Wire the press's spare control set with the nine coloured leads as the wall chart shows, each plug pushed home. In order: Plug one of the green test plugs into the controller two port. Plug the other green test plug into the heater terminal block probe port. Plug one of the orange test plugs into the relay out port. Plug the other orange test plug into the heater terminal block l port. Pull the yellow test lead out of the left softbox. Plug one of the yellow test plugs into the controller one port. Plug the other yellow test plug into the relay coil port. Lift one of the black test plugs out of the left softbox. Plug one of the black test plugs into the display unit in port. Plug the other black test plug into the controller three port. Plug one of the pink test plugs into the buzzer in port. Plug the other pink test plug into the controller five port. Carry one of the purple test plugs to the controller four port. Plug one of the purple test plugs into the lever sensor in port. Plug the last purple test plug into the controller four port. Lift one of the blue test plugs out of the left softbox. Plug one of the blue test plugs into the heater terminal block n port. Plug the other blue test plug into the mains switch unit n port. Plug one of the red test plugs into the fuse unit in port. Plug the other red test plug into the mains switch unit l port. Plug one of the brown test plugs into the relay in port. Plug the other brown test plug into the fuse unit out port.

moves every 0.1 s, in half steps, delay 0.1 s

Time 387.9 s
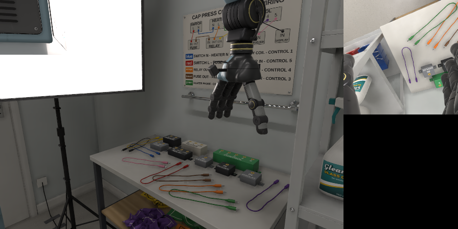C513 R549540399500600500462500593152t500408676i530590678m500590678r470590678e509364379

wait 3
R500498500e496502497
Re493502496
Re491504496
Re489504496
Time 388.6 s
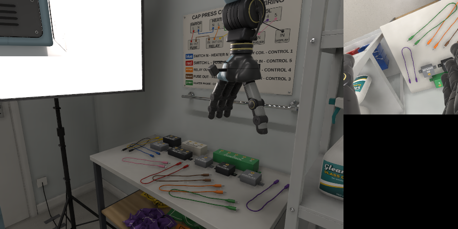C513 R549540399500600500462500593152t500408676i530590678m500590678r470590678e509364378

Re489506494
Re488506491
Re486508491
Re482508490
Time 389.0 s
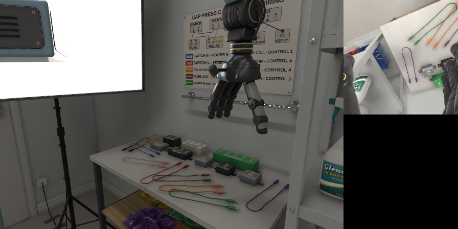C513 R549540399500600500462500593152t500408676i530590678m500590678r470590678e506365377

Re480510490
Re480510490
R500498500e478512489
Re476514489
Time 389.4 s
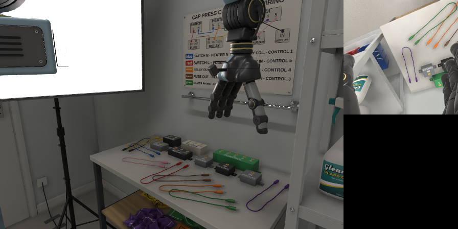C513 R549540399500600500462500593152t500408676i530590678m500590678r470590678e502367375

Re474516488
Re474516488
Re474518486
Re472518486
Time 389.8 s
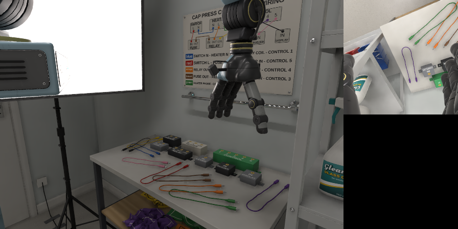C513 R549540399500600500462500593152t500408676i530590678m500590678r470590678e497370373

Re472520488
Re472520488
Re472520488
Re472522488
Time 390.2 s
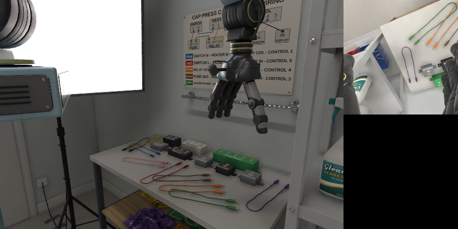C513 R549540399500600500462500593152t500408676i530590678m500590678r470590678e491375370

R500500498e472522488
Re471524490
Re471524490
Re471526490
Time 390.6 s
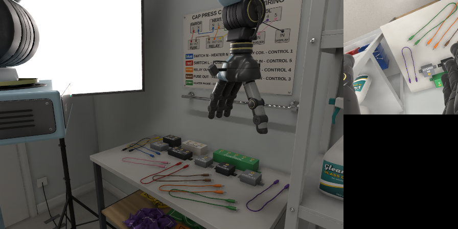C513 R549540399500600500462500593152t500408676i530590678m500590678r470590678e485379368

Re471526490
Re473528490
Re473528492
Re473528492
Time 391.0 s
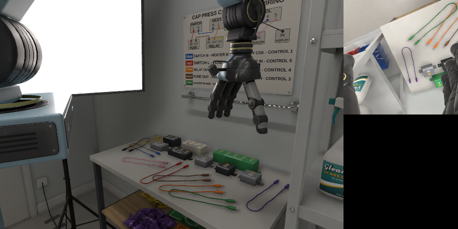C513 R549540399500600500462500593152t500408676i530590678m500590678r470590678e479385366

Re473528492
Re475528493
Re475528493
R500500500e475530493
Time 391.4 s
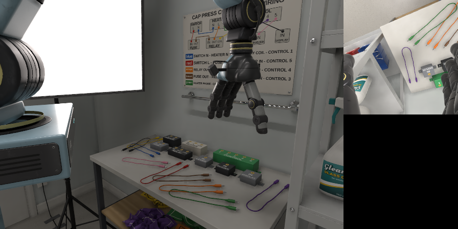C513 R549540399500600500462500593152t500408676i530590678m500590678r470590678e473390364

Re475532493
Re475532493
R500502500e479530494
Re482526496
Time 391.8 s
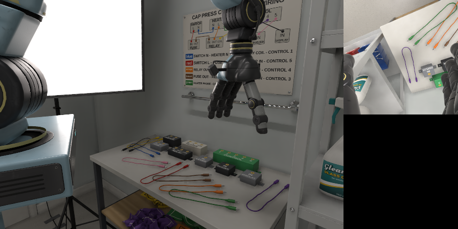C513 R549540399500600500462500593152t500408676i530590678m500590678r470590678e467397362

Re486522497
Re488518498
Re490516498
Re490514498
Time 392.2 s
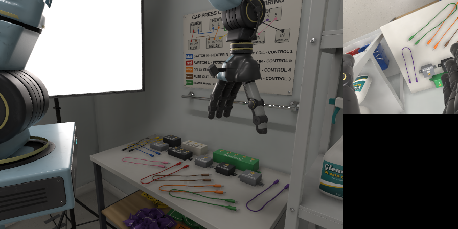C513 R549540399500600500462500593152t500408676i530590678m500590678r470590678e464402362

hold
Re494510499
R500502500
hold
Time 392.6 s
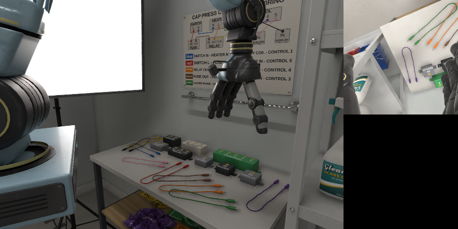C513 R549540399500600500462500593152t500408676i530590678m500590678r470590678e462404361

hold
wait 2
Ri500504499r500504499
Ri500514494r500514494
Ri500522488r500522488
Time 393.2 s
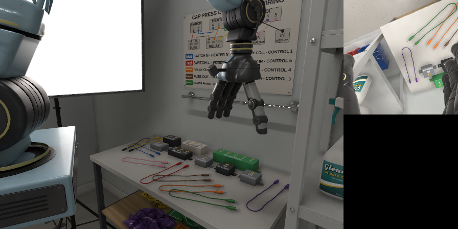C513 R549540399499600500462500593152t500408676i530593678m500590678r470593678e462404361

Ri500521488r500521488
Ri500516489r500516489
Ri500513490r500513490
Ri500509492r500505495
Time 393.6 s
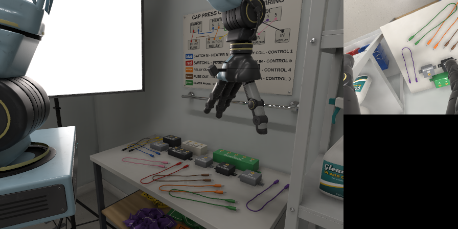C513 R549540399499600500462500593152t500407676i530616664m500590678r470616665e462404361

Ri500510491r500506495
Rt500501500i500506494r500507494
R499500504t500504500m500496500
R496502507502500498500t500507500m500493500
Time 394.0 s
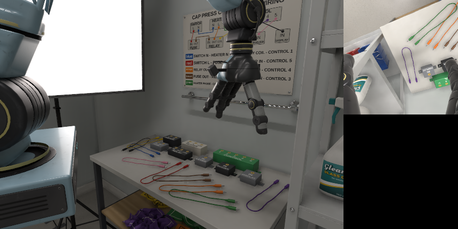C513 R549540399499600500462500593152t500408676i530621661m500590678r470621661e462404361

R495506515507498495500t500510500m500490500
R493508523510496492500t500511500m500490500
R494514527512492490500t500510499m500490499
R495520532515490487500t500508499m500489499
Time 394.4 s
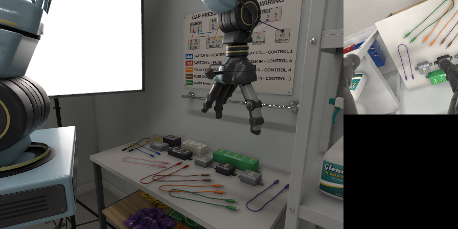C513 R548542403503600505461497592135t500419676i530619662m500578679r470624657e461404361

R498524528515488487500t500506500m500489500
R499526526515486487500t500506500m500490500
R503528523515486489500t500507500m500489500
R504530519514488491500t500508500m500489500
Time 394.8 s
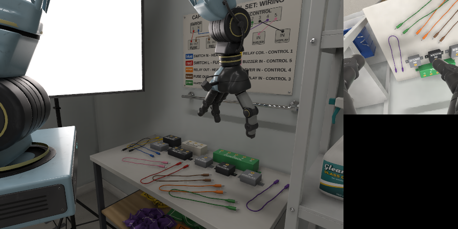C513 R548547409511598516452492587114t500427676i530619662m500565678r470624657e460404360

R507528516514490491500t500508500m500488500
R507530514512490490500t500508500m500488500
R509532514512490490500t500509500m500488497
R511536515514492491500t500509500m500488492
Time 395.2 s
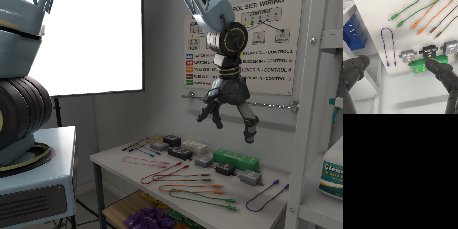C513 R549553413516595525444488582092t500436676i530619662m500551678r470624657e465405357

R512540513514496491500t500509499m500489487
R514544513514498491500t500509499m500490485
R514546513512502492500t500509500m500490490
R516546511512504492500t500510496m500490495
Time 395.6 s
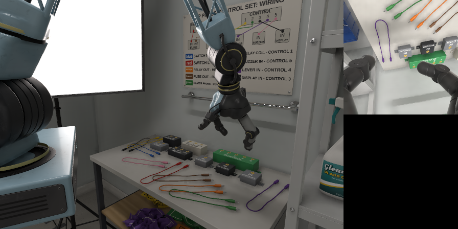C513 R552562416521592534441484579067t500445676i530619662m500535663r470624657e474409352

R514544511512506492500t500511491m500490498
R514542509510510492500t500512486m500494499
R512542509507512493500t500511485m500494499
R512542511507514493500t500510490m500496500
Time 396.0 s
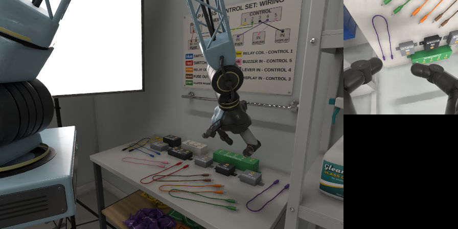C513 R555571419528588539445481581043t500460666i530619662m500526660r470624657e486415346

R510544510507516493500t500508495
R508544510505518495500t500507499
R508544512503520495500t500506500
R505544513503524496500t500505501e539534518
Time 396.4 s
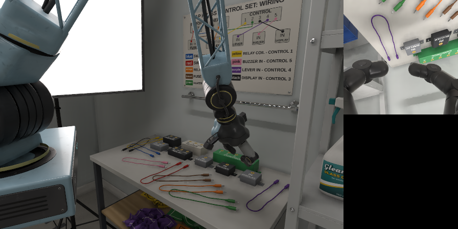C513 R558580421536585539454480587029t500470657i530619662m500522660r470624657e495422344

R504542511502526498500t500502500m500499500e535530528
R502542511500526500500t500503499i500504497m500495498r500499501e530526541
R499538514498526500500t500501500i500506495m500500501r500500499
R498538512498526500500t500501500m500499500
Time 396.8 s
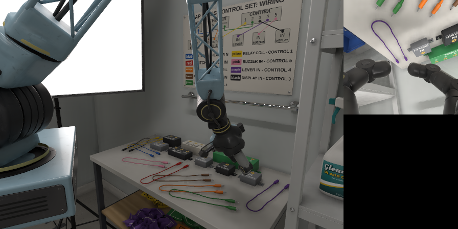C513 R559589423543584532471479593023t500473657i530620661m500520659r470624658e503428350

R496534509498526502500t500502501i500503497m500503501r500502498
R494532509498526502500t500502500r500505496
R494528511498526502500r500505496
R492528511497526504500i500503497
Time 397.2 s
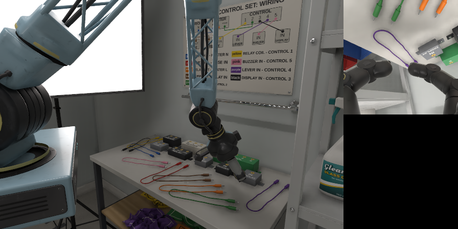C513 R558597425547585523489480597024t500475658i530622659m500522660r470624658e507433361

R490528510497526504500
R490526510497526504500
R488524508497526504500e505516544
R488522508497526505500e504516538
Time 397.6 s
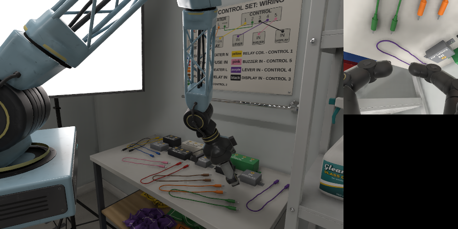C513 R556602427548587512509481598024t500475658i530622659m500522660r470624658e509436371

R488522508497524505500e504516538
R488522508499524506500
R486522507499524506500
R487524503499524506500
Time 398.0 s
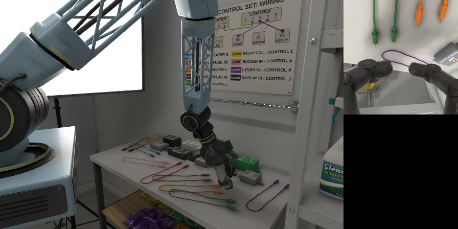C513 R554607428546589502527483595024t500475658i530622659m500523660r470624658e510440379

R487524505499524506500
R485526503499522506500
R487526501499518504500
R494522501500510502500
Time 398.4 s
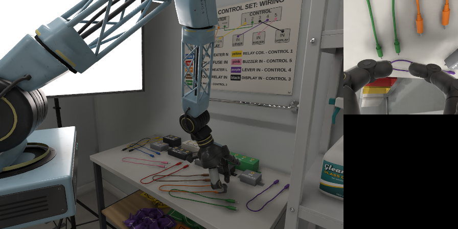C513 R551613429542591494543485589024t500475658i530622659m500523660r470624658e511444385

R496514501500504502500
hold
hold
hold
R506506499497514493500
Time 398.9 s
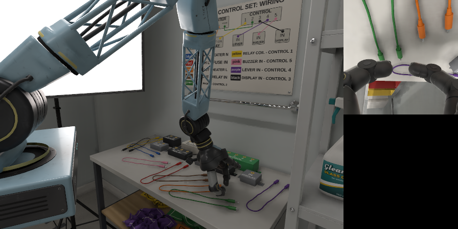C513 R550615429541591493546486588024t500475658i530622659m500523660r470624658e513446387

R511514496493526486500
R513520499491532484500
R515522499491532484500
R515524497491532484500
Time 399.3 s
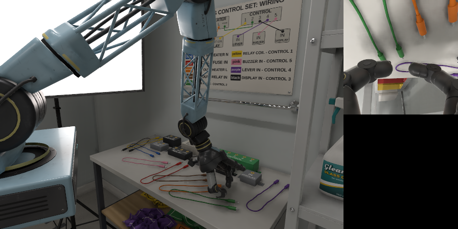C513 R552617428546587483558485580024t500475658i530622659m500523660r470624658e514451393

R511526498491528486500e511550545
R508524500492522488500
R507522497496516491500
R502518498497508495500
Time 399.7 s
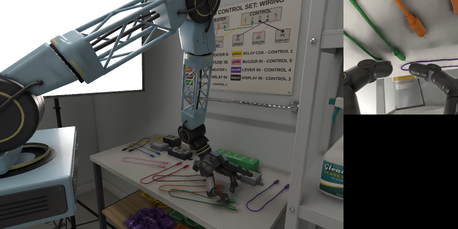C513 R555622427549581468572483568024t500475658i530622659m500523660r470624658e516460402

R500512500
R500506500
hold
hold
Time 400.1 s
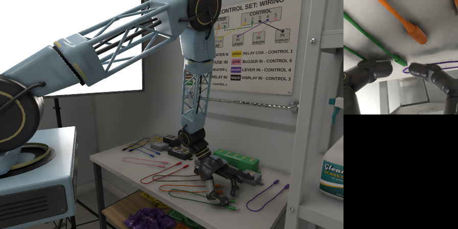C513 R555625427549580465574483565024t500475658i530622659m500523660r470624658e517464404

hold
R500502500
R500504500
R500504500
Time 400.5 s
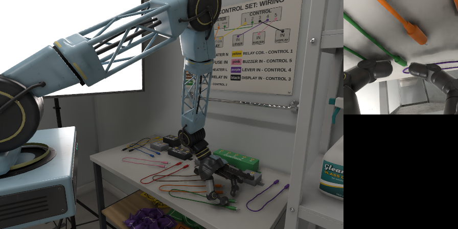C513 R555625427549580465574483566024t500475658i530622659m500523660r470624658e517464405

R500504498
R500504498
R500504500
R500504500
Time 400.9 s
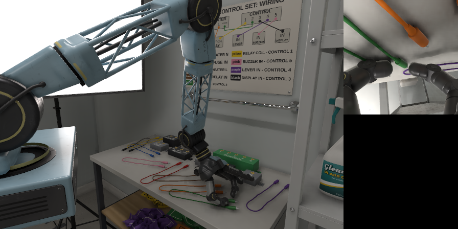C513 R555626427549580465574483566024t500475658i530622659m500523660r470624658e517464405

R500506500
R500500500
hold
hold
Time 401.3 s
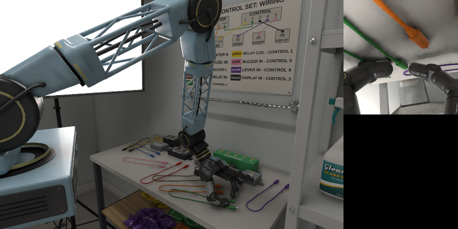C513 R555626427549580465574483566024t500476658i530622659m500523660r470624658e517465405

hold
hold
hold
Rt500502501i500502498m500498500r500501499
R500502500t500505501m500495500
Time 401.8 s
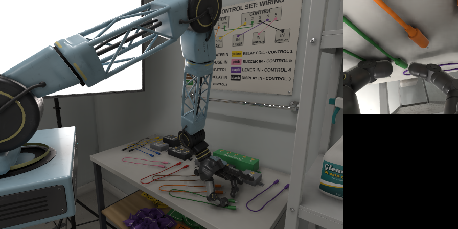C513 R555626427549580465574483566024t500476658i530622659m500522660r470624658e517465405

Rt500505500m500495500
R500504502t500505500m500495500
Rm500495500
Rt500504500m500495500
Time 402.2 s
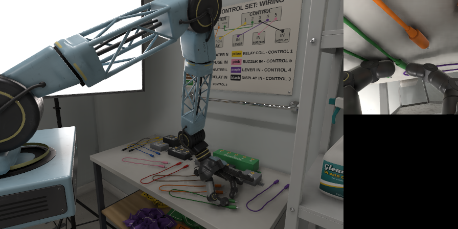C513 R555627427549580465574483566014t500479658i530621660m500517660r470623659e517465405

Rm500495500
Rt500504499m500495500
Rt500505499m500495500
Rt500503498m500495497
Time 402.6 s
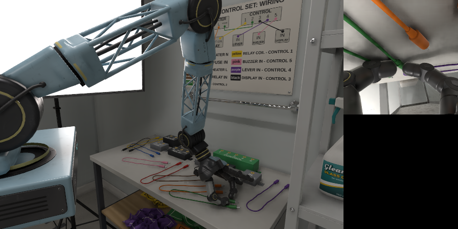C513 R555627427549580465574483566007t500482659i530621660m500512661r470623659e517465405

R500504498t500504497i500501499m500494496r500499500
Rt500504497i500499500m500493496r500498501
Rt500504498i500499501m500493497r500498502
Rt500505498i500499500m500492496r500500499
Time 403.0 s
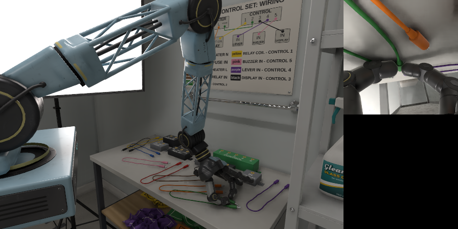C513 R555627427549580465573483566005t500483658i530618662m500511660r470618663e517465405

Ri500501499m500491496r500501499
R502504500t500506497i500499500m500490495
Ri500495504r500502499
Rt500507496i500494505m500489494r500502498
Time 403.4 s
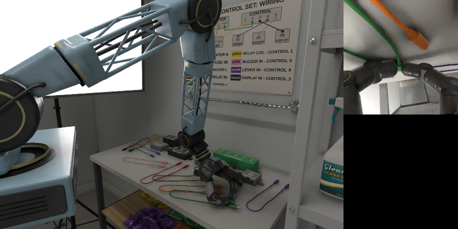C513 R555627427549580465574483566004t500483658i530617663m500511660r470615666e517465405

Ri500493505m500488494r500502499
Rt500508496i500497502m500488493r500499500
Ri500500499m500487493r500495503
R500506500t500509495i500498501m500486492r500495504
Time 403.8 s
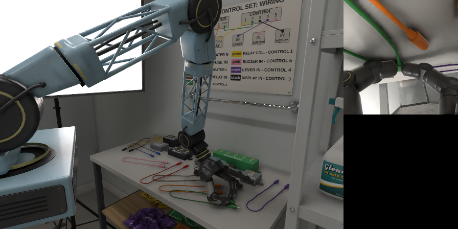C513 R555627427549580465574483566004t500483658i530611668m500511660r470615665e517465405

Ri500496502m500485492r500493505
Rt500510495i500495503m500485491
Ri500495503m500484491r500498501
Rt500511494m500483490r500499501
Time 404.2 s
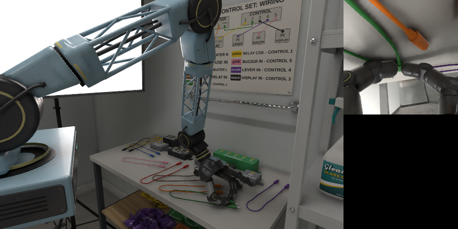C513 R555627427549580465573483566004t500483658i530608669m500511660r470608670e517465405

Ri500495503r500498501
Rt500512493m500482489
Ri500495503m500481488r500499500
Rt500513493i500494503m500480488r500497501
Ri500494504m500480487r500496502
Rt500514492i500493504m500479487r500494503
Ri500493504m500478486r500495503
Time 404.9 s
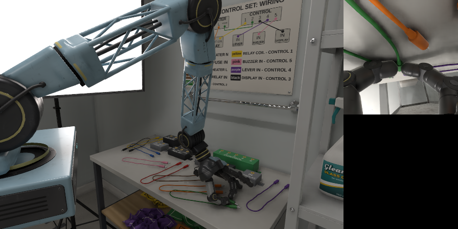C513 R555627427550580466573482566004t500483658i530606670m500511660r470604672e517465405

hold
Rt500516491i500493504m500477485r500497502
Ri500492504m500476484r500497501
hold
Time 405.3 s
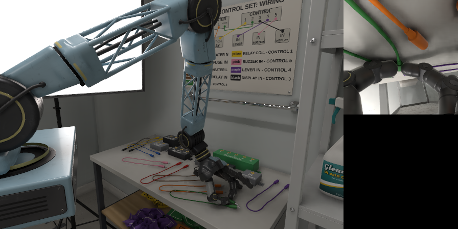C513 R555627427550580466573482566004t500483658i530605671m500510660r470599675e517465405

Rt500516490i500513492r500514492
R500508498i500514491m500476483r500514492
Ri500514491r500514492
Ri500508494r500513490
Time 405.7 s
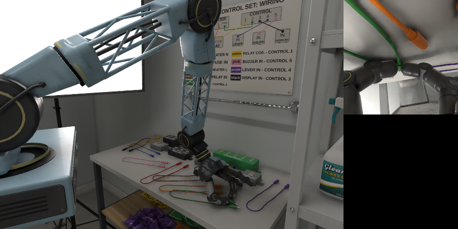C513 R555627427550580466573482566004t500483658i530616664m500510660r470609669e517465405

Ri500505496r500513490
Ri500505496r500512490
Ri500506495r500507494
Rr500505496
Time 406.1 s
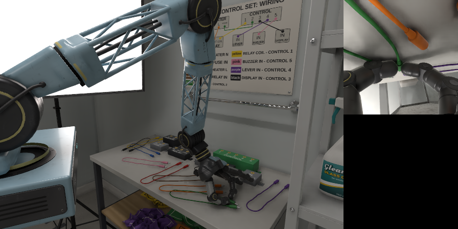C513 R555627427549580466573483566004t500483658i530622660m500510660r470623658e517465405

hold
hold
R498494500
R494476501
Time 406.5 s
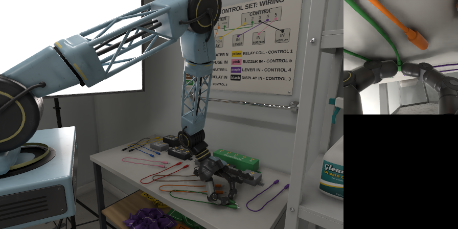C513 R555627427549580465573483566004t500483659i530625656m500510661r470627655e517465405

R483448503502498498500
R468426508504494499500
R441412516510492502500
R417408524517492508500
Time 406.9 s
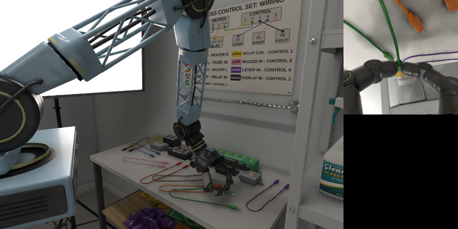C513 R550615429551580469571481567004t500483659i530626656m500510661r470627655e513456403

R405410527524504513500
R401416526528520520500
R406422530532536523500
R415426527534548521500
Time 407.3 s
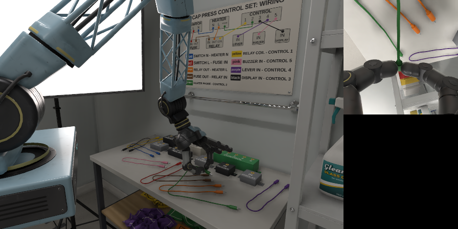C513 R530597435541589482578476558004t500483659i530626656m500510661r470627655e500436393

R426430523535554519500
R435432519534556515500
R443430517534558511500
R448428514533558507500
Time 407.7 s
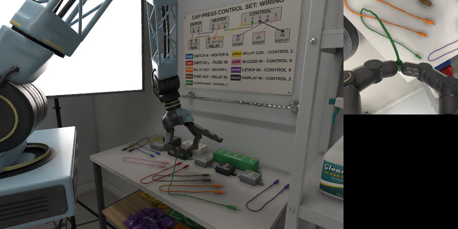C513 R514582440527596492595475518004t500483659i530626656m500510661r470627655e488422381

R457424510534558505500
R464422507533558501500
R473418505531558496500e401448455
R479418502528556494500e394454462
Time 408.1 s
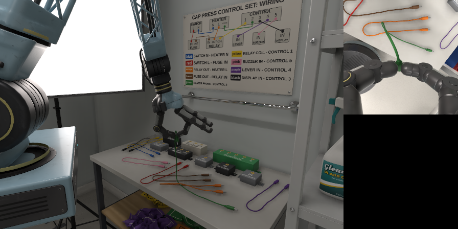C513 R505566442526597505593477472004t500483659i530626656m500510661r470627655e470409371

R490416498526556491500
R496414497525556489500
R501412496521554486500
R507414493518552483500
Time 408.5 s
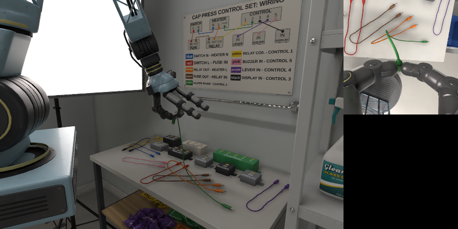C513 R504547442536593510571479433004t500483659i530626656m500510661r470627655e445400364

R509428494513542484500
R507444495508530489500
R509456498506522491500
R509460498506520491500
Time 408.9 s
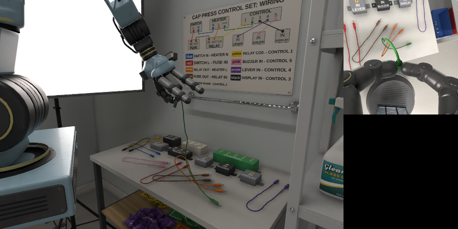C513 R506533441547588507547481414004t500483659i530626656m500510661r470627655e428397361

R505464497504518493500
R504466499503514495500
R506470499501512494500
R505472497501512494500
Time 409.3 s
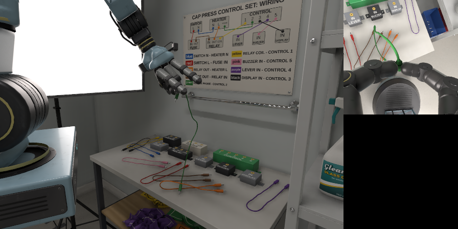C513 R507526440552585503536482408004t500483659i530626656m500510661r470627655e422397359

R505470497503512495500
R504468499503512495500
R504464499501512494500
R506460499501512494500
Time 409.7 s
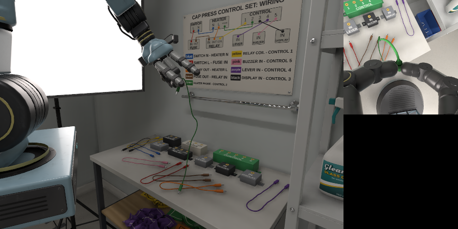C513 R508519440556583500527482405004t500483659i530626656m500510661r470627655e419397358

R507454497502514492500
R507448495504514493500
R518436491501512494500
R534422485501510494500
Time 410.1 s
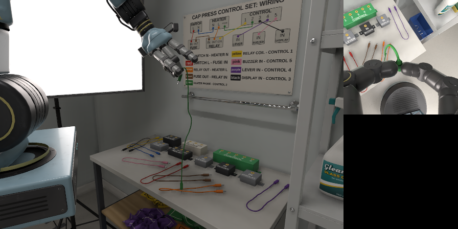C513 R510509439559580496517483403004t500483659i530626656m500510661r470627655e414397357

R544434476501508494500
R548458473501506496500
R550480474
R553492472500502498500
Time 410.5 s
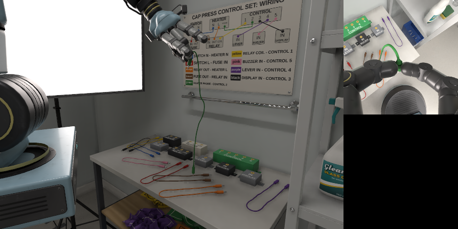C513 R519497434561579494511483402004t500483659i530626656m500510661r470627655e409397355

R551498472
R549502471503502496500
R548506473
R548512473501502496500
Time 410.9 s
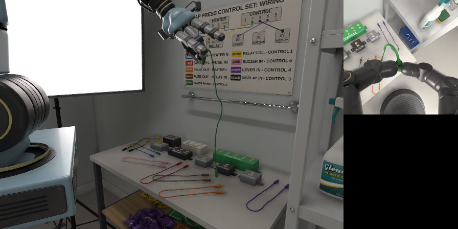C513 R530497428562578494510484402004t500483659i530626656m500510661r470627655e412397356

R551532472501504496500
R548560473503504496500
R537586481503504496500
R520602490503504495500
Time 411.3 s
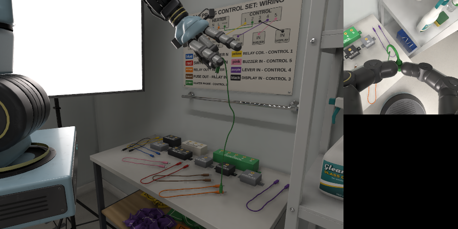C513 R540506423563577493507485401004t500483659i530626656m500510661r470627655e420397357

R506600499503502495500
R499586504503500495500
R500584508503500495500
R503590517504500493500e595520524
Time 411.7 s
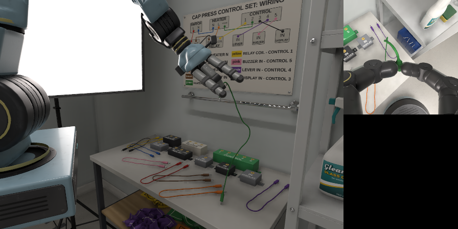C513 R542525423566575493505487401004t500483659i530626656m500510661r470627655e436398360

R510592531504498493500
R514586542504498491500
R516582552504496491500
R520578563504494491500
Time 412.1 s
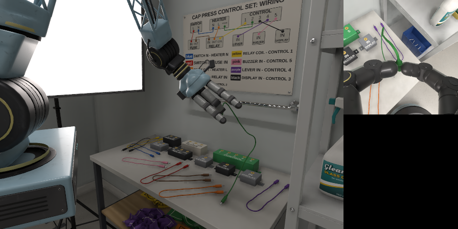C513 R544544429570571495505488401004t500483659i530626656m500510661r470627655e457404367

R524576570504494491500
R527572577504494489500
R527570587505492487500
R532568594507490487500
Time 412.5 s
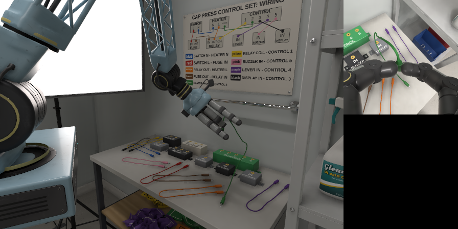C513 R549560445575567500509490401004t500483659i530626656m500510661r470627655e480416380

R534566603507488487500
R537566610507488487500e573590572
R537562616507486487500
R537560616506486489500
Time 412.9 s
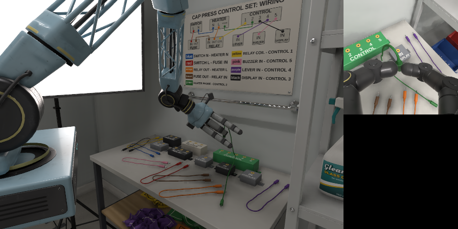C513 R556574467580560508516493401004t500483659i530626656m500510661r470627655e496433395

R539556616506484491500
R539558616504486493500
R544560615503486496500
R545564607504488501500
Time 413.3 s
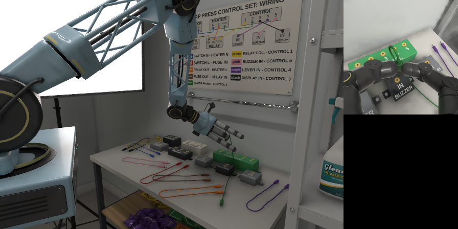C513 R565587492581556518525495403004t500483659i530626656m500510661r470627655e505452410

R546564593503492505500
R541560578501496504500
R534546554
R522530531502498502500
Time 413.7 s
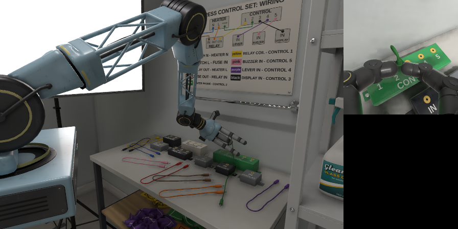C513 R574601510579557521529496404004t500483659i530626656m500510661r470627655e510470420

R512512511
hold
hold
hold
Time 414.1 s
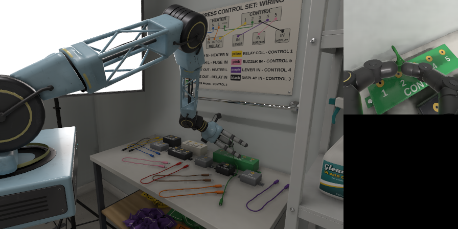C513 R576603513578558522529497404004t500483659i530626656m500510661r470627655e511475423

hold
hold
R500498498
hold
hold
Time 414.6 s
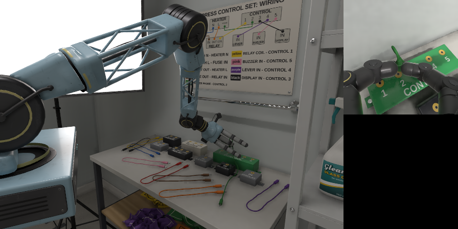C513 R576603513578558522529497404004t500483659i530626656m500510661r470627655e511475422

hold
R500506502500500498500
R500512502503500496500
R500516502505500497500
R500514502505500495500
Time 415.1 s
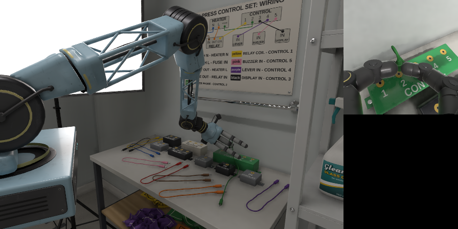C513 R576605513579557523529498404004t500483659i530626656m500510661r470627655e511476423

R500512502505500495500
R498512502505500497500
R500512500
R500510500
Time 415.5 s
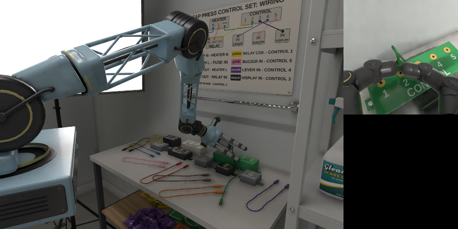C513 R575608514581554525529500404004t500483659i530626656m500510661r470627655e512480424

R500510500
R498512500
R498514498
R500516498500500500500
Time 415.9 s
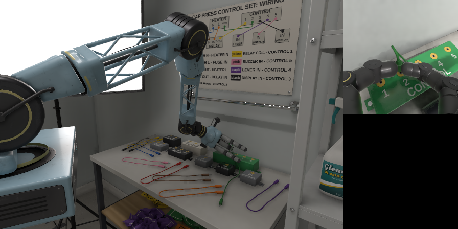C513 R575608514581553525529500404004t500483659i530626656m500510660r470627655e512480424

R501516496
R501516496
R501514496
R501514496
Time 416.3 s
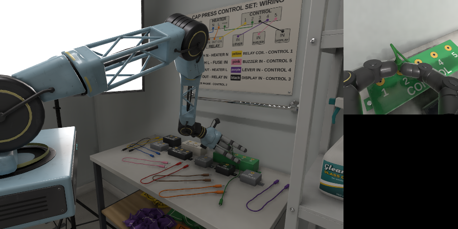C513 R575609513581553525529501404003t500483659i530626656m500509659r470627655e512481425

R501514496
R501514496
hold
R503512496
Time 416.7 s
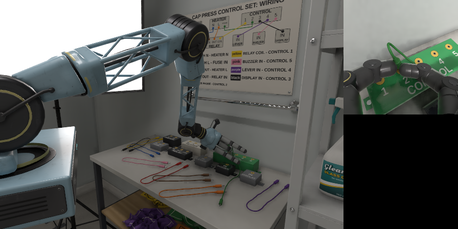C513 R575610513581553525529501404002t500482660i530626656m500507657r470627655e512482425

hold
hold
R504504499
R506494501
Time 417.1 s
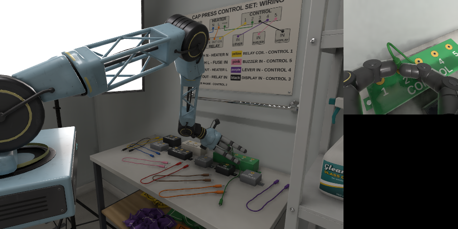C513 R575610513581553525529501404002t500482660i530626656m500507657r470627655e512482425

R506486501
R505480503
R502484502
hold
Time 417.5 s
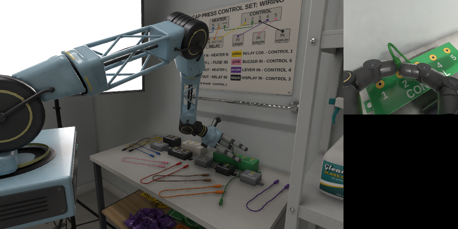C513 R576607514581553525529500404002t500482660i530626656m500507657r470627655e512480424

hold
R500500500
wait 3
R498502500
hold
hold
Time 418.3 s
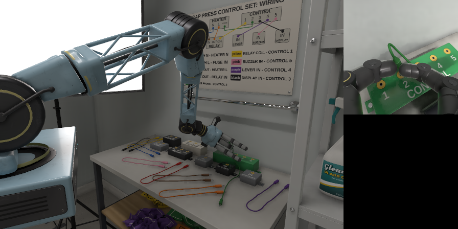C513 R576607514581553525529500404002t500482660i530626656m500507657r470627655e512480424

hold
R495490493498500502500
R489482483497500505500
R478480459490500516500
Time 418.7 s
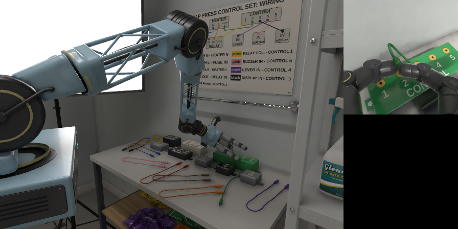C513 R575606513580554524529500404002t500482660i530626656m500507657r470627655e512479424

R468486436484500527500
R464492419480500539500e507430436
R459496410476500546500e511434429
R461498410476500546500
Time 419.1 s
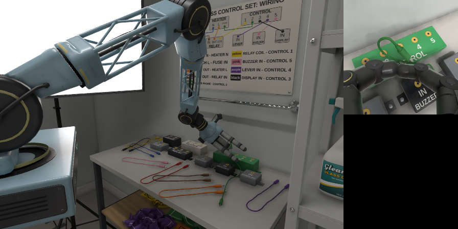C513 R568604499567572517530495405000t500485658i530626656m500503655r470627655e512467415

R464500417479500543500
R473502435483500535500
R487502465i500501499
hold
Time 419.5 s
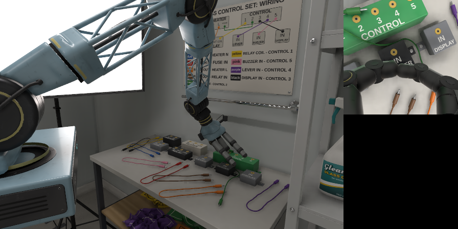C513 R561604483547588507532491406000t500485658i530626656m500503655r470627655e514458402

hold
R500500500500500502500
hold
hold
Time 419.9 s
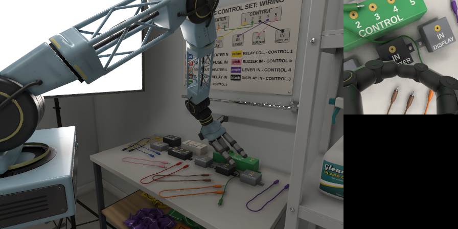C513 R561604483545589506532491406000t500485658i530627655m500503655r470627655e515458401

R493490505t500505497i500498502m500491495r500498502
R485478505500500502500t500497500m500512505
R473464503496502509500t500493500m500516505
R464458495492502517500t500490501m500520505
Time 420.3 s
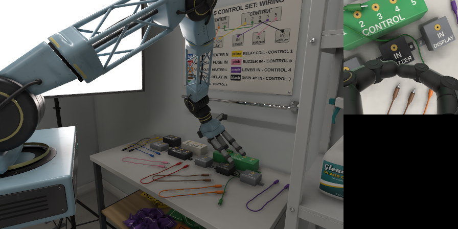C513 R559601484544590506532491406000t500484658i530625657m500506656r470625657e514457400

R459456479488498526500t500491500
R457460462487494534500m500507501
R458470444484488538500t500498499
R462480429482478539500
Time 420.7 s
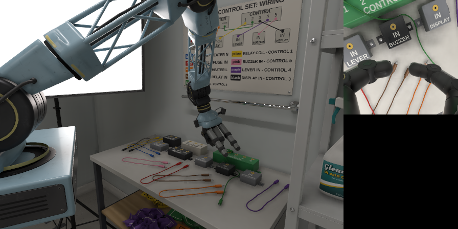C513 R550593478526596500536490407024t500475658i530625657m500523660r470625657e515453392

R467496412480468537500
R477512395481462533500m500499500
R493530388480458528500
R507542389476454526500
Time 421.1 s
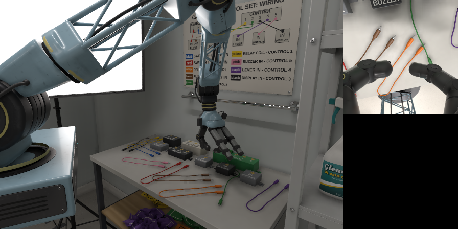C513 R543593459505599490559489420025t500475657i530625657m500523660r470625657e522455376

R516552401472452525500
R524556415469454522500
R523562429468456516500t500501500
R518564444471460512500
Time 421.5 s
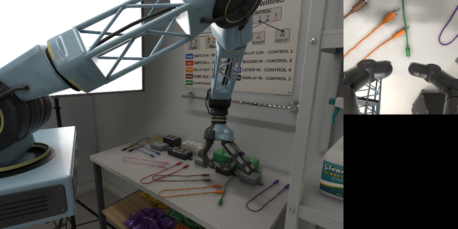C513 R546603439495596471584488447024t500475657i530625657m500522660r470625657e530465369

R510556461478472506500
R504544478487484501500
R502524490
R501508496498498500500
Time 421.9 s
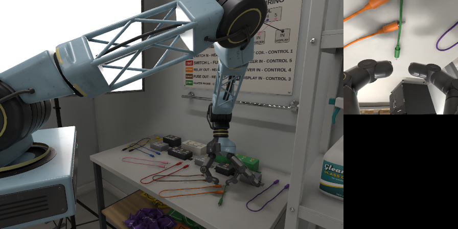C513 R548614432497591459592487464023t500476657i530625657m500522660r470625657e534475374

hold
hold
R499508496492502500500
R496518491485506503500
R494526489483510505500
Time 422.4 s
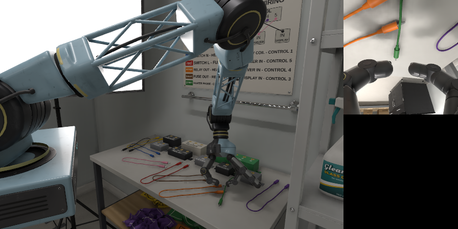C513 R548615431497590457592486464023t500476657i530625657m500522660r470625657e534476376

R495528487483510505500
R495528487483508505500
R494530489483508505500
R495530493487506503500
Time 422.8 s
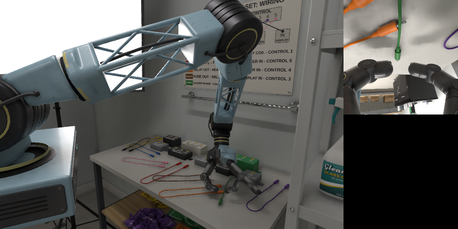C513 R547620428491584446590484460023t500476657i530625657m500522660r470625657e535484382

R497528493491504502500
R498520498
R500514500498500500500
R502506500
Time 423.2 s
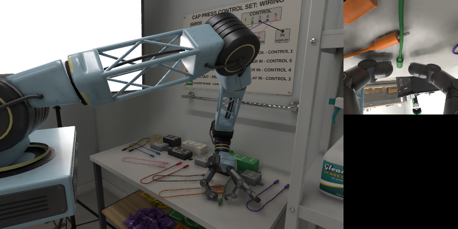C513 R546626427487580441589483458023t500476657i530625657m500522660r470625657e536491386

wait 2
Rt500500501
hold
R498502498t500503500m500497500
Rt500505500m500495500
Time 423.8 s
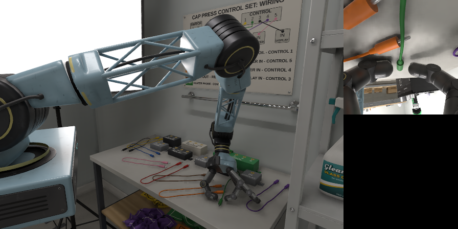C513 R546627427487580441589483458023t500476658i530625657m500522660r470625657e536492386

Rm500495500
R500504498m500495500
R498502498t500503500m500495500
Rm500495500
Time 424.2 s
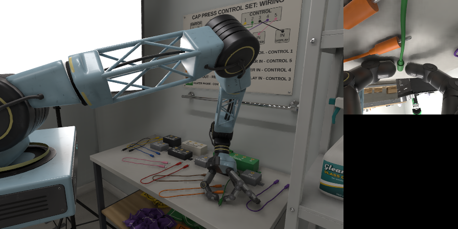C513 R546627427487580441589483458012t500481657i530625657m500516660r470625657e536492386

R500502498t500503501m500495500
Rt500503501m500495500
Rt500504501m500495500
R500504498t500501500m500501500
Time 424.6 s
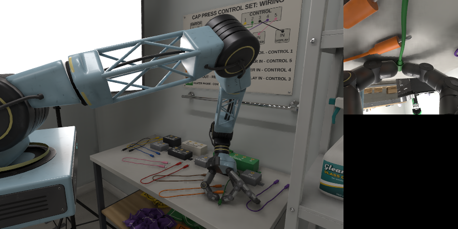C513 R546627427487580441589483458005t500483658i530625657m500511661r470625657e536492386

Rt500504497i500498501m500491494r500498501
Rt500509494i500495504m500482488r500495504
Rt500513491i500493506m500476483r500492506
Ri500492506m500476484r500492506
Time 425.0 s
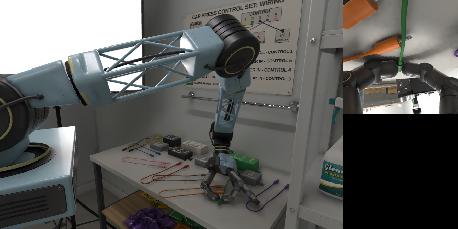C513 R546627427487580441589483458004t500484657i530621660m500512660r470621660e536492386

Rt500514492i500492506r500492506
Ri500492506m500475484r500492505
Ri500492505r500492505
Ri500492505r500492505
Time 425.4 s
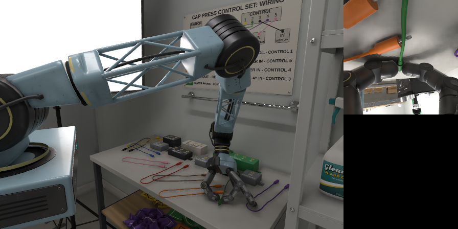C513 R546627427487580441589483458004t500484657i530612667m500511660r470611667e536492386

Ri500492505r500492505
Ri500512491r500512492
Ri500513490m500476483r500514491
Ri500513490r500513491
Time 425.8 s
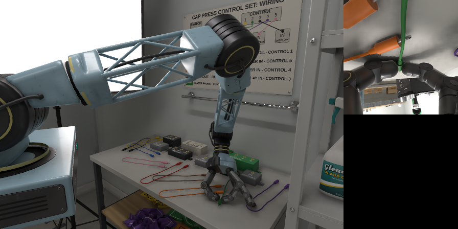C513 R546627427488580441589482458004t500484658i530613666m500511661r470611667e536492386

Ri500510492r500511491
Ri500504497
Ri500503498
hold
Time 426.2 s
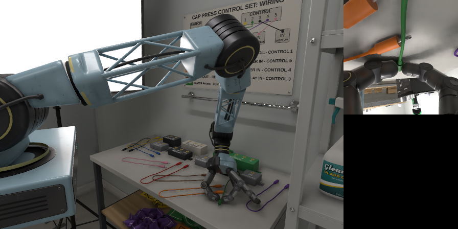C513 R546627427488580441589483458004t500484658i530625657m500511661r470625656e536492386

hold
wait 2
R500492500
R501474506500498498500
R500448518500492498500
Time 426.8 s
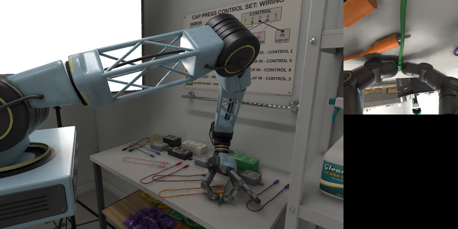C513 R546626427488580441589483458004t500484658i530625657m500511661r470626656e536491386

R501426537501486496500
R505416566510478490500
R508412589522474484500
R508414602532480482500
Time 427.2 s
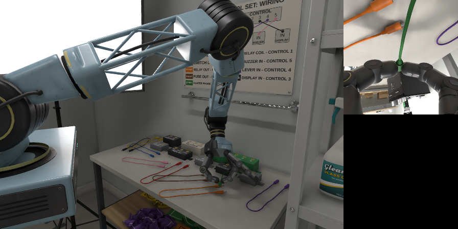C513 R547611437499583445593480468004t500484658i530625657m500511661r470626656e532481388

R506418608541492480500
R503414603547506479500
R495404593552516478500
R487392575552526476500
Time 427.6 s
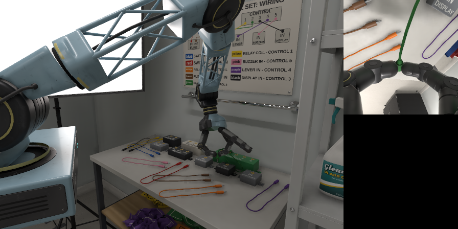C513 R549593460514595471590475464004t500484658i530625657m500511661r470626656e526465386

R482382559550532476500
R477378542544536474500e439400449
R476378528540538474500e429402457
R480378516534536472500
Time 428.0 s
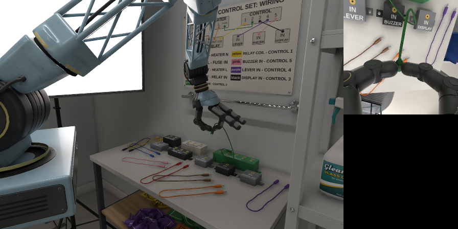C513 R545568472530595497573476437004t500483658i530625657m500511661r470626656e515444377

R483374513528536473500
R486380509521532476500
R490392508517528479500
R495414505511520484500
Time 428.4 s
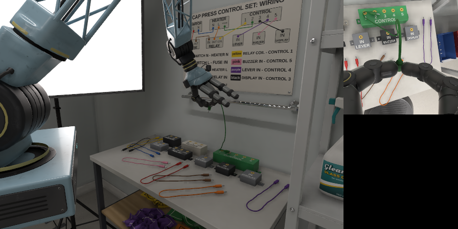C513 R542543475548588506551478417004t500483658i530625657m500511661r470626656e496425372

R497434504506514489500
R500452502502510492500
R500462502501506496500
R500468502501504496500
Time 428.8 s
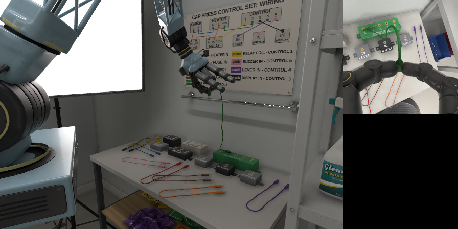C513 R542529476555584504540478411004t500483658i530625657m500511661r470626656e486417372

R502470498501504496500
R500472498501504496500
R500470500500504498500
R500468498500504498500
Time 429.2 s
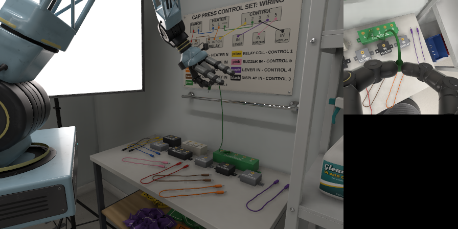C513 R542523476557582504537478410004t500483658i530625657m500511661r470626656e482415371

R501466494500504498500
R501468494
R501466494500502498500
R501462484
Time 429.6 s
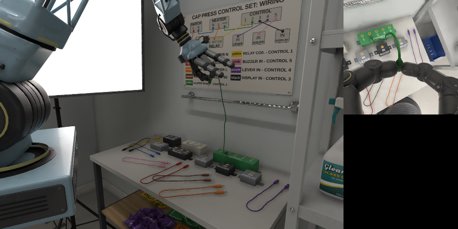C513 R542516475558582503535478409004t500483658i530625657m500511661r470626656e479413370

R500458469500502500500
R502458449500504500500
R503464435
R503476427498502500500
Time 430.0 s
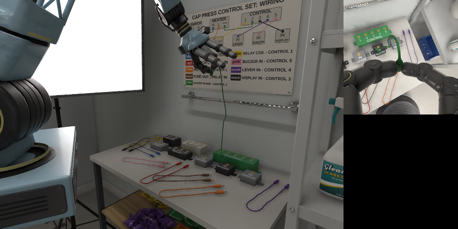C513 R543508467558581502533478408004t500483658i530625657m500511661r470626656e471409365

R503486425498502502500
R503494427498504502500
R503498425e441478471
R501500427e433480478
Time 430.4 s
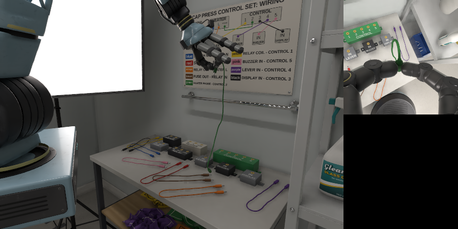C513 R543505451558581500532478408004t500483658i530625657m500510661r470626656e458403357

R503502425500504502500
R503510427
R503520427500504502500
R502538433
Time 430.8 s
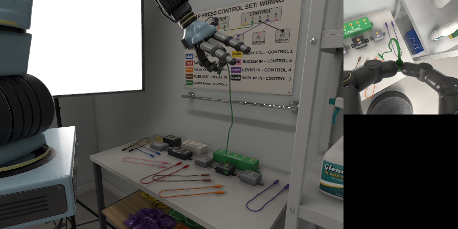C513 R544506436557582499530478407004t500483658i530625657m500510661r470626656e443399354

R504556444500504500500
R506572460500504500500
R504582478
R504594493502502500500
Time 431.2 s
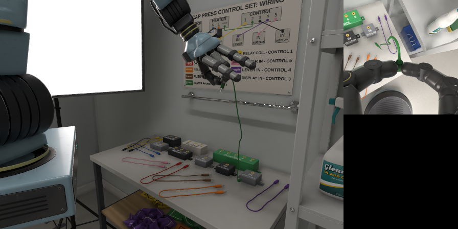C513 R544519425557582498528478406004t500483659i530625657m500510661r470626656e440398353

R505602503502500498500
R509606516503498496500
R512604529505498495500
R516598542506496493500e624554524
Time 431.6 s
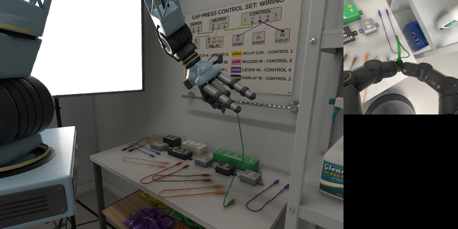C513 R546541427558581499528479406004t500483659i530625657m500510661r470626656e462404352

R521588557506494493500e622564531
R527580569508494491500e616570540
R530576580508492489500
R532574590509490488500
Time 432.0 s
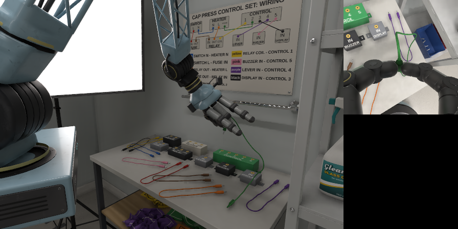C513 R551559439562579505531482407004t500483659i530625657m500510661r470626656e488417359

R534570601511490486500
R535568609511490484500
R535562618513490484500e578598569
R534556621515492485500e567600571
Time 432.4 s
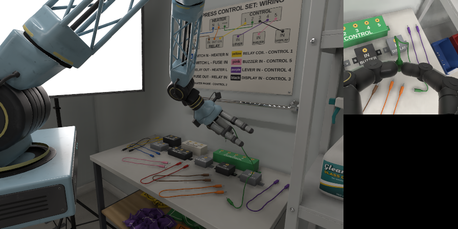C513 R558574461568572514536485408004t500483659i530625657m500510660r470626656e507435373

R536552622515496485500e556600575
R534550623515496485500
R536552624515500485500
R536554620515504487500
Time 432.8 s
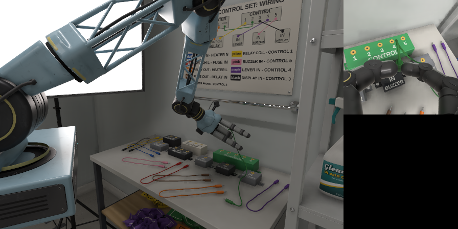C513 R565586487574564523537490408004t500483659i530625657m500510660r470626656e519455389

R538560612512508492500
R539562598511512496500
R536554571507510497500
R528540545504506499500
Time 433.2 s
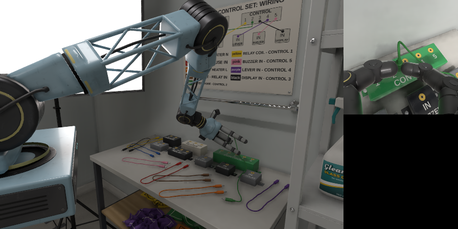C513 R573599509578559522530495405004t500483659i530625657m500510660r470626656e522477407

R518520522
R509506506502500498500
R504498501
hold
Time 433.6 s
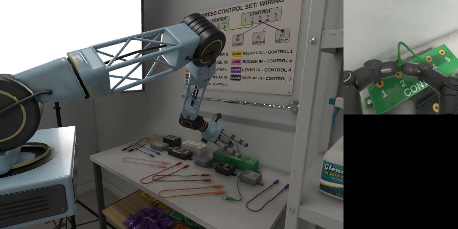C513 R576604513579558522529496404004t500483659i530625657m500510660r470626656e522485413

hold
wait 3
R500498498
hold
hold
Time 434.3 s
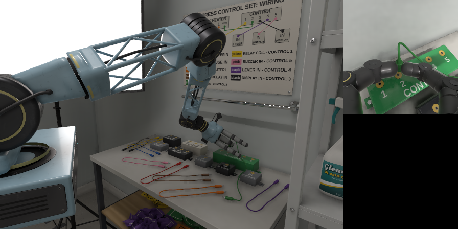C513 R576603513579558522529496404004t500483659i530625657m500510660r470626656e522485412

hold
R500506500502500498500
R500512500
R500516500505500497500
R500512500505500497500
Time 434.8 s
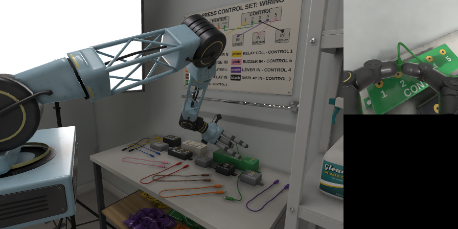C513 R576605513579557522529497404004t500483659i530625657m500510660r470626656e523486413

R498514500505500497500
R500512500
R498514500502500498500
R500510500
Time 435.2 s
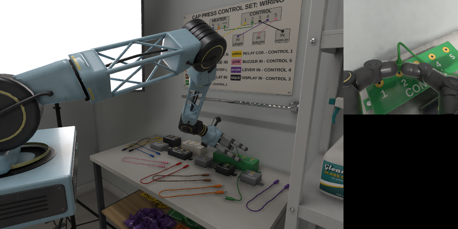C513 R576608513580555524529500404004t500483659i530625657m500510660r470626656e523489413

R500510500
R500508498e505510497
R498510498
R498510498
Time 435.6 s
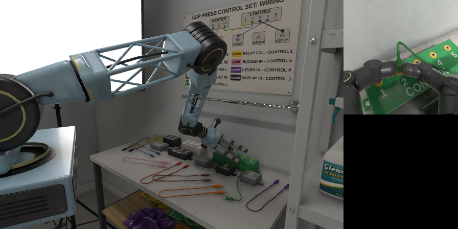C513 R576609513580554524529500404004t500483659i530625657m500510660r470626656e524491413

R498510498
R498512498
hold
hold
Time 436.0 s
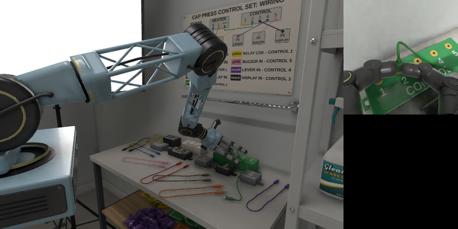C513 R576611513580554524529500404004t500483659i530625657m500510660r470626656e524492413

hold
R500506498t500507496i500498502m500491495r500497503
R500508498t500513493i500494505m500483490r500494506
R500512498t500518489i500492507m500476483r500493506
R500514498i500492506r500492507
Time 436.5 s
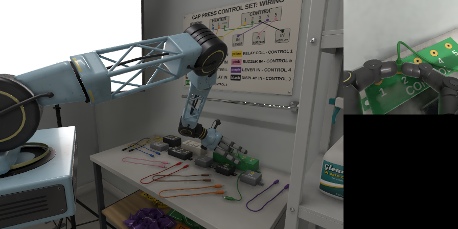C513 R576611513580554524529500404004t500483659i530623658m500510660r470624658e524492413

R500516498i500492506m500476484r500492506
R500518498i500492506r500492506
R500518498i500492505r500492506
Ri500492505r500492505
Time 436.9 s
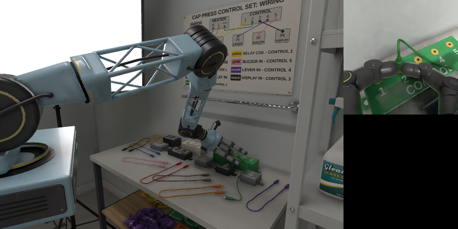C513 R576612513580554525529500404004t500483659i530613666m500510660r470614666e524493414

Ri500492505r500493505
R500506498i500492505r500497502
Ri500492504r500497502
Ri500495502r500501499
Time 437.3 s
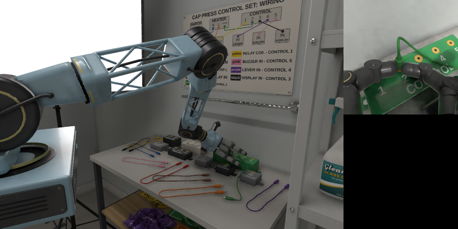C513 R575613513580554525529500404004t500483659i530604672m500510660r470607671e524494414

hold
Ri500496501
R500500500500500500500
hold
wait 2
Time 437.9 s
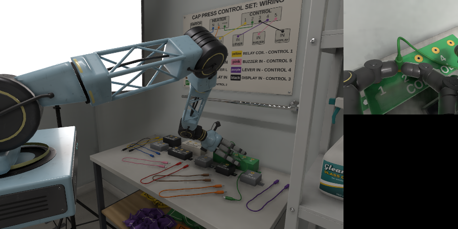C513 R575613513580554525529500404003t500484659i530595676m500510660r470603673e524494414

Rt500515490m500479486r500505497
Rt500506496m500490495r500502499
Rt500499500m500499500r500499500
Rm500501500r500498501
Rt500499500
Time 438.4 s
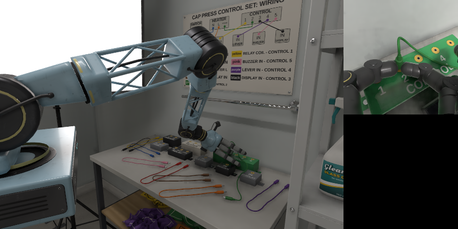C513 R575613513580554524529500404004t500483659i530595676m500510661r470603673e524494414

Rt500498500m500502500
Rt500497500i500504498m500504500r500503498
Rt500496500i500510495m500506500r500507496
Rt500498499i500519490r500514491
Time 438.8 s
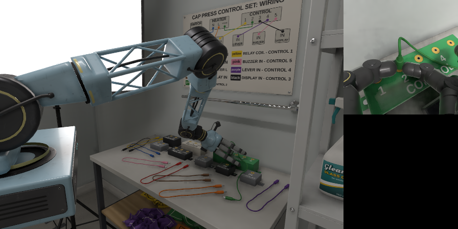C513 R575613513580554524529500404009t500481659i530596675m500513661r470604673e524494414

Rt500500499i500517490m500503500r500513491
Ri500515490
R502492500i500512491r500506495
R504484501t500501500i500509493r500505495
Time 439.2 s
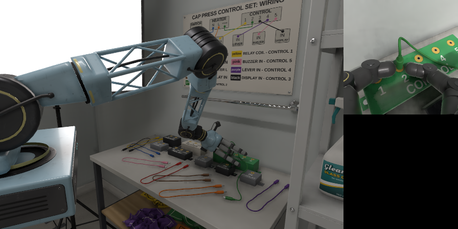C513 R575613513580554524529500404013t500480658i530616664m500517661r470617663e524494414

R506476501t500501500i500506495r500505496
R508472502i500503497r500505496
R507476504r500508493
R505486503i500501499r500505496
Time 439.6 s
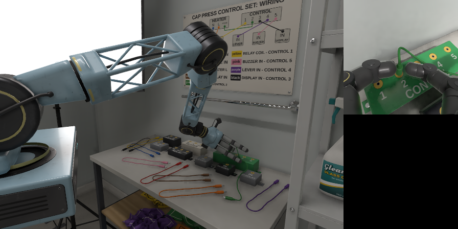C513 R577608513580554524529500404013t500481658i530623658m500517661r470621660e524491413

R504496503
Ri500501500
hold
hold
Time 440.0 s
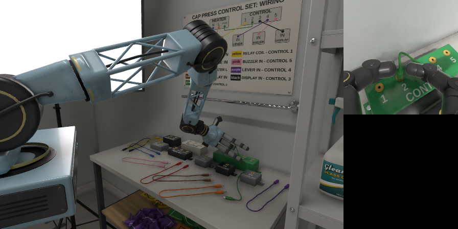C513 R578607514580554524529500404012t500481658i530625656m500517661r470624657e524489413

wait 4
Rt500503500m500496500
Rt500505500m500494500
R500502498
Rt500504500m500494500
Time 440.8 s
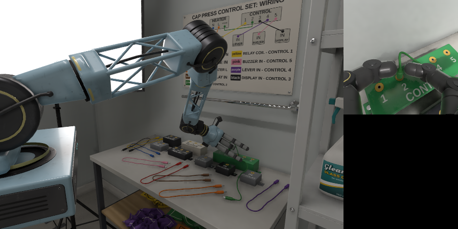C513 R577607514580554524529500404008t500483658i530625657m500514661r470624657e524490413

Rt500501500m500494500
Rt500503498i500499501m500493496r500498501
R500500500t500509494i500495504m500485490r500495504
Rt500514491i500492507m500479485r500493506
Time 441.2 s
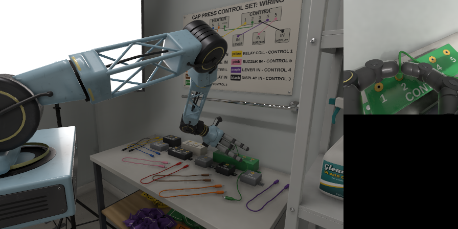C513 R578607513580554524529500404002t500485659i530625657m500510661r470624658e524490413

Rt500513492i500492506m500480487r500492506
Rt500510495i500492506m500486492r500492506
Rt500508496i500492506m500489494r500492506
Rt500507497i500492505m500491495r500492505
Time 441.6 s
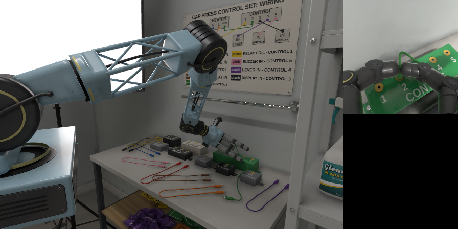C513 R578607514580554525529500404000t500486658i530615665m500509660r470615665e524490413

Rt500508496i500492505m500489494r500492505
R498502500t500509495i500492505m500486492r500492505
Rt500511494i500492505m500484490r500492505
Rt500512493i500492504m500482489r500492505
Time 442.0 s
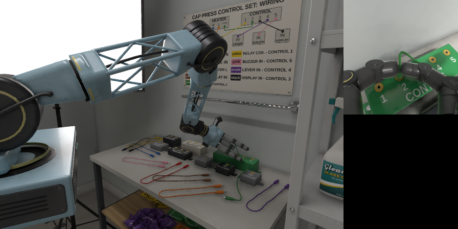C513 R578607514580554524529500404000t500486658i530606671m500509660r470606671e524490413

Rt500513492i500495503m500480487
Rt500514492i500497501
Ri500497501r500497501
Ri500498501r500498501
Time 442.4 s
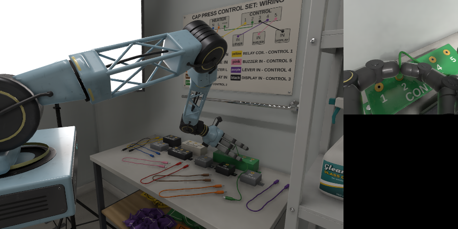C513 R577607514580554524529500404000t500486658i530599675m500509660r470601674e524490413

Ri500497501m500479486r500498501
Ri500512493r500511494
Rr500512493
Ri500512493r500512492
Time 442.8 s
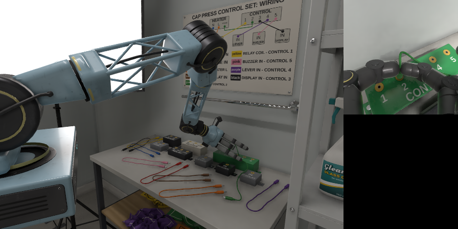C513 R577607514580554524529500404000t500486658i530601673m500509660r470606672e524490413

Ri500512492r500511492
Ri500512492r500511491
Ri500511492r500511491
Ri500509493
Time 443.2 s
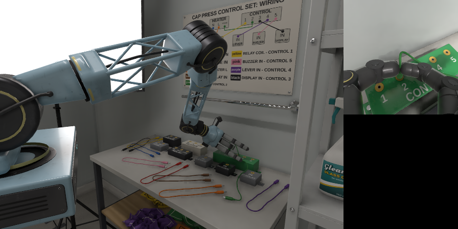C513 R577607514580554525529500404000t500486658i530617663m500509660r470620662e524490413

Ri500508493r500504496
hold
hold
R500508498
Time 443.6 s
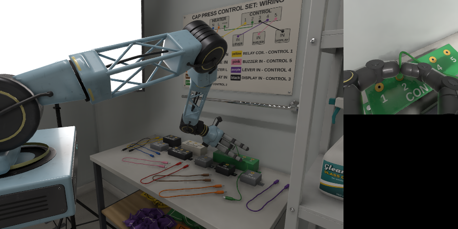C513 R577607514580554525529500404000t500486658i530625656m500509660r470620661e524490413

R500514498
R498520498
R498528500
R498530500m500483490r500505496
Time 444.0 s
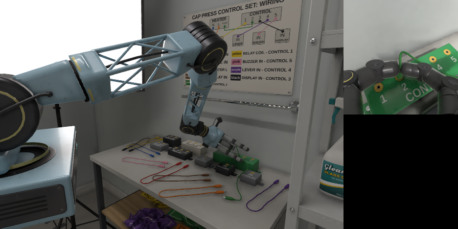C513 R578609513581554525529500404000t500486658i530626656m500509660r470619662e524490413

R498526500
R498528500
R498526500r500505496
R496518497
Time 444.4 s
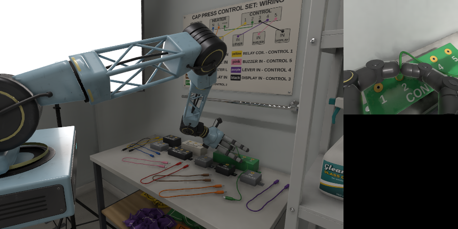C513 R578609514581553525529500404000t500487658i530626656m500509659r470622659e524492414

R496510497m500489495
R496508497
hold
R498508498
hold
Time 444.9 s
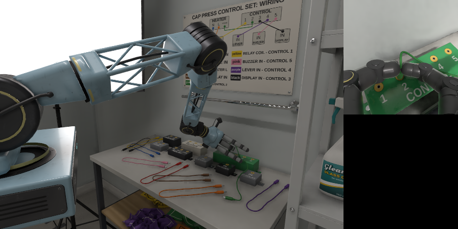C513 R578609514581554525529500404000t500487658i530626656m500510660r470625656e524491413

Rt500498500i500499501m500502500r500499501
R498506498t500494500m500506500
R498504498t500490500m500510500
Rt500486500m500514500
R498496500t500490500m500508500
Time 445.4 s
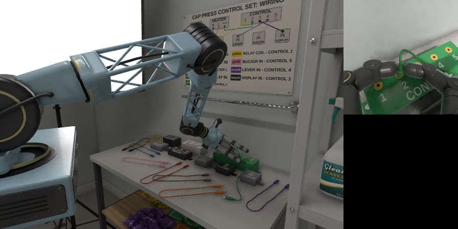C513 R577609513580554524529500404013t500481658i530625656m500517660r470625657e524491413

R488492498498500500500t500496500m500503500
R476486495496498501500
R451476488489494504500
R431470478480490508500t500501500
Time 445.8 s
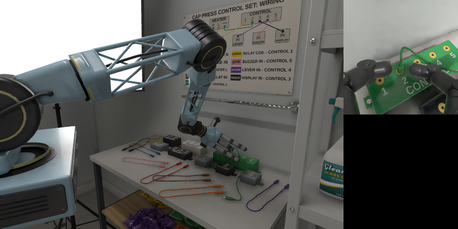C513 R574607513580555524530498405025t500475658i530625657m500523660r470624657e523489413

R408466459465486519500e479420481
R398468442455482530500e481410465
R397470426453482537500
R401474414455484540500
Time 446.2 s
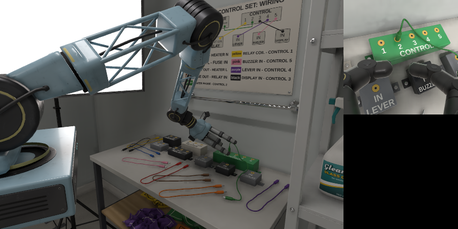C513 R554601503568571517543481412024t500475658i530625657m500523660r470624657e519474410

R407476407457484540500
R410478402459480539500e498446438
R417480397462474537500e506458430
R421484398462466535500e511466429
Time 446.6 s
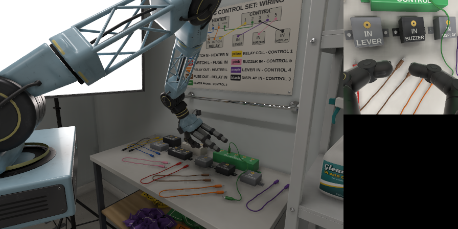C513 R534597483546589502560470426024t500475658i530625657m500523660r470624657e517459399

R430486402465456532500e509474435
R438492405466450528500e510482441
R449498410466446524500e511490447
R458504418469444520500e511496455
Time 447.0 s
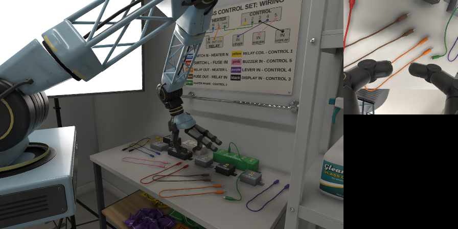C513 R519594463529595491586470458024t500475658i530625657m500523660r470624657e518452385

R472508427474440515500e511498457
R486512432479438512500e511498455
R500514439486436509500e512500451
R511518447488436508500e514502450
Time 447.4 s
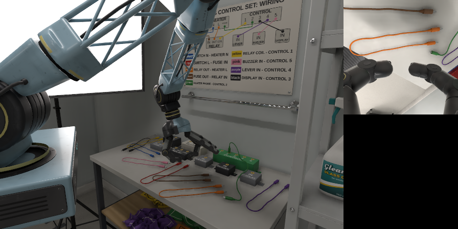C513 R514596448525596487597476504024t500475658i530625657m500523660r470624657e520451376

R524522454489436506500e516508454
R537526461487436503500e514512462
R550526467486438499500e512512470
R557528471484438497500
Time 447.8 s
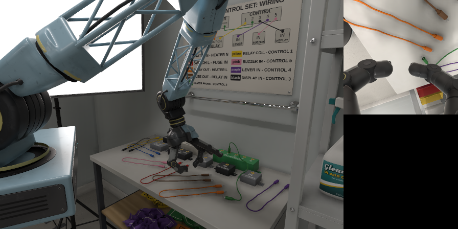C513 R520601439526596491584481550024t500475658i530625657m500523660r470624657e523452366

R567530473485436493500
R576532477488436489500
R581534482488442487500e513520484
R582536486491448486500e517526485
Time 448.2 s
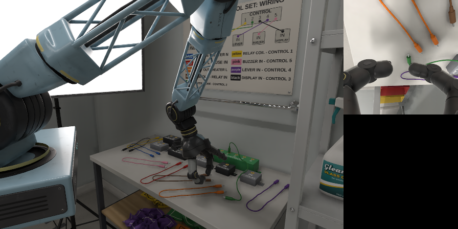C513 R535607433534594496551485584024t500475658i530625657m500523660r470624657e525455362

R566536489494464489500e516524491
R544530493498480491500e515524497
R521516498499492494500e510516500
R506506501
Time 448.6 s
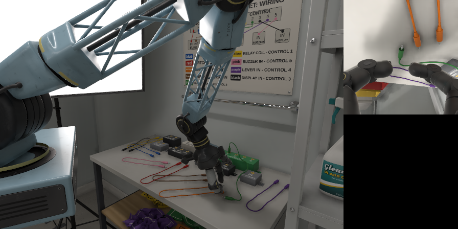C513 R547614431541591500529486595024t500475658i530625657m500523660r470624657e528460360

hold
R500500500500500500500
R500500500
hold
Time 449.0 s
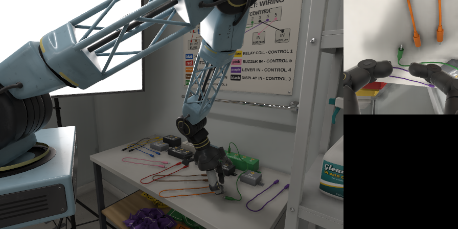C513 R548615432542591500529486595024t500475658i530625657m500523660r470624657e529461360

Rt500499500m500501500
R500496498500504502500
R501488496501510506500
R500474492500522508500
R497456485498530510500
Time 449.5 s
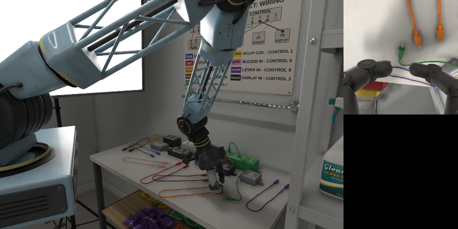C513 R548613431540592499532487594025t500475658i530625657m500523660r470624657e528459360

R495426476493540507500e466448497
R494404470487550501500e456438505
R493408476484558497500e460448526
R497426485483562494500e473470543
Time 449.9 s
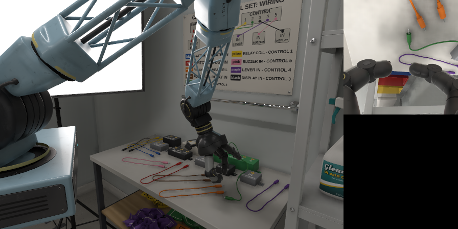C513 R547600426534593485558492581026t500474658i530625657m500523660r470624657e521449359

R501444494481564492500e487492551
R503456496483564494500e497508553
R506468501485564495500e504518550
R509476506484566497500
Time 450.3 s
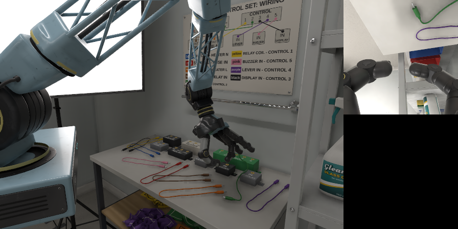C513 R546587423526588461587496549026t500474658i530625657m500523660r470624657e518445367

R511484506486566497500
R513490507488564498500
R513498507490564498500
R514508509492564500500
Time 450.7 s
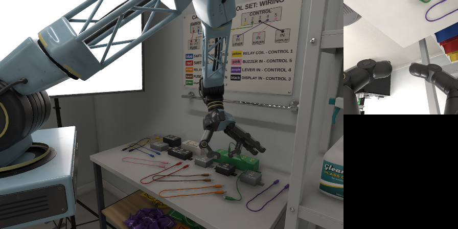C513 R548582424506584446600496504026t500474658i530625657m500523660r470624657e520451375

R516514510494564499500
R518520510496566497500
R518526510498566498500
R521534508501564496500
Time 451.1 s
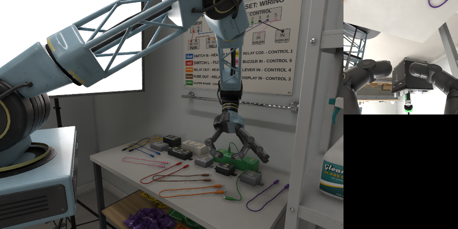C513 R550585427480582446590494457026t500474658i530625657m500523660r470624657e526461378

R523540509502564492500
R521546508502564490500
R522554511504562489500
R525562509505562485500e527540459
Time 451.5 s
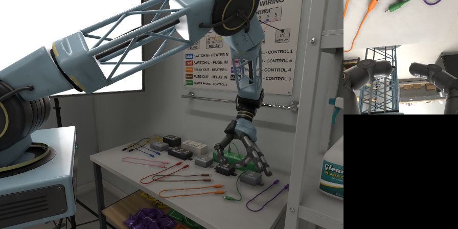C513 R554593429461583460560490421026t500474658i530625657m500523660r470624657e531470376

R525570507504558482500e523538458
R523574507502550480500e520536461
R517564508502534482500e519536469
R511550506503518486500e512526480
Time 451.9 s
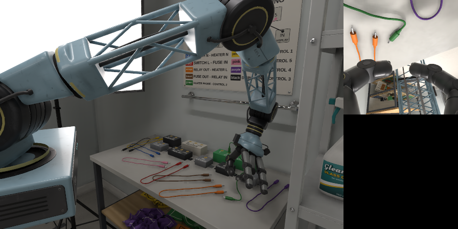C513 R559608431458588478521486403026t500474658i530625657m500523660r470624657e536478369

R506528501
hold
hold
hold
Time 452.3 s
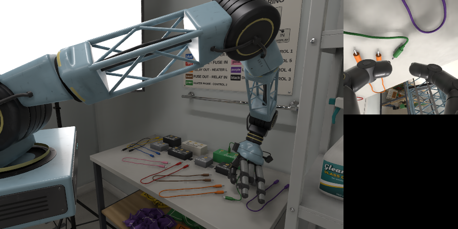C513 R561615432462591482512486402026t500474658i530625657m500523660r470624657e537482367

R495508497498500508500
R489518496495502513500
R489526496494502517500
R489526496494502517500
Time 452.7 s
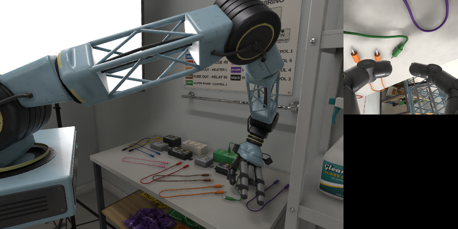C513 R560616432458589481513485402026t500474658i530625657m500523660r470624657e538485367

R489530496494504517500
R489532496495504515500e514560501
R491530496497502514500e514560493
R495526497498500510500e510550492
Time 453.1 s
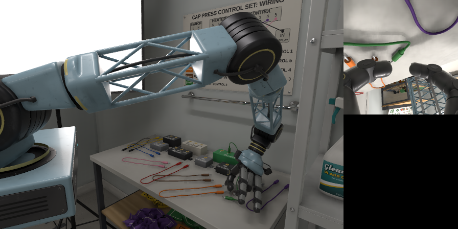C513 R557622431447582479512483402026t500474658i530625657m500523660r470624657e541496368

R496520499e506532499
R498516500
R500508500
hold
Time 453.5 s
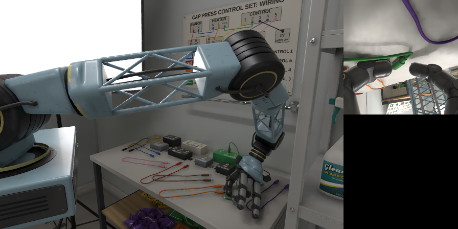C513 R556627430443579478513482402026t500474658i530625657m500523660r470624657e543504368

hold
hold
R500500500t500503500m500497500
R498500500t500505500m500495500
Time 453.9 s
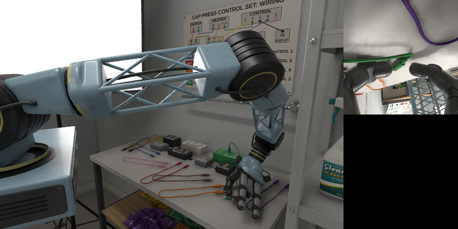C513 R556627430443580478513483402025t500475657i530625657m500523660r470624657e543504368

hold
R498502500m500495500
Rt500503500m500495500
Rm500495500
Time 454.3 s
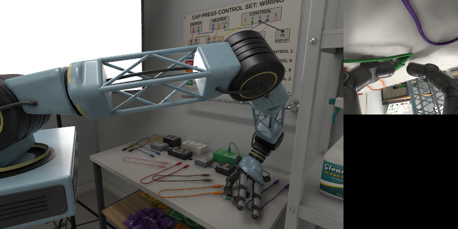C513 R556627430443580478513483402016t500479657i530625657m500519660r470624657e543504368

R500502500t500503501m500495500
Rt500503500m500495500
Rt500499501m500499500
Rt500501499i500497503m500496497r500498502
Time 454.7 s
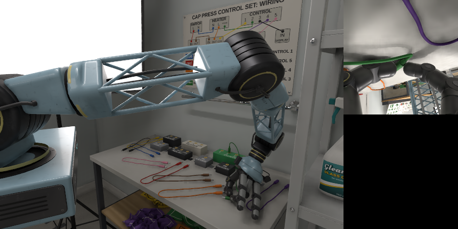C513 R556627431443580478513483402009t500482658i530625657m500514660r470624657e543504368

Ri500495504r500495504
R500504500t500503499i500494505m500495498
Ri500494505
Rt500503499i500495504m500495499r500495504
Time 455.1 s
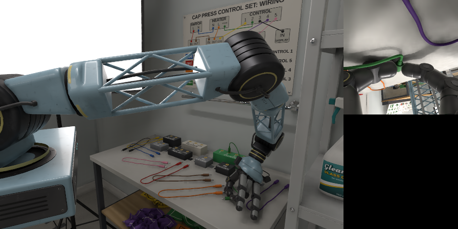C513 R556627431443580478513483402006t500482657i530620660m500511658r470620661e543504368

Rt500504499i500495504m500494498r500495504
Ri500496503m500493497r500494504
Rt500505498i500496503m500492496r500496503
Rt500506498m500491495r500497502
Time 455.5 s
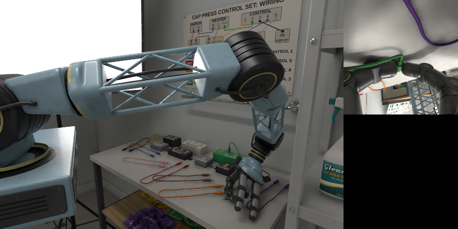C513 R556627431444580478513483402005t500483657i530615665m500511659r470615665e543504368

Ri500497502m500490495r500497502
hold
Rt500507497i500497502m500488494r500497502
R498506498
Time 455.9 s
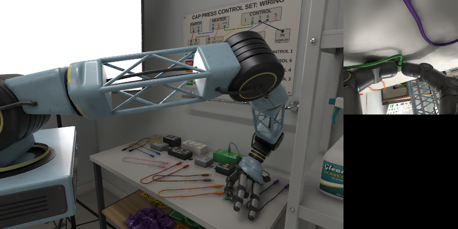C513 R556627431444580478513483402004t500483657i530612667m500511659r470611667e543504368

Rt500509496i500496502m500487493r500497502
hold
Rt500510495i500496502m500486492r500497502
Ri500496503m500485491r500497502
hold
Rt500511494i500495503m500483490r500497502
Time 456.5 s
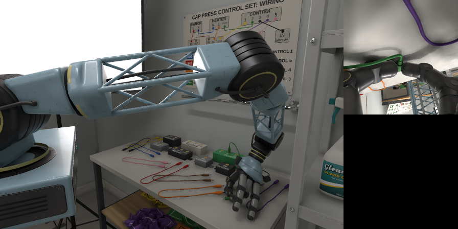C513 R556627431444580478513483402004t500483658i530609669m500511660r470606670e543504368

hold
Rt500512494i500494503m500482489r500497502
Rt500512493i500493504r500497501
Ri500493504m500481488
Rt500513492m500480487r500497501
hold
Rt500514492i500492504m500479486r500497502
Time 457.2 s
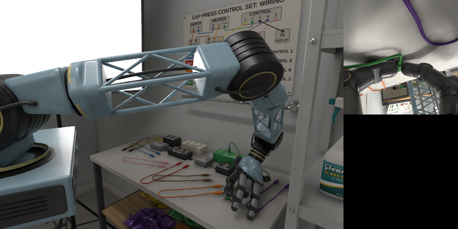C513 R556627431444580478513482402004t500483658i530607670m500511660r470601673e542504368

hold
Rt500515491m500477485r500497502
Ri500513492r500514492
Ri500514491r500514492
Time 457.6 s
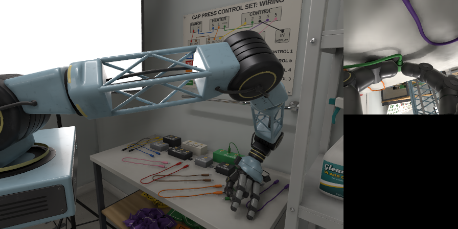C513 R556627431444580478513482403004t500483658i530606670m500511660r470598675e542504368

Ri500513491r500514491
Rt500513493i500511491r500513490
Ri500509492r500513490
Rr500511491
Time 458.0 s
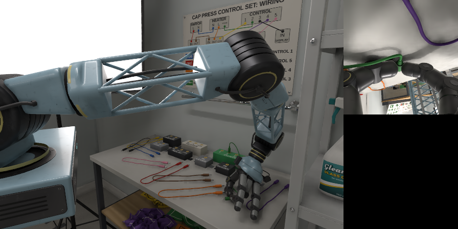C513 R556627431444580478513483402004t500483658i530623659m500511660r470617663e543504368

Ri500503497r500507494
Ri500505495
Ri500505495r500505495
hold
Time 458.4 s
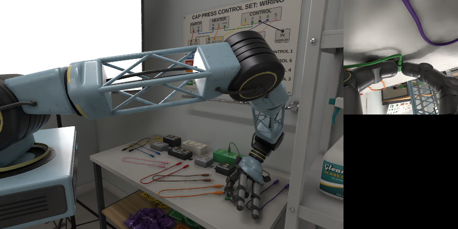C513 R556627431444580479513483402004t500483658i530626655m500511660r470624658e543504368

hold
R498494500498498498500
R497478504499494494500
R498454508501484486500
R500434512503474476500
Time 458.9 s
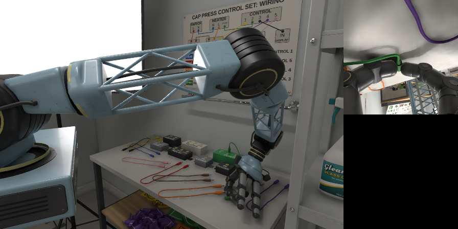C513 R556625431445581477514482403004t500483659i530627654m500510660r470625657e542501368

R499426514505466466500e474396499
R497428514508460461500
R500430512513456458500
R500434512517454459500
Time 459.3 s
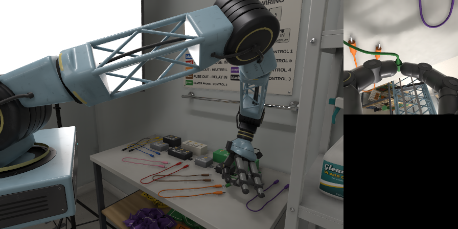C513 R556612433471591471532481407004t500482659i530627654m500509660r470625656e537481368

R501438513521454459500
R505442515524454462500
R511444525530454463500
R515448534534456466500
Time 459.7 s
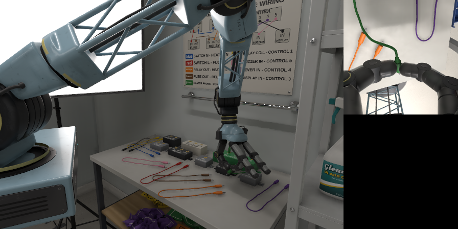C513 R558599436508598481556480420003t500482660i530627654m500508658r470625656e527458363

R520450553537458469500
R523454578541462470500i500501498r500503497
R522464599540472474500i500501499
R515476593532484482500e502502509
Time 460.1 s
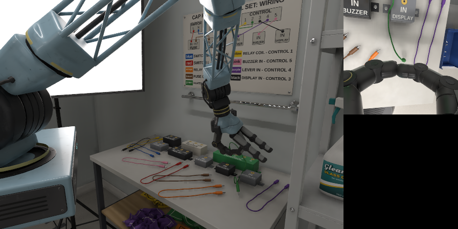C513 R562588448532594512575483436000t500485658i530627655m500503655r470625656e518445357

R507490555518494491500i500503497r500502498
Ri500501498
hold
R500500500500500500500i500502498
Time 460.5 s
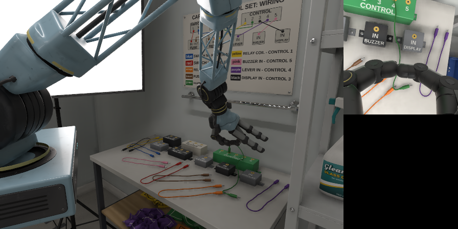C513 R564585461538588528578486439000t500485658i530626655m500503655r470626656e519445359

Ri500505495
Ri500505495
Ri500503497
R498502500498500502500t500499500i500500499m500511505r500499501
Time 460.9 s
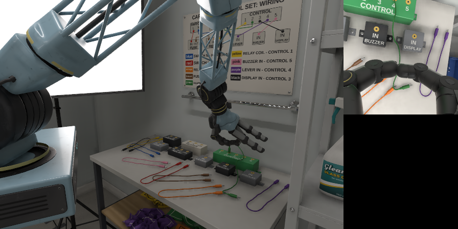C513 R564585461538588528578486440000t500485658i530626656m500503655r470626656e519445359

R493504496493500503500t500495500m500515505
R485510495487498503500t500491500i500501499m500519505
R477516491478494506500t500490500i500502498m500514503
R470524488472484508500t500493500m500508501
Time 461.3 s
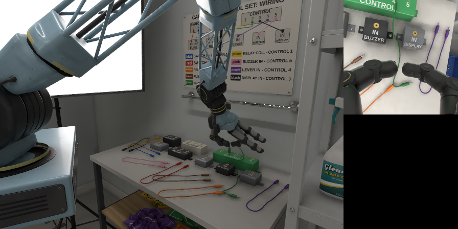C513 R562586460536590524579484441010t500481658i530622660m500515659r470625656e518445360

R464528484467474510500t500497500i500504497
R463530482465462509500
R467528481466454507500i500503497m500500499
R473526480470448506500i500501499m500499500
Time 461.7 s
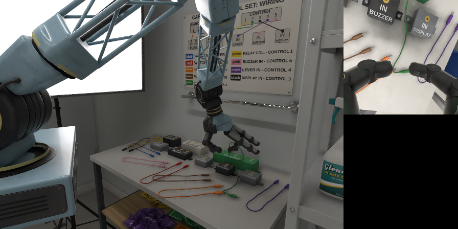C513 R555591457528596509589478460024t500475658i530624658m500523660r470625657e521449365

R479524481472446506500
R485520483474444505500
R491518482475444503500
R496518479476444499500
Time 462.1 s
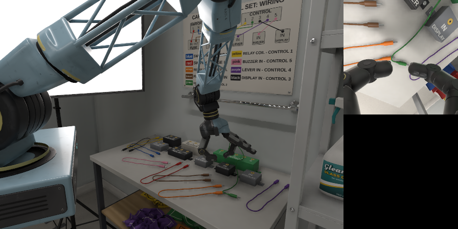C513 R550597453523597499597477503024t500475658i530625656m500522660r470625657e524454366

R499518477476442497500
R501520476476442495500
R504522472475444493500
R506526469477444491500
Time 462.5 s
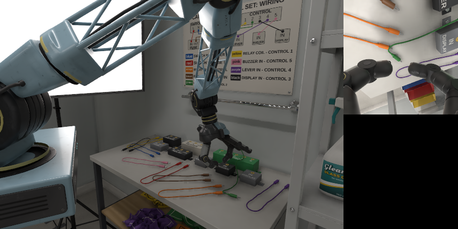C513 R550600448526596492586480546023t500475658i530625657m500522660r470625657e525456367

R507530467480442490500
R509532465484444489500e503504496
R511536468488448489500e506508489
R512538472491458492500e510512490
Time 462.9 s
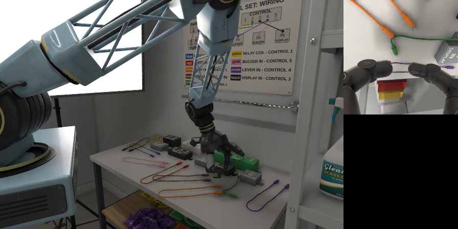C513 R552607441536593492558485580023t500475658i530625657m500522660r470625657e525457369

R510536480495470495500e512516492
R507528487498484498500
hold
hold
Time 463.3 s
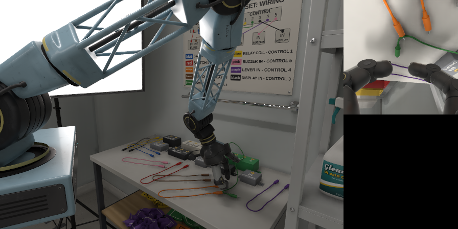C513 R554614437541591497537487592023t500475658i530625657m500522660r470625657e528460367

hold
hold
R506508499498502491500
R511518498497506485500
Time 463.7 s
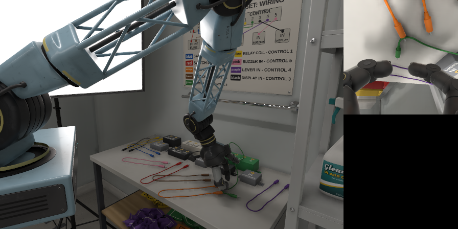C513 R554614437541591497537486592023t500475658i530625657m500522660r470625657e528460367

R513526499496508481500
R513526497496506481500
R513530495495506483500
R511530498497506483500
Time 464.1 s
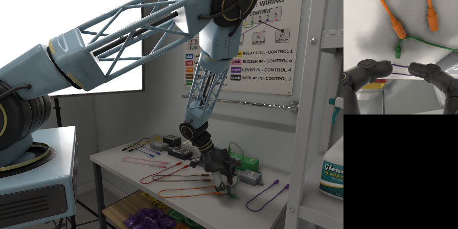C513 R557619436551585493539484591023t500475658i530625657m500522660r470625657e529465374

R509530498497504487500e513540527
R506526499498502491500
R505522497499502494500
R500516500
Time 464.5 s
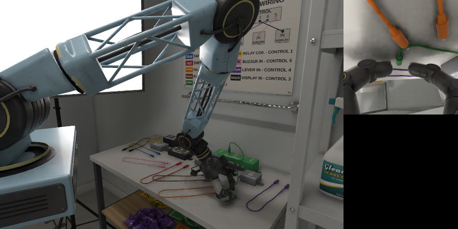C513 R559625435558580489541483590023t500475658i530625657m500522660r470625657e532473379

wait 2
R500502500
hold
Rt500501500m500498500
Rt500504500m500495500
R500500500m500495500
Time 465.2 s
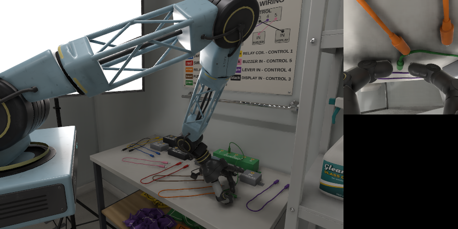C513 R559627435560580489541482590023t500476658i530625657m500522660r470625657e532475380

Rt500504500m500495500
R500502500t500504500m500495500
Rm500495500
Rt500503500m500495500
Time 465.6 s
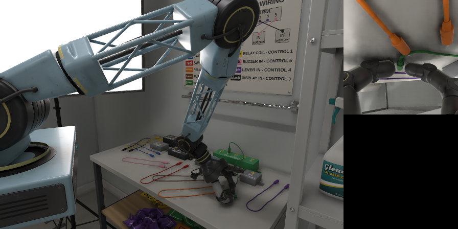C513 R559627435560580489541482590012t500480658i530625657m500516660r470625657e532475380

Rt500504501m500495500
R500502500m500495500
Rt500504500m500499500
Rt500504497i500497503m500491494r500498502
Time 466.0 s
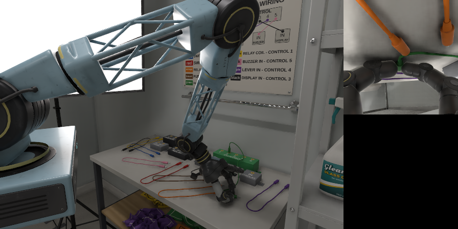C513 R559627435560580489541482590005t500483658i530625657m500511661r470625657e532475380

R500504500t500509494i500493506m500482488r500494505
Rt500513491i500493506m500475482r500491508
Ri500493506m500476483r500492507
Rt500515491i500492506m500474482r500492506
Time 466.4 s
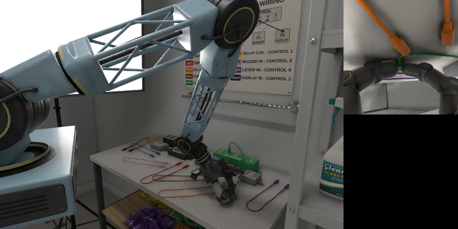C513 R559627435560580489541482590004t500484658i530620661m500511661r470620661e532475381

Ri500492506r500492506
Ri500492506r500493505
Ri500492505
hold
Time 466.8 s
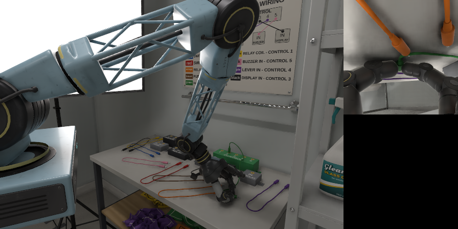C513 R559627435560580489540482590004t500484658i530611668m500511661r470608670e532475381

Ri500505496r500505496
R500504500i500512491
Ri500513490
Ri500513490
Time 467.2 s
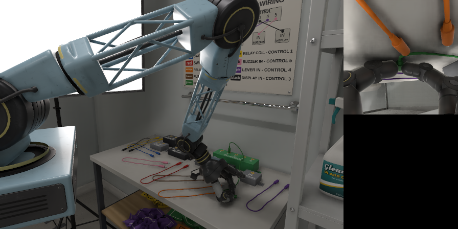C513 R559627435560580489540482590004t500484658i530613667m500511661r470607671e532475380

Ri500510491r500506496
Ri500506495
hold
hold
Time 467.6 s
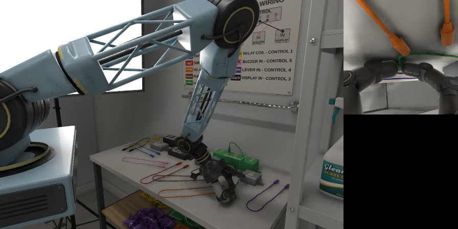C513 R559627435560580489540482590004t500484658i530626656m500511661r470609670e532475381

hold
hold
R498490502500504500500
R493474503502508502500
R485446505504518503500e486464491
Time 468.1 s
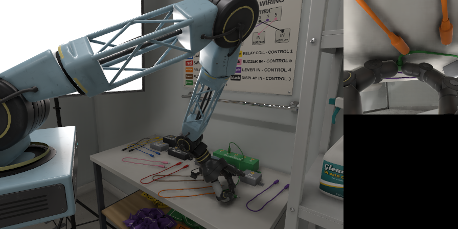C513 R559626435559580488542482589004t500484658i530627655m500511661r470611668e532475381

R473424505505530503500
R453406511511544506500
R436394515516554511500
R419396518521558515500e465430470
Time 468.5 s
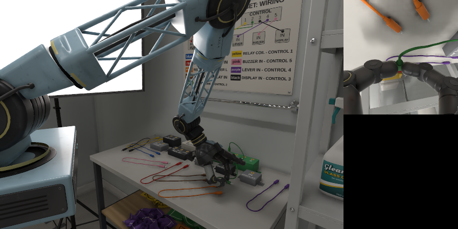C513 R551609437552583480563479575004t500484658i530627655m500511661r470611668e527464379

R408404520525556515500e469436461
R399416526531548517500
R393426533535542517500
R391440543541534517500
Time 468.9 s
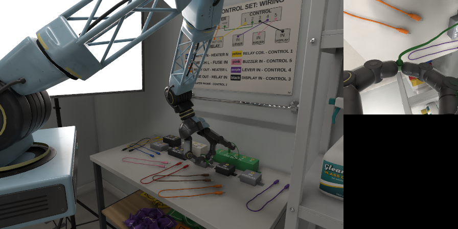C513 R531590442536592482587475542004t500484658i530627655m500511661r470611668e520449372

R396454558548528516500
R408470579554522515500e492482462
R427484597558518514500e505502475
R457496608557516512500e520524492
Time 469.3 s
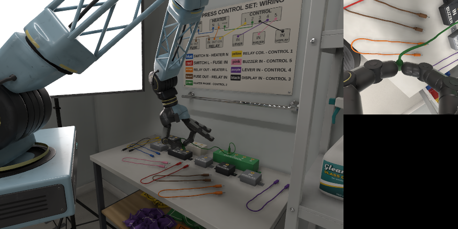C513 R511582456525596509595473515004t500484658i530627655m500511661r470611668e515441364

R483504611551516509500e534544505
R505510613547520508500e545564518
R520516612544526505500e554582525
R533518615542532503500e560602535
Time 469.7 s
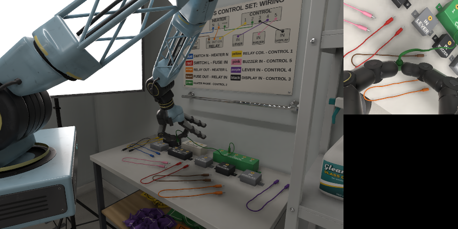C513 R508583480524589538597477493004t500484658i530627655m500511661r470611668e520449366

R543522619541538500500e560618545
R553524619539544498500e551626562
R557528620536550495500e536626581
R562530617534556493500e518620600
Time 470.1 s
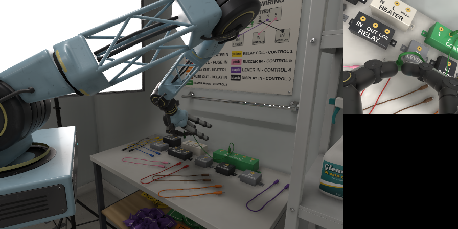C513 R518587505537578551590483460004t500484658i530627655m500511661r470611668e531471377

R562534613531558490500e501614613
R564536605529560490500e483608623
R561538598525562489500e467604628
R559540592521560488500
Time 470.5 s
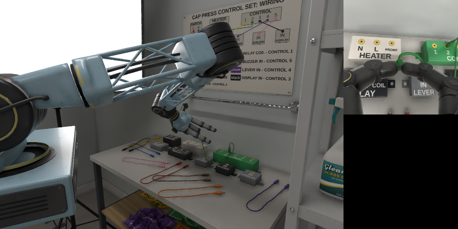C513 R532594527561566544565491424004t500484658i530627655m500511661r470611668e532494399

R553542580517554489500
R541536560512540492500
R529528537507524493500
R517514518
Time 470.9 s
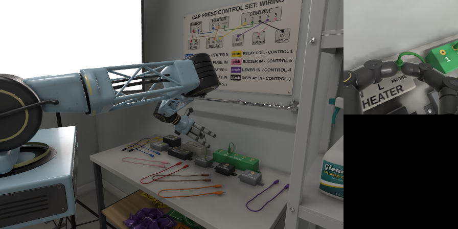C513 R542602542576559527536496407004t500484658i530627655m500511661r470611668e522511422

hold
hold
hold
R500504498502500502500
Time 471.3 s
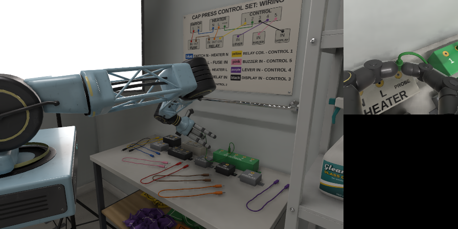C513 R544603543577558526534496406004t500484658i530627655m500511661r470611668e520514425

R498510498503498505500
R498512498503496505500
R500512498503496505500
R498512498505496505500
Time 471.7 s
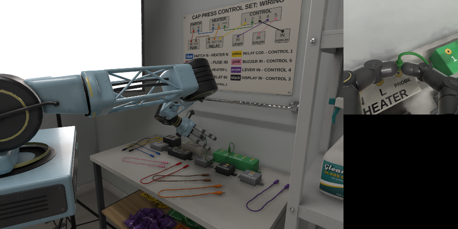C513 R544606543575559528535499406004t500484658i530627655m500511661r470611668e521515424

R498512498505496505500
R498510498
R500508500
R500510500
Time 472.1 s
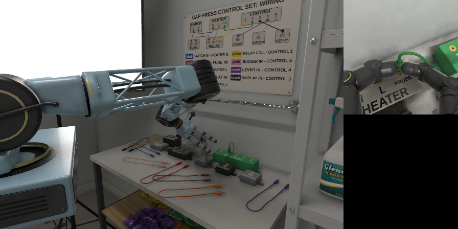C513 R543608543573561531537502407004t500484658i530627655m500511661r470611668e523516421

R500510500
R500508498
R498508498
R498508498
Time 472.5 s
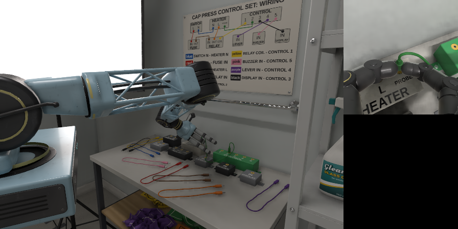C513 R543610543573561531537502407004t500484658i530627655m500511661r470611668e523517422

R500510500
hold
hold
hold
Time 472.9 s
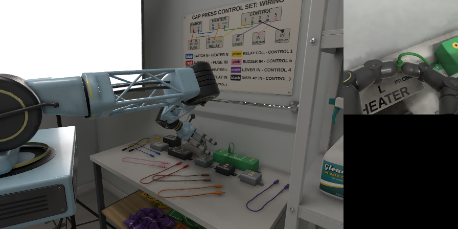C513 R543611543573561531537502407004t500484658i530627655m500511661r470611668e523518422

hold
R500506498t500507497i500497503m500490495r500512490
R500510500t500512493i500493506m500482488r500508493
R500512500t500517490i500491508m500475483r500503498
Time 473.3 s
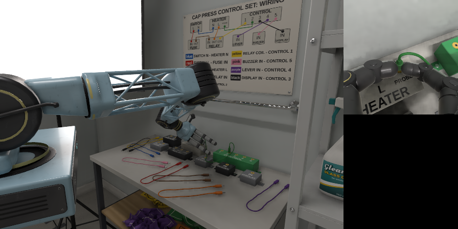C513 R543611543573561531537503407004t500484658i530625656m500511661r470615665e523518422

R500514500i500492507r500496503
R500518498i500492506r500495504
R500520498i500491506r500495504
R500520500i500492505m500475483r500495503e503518496
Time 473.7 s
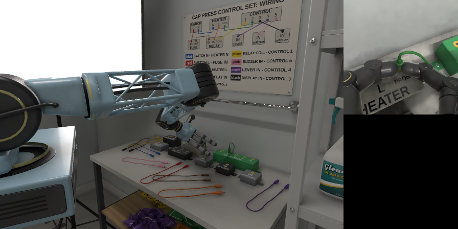C513 R543612543573560531537503407004t500484659i530615666m500511661r470612667e522518422

Ri500492505e502516498
Ri500492505
R500506500i500492505
Ri500493504
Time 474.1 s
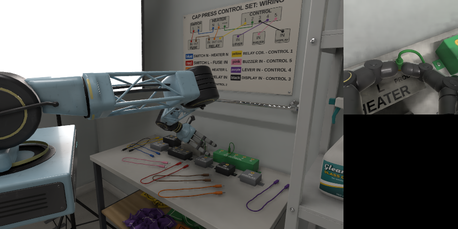C513 R543613543573561531537502407004t500484659i530605672m500511661r470603673e523520422

hold
hold
R500500500i500497501
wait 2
Rt500517489i500497501
Rt500516490i500499500m500476484r500503498
R500502500t500508494i500510495m500487490r500514490
Rt500497499i500517491m500503497r500519486
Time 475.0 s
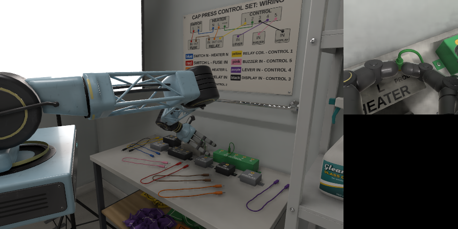C513 R543613543573561531537502407003t500484659i530595676m500511661r470602674e523520422

Rt500492499i500522487m500511499r500518487
R500502498t500491500i500516489m500513500r500516488
Rt500492500i500511491r500514489
Rt500497500i500505495m500504501r500512489
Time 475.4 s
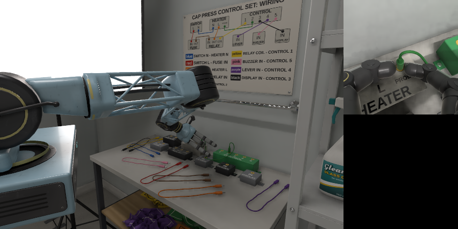C513 R543613543573561531537502407016t500479658i530618663m500519659r470615666e523520422

Ri500505496
Rm500499500
Rr500503496
R498496498500498502500i500505496
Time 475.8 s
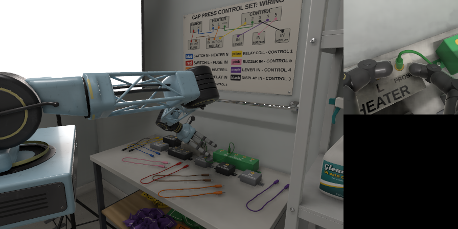C513 R543614543573561531537502407024t500476658i530620661m500523660r470622659e523520422

R493486493
R486478481497492505500r500511489
R472476459491482512500r500507494
R460476439484472517500r500505495
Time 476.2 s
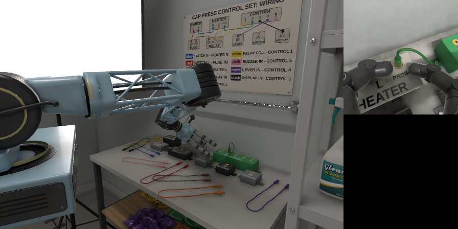C513 R541612541571563532540502408023t500476658i530624658m500522660r470622659e524518420

R451484420479460524500r500499500e549446404
R446490415472452527500r500498502e543440401
R446492413470450526500e533440409
R445490419469450522500e522442423
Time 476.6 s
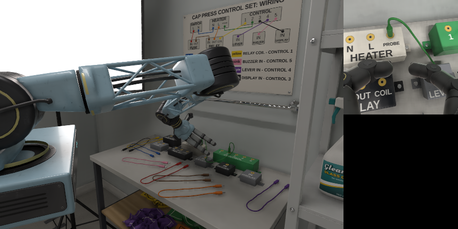C513 R531609526552577538562497422023t500476658i530625657m500522660r470625656e533506402

R446490425467452520500e513446439
R446488427468454518500e506448452
R444484427469454514500e502450460
R444482425467452512500e498454469
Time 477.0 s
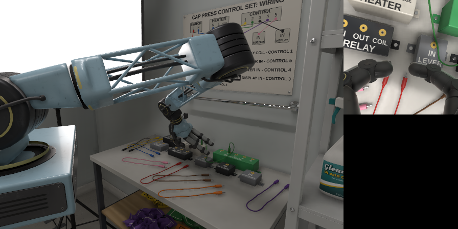C513 R519607510528590534585492449023t500476658i530625657m500522660r470625657e536494389

R442480423463450509500e494456480
R441480418464448505500e493460484
R442480414463446501500e492462490
R453484413464446499500
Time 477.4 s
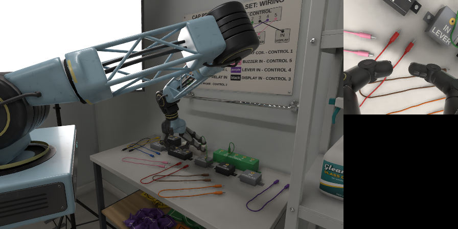C513 R507603493515597519598488484023t500476658i530625657m500522660r470625657e535485383

R467492413466446495500
R485500415469444492500
R507510418469444490500
R528520424472442488500e499488485
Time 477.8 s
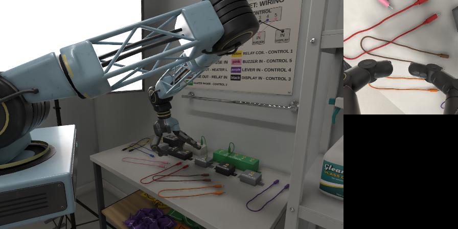C513 R499601475515599503595485526023t500476658i530625657m500522660r470625657e533477381

R547528432476442487500e505496476
R564528436480442486500
R576526440483442484500
R583524444485440485500
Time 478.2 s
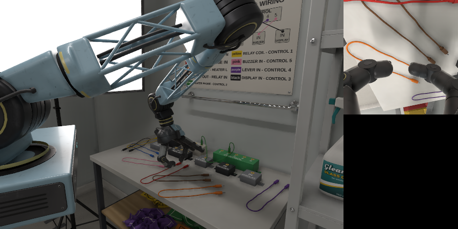C513 R509606460525597495574485565023t500476658i530625657m500522660r470625657e534475376

R589522445489440483500e503486445
R591518445493442484500e503486435
R589516445493446486500e502484431
R579514453494454489500e501488437
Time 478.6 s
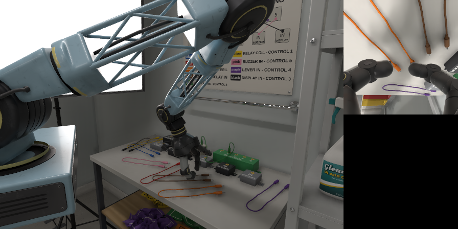C513 R527611448536593500537485592023t500476658i530625657m500522660r470625657e534472365

R558518465498468491500
R537516477501482496500
R516510491500492498500
hold
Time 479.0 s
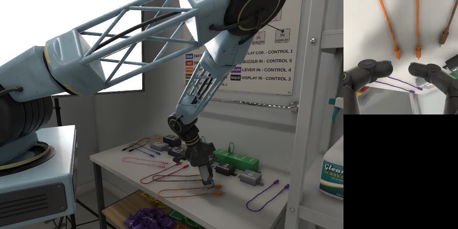C513 R540614441540591508512486598023t500476658i530625657m500522660r470625657e534471355

hold
hold
R504508499500502492500
R510516500501502484500
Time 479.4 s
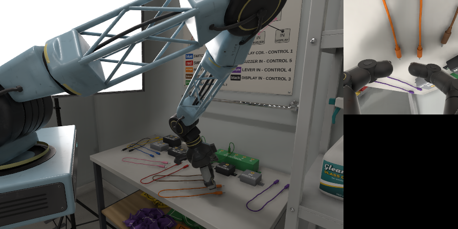C513 R541615440541591508511486598023t500476658i530625657m500522660r470625657e534471355

R512524500502502482500
R512528500502504482500
R510530500502504482500e515546526
R510532500502502482500e516548524
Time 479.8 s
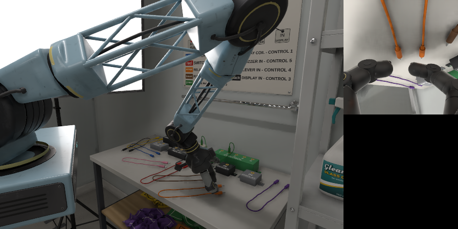C513 R543619440551586508511484598023t500476658i530625657m500522660r470625657e537476360

R508528500501502486500e512542523
R504526499500502490500e508534520
R502522500e505524513
R502516500e505516507
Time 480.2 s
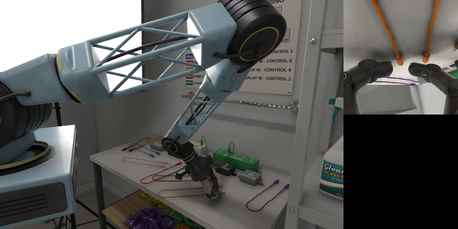C513 R545625440559580508511482598023t500476658i530625657m500522660r470625657e539485364

Re502508502
hold
hold
hold
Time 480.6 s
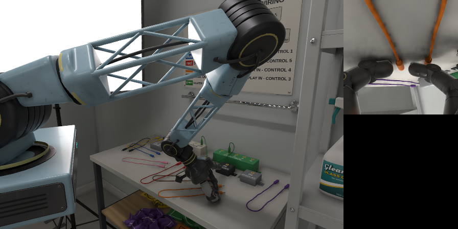C513 R545627440560580507511483598023t500476657i530625657m500522660r470625657e539487365

Rt500501501m500498500
R500500500t500504501m500495500
R500502500t500504500m500495500
Rt500504500m500495500
Rt500504500m500495500
R500502500m500495500
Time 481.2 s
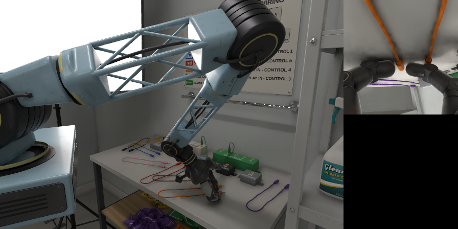C513 R545627440560580507511483598014t500480658i530625657m500517660r470625657e539487365

Rt500503500m500495500
Rt500503500m500495500
R500502500t500504500m500495500
R500504500t500499500m500499499
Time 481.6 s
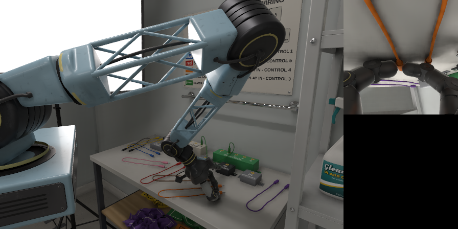C513 R545627440560580507511483598006t500483658i530625657m500512660r470625657e540487365

Rt500504497i500497502m500491494r500498502
Rt500509494i500494505m500482488r500495505
Rt500513492i500493506m500476484r500491508
Ri500492506r500491507
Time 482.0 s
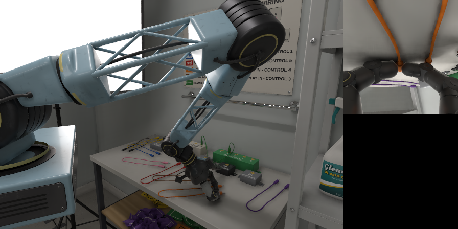C513 R545627440560580507511483598005t500484657i530622659m500512660r470623659e540487365

Rt500514492i500492506r500492506
Ri500492506m500475483r500492506
R500504498i500492505r500492505
Ri500492505r500492505
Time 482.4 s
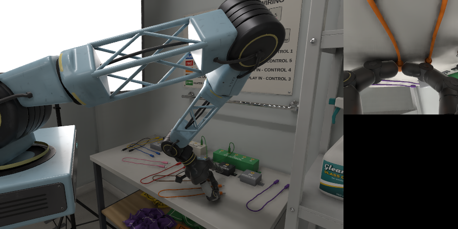C513 R545627440560580508511482598004t500484657i530613666m500511661r470613667e540487365

Ri500492505
Ri500492505r500494504
Ri500513490r500513491
Ri500513490
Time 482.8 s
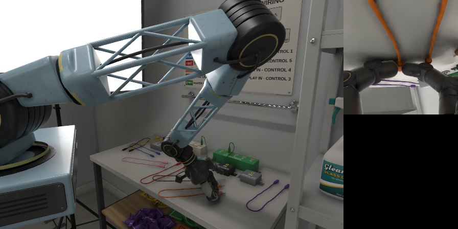C513 R545627440560580508511482598004t500484657i530607670m500511661r470605672e540487364

Ri500513490r500512492
Ri500511491r500510492
Ri500506495r500509492
Ri500504497
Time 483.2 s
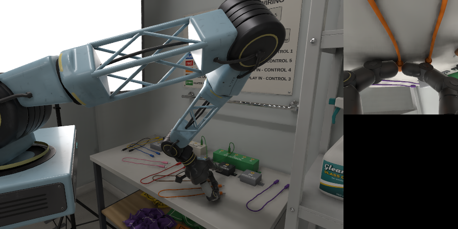C513 R545627440560580508511482598004t500484657i530621659m500511661r470619662e540487365

Ri500502499r500505495
hold
hold
hold
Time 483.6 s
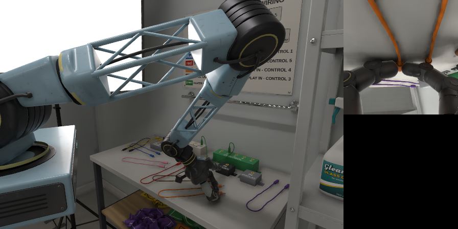C513 R545627440560580508511482598004t500484657i530626656m500511661r470623658e540487365

R496490497500504500500
R491474496500508498500
R479450494498518498500e489468512
R462430488498530498500e486462520
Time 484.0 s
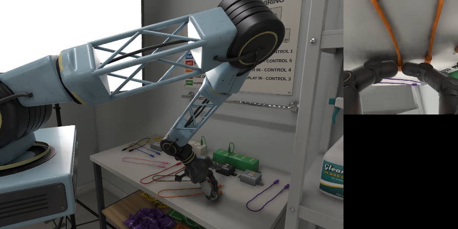C513 R545625440560579506514482597004t500484658i530624657m500511661r470623658e539485365

R442410482498546498500e480454528
R429396479500558498500e474448536
R417394479500564500500e471448539
R413398478500566502500e475452532
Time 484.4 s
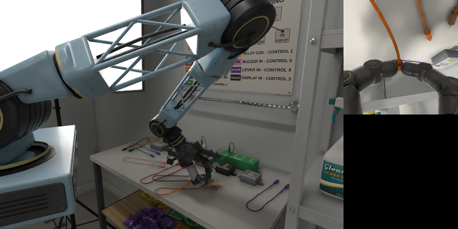C513 R534607436561579488542481589004t500483658i530624657m500510661r470623658e535476369

R406406479503568505500e477458522
R402410482505568507500e479460512
R396418489511566508500e481464502
R394428498516564510500e483468494
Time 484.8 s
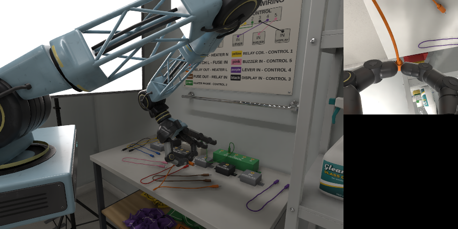C513 R514587431547581465578480559004t500483658i530624657m500510661r470624658e530466373

R398444518524560511500e488476489
R408462540532556511500e494486489
R434488574543548509500e502502492
R459506602550540506500e509516498
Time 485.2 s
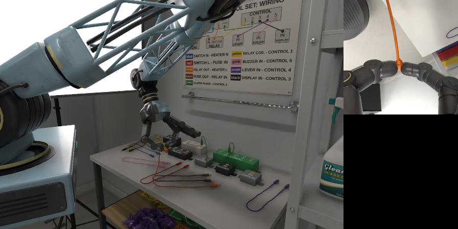C513 R493575435527590465596478518004t500483659i530624657m500510661r470624658e527460371

R487520620553532503500e515530505
R508526628553528501500
R522530629551528498500
R529530628550528494500e513538527
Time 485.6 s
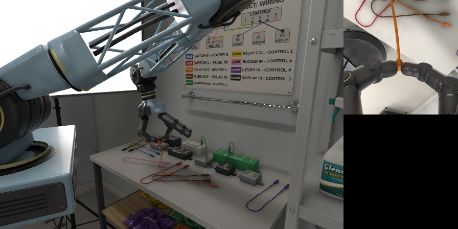C513 R489578459520598493597479486004t500483659i530624657m500510660r470624658e529464373

R535528628549528492500e511542535
R539530627547530489500e506544548
R541530627548534485500e504548560
R539532627546536483500e499558573
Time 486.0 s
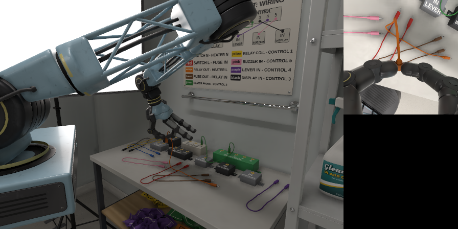C513 R496585486527595519590483459004t500483659i530624657m500510660r470624658e531473382

R540532625545540481500e492566588
R542536625546544477500e485576601
R538540622544546474500e471586619
R535546616541548472500e457592628
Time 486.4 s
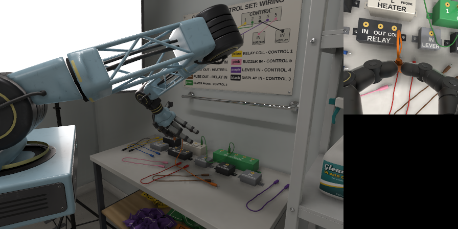C513 R506592512546582535572489431004t500483659i530624657m500510660r470624658e530486400

R531554605534546472500e445596627
R524560589530542475500e439596616
R516556561520530482500e450576584
R508546530513516488500e470554547
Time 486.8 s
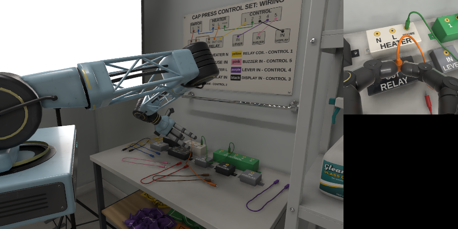C513 R513602534570564532544497410004t500483659i530624657m500510660r470624658e520505425

R504526509
hold
hold
hold
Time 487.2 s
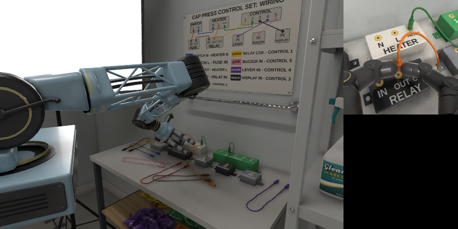C513 R515609538576558530537500407004t500483659i530624657m500510660r470624658e516512431

R498506502500500498500
R496512501501500496500
R496516501503500496500
R498514500503500496500
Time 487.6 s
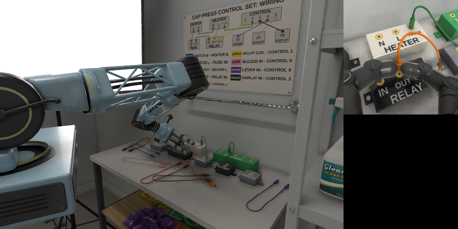C513 R514610538576557531537500407004t500483659i530624657m500510660r470624658e515513432

R498512500
R498510502
R500508500
R500508498
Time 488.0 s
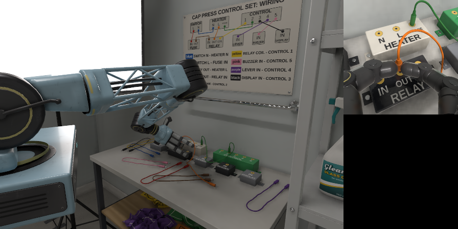C513 R514613538577556531537500407004t500483659i530624657m500510660r470624658e514515433

R499508496
R499510496
R501510496
R501510496
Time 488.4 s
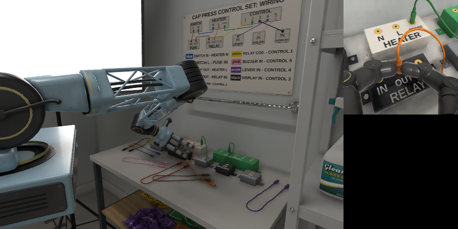C513 R513614538577555531537500407004t500483659i530624657m500510660r470624658e514516433

hold
R500506498
hold
hold
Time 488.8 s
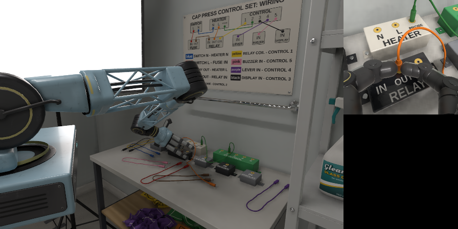C513 R513615538577555531537501407004t500483659i530624657m500510660r470624658e514517433

R500506498t500508496i500499501m500491495r500499500
R503510496t500513493i500495504m500483490r500496503
R503512496t500518489i500492507m500476483r500493506
R502514498i500491507r500493505
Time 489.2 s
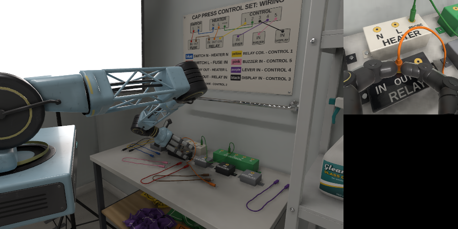C513 R514615537577555531537501407004t500483659i530621660m500510660r470618663e514517433

R500516498i500492506r500494504
R500518498i500492506m500476484r500495503
R500520498i500492505r500499501
Ri500492505
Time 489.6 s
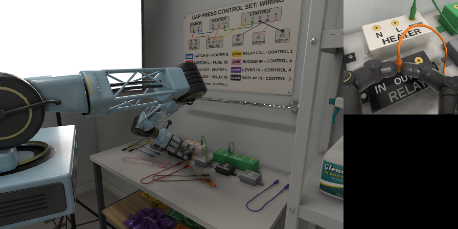C513 R514617537577555532537501407004t500483659i530612668m500510660r470605672e514518433

R500510498
R502504498i500494503r500502499
Ri500494503
hold
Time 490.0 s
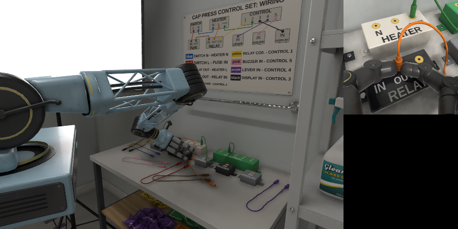C513 R514618537577555531537501407003t500483659i530603672m500510660r470608670e514518433

Ri500494503
hold
R500500500
Ri500497501
hold
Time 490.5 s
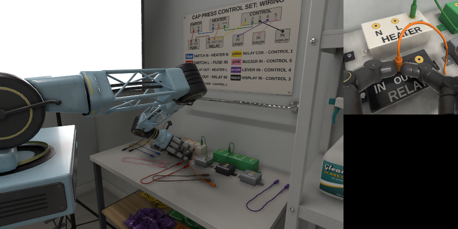C513 R514618537577556531537500407003t500483660i530597676m500510660r470608670e514518433

hold
Rt500516490m500480487
Rt500507496m500491495
Rt500499500m500499500
Rm500501500
Rt500499500
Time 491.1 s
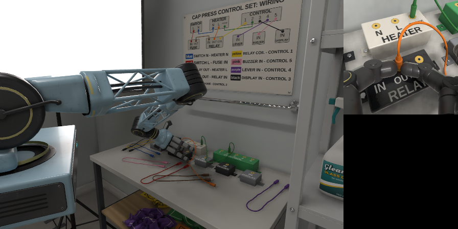C513 R514617537577556531537500407004t500483660i530595676m500510660r470608670e514518433

Rt500498500m500502500
Rt500497500m500503500
Rt500496500i500509496m500506500r500505497
Rt500499499i500517491r500509494
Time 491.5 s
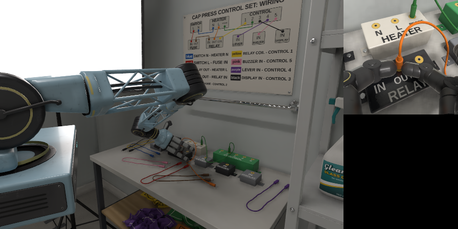C513 R514618537577556531537500407007t500481660i530595676m500511660r470608670e514518433

Ri500517490
Rt500502499i500516489r500506495
R502492498i500515489r500508493
R502484498t500501499r500509493
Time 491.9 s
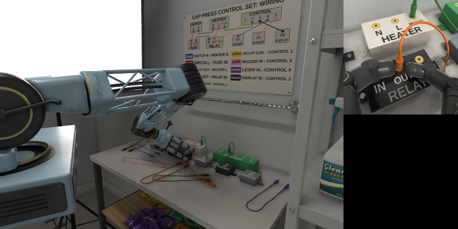C513 R514618537577556531537500407013t500480659i530612667m500516660r470616665e514518433

R506476501i500507494
R507474506
R509480508
R507488506r500501499
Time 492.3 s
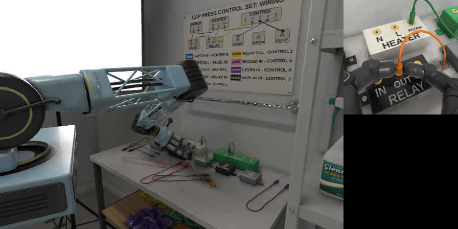C513 R515613538577556531537500407012t500481658i530623658m500516660r470624658e514515432

R504494503i500501499
hold
hold
R500500500
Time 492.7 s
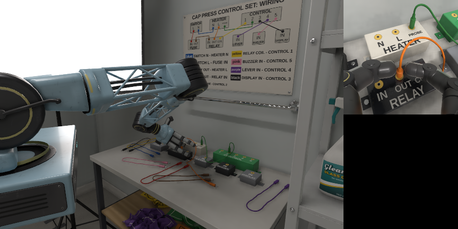C513 R516612539577556531537500407012t500481658i530624657m500516660r470625657e515514432

hold
Rt500501500m500499500
Rt500504500m500495500
R500502498t500505500
Rm500495500
Rt500504500m500495500
R502500500t500499500m500495500
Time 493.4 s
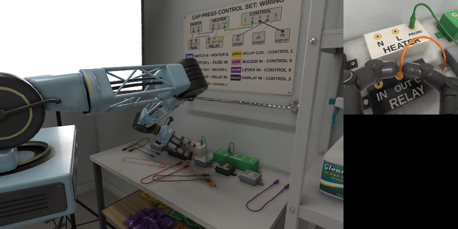C513 R516612539577556531537500407003t500485658i530624657m500512661r470625657e515514432

Rt500503498i500498502m500494497r500498502
Rt500507496i500495505m500488493r500493506
Ri500493506
Ri500492506m500490494r500492506
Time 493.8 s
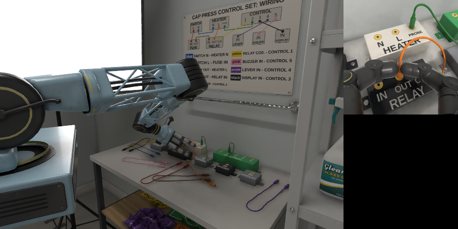C513 R516612539577556531537500407000t500485658i530622659m500509660r470621660e515514432

Ri500492506m500490494r500492506
Rt500507496i500492506m500489493r500492506
Rt500509495i500492505m500487492r500492505
Rt500510495i500492505m500485491r500492505
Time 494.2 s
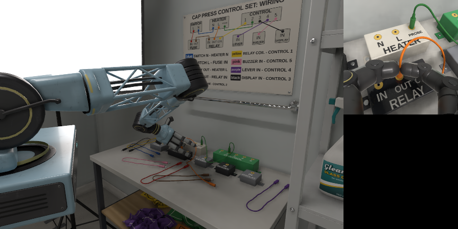C513 R516612539577556531537500407000t500486657i530612667m500509660r470612667e515514432

Rt500511494i500492505m500483489r500492505
Rt500512493i500505497m500482488r500505497
Ri500512492r500512492
Ri500512492
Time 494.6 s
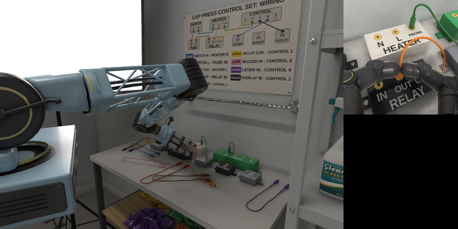C513 R516612539577556531537500407000t500487657i530608669m500509660r470608670e515514432

Ri500511491r500511491
Ri500510492r500509492
Ri500508493r500509492
Rr500506495
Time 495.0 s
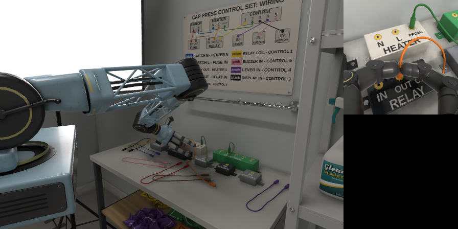C513 R516612539577556531537500407000t500487657i530623659m500509660r470622659e515514432

hold
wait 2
R500506500
R500514500
R498520498
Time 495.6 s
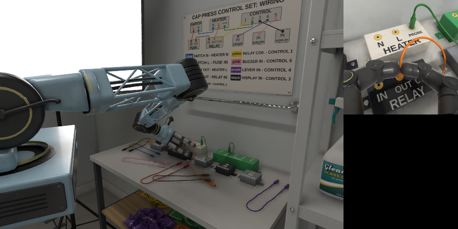C513 R516612539577555531537501407000t500487657i530626656m500509660r470626655e515515432

R498526498
R500528498
R500528498t500507496
hold
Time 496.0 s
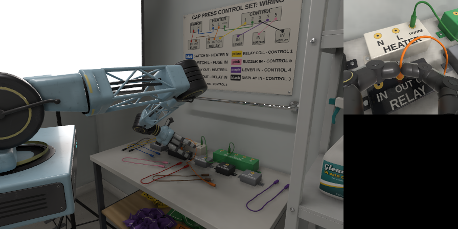C513 R516613539577555532537501407000t500487657i530626656m500509659r470626655e514516433

R498526498
R498518498
R498510498
R498508498
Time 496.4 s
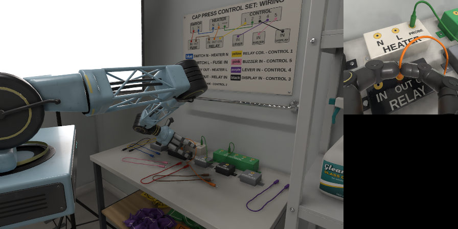C513 R516613539577555532537501407000t500486656i530626656m500508659r470626655e514516433

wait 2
R498506500t500497502i500499501m500507501r500498501
R498504500t500492502m500513501
Rt500487503m500518501r500499501
R498502498t500485503
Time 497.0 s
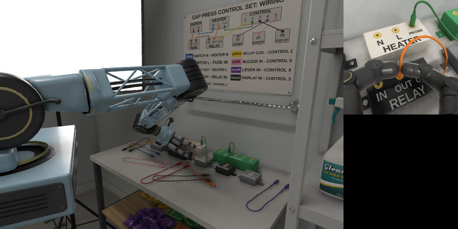C513 R516613539577556531537501407005t500485657i530625656m500513659r470624657e514515433

R491492496498498500500t500493500m500505500
R480484490497496504500t500499499
R467474473492488509500m500498500e523470470
R461464453487478516500
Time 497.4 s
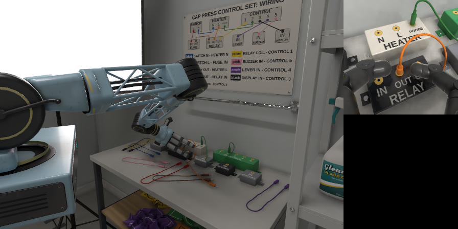C513 R513613538576557532539500408028t500473658i530625657m500525660r470625657e515514432

R461460433477464522500
R466464426472454525500
R473470423468450526500
R477476426466448524500e541430398
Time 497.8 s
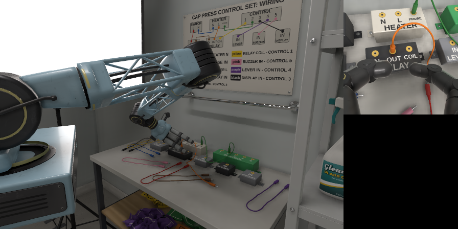C513 R505605526559571539560494420025t500475658i530625657m500523660r470625657e524501417

R479480432465448519500e528438414
R482486437466450515500e517442430
R485490442467454512500e507448448
R487494444467456510500e502456460
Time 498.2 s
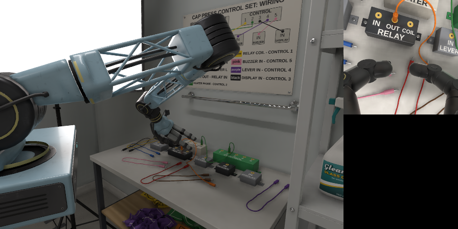C513 R500602511535586537585487449025t500475658i530625657m500523660r470625657e530487400

R489500445468456506500e500464469
R493502443469456504500e499472475
R498508442467456501500e497480487
R505514444465454499500e498486491
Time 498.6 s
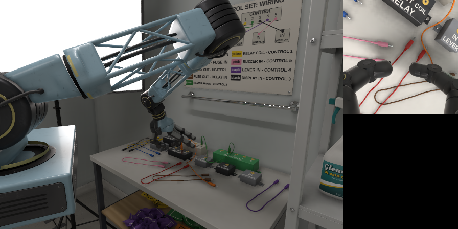C513 R497601499522594526597483482025t500475658i530625657m500523660r470625657e530479393

R516522442464452495500e498492498
R527526436463450492500e498496502
R542526435464448488500e498496502
R554526438466446487500
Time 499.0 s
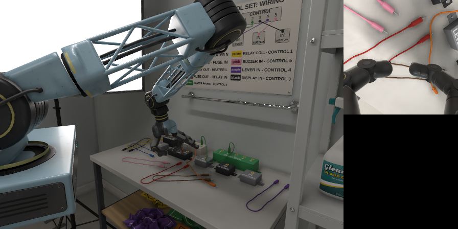C513 R500606486519598510596479521025t500475658i530625657m500523660r470625657e530476392

R566524438468446485500
R574520438471444484500
R582514439473442482500
R586510438477442483500e502482470
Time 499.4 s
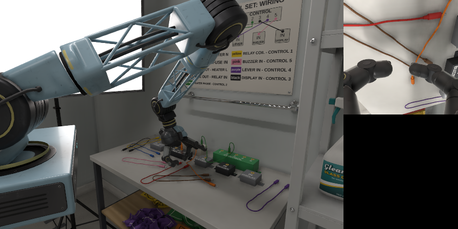C513 R513611473528596497576480561025t500475658i530625657m500523660r470625657e529474390

R588506441481444484500e505482458
R585506444484450487500e505482454
R564510458489462492500e506490462
R543514472493476494500
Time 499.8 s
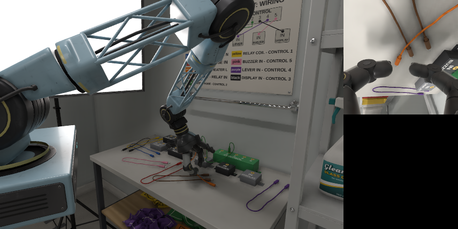C513 R531612460539592497543484589025t500475658i530625657m500523660r470625657e530470381

R521510486
hold
R500498500
R500500500
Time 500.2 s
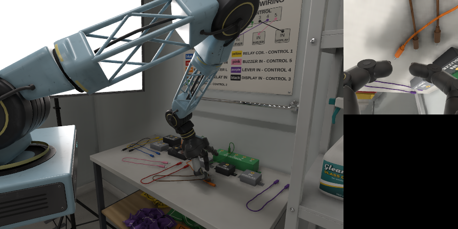C513 R537614457542591499533486594025t500475658i530625657m500523660r470625657e531470378

R502502500500500498500
R506508501500500492500
R510516500497502485500
R514524501497502483500
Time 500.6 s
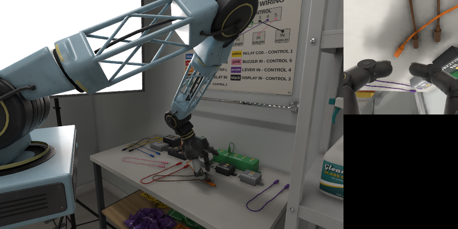C513 R538615457545589499532485594025t500475658i530625657m500523660r470625657e531471379

R514528501497502483500
R513530499497502483500
R510530500497502483500
R508530500497502485500e501534535
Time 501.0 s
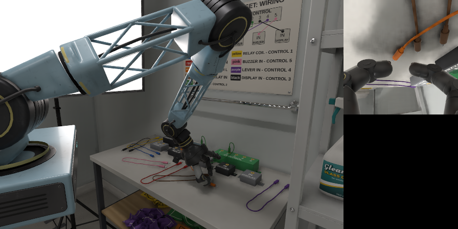C513 R541621457555583496532483593025t500475658i530625657m500523660r470625657e531476387

R504528499498502489500e503532525
R504520499e503524513
R500514500
R500508500
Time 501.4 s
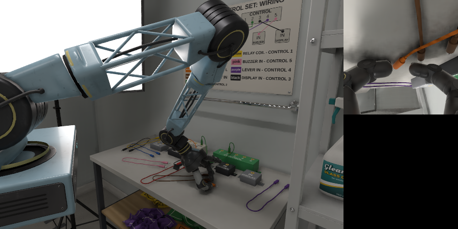C513 R543626457560580494532483593025t500475658i530625657m500523660r470625657e531482392

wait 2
R500500502t500502501m500497500
Rt500503501m500495500
Rt500503500m500495500
R500502500t500504500m500495500
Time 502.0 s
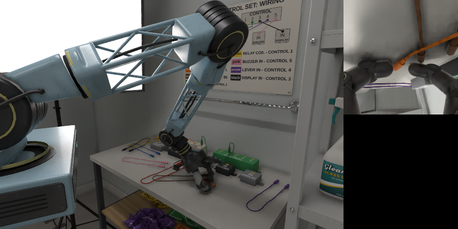C513 R543627457560580494532483593021t500476658i530625657m500521660r470625657e531483393

Rm500495500
Rt500503500m500495500
Rt500503500m500495500
Rt500504500m500495500
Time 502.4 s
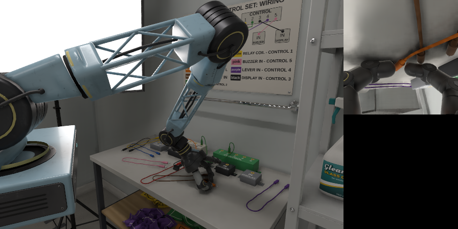C513 R543627457560580494532483593012t500480658i530625657m500515660r470625657e531483393

R500502500t500504500m500495500
Rt500501499i500499501m500496498
Rt500502498i500496503m500495496r500496503
R500504498t500504498i500494505m500492496r500494505
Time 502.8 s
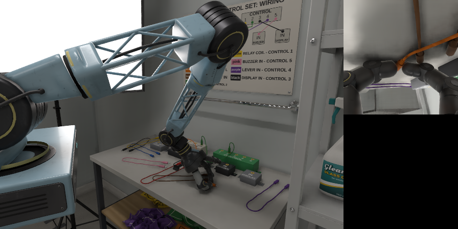C513 R542627457560580494532483593006t500482658i530625657m500512661r470625657e531483393

Ri500493506r500493506
Ri500494505m500492497r500494505
Rt500505498i500494505m500491496r500493505
Rm500490495
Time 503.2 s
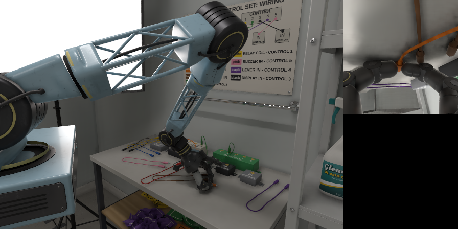C513 R542627457560580494532483593005t500483657i530618663m500511660r470618663e531483393

Rt500506497i500496502r500495503
Ri500498501m500489494r500497502
Rt500507497i500498501m500488494r500497502
Ri500497502m500487493r500497502
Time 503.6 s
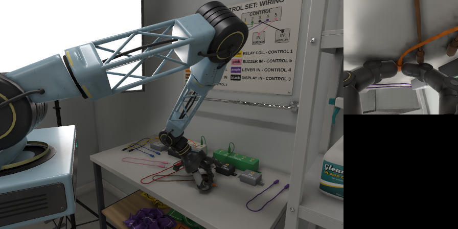C513 R542627457560580494532483593004t500483657i530612667m500511660r470612667e531483393

hold
R502504500t500508496i500496503m500486492r500497502
R502506500
Rt500509495i500496502m500485491r500497502
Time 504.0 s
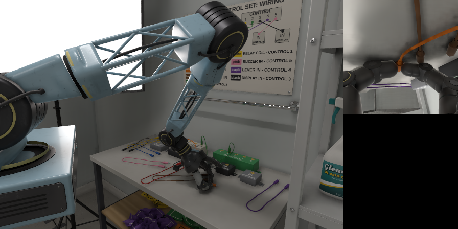C513 R542627457560580494532483593004t500483658i530610668m500510660r470609669e531483393

hold
Rt500510495i500496502m500484490r500497502
Rt500510494i500495503m500483489r500497502
hold
Rt500511494i500494503m500481488r500497502
hold
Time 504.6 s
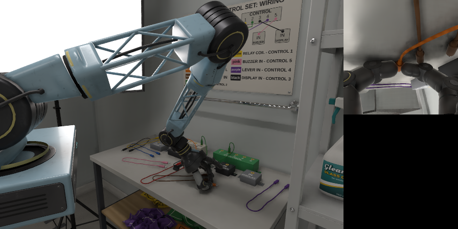C513 R542627457560580495532482593004t500483658i530607670m500510660r470604672e531483393

Rt500512493i500494504m500480487r500497501
hold
Rt500513492i500494504m500479486r500497501
hold
Rt500514492m500478485r500497502
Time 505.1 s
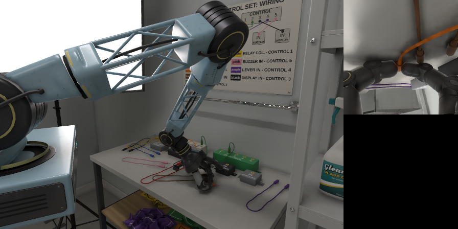C513 R542627457560580495532482593004t500483658i530606671m500511660r470600674e531483393

Rt500514491i500493504m500477484r500497502
hold
Rt500515491i500513491r500514492
Rr500514492
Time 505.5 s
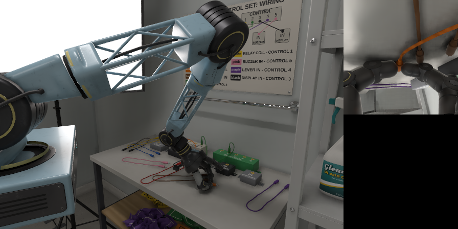C513 R542627457560580495532482593004t500483658i530605671m500511660r470597675e531483393

Ri500513490r500514491
Rt500512493i500513490r500513490
Rr500513490
Ri500505496
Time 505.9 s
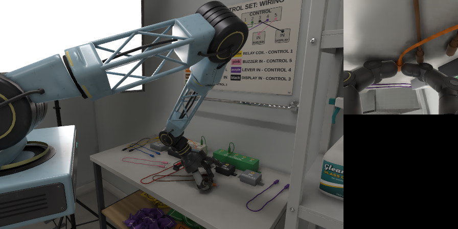C513 R542627457560580494532483593004t500483658i530622659m500511660r470615664e531483393

R500506498i500502498r500506495
Rr500505496
hold
hold
R499494496500502500500
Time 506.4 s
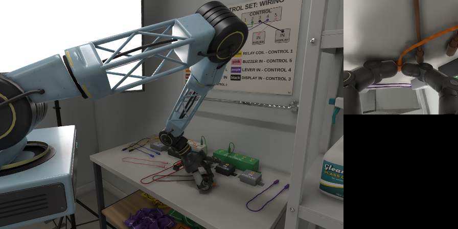C513 R542627457560580494532483593004t500483658i530626656m500511660r470627655e531483393

R497478493502508502500
R489450492505518505500e497464475
R478430487508530510500e495452464
R464416488513542515500e493442454
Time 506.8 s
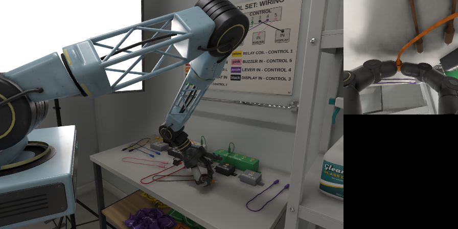C513 R541620455557581491541481589004t500482659i530626656m500509660r470626655e531479391

R450408494519550518500e490440451
R440406506524552521500
R435410517528552522500
R430414534532550523500
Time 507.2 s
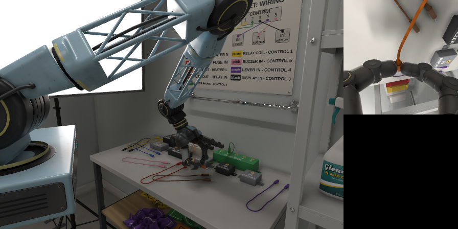C513 R530601455542590487571476566004t500482659i530626656m500509660r470626655e529467381

R426418550536546522500e492468458
R430426571541542521500
R437438587543540521500
R452452602547536518500
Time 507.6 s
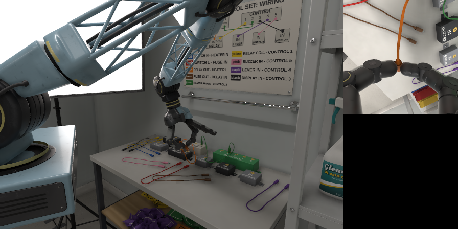C513 R515585467527596501591474533004t500482659i530626656m500509660r470626655e526459373

R468466614550534514500e511518498
R487482620552532513500e519538506
R503496621553530511500e521548517
R517508614549530508500e522554523
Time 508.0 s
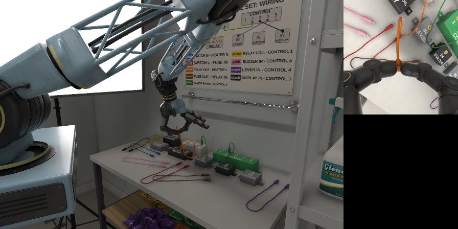C513 R510579492521594528598478501004t500482659i530626656m500509660r470626655e528462373

R525516605544530505500e525564530
R533522599543530501500e526578534
R537528596541532498500e524588540
R542534594539538498500e522606550
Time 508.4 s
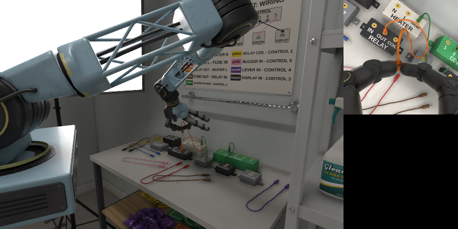C513 R516583514528583549595484473004t500482659i530626656m500509660r470626655e532474380

R547540598540542496500e518622561
R549548600538548494500e507630577
R551554598537552491500e488628596
R548558592531550490500e473616603
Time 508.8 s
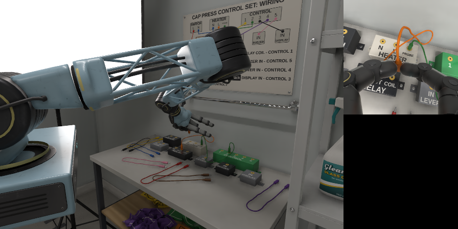C513 R526591534546569556581493442004t500482659i530626656m500509660r470626655e535497393

R542558582524546491500e460604602
R533548560516534493500
R521536537509520496500
R511516517
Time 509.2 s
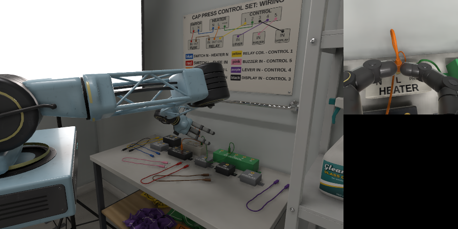C513 R535602549564559549562499421004t500482659i530626656m500509660r470626655e529517412

R503506505
hold
hold
R500508498502500498500
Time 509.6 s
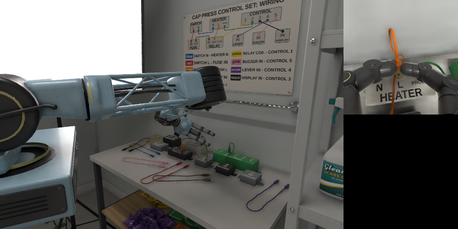C513 R536603550565558549560500420004t500482659i530626656m500509660r470626655e527520415

R498516500
R498520500503500496500
R500518500503500496500
R500514498
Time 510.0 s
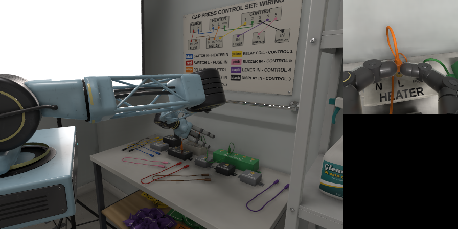C513 R536607550566556550560500420004t500482659i530626656m500509660r470626655e527522416

R500510498
R500508500
R500510500
R500510498
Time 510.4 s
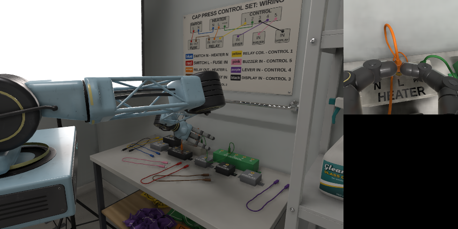C513 R536609550567555550560500420004t500482659i530626656m500509659r470626655e527524416

R501510496
R501510496
R501512496
hold
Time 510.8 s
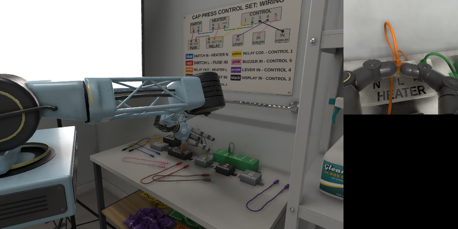C513 R536610550566555550560500420004t500482659i530626656m500509659r470626655e527524416

hold
R503508496t500508496i500496504m500493497r500497503
Rt500514492i500493506m500484491r500493506
R501512496t500518489i500493506m500477485r500491508
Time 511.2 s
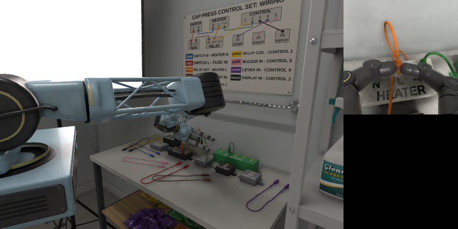C513 R536610550567555550560500420004t500482659i530625657m500509660r470625657e527525416

R500516498t500518489i500492506m500477484r500492507
R500520498i500492506r500492506
R502522498t500518489i500492506r500491506
R502520498i500492505r500492505
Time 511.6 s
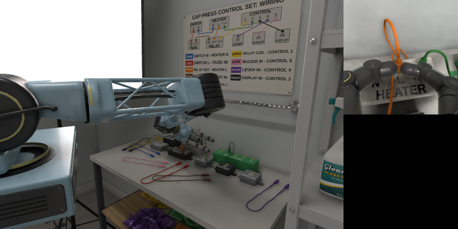C513 R536611549567555551560500420004t500482659i530615665m500509660r470615665e527525416

Ri500492505r500492505
R502510498i500492505r500492505
R502506498i500492505r500492505
Ri500492505m500476484r500492504
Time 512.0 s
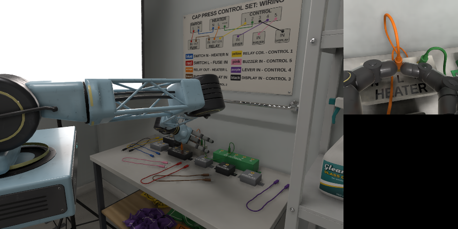C513 R536613549566555550560500420004t500482659i530605671m500509660r470605671e526526416

R504502499i500492504
hold
Ri500496502r500495502
R502504498
R502506498
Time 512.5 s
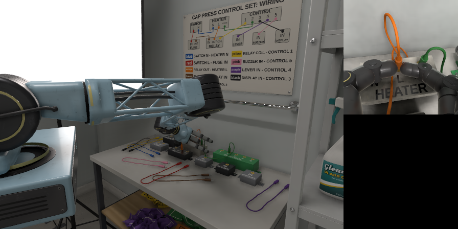C513 R536613549566555550560500420004t500482659i530596676m500509660r470597675e527526416

R502510498
R502514498
Re501516496
hold
R504506499
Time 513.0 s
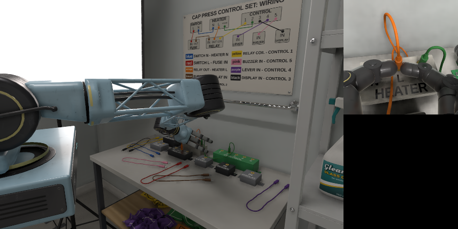C513 R536613549566555550560500420004t500482659i530596676m500509660r470595676e527527416

hold
hold
hold
R500500500500500500500
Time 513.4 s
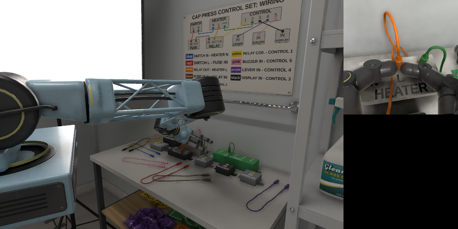C513 R536614549566555550560500420004t500482659i530596676m500509660r470595676e527528416

hold
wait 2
Ri500501499m500477485r500501500
R502502498t500511493i500511494m500488491r500511494
R504502499t500501497i500523486m500502498r500517491
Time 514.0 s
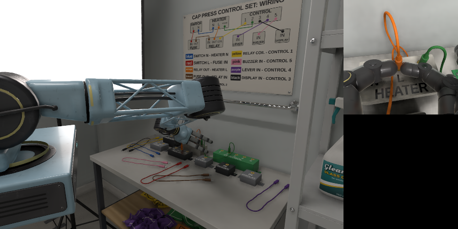C513 R536614549566555550560500420003t500483660i530596676m500509660r470596676e527528416

Rt500496499i500522486m500510500r500522487
R502502498t500495498i500516489m500511500r500519487
Rt500494500i500511491r500513489
Rm500504500r500508493
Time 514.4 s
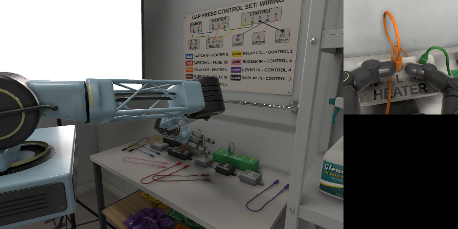C513 R536614549566555550560500420015t500480658i530620661m500518660r470619662e527528416

Rt500499500i500503497
Ri500502498
Ri500503497m500499500
R496498497
R489490492
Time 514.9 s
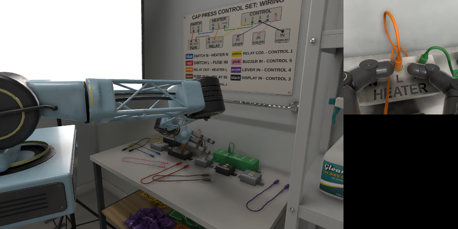C513 R536614549566555550560500420019t500478658i530622659m500520660r470625657e527528416

R479476485498500502500
R461460480494498507500
R442446476491492512500
R421434469489484516500
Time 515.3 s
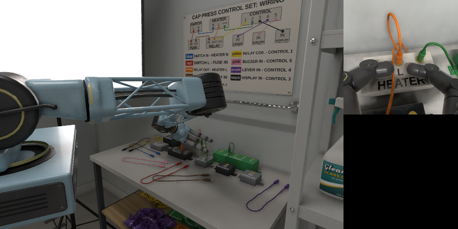C513 R531610547565557550561500421018t500478658i530622659m500519660r470625657e528524414

R403432466489476514500e517442465
R393440464492470511500e518454461
R389454465497466505500e516464464
R385464466506464501500e513472468
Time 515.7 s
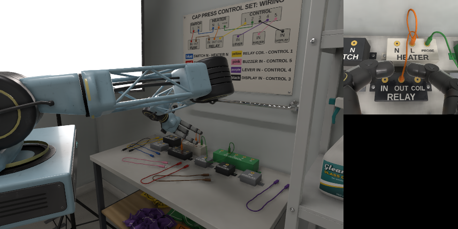C513 R512597540551566555572501431018t500478658i530622659m500519660r470625657e531512407

R377478471513462495500e511496476
R375492480520464490500e506528493
R374506496527470487500e496552518
R374520515530478486500e480578549
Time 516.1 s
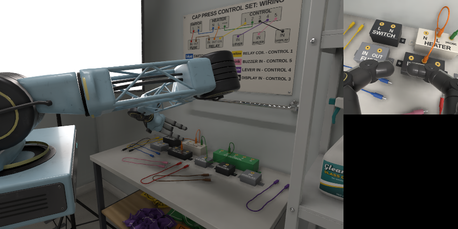C513 R487591534537559571587503452018t500478658i530622659m500519660r470625657e533511403

R375530531528486485500
R382540547521494486500
R390540559511500488500
R395542564498506491500e409552616
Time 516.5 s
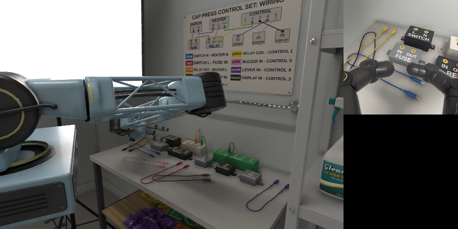C513 R462596540534542584592501462018t500478658i530622659m500519660r470625657e525526418

R400540567487508495500e402540610
R402540570473508501500e399518604
R406538568462506506500e401504592
R414534560457502510500e413496574
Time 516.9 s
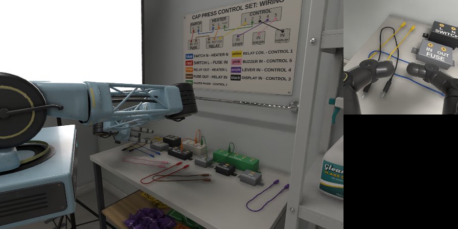C513 R441605554540548578590494458018t500478658i530622659m500519660r470625657e506534441

R433532547459498510500e429496555
R457526532469498510500e450502537
R476522519480498508500
R490510508
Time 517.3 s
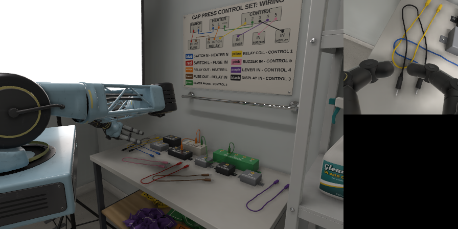C513 R427613565537569562591488460018t500478658i530622659m500519660r470625657e490534454

R498502502498498502500
hold
hold
hold
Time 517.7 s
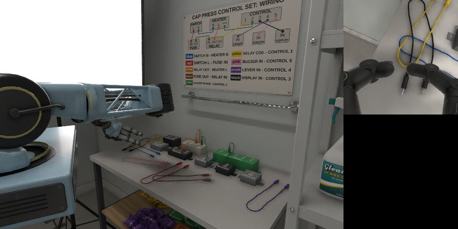C513 R425615566535572559591488461018t500478658i530622659m500519660r470625657e488534455

R505506505494498501500
R508512510487494503500
R509518514483492505500
R510520512480492506500
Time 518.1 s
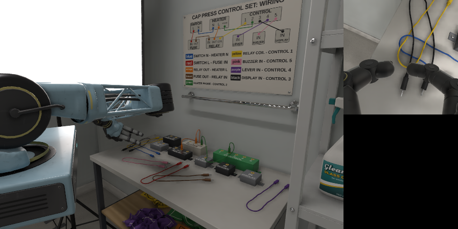C513 R426616567533575557592487463018t500478658i530622659m500519660r470625657e488534455

R509520514478492506500
R509522514476490507500
R508522512476490507500
R508524510476492505500
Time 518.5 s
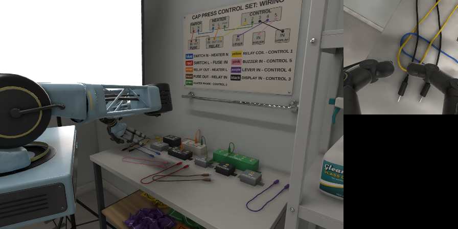C513 R428621570527585546595486471018t500478658i530622659m500519660r470625657e486534456

R505522507481492504500
R503518505483494505500
R504512503487494503500
R502510500491496502500
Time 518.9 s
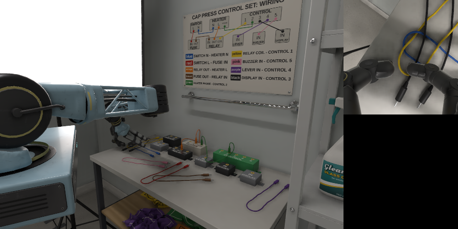C513 R429626571521592534597486479018t500478658i530622659m500519660r470625657e483535458

R500506500
hold
hold
hold
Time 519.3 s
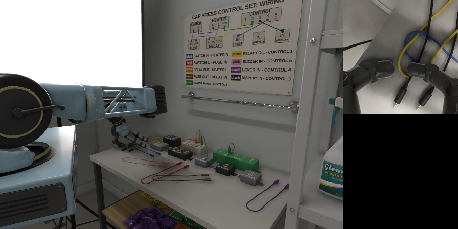C513 R429627571520593531597486481018t500478658i530622659m500519660r470625657e482536459

R500500498t500503500i500502498m500497500
R500502498t500505500m500495500
hold
R500502500t500504500i500503497m500495500
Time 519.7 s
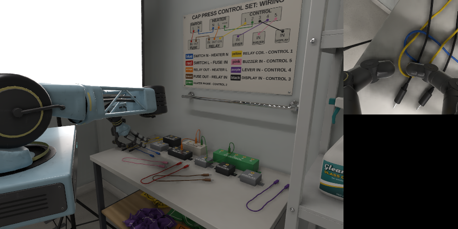C513 R429628571520593531597486481014t500480658i530622660m500517660r470625657e482536458

R500504500t500503500m500495500
Rt500503500m500495500
Rt500503500m500495500
Rt500503501m500495500
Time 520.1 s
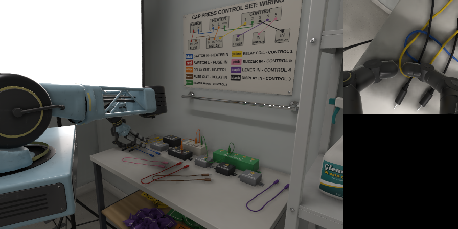C513 R429628571520593531597486481004t500484657i530621660m500511660r470625657e482536459

Rt500503501m500495500
Rt500504501m500495500
Rt500504501m500495500
R502504500t500504500
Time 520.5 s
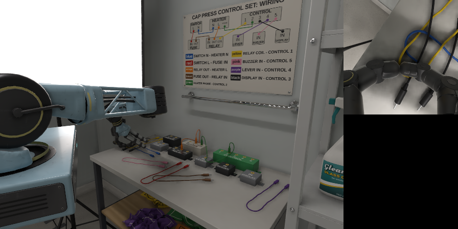C513 R429628571520593531597486481000t500487658i530621661m500507661r470625657e482536459

Rt500501499m500496498r500499501
Rt500504497i500501499m500491495r500495504
Rt500507496i500497502m500487492r500493506
Rt500508495i500494505m500486491r500493506
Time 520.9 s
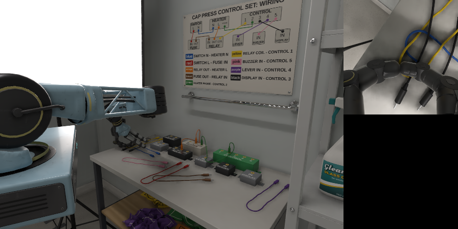C513 R429628571519593531597486481000t500487658i530620661m500507661r470624658e482536459

Ri500493505r500492506
Ri500495504m500487492r500492506
Ri500496503r500492506
R502502498i500494504r500492505
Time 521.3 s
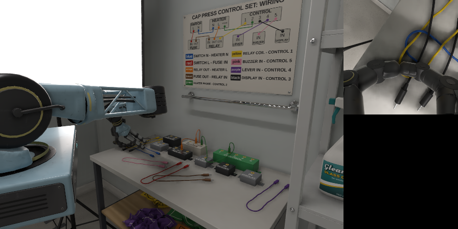C513 R429628571519593531597486481000t500488658i530612668m500506661r470614665e482536459

R502498498504500499500i500497502r500492505
R498492498511498498500r500492505e517502489
R493482494517494497500i500499501r500492505e526500485
R489478492523492497500r500492504
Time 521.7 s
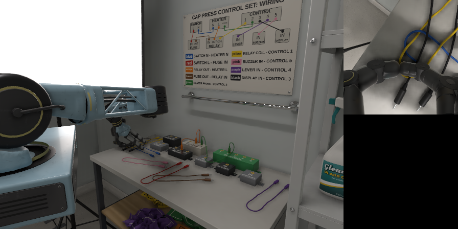C513 R429627571520592534597486481000t500488658i530607671m500506661r470606671e483536458

R490476490527492495500t500506496m500489493
R488474489529492496500t500506497i500500499m500490494r500497501
R489474492529492496500t500504498m500493496r500496501
R491474492526494495500m500492495r500497501
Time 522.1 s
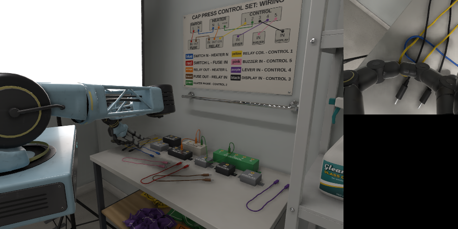C513 R427622570520583552598486484000t500488658i530606672m500506661r470598675e490535453

R495478495519496496500i500505497m500493496
R496484497513496499500r500501500
hold
Rr500502499
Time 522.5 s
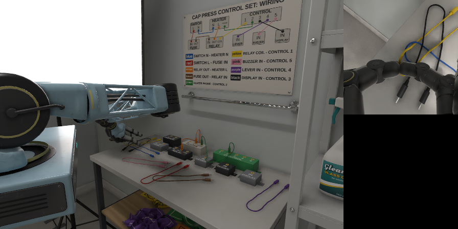C513 R425617569520574564598486486000t500487658i530605672m500506661r470595676e494534451

R500500498502500500500i500502499
hold
hold
hold
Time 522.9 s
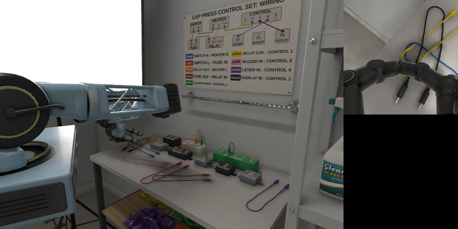C513 R425617569520574565598486486000t500487658i530608670m500506661r470597675e495534450

R498496500502498498500
R496490497506496499500
R497484495513492499500
R495478493516488499500e527510477
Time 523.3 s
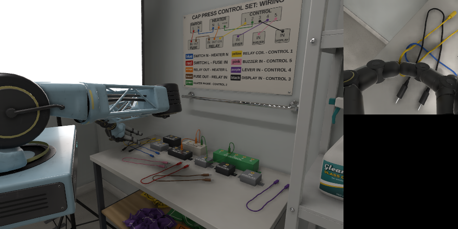C513 R425616569519572567598486487000t500487658i530608671m500506661r470597675e496534450

R492472490523484499500
R492468490527482497500t500505497m500492495r500499501
R490464490529480500500i500501499m500491494
R490464490529480500500t500506496m500490493r500498501
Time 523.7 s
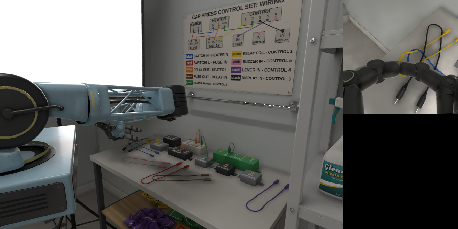C513 R423610567512561578599486495000t500487658i530608671m500506661r470597675e502536444

R490464488529480500500t500507496i500501499m500489493
R490462490528480502500t500508495m500488492
R490462490528482504500m500487492r500499500
R488460487530482504500e532550452
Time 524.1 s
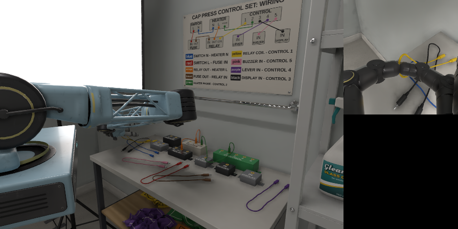C513 R421602566501545590599486507000t500487658i530604673m500506661r470595676e509539437

R486458487530480504500e529556451
R485456485529480506500e527558448
R483450482529480506500e523558450
R480446479527480506500e519562449
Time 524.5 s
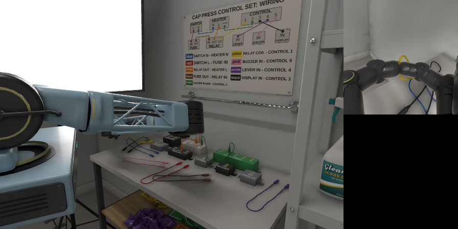C513 R418593563487526596598486517000t500487658i530603673m500506661r470594676e515548427

R477442475525482505500e516558452
R475440470523484507500e511552457
R467444461517488506500e508528473
R465452454511492504500
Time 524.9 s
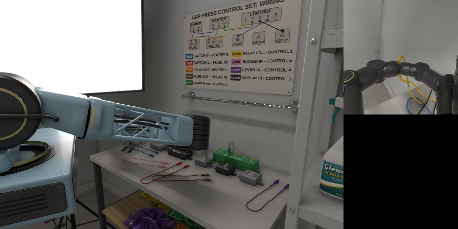C513 R412581558475509596595486526000t500487658i530603673m500506661r470595676e518558419

R462462449t500507496m500489493
R465474450t500508495m500488492
R474486460t500507496m500489493
R481494472t500506496m500490494
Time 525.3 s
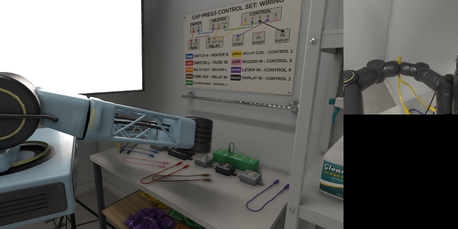C513 R405573548471504596595486529000t500487659i530603673m500506661r470595676e520558417

R491498486t500506497m500491495
Rt500504497m500493496
Rr500501500
Ri500506496r500502499
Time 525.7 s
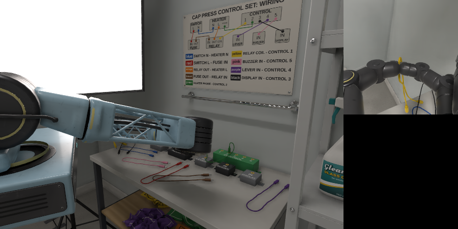C513 R402572544471503596595486529000t500487659i530603673m500506661r470595676e520558416

Rr500502499
hold
hold
Rr500501500
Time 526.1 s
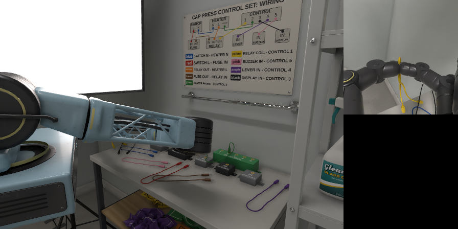C513 R402572544471503596595486529000t500487659i530605672m500506661r470596675e520558416

hold
hold
R503492495502500500500
R507482487504500501500
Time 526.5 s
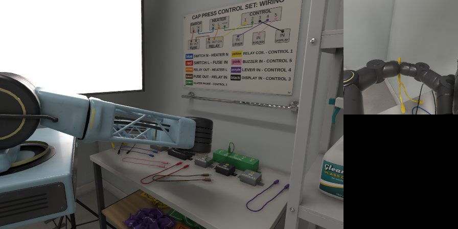C513 R402572544471503596595486529000t500487659i530605672m500506661r470598675e520558416

R517472477508500502500
R527466469512498502500
R543464458511498504500t500505497
R557464451511498504500r500499500
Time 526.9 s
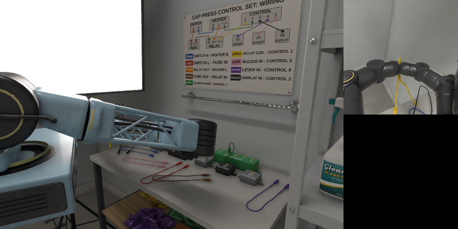C513 R406567540471498596595486529000t500487659i530605672m500506661r470598675e523559411

R566462448509498504500m500492495e539512408
R567462451t500506496i500503498m500490494r500498501e539496410
R570458457504498501500t500507496e537476418
R569452463502500500500m500488493e540454427
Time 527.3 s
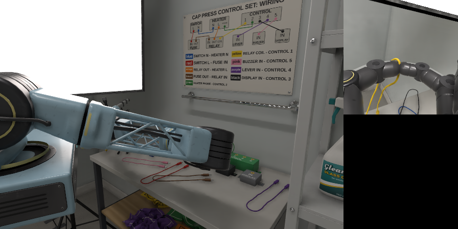C513 R419559529470492595595486529000t500487659i530605672m500506661r470596675e531560393

R568446469496500499500t500508495m500487492e539420441
R565444475489500496500r500499500e540390447
R558448477481502494500m500489493e534372456
R549456480477504493500m500487492e524372464
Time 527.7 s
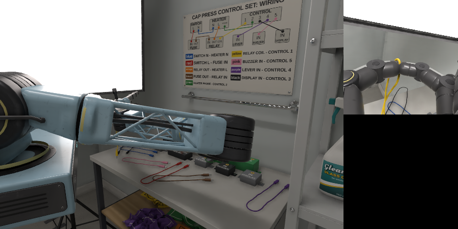C513 R433548523470495595595486529000t500487659i530605672m500506661r470595676e539544380

R542464482475504493500e514368470
R540470486475504491500
R534474485475504491500e499356475
R531478486473504490500e491366476
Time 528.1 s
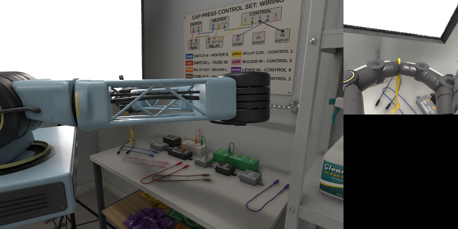C513 R443541519473513595595486529000t500487659i530605672m500506661r470594676e543517372

R533478486473504492500e483366474
R533480486475504493500e475360474
R532484484475502491500e466364475
R534486485475502491500e458368475
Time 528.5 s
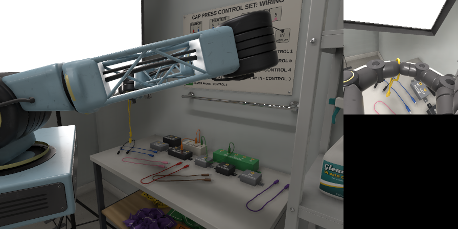C513 R450537516477531592595487529000t500487659i530605672m500506661r470594676e540490367

R536486483477504493500e450370473
R534486483481504494500e452386474
R530488486487502495500
R520494490
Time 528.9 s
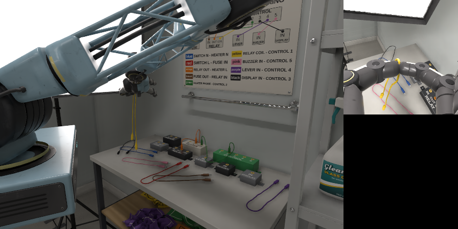C513 R457534512481546586595486528000t500487659i530605672m500506661r470595676e531465361

R511500496t500506496i500502498m500491494
R502500498498500500500t500504497m500494496
Ri500503498r500501500
Ri500506496r500502499
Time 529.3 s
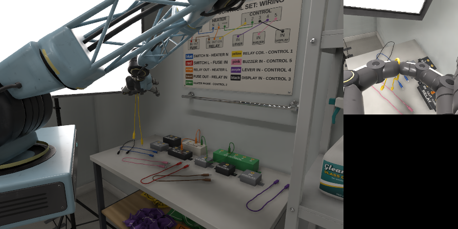C513 R460534511481549585595486529000t500487659i530603673m500506661r470595676e528459359

Rr500502499
hold
hold
R500500500r500501500
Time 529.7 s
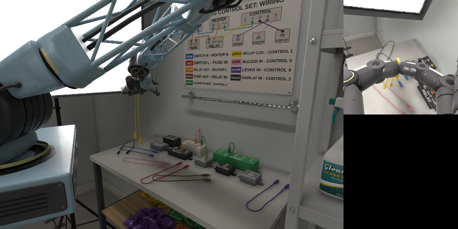C513 R460534511481550585595486529000t500487658i530605673m500506661r470596675e528458359

hold
hold
hold
hold
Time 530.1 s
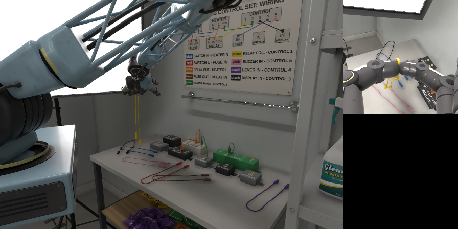C513 R460534511481550585595486529000t500487658i530605672m500506661r470598675e528458359

hold
hold
hold
hold
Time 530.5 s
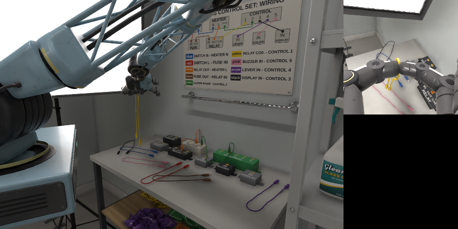C513 R460534511481550585595486529000t500487658i530605672m500506661r470598675e528458359

hold
hold
hold
hold
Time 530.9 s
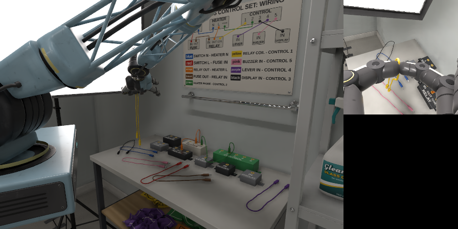C513 R460534511481550585595486529000t500487658i530605672m500506661r470598675e528458359

hold
hold
hold
hold
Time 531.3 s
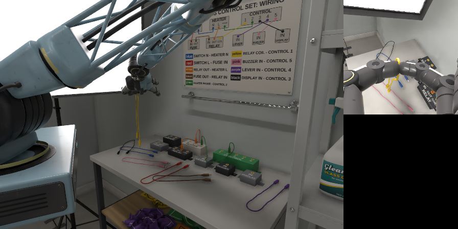C513 R460534511481550585595486529000t500487658i530605672m500506661r470598675e528458359

hold
hold
hold
R505500495
R510500490
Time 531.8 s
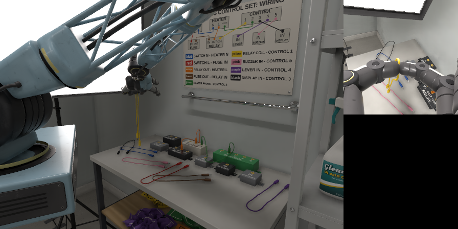C513 R460534511481550585595486529000t500487658i530605672m500506661r470598675e528458359

R520498484
R525498477498502500500
R535498468496504499500
R541498461496506499500
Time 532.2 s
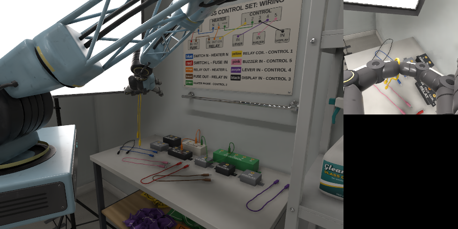C513 R465533507482550585595486528000t500487658i530605672m500506661r470598675e527456354

R549498453494508499500
R556496446492510498500
R564496440489514496500t500505497m500493495e437426438
R567496434486516497500t500506497i500504497m500492495r500499500e424418441
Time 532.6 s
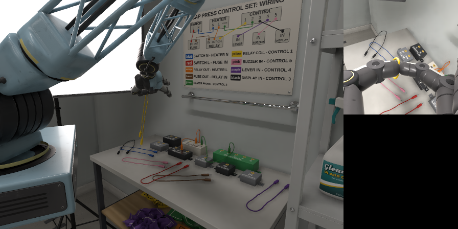C513 R476533496488554583597486522000t500487658i530605672m500506661r470598675e521447343

R567498432486518497500m500490494r500498501e416414450
R564496436486518497500t500507496e405410464
R559498441486518497500t500508496i500504497m500488493e398412479
R552500445486516499500t500508495m500487492r500499501e393416494
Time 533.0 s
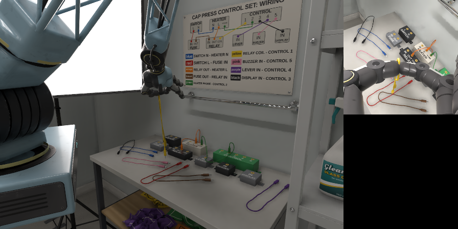C513 R490532482500562579598486511000t500487658i530603673m500506661r470596676e505430331

R550500447486514499500e389418506
R548498447488514500500r500499500e386422517
R545498448488514500500
R546500446488514500500t500507496m500489493r500499500e388438536
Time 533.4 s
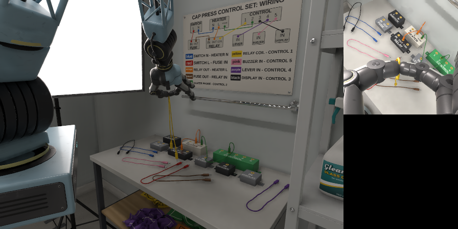C513 R500532471508568573599487502000t500488659i530602674m500506661r470595676e483414331

R553500442488516500500e395450533
R562502427486520499500e391454543
R563500421485520501500t500505497i500505497m500491495r500499500e391458553
R564500419484518501500t500506496i500506496m500490494e405468554
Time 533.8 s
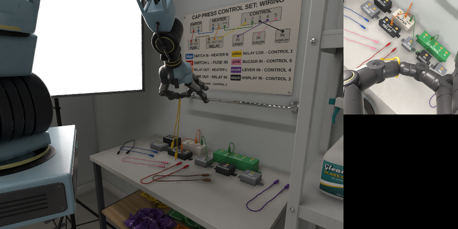C513 R512533457517574565599486490000t500488659i530602674m500506661r470594676e461403338

R566502416485518501500t500507496m500489493e427478548
R565504413485518501500m500488492r500501500e450486537
R561504413487516501500t500508495m500487492e469492522
R561506413487514501500
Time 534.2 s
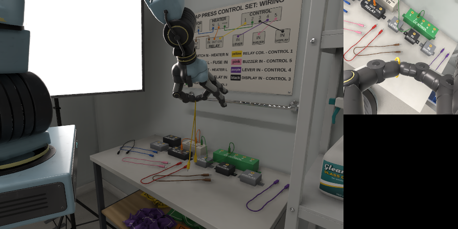C513 R526533439523580555597486480000t500488659i530603673m500506661r470594676e446398346

R559510410489512502500
R557514410491512502500
R554522409491510502500
R549532412492508500500
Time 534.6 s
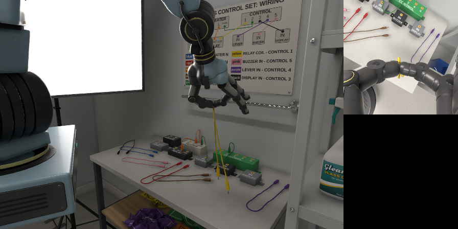C513 R538536420526584548595487472000t500488659i530603674m500506661r470594676e446398346

R539548428
R528564453496504499500
R517574485
R509574516498502500500
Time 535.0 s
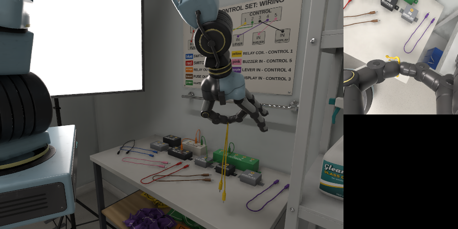C513 R545547406527586544594486469000t500488659i530603674m500506661r470594676e456402338

R504564538498504500500
R504550550
R505540556496506499500
R503532556496506499500
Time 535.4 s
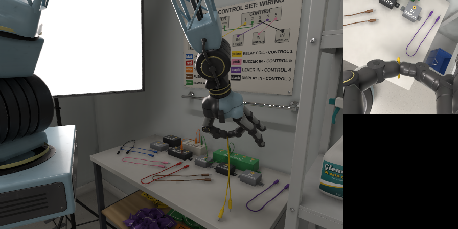C513 R547559414527586543594486468000t500488659i530603674m500506661r470594676e472408337

R503528556496506499500
R502524551496506499500
R500524547496508499500
R497526546496508499500
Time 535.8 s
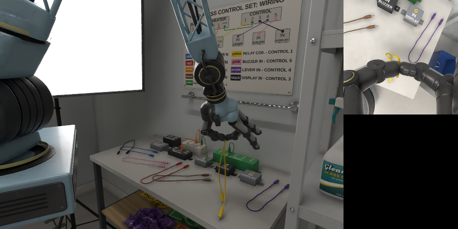C513 R548566425529587539592485464000t500488659i530603674m500506661r470594676e479410350

R495528546496508499500
R493532545496508499500
R483540541494510499500m500488492
R473550539494512499500m500487492
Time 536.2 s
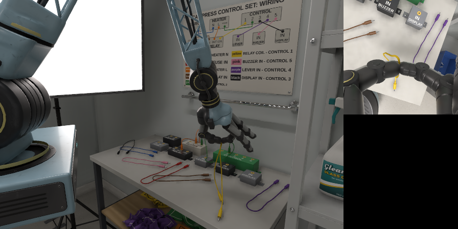C513 R547572435531588535590484459000t500488659i530603674m500506661r470594676e482413363

R461558533492514500500
R454564523492516500500
R448564516492518500500
R445564509492518500500e516530562
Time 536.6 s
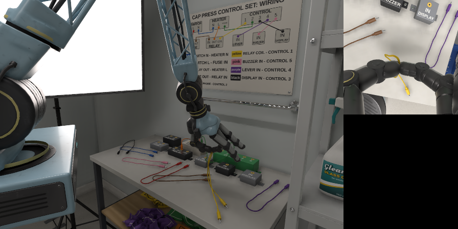C513 R539585441534590527585482450000t500488659i530603674m500506661r470594676e484417379

R441562508492518500500e514532562
R440562506489518502500e513536566
R439562508489518502500e508536569
R440560506491518502500e508540569
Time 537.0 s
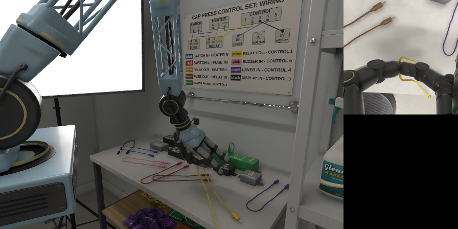C513 R527598442536592516578480441000t500488659i530603674m500506661r470594676e488424392

R440560506491518502500e508542569
R440558506491516502500e509544567
R439560508493516503500
R441560508493514503500
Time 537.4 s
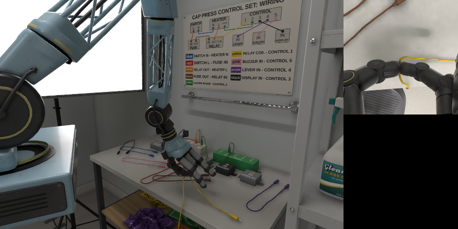C513 R514610443536593506570477433000t500488659i530603674m500506661r470594676e490433406

R447558507495512503500
R456552507495508503500
R469540504
R479528504
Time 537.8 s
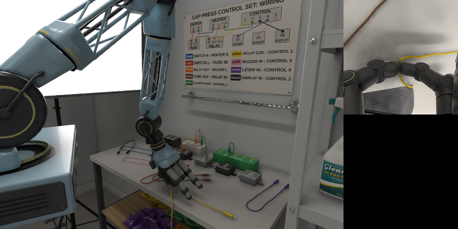C513 R503622445535594500565476428000t500488659i530603674m500506661r470594676e492444418

R489516502t500506497m500490494
R496508501t500504498m500493496
R498502502500502500500i500506496r500501499
Rr500502499
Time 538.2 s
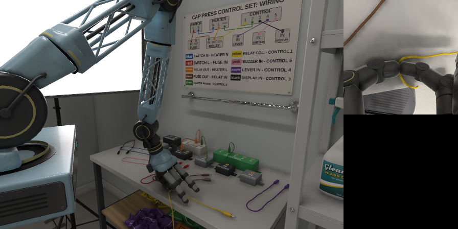C513 R501625445535594500565476428000t500487659i530603674m500506661r470594676e494448421

R500498500r500503499
Ri500506496
hold
hold
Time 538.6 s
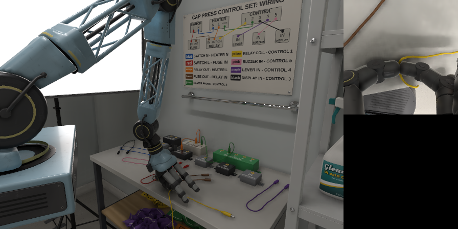C513 R501625445535594500565476428000t500487659i530605672m500506661r470597675e493448421

hold
hold
hold
hold
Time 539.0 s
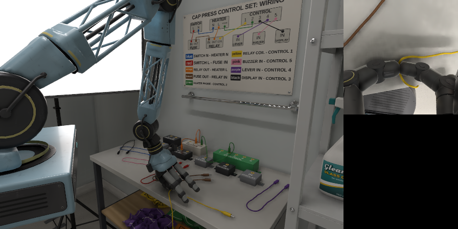C513 R501625445535594500565476428000t500487659i530606672m500506661r470597675e493448421

hold
hold
hold
hold
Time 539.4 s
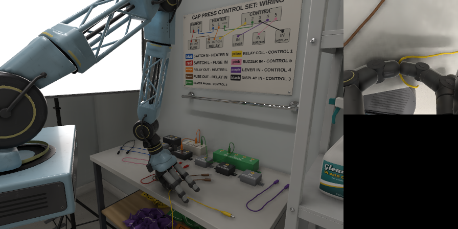C513 R501625445535594500565476428000t500487659i530606672m500506661r470597675e493448421

hold
hold
R501494496
R502484490
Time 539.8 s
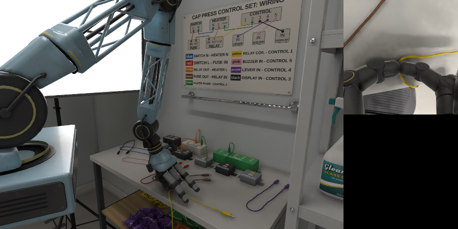C513 R501625445535594500565476428000t500487659i530606672m500506661r470597675e493448421

R502472482
R503460476502500502500
R508448471502502502500
R511438466502504502500
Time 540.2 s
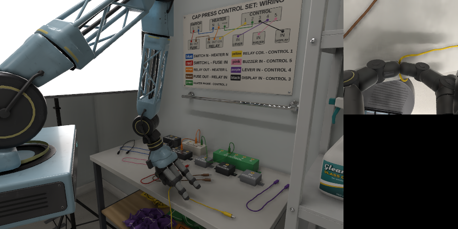C513 R502618441534594500565477427000t500487659i530606672m500506661r470597675e492442417

R512434464504504503500
R516434462504504503500t500505497i500503498m500492495
R520434461504506503500m500493495r500499500
R519434465502506502500m500492495
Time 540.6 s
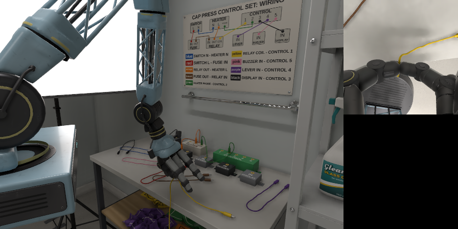C513 R505605434533594502563480425000t500487659i530606671m500506661r470597675e485429405

R519436467502506502500r500499500
R519440469503504505500i500502499m500491495r500499500
R520448472503504505500t500506496m500490493
R517454477502504502500t500505497i500501499m500491495r500499501
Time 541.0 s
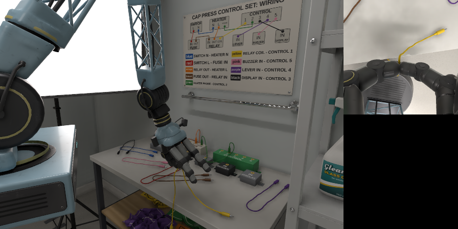C513 R509591427531595503560483422000t500487659i530607671m500506661r470596676e475416393

R514460482502504502500t500504497m500493495
R513464484502504502500m500493496r500501500
R516466483502504502500i500498501
R515466485502502500500i500497502r500502499
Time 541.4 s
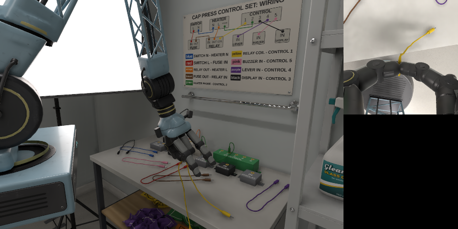C513 R512583423529596504558485420000t500487659i530608670m500506661r470596676e468410385

R513466484502502500500
R513464484502504502500i500498501
R515464487504504503500
R519462488
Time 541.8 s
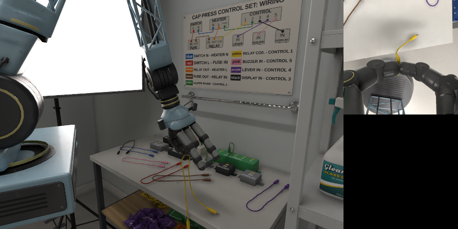C513 R515575420529596505556487418000t500487659i530604672m500506661r470597675e464406376

R519462488502502500500i500499500
R519460488504504501500t500505497i500498501m500492495
R520458490504504501500t500505497i500496502m500492494r500499500
R524456491504504501500t500506497i500495502m500491494
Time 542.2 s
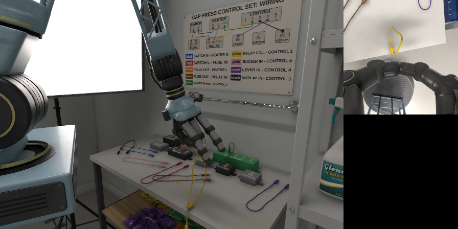C513 R519567418528596507555489417000t500488658i530603673m500505661r470597675e460403367

R530454494504504501500m500490494r500498501
R535450497506504501500i500496502m500492494
R542448503506504501500i500498501r500501500
R551450511506506501500i500499500r500502499
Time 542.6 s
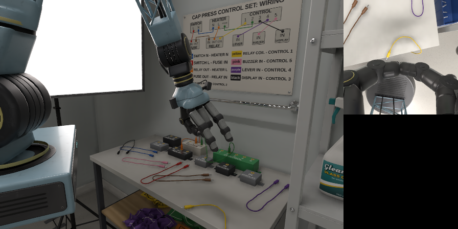C513 R525557417528596509552493415000t500488658i530597675m500506661r470595676e455401360

R559458520506506499500i500496501r500498501
R562466527506506499500t500501499i500493503m500498497r500494502
R565478532506504499500i500502499m500499498r500501499
R564488534506504499500t500500499i500509496r500509496
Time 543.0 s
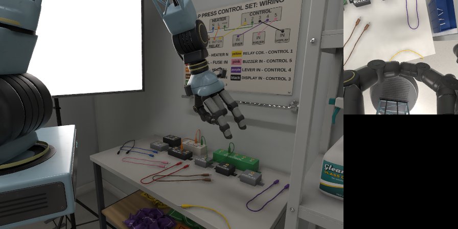C513 R538548421529595512549496413000t500488657i530592677m500507661r470593677e457401356

R562500535506504499500i500513493r500513494
R556508534505504497500i500512494r500511494
R549516531505502497500i500508496r500507496
R539520527i500505497r500505497
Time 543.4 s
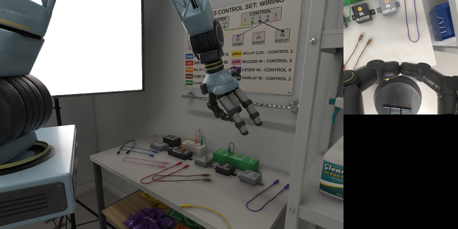C513 R550549428529595514546499411000t500488657i530606670m500508660r470606671e468405357

R530520521502502498500i500502498
R523520517i500502499r500502499
R516516513
R511512508r500501499
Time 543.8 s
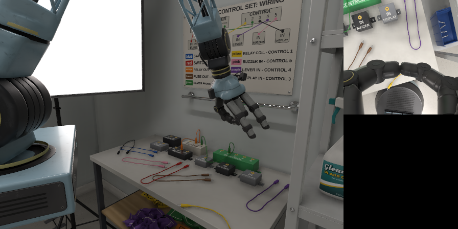C513 R557553433530594515545500411000t500488657i530610668m500508660r470610668e477409360

R505504503
hold
hold
hold
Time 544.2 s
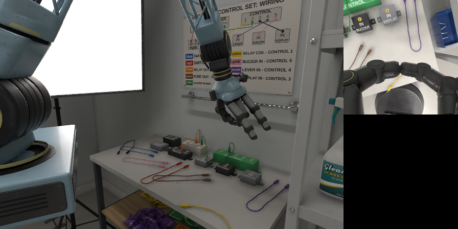C513 R558554433530594515545500411000t500488657i530610668m500508660r470610668e479410361

hold
hold
hold
hold
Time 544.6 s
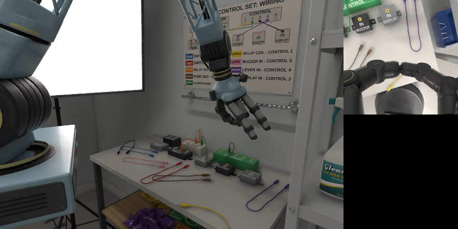C513 R558554434530594515545500411000t500488657i530610668m500508660r470610668e478410361

hold
hold
hold
hold
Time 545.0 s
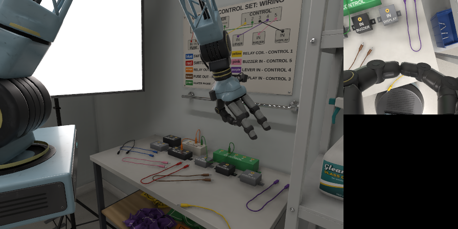C513 R558554434530594515545500411000t500488657i530610668m500508660r470610668e478410361

hold
hold
hold
hold
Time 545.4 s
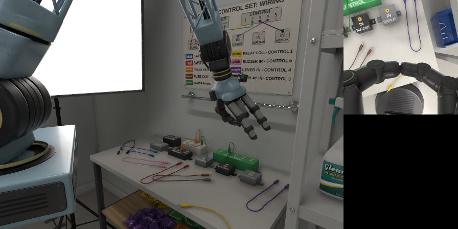C513 R558554434530594515545500411000t500488657i530610668m500508660r470610668e478410361

hold
hold
hold
hold
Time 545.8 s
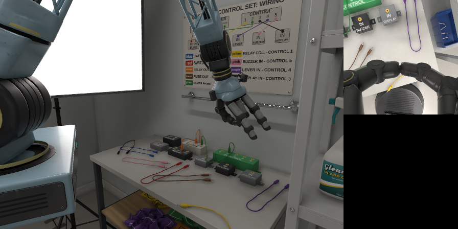C513 R558554433530594515545500411000t500488657i530610668m500508660r470610668e478410361

hold
hold
hold
hold
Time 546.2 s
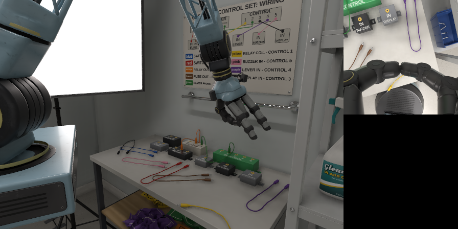C513 R558554433530594515545500411000t500488657i530610668m500508660r470610668e478410361

hold
hold
hold
hold
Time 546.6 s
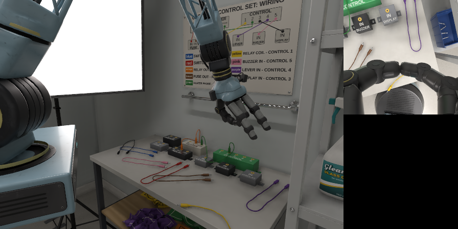C513 R558554433530594515545500411000t500488657i530610668m500508660r470610668e478410361

hold
hold
hold
hold
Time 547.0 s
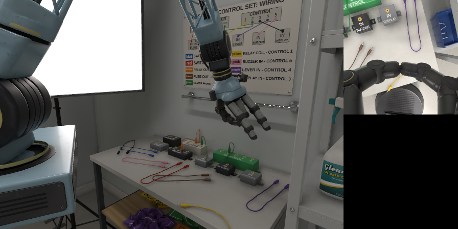C513 R558554433530594515545500411000t500488657i530610668m500508660r470610668e478410361

hold
R491500502498506502500t500499500i500501499m500499499r500501500e490498516
R481502504495512503500t500495500i500505496m500505499r500506496
R465508509493520507500t500489501i500511491m500513500r500511492
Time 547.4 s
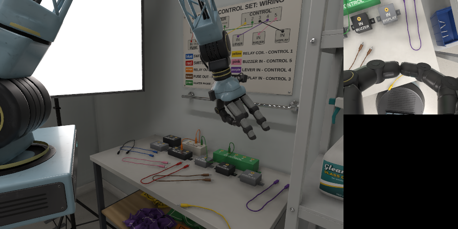C513 R556555434530595514543499410000t500487657i530611668m500508660r470611667e478410362

R452516506490528508500t500487501i500513490m500515501r500512490
R437534499491534506500t500490501i500510492m500512501r500509492
R424552492491534504500t500495500m500506500
R424568484494532501500
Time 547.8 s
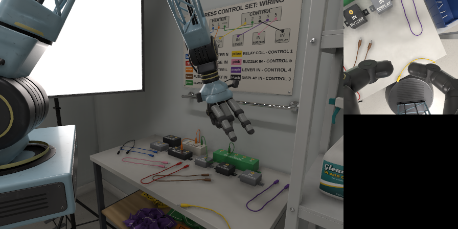C513 R545560434527596502523496403024t500475658i530624658m500522661r470623658e475410370

R431578478498528498500
R434590474500524500500m500499500e499516565
R435600470499524504500t500501500
R441610467500526512500
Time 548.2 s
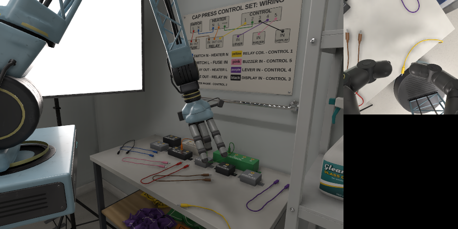C513 R530577429526596496504494400025t500474658i530625657m500523660r470624657e473412382

R449610469500526518500
R463594474499520524500e575554522
R473576480500512531500e585556495
R480566486501508533500e597558467
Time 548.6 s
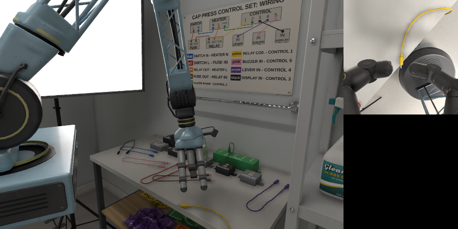C513 R520599423512599491488493401024t500475657i530625657m500522660r470624657e484422392

R490550490501504533500e599558445
R497532495500498531500
R500520498500494531500
R502520500501490533500
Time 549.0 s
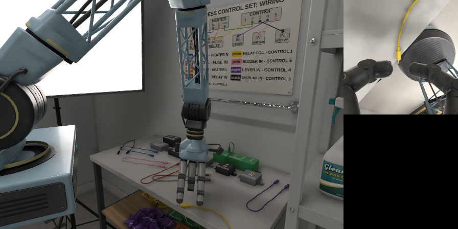C513 R517608421489599491488490401024t500475657i530625657m500522660r470624657e503433385

R506522501498484540500
R507522504496480540500
R505522505498480530500e567580463
R504518503498486518500e547560471
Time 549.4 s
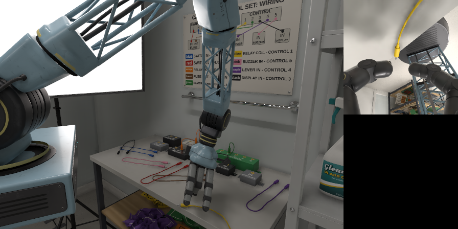C513 R518613422466593486503486401024t500475657i530625657m500522660r470624657e519448373

Re524532483
R500504500500498502500
R498500502
hold
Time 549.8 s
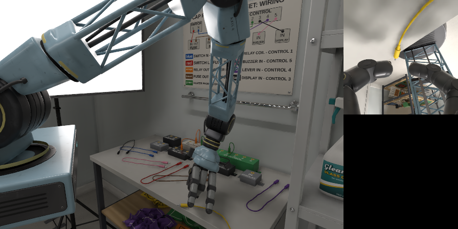C513 R518615422461591484508486401024t500475657i530625657m500522660r470624657e526456369

R498502500500500502500t500502500m500497500
R492512498498502510500t500504500m500495500e519530490
R488520498497502516500e533552478
R490526498496502518500t500501500m500498499e541570470
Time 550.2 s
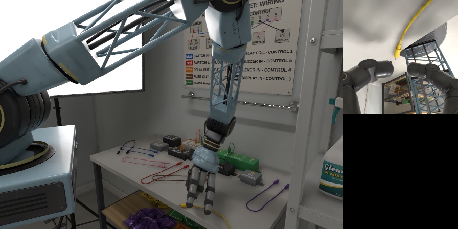C513 R516616422457589483508485401018t500477657i530625657m500519660r470624657e527459369

R488528500496502518500t500504498i500496504m500493496r500498502e541576468
R486530499494502517500t500501500i500500501m500499500r500501500e539582467
R488530498495502515500m500498500r500500501e533576470
R492530498498500512500t500504499i500498502m500494498r500495504e525564477
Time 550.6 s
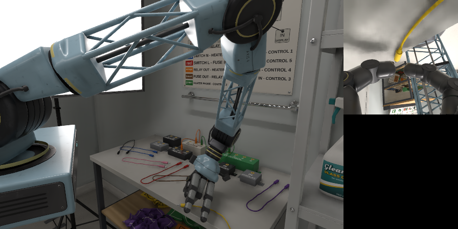C513 R514622421446582481509483402012t500480657i530624658m500515658r470625657e535474362

R496526499499500506500t500500501i500501499m500502501r500499500e517548485
R498520500t500500501r500502498e509528494
R498512500r500503497e504512501
R498506500e502504502
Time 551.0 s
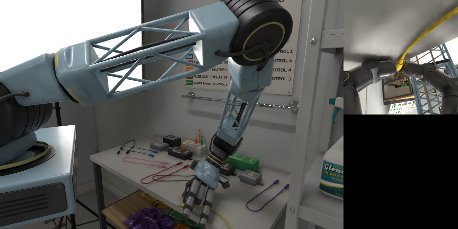C513 R513627421443580480510482402012t500481658i530624658m500516659r470620661e539485359

R500502500r500505496e500502500
R500502500r500505496e500502500
Re500500502
Rr500504496
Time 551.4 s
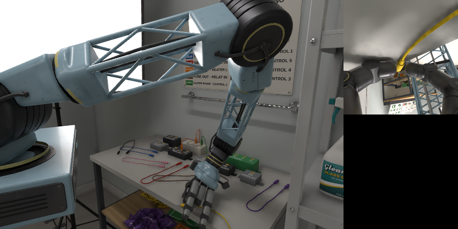C513 R513627421443580480510482402013t500481657i530625657m500517660r470622660e539485359

hold
Rt500502501m500498500
R498500500t500504501m500495500
hold
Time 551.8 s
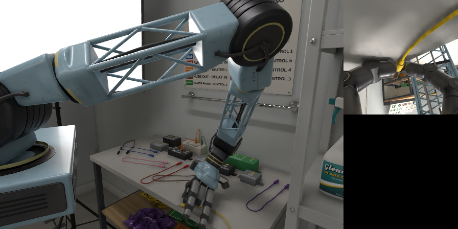C513 R513627421443580480510483402011t500482657i530625657m500516660r470624657e539485359

R498502500t500504500m500495500
Rt500504500m500495500
Rt500500499m500497499
Rt500505496i500497503m500488493r500495504
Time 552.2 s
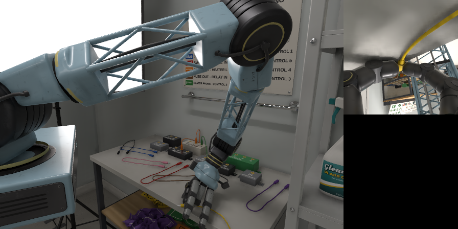C513 R513627421443580480510482402005t500485658i530625657m500513661r470625657e539485359

Rt500511492i500493506m500480486r500493506
R500504500t500514491i500493506m500477484r500493506
Ri500492506r500492506
Rt500515491i500492506m500476484r500492506
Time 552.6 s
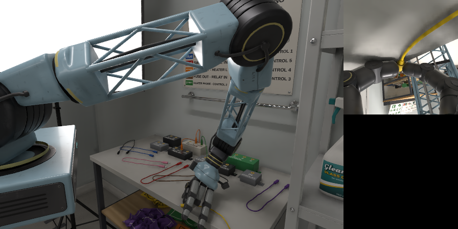C513 R512627421443580480510482402004t500485657i530618662m500513660r470618662e539485359

R500504500i500492506r500492506
Ri500492505r500492505
Ri500492505r500492505
Ri500493504r500492505
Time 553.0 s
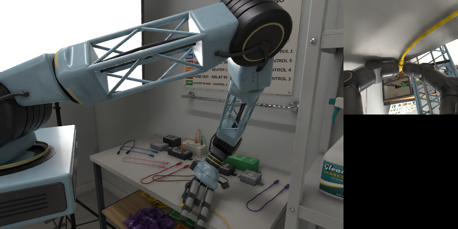C513 R512627421443580480510482402004t500485658i530609669m500513660r470608669e539485359

Ri500492504r500492505
Rr500492504
Ri500494503
Ri500494503
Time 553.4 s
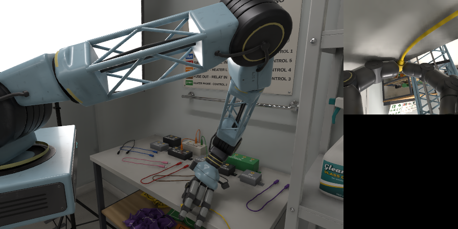C513 R512627421443580480510482402004t500485658i530600674m500513660r470599675e539485359

Ri500513492r500514492
Ri500514492r500514492
Ri500514492r500514492
Ri500513490r500513490
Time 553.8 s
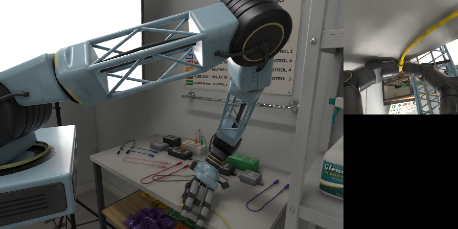C513 R512627421443580480510482402004t500485658i530609668m500513660r470609669e539485359

Ri500513490r500513490
Ri500513490r500513490
Ri500507494r500507494
Ri500503497r500504496
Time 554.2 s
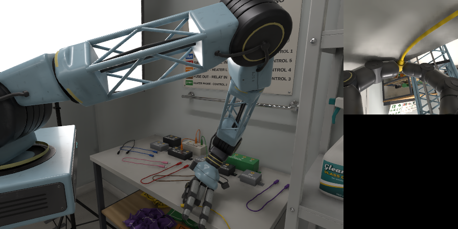C513 R512627421443580480510482402004t500485658i530625657m500513660r470624658e539485359

hold
hold
R500492498
R501474496500502502500
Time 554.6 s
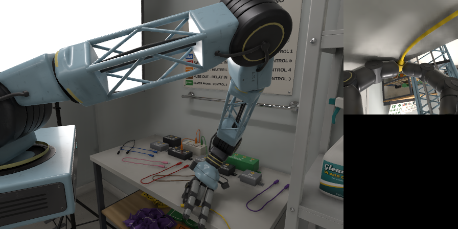C513 R512627421443580480510482402004t500485658i530622659m500513660r470626655e539485359

R507448487500506502500
R514428472498510500500
R527414448496514491500e464406446
R535410430495518483500e450388435
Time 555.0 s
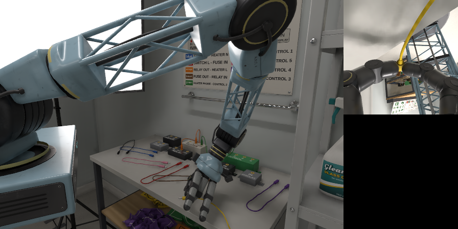C513 R515615417443580482504482402004t500485658i530622659m500512660r470626655e537477354

R534414423497518475500e445396411
R532424423496518471500e446420395
R528428426494518468500e443432392
R520420435493518464500e433430400
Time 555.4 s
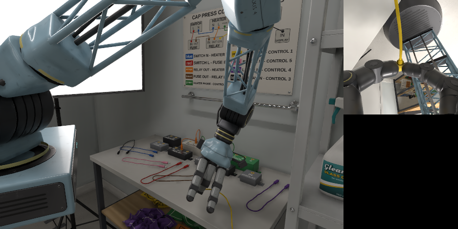C513 R522598401457590487487480403004t500485659i530622659m500512660r470626655e526456336

R514410442492516460500e423426410
R506396450489516455500e412422423
R500382461487518452500e404424433
R495372474485516452500e411436447
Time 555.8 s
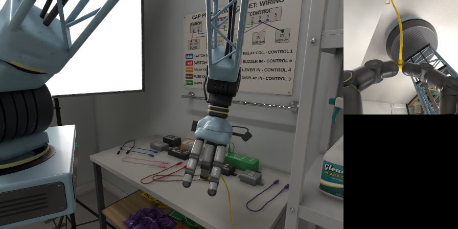C513 R525578390485598485469481407004t500485659i530622659m500512660r470626655e510440316

R493368484483514454500e428456454
R495370493482512459500e455480462
R496372499483510464500e459476483
R497376504484508470500e445454509
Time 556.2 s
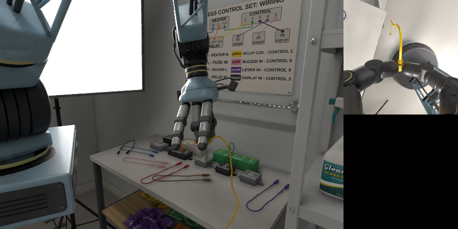C513 R525550386515596475454484413004t500484659i530622659m500512660r470626655e493430305

R497384505485504474500e431440527
R496398507488502481500e437448526
R499412506490502488500
R503414515493500493500
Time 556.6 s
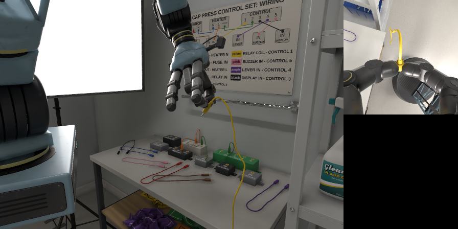C513 R525527387530589466449485416004t500484659i530622659m500512660r470626655e480420307

R505410527493498494500
R508422549495496497500
R513444566496496499500
R517468577498496502500
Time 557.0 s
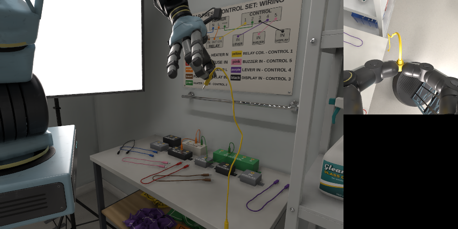C513 R526510394534587463449484415004t500484659i530622659m500512660r470626655e474415312

R516482581498494502500
R514490581498492500500
R516496579500492500500
R516500579500492498500
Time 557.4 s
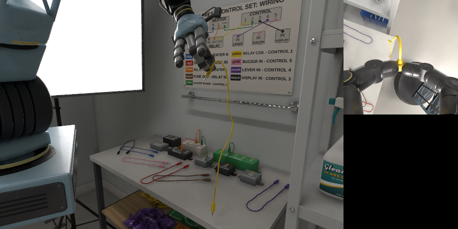C513 R530506411535586463453482414004t500484659i530622659m500512660r470626655e478413327

R516502579500492498500e543516560
R514504579500490498500
R515510577500490500500
R515520575500490498500
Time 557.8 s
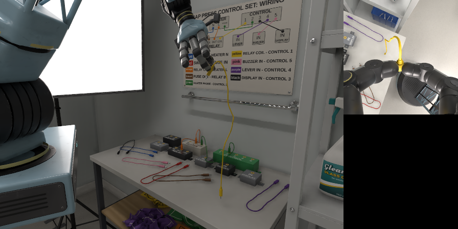C513 R533507427537586464458481411004t500484659i530622659m500512660r470626655e487416340

R514532572502490498500
R511550557502488498500
R508566540502486498500
R505582524501486496500e541534521
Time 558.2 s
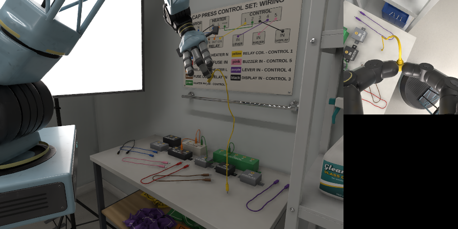C513 R536515441540586467465481408004t500484659i530622659m500512660r470626655e496421353

R503592513501484496500e540536514
R505610507501480494500e542538513
R504622509502476492500e545542520
R509626526502470490500e550552535
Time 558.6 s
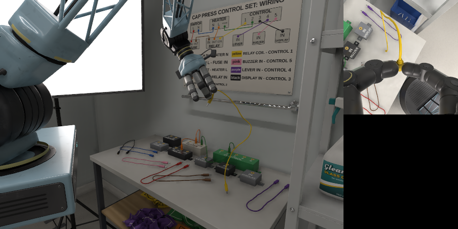C513 R537536444547584472476482405004t500484659i530622659m500512660r470626655e505429357

R517622546502468488500e551560549
R525612568503466486500e548566563
R530600582503464484500e543570568
R534588593506464481500e539570569
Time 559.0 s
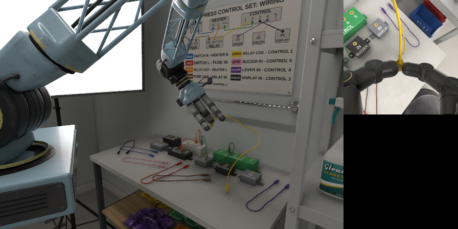C513 R542561455559579484496483401004t500484659i530622659m500512660r470626655e515441368

R535580599508466479500e533570568
R535572605510466480500e527572567
R536564612512468480500e524572562
R538558612514472480500e522576562
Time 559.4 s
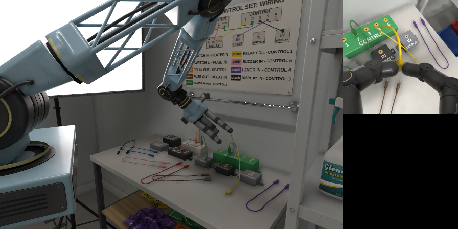C513 R549577477571571503518486403004t500484659i530622659m500512660r470626655e522457383

R540554614514476482500
R542556615513482484500
R544558613515488487500
R544562603514496491500
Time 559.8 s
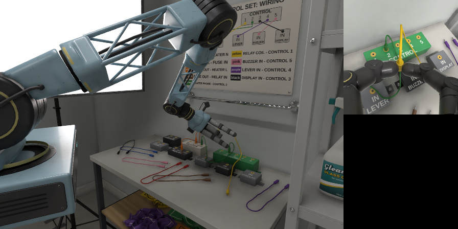C513 R558589502577562519530491405004t500484659i530622659m500512660r470626655e525473398

R545564589511502496500
R540556565
R530542543504502499500
R518522520
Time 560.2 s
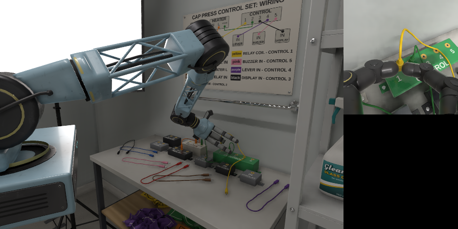C513 R567602519578559521529495405004t500484659i530622659m500512660r470626655e525490411

hold
hold
R500498498
hold
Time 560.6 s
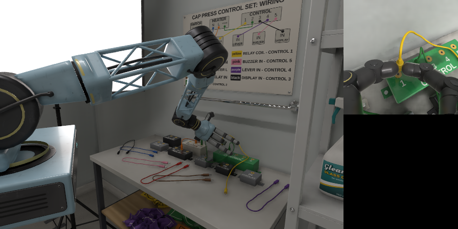C513 R568604520579558521529496404004t500484659i530622659m500512660r470626655e525494414

hold
hold
R500506498502498500500e507512493
R500514500504496499500
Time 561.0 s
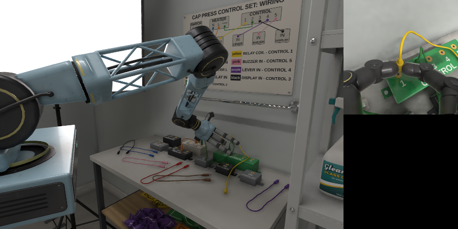C513 R568604520579558522529496404004t500484659i530622659m500512660r470626655e525494413

R500520498504494499500
R498518498504494499500
R498514498502496498500
R500510500
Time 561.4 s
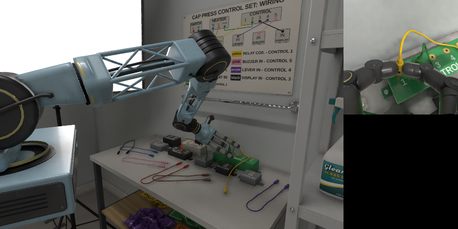C513 R568607520578557526533499405004t500484659i530622659m500512660r470626655e526496412

R500508502
R500508500
R498510498
R498510498
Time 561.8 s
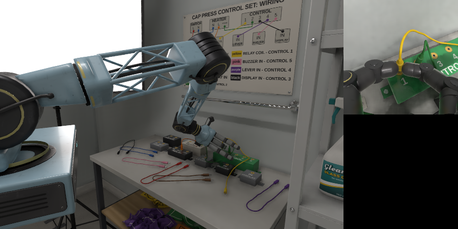C513 R568609520578556527533499406004t500484659i530622659m500512660r470626655e527498412

R498510498
R500510498
R500510498
hold
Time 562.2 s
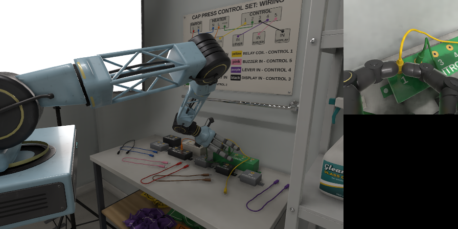C513 R568611520578556527533499406004t500484659i530622659m500512660r470626655e527499412

hold
hold
R500506498t500504498i500502498m500495498r500499502
R500508500t500510494i500499500m500487493r500496504
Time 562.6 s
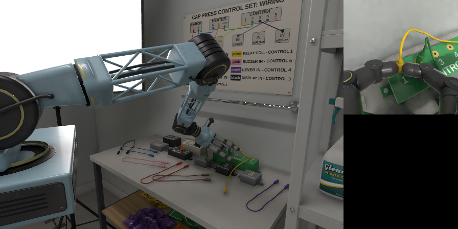C513 R568611520578556527533499406004t500484659i530622659m500512660r470626655e527499412

R500512500t500515491i500496503m500479487r500493506
R500514498t500517489i500493505m500476484r500493506
R500516498i500494504r500492506
R500520498i500496503r500492506
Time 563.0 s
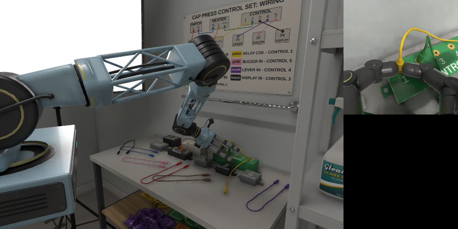C513 R568612520578556527533499406004t500485659i530612668m500512660r470620661e527500413

R502520498r500492506
Ri500501499r500492505
R502510498r500492505
R500506498r500492505
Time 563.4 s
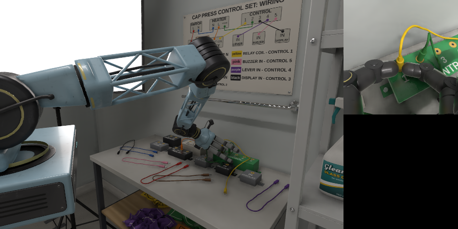C513 R568613520578556527533499406004t500485659i530607671m500512660r470610668e527501413

Rr500492505
R502502498i500504497r500492505
Rr500491504
hold
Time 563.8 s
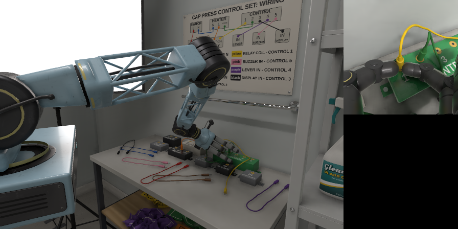C513 R567613520578556527533499406004t500485659i530603674m500512660r470601674e527501413

hold
R500500500
hold
hold
hold
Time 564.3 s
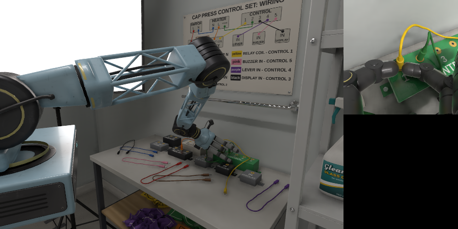C513 R567613520578557526533499405004t500485659i530602674m500512660r470598674e526501413

Rt500517489i500506497r500497502
Rt500514491i500510494m500481487r500501500
Rt500505495i500515490m500492494r500508496
Rt500498499i500518486m500503499r500516490
Rt500496499m500505500r500523485
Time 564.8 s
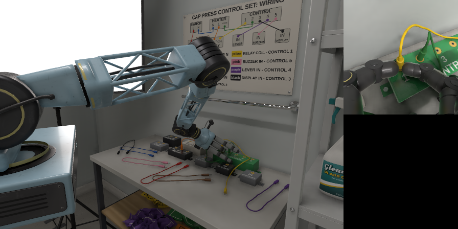C513 R567613520578556526533499405004t500485659i530613667m500512660r470602673e526501413

Rm500506501r500519487
Rm500504501r500510492
Rt500499500i500505496m500501500r500504496
hold
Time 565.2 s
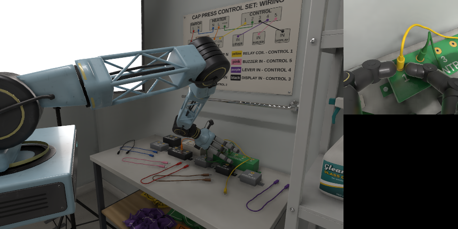C513 R567613520578556526533499406013t500481658i530621660m500517660r470622659e526501413

R502492498
R504482499
R506474501
R507470504
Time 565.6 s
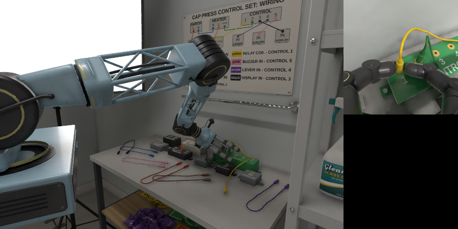C513 R568611520578556527533499406012t500481658i530625657m500517660r470624657e527500413

R507478504
R506486501
R504494501
hold
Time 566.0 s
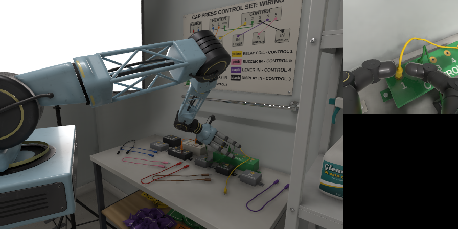C513 R570607521578556526533499406012t500481658i530625657m500517660r470624657e526497412

hold
Rt500501500m500499500
R500502502t500505500m500496500
Rm500495500
Rt500505500m500495500
Rt500504500m500495500
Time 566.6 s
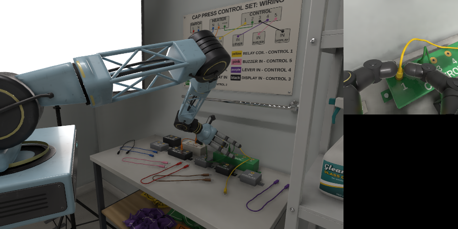C513 R570607521578556526533499406007t500484658i530625657m500514660r470624657e526497412

R500500498t500501500m500495500
Rt500504497i500497502m500493496r500498502
Rt500509494i500494505m500485491r500494505
Rt500514491i500493506m500479486r500493506
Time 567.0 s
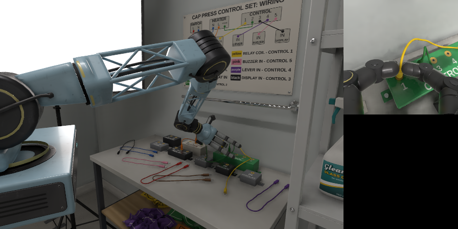C513 R570607521578556527533499406002t500485658i530624657m500511661r470624657e526497412

Ri500492506m500480487r500492506
Ri500492506m500481488r500492506
Ri500492506r500492506
Ri500492505r500492505
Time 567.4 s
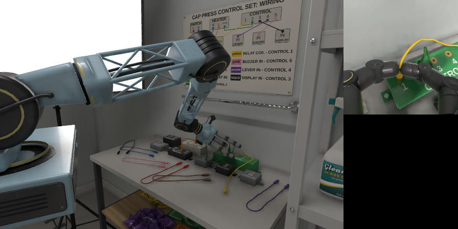C513 R570607521578556527533499406000t500486658i530615665m500509659r470615664e526497412

Ri500492505r500492505
Ri500492505r500492505
Ri500509494r500507495
Ri500512492r500512492
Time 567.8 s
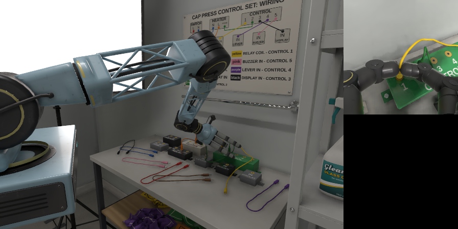C513 R570607521578556527533499406000t500486658i530606671m500509659r470606670e526497412

hold
Ri500511491r500511492
Ri500510491r500509493
Rr500508493
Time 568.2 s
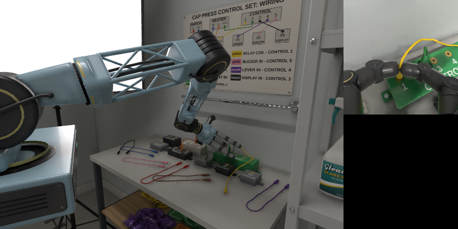C513 R570607521578556527533499406000t500486658i530618662m500509659r470618662e526497412

hold
hold
hold
hold
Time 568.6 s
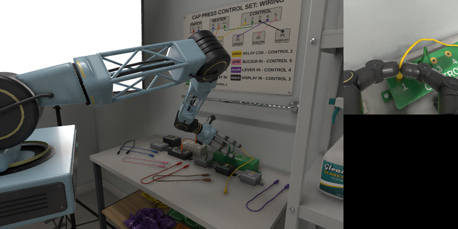C513 R570607521578556527533499406000t500486658i530626655m500509659r470623659e526497412

R498508498
R498514500
R498520498
R498526498
R498530498i500499501
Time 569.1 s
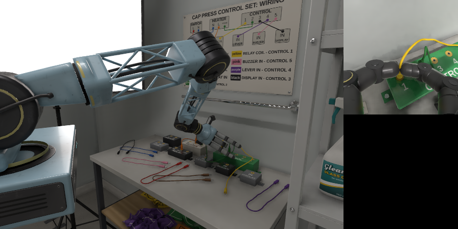C513 R570608521579556527533499406000t500486658i530626655m500509659r470622659e526497412

R498526498
Rm500486493
hold
R496516497
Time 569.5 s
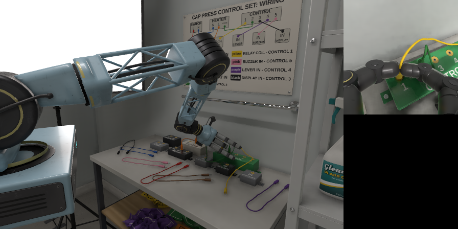C513 R570609521579556527533499406000t500486657i530625656m500509658r470622659e526498413

R496508497
R496506497
hold
hold
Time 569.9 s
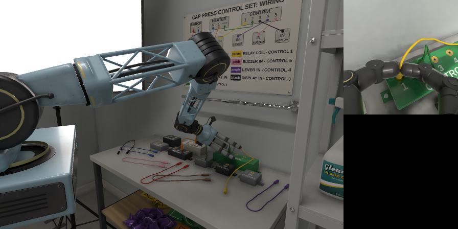C513 R570609521578556527533499406000t500486658i530625656m500509659r470622659e526498412

R498506500t500497500i500500501m500506502
Rt500492501m500511502
Rt500487501m500516502
R498502498t500488500m500514501
R491490494t500494500m500505500
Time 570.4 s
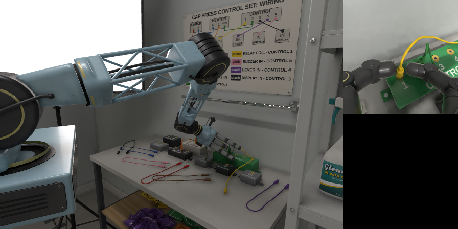C513 R570610521578556527533499406019t500478658i530625657m500521660r470622659e526498413

R482482488499500504500m500499500
R470470477496498511500t500501500
R459458461490496520500
R453452443483494533500e512426433
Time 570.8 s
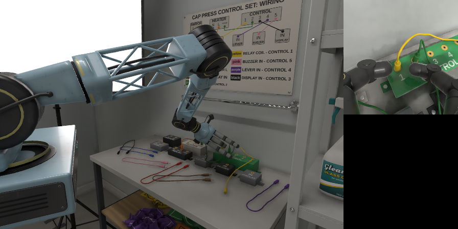C513 R565605518575561526534499406024t500475658i530625657m500523660r470622659e527493410

R455452429477490540500e515424415
R462458425475484542500
R466466426475480540500
R470474426476478536500
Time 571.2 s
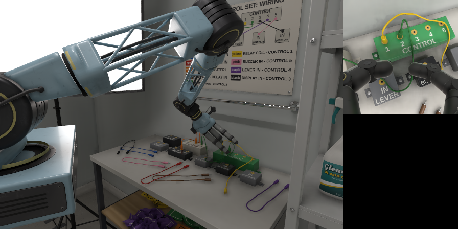C513 R555596503554581521543495410023t500475658i530625657m500522660r470622659e529478395

R475478423477478532500
R479488414475476530500
R483496407472474529500e517498428
R488510401470474528500
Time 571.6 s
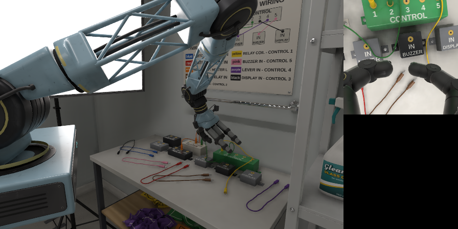C513 R550593486533593513559491419023t500476658i530625657m500522660r470622659e531470379

R496522401468474528500
R503534409464472527500
R511540417459472528500
R519546426457472530500
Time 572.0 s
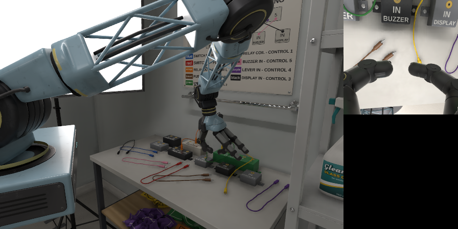C513 R548598466514599495575486436023t500476658i530625657m500522660r470622659e534473368

R526550436455470528500
R527552446458468524500
R527552459461470519500
R523548470471476512500
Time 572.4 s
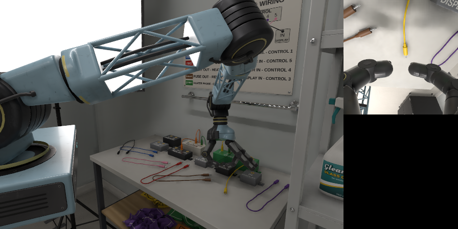C513 R553608453500595469590486458023t500476658i530625657m500522660r470622659e538485373

R516540483482484507500
R508524491
hold
hold
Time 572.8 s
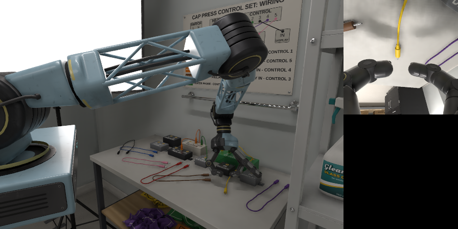C513 R556615449499591459594486468023t500476658i530625657m500522660r470622659e538493379

hold
R499508496491500502500
R496518491485502503500
R496526491481502502500
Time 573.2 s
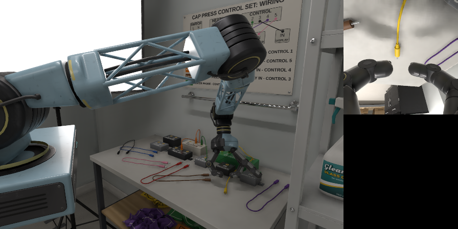C513 R556616448498589455594486468023t500476658i530625657m500522660r470622659e538493381

R496526489481502502500
R496528491483502503500
R496532491483502503500
R497530493487500501500
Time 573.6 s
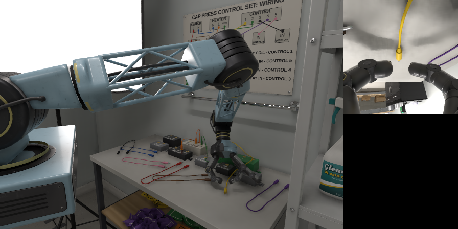C513 R555621446496583445594484469023t500476658i530625657m500522660r470622659e537500388

R499526496492500500500
R500520498
R500516498498500500500
hold
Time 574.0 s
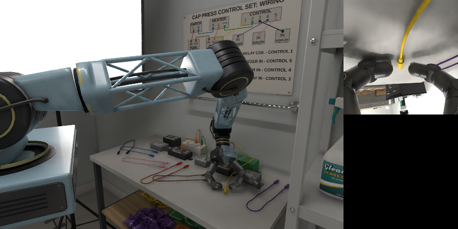C513 R555626445495580440594483469023t500476658i530625657m500522660r470622659e537506393

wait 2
R500504498t500502501m500496500r500503498
Rt500503501m500495500
Rm500494500
Rt500503500m500494499
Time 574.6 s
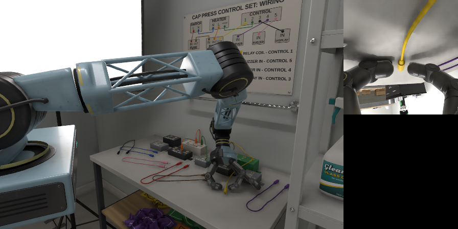C513 R555627445495580440594483469019t500477658i530625657m500520660r470623658e537506393

Rt500503500m500494499
R500504498t500503500m500495500
Rt500503500m500495500
R500504498t500503500m500495500
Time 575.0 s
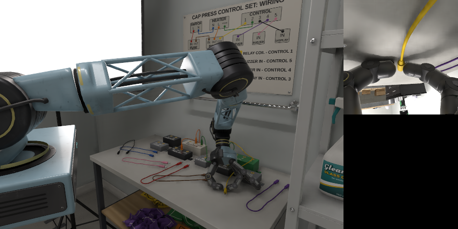C513 R555627445495580440594483469009t500481657i530625657m500513660r470625657e537507393

Rt500504501m500501500
R500504498t500499501m500499500
Rt500504498i500498502m500491495r500497503
Rt500508495i500494505m500481489r500493506
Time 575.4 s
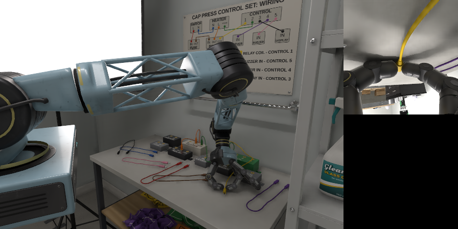C513 R555627445495580440594483469005t500483657i530625657m500512660r470625657e537507393

Rt500513492i500492507m500476483r500493506
Ri500492506m500477484r500492506
Rt500514492i500492506m500475484r500492506
Ri500492506r500492506
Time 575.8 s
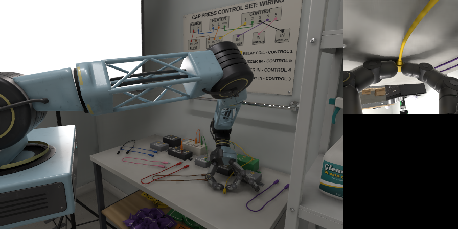C513 R555627445495580440594483469004t500483657i530618663m500511660r470618663e537507393

Ri500492505r500492505
Ri500492505r500492505
Ri500508493r500508494
R498506498i500513490m500476483r500513490
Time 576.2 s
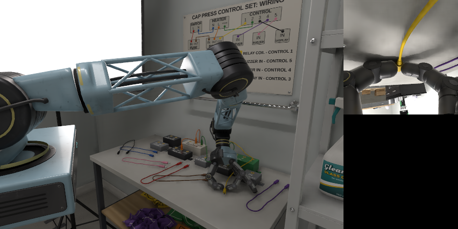C513 R555627445495580440594483469004t500483657i530609669m500510661r470608670e537507393

Ri500513490r500513490
Ri500511491r500511491
Rr500506495
Rr500504496
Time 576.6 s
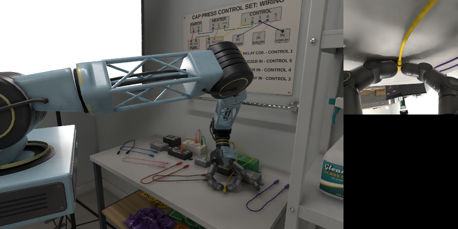C513 R555627445495580440594483469004t500483657i530622659m500510661r470621660e537506393

Rr500503498
hold
hold
hold
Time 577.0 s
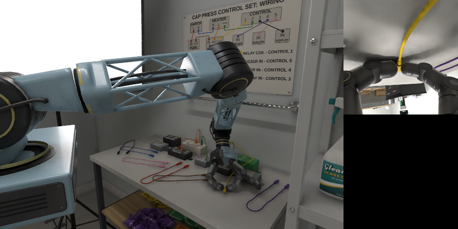C513 R555627445495580440594483469004t500483657i530626656m500510661r470627655e537507393

R498492498500498500500
R496474499502496500500
R489446502509492498500
R482422507515486495500e501424453
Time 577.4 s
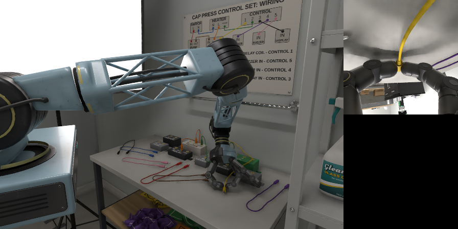C513 R554624445496581441594483471004t500483658i530626655m500510661r470627655e537504392

R468402516528476494500
R456394524540470494500
R442398533548466496500
R434412542554466497500
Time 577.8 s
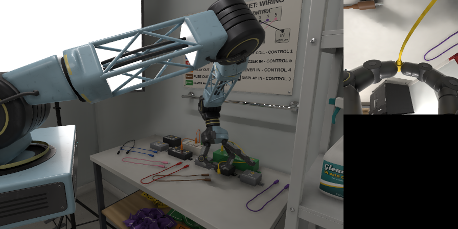C513 R547604449510592461597483485004t500483658i530626655m500510661r470627655e536484379

R427430554556468497500e492442400
R422442561557468500500e495464405
R420458571558468504500e503492417
R420470581560468506500e511520427
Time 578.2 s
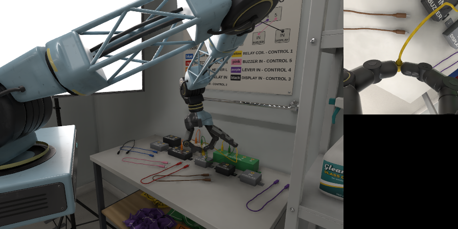C513 R532590462517598503598483503004t500483658i530626655m500510661r470627655e534470360

R422482590559470510500e523552439
R429492598561472513500e531580451
R442502604558478514500e538606465
R456512605554482515500e533610488
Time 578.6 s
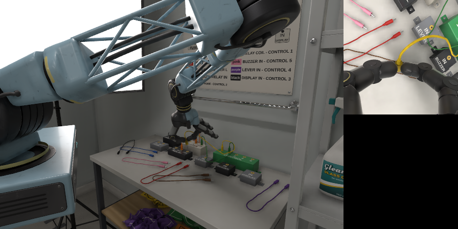C513 R516586482507589544597484517004t500483658i530626655m500510661r470626655e537477349

R476522614552490517500e523584519
R493532623549498518500e517572546
R511542623541508519500e517590557
R527552614533516519500e518628551
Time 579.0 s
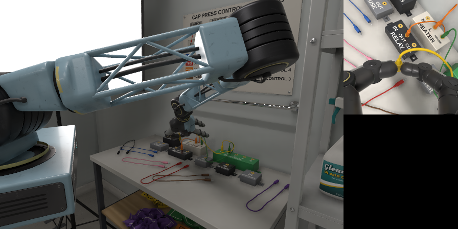C513 R511590507495570571598489518004t500483658i530626655m500510661r470626655e542493354

R541560600525524517500e513640548
R549568588516530513500
R540566565509526508500
R529556539505518505500e495560534
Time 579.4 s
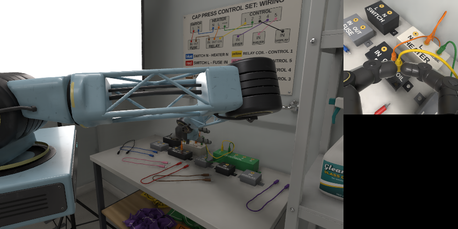C513 R520602528500559581600499501004t500483658i530626655m500510660r470626655e544516366

R515536515502512502500
R505518505
hold
hold
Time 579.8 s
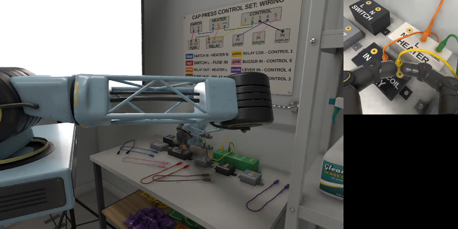C513 R522609531504558581600501495004t500482658i530626655m500510660r470626655e543523371

R500500500500500498500
hold
R502502500502500500500
R500508500504500501500
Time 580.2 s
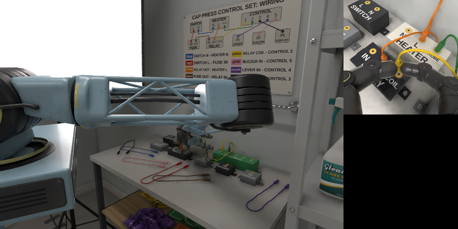C513 R522609531505558581600500495004t500482658i530626655m500510660r470626655e543524371

R502514498504500499500
R502518498504500499500
R502516498504500499500
R502514500504500501500
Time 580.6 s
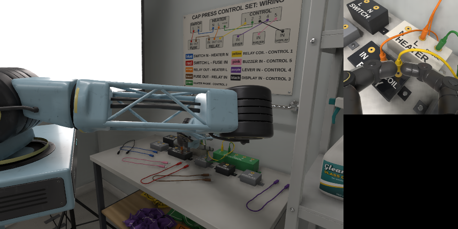C513 R523612531505556583600500495004t500482658i530626655m500510660r470626655e543530369

R502512500
R500510500
R500508498
R500508498
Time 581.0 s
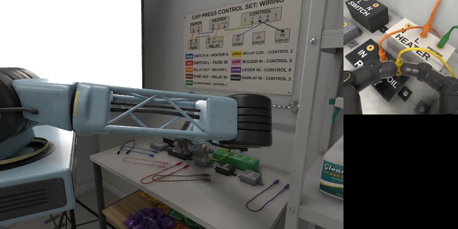C513 R523614531504555584600500495004t500482658i530626655m500510660r470626655e543534368

R500510498
R500512498
R502512498
R502510500
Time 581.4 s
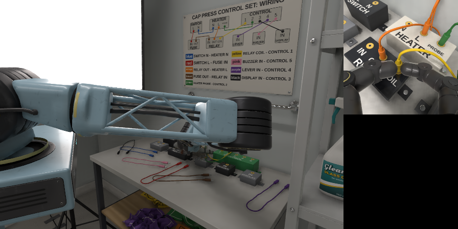C513 R523615531504554584600500495004t500482658i530626655m500510660r470626655e543536367

R500512500
hold
hold
Rt500510495i500499501m500480487r500498502
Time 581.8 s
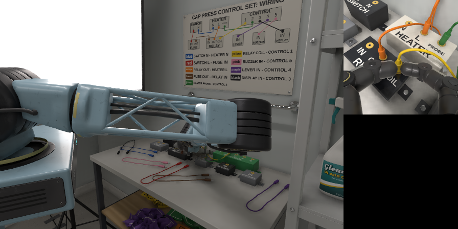C513 R523615531504554584600500495004t500482658i530626655m500510660r470627655e543537367

Rt500501500m500506500
Rt500499499m500509499
Rt500499499i500499501m500511499r500498502
Rm500507500
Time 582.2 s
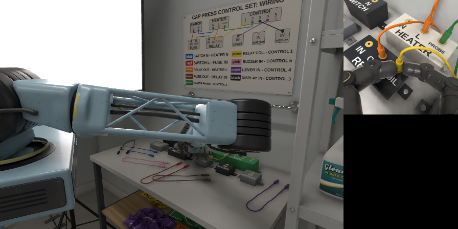C513 R523617531504555584600500495009t500482658i530625656m500514659r470625657e543537367

Rm500501501
Rm500498501
R500496500r500499500
R500488502
R499480504r500500499
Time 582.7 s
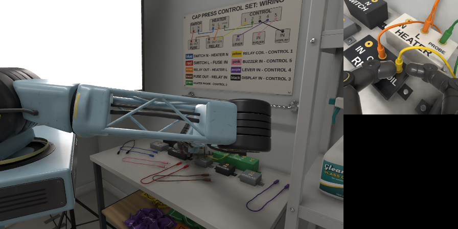C513 R523616531505555584600500495013t500481657i530625657m500517660r470624658e543537367

R498478508r500504495
R498482508r500505496
R498488508
Rr500505496
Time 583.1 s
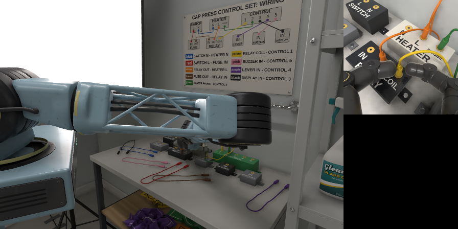C513 R523612532505555584600500495012t500481658i530625657m500517660r470620661e543533369

hold
hold
hold
R498500502t500502500m500498500
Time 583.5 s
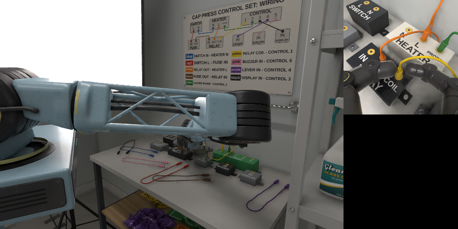C513 R522612532505555584600500495012t500481658i530625657m500517660r470624657e543533369

Rt500505500m500495500
Rm500495500
R500500500t500504500m500495500
Rt500504500m500495500
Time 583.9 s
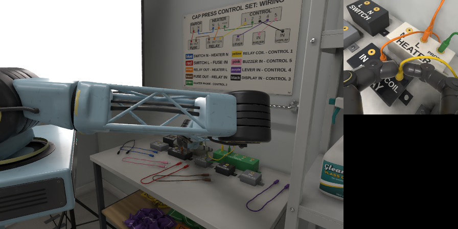C513 R522612533505555584600500495004t500485658i530625657m500513660r470625657e543533369

R500502500t500499500m500499499
R500508500t500504497i500497503m500492495r500498502
R500514500t500509494i500493506m500484490r500494505
R500518500t500513492i500493506m500479487r500493506
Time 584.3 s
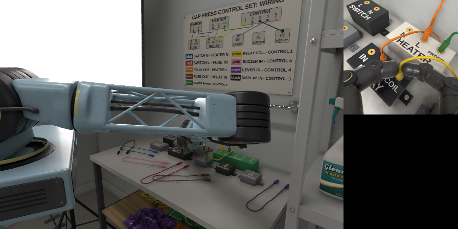C513 R522612533504554584600500495002t500485657i530624658m500511659r470624658e543533369

R500526498i500492506r500492506
R500528498i500492506r500492506
R498524498t500512493i500492506m500481489r500492506
R499526496i500492505r500492505
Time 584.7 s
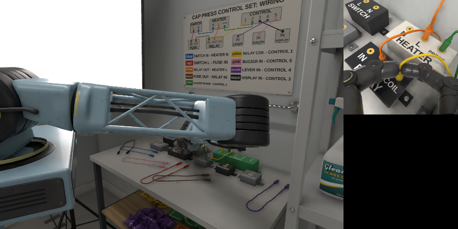C513 R522614533504554584600500495000t500486657i530614666m500509658r470615665e543535370

R499524496i500492505r500492505
R499516496i500492505r500492505
R499508496i500492505r500492505
R499506496i500492504r500492505
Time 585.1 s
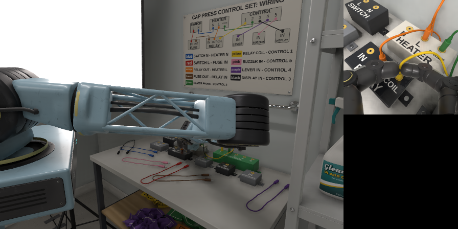C513 R522614533505554584600500495000t500486657i530605672m500509658r470606671e543535370

hold
hold
Ri500496502r500498501
hold
R498504498t500508495i500504498m500487492r500505497
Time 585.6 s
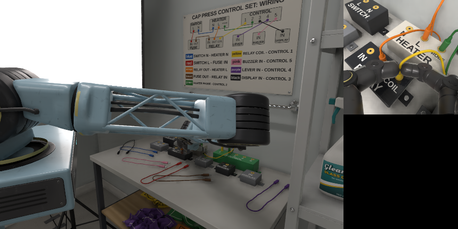C513 R522614533505554584600500494000t500486657i530598675m500509659r470600675e543534370

Rt500498499i500517490m500501498r500514491
Rt500490502m500512501r500520486
R499502496t500489502i500519487m500514501r500517488
R492496490t500489501i500515489m500513502r500515489
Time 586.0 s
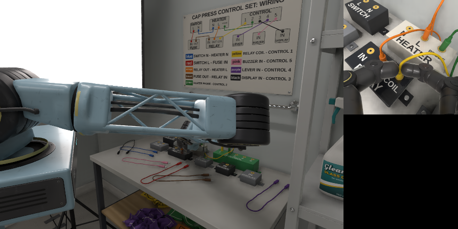C513 R522614533505555584600500494005t500484657i530609669m500512658r470611668e543534370

R484490480500502500500t500495500i500511491m500506501
R470484465500508500500i500506495m500501500r500503497e499534463
R459478453500516500500m500499500e498552451
R444476444498524502500r500501499e494556458
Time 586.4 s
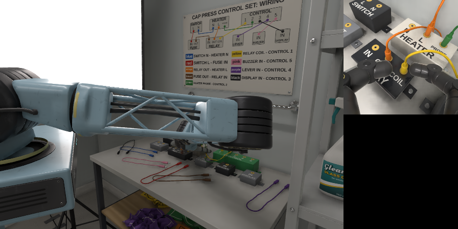C513 R519612529507555583600500492025t500475658i530623658m500523660r470624657e543537365

R437476440495530503500t500501500r500503497e491554476
R433482441491532504500r500503497e492536500
R432490443485534505500r500504496e492524527
R429498447476534507500r500503497e493508556
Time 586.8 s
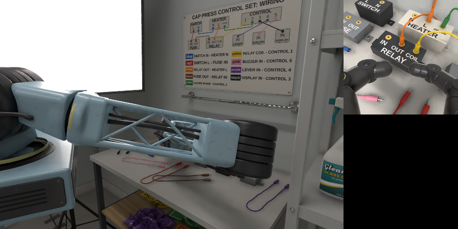C513 R507607516521558579596502473024t500475658i530624657m500522660r470621660e542547359

R427502450469536512500r500503497e492496580
R423508456462536517500e487486602
R422514463455534521500e478488616
R425520476450530524500r500503497e471492619
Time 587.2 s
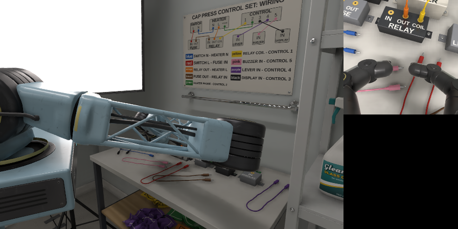C513 R492608505533574559586502450024t500475658i530624657m500522660r470619662e540548373

R429524487447524528500e467500612
R432526502446520532500r500503497e462506606
R434526513448516534500r500503497e454516603
R435526525448514536500r500503497e448520602
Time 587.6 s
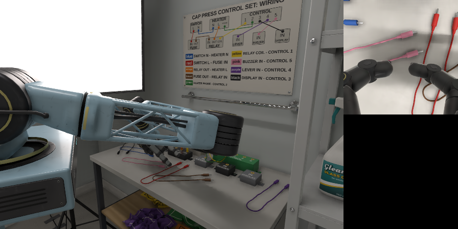C513 R477613501524594524576497435024t500475658i530624657m500522660r470618663e533548394

R436526534448510536500e440522604
R438524544452508535500r500505496e437506605
R438524551456506534500r500506495e435486607
R443518558461504531500e433466607
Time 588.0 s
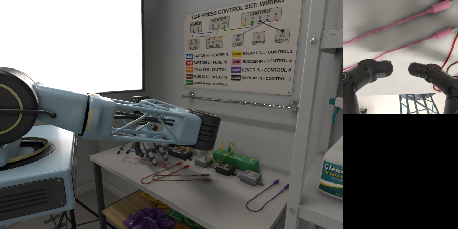C513 R464619507499599487572491431024t500475658i530624657m500522660r470616665e522552416

R446514562466500526500r500505496e423468605
R450510565471498521500r500505496
R451508568476498517500r500505496
R455506568481496514500r500503497
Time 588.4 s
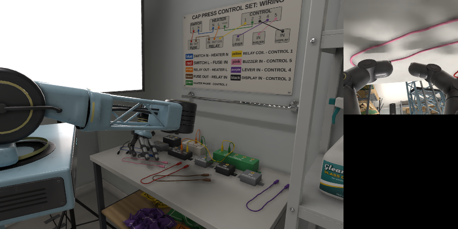C513 R452622519481590462573487433024t500475658i530624657m500522660r470621660e505546438

R458504567488494510500
R460500563493492505500r500502498
R463498562495490503500
R467496563498490500500e387472564
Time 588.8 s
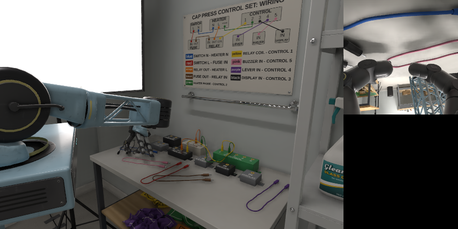C513 R443622533475583451577486437024t500475658i530624657m500522660r470624658e483546455

R469496561503488496500e389468555
R475494552507488495500
R482498537509490496500
R494500519507494495500
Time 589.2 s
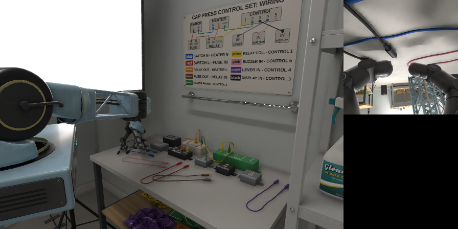C513 R436621545479583448582486444024t500475658i530624657m500522660r470625657e459541467

R501500506
R502500500
hold
hold
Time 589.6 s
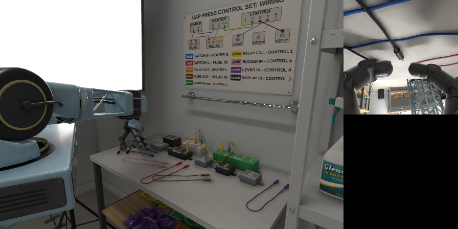C513 R435621548481585450583486446024t500475658i530624657m500522660r470625657e456540469

R502504500
R500508502498500498500
R500512502
R498512502498500498500
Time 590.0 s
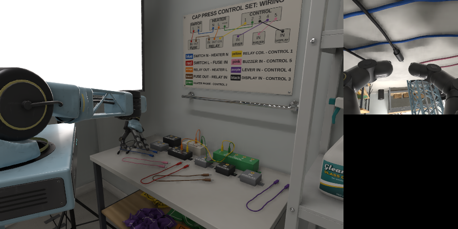C513 R435622548482585450583485446024t500475658i530624657m500522660r470625657e454541469

R500512500498502498500
R500512502498500498500
R500512502498500498500
R498510500
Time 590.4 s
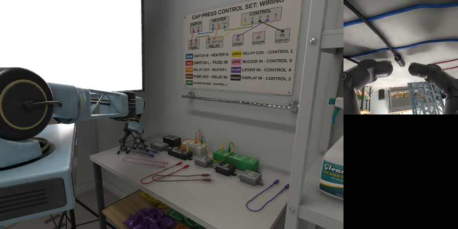C513 R435625548483584449582484445024t500475658i530624657m500522660r470625657e448542470

R500508500500500498500
R500506500
hold
hold
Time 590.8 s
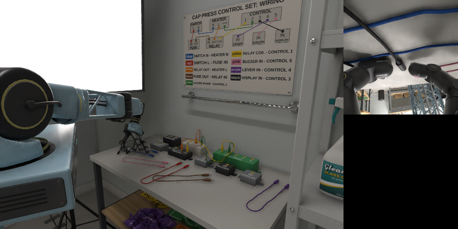C513 R435627548484584449582483445023t500476658i530624657m500522660r470625657e445543471

R502502498
Rt500503500m500496500
R501504496t500504500m500495500
Rt500504501
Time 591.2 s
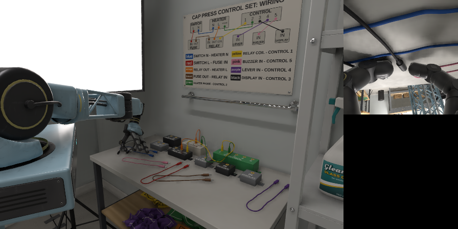C513 R435627548484584449582483445022t500477657i530624657m500522660r470625657e445543471

Rt500503501m500495500
Rt500502501m500495500
Rt500502501m500495500
Rt500503501m500495500
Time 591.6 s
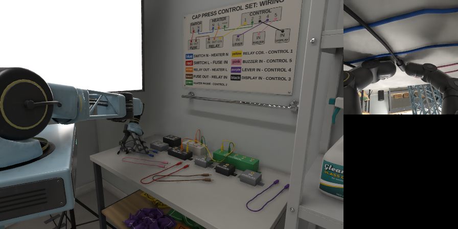C513 R435627548484584449582483445011t500481657i530624657m500516660r470625657e446543471

Rt500503500m500495500
Rt500499500m500499499
Rt500501499i500498502m500495497r500497502
R500504498i500495504r500495504
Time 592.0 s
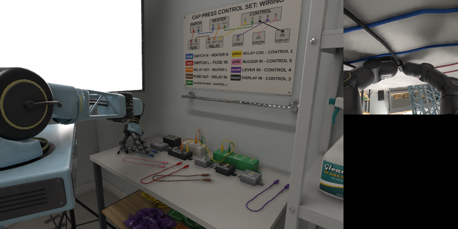C513 R435627548484584449582483445007t500483658i530624657m500513661r470625657e446543471

Rt500503499i500494505m500495498r500494505
Ri500495504
Ri500496503m500495498r500496503
Rt500503499i500496503m500494498r500496503
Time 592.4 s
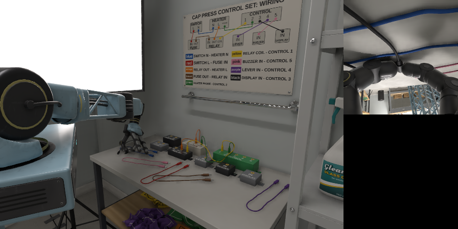C513 R435627548484584449582483446005t500483657i530619661m500512659r470619662e446544471

R500504498t500504499i500496503m500493497r500496503
Rt500505498i500496503m500492496r500496503
hold
Ri500497502m500491495r500497502
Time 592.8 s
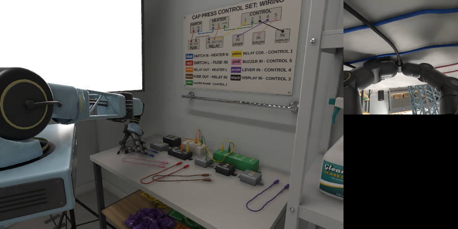C513 R435627548484584449582483445005t500483657i530614665m500511660r470614665e446544471

R502506498t500506498i500497502m500490495r500497502
hold
Rt500507497i500497502m500488494r500497502
R500508498
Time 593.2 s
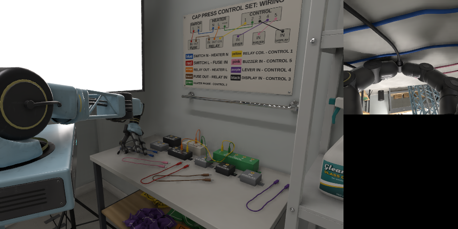C513 R435627548484584449582483445004t500484657i530611667m500511660r470611667e446544471

Rt500508496i500497502m500486492r500497502
Ri500497502r500497502
Rt500509496i500496502m500485492r500497502
Ri500496502m500484491r500497502
hold
Rt500510495i500496503m500483490r500497502
hold
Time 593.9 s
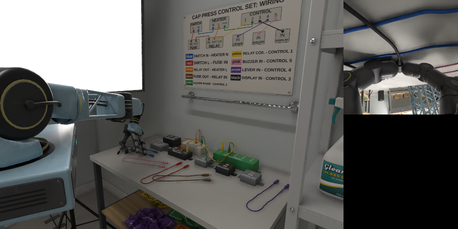C513 R435627548484584449582483445004t500484657i530608669m500511660r470606671e445544471

Rt500511494i500495503m500481489r500497502
hold
Ri500494503m500480488r500497501
Rt500512493i500493504m500479487
Ri500493504r500497501
Rt500513493i500507495m500478486r500508495
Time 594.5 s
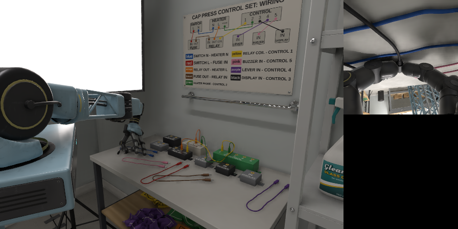C513 R435627548484584449582482446004t500484657i530606670m500511660r470601673e445544471

Ri500514491r500514491
Rr500514491
Ri500513490r500513491
Rr500510493
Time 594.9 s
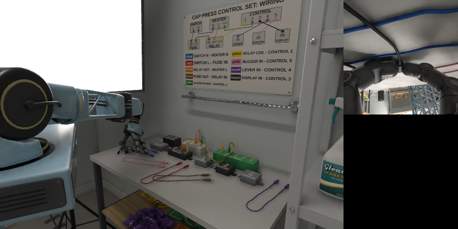C513 R435627548484584449582482445004t500484657i530619662m500512660r470613665e445544471

Ri500505496r500508494
Ri500505495r500507495
Rr500505495
hold
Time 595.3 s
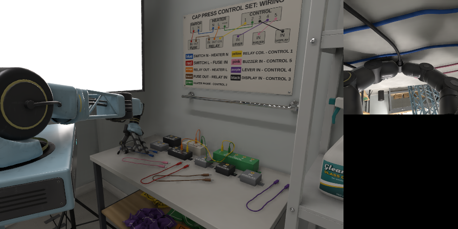C513 R435627548484584449582483445004t500484657i530624657m500512660r470624658e446544471

hold
R507494495500502500500
R516480493500506502500
R537458487499512506500
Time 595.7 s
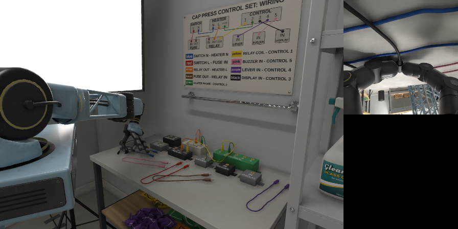C513 R436627548483584449582483445004t500484658i530626655m500511660r470626655e448543470

R553444480500520508500
R564444478502526509500e630470453
R566452475504530509500e632460446
R562456476506530509500e622450442
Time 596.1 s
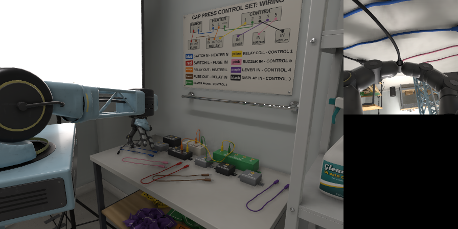C513 R446617544473584454573487433004t500484658i530626655m500511661r470626655e469539464

R565456473509532506500e621440437
R569456473513534505500e619422429
R569456471516534501500e614412422
R570452469517536497500e606416412
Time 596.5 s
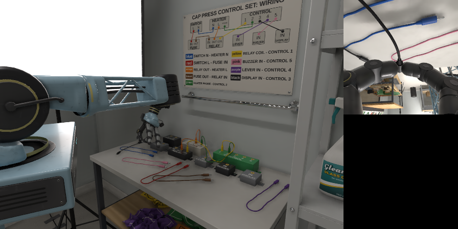C513 R459608539461586468556495418004t500484658i530626655m500511661r470626655e494526451

R568452467518540493500e603426399
R572444468520542490500
R573436464524546484500
R573426462524550481500
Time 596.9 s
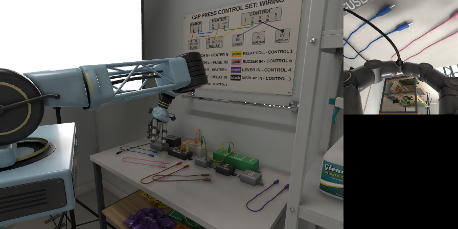C513 R473598533462592492531504405004t500484658i530626655m500511661r470626655e515509431

R565414460524550474500e556404385
R552406464521548470500e541426400
R530400472515546468500e524442425
R511396478511544466500e505446456
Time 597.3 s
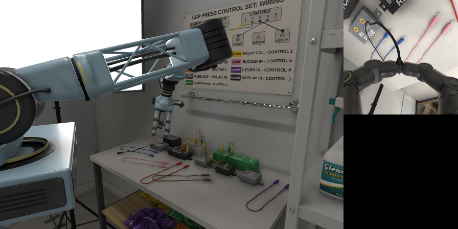C513 R486580526483597517498517402004t500483659i530626655m500511660r470626655e527489408

R489394485509540465500e480424488
R473398492505536466500e452396513
R460396498503532468500e428380532
R449390502499530465500e411380545
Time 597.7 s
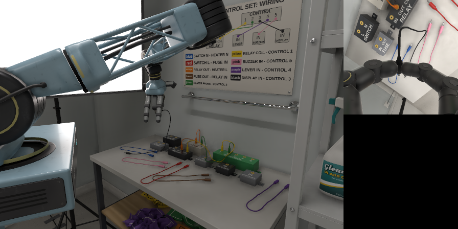C513 R485558524512596524475526407004t500483659i530626655m500510660r470626655e524473402

R446390503497526467500e408396548
R453406502497518475500
R465428503495512483500
R475442503497508487500
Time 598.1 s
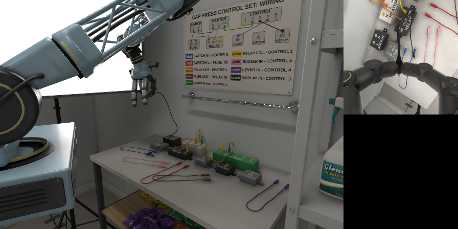C513 R475537524534592520466532411004t500483659i530626655m500510660r470626655e508452410

R479452502496506489500
R486462499
R492468498499502496500
R496472499499500496500
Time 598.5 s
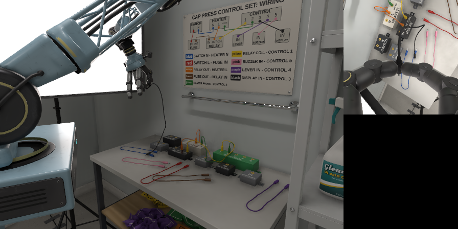C513 R472527524541590517465532412004t500483659i530626655m500510660r470626655e499445413

R492470500497500493500
R492470498
R495468495499500496500e490488498
R505466487499498496500e497486487
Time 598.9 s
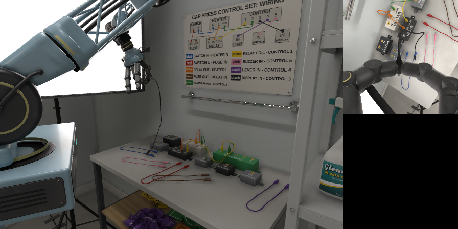C513 R470521524544589516466533412004t500483659i530626655m500510660r470626655e496442414

R510462482499498496500e498482479
R511460478499496496500
R519460467497494495500
R538460445495490497500
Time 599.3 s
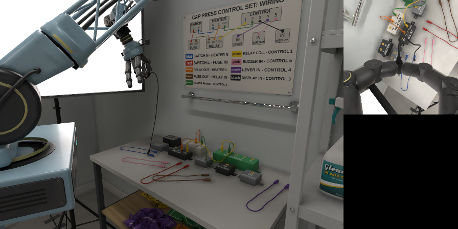C513 R472513520546587516470533411004t500483659i530626655m500510660r470626655e496438409

R553464423495486497500
R559476414495484497500e535478399
R558486416495484497500e537488401
R557494420493484496500e534492403
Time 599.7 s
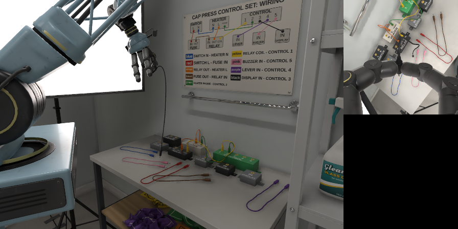C513 R483507505547587518480531407004t500483659i530626655m500510660r470626655e500432392

R560496416493484496500e530496402
R559496414493484496500e529500400
R561498415493484496500e527506397
R561500415493484494500e528512395
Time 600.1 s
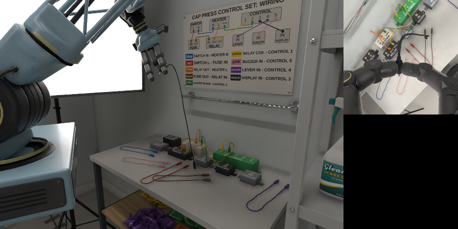C513 R495506487546586521493527404004t500483659i530626655m500510660r470626655e507431370

R561500413493484494500
R561500411493482496500
R562502409493482496500
R566504407493484494500e517534387
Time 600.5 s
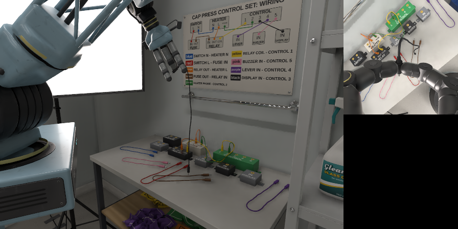C513 R508506469546586523507523403004t500483659i530626655m500510660r470626655e513434347

R567506404491484494500e516542385
R570512400491484494500
R573520393491482494500
R567532402493484494500
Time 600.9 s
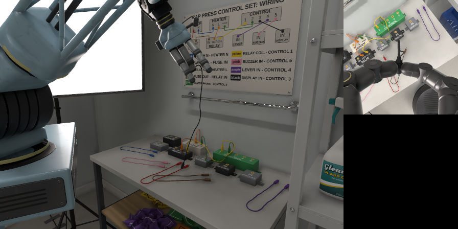C513 R522508448547585525520517404004t500483659i530626655m500510660r470626655e516443322

R555548422493488496500
R538566447493490494500e508552440
R524582464495490495500e514550462
R515600479495490495500e518544481
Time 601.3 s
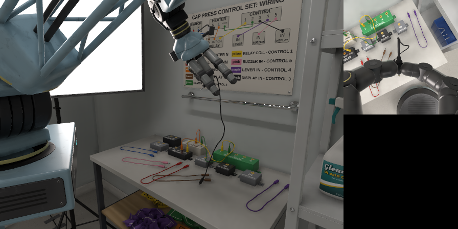C513 R532519433547584526531512406004t500483659i530626655m500510660r470626655e516455302

R508616491495490493500e526542501
R511628508496492489500e538548522
R523630519499494485500e546554532
R539624530501494484500i500499501r500499502e550562545
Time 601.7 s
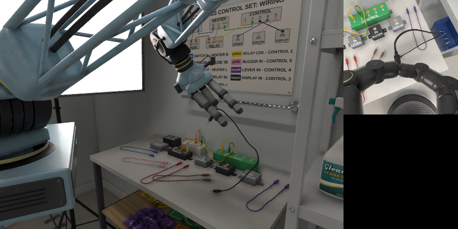C513 R535544432550582527538507408000t500487656i530626655m500504656r470626655e522465301

R555614540501496484500e552570554
R552582537503498486500i500500501r500500501
R528538520
Rr500501499
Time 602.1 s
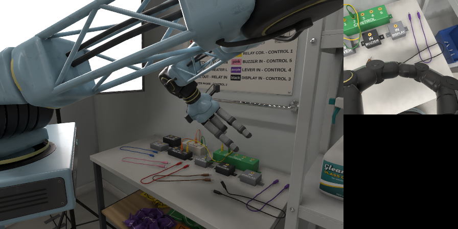C513 R546565439557577529541504409000t500487656i530626655m500504656r470626656e531478310

Ri500501499r500502498
Rr500503497
R500500500
hold
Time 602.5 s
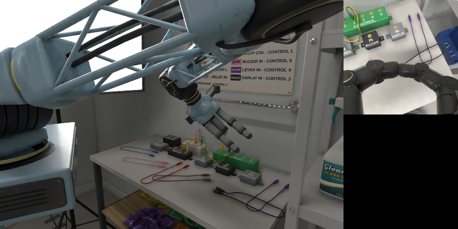C513 R546564439558576529541504409000t500487656i530626656m500504656r470625656e532479311

hold
hold
hold
hold
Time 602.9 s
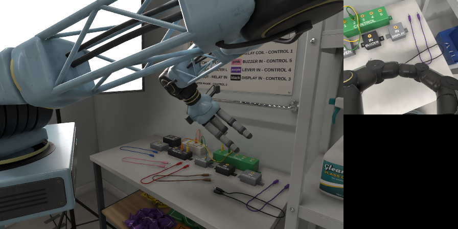C513 R545564439558576529541504409000t500487656i530627655m500504656r470626656e532479311

hold
hold
hold
hold
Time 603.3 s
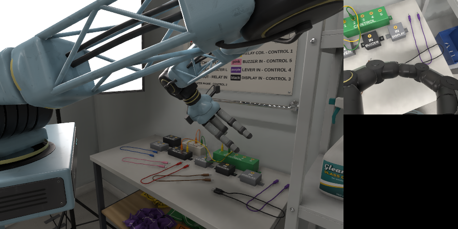C513 R545564439558576529541504409000t500487656i530627655m500504656r470626656e532479311

hold
hold
hold
Re492470509
Re485446515
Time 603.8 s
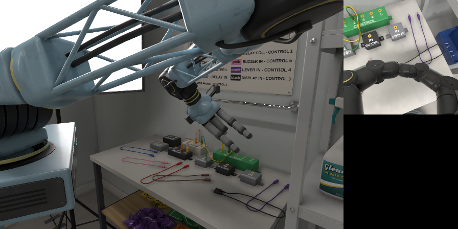C513 R545564439558576529541504409000t500487656i530627655m500504656r470626656e532479311

Re480436518
Re478440518
R500500500e478442520
Re477442522
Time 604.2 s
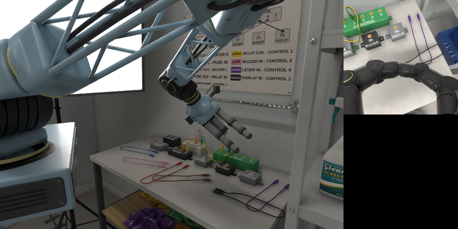C513 R546564439558576529541504409000t500487656i530627655m500504656r470626656e528467314

Re477444522
Re475446523
Re474446525
Re474446527
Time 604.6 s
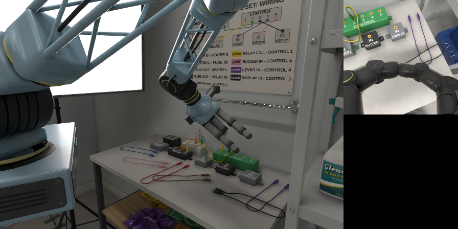C513 R546564439558576529541504409000t500487656i530627655m500504656r470626656e523456319

Re474448527
Re472452527
Re472454529
Re471454531
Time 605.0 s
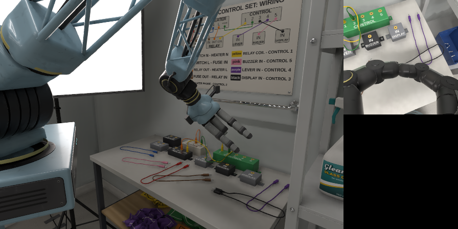C513 R546564439558576529541504409000t500487656i530627655m500504656r470626656e518445325

Re471456531
Re474466525
hold
hold
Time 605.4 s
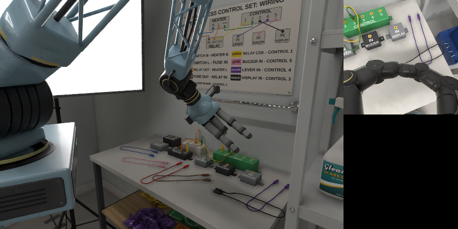C513 R545564439558576529541504409000t500487656i530627655m500504656r470626656e512437331

hold
hold
hold
R499498496500492500500t500497502i500498502m500510504r500499500
R496494491500484498500t500493502m500514504
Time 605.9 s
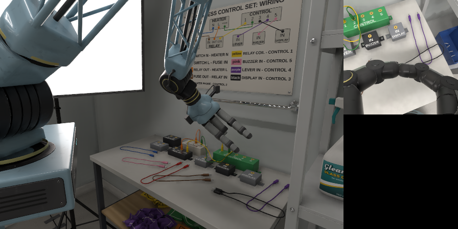C513 R546564439558576529541504409000t500487656i530627655m500504656r470626656e512436331

R490488481503474496500t500489502m500517503r500501499
R487486475505464497500t500489501m500513502
R486484467504454499500t500493500
R485480462504448499500m500503500r500503497
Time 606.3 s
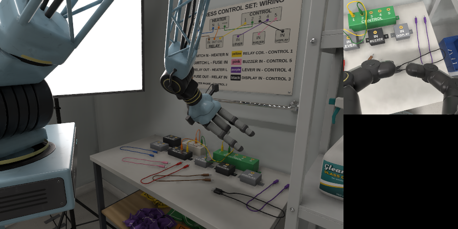C513 R544562436553575540556504417018t500478658i530625657m500520660r470622659e507434321

R483478464502448500500
R483480464500448502500
R485480466497450504500r500503497
R485478464497450504500
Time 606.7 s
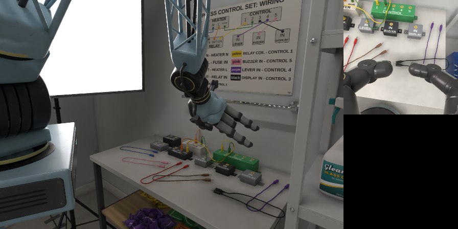C513 R540558429536574557582504443024t500475658i530625657m500523660r470622659e494427308

R483476464493450503500
R483476462489452504500t500501500e438438561
R485474464479456504500e440438582
R486476467471462502500e441440598
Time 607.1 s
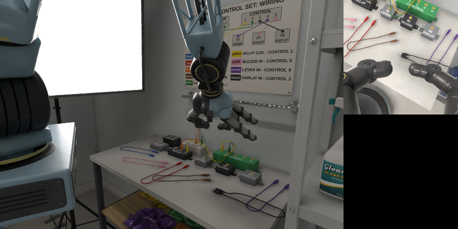C513 R536553421514577562597504475024t500475658i530625657m500523660r470622659e480415315

R492476472465472501500e442448604
R497482485463488501500e449460598
R503488496464504499500e459470590
R509494506467514499500e474480578
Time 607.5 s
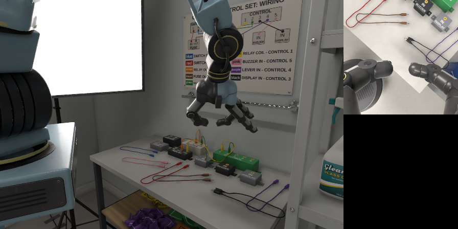C513 R534549415502589545600501493024t500476658i530625657m500523660r470622659e469405333

R512496513472520498500e486488567
R513500515476522499500e495496554
R511502517480524500500e500500549
R513502517482524500500
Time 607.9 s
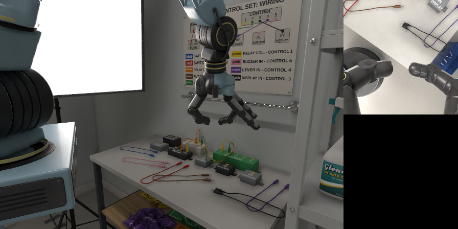C513 R536549416506596526598499481023t500476658i530625657m500523660r470622659e466402346

R514504519482524500500
R516506522482526500500
R517510524483530503500
R521512529483534505500
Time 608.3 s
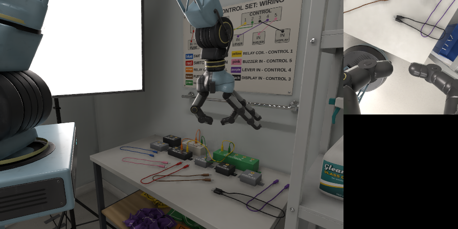C513 R539550420509599512593496464023t500476658i530625657m500523660r470622659e467403356

R524518534482542507500
R528526541480550508500
R533534548482556509500
R536542552486560507500
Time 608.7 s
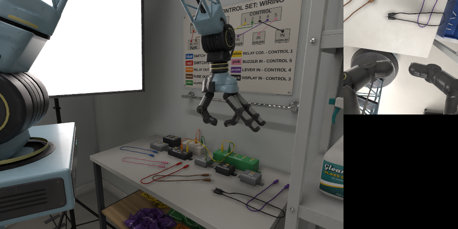C513 R544553426505600497578495438023t500476658i530625657m500523660r470622659e476408369

R536552552491562506500e568558567
R535560550493564507500
R531572545495564505500
R526582542496562507500
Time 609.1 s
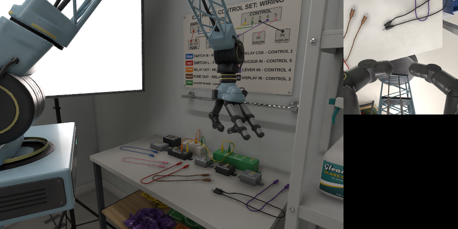C513 R551564436495599488543492410023t500476658i530625657m500523660r470622659e490420383

R519590535496562509500
R517598524497562514500e566582538
R509608514498562518500e573588521
R504614503499560522500e576592506
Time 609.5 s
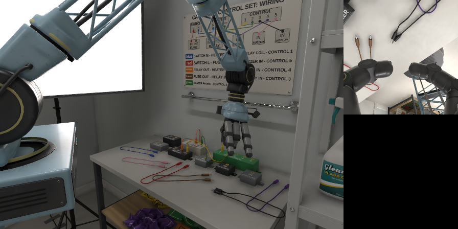C513 R555583444482598489499489401023t500476658i530625657m500523660r470622659e503436395

R498614491503554523500
R495610483507548524500
R494588480508534520500
R497560487506518511500
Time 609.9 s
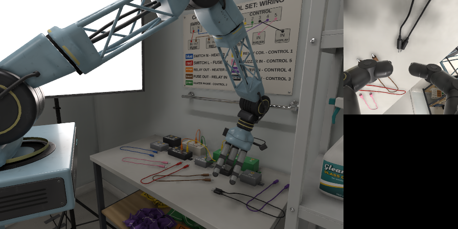C513 R555606444464593500462486409023t500476658i530625657m500523660r470622659e519456395

R495530495503506505500
hold
R500500498502500500500
hold
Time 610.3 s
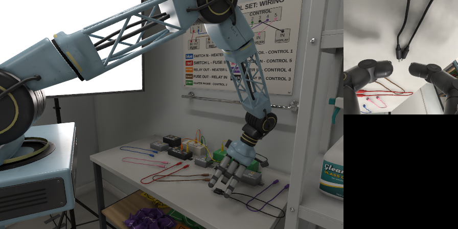C513 R554615442459591506455485412023t500476658i530625657m500523660r470622659e524463392

R498500500t500501500m500499500r500502498
R493508503503498507500t500504500m500495500
R489516504503498513500
R489524504505496517500t500504500m500495500r500503497
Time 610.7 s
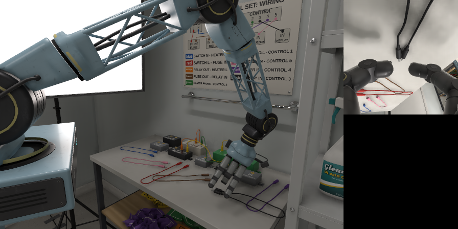C513 R553615442457590507456486411021t500477658i530625657m500522660r470622660e525464392

R489526506505496517500t500503500m500495500
R489530506505496517500t500503500
R487532505505498517500t500503500
R489530504505498513500t500502499i500499501m500496498r500503497
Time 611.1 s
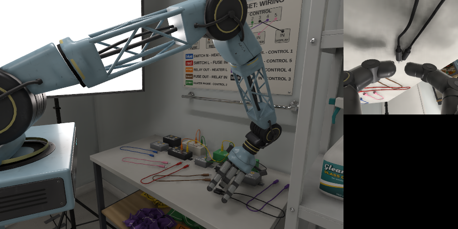C513 R551620443446584508460483410011t500481658i530625657m500516660r470621660e530474391

R493528503504498509500t500500499i500499500m500499500r500504497
R498522502t500500499m500499500
R500516500t500503499i500498501m500495498r500501499
R500508500t500499501i500503497m500501501r500502498
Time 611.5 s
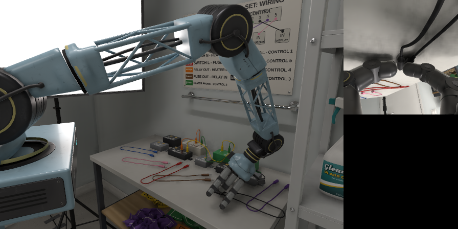C513 R549626444440579509463483409007t500482657i530621660m500513659r470623659e533482390

Rt500501501i500503497m500503502
Ri500503497
Rm500504502
R498502498i500503497m500504503
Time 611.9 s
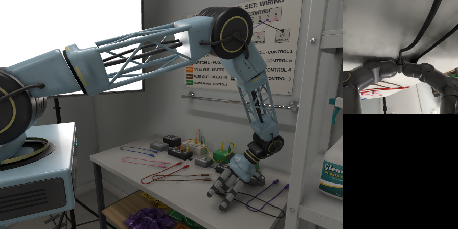C513 R549627444440579509463483409006t500483658i530618663m500512658r470625657e533483391

Ri500505496m500504503
Rm500504503
Ri500505496m500504503
Rt500502500i500506494m500501502
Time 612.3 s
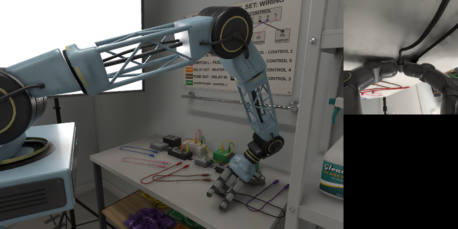C513 R549627444440580509463482409007t500483658i530619662m500513659r470625657e533483391

Rt500505500m500497501
R496502499t500505500m500496501
Rt500502500i500504496m500501501
R496504499t500505496i500503497m500492496r500497503
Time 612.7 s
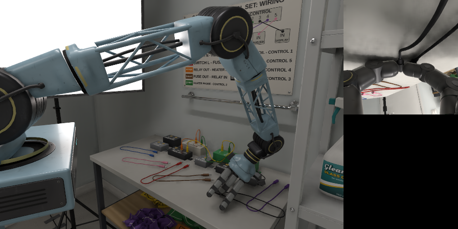C513 R549627444440580509463482409004t500485659i530620661m500513660r470625657e533482391

R498506500t500510493i500499500m500484490r500493506
Rt500514490i500496503m500477485
Ri500495504r500492506
Rt500515490i500496503r500492506
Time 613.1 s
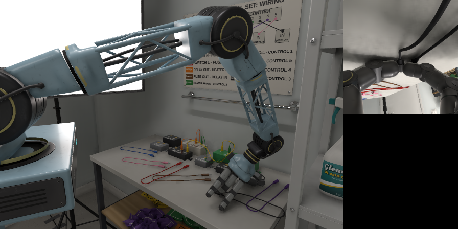C513 R549627444440580509463482409004t500485659i530615665m500513659r470619661e533482391

Ri500497502r500492506
R498506500r500492505
Ri500499501r500492505
Rr500492505
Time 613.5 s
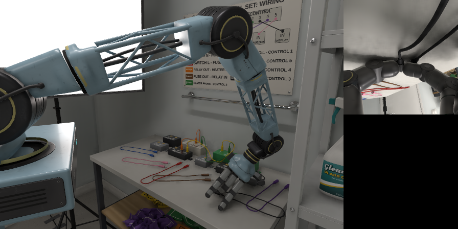C513 R549627444440580509463482409004t500485659i530609670m500513659r470611668e533482391

Ri500499500r500492505
Rr500492504
hold
Ri500493504
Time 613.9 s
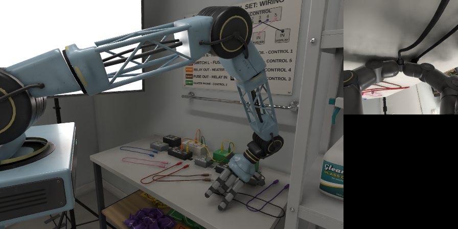C513 R549627444440580509463482409004t500485659i530609669m500513659r470601674e533482391

Rt500515489i500492505r500496502
hold
hold
Ri500507495r500509495
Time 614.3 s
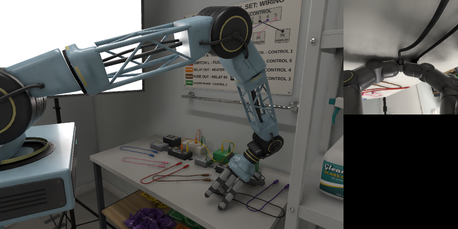C513 R549627444440580509463482409004t500485659i530607670m500513659r470596676e533482391

Ri500513490r500514492
Ri500513490r500514492
Ri500513490r500514491
Ri500507494r500513491
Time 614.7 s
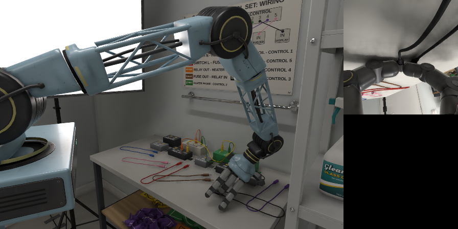C513 R549627444440580509463482409004t500486659i530617663m500513659r470607670e533483391

Rr500513490
Ri500502498r500510492
Ri500501499r500508494
hold
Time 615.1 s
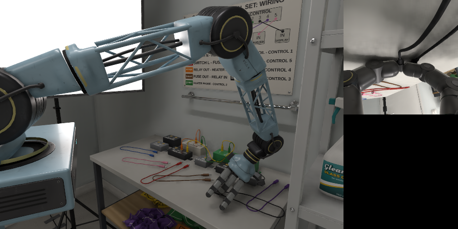C513 R549627444440580509463482409004t500486659i530624657m500513659r470621660e533482391

hold
R498494500501498496500
R500476498500494492500
R503452496497486483500
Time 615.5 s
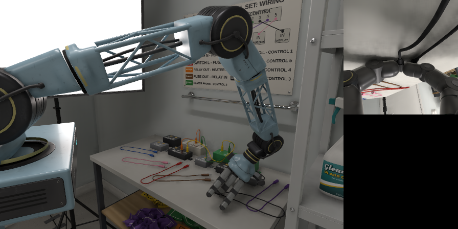C513 R549626444441580509463483409004t500485659i530624657m500513659r470626656e532482391

R503432495497478473500
R503420495499464463500
R506414491500454459500e427380518
R506416491504448462500
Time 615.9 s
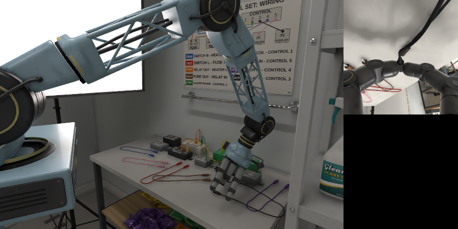C513 R550614443455589500476488404004t500485659i530624657m500513659r470626656e523464394

R508420491507444467500
R508426491508440471500
R509432494509438477500
R511438494510438482500
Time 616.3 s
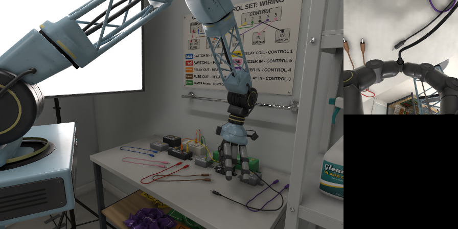C513 R552598441481598492513495401004t500485659i530624657m500513659r470626656e510443394

R515444497511438484500
R518450500515440485500e482460447
R522458503520440484500e491468437
R527466506524442483500e498474430
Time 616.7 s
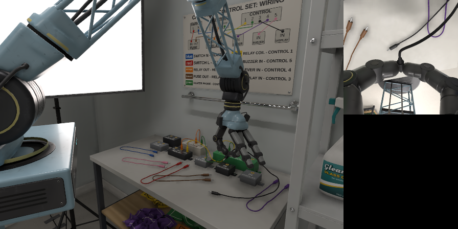C513 R555586441496600496556499417004t500485659i530624657m500513659r470626656e503432386

R531474510528446481500
R536484516535454481500e518496422
R541494519541462482500e529510420
R544504523542474482500e541526419
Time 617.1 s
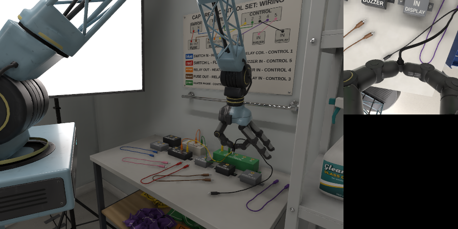C513 R562580443507598517584503446004t500485659i530624657m500513659r470626656e504428371

R547514528544488483500e555544413
R549522531544496483500e569566404
R552532533545508481500
R553540538545518481500
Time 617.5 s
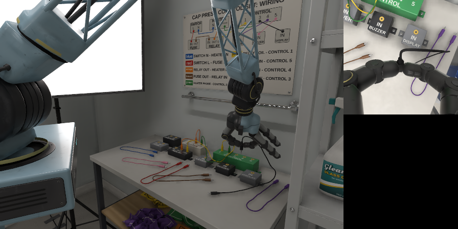C513 R571582450516588546591505459004t500485659i530624657m500513659r470626656e514436355

R552550544541524478500
R551558547537524477500
R547572551531524478500
R545588548522524480500e557614542
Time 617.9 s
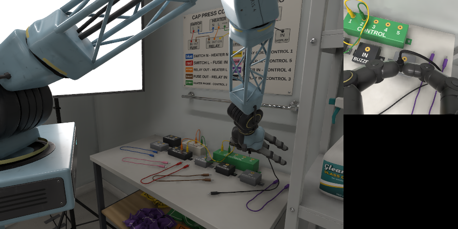C513 R583591459535569564586504449004t500485659i530624657m500513659r470626656e528456345

R533584537511518486500e540590555
R516564524504512493500
R507538506
hold
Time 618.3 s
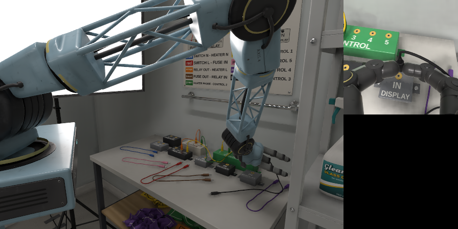C513 R591606467549558565580500440004t500485659i530624657m500513659r470626656e537475353

hold
hold
hold
hold
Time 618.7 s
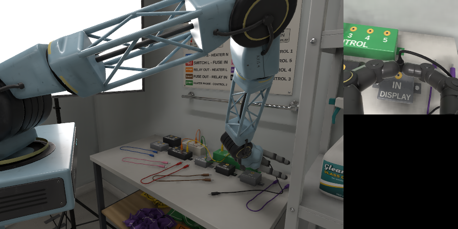C513 R591608467550558564579500439004t500485659i530624657m500513659r470626656e538476354

hold
hold
hold
R498506502502500498500
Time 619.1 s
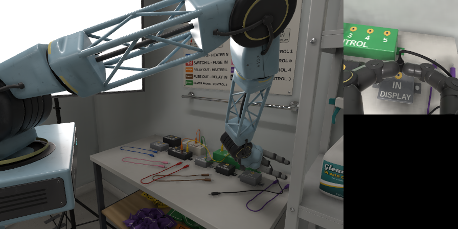C513 R591609467550558564579500439004t500485659i530624657m500513659r470626656e538476355

R496510501505500497500
R496514499505500495500
R496514499505500495500
R494514501507500495500
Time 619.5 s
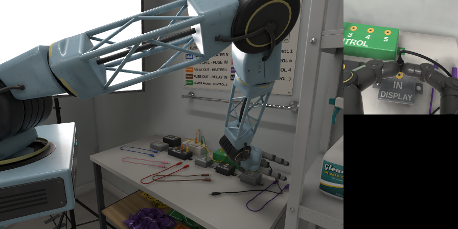C513 R590610467551556565579500438004t500485659i530624657m500513659r470626656e539480353

R496512501507500497500
R496512499504500499500
R500510500
R500510500
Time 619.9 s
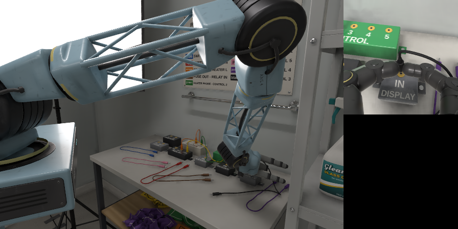C513 R589613467552552567579500438004t500485659i530624657m500513659r470626656e541485351

R500510500
R500506498
R500504498
R501504496
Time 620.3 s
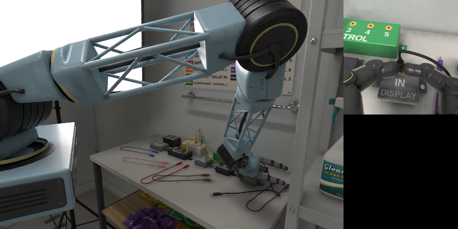C513 R589615467552552568579500438004t500485659i530624657m500513659r470626656e541487350

R503506496
R503506496
R503508496
R503508496
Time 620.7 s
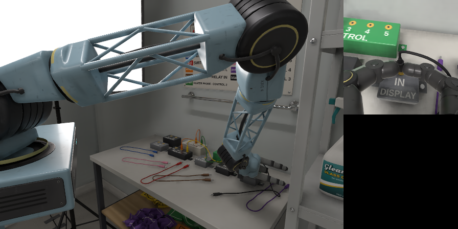C513 R589615467552552568579501439004t500485659i530624657m500513659r470626656e541488350

R503508496
R501508496
R503510496
hold
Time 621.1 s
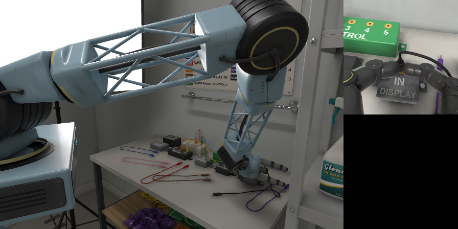C513 R589616467552551568579501439004t500485659i530624657m500513659r470626656e541489350

R502510498
hold
R500506498
hold
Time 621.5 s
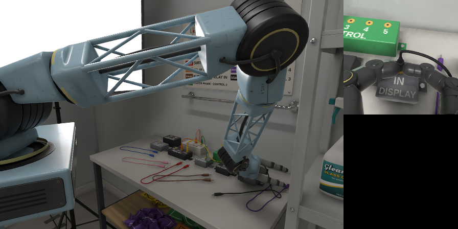C513 R590616467552552568579501439004t500485659i530624657m500513659r470626656e542489350

Rt500498499m500499500r500499501
Rt500495499m500505501
Rt500494499
Rm500506501
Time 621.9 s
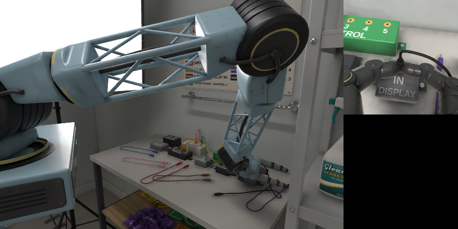C513 R590617467552552568579500438005t500484658i530624657m500513659r470625656e542489350

R500498500t500499500m500502500
R502492500
R502484502m500499500
R503476505
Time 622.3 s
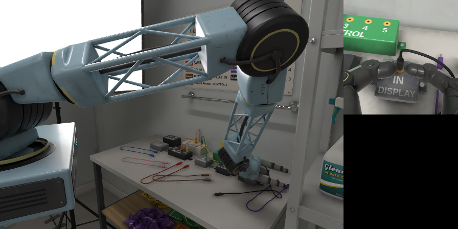C513 R590617467552552568579500438014t500480658i530624657m500517660r470625657e542489350

R505476507
R507482507
R505492505
R504496503
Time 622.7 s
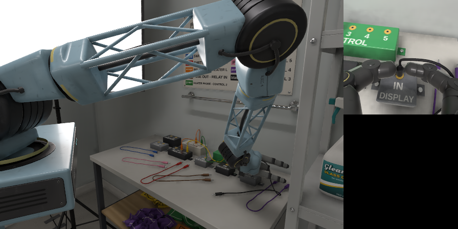C513 R591612468552552568579500438012t500481658i530624657m500517660r470625657e541486351

hold
hold
hold
hold
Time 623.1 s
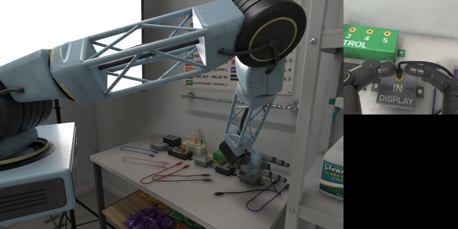C513 R591612468552552568579500438012t500481658i530624657m500517660r470625657e540485351

R500502500t500501500m500498500
Rt500505500m500495500
R500502500m500495500
Rm500495500
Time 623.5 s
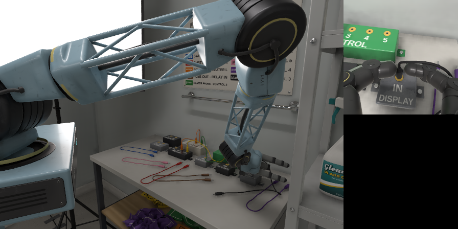C513 R591612468552552568579500438010t500482658i530624657m500515660r470625657e541485351

Rt500504500m500495500
R500502500t500499500m500498500
R500508500t500504497i500497502m500492495r500498502
R500514498t500509494i500494505m500484490r500495505
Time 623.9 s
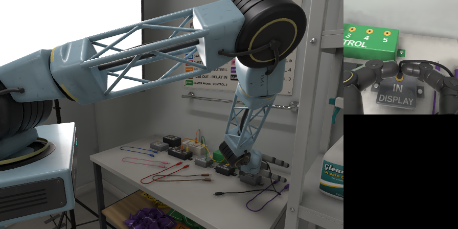C513 R591612468552552568579500438003t500485658i530624657m500511661r470625657e541486351

R500518498t500514492i500492506m500479486r500492507
R498522498i500492506m500480487r500492507
R498526498t500513493i500492506r500492506
R498524498i500492505r500491507
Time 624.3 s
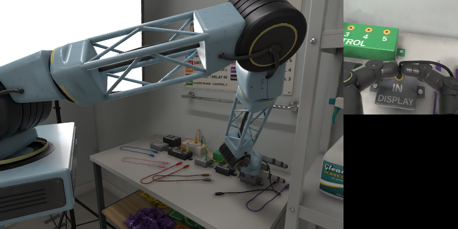C513 R591614468553551568579500438001t500486657i530617663m500510660r470618663e541488351

Ri500492505r500493505
Ri500492505r500492505
R498510498i500494504r500496503
R498502498i500494504r500496502
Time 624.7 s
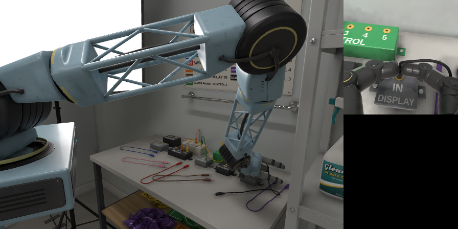C513 R591614469553551568579500438001t500486657i530608669m500510659r470609669e541489351

Ri500493504r500496502
R498502498i500493504r500499500
Ri500493504m500480487r500505497
hold
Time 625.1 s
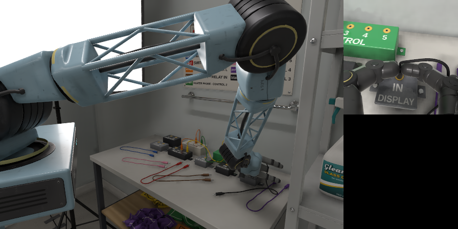C513 R591614469552552568579501438001t500486657i530600673m500510660r470600675e541488351

hold
hold
hold
R500500500
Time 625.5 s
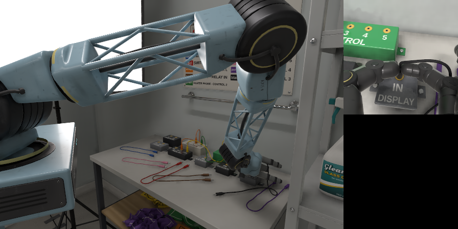C513 R591614469553552568579500438001t500486657i530595676m500510660r470608671e541488351

hold
hold
hold
R500500500
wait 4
Rt500507495i500507496m500487491r500504497
Rt500497499i500517491m500501497r500505496
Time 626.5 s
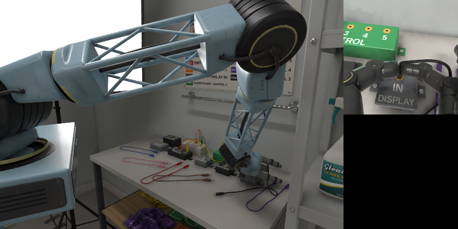C513 R591614469552552568579500438001t500486657i530595676m500510660r470608670e541488351

Rt500490502i500522486m500511500r500511491
Rt500489502i500520486m500513501r500512491
Rt500490501i500514490m500512502
Rt500495500i500509493m500505501
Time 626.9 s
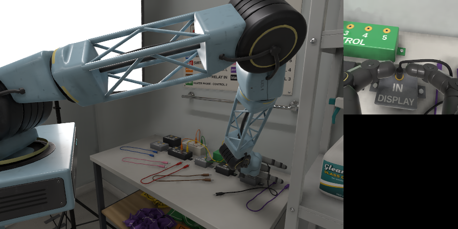C513 R591614469552552568579500438018t500478659i530618662m500520660r470615665e541488351

Rt500499499i500505496r500505496
Rr500505495
hold
R498498500r500504496
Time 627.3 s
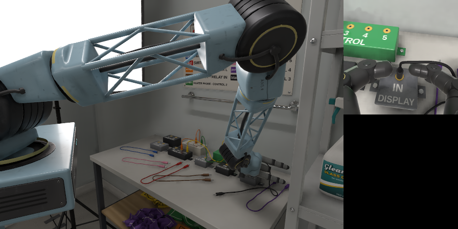C513 R591614469552552568579500438024t500475657i530625657m500523660r470621660e541488351

R489494494500502500500
R476488489500504500500
R460482486502514498500
R452476486502526500500r500505496
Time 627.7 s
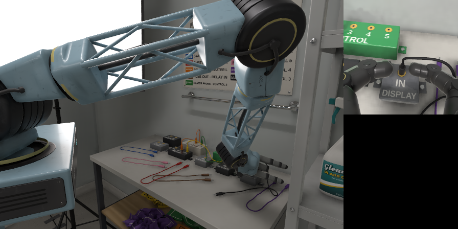C513 R588613467554552566577500437024t500476658i530625657m500523660r470621660e541486351

R448476485502540500500
R451480480502550500500
R451490471500556502500r500501499
R450496465497558505500
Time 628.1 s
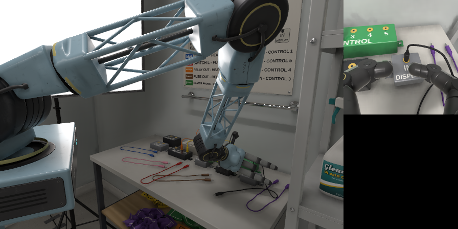C513 R578608463571551549556502417024t500476658i530625657m500523660r470625657e538478361

R449500461489550514500
R453504460484536527500
R460504465480522537500
R467502471479512543500
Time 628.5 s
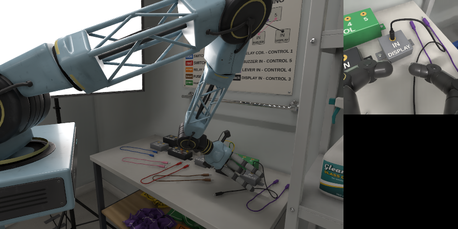C513 R568609454574563522528501404024t500476658i530625657m500523660r470625657e535473371

R473500480479506545500
R477498483481502543500e475446495
R480498486484500540500
R486498489486500536500
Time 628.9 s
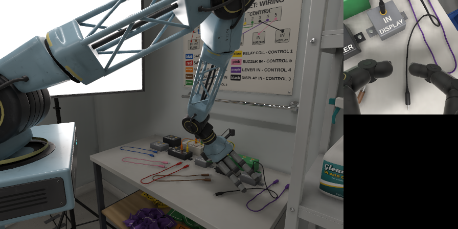C513 R562609449553584510525495403024t500476658i530625657m500523660r470625657e529461371

R487498493487498534500
R487496493487498534500
R489498492487496532500
R489498492485496534500
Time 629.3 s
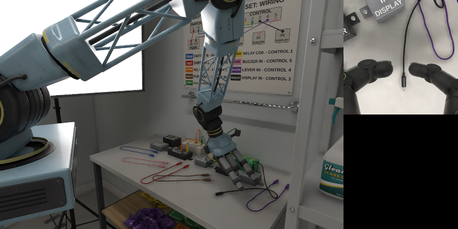C513 R559609447532595502527492404024t500476658i530625657m500523660r470625657e527456370

R489500494484496536500
R489500494482496539500
R490502490478496547500
R490502488477496552500
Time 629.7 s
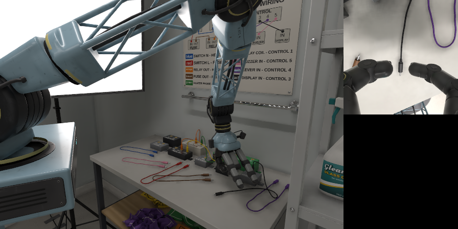C513 R556609444508599490533488406024t500476658i530625657m500523660r470625657e531463366

R493508486477500552500
R495516487478502548500
R496526491484504536500
R499530494492504521500
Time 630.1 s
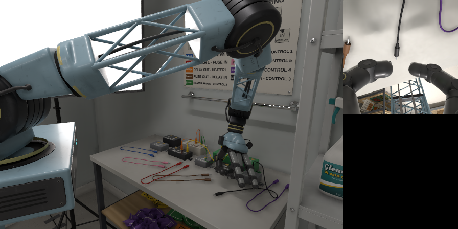C513 R553611441474593475538486408024t500476658i530625657m500523660r470625657e538481367

R501520494
R500508498498500502500
hold
hold
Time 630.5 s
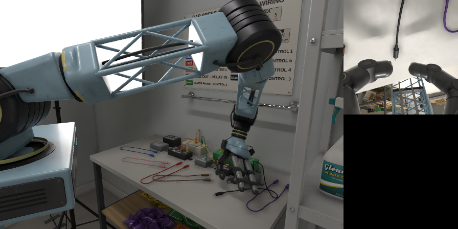C513 R553614441468591473537486408024t500476658i530625657m500523660r470625657e540488369

R496508499496498507500
R490518498491494512500
R486526497489492516500
R486528497489492514500
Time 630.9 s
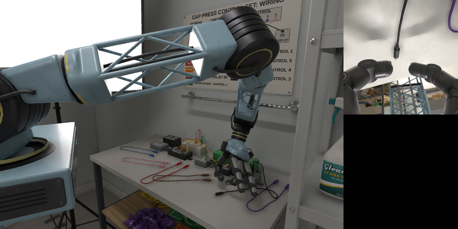C513 R552617440463588469540485410024t500476658i530625657m500523660r470625657e540492371

R487530495489492514500
R487532495491492512500
R490530498492494511500
R492526498494496507500
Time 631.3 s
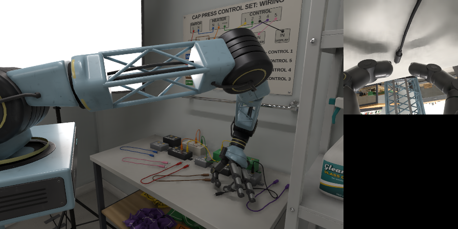C513 R549623439457581461547483413024t500476658i530625657m500523660r470625657e541501377

R496520499
R498516500
hold
hold
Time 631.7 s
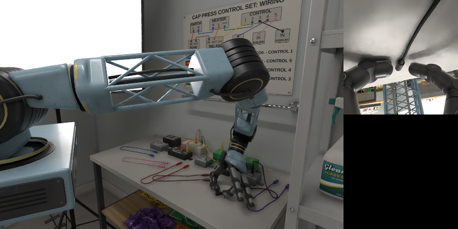C513 R548627439456580459548483414023t500476657i530625657m500523660r470625657e541506380

R502502500
Rt500499501
Rt500501501m500498500
Rt500504501m500495500
R498500498m500495500
R498502498t500504501m500495500
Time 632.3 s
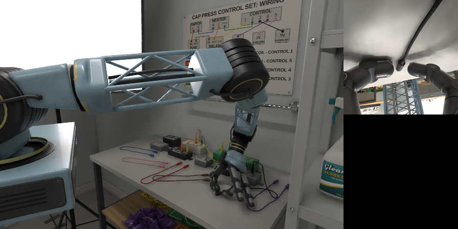C513 R548627440456580459548483414019t500478657i530625657m500520660r470625657e541506380

Rt500503500m500495500
R500502500t500503500m500495500
Rt500503500m500495500
Rt500503500m500495500
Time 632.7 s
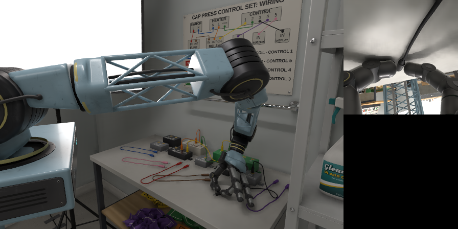C513 R548627439456580459548483414009t500482657i530625657m500514660r470625657e541506380

Rt500503501m500495500
R500502500t500504500m500501500
R500504500t500502499i500499501m500495497r500499501
Rt500507495i500494505m500486491r500495504
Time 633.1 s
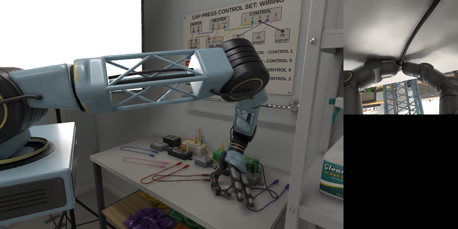C513 R548627439456580459548483414005t500484658i530625657m500512661r470625657e541506380

R500504498t500511492i500493506m500477485r500493506
Rt500513492i500493506m500476484r500493506
Rt500514492i500492506m500475484r500492506
Ri500492506r500492506
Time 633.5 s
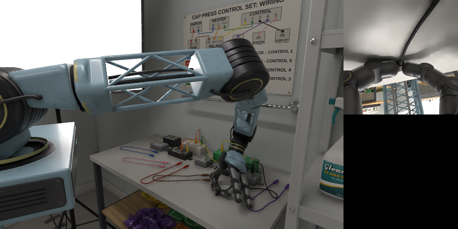C513 R548627439456580459548483414004t500484658i530618663m500512660r470618663e541506380

Rt500514491i500492506r500492506
Rt500515491i500492505r500492505
Ri500492505m500475483r500492505
Ri500492505r500494504
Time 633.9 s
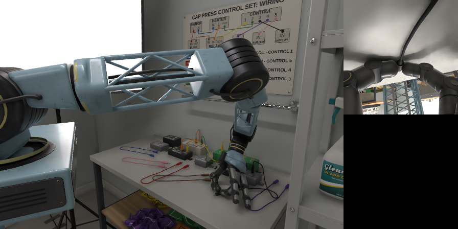C513 R548627439456580459548482414004t500484658i530612667m500511660r470608670e541506380

Ri500492505r500493504
Ri500513490r500511492
hold
Rr500514491
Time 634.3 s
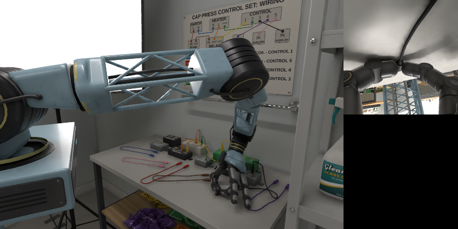C513 R548627439456580459548482414004t500484658i530616664m500511660r470608670e541506380

Rt500513492i500506494r500513490
Ri500503497r500511491
Ri500504496r500505495
Rr500505495
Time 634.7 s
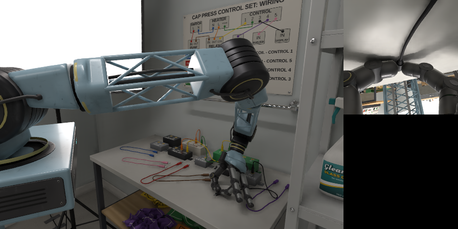C513 R548627439456580459548483414004t500484658i530623659m500511660r470623659e541506380

hold
hold
hold
R500492500
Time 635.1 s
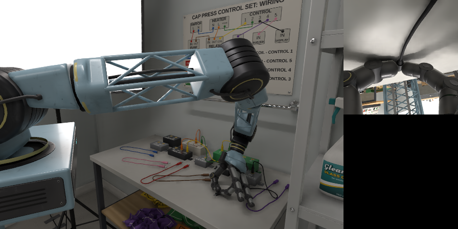C513 R548627439456580459548483414004t500484658i530625656m500511660r470626655e541506380

R500476500501498496500
R504452501507492487500
R507436504515486479500
R511430508525480466500
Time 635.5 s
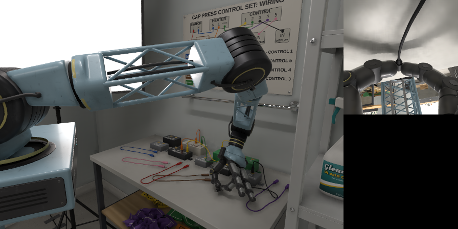C513 R549621440462584460551483416004t500483659i530626656m500510660r470626655e541500378

R513432515533476458500
R514436519538476455500
R517442524540476457500
R521446527541478458500
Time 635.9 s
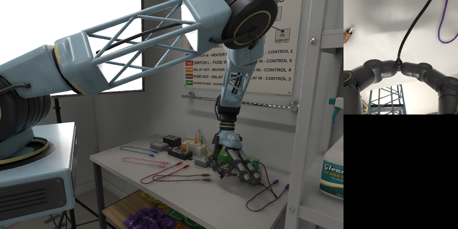C513 R553607443495597478560486421004t500483659i530626656m500510660r470626655e536476368

R524448532543480458500
R523454535543482460500
R523460535540488463500e460428484
R521468535537494469500e464442497
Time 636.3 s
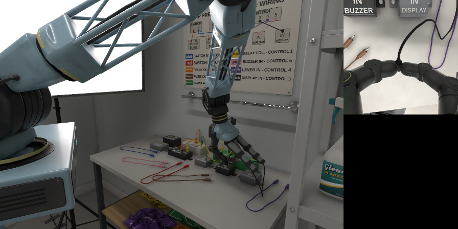C513 R558597451525597508567489427003t500483659i530626656m500510660r470626655e529457359

R520472533532496474500e472458506
R518478530527500477500e490486498
R519480535527504477500
R524482542530508475500
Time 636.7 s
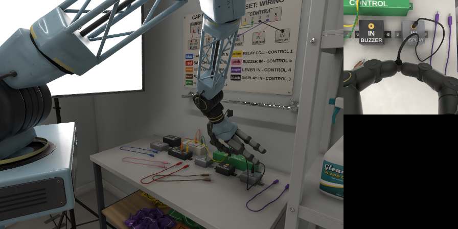C513 R562591458541587528567492426003t500483660i530626656m500510660r470626655e523448359

R528480553530514474500
R533484576528528471500
R539490596526540471500e544598572
R536504601519548479500e530592610
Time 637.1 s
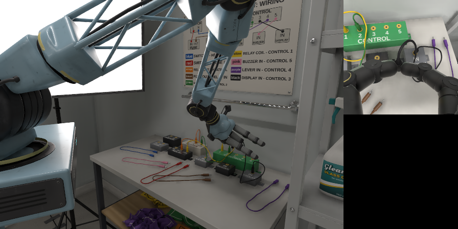C513 R568587471560571536555496417003t500483660i530626656m500510660r470626655e530459358

R532514592508552489500e511580633
R529524586504554493500
R528538583504556493500
R528548579504554491500
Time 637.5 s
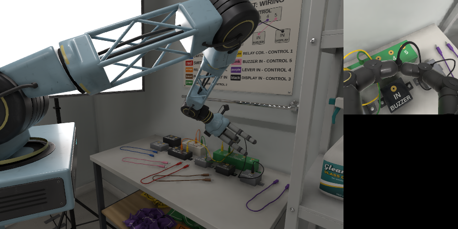C513 R576590490575564516522499402003t500483660i530626656m500510660r470626655e533476382

R528552571502550488500
R527552559500540490500
R524546544499526494500
R519532526499514496500
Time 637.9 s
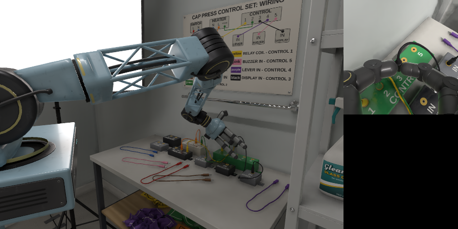C513 R582601504580560492490500400003t500483660i530626656m500510660r470626655e528495409

R511516508501506496500
R502506500
hold
hold
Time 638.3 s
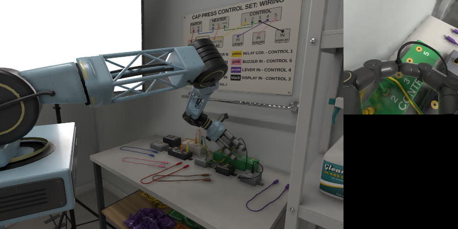C513 R583604506581558489486500401003t500483660i530626656m500510660r470626655e526502415

R500508500498500498500
R498516500499500494500
R496520499499500494500
R496518499499500494500
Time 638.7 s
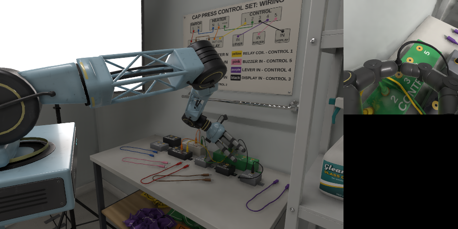C513 R583606506582556489486500401003t500483660i530626656m500510660r470626655e525503417

R498516500
R498514500
R498512498
R498512498
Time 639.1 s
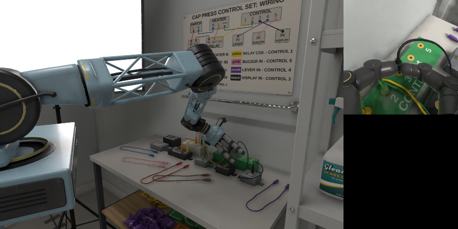C513 R583608506583554489486501401003t500483660i530626656m500509660r470626655e524505418

R498512498
R496512497
R496512497
R498514498
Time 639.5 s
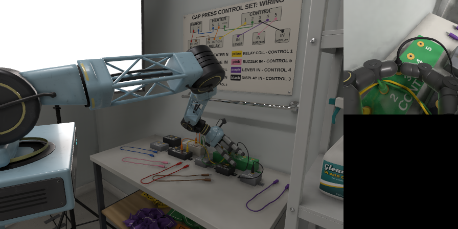C513 R583609506583554489486501401003t500482660i530626656m500509660r470626655e525506418

R498514498
R498516498
hold
hold
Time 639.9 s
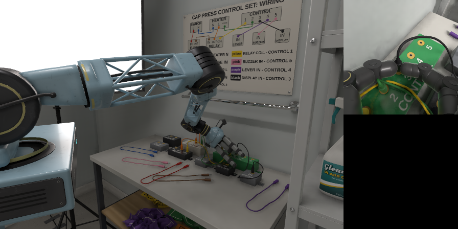C513 R583610506583554489486501401003t500482660i530626656m500509660r470626655e525507418

hold
Rt500502498i500499500m500506500r500498502
Rt500499498m500510500
Rt500499497i500501499m500511500
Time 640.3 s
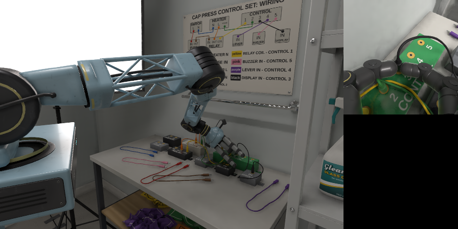C513 R583611506583555489486501401004t500483659i530624658m500510659r470626656e525507418

Ri500502498m500507501
R496504499t500499499m500501501
Ri500504496m500498500
R498500500
R500492500
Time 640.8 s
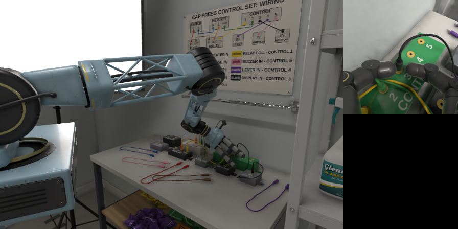C513 R583611506583555488486501401014t500481657i530621660m500518660r470625657e525507418

R502484500m500499500
R506480501t500501501
R508480500
R508486500
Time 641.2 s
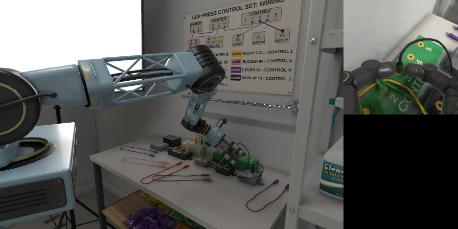C513 R584609506583554488486500401013t500481657i530622660m500517660r470625657e524506418

R506494499
R504498501
hold
hold
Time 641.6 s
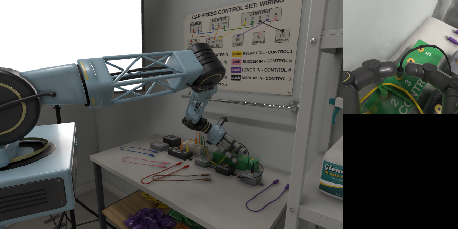C513 R585607506583554489486500401012t500481658i530622660m500517660r470625657e525505418

hold
Rt500503500i500503497m500497500
R500502498t500505500m500495500
hold
Rt500504500m500495500
Rt500501500m500495500
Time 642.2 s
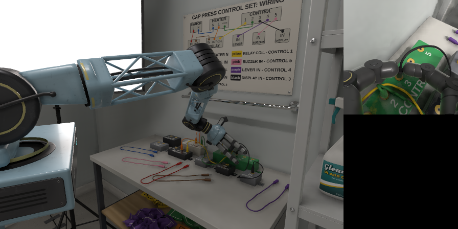C513 R585607506583554489486500401005t500485658i530621660m500513660r470625657e525505418

R500502500t500501499i500503497m500496498r500499501
R500506500t500507496i500500499m500488493r500494505
R500512500t500513492i500497503m500481487r500493506
R500518500t500514492i500494505m500480487r500492506
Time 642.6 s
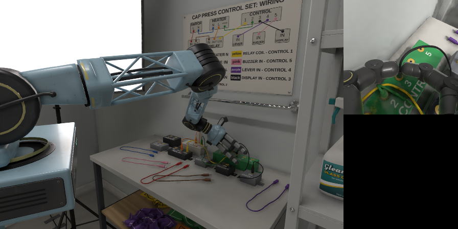C513 R585607506583554488486500401002t500485658i530620661m500511660r470623658e525505418

R498524500i500494505r500492506
R496526499i500493505r500492506
R496526499i500494504r500492505
Ri500496503r500492505
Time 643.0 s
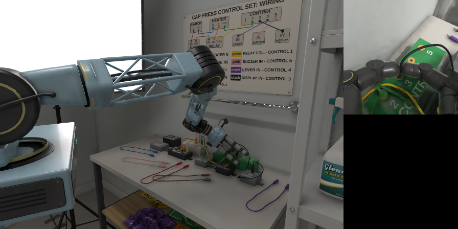C513 R585609506584554488486501401001t500487657i530612667m500510659r470613666e524507418

Ri500495503r500492505
R496512499r500492505
R496504499i500498501r500492505
R496502499i500497501r500492504
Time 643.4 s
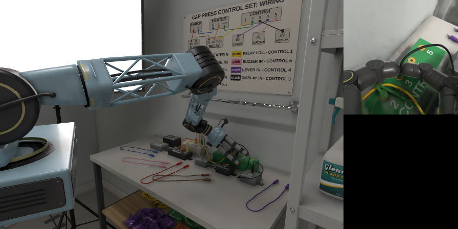C513 R585609506584554489486501401000t500487657i530606671m500510659r470604672e524507418

hold
Ri500496502
Ri500494503r500497501
R500500500
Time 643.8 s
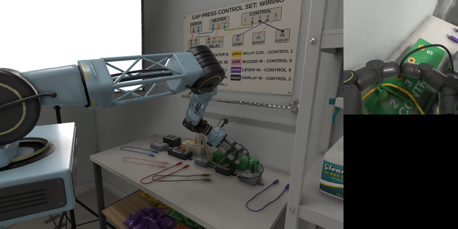C513 R585609506583554488486500401000t500487658i530602673m500510660r470596676e524506418

hold
Ri500496501
hold
R500500500
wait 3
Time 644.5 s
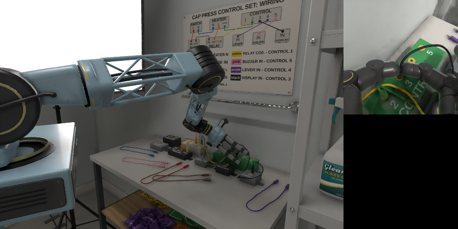C513 R586609506583554488486500401000t500487658i530595676m500510660r470594676e524506418

Ri500500501
Rt500510494i500503499m500483490r500504498
Rt500501497i500515492m500495495r500515492
Rt500491501i500521488m500508499r500520489
Rt500489502i500521487m500512500r500522486
Rt500488502i500516489m500513501r500518487
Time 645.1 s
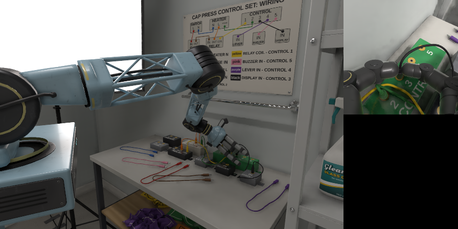C513 R585609506583554488486500401006t500483657i530612667m500513658r470610668e524506418

Rt500494500i500509492m500508501
Ri500506495m500502501
Ri500504496
Rr500501499
hold
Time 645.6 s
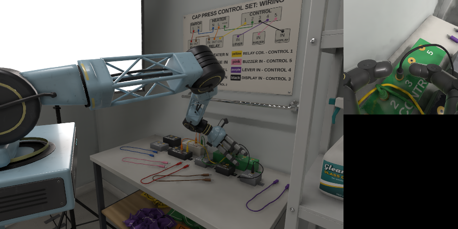C513 R586609506583554489486500401024t500475657i530622659m500522660r470624657e524506418

R493494503i500504496
R482488509500498502500
R465472509498492508500i500503497
R452454506495484513500
R440436496493472523500t500501500
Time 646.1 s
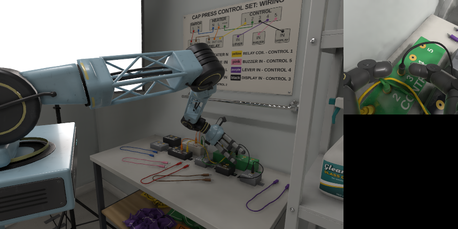C513 R582607507582556490489499401024t500475658i530622660m500522660r470624657e524503418

R426424485492460531500
R421420476489452534500i500503497
R422424472485448534500e518406395
R420432473483446531500e512422402
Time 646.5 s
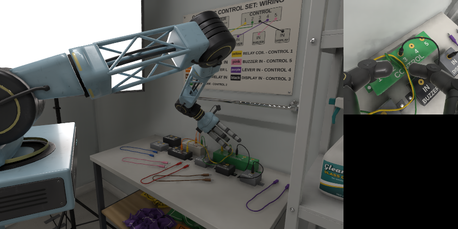C513 R567592505571570507516494401023t500476658i530621661m500522660r470625657e528483403

R418438471482446529500i500503497e507430409
R414442472481446525500e500438422
R412446474481446523500i500503497e496448432
R407452477480444518500i500503497e496458442
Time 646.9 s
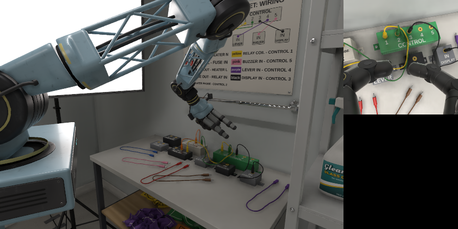C513 R549579500551584521553488416023t500476658i530619662m500522660r470625657e529468385

R402456478480442516500i500506494
R394466480481442514500
R387474483481442512500
R380486487480440510500e499498496
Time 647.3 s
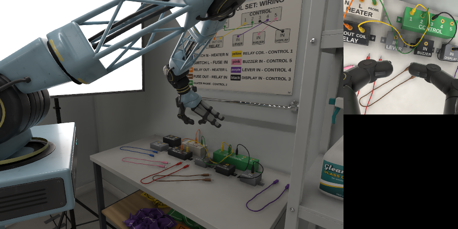C513 R528570496532591526583486447023t500476658i530618662m500522660r470625657e527459375

R379498491478440508500e503510515
R384518498478442506500e502522537
R389536504477442503500e500530557
R400554508473442501500i500503497e499540575
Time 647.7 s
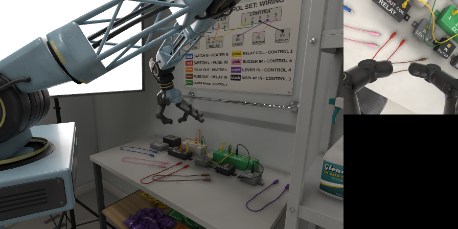C513 R503569494518596523598485488023t500476658i530619662m500522660r470625657e527459378

R418562512472444496500e494544589
R438570516473446492500i500503497
R452572517473446490500i500503497
R466572515472446486500
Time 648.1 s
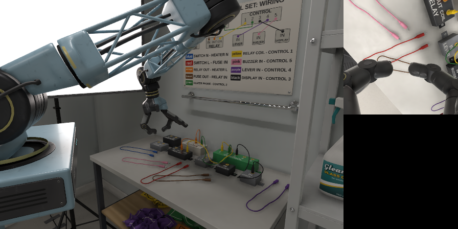C513 R485582496514599510593484532023t500476658i530617664m500522660r470625657e525468395

R479570514473446482500i500505496
R487568514475448481500
R495568513478448479500
R501566513482448478500i500505496
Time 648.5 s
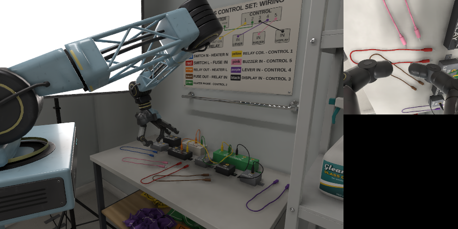C513 R480597499523597498571485568023t500476658i530619662m500522660r470625657e519476414

R506562511484452476500i500504496e469532559
R506554509490462481500
R507546506493474486500i500504496
R507530504498486491500i500503497
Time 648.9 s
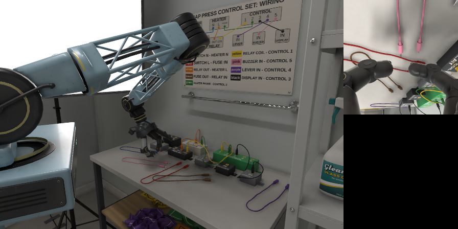C513 R481611501538592496542486590023t500476658i530621660m500522660r470625657e513483426

hold
hold
Ri500503497
R500500500500500500500
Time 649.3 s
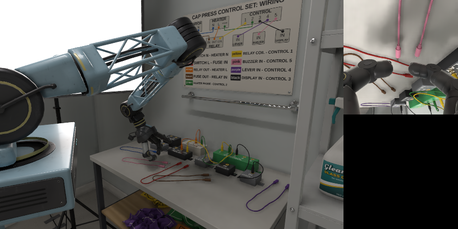C513 R482614502542591498535486593023t500476658i530620661m500522660r470625657e511484429

R502506498499502496500i500503497
R509514496496502489500i500503497
R511522496497502483500i500503497
R511526498498504481500i500507494e473522531
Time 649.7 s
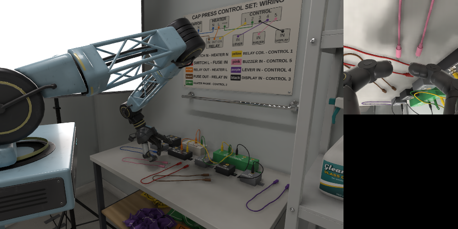C513 R483616501545589496536486592023t500476658i530618663m500522660r470625657e510485431

R511528498498504481500
R511530496495502483500
R509528498497502485500i500503497
R507528497498502489500
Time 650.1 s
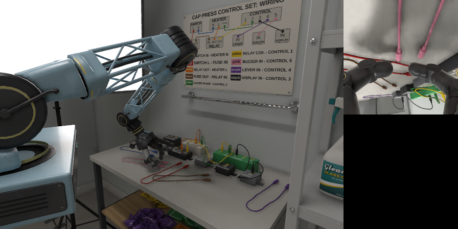C513 R485621501556583493536483592023t500476658i530624658m500522660r470625657e505490437

R504524499
R502518498498500498500
R500510500
hold
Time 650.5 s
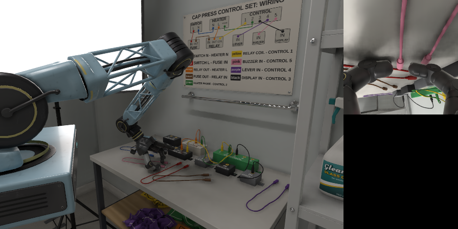C513 R487627500560580492536483592023t500476658i530624657m500522660r470625657e502494441

hold
hold
Rt500503501m500496500
R500500500t500504501m500495500
R500502500m500495500
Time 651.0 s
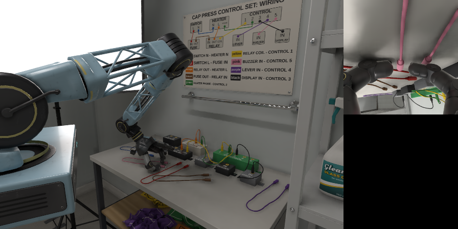C513 R487627500560580491536483592022t500476657i530625657m500522660r470625657e502494441

Rt500504500m500495500
Rt500503500m500495500
R500502500t500503500m500495500
R500502500t500503500m500495500
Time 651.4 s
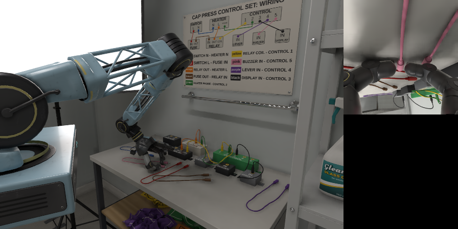C513 R487627500560580492536483592011t500481658i530625657m500515660r470625657e502494441

Rt500504500m500495500
R500504500t500504500m500495500
Rt500499500m500499499
Rt500504497i500497503m500490494r500497503
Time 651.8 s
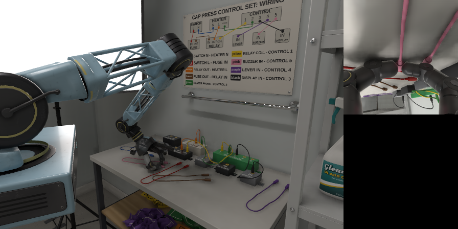C513 R487627500560580492536483592004t500484658i530625657m500512661r470625657e502494441

Rt500509494i500493506m500482488r500493506
Rt500514491m500476483
Rt500514492i500492506r500492506
R500504500i500492506m500475483r500492506
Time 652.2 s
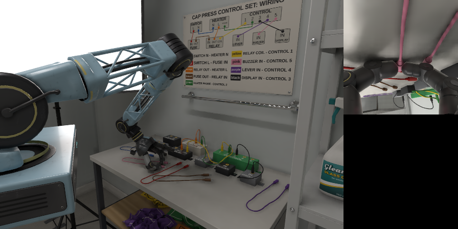C513 R487627500560580492536483592004t500484657i530619662m500511660r470619662e502494441

Rt500514492i500492506r500492506
Ri500492505r500492505
Ri500492505r500492505
Ri500508494r500508494
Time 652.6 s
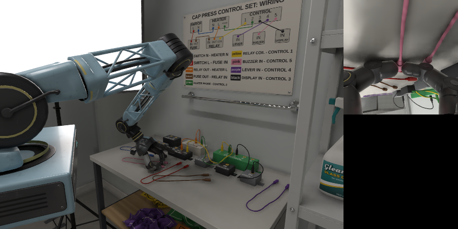C513 R487627500560580492536483592004t500484657i530611668m500511661r470610668e502494441

Ri500513490r500513490
Ri500513490r500513490
Ri500513489r500512490
Ri500508493r500507495
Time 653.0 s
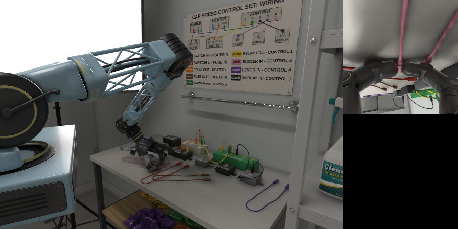C513 R487627500560580492536483592004t500484657i530620661m500511661r470618662e502494441

Ri500504497r500505496
hold
hold
hold
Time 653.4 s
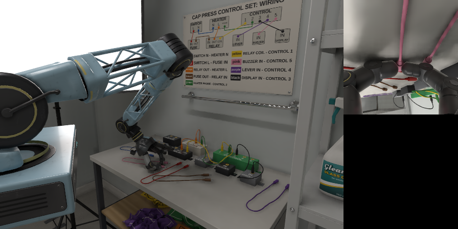C513 R487627500560580492536483592004t500484657i530627655m500511661r470625657e502494441

hold
R498492498502502500500
R493476496504506503500
R483450492509514508500e515470477
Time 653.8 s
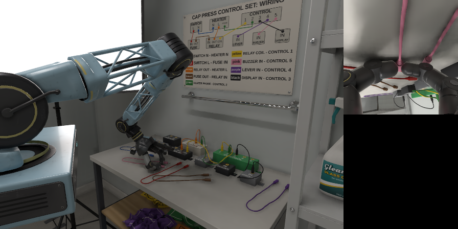C513 R486626500559580492537482591004t500484658i530625657m500511661r470624658e502494441

R474428488514524513500e524458462
R470414486521536519500
R468406487526544524500
R473404490529546526500
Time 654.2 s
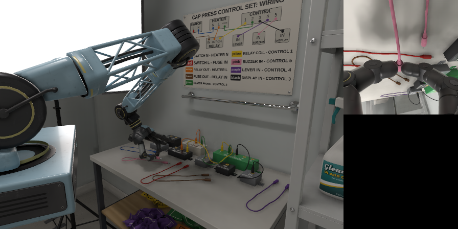C513 R480611498549587491556477580004t500483658i530625657m500511661r470624658e506485434

R483410494532546525500e543450419
R496416501534546523500e544458415
R507422506536546522500e543460413
R523428509539546520500e539464410
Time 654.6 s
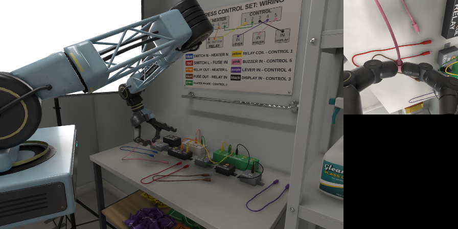C513 R477593498532595500582472550004t500483658i530625657m500511661r470624658e515474418

R538438512539544518500e537472410
R560450516540544514500e537482412
R578462518541546510500e535490417
R599480516540548506500e534502423
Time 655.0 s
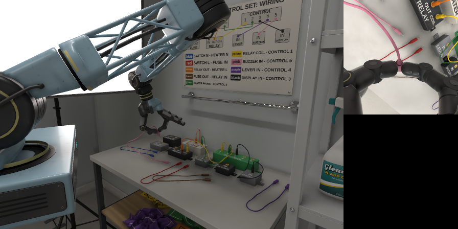C513 R486581501524595518596473512004t500483658i530625657m500511661r470624658e522468400

R612496513538548504500e533512431
R619510506536548501500e531522439
R622520501535548497500e531530449
R622528495534550495500e529540461
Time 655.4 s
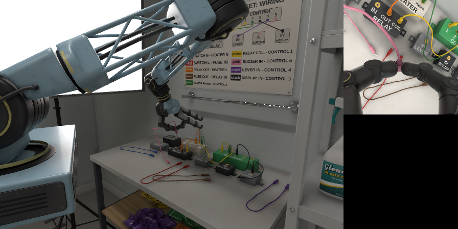C513 R510580504531589533593477472004t500483658i530625657m500511661r470624658e529470386

R621534488532552492500e529550469
R616538481529554490500e527554479
R611540476529554488500e523558488
R603542474528554485500e521562498
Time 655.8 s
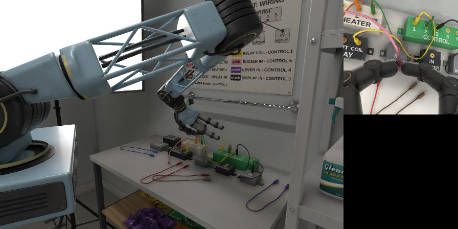C513 R535587501549580535574483435004t500483658i530625657m500510661r470624658e535479379

R596544469526556485500e519570506
R588546467524556483500
R583550466522556480500
R574552468521552480500
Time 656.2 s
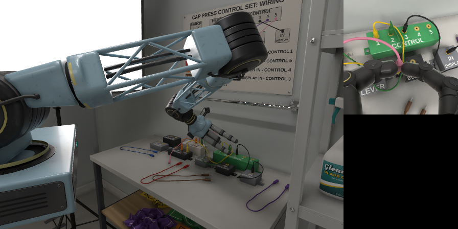C513 R555596494568568525542492409004t500483658i530625657m500510661r470624658e539492379

R563556470518546481500
R541552478511532486500
R523544486506518491500
R507526495
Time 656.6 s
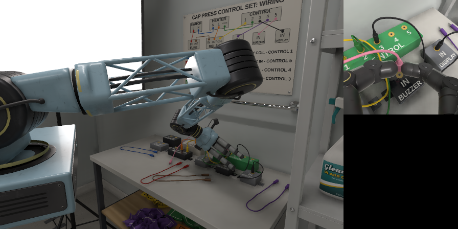C513 R567606489580559511514500401004t500483658i530625657m500510661r470624658e540506384

Re502518500
hold
R500500498500502500500
hold
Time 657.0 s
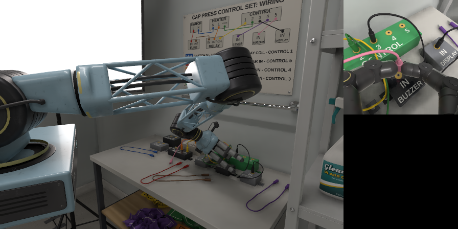C513 R568608488581558510513500401004t500483658i530625657m500510661r470624658e540510385

hold
hold
hold
hold
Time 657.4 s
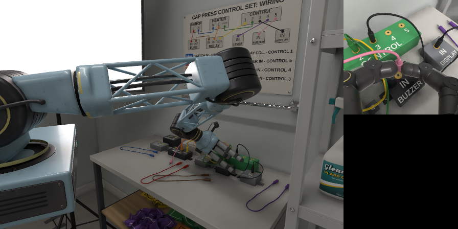C513 R567609488581558510512500401004t500483658i530625657m500510661r470624658e540510386

R498506500502500500500
R498514500504500501500
R498520500506500501500
R498518500506500501500
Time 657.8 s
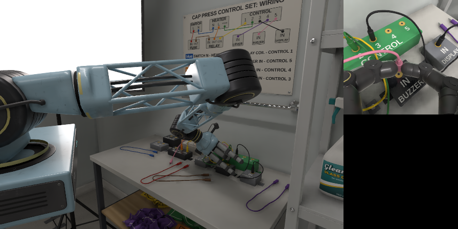C513 R567611488581558511512502401004t500483658i530625657m500510661r470624658e540511385

R498514502504498501500e502518490
R498510502
R498510500
R500506500
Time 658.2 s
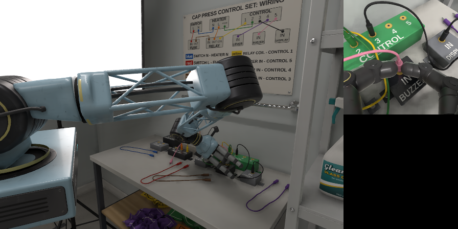C513 R567614489580558513513504401004t500483658i530625657m500510661r470624658e540515384

R500510500
R500510500
R498510500
R498512500
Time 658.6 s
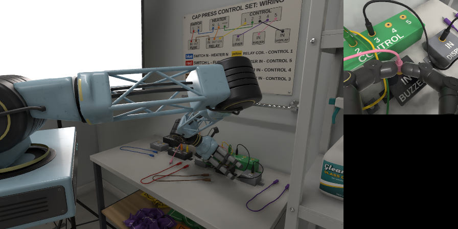C513 R567615488580558513513504401004t500483658i530625657m500510660r470624658e540515384

R500510500
R500510500
R500510500
hold
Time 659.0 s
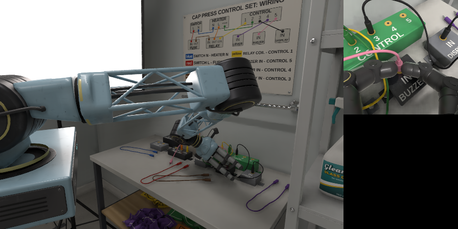C513 R567616488581558513513504401004t500483658i530625657m500510660r470624658e540516385

hold
Rt500508496m500487493
Rt500501500i500501500m500499500r500501500
Rt500499500m500501500
hold
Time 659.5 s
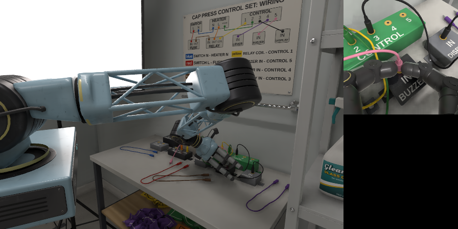C513 R567616488580558513513504401004t500483659i530625657m500510660r470624657e540516385

Rt500498500m500502500r500499501
Rt500498500m500502500r500501500
Rt500495500m500504500
Rt500496500
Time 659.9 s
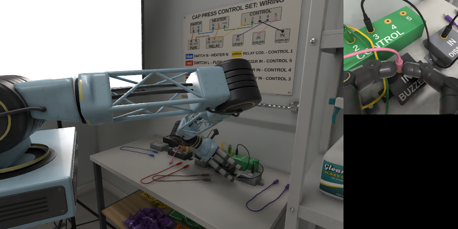C513 R567617488580558513513504401007t500482659i530625656m500512661r470624657e540517385

Rt500499500m500504500
Rt500502500
R500496500
R500488500i500499500
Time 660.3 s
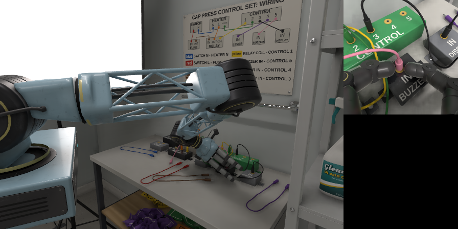C513 R567617488580558513513504401013t500480658i530625656m500516661r470623659e540517385

R504480501t500501499r500502498
R506476501
R507480504i500501500
R505488503r500503497
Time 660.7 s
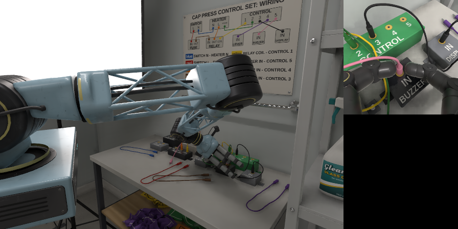C513 R568613489580558513513504401012t500481658i530624657m500517661r470622659e540514384

R506496501
hold
hold
hold
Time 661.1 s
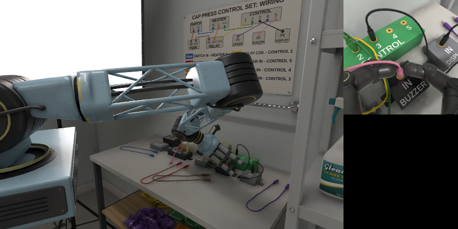C513 R569612489580558513513504401012t500481658i530625657m500517661r470622659e540513384

hold
Rt500503500m500496499r500503497
Rt500505500m500494499
hold
Rt500504500m500495500r500503497
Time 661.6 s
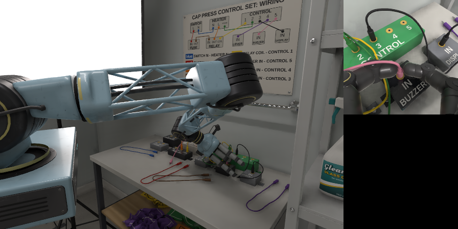C513 R569612489580558513513504401006t500484658i530624657m500513660r470622660e540513384

Rt500504500m500495500
Rt500499500m500499500
Rt500504497i500498501m500492495r500501499
Rt500510494i500495504m500484490r500498502
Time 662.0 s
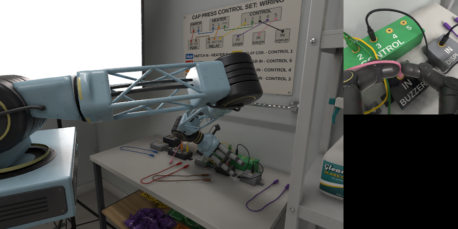C513 R568612489580558513513504401002t500485658i530624657m500511661r470621660e540513384

Rt500513492i500492507m500479487r500494505
Ri500492506r500493506
Rt500511494i500494505m500483489r500492506
Rt500507496i500494504m500488493r500492505
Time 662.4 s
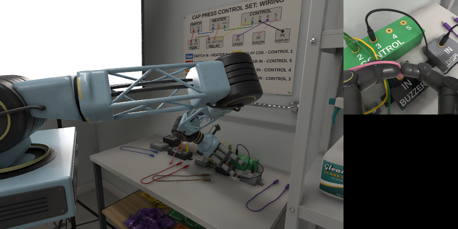C513 R569612489580558513513504401000t500487657i530613667m500509660r470615666e540513384

R498502500t500505497i500493505m500491495r500494504
Rr500494504
R500506500t500506497m500490494r500493504
R500512500t500508496i500501500m500488493r500495503
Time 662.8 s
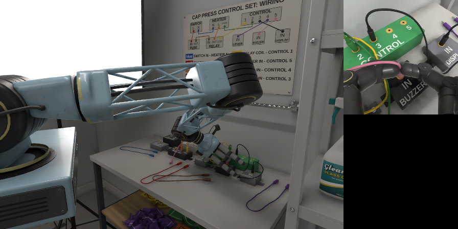C513 R568612489580558513513504401000t500486657i530607671m500509660r470607671e540513384

R500518500t500509495m500486491
R500524500t500510495m500484491r500498501
R500528498t500511494m500482489
R498526500t500512493m500480487
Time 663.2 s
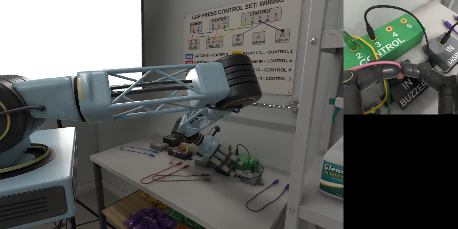C513 R569613489581558513513504401000t500487657i530607671m500509659r470602673e540514385

R498528498r500498501
Rm500480488
R498522498t500512494r500498501
R498512498
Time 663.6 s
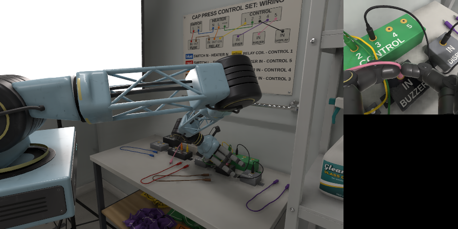C513 R569613489581558513513505401000t500487656i530607671m500509659r470600674e540515385

R498508500
R498508500
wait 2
R498506500t500510494i500503498m500483489r500501499
R498504500t500502498i500505496m500494495r500511493
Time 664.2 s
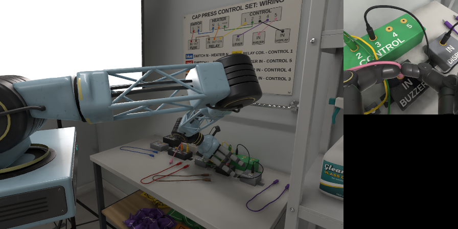C513 R569613489580558513513504401000t500487657i530607671m500509659r470599675e540514385

Rt500492502i500513490m500508500r500520487
R496502499t500488503m500513501r500521485
R489498504500500502500t500488503i500512491m500514502r500515488
R477488512t500493500m500509501r500509493e499500506
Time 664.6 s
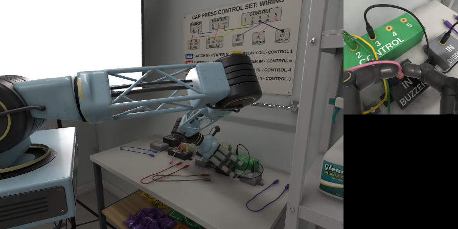C513 R568614489580558513513504401009t500482658i530613667m500515659r470616664e540514385

R457474520498496508500m500503500
R440462524494490517500t500500499i500505496
R421448528488480528500i500505495m500499500
R408444528482468537500i500504496e498442481
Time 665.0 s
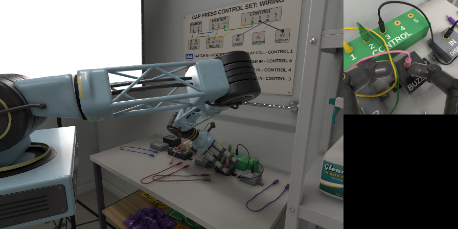C513 R560609493576563514516504401024t500475658i530621661m500523660r470625657e540511386

R403446525477460540500i500504496e499446473
R406452519475454540500e499454475
R408460518474452537500e497462487
R408470518473450533500e493472503
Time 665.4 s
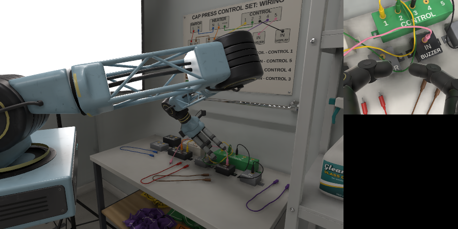C513 R540599498552583520541496409023t500476658i530621660m500522660r470625657e539500382

R408484522470450528500e491490525
R409498526468450528500e489508545
R416518532462454527500e483528570
R427536538458458526500e471538598
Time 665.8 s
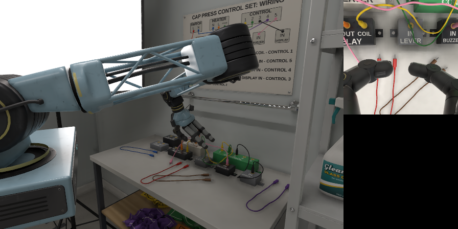C513 R520595502527595515571491431023t500476658i530621660m500522660r470625657e537497387

R438546544454460525500e459550618
R448550546452464523500e447556626
R457552542454466517500e437558628
R464552537459470512500
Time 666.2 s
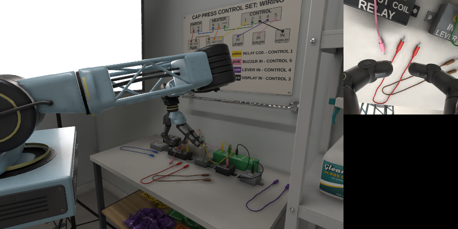C513 R506604510509599489590487458023t500476658i530621660m500522660r470625657e529506410

R474546527470478508500
R485538515481486504500
R495520505492492500500
hold
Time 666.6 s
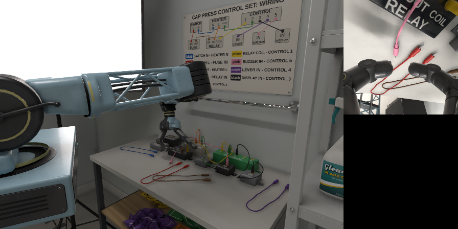C513 R500613516505594467597487478023t500476658i530621660m500522660r470625657e517516429

R500500498
hold
hold
R498508498498502500500
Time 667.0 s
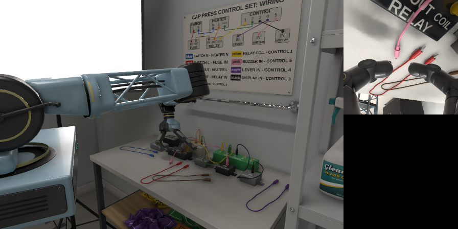C513 R500614516506594467597486479023t500476658i530621660m500522660r470625657e517517430

R499516494494504499500
R498526491492506498500
R497528493494506499500
R497530493494506499500
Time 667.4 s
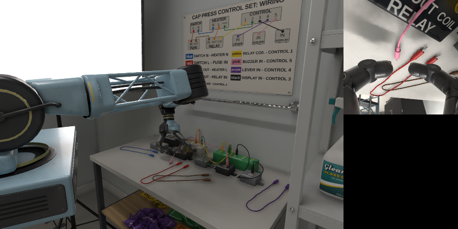C513 R500618515506593463596485477023t500476658i530621660m500522660r470625657e516519431

R500530492494504499500
R499530494496504499500
R499526496498502500500
R498522498
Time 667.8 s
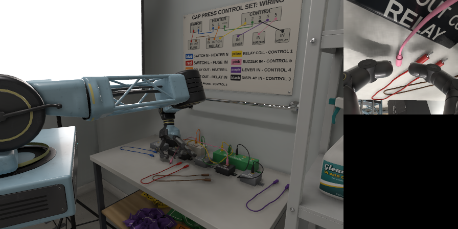C513 R500624513505591460595483474023t500476658i530621660m500522660r470625657e514523433

R500516500
R500510500i500502498
Ri500503498
R502502498i500505495
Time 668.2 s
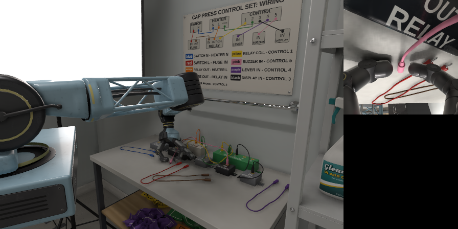C513 R499627513506591459595482474023t500476657i530622660m500522660r470625657e513525434

Ri500504496
Rt500501501i500502498m500498500
R503502496t500504501m500495500
R503504496m500495500
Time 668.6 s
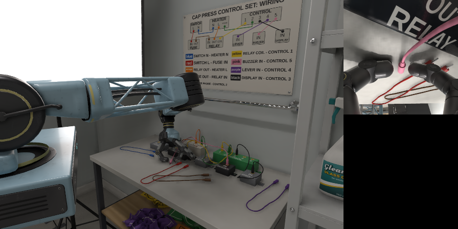C513 R499627513505591459595483475021t500477657i530623658m500521660r470625657e513525434

Rt500504501m500495500
Rt500503501m500495500
Rt500503501m500495500
Rt500503500m500495500
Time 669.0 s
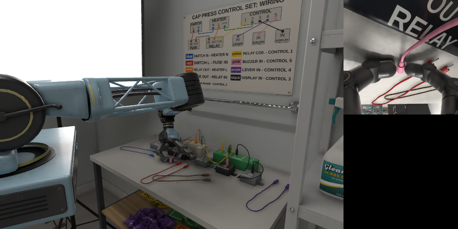C513 R499627513506591459595483475011t500481658i530623658m500515660r470625657e513525434

Rt500503500m500495500
Rt500499500m500499499
Rt500504497i500498502m500491494r500498502
R503504496t500509494i500493506m500483488r500494505
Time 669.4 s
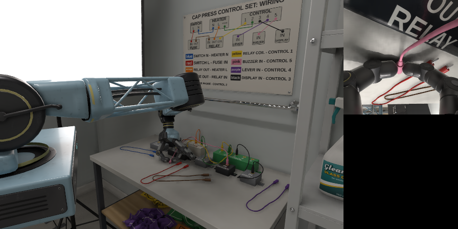C513 R499627513506591459595483475007t500483658i530623658m500513661r470625657e513525434

Rt500513492i500492506m500478485r500492507
Ri500492506r500492506
Rt500514492i500492506m500477486r500492506
Ri500492505r500492506
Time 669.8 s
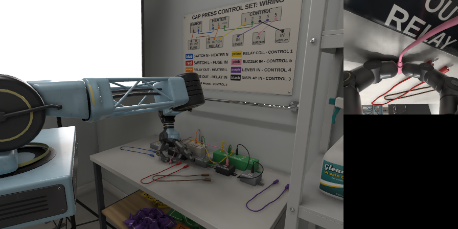C513 R499628513505591459595483474005t500483657i530615665m500512659r470616664e514525434

Ri500492505r500492505
Ri500492505r500492505
R500504500i500492505r500493504
Ri500492505r500492504
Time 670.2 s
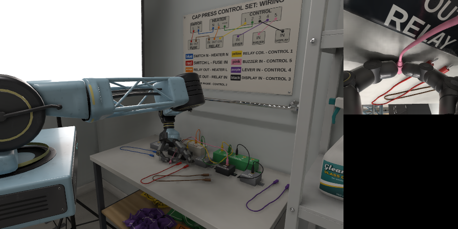C513 R499628513505591459595483474005t500483657i530605671m500511660r470607670e514525434

Ri500508495r500508494
Ri500514491r500514491
Rr500514491
Ri500513490r500513490
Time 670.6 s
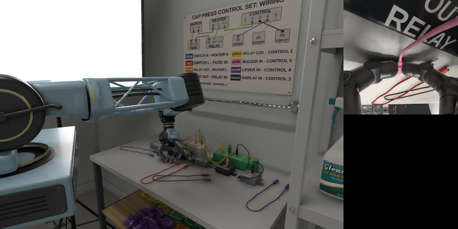C513 R499628513505591459595483474005t500484657i530613666m500511660r470614666e513525434

Ri500508493r500510491
Ri500507494
Ri500508493
Ri500509491
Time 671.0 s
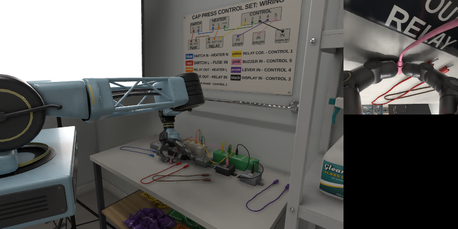C513 R499628513505591459595483474005t500484657i530621661m500512660r470625656e513525434

hold
hold
R503490496498506500500
R507474495496510499500
R517446489496522499500i500505495
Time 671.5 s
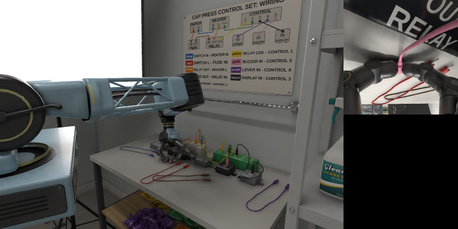C513 R499627513505591459595483474004t500484657i530622659m500511660r470626655e513525434

R529422479498536500500i500505495
R543402472509544498500i500505495e549446439
R554392464518548491500e567432406
R565390454528544483500i500505495
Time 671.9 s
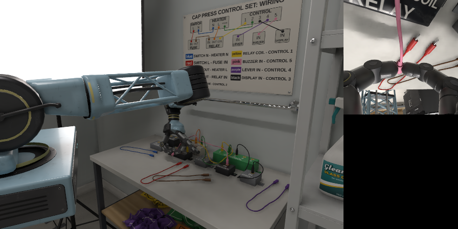C513 R504613510497591459587483454004t500484657i530622659m500511660r470626655e519517427

R573398452534536476500i500505495
R582408450537528467500
R590418449537522461500
R598432449535518458500e522412382
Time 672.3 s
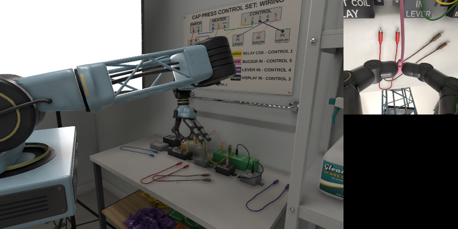C513 R519592501505598482568483429004t500484657i530623658m500511660r470626655e531497402

R606444451534518456500e514428395
R612460452530516455500e506440411
R618472455526514454500e502454429
R622488462523514456500e504474444
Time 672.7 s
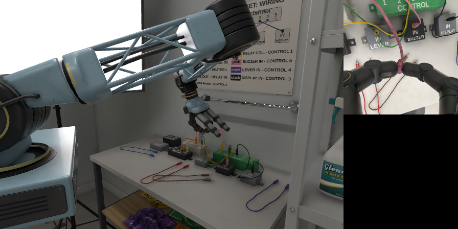C513 R542580491535594503553483417004t500484657i530624658m500511660r470626655e535481380

R625504469523512458500e507496457
R625522477522508462500e511516466
R621540486523504466500e518540471
R616558500525494470500e525564466
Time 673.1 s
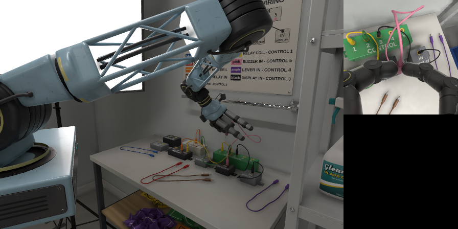C513 R568580484561578513540483410004t500484657i530624658m500511660r470626655e536479369

R610574513528486475500e530588461
R595582524528478483500e530598455
R577582532527472489500e526602454
R555566530520476494500e519590469
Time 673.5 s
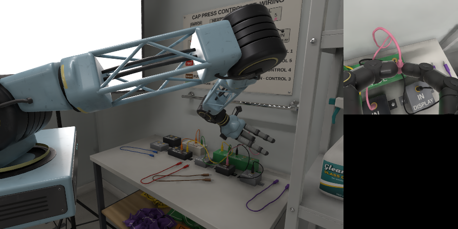C513 R591593487570564531546493411004t500484657i530624658m500511660r470626655e542495363

R534548521511484496500
R516526513507490497500
hold
hold
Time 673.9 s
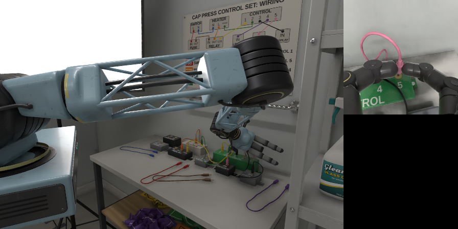C513 R599603492567558546556500417004t500484657i530624658m500511660r470626655e544508359

R500500500500500500500
hold
hold
R500506502500500498500
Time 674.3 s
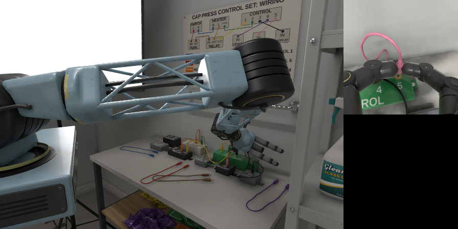C513 R600603492567558546557500418004t500484657i530624658m500511660r470626655e544508358

R500512502501500496500
R500514502501500494500
R500512502504500493500
R498514502504500493500
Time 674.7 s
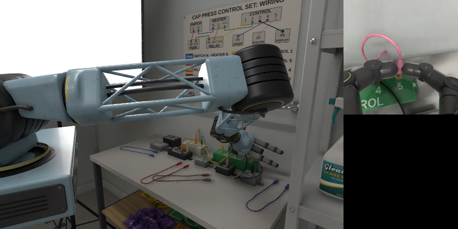C513 R600606492569556547557499418004t500484657i530624658m500511660r470626655e544511358

R498514500
R500512500501500496500
R500510500
R500510500
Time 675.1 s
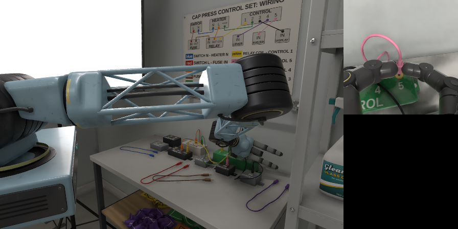C513 R599608492571553548557498418004t500484657i530624658m500511660r470626655e545515358

R500510500
R498510500
R498510498
R498510500
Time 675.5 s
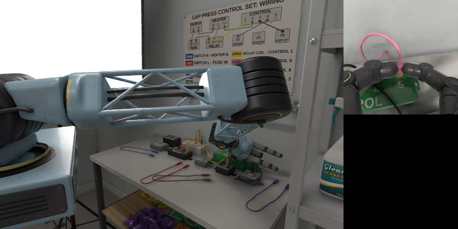C513 R599610492571553548557498418004t500484657i530624658m500511660r470626655e545517359

R498512500
R498514500
R498514500
hold
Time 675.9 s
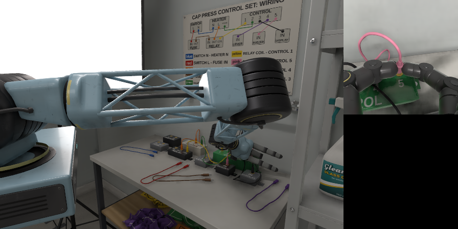C513 R599611492570553548557498418004t500484657i530624658m500511660r470627655e545517359

hold
R500508500
hold
Rt500500501i500501499m500498498r500498502
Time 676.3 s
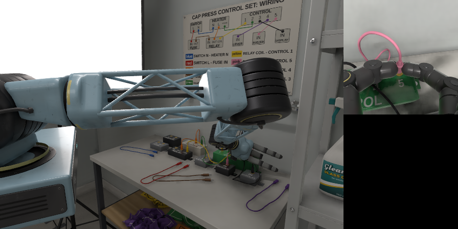C513 R599611492570553548557498418004t500484657i530624658m500511660r470627655e545517359

Rt500497501m500507500r500497503
Rm500508500
Rt500497500i500503497m500508500r500497503
Rm500502500
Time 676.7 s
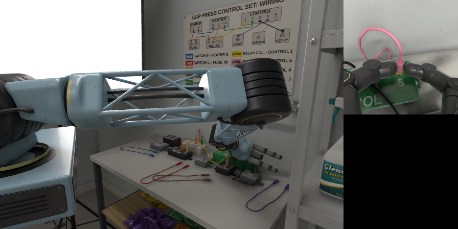C513 R599612492570553547557497418012t500482658i530622659m500517660r470625656e545517359

R500496502m500499500
R502488502
R502480502
R504478503t500500501
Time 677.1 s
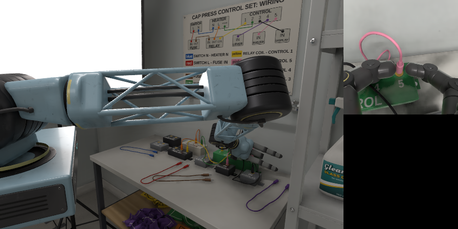C513 R599610492570553547557498418013t500480658i530622659m500517660r470624658e545516359

R505482503t500501500
R504490503r500501499
R502496502
hold
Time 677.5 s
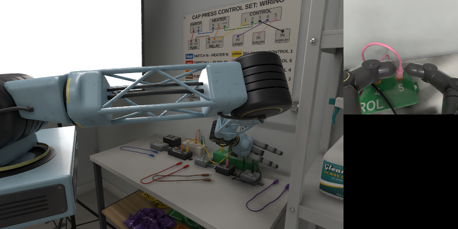C513 R600607493571553548557498418013t500481658i530622659m500517660r470623658e545514359

Rr500501499
hold
Rt500501500i500502498m500499500
R500500498t500505500m500495500
hold
R502500498m500495500
Rt500504500m500495500
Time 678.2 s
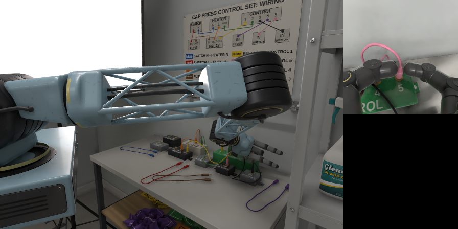C513 R600607493571552548557498418006t500484658i530622660m500514660r470625657e545514359

R500502500t500499500m500495500
Rt500504497i500502498m500493496r500498502
R500508498t500509494i500498501m500486491r500494505
R500514498t500514492i500494504m500481487r500493506e501516496
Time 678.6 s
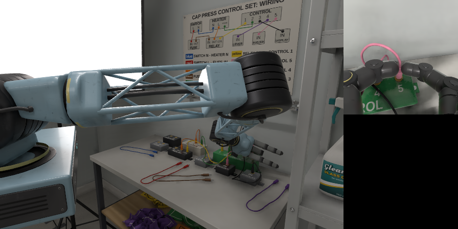C513 R600607493571552548557498418002t500485658i530621660m500510660r470624657e545514359

R500520498i500493506r500492506
R498526498i500495504r500492506
R498528500i500497502m500482490r500492506
R498524500i500497502r500492505
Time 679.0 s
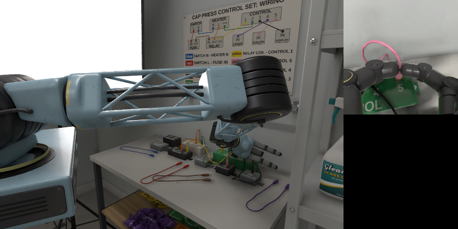C513 R600609493571552548557498418000t500486658i530612668m500509658r470616664e545517359

R498524498r500492505
Ri500497502r500492505
R498516498r500492505
R498506498r500492505
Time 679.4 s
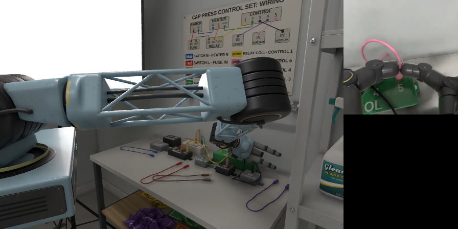C513 R600609493571552548557498418000t500486658i530609670m500509658r470606670e545517359

Rr500492504
hold
hold
R498504500t500511493i500501499m500485491r500501499
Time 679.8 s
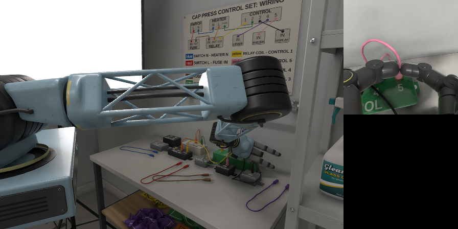C513 R600609493571552548557498418000t500486658i530607671m500509658r470596676e545516359

R498502500t500502497i500508494m500496496r500513493
Rt500492499i500510493m500510501r500517490
Rt500489500i500512491m500514501r500522486
R488496498500498502500t500488501i500511491m500516502r500518487
R476486495498494502500t500491501i500506495m500509502
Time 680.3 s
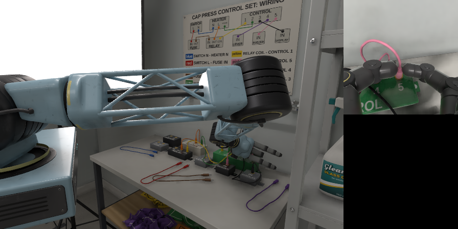C513 R600609493571553548557498418011t500481657i530617664m500515659r470612667e545516359

R461466490495484503500t500493501m500503501r500506495
R453452482493474505500t500495500i500505496
R450444473491464506500t500499500i500504496e491420435
R454446468488458508500t500502500e485410436
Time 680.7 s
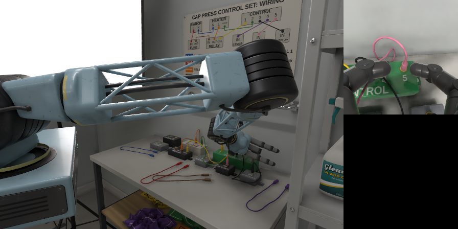C513 R593603491564555553565497424029t500472658i530622660m500524660r470624657e544507354

R462450468488456508500t500503500i500503497e477392454
R467456471486458507500i500505496e468378477
R469462471486460507500i500503497
R474464470487462505500i500503497
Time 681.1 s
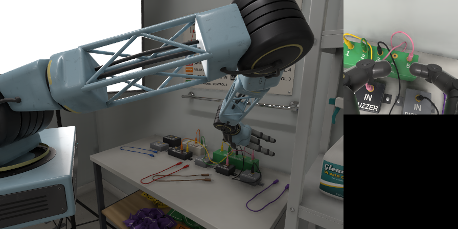C513 R584593485545563564584495446027t500474658i530622659m500524660r470624657e540487344

R476466468487462505500i500501499
R476468466487462503500
R477466465485460503500
R478466459484458501500
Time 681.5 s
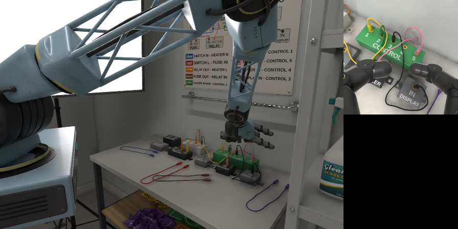C513 R578586478525569568595493471026t500474658i530625657m500524660r470624657e531463348

R475464452480450500500e436408562
R472468439476444497500e442426551
R476470430475442495500e450440543
R478476428475442493500
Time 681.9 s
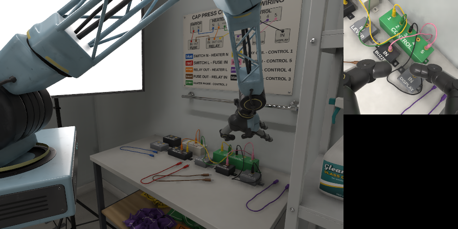C513 R572580468504578563599490506026t500474658i530625657m500524660r470624657e518445358

R487484426474444488500
R497496424473444484500
R513510425472446480500
R532526433471450474500
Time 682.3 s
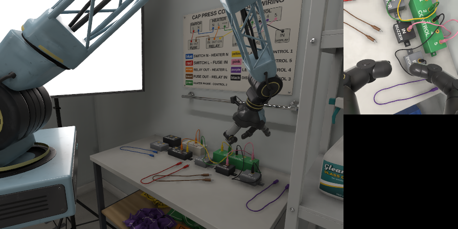C513 R568577452489588547588486546026t500474658i530625657m500524660r470624657e512438363

R556544446470454467500
R575558462473454464500
R591568484474456460500
R598572502476456458500
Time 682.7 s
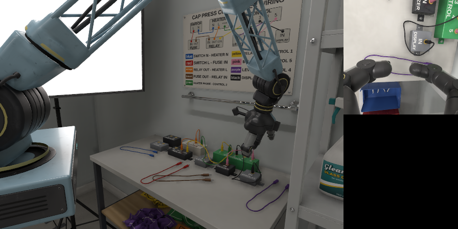C513 R579585440496596527563482576026t500474658i530625657m500524660r470624657e513440370

R596568518480454459500
R591564525484452460500
R584560528488450461500
R574556530490450461500
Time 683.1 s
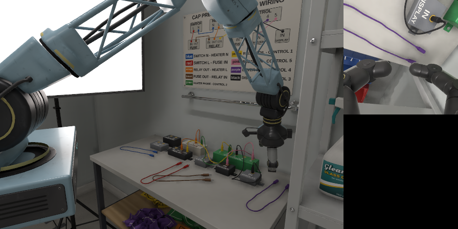C513 R599599441516598515529481594026t500474658i530625657m500524660r470624657e519452383

R559550529493450466500
R548546524494454470500
R534540515496466479500
R520532510499480487500
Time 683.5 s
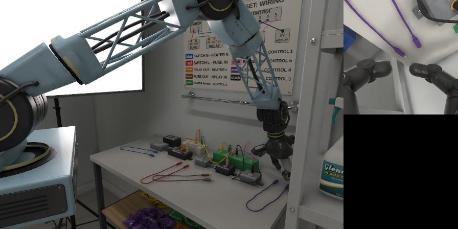C513 R612610447531593518490484598026t500474658i530625657m500524660r470624657e524463388

R509518506499490494500
hold
hold
hold
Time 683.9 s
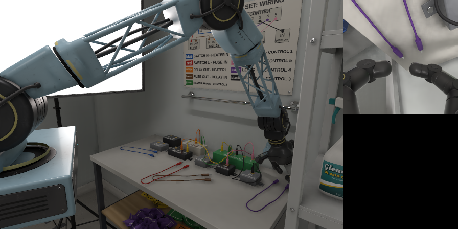C513 R615615448534592520480486597026t500474658i530625657m500524660r470624657e526467388

hold
R506508501504500493500
R512518502507500487500
R512526502507498485500
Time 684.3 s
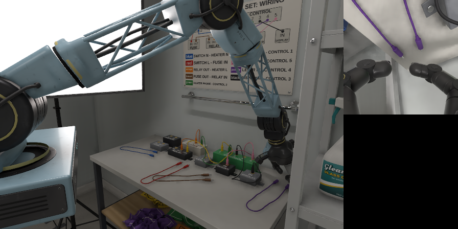C513 R616615448536591521480486597026t500474658i530625657m500524660r470624657e526467389

R513528499505498485500
R512528500505500485500
R510530502507500485500
R508530502504500489500
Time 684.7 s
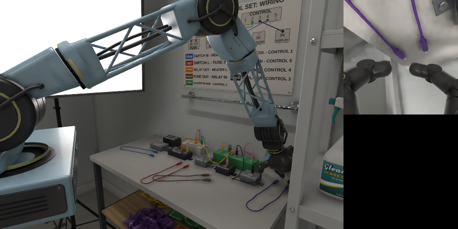C513 R619621448545586525477484596026t500474658i530625657m500524660r470624657e525470396

R507528497502500490500
R502522500
R498518500
R500506500500500500500
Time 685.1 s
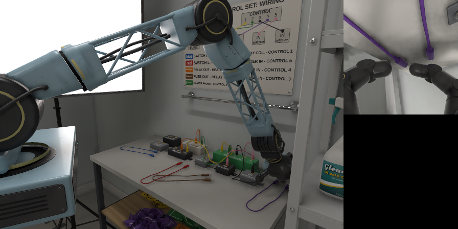C513 R620626449550582527476483596026t500474658i530625657m500524660r470624657e524475402

R500504500
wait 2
R498502500t500501501m500498500
Rt500504501m500495500
Rm500495500
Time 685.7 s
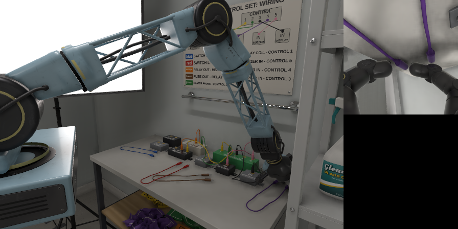C513 R620627449551582527476483596025t500475657i530625657m500523660r470624657e524475403

R500504500t500504501m500495500
Rt500503500m500495500
Rt500503501m500495500
Rt500503500m500495500
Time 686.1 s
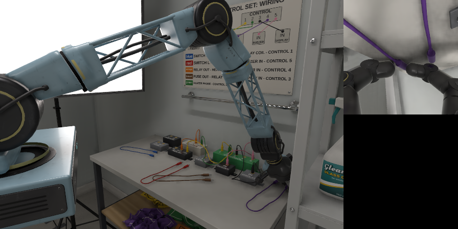C513 R620627448551582527476483596015t500479658i530625657m500518660r470624657e524475403

Rt500503501m500495500
Rt500504500m500501500
R500504500t500501499i500499501m500496498
Ri500496503m500495497r500497503
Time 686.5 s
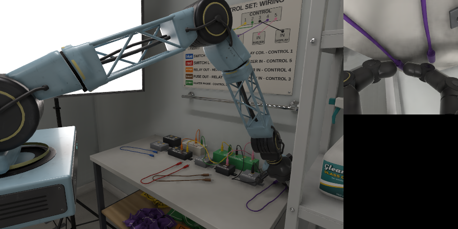C513 R620627448551582527476483596008t500482658i530625657m500514661r470624657e524475403

Rt500501499i500495504m500493497r500496504
R498504500i500495504m500495498
Rt500503499i500495504
Ri500495504m500495498r500498501
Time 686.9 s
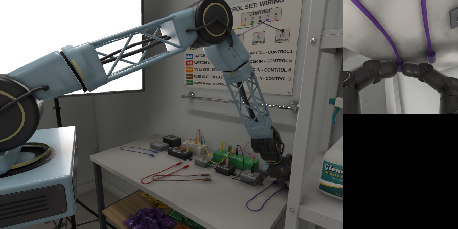C513 R620627449551582527476483596005t500483657i530620660m500511659r470621660e524476403

Rt500504499i500495504m500494498r500498502
Rt500504498i500496503m500493497r500497502
Rt500505498i500496503m500492497r500495504
Rt500506498m500491496r500496503
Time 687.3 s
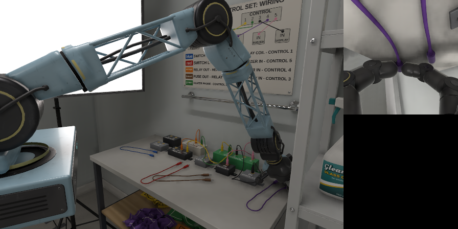C513 R620627449551582527476483596005t500483657i530615665m500511660r470619662e524476403

R500506500t500506497i500497502m500490495r500495503
hold
R500508500t500507497i500497502m500489494r500496503
Ri500497502m500488494r500496503
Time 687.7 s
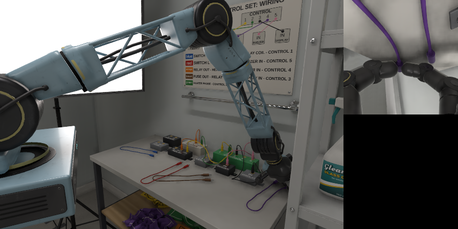C513 R620627449551582527476483596005t500483657i530612667m500511660r470612666e524476403

Rt500508496i500497502m500487493r500496503
hold
Rt500508496i500497502m500485492r500497502
Rt500509495i500496502m500485491
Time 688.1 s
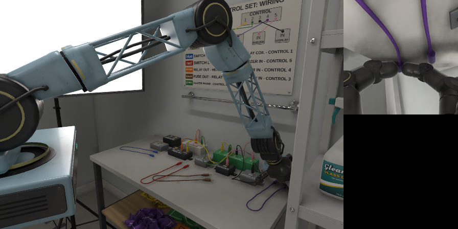C513 R620627449551582527476483596004t500484657i530610668m500511660r470609669e524476403

hold
Rt500510495i500495503m500483490r500498501
hold
Ri500495503m500482489r500497501
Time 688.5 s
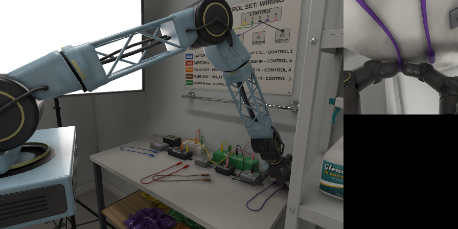C513 R620627449551582528476483595004t500484657i530608669m500511660r470607671e524476403

Rt500511494i500494503m500481488r500497502
Ri500493504r500496502
Rt500512493m500480487r500496502
hold
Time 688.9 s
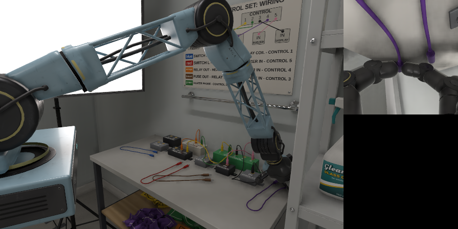C513 R620627449550582528476482595004t500484657i530606670m500511660r470603672e524476402

Rt500513493i500492504m500478486r500497501
Rt500510495i500494503m500483490
R498506500t500503498i500498501m500494497r500501500
Rt500499500i500501500m500501500
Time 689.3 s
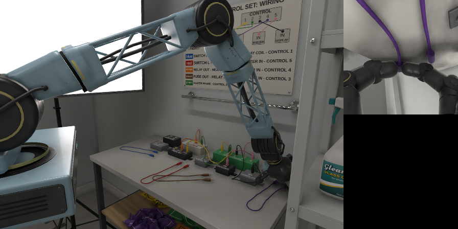C513 R620627449550582528476482595004t500484657i530605671m500511660r470598674e524476402

R500504500
R500502500t500498500m500501500
R502500500m500502500
R504500499t500496500i500499500m500504500
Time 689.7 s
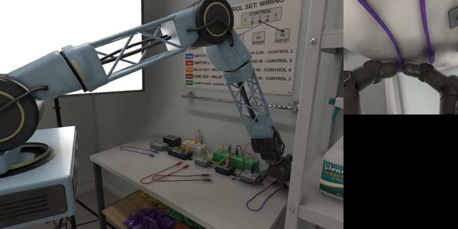C513 R620627449550582528476482595006t500483657i530607670m500512660r470601674e524476402

R506502499t500495500m500505500
Rt500496500
R502502500i500498501m500502500
hold
Rt500498501
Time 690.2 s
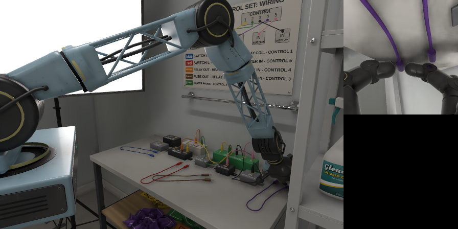C513 R621627449550582528476482595015t500479656i530607669m500517660r470601674e525476402

hold
Rt500501502i500517488m500498500r500524483
Rt500504502m500494500
R502504500i500515489
Rt500504501m500494500
R500506502t500504501m500494500
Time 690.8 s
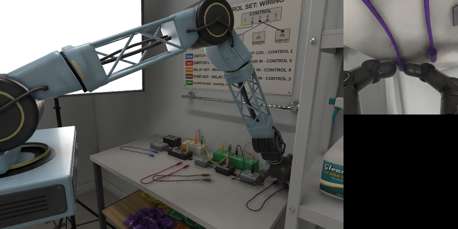C513 R621627449550582527476483596008t500482657i530623659m500513661r470622659e525476402

Rt500498500m500499499
Rt500503498i500498502m500490494r500497502
Rt500509494i500495505m500482487r500493506
Rt500513492i500491508m500477483r500492506
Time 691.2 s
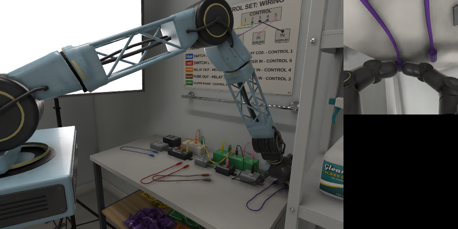C513 R621627449551582527476483596005t500483657i530624657m500511661r470624658e524476402

Ri500491507r500492506
R500506500t500514492i500492506m500476483r500492506
Ri500492506r500492505
Ri500492505r500492505
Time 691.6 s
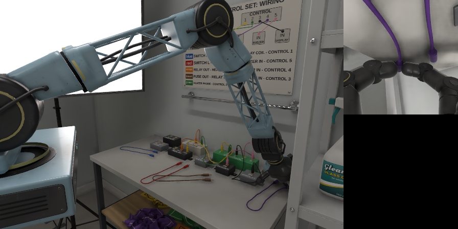C513 R621627449551582527476483596004t500483657i530614665m500511660r470614665e524476402

Ri500492505r500492505
R498508502r500492505
Ri500492505r500492504
Rr500492504
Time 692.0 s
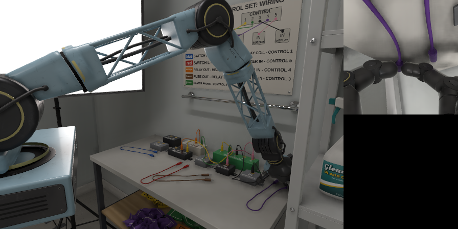C513 R621627449551582528476483595004t500483657i530609669m500511660r470605671e525476402

Rr500493504
R500508500
Ri500507495r500508496
Ri500513490r500514492
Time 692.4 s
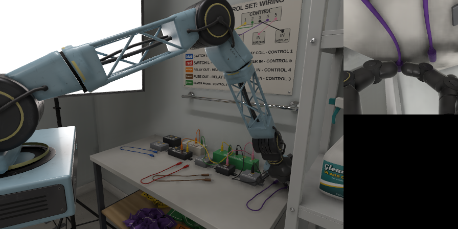C513 R621627449550582528476482595004t500483657i530607670m500511660r470596676e525476401

Ri500513490r500514492
Rt500512494i500513490r500514491
Ri500507495r500513490
Rr500513490
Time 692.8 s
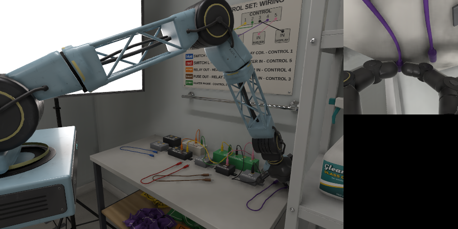C513 R621627449551582527476483596004t500483657i530620660m500511660r470611667e525476402

Ri500502498r500510492
hold
hold
hold
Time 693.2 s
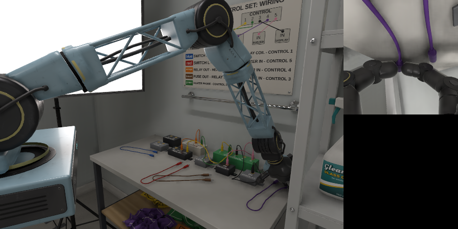C513 R621627449551582527476483596004t500483657i530623658m500511660r470625656e524476403

R498494500502502500500
R496476497502506500500
R489448494502516502500
R476424489501528506500
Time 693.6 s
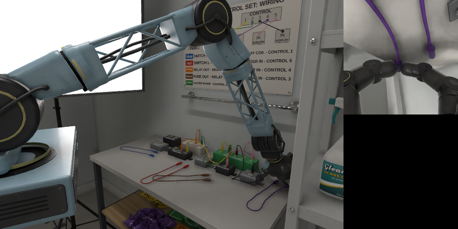C513 R621624448551582526479482596004t500482658i530623658m500509660r470625656e523474403

R461414482502544509500
R446410473501556513500
R434412466503562515500
R427412460505562517500
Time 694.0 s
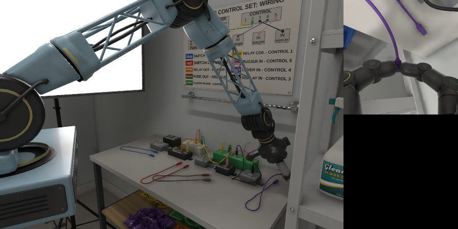C513 R612606444552585511512479597004t500482659i530623658m500509660r470625656e509459413

R418416450507556518500
R413416445508544520500
R408418440508524520500e442406443
R407418436508506520500e444406425
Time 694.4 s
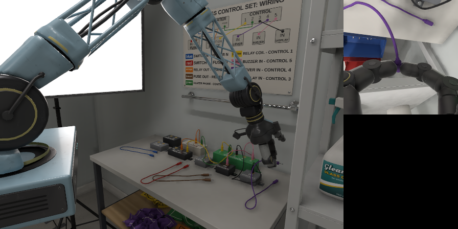C513 R594589433543590500548477585004t500482659i530623658m500509660r470625656e492442414

R407422438506488522500e447410411
R409424438504474521500e451416402
R415430439502462519500e456426395
R418434440500456518500
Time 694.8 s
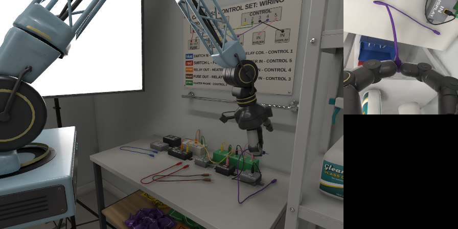C513 R575573421531595508541479589004t500482659i530623658m500509660r470625656e480423397

R420436443498452518500
R422438443497450516500
R423442445495446513500
R427446446495446513500
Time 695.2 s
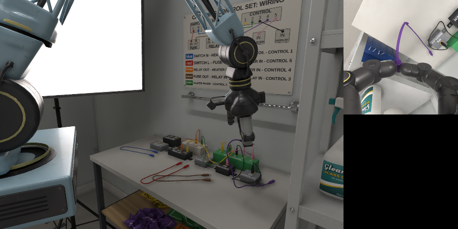C513 R557560409517597515509483598004t500482659i530623658m500509660r470625656e471410375

R432452451496448511500
R438456454494452509500
R439458457493454507500
R441460459493456505500
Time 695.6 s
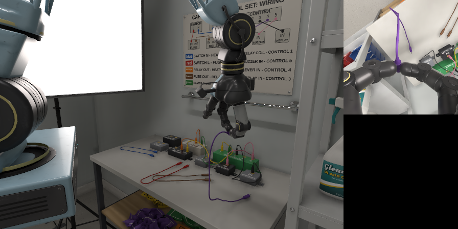C513 R543550399506599516474486596004t500482659i530623658m500509660r470625656e459404364

R441462459495458505500
R443462462495458503500
R443464462493460503500
R440464463493460503500
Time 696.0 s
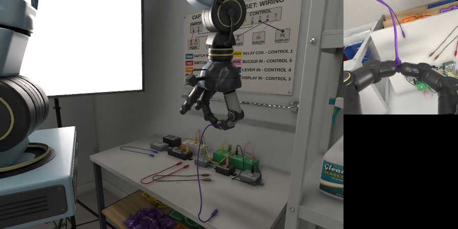C513 R531542391500599513446489584004t500482659i530623658m500509660r470625656e447400358

R438466465493460503500
R437466471495460503500
R436472483493462503500
R441480500493462503500
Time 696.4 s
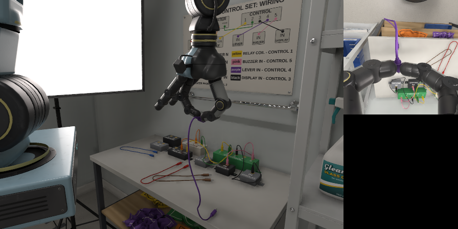C513 R518535384496600509425491566004t500482659i530623658m500509659r470625656e432397354

R451496529491460504500
R466510556489458504500
R489528583487456503500
R508540602485454505500
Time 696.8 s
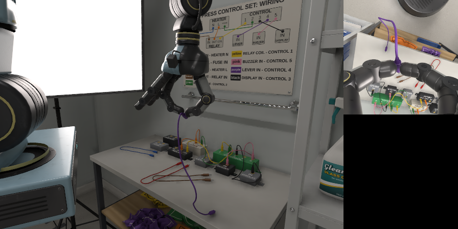C513 R509535392493600501409493542004t500482659i530623658m500508659r470625656e427397354

R522548611482452507500
R530550610481450504500
R531550607480448500500
R531550607478446497500
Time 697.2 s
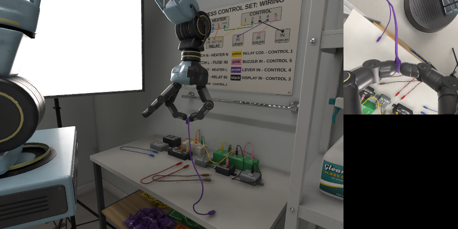C513 R514545414492598484401493508004t500482659i530623658m500508659r470625656e448401366

R531550608478444496500e575548599
R531550607477444493500
R529548606476442489500
R530548602477440485500
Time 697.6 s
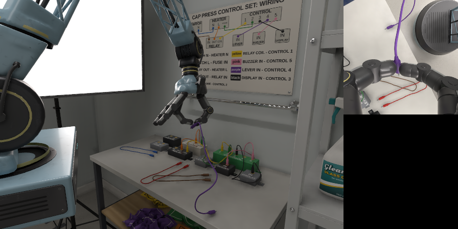C513 R521556436504594466405493469003t500481660i530623658m500507658r470625656e466411386

R530548602477440481500
R528546600480440478500
R526544599481440476500
R529542598483440474500r500501499
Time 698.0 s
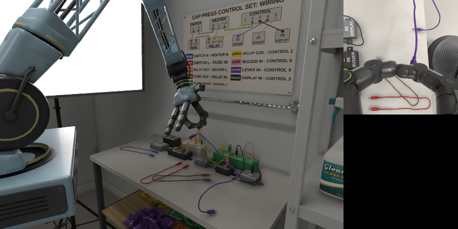C513 R528566457532586459427495432000t500484658i530623658m500502654r470625656e472423408

R528542600487440473500i500503497
R524532583493450476500i500504496
R512516541497474487500
hold
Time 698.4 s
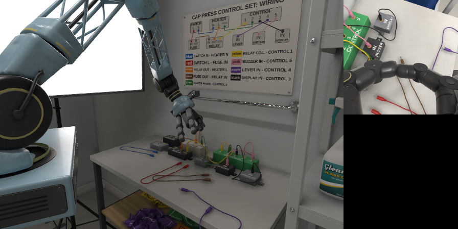C513 R533573476558575468456496410000t500484658i530624658m500502654r470626656e469434425

Ri500504496
Ri500504496
hold
R500500500
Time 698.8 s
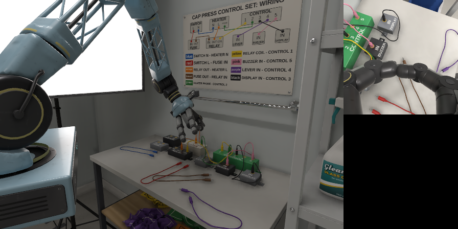C513 R533573476559575469457497410000t500484658i530625657m500502654r470626655e468434425

hold
hold
hold
hold
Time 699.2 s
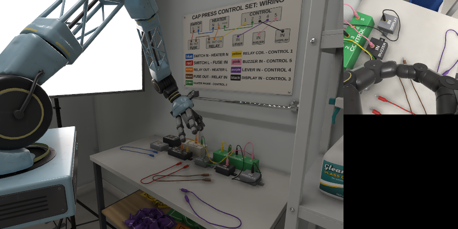C513 R533573477559575469456497410000t500484658i530625657m500502654r470626655e468434426

R496508491504502503500t500501500i500501499m500512506r500498501
R488520481507506507500t500496500m500516506
R480538469514514513500t500492500m500519506r500499501
R473554464523522517500t500490500i500501499m500515502
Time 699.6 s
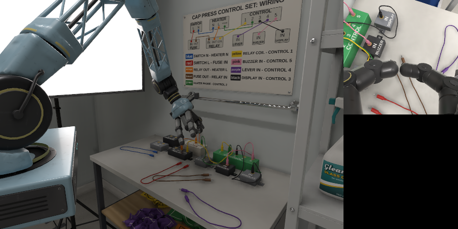C513 R532576474555578470454499411006t500483658i530624657m500512659r470624657e469434425

R468570459530532521500t500493500m500508501
R468578457534540521500
R473576464538544524500t500499500
R479564471539542527500
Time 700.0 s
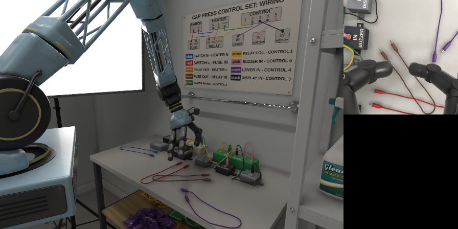C513 R525592466538590477433509427024t500475657i530624658m500523660r470625657e475434421

R487548475539538529500
R491536476539534529500e556496436
R494526478537528526500e557496430
R496518481534522521500
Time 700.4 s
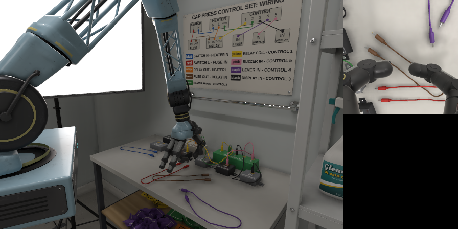C513 R521602461517598496414512451024t500475658i530624658m500523660r470625657e485434411

R498514481532518521500
R496512481530516521500
R496508479529514518500
R496506479527512516500
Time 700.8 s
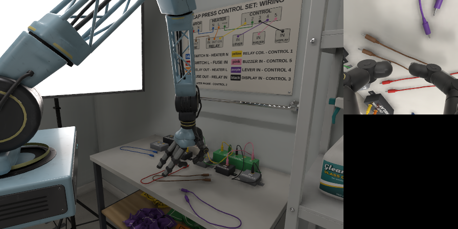C513 R520605458504599516406509466024t500475658i530624658m500523660r470625657e497434397

R496506479525510515500
R498506479523506515500
R499506477520502514500
R499506477518500514500
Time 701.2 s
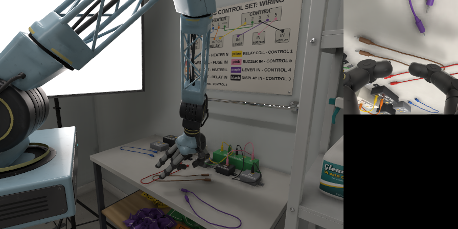C513 R519606454496595532404505473024t500475658i530624658m500523660r470625657e509439379

R497506477518500514500
R497506473515494515500
R498508469511488517500
R499510465507482516500
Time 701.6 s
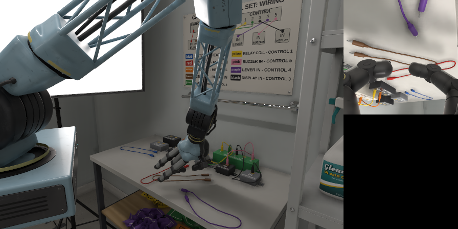C513 R517607449486590541404498471024t500475658i530624658m500523660r470625657e521448357

R497514467503478515500
R496520469494468511500
R500526471487462505500
R499528484485468501500
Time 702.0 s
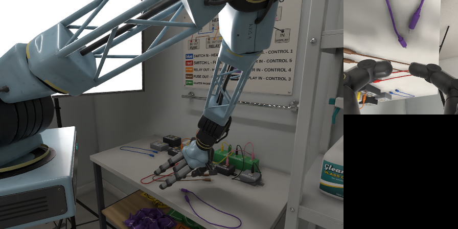C513 R517611442471589535412490454024t500475658i530624658m500523660r470625657e530465337

R498522491488480500500
R500512498
R500504500
hold
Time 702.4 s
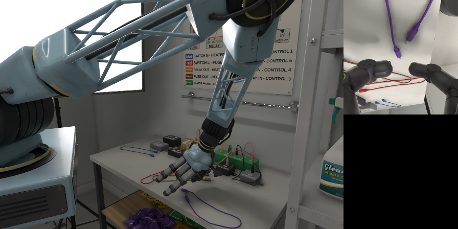C513 R517614440467591526418486444024t500475658i530624658m500523660r470625657e533469340

hold
R497508505502502502500
R494518511503506505500
R491526512505508507500
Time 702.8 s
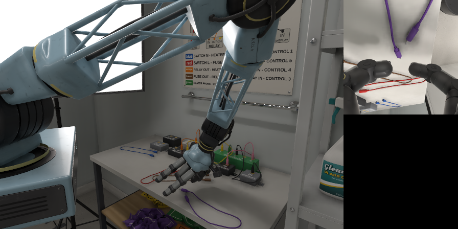C513 R516616440466590527418486445024t500475658i530624658m500523660r470625657e533470341

R491526512505508507500
R492528511505508505500e512528502
R492530511505508505500
R492530509503506505500
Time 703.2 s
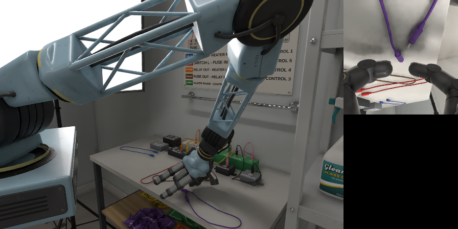C513 R514621443464588532416484449024t500475658i530624658m500523660r470625657e536477341

R495528505502504502500
R499520504
R500514502
R500508500
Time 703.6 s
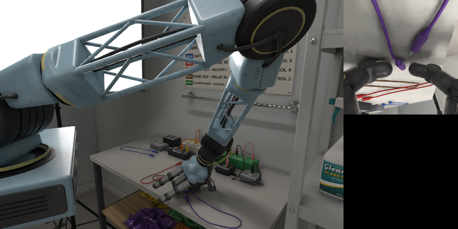C513 R513627444463587533415483451024t500475658i530624658m500523660r470625657e538482342

R500504498
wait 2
R500502498t500503501i500501499m500496500
Rt500504501m500495500
Rt500504501m500495500
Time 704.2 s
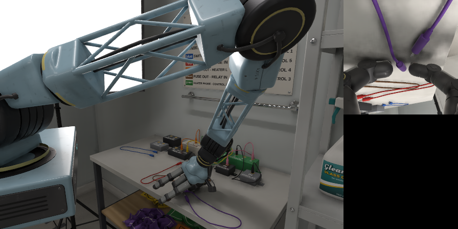C513 R513627444464587534415483451023t500476657i530624658m500522660r470625657e538482342

Rt500503501m500495500
Rt500503501m500495500
Rm500495500
Rt500503501m500495500
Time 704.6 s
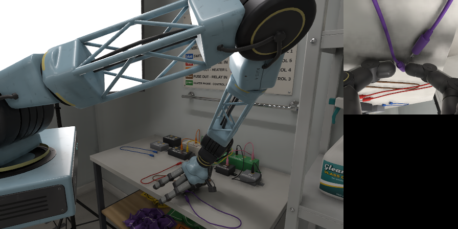C513 R514627444464587534415483451012t500480658i530623659m500516660r470625657e538482342

Rt500504500m500495500
R498504498t500504500m500494500
Rt500501499i500501499m500495497r500499501
Rt500504497i500498501m500491493r500494505
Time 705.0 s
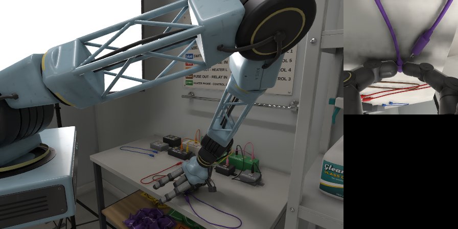C513 R514627444464587534415483451005t500483658i530623659m500512661r470625657e538482342

R500504500i500497503m500490493r500493506
Rt500507497i500497503m500488493r500492506
Ri500498501m500487493r500492506
Rt500508497i500497502r500492506
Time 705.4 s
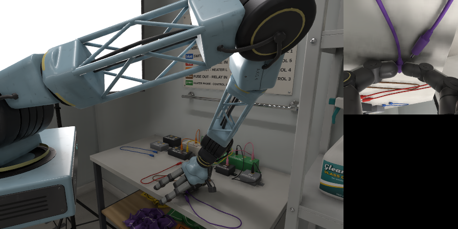C513 R513627444463587533415483451005t500483657i530619662m500511660r470618662e538483342

Rm500486492r500493505
Rt500508496i500501499m500485491r500494504
hold
Rt500509495i500503498m500483490r500496502
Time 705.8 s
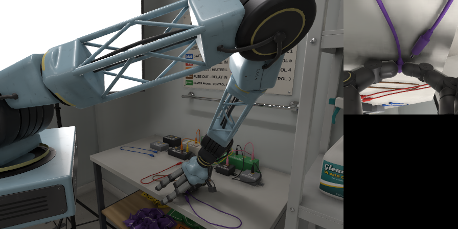C513 R514627444463587533415483451004t500484657i530611668m500511660r470610668e538482342

R500506500
Rt500510495i500502498m500482489r500497502
hold
Rt500511494i500499500m500480488r500497502
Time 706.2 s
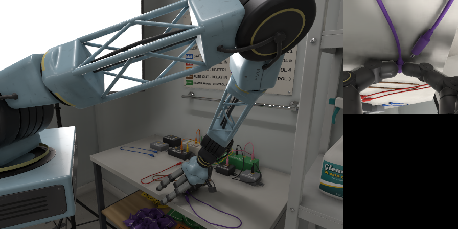C513 R514627444463587534415483451004t500484657i530612667m500512660r470606671e538483342

Ri500495503r500496502
Ri500493505m500479487
Rt500512493i500492505m500478486r500497502
hold
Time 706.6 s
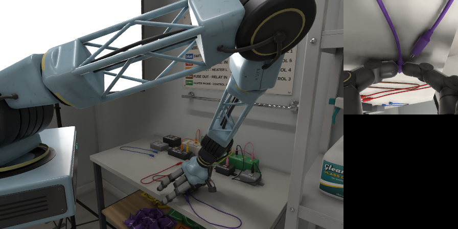C513 R514627444463587534415483451004t500484657i530608670m500512660r470602673e538483342

Rt500513493m500477485r500497501
Ri500497501m500476485r500497501
Ri500496502m500476484r500497501
Rt500514492i500495502m500475483r500498501
Ri500508495r500508496
Ri500514491r500514492
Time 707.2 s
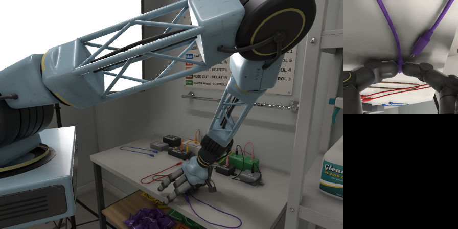C513 R514627444463587534415483451004t500484657i530599674m500512660r470598675e538483342

Rr500514492
Ri500513491r500514491
Ri500511492r500513490
Ri500509493r500513490
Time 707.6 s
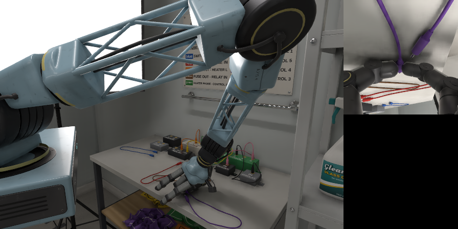C513 R514627444463587534415483451004t500484657i530616664m500512660r470615665e538483342

Ri500507494r500509492
Ri500506495
hold
hold
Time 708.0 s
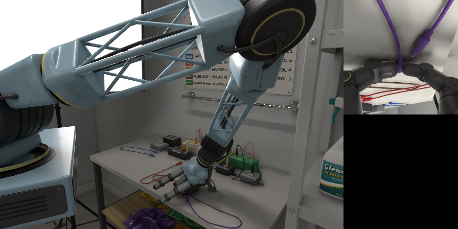C513 R514627444463587534415483451004t500484657i530625656m500512660r470625656e538483342

R500494498
R503476495496496499500
R512448492493488496500
R520424490488480491500
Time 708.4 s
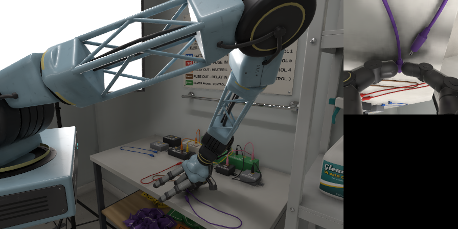C513 R514624443463588531415483449004t500484658i530627655m500511661r470626656e538481341

R535402487481470484500e469422514
R548386487474460478500e459410532
R559382492469456471500e449400559
R565388501467456464500e441400580
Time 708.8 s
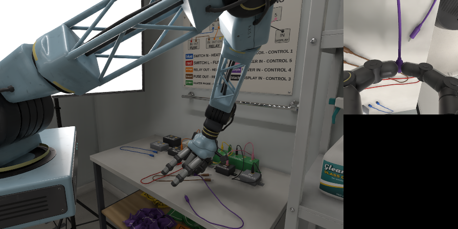C513 R523603440470595511427485433004t500483658i530627655m500511661r470626656e531465344

R571400515467456461500e441412590
R576414526470456459500
R581432541472458455500
R587448555477460452500
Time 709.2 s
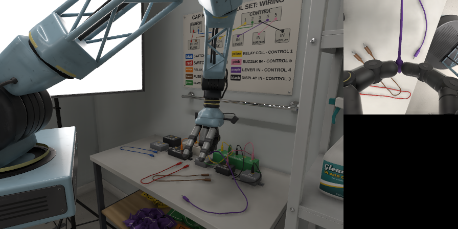C513 R539584443498599485447486416004t500483658i530627655m500511660r470626656e520447361

R587470573482460451500
R588490586484460450500e478510606
R584512595488462450500e489528604
R579526600494464452500e491538600
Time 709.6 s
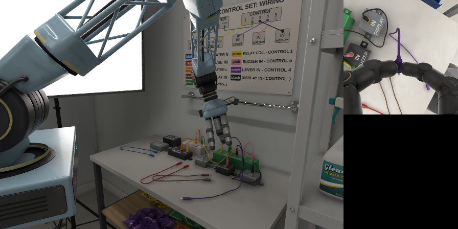C513 R558579458535591477469489406003t500483659i530627655m500510660r470626656e513444381

R573540601499468455500e494550599
R571550601501472455500e498562598
R570560598503478458500e502578597
R566564595506484460500e503592595
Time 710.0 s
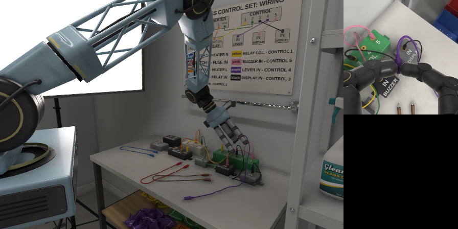C513 R575587479564575486487493401003t500482660i530627655m500508659r470626656e513455401

R564568587507494465500e502604590
R560564576506502471500
R546554554504506480500e489582571
R532538533504504489500e490556549
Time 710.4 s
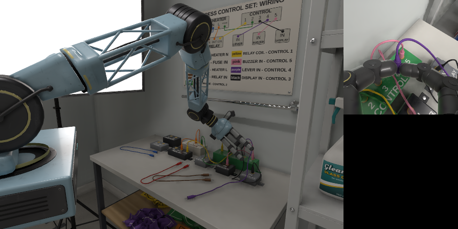C513 R588600496579561489488498401003t500482660i530627655m500508658r470626656e514476419

R515518515503502495500
hold
hold
R500500500
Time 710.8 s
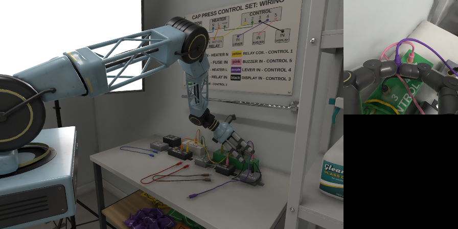C513 R591603499580558488486500401003t500482660i530627655m500508658r470626656e512483426

hold
hold
hold
hold
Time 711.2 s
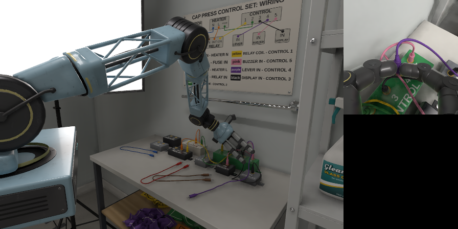C513 R591604499581558489486500401003t500482660i530627655m500508658r470626656e512483426

hold
R507504497
R513508495502500498500
R511512494504500499500
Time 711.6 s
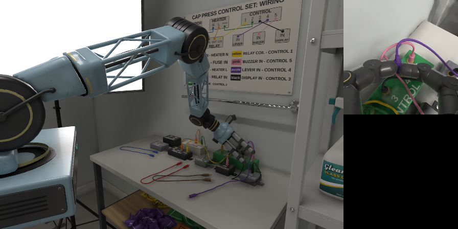C513 R592604498581558489486500401003t500482660i530627655m500508658r470626656e512483426

R507510497504500499500
R502510498504500499500
R504510499
R505510497504500501500
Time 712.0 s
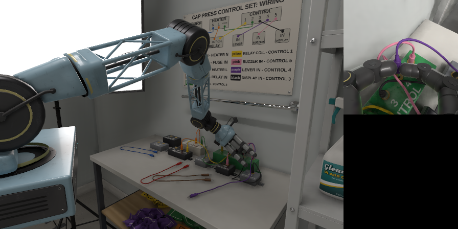C513 R593607498581558490486503401003t500482660i530627655m500508658r470626656e513485425

R503508496
R500506498
hold
hold
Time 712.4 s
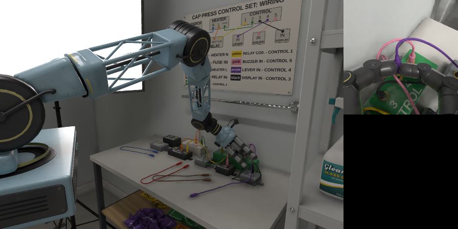C513 R594608498581558491486505401003t500482660i530627655m500508658r470626656e514486425

hold
R500500500497500495500
R498502502493500493500
R495504503492500490500
R495502503493500493500
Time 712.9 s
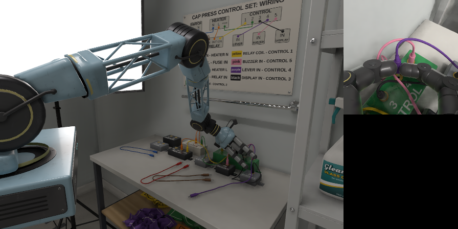C513 R594608498583555490486502401003t500482660i530627655m500508658r470626656e513487427

R498502500495500495500
R500504498
R500506500
R500506500e504510501
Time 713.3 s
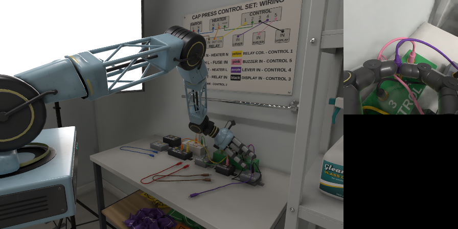C513 R593609498584552488486500401003t500482660i530627655m500508658r470626656e511489430

R496506499e505506497
R493506496
R488504498
R490504498
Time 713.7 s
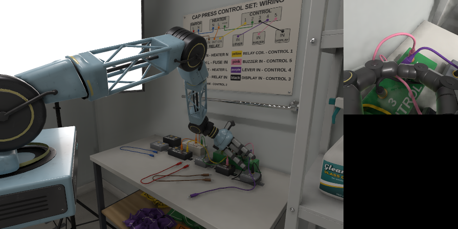C513 R592610498584553488486500401000t500485658i530627655m500503655r470626656e512490429

R492504498
R494506499
R496506499
hold
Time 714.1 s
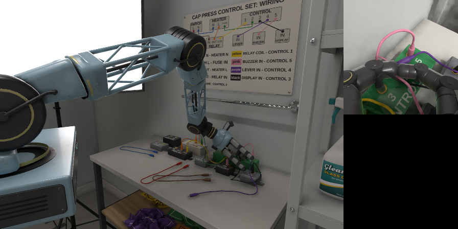C513 R591611498584553488486499401000t500485658i530627655m500503655r470626656e511489430

R500508498
R500510498
hold
hold
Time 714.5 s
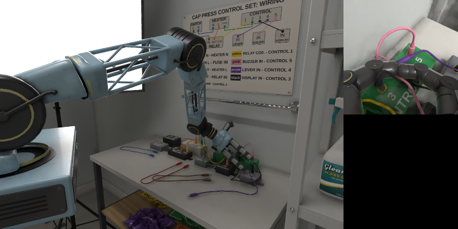C513 R591611498584553488486500401000t500485657i530627655m500503655r470626655e511490430

hold
hold
R500500498t500500501i500498502m500505503r500499502
R500496498t500496500m500513505
R502490498t500492500m500516505r500498502
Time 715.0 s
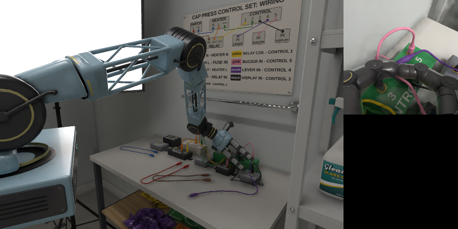C513 R591611498584553488486500401000t500485658i530626656m500504656r470626656e512490430

R504484499t500488500m500516503
R504474499t500489500r500499501
R504464499t500495500e500478490
R502454498t500500499e501472486
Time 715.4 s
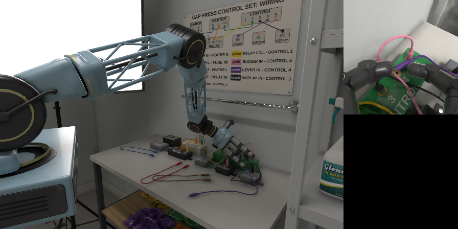C513 R591607498584552488486500401024t500474658i530625657m500521660r470624657e511487429

R502450498t500502500r500501500
R500448502
R496454501
R498472500
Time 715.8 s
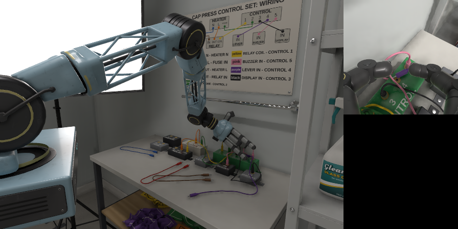C513 R591597498585552488486500401024t500475658i530625657m500522660r470625657e510480427

hold
hold
hold
R493496494503502505500
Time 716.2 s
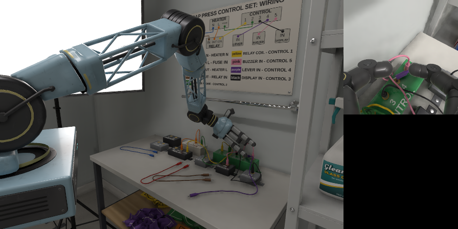C513 R591595498584552488486500401023t500476658i530625657m500522660r470624658e510478426

R486492487505506513500
R476486477509510524500e517466457
R466484468513512535500e525456438
R449472461519514547500e528438412
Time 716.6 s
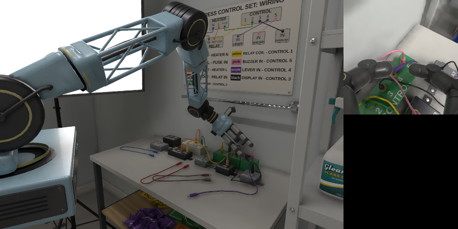C513 R587593494577563487481503402023t500476658i530625657m500522660r470624658e511474422

R433460460528516553500e529430392
R426452464536520554500e529434381
R429456469538522553500e529450379
R437464477541526549500e530466384
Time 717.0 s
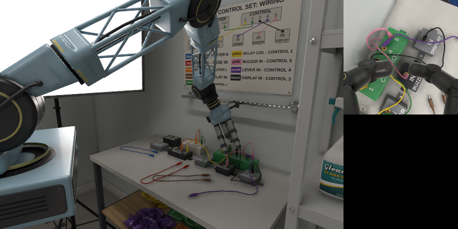C513 R573586487549587495466515407023t500476658i530625657m500522660r470624658e516460401

R447474481542530545500e529482390
R457482481542536541500e529494398
R466490479539540539500
R472496478537544536500
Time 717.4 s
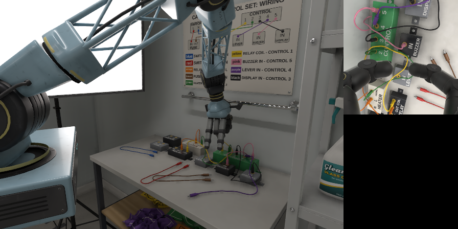C513 R561581483524596514439526425023t500476658i530625657m500522660r470624658e521454380

R476502479538546534500
R480508479536548532500
R482510480534550532500
R483510482532550533500
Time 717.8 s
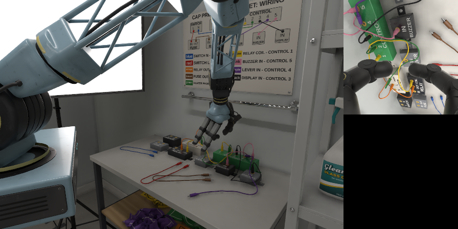C513 R556582479510594534413525458023t500476658i530625657m500522660r470624658e524454364

R485510483530550531500
R489510485528552530500
R488508489528552530500
R490508490528552530500
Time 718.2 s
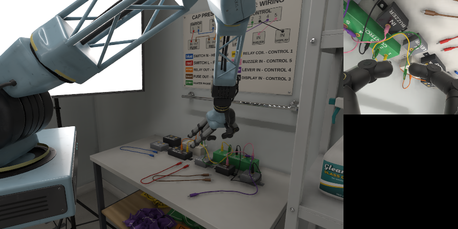C513 R553583477507587550400509498023t500476658i530625657m500522660r470624658e524452355

R492508490526552530500
R491506494526552530500
R493506496524554532500
R495506495524554532500
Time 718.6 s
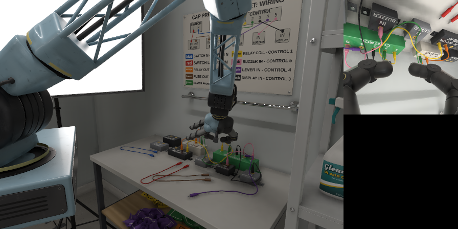C513 R552585476511577562408484536023t500476658i530625657m500522660r470624658e521448355

R495504497525552530500
R495504497523552529500
R496502497522552531500
R495502497522554531500
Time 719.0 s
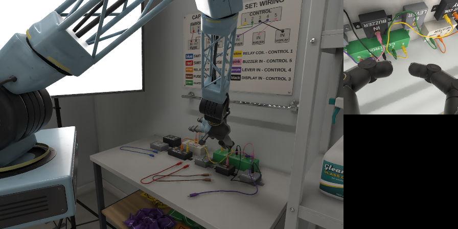C513 R551585475520570569435457563023t500476658i530625657m500522660r470624658e518444360

R493504494520554531500
R491504496520552531500
R493504494520554531500e502504511
R491504492520554531500e502504511
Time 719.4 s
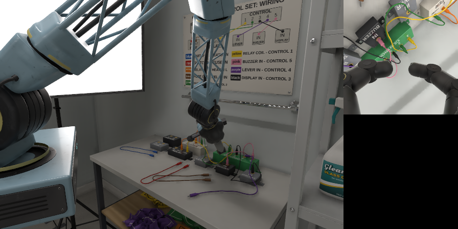C513 R550586474532565569475435572023t500476658i530625657m500522660r470624658e517444364

R489504494520554531500
R485504495520552531500
R485504493520554531500
R484506490518554530500
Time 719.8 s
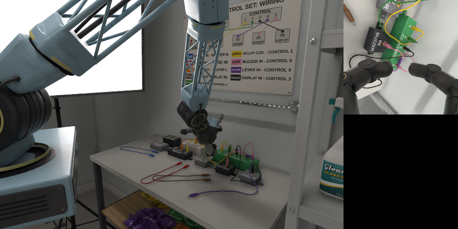C513 R548587473543564564520425563023t500476658i530625657m500522660r470624658e517445366

R481506492518554530500
R479506492518554530500e505510513
R478506489519556528500e506512511
R478506489519556528500
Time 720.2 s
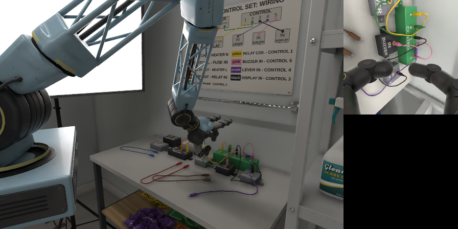C513 R544588470552567553557426536023t500476658i530625657m500522660r470624658e518446368

R476506489517556528500
R476506487517556528500
R474508486515558526500e506510520
R477510485513558525500e506514520
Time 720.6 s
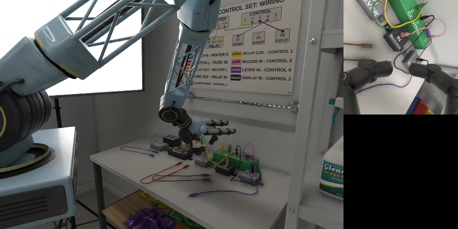C513 R539589467557572539579439497023t500476658i530625657m500522660r470624658e519448371

R477512483511558525500e504512519
R478516479509560526500e504512519
R479518475505560526500e506514520
R483522472501560527500e507516518
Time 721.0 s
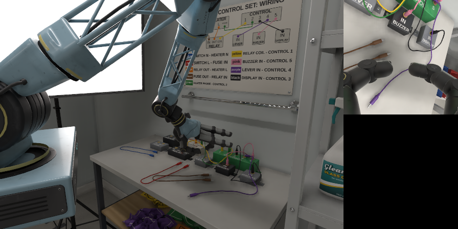C513 R534593462556580520579456457023t500476658i530625657m500522660r470624658e520451374

R484526468496560528500e509520514
R487530463490558529500e516528510
R488536459485556532500e524538501
R491540455482552537500
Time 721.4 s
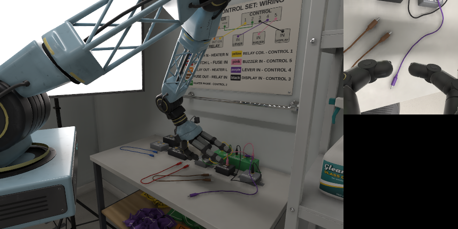C513 R530599454543590496561468428023t500476658i530625657m500522660r470624658e523455376

R493542456481546543500
R495544456482540549500
R496544460483536554500
R501540467489530555500
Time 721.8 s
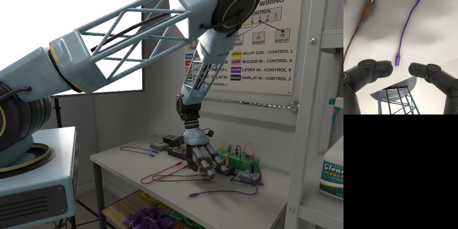C513 R527608444508596475544474414023t500476658i530625657m500522660r470624658e530467373

R503534474495524554500
R506526481499516543500
R506518489500510529500
R503508496501506515500
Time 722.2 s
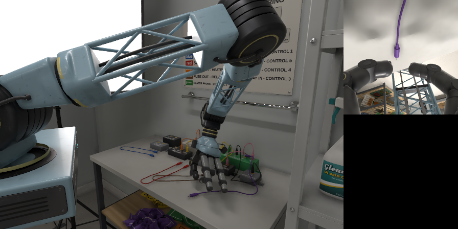C513 R526614440472592473537484408023t500476658i530625657m500522660r470624658e539485363

R502504498501502504500
R502500498
hold
hold
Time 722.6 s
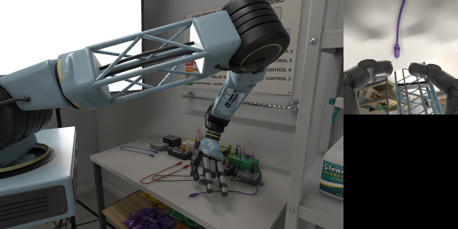C513 R527614439468591474536486408023t500476658i530625657m500522660r470624658e540489361

R500500500
R498504500497500504500
R492512498494502509500
R491522496491502514500
R489528496490504516500
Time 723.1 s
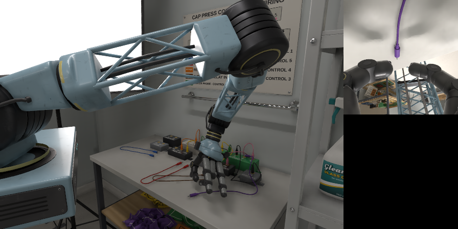C513 R526616439464589471536485408023t500476658i530625657m500522660r470624658e541491362

R489530496490504516500
R489530496493502515500
R491530496493502513500
R492530498494502509500
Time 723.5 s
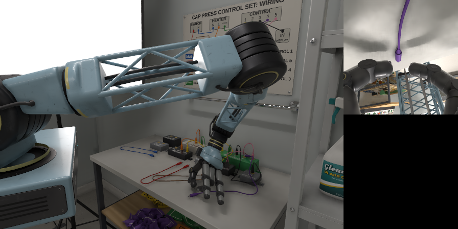C513 R523622438453582467536483408023t500476658i530625657m500522660r470624658e542500365

R496526499
R498518498500500502500
R500510498
R500506500500500500500
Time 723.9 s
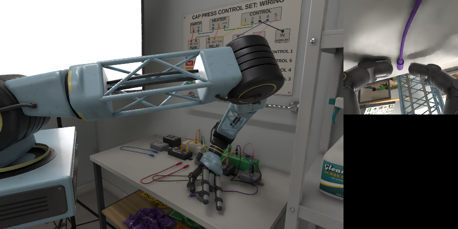C513 R522627438450580466536483408023t500476658i530625657m500522660r470624658e543506367

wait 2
R502502498
Rt500502501m500497500
R502500498t500503501m500495500
hold
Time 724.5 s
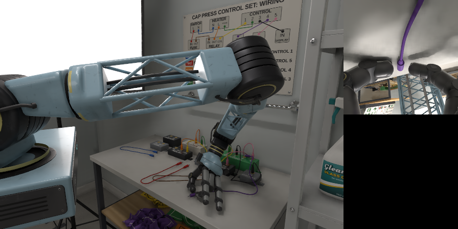C513 R522627438450580466536483408022t500477657i530625657m500522660r470624658e543507367

Rt500504500m500495500
R500502500t500503500m500495500
Rt500503500
Rt500503500m500495500
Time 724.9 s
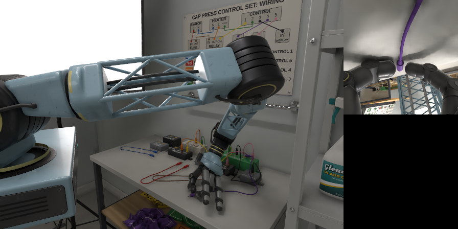C513 R523627438450580466536483408012t500481657i530625657m500516660r470624658e543507367

Rt500503500m500495500
Rt500504500
R500502500t500504500m500495500
Rt500501499m500497498
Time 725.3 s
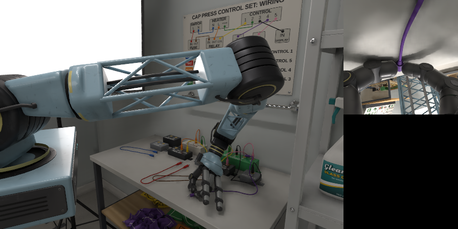C513 R523627438450580466536483408005t500483658i530625657m500511660r470624658e543507367

Rt500505497i500496503m500489493r500498502
Rt500509494i500493506m500482488r500494505
Rt500511493i500493506m500480487r500490508
Rt500512493i500492506m500479487r500491507
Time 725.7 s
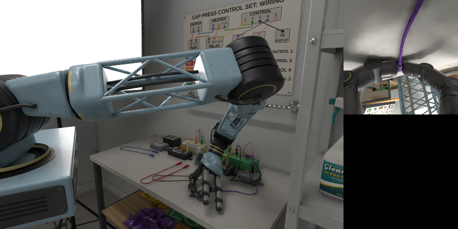C513 R523627438450580466536483408004t500484657i530621660m500511660r470622660e543507367

Ri500492506r500492506
Ri500492506r500492505
Ri500492505r500492505
Ri500492505r500493505
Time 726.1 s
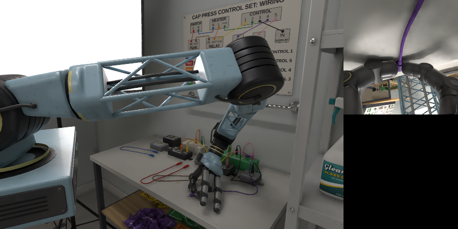C513 R523627438450580466536483408004t500484658i530612667m500511661r470611668e543507367

Ri500493504r500492505
R498504500i500511492r500510493
Rr500508495
Rr500510493
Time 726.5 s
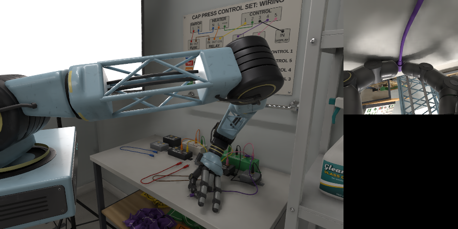C513 R523627438451580465536482408004t500484658i530609669m500511661r470604672e543506367

Ri500510492r500508493
Ri500506495r500507494
Rr500510492
Rr500508494
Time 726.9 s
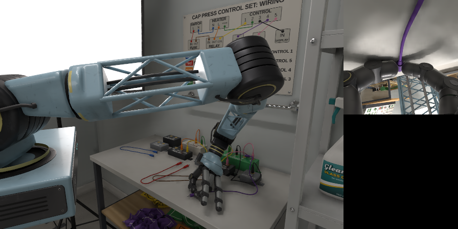C513 R523627438450580466536483408004t500484658i530623658m500511661r470617663e543507367

hold
hold
hold
R500490500
R504472503
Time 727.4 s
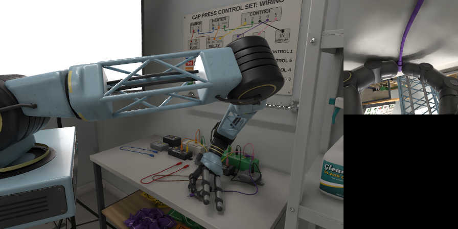C513 R523627438450580466536483408004t500484658i530625657m500511661r470625657e543507367

R511444508
R521422517500502498500
R541404529506504493500
R557394542510506484500
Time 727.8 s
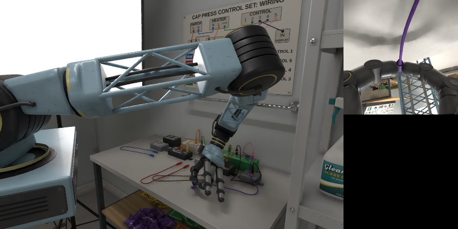C513 R525617440451580466535483408004t500484658i530625657m500511661r470625657e542500366

R569394551514508472500
R572398556518510463500
R576404559521512457500
R576406559520514451500
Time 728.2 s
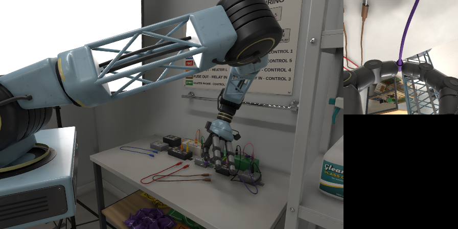C513 R539595450465591477527486405004t500484658i530625657m500511661r470625657e538483365

R577406561519514447500
R575404561518514444500
R572402558515514446500
R570400555515514448500
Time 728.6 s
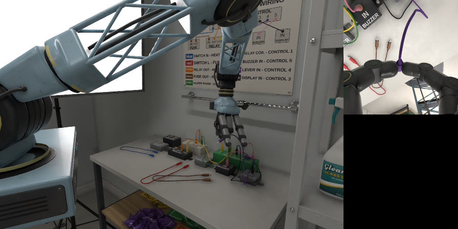C513 R556576463498600491513491401004t500484658i530625657m500511661r470625657e529462366

R567396553512514451500e449430528
R559390549509514457500
R551382541506512462500
R540374535505510468500
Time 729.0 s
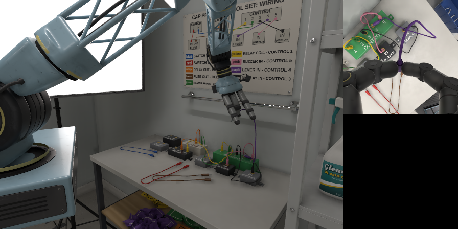C513 R571554474531595498501497400004t500484658i530625657m500511661r470625657e518447372

R530368525503508476500
R523370515501506484500
R514388509
R507410506501500496500
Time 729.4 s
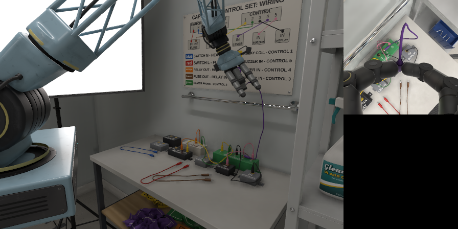C513 R578526479546589497495500400004t500484658i530625657m500511661r470625657e509437375

R504424503
R502426500
R497422495
R491418492
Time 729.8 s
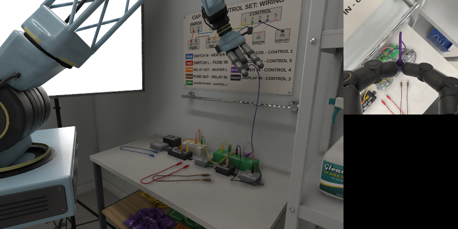C513 R580508480548588498495500400004t500484658i530625657m500511661r470625657e504433375

R480408478
R467406464
R455422450
R451448443
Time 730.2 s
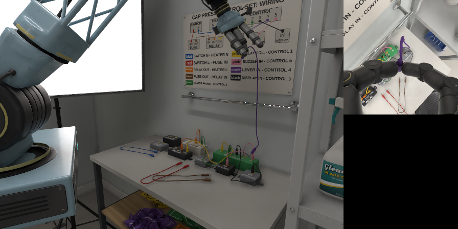C513 R575490476548588498495500400004t500484658i530625657m500511661r470625657e497426371

R447474442
R445486442
R445494440
R447500440
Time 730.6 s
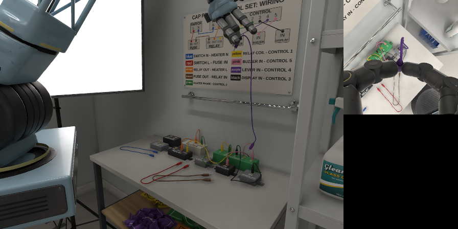C513 R565482464548587498495501400004t500484658i530625657m500511661r470625657e485416359

R447504442e440466455
R447508442
R450514445498500502500
R453522449
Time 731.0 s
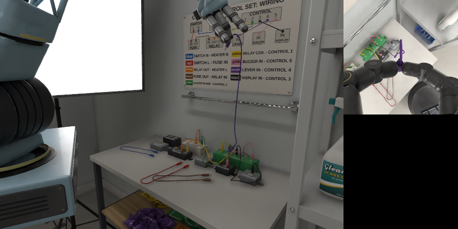C513 R553483452549587498495501400004t500484658i530625657m500511661r470625657e471407349

R455542452
R457568452
R463596460
R477618473
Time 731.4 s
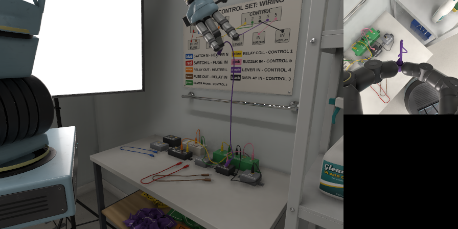C513 R543492442549587498495500400004t500484658i530625657m500511661r470625657e457402345

R491616486
R495592495
R496568499
R498558500
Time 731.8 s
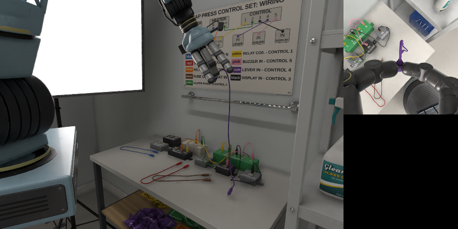C513 R540514438548588497495500400004t500484658i530625657m500511661r470625657e461404346

R502568502500500498500
R502584511501500494500
R499596516500500492500
R499594526500500492500
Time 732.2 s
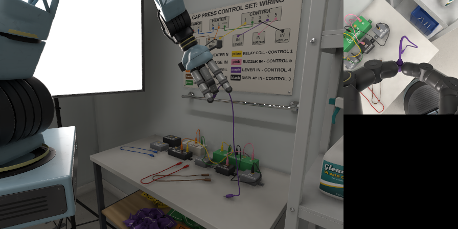C513 R540529439549587497495500400004t500484658i530625657m500511661r470625657e470407349

R501586535500500490500
R501580543500500490500e576548559
R501576553500500488500e576556567
R503574564501500486500
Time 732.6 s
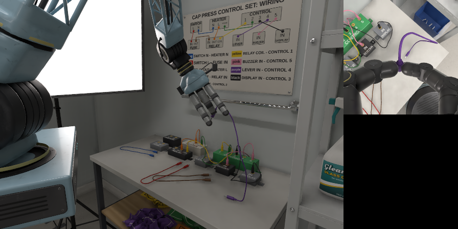C513 R540548445555584496494499400004t500484658i530625657m500511661r470625657e485416361

R503570574501500484500
R503566586499500484500
R503562595500498482500
R504558607500498480500
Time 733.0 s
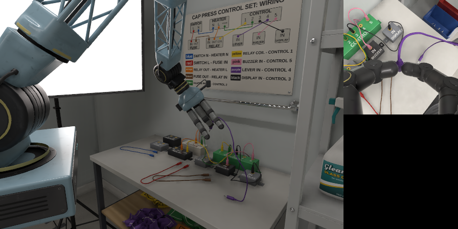C513 R541563460563578496494499400004t500484658i530625657m500511661r470625657e499429379

R505554615501500478500e528590622
R505554624501500478500e519598626
R507560626501500478500
R506570618500500480500
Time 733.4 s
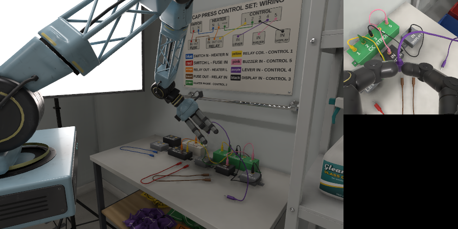C513 R543575483573568496495499400004t500484658i530625657m500511661r470625657e505448404

R504586607500500482500
R505600583501498486500
R502608558
R502592531
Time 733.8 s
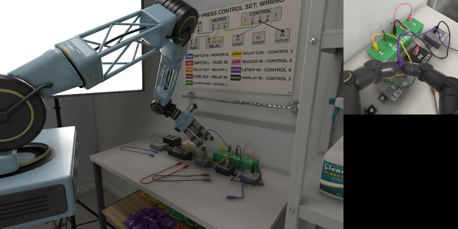C513 R544593505580559494494499400004t500484658i530625657m500511661r470625657e504471428

R501568513
R502538502
R502516500
hold
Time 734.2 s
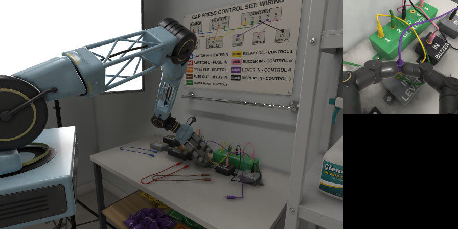C513 R544608510581558495494499400004t500484658i530625657m500511661r470625657e504484435

hold
hold
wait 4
R503504495500500498500
R506510493
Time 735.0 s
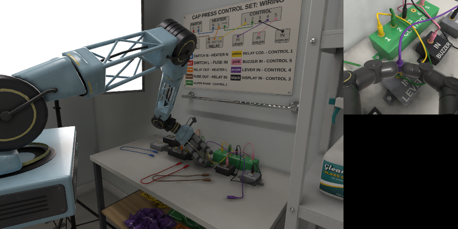C513 R545608510581558496495500400004t500484658i530625657m500511661r470625657e504484435

R503516495
R502516498
R500514498
R498512500
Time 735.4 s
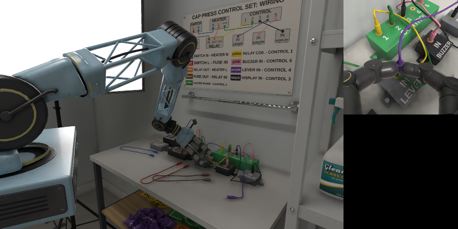C513 R545611509582557496495500400004t500484658i530625657m500511661r470625657e505486435

R496506501
R493502505
R493500507
R491500506
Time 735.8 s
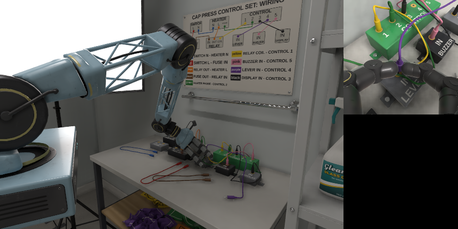C513 R545613509582557496495500400004t500484658i530625657m500511661r470625657e504487436

R491500506
R491498506
R493498507
R493498507
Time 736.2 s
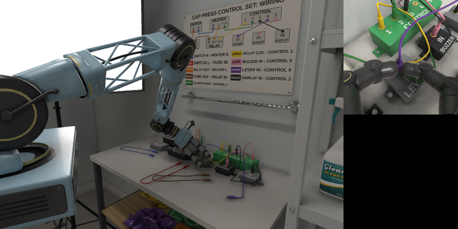C513 R543613511582557496495500400004t500484658i530625657m500511661r470625657e503487437

R493500507
R493500507
R495500505
R498496502
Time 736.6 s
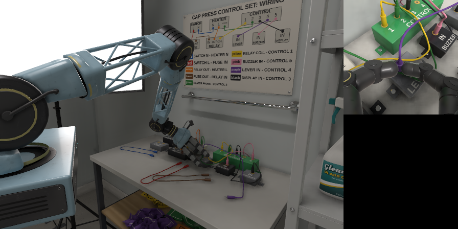C513 R541613512582557496495500400004t500484658i530625657m500511661r470625657e503488438

R498488500e503496495
R502478498
R517480489
R531488480
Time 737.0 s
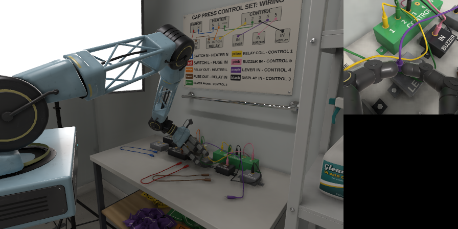C513 R541611512582557496495500400004t500484658i530625657m500511661r470625657e503487438

R526498483
hold
hold
hold
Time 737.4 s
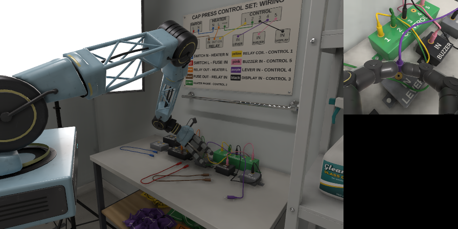C513 R545609510582557496495500400004t500484658i530625657m500511661r470625657e505485435

hold
R498504498
R498510500
R496514499
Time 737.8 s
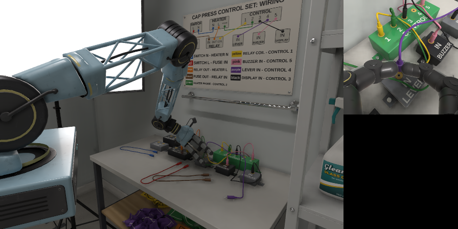C513 R545609510582557496495500400004t500484658i530625657m500511661r470625657e505485435

R496514499502500500500
R496512499
R500510498
R500510500
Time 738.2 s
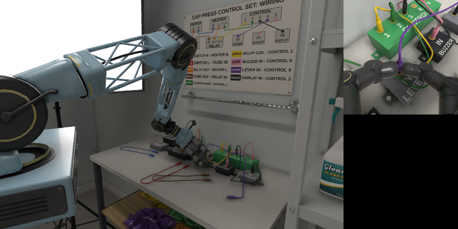C513 R544612510582558496495501400004t500484658i530625657m500511661r470625657e505487436

R500510500
R498508500
R498508500
R500510500
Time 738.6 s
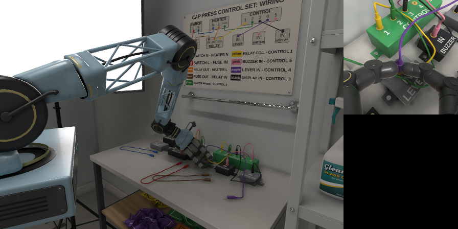C513 R544614510582558496495501400004t500484658i530625657m500511661r470625657e505488436

R500512498
R500512498
hold
R500510500
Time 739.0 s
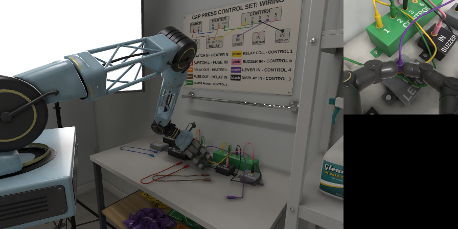C513 R544615510582557496495501400004t500484658i530625657m500511661r470625657e505489437

hold
hold
hold
hold
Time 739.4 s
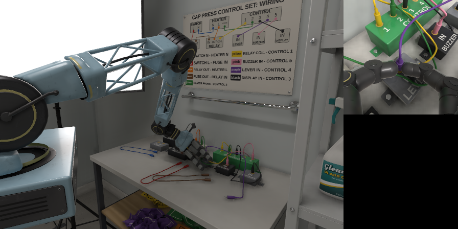C513 R544616510582558496495501400004t500484658i530625657m500511661r470625657e505490437

hold
Rt500499500m500504499
Rt500497500m500507499
Rm500508499
Rt500497500m500506500
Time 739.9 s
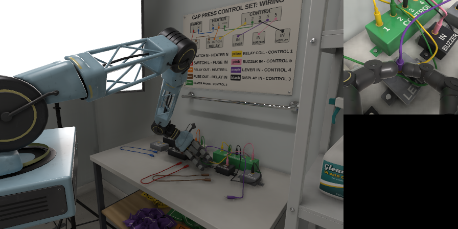C513 R544616510582558496495501400006t500484658i530625657m500513659r470625657e505490437

Rt500499500m500501500
hold
R502496498
R502488498
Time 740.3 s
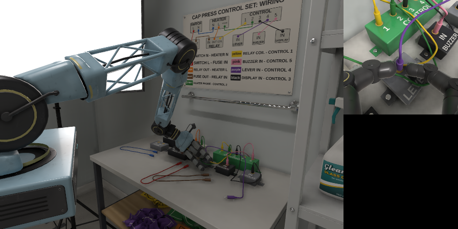C513 R544617510582558496495501400013t500481658i530625657m500517659r470625657e505490437

R504482499
R506478501
R508482500
R508488500
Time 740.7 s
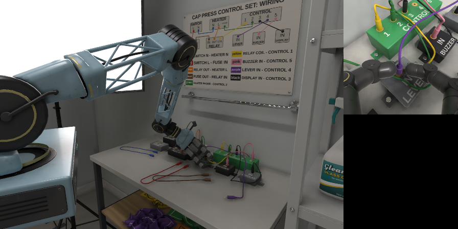C513 R545613510582558496495501400013t500481658i530625657m500517659r470625657e505488436

R506494499
hold
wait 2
R498502500t500504500m500497500
Rt500505500m500496500
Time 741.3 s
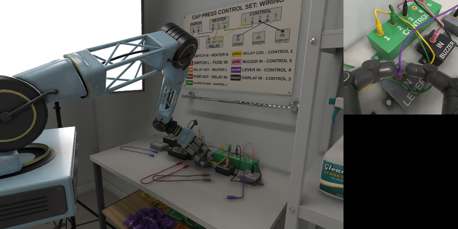C513 R546612510582558496495501400013t500481658i530625657m500517659r470625657e505487435

R498502500t500505500
R500502500t500504500m500496500
Rt500499500m500496501
R500502500m500496501
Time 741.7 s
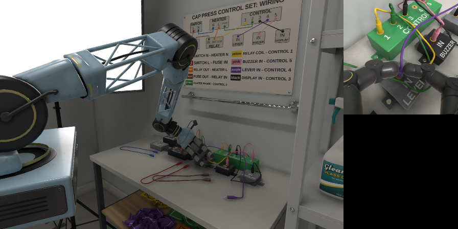C513 R546612510582558496495501400004t500485658i530625657m500513659r470625657e505487435

R500506500t500502498m500496498
R500512500t500508496i500496503m500490493r500496503
R500516500t500513493i500493506m500483488r500492506
R500520500t500514493i500493506m500481488r500490508
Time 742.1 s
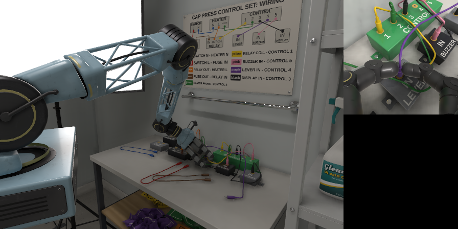C513 R546613510582557496495501400003t500485657i530624658m500511660r470624658e505488436

R500524498i500492506r500493506
R500526498i500492506r500496503
Ri500492506r500498501
R498518498i500492505r500498501
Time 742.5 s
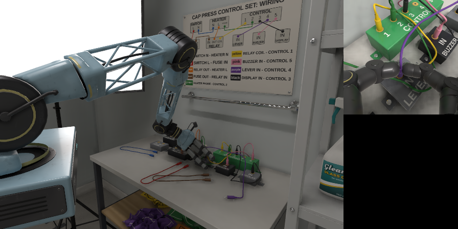C513 R546615510582557496495501400002t500486657i530614666m500512659r470611669e505489436

R498510498i500492505r500498501
R498502498i500495503r500496503
R498500498i500494503r500495503
hold
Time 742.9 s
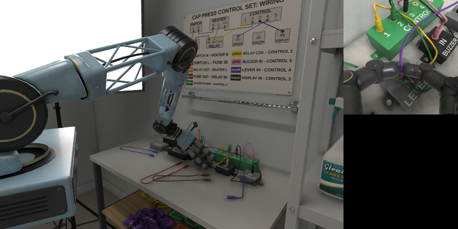C513 R546615510582558496495501400002t500486657i530605671m500511660r470608670e505489436

Ri500495502r500500499
Rt500513492i500495502m500480487r500499500
R500500500i500495502r500497501
Ri500495502r500494503
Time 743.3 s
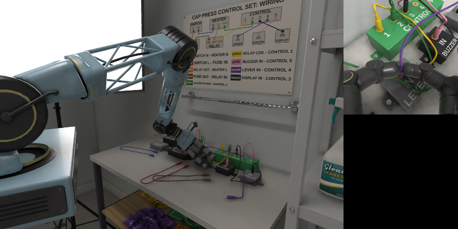C513 R546615510582558496495501400002t500486658i530599674m500511660r470604672e505489436

hold
Rr500495503
R500500500
hold
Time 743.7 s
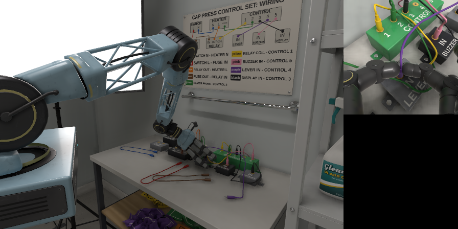C513 R546614510582558496495501400001t500487658i530595676m500511660r470598675e505489436

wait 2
Rr500501499
Rt500510494i500504498m500483490r500504497
Rt500501497i500514493m500495495r500514492
Rt500491501i500523487m500507499r500519488
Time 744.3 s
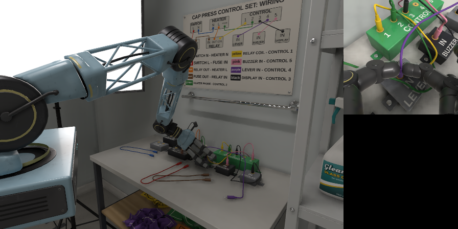C513 R546614510582558496495501400001t500487658i530595676m500511660r470597676e505489436

Rt500489502i500521487m500511500r500520487
Rt500488502i500516489m500512501r500516489
Rt500493500i500510492m500507501r500511491
Rt500498500
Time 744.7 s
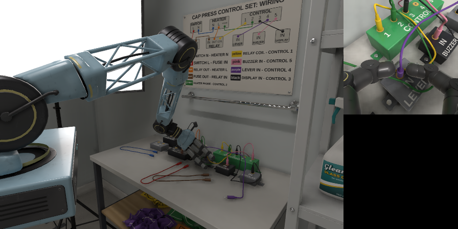C513 R546615510582558496495501400019t500478659i530618662m500520659r470619662e505489436

Rt500500499i500503497r500502498
Rr500505496
hold
R494494501i500504497r500503497
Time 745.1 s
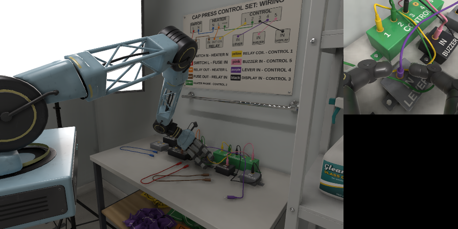C513 R546615510582558496495501400024t500475658i530623659m500523660r470622660e505489436

R485486505500498500500
R471468504500494500500i500503497
R460448498500486502500
R452430478498474502500
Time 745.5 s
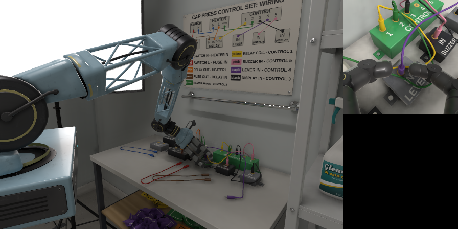C513 R543611511582558498497501400024t500475657i530625657m500523660r470625657e504486436

R448422455496464501500
R451430433494456499500
R456450415493448494500
R469474402491446496500
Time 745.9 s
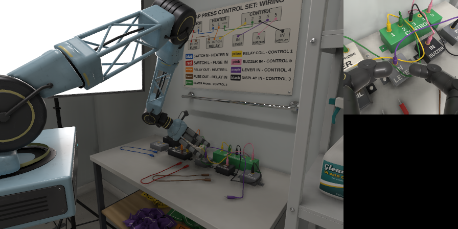C513 R533597503580558517521498402024t500475657i530625657m500523660r470625657e503465425

R487496395483448505500
R507510399472456517500
R523516411464468525500m500499500
R533514427463480529500
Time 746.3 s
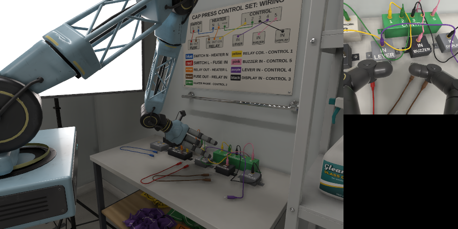C513 R529594483568563537555489417024t500475657i530625657m500523660r470625657e505449407

R537510440465492530500
R536506452468498526500e464456486
R532504464473502523500
R528504471478504520500
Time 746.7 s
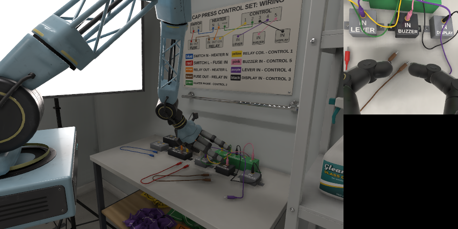C513 R535597470551582525565481427023t500475657i530625657m500522660r470625657e500438397

R525502477480506516500
R523502478483508515500
R523502478485508515500
R526504475484510517500
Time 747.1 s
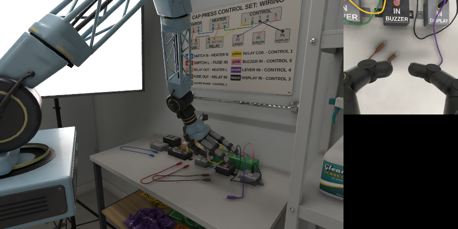C513 R540598464541590511565479427023t500475657i530625657m500522660r470625657e496435399

R528506471482514519500
R534510464479520524500
R541512458475526532500
R549516449474534537500
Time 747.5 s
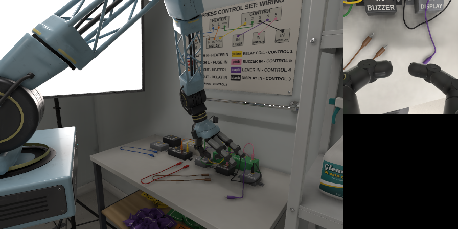C513 R545599458529596496560478423023t500475657i530625657m500522660r470625657e504440394

R552522445477540542500
R551526443481542543500
R549530441487546542500
R545536440492548537500
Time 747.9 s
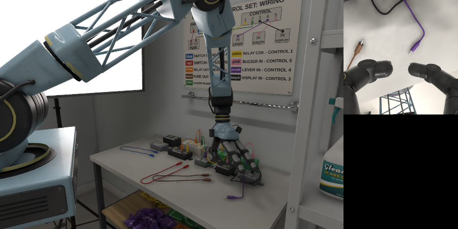C513 R555603447497597477544480412023t500475657i530625657m500522660r470625657e521457386

R541540441495546534500
R533542450499540526500e553586442
R524538464501530516500e544574438
R513528476502518509500e531554451
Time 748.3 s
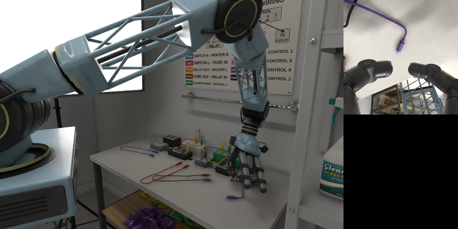C513 R562610435467592480518485403023t500475657i530625657m500522660r470625657e533475375

R504514491e513524476
hold
R500500500
hold
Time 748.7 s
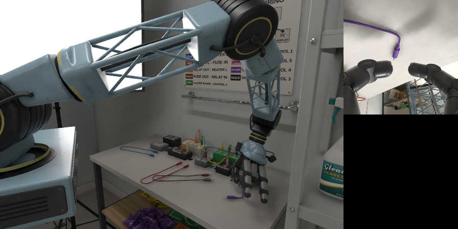C513 R564614433462591483510486401023t500475657i530625657m500522660r470625657e537482368

hold
R494508501498502508500
R488518500495504515500e515548495
R486526499494506519500e521568488
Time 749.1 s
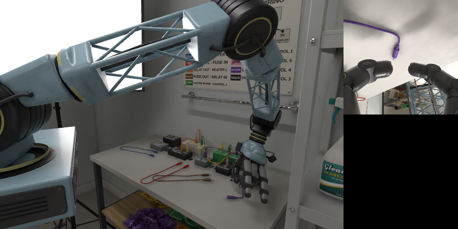C513 R563615432460590483510486401023t500475657i530625657m500522660r470625657e537483368

R486528499496506518500e520566494
R486530499496506518500e514560501
R487532501497504516500e514564501
R490532500498504512500e512558492
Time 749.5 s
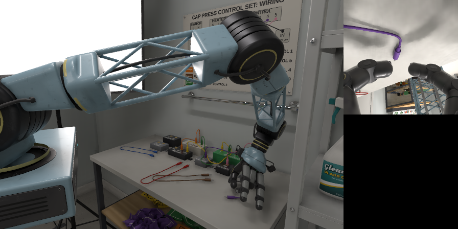C513 R560620432448584482508484402023t500475657i530625657m500522660r470625657e541496367

R494526499498504508500e509548494
R496520499e505530495
R498516500500500502500
R500508500
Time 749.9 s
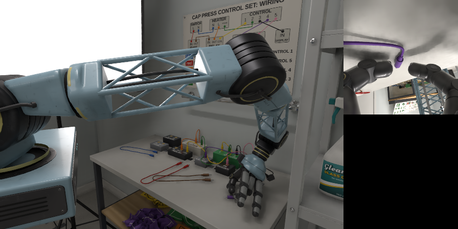C513 R558626432442580482507483402023t500475657i530625657m500522660r470625657e543506366

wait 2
R500502500t500501501m500499501
Rt500504501m500496501
Rm500495500
R500504498t500504501m500495500
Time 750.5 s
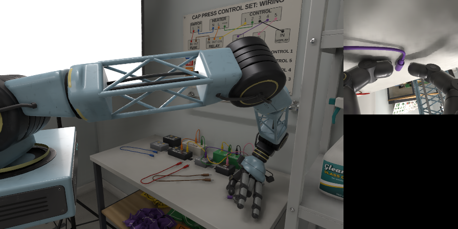C513 R558627433442580482507483402021t500477657i530625657m500521660r470625657e543507366

Rt500504500m500495500
Rm500495500
Rt500503500m500495500
Rt500503501m500495500
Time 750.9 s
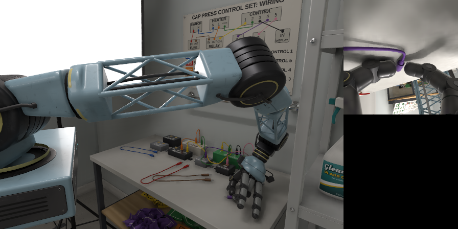C513 R558627432442580482507483402010t500481658i530625657m500515660r470625657e543507366

Rt500503501m500495500
Rt500504501m500499500
Rt500503498i500497502m500493496r500497502
R498504500t500507495i500493506m500486491r500493506
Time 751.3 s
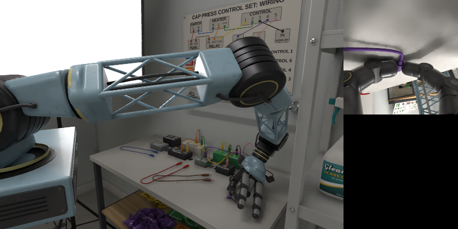C513 R559627432442580482507483402004t500484658i530625657m500511661r470625657e543507366

Rt500510492i500493506m500480486r500493506
R500504500i500492506m500480487r500492506
Rt500512493i500492506m500479487r500492506
Ri500492506r500492506
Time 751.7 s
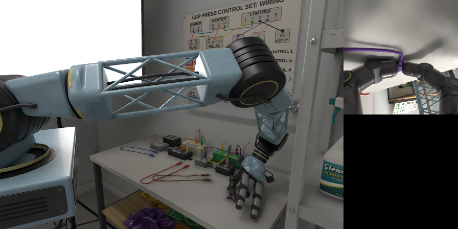C513 R558627432442580482507483402004t500484657i530618663m500511660r470617663e543507366

Ri500492505r500492505
Ri500492505r500492505
Ri500508495r500508494
Ri500511492
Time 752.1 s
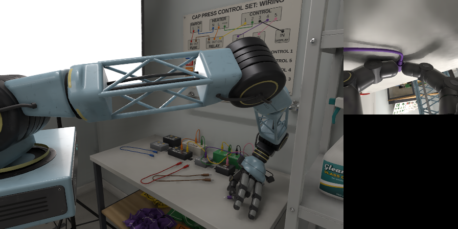C513 R559627432442580482507483402004t500484658i530609668m500511661r470607669e543507366

Ri500511492r500511492
Rr500510492
Rr500508494
Ri500504496r500506495
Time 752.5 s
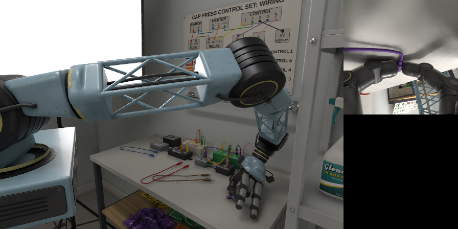C513 R559627432442580482507483402004t500484658i530619662m500511661r470619661e543507366

Ri500504496r500504497
hold
hold
hold
R500492500498496500500
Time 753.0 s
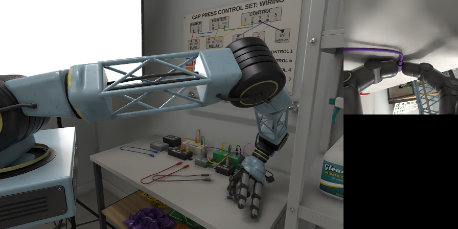C513 R559627432442580482507483402004t500484658i530620661m500511661r470626655e543507366

R500478502498492498500
R498460508497482493500
R497448514499470487500
R492444519500460480500
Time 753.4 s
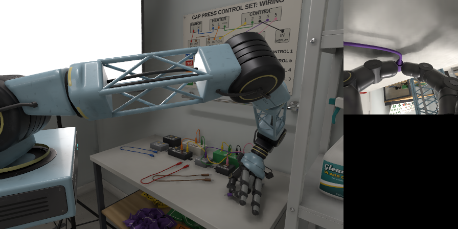C513 R559623433445581478513482402004t500483658i530620661m500511660r470627655e542503368

R490442518504454472500
R490440518507452465500
R490442518512454464500
R492444517516458462500
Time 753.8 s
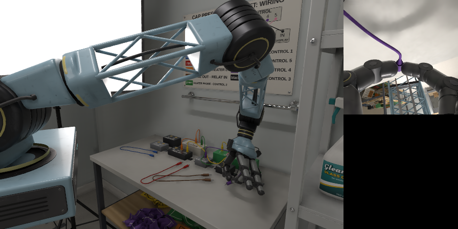C513 R558611436471590467539479410004t500483658i530620661m500511660r470627655e537485372

R495446513520460463500
R500446512524460464500
R504446511528462465500
R512446511532466466500
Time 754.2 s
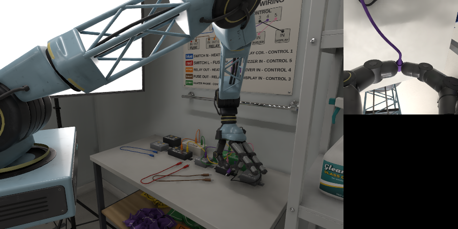C513 R558600440505597476559477423004t500483658i530620661m500511660r470627655e529463368

R516446511536470467500
R519450516537474467500
R520454522537480469500
R521462529536486475500
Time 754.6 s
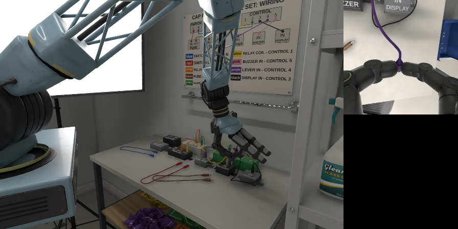C513 R561589443532595503571478433004t500483658i530620661m500510660r470627655e518445359

R524470534533492480500
R530476541530500484500
R538480555530510484500
R549492578527526487500
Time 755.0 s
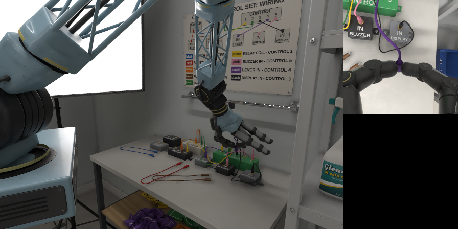C513 R566582451545585526572482433004t500483659i530620661m500510660r470627655e515441354

R560504596522540492500
R559516600520550492500e550580584
R552520593519556490500e543586597
R547526581517558485500
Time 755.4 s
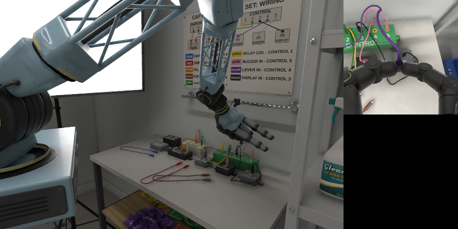C513 R577582469557578526552490415004t500483659i530620661m500510660r470627655e523453364

R543534576514556480500
R538544575513556478500
R532550570511556478500
R525560566506550479500
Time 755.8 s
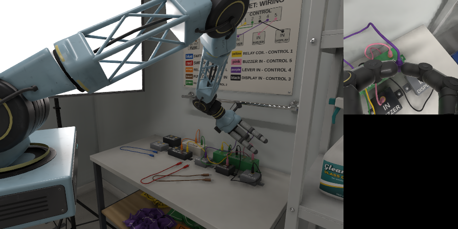C513 R587588485572569508514496401004t500483659i530620661m500510660r470627655e528471388

R516566559502542480500
R510558543501528486500
R505542527500516490500
R504522511501508494500
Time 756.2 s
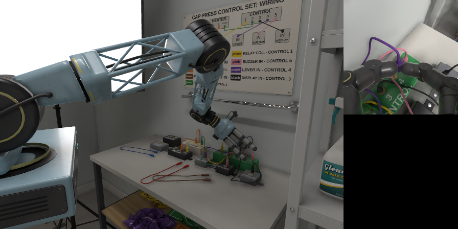C513 R591600497579560488485499401004t500483659i530620661m500510660r470627655e525491412

hold
hold
hold
hold
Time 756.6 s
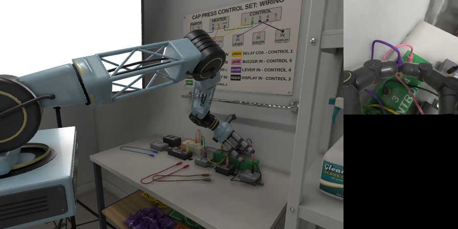C513 R591603499580558485482500402004t500483659i530620661m500510660r470627655e524496416

hold
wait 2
R500506500500500498500
R498512500503500496500
R498516498503500495500
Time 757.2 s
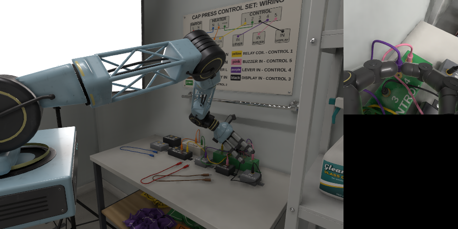C513 R591604499581557485482500402004t500483659i530620661m500510660r470627655e524496416

R498514498506500493500
R498514498e504514499
R498512498503500495500
R498512498
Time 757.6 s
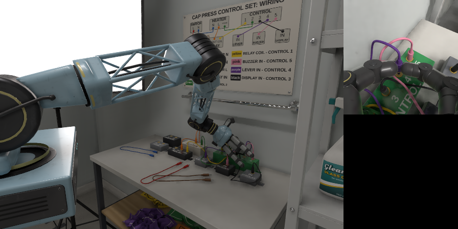C513 R591607498583555487482504402004t500483659i530620661m500510660r470627655e524498416

R498510502
R500508500
R500508500
R500510500
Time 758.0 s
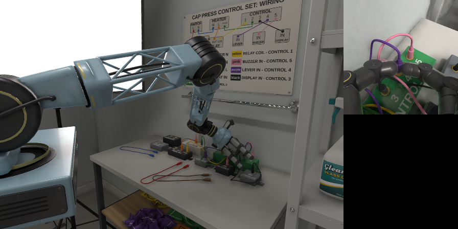C513 R591609498583554487482505402004t500483659i530620661m500510660r470627655e524500417

R498512502
R498512502
R500514502
R500512500
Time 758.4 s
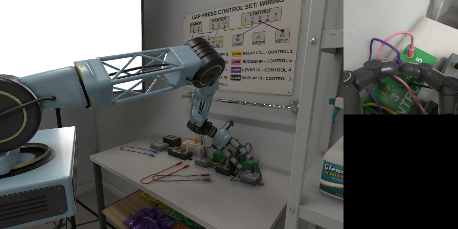C513 R591610499583554487481505402004t500483659i530620661m500510660r470627655e524501417

R500514500
hold
hold
hold
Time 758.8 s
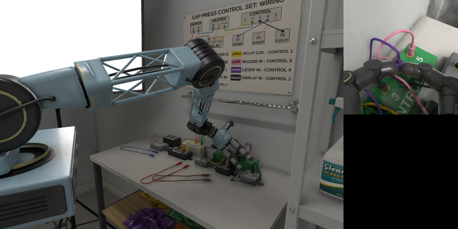C513 R590611499583554487481505402004t500483659i530620661m500510660r470627655e524502417

Rt500500499m500505500r500498502
Rt500498499m500508500r500497502
Rm500509500r500497503
Rm500506500
Rm500501500
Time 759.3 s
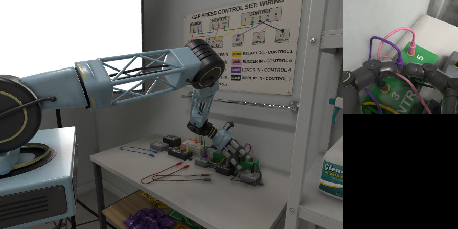C513 R590612499583555487481504402012t500482658i530620661m500517660r470625657e524502418

Rr500498502
R502500498m500498500
R504492499m500499500r500498501
R506484499
R510480500r500500499
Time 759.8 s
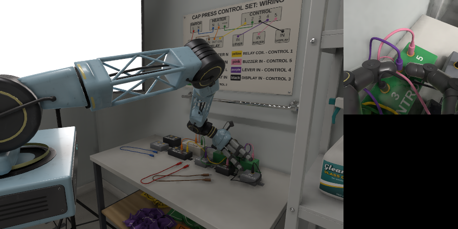C513 R590611499583555487481504402012t500481658i530620661m500517660r470624658e524501417

R510482500r500504496
R508486500r500505496
hold
R502496500r500505496
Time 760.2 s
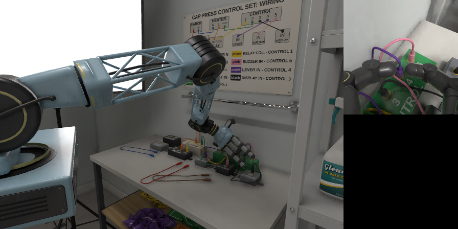C513 R592607499583554487482505402012t500481658i530620661m500517660r470619662e524499416

Rr500504496
Rr500502498
hold
Rt500503500m500497500
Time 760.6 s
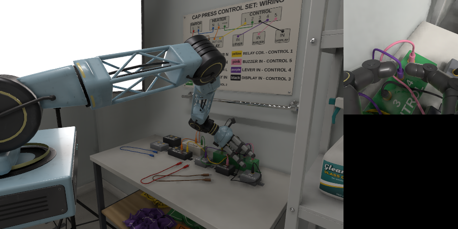C513 R593607499583554487482505402012t500481658i530620661m500517660r470624658e524499416

Rt500505500m500495500
hold
Rt500504500m500495500
Rt500504500m500495500
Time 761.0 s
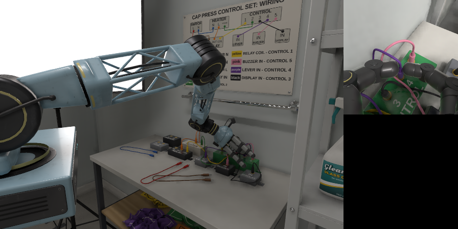C513 R593607499583554487482505402004t500485658i530620661m500513660r470624657e524499416

Rt500499500m500499500
Rt500504498i500503497m500492496r500497502
Rt500509494i500500499m500485490r500493506
Rt500513492i500496503m500479487r500493506
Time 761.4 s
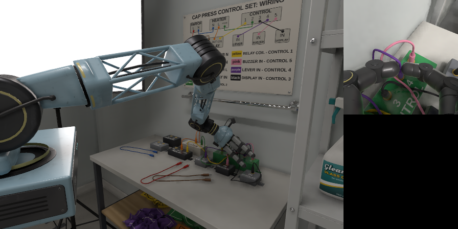C513 R593607499583554487482505402001t500486658i530619662m500510660r470623659e524499416

Rt500511493i500494504m500483489r500492506
Rt500507496i500494504m500488493r500492506
R500502500t500505497i500496502m500491495r500492506
Rr500492505
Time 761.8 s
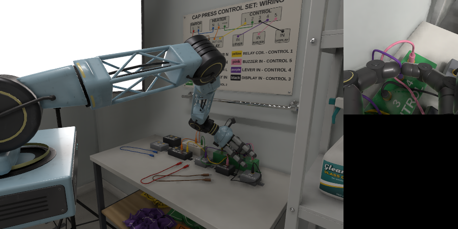C513 R593607499583554487482505402000t500487657i530606671m500509659r470613666e524499416

Ri500503498r500492505
R500506500t500507497m500489494r500492505
R500510500t500508496m500487493r500492505
R500518500t500509495m500485491r500492504
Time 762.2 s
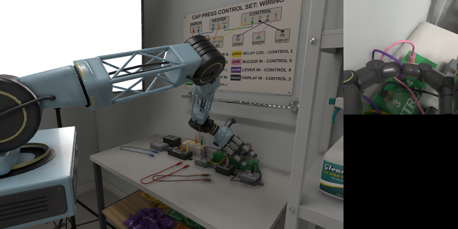C513 R593607499584553487482505402000t500487657i530604673m500510660r470604672e524499417

R500526500t500510494m500483490r500496502
R498530498t500511494m500481489r500497501
R498528498t500512494m500481488r500497501
R498528498
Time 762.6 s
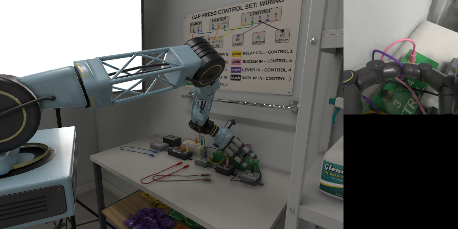C513 R593608499584553487482506402000t500487656i530604673m500510659r470598675e524501417

Rr500497501
R498522498
R498512498
R498508498
hold
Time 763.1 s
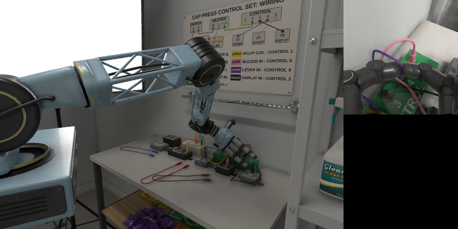C513 R593608499584553488482506402000t500488656i530604673m500510659r470594676e524501417

hold
R498506500t500509495i500505496m500483490r500503499
Rt500501498m500494495r500514493
Rt500492501i500514490m500508500r500523486
R498504500t500488502i500522483m500513501r500522486
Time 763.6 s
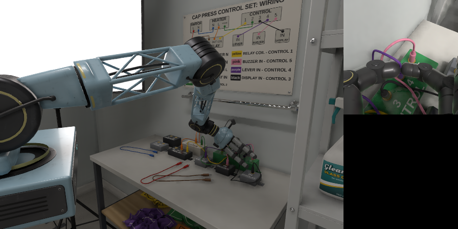C513 R593608499584553487482505402000t500487657i530604673m500510659r470602673e524500417

R494500501t500488502i500520484m500514502r500516489
R490490500t500492501i500511491m500508501r500510492
R482476500500500502500t500497500i500505496r500506495
R473466501501500504500
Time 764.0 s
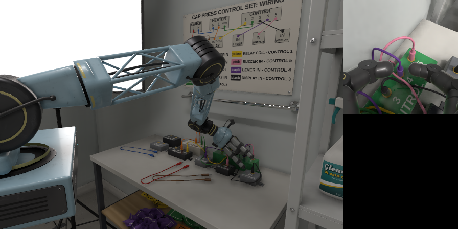C513 R591608499583554487482505402024t500476658i530622659m500523660r470622659e524500417

R461452500500498508500m500499500r500504496
R449444500500498512500r500502498
R438438502500500518500
R427442505499504522500r500503497e497452477
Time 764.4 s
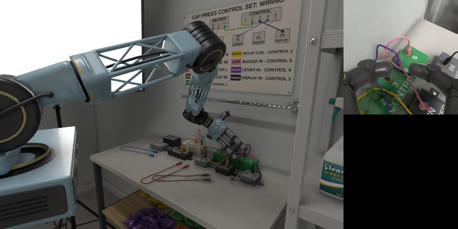C513 R582597499580559488483504402024t500475658i530625657m500522660r470623659e523490414

R412446510501508527500
R397454515500512529500
R383466523502514529500
R374482529504518529500
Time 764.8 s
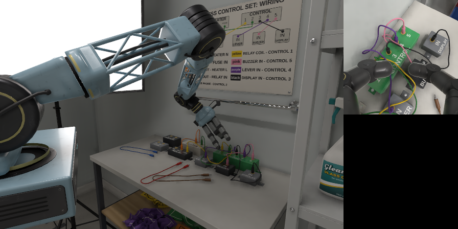C513 R562587502567573485477502403023t500475658i530625656m500522660r470622659e521481411

R373498533504522529500
R372506537506524528500
R371516539508528528500e491536535
R374522537510530531500e495544532
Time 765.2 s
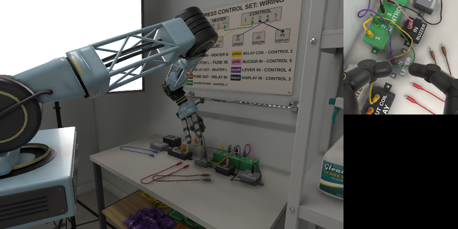C513 R535587509549585480462501408023t500475658i530625656m500522660r470622659e518480417

R378530538513532535500e499544526
R377532540517532536500e502544519
R379538540521532539500
R383542541524532544500
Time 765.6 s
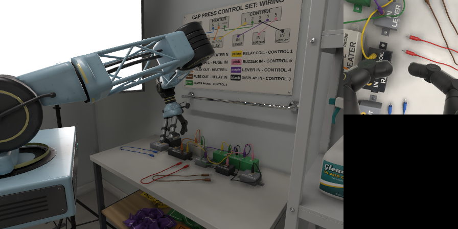C513 R509593517524595482442499418023t500475658i530625656m500522660r470622659e517489422

R389550542525530546500
R391556543527528546500
R402562541526524542500
R417564536523520537500
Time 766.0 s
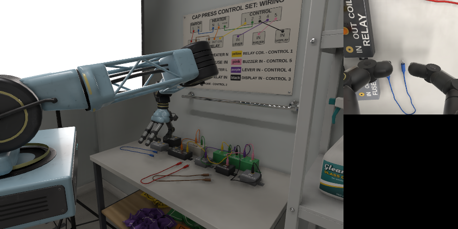C513 R485604526491600497427492432023t500475658i530625656m500522660r470622659e521502421

R441556527517512528500
R464546517511506517500
R484526509
hold
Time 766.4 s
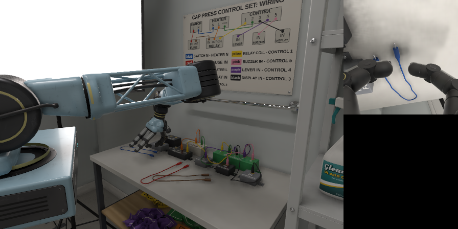C513 R474614531476597508424486436023t500475658i530625656m500522660r470622659e524515420

hold
hold
R500508502505498507500
R497518505508496512500
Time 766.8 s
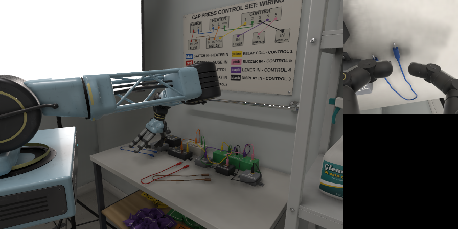C513 R473614532475597509424486436023t500475658i530625656m500522660r470622659e524516420

R496526507509494514500
R494528509510494512500
R494530509510496512500e507558485
R496532507510496512500e508554481
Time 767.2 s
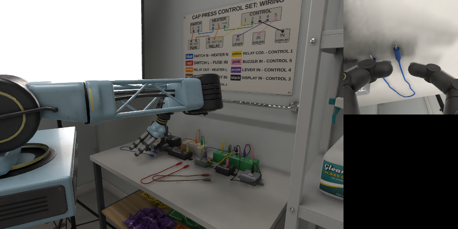C513 R472620533466593513428484432023t500475658i530625656m500522660r470622659e526525417

R497532505508496510500e505544485
R497528504505498505500
R498520502
R500516500502500500500
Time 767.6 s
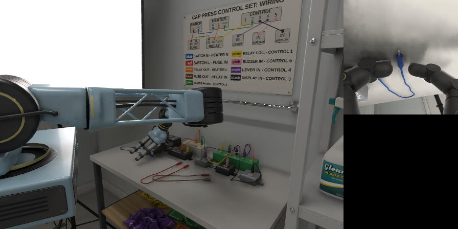C513 R471626535460590517431483430023t500475658i530625656m500522660r470622659e527534415

hold
hold
hold
hold
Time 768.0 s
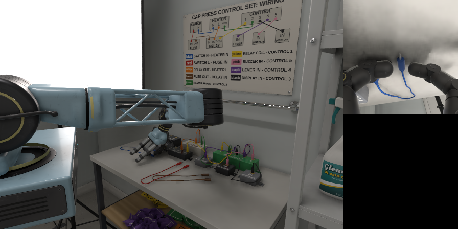C513 R472627535461590518431484430022t500476657i530625656m500522660r470622659e527535414

hold
R498504500t500499501
hold
Rt500501501m500498500r500502498
R496502499502500498500t500505500m500495500
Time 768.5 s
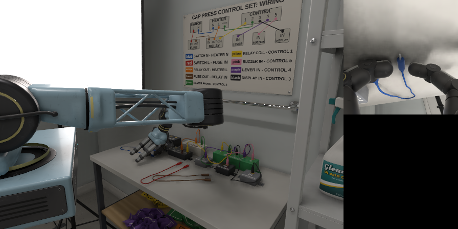C513 R472627535461590518431484430023t500476658i530625656m500522660r470622659e527535414

R496502499505500495500m500495500
R496502499505500495500m500495500r500503497
R498502500t500503500m500495500
Rt500503500m500495500
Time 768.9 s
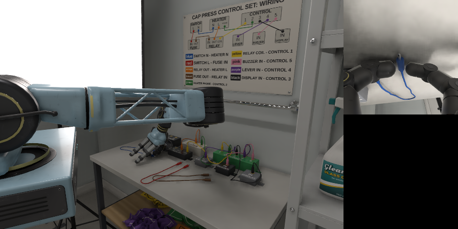C513 R471627535463591521430488430014t500480658i530625656m500517660r470621660e528534414

Rt500503500m500495500
R500502500t500504500m500495500
Rt500504500m500495500
Rt500501499i500499501m500496497r500503497
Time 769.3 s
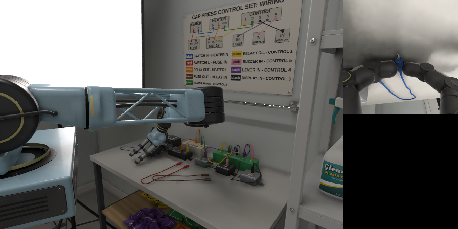C513 R471628535463591521430488430006t500483658i530625656m500512661r470621660e528534414

Rt500505497i500494505m500489493r500500499
R500504500t500509494i500493506m500482488r500497503
Rt500510494i500493506m500481488r500494505
Rt500512493i500492506m500480487r500494505
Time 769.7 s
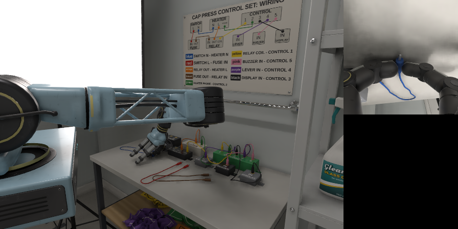C513 R471628535463591521430488430004t500484657i530621660m500511660r470618663e527534414

Ri500492506r500493505
Ri500492506r500494504
Ri500492505r500496503
Ri500492505r500495503
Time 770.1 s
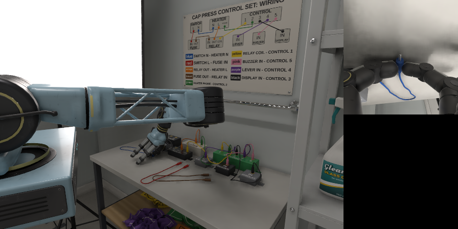C513 R471628535463591521430488430004t500484657i530614666m500512660r470610669e527534414

hold
R500502500i500492505r500498501
R498490498i500492505r500497501
R499472494
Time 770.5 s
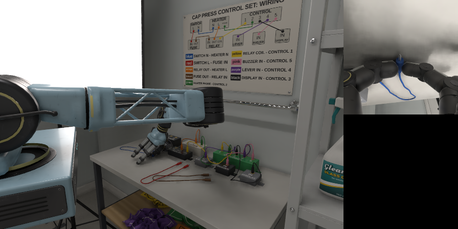C513 R471628535463591520430487430004t500484657i530612667m500511660r470605672e527534414

R501446484i500492505r500496502
R504424472t500509496i500492505m500484491r500494503
R504404452t500505497i500492504m500490494r500493503
R504392433t500506497i500495502m500488493
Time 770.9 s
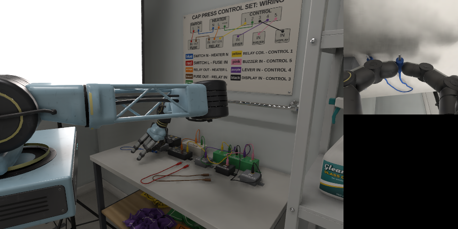C513 R471618532464591521430488430004t500484658i530602673m500511660r470601673e530527410

R506388420498502502500t500508496i500499500m500486492r500496502e535434419
R506390413498506502500t500509495i500498501m500484490
R506394411498508502500t500510494m500482489
R504396411498508502500t500511493m500481487r500499500
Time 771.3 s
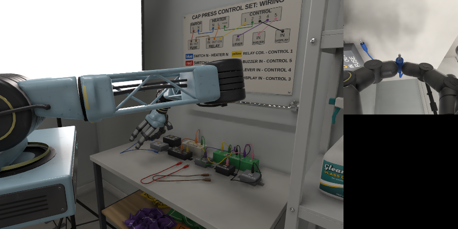C513 R472595516464591522428488432004t500484658i530597675m500511661r470595676e537512394

R506394413497508504500t500512493m500480487e515436409
R506394413497510504500e509438408
R506394413497512504500e506440403
R506392411497512504500
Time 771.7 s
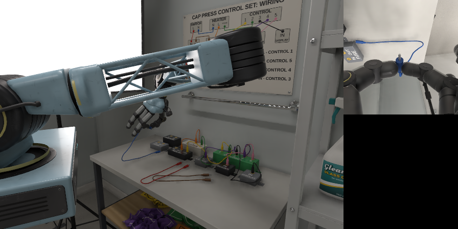C513 R474573498465591524423488437004t500484658i530595677m500511661r470594676e540497375

R508396410497512504500
R513398409497512504500
R519402406497512504500e486456391
R527410401497512504500e483468384
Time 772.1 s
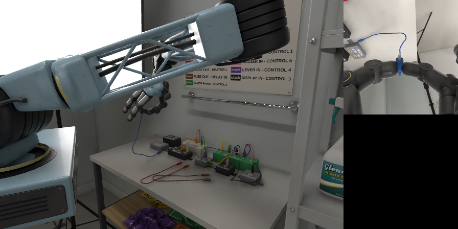C513 R475551479467590527418487445004t500484658i530595677m500511661r470594676e539482353

R540428396497512504500e481482376
R555450393497512504500e478498369
R571490396497512504500e480522371
R581528404497512504500e482542382
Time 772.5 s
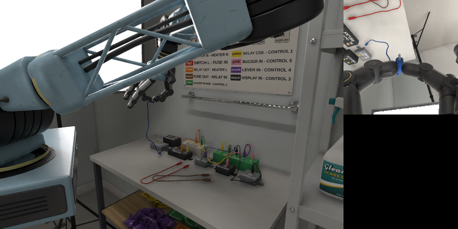C513 R483536458469590530413485453004t500484658i530595677m500511661r470594676e534478326

R583566423498510502500e487554403
R578590439498510502500e491560425
R571608455498510502500e495562444
R565616464498510500500e497562454
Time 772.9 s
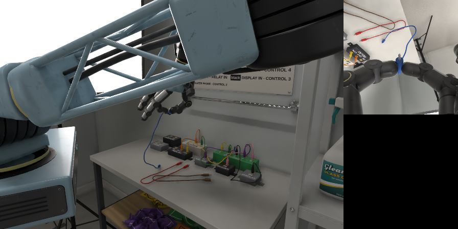C513 R500547441470590532410483460004t500484658i530595677m500511661r470594676e531488304

R561620474498510500500e501562467
R558622477498508500500e503562478
R555624483e505568485
R552626484500504498500e503568486
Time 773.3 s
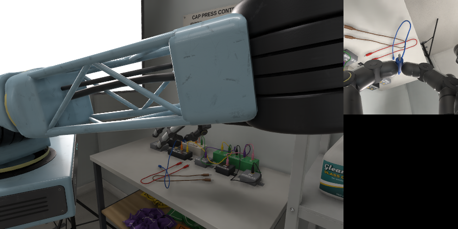C513 R512572435470590533408482466004t500484658i530595677m500511661r470594676e531503297

R551626488e504570493
R553626491e504570499
R550624494e507566506
R544620493e504566511
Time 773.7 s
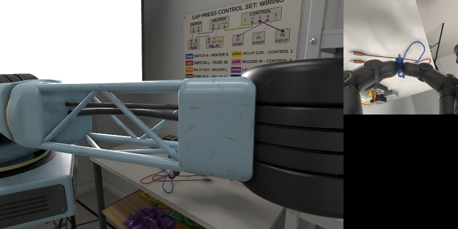C513 R523599432471589534407482467004t500484658i530595677m500511661r470594676e532518295

R533602497e502558509
R521586498e502546511
R512564500e502534511
R506542499
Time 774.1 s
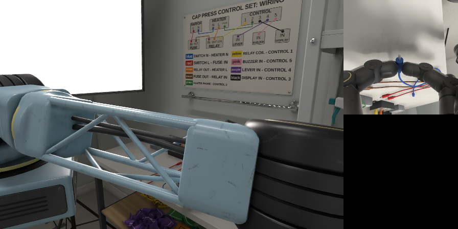C513 R530621431471590533407482467004t500484658i530595677m500511661r470594676e533531297

R502520498
Rt500509494i500499500m500485490r500499500
R500500502t500508495i500499500m500485491
hold
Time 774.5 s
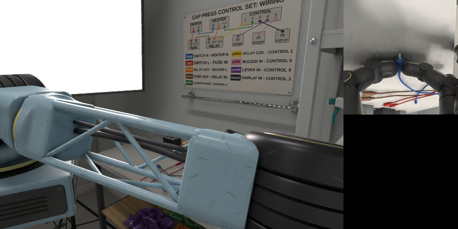C513 R531627431471590533407482468004t500484658i530596676m500511661r470594676e533534298

Rr500501500
R500500500
hold
hold
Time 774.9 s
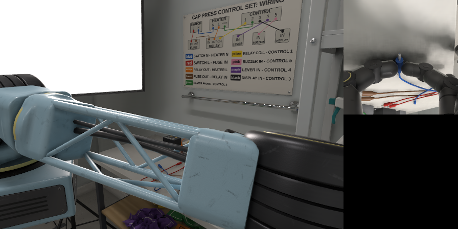C513 R531627431472590533407483468004t500484658i530596676m500511661r470594676e533534298

hold
hold
hold
hold
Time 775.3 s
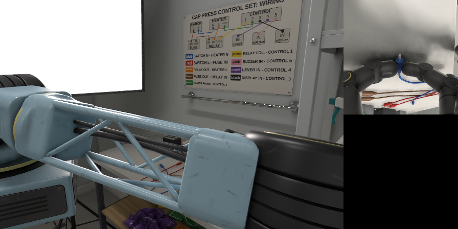C513 R531627431472590533407483468004t500484658i530596676m500511661r470594676e533534298

hold
hold
hold
hold
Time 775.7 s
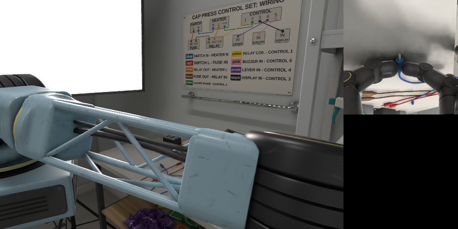C513 R531627431472590533407483468004t500484658i530596676m500511661r470594676e533534298

hold
Rt500505497m500491495
Rt500501499i500499500m500498499
Rt500499500i500500501m500501500
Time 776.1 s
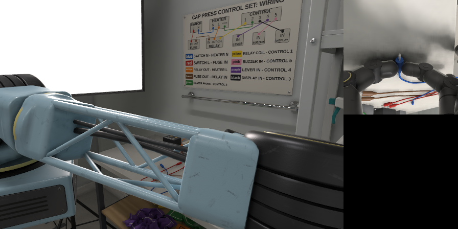C513 R531627431472590533407483468004t500484658i530596676m500511661r470594676e533534298

Ri500500501
Rt500498500i500499500m500502500
Rt500498500i500499500
Rt500495500m500505500
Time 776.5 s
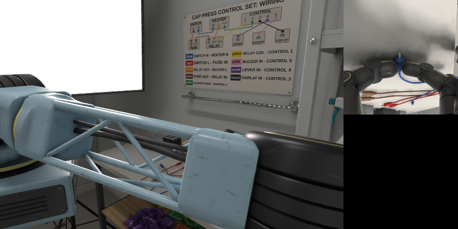C513 R531627431472590533407483468006t500483658i530597676m500512661r470594676e533534298

Rt500493500i500514492m500508500r500514493
Rt500493500i500515491m500509500r500517491
Rt500496500i500518489r500517490
Ri500515489m500503499r500516489
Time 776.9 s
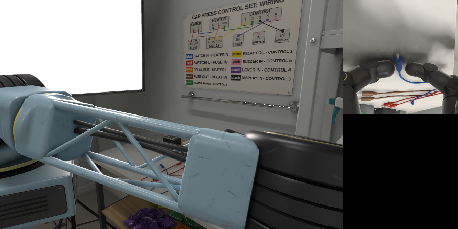C513 R531627431472590533407483468019t500477658i530606670m500519661r470605672e533534298

Ri500512491r500514489
Ri500509493r500511492
Rr500506495
hold
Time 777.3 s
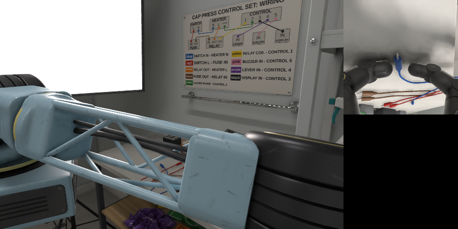C513 R531627431472590533407483468023t500475658i530622659m500522660r470622659e533534298

hold
R498496500498500500500
R496484501494496499500
R491474504491488496500
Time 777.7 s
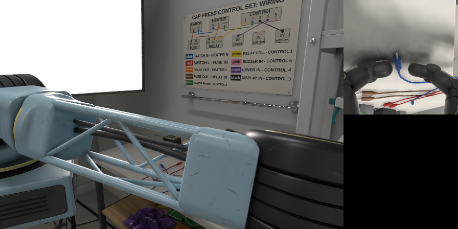C513 R531626431472590533407482468024t500475658i530625657m500522660r470624657e533534298

R488468508487476493500
R482468507484464490500
R480468506482452488500e527450569
R479470504484444487500
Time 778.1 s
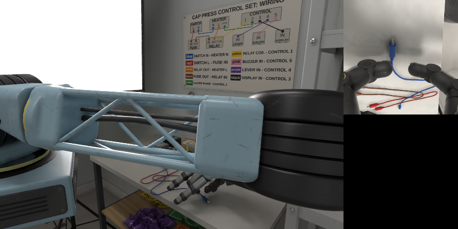C513 R528620432472594518414484451024t500475658i530624657m500522660r470624657e537524307

R481476502486440487500
R484480501490438490500
R485482501493436493500e511474547
R486482497497436493500e507484536
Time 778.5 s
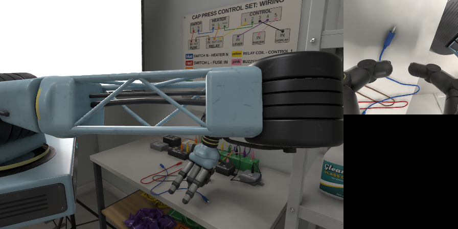C513 R524615432477597499442485420024t500475658i530624657m500522660r470624657e541515320

R488486498499436496500e506486532
R490486498498438498500e506486532
R493490496498438500500e505490527
R495490497500438500500e503492525
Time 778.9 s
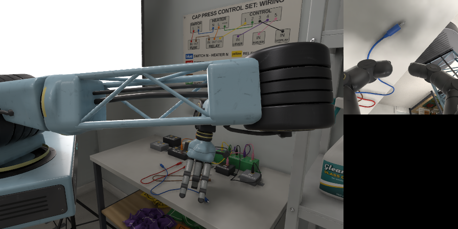C513 R522612431483598489484486402024t500475658i530624657m500522660r470624657e542512327

R496490497500438502500e502490519
R498490498499438504500e502492519
R498492500499436506500e503496523
R500492502496436507500e505496527
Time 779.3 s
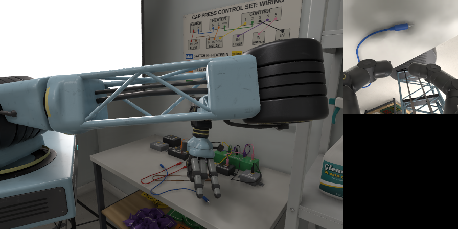C513 R522610430488598482530487406024t500475658i530624657m500522660r470624657e543511331

R502492502496438507500e504498531
R505492503494438507500e503494533
R505492505494438507500e502492537
R505494507493438505500e502492539
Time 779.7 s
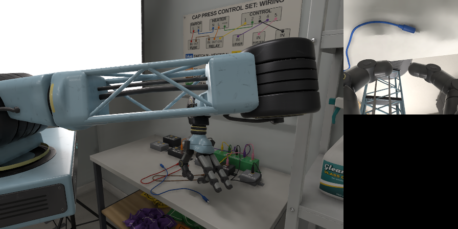C513 R522608430492596475570487430024t500475658i530624657m500522660r470624657e544510337

R507494507491438504500
R509494508491438504500
R510496510489438502500e500486541
R512498511489438502500e498486540
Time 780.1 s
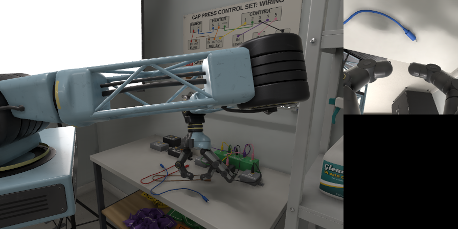C513 R524607432502595468594488469024t500475658i530624657m500522660r470624657e544507345

R512500513490438500500e498486540
R513504515490440498500e499486536
R513514515491442496500e499492536
R512526513493452496500
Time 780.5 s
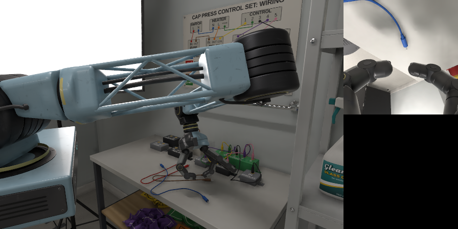C513 R527608435517592465598487514024t500475658i530624657m500522660r470624657e544504353

R506536509496472497500
R503534507498490498500
R501520504
R500506502
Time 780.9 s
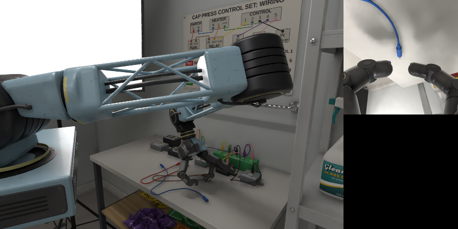C513 R529614437525591466594486532024t500475658i530624657m500522660r470624657e544506358

R498500498502500500500
hold
R500498500
hold
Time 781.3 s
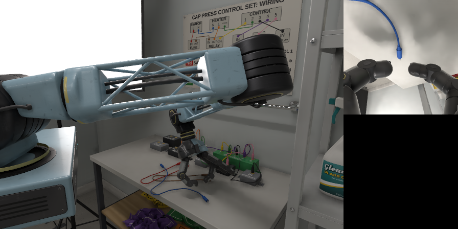C513 R529615436525591467594486532024t500475658i530624657m500522660r470624657e544506358

hold
R500498500
hold
hold
hold
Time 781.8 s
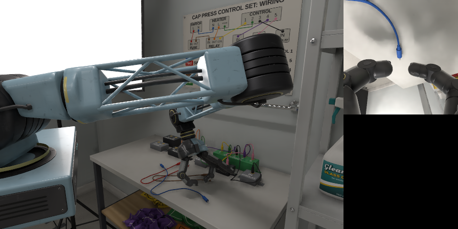C513 R529614437525591467594486532024t500475658i530624657m500522660r470624657e544506358

R503508496493498496500
R506518491488496491500
R506526489484496490500e498512538
R507526485484496490500e499518535
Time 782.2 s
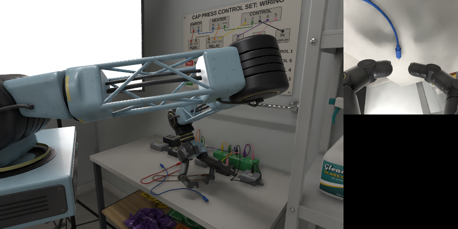C513 R530617435529588462593485535024t500475658i530624657m500522660r470624657e544506362

R507530487486494491500e496514540
R506530489486494491500e497514536
R504530491489496494500
R503526495493498494500
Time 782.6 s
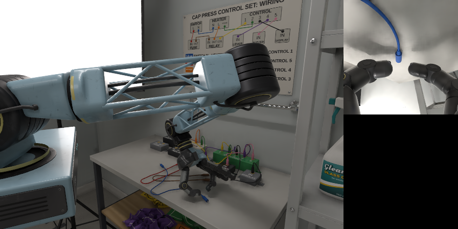C513 R531623433535581454590483539024t500475658i530624657m500522660r470624657e543509369

R501522496
R500516500
hold
R500502500500500500500
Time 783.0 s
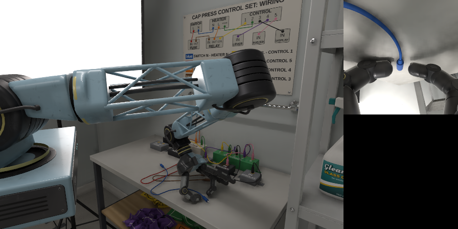C513 R531627432537580452590483540023t500475657i530624657m500522660r470624657e543512373

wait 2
Rt500503500m500497500
R500500500t500505500m500495500
hold
R500502500m500495500
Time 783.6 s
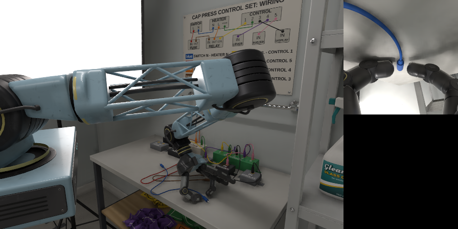C513 R531627432537580452590483540017t500478657i530624657m500519660r470624657e543512373

Rt500503500m500495500
Rm500495500
Rt500503500m500495500
Rt500503500m500495500
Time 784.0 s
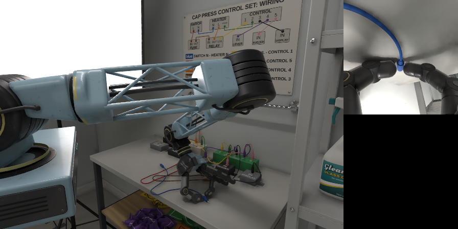C513 R531627432537580452590483540009t500481657i530624657m500513660r470624657e543512373

Rt500504500m500495500
R500502500t500504500m500495500
Rt500501499m500496497
Rt500505496i500497503m500488492r500495504
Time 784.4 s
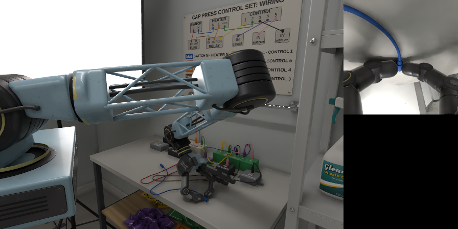C513 R531627432537580452590483540004t500484658i530624657m500511661r470624657e543512373

Rt500510493i500493506m500482487r500493506
Ri500491507m500481487r500493506
R500502500t500512494i500492506m500480487r500492506
Ri500492506r500492506
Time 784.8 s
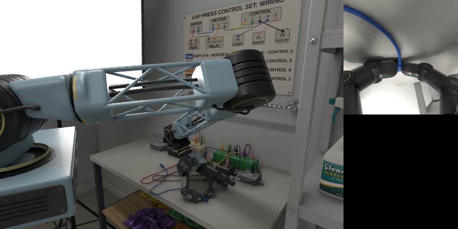C513 R531627432537580452590483540004t500483657i530617664m500511660r470618663e543512373

Ri500492505r500492506
Ri500492505r500492505
Ri500492505r500492505
Ri500492505r500494504
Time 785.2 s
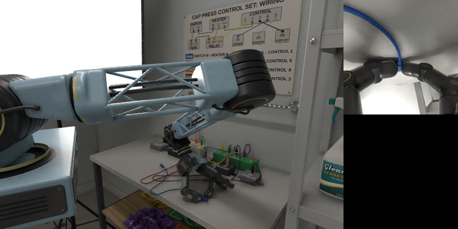C513 R531627432537580452590483540004t500483658i530609669m500511660r470608670e543512373

Rt500512493i500511492r500511492
Ri500511492r500511492
Ri500511492r500511492
Ri500511491r500511492
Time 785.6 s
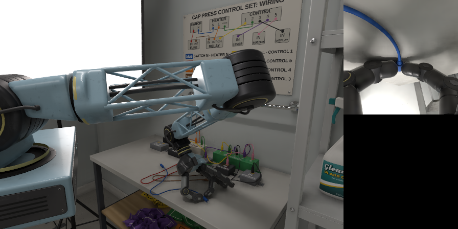C513 R531627432537580452590482540004t500483658i530616664m500511660r470614665e543512373

Ri500509493r500510492
Rr500509493
hold
hold
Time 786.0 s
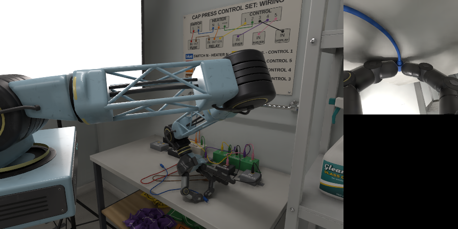C513 R531627432537580452590483540004t500483658i530626656m500511660r470625656e543512373

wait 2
R500490500500502500500
R499472504500506500500
R496446511502514500500
R489426522506524501500e490432510
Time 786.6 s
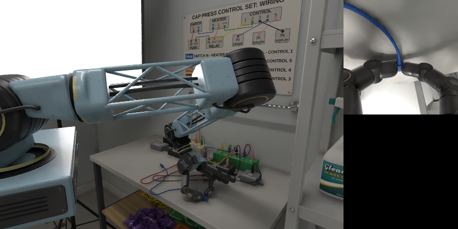C513 R531624432536580452591483539004t500483658i530626656m500511660r470625657e543511373

R481408543515538505500e489428504
R472398566523548507500
R465402581532550505500
R459412590538544502500
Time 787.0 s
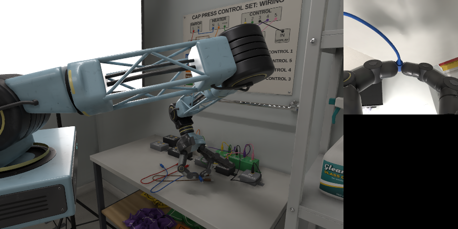C513 R527607441522585453597482513004t500483658i530626656m500511660r470625657e541498373

R455424597545536499500e497478483
R455434601550530496500e499486485
R451446606553524493500e497486495
R446458611553520489500e496490509
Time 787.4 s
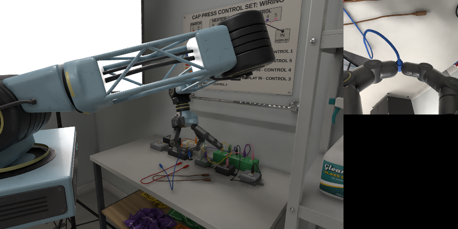C513 R518590461513596476596482481004t500483658i530626656m500511660r470625657e540493371

R445470617552516486500e495500525
R445480617552512486500e495508536
R445490619550510484500e491510551
R446496622551510482500e486514567
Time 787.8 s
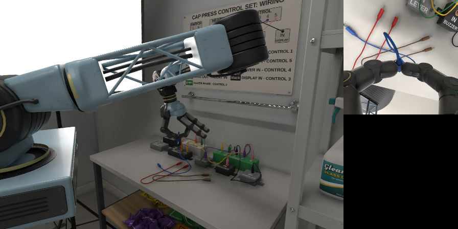C513 R508583486522597509591483463004t500483658i530626656m500510660r470625657e538491377

R448502624549510482500e481522580
R452506625547512481500e477534591
R460510626545514479500e471544602
R467514630543516478500e463552609
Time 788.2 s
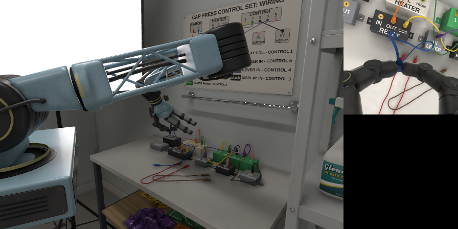C513 R498583512536586536585485450004t500483658i530626656m500510660r470625657e534495393

R485516632541520478500e455554611
R504520629537522477500e446560611
R537522616533526478500e450560594
R570524598526528481500e456552573
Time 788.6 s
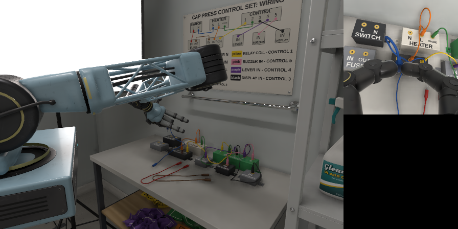C513 R496586540554567551575489435004t500483658i530626656m500510660r470625657e525506416

R600526570519530488500e469550549
R615532544512530492500e482546529
R613544525506526499500e490546516
R594556518502522502500e491548512
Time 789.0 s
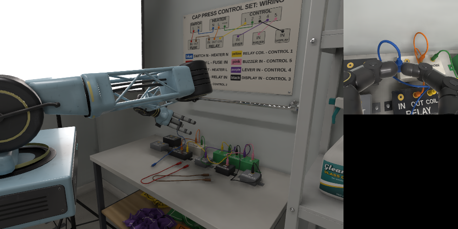C513 R515591555570556545558492419004t500483658i530626656m500510660r470625657e518516428

R561556511499514504500
R527548506499506504500
R508526502500502502500
hold
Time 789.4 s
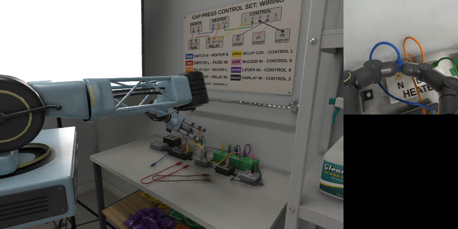C513 R528602558573558537549493413004t500483658i530626656m500510660r470625657e516524430

hold
hold
hold
hold
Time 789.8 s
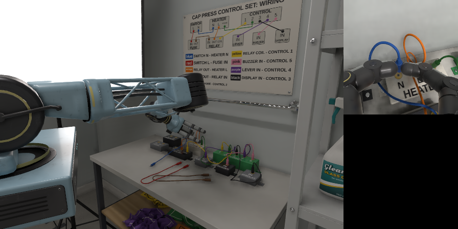C513 R528603558573558536549493413004t500483658i530626656m500510660r470625657e516525431

hold
hold
hold
R500506500
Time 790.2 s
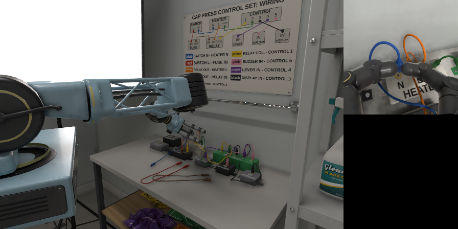C513 R528603558573558536549493413004t500483658i530626656m500510660r470625657e516525431

R500512500
R502514500
R502512500
R500512498
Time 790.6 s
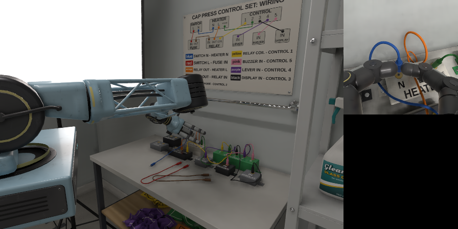C513 R529605558573558536549493413004t500483658i530626656m500510660r470625657e516526431

R500514498
R500514500
R500512500
R498508500
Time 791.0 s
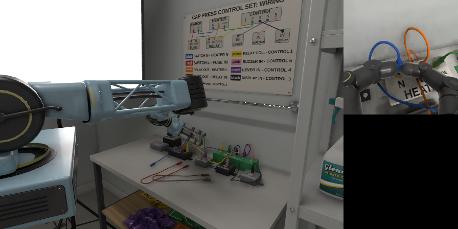C513 R529608558573558536549493413004t500483658i530626656m500510660r470625657e516528431

R500508498
R498506498
R499506496
R499508494
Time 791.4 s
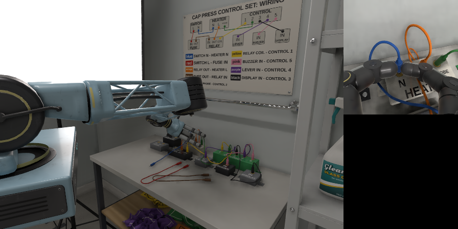C513 R529609558573558537549493413004t500483658i530626656m500510660r470625657e515528431

R499510494
hold
R499510496
R498510498
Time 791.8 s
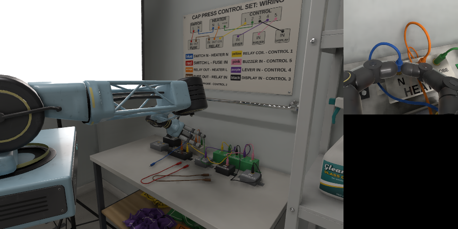C513 R528610557573558537549493413004t500483658i530626656m500510660r470625656e516528431

R498508498
R500512498
R500514498
hold
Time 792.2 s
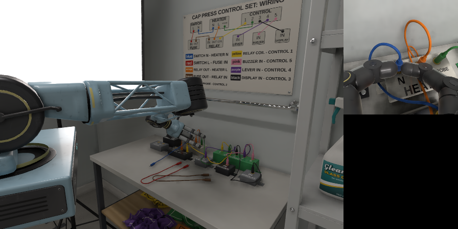C513 R528610557573558537549493413004t500483658i530626656m500510660r470626656e516529431

hold
hold
Rt500500499i500499501m500505500r500499501
Rt500498499m500508499
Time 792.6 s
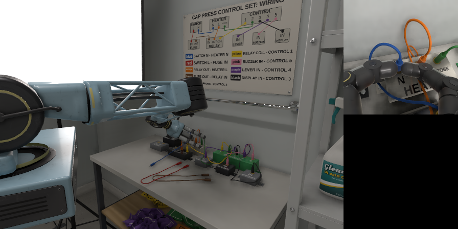C513 R528611557573558536549493413004t500483658i530626656m500510660r470626656e516529431

Rm500509499r500498501
Rm500506500
Rm500501501r500497502
hold
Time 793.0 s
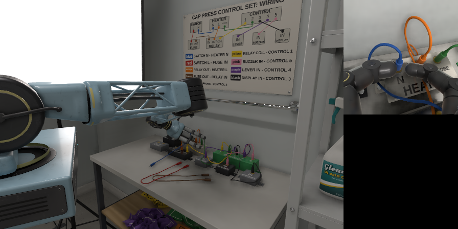C513 R528612557573559536549492413013t500481657i530625657m500518659r470624657e516529431

R500496500
R500490500t500500501m500499500r500500501
R504482503
R505478505
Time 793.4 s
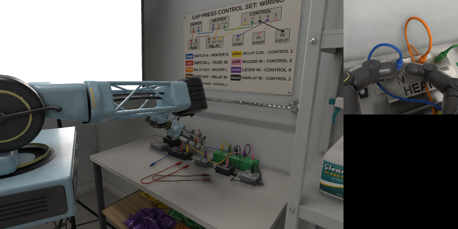C513 R528611557573558536549493413013t500481657i530625657m500517660r470624657e516529431

R507480506
R505488505r500500499
R504494503
hold
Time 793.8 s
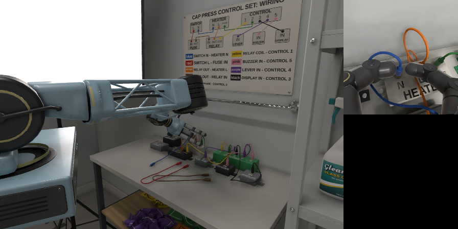C513 R529607558573558536549493413013t500481658i530625657m500517660r470624658e516527431

Rr500505496
Rr500505496
hold
hold
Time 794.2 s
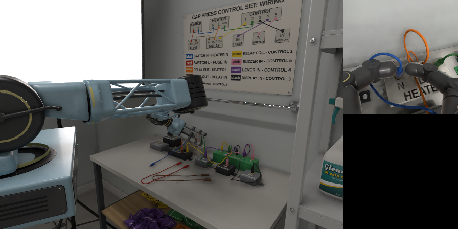C513 R530607558573558536549493413012t500481658i530625657m500517660r470622659e516527431

hold
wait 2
R502500498t500504500m500496500
Rt500505500m500495500
Rt500505500m500495500
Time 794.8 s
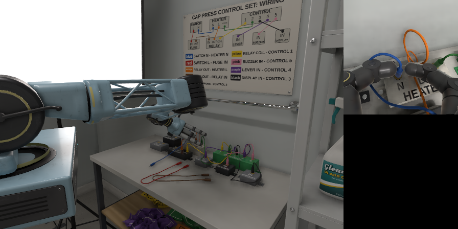C513 R530607558573558536549493413009t500483658i530625657m500515660r470625657e516527431

Rt500504500m500495500
Rt500499500m500495500
Rt500502498i500499501m500495498r500499501
Rt500508495i500496504m500488493r500496503
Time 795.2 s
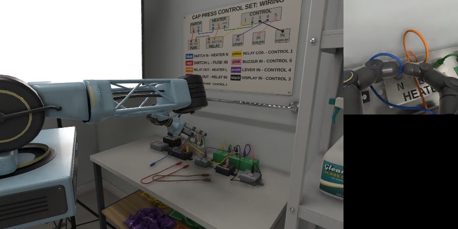C513 R530607558573558536549493413003t500484659i530625657m500511661r470625657e516527431

Rt500514492i500492507m500482488r500492506
Rt500514491i500491507m500481487r500493506
Rt500514491i500492507m500481488r500492506
R500502498i500492506r500492506
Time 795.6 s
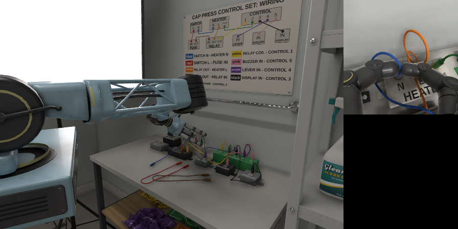C513 R530607558573558537549493413000t500485658i530617664m500509659r470618663e516527431

Ri500492505r500492506
Ri500492505r500492505
Ri500493504r500492505
Ri500492505r500493504
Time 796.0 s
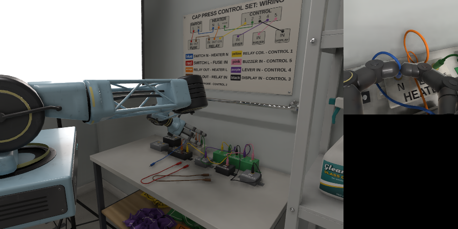C513 R530607558573558537549493413000t500486658i530607670m500509659r470608670e516527431

Ri500492504r500492504
hold
Rr500494503
Ri500496502r500495502
hold
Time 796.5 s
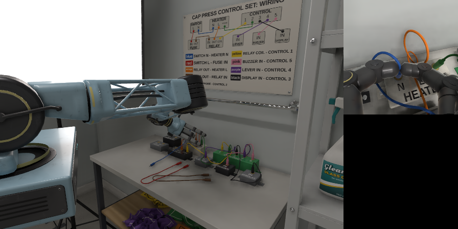C513 R530607558573558537549493413000t500486658i530599674m500509659r470598675e516527431

hold
hold
Ri500508496r500508496
Ri500512493r500512493
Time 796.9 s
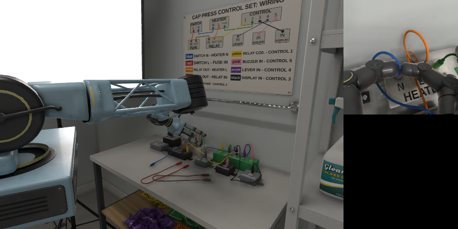C513 R530607558573558537549493413000t500486658i530597676m500509659r470595676e516527431

Ri500512493r500512493
Ri500512492r500512493
Ri500512492r500512492
Ri500511492r500512492
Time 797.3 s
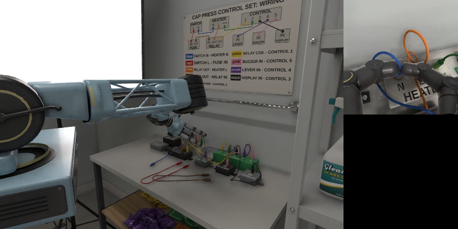C513 R530607558573558537549493413000t500486658i530611667m500509659r470610668e516527431

Ri500511491r500510492
Ri500509492r500507494
hold
hold
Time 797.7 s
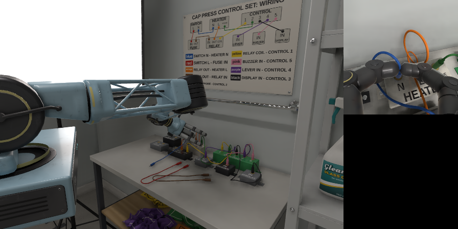C513 R530607558573558537549493413000t500486658i530624657m500509659r470621659e516527431

R500508498
R500514498e500514498
R499520496
R501526496
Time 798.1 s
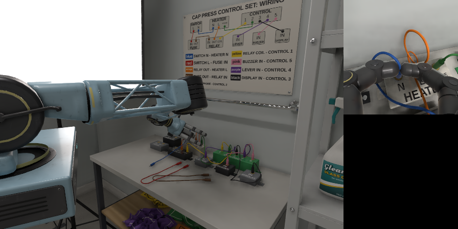C513 R530608559573558537549494413000t500486658i530625656m500509659r470622658e516527431

R498530498r500500501
R498526498
R496526497t500511493m500487493r500501500
R498524498r500503497
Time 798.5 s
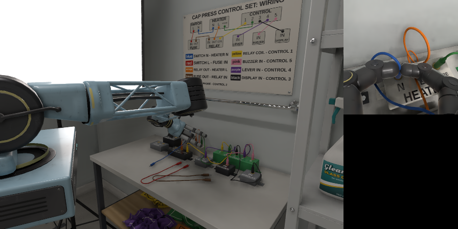C513 R530609558573557537549494413000t500486658i530626656m500509658r470623658e516529431

R496516497
R497508495
R496506497
hold
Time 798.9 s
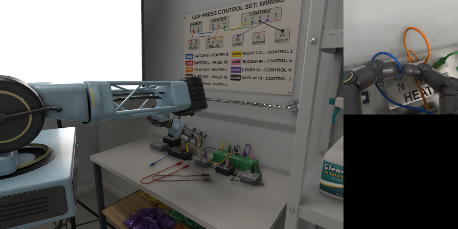C513 R530609558573558537549494413000t500486658i530626656m500509658r470626655e516528431

hold
R496506497t500496500i500499501m500507502r500499502
R496504497t500492501m500512503
R498504498t500487501m500517503
R500500498t500489500m500513501
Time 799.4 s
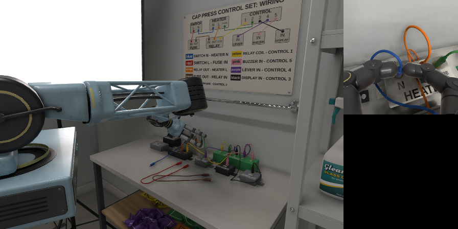C513 R530609558573558536549493413011t500482658i530625656m500516660r470625656e516528431

R495494497500498500500t500495500m500504500
R487488495
R475478491497492504500t500501500m500497500
R467466483493484505500
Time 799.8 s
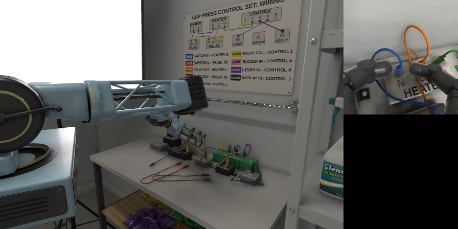C513 R528608558572558537550493414026t500475658i530625657m500524660r470625657e516527431

R463456470488472508500m500499500
R461454459486464509500e549448431
R460454449484456509500e554444415
R454454437484450509500e552436409
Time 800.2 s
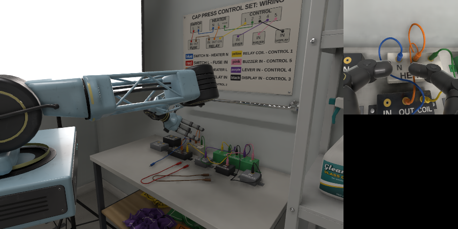C513 R519599551560565547568490427024t500475658i530625657m500522660r470625657e523518422

R445454421484446507500e550432398
R439456410482446507500e542426396
R439466408473454511500e526422415
R444478415465464513500e507420446
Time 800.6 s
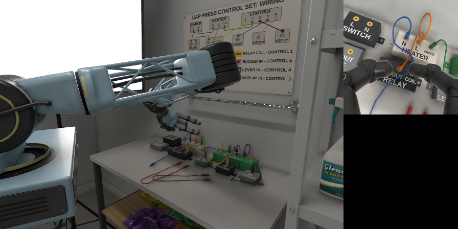C513 R507590535538573556590485458024t500475658i530625657m500522660r470625657e533504402

R453492429458476516500e491432482
R461500441452484515500e484448507
R468510448446490515500e476470536
R469520455441496516500e472488556
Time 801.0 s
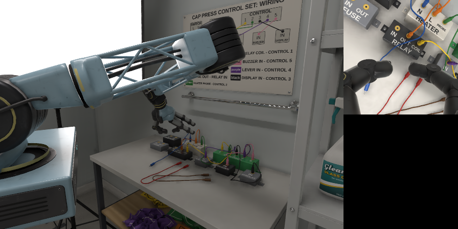C513 R498589520523590537596485478024t500475658i530625657m500522660r470625657e532491396

R471530461438504516500e465510579
R470538467436508513500e460530594
R470546475438514514500
R469554481438520514500
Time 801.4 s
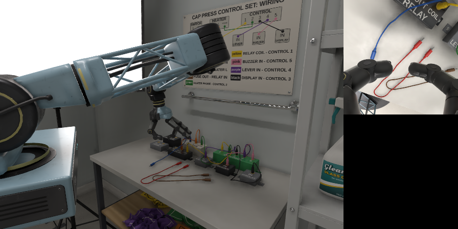C513 R491596511513599496597487481024t500475658i530625657m500522660r470625657e526492409

R466564487440524514500
R461572492444528515500
R458576495450530516500
R455576499456530513500
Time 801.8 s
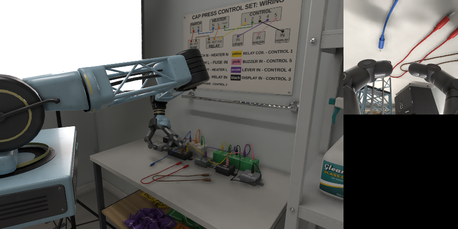C513 R484610507497590456594487468024t500475658i530625657m500522660r470625657e516507430

R461564500472522508500
R469546500487514505500
R486522499496508501500
hold
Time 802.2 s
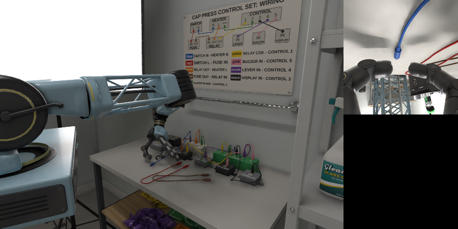C513 R476621507484580442589486457024t500475658i530625657m500522660r470625657e507523441

hold
hold
R498502498500502500500
R498508498500504498500
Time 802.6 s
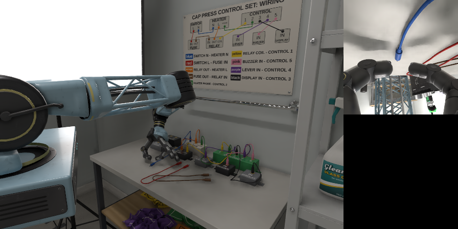C513 R476622507484580442589486456024t500475658i530625657m500522660r470625657e506524441

R498512498498504498500
R500512498498504498500
R498512498498504498500
R500512498
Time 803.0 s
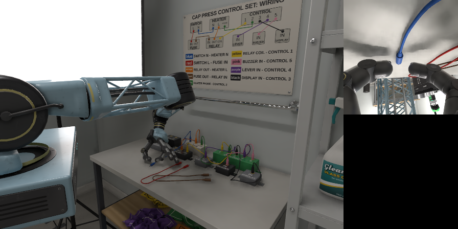C513 R476624507484580442587484453024t500475658i530625657m500522660r470625657e506525441

R500512498500502498500
R500512500500502498500
R500508500
R500506500
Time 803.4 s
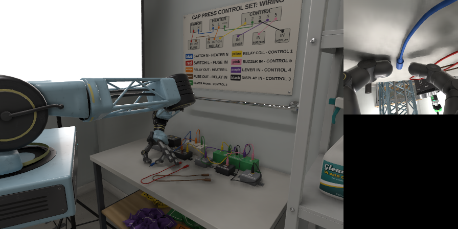C513 R476627507484580442586483452024t500475658i530625657m500522660r470625657e506527442

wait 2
Rt500501501m500498500
Rt500504501m500495500
Rm500495500
Rt500504500m500495500
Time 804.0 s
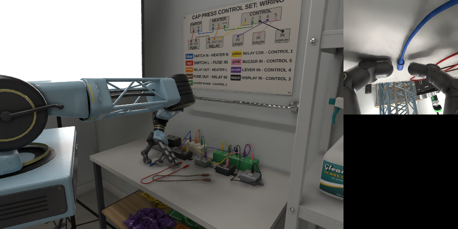C513 R475627507483580442586483452021t500477658i530625657m500521660r470625657e506527442

Rt500503500m500495500
Rt500503500m500495500
R500502500t500503500m500495500
Rt500504500m500495500
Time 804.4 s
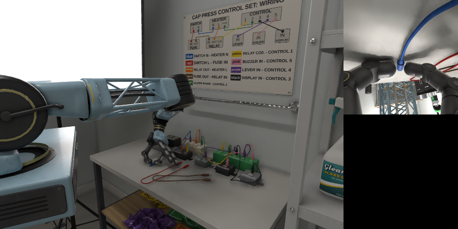C513 R476627507484580442586483452010t500481658i530625657m500515660r470625657e506527442

R500504498t500504500m500495500
Rt500504500m500500499
Rt500501499i500500501m500496497
Rt500505497i500496504m500488493r500496504
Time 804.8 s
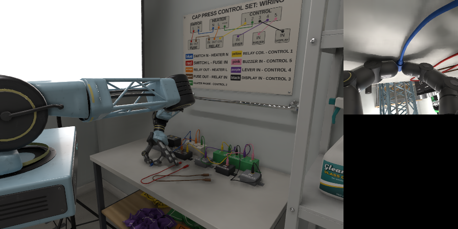C513 R476627507484580442586483452004t500484658i530625657m500512661r470625657e506527442

R502504498t500509495i500493506m500481489r500493506
Rt500510494i500493506m500479487r500493506
Rt500511493i500492506r500492506
Ri500492506r500492506
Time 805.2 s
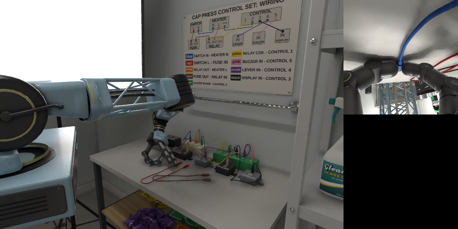C513 R476627507484580442586483452004t500484657i530619662m500511660r470619662e506527442

Ri500492506r500492506
Ri500492505m500479487r500492505
Ri500508493r500507494
Ri500511492
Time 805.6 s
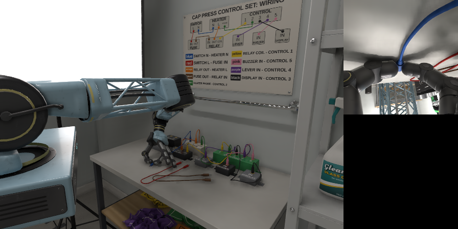C513 R476627507484580442586483452004t500484657i530611668m500511660r470610669e506527442

Ri500511492r500511492
Ri500510492r500509493
Rr500507494
Ri500504496r500505495
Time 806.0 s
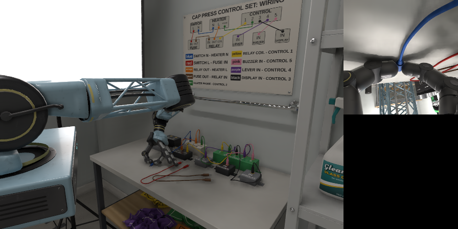C513 R476627507484580442586483452004t500484657i530622659m500511660r470621660e506527442

Ri500503497
hold
hold
hold
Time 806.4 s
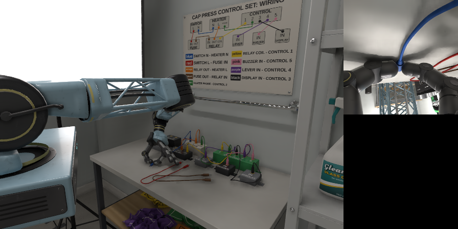C513 R476627507484580442586483452004t500484657i530627655m500511660r470626655e506527442

R500490498
R500474498500496500500
R502446498506488499500
R503424496513480497500
R505408495526474491500
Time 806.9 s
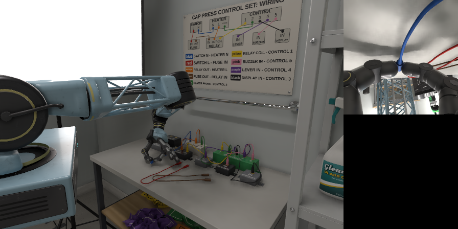C513 R476622507486581443588483455004t500484658i530627655m500511661r470626655e507523441

R507402493539470490500e548394436
R510402492547470489500e557392412
R514408493553470491500
R515412497557472493500
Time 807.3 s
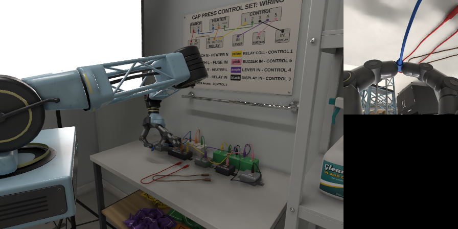C513 R478603506502593464594486470004t500484658i530627655m500511661r470626655e516502428

R516416499558474496500
R522420503558478498500e553446374
R525422507559482500500e551464370
R530424514561488500500e548478369
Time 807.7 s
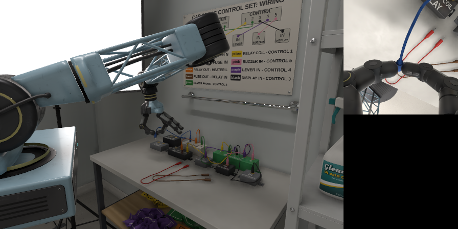C513 R482585507510599506598491485004t500484658i530627655m500511661r470626655e526484405

R534424521563492501500e544498374
R540430533563496501500e542522386
R546438542563500501500e538544406
R549456551557506500500e534566434
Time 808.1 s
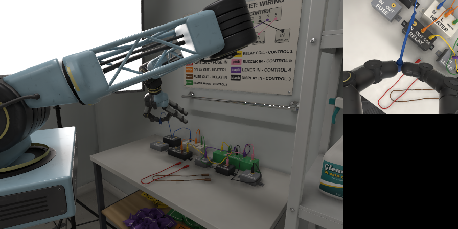C513 R488569513510587548599495489004t500484658i530627655m500511661r470626655e535483380

R547472557551510498500e530588465
R544494564545512499500e527610489
R543510566539516498500e523628509
R543530568533522497500e511638535
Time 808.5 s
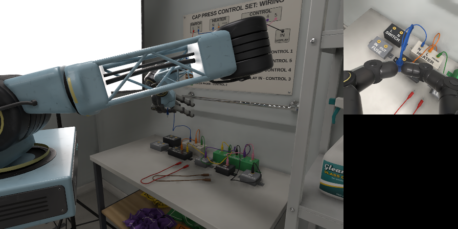C513 R497561524514565575599499483004t500484658i530627655m500511661r470626655e541497372

R538546573527530495500
R533562576519538496500
R529572577511544496500e466606614
R521576574505550497500e453590627
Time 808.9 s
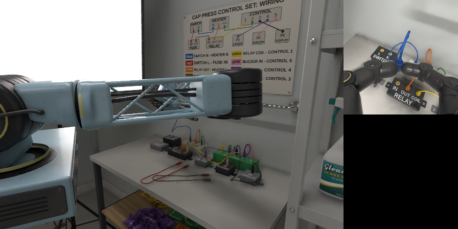C513 R506569539530550581594501465004t500484658i530627655m500511661r470626655e541522383

R514574568500554498500e439572638
R505568562498554500500e429562636
R500564557498554502500
R497558555495554503500
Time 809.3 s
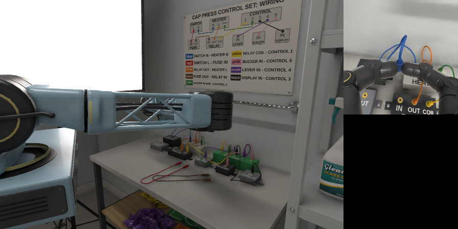C513 R509583553556549567577500436004t500484658i530627655m500511661r470626655e530537408

R493550554495554503500
R491542551495552505500
R491538551495550505500
R492530549497544505500
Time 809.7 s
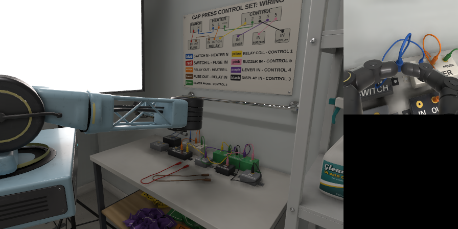C513 R509593564574552542549501413004t500484658i530627655m500511661r470626655e511543434

R489530545497540505500
R490530539497534505500
R491532535497528505500
R493532525499520504500
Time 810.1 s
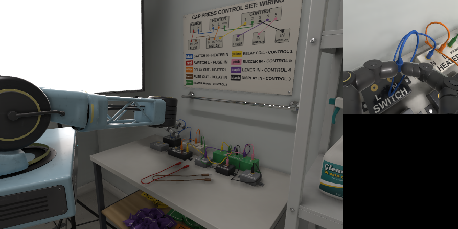C513 R508598574581556519522500403004t500484658i530627655m500511661r470626655e489545452

R495530513500512502500
R497522504
hold
R500504498
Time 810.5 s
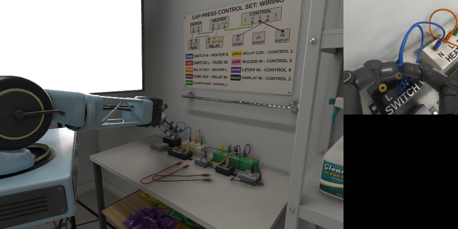C513 R507603578581558510513500401004t500484658i530627655m500511661r470626655e477546459

hold
hold
hold
R500506498
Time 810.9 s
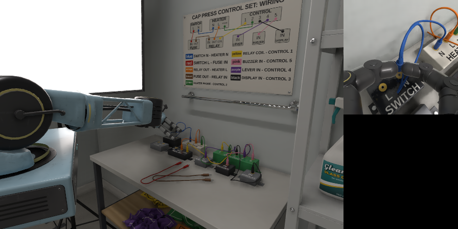C513 R507603578581558510513500401004t500484658i530627655m500511661r470626655e477547459

R498510498500500498500e496514501
R498514498501500496500
R498514498501500496500
R500512498501500494500
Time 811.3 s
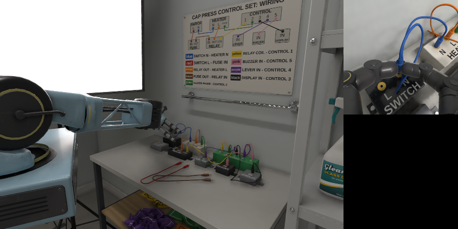C513 R507606577582556510513500401004t500484658i530627655m500511661r470626655e477549459

R500512498
R498512500
R500510500
R500508500
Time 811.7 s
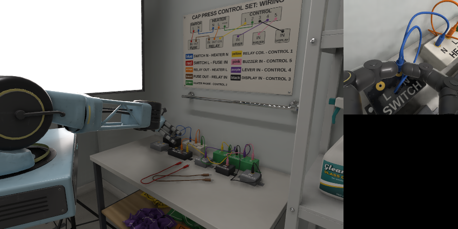C513 R507608577583555511513500401004t500484658i530627655m500511661r470626655e476550459

R500508500
R498508500
R496510499
R498510500
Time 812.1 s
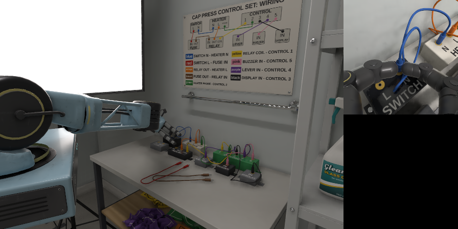C513 R507610577583554511513500401004t500484658i530627655m500511661r470626655e475551459

R500512500
R500512500
R498510500
R498510500
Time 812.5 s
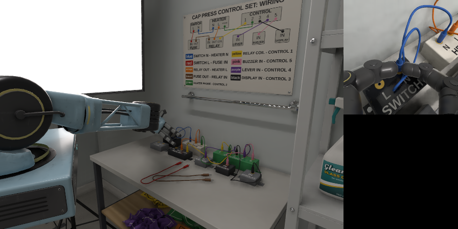C513 R507611577583554511513500401004t500484658i530627655m500511661r470626655e475551459

R500510500498500500500
hold
hold
hold
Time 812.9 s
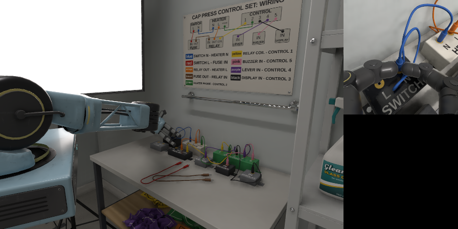C513 R507611577584554510512500401004t500484658i530627655m500511661r470626655e474552460

hold
hold
hold
Rt500501500i500498502m500504499r500499502
Rt500498500m500507499
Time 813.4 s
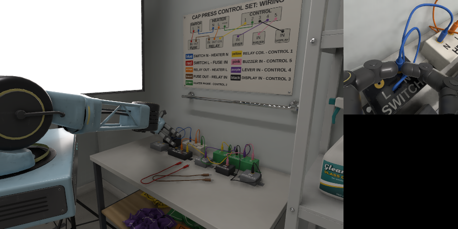C513 R507612577584554510512500401004t500484658i530627655m500511661r470626655e474552460

Rt500497500i500498502m500508499
hold
Rm500502501
Rm500499501
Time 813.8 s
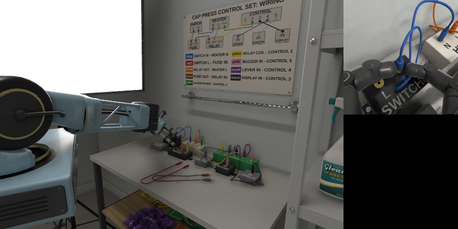C513 R507612577583554510512499401013t500481658i530625656m500518659r470625657e474552460

R500496500
R500488498
R504480499
R508476500
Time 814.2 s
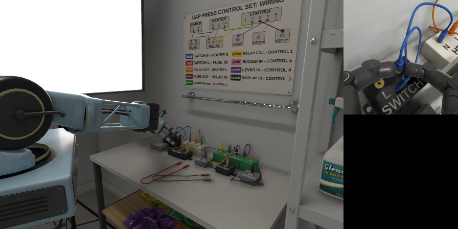C513 R507611577583554510513499401013t500481658i530625657m500517660r470625657e474551460

R508478502
R508486502t500501500
R506492501
hold
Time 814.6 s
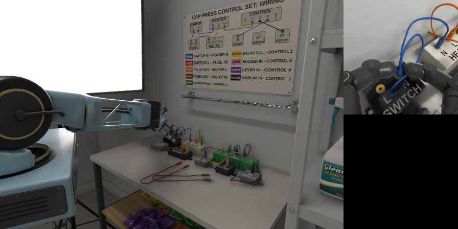C513 R508607578583554510513499401012t500481658i530625657m500517660r470625657e476549460

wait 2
Rt500502500m500497500
R502498500t500505500m500495500
Rm500495500
R500498500t500504500m500495500
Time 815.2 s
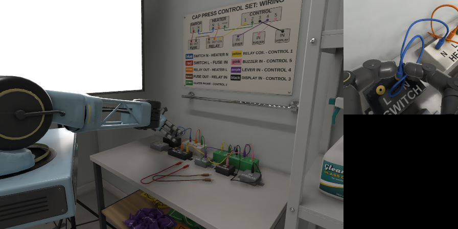C513 R508607578583554510512499401008t500483658i530625657m500514660r470625657e475549460

Rt500504500m500495500
Rt500500499m500498499
Rt500505497i500497503m500490494r500497502
Rt500510493i500493506m500482488r500494505
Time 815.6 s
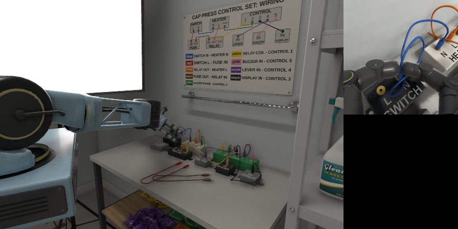C513 R508607578583554510513499401002t500486658i530625657m500511661r470625657e475549460

Rt500513492i500492507m500479486r500493506
Rt500512493i500492506m500480487r500492506
Ri500492506r500492506
Ri500492506r500492506
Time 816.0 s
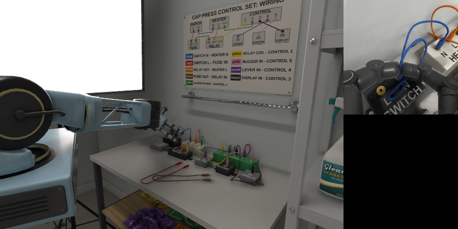C513 R508607578583554510513499401000t500487657i530616664m500509659r470616664e475549460

R500504498i500492505r500492505
R500508498t500510495i500492505m500484491r500492505
R500514500t500507497i500493504m500488494r500492505
R500522500t500508496i500493504m500486492r500492505
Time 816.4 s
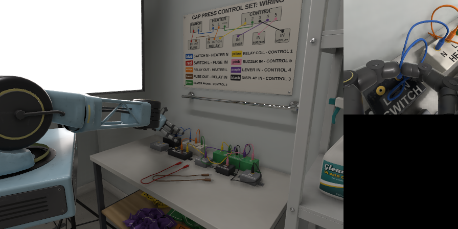C513 R509607578583554510512500401000t500487657i530606671m500509660r470607670e475549460

R500528500t500510495i500493504m500484490r500492504
R500528498t500511494m500482489
R498526498t500512494m500480488
Ri500498501r500496501
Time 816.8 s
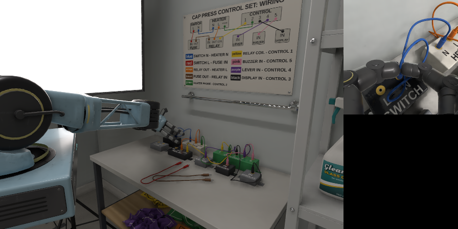C513 R509608578584554511512500401000t500487657i530600675m500509659r470598675e475550460

R498522498
R500512498
R500506498
hold
hold
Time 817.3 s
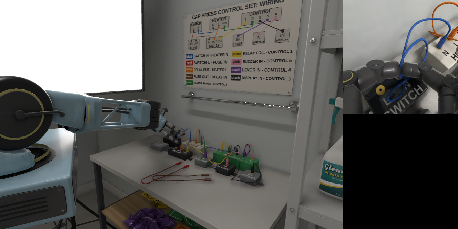C513 R509608578583554510512500401000t500487657i530598675m500509659r470594676e475550460

R500506500t500511494i500500499m500482489r500502500
R500504500t500504497i500510494m500492494r500511495
R498504500500500500500t500493501i500516490m500506499r500522488
Rt500488502i500516490m500513500r500522486
R493498496500498500500t500488503i500516489m500514501r500516489
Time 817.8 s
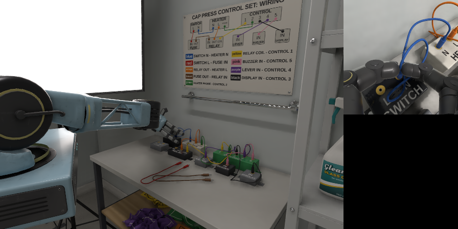C513 R509608578583554510512500401003t500485657i530609669m500511659r470609669e475549460

R487490495498496500500t500492501i500513490m500510502r500512490
R481482492496488497500m500503501e528500485
R478480487495480497500t500499499r500505496
R479480481493470496500i500504496
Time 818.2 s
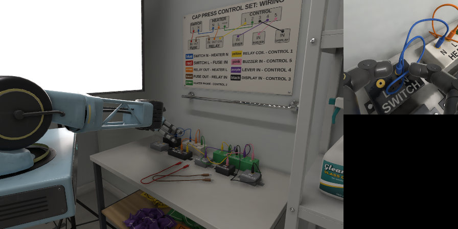C513 R505606577583554514519498402024t500475658i530621660m500523660r470624658e478549458

R480474478491462496500
R480476469487456493500
R483476464488452489500
R485472452486448487500i500503497e598474422
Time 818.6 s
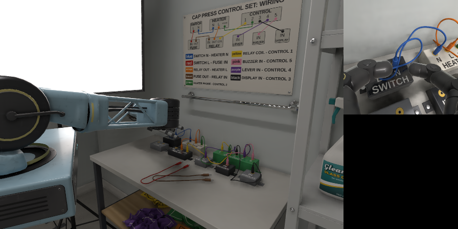C513 R500601572578552534545489411024t500475658i530621660m500522660r470625657e494546449

R488470438483446484500
R493470427479444485500
R498474422472444488500
R503478425465446493500i500503497
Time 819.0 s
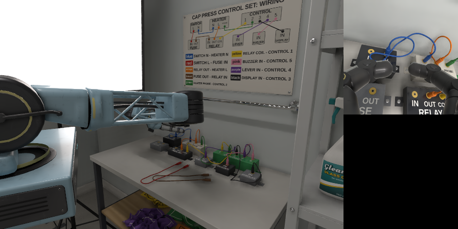C513 R497595560566550556573473438024t500475658i530620661m500522660r470625657e514538431

R506482434460446494500e565422411
R506488442459448491500
R507492444457450489500i500503497
R508494451456452485500
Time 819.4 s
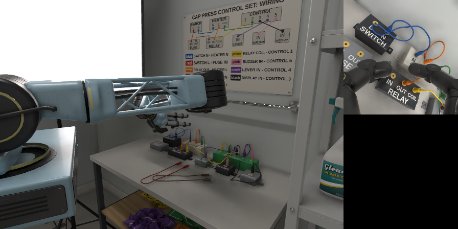C513 R498592546548562562587455479024t500475658i530619662m500522660r470625657e528522413

R508498453455454479500i500503497e506412473
R509502455459456473500i500503497
R509506455461456470500i500503497
R511508455466456466500
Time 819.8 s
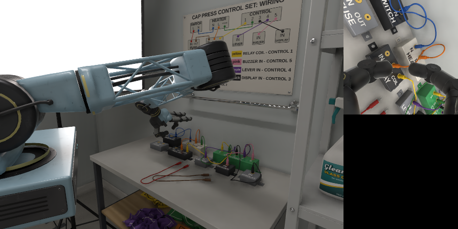C513 R499593536540572556577440522024t500475658i530617664m500522660r470625657e530503407

R512514453468456465500i500505496e487436493
R512520451473456464500e493448486
R516524452477454463500e493454486
R518528451479450463500i500505496e496458479
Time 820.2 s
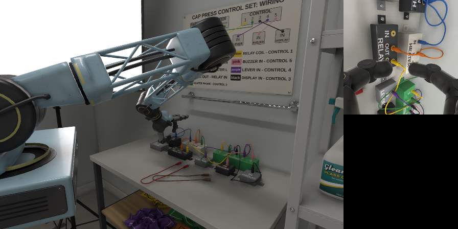C513 R502596526541573555546432557024t500475658i530620662m500522660r470625657e528489405

R521530449479448465500i500504496e499460473
R523532448478448469500e497460473
R525532448475448470500i500504496e495456474
R525534448473448472500
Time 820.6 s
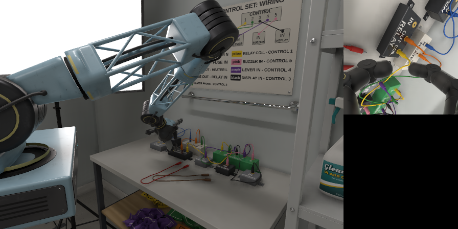C513 R506603516538572559502436577024t500475658i530621661m500522660r470625657e527481400

R525534448471450474500
R525534450469452473500
R524534452467454471500e465450519
R522534453467458473500
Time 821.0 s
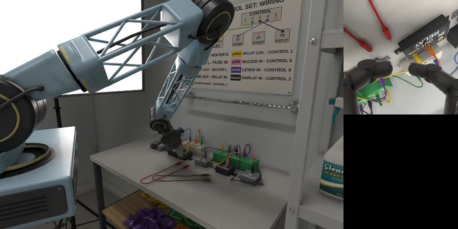C513 R511610505532576556460457581024t500475658i530621660m500522660r470625657e523470398

R521534455466466475500i500505496
R515530468471478482500
R510526480478488487500i500503497
R506514489
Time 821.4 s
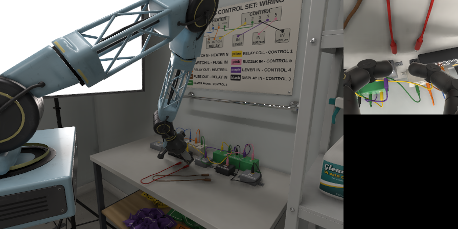C513 R515617497533582547437482576024t500475658i530625657m500522660r470625657e515462406

hold
R498500498498502500500
hold
hold
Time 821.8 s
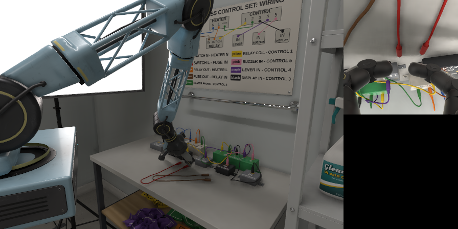C513 R516618496534583544436486576024t500475658i530625657m500522660r470625657e512461409

R500500500
hold
R502504502
R504508503502498498500
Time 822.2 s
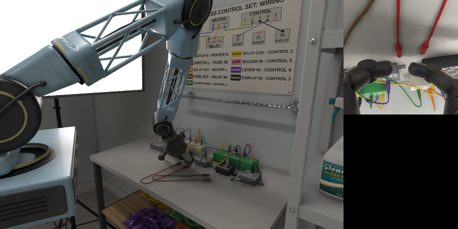C513 R516618496534583544437486576024t500475658i530625657m500522660r470625657e512461410

R504514503504496499500
R505518505506494499500
R507520506506494499500e532536482
R505522503506496499500
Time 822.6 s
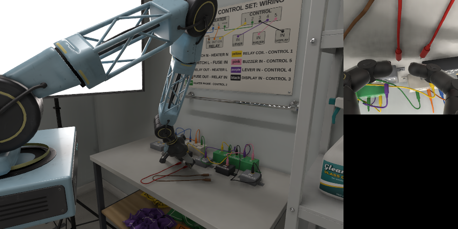C513 R516622497534581547434484574024t500475658i530625657m500522660r470625657e515465409

R504520503504498499500
R504518503502498498500
R504516503502498498500
R502514500
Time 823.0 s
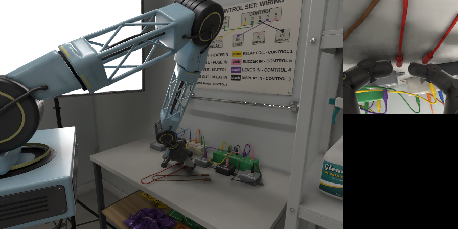C513 R517626498533580550433483572024t500475658i530625657m500522660r470625657e519471407

R500508500
R498504500
Rt500500501
hold
hold
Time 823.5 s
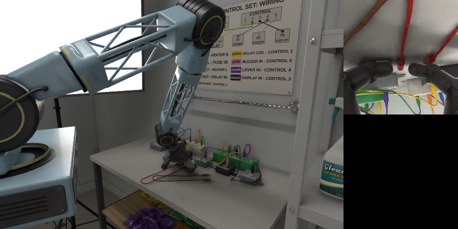C513 R518627498534580550432483572023t500476657i530625657m500522660r470625657e520473407

R498502500t500502501m500496500
R498500500t500504501m500495500
Rm500495500
R498502500t500504501m500495500
Rt500503500m500495500
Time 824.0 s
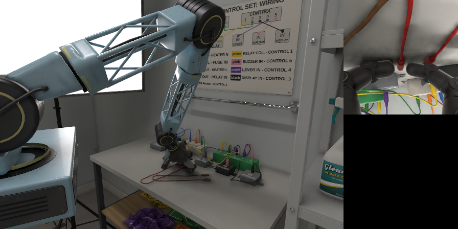C513 R517627498533580550432483572016t500479658i530625657m500518660r470625657e520473407

Rt500503500m500495500
Rt500503500m500495500
Rt500504500m500495500
R500502502t500504500m500499500
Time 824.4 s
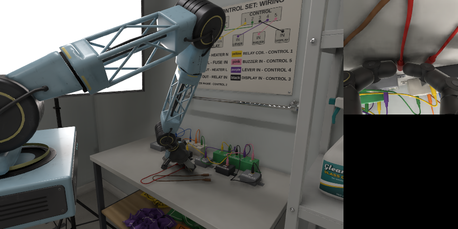C513 R517627497533580550432483572007t500482658i530625657m500513660r470625657e520473407

Rt500504500m500501500
R500504500t500503498i500497502m500492496r500498501
Rt500506496i500493506m500484491r500495504
Rt500510493i500493506m500478486r500492506
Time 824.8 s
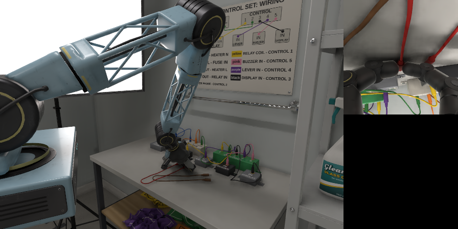C513 R517627498533580550432483572004t500485658i530624657m500512661r470624657e520474407

Ri500492506r500492506
Rt500511493i500492506r500492506
Ri500492506r500492506
Ri500492505r500492505
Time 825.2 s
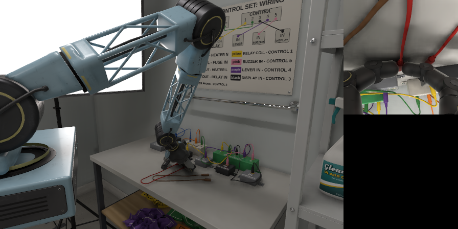C513 R517627498533580550432483572004t500484658i530615664m500512661r470615664e520474407

Ri500492505r500492505
Ri500508494r500508495
Ri500511492r500511492
Ri500511492r500511492
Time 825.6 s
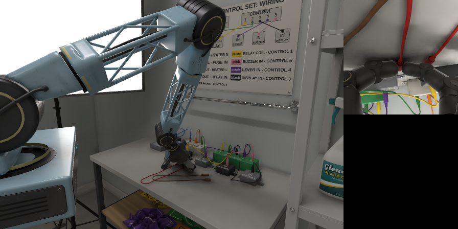C513 R517627498533580551432483572004t500484658i530610668m500512661r470609669e521474407

Ri500511491r500504496
hold
Rr500504496
hold
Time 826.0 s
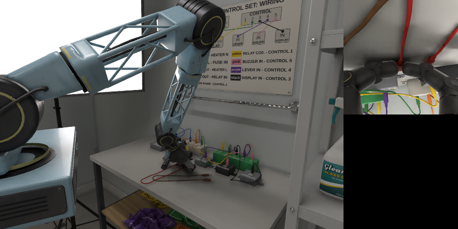C513 R517627498533580550432483572004t500484658i530624657m500512661r470615665e520474407

hold
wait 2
R498490498
R497474495500504500500e491476494
R490448490500512498500e476452497
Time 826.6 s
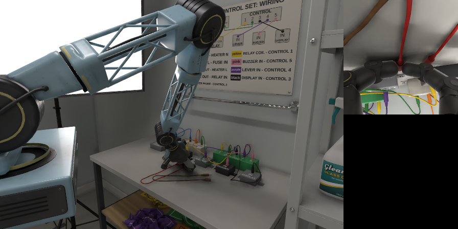C513 R517626497533580550433483572004t500484658i530626656m500511661r470614666e520473407

R482430480498524498500e458432506
R468416467498540498500e439416516
R456410456498554498500e428414524
R445414448500562498500e428424524
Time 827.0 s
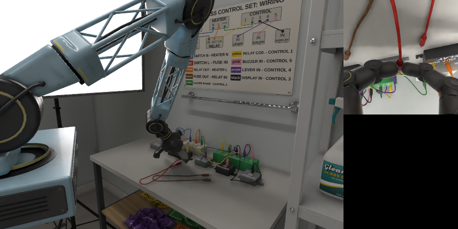C513 R513611492544579542449483585004t500484658i530626656m500511660r470614666e513460407

R440422445502564500500
R434428443506564501500
R425430448508562500500
R409436455511560504500e443460517
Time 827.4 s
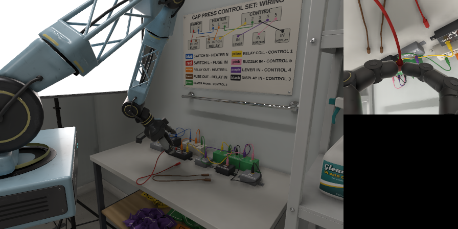C513 R500594480558578522491479597004t500484658i530626656m500511660r470614666e499446411

R399444467514560511500e452468513
R392462498519554518500e465484519
R394482537522546523500e478504528
R415502576527540528500e500524531
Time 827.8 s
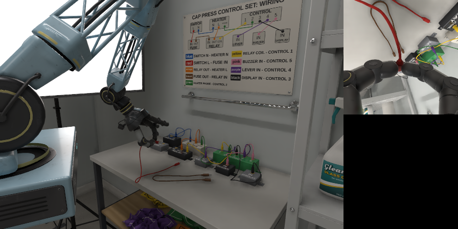C513 R479584476557582509532468589004t500484658i530626656m500511660r470614666e489439413

R440516602532534531500e519540528
R466524615538528532500e534548521
R483528619542522533500e545552511
R498526618544518534500e551554500
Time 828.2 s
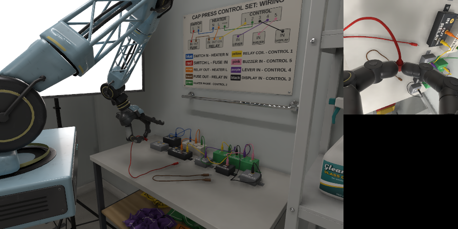C513 R468588498542589518559459570004t500484658i530626656m500511660r470614666e491446419

R507524614544516532500e556558495
R514524609544514532500e561566492
R517522606544514532500e565574491
R522520601545516530500e568586489
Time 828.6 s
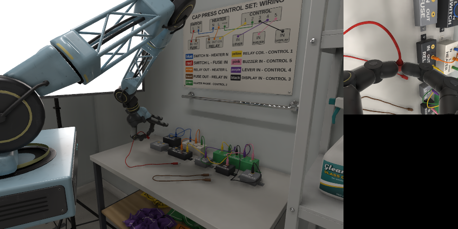C513 R469594522525588540576456549004t500484658i530626656m500511660r470614666e502458420

R521518596543520529500e568596489
R522518590541522529500e568612489
R521514586539524529500e563620491
R522514580537526528500
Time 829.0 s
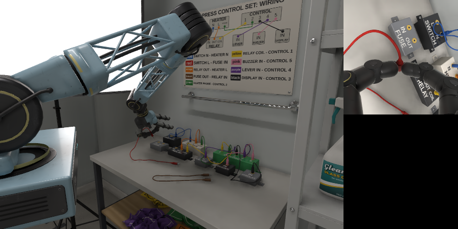C513 R473597542516578560590463524004t500484658i530626656m500511660r470614666e514477420

R520514580537528526500
R518516579536532526500
R517518577534532525500e521642506
R515526575528530522500e505636517
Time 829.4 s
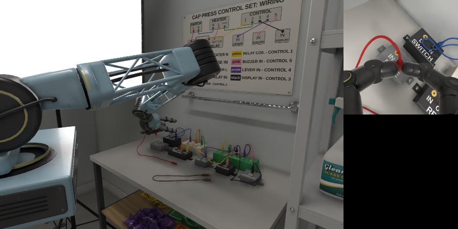C513 R477600559517566573598478497004t500484658i530626656m500511660r470614666e522501420

R517536567524528521500
R511538547515520515500
R506534522509510508500
R502518509506504501500
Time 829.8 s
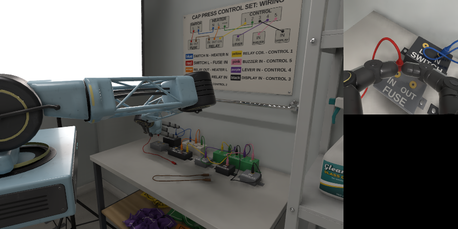C513 R480607571522559578597492479004t500484658i530626656m500511660r470614666e521524424

hold
R500502500
hold
hold
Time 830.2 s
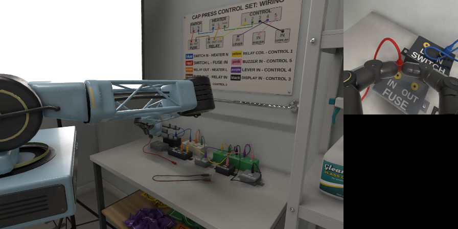C513 R480608571522558579597493478004t500484658i530626656m500511660r470614666e521527425

hold
hold
hold
hold
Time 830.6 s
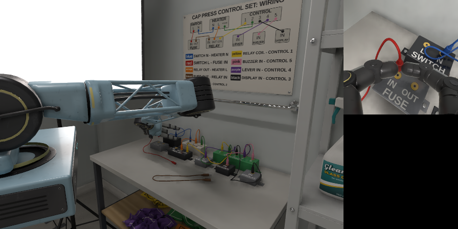C513 R480609571522558579597493478004t500484658i530626656m500511660r470614666e521528424

R500504500502500502500
R500510498501500504500
R501514496501500506500
R501512496501500506500
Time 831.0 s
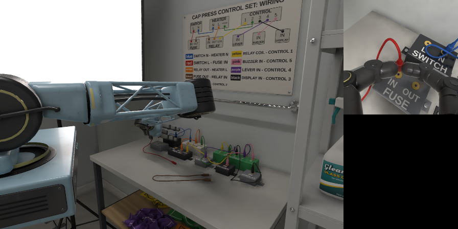C513 R480610571521558579597495478004t500484658i530626656m500511660r470614666e521529424

R502512498503500507500
R502512498503500507500
R500512498
R500508498
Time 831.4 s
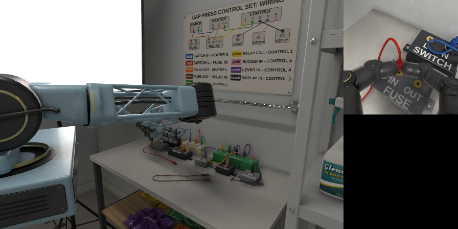C513 R480613570518558580597500477004t500484658i530626656m500511660r470614666e522532422

R500508498
R502508498
R500508498
R500510498
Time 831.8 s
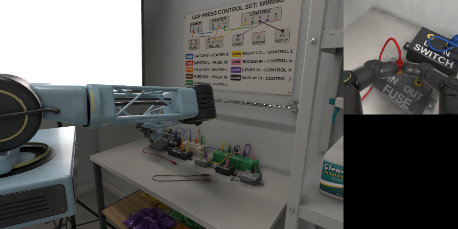C513 R480614570518558580597500477004t500484658i530626656m500511660r470614666e522534422

R500512500
R500512500
R500510500
R498510498
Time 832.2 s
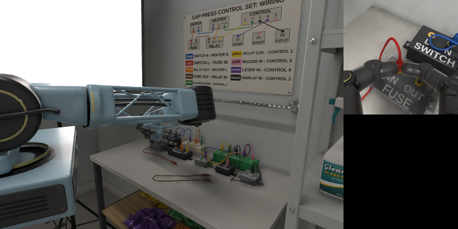C513 R480616570519557580597500477004t500484658i530626656m500511660r470614666e522535422

hold
hold
hold
Rt500506497m500489494r500502498
Rt500501500m500499500r500501500
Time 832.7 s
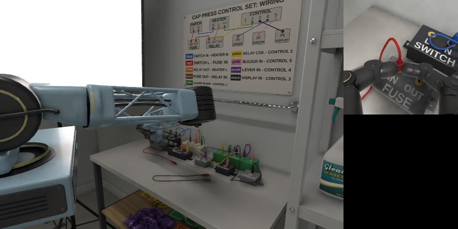C513 R480616570519557580597500477004t500484658i530626656m500511660r470614666e522535422

Rt500499500m500501500
R500506500
R500502500t500498500m500502500r500501500
Rt500498500m500502500r500498502
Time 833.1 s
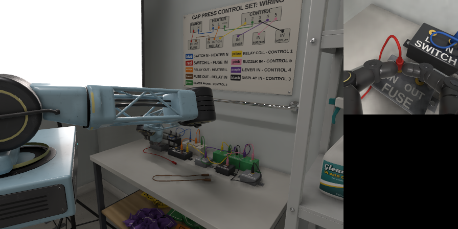C513 R480617570519558580597500477005t500483658i530626656m500512660r470614666e522535422

Rt500496500m500504500r500500501
Rt500498500i500499501m500504500r500505496
Rt500499500r500508494
Rt500501500r500506495
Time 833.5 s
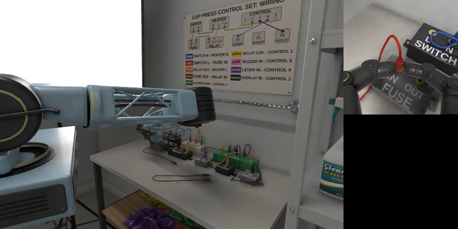C513 R480617570518558580597500477012t500480658i530626656m500516660r470616665e522536422

R500496500r500506495
R500488502r500505495e503498496
R499480504
R501478506
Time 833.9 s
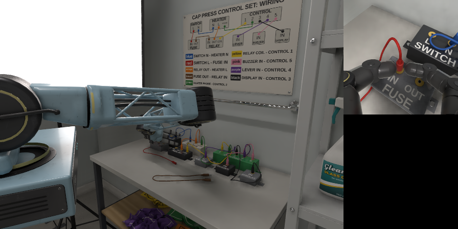C513 R480616570518558580597500477012t500481658i530625656m500516661r470622659e522535422

R500478508r500505496
R503486507r500505496
R501494504
hold
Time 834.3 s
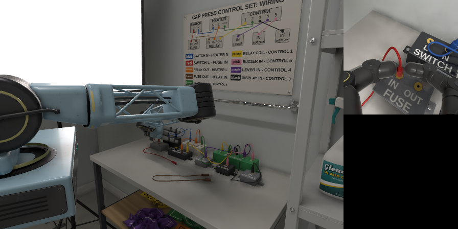C513 R480612572519558580597500477012t500481658i530625656m500516661r470623659e522532423

hold
hold
Rt500504500m500496500
R502500500t500505500m500494500
Rt500505500
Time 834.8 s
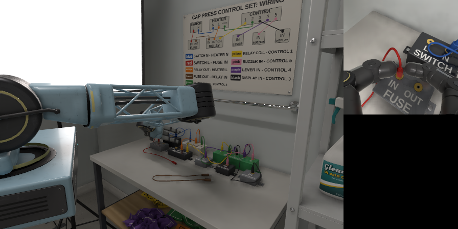C513 R480612572518558580597500477009t500483658i530625656m500515661r470625657e522532423

Rt500504500m500494500
Rt500500499m500499499
Rt500505497i500496503m500491495r500498502
Rt500510493i500493506m500483489r500495505
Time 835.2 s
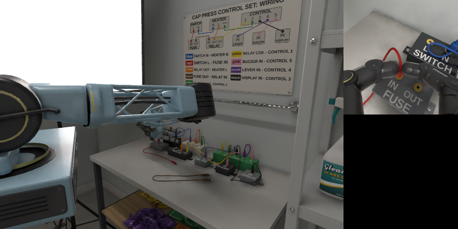C513 R480612572518558580597500477003t500485659i530625656m500511661r470625657e522532423

Rt500514492i500493506m500479486r500492507
Rt500512493i500492506m500482489r500492507
Rt500513492i500492506m500481488r500492506
Rt500514491i500492506r500491506
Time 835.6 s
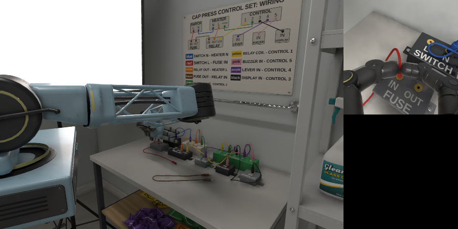C513 R480612572518558580597500477000t500485658i530616664m500509660r470617664e522532423

Ri500492505m500480487r500493505
Ri500492505r500492505
Ri500492505r500492505
Ri500492505r500494503
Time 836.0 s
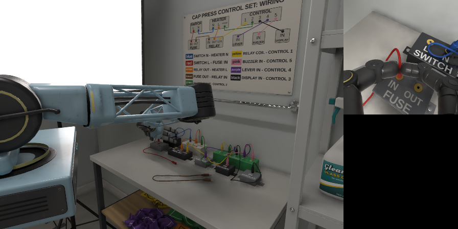C513 R480612572518558580597500477000t500485658i530607670m500509660r470609670e522533423

Ri500492504r500494503
R498502500
Ri500496502r500492505
Ri500496502
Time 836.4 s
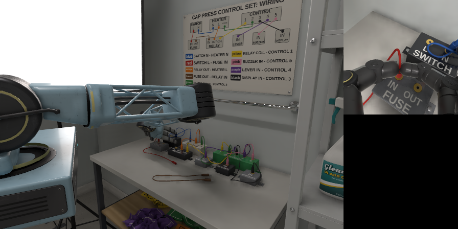C513 R480612572519557580597500477000t500485658i530598675m500508659r470607670e522533423

hold
Rr500493504
Ri500512493r500512492
hold
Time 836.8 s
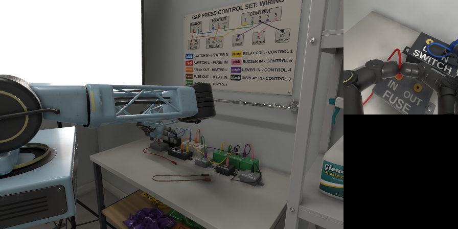C513 R480612572519557580597500477000t500485659i530595676m500508659r470607670e522533423

Ri500512493r500511491
Ri500512492r500507494
Ri500512492r500505496
Ri500512492r500505496
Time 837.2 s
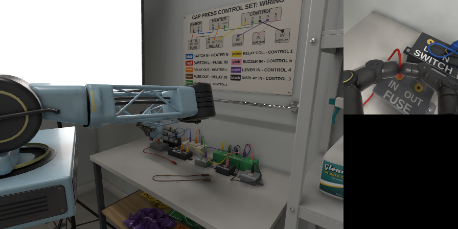C513 R480612572519557580597500477000t500486658i530611667m500508659r470617664e521533423

Ri500509494r500505496
Ri500507494r500506495
hold
hold
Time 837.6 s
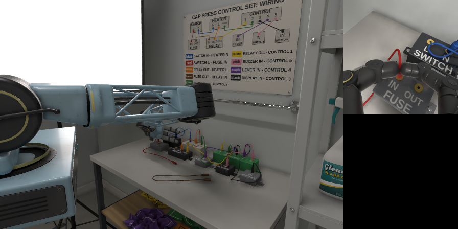C513 R480612572518557580597500477000t500486658i530622659m500508659r470623659e521533423

R500506498
R500514498
R500520498
R500526498
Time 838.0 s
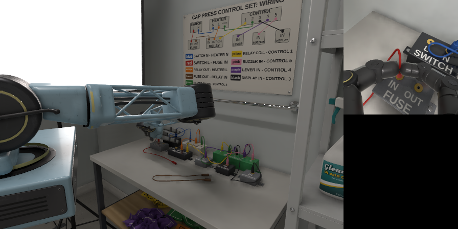C513 R480613572518557580597500477000t500486658i530624657m500508659r470625656e521533423

R500530498i500501500
R500526498
Ri500502499
R498524498
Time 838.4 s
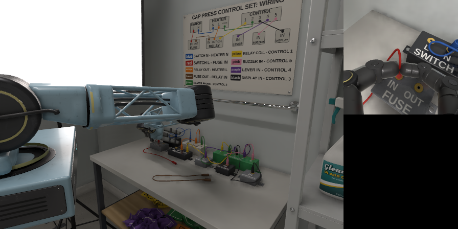C513 R480614572519557580597500477000t500486658i530625656m500508658r470625656e521534423

R499516496t500512493i500502498
R499508496m500488494
R498506498
hold
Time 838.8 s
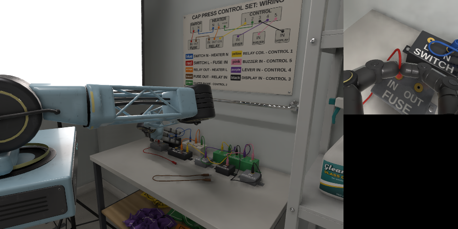C513 R480614572519557580597500477000t500486658i530626656m500508659r470625656e521533423

hold
Rt500499500i500499501m500504502r500499501
R498504498t500497500m500507502
Rm500508502
R500504498t500497500
R499496494t500499499m500501500
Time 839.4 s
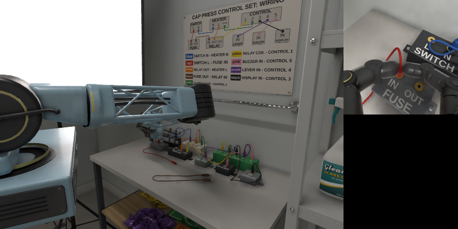C513 R480614572518558580597500477007t500484658i530625656m500514660r470625657e521533423

R495488487e506498493
R488478477498504500500t500501500e508490489
R480470467496508499500m500498499
R464462456496512497500m500499500
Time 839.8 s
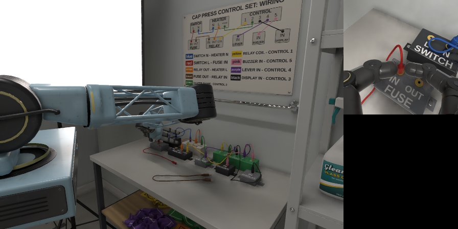C513 R479612569519558579597500476009t500483657i530625657m500516660r470624657e522533422

R452462445493518496500m500499500
R445462431491524496500e488470520
R448464416486528499500e485470521
R479476402476534505500e494468511
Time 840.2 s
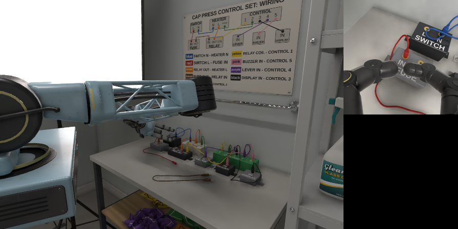C513 R470604558529561574594497465007t500484658i530625657m500514660r470624657e522527423

R517486397469540510500e505470495
R551504402466542515500e516482481
R572514411467542520500e523494468
R588524420467542520500e529506459
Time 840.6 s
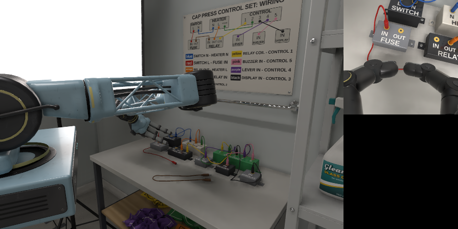C513 R472602537541575552582495443007t500484658i530625657m500514660r470624657e523521422

R597526428469540522500e531512451
R599534435470534525500e532522445
R604538442472530527500
R599546455472522527500
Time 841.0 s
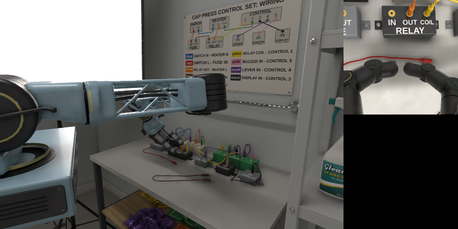C513 R491607521538589524565493424007t500484658i530625657m500514660r470624657e530524411

R587548467477512524500
R559546480484504517500
R535536489492500509500e502528492
R513522497495498503500
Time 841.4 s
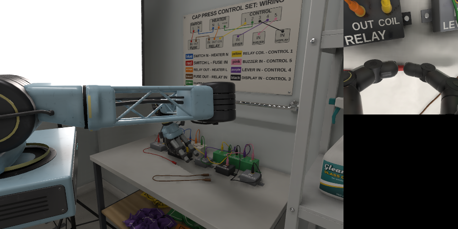C513 R508617513524597506558490419007t500484658i530625657m500514660r470624657e533529403

hold
hold
hold
R498510502
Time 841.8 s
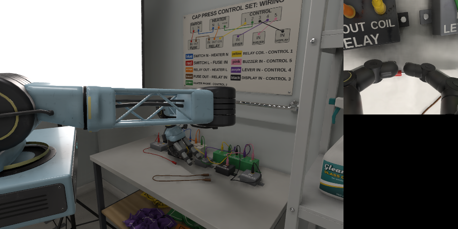C513 R510620512523597504559490420007t500484658i530625657m500514660r470624657e533532403

R498520502
R498528500
R498528500
R495524497
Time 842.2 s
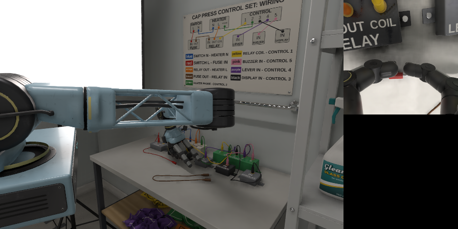C513 R510624512523597504559489420007t500484658i530625657m500514660r470624657e533533403

R491514496
R484506489
R477502483
R466500477e504506493
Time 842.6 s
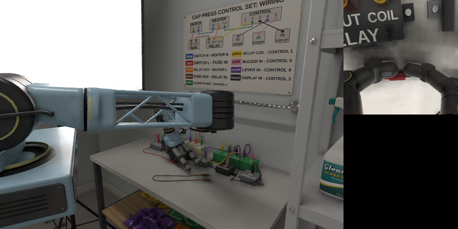C513 R508627511523597504559489420007t500484658i530625657m500514660r470624657e533535403

R455498472e504508491
R450500467
R450498467
R452500468
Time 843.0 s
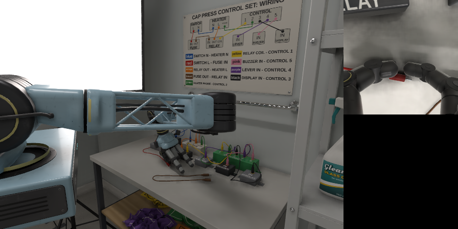C513 R499627506523597504559490420007t500484658i530625657m500514660r470624657e533536402

R453500470e500506498
R459502473
R464502476
R475500483
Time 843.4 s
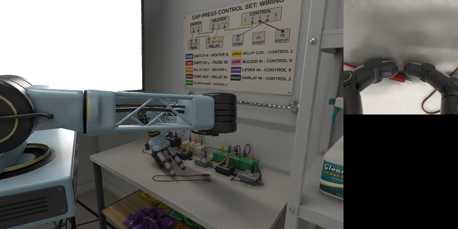C513 R489627500523597504559490420007t500484658i530625657m500514660r470624657e534537401

R484498489
R495488497
R502474502
R509456506e502480498
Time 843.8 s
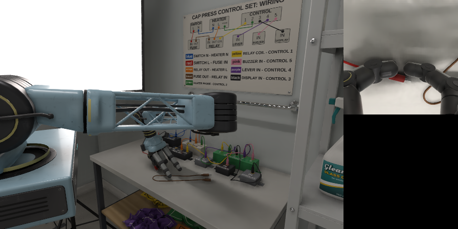C513 R485627497523597504559490420007t500484658i530625657m500514660r470624657e534536401

R513446507e502476498
R509462506
hold
hold
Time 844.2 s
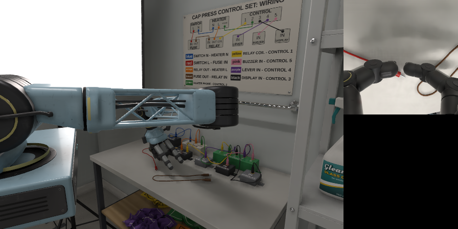C513 R487618498523597504559490420007t500484658i530625657m500514660r470624657e534531400

hold
R494500501503498495500t500498500m500502500
R487500501506492491500t500495500m500505500
R483502503509482488500t500492500m500508500
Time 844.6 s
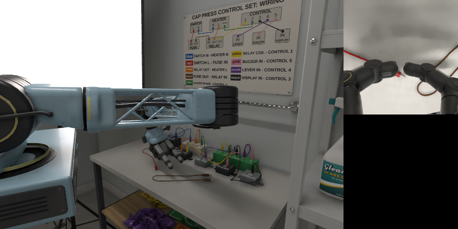C513 R487618498524597505559489420008t500484658i530625657m500515660r470624657e534531401

R484502501511472486500m500506500
R484502499511458486500e507488485
R484500497511448486500
R487502493510444490500
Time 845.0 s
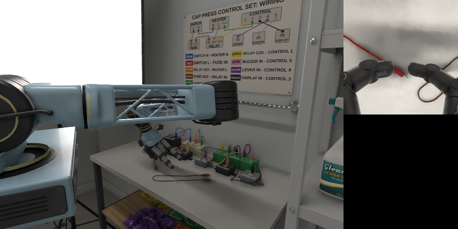C513 R484618499531594517573488433022t500477658i530625657m500521660r470624657e534528401

R491500492509442494500
R494500491505442497500e522480443
R496498489498444500500
R496498491490446500500
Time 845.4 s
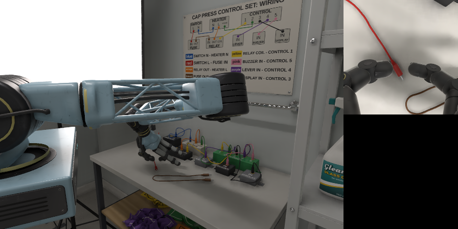C513 R481618498526590534593486467023t500476658i530625657m500522660r470624657e538523392

R497498493484450501500e502456488
R497500495475454501500
R499500496468460497500
R495500497458466493500e469452569
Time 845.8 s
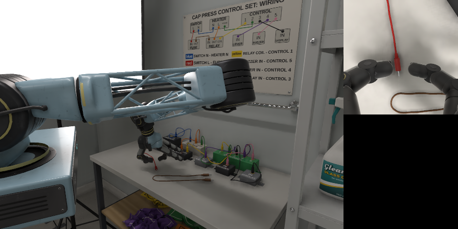C513 R480618496513594531599484505023t500476658i530625657m500522660r470624657e539514390

R495502497451474490500
R496504499446488487500e441476616
R495504503442500482500
R494506507442512482500
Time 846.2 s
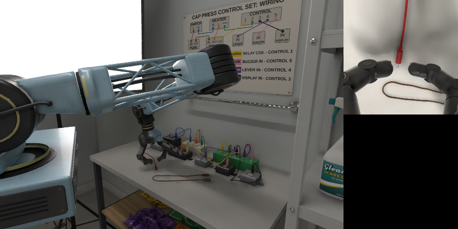C513 R480619495516599502594484529023t500476658i530625657m500522660r470624657e531506407

R496506507444520484500
R498508508448524487500e426538603
R500508510453522488500e433550586
R502508511465518493500e445544566
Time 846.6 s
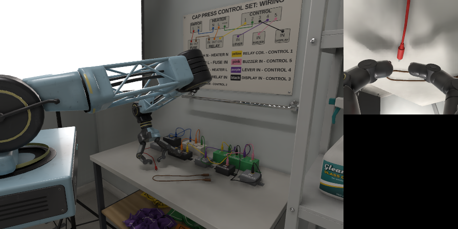C513 R480620496523590463596486524023t500476658i530625657m500522660r470624657e515509430

R502510509476512495500e460532545
R502506502488506498500
R500502500
hold
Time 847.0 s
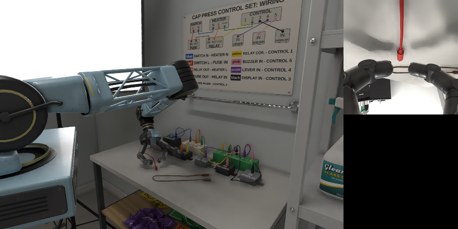C513 R480622497521580445597487518023t500476658i530625657m500522660r470624657e507516440

hold
R500504500500500498500
R502506498
R503510496501500496500
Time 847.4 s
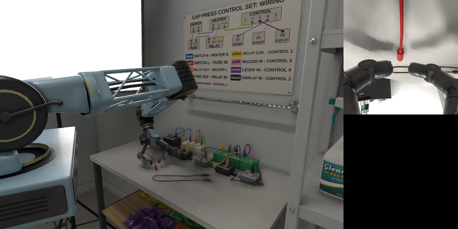C513 R480622497522580445597486518023t500476658i530625657m500522660r470624657e507516440

R502512498
R500514498500500498500
R502512498500500498500
R502512498
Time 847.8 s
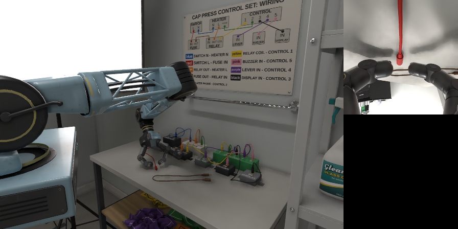C513 R480625497523580445597484518023t500476658i530625657m500522660r470624657e507517441

R500512500500500498500
R500510500
R500506498
R500504498
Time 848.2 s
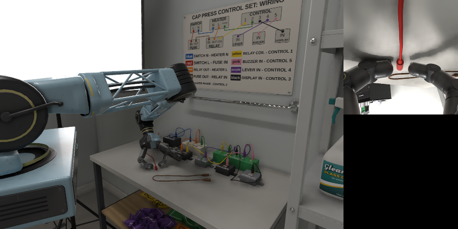C513 R481627497524580445597483518022t500476658i530625657m500522660r470624657e506518441

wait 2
Rt500504501m500496500
Rt500506501m500495500
Rm500495500
Rm500495500
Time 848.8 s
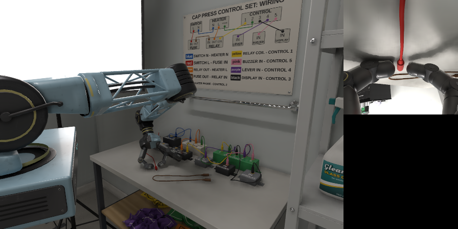C513 R480627496524580445597483518015t500480657i530625657m500518660r470624657e506518441

Rt500503501m500495500
Rm500495500
Rt500503500m500495500
Rt500504500m500495500
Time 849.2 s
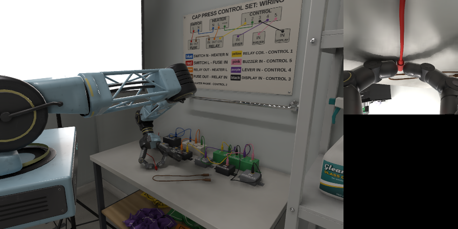C513 R480627496524580445597483518006t500483658i530625657m500513660r470624657e506518441

R502504498t500504500m500498500
Rt500501499i500499501m500495497
Rt500505496i500496504m500488492r500497503
Rt500509493i500492507m500481487r500493506
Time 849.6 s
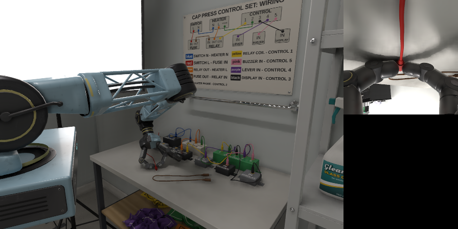C513 R480627496524580445597483518004t500485658i530625657m500512661r470624657e506518441

R500504498t500511493i500491508m500480487r500491507
Ri500492507r500490508
Ri500491507m500479487r500493505
Ri500493505r500496503
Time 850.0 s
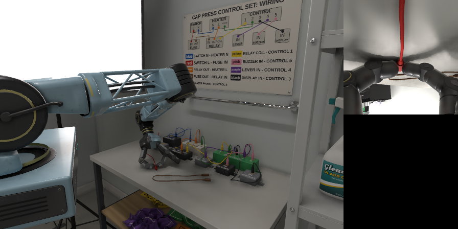C513 R480627496524580445597483518004t500484657i530615665m500512660r470612668e506518441

Ri500495503
Ri500497502r500497502
Ri500507495r500504497
Ri500509494
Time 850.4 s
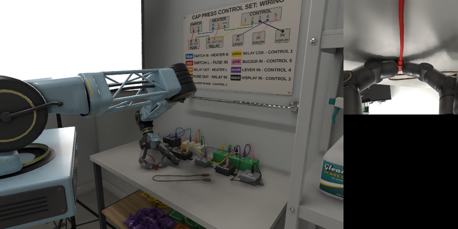C513 R481627496525580445597482518004t500484657i530609670m500512661r470608670e506518441

Ri500510492r500506496
Ri500510492r500507495
Ri500507494r500506495
Ri500505496
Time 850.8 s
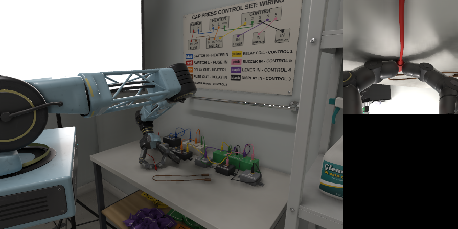C513 R481627496524580445597483518004t500484657i530618663m500512661r470616665e506518441

Rr500504496
hold
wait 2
R500490500
R497474504502498500500
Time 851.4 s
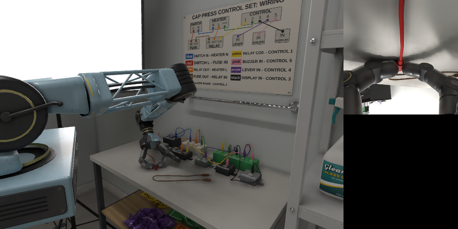C513 R481627496524580445597483518004t500484657i530621661m500512661r470615665e506518441

R490448510508494502500
R480426518515488505500
R471412531531482510500
R465412542546478516500e546430438
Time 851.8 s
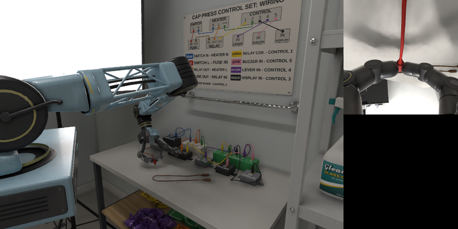C513 R478618499525583451596483521004t500484658i530621661m500512661r470615665e507511439

R462422545555480520500
R464434548559482522500
R465448552561484523500
R466456556561486523500e558502418
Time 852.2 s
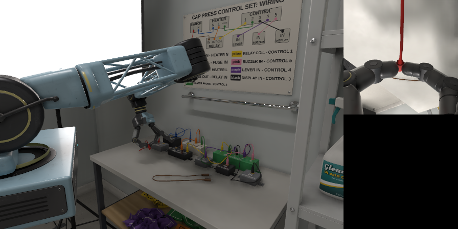C513 R471602509519597487594485530004t500484658i530621660m500511661r470615665e517498426

R467466561562492525500e557530422
R470472567562498525500e551546431
R471480570563504523500e542560443
R473488570561510521500e533576458
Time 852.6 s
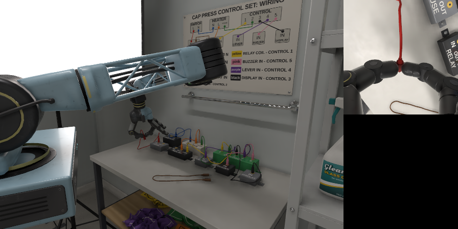C513 R463594523504595530594487530004t500484658i530621660m500511661r470615665e527501412

R476496567556512518500e524590472
R481500563549516512500
R485502562545520509500
R487504563543522507500e494624507
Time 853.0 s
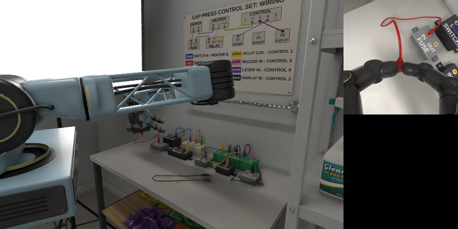C513 R458592538498577563598488517004t500484658i530621660m500511661r470615665e532516407

R491506565542524505500e480640518
R493510572540530502500e464638533
R501512584537538499500e441626559
R509514594533546497500e422610580
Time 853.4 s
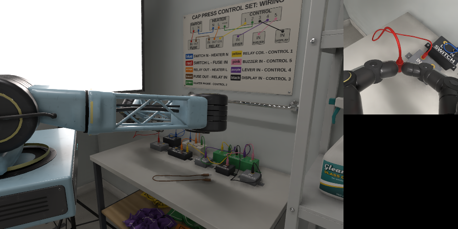C513 R457592553509557582599489497004t500484658i530621660m500511661r470615666e528541411

R517514595524552495500e409580595
R526514591515556497500e401550604
R540512582506558499500e399528602
R551512572502558500500e399514595
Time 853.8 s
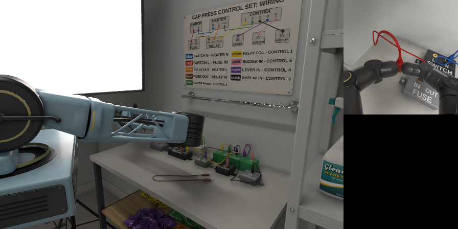C513 R461594572538544582592490462004t500484658i530621660m500511661r470614666e511556429

R564512558500558502500e405504584
R572512546497556505500e411498574
R584512530494554509500e422496559
R592512517493554513500
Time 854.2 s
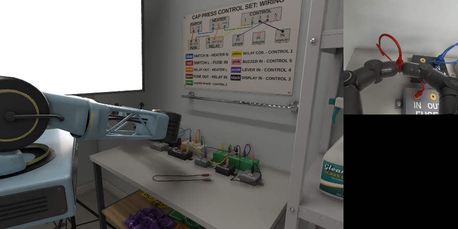C513 R475596585566546560570492429004t500484658i530621660m500511661r470614666e492558447

R593518503495546515500
R589524494495536515500
R568526489496522511500
R542526492498510508500
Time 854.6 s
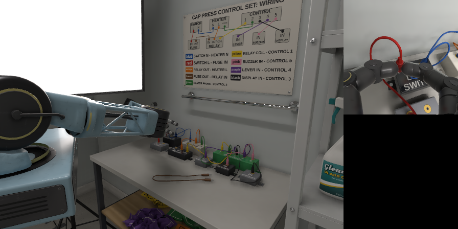C513 R494600586576555535545494411004t500484658i530621660m500511661r470614666e482555454

R517518495
hold
R500500498
hold
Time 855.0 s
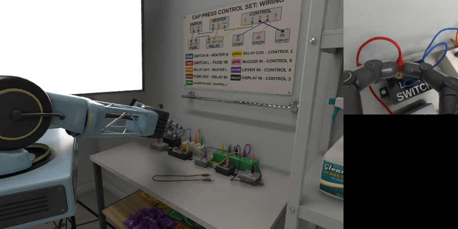C513 R499603585575558531541495409004t500484658i530621660m500511661r470614666e482556454

hold
hold
R500506498503500496500
R498512498507500493500
R498516498507500493500
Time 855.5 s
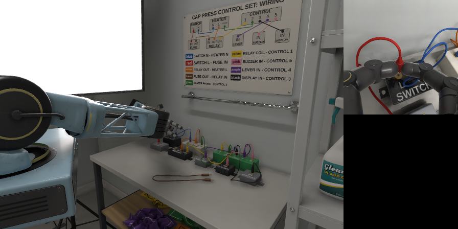C513 R499604585576557532541495409004t500484658i530621660m500511661r470614666e482556454

R498514498509500494500
R498514498509498494500e509502496
R500514498507498493500e509496496
R502510498505500495500e502498500
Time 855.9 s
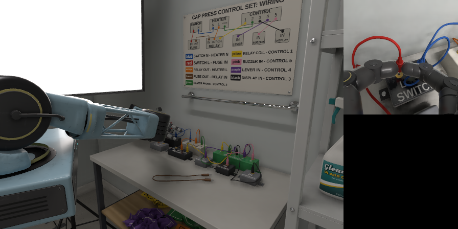C513 R499607585578551535541499409004t500484658i530621660m500511661r470614666e484559452

R500510498
R498510500
R498510500
R498508498
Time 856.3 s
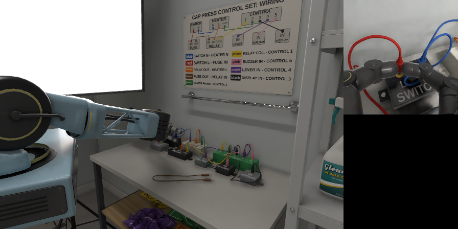C513 R499609585579549536541500409004t500484658i530621660m500511661r470614666e484559452

R496510497
R498512498
R498512500
R500510500
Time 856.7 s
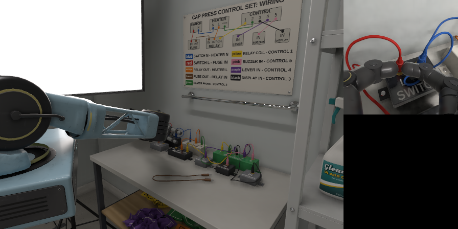C513 R499611584579549536541501409004t500484658i530621660m500511661r470614666e483559452

R500510500
R500510500
hold
hold
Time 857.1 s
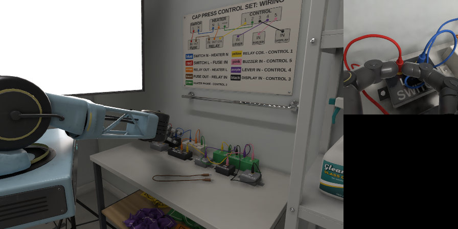C513 R499611584580548536541501409004t500484658i530621660m500511661r470614666e483560452

hold
Rt500499500i500504496m500504500r500509492
Rt500497499m500507499
Rm500508499
Rt500497500i500505496m500506500
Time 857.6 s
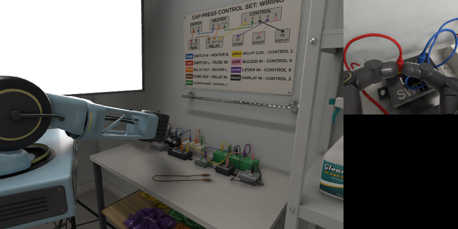C513 R499612584579549536541500409006t500484658i530622660m500513660r470617664e483560452

Rm500501500r500507494
Rt500500501i500503497r500507494
R500496500
R502486500r500505496
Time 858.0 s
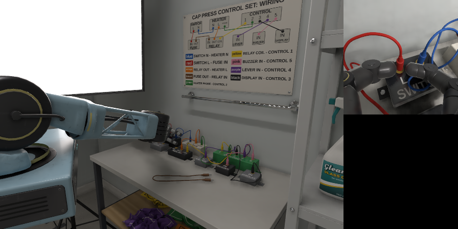C513 R499612584579549536541500409013t500481658i530625657m500518659r470621661e483560452

R504478501m500499501
R508476502
R507480504
R507486504
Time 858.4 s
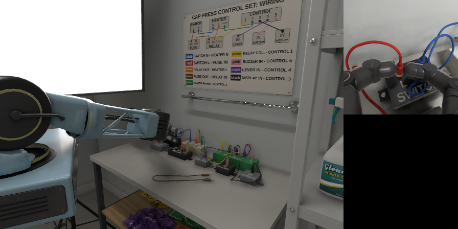C513 R500609585579549536542500409012t500481658i530625657m500517660r470625657e484558452

R505492503
hold
hold
hold
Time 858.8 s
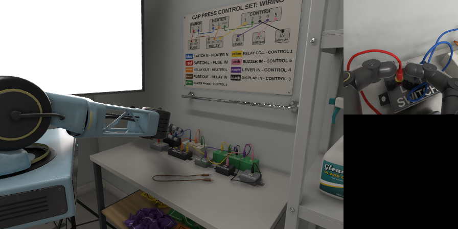C513 R501607586579549536541500409012t500481658i530625657m500516660r470625657e484557453

Rt500504500m500496500
Rt500505500m500495500
R498502500m500495500
Rt500504500m500495500
R500500498t500501500m500498500
Rt500504497i500497503m500492495r500497503
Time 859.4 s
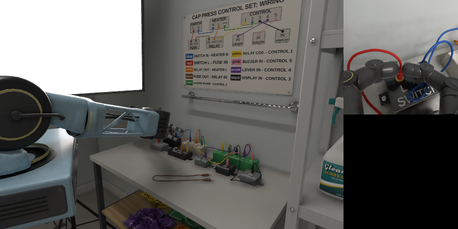C513 R501607586579549536541500409003t500486658i530625657m500512661r470625657e484557453

Rt500509494i500493506m500484490r500493506
Rt500513491m500479486r500493506
Rt500512492i500492506r500493506
Ri500492506r500492506
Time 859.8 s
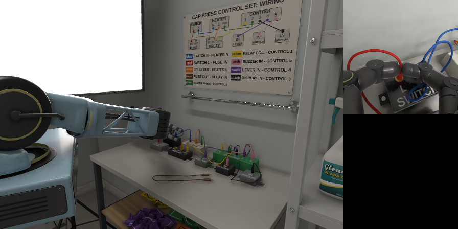C513 R501607585579549536541500409000t500487658i530619661m500510660r470620661e484557452

R498500500i500492506r500492506
Ri500492505r500492506
Rt500512493i500492505r500492505
Ri500492505
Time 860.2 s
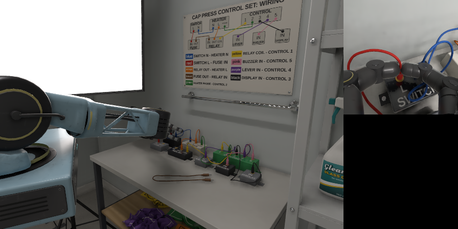C513 R501607586579549536541500409000t500487657i530610668m500510659r470611668e484557453

Ri500492505r500497502
Ri500492504r500496502
hold
hold
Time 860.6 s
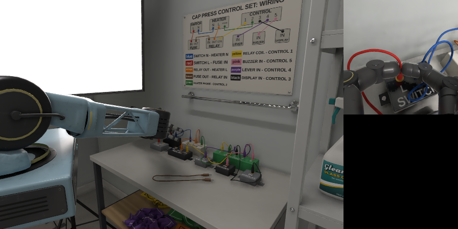C513 R501607586579549536541500409000t500487657i530601674m500510659r470606671e484557453

Ri500512493r500511493
hold
Ri500512493r500512492
Ri500512492r500510492
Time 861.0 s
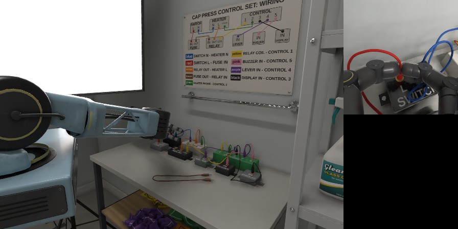C513 R501607586579549536541500409000t500487657i530608669m500510659r470612667e484557453

Ri500511492r500509493
Ri500511491r500510492
Ri500510491r500508493
hold
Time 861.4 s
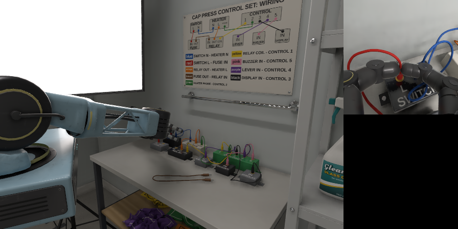C513 R501607586579549536541500409000t500487657i530620660m500510659r470623658e484557453

hold
R500506498
R500512498
R500520500
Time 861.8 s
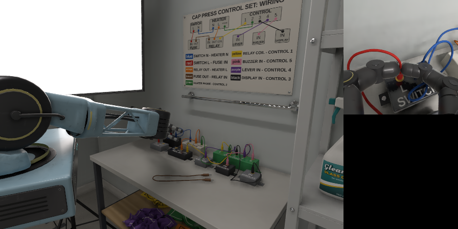C513 R501607585580548536541501409000t500487657i530626655m500510659r470624657e484557453

R500526500
R500528500i500499501r500504496
R498524500
R498526498m500483490
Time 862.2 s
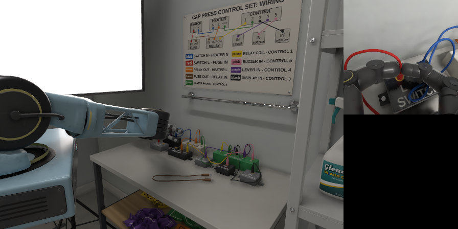C513 R501609586580548537541501409000t500487657i530626655m500510659r470625657e483558453

R498524498
R498516498
R498508498
R498506498
hold
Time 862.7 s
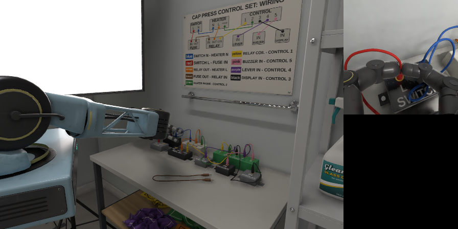C513 R501609586579549536541501409000t500487657i530625656m500510659r470625656e484557453

hold
R498504500t500496501i500500501m500505501r500500499
Rt500491501m500510501
Rt500486502m500515501
R500500500t500487500m500514500r500502498
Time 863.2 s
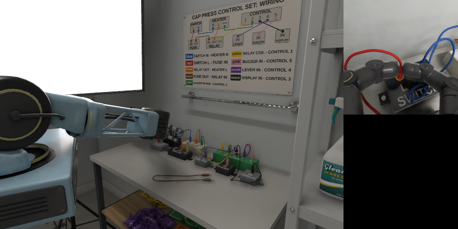C513 R500609585579549536541500409005t500484658i530626656m500513660r470623659e483557453

R495492497t500494500m500506500r500503497
R488486491498496498500t500499499m500500499r500503497
R479476483493488494500m500497500r500503497e526498485
R477468473488480491500r500503497
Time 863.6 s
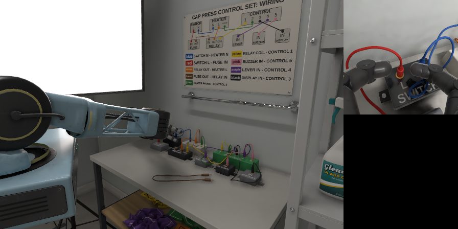C513 R499608585579548537543500409027t500474658i530625657m500524660r470620661e484557452

R479464461481470492500t500501500r500503497
R483466452477462491500r500503497
R489470443475456495500r500503497
R493472437474452499500r500503497e596468420
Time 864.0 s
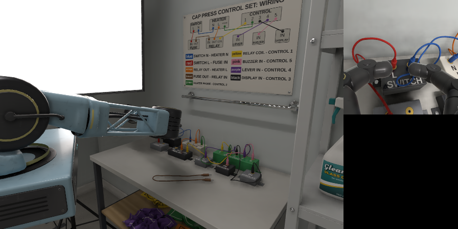C513 R494601578574549547560486421024t500475658i530625657m500522660r470618663e497554444

R499474426471450502500r500503497e599464406
R501476416469448504500r500504496e599456396
R505478407464446505500e594446391
R509482400462446506500r500506495e584442391
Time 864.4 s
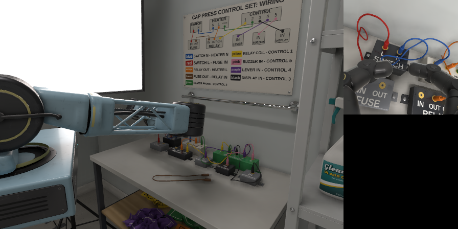C513 R492596563555559559583473451023t500475658i530625657m500522660r470615665e517546426

R512486392460448508500e573434393
R515490389456450507500e562430398
R519492388454452505500r500505496e546428414
R524496386453454502500r500505496
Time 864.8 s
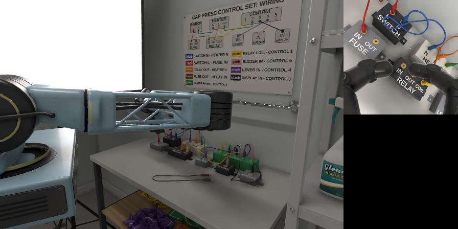C513 R494593541531577557594467493023t500475658i530625657m500522660r470618663e533533404

R529502381451454498500r500505496
R531506378452454494500r500504496e521438437
R538508377451456488500r500503497e515446446
R544514378452456484500e509444457
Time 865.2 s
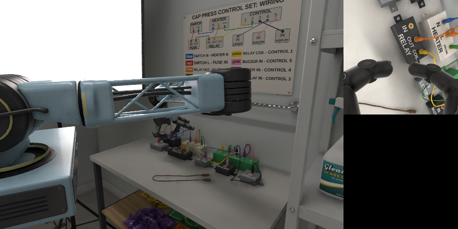C513 R499594516517591537589469534023t500475658i530625657m500522660r470622659e539518388

R551520380455454479500e507444457
R559524382458454475500e505446458
R566530389461452471500e502448462
R572532399466452468500e503452458
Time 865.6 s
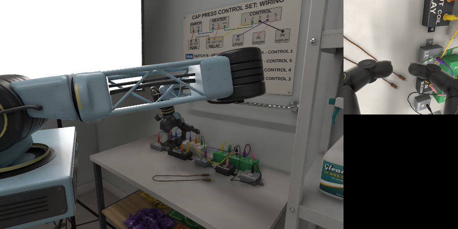C513 R509598490523596516567473569023t500475658i530625657m500522660r470624657e541507378

R578540408472450470500e501462457
R580544419475448470500e501468455
R574548438479448473500e502480462
R564550458484452478500e502490470
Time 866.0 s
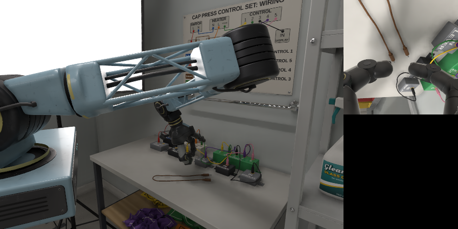C513 R525606471540591508530479593023t500475658i530625657m500522660r470624657e542499368

R546548475488466487500e501502486
R527542487493482494500e504514493
R511524496496492497500
hold
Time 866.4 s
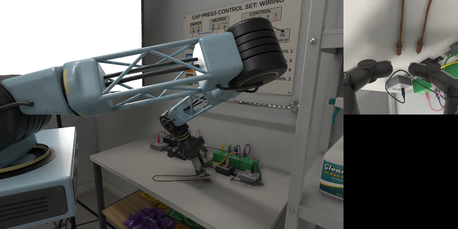C513 R535616465547588511503486599023t500475658i530625657m500522660r470624657e542499363

hold
hold
R504506503501502496500
R507514504502502490500
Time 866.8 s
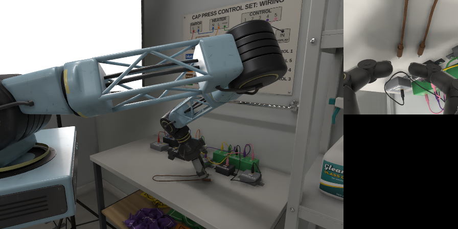C513 R536617464547587511502486599023t500475658i530625657m500522660r470624657e542500364

R507522504502502488500
R505524503504502489500
R505524503504502489500
R505524503502502488500e503528515
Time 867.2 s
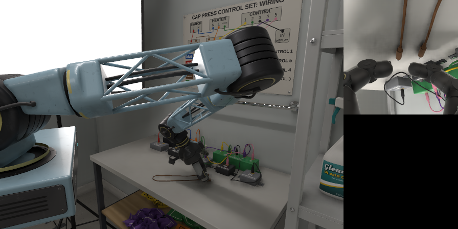C513 R537621465553584512502484599023t500475658i530625657m500522660r470624657e542503367

R505522503502500490500
R504522501501500494500
R500518500
R500512500
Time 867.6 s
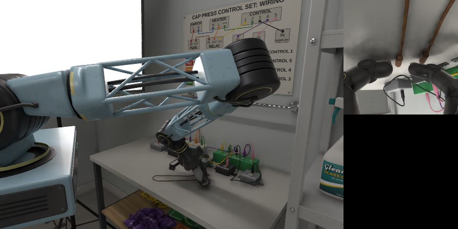C513 R539626466559580513502483598023t500475658i530625657m500522660r470624657e543508370

R500506500
Rt500500501
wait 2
R500502500t500502501m500497500
Rt500504501m500495500
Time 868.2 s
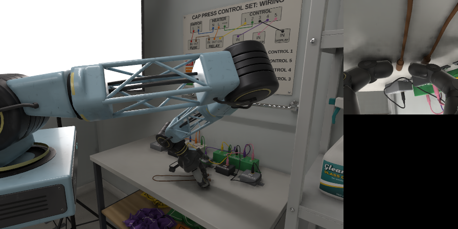C513 R539627466559580513502483599022t500476657i530625657m500522660r470624657e543508371

Rm500495500
Rt500504501m500495500
Rm500495500
Rt500503500m500495500
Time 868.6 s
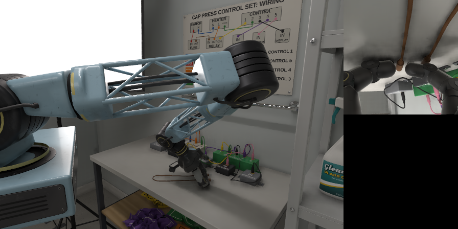C513 R539627466559580513502483598013t500480657i530625657m500516660r470624657e543508371

Rt500503500m500495500
Rt500504500m500495500
R500502500t500504500m500495500
Rt500499500m500499500
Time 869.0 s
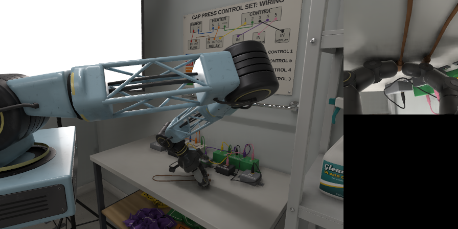C513 R539627466559580513502483598005t500483658i530625657m500511660r470624657e543508371

R502504500t500503498i500498502m500492495r500497502
Rt500507495i500495505m500485490r500493506
R500504500t500511494i500492507m500481487r500493506
Ri500492507r500492506
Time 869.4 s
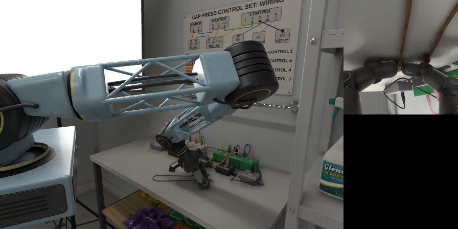C513 R539627466559580513502483598004t500483657i530622660m500511660r470620660e543508371

Rt500512494i500492506m500480487r500492506
Ri500491506r500492506
Ri500493505r500492505
Ri500492505r500492505
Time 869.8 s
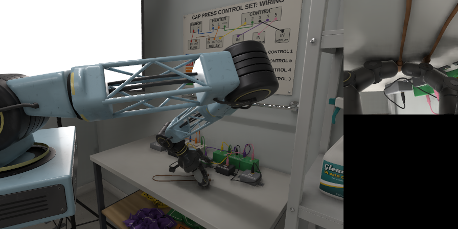C513 R539627466559580513502483598004t500484657i530611668m500511660r470611667e543508371

Ri500508494r500509494
Ri500510492r500511492
Ri500511492r500511492
Rt500510494i500511491r500508493
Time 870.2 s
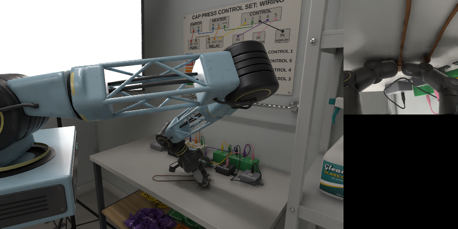C513 R539627466559580513502483598004t500484658i530617663m500511660r470616664e543508371

Ri500509492r500509492
Ri500505495
Ri500503497
hold
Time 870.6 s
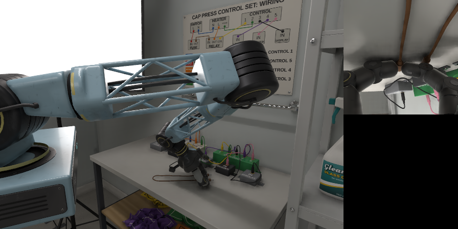C513 R539627466559580513502483598004t500484658i530625657m500511660r470625656e543508371

hold
hold
R500490498
R500472498498502500500e499482494
R497444493494504499500e494460499
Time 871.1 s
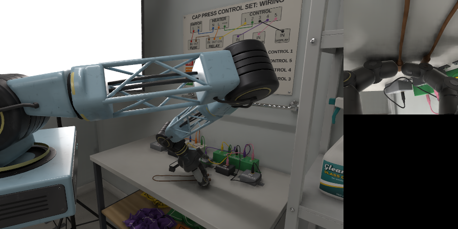C513 R539626466559580513502483599004t500483658i530625656m500511660r470626655e543508371

R492420488490508500500e489440504
R489394483483518505500e483420511
R486376477478530510500e478414516
R483368474478542516500e477420512
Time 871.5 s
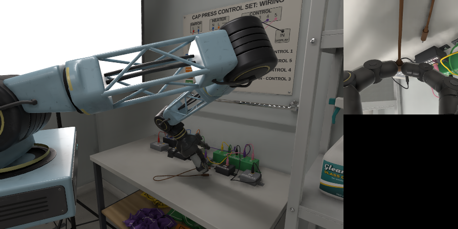C513 R537608462558581501511492599004t500483658i530626656m500511660r470626655e541496371

R481370472482550519500e478432506
R478370469485556523500e483442494
R474370466490560527500e485450483
R470370465496562528500e488454469
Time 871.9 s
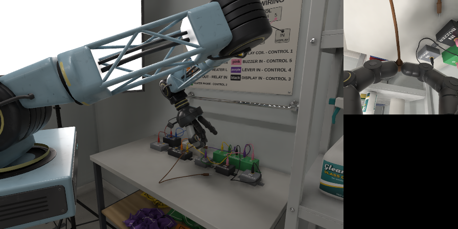C513 R532581456541587474545506589004t500483658i530626656m500511660r470626655e536481371

R467374464503562527500e489456457
R461378463507562526500e487456444
R454384464511560525500e485458434
R446390466514558521500e482456427
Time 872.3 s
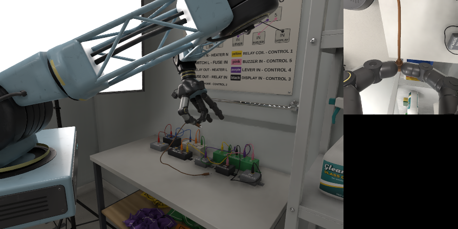C513 R524555448511594466577514563004t500483658i530626656m500510660r470626655e534471361

R439398471517556518500e479456424
R426410481520552514500
R418424493520548512500
R407446513522546511500
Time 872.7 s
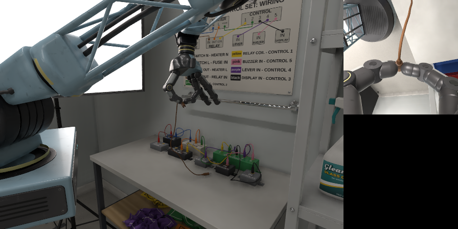C513 R510535444490597480593516532004t500483658i530626656m500510660r470626655e529462345

R401470533523546509500
R406500550524544505500
R415524564524542503500
R430544573527540499500
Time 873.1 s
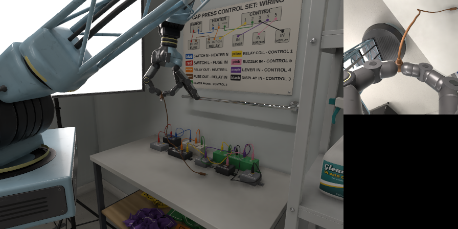C513 R491531452484599500599516504004t500483658i530626656m500510660r470626655e524454339

R443554578527538497500
R457562579527538495500
R469566579526536495500
R481566574524534493500
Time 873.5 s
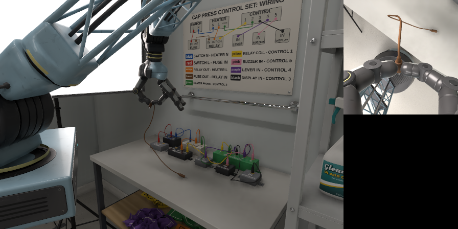C513 R480543469490597520597514479004t500483659i530626656m500510660r470626655e522450346

R488562567522530490500
R494556560520528490500
R499550555520526492500
R504546550518522491500
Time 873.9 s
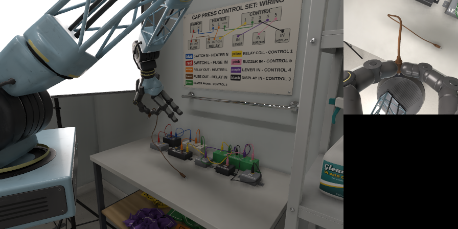C513 R478555483502594533591512461004t500483659i530626656m500510660r470626655e516443360

R505542544514520491500
R506540542512520490500
R508538542512522490500
R510538543513522488500
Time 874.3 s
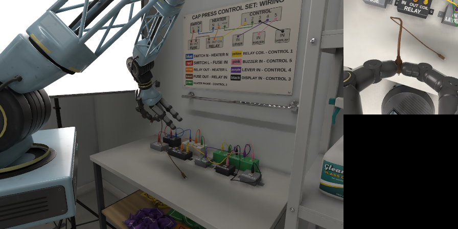C513 R480564492513591541585511449004t500483659i530626656m500510660r470626655e510439373

R511540545513522488500
R512544550513524488500
R515548554513528486500e508552589
R520554563514534482500e504568609
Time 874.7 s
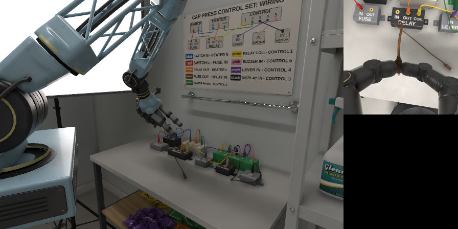C513 R483573502526586544577509436004t500483659i530626656m500510660r470626655e508442388

R525560575515540479500e494580625
R530562580513542476500
R532560580511544476500
R536556581509546475500
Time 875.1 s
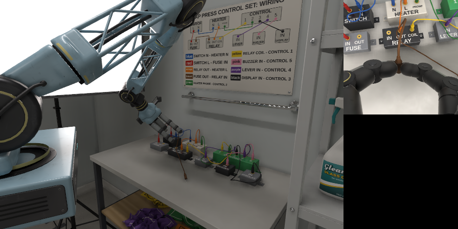C513 R489586517550577540557506418004t500483659i530626656m500510660r470626655e508458412

R538554581507548475500
R543552580505548475500
R543548578503546476500
R542550572502538480500e443604590
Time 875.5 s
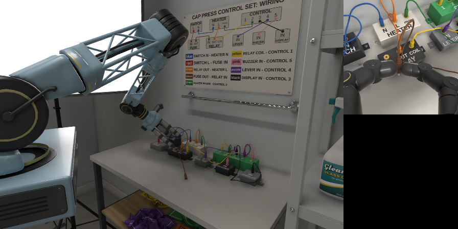C513 R499596533572566522528502404004t500482659i530626656m500510660r470626655e498476437

R540552565501530484500e450604573
R531548545500520490500
R519540526499510494500
R508524510
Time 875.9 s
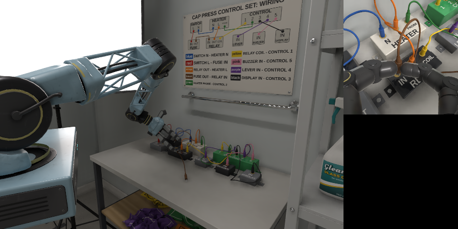C513 R506606545580559506508500400004t500482659i530626656m500509660r470626655e488496453

hold
hold
hold
hold
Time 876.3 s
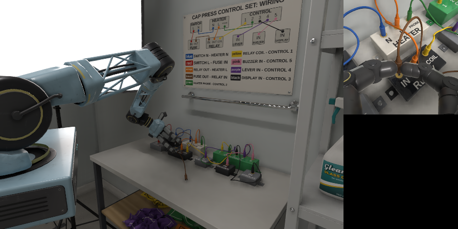C513 R507609545581558506508500400004t500482659i530626656m500509660r470626655e486500454

hold
hold
hold
hold
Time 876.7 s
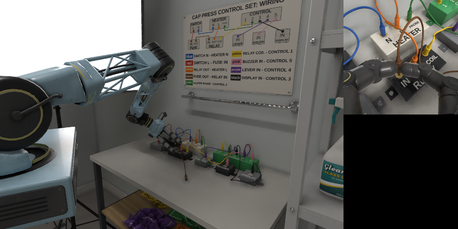C513 R507609545581558506508500400004t500482659i530626656m500509660r470626655e486500454

hold
hold
hold
hold
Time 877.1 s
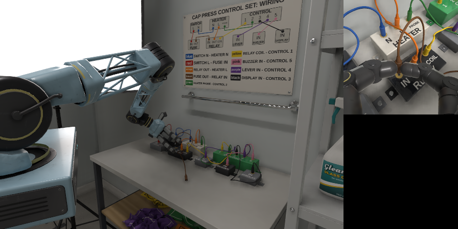C513 R507609545581558506508500400004t500482659i530626656m500509660r470626655e486500454

hold
hold
hold
hold
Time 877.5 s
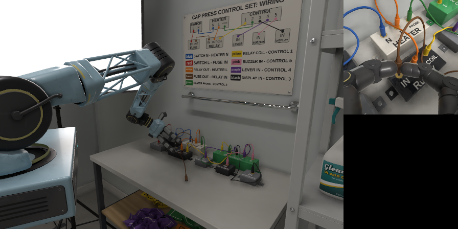C513 R507609545581558506508500400004t500482659i530626656m500509660r470626655e486500454

hold
hold
hold
hold
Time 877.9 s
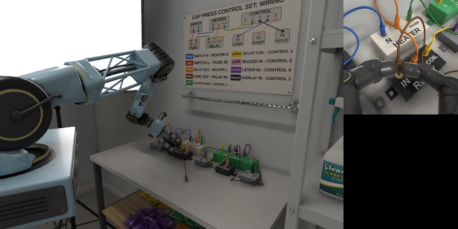C513 R507609545581558506508500400004t500482659i530626656m500509660r470626655e486500454

hold
hold
hold
hold
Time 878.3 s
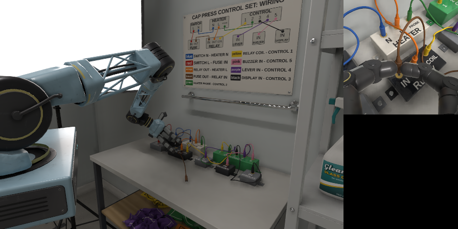C513 R507609545581558506508500400004t500482659i530626656m500509660r470626655e486500454

hold
hold
hold
hold
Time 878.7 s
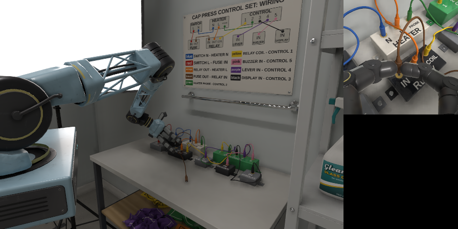C513 R507609545581558506508500400004t500482659i530626656m500509660r470626655e486500454

hold
hold
hold
hold
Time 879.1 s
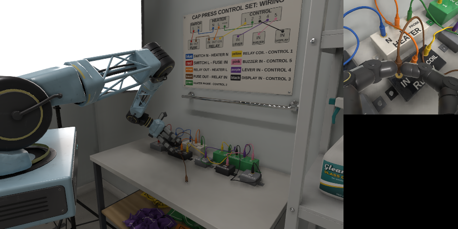C513 R507609545581558506508500400004t500482659i530626656m500509660r470626655e486500454

hold
hold
hold
hold
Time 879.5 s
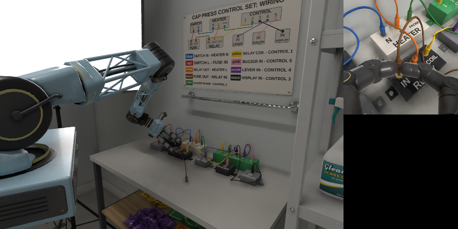C513 R507609545581558506508500400004t500482659i530626656m500509660r470626655e486500454

hold
hold
hold
hold
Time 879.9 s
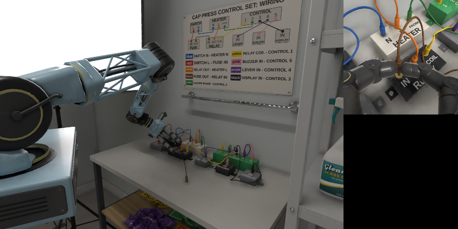C513 R507609545581558506508500400004t500482659i530626656m500509660r470626655e486500454

hold
hold
hold
hold
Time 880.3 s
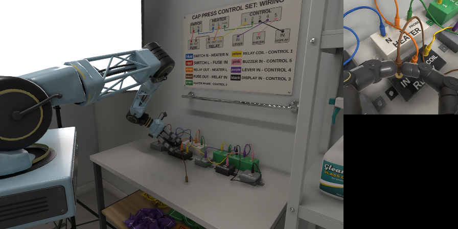C513 R507609545581558506508500400004t500482659i530626656m500509660r470626655e486500454

hold
hold
hold
hold
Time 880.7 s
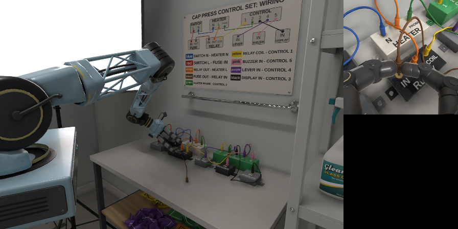C513 R507609545581558506508500400004t500482659i530626656m500509660r470626655e486500454

hold
R500500500500502498500
R502506498504506491500
R502512498506510483500
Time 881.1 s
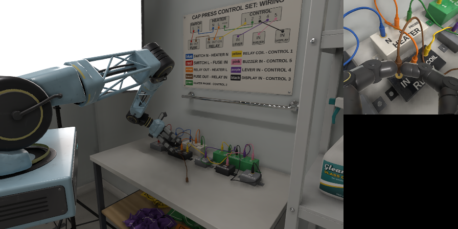C513 R507609545582557506507500400004t500482659i530626656m500509660r470626655e486500455

R502516498506512479500
R504514501504512478500
R502510498503506486500
R502502498501502494500
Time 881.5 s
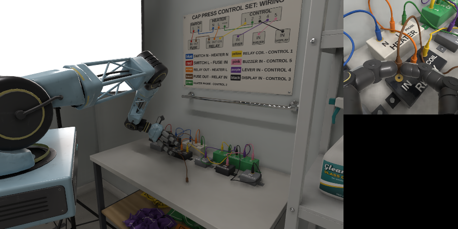C513 R508612545589545501499503400004t500482659i530626656m500509660r470626655e480507460

hold
R498498500500500498500
hold
hold
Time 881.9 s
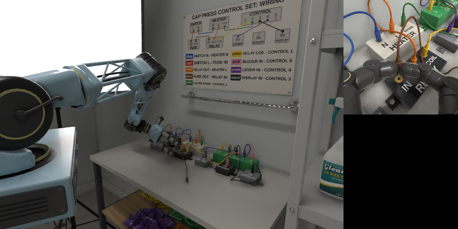C513 R508612545590543501499504400004t500482659i530626656m500509660r470626655e479508460

hold
R500506498
R498510498
R498512498
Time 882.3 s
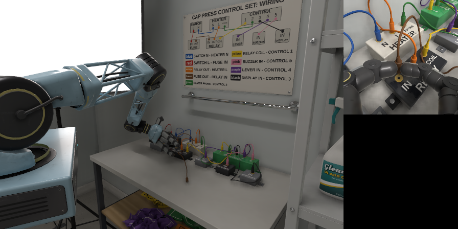C513 R508612545590543501499504400004t500482659i530626656m500509660r470626655e478508461

R500510500
R500508500
R500506500
R498506498
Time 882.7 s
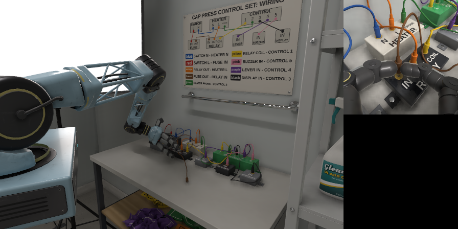C513 R508614545590543501499504400004t500482659i530626656m500509659r470626655e478510461

R496506497
R494506499
R494506499
R496508497
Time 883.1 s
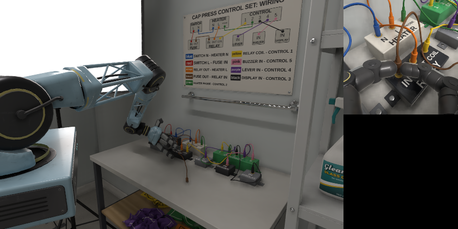C513 R507615545590543501499504400004t500482659i530626656m500509659r470626655e477511461

R496508497
R498508498
R498506498
R500508498
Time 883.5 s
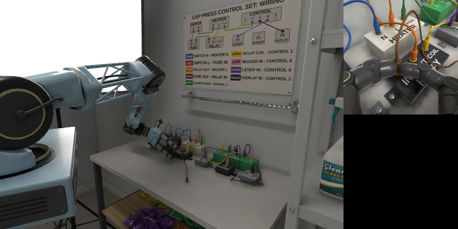C513 R506616545590543501499504400003t500482659i530626656m500508659r470626655e477511461

R500512498
hold
hold
hold
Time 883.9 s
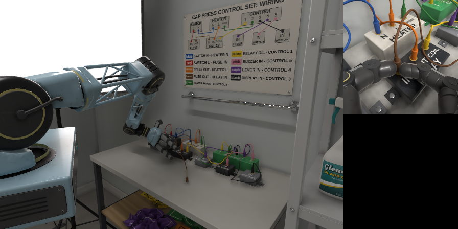C513 R506616545590543501499504400003t500481660i530626656m500507657r470626655e477512462

hold
Rt500507496m500492495
Rt500499500i500501500m500499500
Rm500501500
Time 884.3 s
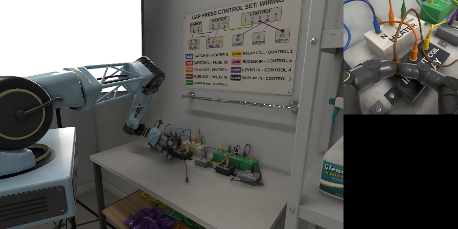C513 R506616545590543501499504400003t500481660i530626656m500507657r470626655e477512462

Rt500499500
Rt500499500i500501499m500502500
Rt500498500m500502500
Rt500495500m500505500
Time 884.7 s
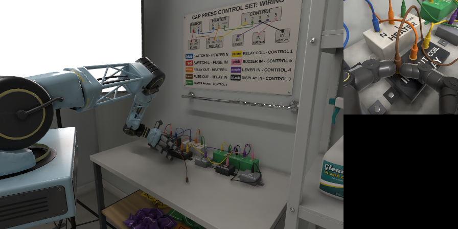C513 R506617545590543501499504400005t500480659i530624657m500508657r470626655e477512462

Rt500497499i500501499m500506501
Rt500500499m500506502r500499501
Rt500503499m500505502
R500496500500500502500i500501499m500503502
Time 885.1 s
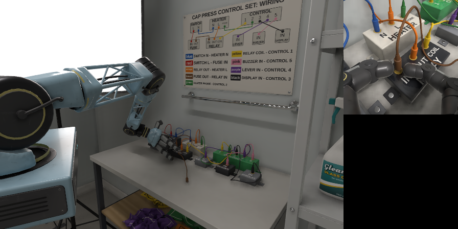C513 R506617545590543501499504400014t500477659i530624658m500514658r470626655e477512462

R500492500r500499501
R502486500499500504500i500502498m500501501
R506482501498500508500
R508480502496500509500
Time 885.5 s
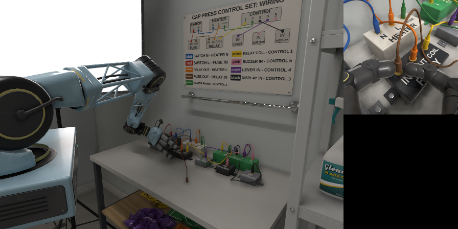C513 R507615545589545501499503400013t500480658i530623659m500517660r470625656e478511461

R508482502496500509500
R506488501496500509500
R508492502
R506496501499500504500
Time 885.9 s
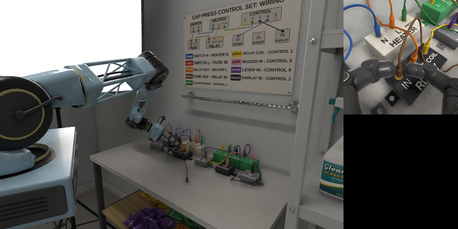C513 R508612545586551499499500400013t500480658i530623659m500517660r470625657e481507459

hold
R500498500
hold
hold
Rt500504499i500502498m500497500
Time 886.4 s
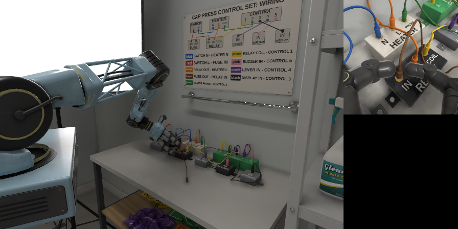C513 R509612545585552499499500400013t500480658i530623659m500517660r470625657e481507459

Rt500505499m500495500
Rt500505500
Rt500504500m500495500
Rt500504500m500495500
Rt500501500m500495500
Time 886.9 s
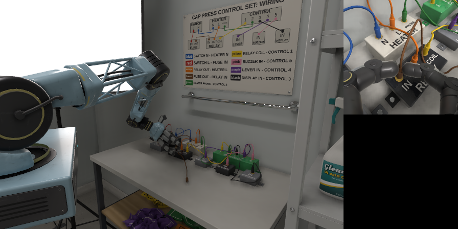C513 R509612545585552499499500400004t500485658i530622659m500512660r470625657e481507459

Rt500504497i500501499m500493496r500498503
Rt500509494i500497502m500485490r500495505
Rt500514492i500494505m500479486r500493506
Ri500492506r500492506
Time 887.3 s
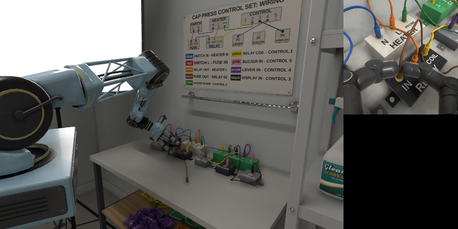C513 R509612545585552499499500400002t500485658i530620661m500510660r470623658e481507459

Rt500510494i500493505m500484490r500492506
Rt500508495i500495504m500487492r500492506
R498502500t500509495m500485491r500492505
Rt500511494i500501499m500483490r500492505
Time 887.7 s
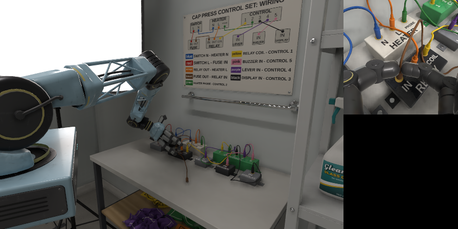C513 R509612545586552499499500400000t500486658i530607671m500510660r470614666e481507459

R498504500t500512493m500481488r500492505
R496510499t500513492i500499501m500479486r500492505
R496518499i500496502r500492505
R496524499r500494503
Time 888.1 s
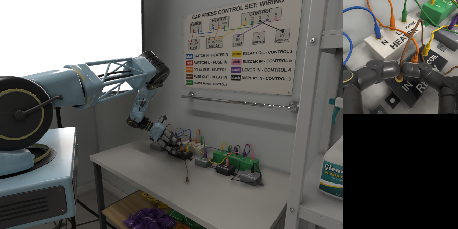C513 R509612545586552499499500400000t500487658i530608670m500510660r470604672e481507459

R496526499i500498501
R496526497i500496502m500479487r500498501
R496522497i500496502r500497501
hold
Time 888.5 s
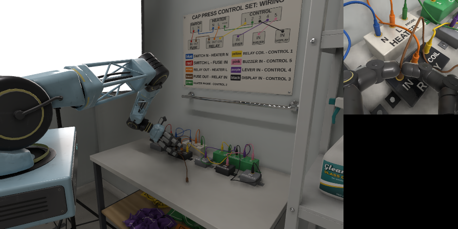C513 R509614545586551499499501400000t500487657i530604672m500510660r470598675e481509459

R496516497i500497502
R496508497i500497501r500499500
R496502497
hold
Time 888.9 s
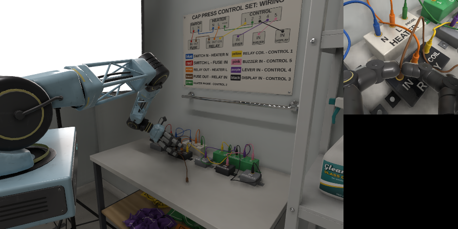C513 R509614545586552499499500400000t500487658i530599675m500510660r470595676e481509459

Ri500497501
hold
hold
R500500500
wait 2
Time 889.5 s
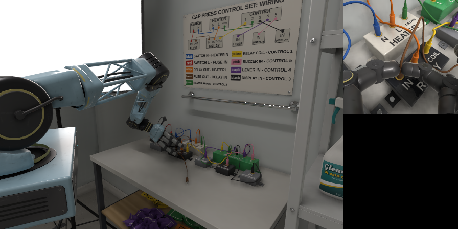C513 R509614545586552499499500400000t500487658i530595676m500510660r470594676e481508459

hold
R500500500
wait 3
Rm500480487r500501500
Rt500506495i500509496m500488491r500509496
Rt500496498i500520489m500502497r500520489
Rt500490501i500522486m500511500
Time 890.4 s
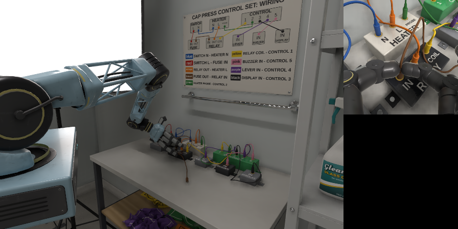C513 R509614546585552499499500400000t500486657i530599674m500510660r470599674e481508459

Rt500489501i500520486m500513501r500516489
Rt500490501i500513490m500512501r500514489
Rt500495500m500505500
Rt500499500i500503497m500501500
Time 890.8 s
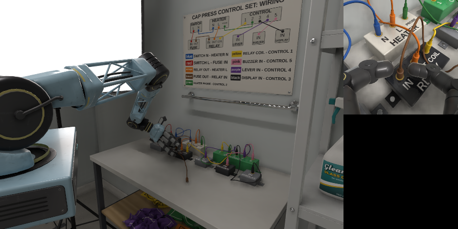C513 R509614546585552499499500400023t500476658i530623658m500523660r470620661e481508459

Ri500501499
hold
R498498500i500503498
R489496502
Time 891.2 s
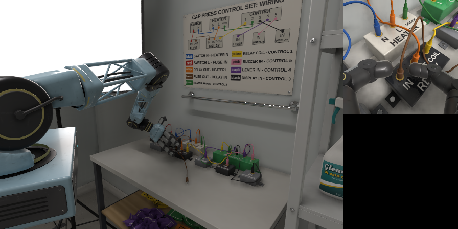C513 R509614546585552499499500400024t500476658i530623659m500523660r470624657e481508459

R479494502499496504500i500501499
R466488495498490510500
R459484481499484516500
R456482464497476522500
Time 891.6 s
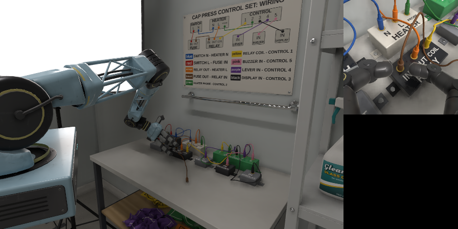C513 R503612545583556503504499400024t500476658i530625657m500523660r470624657e481506458

R456486448494468529500
R460488437489464534500
R462490429486464538500
R463490421482464539500
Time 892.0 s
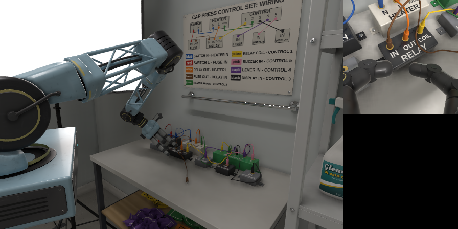C513 R494610535567572517527498404023t500476658i530624657m500523660r470624657e493491447

R464490415477462540500
R468488408473462539500e576462401
R471490402470464539500e571474402
R478492401466468538500e561484413
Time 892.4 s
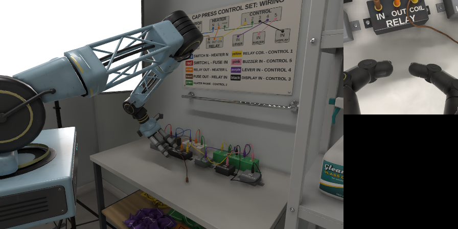C513 R486608516541589518553493415023t500476658i530624657m500523660r470624657e509480428

R482494400462472535500e553496423
R493498396459474532500
R507504397455476531500
R528510412455476530500
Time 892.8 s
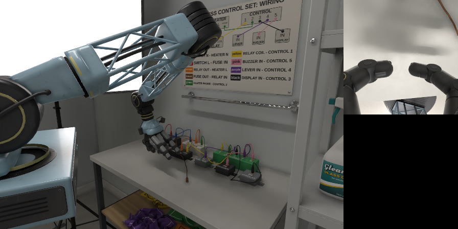C513 R482608495517599499571487431023t500476658i530624657m500523660r470624657e519478412

R546516428458474526500
R562518446463470521500
R572514458468464516500
R581510466473458513500
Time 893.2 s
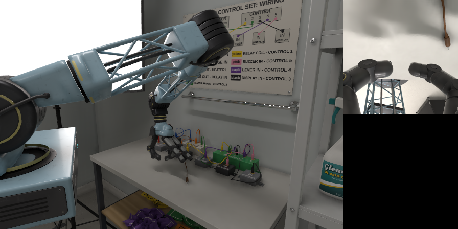C513 R492610480504597475586484451023t500476658i530624657m500523660r470624657e526485405

R586508471476454509500e514532493
R589508474480454508500e512526492
R584512477485458505500
R565516481491468502500
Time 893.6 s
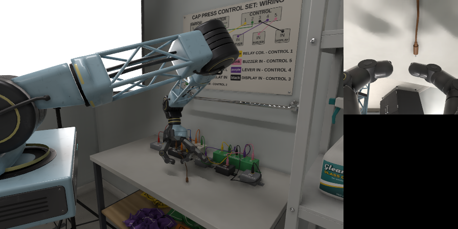C513 R510612474507592462598486483023t500476658i530624657m500523660r470624657e530492403

R541516488496480499500
R521510496
R506504499498498498500
hold
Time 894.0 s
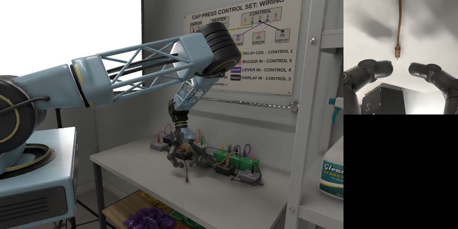C513 R517615472511591460599486496023t500476658i530624657m500523660r470624657e531494401

hold
R501508494494502499500
R500516490486502499500
R498524489480504498500
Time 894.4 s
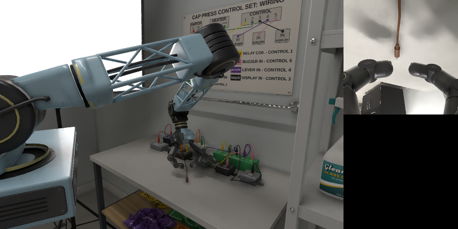C513 R518616471511590457599485496023t500476658i530624657m500523660r470624657e530494403

R498528489480504498500
R500530490482504498500
R500532490484502497500
R500530492488502498500
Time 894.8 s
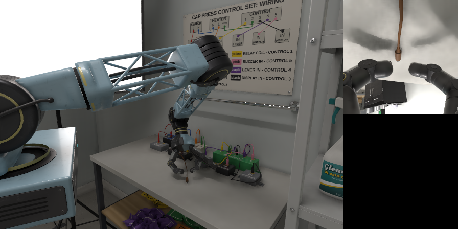C513 R517621468511583445599484495023t500476658i530624657m500523660r470624657e528500410

R499526494492502498500
R501520496
R498516498498500500500
R500508500
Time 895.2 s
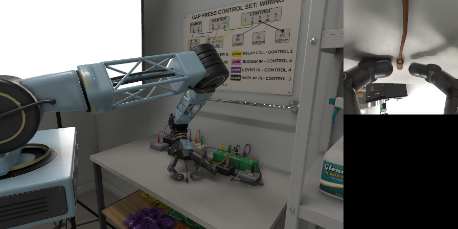C513 R517627467511580441598483495023t500476658i530624657m500523660r470624657e526506414

hold
Rt500499501
hold
Rt500500501m500498500
R502502500t500503501m500495500
hold
Rt500503501m500495500
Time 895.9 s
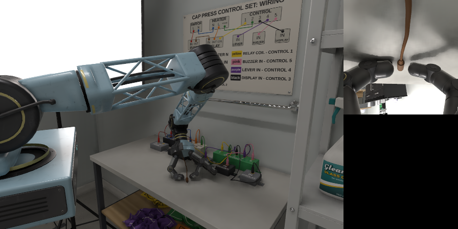C513 R517627467511580441598483495020t500477657i530624657m500521660r470624657e526506414

Rt500503501m500495500
Rt500503501m500495500
Rt500503501m500495500
Rt500503500m500495500
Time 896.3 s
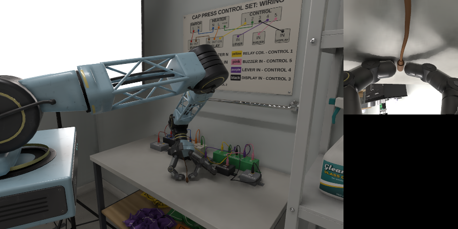C513 R517627467511580441598483495011t500481657i530624657m500515660r470624657e526506415

Rt500504500m500495500
Rt500504500m500495500
Rt500501499m500497498
Rt500505497i500496503m500489493r500495504
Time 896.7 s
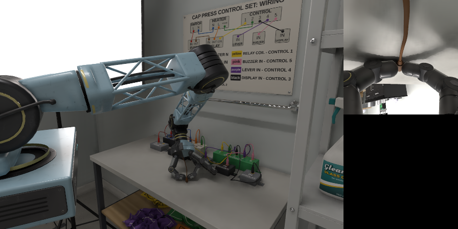C513 R517627467511580441598483495004t500484658i530624657m500511661r470624657e526506415

R500504498t500509494i500493506m500483488r500493506
Rt500511493i500493506m500481487r500493506
Rt500512494i500492506m500479487r500492506
Ri500492506r500492506
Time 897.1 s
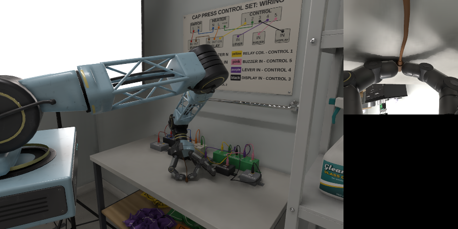C513 R517627467511580441598483495004t500484657i530619662m500511660r470619662e526506415

Ri500492506r500492506
Ri500492505r500492505
Ri500492505r500492505
Ri500507495r500508494
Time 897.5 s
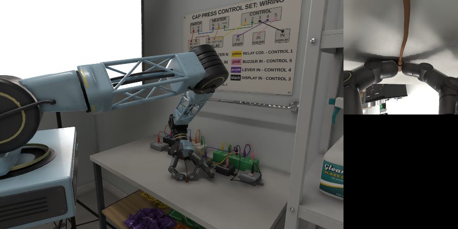C513 R517627467511580441598483495004t500484658i530610668m500511661r470610669e526506415

Rt500512493i500511492
Ri500511492r500511492
Ri500509492m500479486r500511491
Ri500508493r500510492
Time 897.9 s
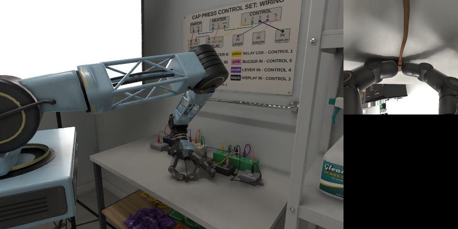C513 R517627467511580441598483495004t500484658i530618663m500511661r470616664e526506415

Ri500507494
hold
hold
hold
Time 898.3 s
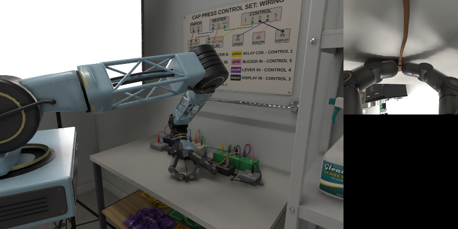C513 R517627467511580441598483495004t500484658i530627655m500511661r470626656e526506415

hold
R498490500500498500500
R496472501502496502500
R487444505509492506500
R478424508518488512500
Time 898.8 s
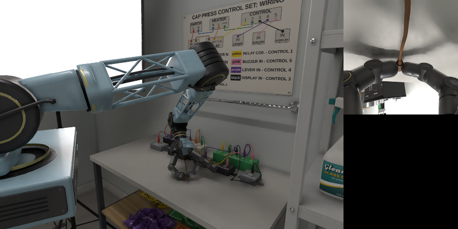C513 R517623468511580442599484497004t500484658i530627655m500511661r470626656e526504414

R468412516536486516500e528430416
R460410524551488519500
R457416530561492521500
R457426538563494521500
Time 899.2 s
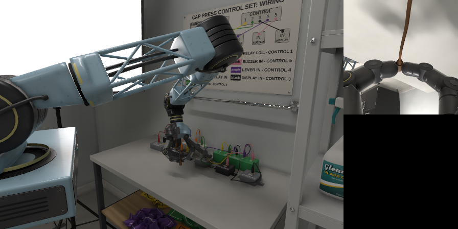C513 R509606472507594468600494504004t500484658i530627655m500511661r470626656e531490398

R459438549566500518500
R458448557566504516500
R458460565565512513500e525520409
R461470572563518511500e520530433
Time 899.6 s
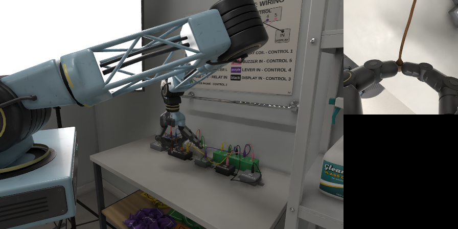C513 R500593484497599513600503503004t500484658i530627655m500511661r470626656e537484375

R467482571556522507500e514528460
R472488566548524504500e512532482
R475496560541524500500e513542499
R478500557537522499500e512560511
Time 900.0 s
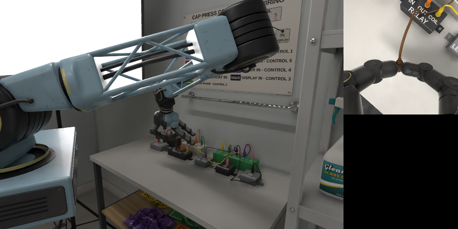C513 R494590499499588547599507489004t500484658i530627655m500511661r470626656e539489367

R482504559533524497500e514580523
R482506566532528494500e512604539
R482512578532534492500
R482516588531540490500
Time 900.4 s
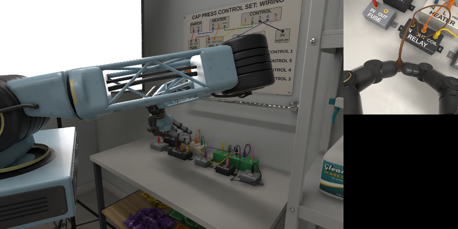C513 R490590512511576564596508474004t500483658i530627655m500511661r470626656e542503372

R483520592523546488500e472604625
R486522589515548487500
R488522585511548488500
R490522580506550491500
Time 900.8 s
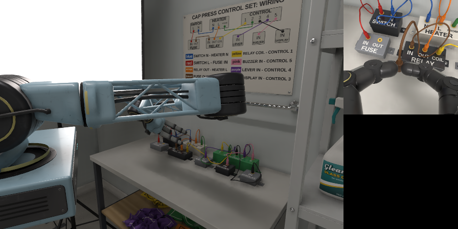C513 R488594531537565566584506446004t500483658i530627655m500511661r470626656e537523395

R491522574502552492500e420540641
R492524568499556494500e408540638
R493522564499558494500e399542630
R492520558499558494500
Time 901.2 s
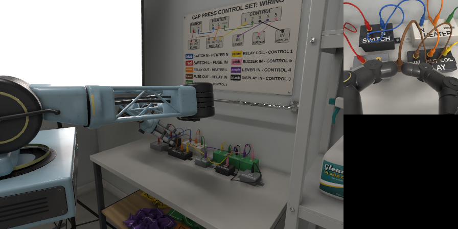C513 R488599545561563548559504419004t500483658i530627655m500511661r470626656e522531423

R493520552497558493500
R495520544499556494500
R494516538499554494500
R495516532499550494500
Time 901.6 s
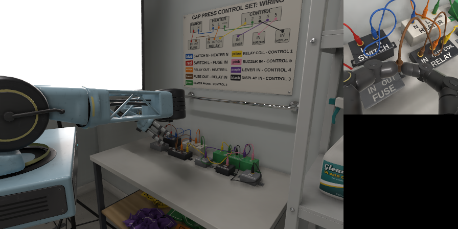C513 R488602555577561518522501403004t500483658i530627655m500510661r470626656e500538446

R496516530499546496500e392512568
R496516528499540496500e393500562
R499514524499534496500
R497514522500526498500
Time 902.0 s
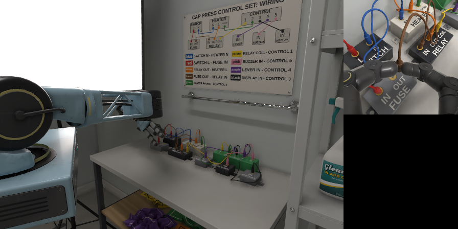C513 R487605561581559492491499400004t500483659i530627655m500510661r470626656e477540460

R499520514500516498500
R500516508500508498500
hold
hold
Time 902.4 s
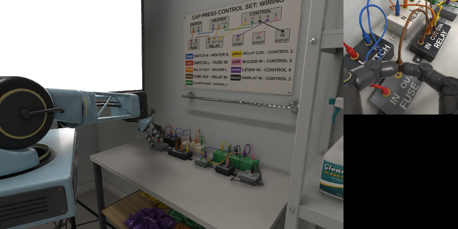C513 R487609564580558483479499402004t500483659i530627655m500510661r470626656e463543467

R500500498502498500500
hold
hold
R500500500
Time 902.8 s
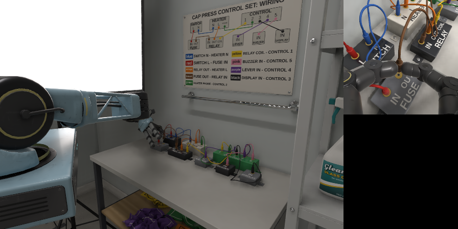C513 R487609563580558484480500402004t500483659i530627655m500510661r470626656e463543466

R500504500498500498500
R500510500499502494500
R498516502498502491500
R496518501498502491500
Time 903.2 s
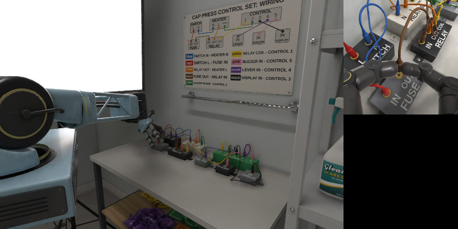C513 R487610564581556483479500402004t500483659i530627655m500510661r470626656e462544467

R496518501499502494500
R500514500
R500510498
R500508498
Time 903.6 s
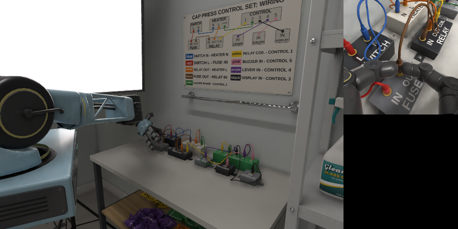C513 R487613564583553482478500402004t500483659i530627655m500510661r470626656e456546468

R498510498
R498510500
R498510500
R498512500
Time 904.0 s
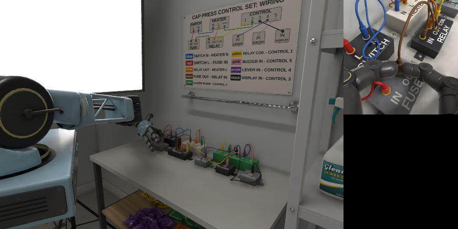C513 R487615564583553482478500402004t500483659i530627655m500510660r470626656e455547468

R500510500
R500510498
R500510498
R500510500
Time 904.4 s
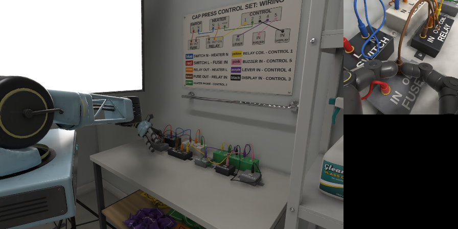C513 R487616564583553482478501402004t500483659i530627655m500510660r470626656e455548468

hold
hold
hold
Rt500500499i500498502m500505500r500499501
Rt500498499m500508500
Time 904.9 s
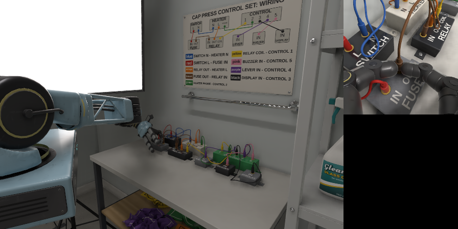C513 R486616564583553482478500402004t500483659i530627655m500510660r470626656e454548468

Rm500509500
Rt500497499m500506500
Rm500501500
Rt500498500
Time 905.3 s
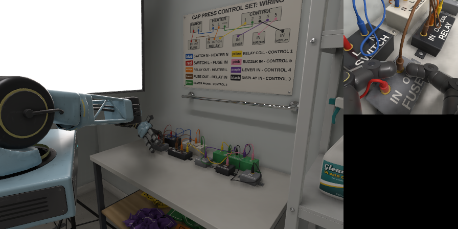C513 R487617564583553482478500402014t500481657i530625657m500518660r470625657e454549468

R500496500m500498500
R500488498
R504480499
R509478498t500501500
R511480498
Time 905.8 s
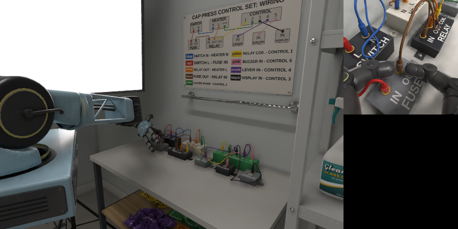C513 R487615564583553482478500402013t500480658i530625657m500517660r470625657e456547468

R509488498
R504494499
hold
hold
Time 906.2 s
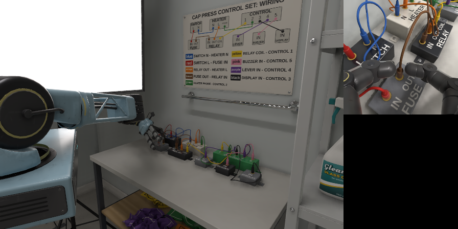C513 R489612564583553482478500402012t500481657i530625657m500516660r470625657e458546468

hold
R502502498t500503500m500497500
Rt500504500m500496500
Rt500504500m500495500
Rt500504500m500495500
Rt500504500m500495500
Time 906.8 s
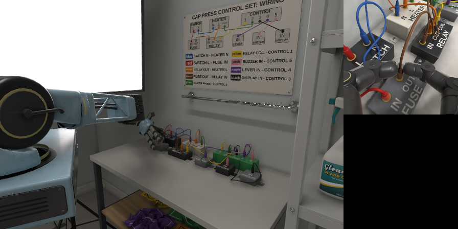C513 R489612563583553482478500402006t500484657i530625657m500513660r470625657e458546468

R500502500t500499500m500500501
R500506500t500504498i500498501m500492496r500498502
R500512498t500509495i500495505m500484491r500494505
R500518498t500513493i500492506m500479487r500491508
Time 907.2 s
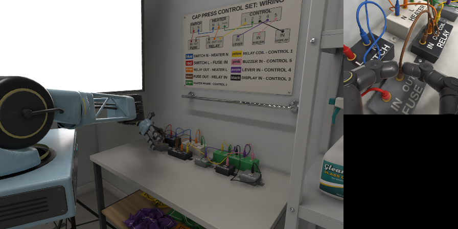C513 R489613564583553482478500402003t500485658i530624658m500511660r470625657e458546468

R498524500i500492506r500492507
R498526500i500492506r500492506
R500522500i500492505r500492506
R500522500i500492505r500493505
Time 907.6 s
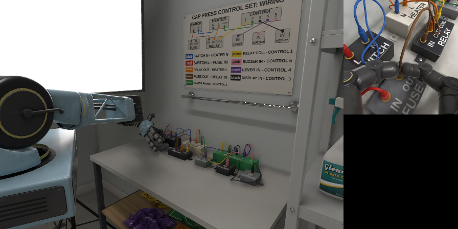C513 R489614563583553482478501402001t500486657i530615664m500510660r470615665e457547468

Ri500492505
R498512500i500492505
R498504500i500492505
Ri500492504
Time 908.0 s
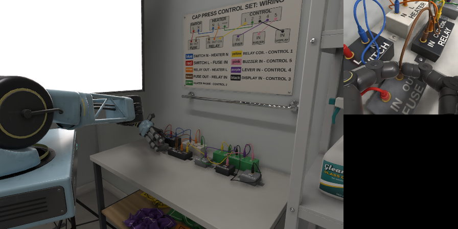C513 R489614563583553482478501402001t500486657i530606670m500510660r470607671e457547468

R498504500i500491504
hold
R498504500
R500500500
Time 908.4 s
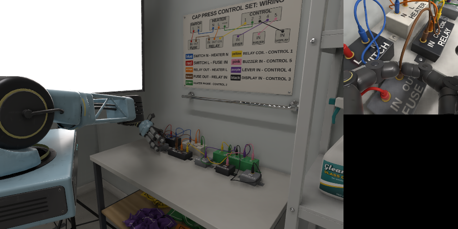C513 R489614563583553482478500402001t500486657i530596675m500510660r470606671e457547468

hold
hold
hold
R500500500
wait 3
Rt500513493
Rt500510494i500504499m500483489r500504497
R498502500t500501498i500513493m500495495r500505496
Rt500492501i500524486m500508499r500513490
Rt500489502i500521486m500512500
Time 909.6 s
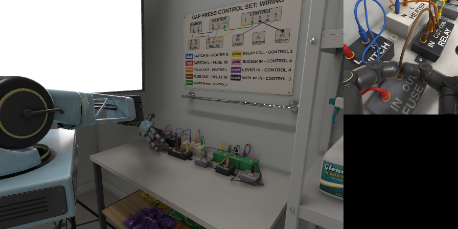C513 R489614563583553482478500402001t500486657i530599674m500510660r470606671e457547468

Rt500489502i500515489m500513501
Rt500493500i500509492m500508501r500508494
Rt500498499i500506495m500503500r500507495
hold
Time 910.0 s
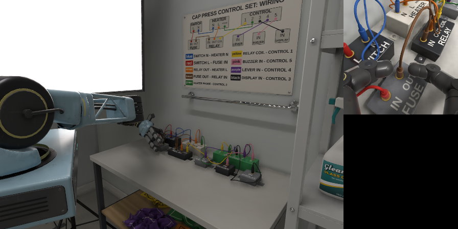C513 R489615564583553482478500402023t500476659i530621660m500522660r470614666e457547468

Rm500499500r500505496
Rr500505496
R495496503500498498500r500505496
R488490510498496498500r500505496
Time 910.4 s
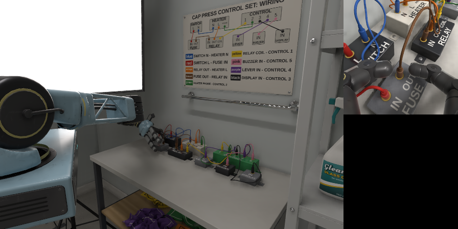C513 R489615564583553482478500402023t500476657i530625657m500522660r470620661e457547468

R483482515500488492500
R483474515501478484500
R487472505503468478500r500502498
R491472496503464476500
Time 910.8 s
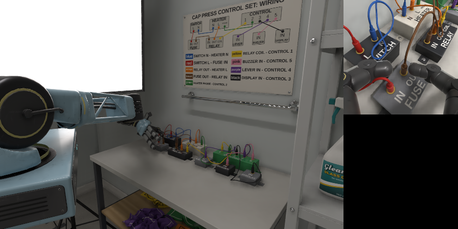C513 R486611566587547489487501401023t500476658i530625657m500522660r470623659e458545468

R494474489503462476500
R498474481505462476500
R501472474506462479500
R504470462508462481500
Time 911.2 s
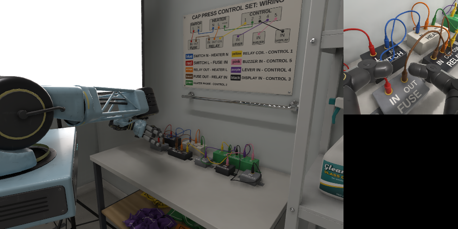C513 R484605565594532516515504401023t500476658i530625657m500522660r470623659e474538463

R505466454510462484500
R508460442509466488500e589448445
R509452428505470497500
R509444416499476506500
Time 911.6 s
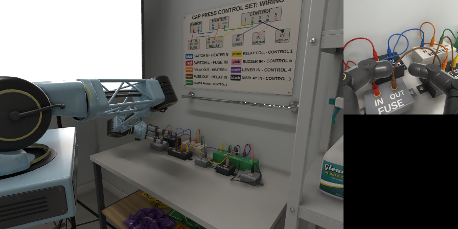C513 R485598556588519543543506410023t500476658i530625657m500522660r470623659e492528453

R512436411488488518500
R516434413477500530500
R524436425469512541500
R532442435467516542500
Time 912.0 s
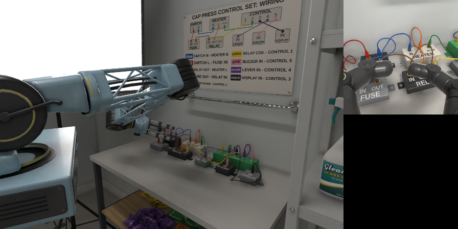C513 R486586538580533551552506415023t500476658i530625657m500522660r470623659e511512436

R542450435470510537500e558464418
R545456430475502530500e560470408
R537468438486496518500
R523480456494494509500
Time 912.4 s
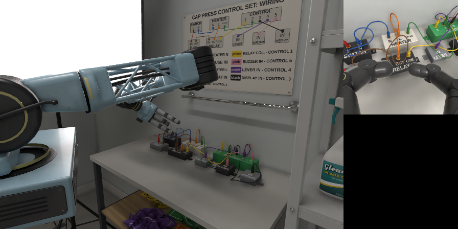C513 R494576523570561537546500411023t500476658i530625657m500522660r470623659e523504419

R510492480
hold
R502498502500500500500
R500500502
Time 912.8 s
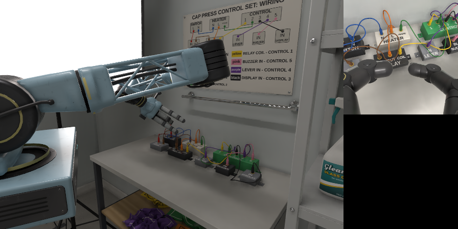C513 R497574517567564537549500413023t500476658i530625657m500522660r470623659e528501411

hold
hold
hold
hold
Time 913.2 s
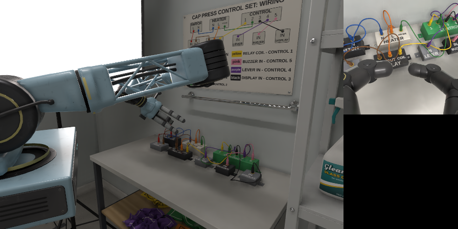C513 R497574518567564537549500413023t500476658i530625657m500522660r470623659e528501411

hold
hold
hold
hold
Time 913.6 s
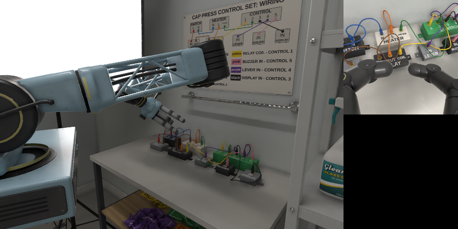C513 R497574518567564537549500413023t500476658i530625657m500522660r470623659e528501411

hold
hold
hold
hold
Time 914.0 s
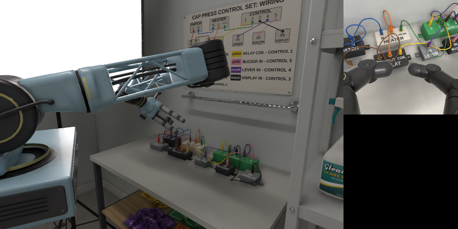C513 R497574518567564537549500413023t500476658i530625657m500522660r470623659e528501411

done
